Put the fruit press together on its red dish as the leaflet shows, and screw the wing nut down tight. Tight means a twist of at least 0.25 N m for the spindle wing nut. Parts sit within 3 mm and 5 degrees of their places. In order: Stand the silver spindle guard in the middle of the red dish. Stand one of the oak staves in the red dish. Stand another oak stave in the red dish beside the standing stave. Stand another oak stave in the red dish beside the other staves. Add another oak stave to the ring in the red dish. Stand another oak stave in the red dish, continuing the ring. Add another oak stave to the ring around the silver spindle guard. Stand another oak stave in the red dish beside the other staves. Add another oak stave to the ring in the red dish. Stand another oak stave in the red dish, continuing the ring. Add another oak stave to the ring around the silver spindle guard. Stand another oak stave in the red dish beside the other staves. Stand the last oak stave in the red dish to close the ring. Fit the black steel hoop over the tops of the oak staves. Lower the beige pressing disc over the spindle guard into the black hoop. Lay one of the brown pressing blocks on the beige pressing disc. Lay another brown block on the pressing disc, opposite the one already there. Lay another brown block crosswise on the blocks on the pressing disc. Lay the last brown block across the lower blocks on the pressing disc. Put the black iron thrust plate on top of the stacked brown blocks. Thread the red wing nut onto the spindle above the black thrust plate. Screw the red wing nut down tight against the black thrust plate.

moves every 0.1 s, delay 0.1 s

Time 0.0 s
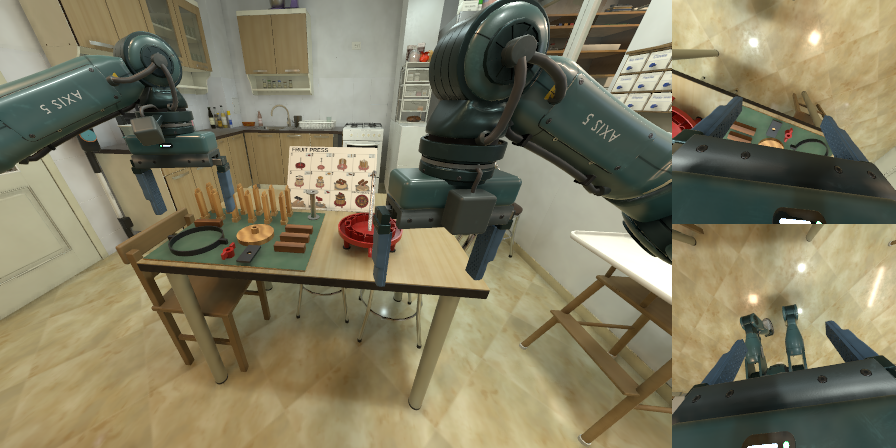C528 R523546303501600500600499509110e590524301 L431541341499600500400499490110e394518285 E495528

hold
R500498500 L500498500
R500494500e500494500 L500494500e500494500
R500488500e500487500 L500488500e500487500
R500482500e500482500 L500482500e500482500
R500477500e499479500 L500477500e501479500
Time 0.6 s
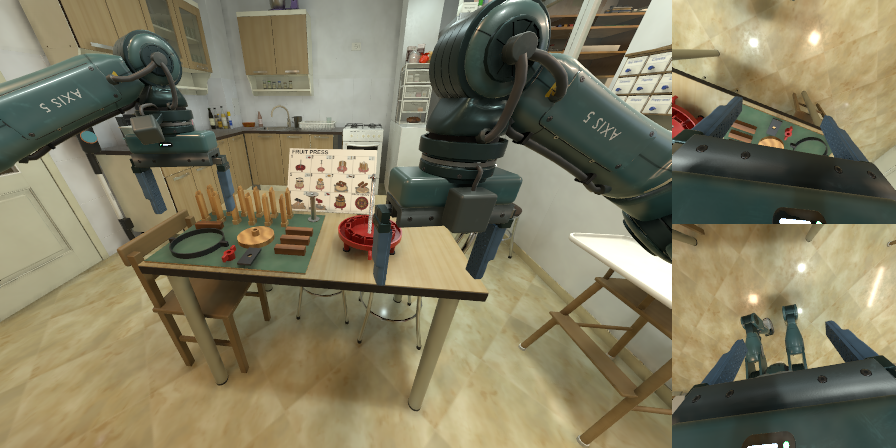C528 R523546303501600500600499509110e590524301 L431541341500600500400499490110e394517285 E495528

R500476500e499478500 L500475500e502478500
R500478500e499480500 L500478500e501479500
R500480500e500481500 L500480500e500481500
R500482500e500481500 L500482500e500481500
R500483500e500482500 L500483500e499482500
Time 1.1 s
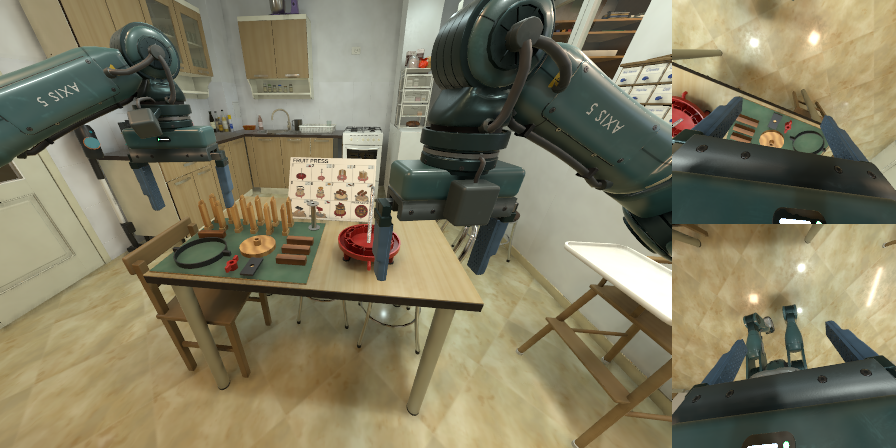C528 R523544303501600500600499509110e590524301 L431539341500600500400500490110e395518285 E495528

R500481500e500481500 L500481500e499481500
R500479500e500479500 L500480500e500480500
R500479499e500479500 L500479500e500479500
R500480500e500479500 L500479500e500479500
R500480500e500479500 L500480500e500480500
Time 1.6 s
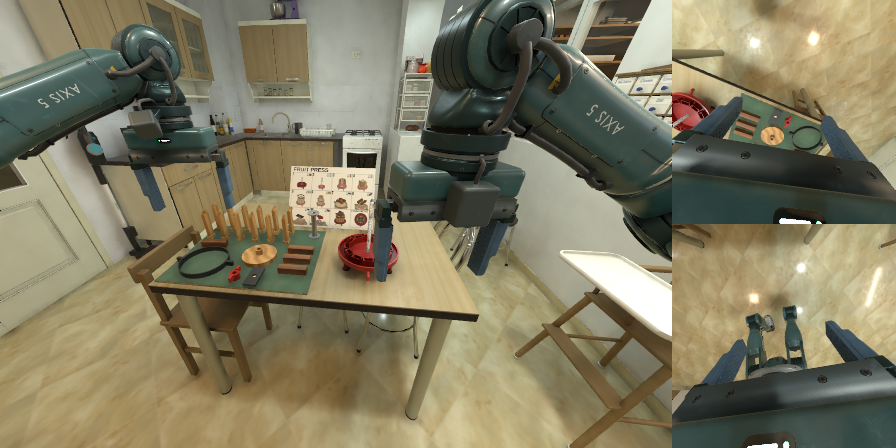C528 R523545303501600500600499509110e590524301 L431540341500600500400500490110e395517285 E495528

R500480500e500480500 L500480500e500480500
R500480500e500480500 L500480500e500480500
R500480500e500480500 L500479500e500479500
R500479500e500479500 L500480500e500479500
R500482500e500480500 L500482500e499481500
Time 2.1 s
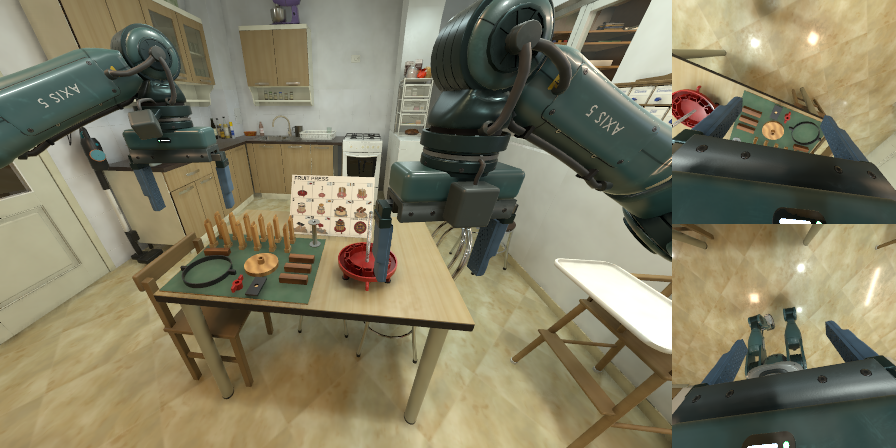C528 R523545303501600500600499509110e590523301 L431540341499600500400499490110e395517285 E495528

R500487500e502484500 L500487500e497484500
R500494500e501491500 L500494500e498491500
hold
hold
hold
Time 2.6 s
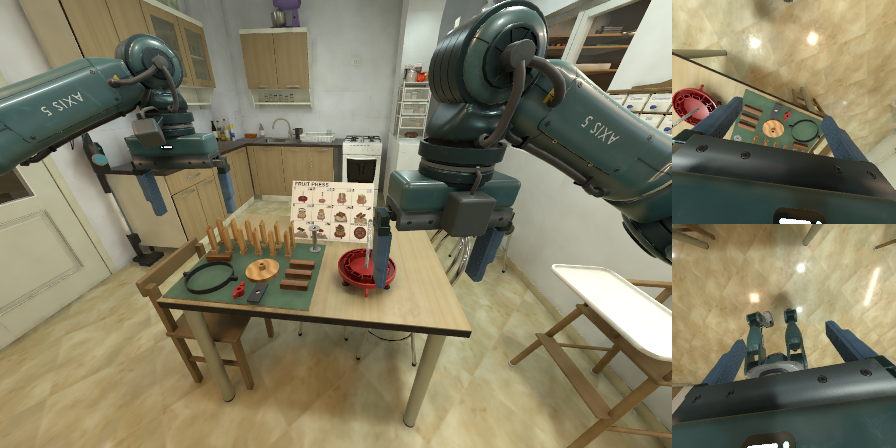C528 R523547303501600500600499509110e591525301 L431542341499600500400499490110e394518285 E495528

hold
R500499500 L500499500
B501501498
B503504494
B505508488
B507511481
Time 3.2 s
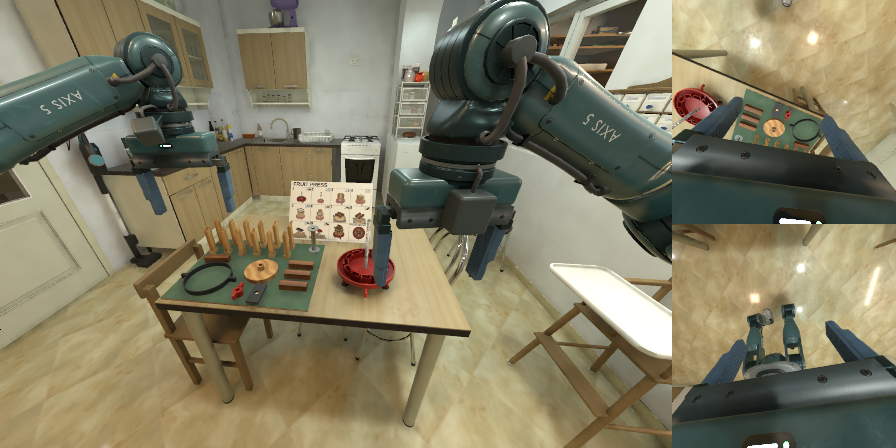C528 R523546303501600501600499509110e590524301 L431541341499600500400499490110e394518285 E495528

B510515474
B513518469
B516522464
B518524458
B520527453
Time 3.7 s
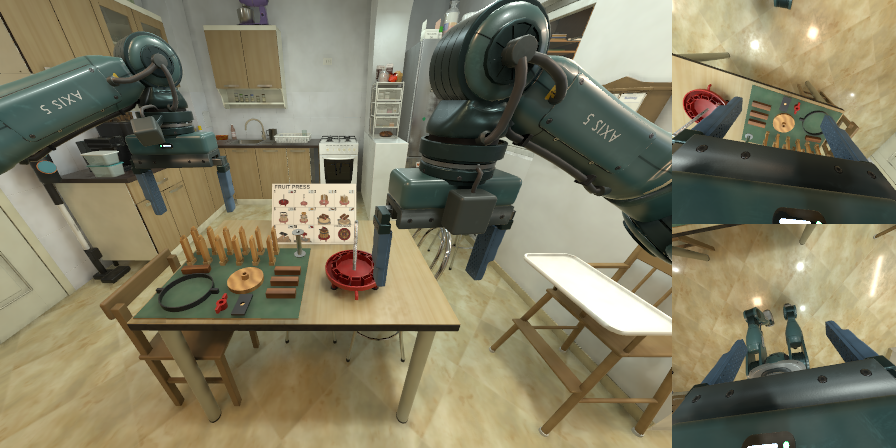C528 R523546303501600501600499509110e591524301 L431541341499600500400499490110e394518285 E495528

B521529449
B523532446
B525533443
B526535440
B527536438
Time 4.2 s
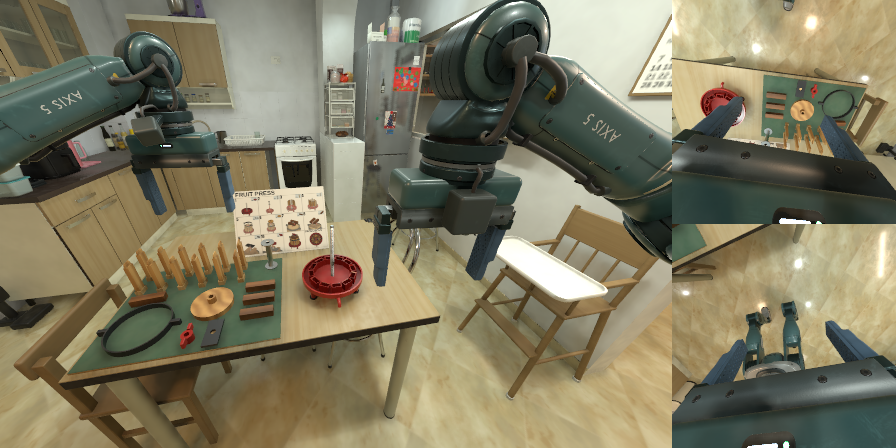C528 R523546303501600501600499509110e591524301 L431542341499600500400499490110e394518285 E495528

B528536436
B528536435
B528537435
B527537436
B527536438
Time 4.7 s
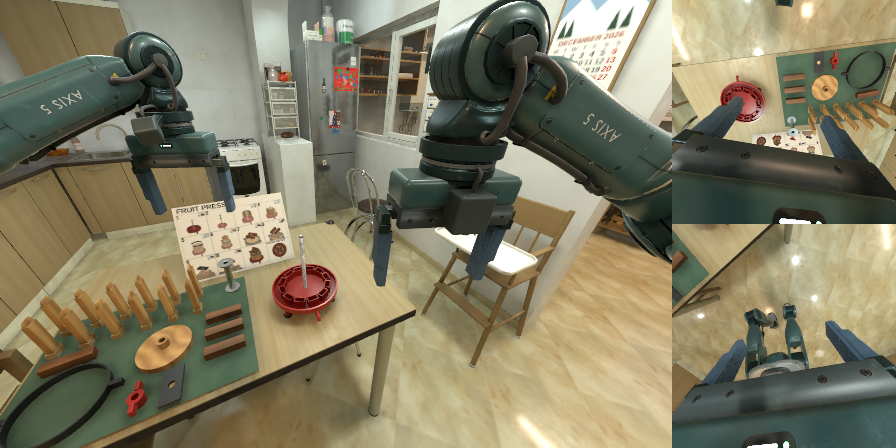C528 R523546303501600501600499509110e591524301 L431541341499600500400499490110e394518285 E495528

B526535439
B525534441
B524532444
B523530448
B521528452
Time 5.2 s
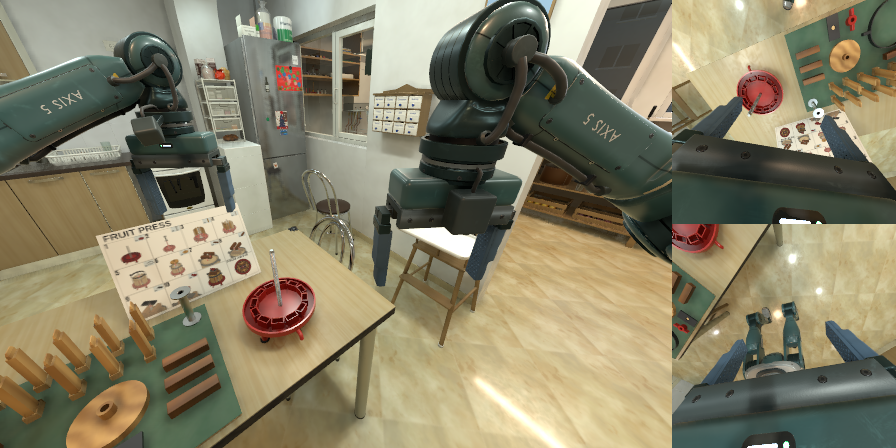C528 R523546303501600501600499509110e591524302 L431541341500600500400499490110e395518282 E495528

B518526457
B516523462
B514519467
B511516472
B509513478
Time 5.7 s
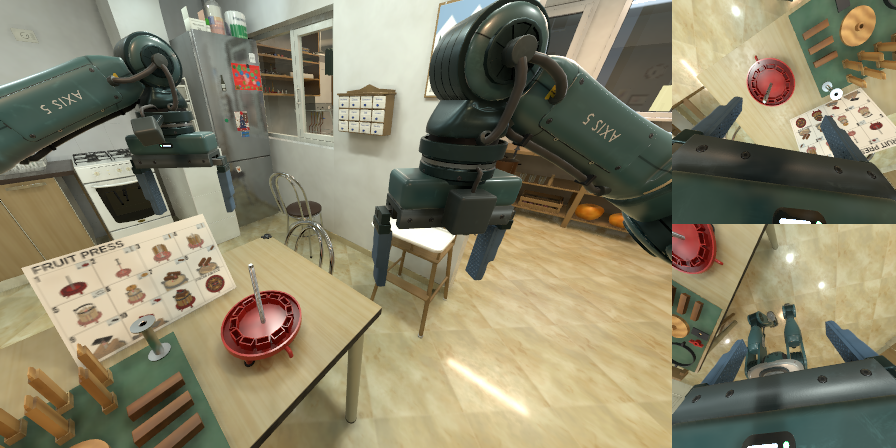C528 R523546303501600500600499509110e591524301 L431542341499600500400499490110e394518284 E495528

B506509484
B504505491
hold
hold
hold
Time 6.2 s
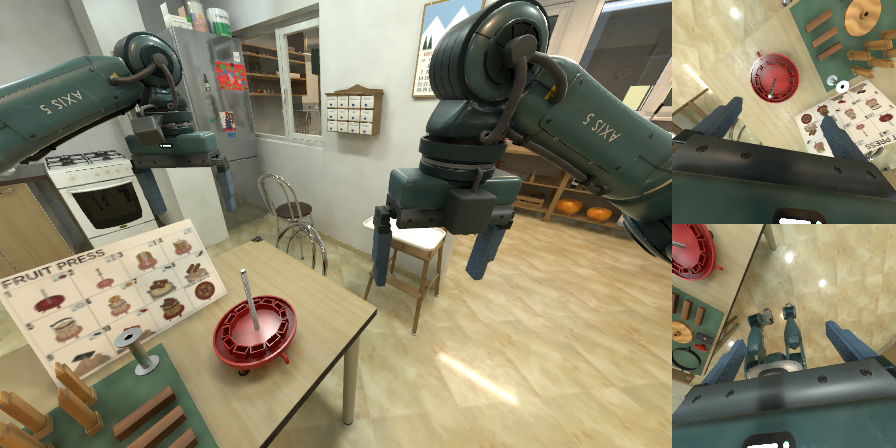C528 R523546303501600500600499509110e590524301 L431541341499600500400499490110e394518285 E495528

hold
hold
E504502
E523512
E554528
E586545
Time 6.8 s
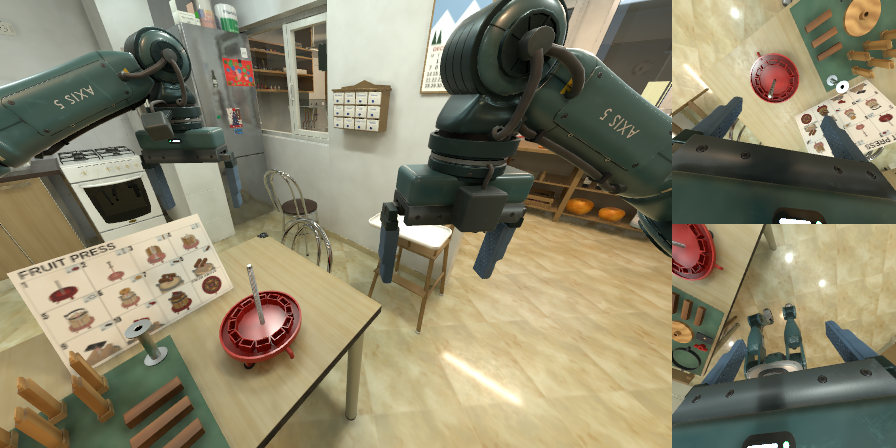C531 R529545301501600500600499501110e596523294 L441540346499600500400499499110e399517293 E500531

E607555
E608556
E590547
E557530
hold
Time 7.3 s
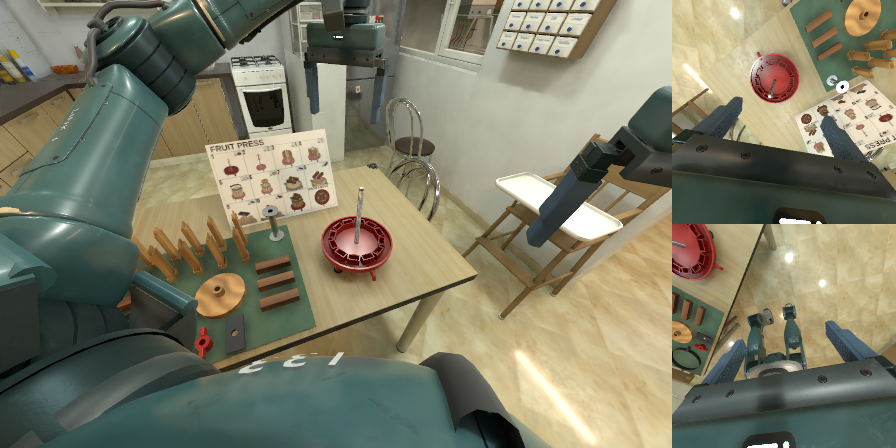C546 R561539278501600500588499452110e616517240 L506535361499600500412499547110e444511335 E529546

hold
hold
hold
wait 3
L500500500500499500500
L499501501500498500500
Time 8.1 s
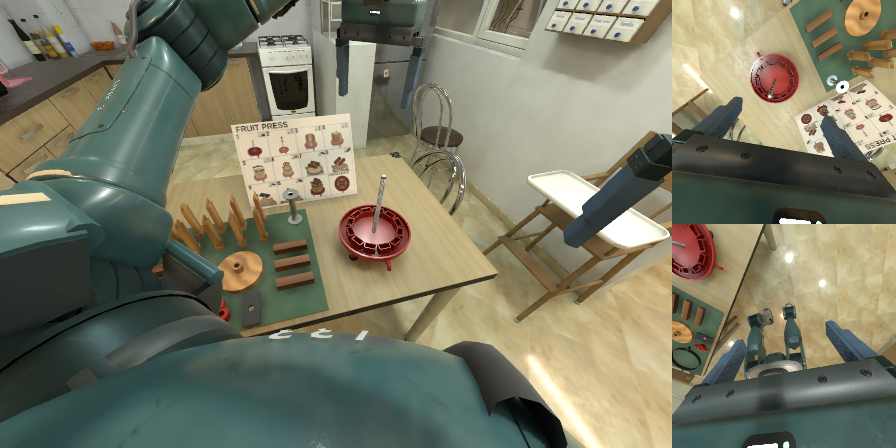C547 R563539276501600500586499449110e617517235 L511534361499600500413499550110e447510337 E531547

L499503503501496500500
L498504504502493501500
L497505505502490501500
L496507506502487501500
L495508507503485501500
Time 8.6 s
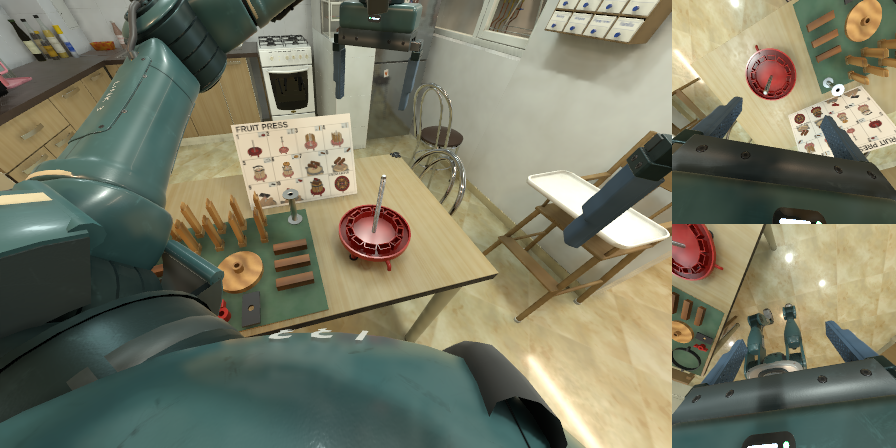C547 R563539276501600500586499449110e617517235 L509537363498600503407497536110e446511337 E531547

L494509509503483501500
L493510510504481501500
L493512511505479501500
L492513511505477501500
L491513512506475500500
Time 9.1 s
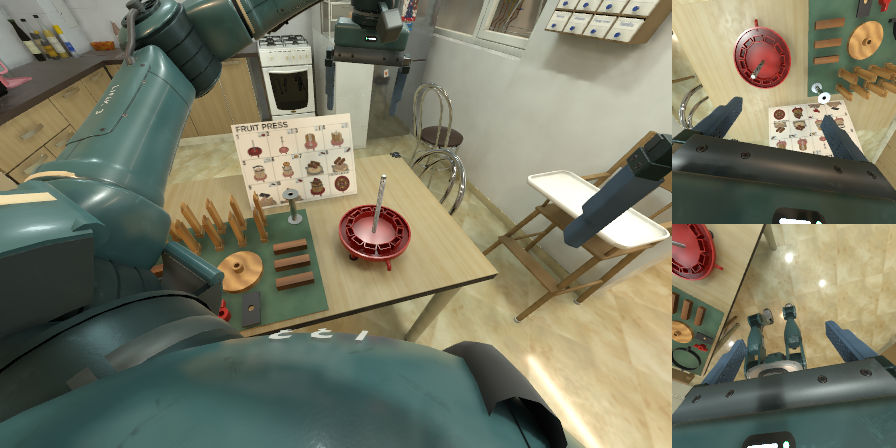C547 R563539276501600500586499449110e617517235 L506543368494599509400494499110e444513338 E531547

L490514513507473500500
L488515513507472500500
L487516513508471499500
L487516514509469498500
L486517514510468498500
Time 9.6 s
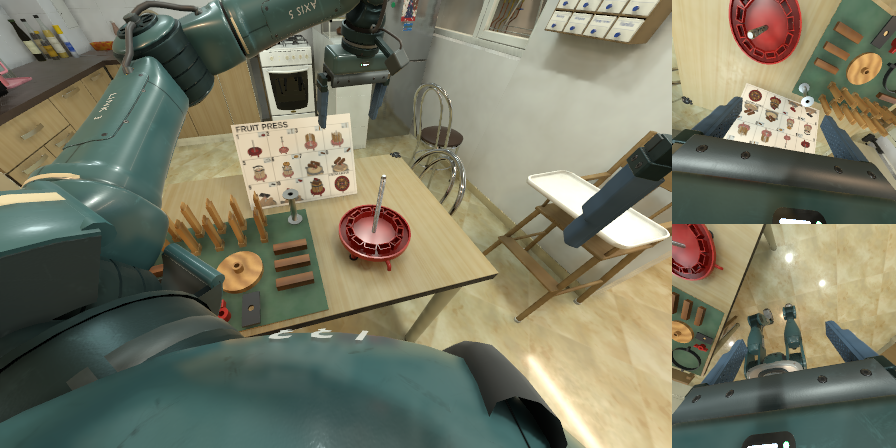C547 R563539276501600500586499449110e617517235 L500550375488598518412498452110e440516338 E531547

L486517514510468497500
L485518514511467496500
L484518514512467496500
L483518514513467495500
L483518513514467494500
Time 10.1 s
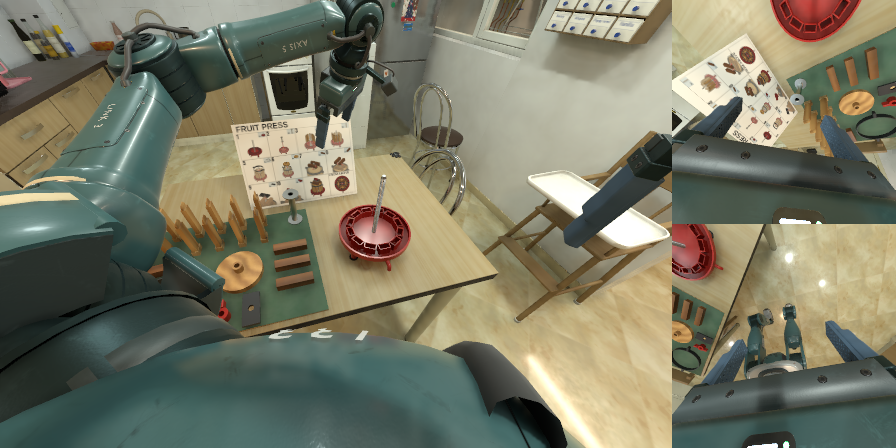C547 R563539276501600500586499449110e617517235 L491560383479593529462520410110e434521338 E531547

L482518512514467493500e490505499
L483518511515468492500e488505498
L482516511515468492500e488507498
L482517510515469491500e489506498
L483517509516470490500e489506498
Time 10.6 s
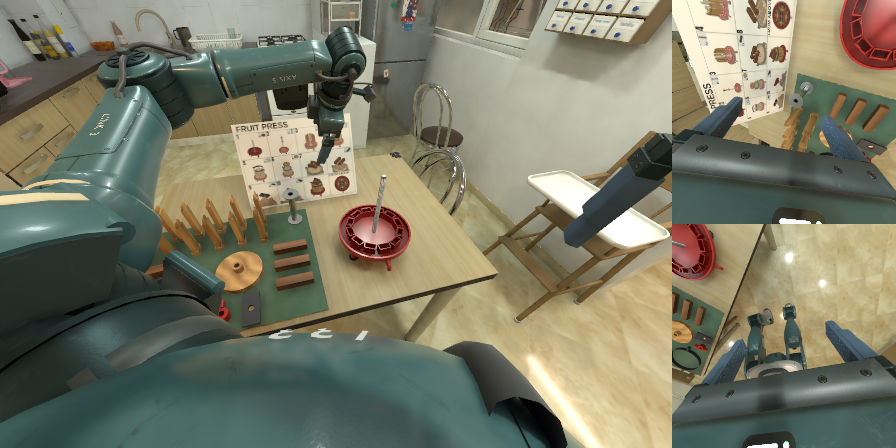C547 R563539276501600500586499449110e617517235 L481570389471587540522547414110e428525337 E531547

L484517508516471489500e490506498
L483517507516472489500e491506498
L483516506516473489500e489506497
L484514505516474488500e489507497
L485514505516476487500e490506497
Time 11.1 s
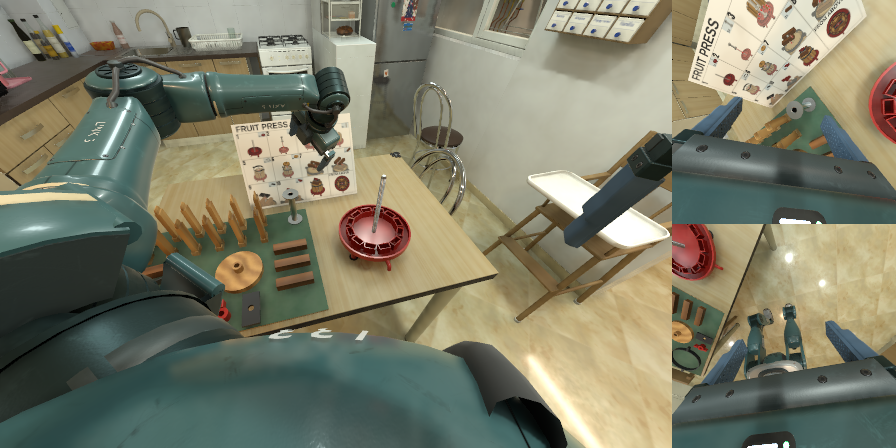C547 R563539276501600500586499449110e617517235 L472579393465580549569557455110e423528336 E531547

L486515504515477487500e491505497
L487514503515479487500e491505497
L487512502514480488500e491507497
L488512501513481488500e492505497
L489512501513483488500e493503497
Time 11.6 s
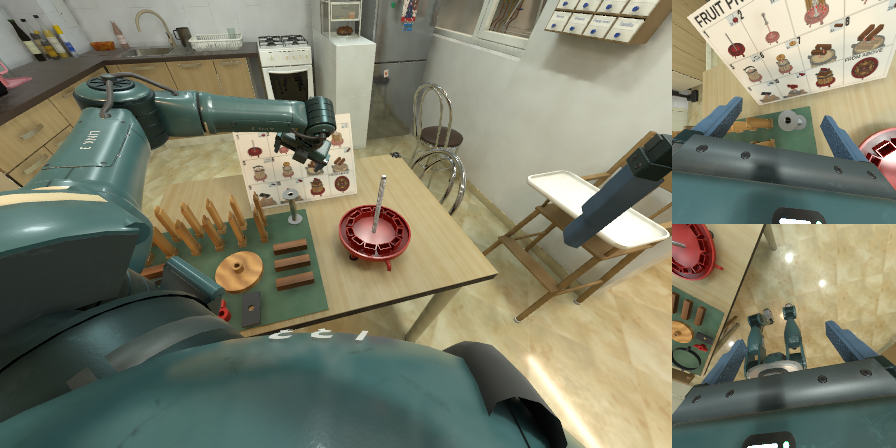C547 R563539276501600500586499449110e617517235 L465586394463574556590544501110e418531334 E531547

L490510501512484488500e493503497
L491510500511486488500e493504497
L491510499510487489500e493504497
L492509499509488490500e494502497
L494508499508489491500
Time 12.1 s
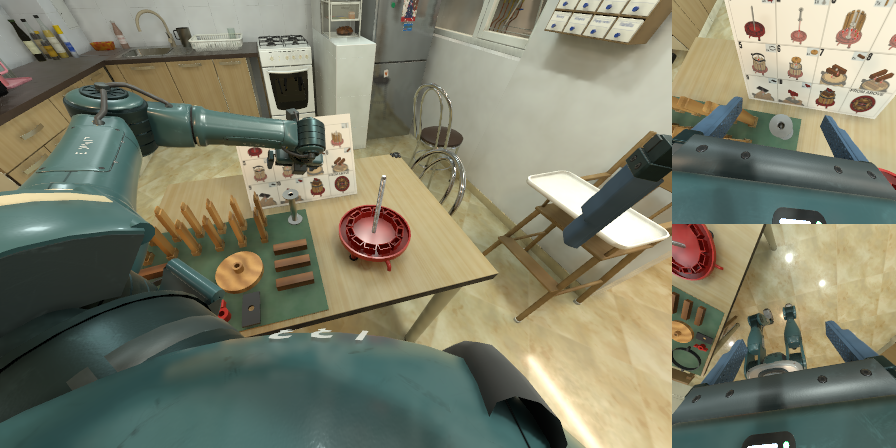C547 R563539276501600500586499449110e617517235 L460591394463570561592521533110e414533333 E531547

L494506499507491491500
L495506499506492492500
L496505499506493494500
L497504499505495495500e499499499
L497503499503496496500
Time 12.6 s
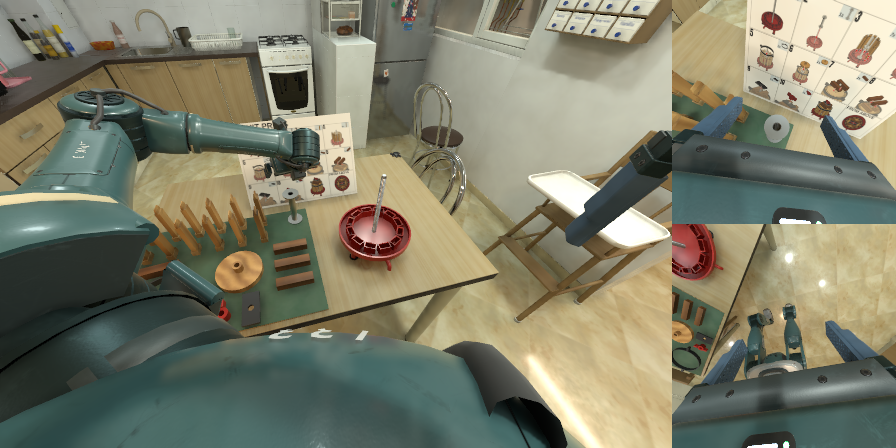C547 R563539276501600500586499449110e617517235 L457594393463567564588504547110e412534331 E531547

L498502500502497497500
L498502500501498498500
hold
hold
L499509501501500500466
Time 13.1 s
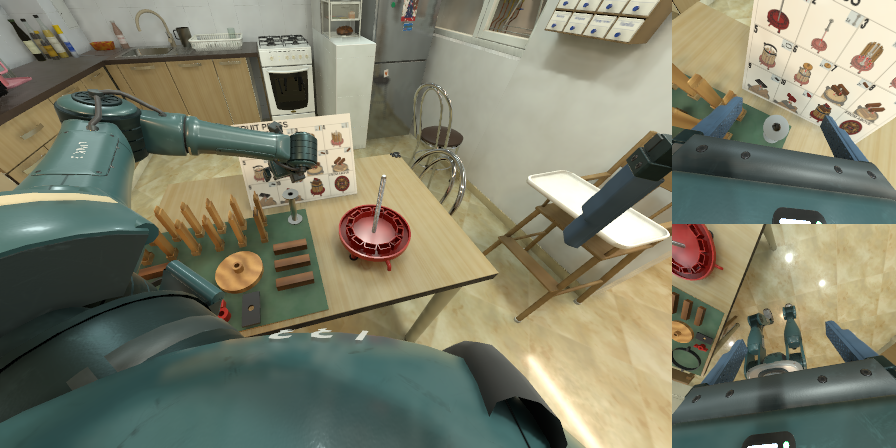C547 R563539276501600500586499449110e617517235 L457595393463567564587500550110e411534331 E531547

L498520502
L498528503
L498531502
L499533501
L500532500500500499500
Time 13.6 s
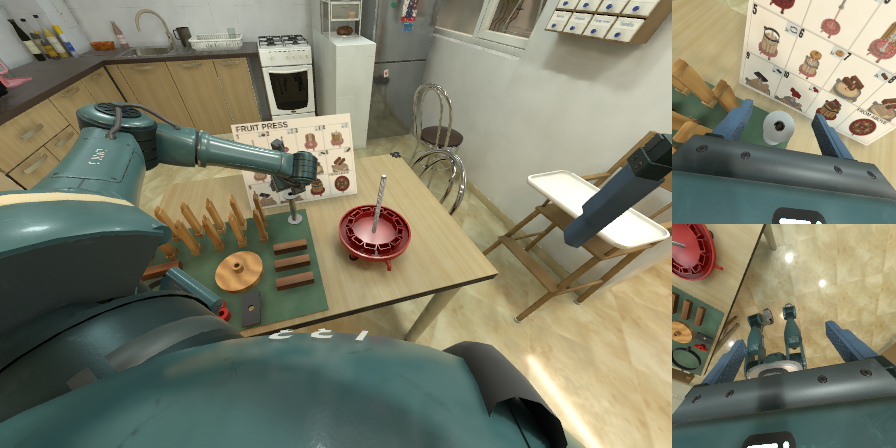C547 R563539276501600500586499449110e617517235 L456609394463566565587500550076e414540333 E531547

L500525499e507507503
L500517500e507503503
L501508500
hold
hold
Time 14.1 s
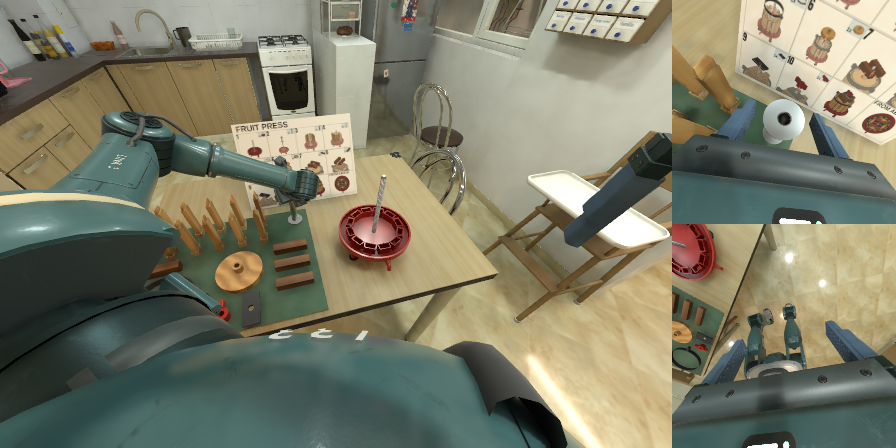C547 R563539276501600500586499449110e617517235 L456617394463567565587499550076e417542334 E531547

L500499500500500500464
hold
L500500500
hold
hold
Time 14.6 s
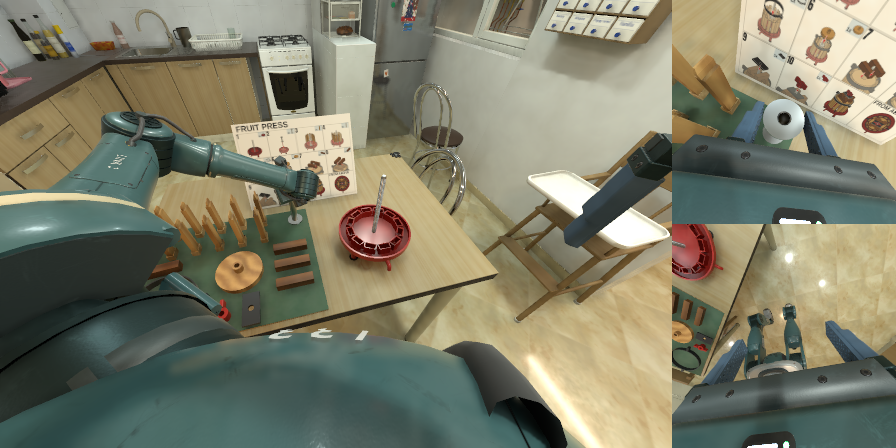C547 R563539276501600500586499449110e617517235 L456617394463567565587499550050e417542334 E531547

hold
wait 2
L500492500
L500482500
L504467499
L509456497
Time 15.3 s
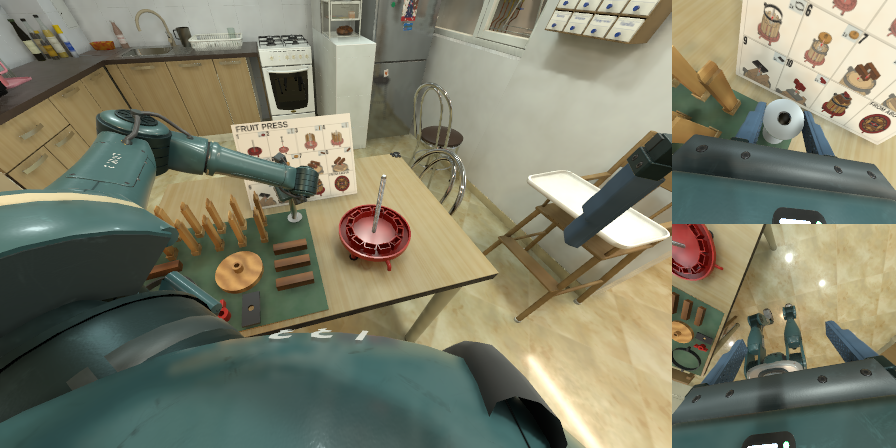C547 R563539276501600500586499449110e617517235 L456612394463567565587499550049e415539333 E531547

L518452494
L525455491
L532460489e519483508
L537463488e525484510
L539465487500500501500e529487510
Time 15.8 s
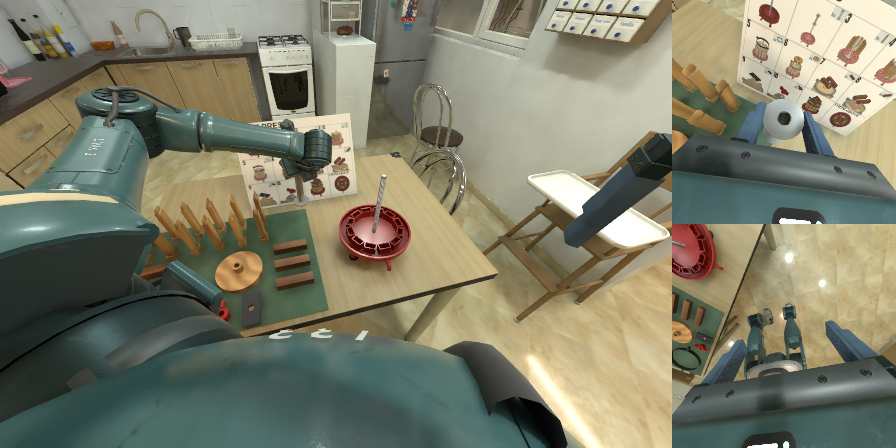C547 R563539276501600500586499449110e617517235 L469588390464567565587499550049e421531335 E531547

L539466486e530487509
L539467486e532487508
L539467486e534486506
L539466487e536483504
L539466486e538474500
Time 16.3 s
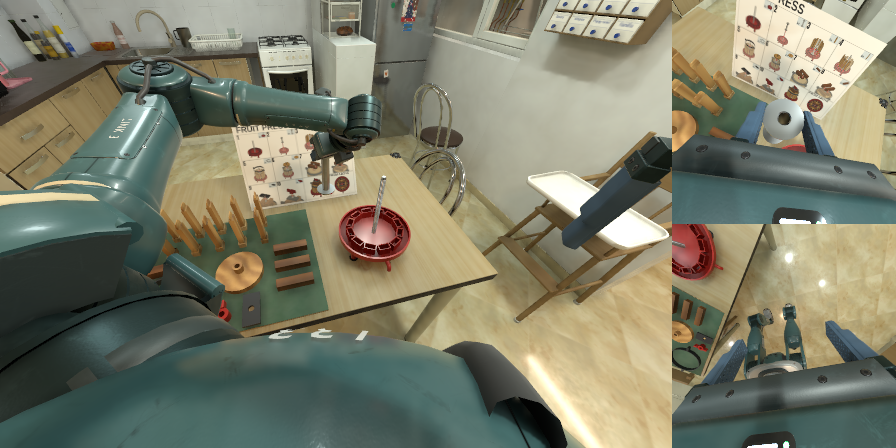C547 R563539276501600500586499449110e617517235 L490570382463567565587500550049e439524339 E531547

L539466486e539461494
L539466486e540458489
L540466486e540459484
L539469486e540463481
L538478487e538477483
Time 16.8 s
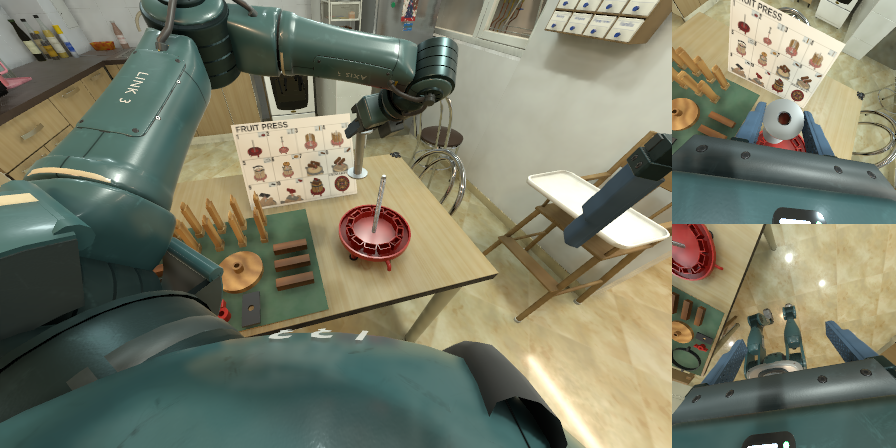C547 R563539276501600500586499449110e617517235 L512552375463567565587500550049e460503333 E531547

L534490488
L521503493
L507509498
L499508501
L499504501
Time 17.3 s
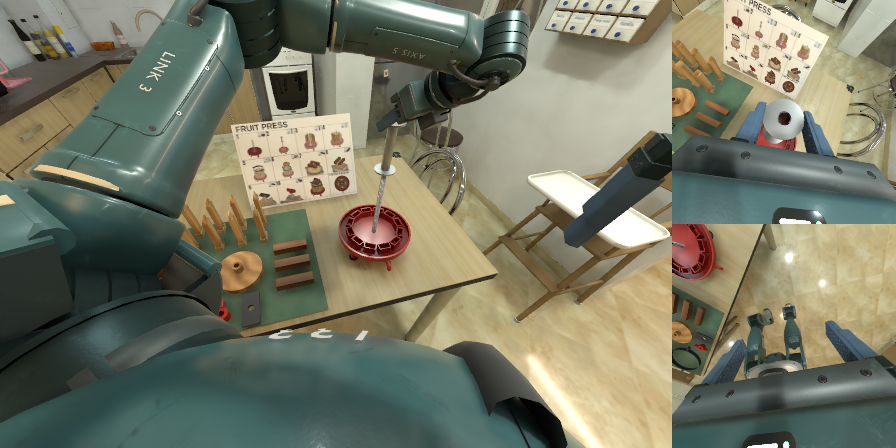C547 R563539276501600500586499449110e616517235 L523550371463567565587500550049e470502330 E531547

L500502500
hold
hold
hold
hold
L500502499
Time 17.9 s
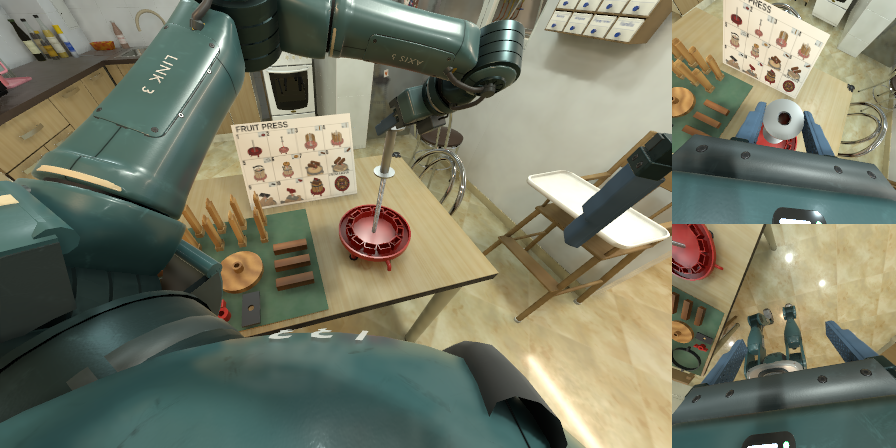C547 R563539276501600500586499449110e617517235 L523551371463567565587499550049e470502330 E531547

L500504498
L500508499
L500512500
L500519500
L500527500
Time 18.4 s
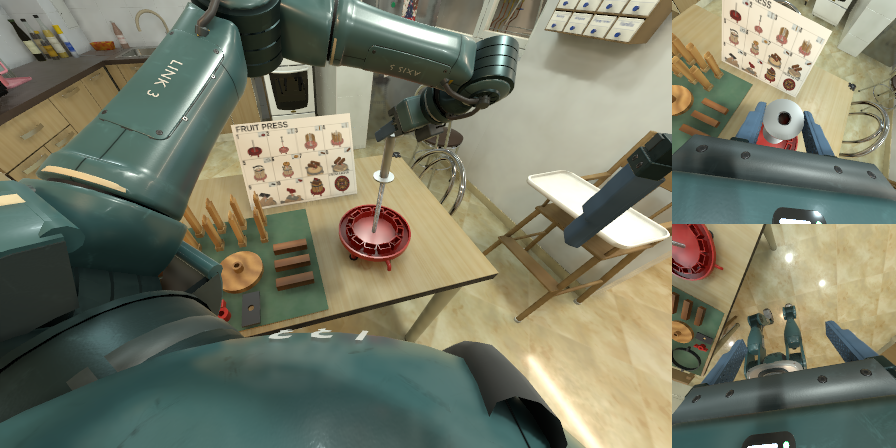C547 R563539276501600500586499449110e617517235 L523557371463567565587499550049e470505332 E531547

L500535500
L500541500500500500500
L500544500
L500544500
L500544500
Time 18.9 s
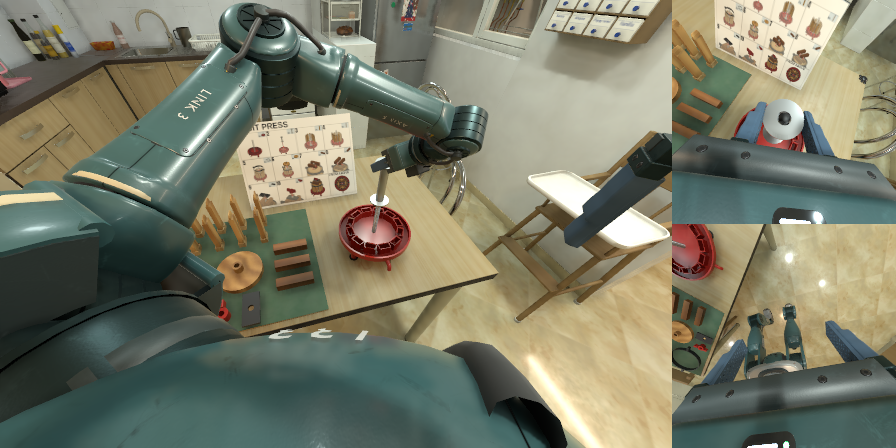C547 R563539276501600500586499449110e617517235 L523579371463567565587499550049e473516334 E531547

L500544500
L500544500e509523501
L500542500e509523500
L500536500e508519499
L500527500
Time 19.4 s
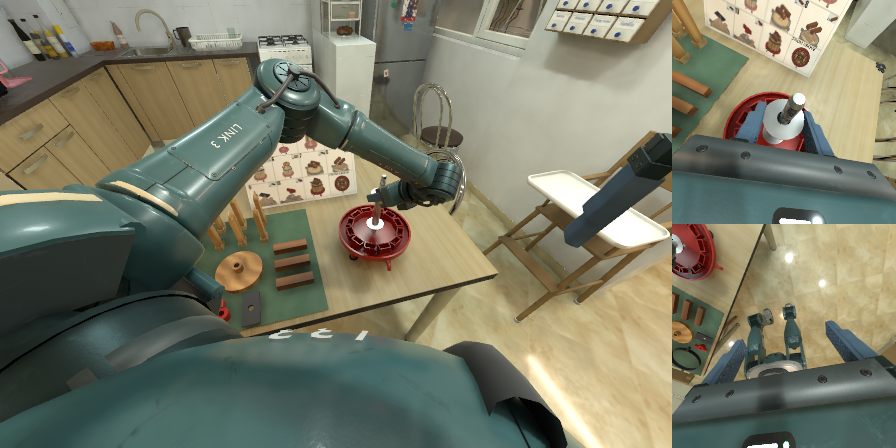C547 R563539276501600500586499449110e617517235 L523600371463567565587499550049e477526335 E531547

L500517500
L500510500500499499500
L500504500
L500500500500500500500
hold
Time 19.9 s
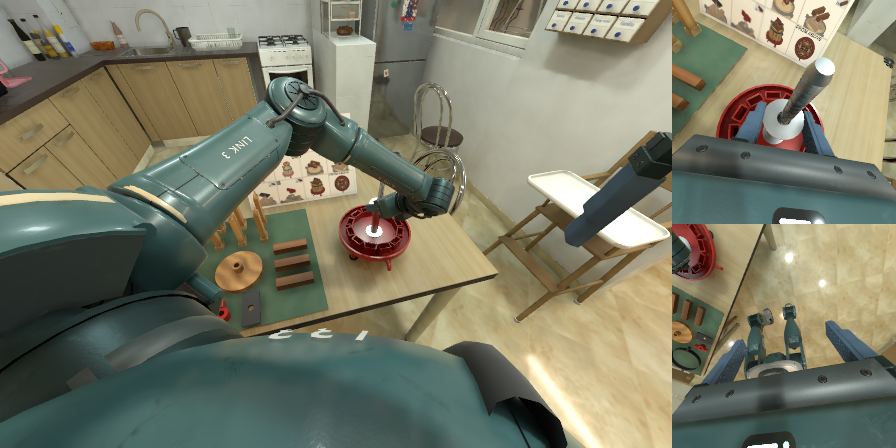C547 R563539276501600500586499449110e617517235 L523607371463567565586499550049e479532335 E531547

hold
L500500500500500500517
hold
hold
hold
L502496496
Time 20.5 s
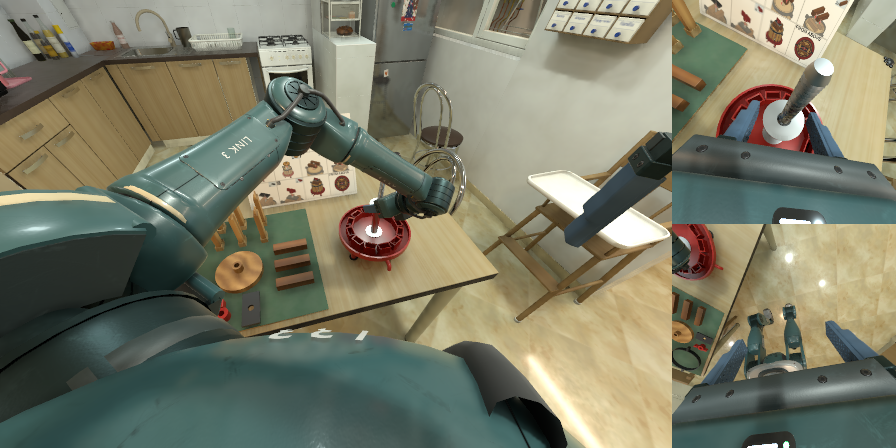C547 R563539276501600500586499449110e617517235 L523607371463567565586499550066e479532335 E531547

L506489489
L505481481499501499500
L499476474496501498500
L483480471493502497500
L466491470491503496500
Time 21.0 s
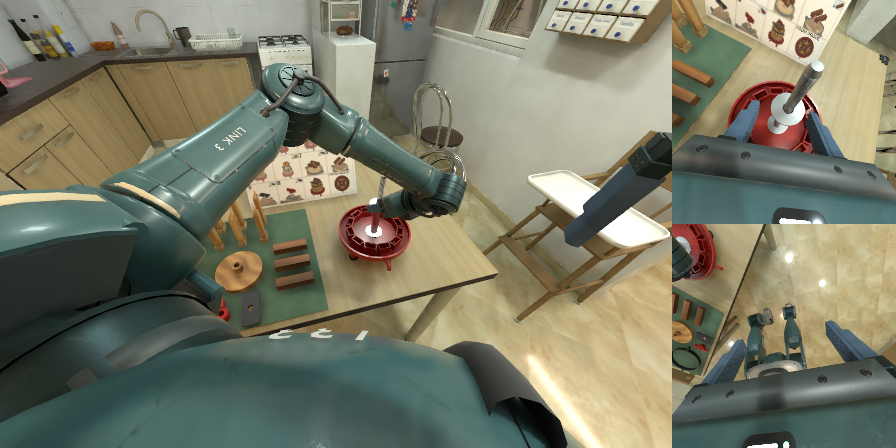C547 R563539276501600500586499449110e617517236 L524598362466570563587498549066e474524336 E531547

L454500470489504495500
L450504471488504494500
L448505475488503495500e439493504
L446506482488503495500
L445506492487504495468
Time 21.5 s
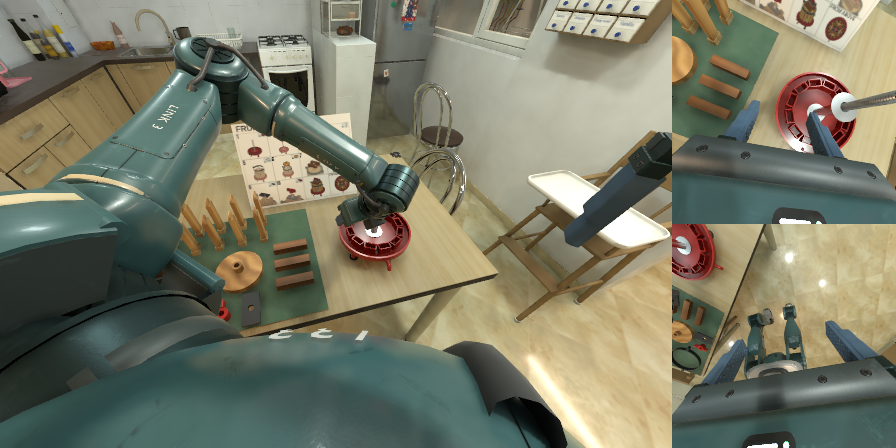C547 R563539276501600500586499449110e617517235 L499598347478584550591499543066e442521339 E531547

L445505503487504495500
L448504513488504495500
L450504519488504496500
L451504523489504496500
L451504525489504496500
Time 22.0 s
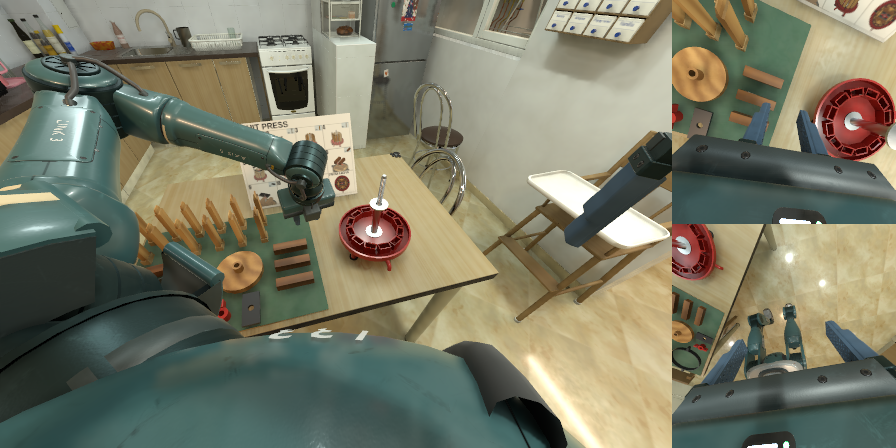C547 R563539276501600500586499449110e617517235 L471600352489595530593499536034e402527325 E531547

L451503525489504496500
L452503525489504497500
L452504525489505497500
L452506525489505497500
L461509520491504497500
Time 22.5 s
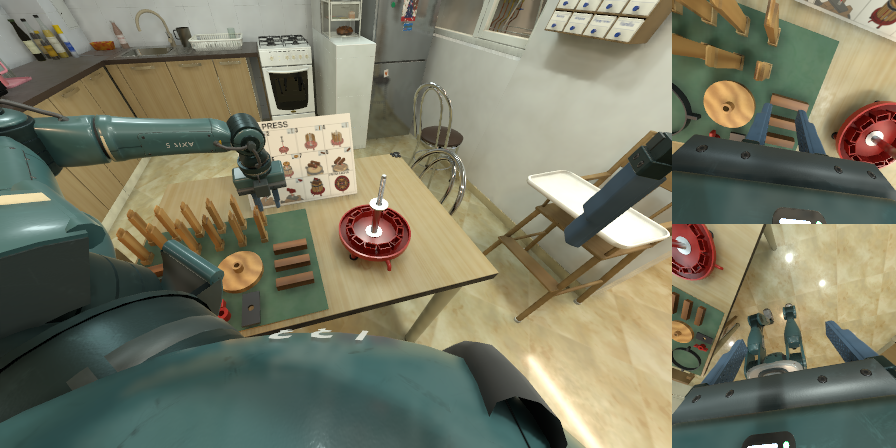C547 R563539276501600500586499449110e617517235 L444603365498600510596499529034e388534312 E531547

L476513512493503499500
L488512506496502500500
L496507502
hold
hold
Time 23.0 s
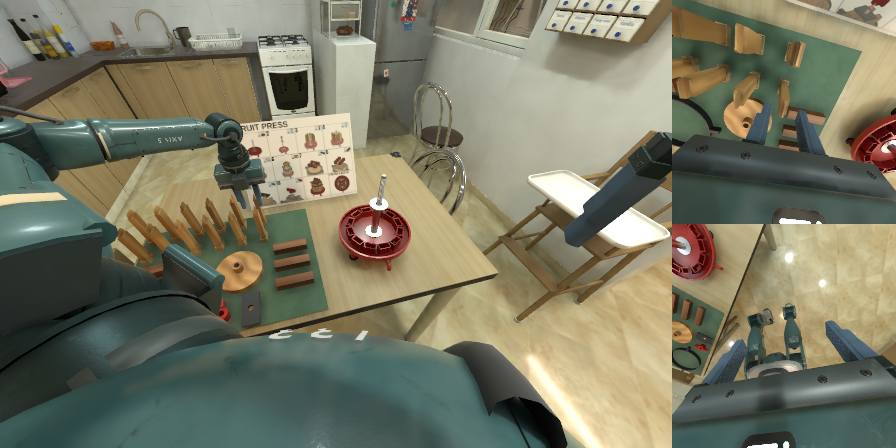C547 R563539276501600500586499449110e617517235 L434608370501600500597499525034e389534313 E531547

L500501500
hold
hold
hold
L501513498
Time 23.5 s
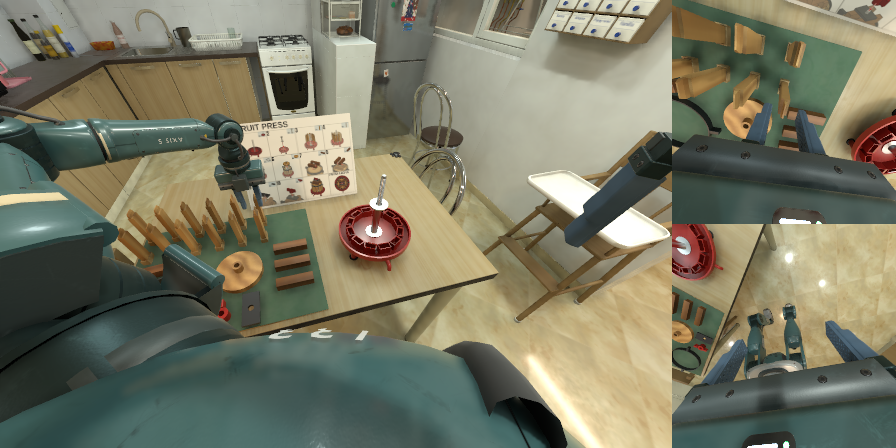C547 R563539276501600500586499449110e617517235 L434608370500600501597499525034e389534313 E531547

L502525497499499501500
L501528498
L500523500
L499513500
L500504500
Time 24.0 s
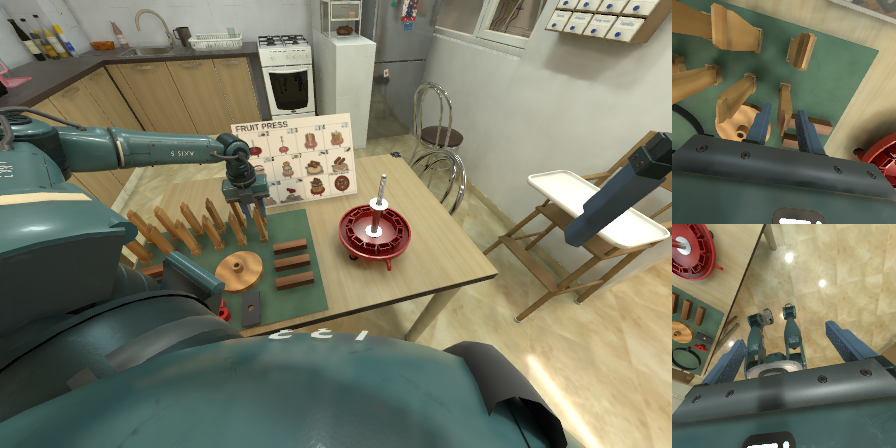C547 R563539276501600500586499449110e617517235 L434620369499600500597501526034e392535316 E531547

hold
L501500500500500500466
hold
hold
hold
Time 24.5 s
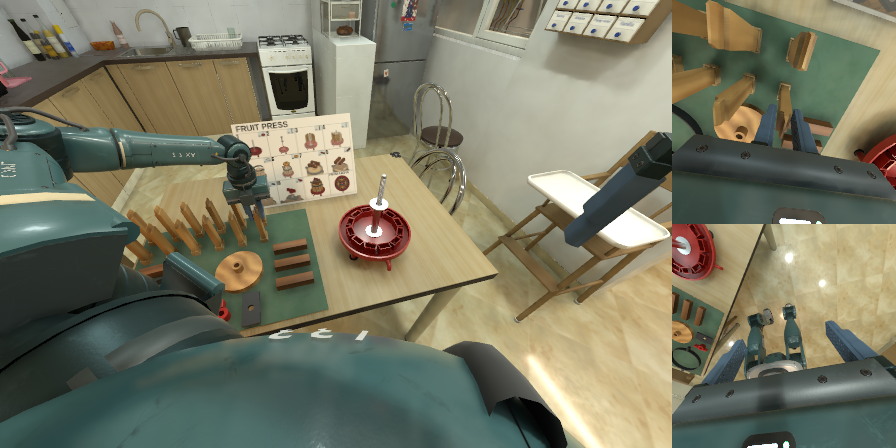C547 R563539276501600500586499449110e617517235 L435620369499600500597501526014e392535316 E531547

hold
hold
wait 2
L500491500
L500481500
L501472500
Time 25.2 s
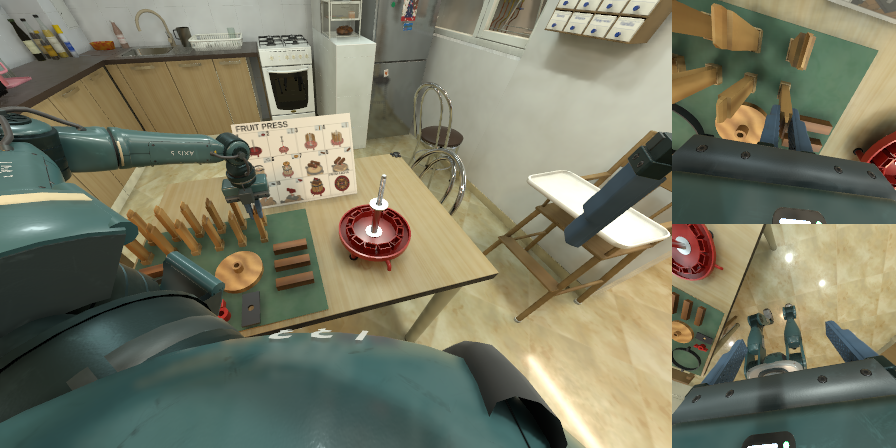C547 R563539276501600500586499449110e617517235 L435616369499600500597501526013e391534315 E531547

L505468501
L520468507
L536472514
L547482517
L551490518500501500500
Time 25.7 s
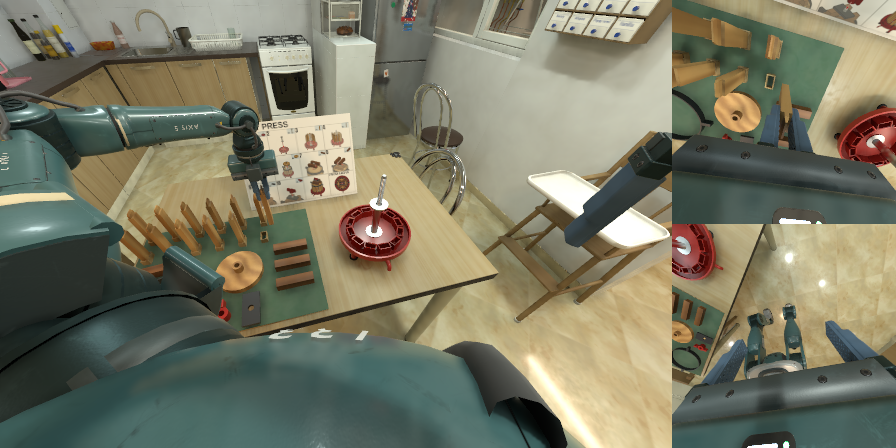C547 R563539276501600500586499449110e617517235 L448601374499600500597501526013e398531322 E531547

L552495519
L552496519
L553496519e547493524
L553496519e550494521
L552496519e551498517
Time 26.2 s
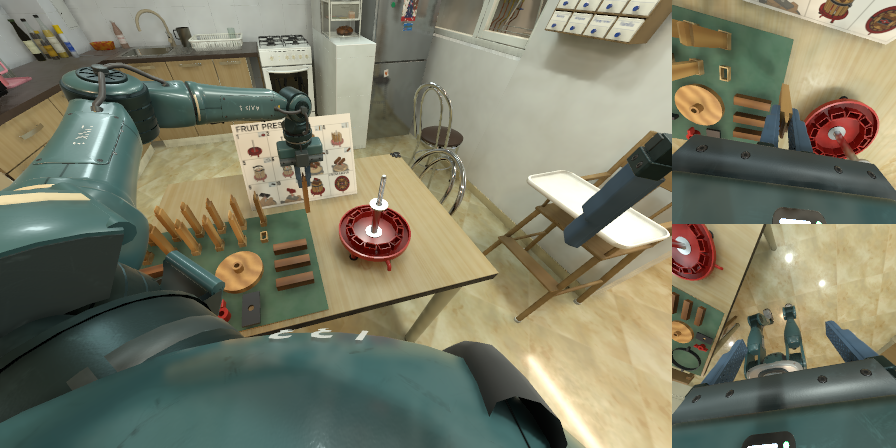C547 R563539276501600500586499449110e617517235 L477599385499600499597501525013e423527336 E531547

L552496519e554503514
L553496518e557504510
L554496515e559504505
L554496507
L554496498
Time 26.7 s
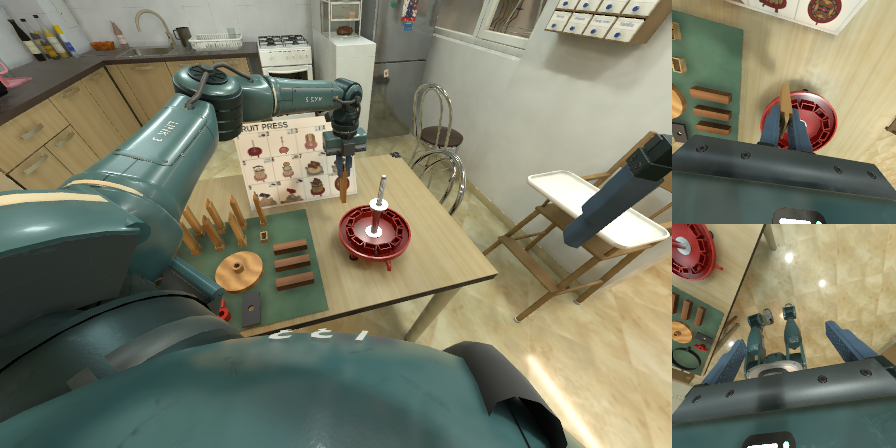C547 R563539276501600500586499449110e617517235 L506597393499600499597501525013e454530340 E531547

L552496487
L550496478
L547496473501500499500
L546497470
L543501469
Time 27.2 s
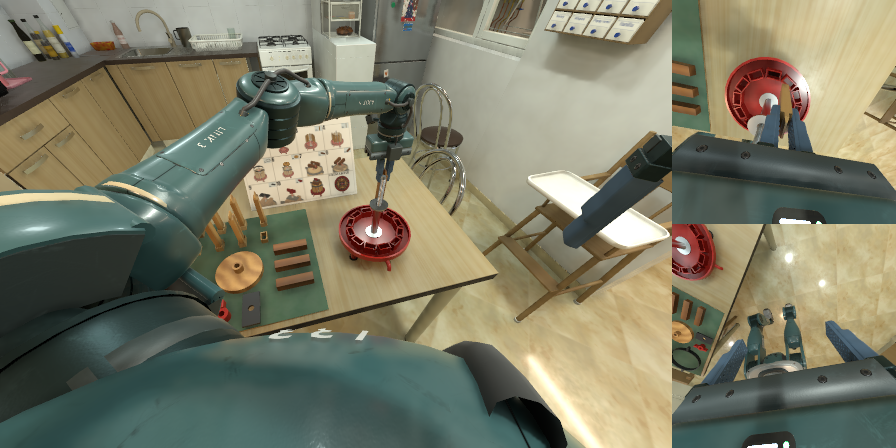C547 R563539276501600500586499449110e617517235 L530595383500600500597500525013e470530338 E531547

L538505472
L523510483
L508513494
L500510500
L500504501
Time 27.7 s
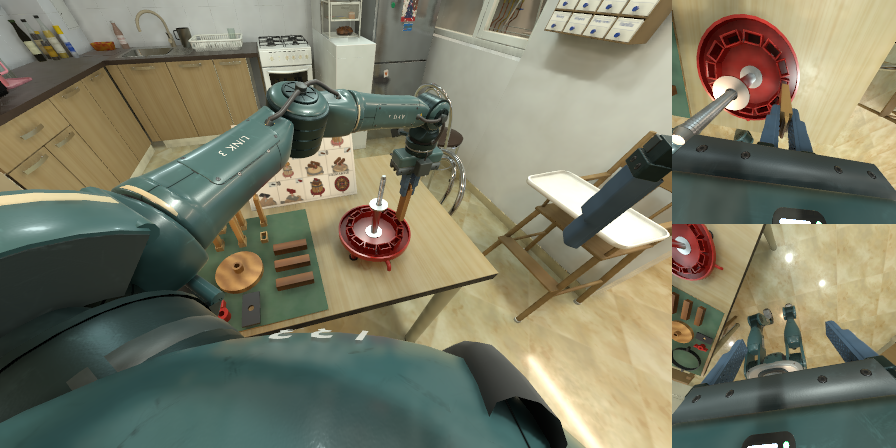C547 R563539276501600500586499449110e617517235 L543600373500600500597500525013e481533334 E531547

hold
L500500500
hold
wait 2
L500502500500500501500
L499505499
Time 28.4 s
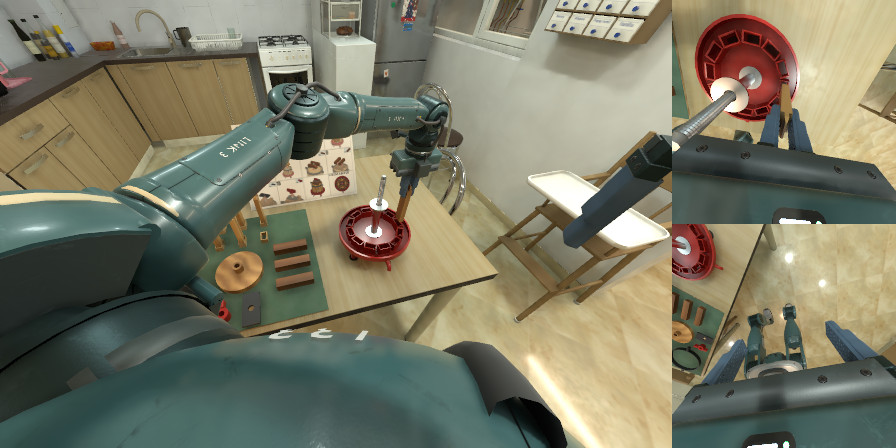C547 R563539276501600500586499449110e617517235 L543600374500600500597500525013e481533334 E531547

L499508499
L500511500
L500516500
L501518500
L500515500
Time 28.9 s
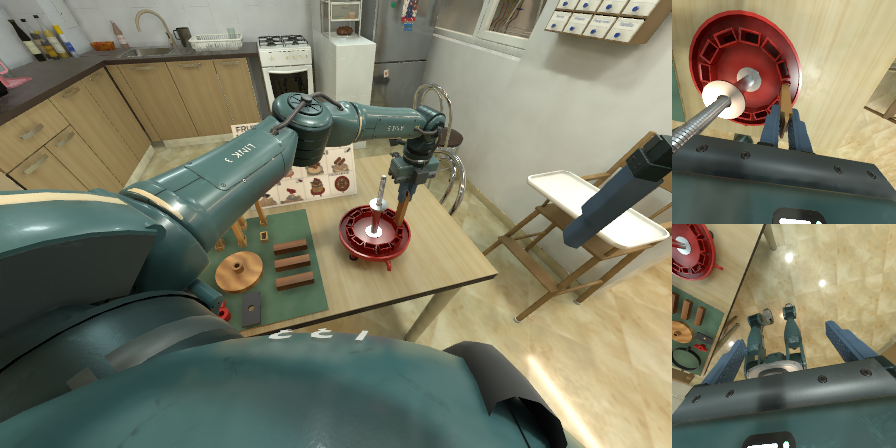C547 R563539276501600500586499449110e617517235 L543606374500600500597500525013e481536334 E531547

L500510500
L500505500
hold
hold
L500502500499500500514
L500502500499500500511
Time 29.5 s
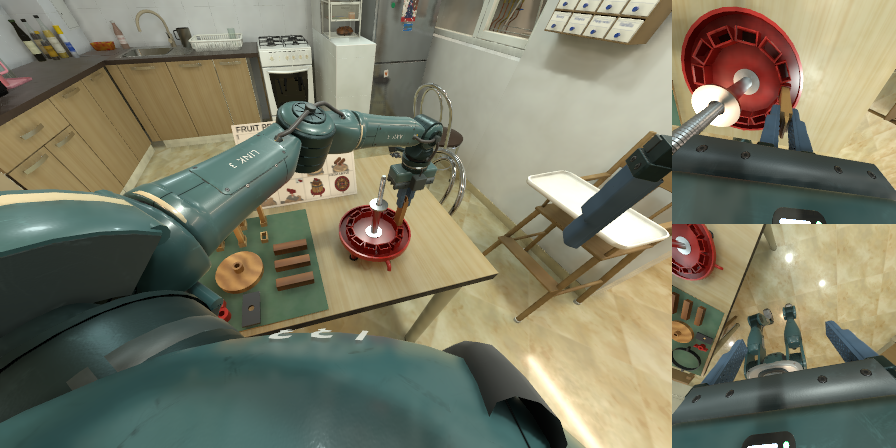C547 R563539276501600500586499449110e617517235 L543610374499600500597501525013e483538333 E531547

hold
hold
L500493500
L500484500
L495472502
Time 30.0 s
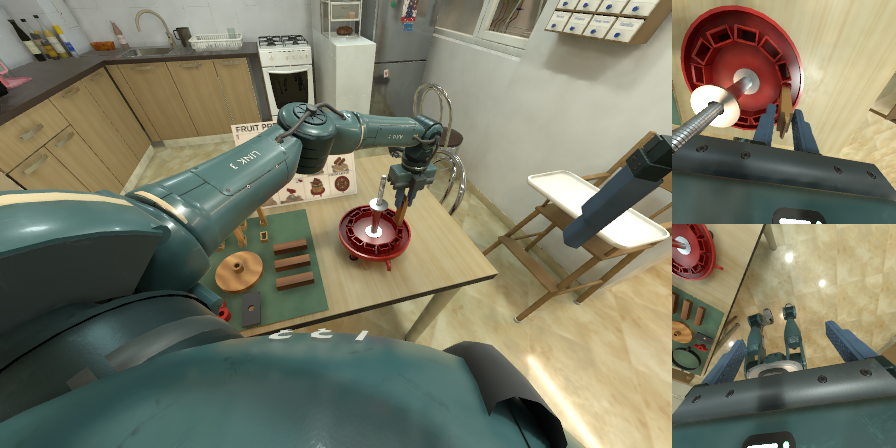C547 R563539276501600500586499449110e617517235 L543608373499600500597501525024e482537333 E531547

L488463505
L475467511
L461483518
L451496523
L448503524
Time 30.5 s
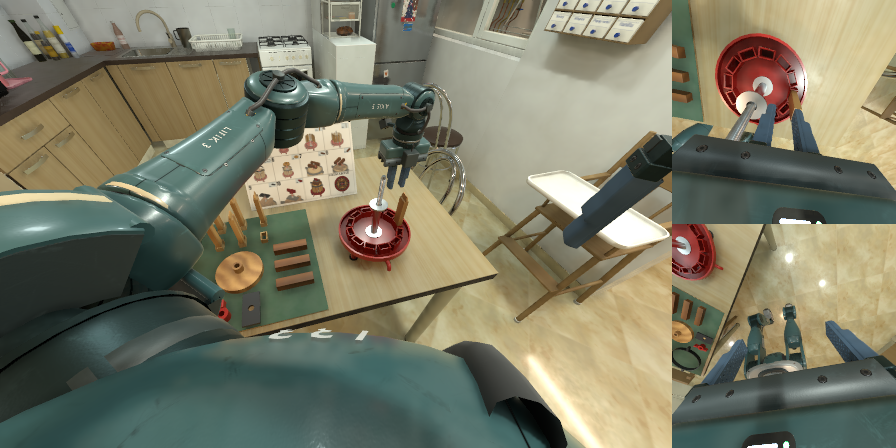C547 R563539276501600500586499449110e617517235 L530595379500600500597500525024e467529339 E531547

L448505521e460497506
L447505518e461495504
L447504515500500500510e457498501
L445505510e456500500
L444506505
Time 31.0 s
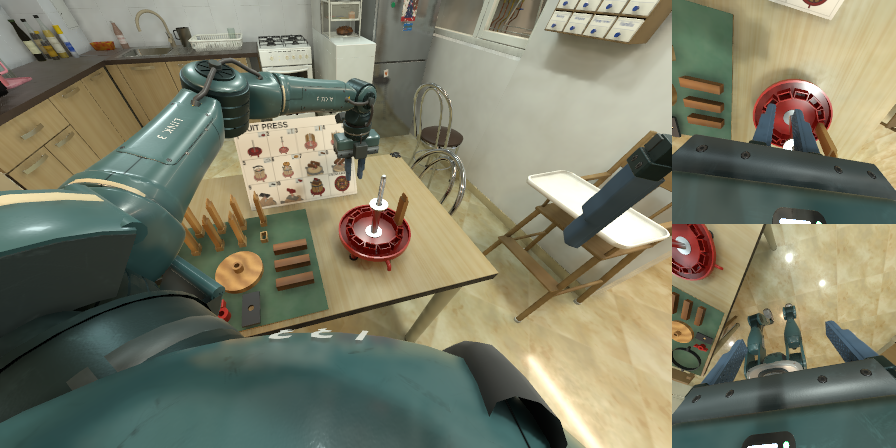C547 R563539276501600500586499449110e617517235 L501597389500600500597500525033e444528340 E531547

L444505502
L444504500
L444504498
L444505498
L444505498
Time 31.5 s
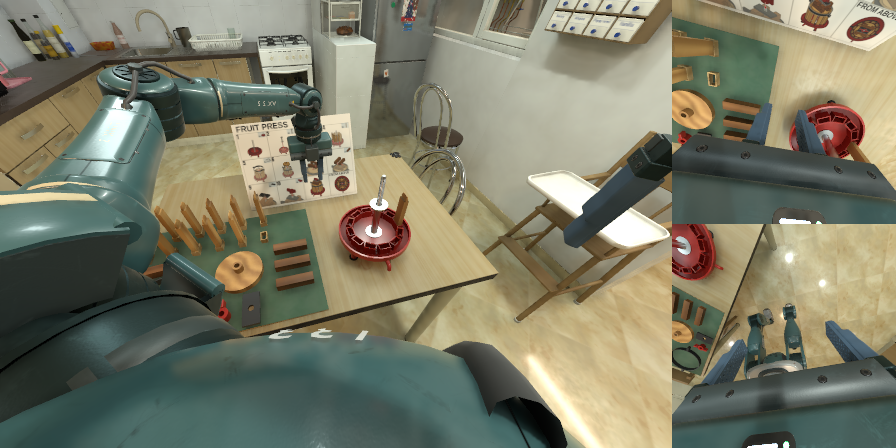C547 R563539276501600500586499449110e617517235 L474599389500600500597500525034e424528336 E531547

L444505498
L444505498
L445506498500500500500
L446508498
L456511498
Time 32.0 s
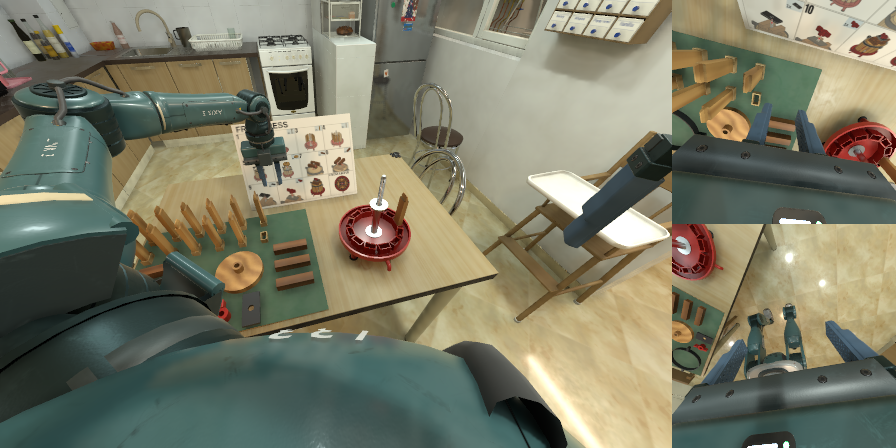C547 R563539276501600500586499449110e617517235 L440603388500600500597500525034e401532324 E531547

L472514499
L487513500
L496508500
L500502500501499500500
hold
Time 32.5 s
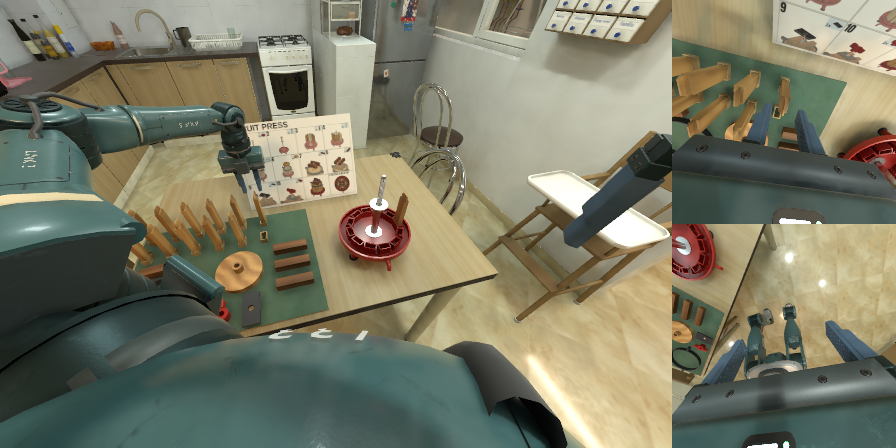C547 R563539276501600500586499449110e617517235 L430608387500600500597500525034e398534322 E531547

L500500500
hold
hold
hold
L500513500499501500500e506499504
L500526500499501501500
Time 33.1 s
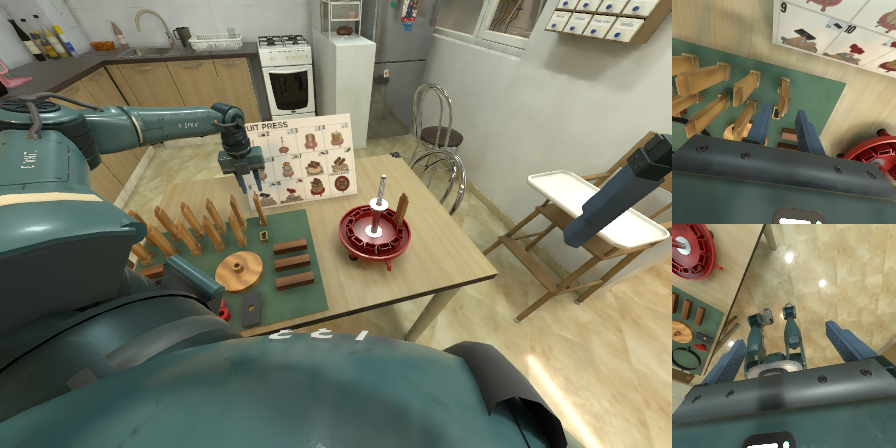C547 R563539276501600500586499449110e617517236 L430610387500600500597500525034e399533323 E531547

L500528501
L500523500
L500513500
hold
hold
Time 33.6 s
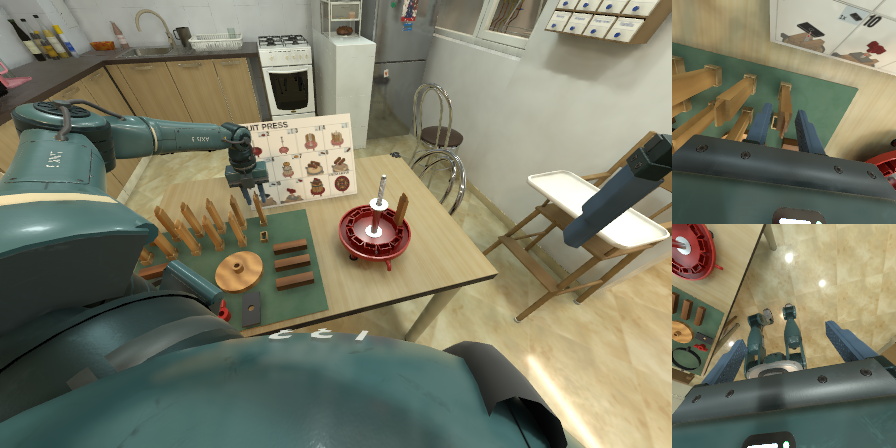C547 R563539276501600500586499449110e617517235 L430620387499600499597501525034e402535325 E531547

L500499500500500500466
L500500500
hold
hold
hold
hold
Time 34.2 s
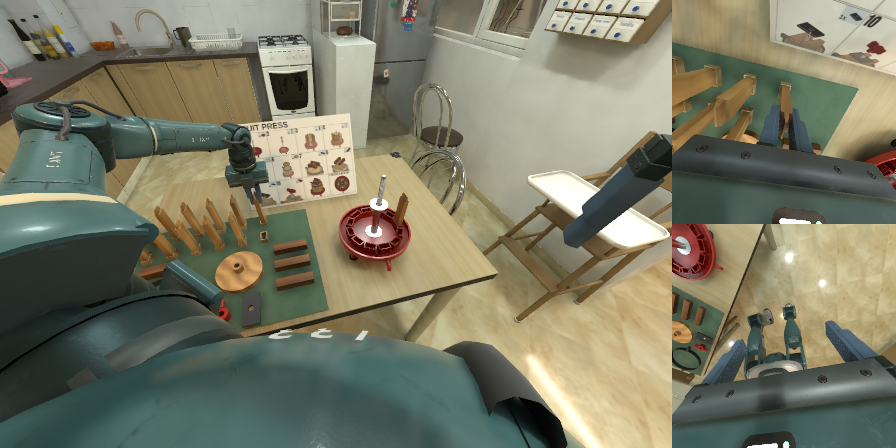C547 R563539276501600500586499449110e617517235 L430620387499600499597501525013e402536325 E531547

hold
hold
L500491500
L500481500
L502472500500499500500
L507467499500497500500
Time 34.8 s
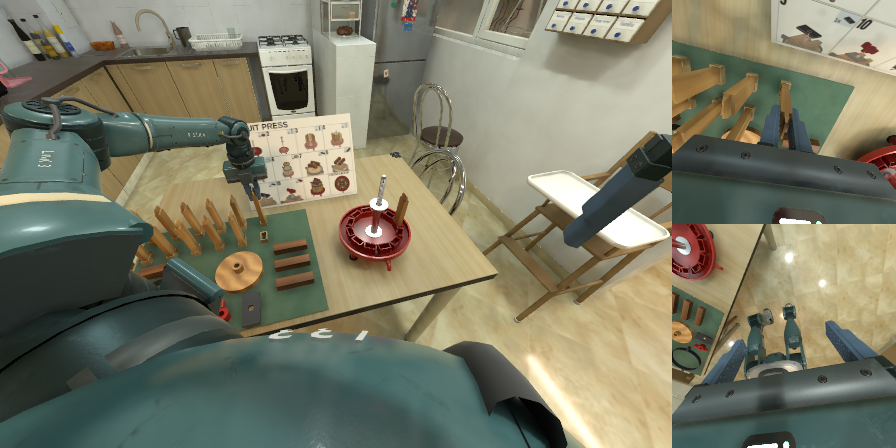C547 R563539276501600500586499449110e617517235 L430615387499600500597501525013e401535324 E531547

L522468499499494500500
L539472498499492500500
L551481497500492500500
L555490497500493500500e526491517
L557496497500493500500e531490518
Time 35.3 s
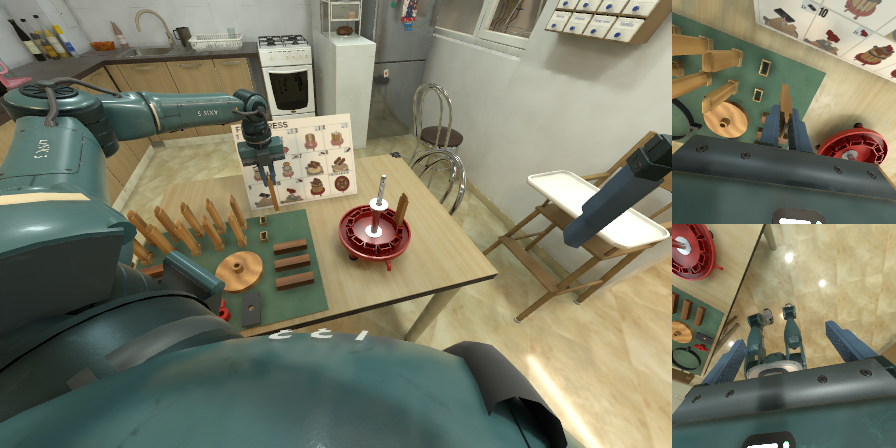C547 R563539276501600500586499449110e617517236 L451601386499600499593501538013e407529328 E531547

L557496497500493500500
L556496497500493500500
L556497497500493499500
L557497497500493499500
L556496497500493500500
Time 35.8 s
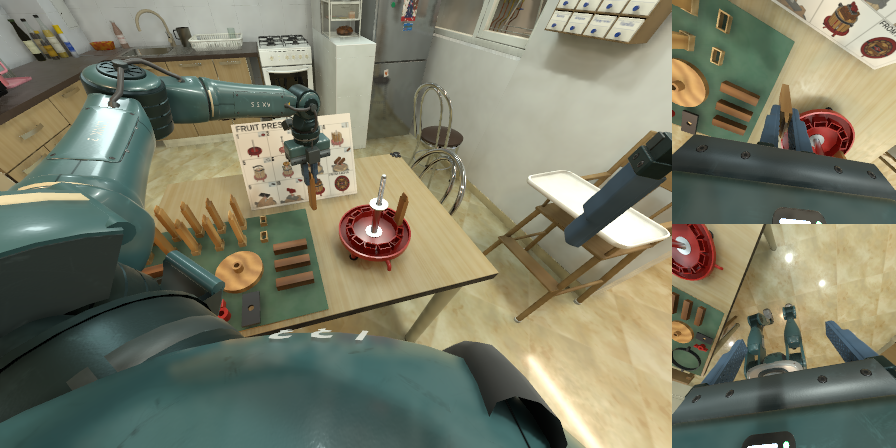C547 R563539276501600500586499449110e617517235 L482598385499600499587501550013e427527337 E531547

L556496497500493500500
L556496497500493500500
L557496497501493499500
L557496497501494499500
L556496497500493500500
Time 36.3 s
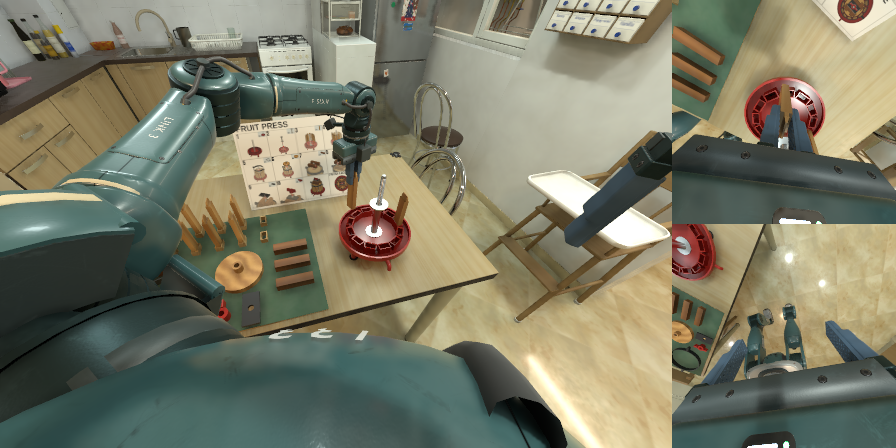C547 R563539276501600500586499449110e617517235 L512596384500600499580501561013e453527340 E531547

L556497497500493500500
L554501498501493500500
L548505498501493500500
L530510499
L511513500
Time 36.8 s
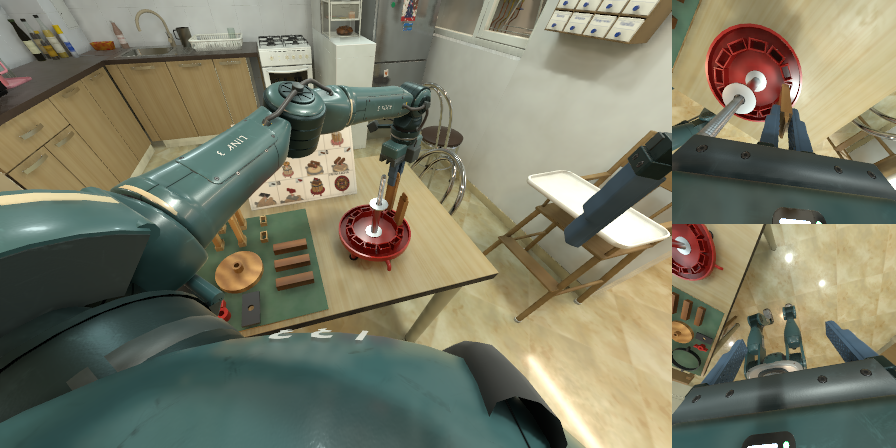C547 R563539276501600500586499449110e616517236 L538598382499600499572501570013e483534333 E531547

L500509501501499499500
L499504501
L500501501500500500500
hold
hold
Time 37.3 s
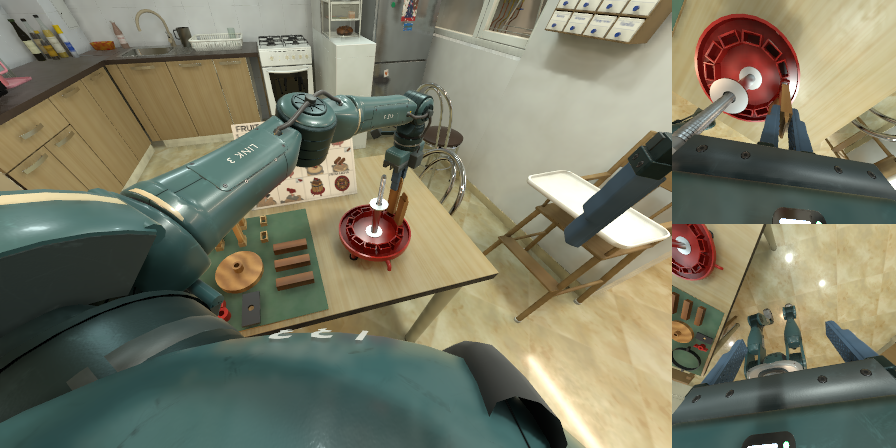C547 R563539276501600500586499449110e617517236 L538601382499600500571501570013e483535333 E531547

L499500500
hold
hold
hold
L500502500
L500504499
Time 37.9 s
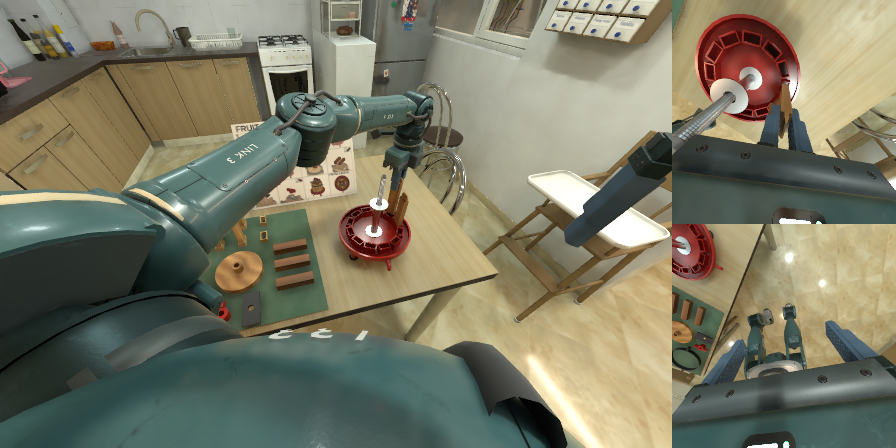C547 R563539276501600500586499449110e617517235 L538601382500600500571501570013e483536333 E531547

L500507499
L500510500
L500514500
L501516500
L500513500
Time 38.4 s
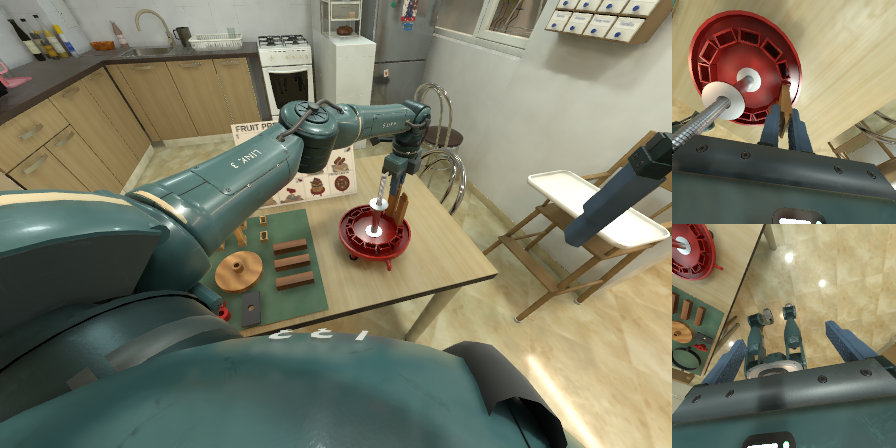C547 R563539276501600500586499449110e617517235 L538607382500600500571501570013e484539332 E531547

L500509499
L500504500
hold
hold
L500501500500500500514
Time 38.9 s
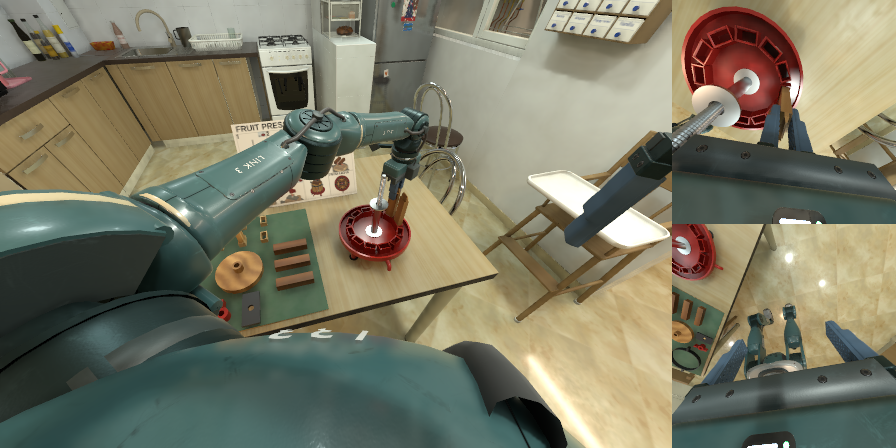C547 R563539276501600500586499449110e617517236 L538609382499600500571501570013e485540332 E531547

L500501500500500500511
hold
hold
L500498500
L500490500
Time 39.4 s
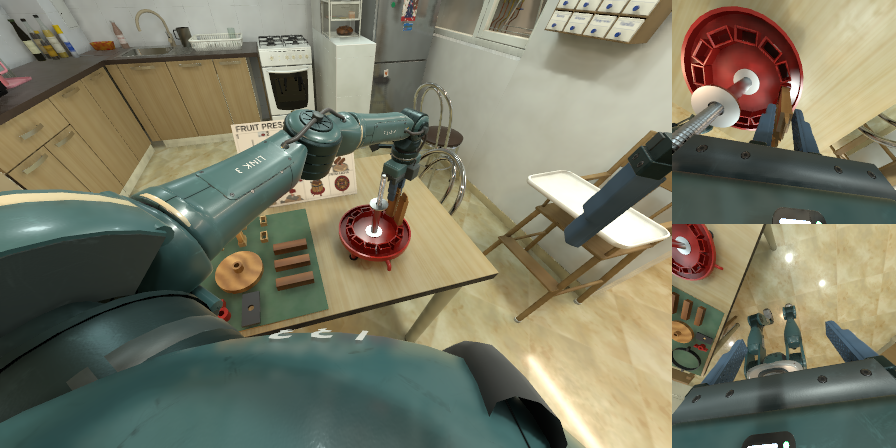C547 R563539276501600500586499449110e617517235 L538610382499600500571501570024e485540332 E531547

L499480500
L493468499500502500500
L484462498500504500500
L468473496500505500500e455470516
L454489493499506501500e444479515
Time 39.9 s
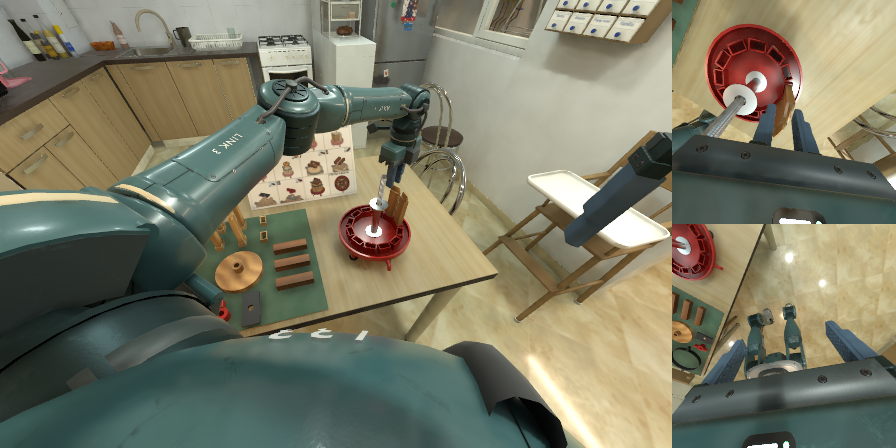C547 R563539276501600500586499449110e617517236 L531595381499600501575500566024e471529337 E531547

L446500492499506501500e439486511
L446503493499507500500e441492506
L446505492499507500500
L446506492499506500500
L446505493500506500500
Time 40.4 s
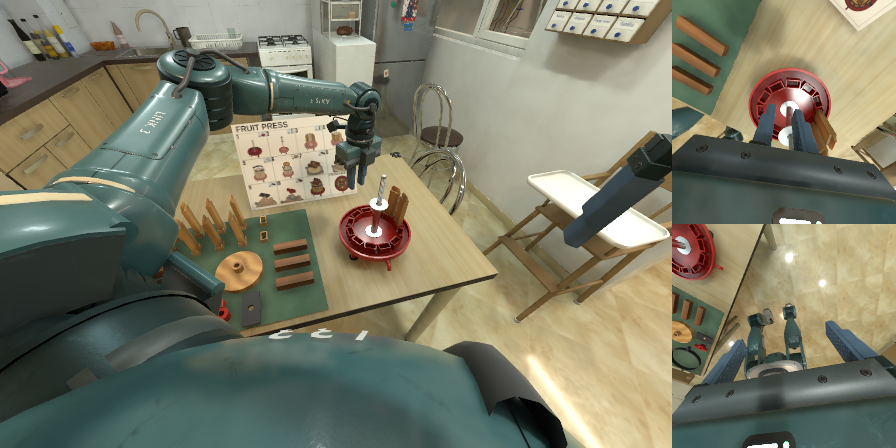C547 R563539276501600500586499449110e617517235 L502596377499600500582501557024e440524340 E531547

L447505493500506500510
L447504493499506500500
L447505492499506501500
L447505492500506501500
L447505493500506500500
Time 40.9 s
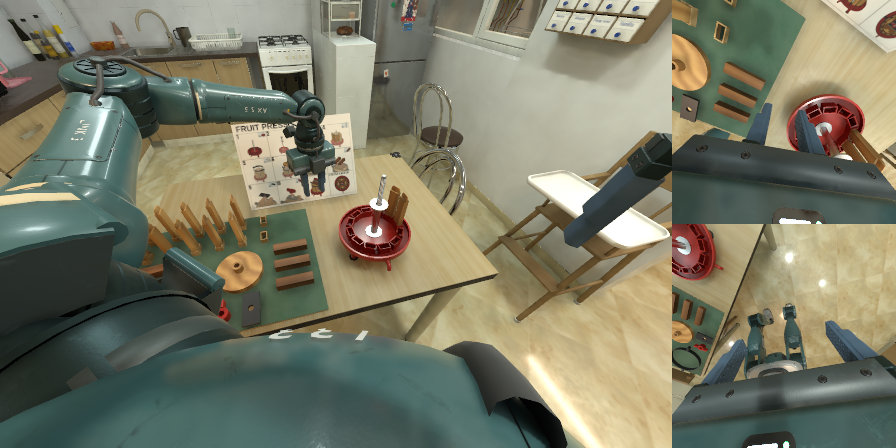C547 R563539276501600500586499449110e617517235 L473598373499600500588501547034e413526332 E531547

L447505493499506500500
L447505493499506500500
L447504493500506500500
L447504493500506500500
L447504493500506501500
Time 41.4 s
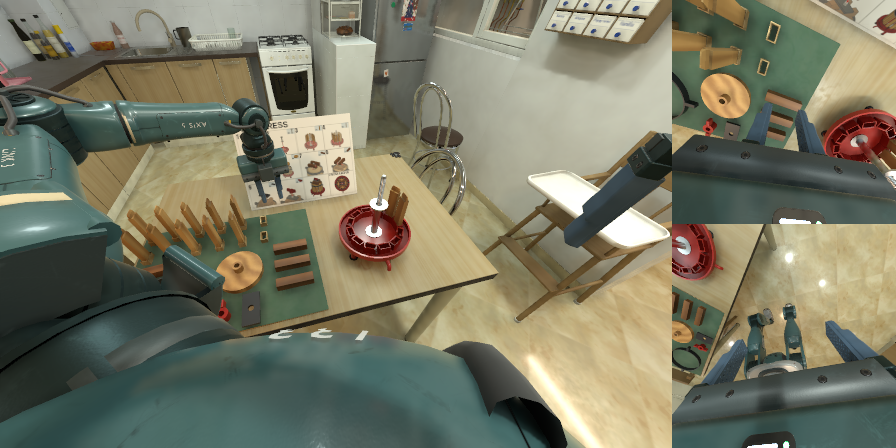C547 R563539276501600500586499449110e617517235 L444601369500600500593500537034e393532317 E531547

L447505492500507501500
L448507493500507500500
L452510493500506500500
L467513496500504501500
L483514498500503501500
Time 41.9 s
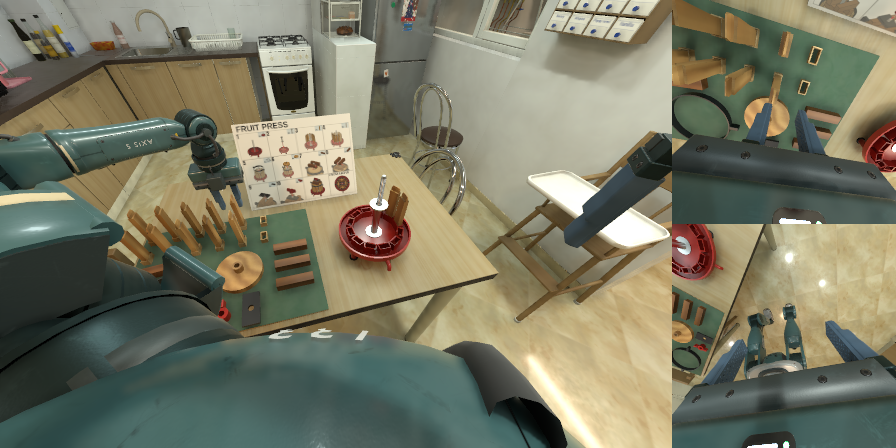C547 R563539276501600500586499449110e617517236 L420605365500600500597500526034e382537302 E531547

L493510500
L498504500500500500500
L500501500
hold
hold
hold
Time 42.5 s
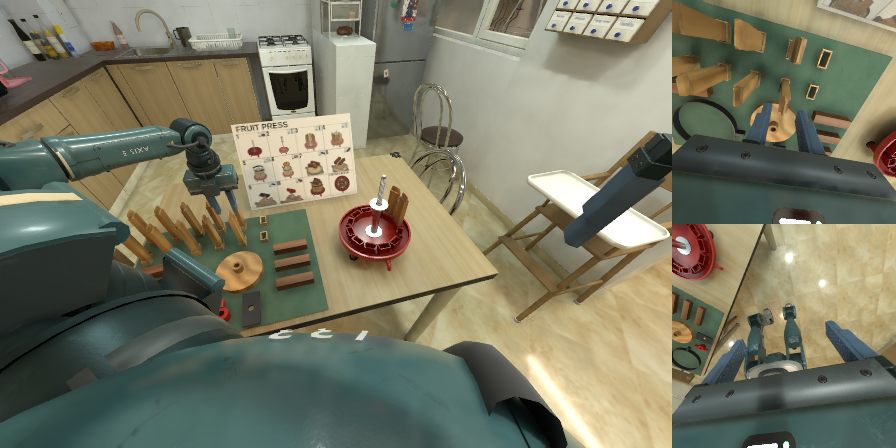C547 R563539276501600500586499449110e617517235 L418608365499600500597501525034e381538301 E531547

hold
L500513500
L500525500
L500528500
L500523500500499500500
L500513500
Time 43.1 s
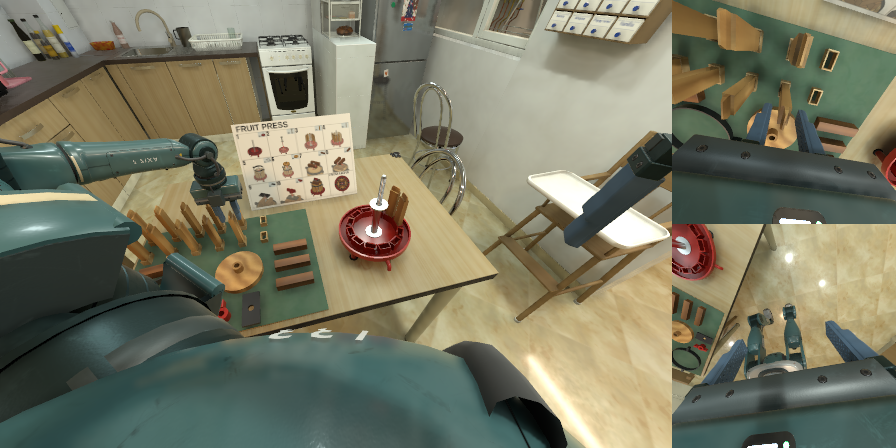C547 R563539276501600500586499449110e617517235 L418619365499600499597501525034e383537304 E531547

hold
hold
L500499500500500500466
hold
L500500500
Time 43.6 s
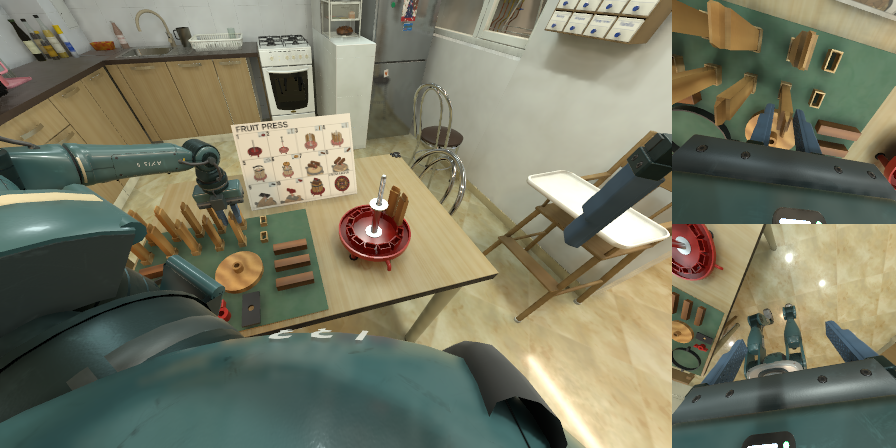C547 R563539276501600500586499449110e617517235 L418620364499600499597501526019e383537305 E531547

hold
hold
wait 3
L500492500
L501482500
L503471500500497500500
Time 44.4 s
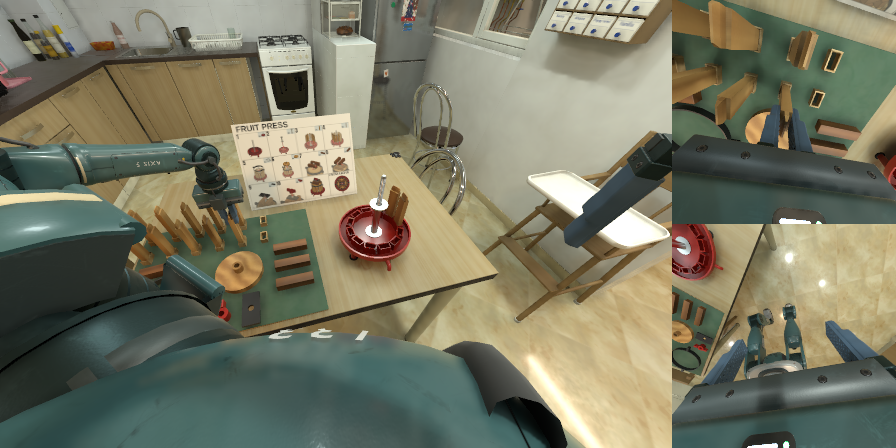C547 R563539276501600500586499449110e617517235 L418618364499600499597501526013e383537304 E531547

L507463501500493500500
L519462504500488500500
L534467507499485500500
L545479509499485500500
L551489510500486500500
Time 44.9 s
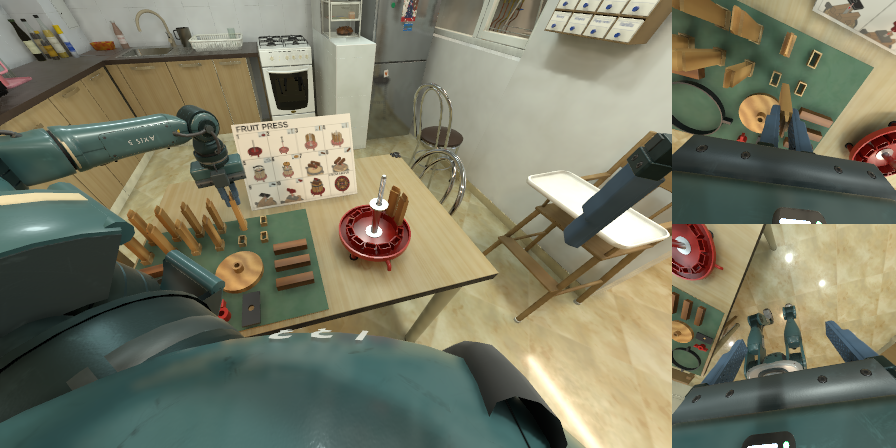C547 R563539276501600500586499449110e617517236 L426601366499600499591501541013e384536306 E531547

L553496510500487500500e529487532
L553498510500488500500e532487533
L553497511500488500500e535488531
L553498510500488499500e536491528
L553498510501488500500e539492526
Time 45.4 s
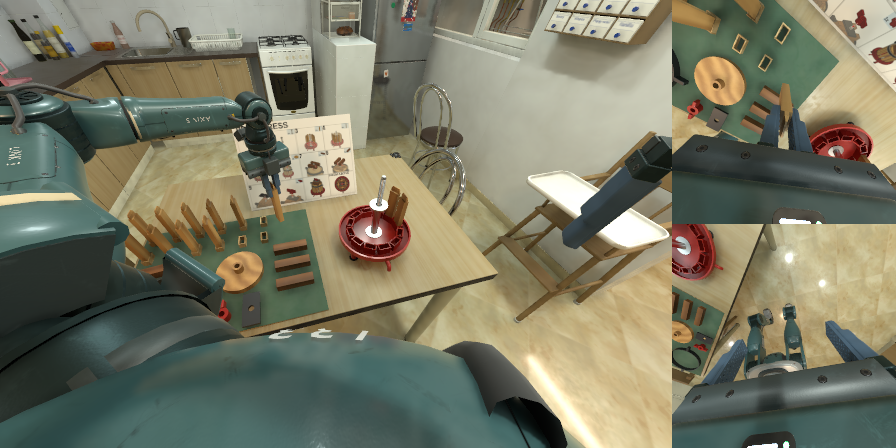C547 R563539276501600500586499449110e617517235 L457598373499600499577501564013e404529326 E531547

L553499510500487500500e542493524
L553498510500487500500
L553497511500488500500
L553498511501488500500
L553498510501488499500
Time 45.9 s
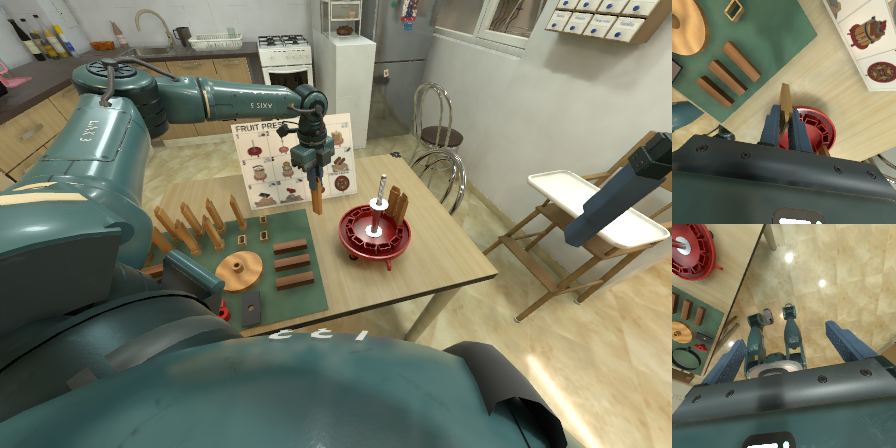C547 R563539276501600500586499449110e617517235 L486596379499600499560502580013e429526338 E531547

L553498510501488499500
L553497511500488500500
L553498510500488500500
L553499510501488500500
L550503510501488500500
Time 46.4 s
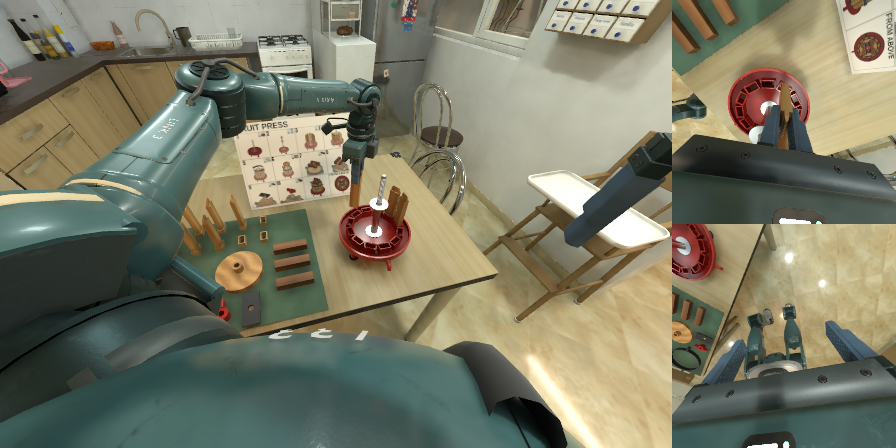C547 R563539276501600500586499449110e617517235 L515595384499600499540501592013e459529340 E531547

L543507509501488500500
L526511506501492499500
L509512503
L499509502
L499504501
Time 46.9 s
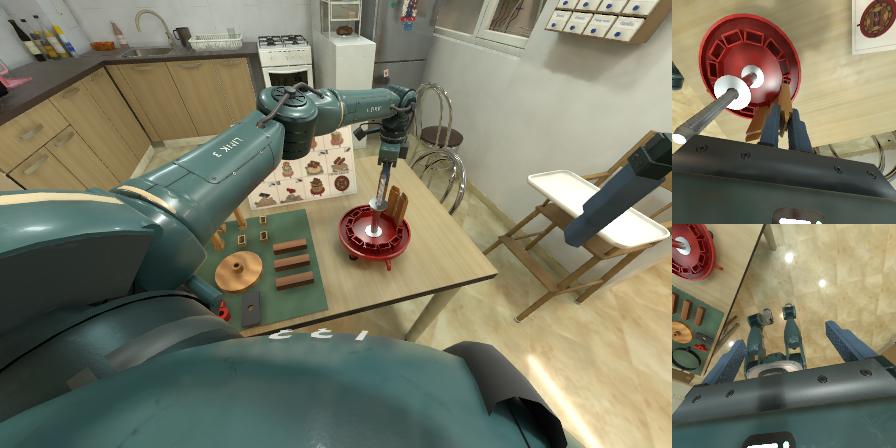C547 R563539276501600500586499449110e617517235 L530600387500600499527501596013e476535336 E531547

hold
L500500500
hold
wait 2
L500502500500499501500
L500504500
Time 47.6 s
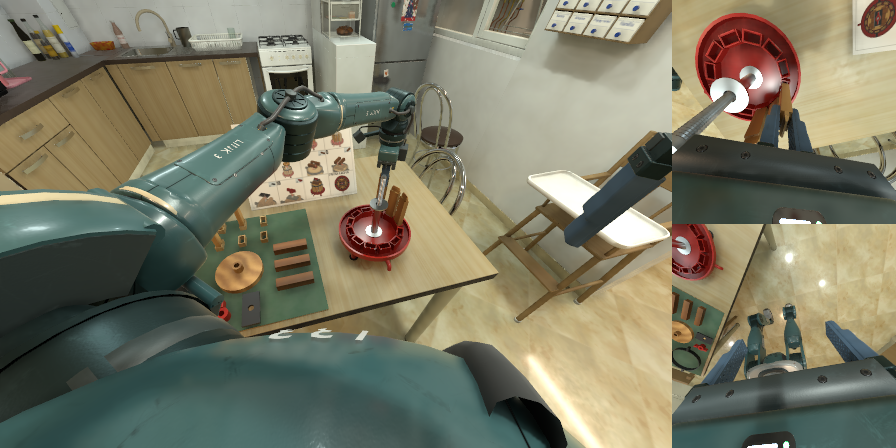C547 R563539276501600500586499449110e617517235 L530601387500600500527500596013e477535336 E531547

L500508500
L500511500
L500514500
L500515500
L500513500
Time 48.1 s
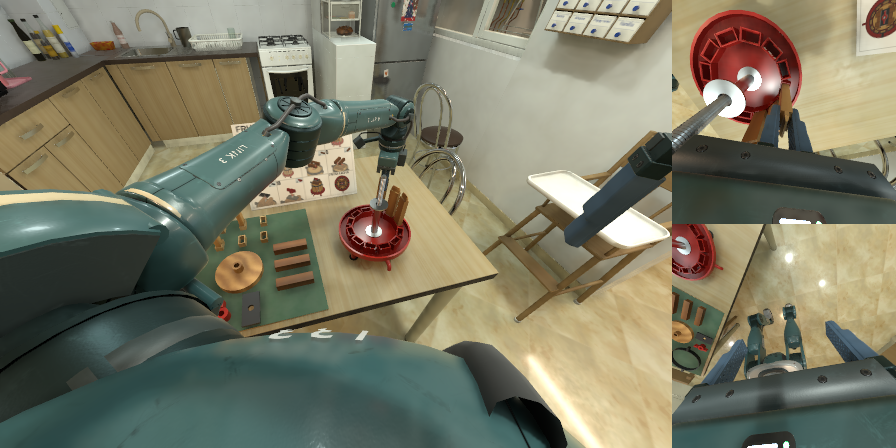C547 R563539276501600500586499449110e617517235 L530606387499600500526501596013e478539335 E531547

L499510500
hold
hold
L500501500
hold
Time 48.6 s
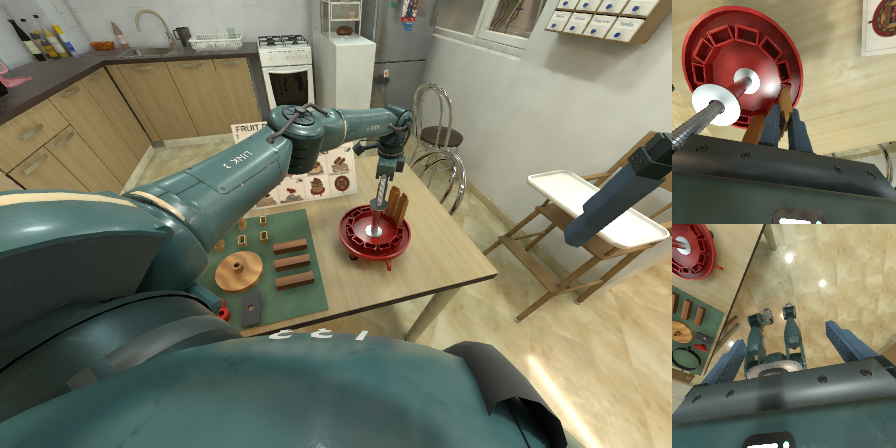C547 R563539276501600500586499449110e617517236 L530609387499600500526501597013e479540335 E531547

L500501500500500501514
L500501500500500500511
L500501500
hold
L500498500
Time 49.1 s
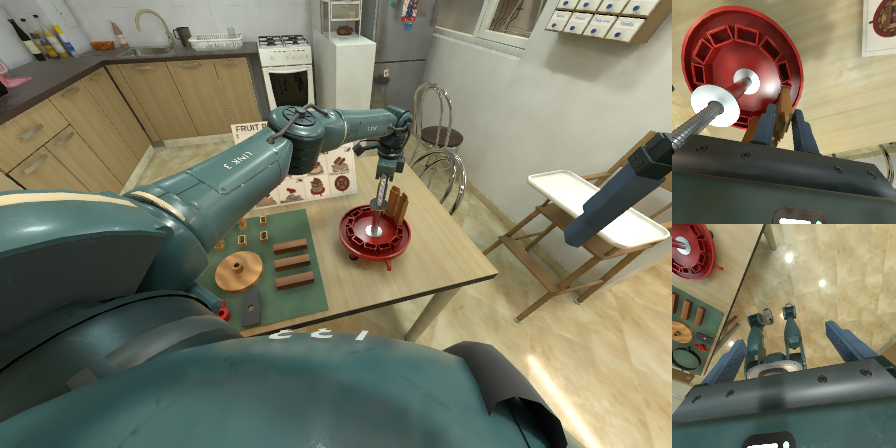C547 R563539276501600500586499449110e617517235 L530610387499600500526501597024e479540335 E531547

L500489500
L498479500500501500500
L489471500500504500500
L477471499500508500500
L461481499500511500500
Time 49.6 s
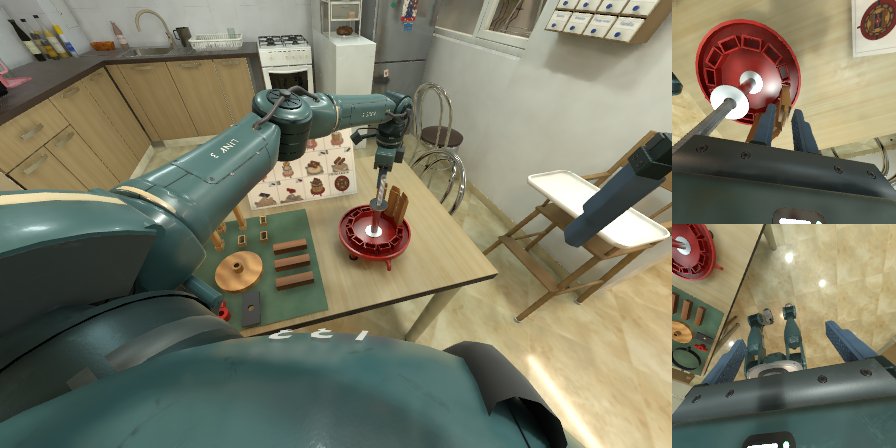C547 R563539276501600500586499449110e617517235 L525599387499600500532500595024e469533338 E531547

L449495498499513500500
L444502498499514500500e442490505
L444504498500514500500
L444504498500514501500
L444504498499514501510
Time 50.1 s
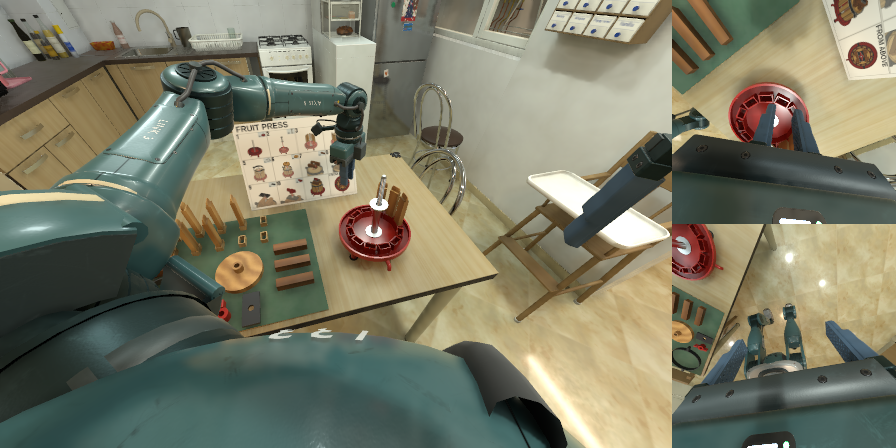C547 R563539276501600500586499449110e617517235 L496598386499600500555500583024e439528340 E531547

L444503498499513500500
L444503498500513500500
L444504498500514500500
L444504498499514500500
L444504499499513500500
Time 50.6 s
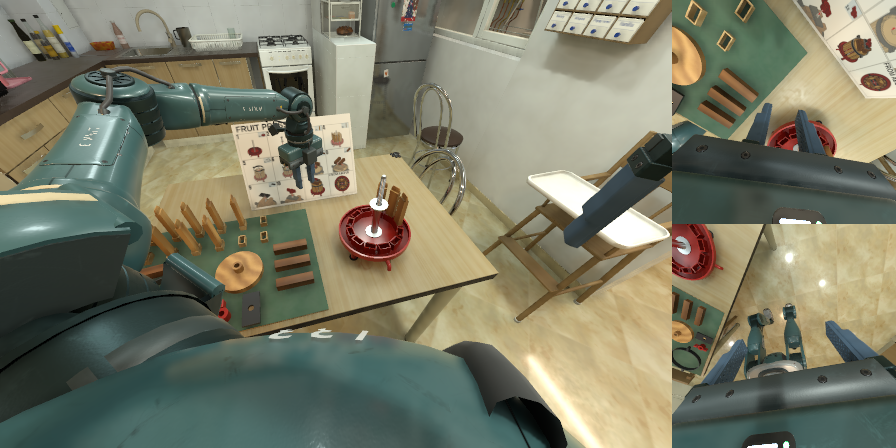C547 R563539276501600500586499449110e617517235 L465600385500600500575500567034e414530333 E531547

L445503498500513501500
L445503498500514501500
L445503498500514500500
L444504499500513500500
L444504499500513500500
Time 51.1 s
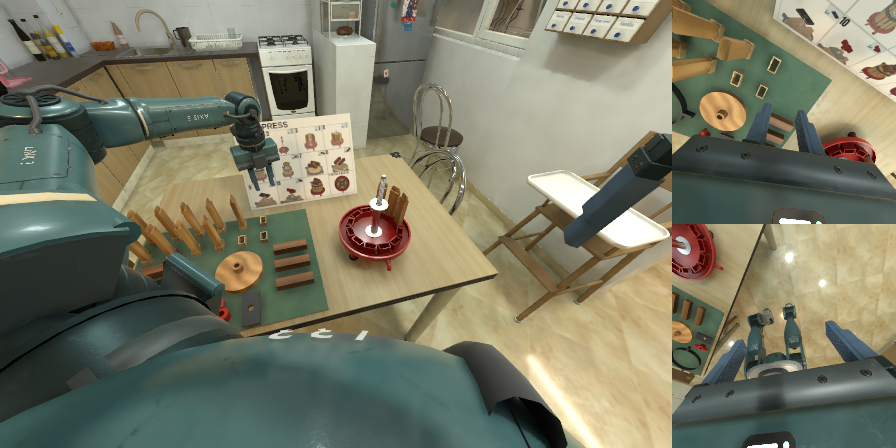C547 R563539276501600500586499449110e617517235 L435602383499600500589501546034e397533321 E531547

L446505499500514500500
L449508498500514500500
L464512499500511501500
L481514500500507501500
L493510500
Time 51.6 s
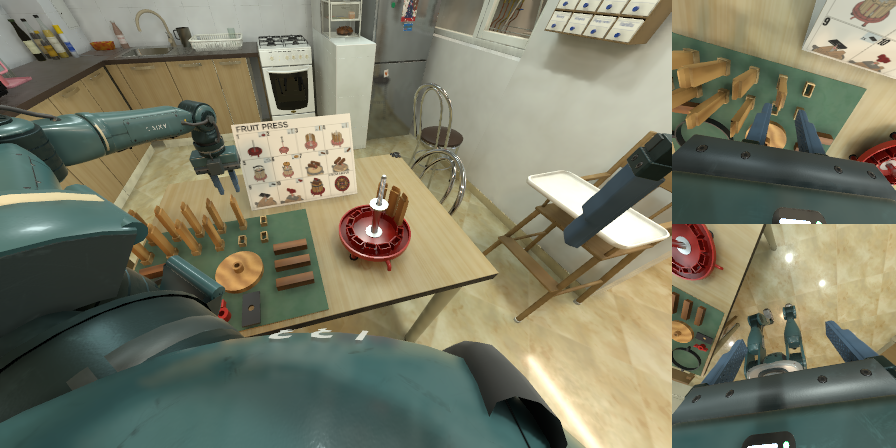C547 R563539276501600500586499449110e617517235 L413607383499600499597501526034e390535314 E531547

L498505500
hold
hold
hold
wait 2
L501513500
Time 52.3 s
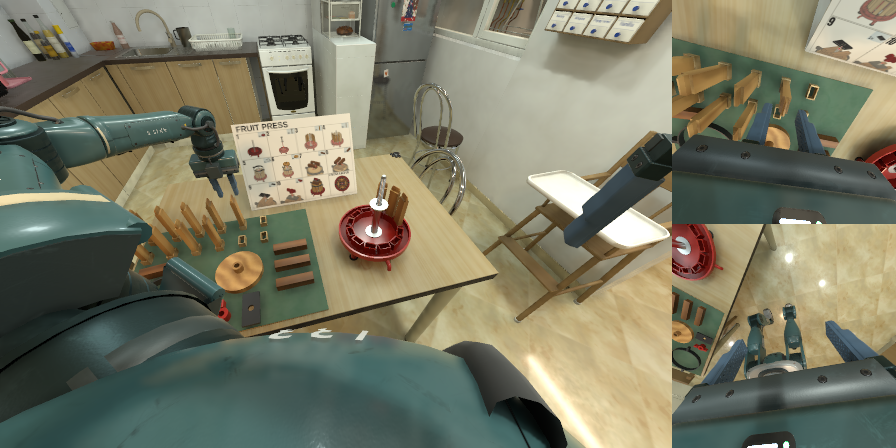C547 R563539276501600500586499449110e617517235 L413608383499600499597501525034e390535314 E531547

L501525500
L500528500e505501507
L500522501e505500506
L500512501e503500503
hold
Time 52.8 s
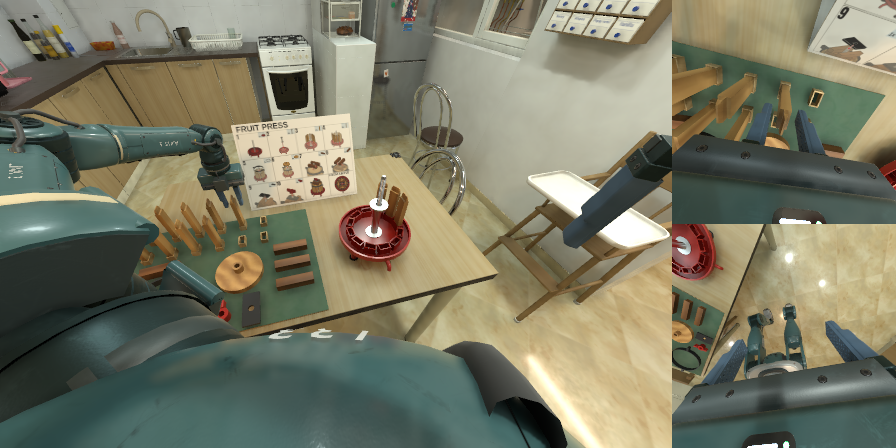C547 R563539276501600500586499449110e617517235 L413620383499600499597501525034e393536317 E531547

hold
L500500500501500500466
hold
hold
hold
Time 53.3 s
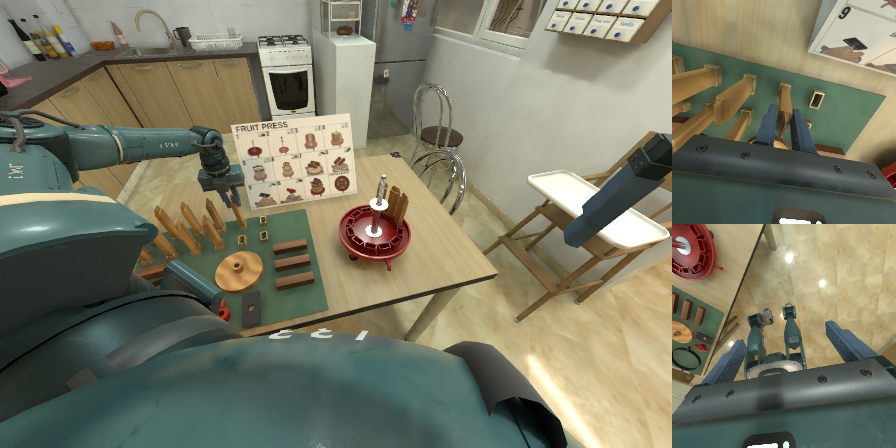C547 R563539276501600500586499449110e617517235 L413620383499600500597501525014e392536317 E531547

hold
hold
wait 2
L500491500
L500482500499501500500
L502476500500503500500
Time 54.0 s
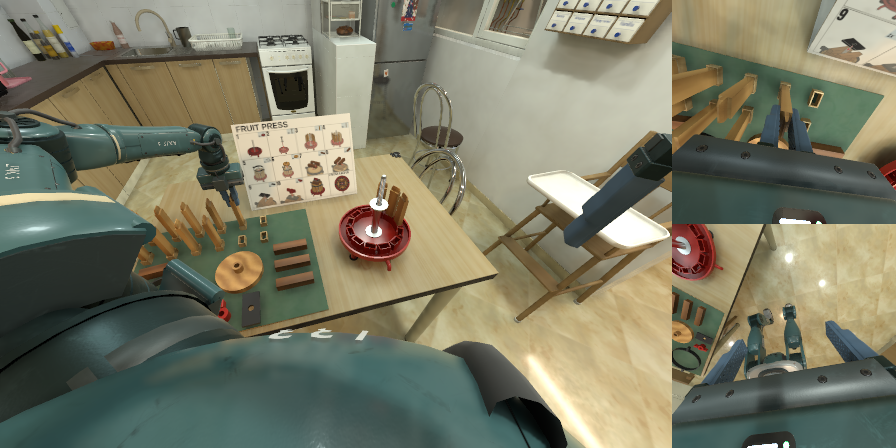C547 R563539276501600500586499449110e617517235 L413616383499600500597501525013e392536316 E531547

L505474500500506500500
L516476500500511500500
L528481500499516500500
L538486502500518500500
L543491502500518500500
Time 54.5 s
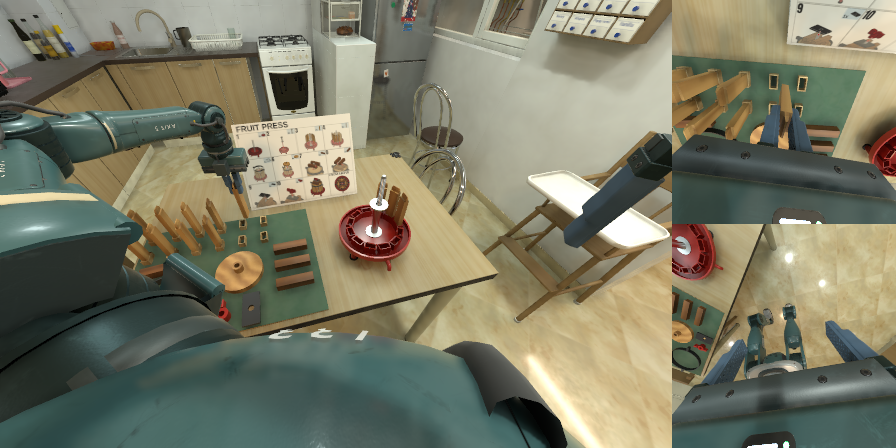C547 R563539276501600500586499449110e617517235 L424605383499600500600501503013e393534317 E531547

L546494501500518500500
L547495501500519500500e521493518
L547495502500519499500e523493519
L547495502500518499500e525495519
L547496501500518500500e527495518
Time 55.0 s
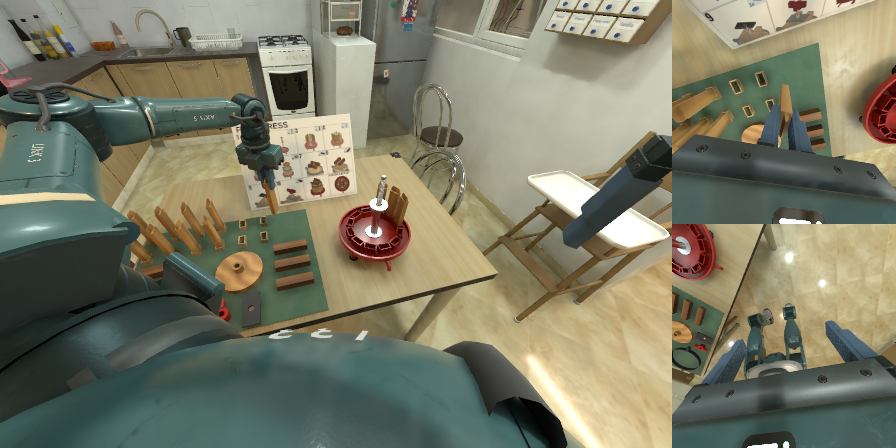C547 R563539276501600500586499449110e617517235 L449602384499600500595501468013e404531327 E531547

L547495501500518500500
L547494502500518500500
L547495502500518500500
L548495502500519499500
L547495502500519499500
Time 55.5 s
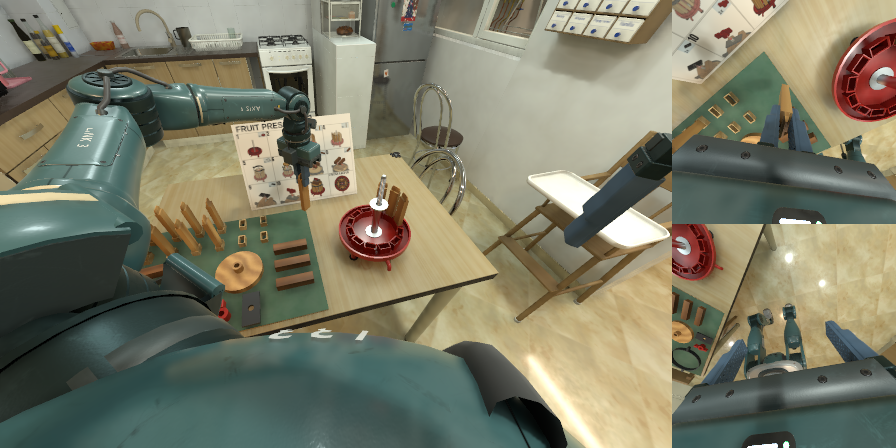C547 R563539276501600500586499449110e617517235 L475599385499600500578500438013e422529336 E531547

L547495502500518500500
L547495502500518500500
L547495501500518500500
L547496501501518500500
L547496502501518499500
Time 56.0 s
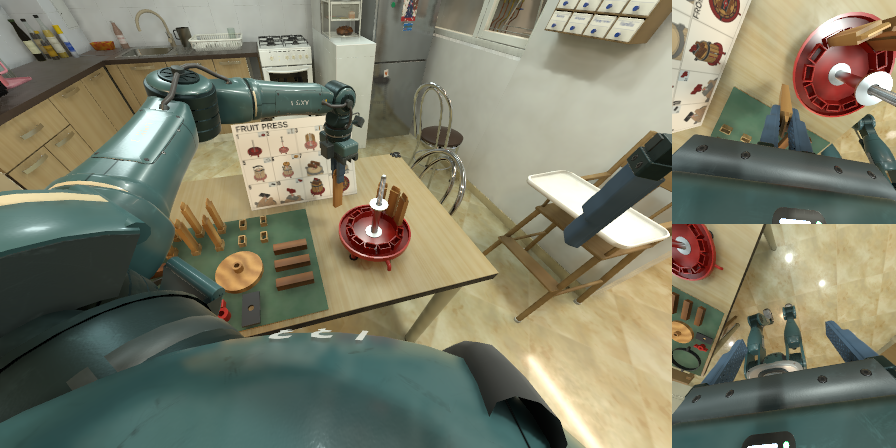C547 R563539276501600500586499449110e617517235 L501597387499600500553500415013e443530340 E531547

L545497502500518499500
L539501502500518500500
L533505501501516500500
L519509501501510500500
L506511501
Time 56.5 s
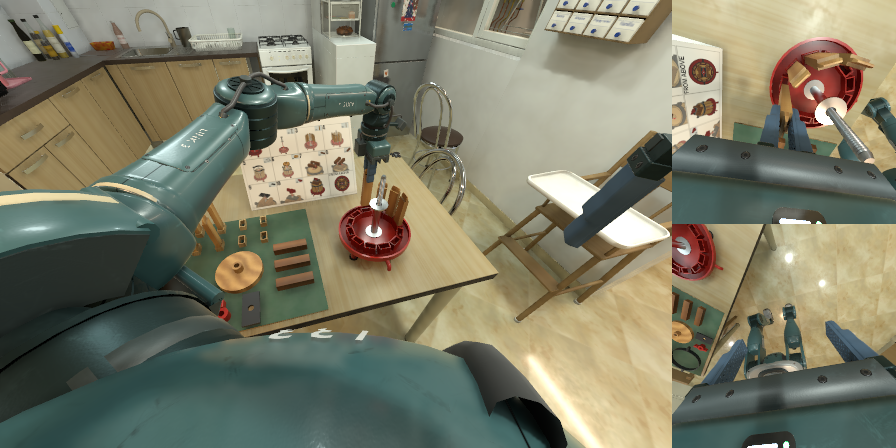C547 R563539276501600500586499449110e616517235 L519598387499600500526500403013e463533339 E531547

L500509501
hold
hold
L500500500
hold
hold
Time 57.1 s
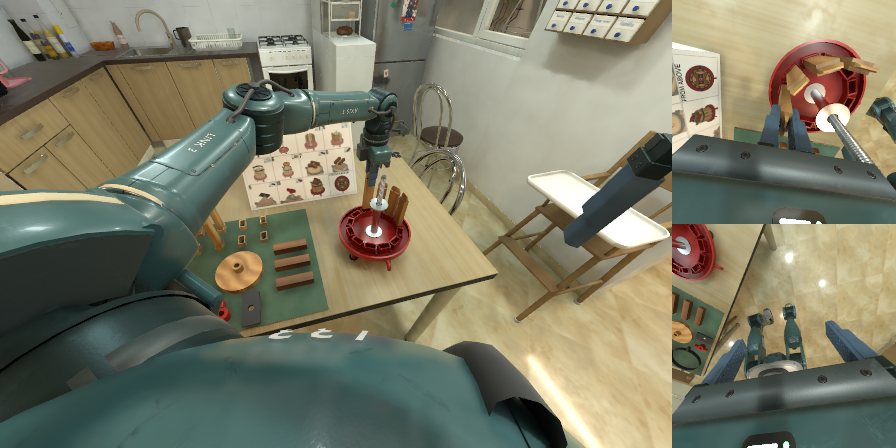C547 R563539276501600500586499449110e617517235 L519601388499600500526500403013e464534339 E531547

hold
L500502499
L500504499500501499500
L499507500
L499510501
L500514500
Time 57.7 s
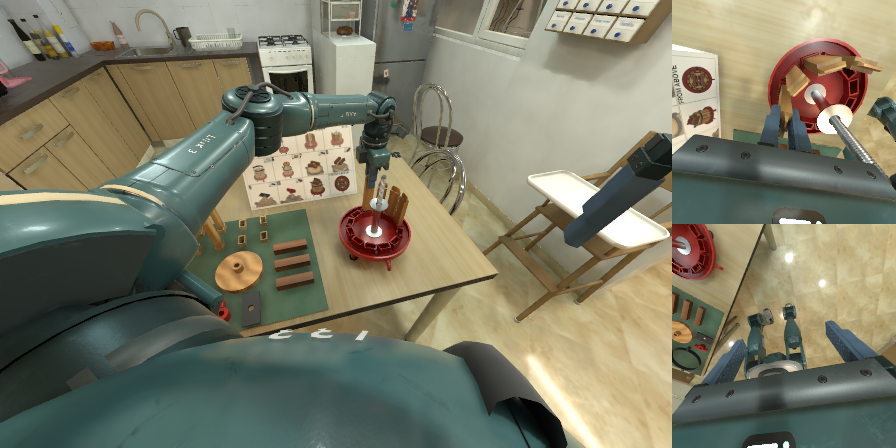C547 R563539276501600500586499449110e617517235 L519604388500600500525500403013e463536340 E531547

L501516499
L500513500
L500509500
hold
hold
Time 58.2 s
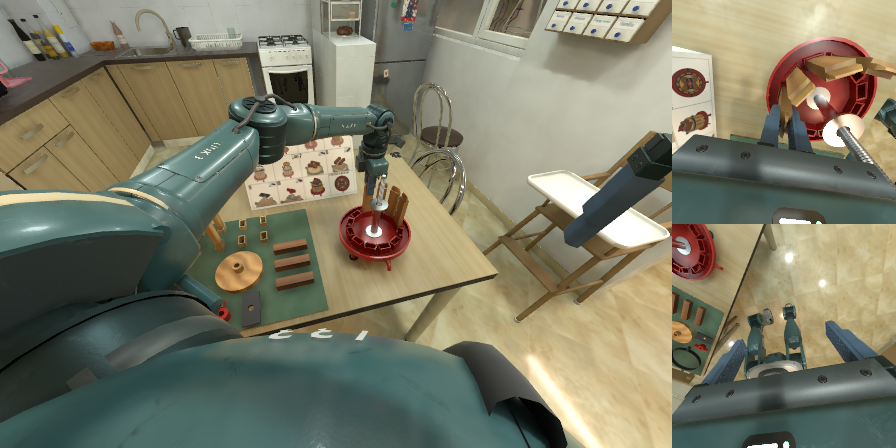C547 R563539276501600500586499449110e617517235 L519609387500600500525500403013e464539339 E531547

hold
L500501500500500500515
L500501500500500500511
hold
hold
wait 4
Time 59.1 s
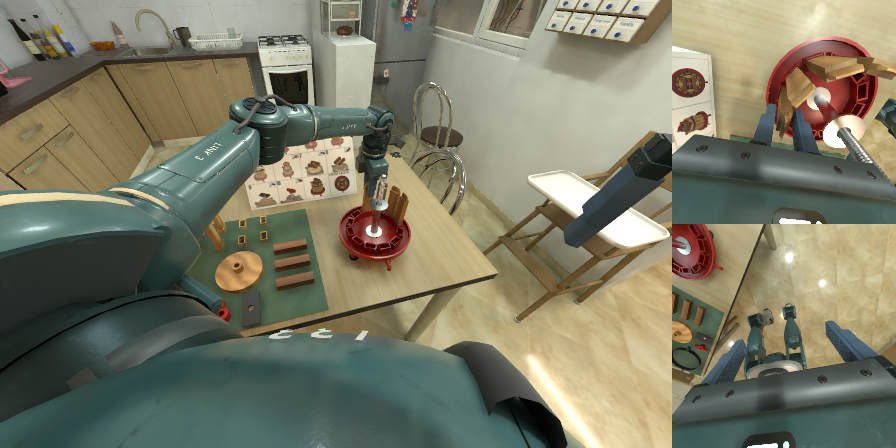C547 R563539276501600500586499449110e617517235 L519610387500600500525500403024e464539339 E531547

L500494500
L500483500
Re500500500 L495474499500497500500e492482502
L487470497500493500500
L475476494499488500500
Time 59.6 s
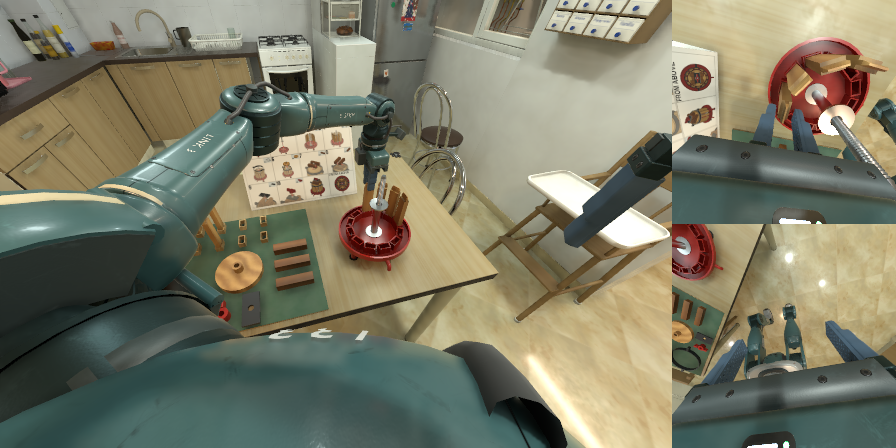C547 R563539276501600500586499449110e617517235 L517600387500600500529500404024e459532340 E531547

L461488492499484500500
L451498490500482500500
L447502488500481500500
L447504488499481500500
L448504488499481501500
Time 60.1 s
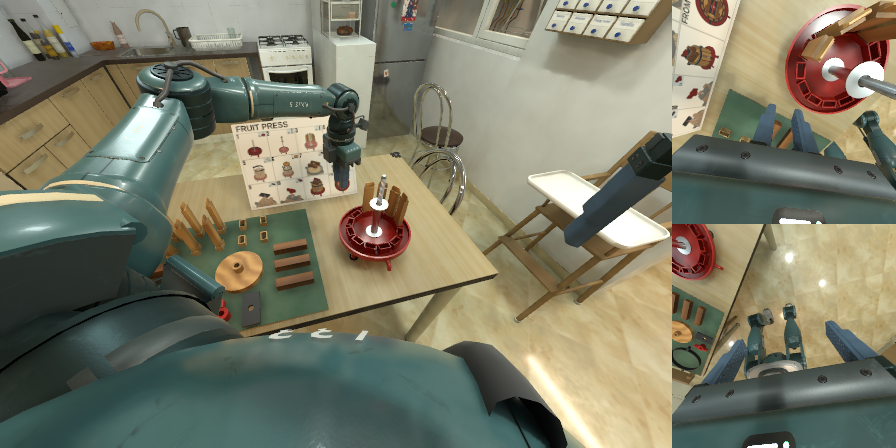C547 R563539276501600500586499449110e617517235 L492598381500600501559500419024e432528339 E531547

L447503488499481501500
L447503488499480500500
L447504489499480500510
L447504489500481501500
L447504488500482501500
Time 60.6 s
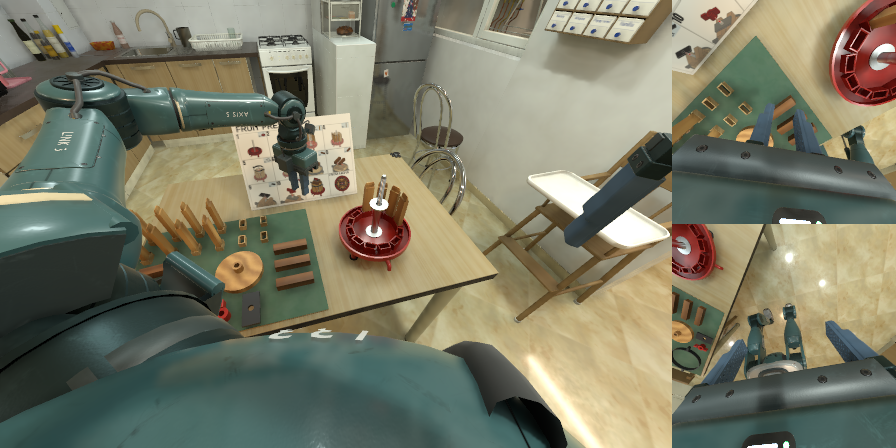C547 R563539276501600500586499449110e617517235 L463599375500600500584500446034e406530328 E531547

L447503488499481500500
L447503488499481500500
L448503489500481501500
L448503489500481501500
L447503488499481500500
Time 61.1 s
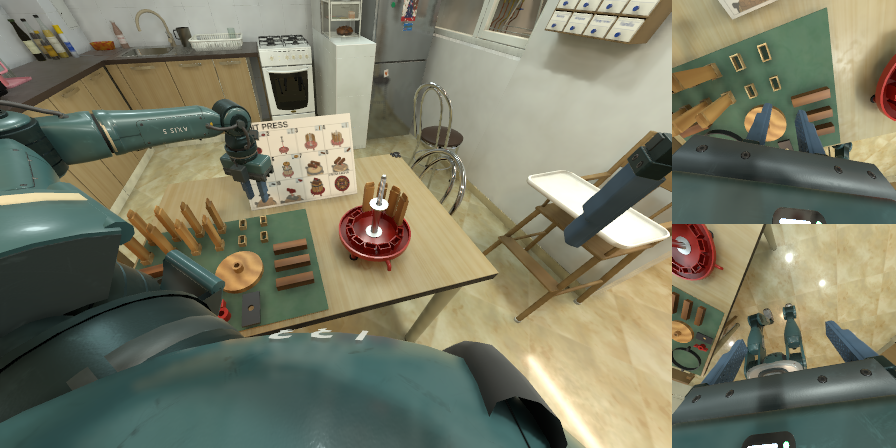C547 R563539276501600500586499449110e617517235 L435601368499600500598501479034e388535311 E531547

L447504488499481500500
L448504489500481500500
L450505489500481501500e484509468
L452506489500482501500e487511471
L462510492500485500500
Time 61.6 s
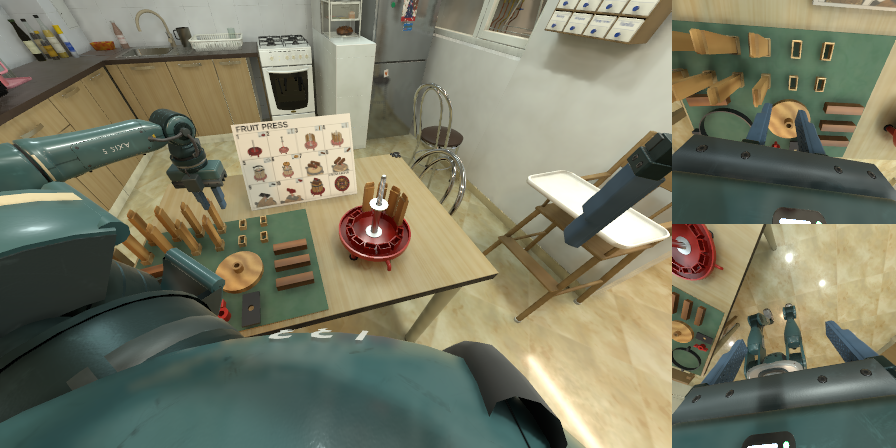C547 R563539276501600500586499449110e617517235 L407604361499600500599501514034e377540293 E531547

L477513496500489500500
L490512498499494501500
L497507499
hold
hold
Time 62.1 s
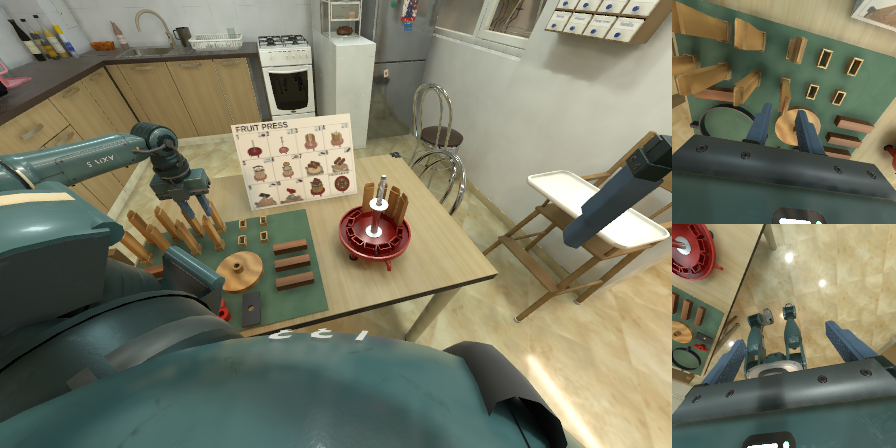C547 R563539276501600500586499449110e617517235 L401608360499600499597501525034e377541291 E531547

hold
hold
L501501500
hold
L500500500
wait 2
L499513500
L499525501
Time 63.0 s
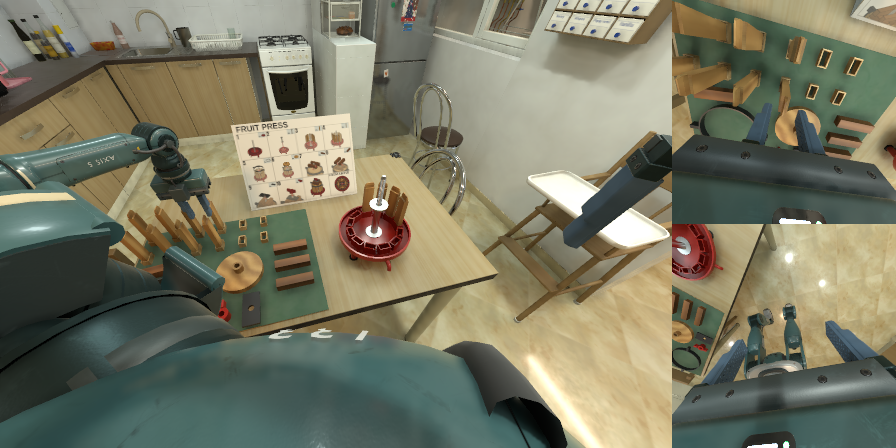C547 R563539276501600500586499449110e617517235 L401610360499600499597501525034e377540292 E531547

L500527501
L500521500501499499500
L500512499
L500504500
hold
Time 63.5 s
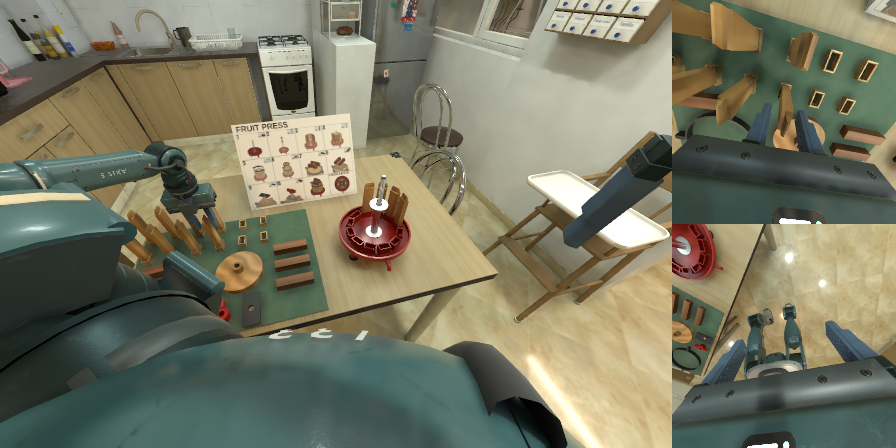C547 R563539276501600500586499449110e617517235 L400620360500600500597500526034e377540294 E531547

L500500500500501500466
L500500500
hold
hold
hold
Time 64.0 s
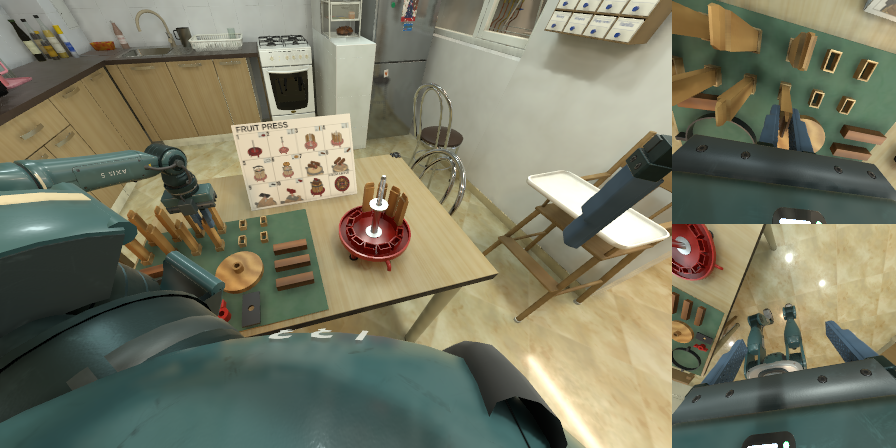C547 R563539276501600500586499449110e617517235 L400620360500600500597500525013e377540294 E531547

hold
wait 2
L500492500
L500483500
L501474500500501500500e497504492
L505470500500504500500e498503495
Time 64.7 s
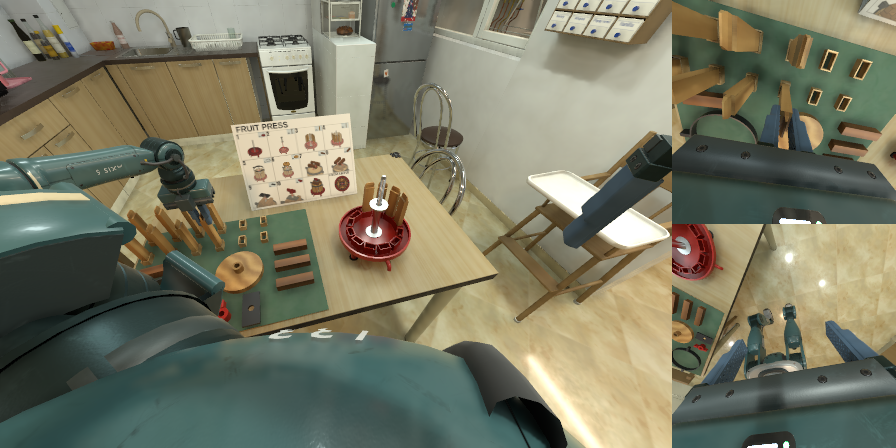C547 R563539276501600500586499449110e617517235 L401613360500600500597500524013e377540292 E531547

L518469503500509500500e502500505
L533471507499514501500e507495517
L545480509499515501500e511493525
L551490510500514500500
L552495510500513499500
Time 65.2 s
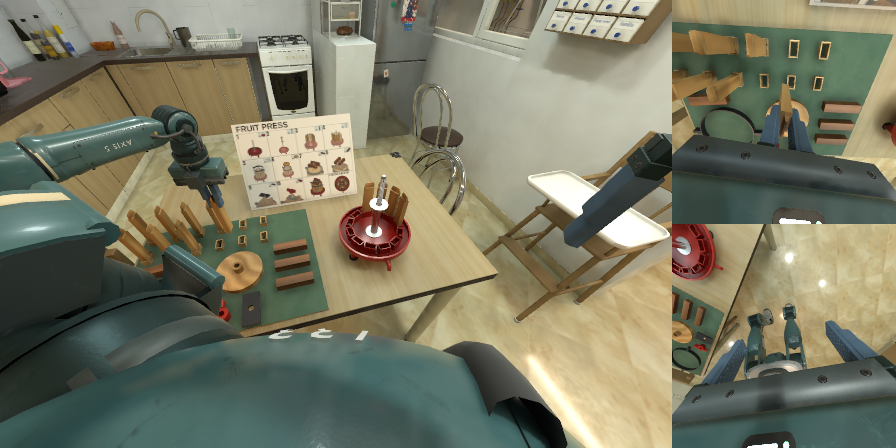C547 R563539276501600500586499449110e617517235 L419601364499600500600501502013e381538301 E531547

L552496510500513500500
L553497510500513500500
L553497510500513499500
L552497510500513499500
L552496510500513500500e534487531
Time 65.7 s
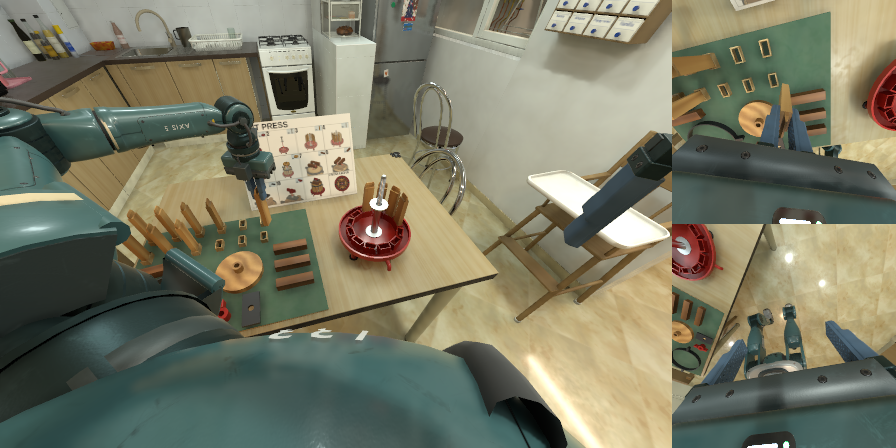C547 R563539276501600500586499449110e617517235 L447599370499600499597501477013e395532319 E531547

L552496511500513500500
L552496511501513500500
L553498510500512499500
L553497510500513499500
L552496510500513500500
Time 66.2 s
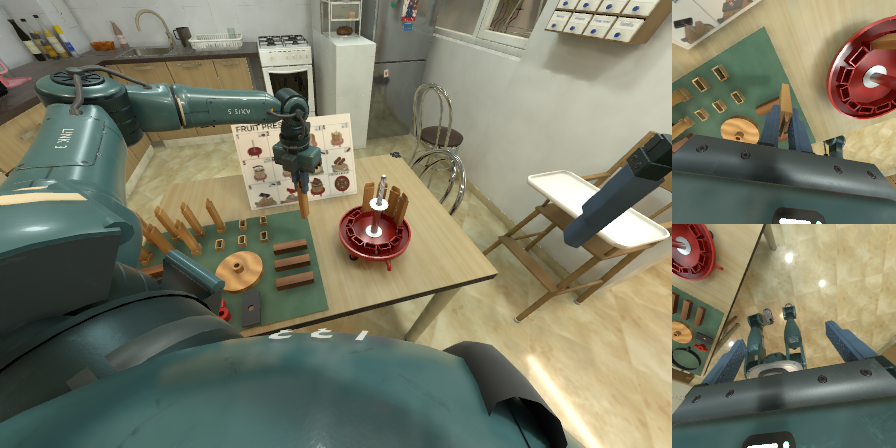C547 R563539276501600500586499449110e617517235 L476597376499600499589500454013e417528333 E531547

L552496510501513500500
L553497510501513500500
L552498510501513500500
L549501510500513499500
L542506509500512499500
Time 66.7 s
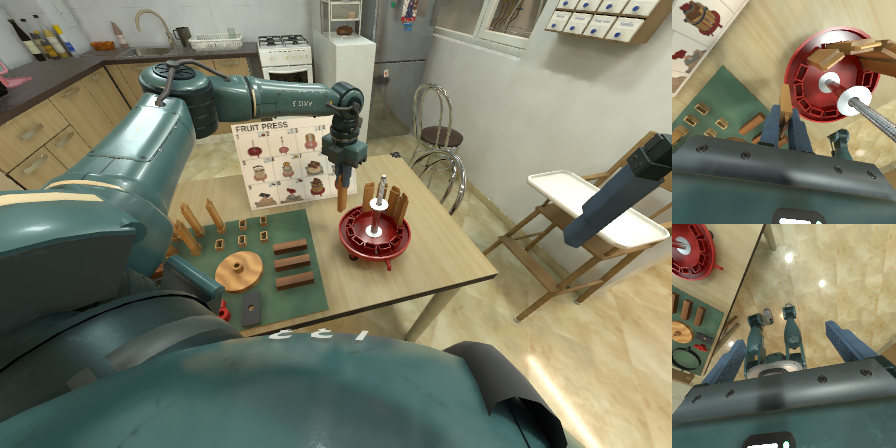C547 R563539276501600500586499449110e617517235 L504596381499600499575500434013e443529340 E531547

L525510505501508500500
L508512502
L500509501
hold
L500501500
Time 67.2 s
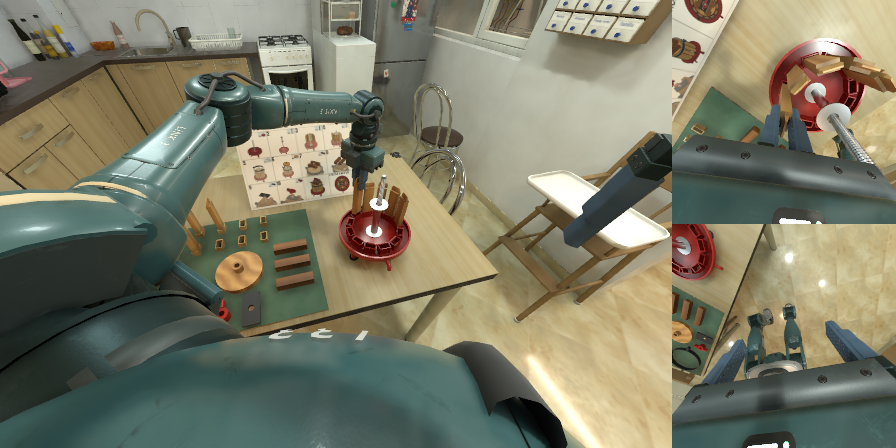C547 R563539276501600500586499449110e617517235 L511601383499600500570501429013e451531341 E531547

hold
hold
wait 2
L500502500500500499500
L500504500e500498500
L499507499
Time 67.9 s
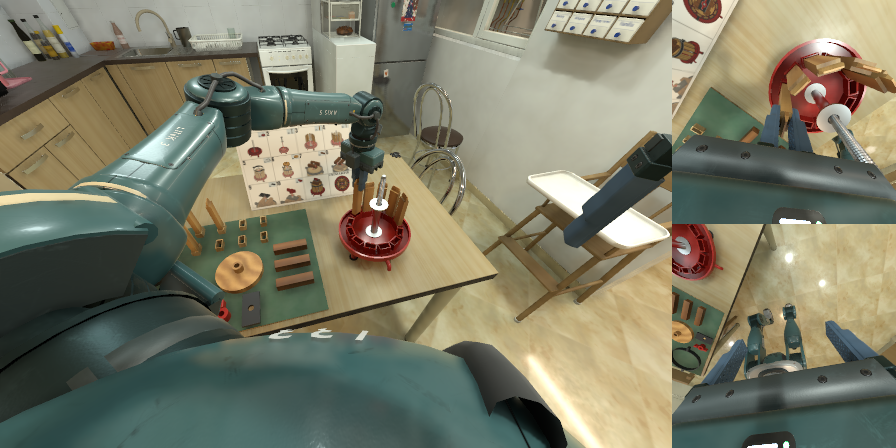C547 R563539276501600500586499449110e617517235 L511602383500600500570500429013e450532341 E531547

L500509499
L500513500
L500515500
L500513500
L500508500
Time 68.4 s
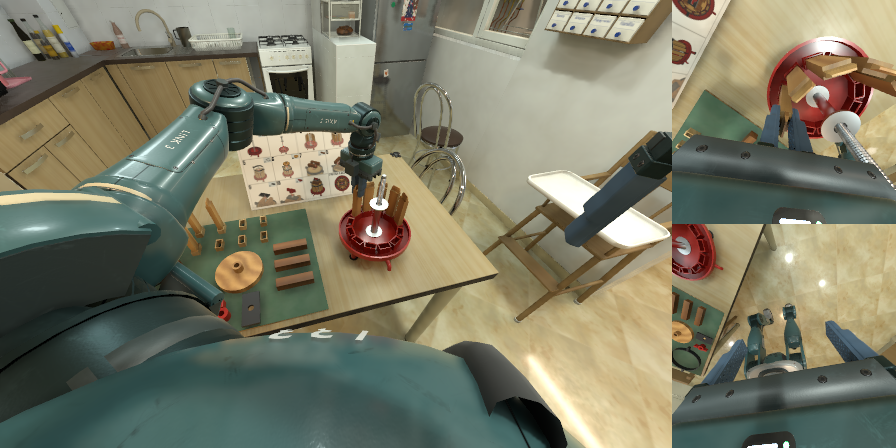C547 R563539276501600500586499449110e617517235 L511608382500600500570500429013e451534341 E531547

L500504500
hold
hold
L500501500500500500514
L500501500500500500511
hold
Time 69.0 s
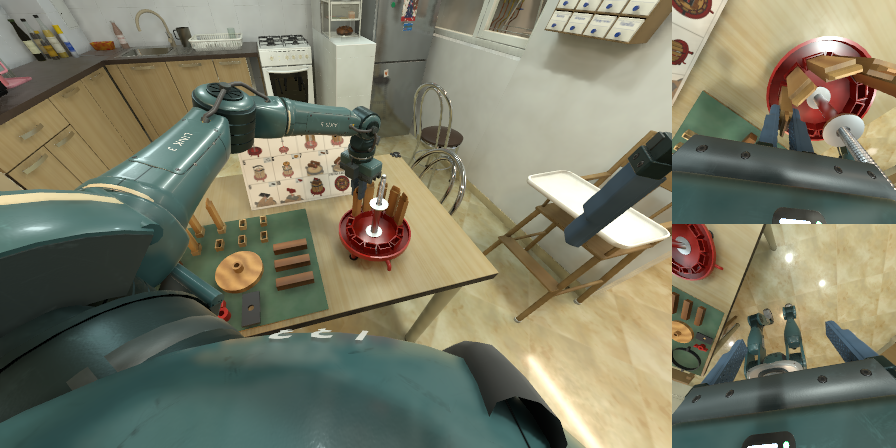C547 R563539276501600500586499449110e617517235 L511609382500600500570500429024e452535341 E531547

hold
L500494500
L500484500
L495473500500498500500
L488463500500494500500
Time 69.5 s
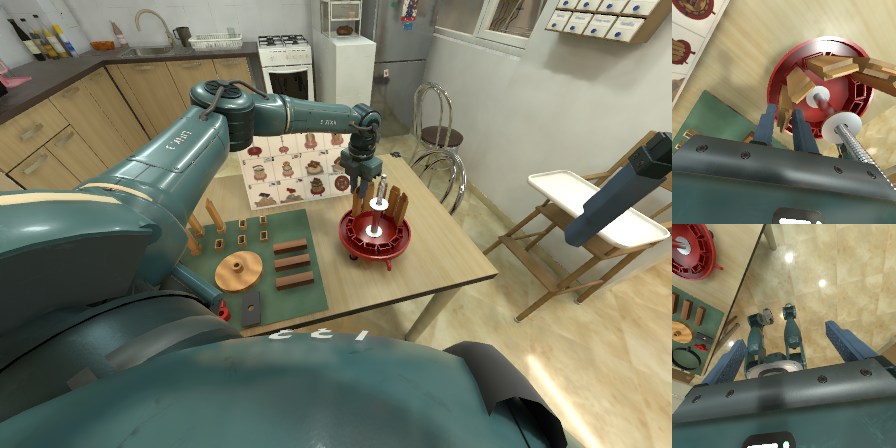C547 R563539276501600500586499449110e617517235 L510605382500600500570500429024e450531341 E531547

L475467499500490500500
L458483499499487500500
L446497499499486500500
L444503499500486500500
L445505498500486501500
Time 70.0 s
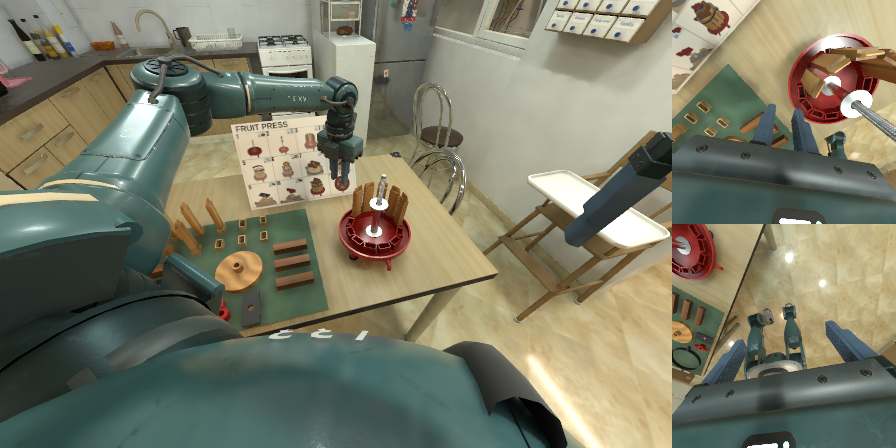C547 R563539276501600500586499449110e617517235 L493594382500600500582500443024e433527339 E531547

L445505498499486501500
L444505498499487500510
L444506498500487500500e461503481
L445506498500486500500e465501480
L445505499500487500500e467505479
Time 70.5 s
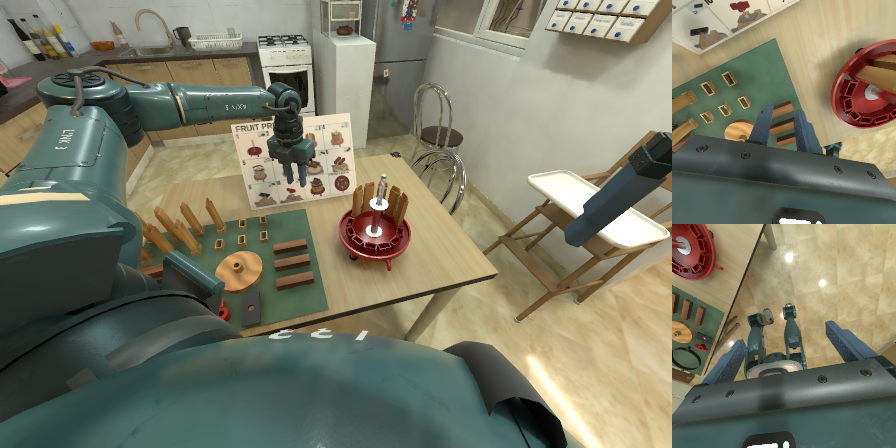C547 R563539276501600500586499449110e617517235 L460597381500600500595500469034e406529328 E531547

L445505499500487501500
L444505498499487501500
L445505498500486500500
L445505499500486500500
L445505499500487500500
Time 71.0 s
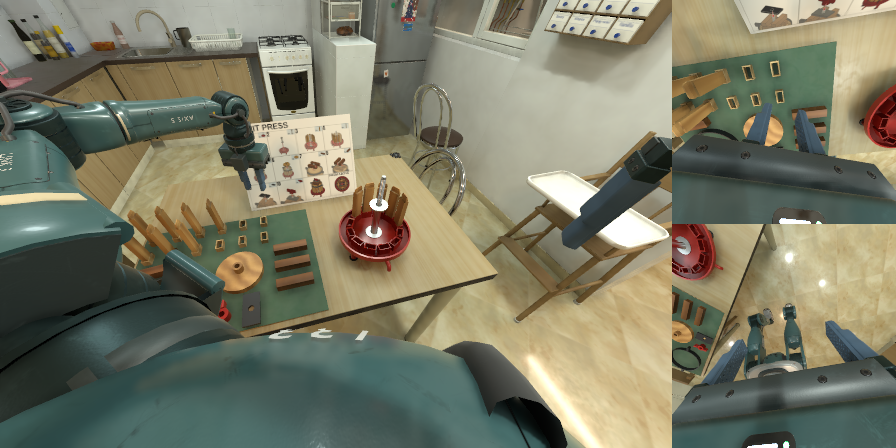C547 R563540276501600500586499449110e617517235 L433600380500600500600500491034e393533318 E531547

L444505499500487501500
L445507499500487501500
L447508499500486500500
L457511499500488500500
L473514499500492500500
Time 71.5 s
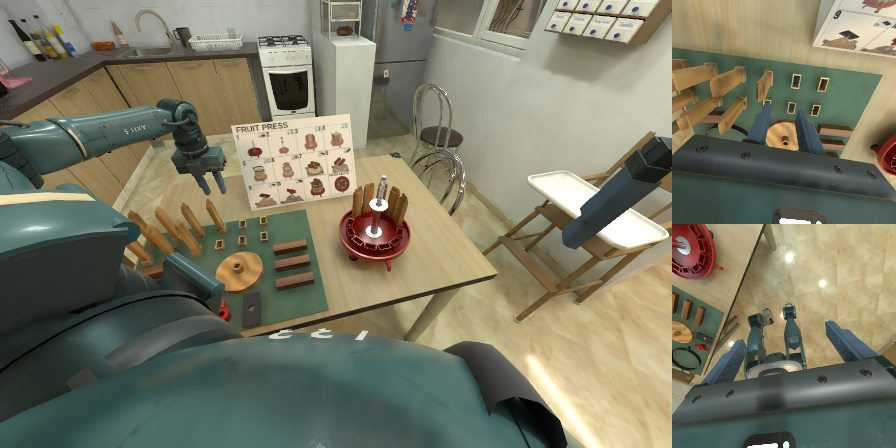C547 R563540276501600500586499449110e617517235 L401604379500600500598500519034e384536307 E531547

L487513500500495501500
L496507500
L500503500
hold
hold
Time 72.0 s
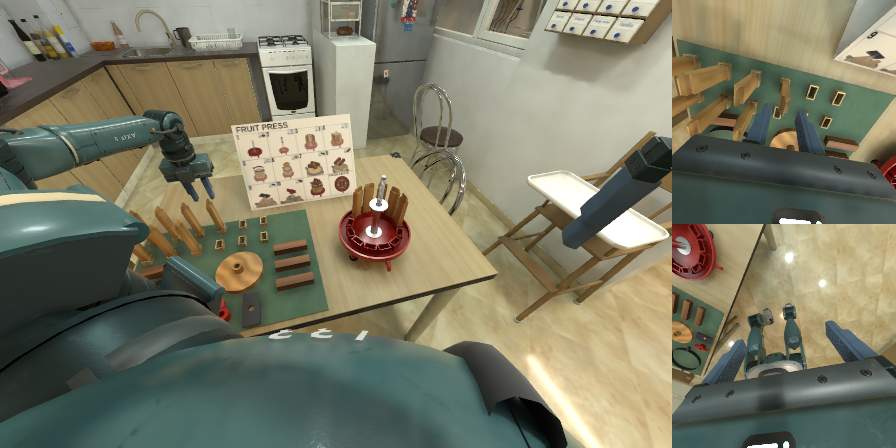C547 R563540276501600500586499449110e617517235 L396609378499600500597501525034e384536307 E531547

hold
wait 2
L501513500
L501525500499500499500
L500527500
L500522500
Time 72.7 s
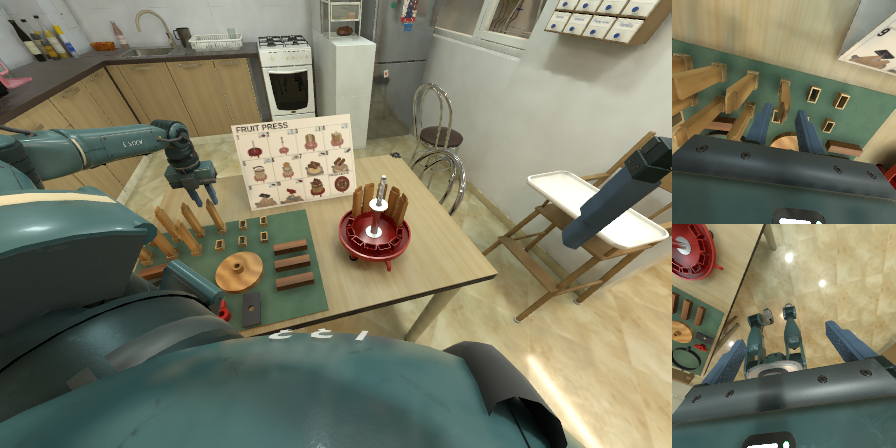C547 R563540276501600500586499449110e617517235 L396617378500600498597501525034e386537309 E531547

L500513500
L499504500
hold
L500500500500500500466
hold
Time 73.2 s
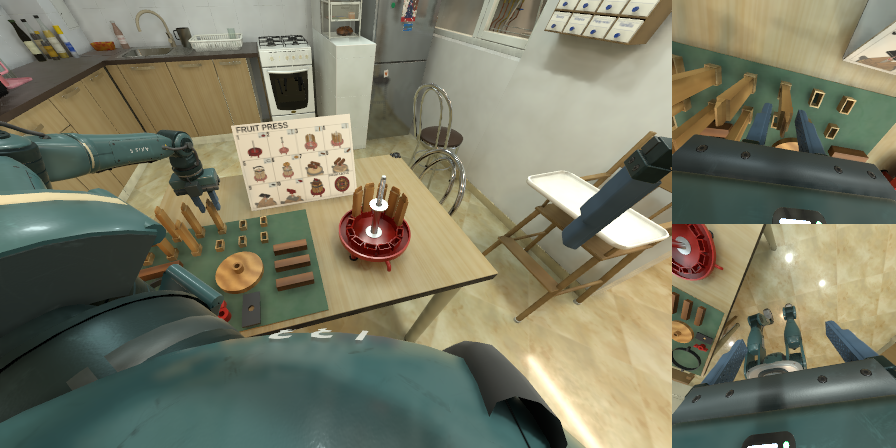C547 R563540276501600500586499449110e617517235 L396620378500600499597501525029e387537310 E531547

hold
hold
hold
hold
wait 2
L500491500
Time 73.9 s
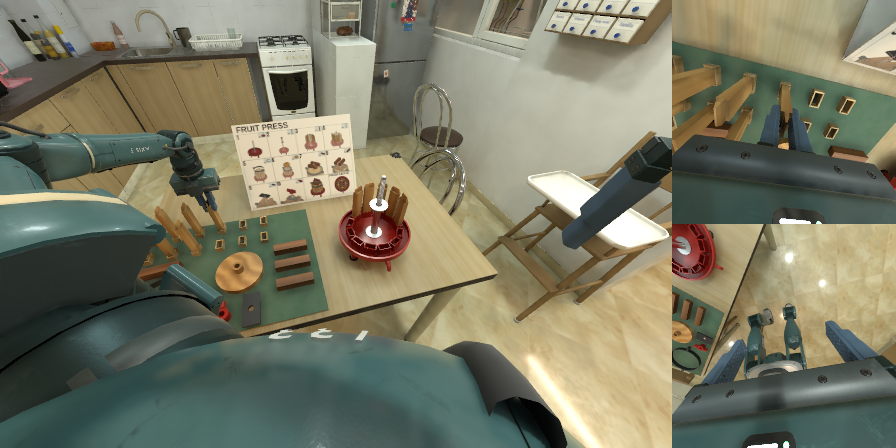C547 R563540276501600500586499449110e617517235 L396620378500600499597501525013e387537310 E531547

L500481500
L502471500501502500500
L507467499500503500500
L523468498500505500500
L540473497500508500500
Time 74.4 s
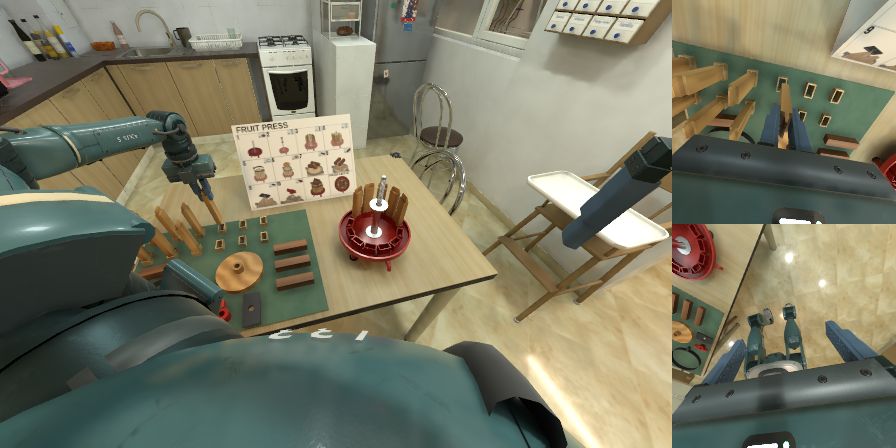C547 R563539276501600500586499449110e617517235 L401606378500600499598500521013e385536307 E531547

L551482497500508500500
L556491498499507500500
L557496498499507500500
L557497497500507500500
L557496496500507500500
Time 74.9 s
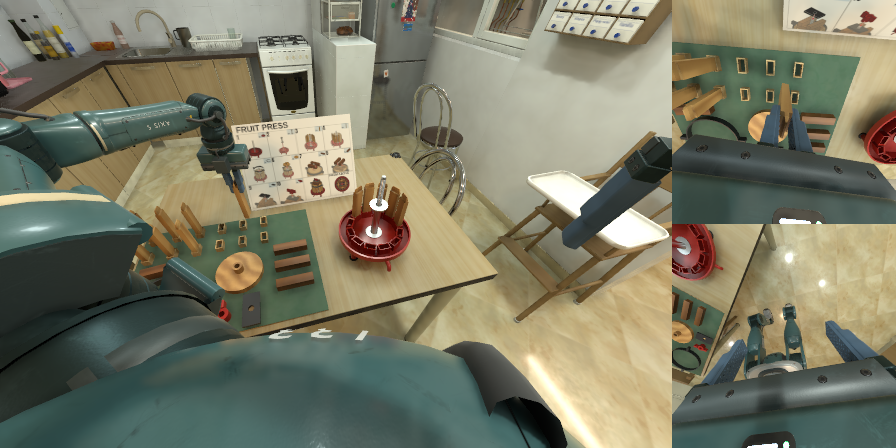C547 R563540276501600500586499449110e617517235 L427600377499600499600501508013e389535313 E531547

L557496497500507500500e523494522
L557497497500507500500e527493524
L557497497500507499500e529494524
L556496497500507499500e530495522
L556496497500507500500e534495522
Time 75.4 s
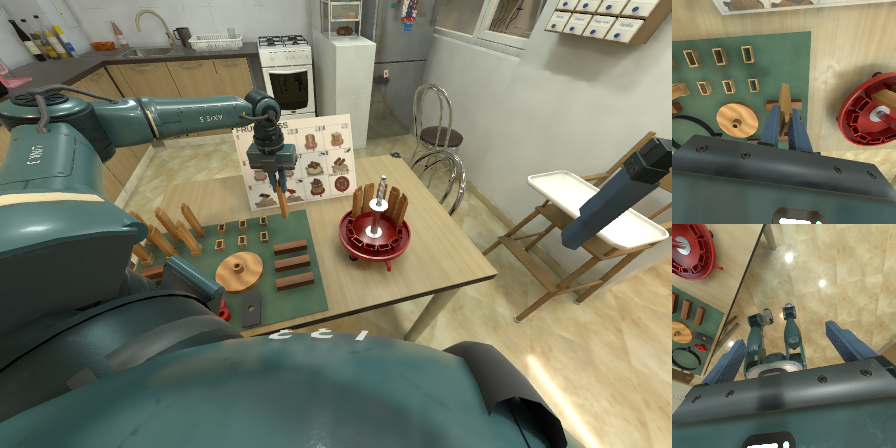C547 R563540276501600500586499449110e617518235 L458599376499600500600501495013e402533325 E531547

L557496498500507500500e539496522
L557496498500507500500e541497520
L557496497500507499500e542496517
L556498497500507499500
L554501497501507500500
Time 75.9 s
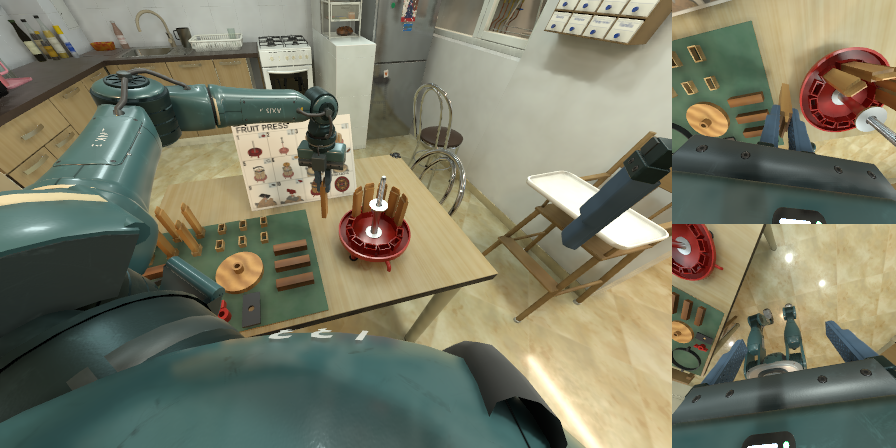C547 R563540276501600500586499449110e617517235 L492597374499600499598501480013e428530338 E531547

L548504497501507500500
L530509499
L511513500500502499500
L501510500
hold
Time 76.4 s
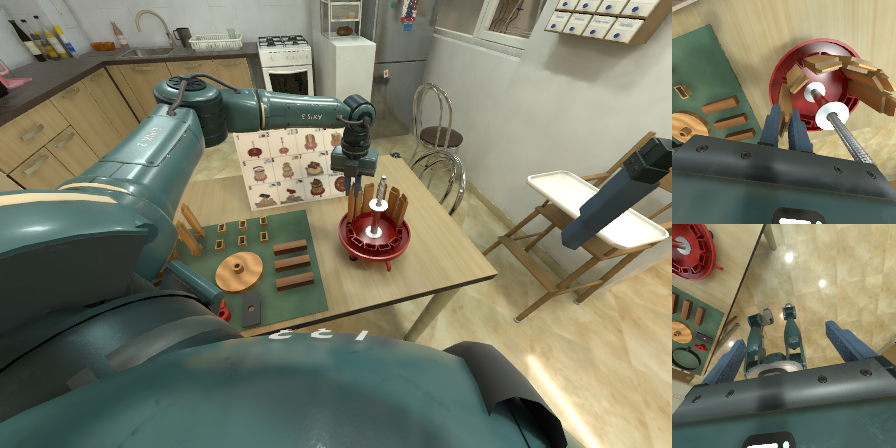C547 R563540276501600500586499449110e617517235 L506601374500600500596500473013e440532340 E531547

L500501500
hold
hold
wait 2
L500502500
L500504501
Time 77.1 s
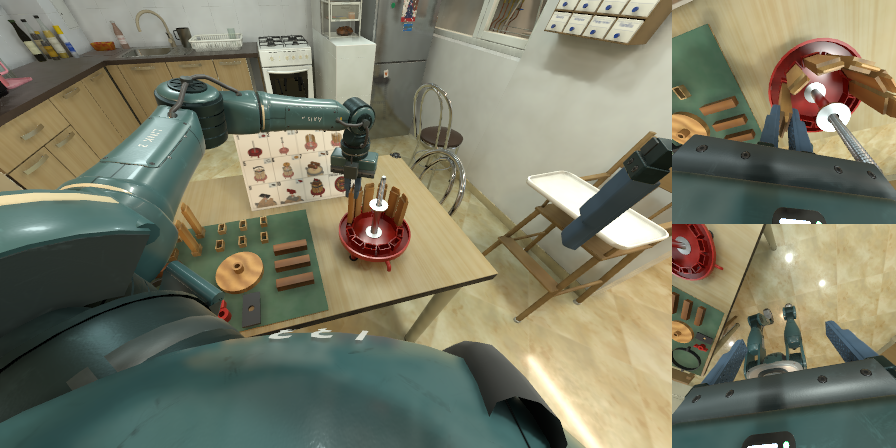C547 R563540276501600500586499449110e617517235 L506602374500600500596500473013e440533340 E531547

L500507501
L500510500
L500514500
L500516500
L500513500
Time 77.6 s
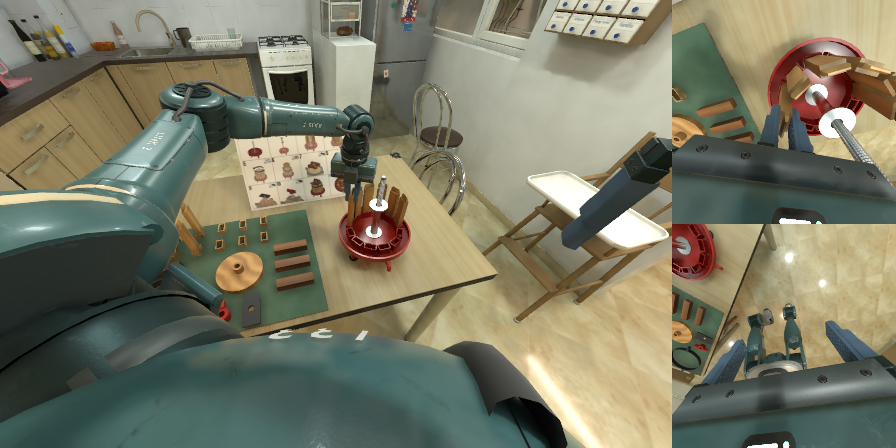C547 R563540276501600500586499449110e617517235 L506607374500600500596500473013e441536340 E531547

L500509500500500501500
hold
hold
L499501500
hold
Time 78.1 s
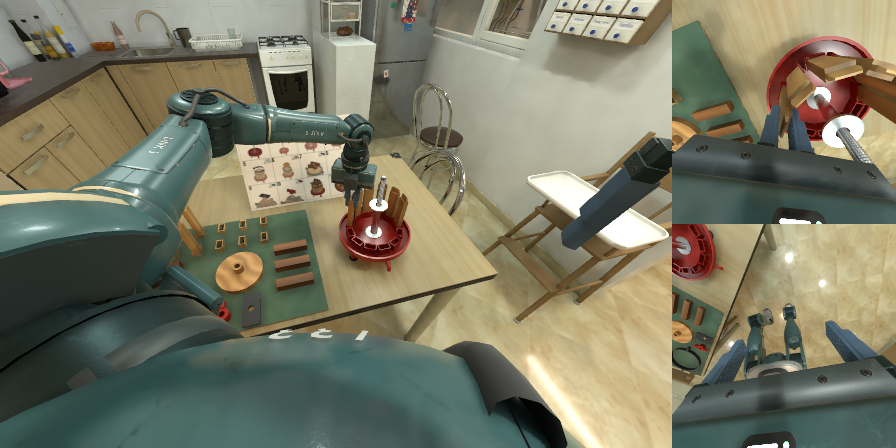C547 R563540276501600500586499449110e617517235 L506610374499600500596501473013e442536341 E531547

L499501500500500500514
L500501500500500500511
L500501500
hold
L500498500
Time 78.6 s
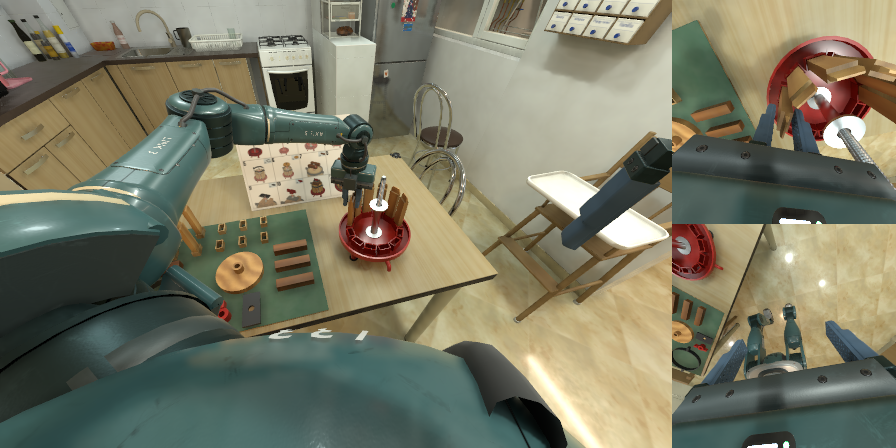C547 R563540276501600500586499449110e617517235 L505610374499600500596501473024e442537340 E531547

L500490500
L499480500
L494468499500498500500
L484462498500496500500
L468473496500495500500
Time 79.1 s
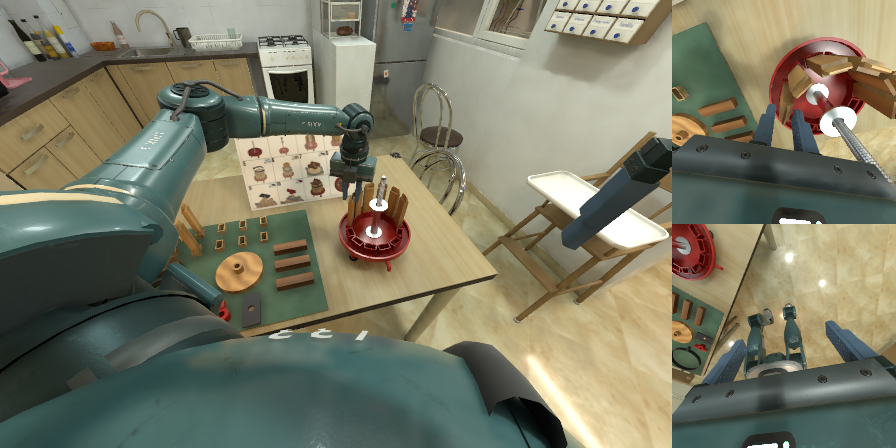C547 R563540276501600500586499449110e617517235 L503600374499600500597501475024e437531340 E531547

L453490493499494500500e457493490
L446500492499493500500e453497486
L446503492500494500500
L447505493500494501500
L447504493500494501500
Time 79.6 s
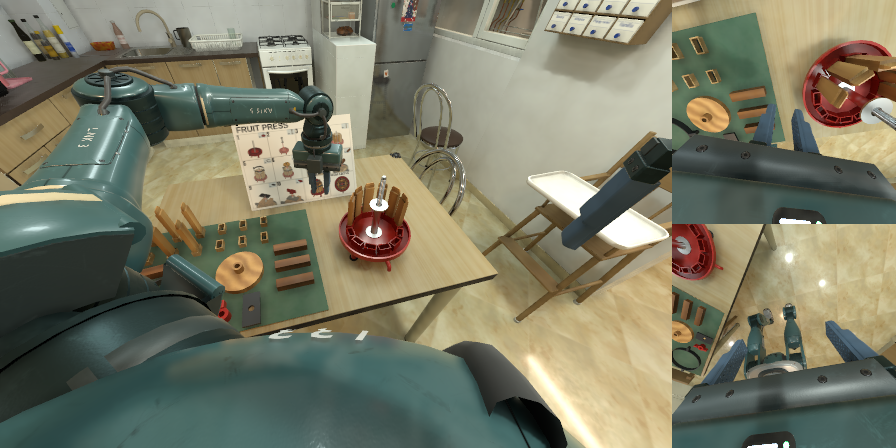C547 R563540276501600500586499449110e617517235 L478596370500600500599500486024e412530331 E531547

L446505493499494500500
L446505493499494500510
L447505492500494500500
L447505492500494501500
L446505493500494501500
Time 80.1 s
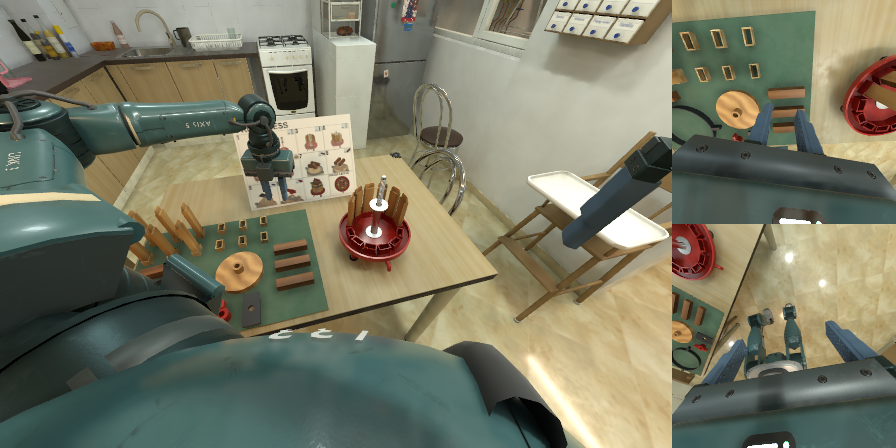C547 R563540276501600500586499449110e617517235 L449598365500600500600500498034e391534315 E531547

L447504493500494500500
L447504493500494500500
L446505493500494500500
L446505493500494500500
L447505493500494501500e486507469
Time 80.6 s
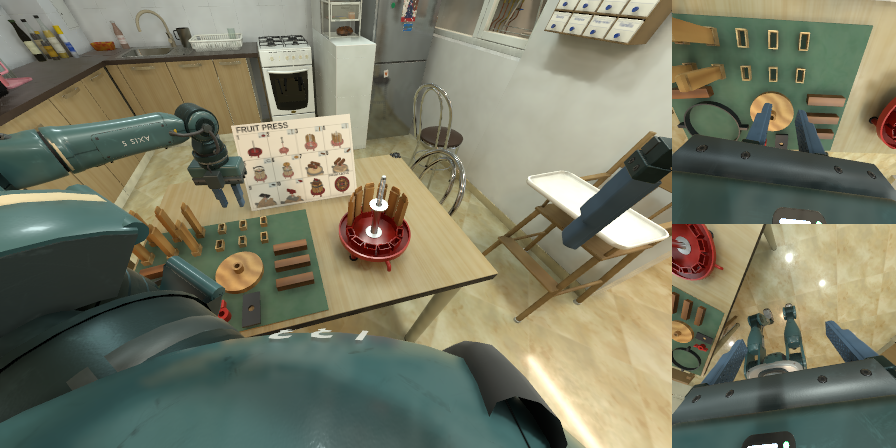C547 R563540276501600500586499449110e617517235 L423600362500600500600500508034e381537301 E531547

L447504493500494501500e489509473
L447505493500494500500
L448507492500493500500
L451509493500494501500
L466512496500496501500
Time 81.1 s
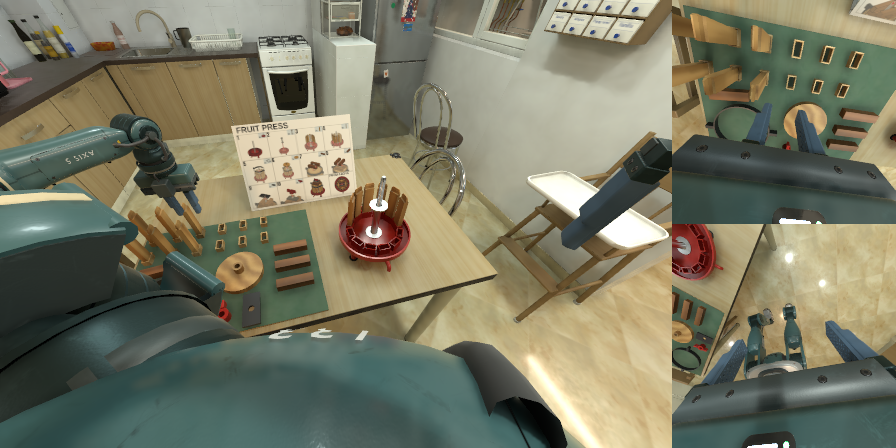C547 R563540276501600500586499449110e617517235 L391604357500600500598501521034e374540284 E531547

L482514498500497500500
L493510499
L498504500
L500501500
L501501500
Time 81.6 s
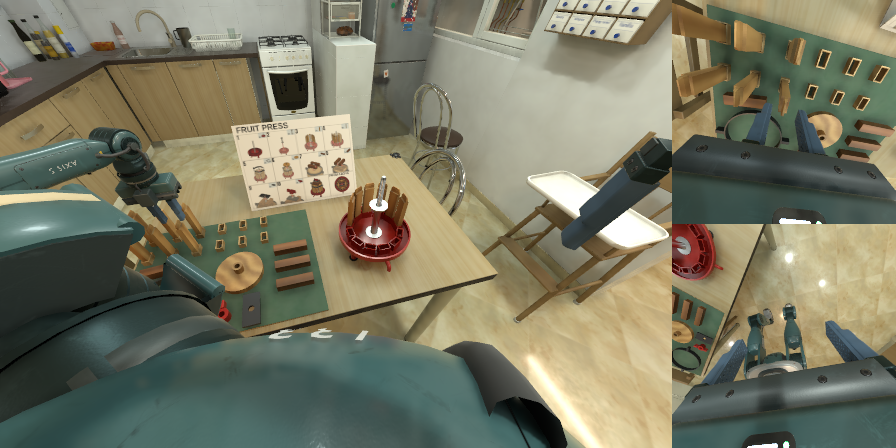C547 R563540276501600500586499449110e617517235 L384608356499600500597501524034e374540283 E531547

hold
hold
hold
L500513500500499500500e501503503
L500525500e502504507
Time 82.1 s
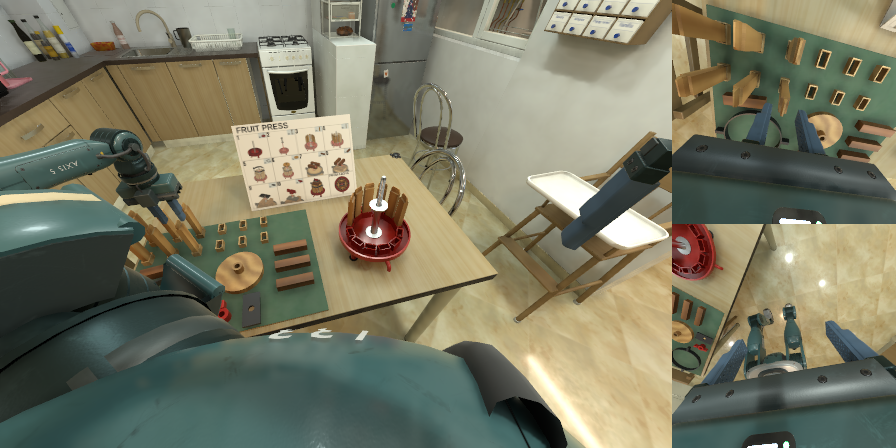C547 R563540276501600500586499449110e617517235 L384611356499600500597501525034e374540284 E531547

L499527500499499500500
L500522500
L500513499
hold
hold
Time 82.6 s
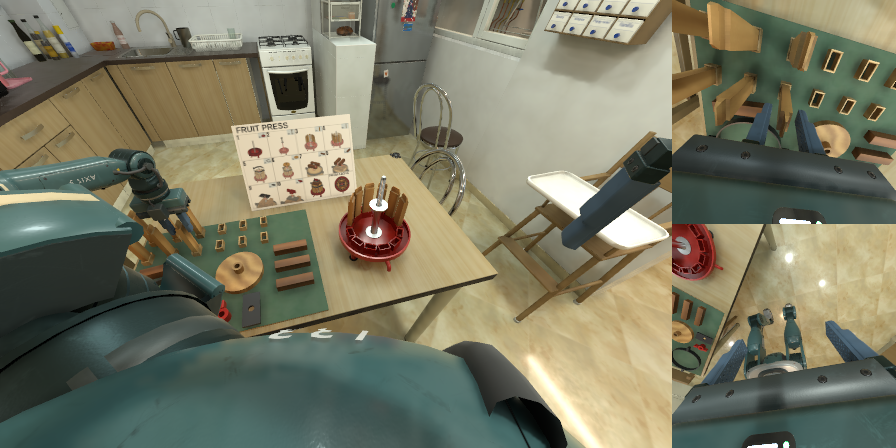C547 R563540276501600500586499449110e617517235 L384620356499600499597501526034e375540286 E531547

L500500500501500500466
hold
hold
hold
hold
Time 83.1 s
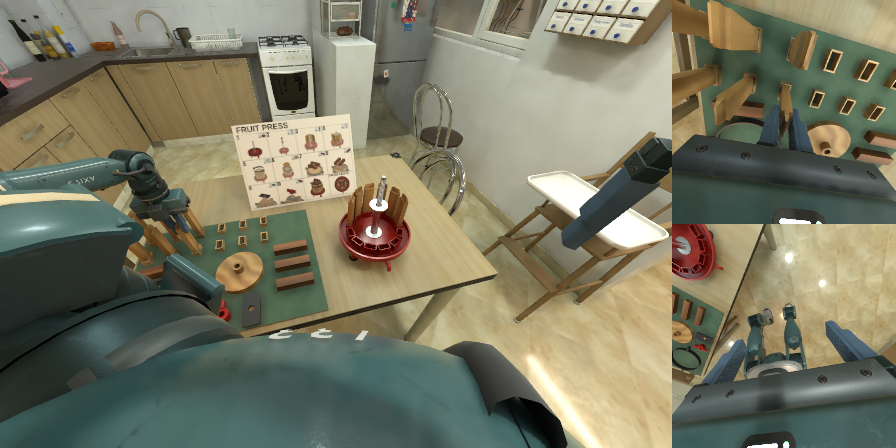C547 R563540276501600500586499449110e617517235 L384620356499600499597501526013e375540286 E531547

hold
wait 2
L500491500
L501480500
L504469500
L510461501e499502496
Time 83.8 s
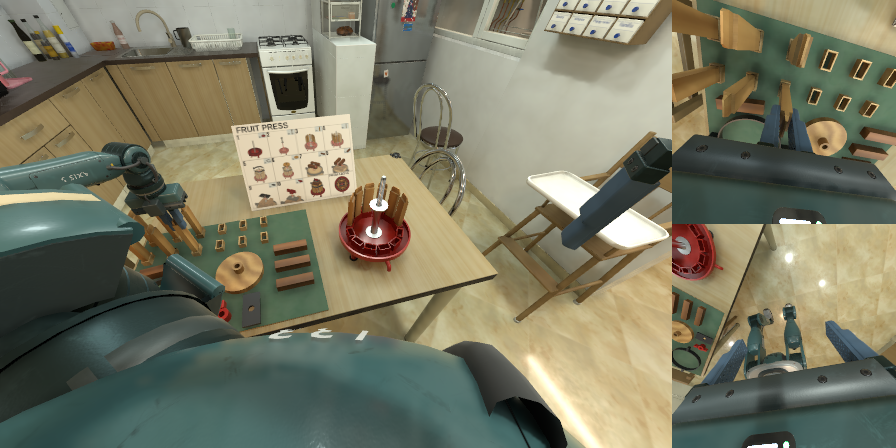C547 R563540276501600500586499449110e617517235 L384612356499600500597501526013e374540284 E531547

L524462502
L539469502
L550481502
L555492503499500500500
L557497503
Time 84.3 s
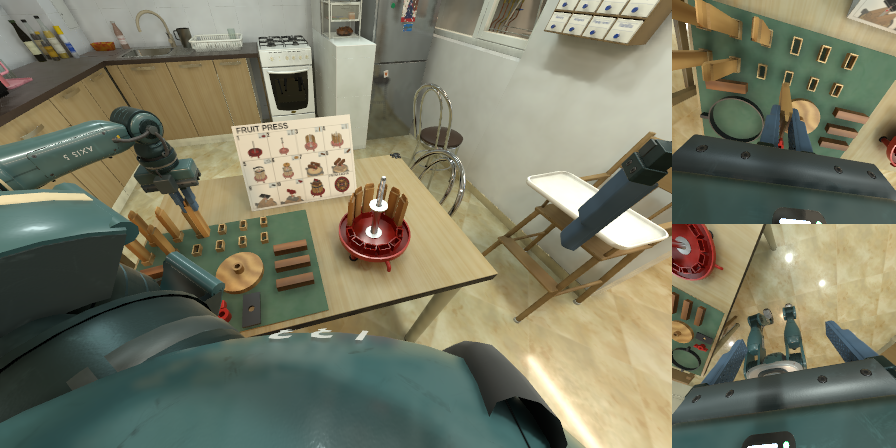C547 R563540276501600500586499449110e617518235 L405599357499600499597502526013e376539289 E531547

L558498504
L557498503
L557498503
L557498503
L557498503
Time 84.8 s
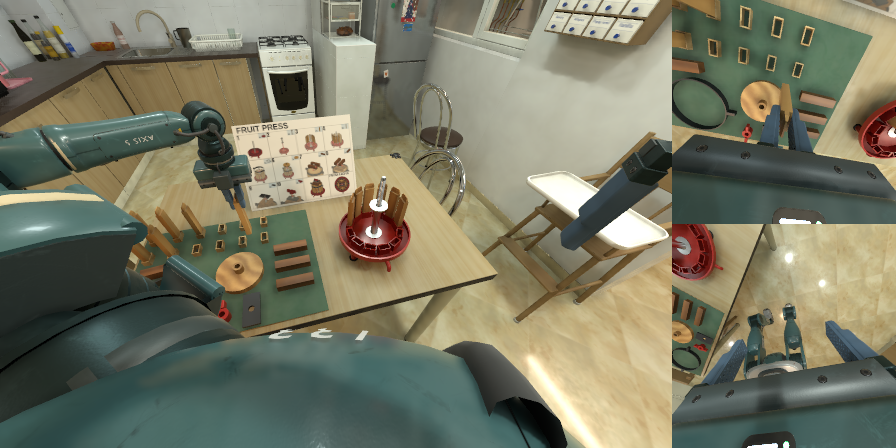C547 R563540276501600500586499449110e617518235 L437598359499600499597501526013e385535307 E531547

L556498503
L556498504
L557498504e537492534
L557498503e541491533
L556498503e544491530
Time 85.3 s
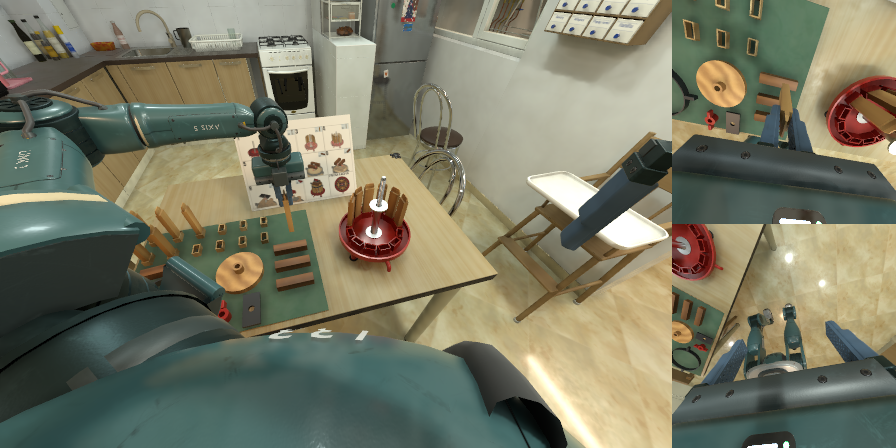C547 R563540276501600500586499449110e617518235 L465597361499600499597501526013e399533322 E531547

L556499503
L557498504
L556499504
L554502503
L548506502
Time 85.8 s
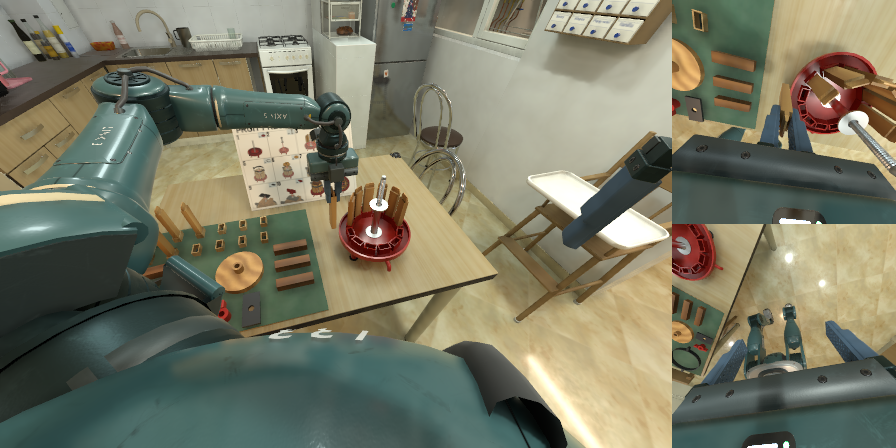C547 R563539276501600500586499449110e617517235 L498597363499600499597501526013e429530338 E531547

L530511502
L511513501
L500510501
hold
L499501500
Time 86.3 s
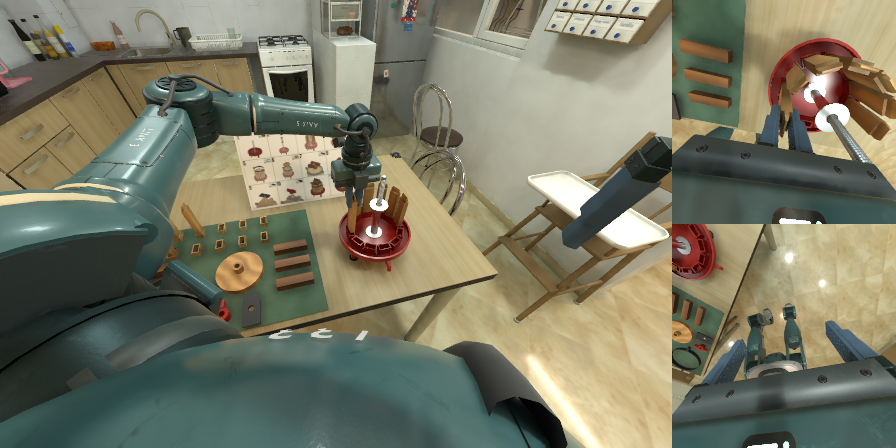C547 R563539276501600500586499449110e617517235 L506601364499600500597501526013e437532340 E531547

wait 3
L500500500
hold
hold
L500502499500501500500
L500504499
L500507499
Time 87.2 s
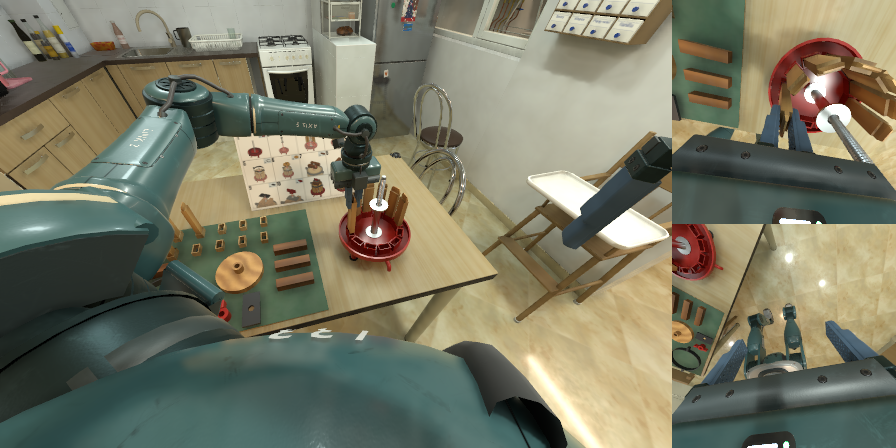C547 R563539276501600500586499449110e617517235 L506602364499600500597501525013e437533340 E531547

L500510500501500500500
L500513500
L500514500
L500512500
L500509500
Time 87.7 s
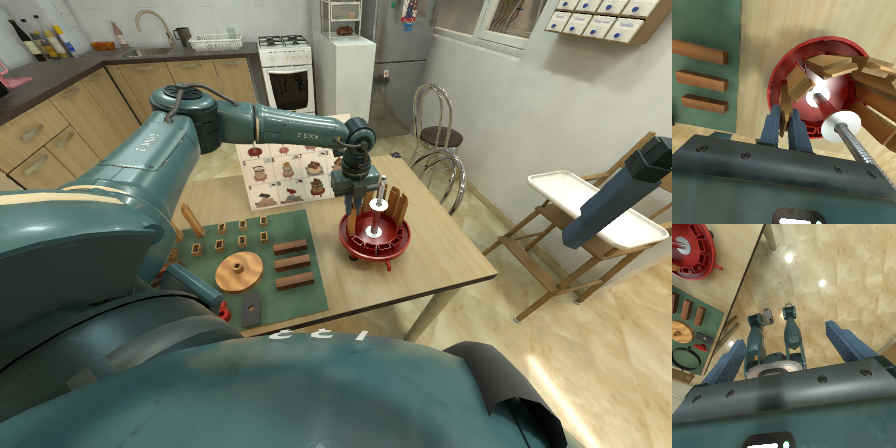C547 R563539276501600500586499449110e617517235 L506609364499600500597501525013e437535340 E531547

hold
hold
L500501500500500501514
L500501500500500501511
L500501500500500500500
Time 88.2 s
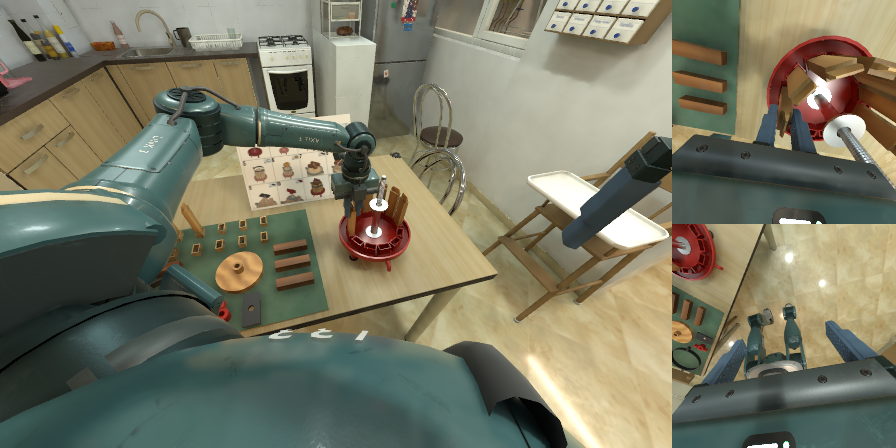C547 R563540276501600500586499449110e617517235 L506610364498600500597501525026e438536340 E531547

hold
L500498500
L500489500
L498478500
L492467501e490483498
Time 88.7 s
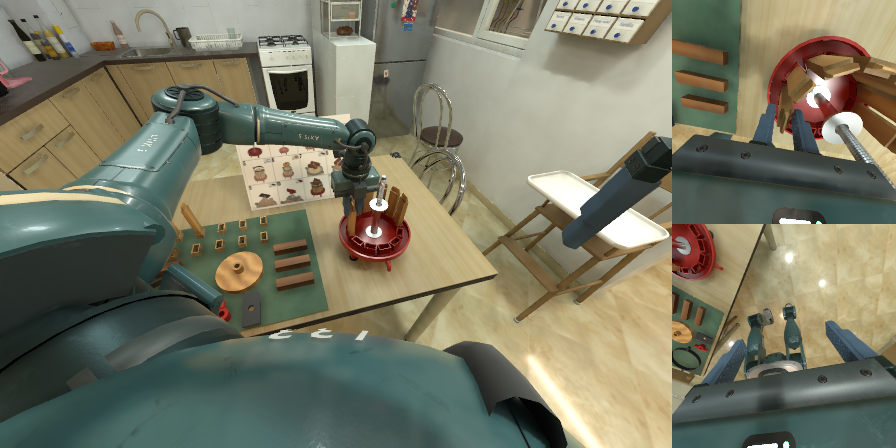C547 R563540276501600500586499449110e617517235 L505605364499600500597501525024e437534340 E531547

L482463501e482481496
L466474503
L452490504
L445500505
L445504505
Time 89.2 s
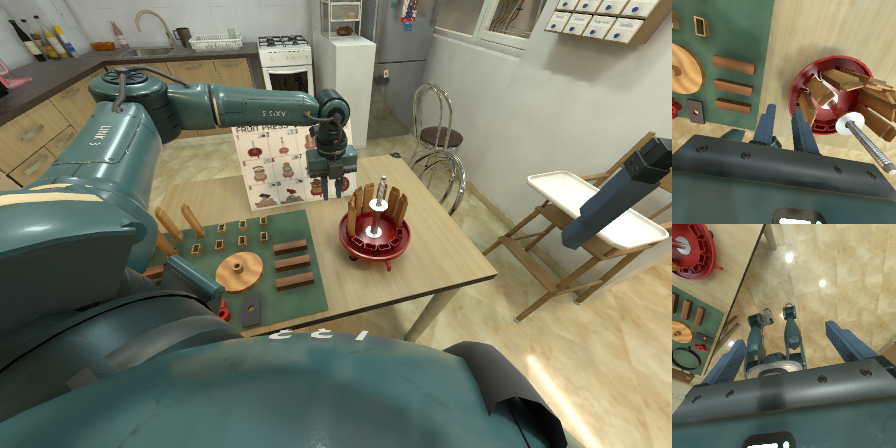C547 R563540276501600500586499449110e617517235 L486595365499600501597501525024e419530334 E531547

L445505505
L445505505
L445505505499500500500
L445505505499500500510
L444504505
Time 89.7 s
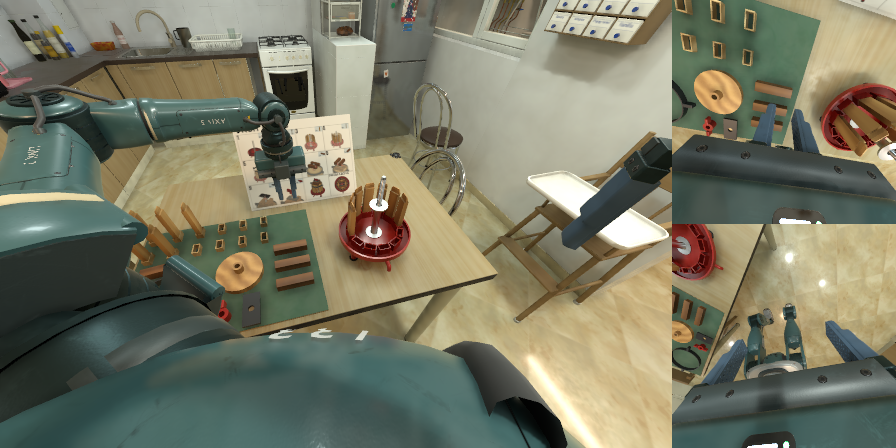C547 R563540276501600500586499449110e617517235 L456598368499600500597501525024e398533322 E531547

L444504505
L445505506
L446505506
L445504505
L445504505
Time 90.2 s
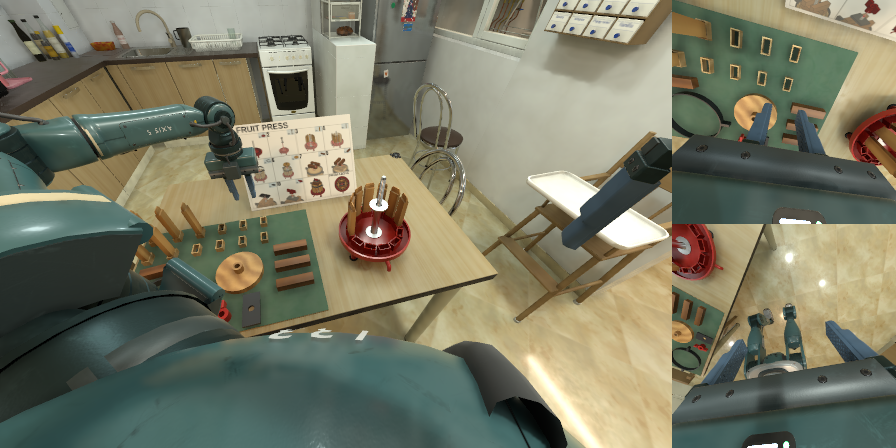C547 R563540276501600500586499449110e617517235 L425600370499600499597501525034e385535308 E531547

L445505505
L445505505
L445505505
L445505505e496504491
L446506506e498504494
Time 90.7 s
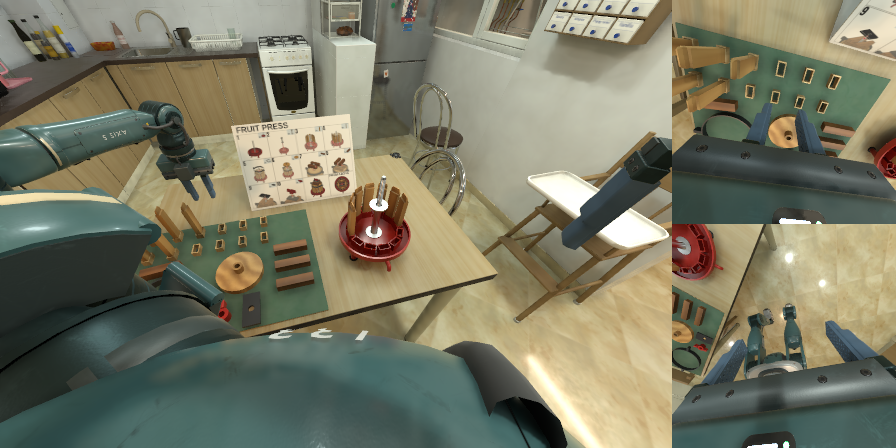C547 R563539276501600500586499449110e617517235 L395602372499600499597501525034e381536301 E531547

L450508505e500502498
L465512504
L481514502
L493510501
L498504500
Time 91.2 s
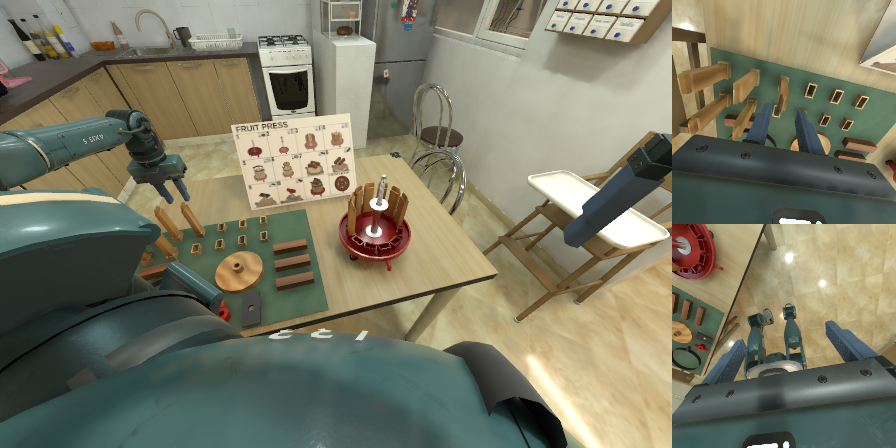C547 R563539276501600500586499449110e617517235 L379607374499600499597501525034e381536301 E531547

L500502500
hold
hold
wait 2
L500513500
L500525500500499500500
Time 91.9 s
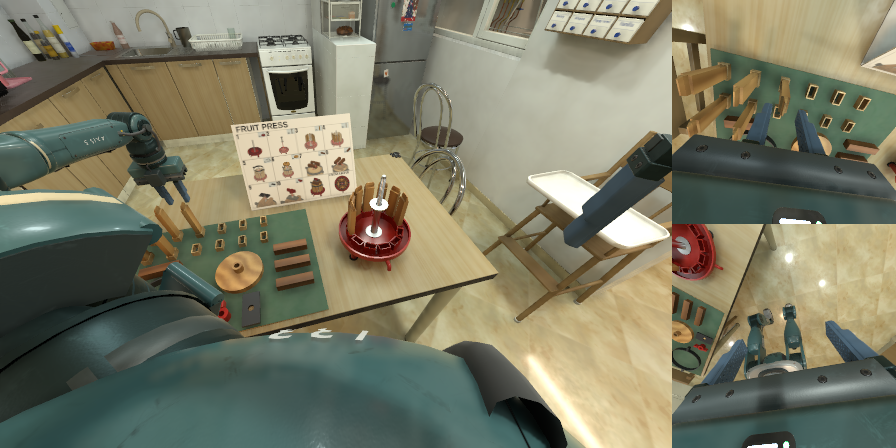C547 R563539276501600500586499449110e617517235 L379608374499600499597501525034e381537302 E531547

L500528500
L500523500
L499513500
hold
hold
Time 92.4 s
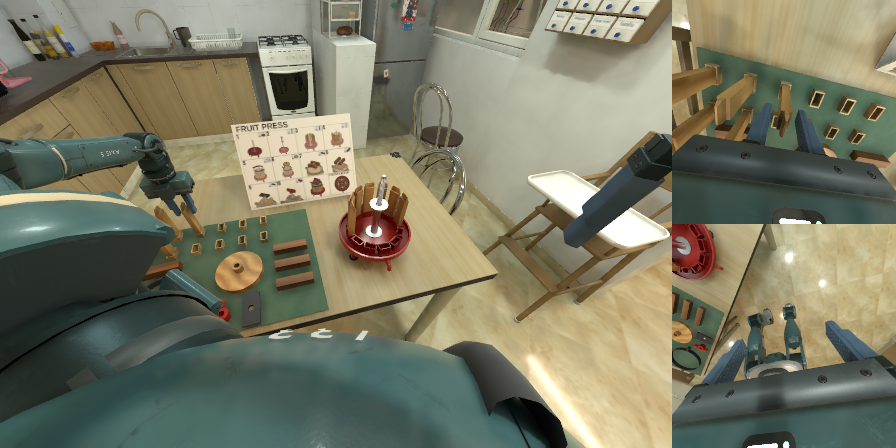C547 R563539276501600500586499449110e617517235 L379620374499600499597501525034e383537305 E531547

L500500500501500500466
hold
L500500500500500500500
hold
L501500500
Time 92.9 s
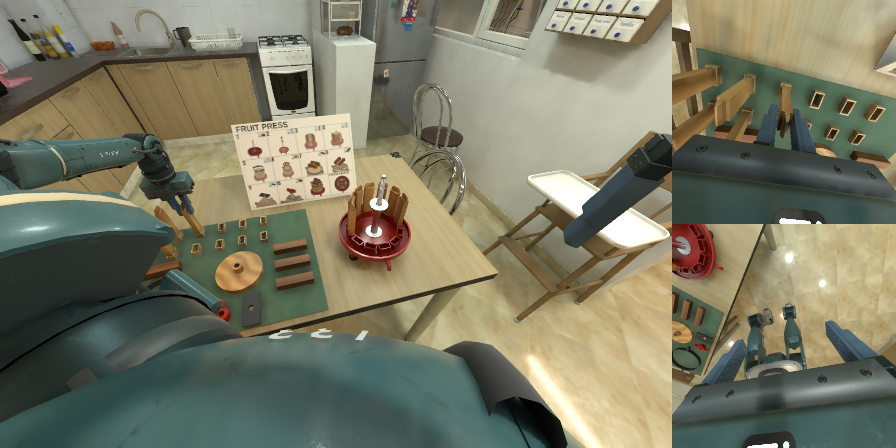C547 R563539276501600500586499449110e617517235 L379620374499600499597501526014e383537305 E531547

hold
hold
hold
L500491500
L500481500
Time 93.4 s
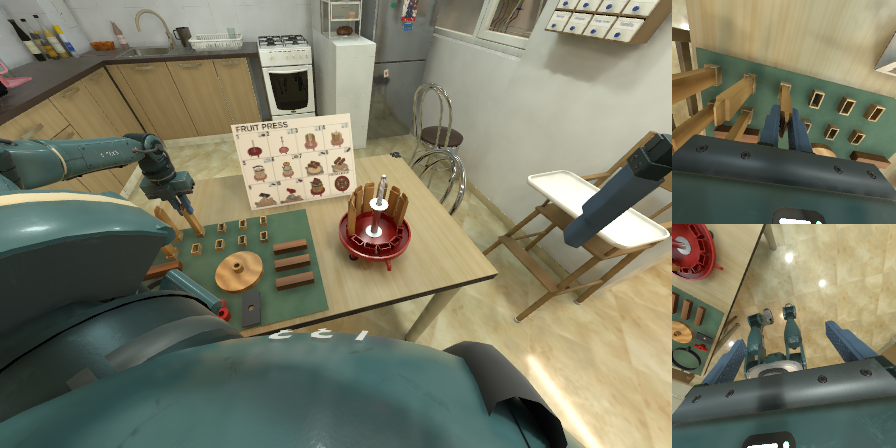C547 R563539276501600500586499449110e617517235 L379618374499600499597501526013e383537304 E531547

L502472499500501500500
L506467497500502500500
L521469491500503500500
L537474484499505500500
L547483479499505500500
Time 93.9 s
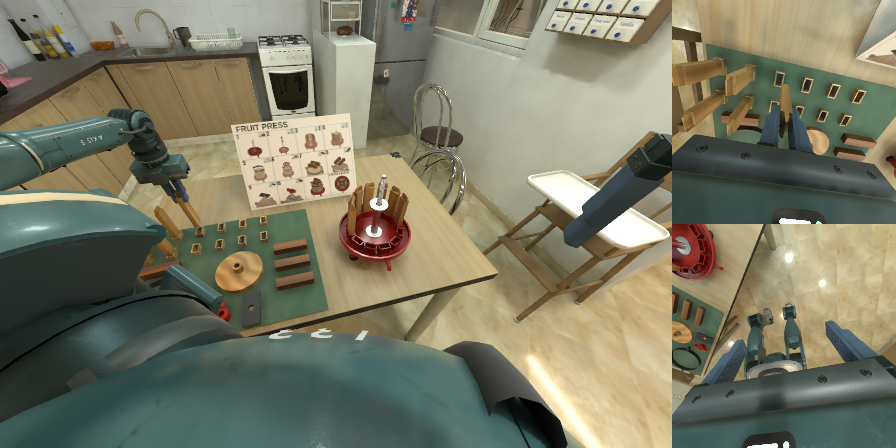C547 R563539276501600500586499449110e617517235 L388603370499600500598501521013e379536297 E531547

L551492478499505499500
L552498477499505499500
L553499477499504499500e501502499
L553498477499504499500e502502503
L553498477499504500500e505501508
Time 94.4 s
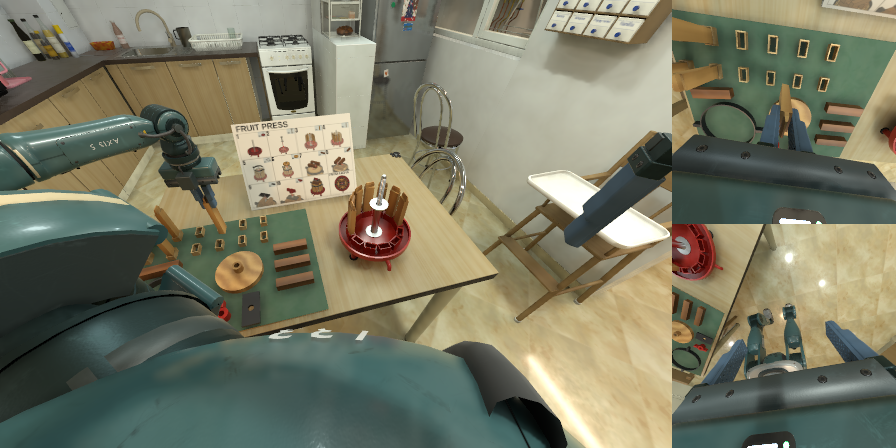C547 R563539276501600500586499449110e617517235 L415599359499600500599501512013e378536295 E531547

L553499477499504500500e506500512
L553499477500505499500
L553498477499505499500
L552498477499504500500
L552498477499504500500
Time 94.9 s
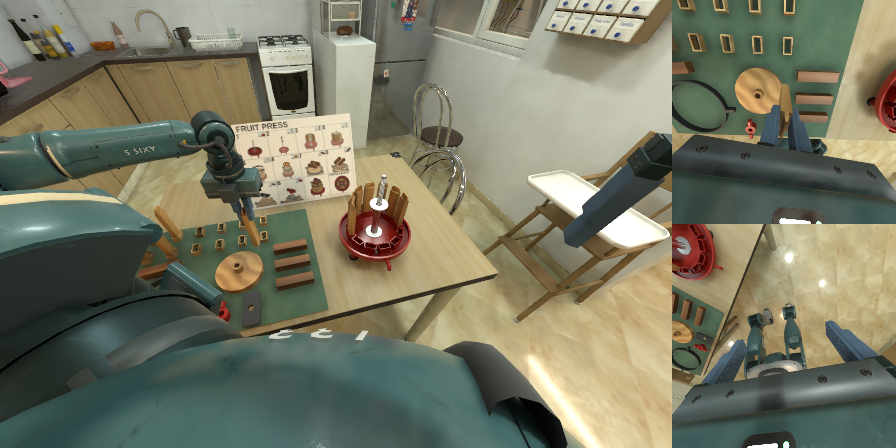C547 R563539276501600500586499449110e617517235 L444599347499600499600501504013e383536305 E531547

L552498477500504499500
L552498477500504499500
L552498478500505500500e533497536
Re500499500 L552498479499505500500e539495536
L552498480499504500500e545496535
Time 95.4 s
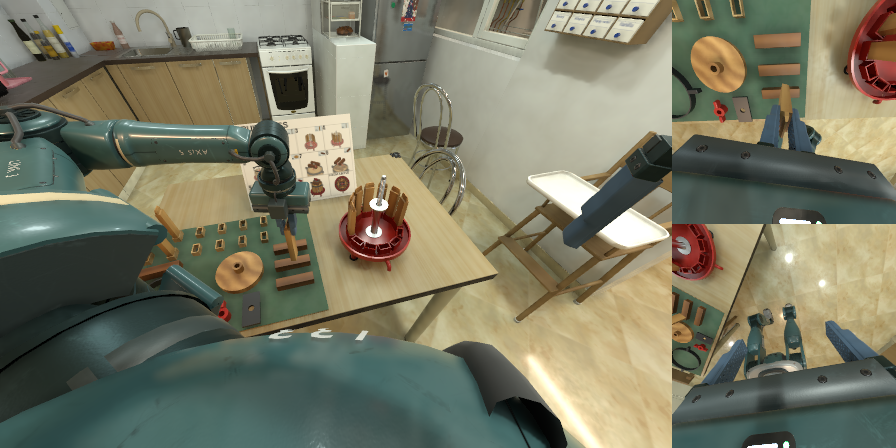C547 R563539276501600500586499449110e617517235 L473598335499600499600501496013e400535323 E531547

L554498487500504500500e550497533
L555497495500505499500
L554497506500505499500
L553498517500505499500
L550498526500505500500
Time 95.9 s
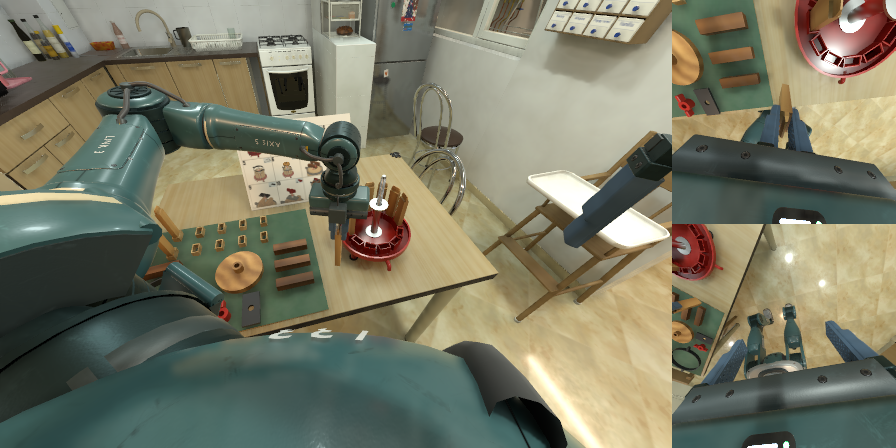C547 R563539276501600500586499449110e617517235 L502597335499600499599501487013e428534338 E531547

L547498531501504500500
L546498533501504499500
L546498533501505499500e545497502
L546498534501505499500
L546498534501504499500
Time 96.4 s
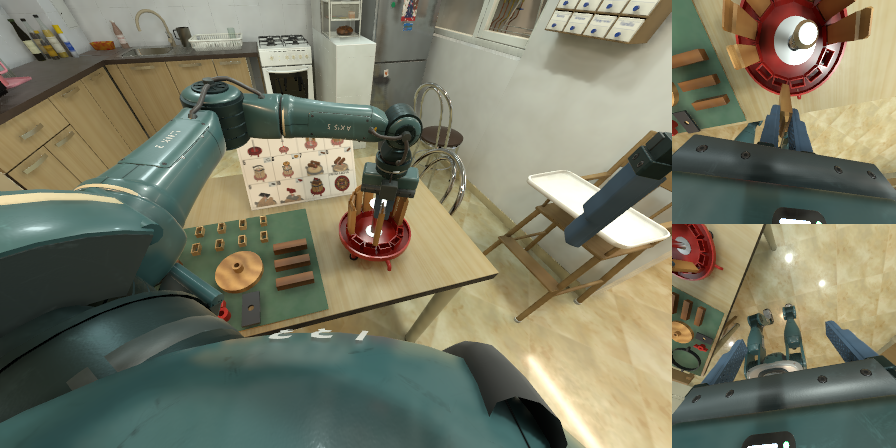C547 R563538276501600500586499449110e617517235 L525595350498600499598501480013e449533341 E531547

L544502533501504499500
L539506529501504499500
L524510519501503499500
L508513509
L499510504
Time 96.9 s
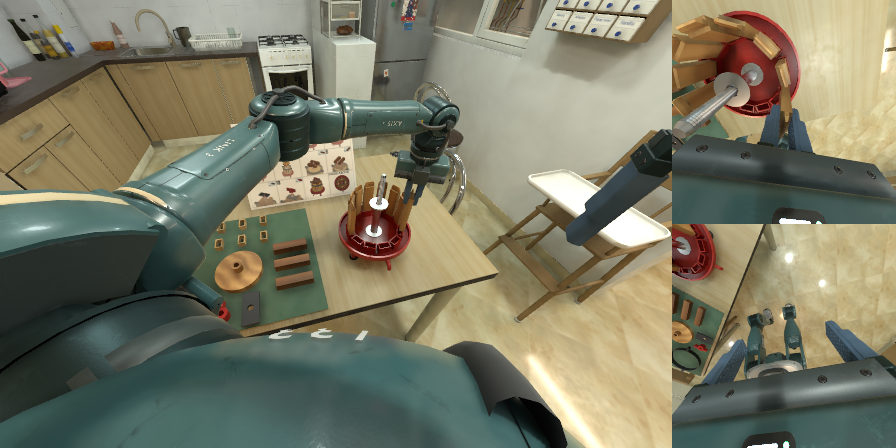C547 R563538276501600500586499449110e616517236 L543599363499600499596501474013e474536336 E531547

L499505502
hold
hold
L499500500
hold
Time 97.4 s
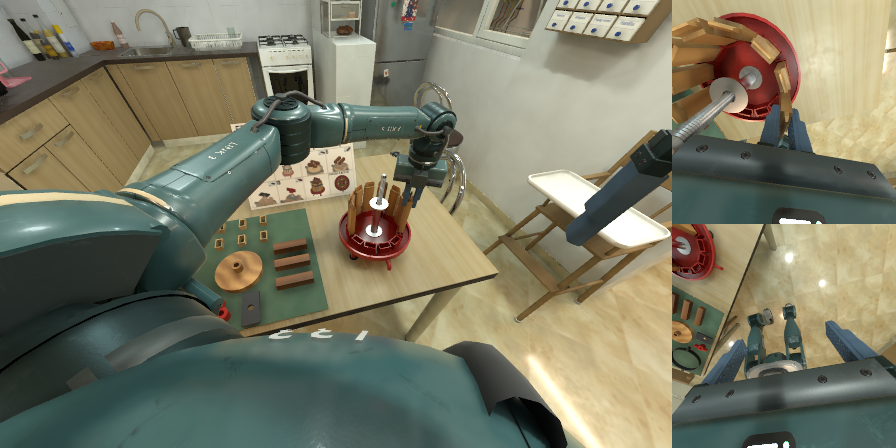C547 R563538276501600500586499449110e617517236 L543600363499600500596501474013e474537337 E531547

hold
hold
L500502500
L500504500
L500507500
L500510500
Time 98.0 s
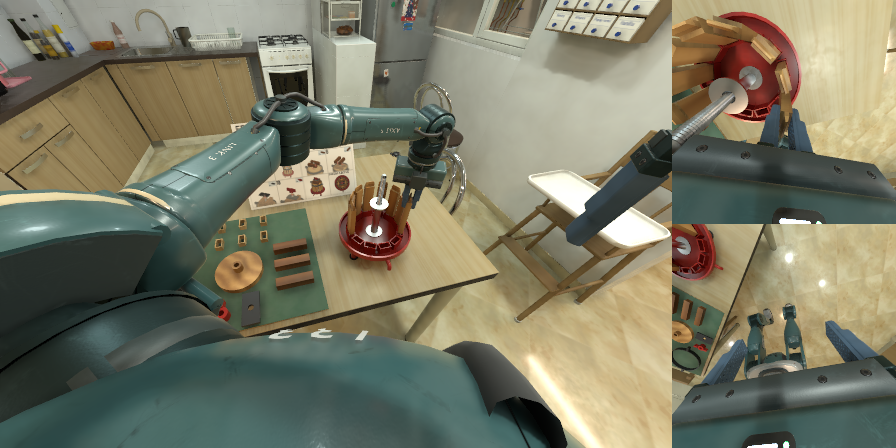C547 R563538276501600500586499449110e617517236 L543602363499600500596501474013e474538336 E531547

L500513500
L500515499
L500512499
L500509499
hold
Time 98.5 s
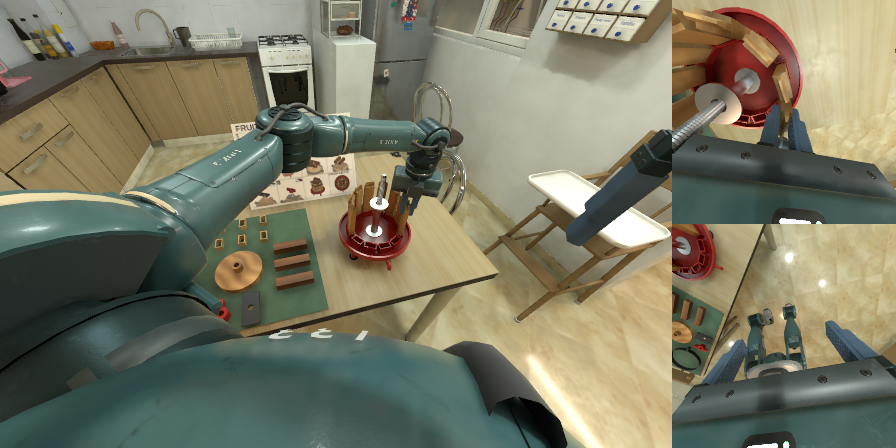C547 R563538276501600500586499449110e617517235 L543609363499600500596501474013e475541336 E531547

hold
hold
L499501500499501501514
L499501500499501501511
hold
L500499500
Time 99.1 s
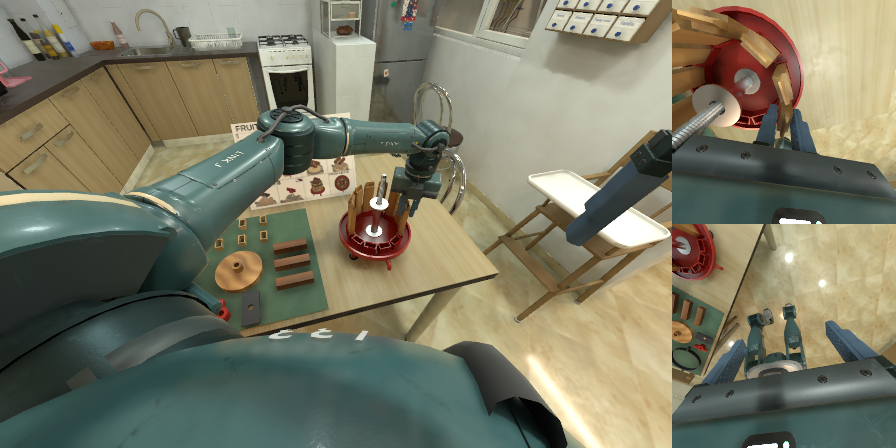C547 R563538276501600500586499449110e616517236 L543609363499600500596501473024e475541336 E531547

L500494500
L500485500
L497473499500499500500
L491463495500498500500
L478466489500497500500
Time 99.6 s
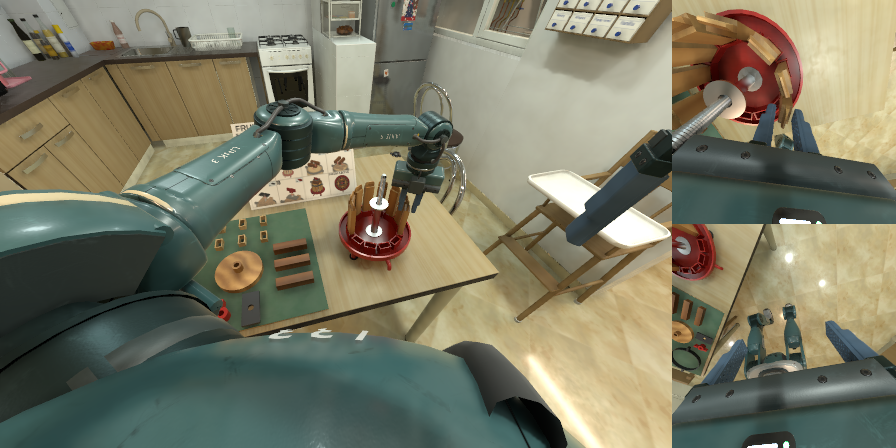C547 R563538276501600500586499449110e616517235 L542603363499600500596501473024e474538337 E531547

L463481483500496500500
L453494479499495500500
L450501477499495500500
L450503476499496501500
L450504475499496501500
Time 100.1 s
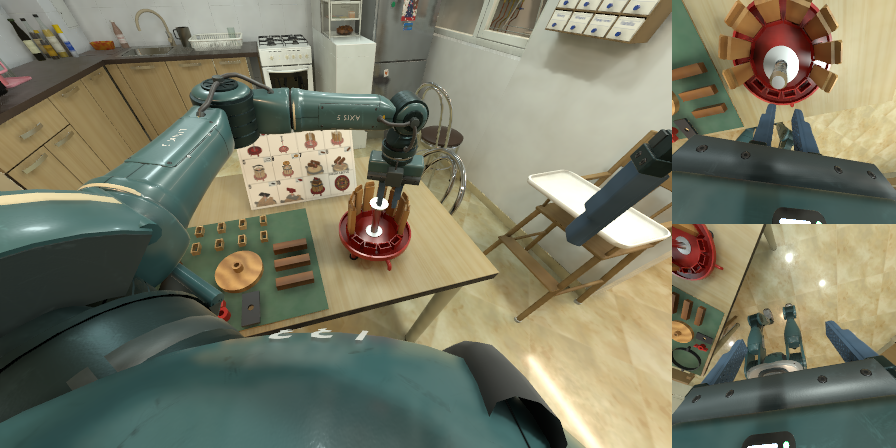C547 R563538276501600500586499449110e617517235 L521593353500600500598500481024e445533341 E531547

L450504476499495500500
L450504476499495500500e451499490
L449504478499496501500e452499486
L448505480499496501500e449500481
L447505485500496501500
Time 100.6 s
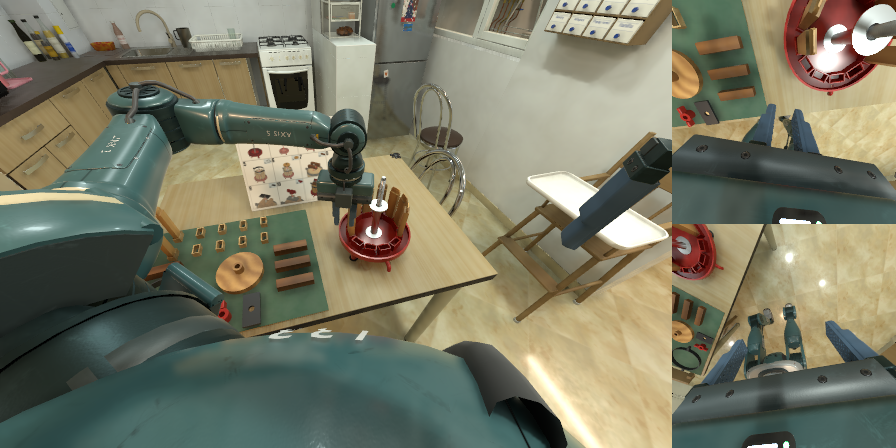C547 R563540276501600500586499449110e617518235 L494596340499600500599501489024e417534334 E531547

L446503490500495500500
L446503496499495500510
L446504501499496501500
L446504506500496501500
L446504508500496500500
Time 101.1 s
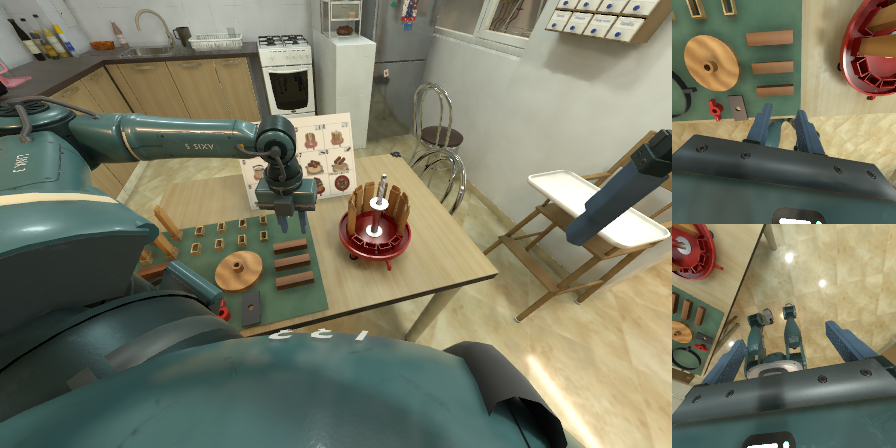C547 R563538276501600500586499449110e617517235 L465597337499600500600501498034e391535315 E531547

L446504508500496500500
L446503509500496501500
L446503509500496501500
L447503509500496500500
L447503509500495500500
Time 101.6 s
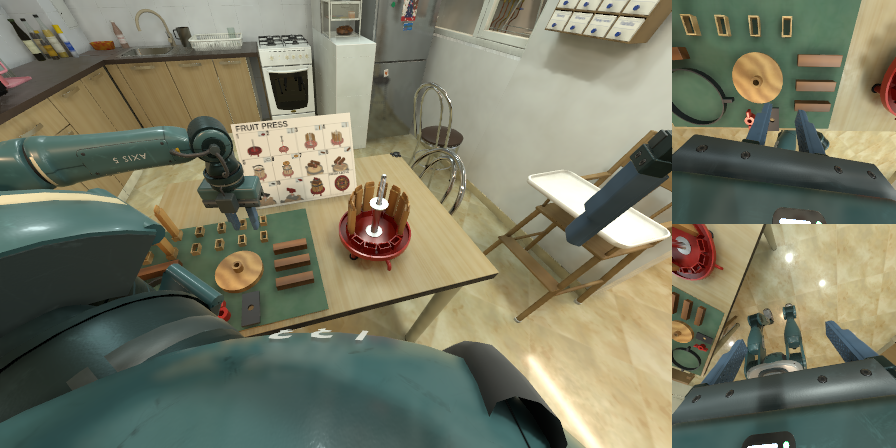C547 R563538276501600500586499449110e617517235 L435598341499600500600501505034e377536293 E531547

Re501500500 L446503508500495501500e489502469
L446503509500496501500e492503474
L447504509500496500500e494501478
L446504508500496500500e496501482
L446503509501496501500e497500486
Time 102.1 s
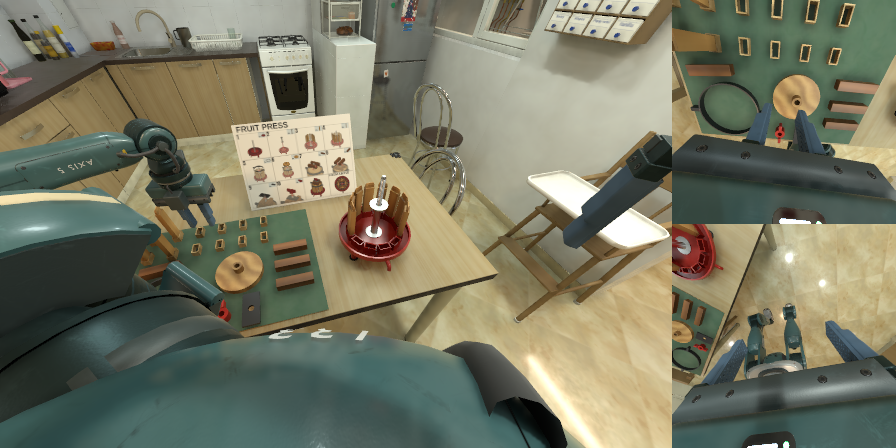C547 R563539276501600500586499449110e617517236 L409601345499600499599501513034e373537281 E531547

L446503509501496501500e498500490
L446503509500495500500e499501494
L447504508500495500500e500502499
L449506508501496501500e500500503
L458509507501497501500e501500505
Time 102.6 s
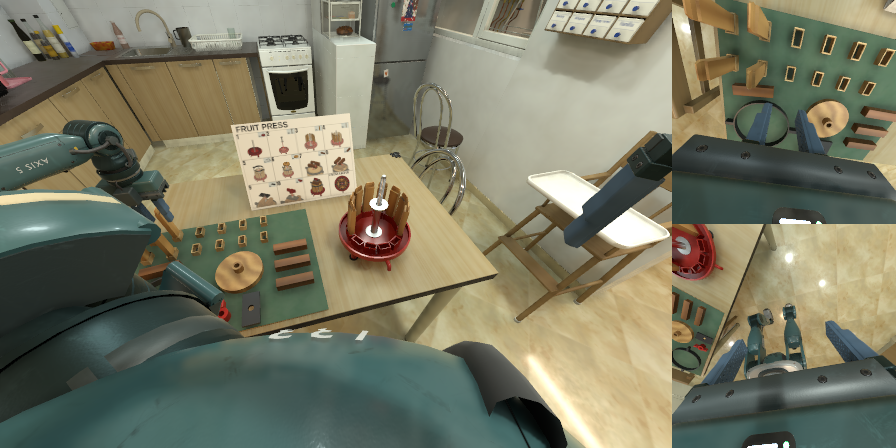C547 R563539276501600500586499449110e617518236 L377603350500600499598500522034e372537277 E531547

L474513505500497501500e502503506
L489512503e501501505
L497507501
L499503500
hold
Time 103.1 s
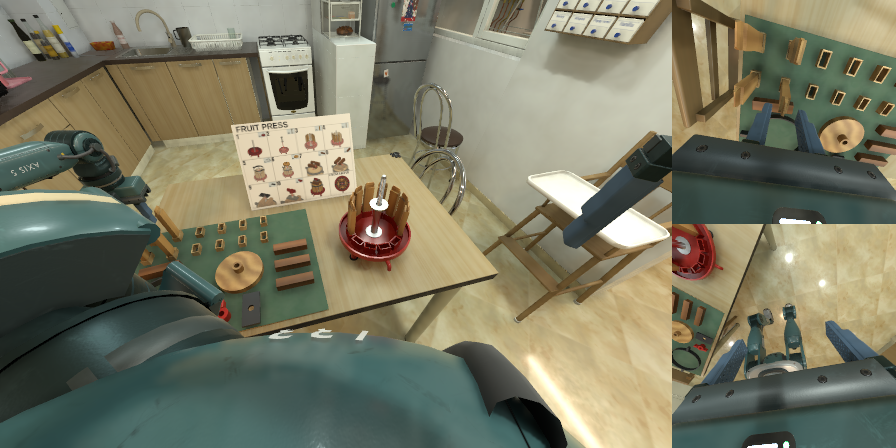C547 R563539276501600500586499449110e617517236 L367607351499600499597501525034e373537279 E531547

hold
L501500500
hold
hold
hold
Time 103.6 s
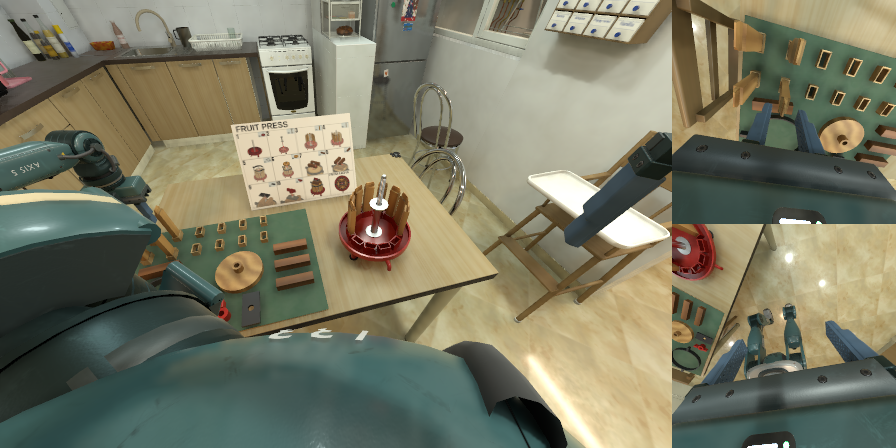C547 R563539276501600500586499449110e617517236 L367608351499600499597501525034e373537279 E531547

L500513499
L500525499
L500527499
L500522500
L500513500
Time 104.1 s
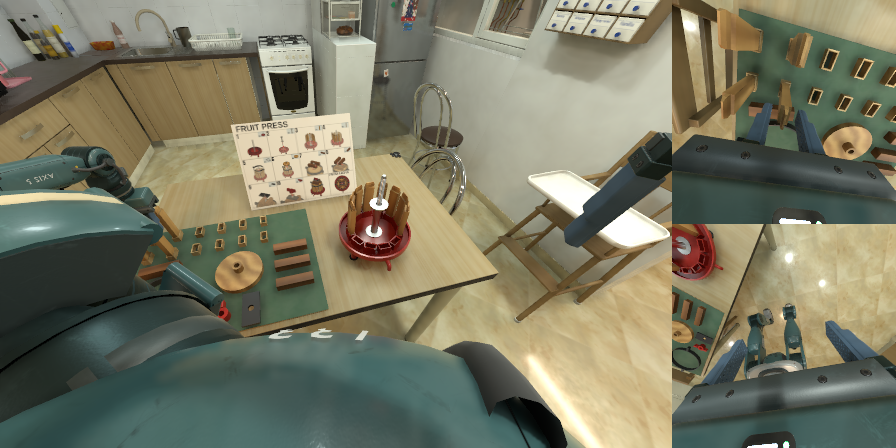C547 R563539276501600500586499449110e617517236 L367618351499600499597501525034e373538282 E531547

hold
hold
L500500500500499500466
hold
hold
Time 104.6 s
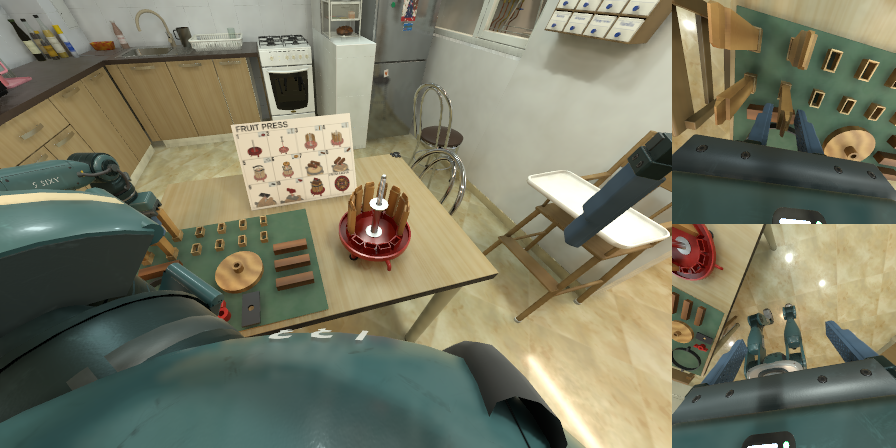C547 R563539276501600500586499449110e617517236 L367619351499600499597501526022e373538282 E531547

hold
hold
hold
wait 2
L500491500
L501482500500501500500e498501493
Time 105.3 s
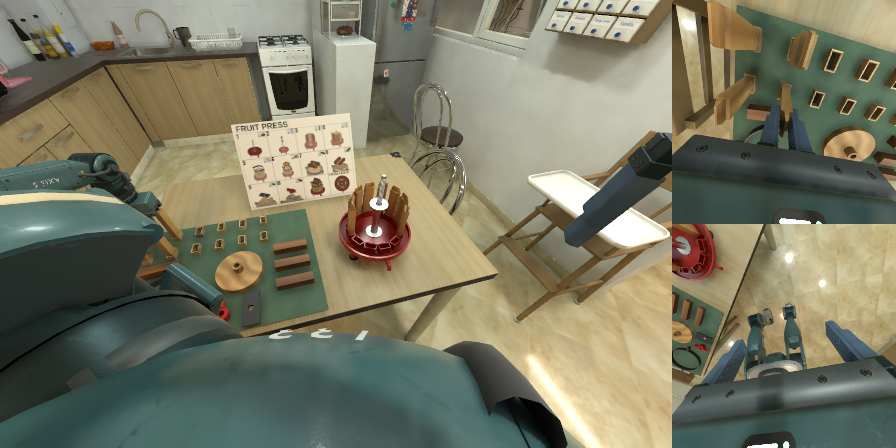C547 R563539276501600500586499449110e617517236 L367618351499600499597501526013e373537281 E531547

L501475499500502500500e498501491
L504470499500503500500e498499491
L519469496500506499500e498499491
L535473493500509500500
L546481491500510500500
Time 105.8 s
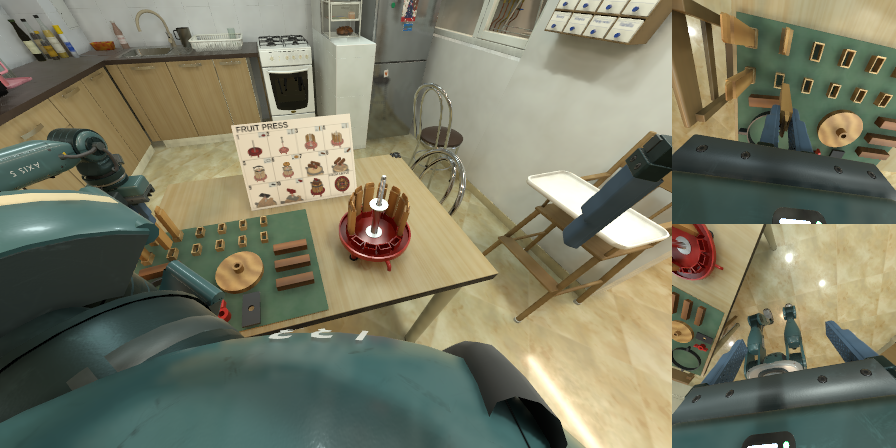C547 R563539276501600500586499449110e617517236 L373605350499600499598501519013e373538277 E531547

L551491489499510499500
L553496489499510499500e500499501
L554498489499509500500e501501506
L554498490500509500500e502502510
L554498490500509499500e503499515
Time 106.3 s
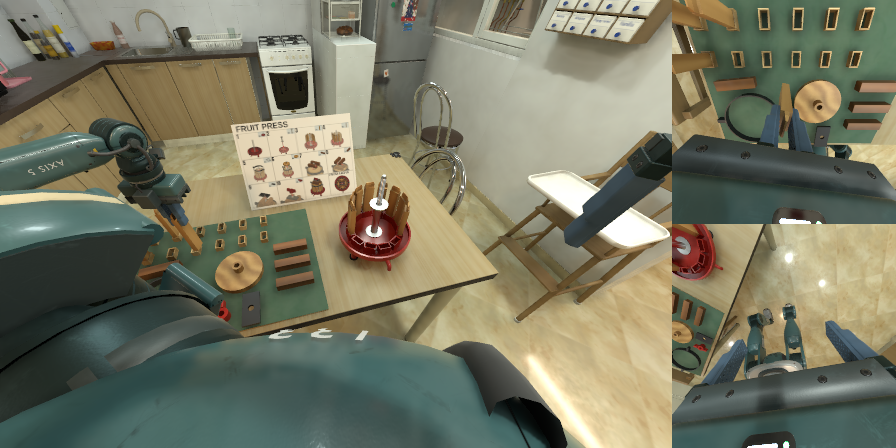C547 R563539276501600500586499449110e617517236 L403600344498600500600502499013e372537277 E531547

L554498491499509499500e504499520
L554498492499508499500e507500526
L554498495500508500500e510500532
L553498498500509500500
L554498502500509499500
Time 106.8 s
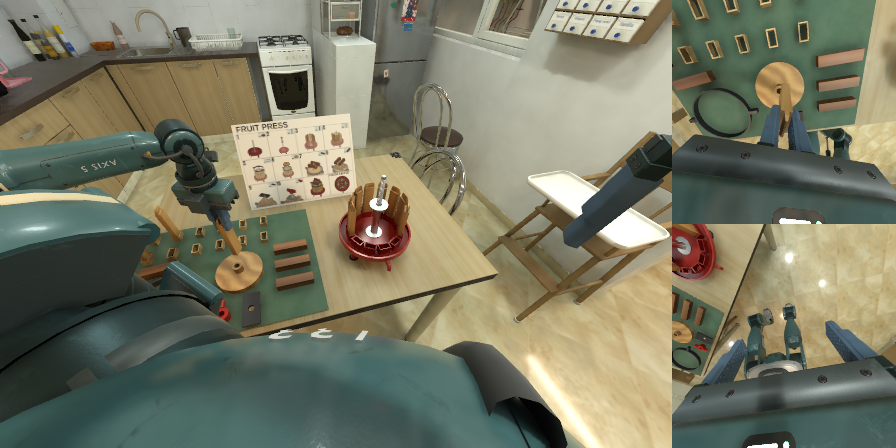C547 R563539276501600500586499449110e617517236 L432599341498600500598502482013e377536293 E531547

L554498504500509499500
L553498505500509500500
L553497506500509500500
L554497507500509500500
L554498507500509499500
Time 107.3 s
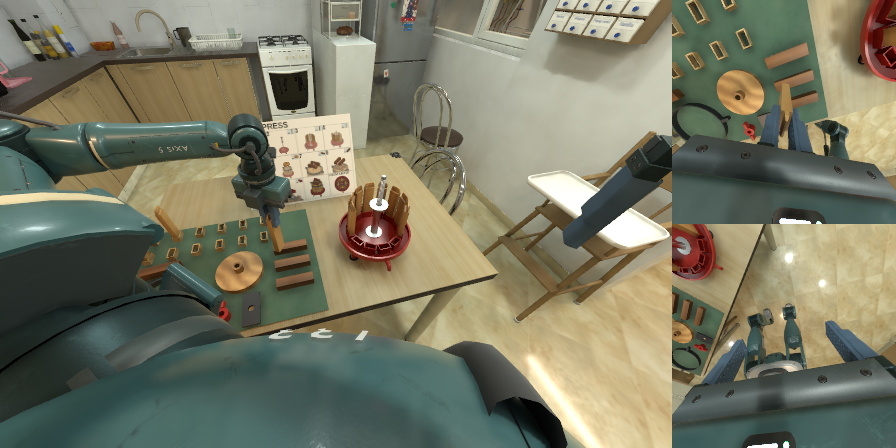C547 R563539276501600500586499449110e617517236 L459598344498600500595501468013e389535313 E531547

L553498507500508499500
Re500501500 L553497506500508500500e545496532
L554497506500509500500e547494529
L554497507500509499500
L553498507500509499500
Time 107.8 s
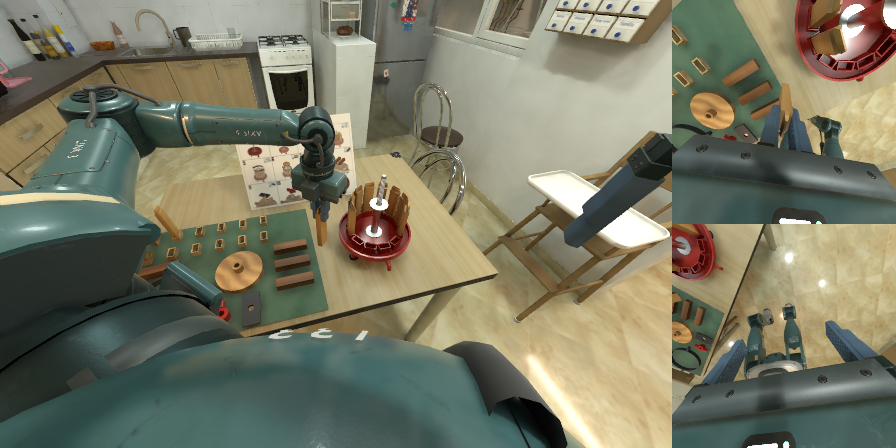C547 R563539276501600500586499449110e617517236 L491597348499600499587501451013e418533335 E531547

L553498507501509500500
L553498507501509500500
L553497507500508499500
L553498507500509499500
L553499507501509499500
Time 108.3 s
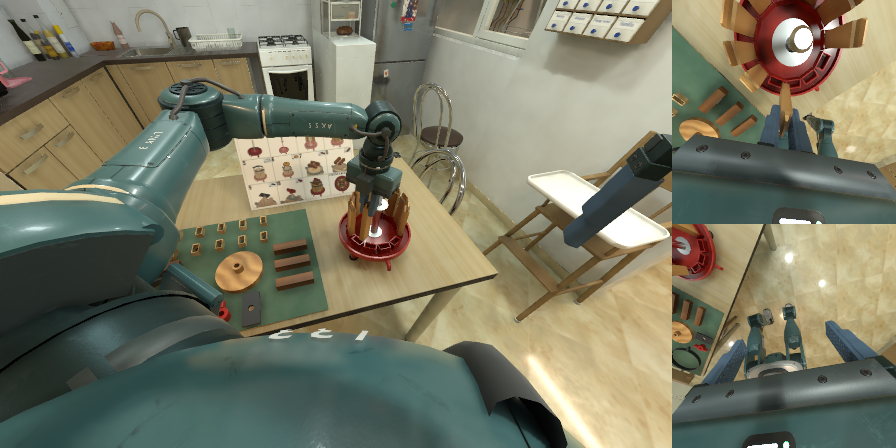C547 R563539276501600500586499449110e617517236 L517596352499600499579500439013e441534340 E531547

L551502506501509499500
L544506506501508499500
L526511504500505500500
L509513502500502500500
L500509502
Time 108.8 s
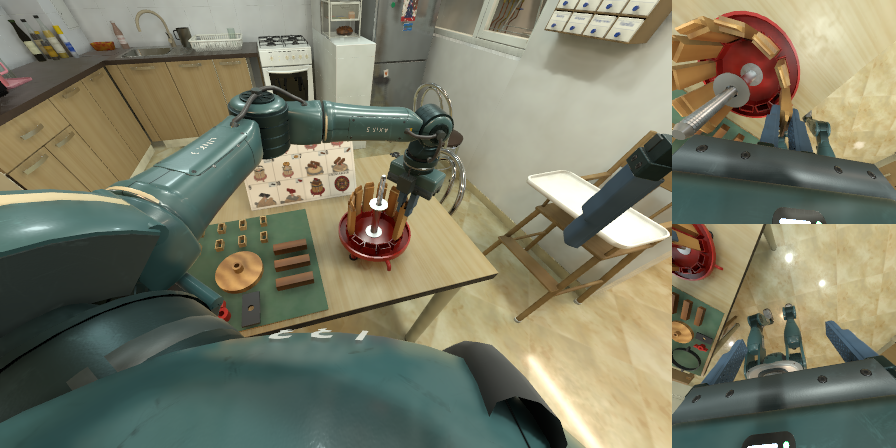C547 R563539276501600500586499449110e616517236 L538600354499600499570500429013e466537339 E531547

L499504501
hold
hold
hold
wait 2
L499502501501500500500
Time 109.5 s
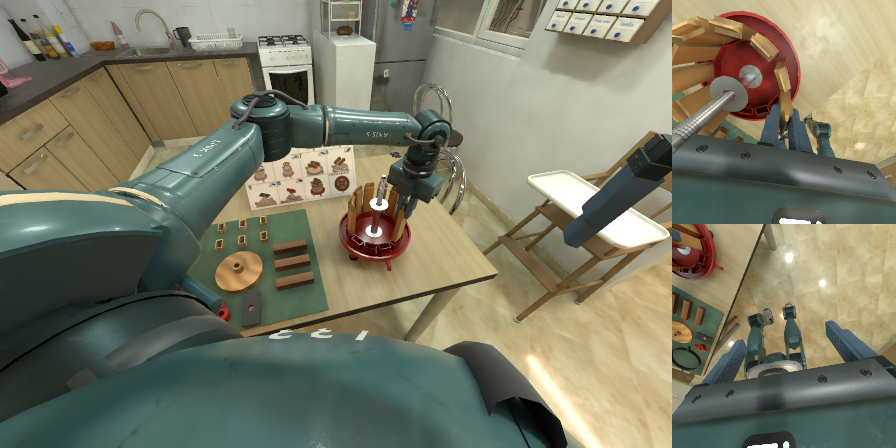C547 R563539276501600500586499449110e617517236 L538601354499600499570500429013e466537339 E531547

L499505501
L499508500
L500510500
L500513500
L500516500
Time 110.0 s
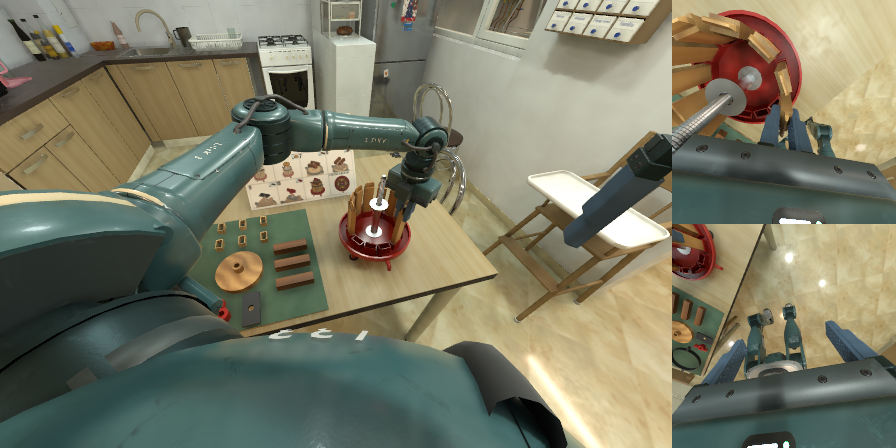C547 R563539276501600500586499449110e617517236 L538605355499600500570501429013e466540339 E531547

L500514500
L500509500
L500504500
hold
hold
L499501500500500500514
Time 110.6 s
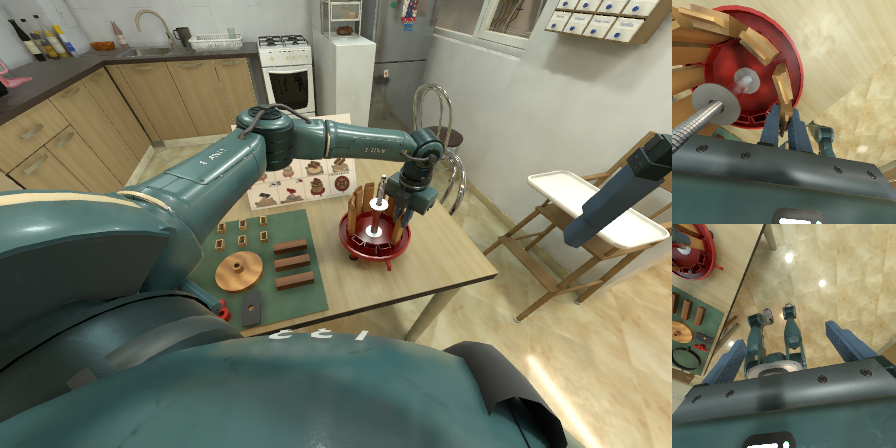C547 R563539276501600500586499449110e617517236 L538609355499600500570501429013e467542339 E531547

L499501500500500500511
hold
hold
L500494500
L500484500
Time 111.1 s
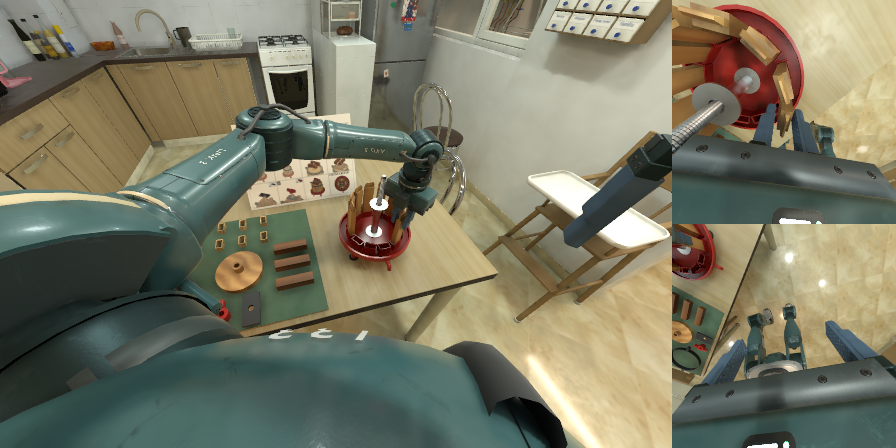C547 R563539276501600500586499449110e617517236 L538610355499600500570501429024e466541339 E531547

L496473501500499500500
L488463501500496500500e485478504
L474466502500493500500
L458481504500491500500
L447496505499491500500
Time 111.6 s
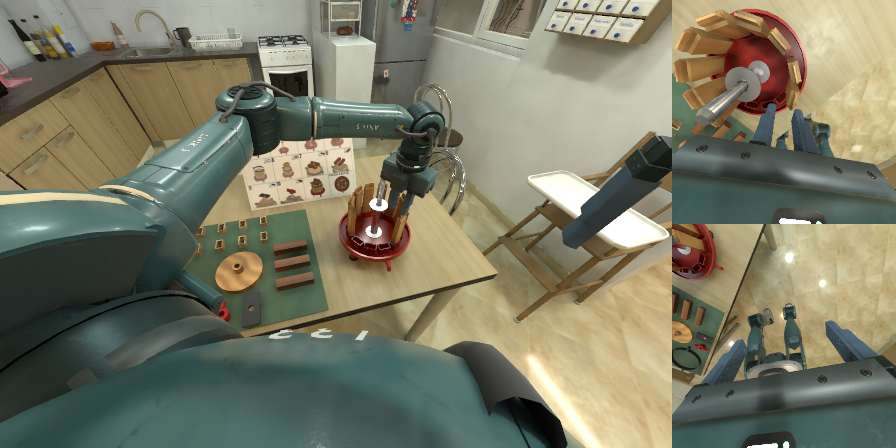C547 R563540276501600500586499449110e617518236 L529595355499600501575501434024e454533341 E531547

L444501505499491500500
L444503505500491500500
L445504505500491500500
L444504505499491501500
L444504505499491501500
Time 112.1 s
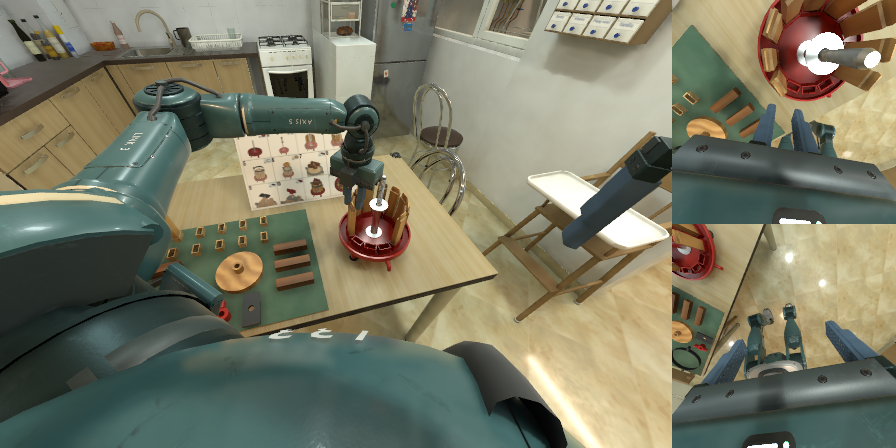C547 R563539276501600500586499449110e617518236 L503595358500600501585500447024e430534339 E531547

L445504506500491500500
L445503506500491500500
L445503505500491501500
L444504505499491501500
L444504505499491500510
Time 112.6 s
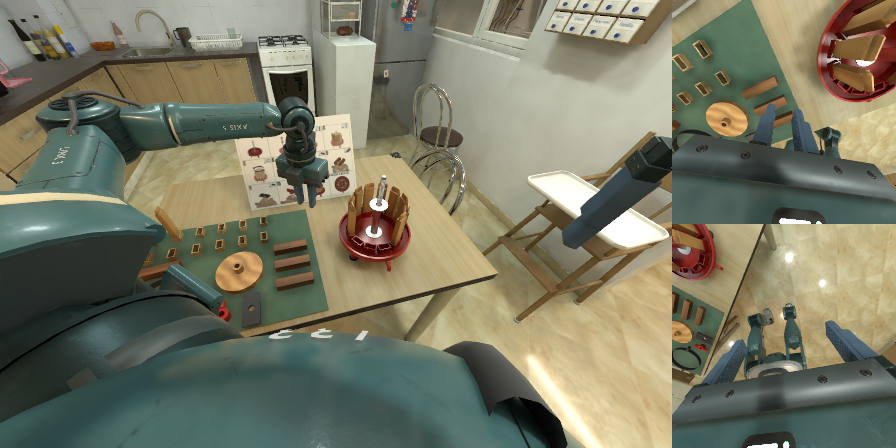C547 R563539276501600500586499449110e617518236 L469597360499600500593501463024e401535325 E531547

L445503505500491500500
L445503505500491500500
L445503506500491500500
L445504506500491501500
L445504506500491501500
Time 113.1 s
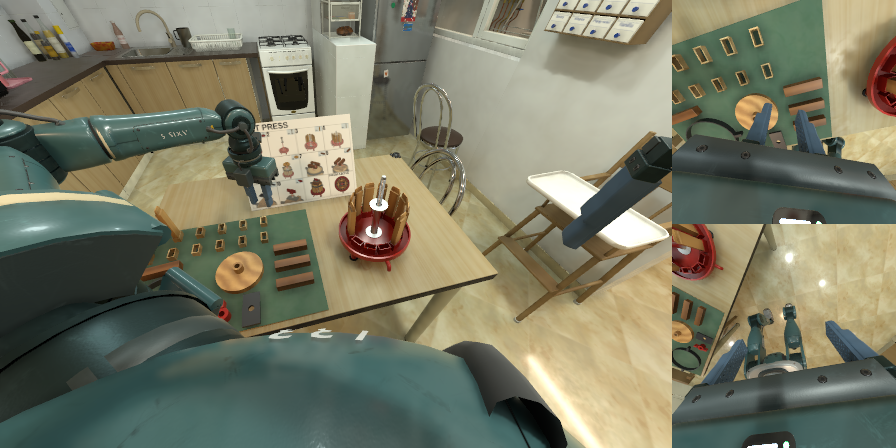C547 R563539276501600500586499449110e617518236 L439599363500600500598500480034e386536309 E531547

L445503505500491500500
L444503505500491500500e486502476
Re499502502 L444503505500491501500e489505480
L445503506500491501500
L445503506501491500500
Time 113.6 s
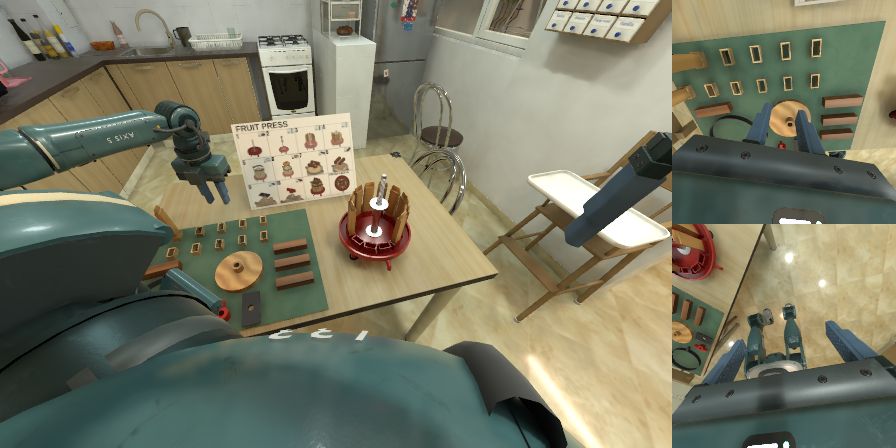C547 R563539276501600500586499449110e617517236 L409600366499600499600501497034e379536297 E531547

L444504505500491500500
L444504505500491500500
L445504506500490501500
L445504505501490501500
L446506505501491501500
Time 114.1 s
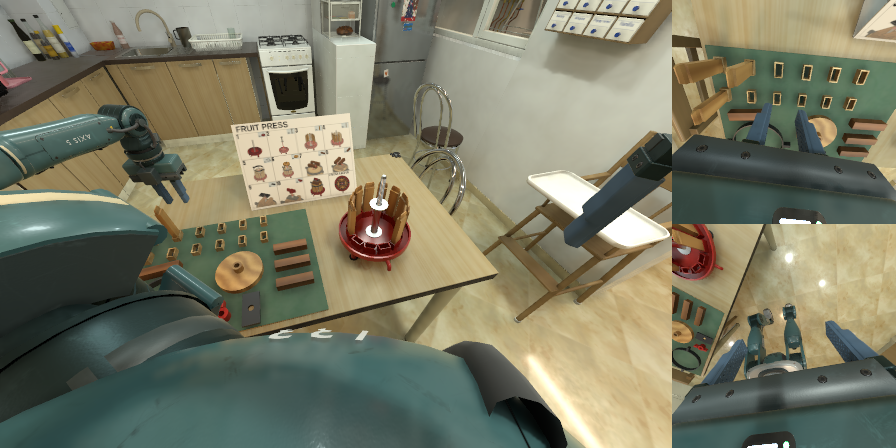C547 R563539276501600500586499449110e617518236 L378602368500600499599500515034e378536295 E531547

L456510504500492501500
L473514504500495501500
L488512503500497500500
L496507501
hold
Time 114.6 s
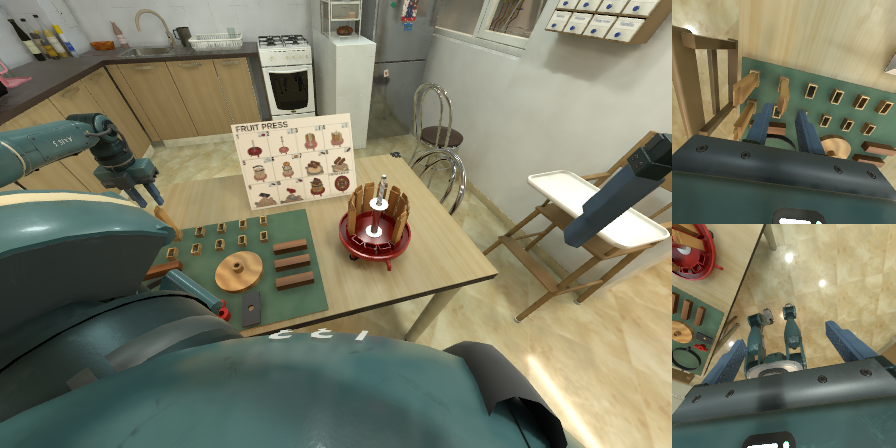C547 R563539276501600500586499449110e617518236 L362608370500600499597500525034e380536299 E531547

hold
hold
hold
L500501500
hold
hold
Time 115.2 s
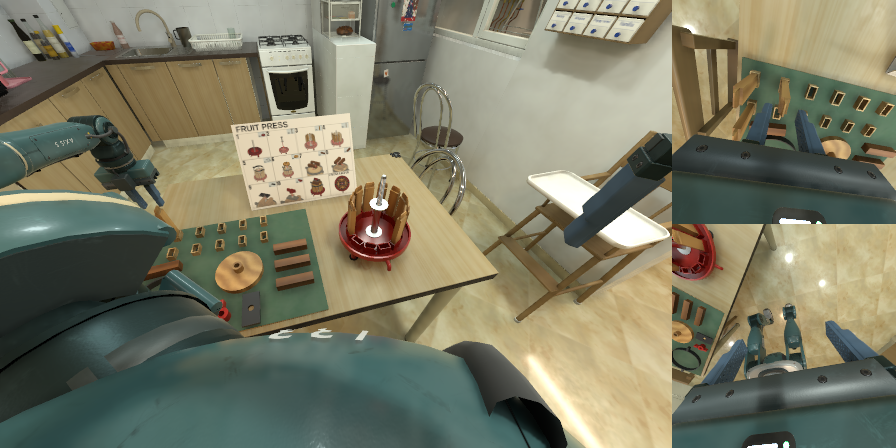C547 R563539276501600500586499449110e617518236 L362608370500600499597500525034e380536299 E531547

hold
L500512499500500501500
L500525499
L500527500
L500522500501500501500
L500512500
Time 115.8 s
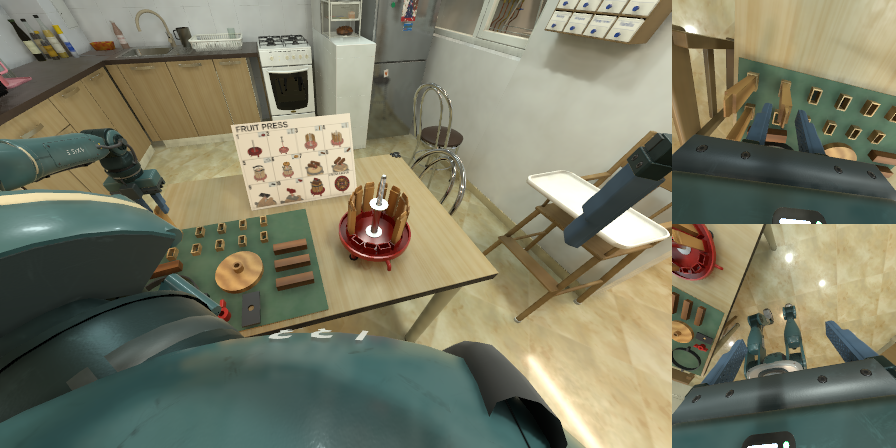C547 R563539276501600500586499449110e617518236 L362617369499600499597501525034e382537302 E531547

hold
hold
L500500500500500500466
hold
hold
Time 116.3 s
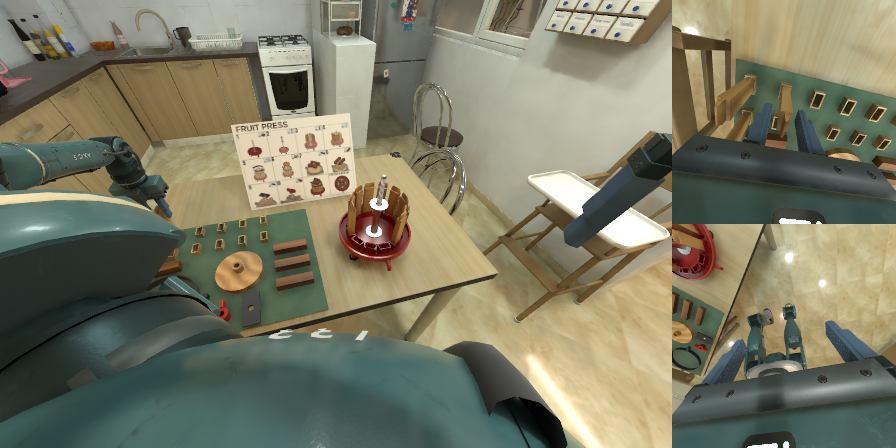C547 R563539276501600500586499449110e617518236 L362619369498600500597502525024e382537302 E531547

hold
hold
hold
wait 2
L500491500
L500481500
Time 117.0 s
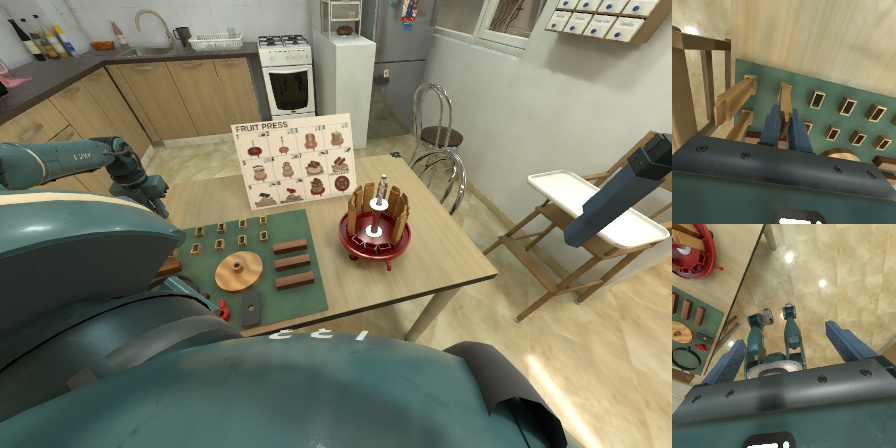C547 R563539276501600500586499449110e617518236 L362619369498600500597502525013e381536302 E531547

L501473499500502499500
L506469499500505499500e494500488
Re500497498 L523469497500511500500e492502485
L539473495499515500500e493502485
L550482494499516500500
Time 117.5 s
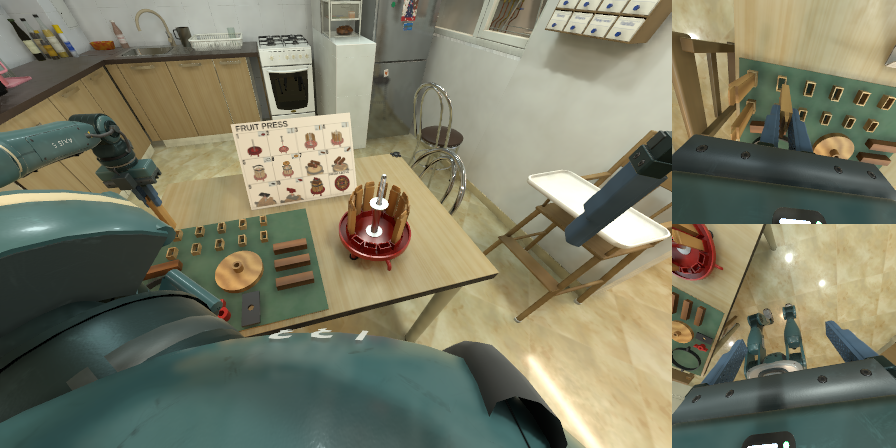C547 R563539276501600500586499449110e617517235 L369604369498600500599502513013e378536294 E531547

L554492493499515500500
L556497493500515499500
L556498492500514499500
L556498493499514499500
L557498493499514499500
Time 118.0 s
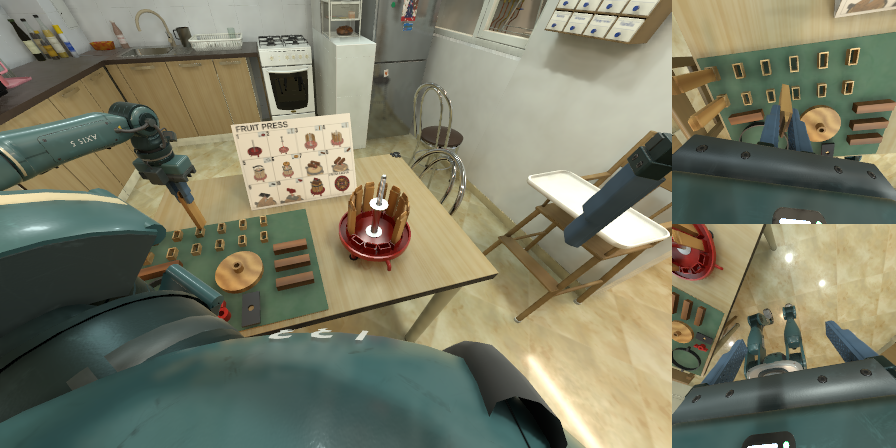C547 R563539276501600500586499449110e617517235 L398600365498600501599502486013e378536295 E531547

L557498493500514499500
L556498493500514500500
L556498493499514500500
L556498493499514499500
L556498493500514499500
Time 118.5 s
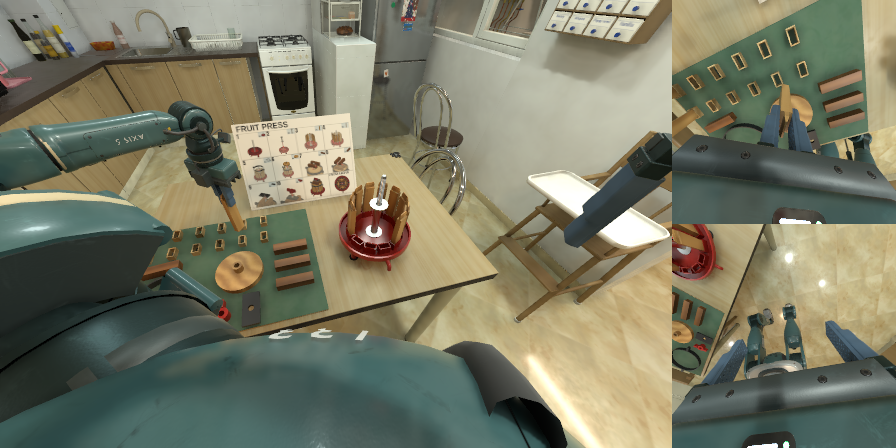C547 R563539276501600500586499449110e617517235 L428599362498600500592502460013e383535305 E531547

L555498492500514500500
Re500500500 L555497493500514500500e524497530
L556497493500514499500e528495531
L556497494500514499500
L555498492499514500500
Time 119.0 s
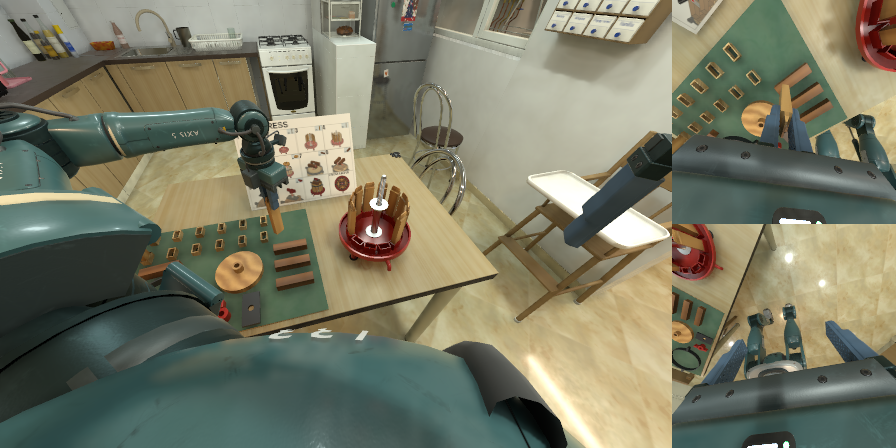C547 R563539276501600500586499449110e617517235 L456598359499600501580501440013e394535318 E531547

L555498493500514500500
L555498493500514500500
L555497493500514499500e545497524
L556497493500513499500e546494521
L556497494500513499500e548496518
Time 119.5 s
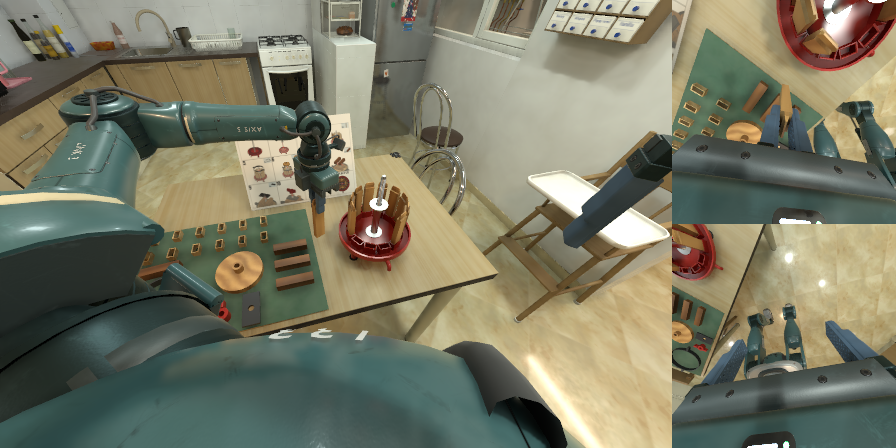C547 R563539276501600500586499449110e617517235 L489597355499600500559501419013e421533335 E531547

L555498493500514500500
L555497493500514500500
L555498493500514500500
L553502494500515499500
L547506494500514499500
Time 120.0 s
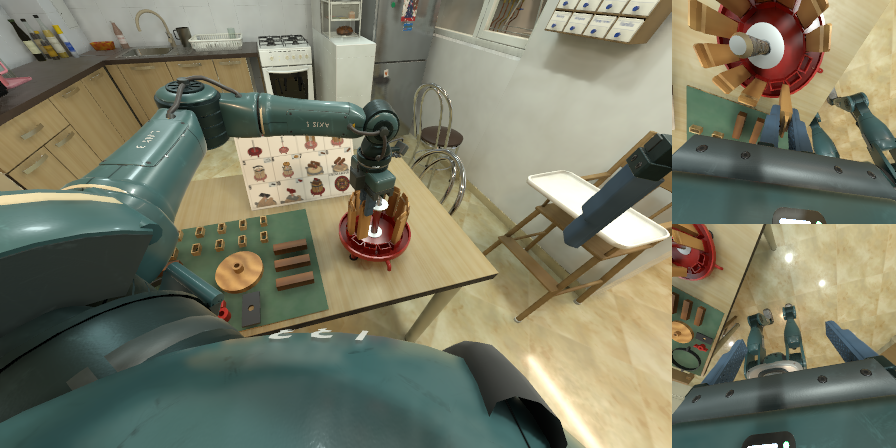C547 R563539276501600500586499449110e617517235 L519596351498600500536500407013e449534341 E531547

L528511497501509499500
L510513499
L500510500
hold
L500501500
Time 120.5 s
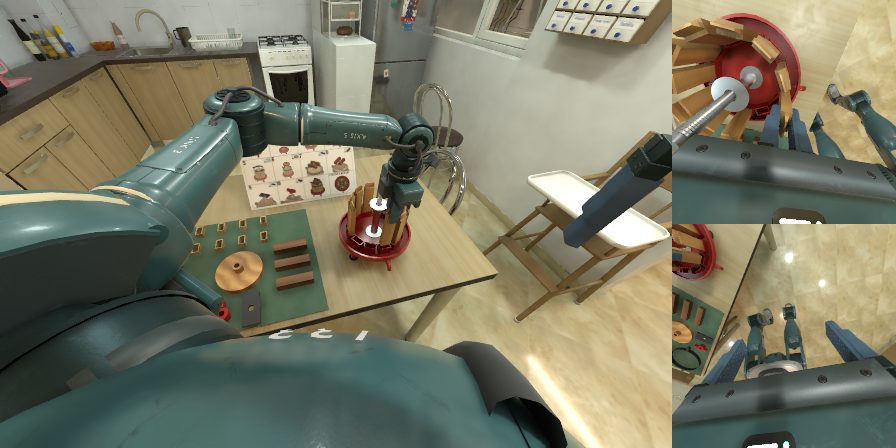C547 R563539276501600500586499449110e617517235 L529601350499600500525501403013e456536340 E531547

hold
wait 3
L500502501500501500500
L500504501
L500507500
L500510499
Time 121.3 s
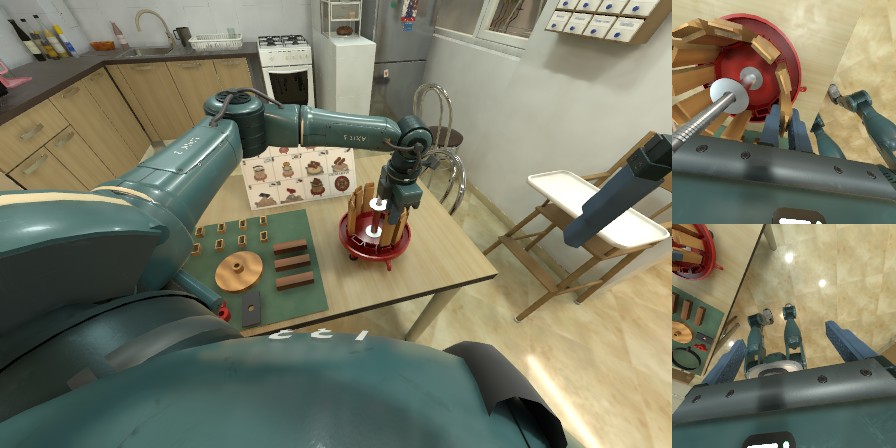C547 R563539276501600500586499449110e617517235 L529602350500600500525500403013e456537340 E531547

L500514500
L499516500
L499513500
L499509500
hold
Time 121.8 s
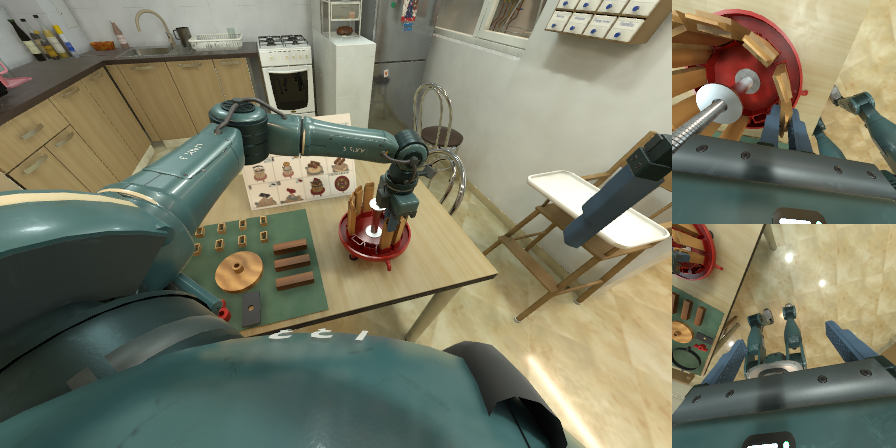C547 R563539276501600500586499449110e617517235 L529609350500600500525500403013e456541340 E531547

L500501500
hold
hold
L499501500500500500514
L499501500500500500511
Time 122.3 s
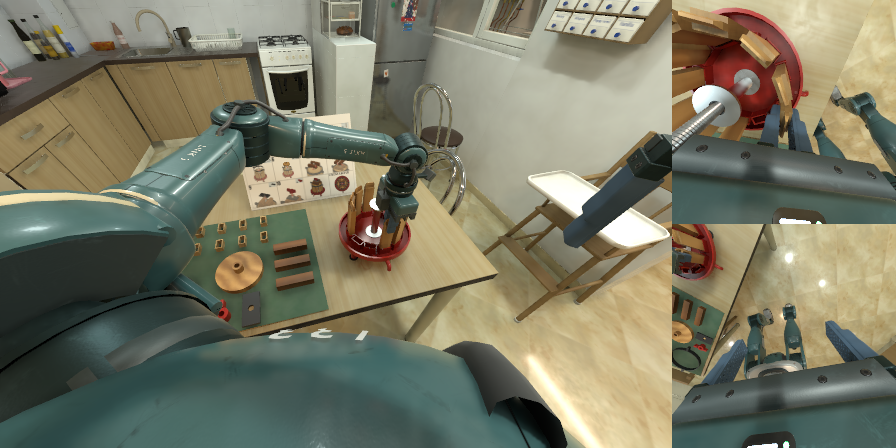C547 R563539276501600500586499449110e617517235 L529609350500600501525501403013e456541340 E531547

hold
hold
L501498500
L501489500
L498479500500499500500
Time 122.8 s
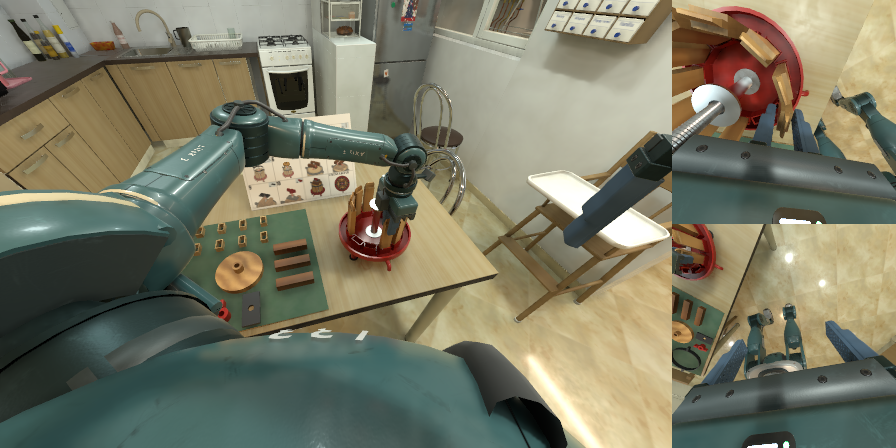C547 R563539276501600500586499449110e617517235 L529609350500600500525501403024e456540340 E531547

L488471500500496500500
L476470499499492500500
L461481500499489500500
L449494500500487500500e452493497
L444501499500486501500
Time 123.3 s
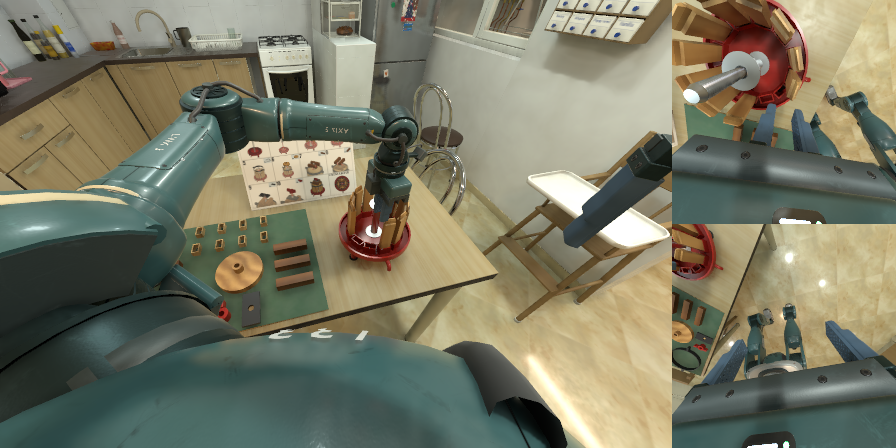C547 R563539276501600500586499449110e617517235 L516597350500600500537500407024e439534340 E531547

L444502499499486500500
L443503499499486500500
L443503499500486501500
L444503500500486501500
L444503500499486501500
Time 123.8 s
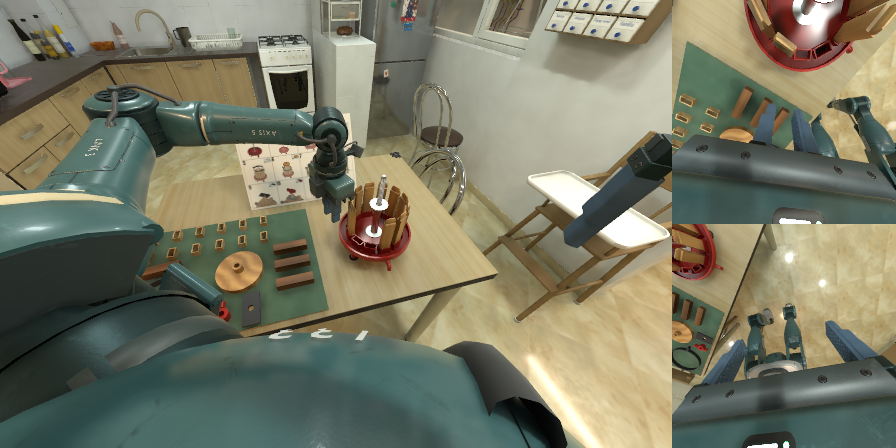C547 R563539276501600500586499449110e617517235 L486598349500600501560501420024e411535331 E531547

L444503499499487500500
L444502499500487500500
L444502500500486501500
L444502500500486501510
L444503500500486500500
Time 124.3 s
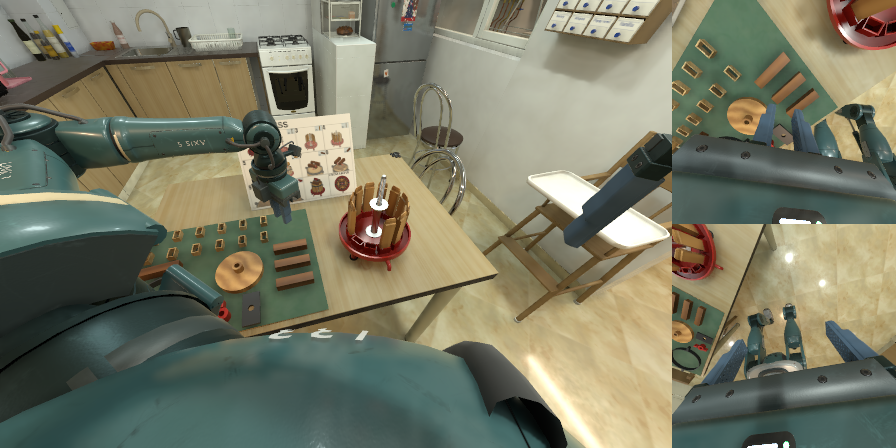C547 R563539276501600500586499449110e617517235 L455599349500600500579500438024e388536311 E531547

L444503499500487500500
L445502499500487500500
Re500500500 L445502500499486501500e481503462
L444502500499486501500
L444503500500486500500
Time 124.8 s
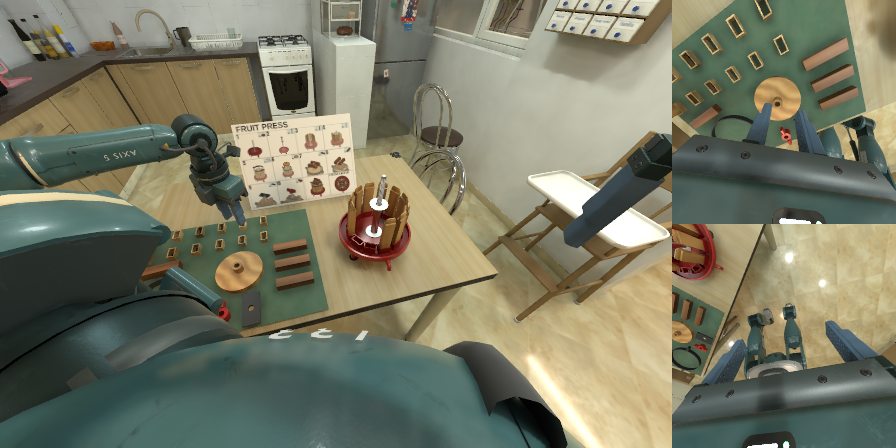C547 R563539276501600500586499449110e617517235 L425600348500600500592500461034e376536290 E531547

L444503500500486500500
L444502500500487501500e493501473
L444502500500487501500e495503478
L443503500500486501500e496502480
L443503499500486501500e497500484
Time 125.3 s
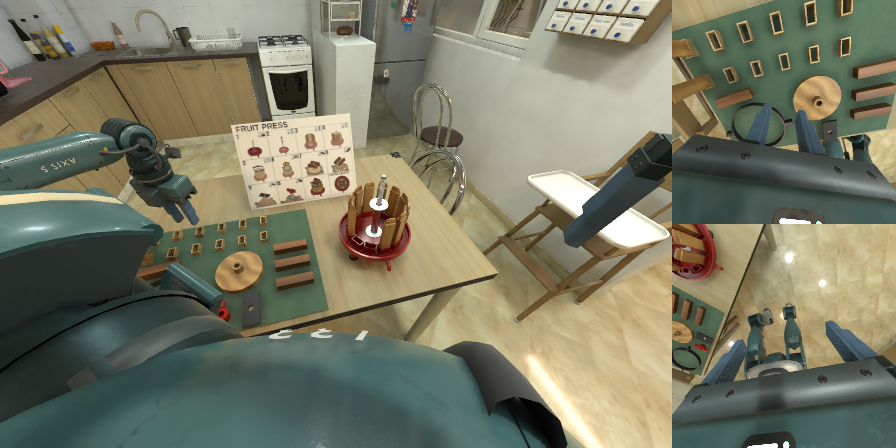C547 R563539276501600500586499449110e617517235 L397601348500600500598500483034e373537278 E531547

L444502499500486500500e499501491
L444502500500486500500e499501494
L444503500500486501500e500500500
L445504500500486501500e501503502
L449506501501487501500
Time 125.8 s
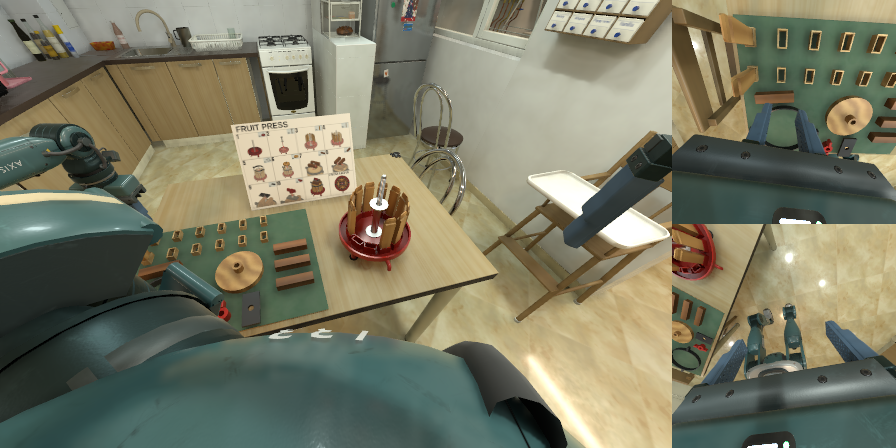C547 R563539276501600500586499449110e617517235 L363603347500600499599500512034e372538274 E531547

L464511500500490501500
L481513501500494501500
L493510501500497501500
hold
L500501501
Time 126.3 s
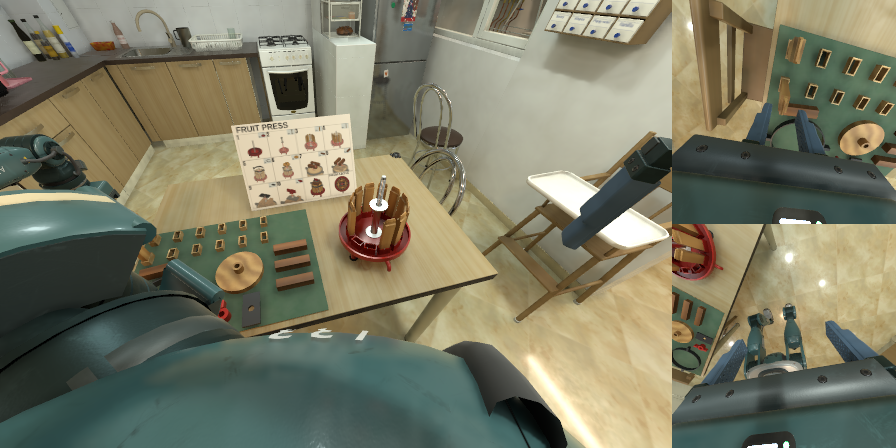C547 R563540276501600500586499449110e617517235 L350608347499600499597501525034e372538277 E531547

hold
hold
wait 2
L500513500
L500525500501500500500
L500527500e501507504
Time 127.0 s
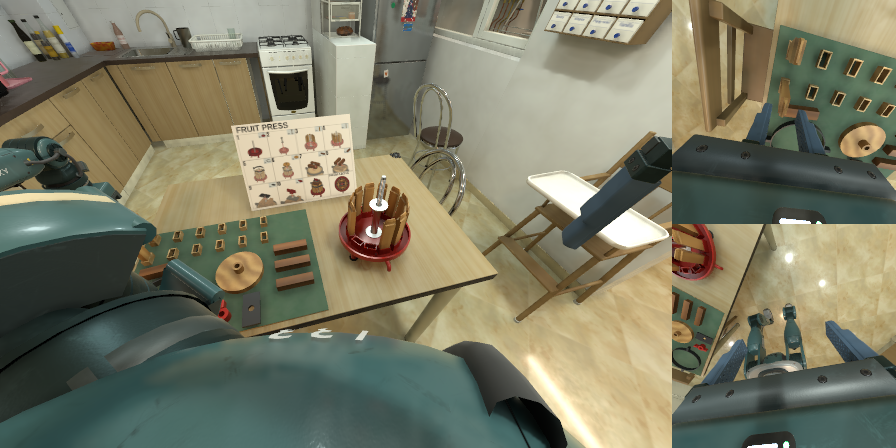C547 R563540276501600500586499449110e617517235 L350611347499600499597501525034e373539278 E531547

L500522500
L500512500
hold
L500500500
L500500500500500500466
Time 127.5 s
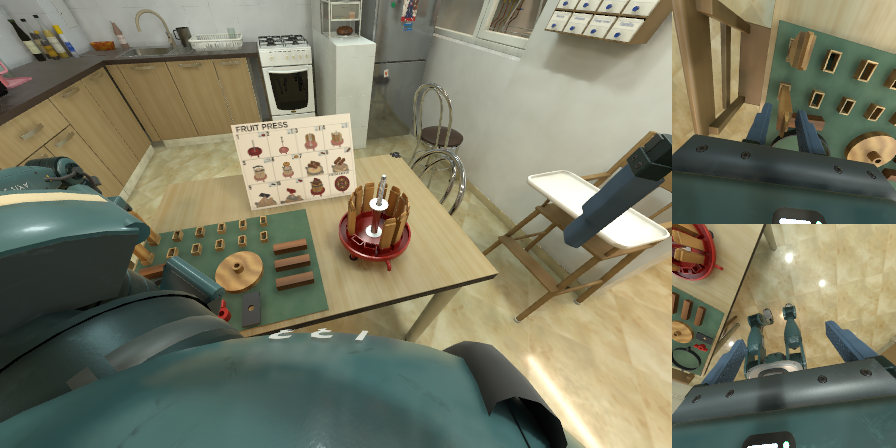C547 R563539276501600500586499449110e617517235 L350619347499600500597501525034e373540280 E531547

hold
hold
hold
hold
hold
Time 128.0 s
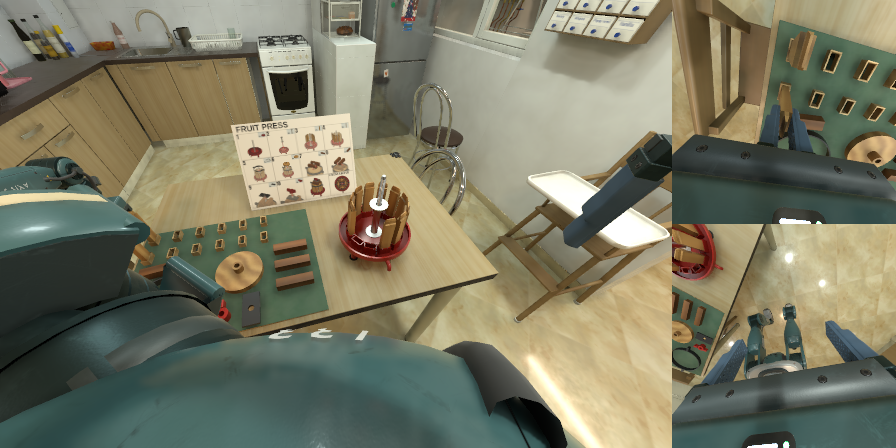C547 R563539276501600500586499449110e617517235 L350619347499600500597501525013e373540280 E531547

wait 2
L500492500
L500482500
L501474499500502500500
L504471499500505500500
L514471500500511500500
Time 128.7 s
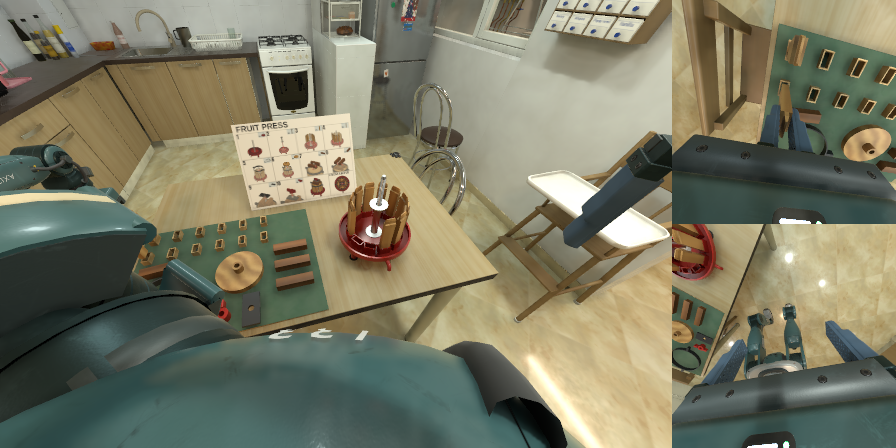C547 R563539276501600500586499449110e617517235 L351609347499600500598501522013e372538277 E531547

L526474501500516500500e498497491
L539482500499518500500e499501490
L547490500499519500500
L552495501500518499500
L554497501500518499500
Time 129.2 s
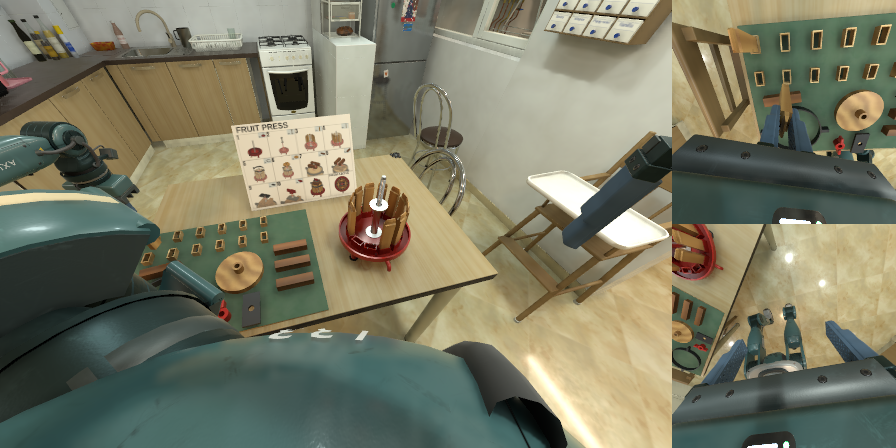C547 R563539276501600500586499449110e617517235 L372601347498600500599502489013e372537273 E531547

L555498500500518499500e501500507
L555498500499518499500e502502512
L555498501500518499500e503502516
L555498501500518500500
L555498500500518500500
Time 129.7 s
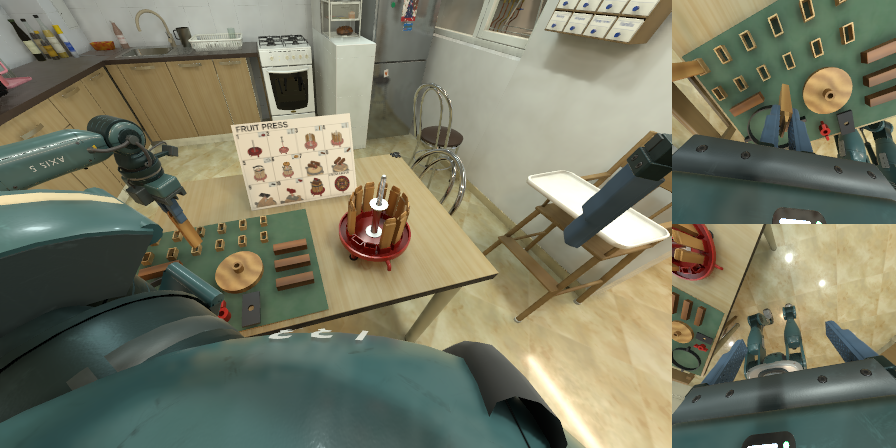C547 R563539276501600500586499449110e617517235 L402599348499600500590501456013e373536279 E531547

L555497500500518499500
L555498501499518499500
L554498501499518500500
L554498501500518500500
L555497500500518499500
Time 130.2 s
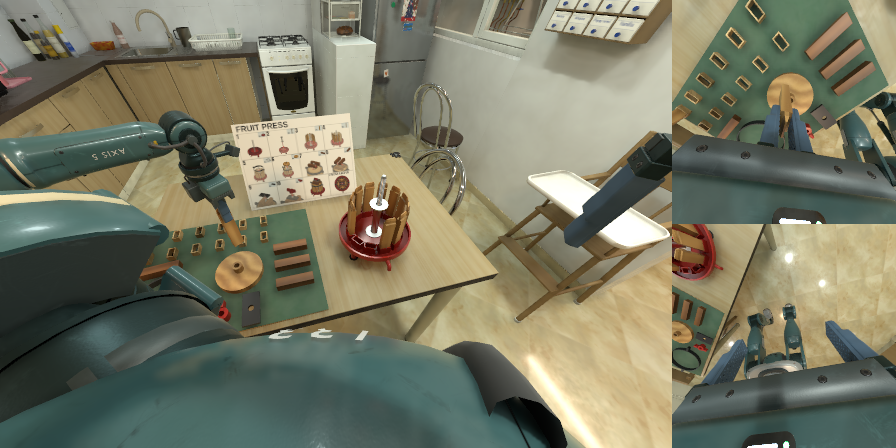C547 R563539276501600500586499449110e617517235 L431598349499600500570501429013e379535297 E531547

L555497500500518499500
L554498501500518500500
L554498501500518500500
Re500500500 L554498500500518500500e534496538
L555497500500518500500
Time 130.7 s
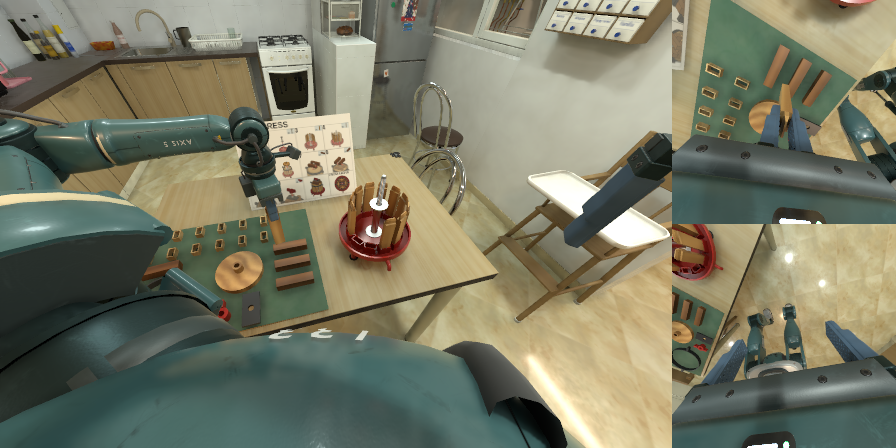C547 R563539276501600500586499449110e617517235 L461597349499600500542500409013e394535318 E531547

L555496501500518499500
L554498501500518499500
L554498501500518499500
L554498500500518500500
L555497501500518500500
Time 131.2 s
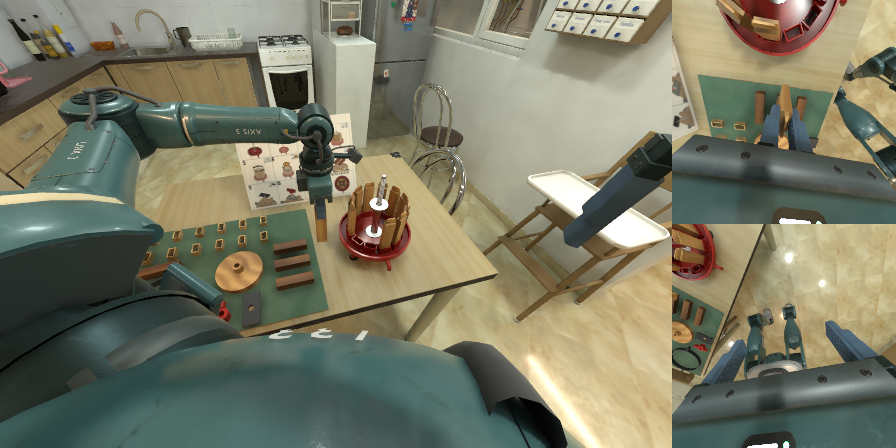C547 R563539276501600500586499449110e617517235 L491596350499600500509500400013e418534335 E531547

L555498501500518500500e550496516
L553499500500518499500
L547502501501517499500
L539506501501515499500
L523511500500510500500
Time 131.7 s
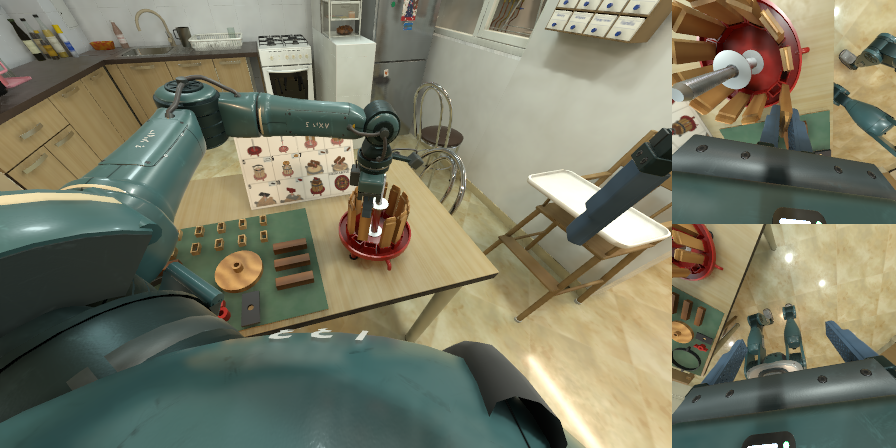C547 R563538276501600500586499449110e616517236 L517596350499600500477500403013e444534341 E531547

L508513500500504500500
L500509501
L499504500
hold
hold
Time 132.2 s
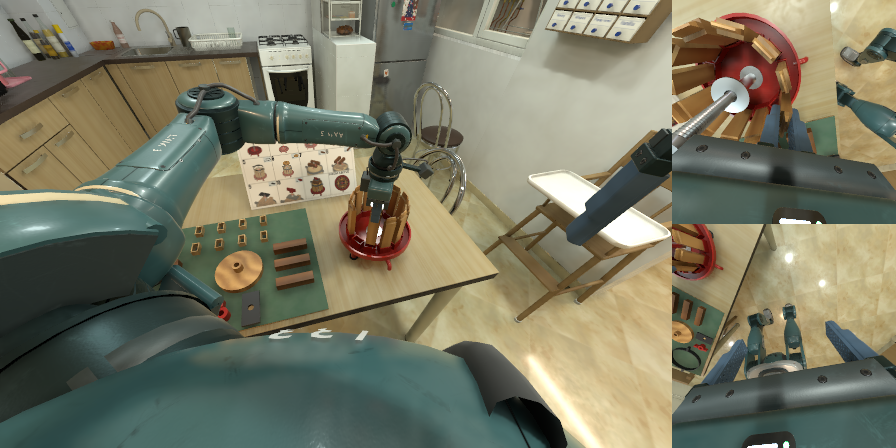C547 R563538276501600500586499449110e616517236 L519600350499600500473500404013e446535341 E531547

L500500500
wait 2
L500502500500500499500
L500504499
L499507499
L500510500
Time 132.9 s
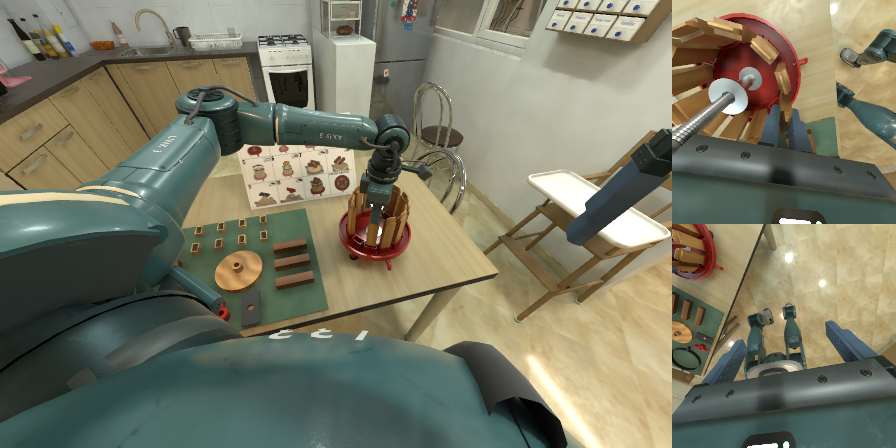C547 R563538276501600500586499449110e617517236 L519602350500600500473500404013e446536341 E531547

L500513501
L500515500
L500513500
L500509500
hold
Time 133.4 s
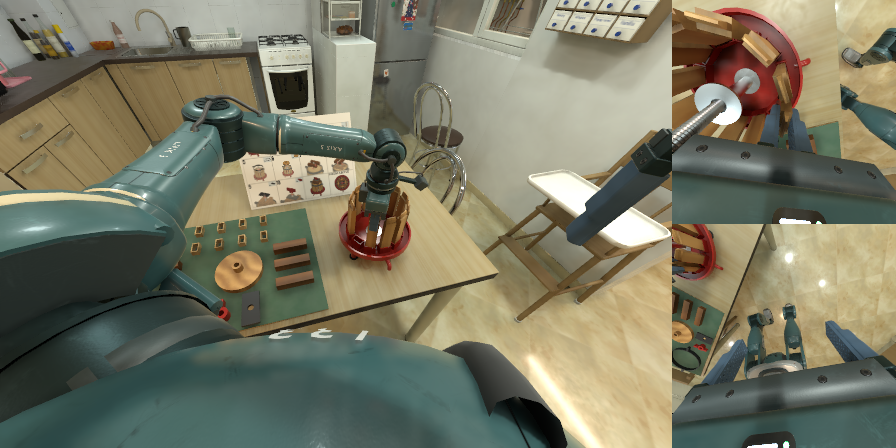C547 R563538276501600500586499449110e616517235 L519608350500600500473500404013e446539341 E531547

L500501500
hold
hold
L500501500500500500514
L500501500500500500511
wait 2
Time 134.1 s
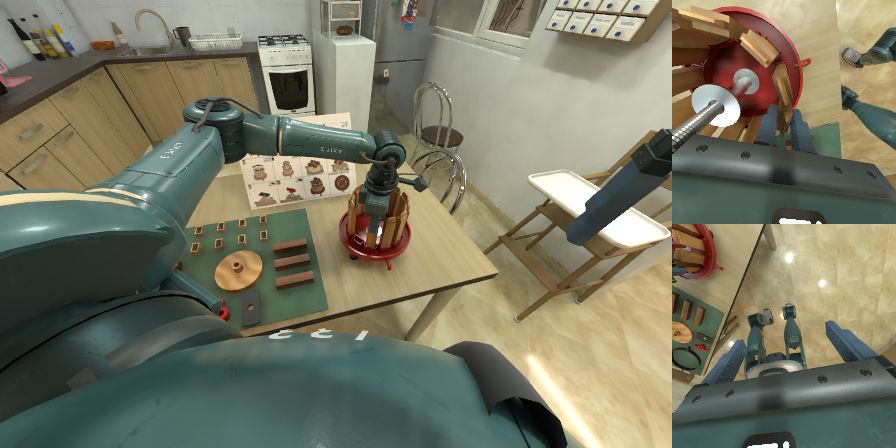C547 R563538276501600500586499449110e616517235 L519609350500600500473500404024e446540341 E531547

L500494500
L500484500
L495475500500498500500
L487470501500494500500
L474475502500489500500
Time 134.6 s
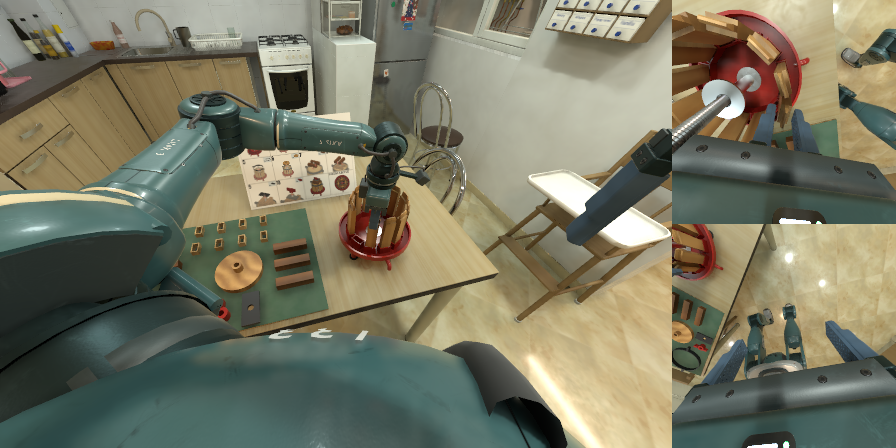C547 R563538276501600500586499449110e616517236 L518601350500600500476500403024e443536341 E531547

L459487504500484500500
L448497505500481500500
L445501505500481500500e449497486
L445502505499482500500e452498483
L445503505499482501500e453501480
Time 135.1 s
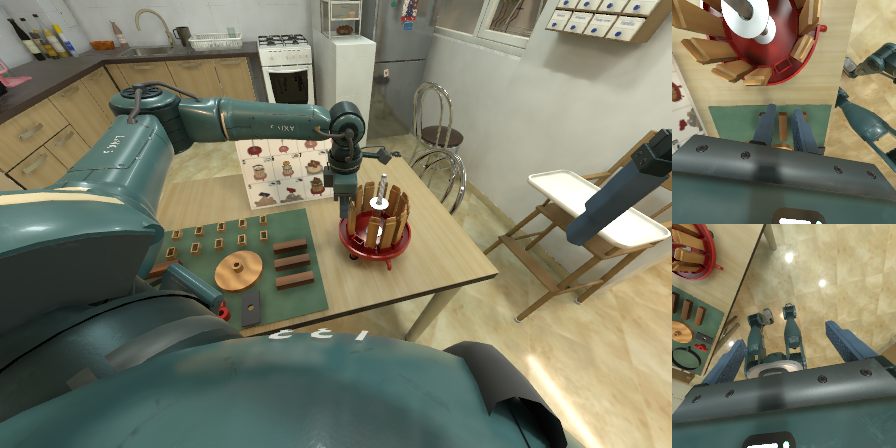C547 R563539276501600500586499449110e617517235 L493597352500600501507501400024e418534334 E531547

L444504505500481501500e455502475
L444503506500481500500e456501473
L445502505500482500500e460501470
L445502505500482501500
L444503505500481501500
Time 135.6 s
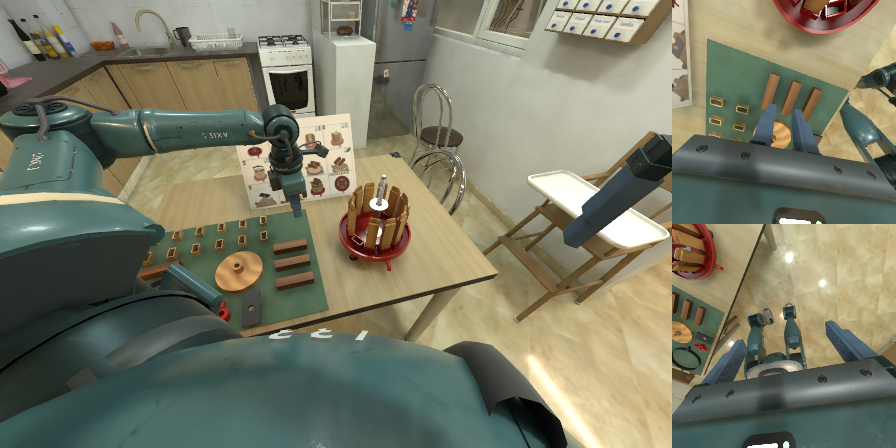C547 R563539276501600500586499449110e617517235 L463598355500600501541501409024e395535319 E531547

L444503506500481500500
L445502506500482500510
L445502505500482500500
L445502505500481501500
L444503506499481501500
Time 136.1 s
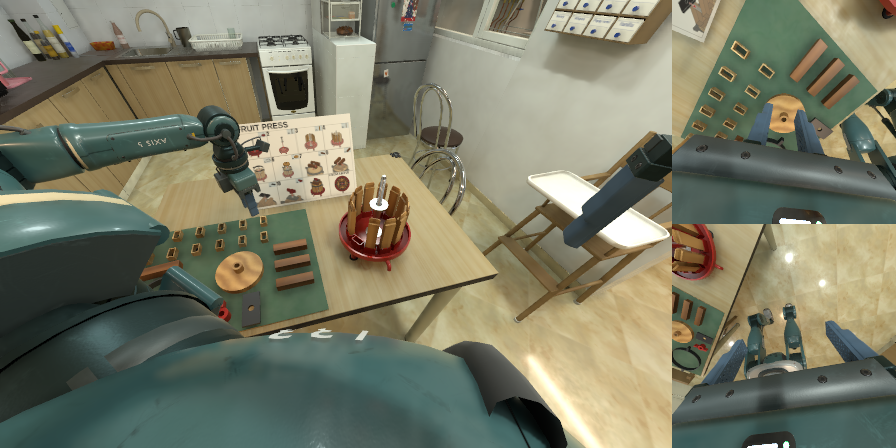C547 R563539276501600500586499449110e617517235 L433600357500600501570500428034e381535301 E531547

L444503506499481500500e488501475
L445502505500482500500e489502477
Re500501501 L445502505500482501500e492503480
L445502506500481501500
L444503506500481500500
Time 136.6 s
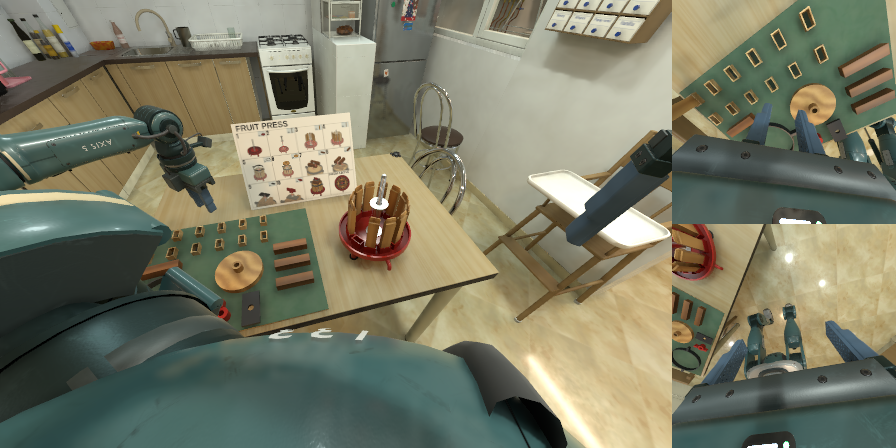C547 R563539276501600500586499449110e617517236 L402601360500600500590500457034e376536290 E531547

L444503505500482500500
L444502505501482501500
L445502506501481501500e501501500
L445502506500481501500e503503505
L445502506500482501500e504502511
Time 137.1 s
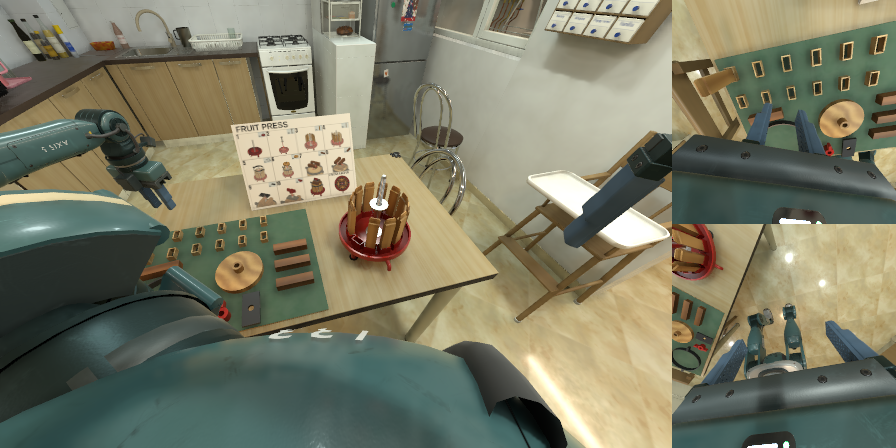C547 R563539276501600500586499449110e617517236 L372602362500600500600500491034e376536289 E531547

L446504505500482501500e506500517
L448506505500482500500e511501523
L460509505500485500500
L477512504500490501500
L490512502500494502500
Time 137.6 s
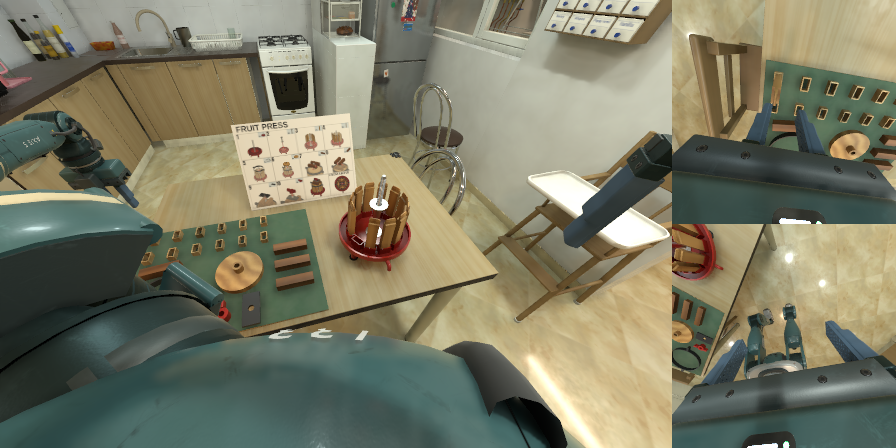C547 R563539276501600500586499449110e617517236 L347605364500600499597500522034e381537300 E531547

L497507501
hold
hold
hold
hold
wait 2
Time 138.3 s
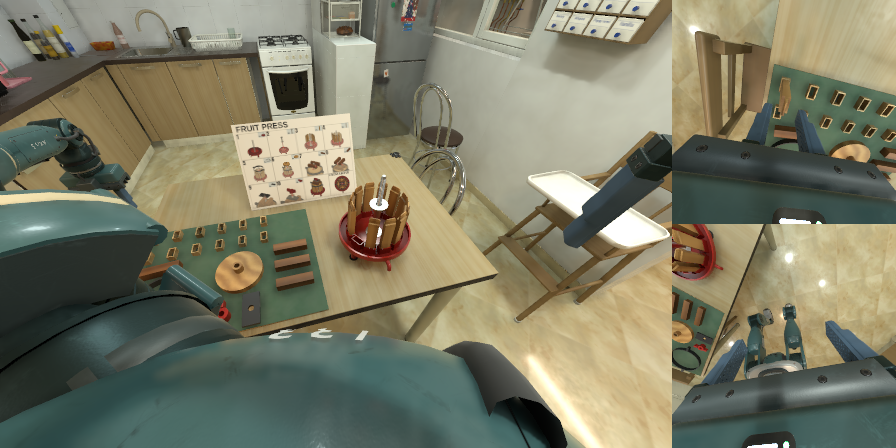C547 R563539276501600500586499449110e617517236 L345608365499600499597501526034e381537301 E531547

L500513501
L500526501
L500528501
L500522500
L500512500
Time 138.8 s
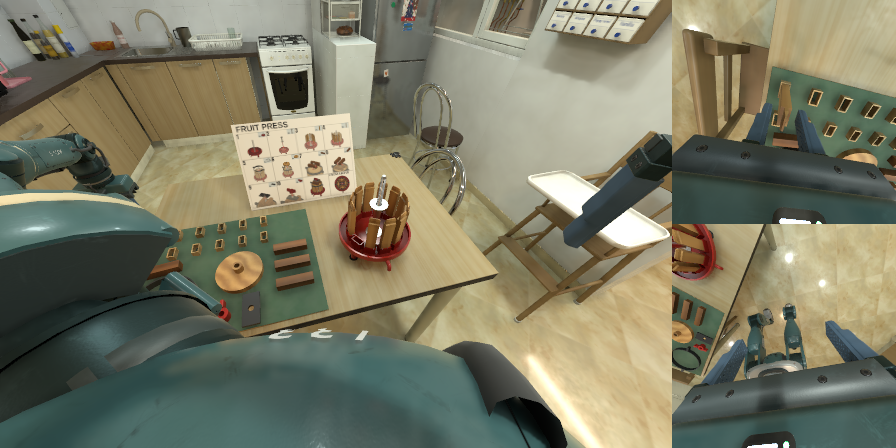C547 R563539276501600500586499449110e617517236 L345619365499600499597501526034e384538306 E531547

hold
hold
L500500500500500500466
hold
hold
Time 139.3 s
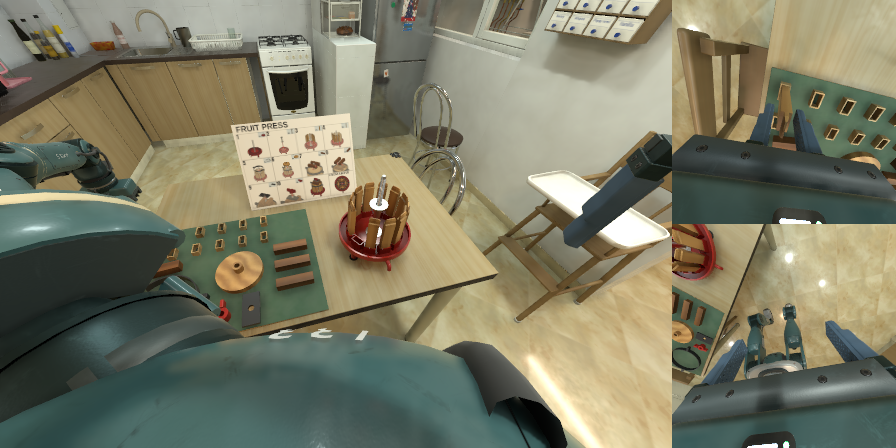C547 R563539276501600500586499449110e617517236 L345620365499600499597501525020e385539307 E531547

hold
hold
hold
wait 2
L500491500
L500482500
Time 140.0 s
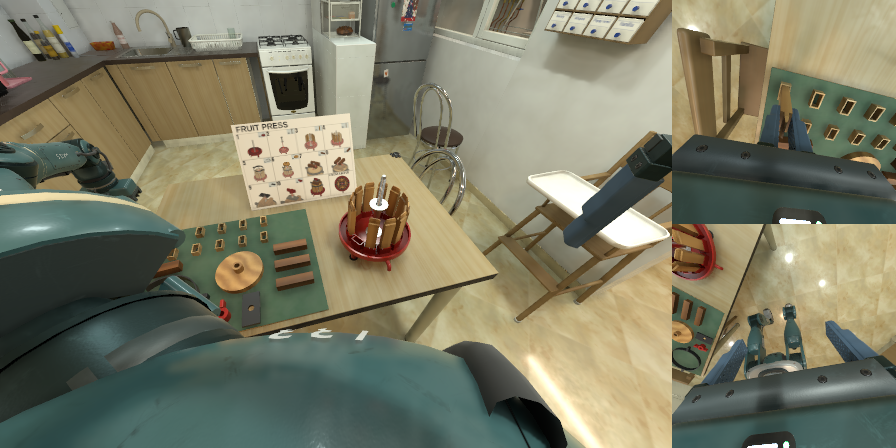C547 R563539276501600500586499449110e617517236 L345618365499600499597501525013e384538306 E531547

L501474499
L505470498500499500500
L520470494500497499500
L535473490500495499500
L545480486500495500500e486503464
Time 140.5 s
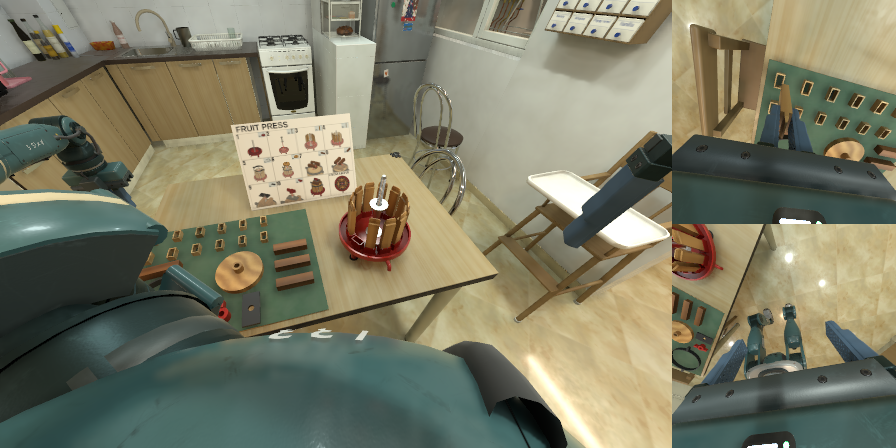C547 R563539276501600500586499449110e617517236 L353603363499600500596501529013e377536293 E531547

L550490484499495500500
L553497485499495499500
L554499484499496499500
L554499484499496499500
L554499484499496498500e498500491
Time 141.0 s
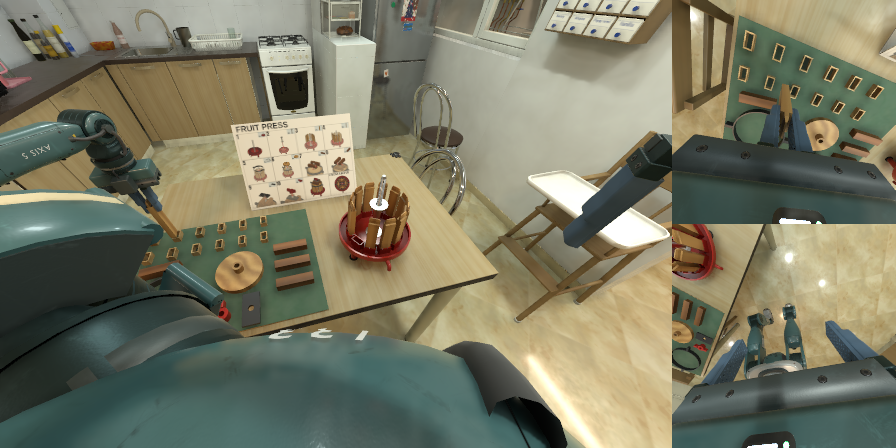C547 R563539276501600500586499449110e617517236 L380600355498600500593502537013e373536281 E531547

L554499484499496498500e499502496
L554499483499495499500e500503499
L554499484499495499500
L554499484499496499500
L554499484499496499500
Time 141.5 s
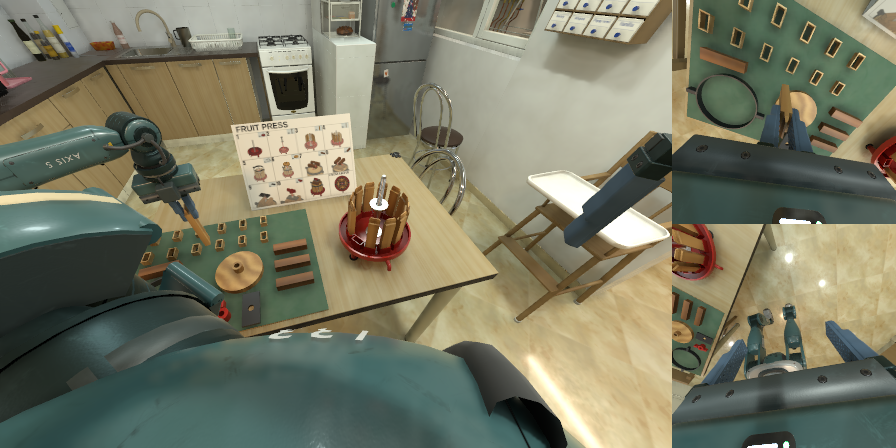C547 R563539276501600500586499449110e617517236 L409598347499600500589501545013e373536282 E531547

L553499483499496499500
L553499484499496499500
L553498484499496500500
L552498484499495500500
L552498485499495500500
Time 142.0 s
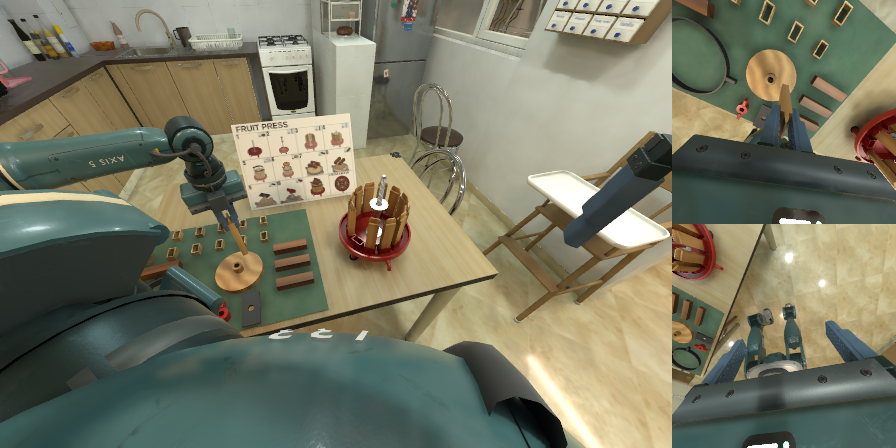C547 R563539276501600500586499449110e617517236 L438598339499600500585501552013e378535295 E531547

L553498489500496499500
L553497493500496499500
L553497499500495500500
Re500500500 L553498506500495500500e541496546
L552498513500495500500
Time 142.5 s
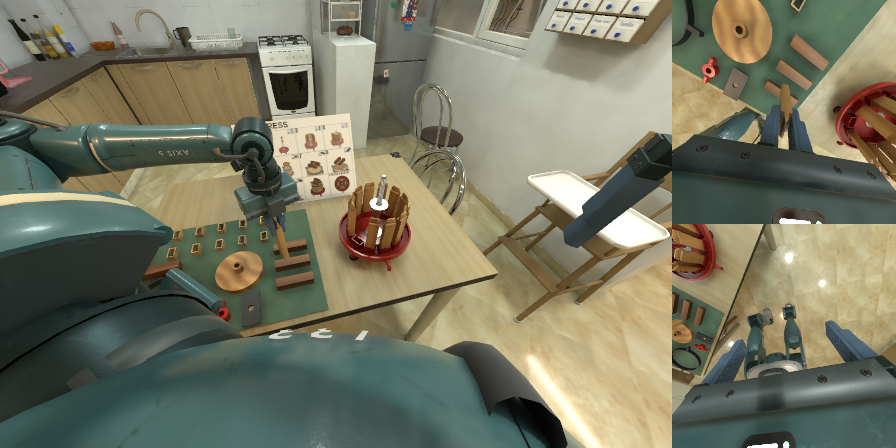C547 R563539276501600500586499449110e617517236 L467597337499600500581501559013e395535319 E531547

L551497517500496499500
L551498519500496499500
L550498521500495500500
L550498521501495500500
L549499521501496499500
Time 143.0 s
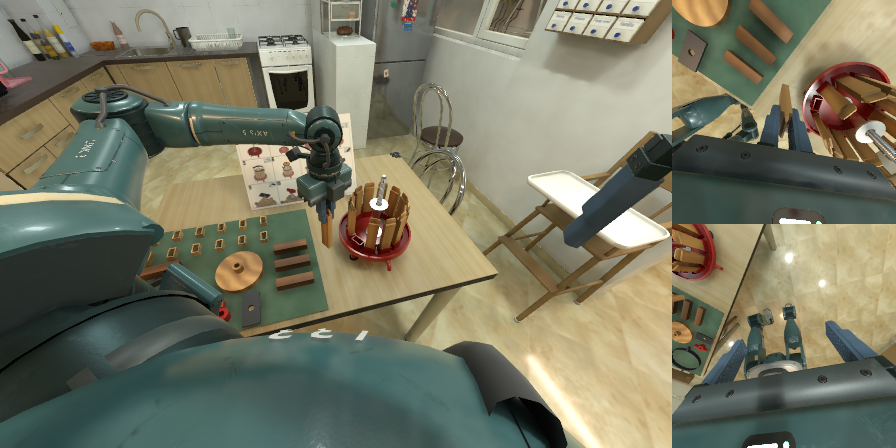C547 R563539276501600500586499449110e617517236 L494595348499600499575501566013e421534336 E531547

L546502520501496499500e546498513
L540506518501496499500
L524510511
L508513504
L500509502
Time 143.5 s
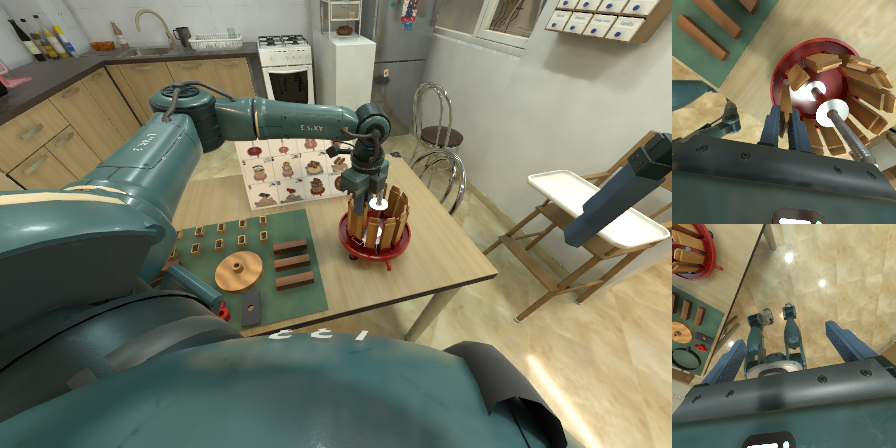C547 R563539276501600500586499449110e616517236 L511599355500600500572500570013e438535340 E531547

L499504501500499500500
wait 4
L500500500
hold
hold
L500502500500501500500
L500505501
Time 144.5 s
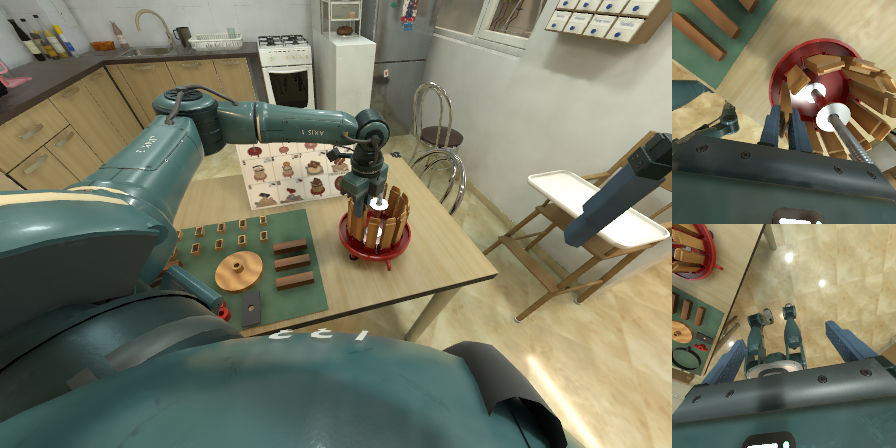C547 R563539276501600500586499449110e617517236 L511600355500600500571500570013e438536340 E531547

L500508501
L500510500
L500513500
L500516500
L500514500
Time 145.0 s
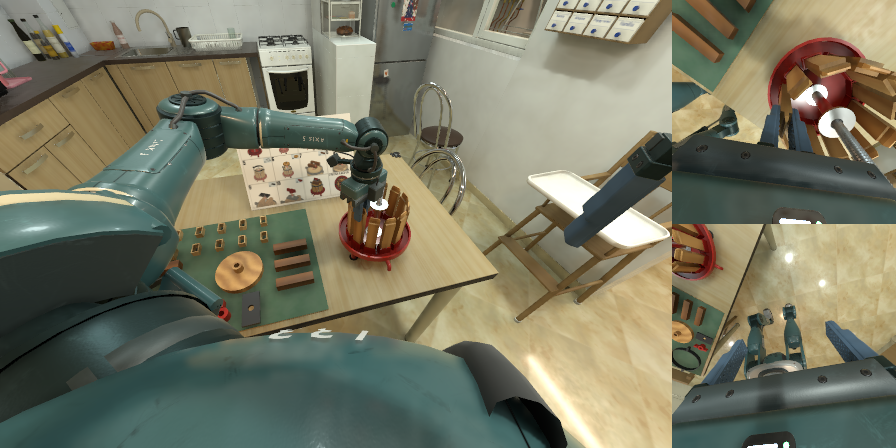C547 R563539276501600500586499449110e617517236 L511606355499600500572500570013e439539340 E531547

L500509500
L500504499
hold
hold
hold
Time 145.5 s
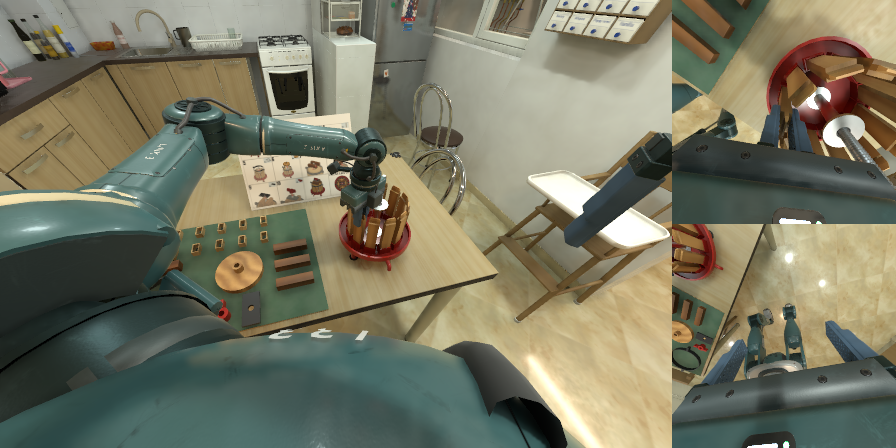C547 R563539276501600500586499449110e617517236 L511609355499600501572500570013e439540340 E531547

L500501500500500500514
L500501500500500500511
hold
hold
L500494500
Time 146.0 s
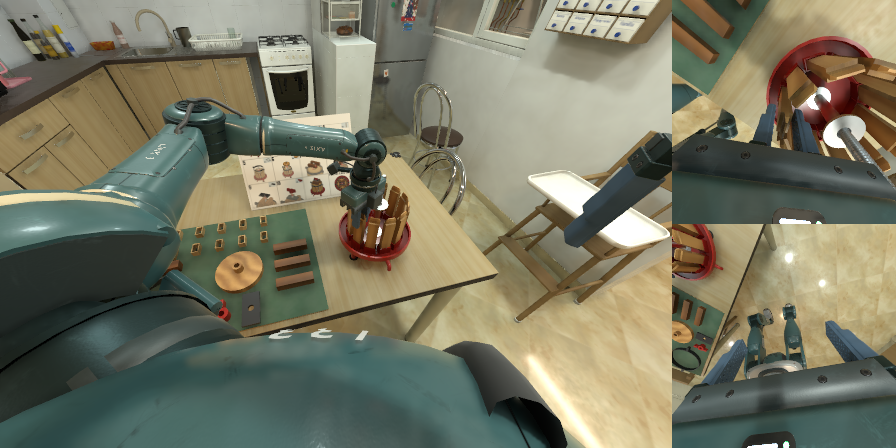C547 R563539276501600500586499449110e617517236 L511609355499600501572500570024e439540340 E531547

L500485500
L497474499500502500500
L493466498500507500500
L484470495500512500500
L471486490500515500500
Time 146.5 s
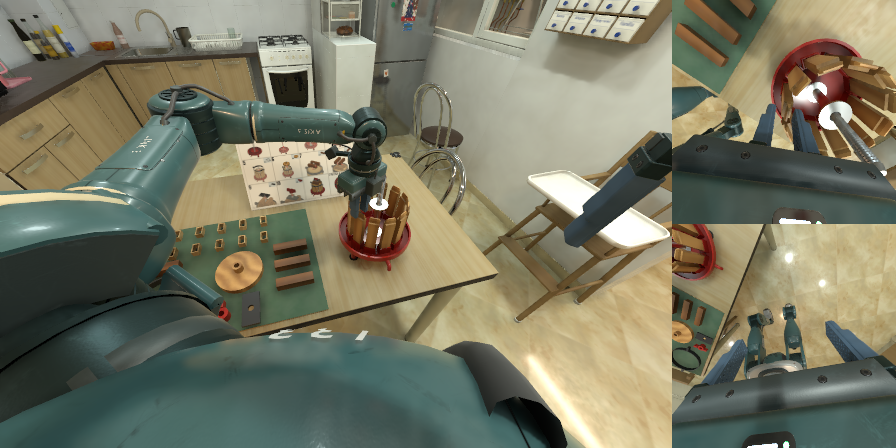C547 R563539276501600500586499449110e617517236 L507596354500600501578500562024e434534339 E531547

L459501487499517501500
L453508485499519500500
L451511484500519500500
L451513484500518500500
L451513484500518500500
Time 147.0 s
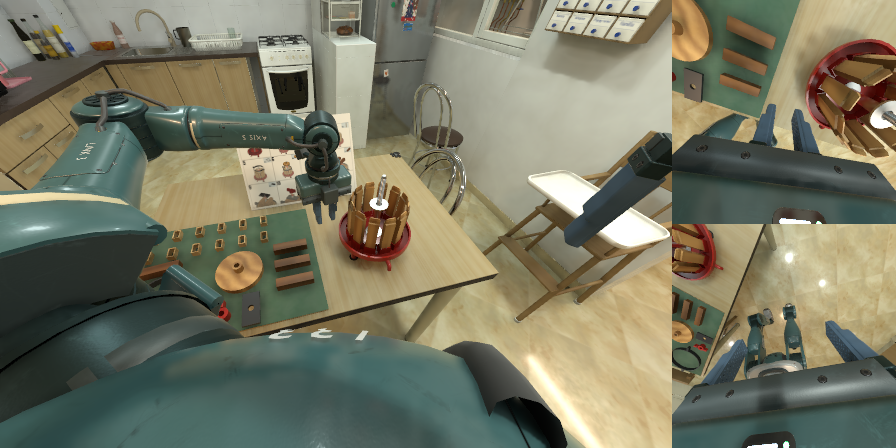C547 R563539276501600500586499449110e617517236 L483600346500600501594500533024e410536330 E531547

L450513483500519500500
L450513483499519501500
L450513484499519500500
L450513484500518500500
L450513484500518500500
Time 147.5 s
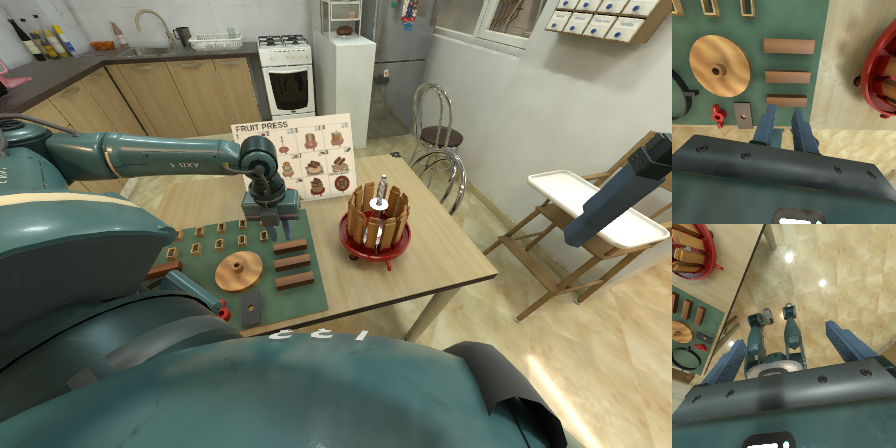C547 R563539276501600500586499449110e617517236 L455607337500600501600500498024e387537310 E531547

L451512484500519500530
Re500499500 L451512484500519500500e474496450
L450513484500519500500e479497449
L451513484500519500500
L450513483500519501500
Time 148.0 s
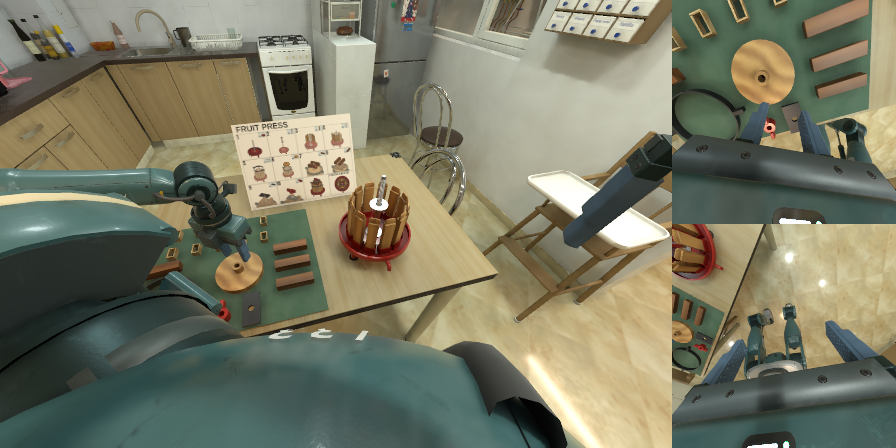C547 R563539276501600500586499449110e617517236 L429614328501600500593500464052e374534283 E531547

L450513484500519501500
L450513484500519500500
L450512484500519500500e498490462
L450512484501519500500e500492464
L450513484501519500500e502492472
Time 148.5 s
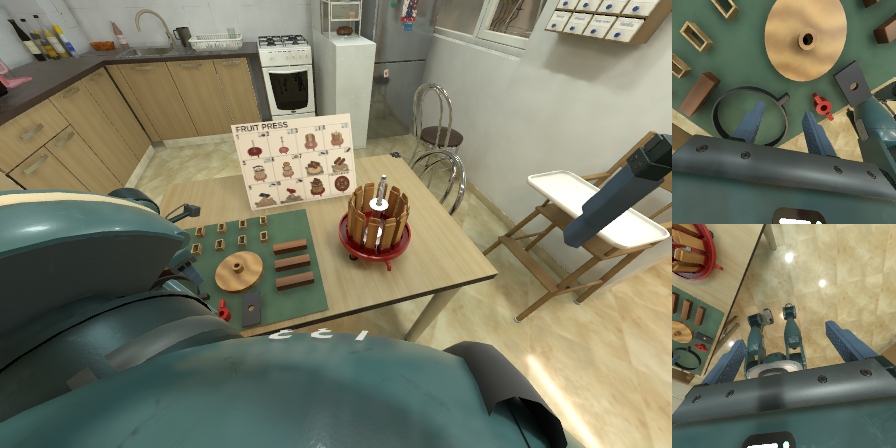C547 R563539276501600500586499449110e617517236 L404620319500600500577500436054e371529265 E531547

L450513484500519501500e502491477
L450513484500519501500e502493481
L450513484500519500500e502497484
L450513484500519500500e502501487
L452513486500519501500e501505490
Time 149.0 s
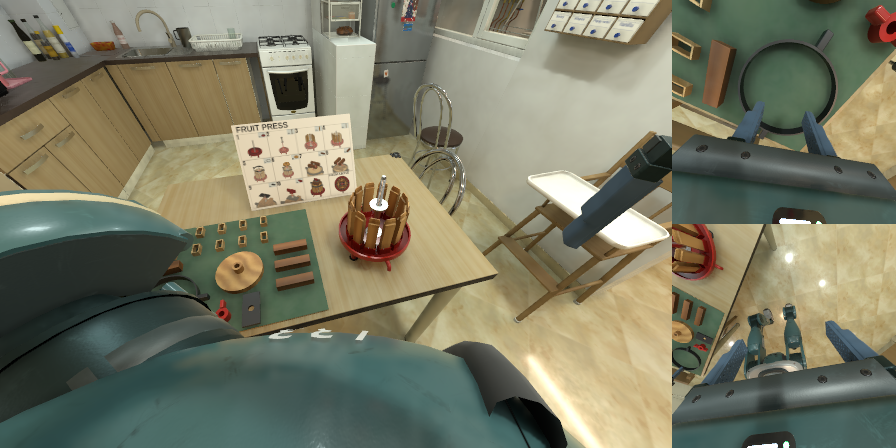C547 R563539276501600500586499449110e617517236 L374627309500600500547500412054e373526251 E531547

L455514486500518501500
L465516489500515501500
L479517493500511501500
L491513498500506500500
L498507500500502500500
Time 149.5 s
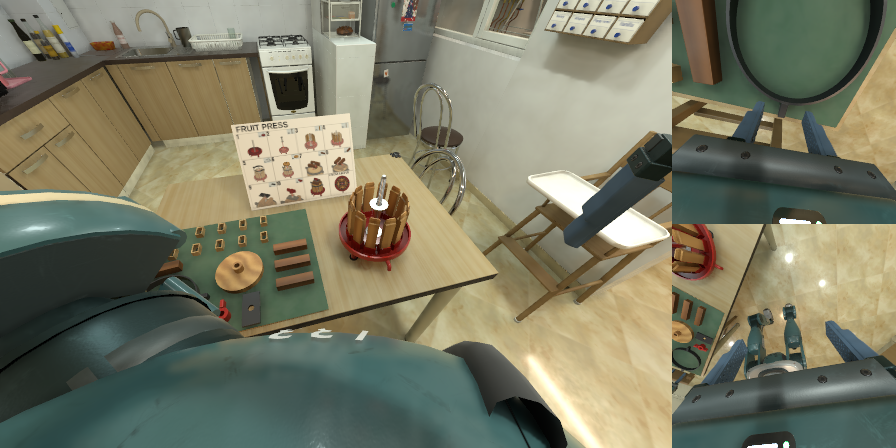C547 R563539276501600500586499449110e617517236 L359635304499600499526499403054e372530250 E531547

L500502500
hold
hold
hold
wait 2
L499510499
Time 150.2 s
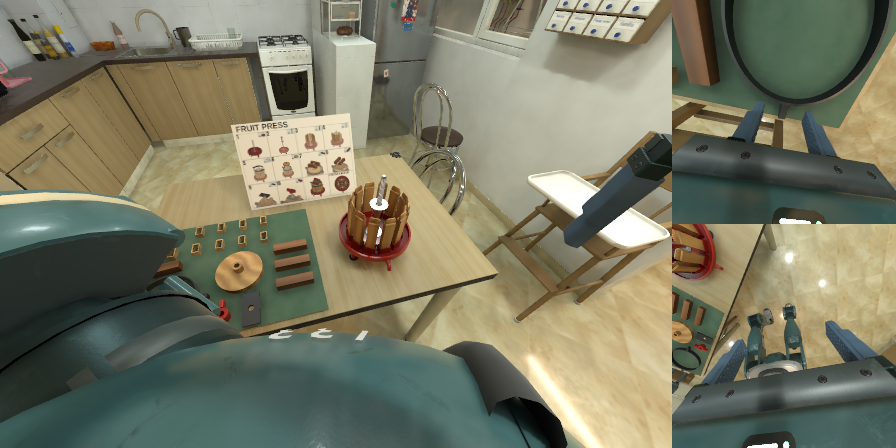C547 R563539276501600500586499449110e617517236 L359636304499600499525500403054e372531251 E531547

L499520499
L499520500e498513505
L499513501
L500506500
hold
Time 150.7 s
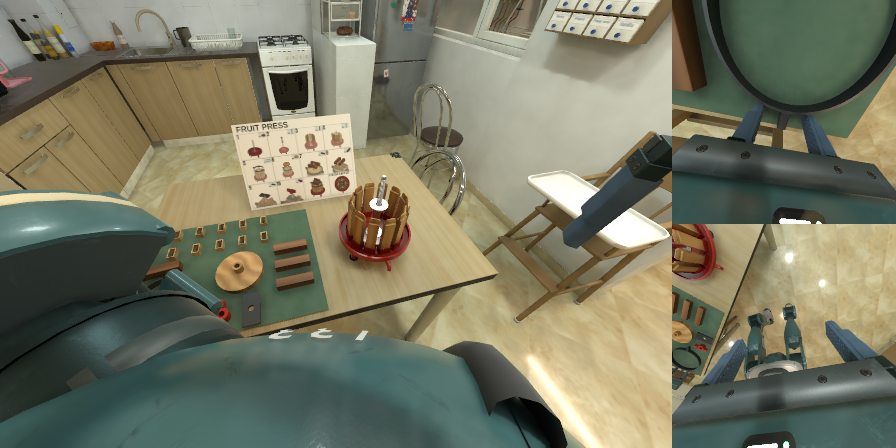C547 R563539276501600500586499449110e617517236 L358644304500600499525500403054e372536254 E531547

hold
L500500500500500500460
L500501500500500500460
L500501500500500500460
L500500500500500500460
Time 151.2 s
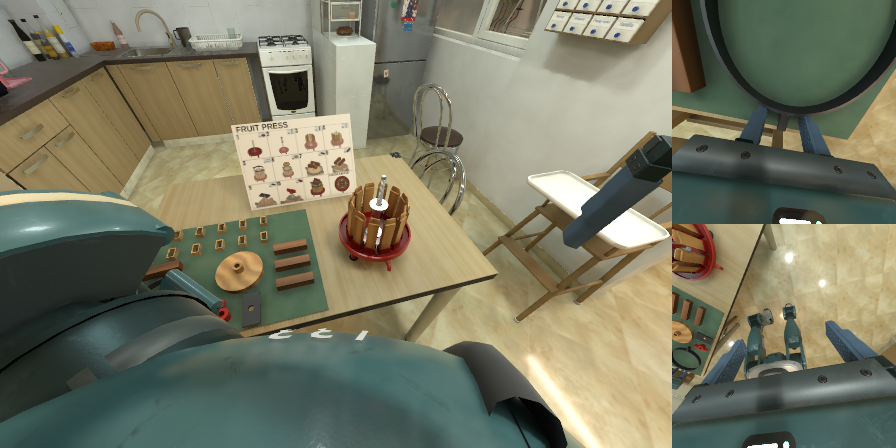C547 R563539276501600500586499449110e617517236 L358644304500600499525500403034e372536254 E531547

L500501500500500500466
hold
hold
hold
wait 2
L502491500
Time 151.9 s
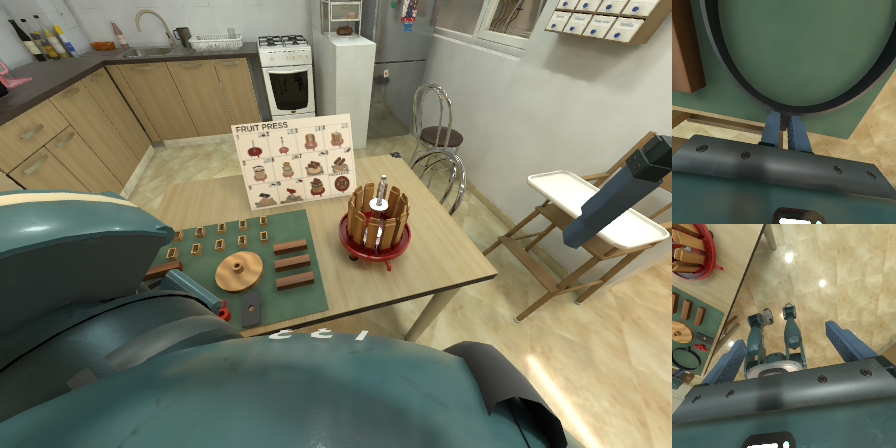C547 R563539276501600500586499449110e617517236 L358644304499600499525500403012e372536254 E531547

L506482502
L520474508
L535471514e501485499
L544471517e501487501
L547473518e501489505
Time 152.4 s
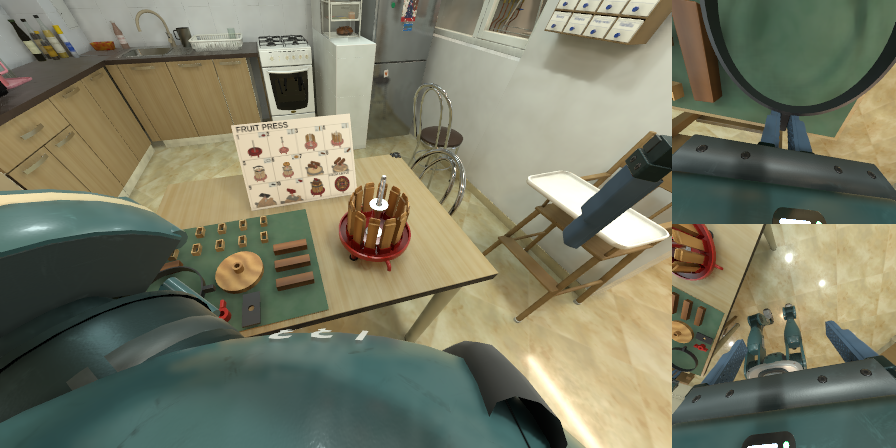C547 R563539276501600500586499449110e617518236 L369633308498600499525500403012e372528253 E531547

L548474519e500493509
L548474519e499496511
L548474519e499499515
L548475519e499503519
L548475519e499506522
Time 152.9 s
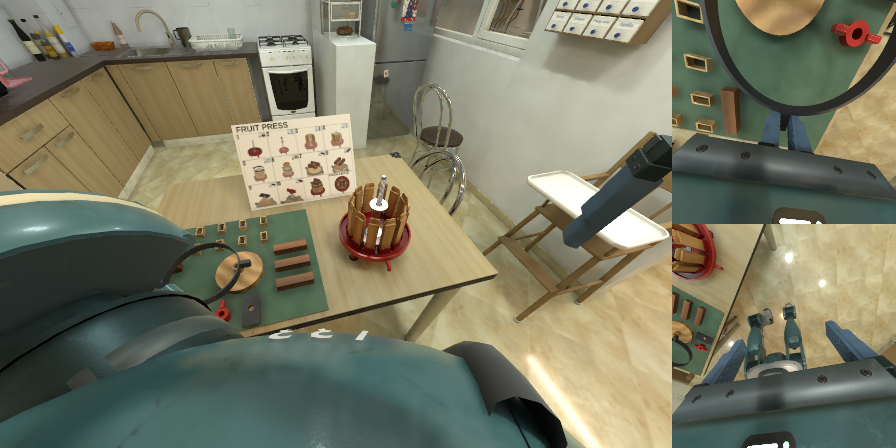C547 R563539276501600500586499449110e617517236 L395619319498600500525500403012e372526260 E531547

L548475519e500507527
L548475519e501509531
L548474519e503511535
L548474519
L548474519
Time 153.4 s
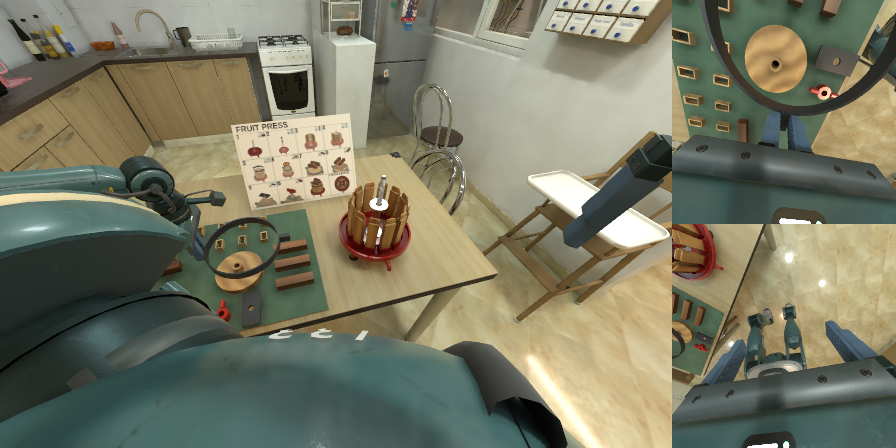C547 R563539276501600500586499449110e617517236 L420605329498600500526501403012e373530279 E531547

L548474519
L548475519
L548475519500501499500
L547474519
L548474519
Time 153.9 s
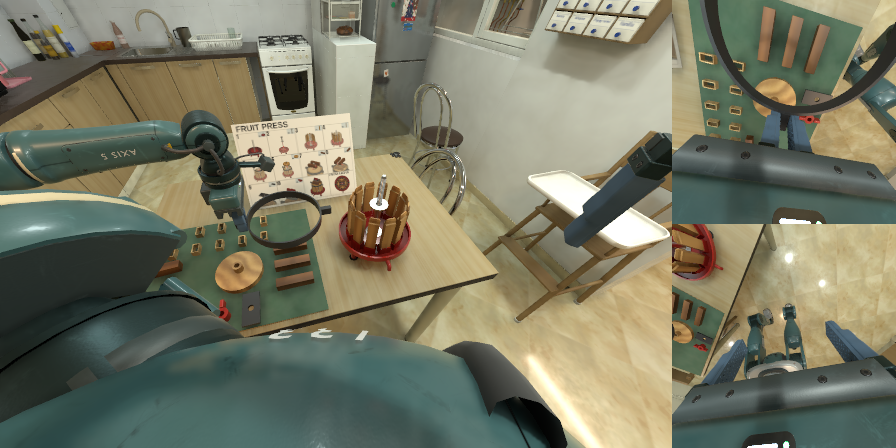C547 R563539276501600500586499449110e617517236 L446592340498600500525500403012e384535306 E531547

L548474519
L548474519e537498541
L547474519e540495537
Re500501500 L547475519e543493533
L548475519
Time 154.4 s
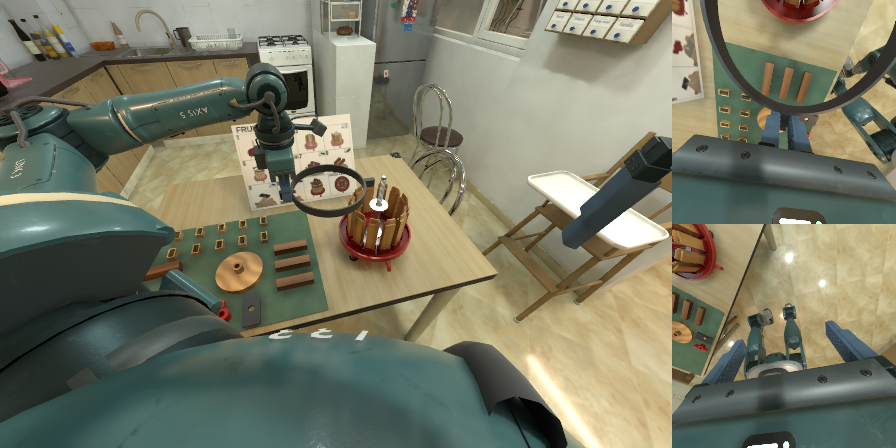C547 R563540276501600500586499449110e617518236 L472579350498600500525500403012e406535328 E531547

L548475519
L548479519
L545497518
L540517517
L525538511
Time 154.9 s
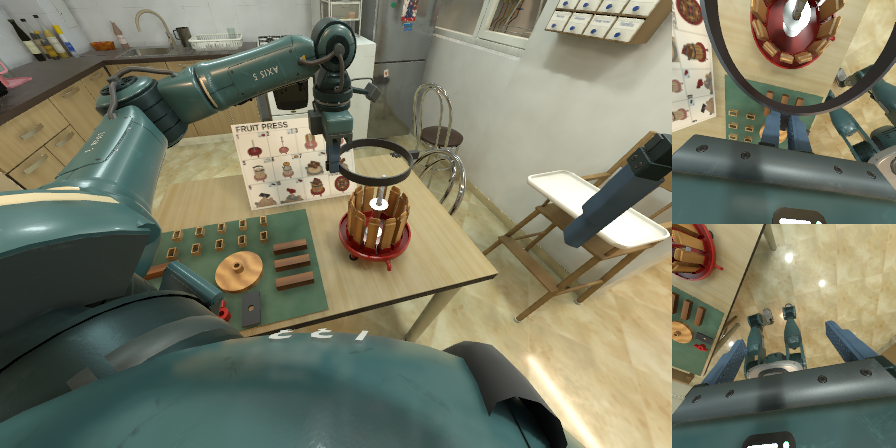C547 R563539276501600500586499449110e617517236 L497571361498600499525500403012e430532339 E531547

L510550505
L501549501
L499541500
L499528500
L499517500
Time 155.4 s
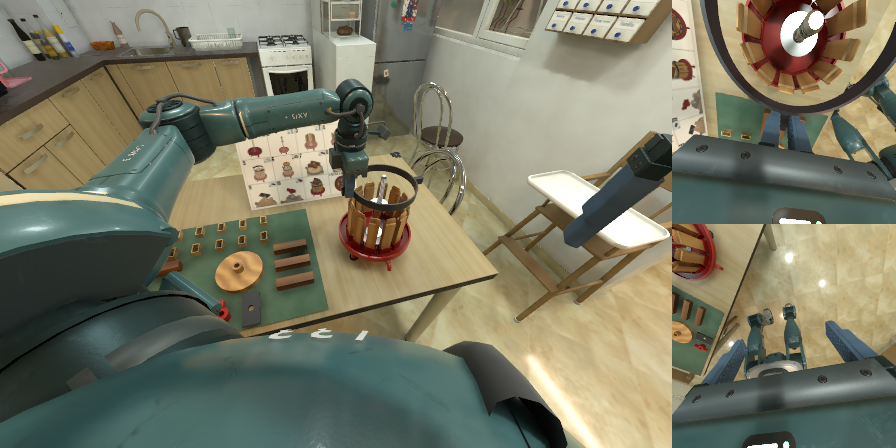C547 R563539276501600500586499449110e617517236 L502594363498600500525500403012e432541339 E531547

L500508500
L500503500
hold
hold
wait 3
L499501500501500498500
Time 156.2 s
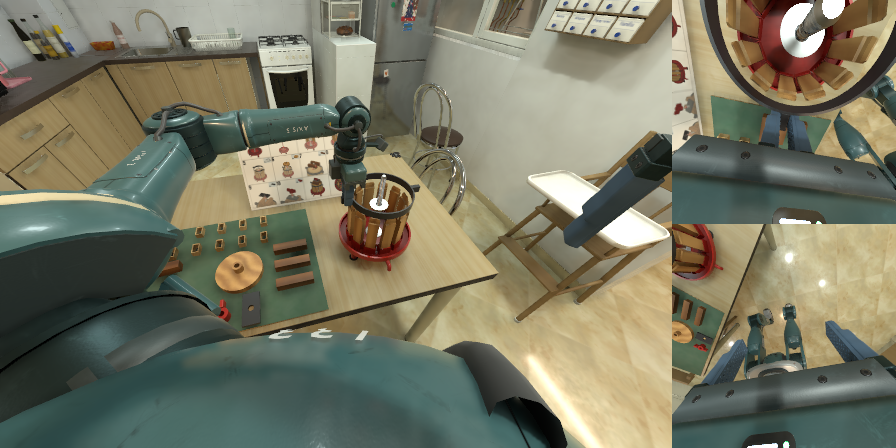C547 R563539276501600500586499449110e617517236 L501597363499600500525500403012e431542338 E531547

L499504499
L499508499
L500511500500500499500
L500512500
L501510500
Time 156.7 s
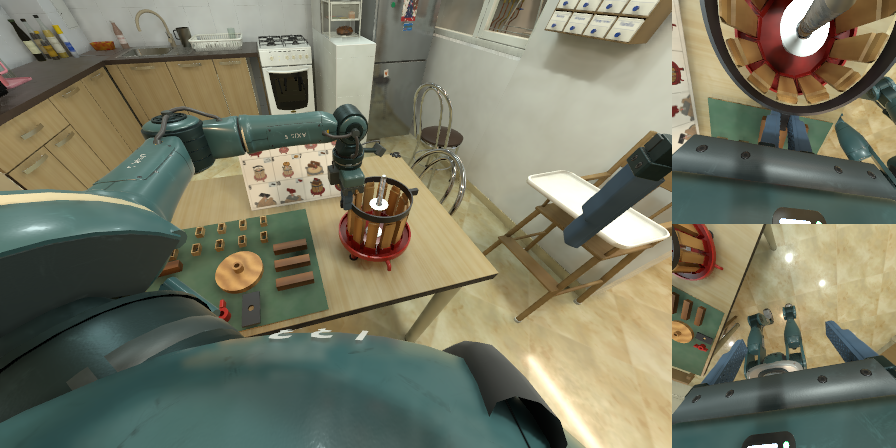C547 R563539276501600500586499449110e617517236 L501602363500600500525500403012e430544338 E531547

L500505500e499498500
L500501500
hold
hold
L500501500500500500527
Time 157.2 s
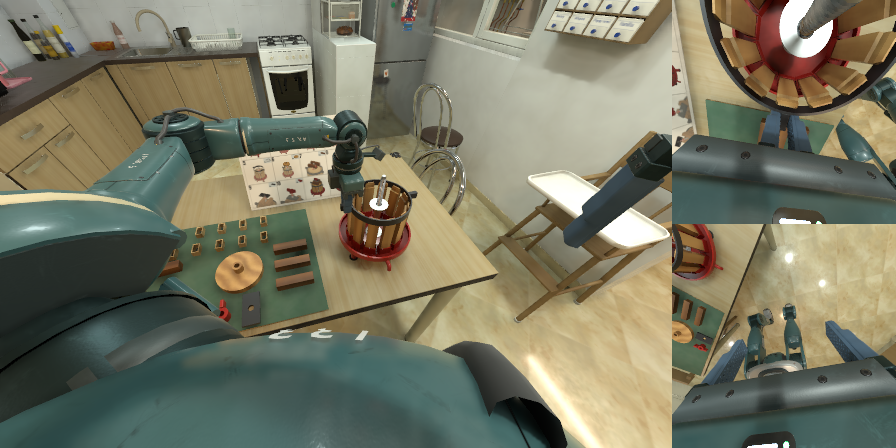C547 R563539276501600500586499449110e617517236 L501604363500600501525501403012e431544338 E531547

hold
hold
L500500500
hold
hold
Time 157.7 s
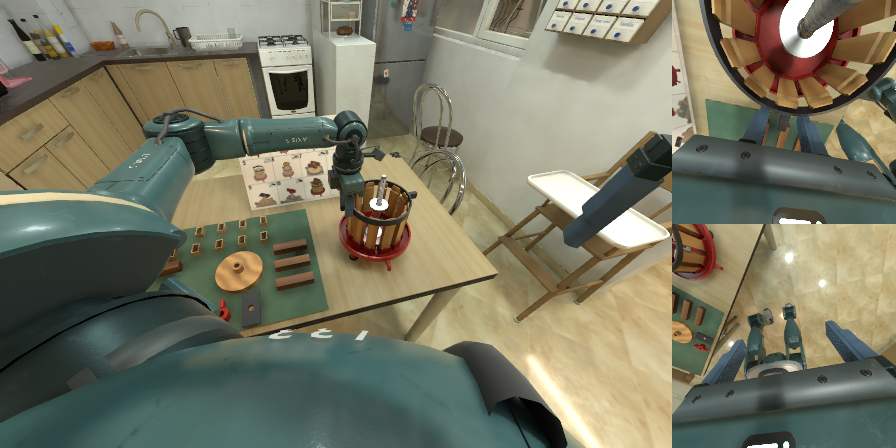C547 R563539276501600500586499449110e617517236 L501604363500600501525501403039e431544338 E531547

L500494500
L500484500
L496471499500497500500
L489460496500493500500
L476468492500491500500
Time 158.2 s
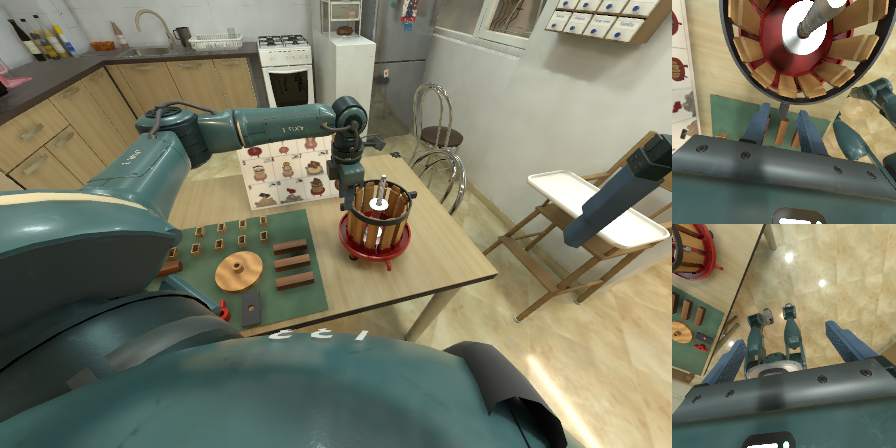C547 R563539276501600500586499449110e617517236 L499592362500600501530501405039e428540338 E531547

L461491487500490500500
L452513484499490500500
L451524484499491500500
L453527484499492501512
L454527484499493501500
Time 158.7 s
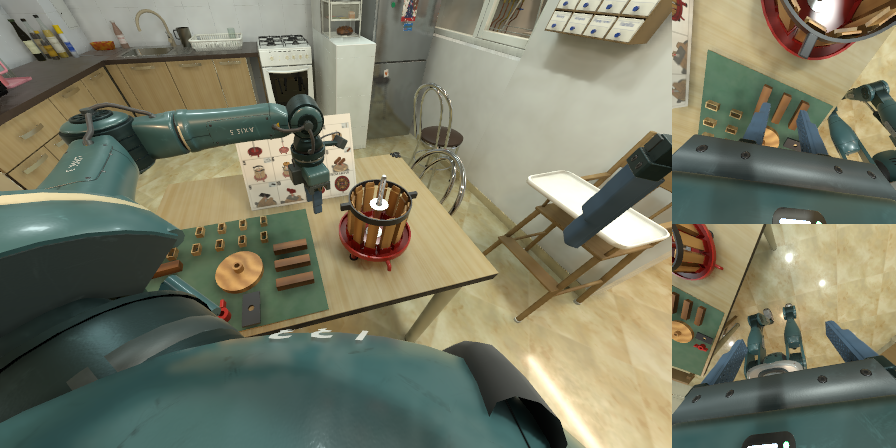C547 R563539276501600500586499449110e617517236 L475597354500600501546500411043e406540327 E531547

L453527485500492500500
L453528485500492500500
L453528484500492500500
L453527484499493500500
L453527485499493500500
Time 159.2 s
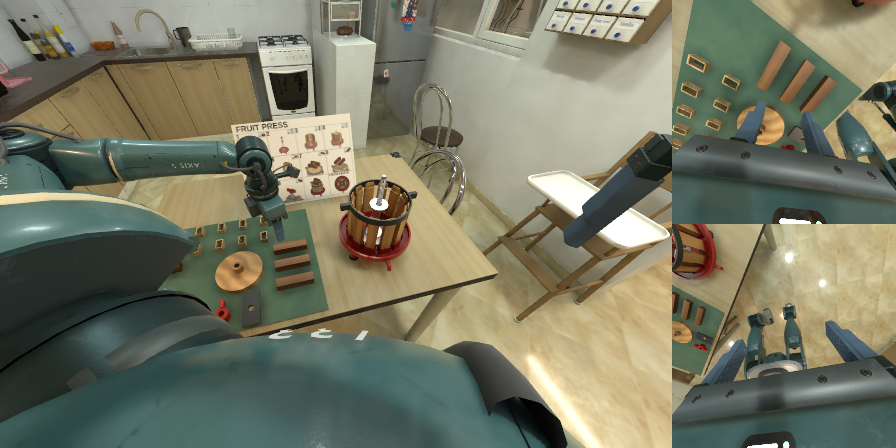C547 R563539276501600500586499449110e617517236 L450612345500600500558500418051e387538310 E531547

L453527485500492500500
L454528485500492501500
L456529485500492501500
L465528488500493500500
L478524493500495500500
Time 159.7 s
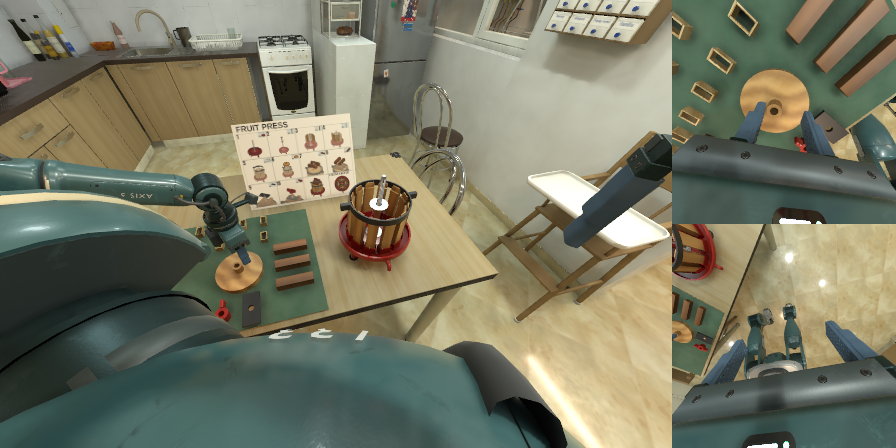C547 R563539276501600500586499449110e617517236 L427627337499600500569500428051e379532297 E531547

L490517497
L497508500
L500503500
hold
hold
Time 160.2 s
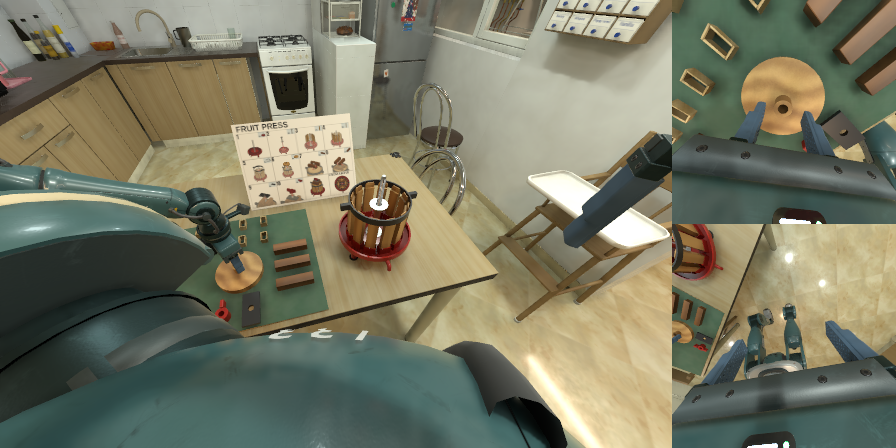C547 R563539276501600500586499449110e617517236 L424632336499600500570500429051e379532297 E531547

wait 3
L499509501
L499518502
L499519501
L500513500
L500506500
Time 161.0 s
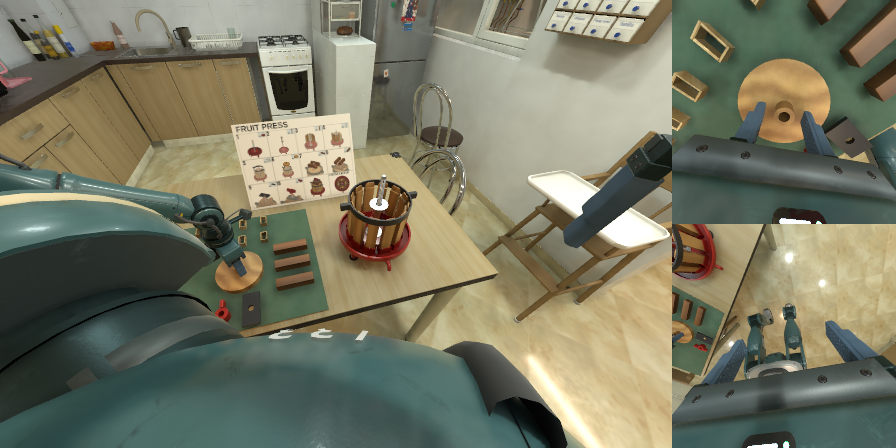C547 R563539276501600500586499449110e617517236 L424639337499600500570500429051e381535301 E531547

hold
L500500500
L500500500500500500465
hold
hold
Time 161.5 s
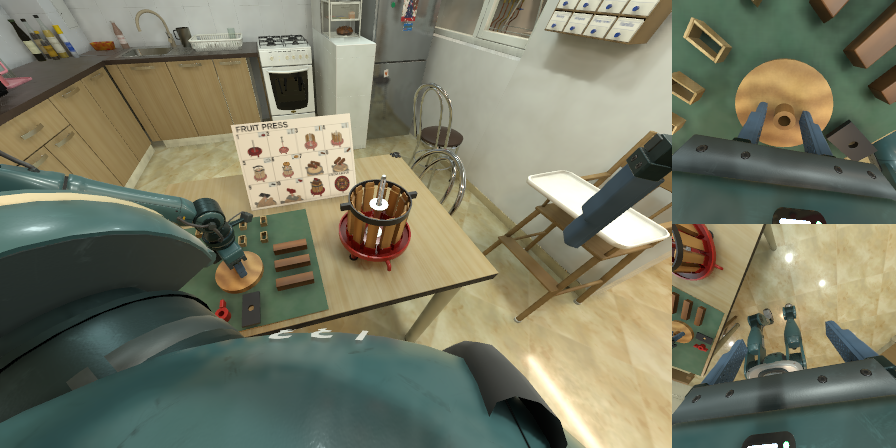C547 R563539276501600500586499449110e617517236 L424639337499600500570500429037e381535301 E531547

hold
hold
hold
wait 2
L500490500
L501478500
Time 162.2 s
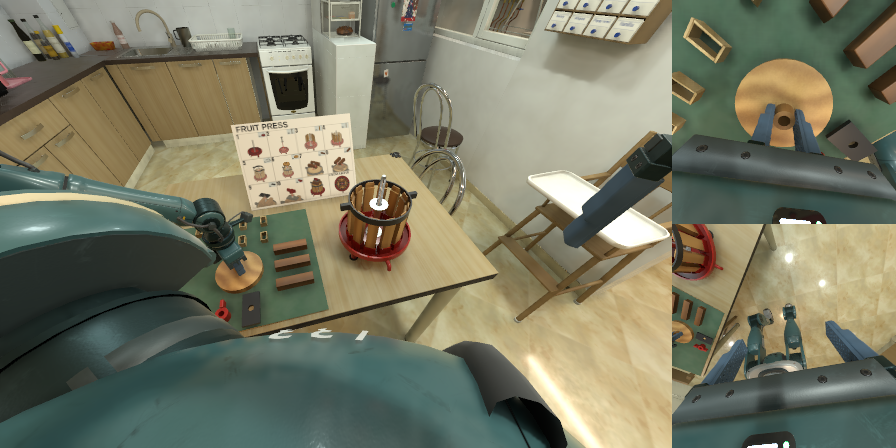C547 R563539276501600500586499449110e617517236 L424639337499600500570500429026e381535301 E531547

L509465502e492495487
L518456506
L529456509
L538462511
L544467513
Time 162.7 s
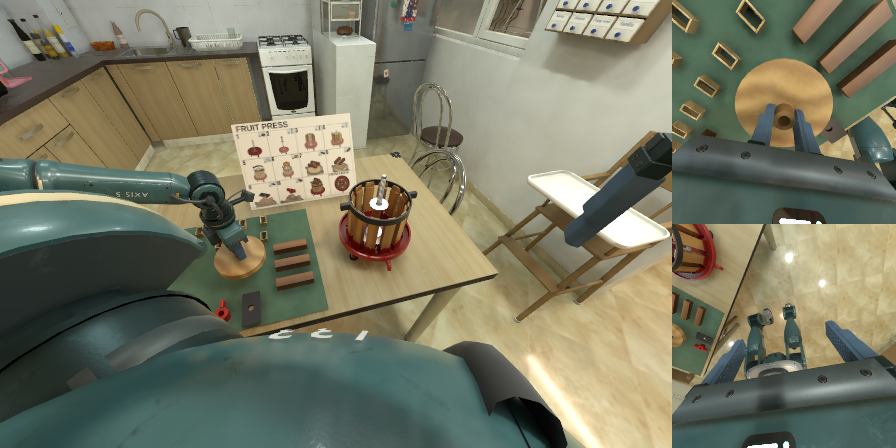C547 R563539276501600500586499449110e617517236 L433619340499600500570501429026e380534300 E531547

L545470514
L546471515
L546471515
L546471514
L546470514e532501533
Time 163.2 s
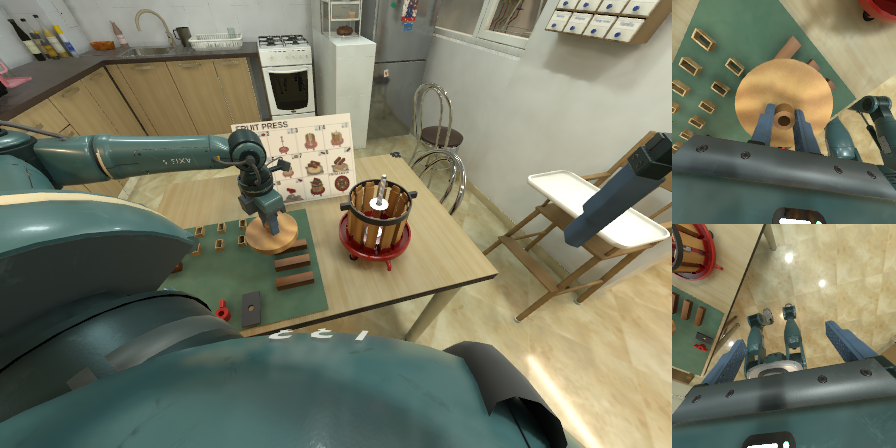C547 R563539276501600500586499449110e617517236 L458603348499600500571500429026e393539317 E531547

L546470514
L546470514
L546471514
L545471514
L545471514
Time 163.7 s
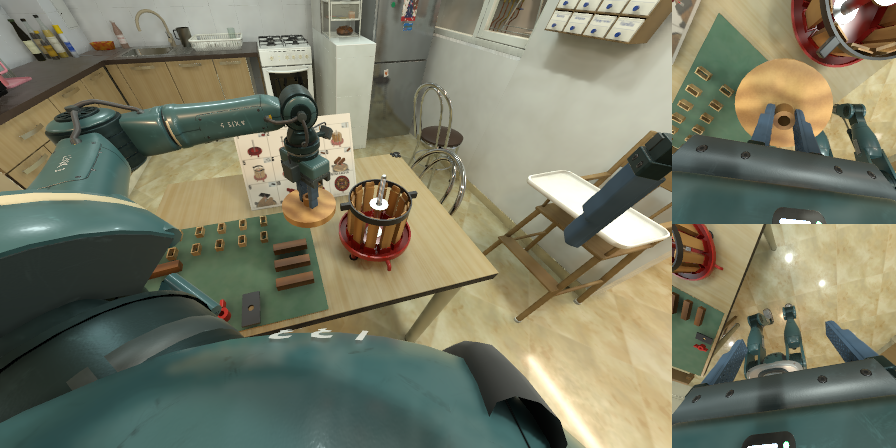C547 R563539276501600500586499449110e617517236 L483587355499600500571500429026e415538333 E531547

L545471514501501500500
L546470514
L546470514
L546472514
L546476514
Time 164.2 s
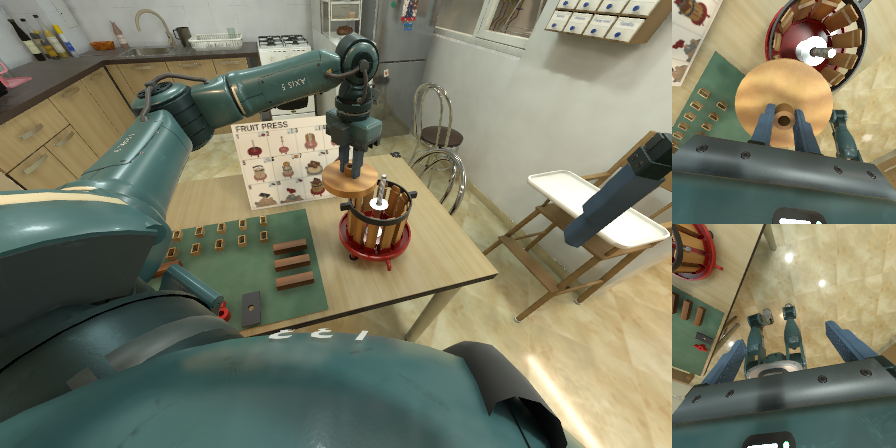C547 R563539276501600500586499449110e617517236 L507571363499600500570500429026e441531340 E531547

L542491513
L535507511
L520516507
L506516503
L499511501
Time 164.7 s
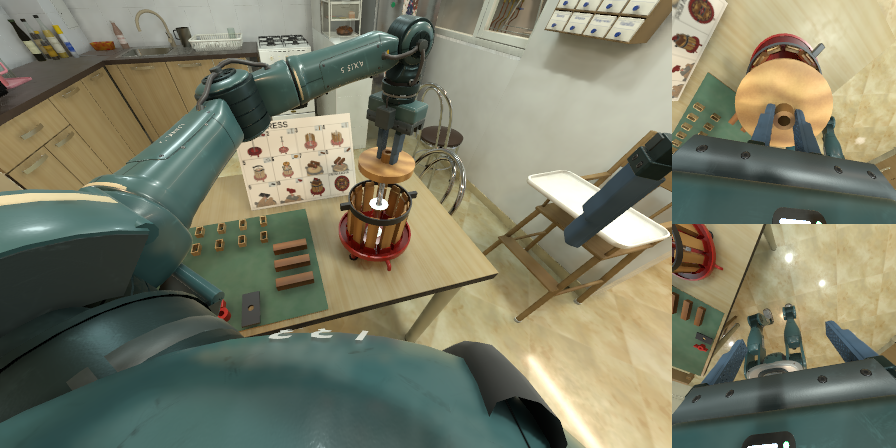C547 R563539276501600500586499449110e616517236 L524570369499600500570501429026e457530340 E531547

hold
L499501500
L500501500
hold
hold
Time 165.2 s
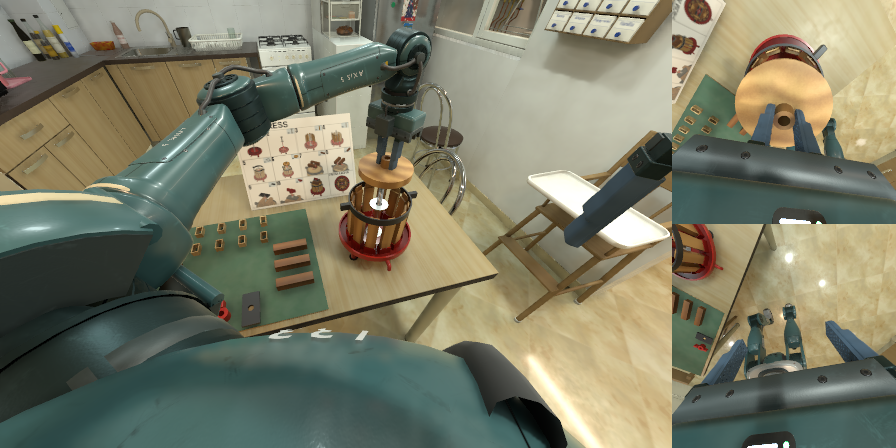C547 R563539276501600500586499449110e617517236 L524573369499600500570501429026e457532340 E531547

hold
L499501499
L499504499
L499508500
L500511500
L500518500
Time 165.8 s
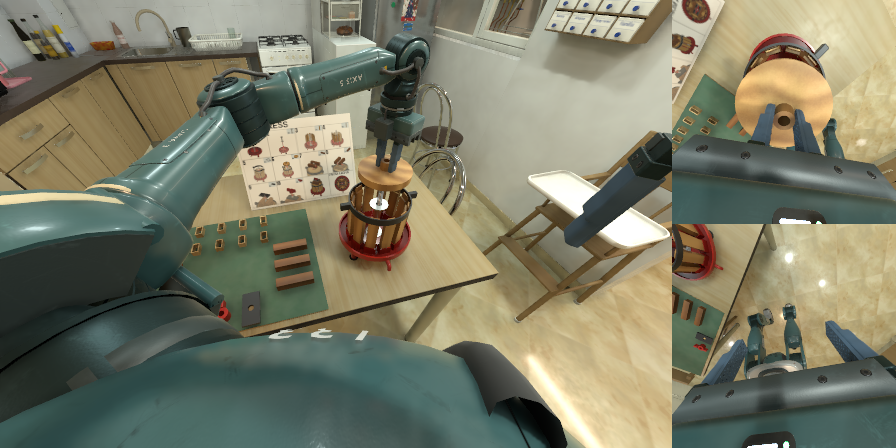C547 R563539276501600500586499449110e617517236 L524576369499600500570501429026e456533340 E531547

L500525500
L500534500
L500538500
L500534500
L500526500
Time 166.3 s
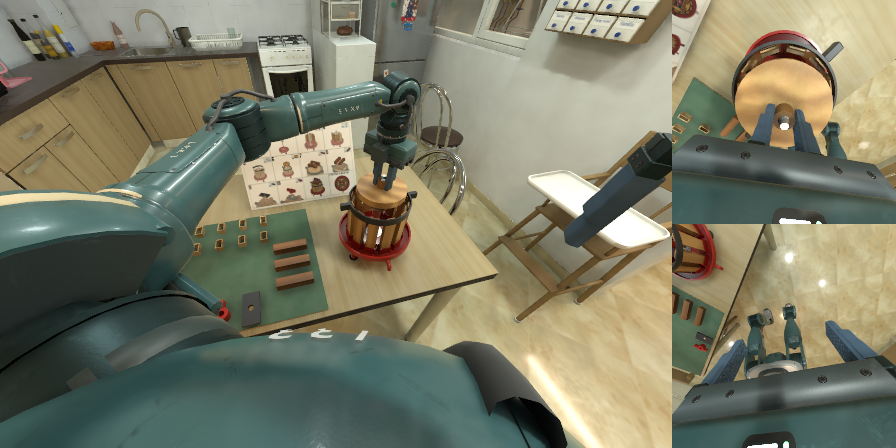C547 R563539276501600500586499449110e617517236 L524593369499600500570501429026e455541340 E531547

L500516500
L500509499
L500504499
hold
hold
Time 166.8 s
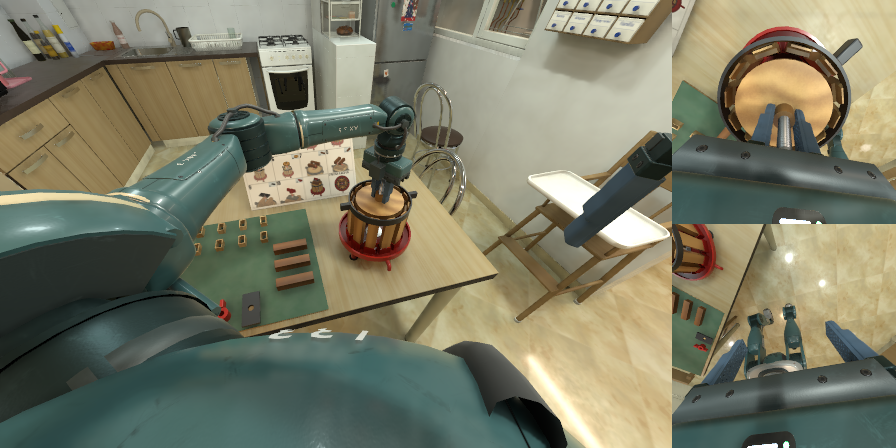C547 R563539276501600500586499449110e617517236 L524599369499600500570501428026e455544340 E531547

L500501500499500500515
L500501500499500500513
L500500500
hold
L500494500
L500485500
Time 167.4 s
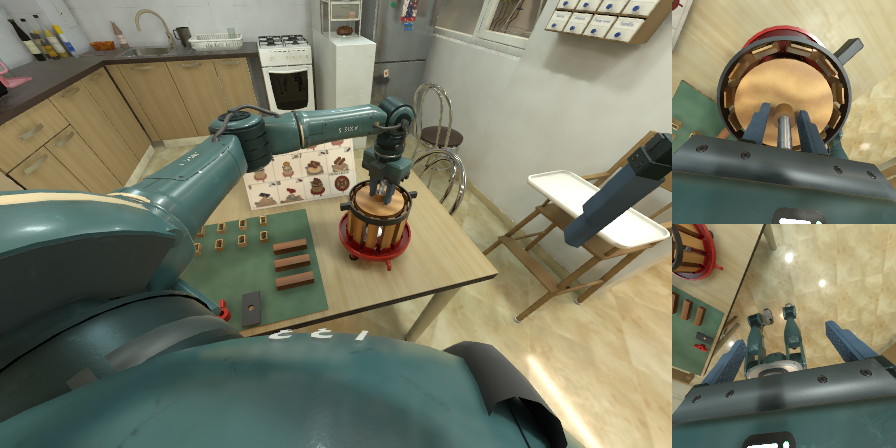C547 R563539276501600500586499449110e617517236 L524599369499600499570500428039e455543340 E531547

L495479496501501500500
L484478488500504500500
L473485480500506500500
L464499474500508500500
L457509475499508500500e451502495
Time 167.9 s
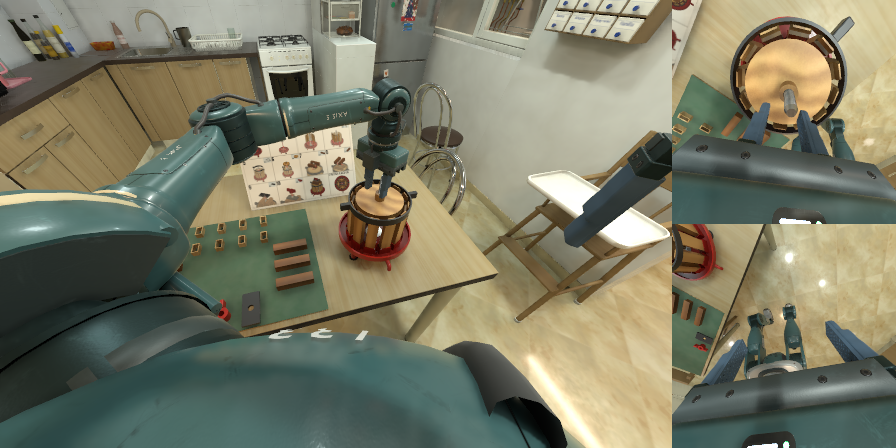C547 R563539276501600500586499449110e617517236 L516590362500600501565501424039e442541340 E531547

L452513482499508500500e451500492
L449514491499509500503e451502488
L448514499499509501500
L449513505500508500500
L450514508500508500500
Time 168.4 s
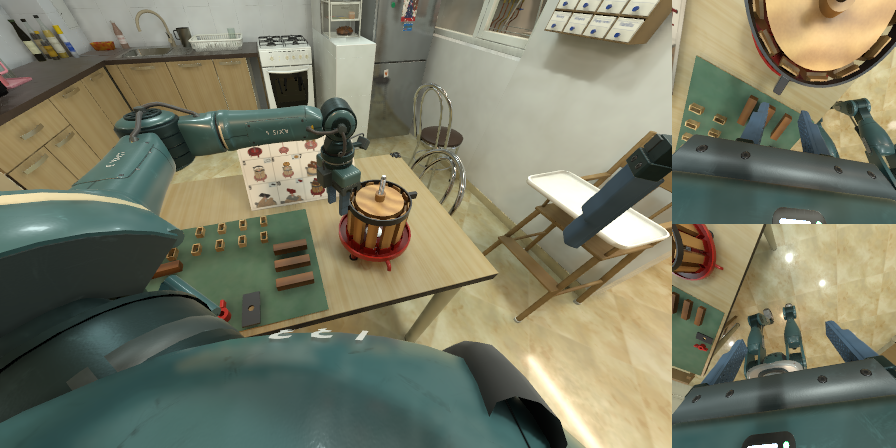C547 R563539276501600500586499449110e617518236 L490597356500600500552500415042e416542333 E531547

L452519508500509500500
L456527508500509501500
L465536507500509501500
L477544505500509500500
L487549502500509500500
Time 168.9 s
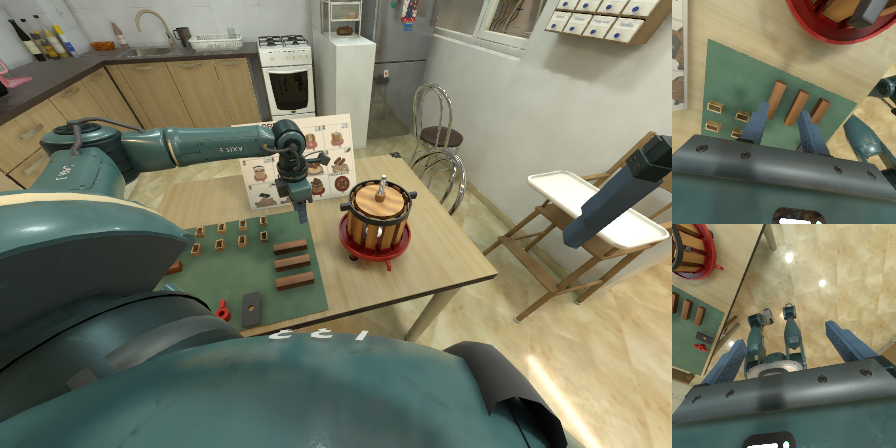C547 R563539276501600500586499449110e617518236 L468609360499600500538501408042e403543326 E531547

L495550501500508500500
L499544500500506500500
L500532500500504500500
L501519500
L501508500e503501502
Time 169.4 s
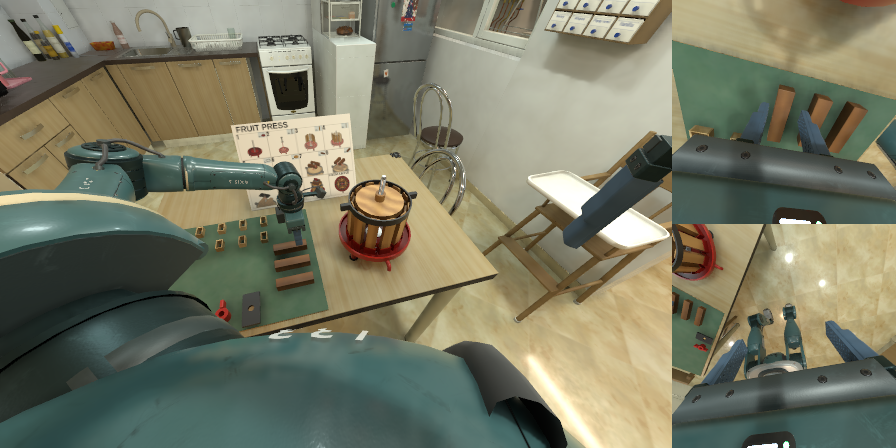C547 R563539276501600500586499449110e617518236 L465634360499600499526500403042e406551326 E531547

L500502500501500500500e500497501
hold
L500500500
hold
hold
hold
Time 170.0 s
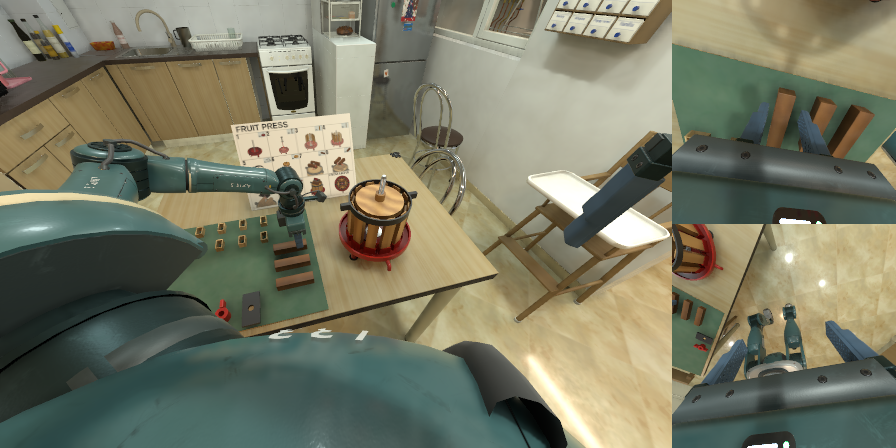C547 R563539276501600500586499449110e617517236 L465635360499600500525501403042e406550326 E531547

L500511501
L500521501
L500522500
L501516500
L500509500
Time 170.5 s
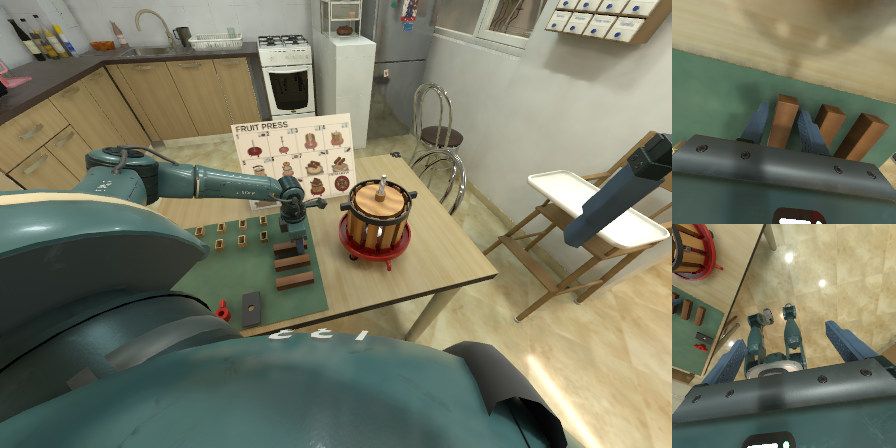C547 R563539276501600500586499449110e617517236 L465643361499600500525500403042e409553327 E531547

hold
hold
L500500500500501500472
hold
L500500500500500500500
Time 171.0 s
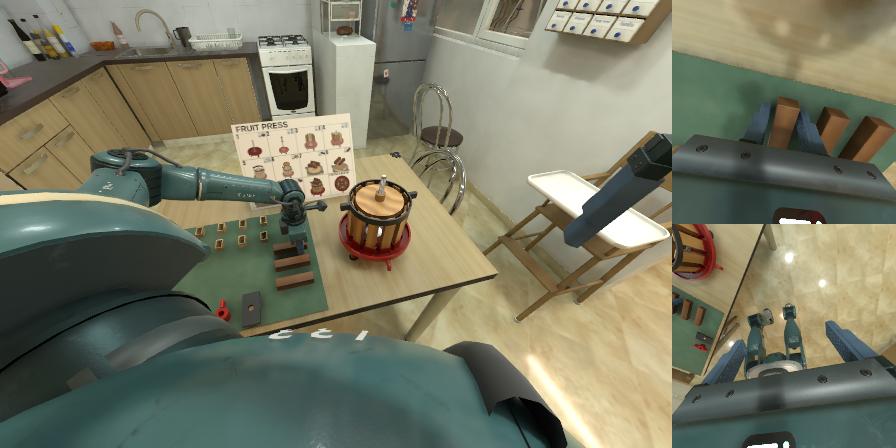C547 R563539276501600500586499449110e617517236 L465644361499600500525500403029e409554327 E531547

hold
hold
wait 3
L500491500
L500479500
L502463502
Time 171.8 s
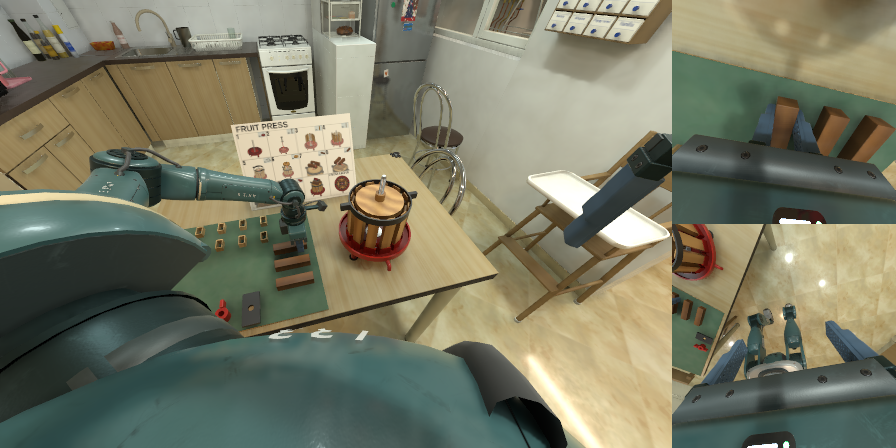C547 R563539276501600500586499449110e617517236 L465641361499600500525501403025e407552327 E531547

L504452504
L511449510
L519452517
L528460525
L534467531e535493520
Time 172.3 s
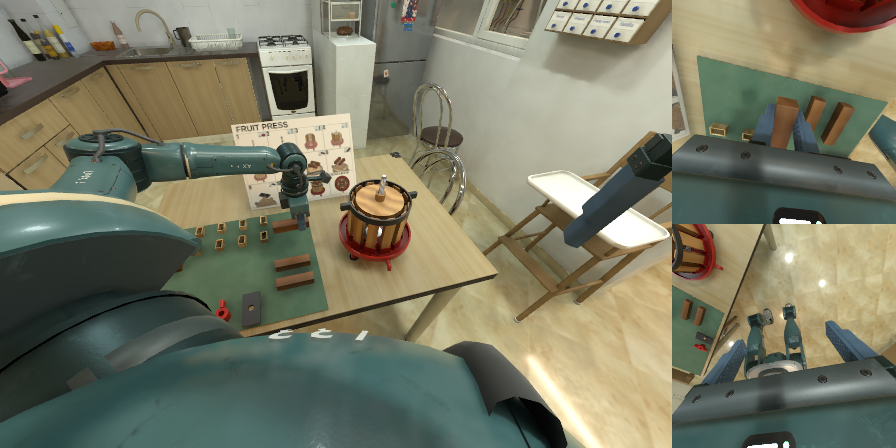C547 R563539276501600500586499449110e617517236 L471617367499600500525501403025e411546330 E531547

L537473534
L538476535
L538477535
L540476534
L543476526
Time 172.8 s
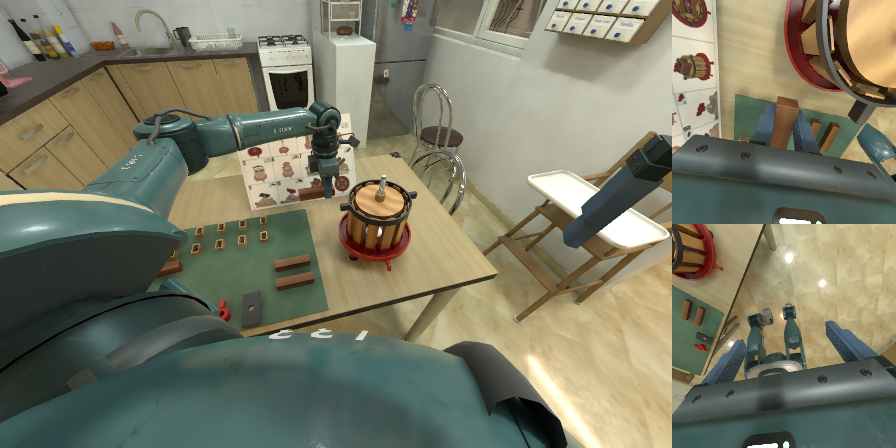C547 R563539276501600500586499449110e617517236 L491603385499600499525500403025e437543339 E531547

L547476516
L549477501
L548479487
L546483476
L543490470
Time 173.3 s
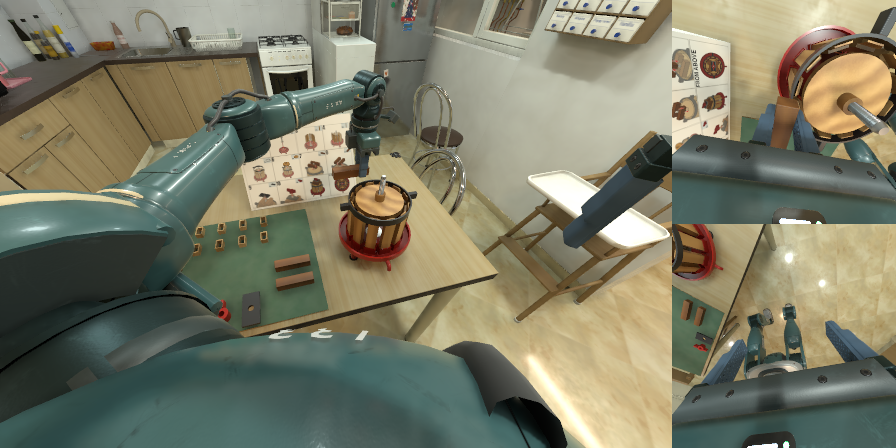C547 R563539276501600500586499449110e617517236 L517591387499600500525500403025e460538340 E531547

L533504475
L521516484
L510520492
L503515497
L500508500
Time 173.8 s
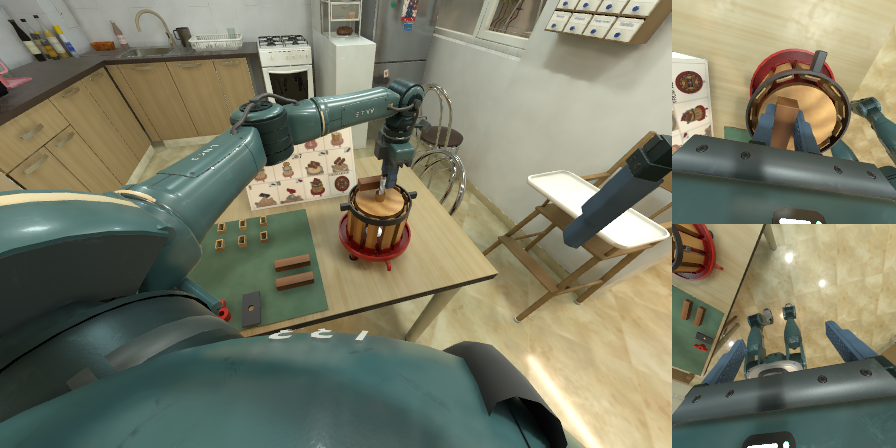C547 R563539276501600500586499449110e617517236 L530595377499600500525500403025e466541339 E531547

L500504500
hold
hold
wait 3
L500502501
L500504500
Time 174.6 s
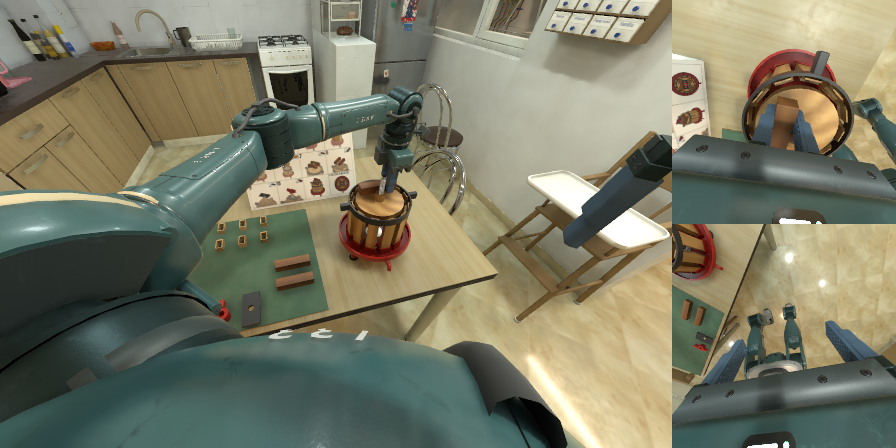C547 R563539276501600500586499449110e617517236 L530597377499600500525500403025e466541339 E531547

L500506500500501500500
L499506500
L499504500
L500501500
hold
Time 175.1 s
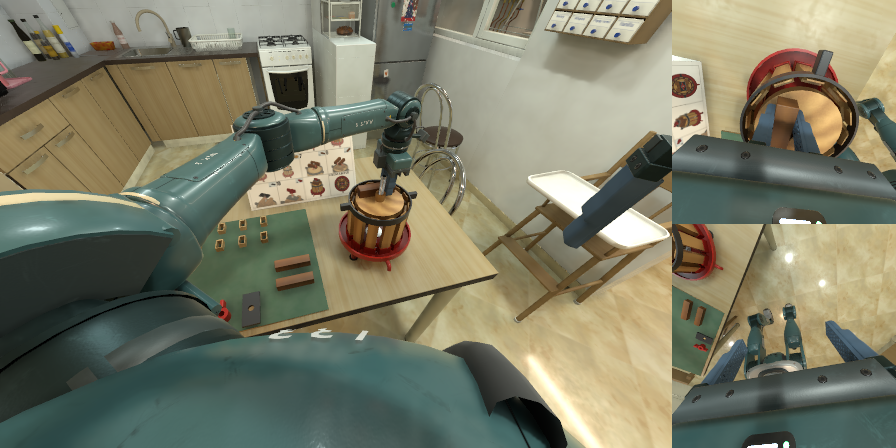C547 R563539276501600500586499449110e617517236 L529600377499600500524500403025e466542339 E531547

hold
L500500500500500500515
L500500500500500500509
hold
hold
L500495500
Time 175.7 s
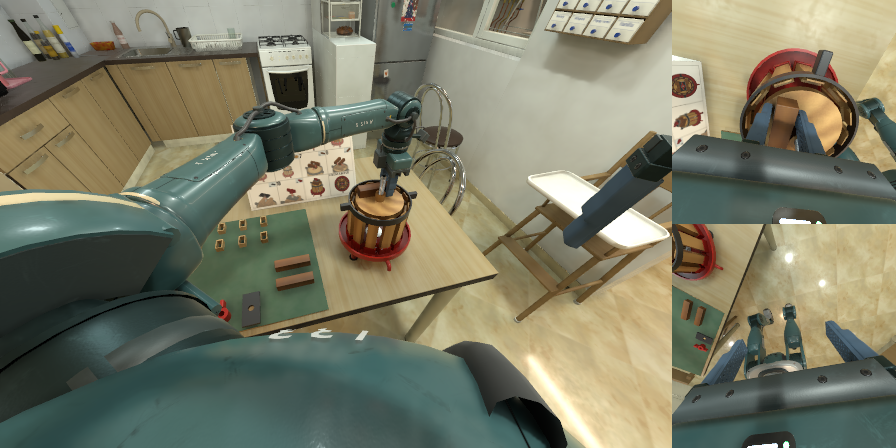C547 R563539276501600500586499449110e617517236 L530600377499600500524500403034e466542339 E531547

L500486500
L500473500
L500460500
L496453498
L489453494
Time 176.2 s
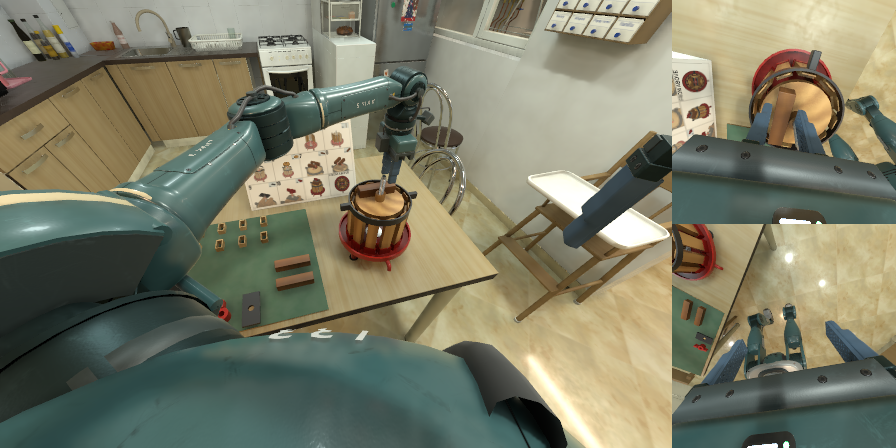C547 R563539276501600500586499449110e617517236 L529583377499600500524500403034e465535339 E531547

L477468488
L465493482
L458514479
L458525479
L460529479499499500508
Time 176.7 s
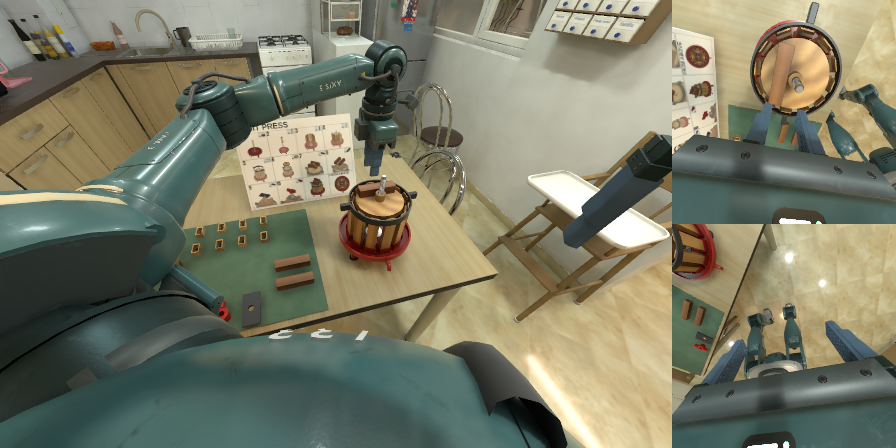C547 R563539276501600500586499449110e617517236 L511580368500600501524501403034e443535341 E531547

L460530479
L459530479
L460529479
L460529479e459505485
L461529480
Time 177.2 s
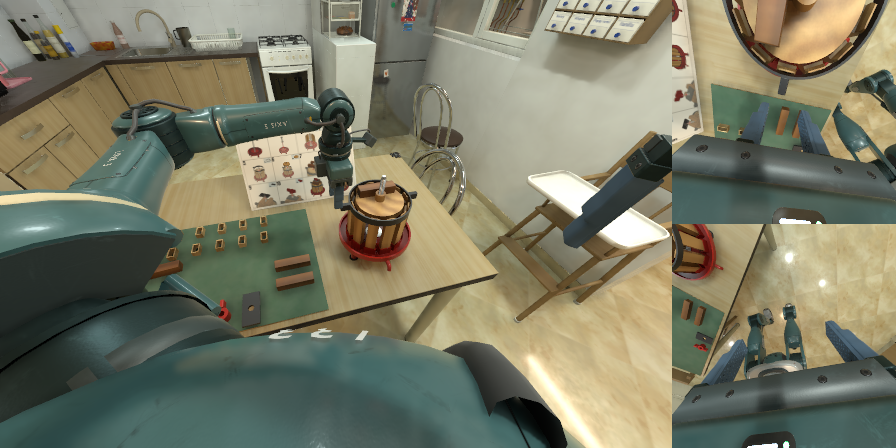C547 R563539276501600500586499449110e617517236 L490596357500600501525501403042e418541334 E531547

L462530481
L464532481
L468537484
L474543487
L482547491
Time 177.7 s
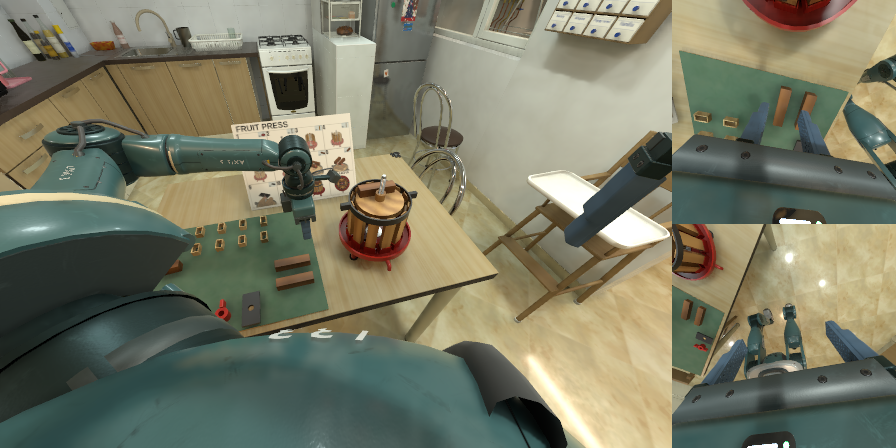C547 R563539276501600500586499449110e617517236 L472615347500600500525500403042e402544325 E531547

L490548495
L496542498
L499531499
L500519500
L500508500
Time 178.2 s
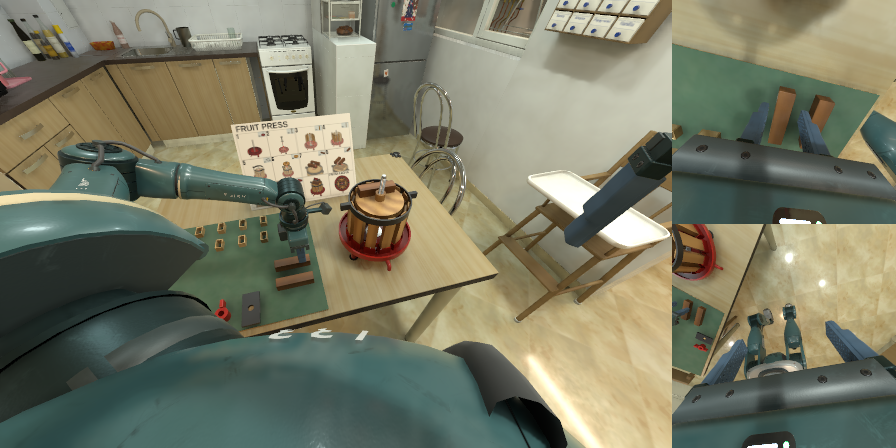C547 R563539276501600500586499449110e617517236 L469634346499600500525500403042e403549324 E531547

L500502500
hold
hold
L500500500
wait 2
L500511500
L500521500
L500522499e507506503
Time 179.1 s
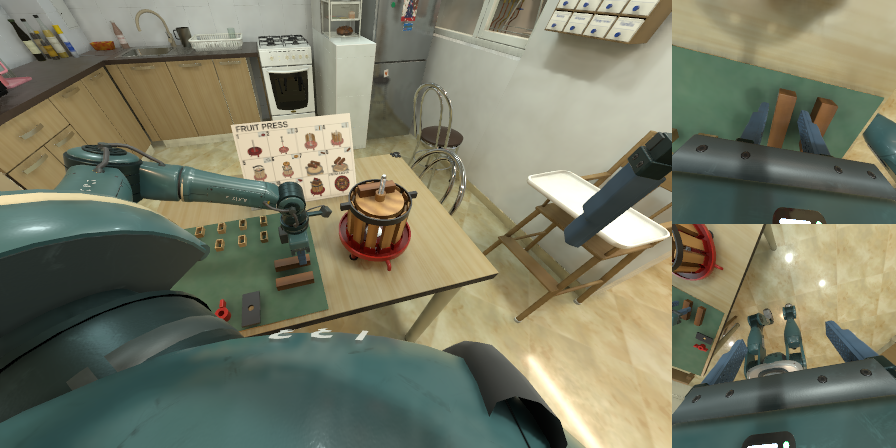C547 R563539276501600500586499449110e617517236 L469638346499600500525500403042e405552325 E531547

L500516500
L500508500
hold
hold
L500500500500500500472
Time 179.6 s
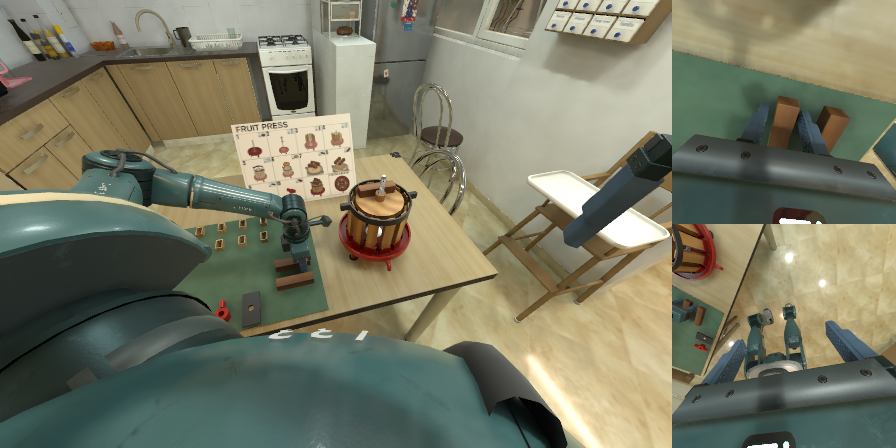C547 R563539276501600500586499449110e617517236 L469644346499600500525500403042e406553326 E531547

hold
hold
hold
hold
hold
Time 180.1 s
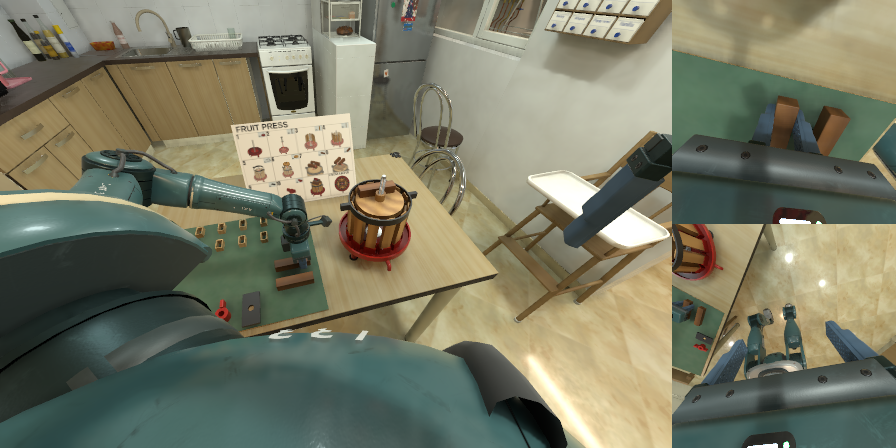C547 R563539276501600500586499449110e617517236 L469644346499600500525500403025e406553326 E531547

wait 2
L500491500
L501479500
L503464500
L506452499
L514449496
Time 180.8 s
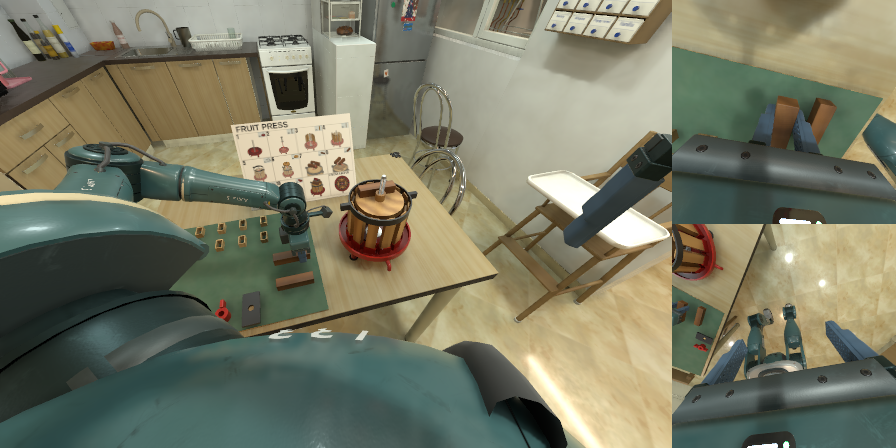C547 R563539276501600500586499449110e617517236 L470630345500600501525501403025e403548325 E531547

L525452494
L537460492499500501500
L544468491e534497521
L549474489e541496522
L551476489
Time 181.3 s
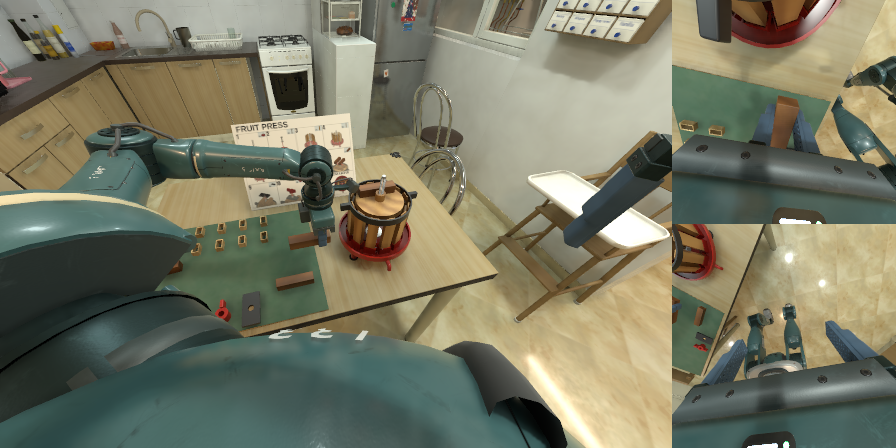C547 R563539276501600500586499449110e617517236 L490609341499600500525500403025e417546333 E531547

L551477489
L551477491
L550476498
L549476509
L543477523
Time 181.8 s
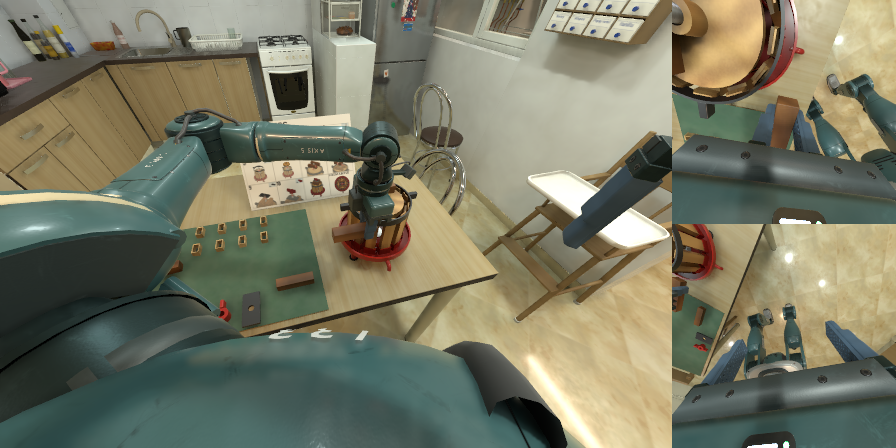C547 R563539276501600500586499449110e617517236 L518597340499600500525500403025e443543340 E531547

L535479536
L528483545
L523489548
L516504539
L510517526
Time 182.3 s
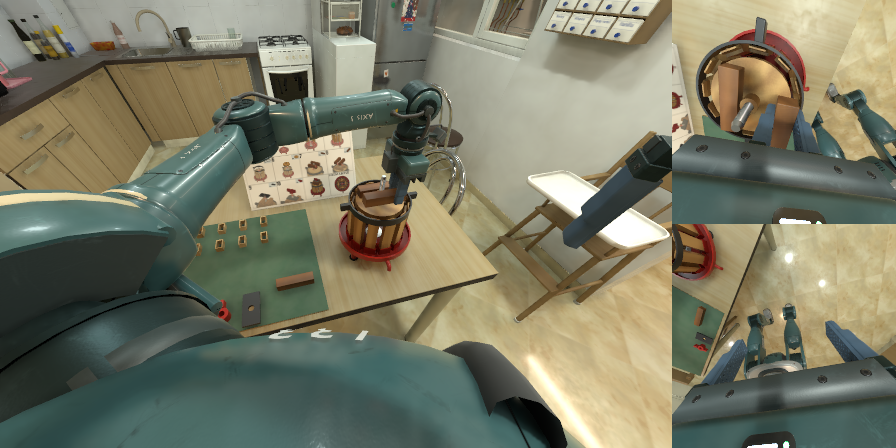C547 R563539276501600500586499449110e617517236 L532590361499600498526499403025e461539340 E531547

L504520513
L500515505
L499509501
L499504500
hold
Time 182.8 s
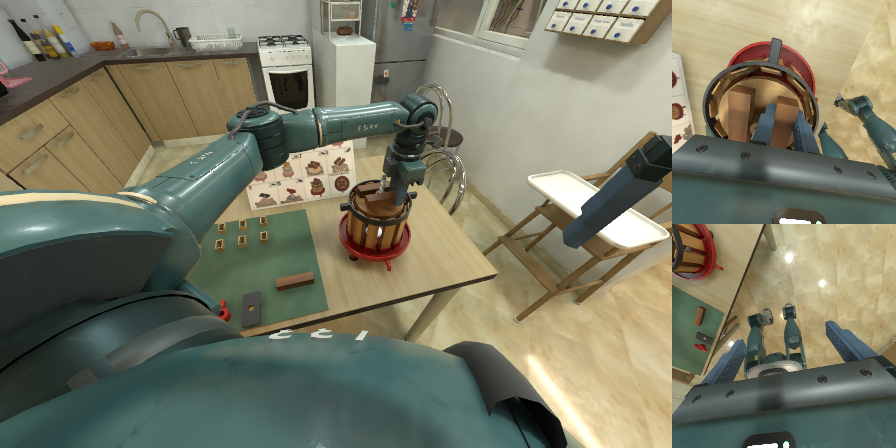C547 R563539276501600500586499449110e617518236 L533597364499600499525500403025e463542339 E531547

L500501500
hold
hold
hold
L499502500
L499504500501501500500
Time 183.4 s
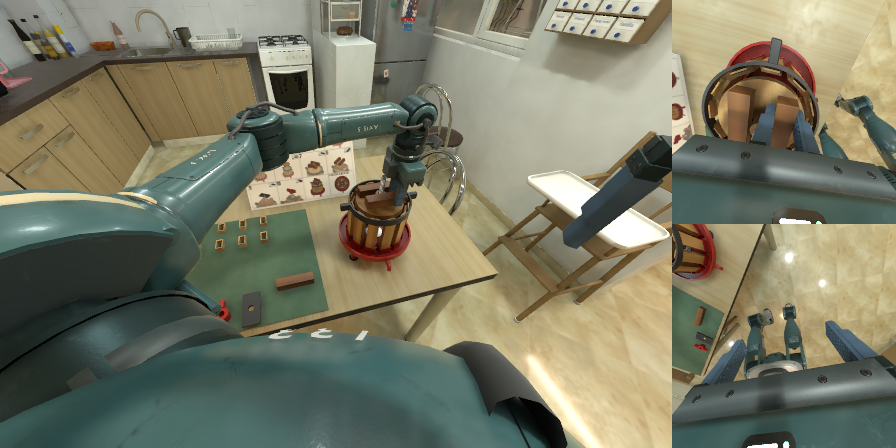C547 R563539276501600500586499449110e617518236 L533597364499600499525500403025e463543339 E531547

L499506500
L500506500500500500500
L500504500
hold
hold
L500501500500500500514
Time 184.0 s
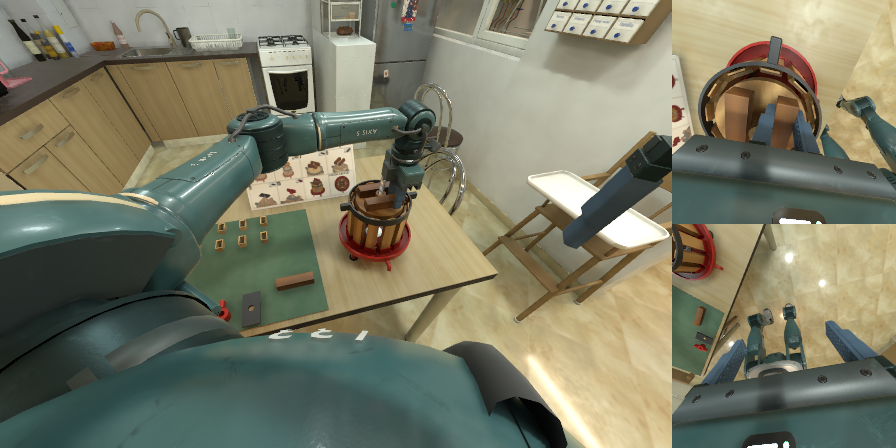C547 R563539276501600500586499449110e617518236 L533599364499600500525500403025e463543339 E531547

L500501500500500500509
hold
hold
L500494500
L500484500
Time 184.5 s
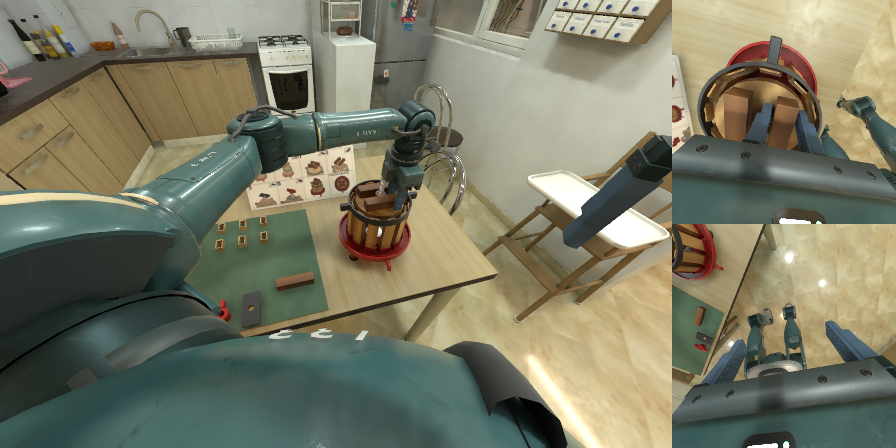C547 R563539276501600500586499449110e617518236 L533600364499600500525500403034e463543339 E531547

L500470500
L500456500
L496452494
L489457483
L482478473
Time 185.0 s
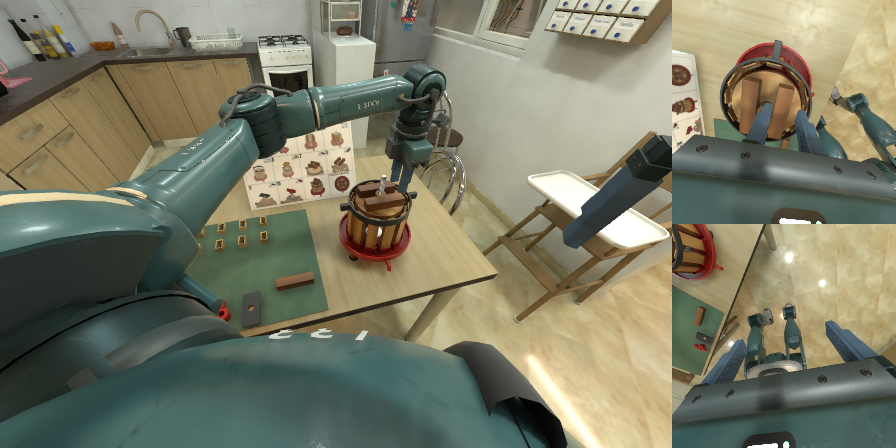C547 R563539276501600500586499449110e617518236 L532580362499600500525501403034e460534340 E531547

L477507467
L473528465
L470536467
L468539472499500501508
L465540477
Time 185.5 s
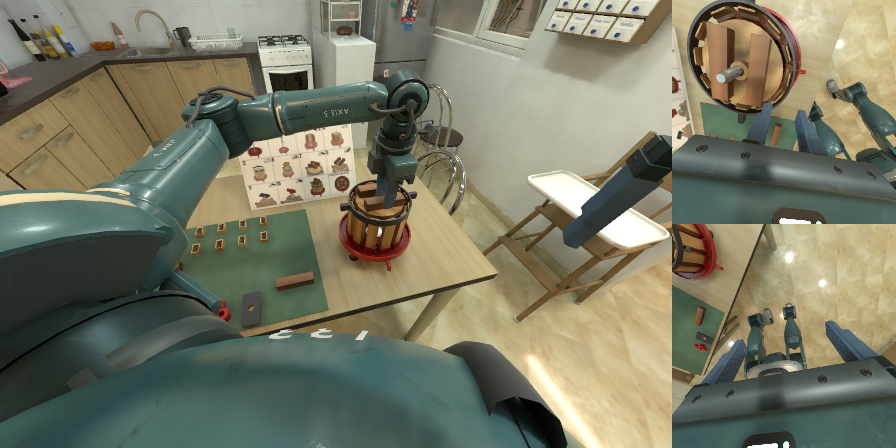C547 R563539276501600500586499449110e617518236 L518587345500600501525501403034e442541340 E531547

L463539482e461512494
L460538486
L459537489
L459537490
L460537490
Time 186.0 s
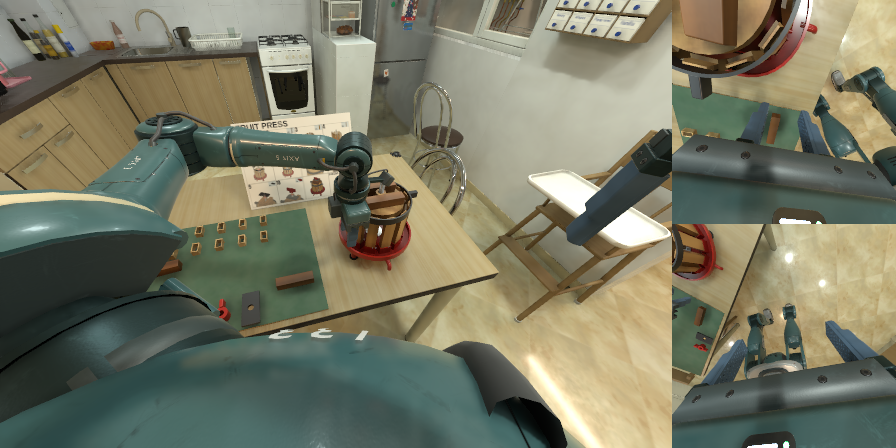C547 R563538276501600500586499449110e617517236 L497607337499600501525501403042e421546335 E531547

L460537490
L460537491500499500500
L461538492
L470534493
L482528496
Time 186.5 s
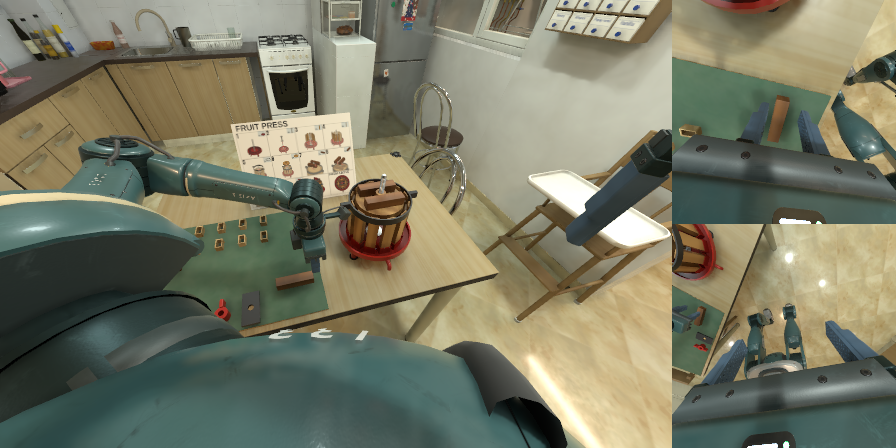C547 R563538276501600500586499449110e617517236 L476627332499600500525501403042e405550326 E531547

L492518498
L498509500
L500503500
hold
hold
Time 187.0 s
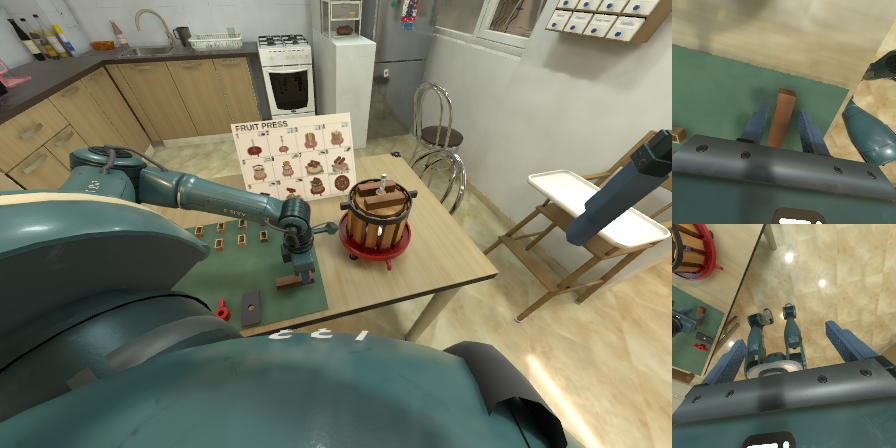C547 R563538276501600500586499449110e617517236 L473634331499600500525501403042e405551325 E531547

L500500500
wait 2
L500511500
L500521499500501499500
L500522499
L500516500500500500500
L500508500
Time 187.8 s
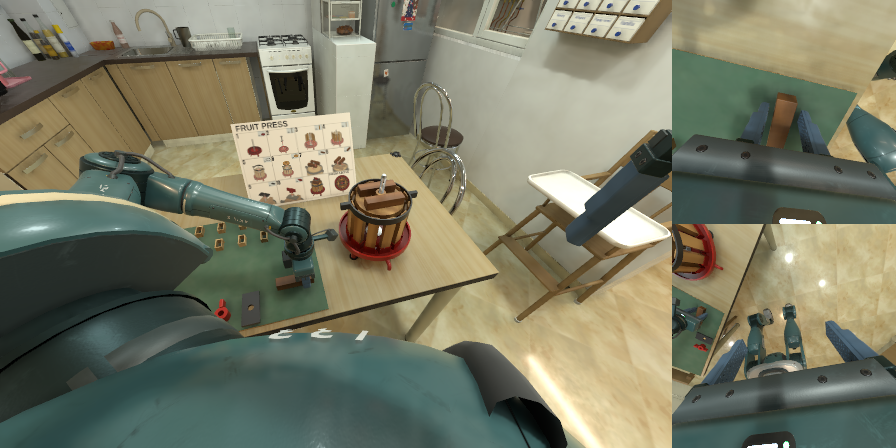C547 R563538276501600500586499449110e617517236 L473642331499600500525501403042e406555325 E531547

L500503500
hold
L500500500500500500472
hold
hold
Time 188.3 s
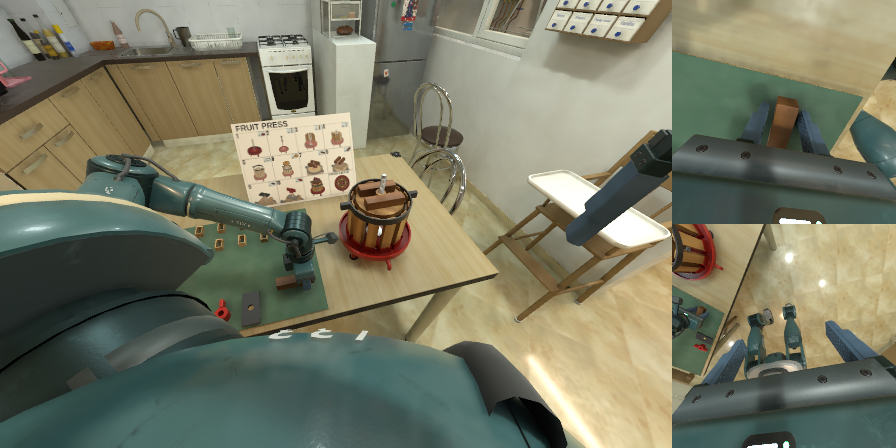C547 R563538276501600500586499449110e617517236 L473643331499600500525500403035e407555325 E531547

hold
hold
hold
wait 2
L500490500500499500500e499492501
L500478501500497500500
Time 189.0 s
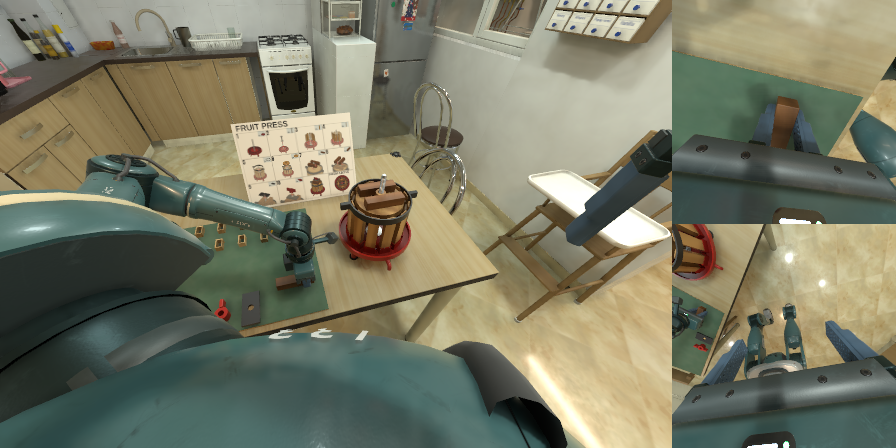C547 R563539276501600500586499449110e617517236 L473642331499600500525500403025e406554325 E531547

L503465503500492500500
L507456505500486500500
L513453511500482500500
L519456516499481501500
L525459520499481501500
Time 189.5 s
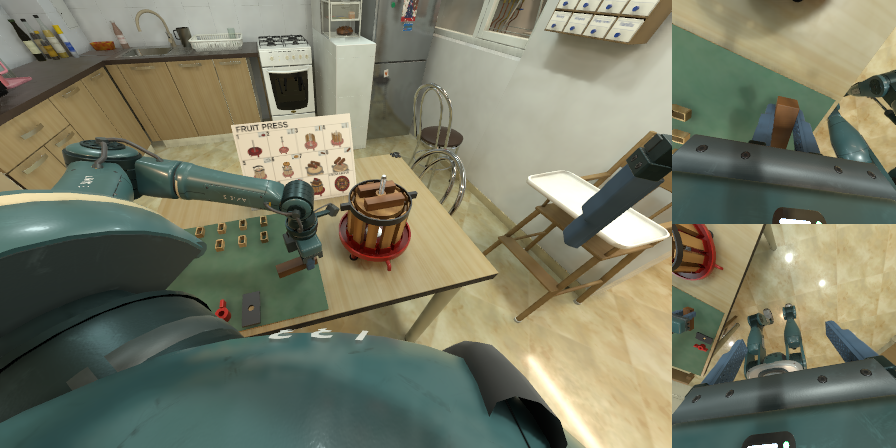C547 R563539276501600500586499449110e617517236 L478620335499600500550500413025e406548327 E531547

L529462524500482500500
L531463526500482500500
L532463526500482500500
L532464526500482500500e532489515
L532464526500481500500e534486514
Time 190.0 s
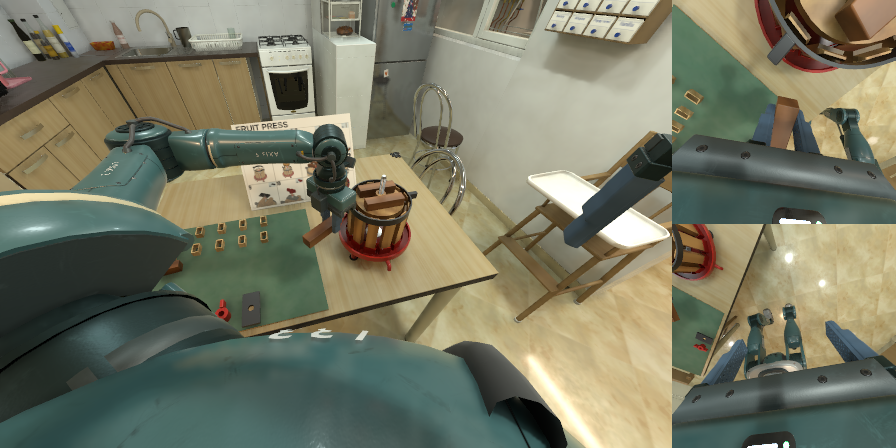C547 R563539276501600500586499449110e617517236 L495600349499600499576500435025e422544335 E531547

L532464527501481500500
L532464527501482500500
L532463527500482500500
L532463526500482500500
L532464526501482500500
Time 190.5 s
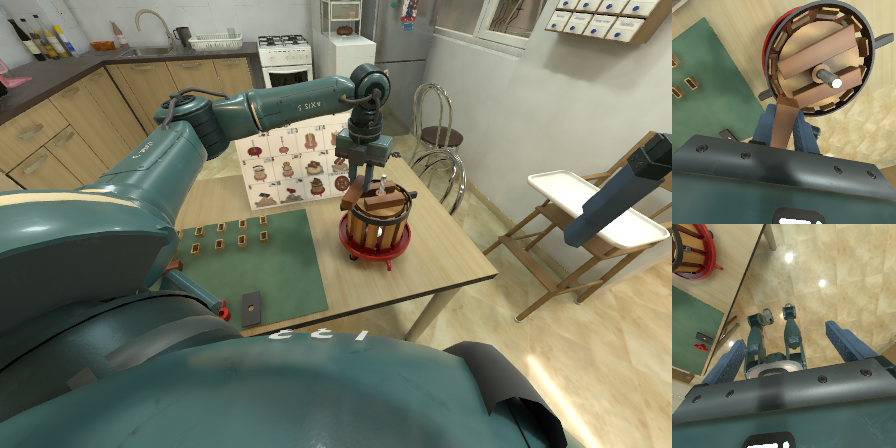C547 R563539276501600500586499449110e617517236 L512580364499600499594500466025e442536341 E531547

L531466526501481500500
L529473524501481500500
L525484521501482500500
L520499517501482500500
L514514513501481500500
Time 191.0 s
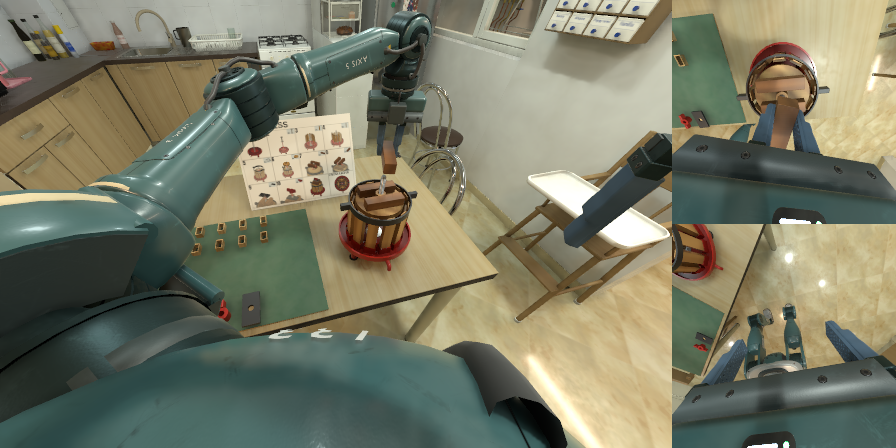C547 R563539276501600500586499449110e617517236 L526568375499600499600500496025e460529340 E531547

L508530509501482500500
L504539505500484500500
L502537502500489500500
L501529500500494500500
L500521500
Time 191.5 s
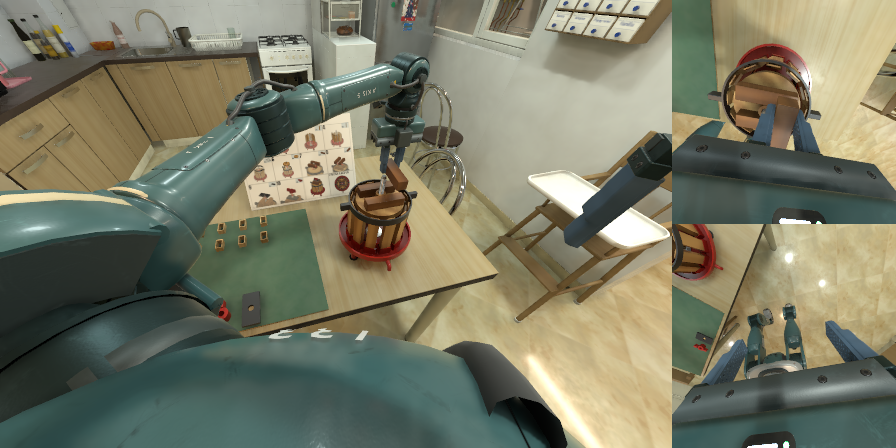C547 R563539276501600500586499449110e617517236 L529586378499600499597501525025e466537339 E531547

L499515500
L500508500
L500503500
L500501500
hold
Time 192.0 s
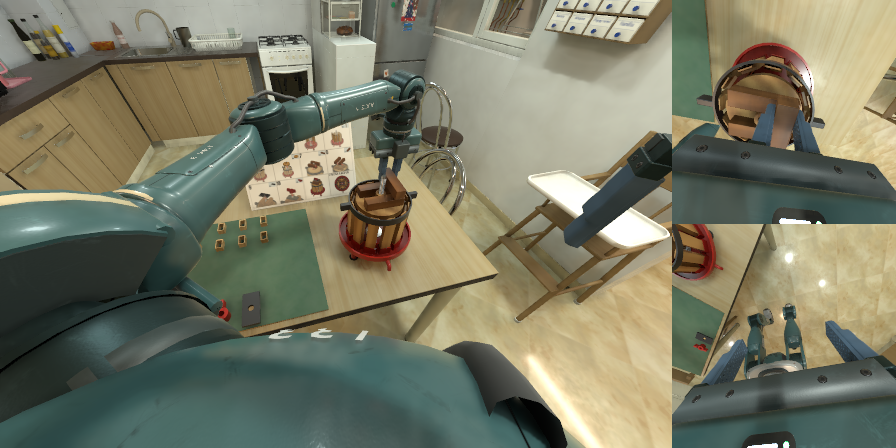C547 R563539276501600500586499449110e617517236 L529590378499600500597501525025e466539339 E531547

hold
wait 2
L501502499500499500500
L501504499
L500505499
L500505500
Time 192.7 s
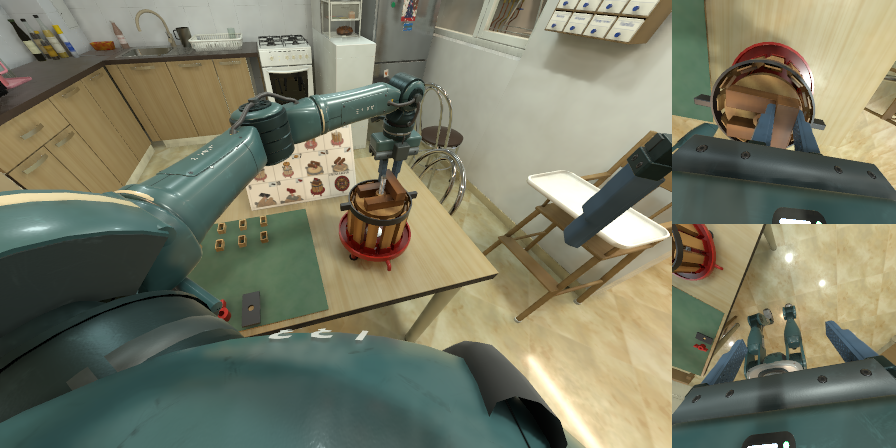C547 R563539276501600500586499449110e617517236 L529592378499600500597501526025e466540339 E531547

hold
hold
L500500500
hold
L500500500500500499514
L500500500500500499509
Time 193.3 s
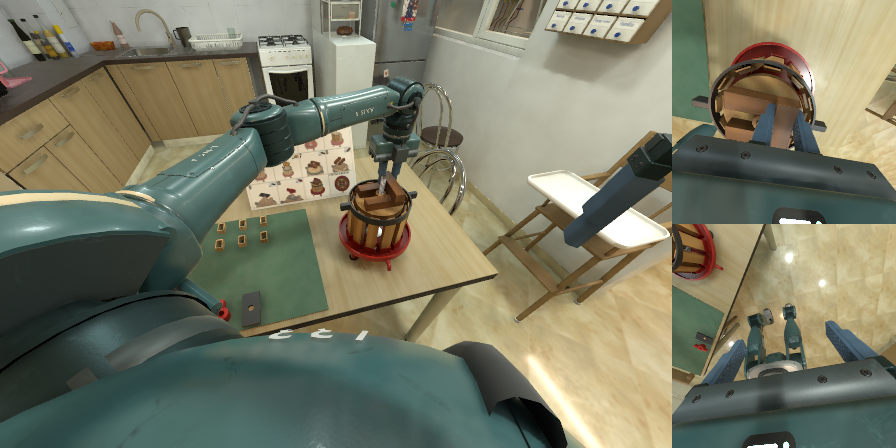C547 R563539276501600500586499449110e617517236 L529593378500600500597500526030e465540339 E531547

L500500500500500500500
hold
L500499500
L500490500
L499479500500501500500
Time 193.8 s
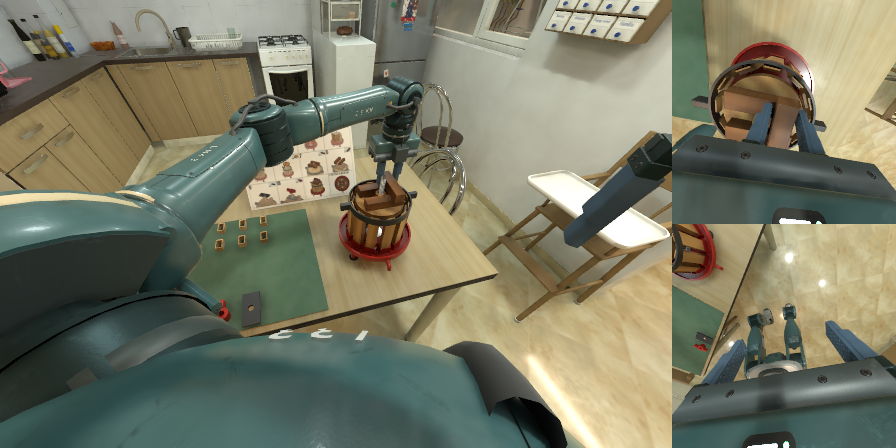C547 R563539276501600500586499449110e617517236 L529591378500600500597500526034e465539339 E531547

L495466498500504500500
L486461496500508500500
L470475493500512500500
L455495489500514500500
L448509487499514500500
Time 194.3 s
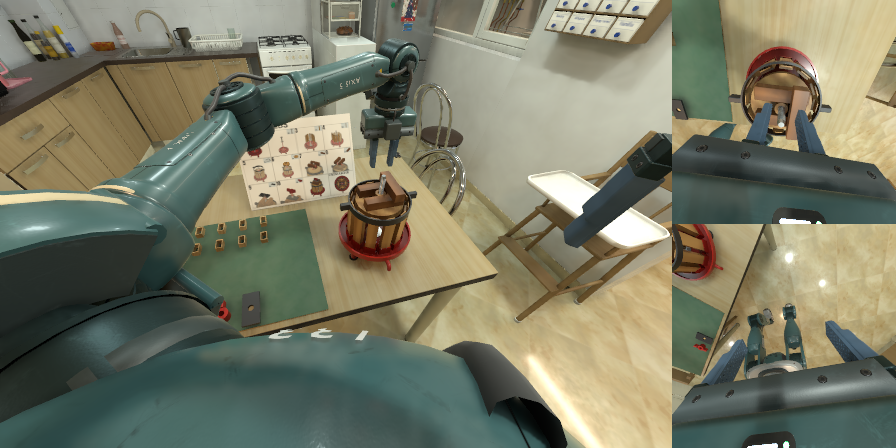C547 R563539276501600500586499449110e617517236 L517578375500600500600500509034e451534341 E531547

L448515487499513500500
L449518486499512500500
L449519486499512501500
L448518487500512501500
L448518487500512500500
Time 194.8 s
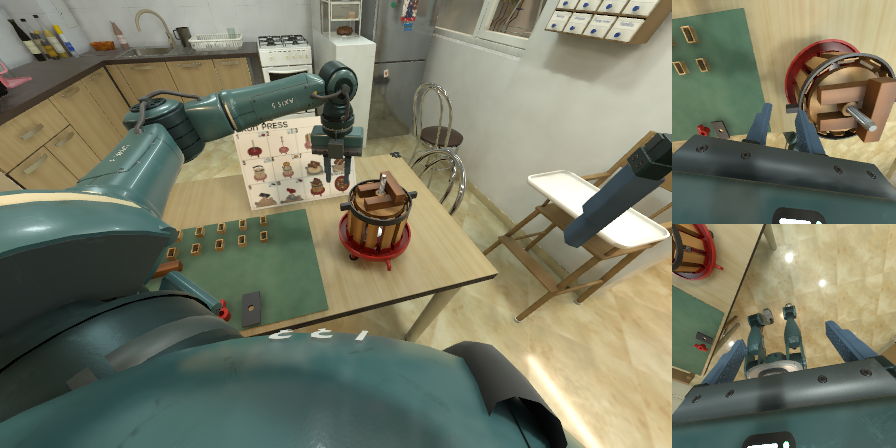C547 R563539276501600500586499449110e617517236 L490586367500600500599500486034e422539336 E531547

L449518487499512500500
L449518487499512500500
L450517487499512500500
L450517487500511500508
L449517487500511500500
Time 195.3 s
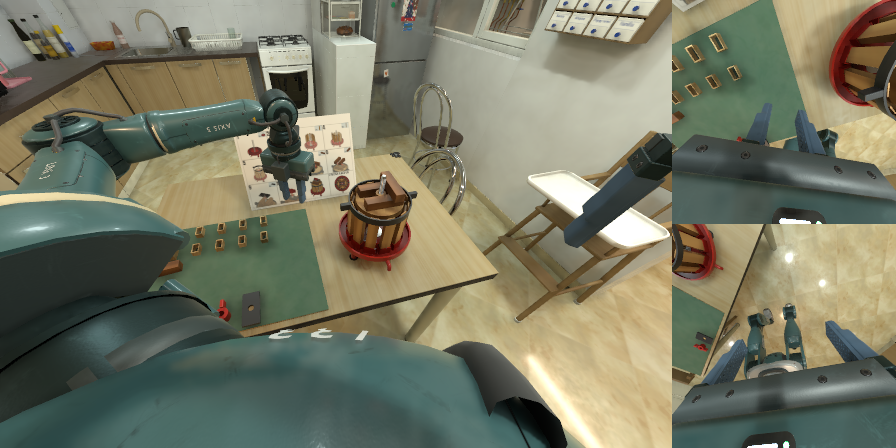C547 R563539276501600500586499449110e617517236 L462596360500600500593500464038e398540322 E531547

L449517487500512500500
L450517488500512500500
L450517488500512500500
L449517487500512500500
L449517487500511500500
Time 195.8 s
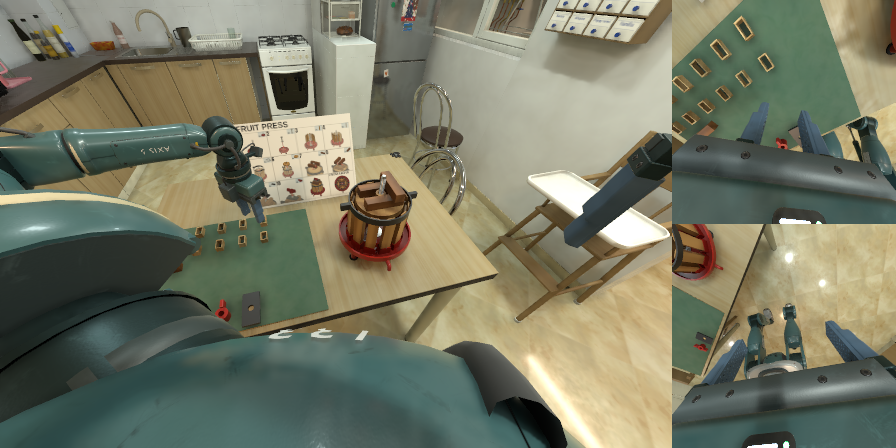C547 R563539276501600500586499449110e617517236 L434605353500600500583500444042e382534302 E531547

L450517488500511500500e484491469
L449517488500512501500
L449517488500512500500
L449517487500512500500
L450517487500512500500
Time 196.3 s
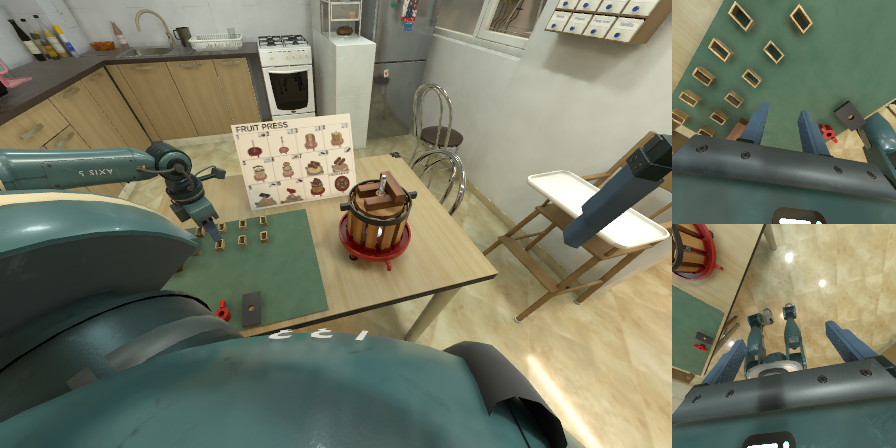C547 R563539276501600500586499449110e617517236 L407614346500600499569500427042e375529286 E531547

L450517487500512501500
L449517487500512501500
L449516488500512500500e497498486
L449517488500512500500e497503487
L450517488501512500500e498503491
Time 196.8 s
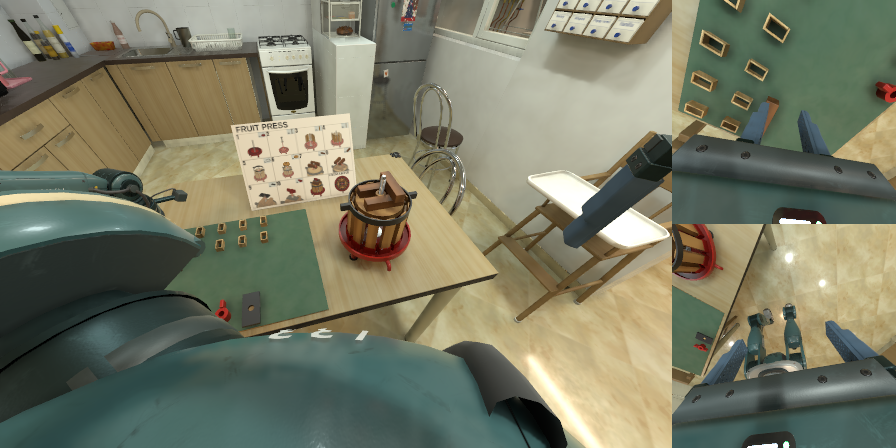C547 R563539276501600500586499449110e617517236 L379624338500600499551499414042e373527278 E531547

L451518488501512501500e499503497
L454519488500512501500e499508500
L469520492500509500500
L484518496500506500500
L494511499
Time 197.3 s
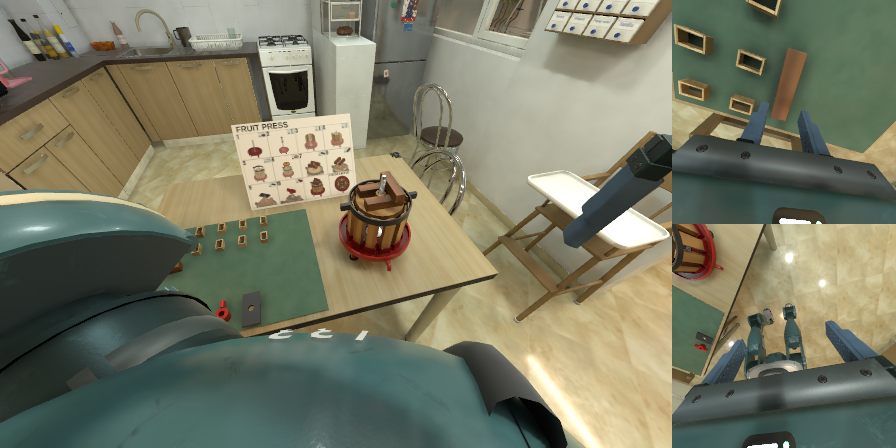C547 R563539276501600500586499449110e617517236 L360634333500600499535499406042e373530278 E531547

L498504500
L500501500
hold
hold
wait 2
L500511501
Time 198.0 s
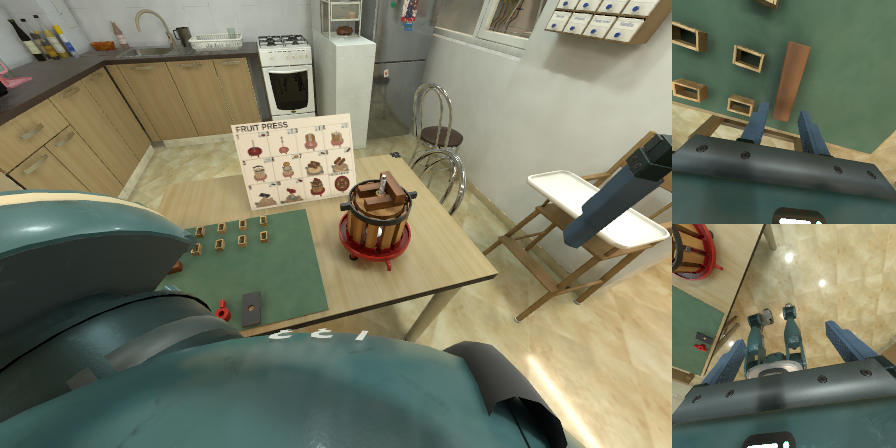C547 R563539276501600500586499449110e617517236 L359635333500600499534499406042e373531279 E531547

L500521502
L500521502500501501500
L500515501
L500508499
hold
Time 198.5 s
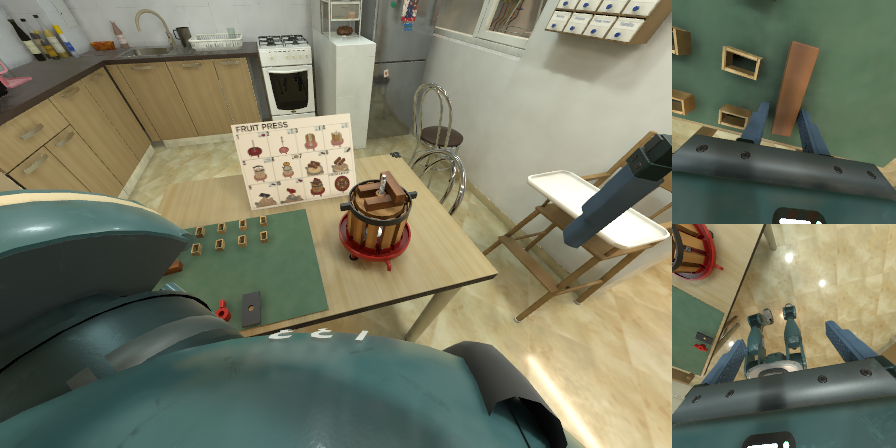C547 R563539276501600500586499449110e617517236 L360644334499600499533499406042e374534285 E531547

hold
L500500500500500500472
hold
L500501500
hold
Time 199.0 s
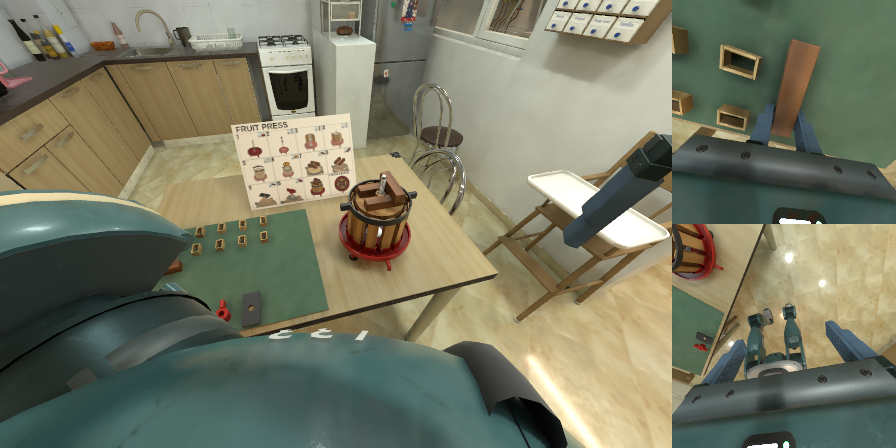C547 R563539276501600500586499449110e617517236 L359644334499600499533500406025e374534285 E531547

hold
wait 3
L502492500500499500500
L506484501500497500500
L520479503500493500500
L537477505500489499500e498489490
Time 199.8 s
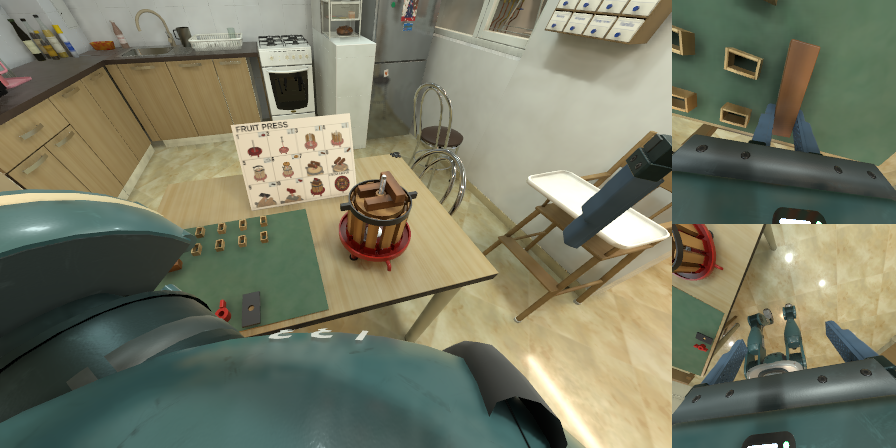C547 R563539276501600500586499449110e617517236 L362639334499600499536500407025e374531282 E531547

L547478507500487499500e499491493
L550480508500486500500e500494498
L551482508500486500500e501498503
L552483508500487499500
L552483507500487499500
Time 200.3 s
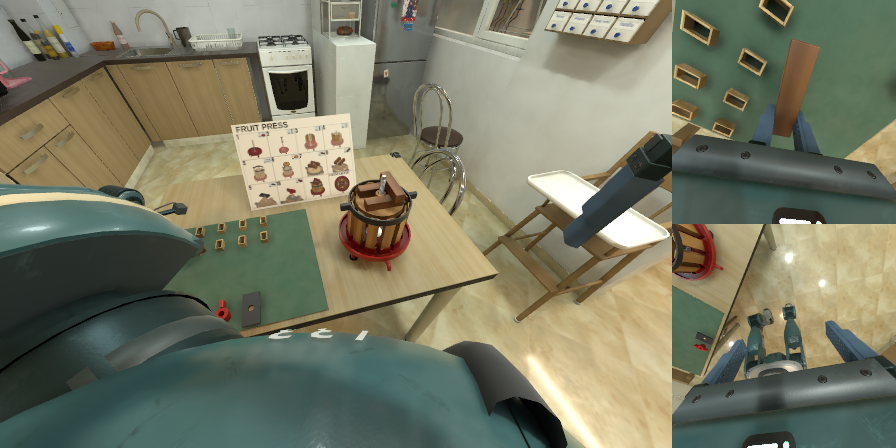C547 R563539276501600500586499449110e617517236 L387628338499600500558501418025e374527281 E531547

L552482508500487499500
L551482508499486499500
L552482508499486499500
L552482508500487500500
L551482508500487500500
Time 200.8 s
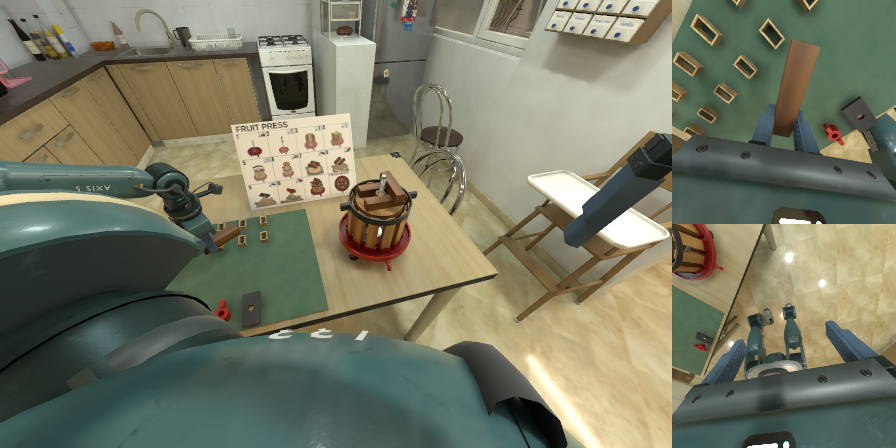C547 R563539276501600500586499449110e617517236 L415618343500600500576500435025e376530291 E531547

L551482508500487500500
L551482508500487500500
L551483508500487500500
L551483508500486500500
L551482508500486500500
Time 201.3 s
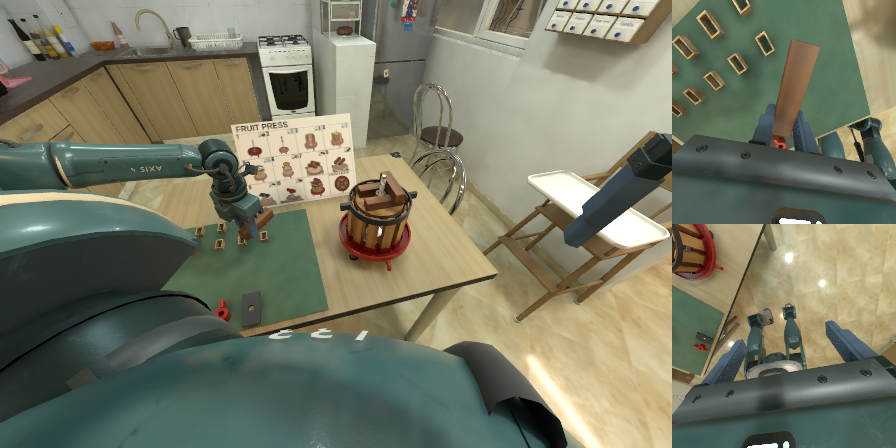C547 R563539276501600500586499449110e617517236 L443609347499600500590501455025e385537308 E531547

L551482508500487499500e530508536
L552482508500487499500e533504535
L551482508500487500500
L551482507500487500500
L551482508500487500500
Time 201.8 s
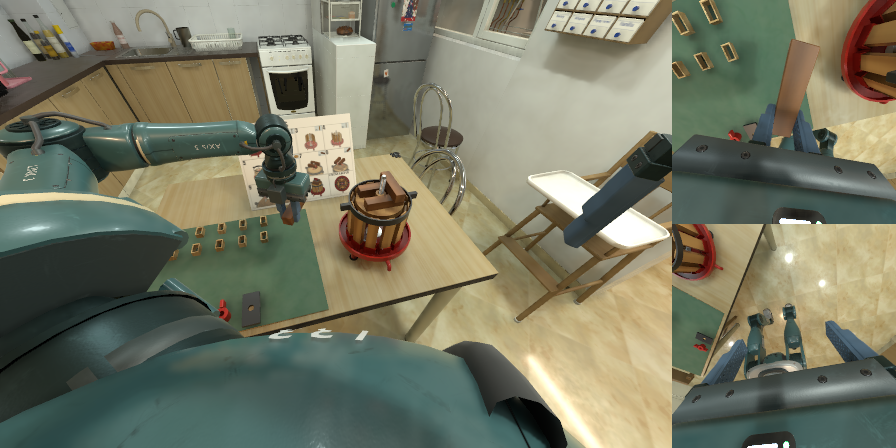C547 R563539276501600500586499449110e617517236 L468600351499600500597500477025e399539323 E531547

L551482508500487500500
L551483508500487500500
L552482508501487500500
L551482508501487500500
L551483508501486499500
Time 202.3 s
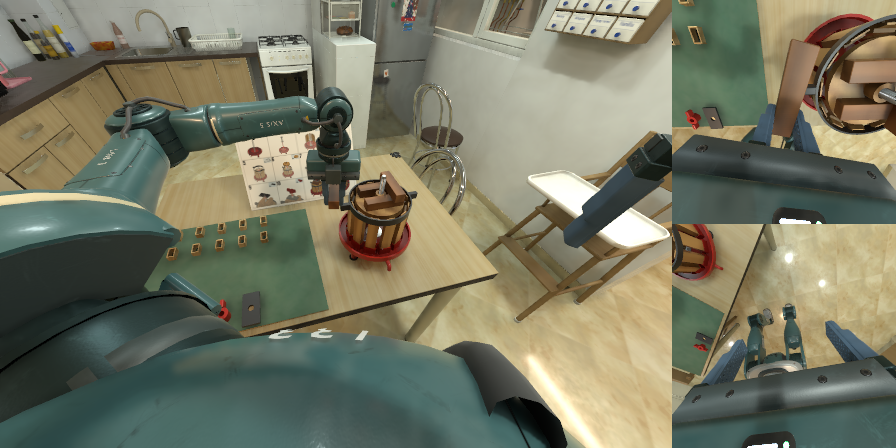C547 R563539276501600500586499449110e617517236 L499590356499600500600501504025e430539338 E531547

L550486508500486499500
L540496506500489500500
L526506504501492500500
L512512503501495499500
L504512501
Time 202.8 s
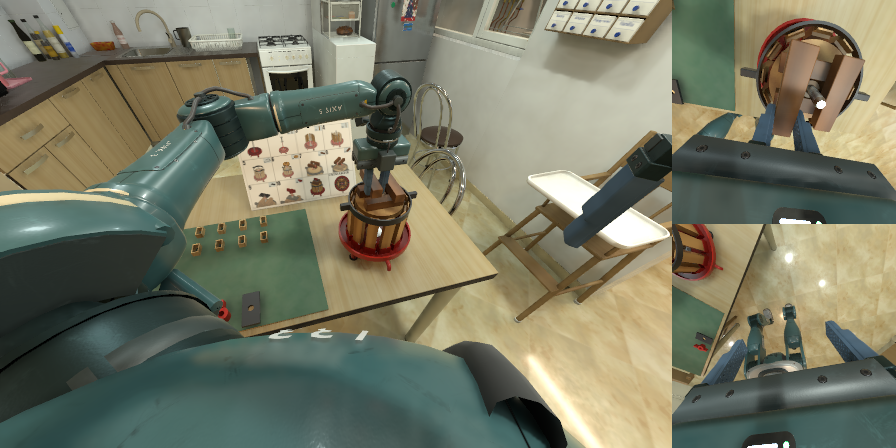C547 R563539276501600500586499449110e616517236 L519587360499600500597501524025e447539341 E531547

L500508500500500500500
L500504500
hold
hold
hold
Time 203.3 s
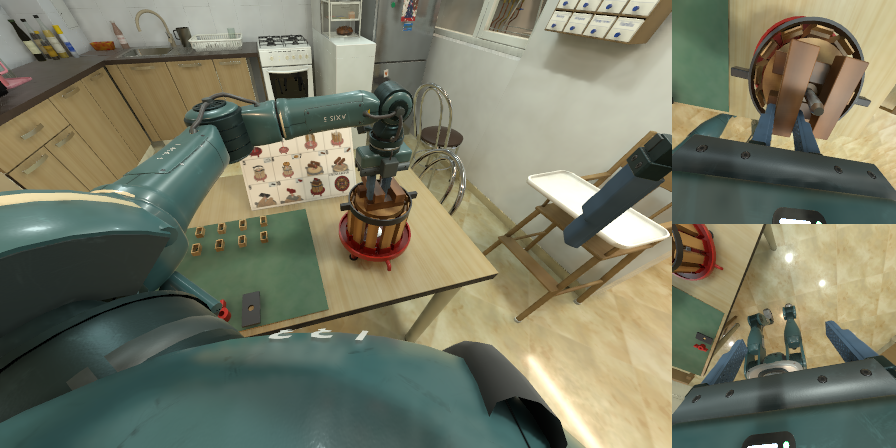C547 R563539276501600500586499449110e617517236 L520590360500600500597500525025e448540341 E531547

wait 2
L499502499
L499504499
L499506500
L500506500
L500504500499499500500
hold
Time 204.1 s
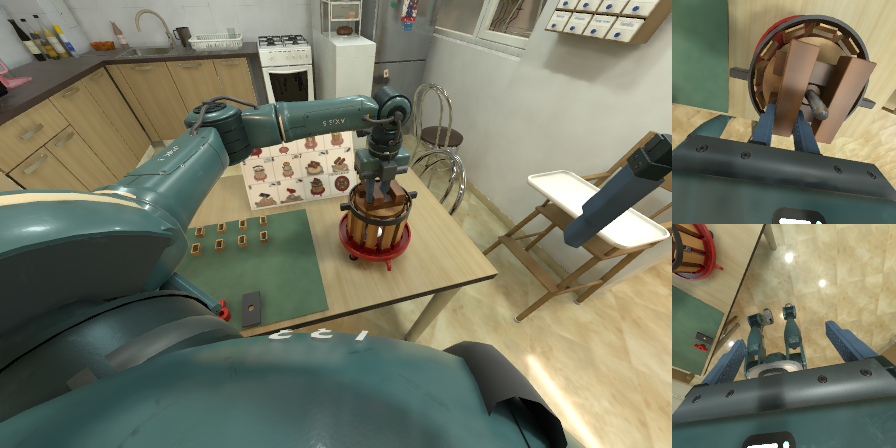C547 R563539276501600500586499449110e617517236 L519593360500600500597500525025e447541341 E531547

L500500500500500500500
hold
L500501500500500500514
L500501500500500500509
hold
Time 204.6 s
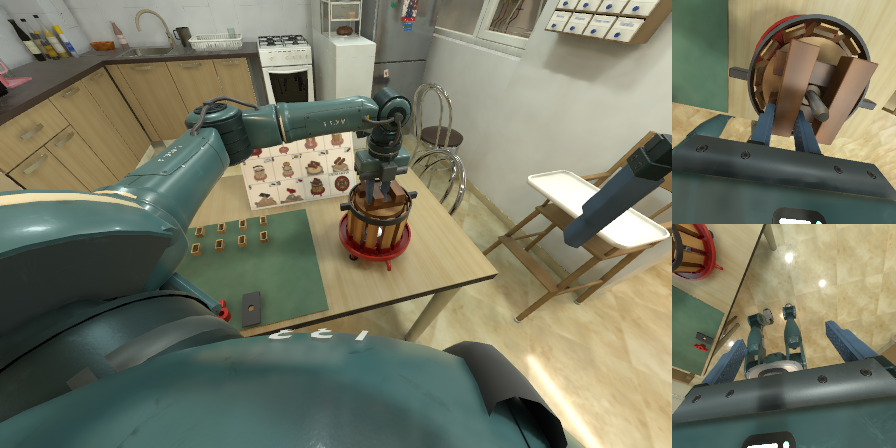C547 R563539276501600500586499449110e617517236 L519593360499600500597501525034e447541341 E531547

hold
L500498500
L500489500e501490501
L500477500e501485501
L497463499
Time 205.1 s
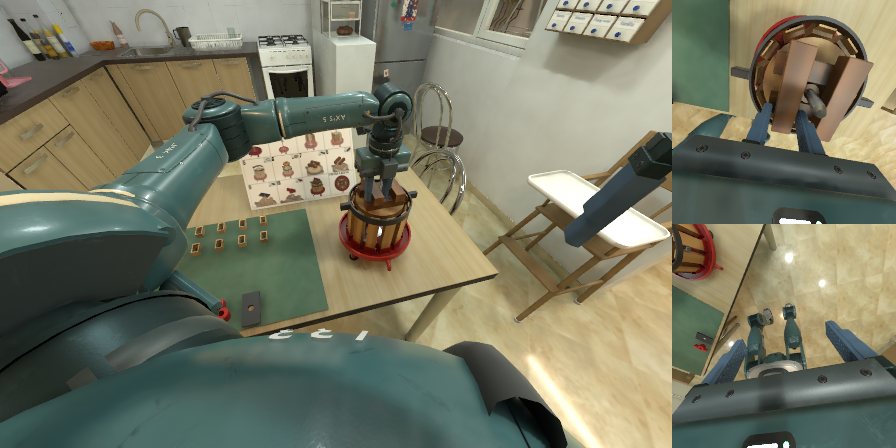C547 R563539276501600500586499449110e617517236 L519588360500600500597500525034e447537341 E531547

L491456498
L475470496
L459492493
L451512492
L451524492
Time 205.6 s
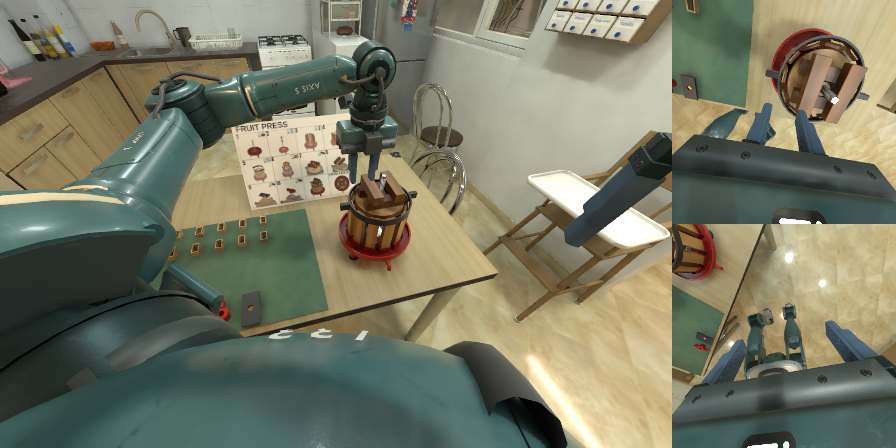C547 R563539276501600500586499449110e617517236 L504578357500600500597500525034e432534339 E531547

L452530492
L453530492
L453529492
L453529492
L453529492
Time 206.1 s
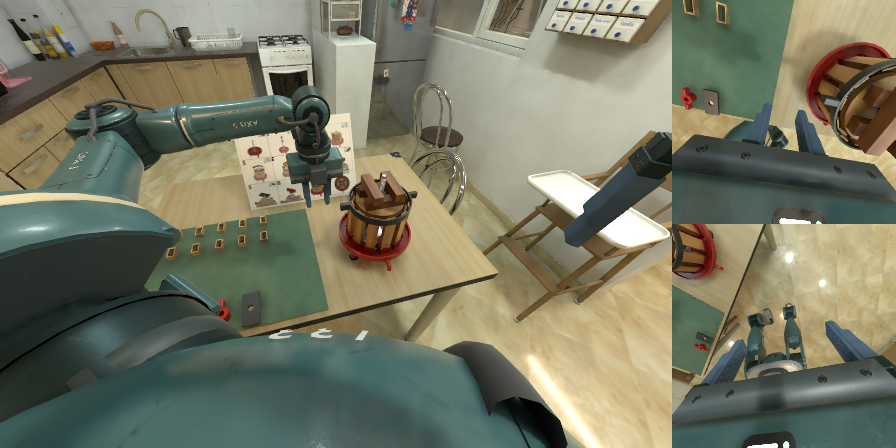C547 R563539276501600500586499449110e617517236 L478593352500600500597500525034e407539329 E531547

L454529493500500500532
L454529493
L453529492
L453528492
L453528492
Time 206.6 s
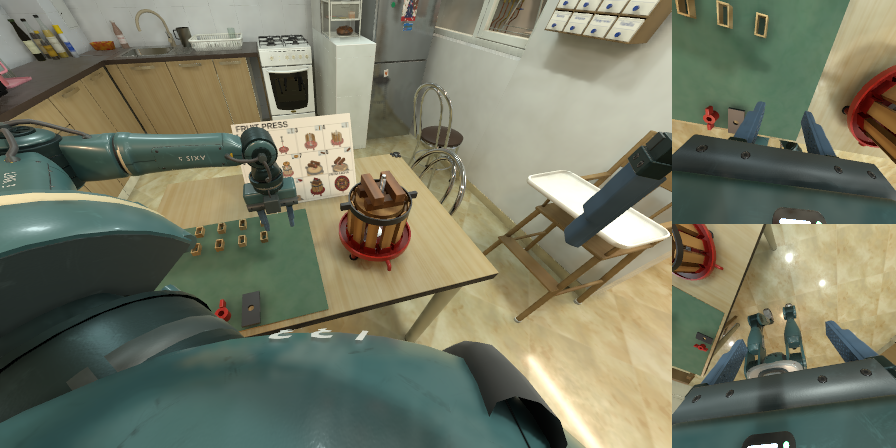C547 R563539276501600500586499449110e617517236 L453609348500600500597500525061e389539313 E531547

L453529492
L453529492
L454529490
L459529484
L474524471
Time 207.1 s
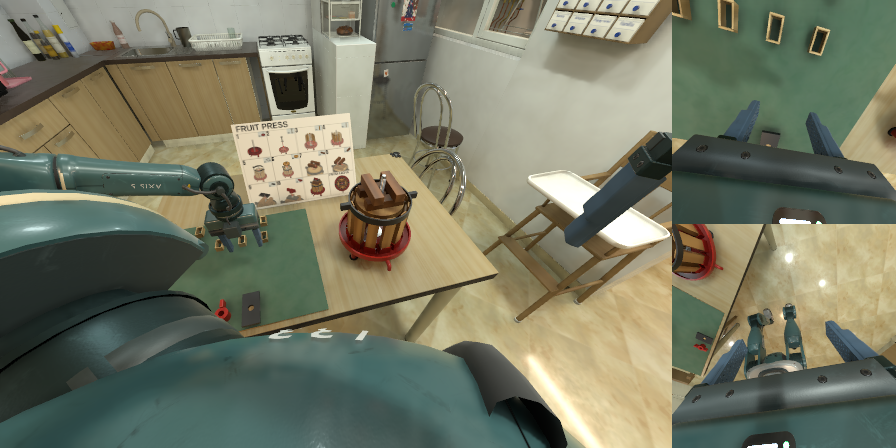C547 R563539276501600500586499449110e617517236 L428625342500600500597501525066e380533299 E531547

L492518458
L511510452
L524504452e498502497
L529502453
L528504457
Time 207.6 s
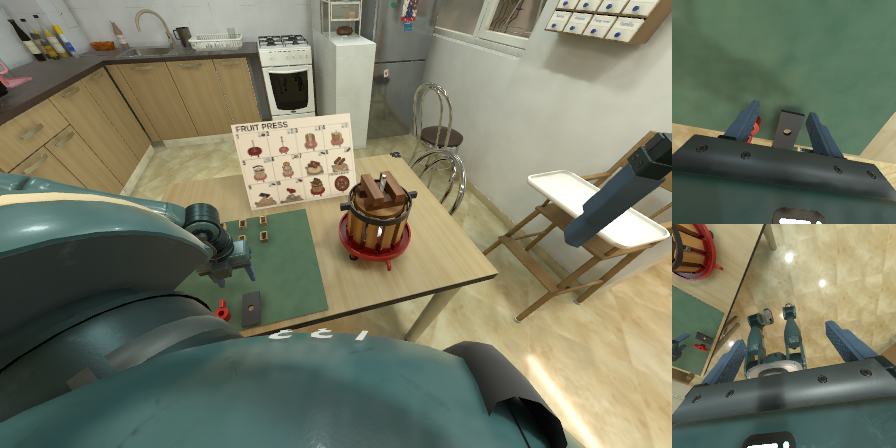C547 R563539276501600500586499449110e617517236 L434630318500600501597500525066e378532295 E531547

L519510468499499501500
L511513483
L504510493
hold
L500501500
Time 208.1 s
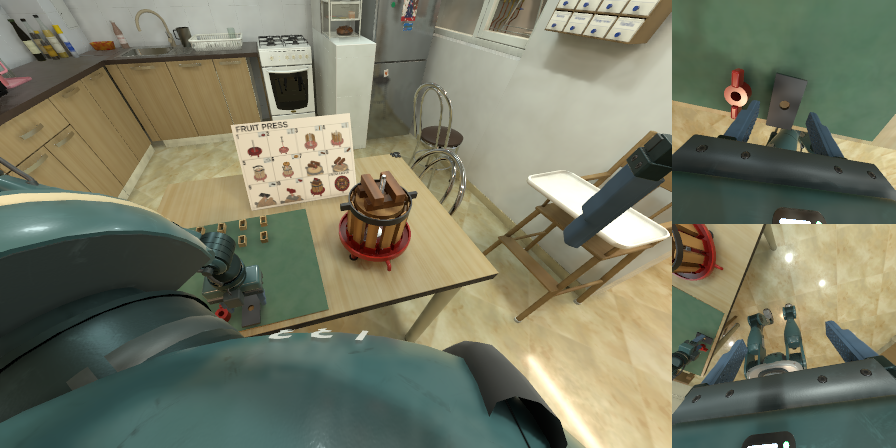C547 R563539276501600500586499449110e617517236 L440635308499600500597501526066e381536301 E531547

hold
hold
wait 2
L500510501500501500500
L500519502
L500518501
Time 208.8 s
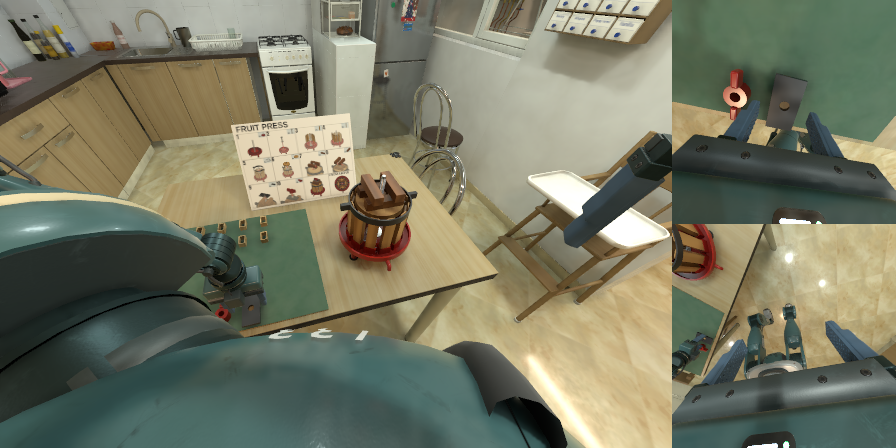C547 R563539276501600500586499449110e617517236 L440638309499600500597501525066e382538303 E531547

L500513500
hold
L500502500
hold
L500500500500500500466
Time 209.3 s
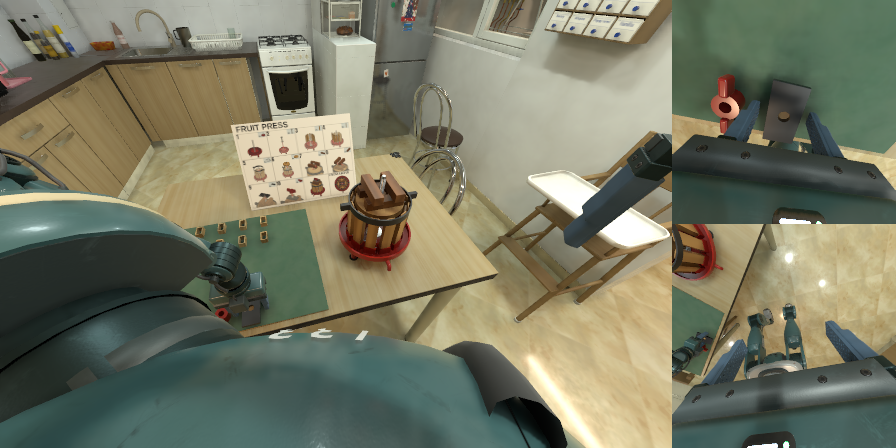C547 R563539276501600500586499449110e617517236 L440643309499600500597501525066e383539305 E531547

hold
hold
hold
hold
hold
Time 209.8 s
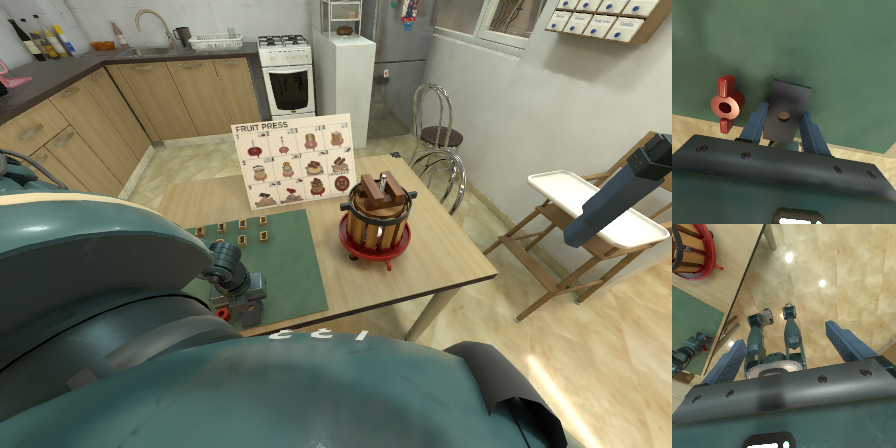C547 R563539276501600500586499449110e617517236 L440643309499600500597501525044e383539305 E531547

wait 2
L501491501500501500500
L504482503500504500500
L515473510500510500500
L527467518500515500500
L535465524500518500500
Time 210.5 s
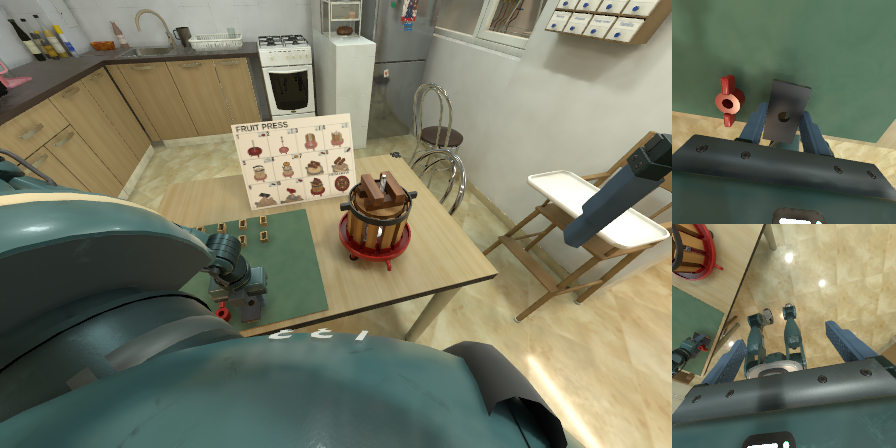C547 R563539276501600500586499449110e617517236 L444634312499600500599501515044e383538305 E531547

L537466527500519499500
L538467527500519499500
L538468527500518500500
L539468527500518500500e529504530
L539468527500519500500e532499530
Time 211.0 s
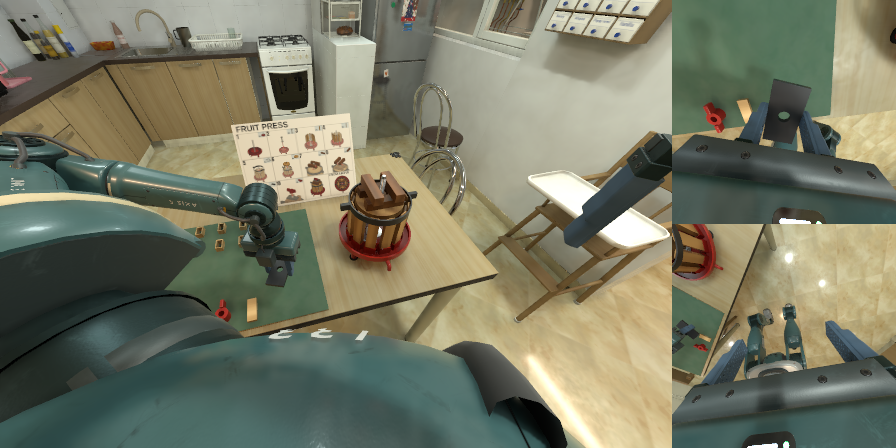C547 R563539276501600500586499449110e617517236 L464616326499600500598501480044e395542319 E531547

L538468527501519500500
L538468527501518499500
L539468526500518499500
L539467527500518500500
L539467527501518500500
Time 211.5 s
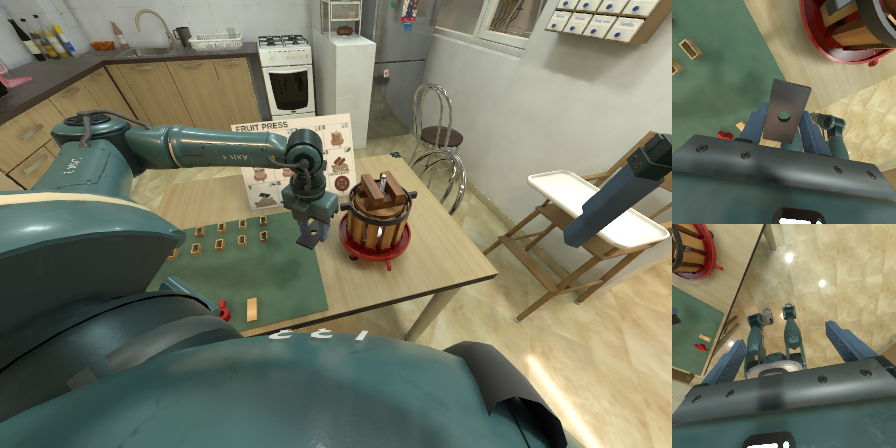C547 R563539276501600500586499449110e617517236 L485599341499600500585500448044e414540332 E531547

L538467527501519500500
L538468527500519500500e541486515
L539468527500518499500e540484511
L539468527501518499500
L538468526501519500500
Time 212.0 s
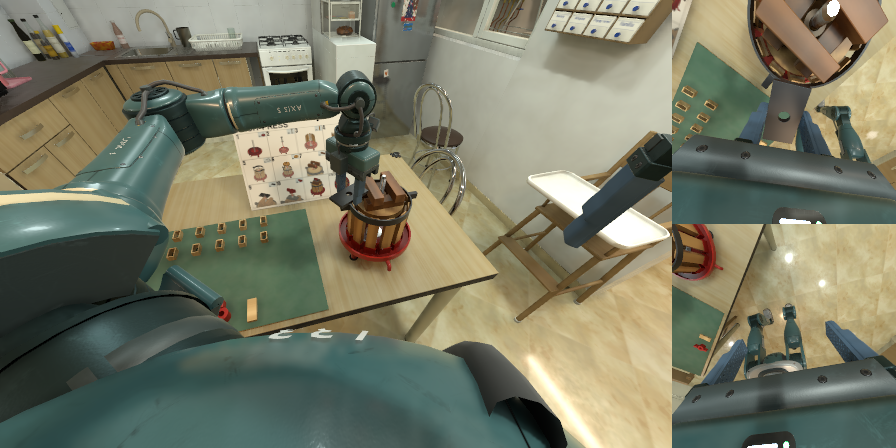C547 R563539276501600500586499449110e617517236 L506581356499600499562500422044e436532340 E531547

L536473525501519500500
L533482523501519499500
L525498518501518499500
L516512512501516500500
L507518507500510500500
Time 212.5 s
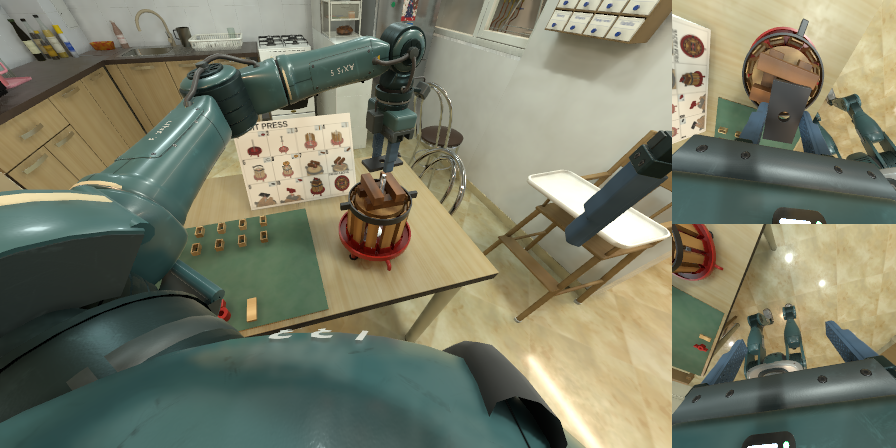C547 R563539276501600500586499449110e616517236 L522572367500600500534500406044e453528340 E531547

L502516503500504500500
L500510500
L500504499
L500501500
hold
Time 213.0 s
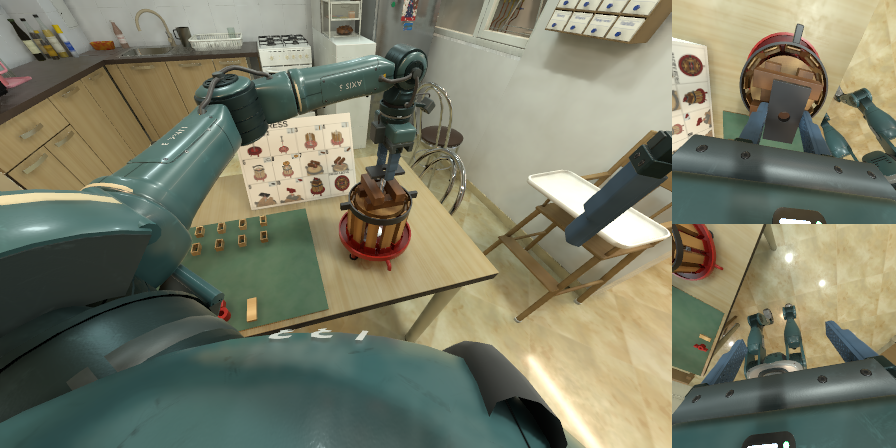C547 R563539276501600500586499449110e617517236 L524579369499600500525500403044e456531340 E531547

hold
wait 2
L500501500
L500504500
L500507500
L500509500
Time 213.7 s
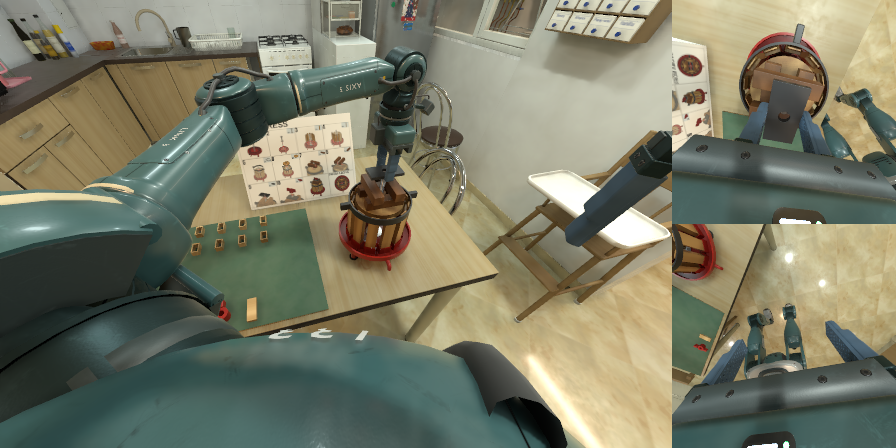C547 R563539276501600500586499449110e617517236 L524580369499600500525500403044e456532340 E531547

L500512500
L500514500
L500512500
L500508500
L500503500
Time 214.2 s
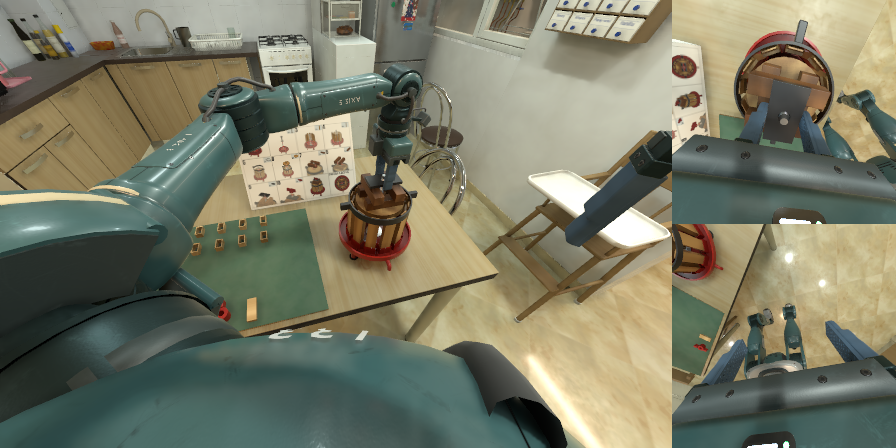C547 R563539276501600500586499449110e617517236 L524587369499600500525500403044e456535340 E531547

hold
hold
L500501500500500500514
L500501500500500500510
hold
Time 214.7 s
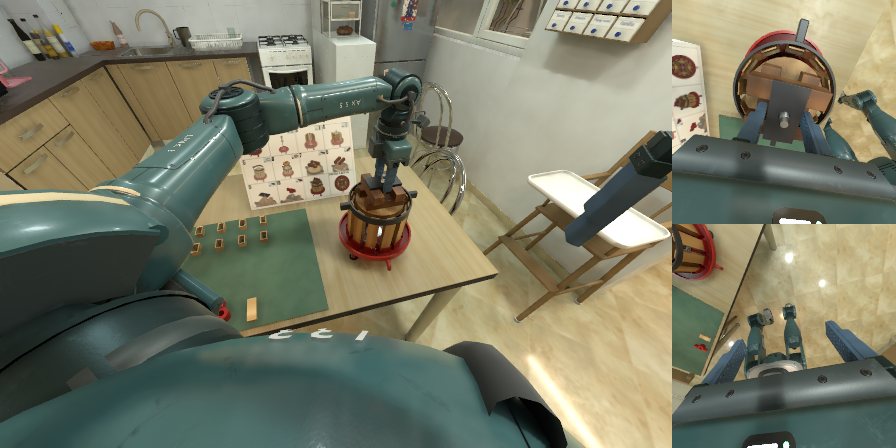C547 R563539276501600500586499449110e617517236 L524587369499600500525500403054e456535341 E531547

hold
L500494500
L500484500
L493478497500497500500
L482479493500491500500
L469489489500486500500
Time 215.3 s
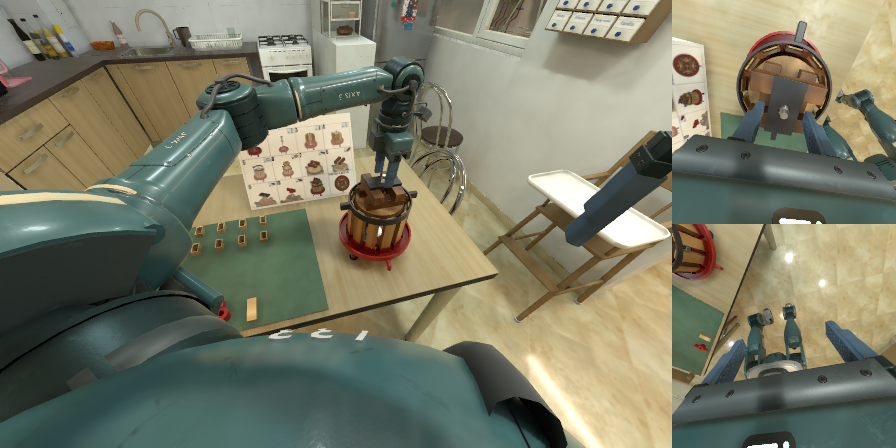C547 R563539276501600500586499449110e616517236 L522581368499600500529500404054e452532341 E531547

L459505485500484500500
L453518483500484500500
L452523482499484500500
L452524482499484500500
L452524482499485500500
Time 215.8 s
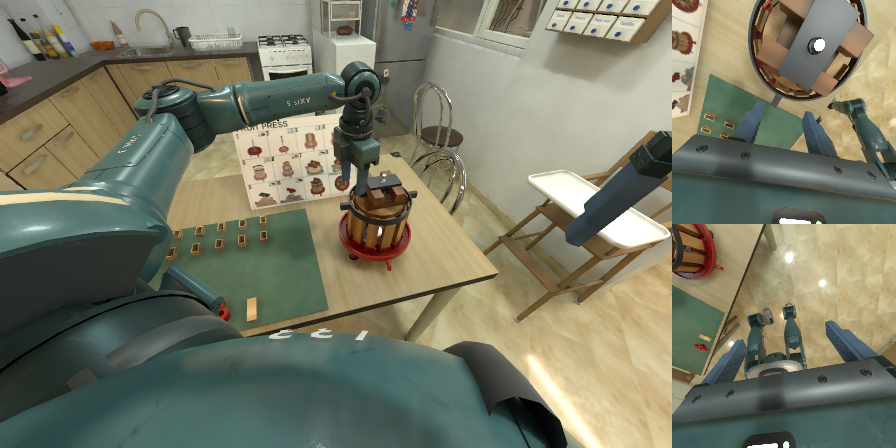C547 R563539276501600500586499449110e617517236 L502585360500600501553501415054e431535339 E531547

L452523483499485501500
L452523483499485501500e455501478
L452523482500485500500
L452523482500485500500
L452523482499485500500
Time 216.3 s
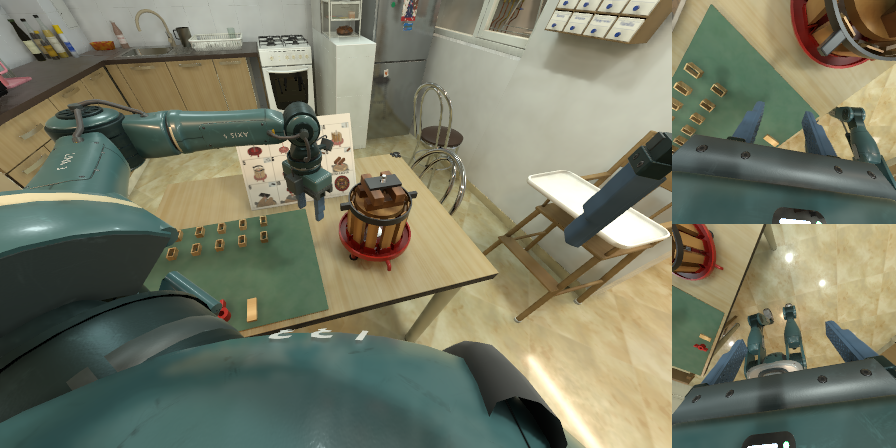C547 R563539276501600500586499449110e617517236 L473599349500600501577501436054e401539324 E531547

L453523483500485500500
L453523483500485500500
L453523482500485500500
L452522483500485500500
L452522483499485500500
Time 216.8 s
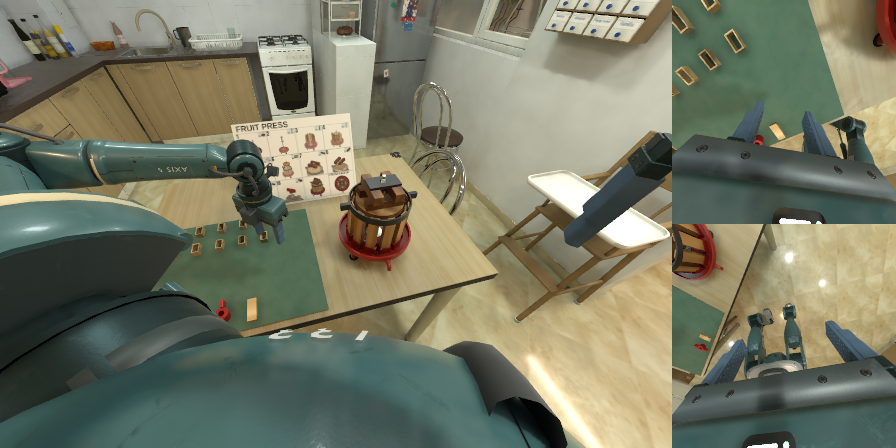C547 R563539276501600500586499449110e617517236 L448611340500600501592500460054e382536304 E531547

L453523483499485500500
L453523483500485501500
L454522481500484501500
L456522478500483500500e490488469
L466520471500483500500e492491471
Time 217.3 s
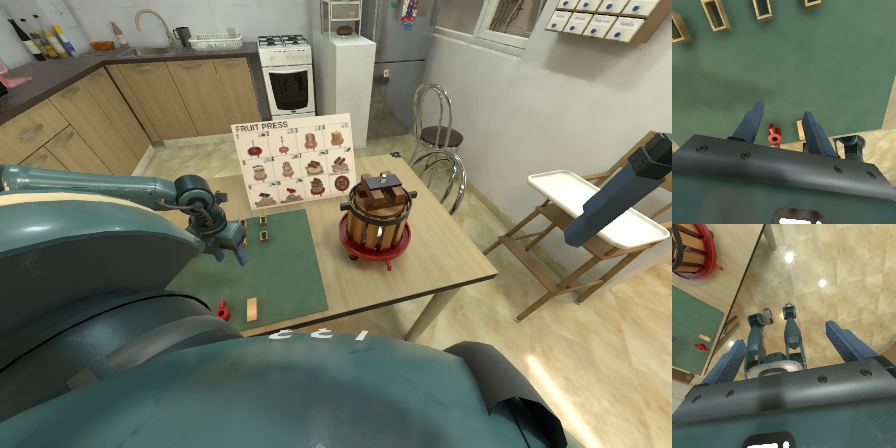C547 R563539276501600500586499449110e617517236 L422623330499600500599501488054e375529285 E531547

L483515463500482500500e494491475
L502510457500482501500e496494482
L517506456500483501500
L521507464500487500500
L514511477500491500500
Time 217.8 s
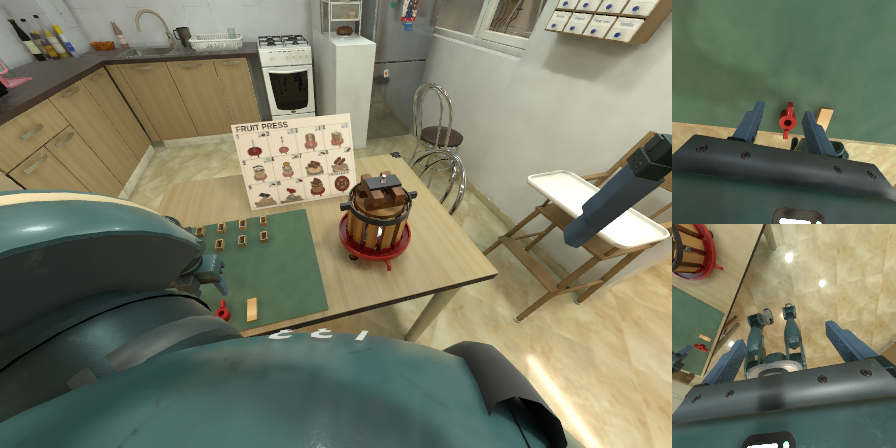C547 R563539276501600500586499449110e617517236 L420630309499600500598501520054e373527278 E531547

L507512489499494500500
L502507497
L500503500
hold
hold
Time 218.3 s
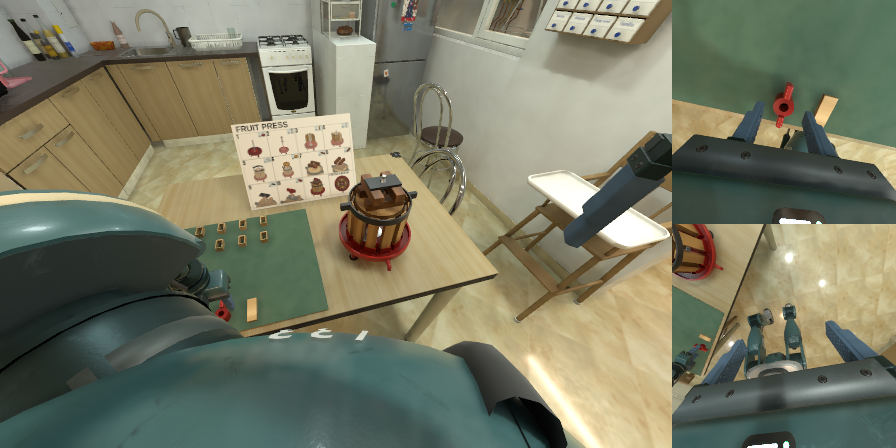C547 R563539276501600500586499449110e617517236 L423634305499600500596501527054e374528281 E531547

hold
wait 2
L500511499500501500500
L500522499501502500500
L500523499500502500500
L500517500e505505518
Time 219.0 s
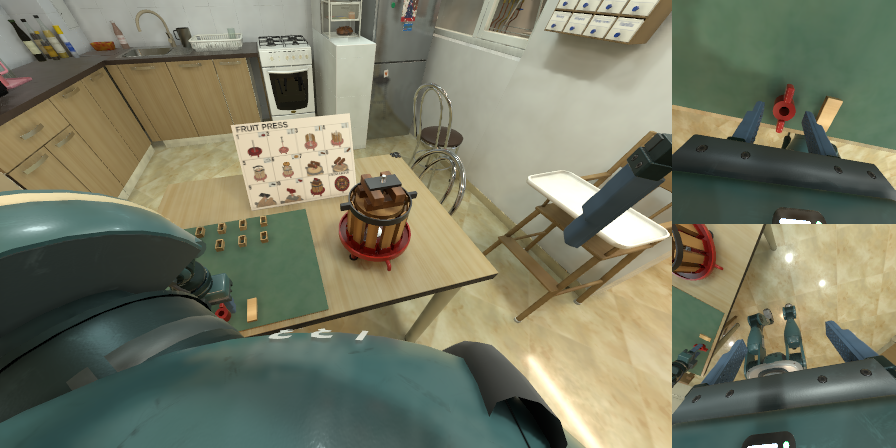C547 R563539276501600500586499449110e617517236 L423640304499600500597501525054e375531287 E531547

L500509500e504502512
hold
hold
L500500500500500500466
hold
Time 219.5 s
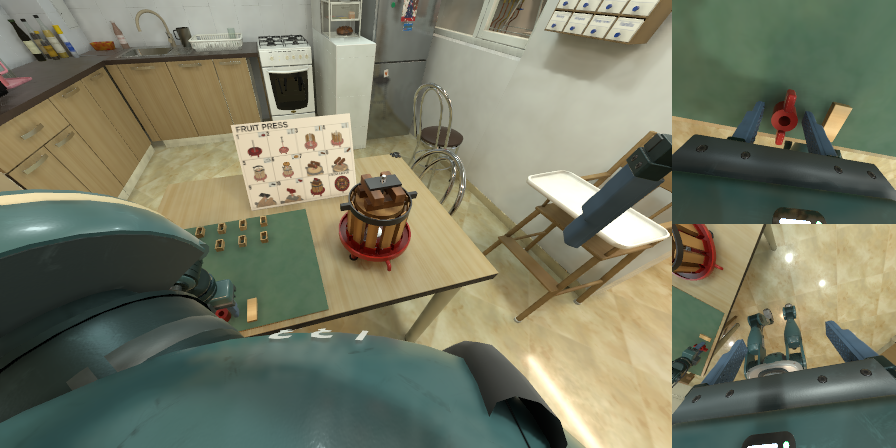C547 R563539276501600500586499449110e617517236 L423643304499600500597501525053e376532291 E531547

hold
hold
hold
hold
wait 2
L501492500500501500500
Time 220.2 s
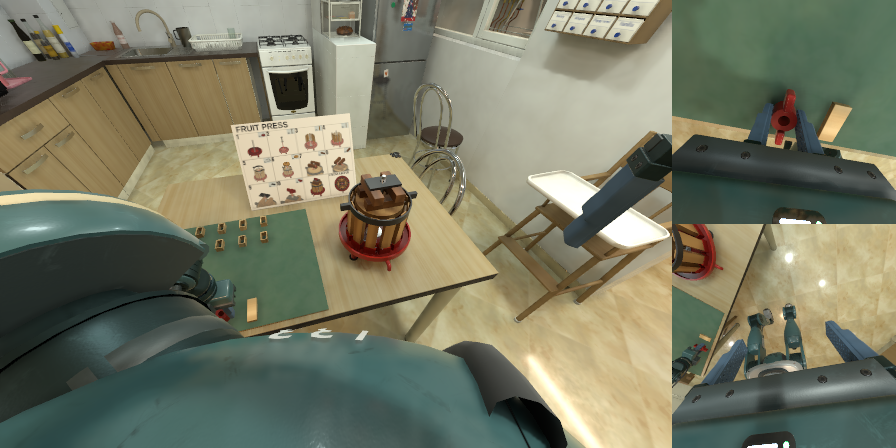C547 R563539276501600500586499449110e617517236 L423643304499600500597501525031e376532290 E531547

L504483502500502500500
L515475509500506500500
L527471517500510500500
L536471522500513500500
L539473524500513500500
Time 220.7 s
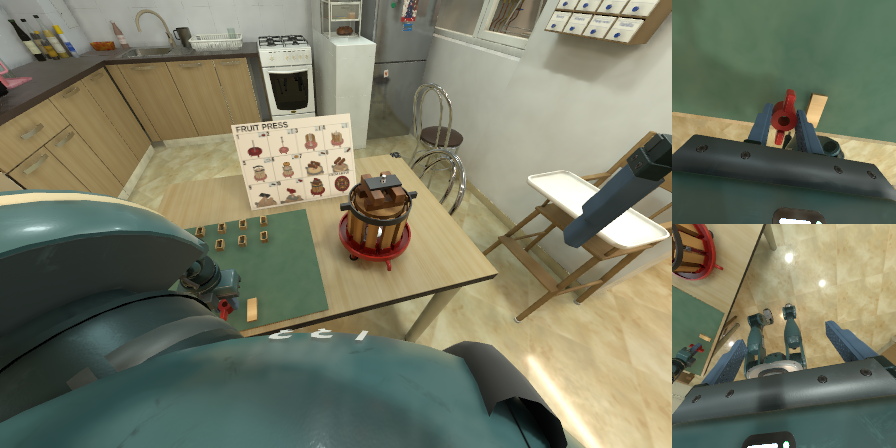C547 R563539276501600500586499449110e617517236 L429634308499600500599501516031e376531289 E531547

L540474525500513500500
L540474525500513500500
L540474525500512500500
L540474525500512499500
L540474525500513499500
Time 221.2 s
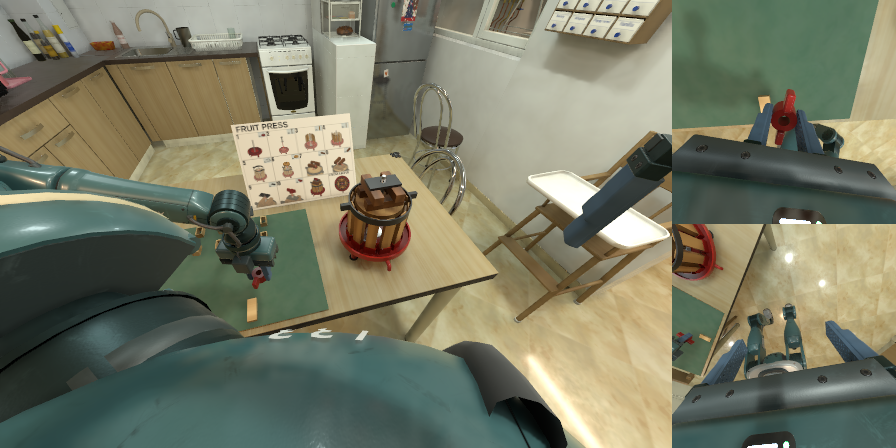C547 R563539276501600500586499449110e617517236 L453618323499600500599501490031e386538309 E531547

L540474525501513500500
L539474525501512500500e532501533
L539474525500512500500e533496531
L540474525500513500500
L540474524500513500500
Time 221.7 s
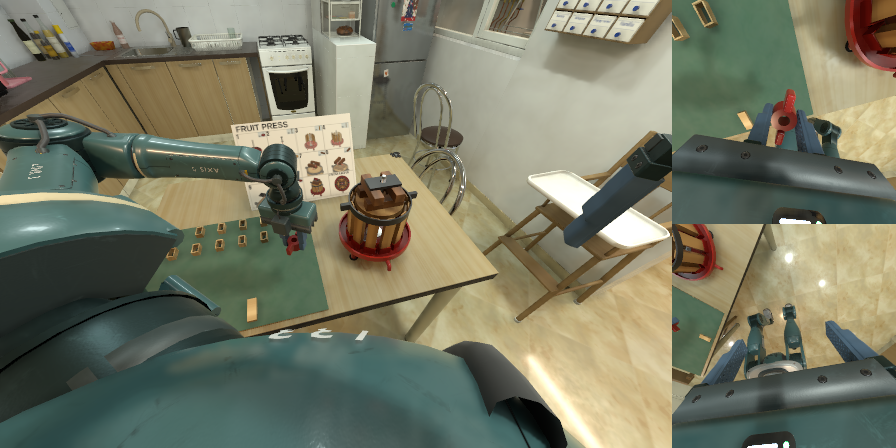C547 R563539276501600500586499449110e617517236 L474604337499600500594501467031e404538326 E531547

L540474524500512499500
L540473525501512499500
L540474525501512500500
L540474525500512500500
L539474525500513500500
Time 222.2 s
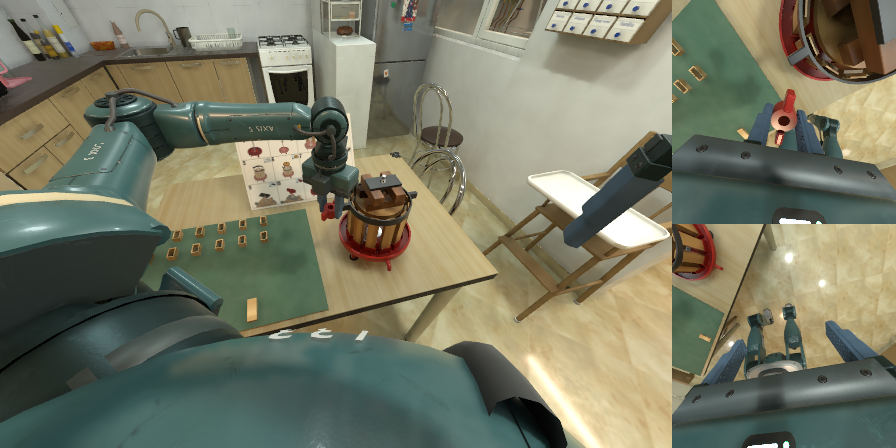C547 R563539276501600500586499449110e617517236 L496590350499600500584501446031e425535337 E531547

L540473525501513499500e543486510
L540474524501512499500
L539475524501512500500
L538480524501513500500
L534487522501513500500
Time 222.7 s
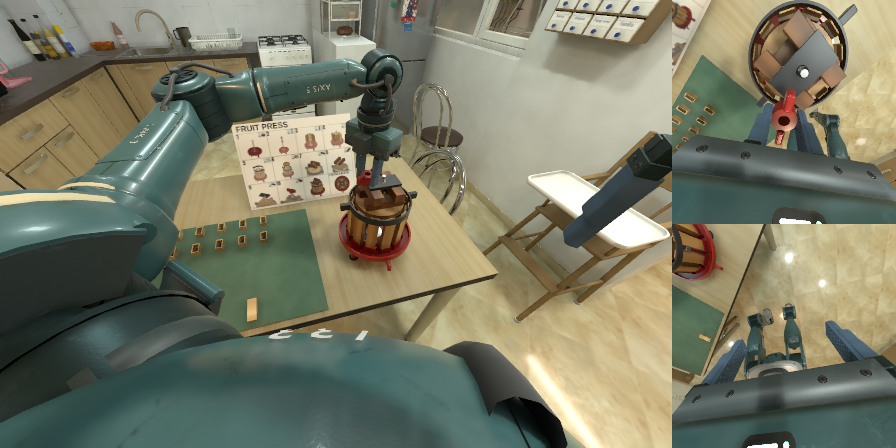C547 R563539276501600500586499449110e617517236 L515578362499600500571500429031e444529340 E531547

L521498513501508499500
L507507505501503499500
L499509501
L499505501500500500500
L500501500
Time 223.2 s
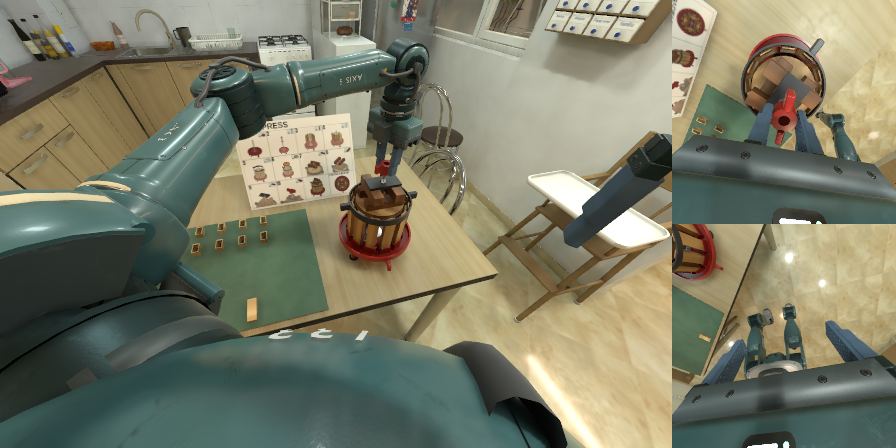C547 R563539276501600500586499449110e617517236 L524577368500600500561500421031e456529340 E531547

hold
hold
L499500500
hold
hold
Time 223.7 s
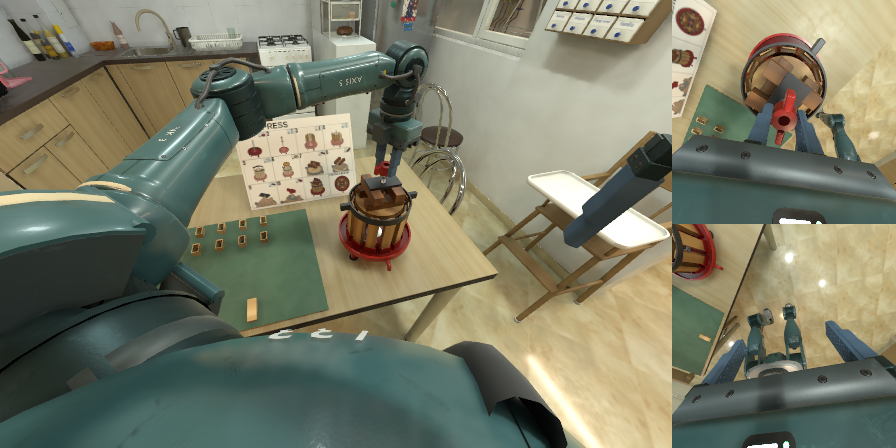C547 R563539276501600500586499449110e617517236 L524578369500600500561500421031e455529340 E531547

hold
L500500500
L500502501
L500504501500500501500
L500505500
L500505500
L500504500
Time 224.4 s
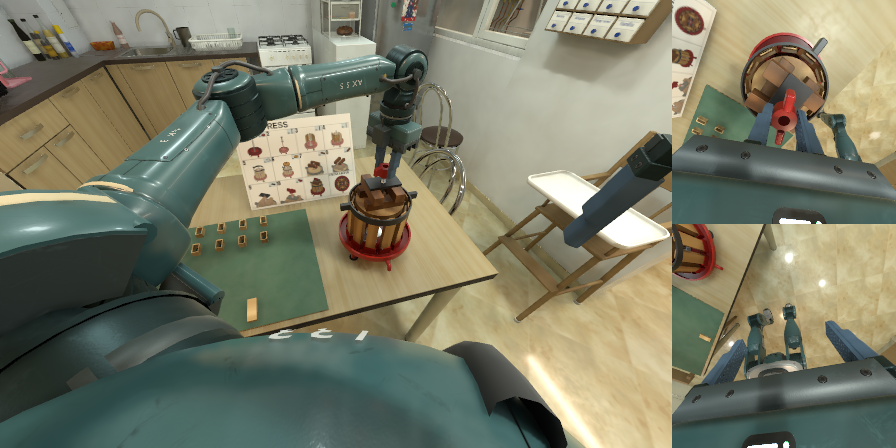C547 R563539276501600500586499449110e617517236 L524579369499600500561501421031e456530340 E531547

L500504500
L500503500
L499502500
L500499500
hold
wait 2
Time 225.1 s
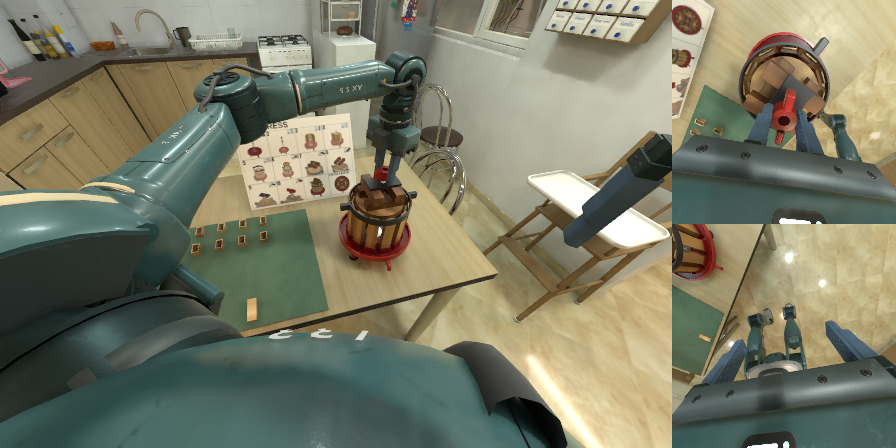C547 R563539276501600500586499449110e617517236 L524581369499600500561501421031e456531340 E531547

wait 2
L499500500500509500500
L499501500500527500500
L499502500500541500500
L499503500500546500500
L499503500499547500500
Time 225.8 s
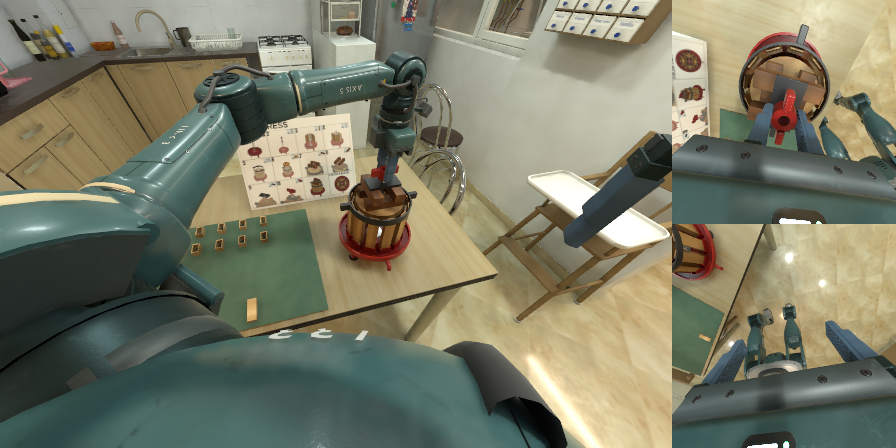C547 R563539276501600500586499449110e617517236 L524581369499600500513501401031e456531340 E531547

L499502500499547500500
L499502499499546500500
L499502499499546500500
L499502499499547500500
L499502499499547500500
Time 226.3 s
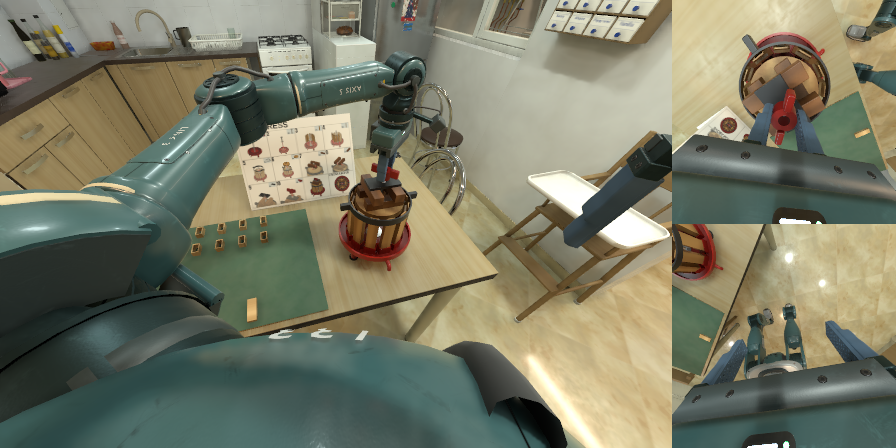C547 R563539276501600500586499449110e617517236 L524581369499600501432500426031e456531340 E531547

L499502499499547501500
L499502499499547501500
L499502499499546501500
L499502499499546501500
L499502499499544501500
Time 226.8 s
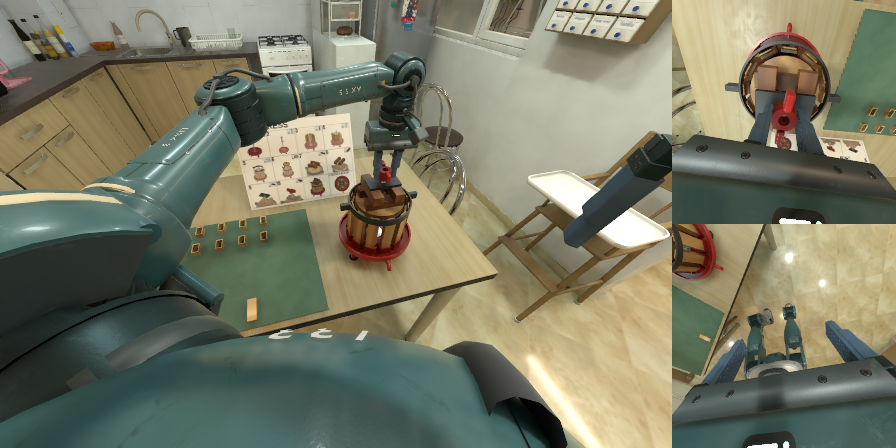C547 R563539276501600500586499449110e617517236 L524581369500600501400500504031e455532340 E531547

L499502499499528501500
hold
hold
hold
L500499499499500501540
L500498499499500501540
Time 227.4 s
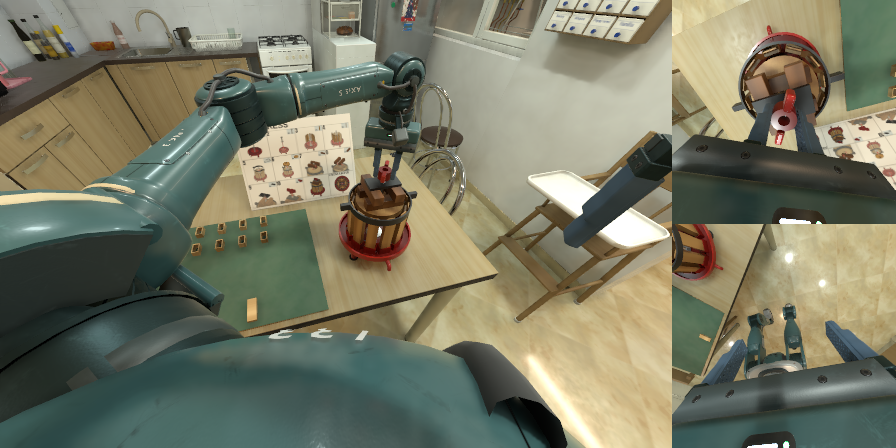C547 R563539276501600500586499449110e617517236 L524581369500600500404500529031e456532340 E531547

L500498499499500501540
L502499501499499501537
L512499510500494501500
L523499519500488500500
L529500518500485500500
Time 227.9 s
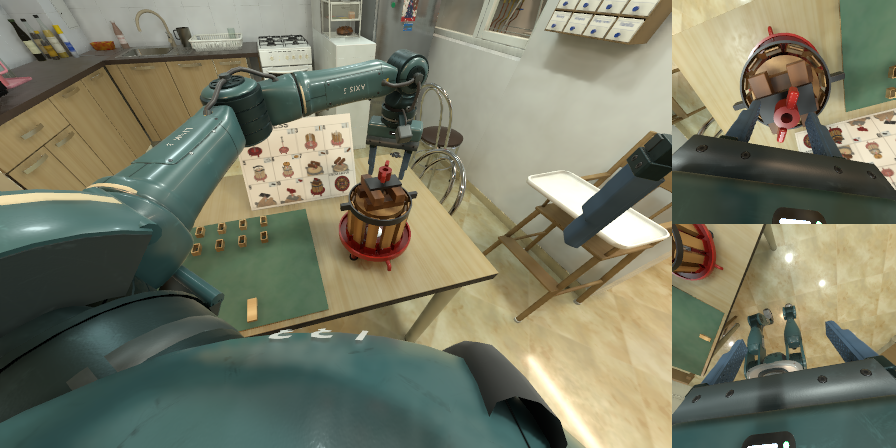C547 R563539276501600500586499449110e617517236 L528580372498600499403499523073e464531339 E531547

L529501511500485500500
L526500501501485500500
L524500492501485500500
L517500484501485500500
L508500479501486500500
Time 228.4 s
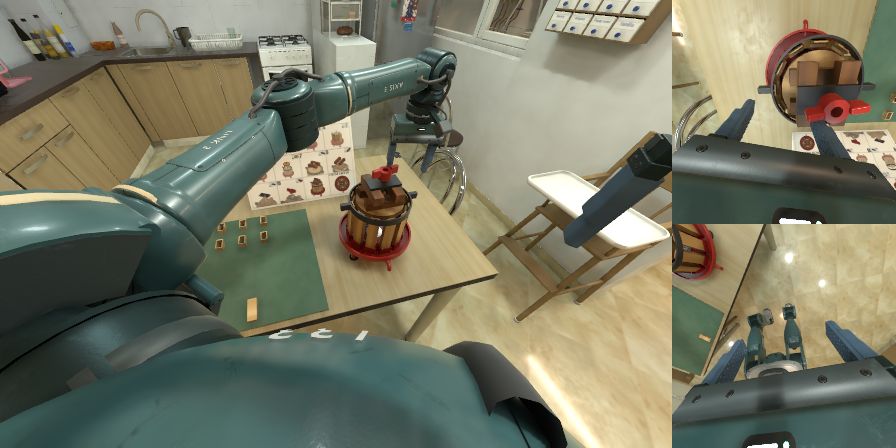C547 R563539276501600500586499449110e617517236 L541581373498600499400498495078e479531335 E531547

L496500479500486500500
L486500482500485500500
L478500488500485500500
L473500496500485500500
L471501507499485500500
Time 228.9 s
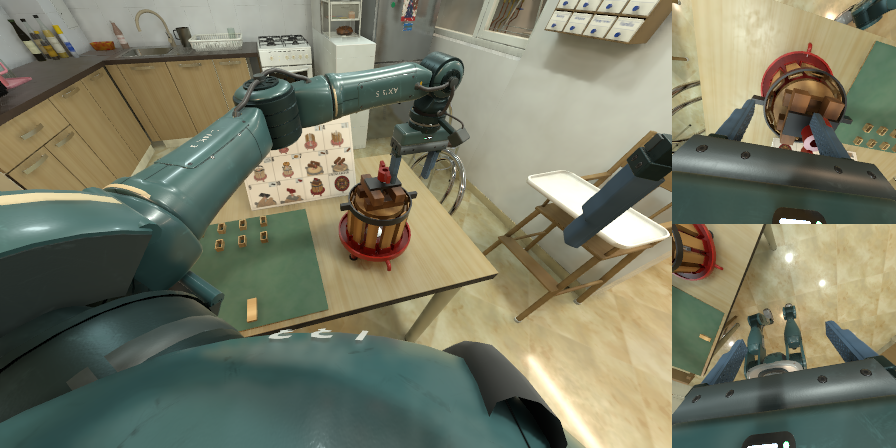C547 R563539276501600500586499449110e617517236 L536581365498600500405499468078e465532339 E531547

L472501517499485500500
L479501525500485501500
L487501531500485501500
L498500532500486500500
L507500530501486500500
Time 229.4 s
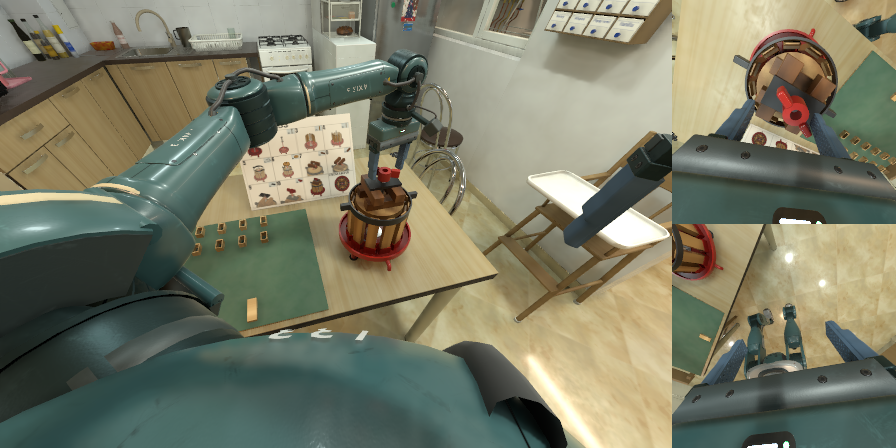C547 R563539276501600500586499449110e617517236 L525581376498600499418498443078e462532340 E531547

L516501523501486500500
L522501515501485500500
L523500504501485500500
L522500494501486500500
L516500485501486500500
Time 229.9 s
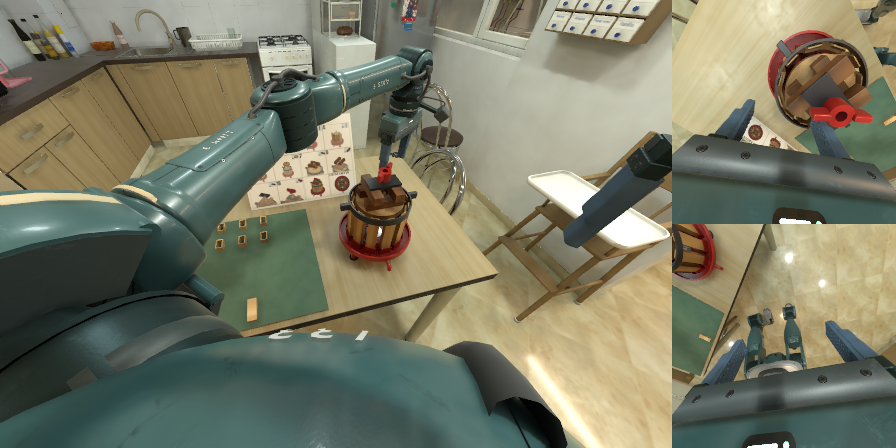C547 R563539276501600500586499449110e617517236 L534582384498600499437498423078e480531334 E531547

L509500479500485500500
L497501477500485500500
L487501477500486500500
L477500481499485500500
L470500488499485500500
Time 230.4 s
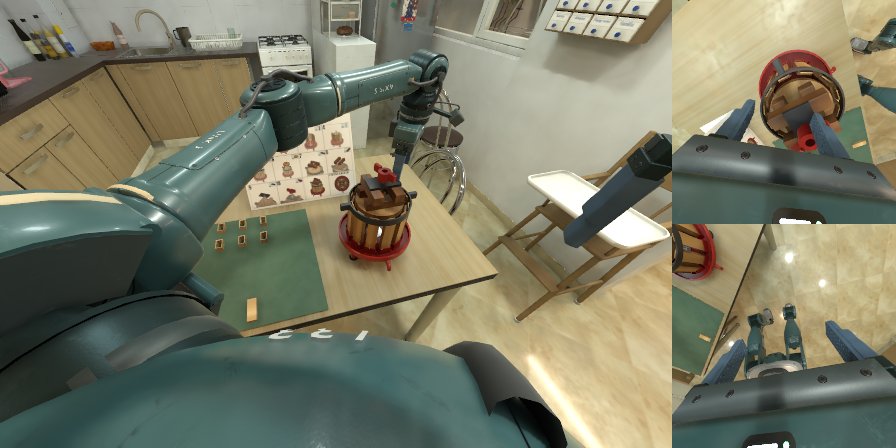C547 R563539276501600500586499449110e617517236 L534582373498600500459499409078e466532339 E531547

L467500499500485500500
L468501508500485500500
L473501518499486501500
L480500525499486501500
L491500528500485500500
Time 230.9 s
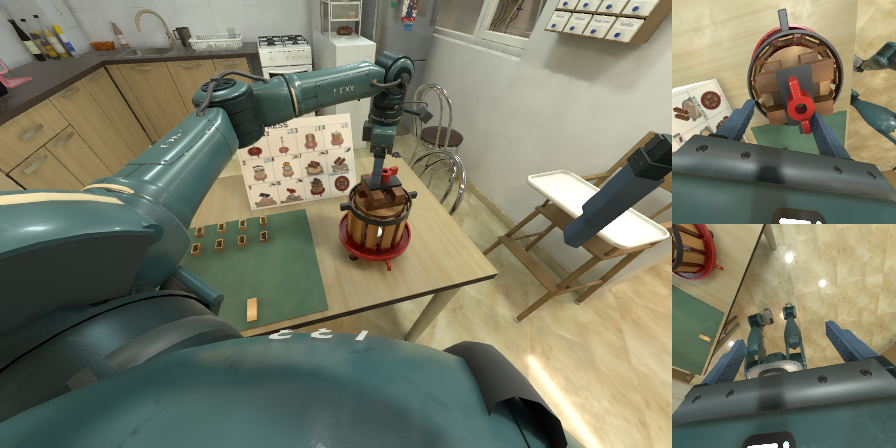C547 R563539276501600500586499449110e617517236 L518582376498600499486499401078e454533341 E531547

L501500527501485500500
L510500522501486501500
L517501514500486500500
L521501504500485500500
L522501494501485500500
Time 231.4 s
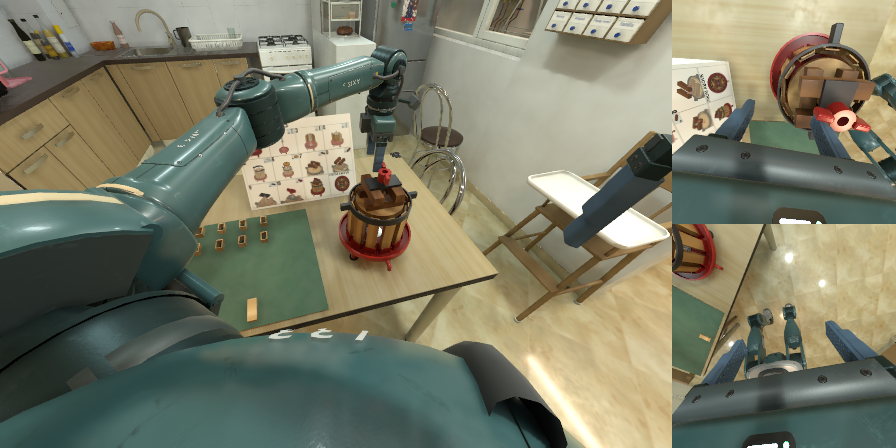C547 R563539276501600500586499449110e617517236 L521582387499600498514499401078e467532339 E531547

L518500484501486500500
L511500476500486500500
L500501472500485500500
L492501470500485500500
L482500474500485500500
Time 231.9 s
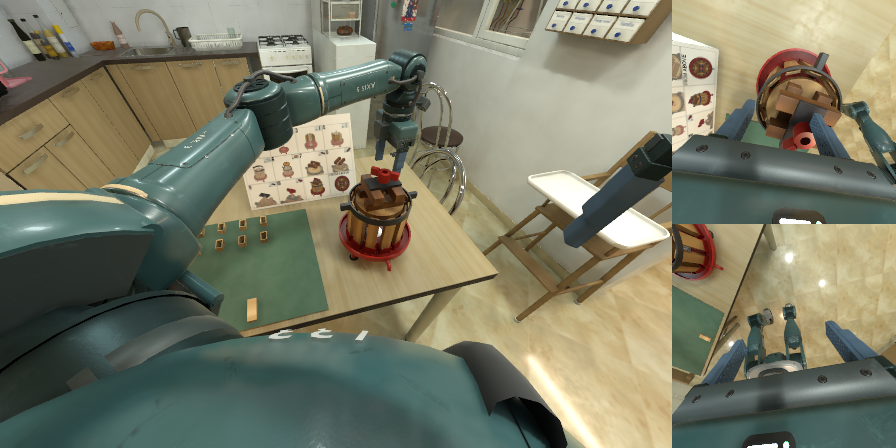C547 R563539276501600500586499449110e617517236 L527582376498600500541500409078e461533340 E531547

L474499481499486500500
L469500490499486500500
L468500499499485501500
L472500509499485501500
L478500517500486500500
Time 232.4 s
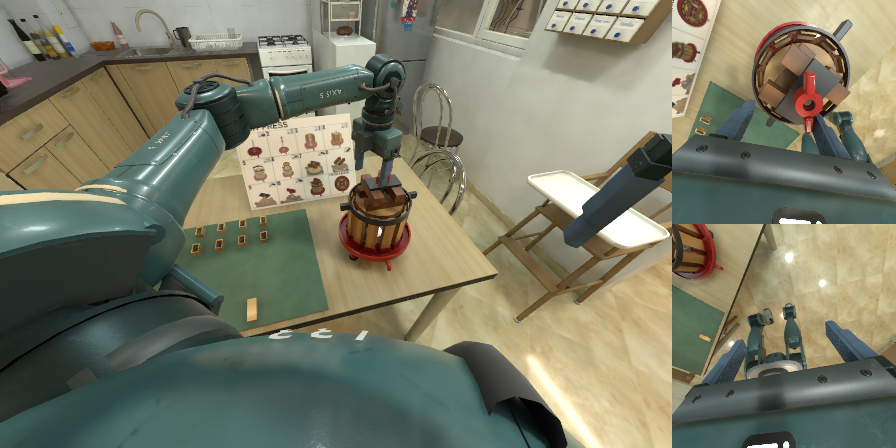C547 R563539276501600500586499449110e617517236 L513582371498600499564501423078e445534341 E531547

L487500522500486500500
L497501523500485500500
L508501520500485501500
L516501514500486501500
L523500505501486500500
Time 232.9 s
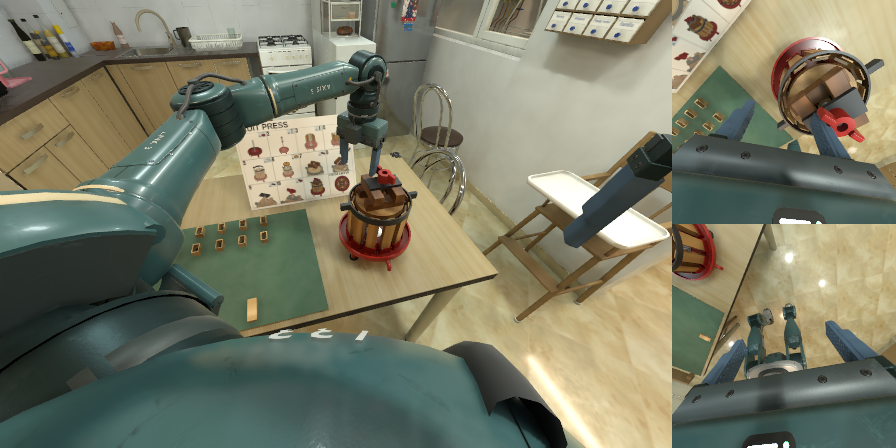C547 R563539276501600500586499449110e617517236 L509583380498600499581501442078e447534341 E531547

L525500496501485500500
L522500485500485500500
L518500476500485500500
L509500470500486500500
L501500470500487500500
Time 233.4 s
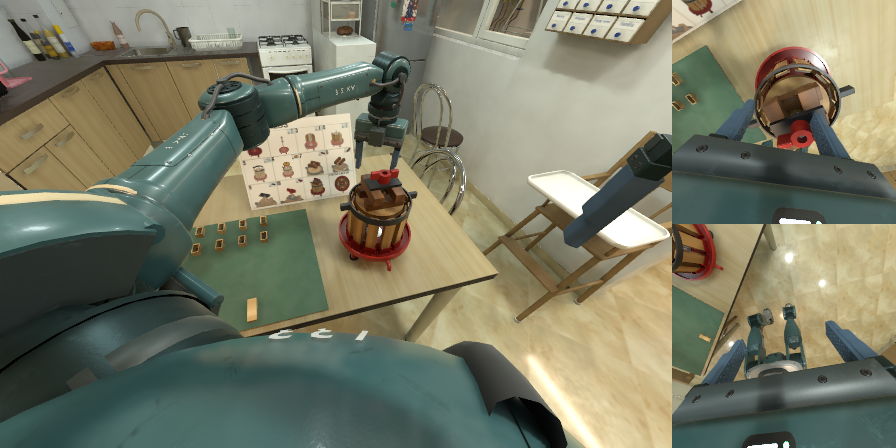C547 R563539276501600500586499449110e617517236 L521583374498600499595502469078e455534340 E531547

L502500482500492500500
L507501496500497500474
L508501502
L506501501
hold
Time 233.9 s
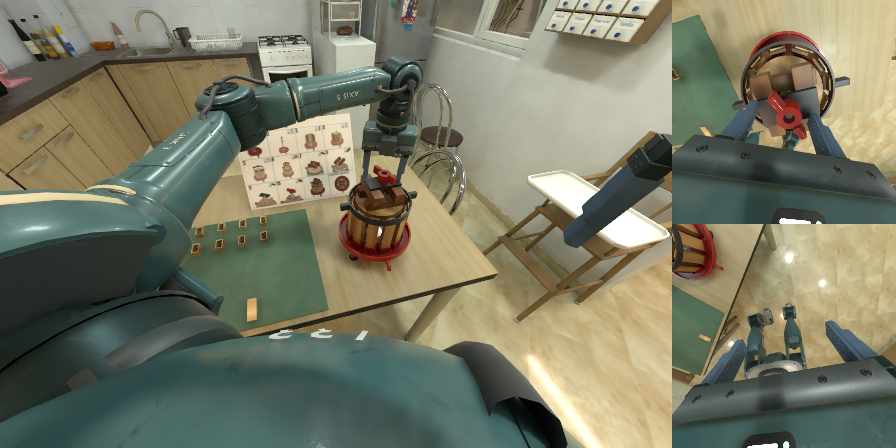C547 R563539276501600500586499449110e616517236 L523583369498600499598502478061e456534340 E531547

hold
L500500500
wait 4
L501500500500508500500
L502500501499518500500
L502500501499533500500
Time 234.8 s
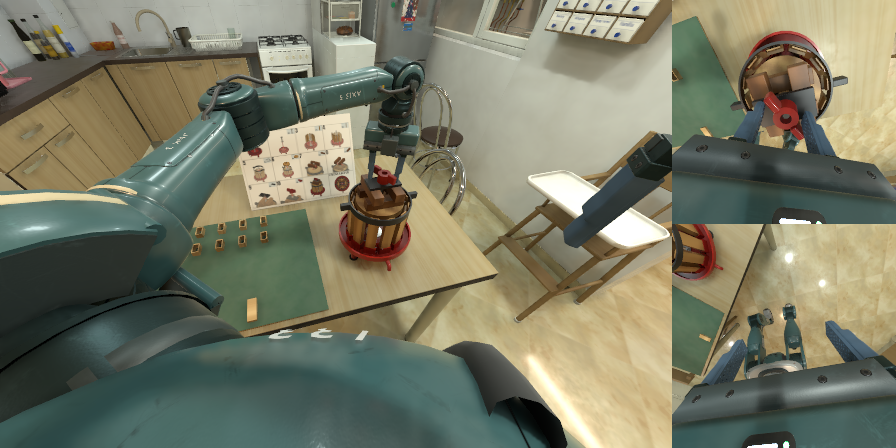C547 R563539276501600500586499449110e617517236 L524583369498600499595501470052e457534340 E531547

L501500500500547499500
L500500499500554499500
L500500500499555499500
L500500500499555500500
L500500500499552499500
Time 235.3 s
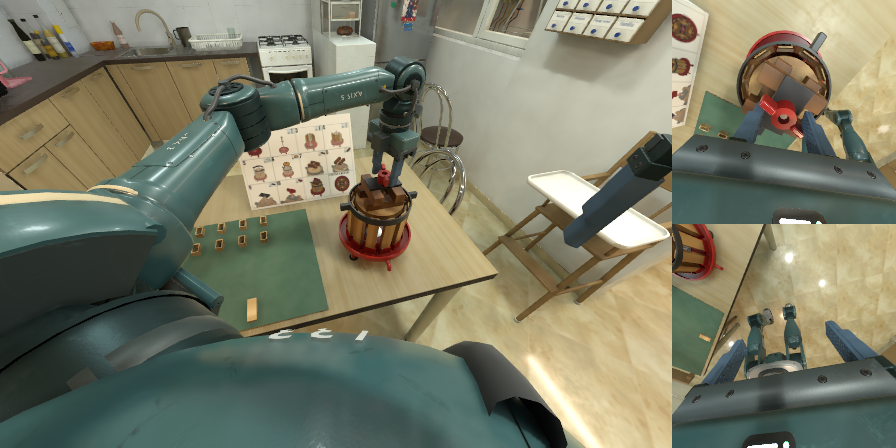C547 R563539276501600500586499449110e617517236 L524583369498600499536499407052e457534340 E531547

L500500500500538499500
L500500500500523500500
L500500500500516500500
L500500500500514500500
L500500500500513500500
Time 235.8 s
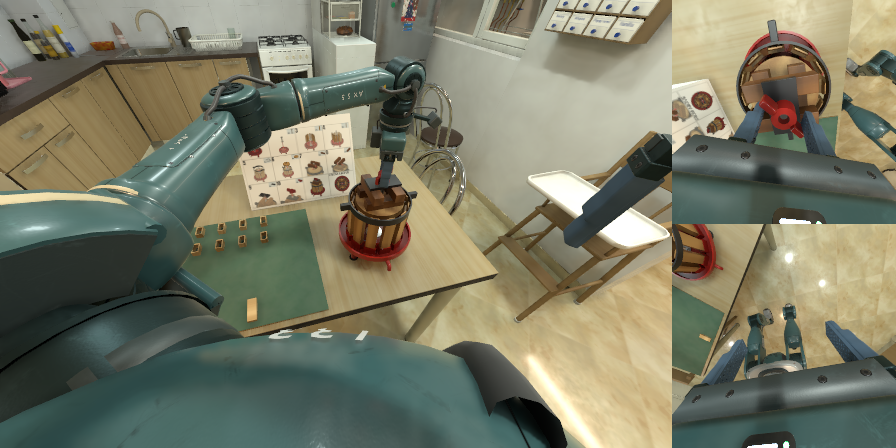C547 R563539276501600500586499449110e617517236 L524583369498600499481499402052e456534340 E531547

L500500500500514500500
L500500500500514500500
L500500500499514500500
L500499500499514500500
L500499500500514500500
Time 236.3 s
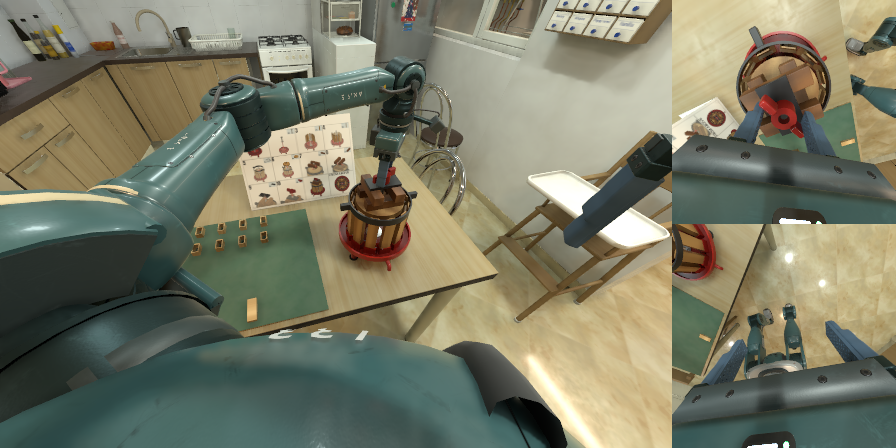C547 R563539276501600500586499449110e617517236 L524583369498600499456498410052e457534340 E531547

L500499500500514499500
L500500500500514499500
L500500500500514500500
L500500500500514500500
L500500500499514500500
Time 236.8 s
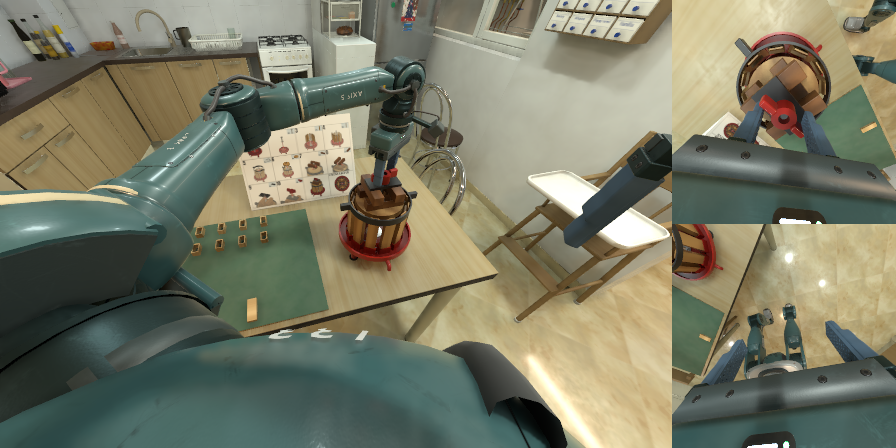C547 R563539276501600500586499449110e617517236 L524583369498600499435498424053e457534340 E531547

L500500500499514500500
L500500500500500500500
hold
hold
hold
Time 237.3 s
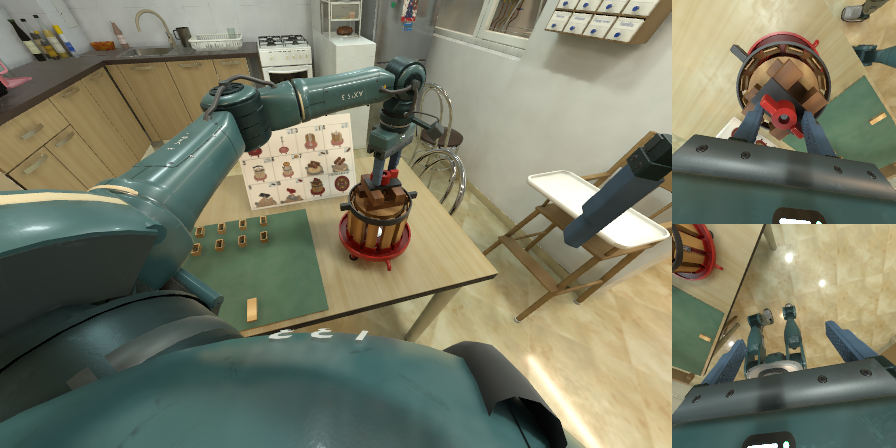C547 R563539276501600500586499449110e617517236 L524583369498600499430498428052e457534340 E531547

L500500500500500500500
L500500500500499500518
L500500500500495500500
L500498500500489500500
L500491500500490500500
L500482500500495500500
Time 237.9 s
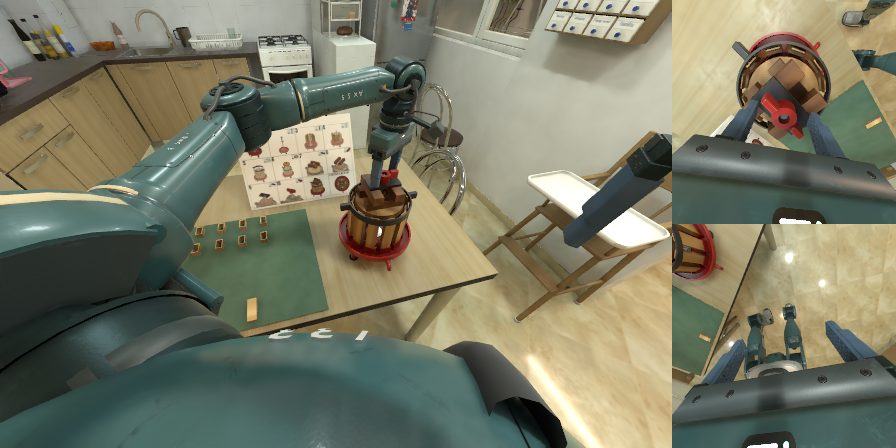C547 R563539276501600500586499449110e617517236 L524582369498600499438498421070e457533340 E531547

L495472499
L488465497
L474472493
L458486489
L449496488
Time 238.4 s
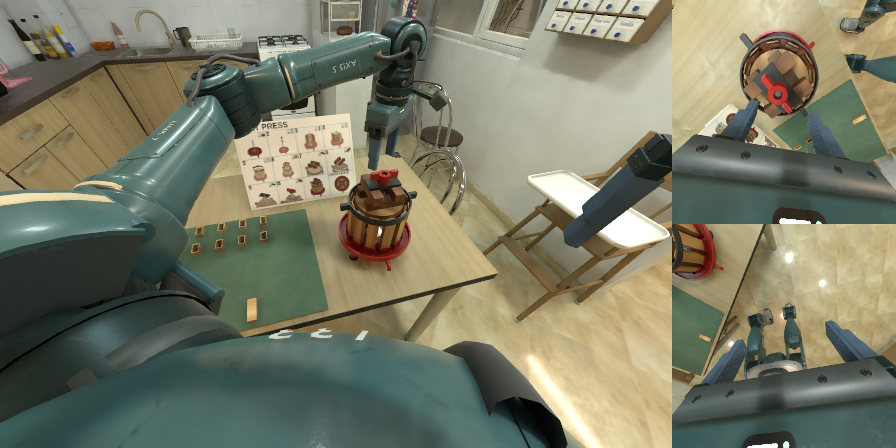C547 R563539276501600500586499449110e616517236 L516568367498600499440498420070e446528341 E531547

L446500487
L447501486
L447501486
L449501487
L451501487
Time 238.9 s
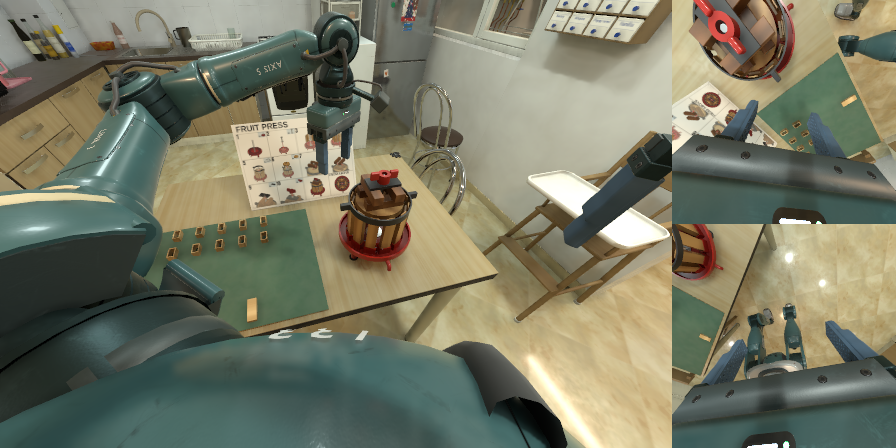C547 R563539276501600500586499449110e617517236 L491568360499600500440499420070e423530336 E531547

L462501490
L476500494
L489500497
hold
hold
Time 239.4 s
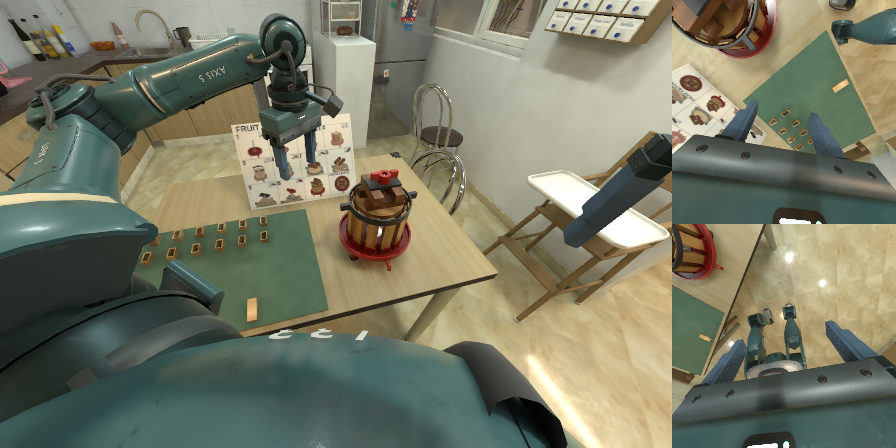C547 R563539276501600500586499449110e617517236 L474568355498600499440498420070e407532329 E531547

hold
hold
hold
hold
hold
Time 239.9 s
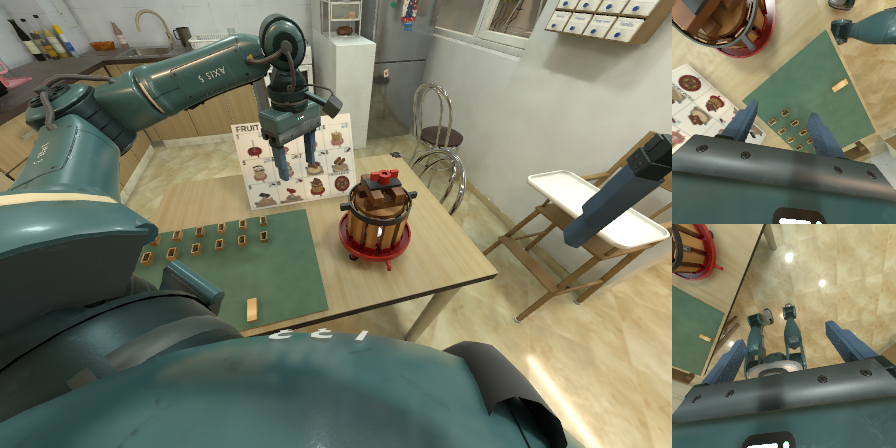C547 R563539276501600500586499449110e617517236 L474568356498600499440498420070e408532329 E531547

hold
hold
hold
hold
hold
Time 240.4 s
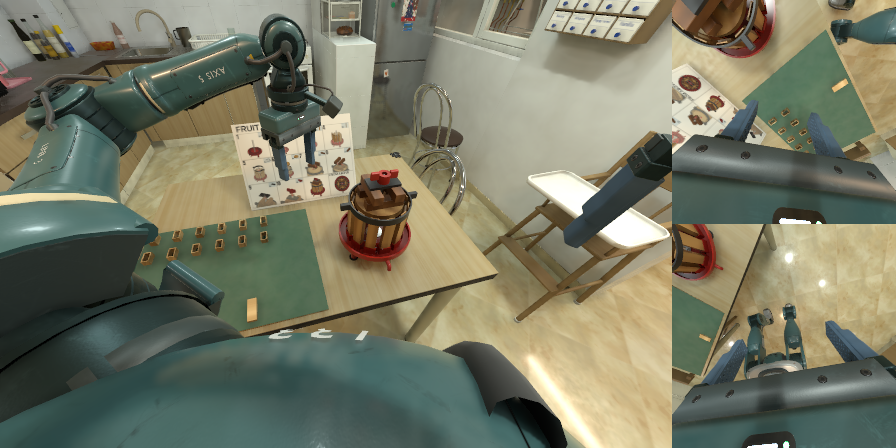C547 R563539276501600500586499449110e617517236 L474568356498600499440498420070e408532329 E531547

done
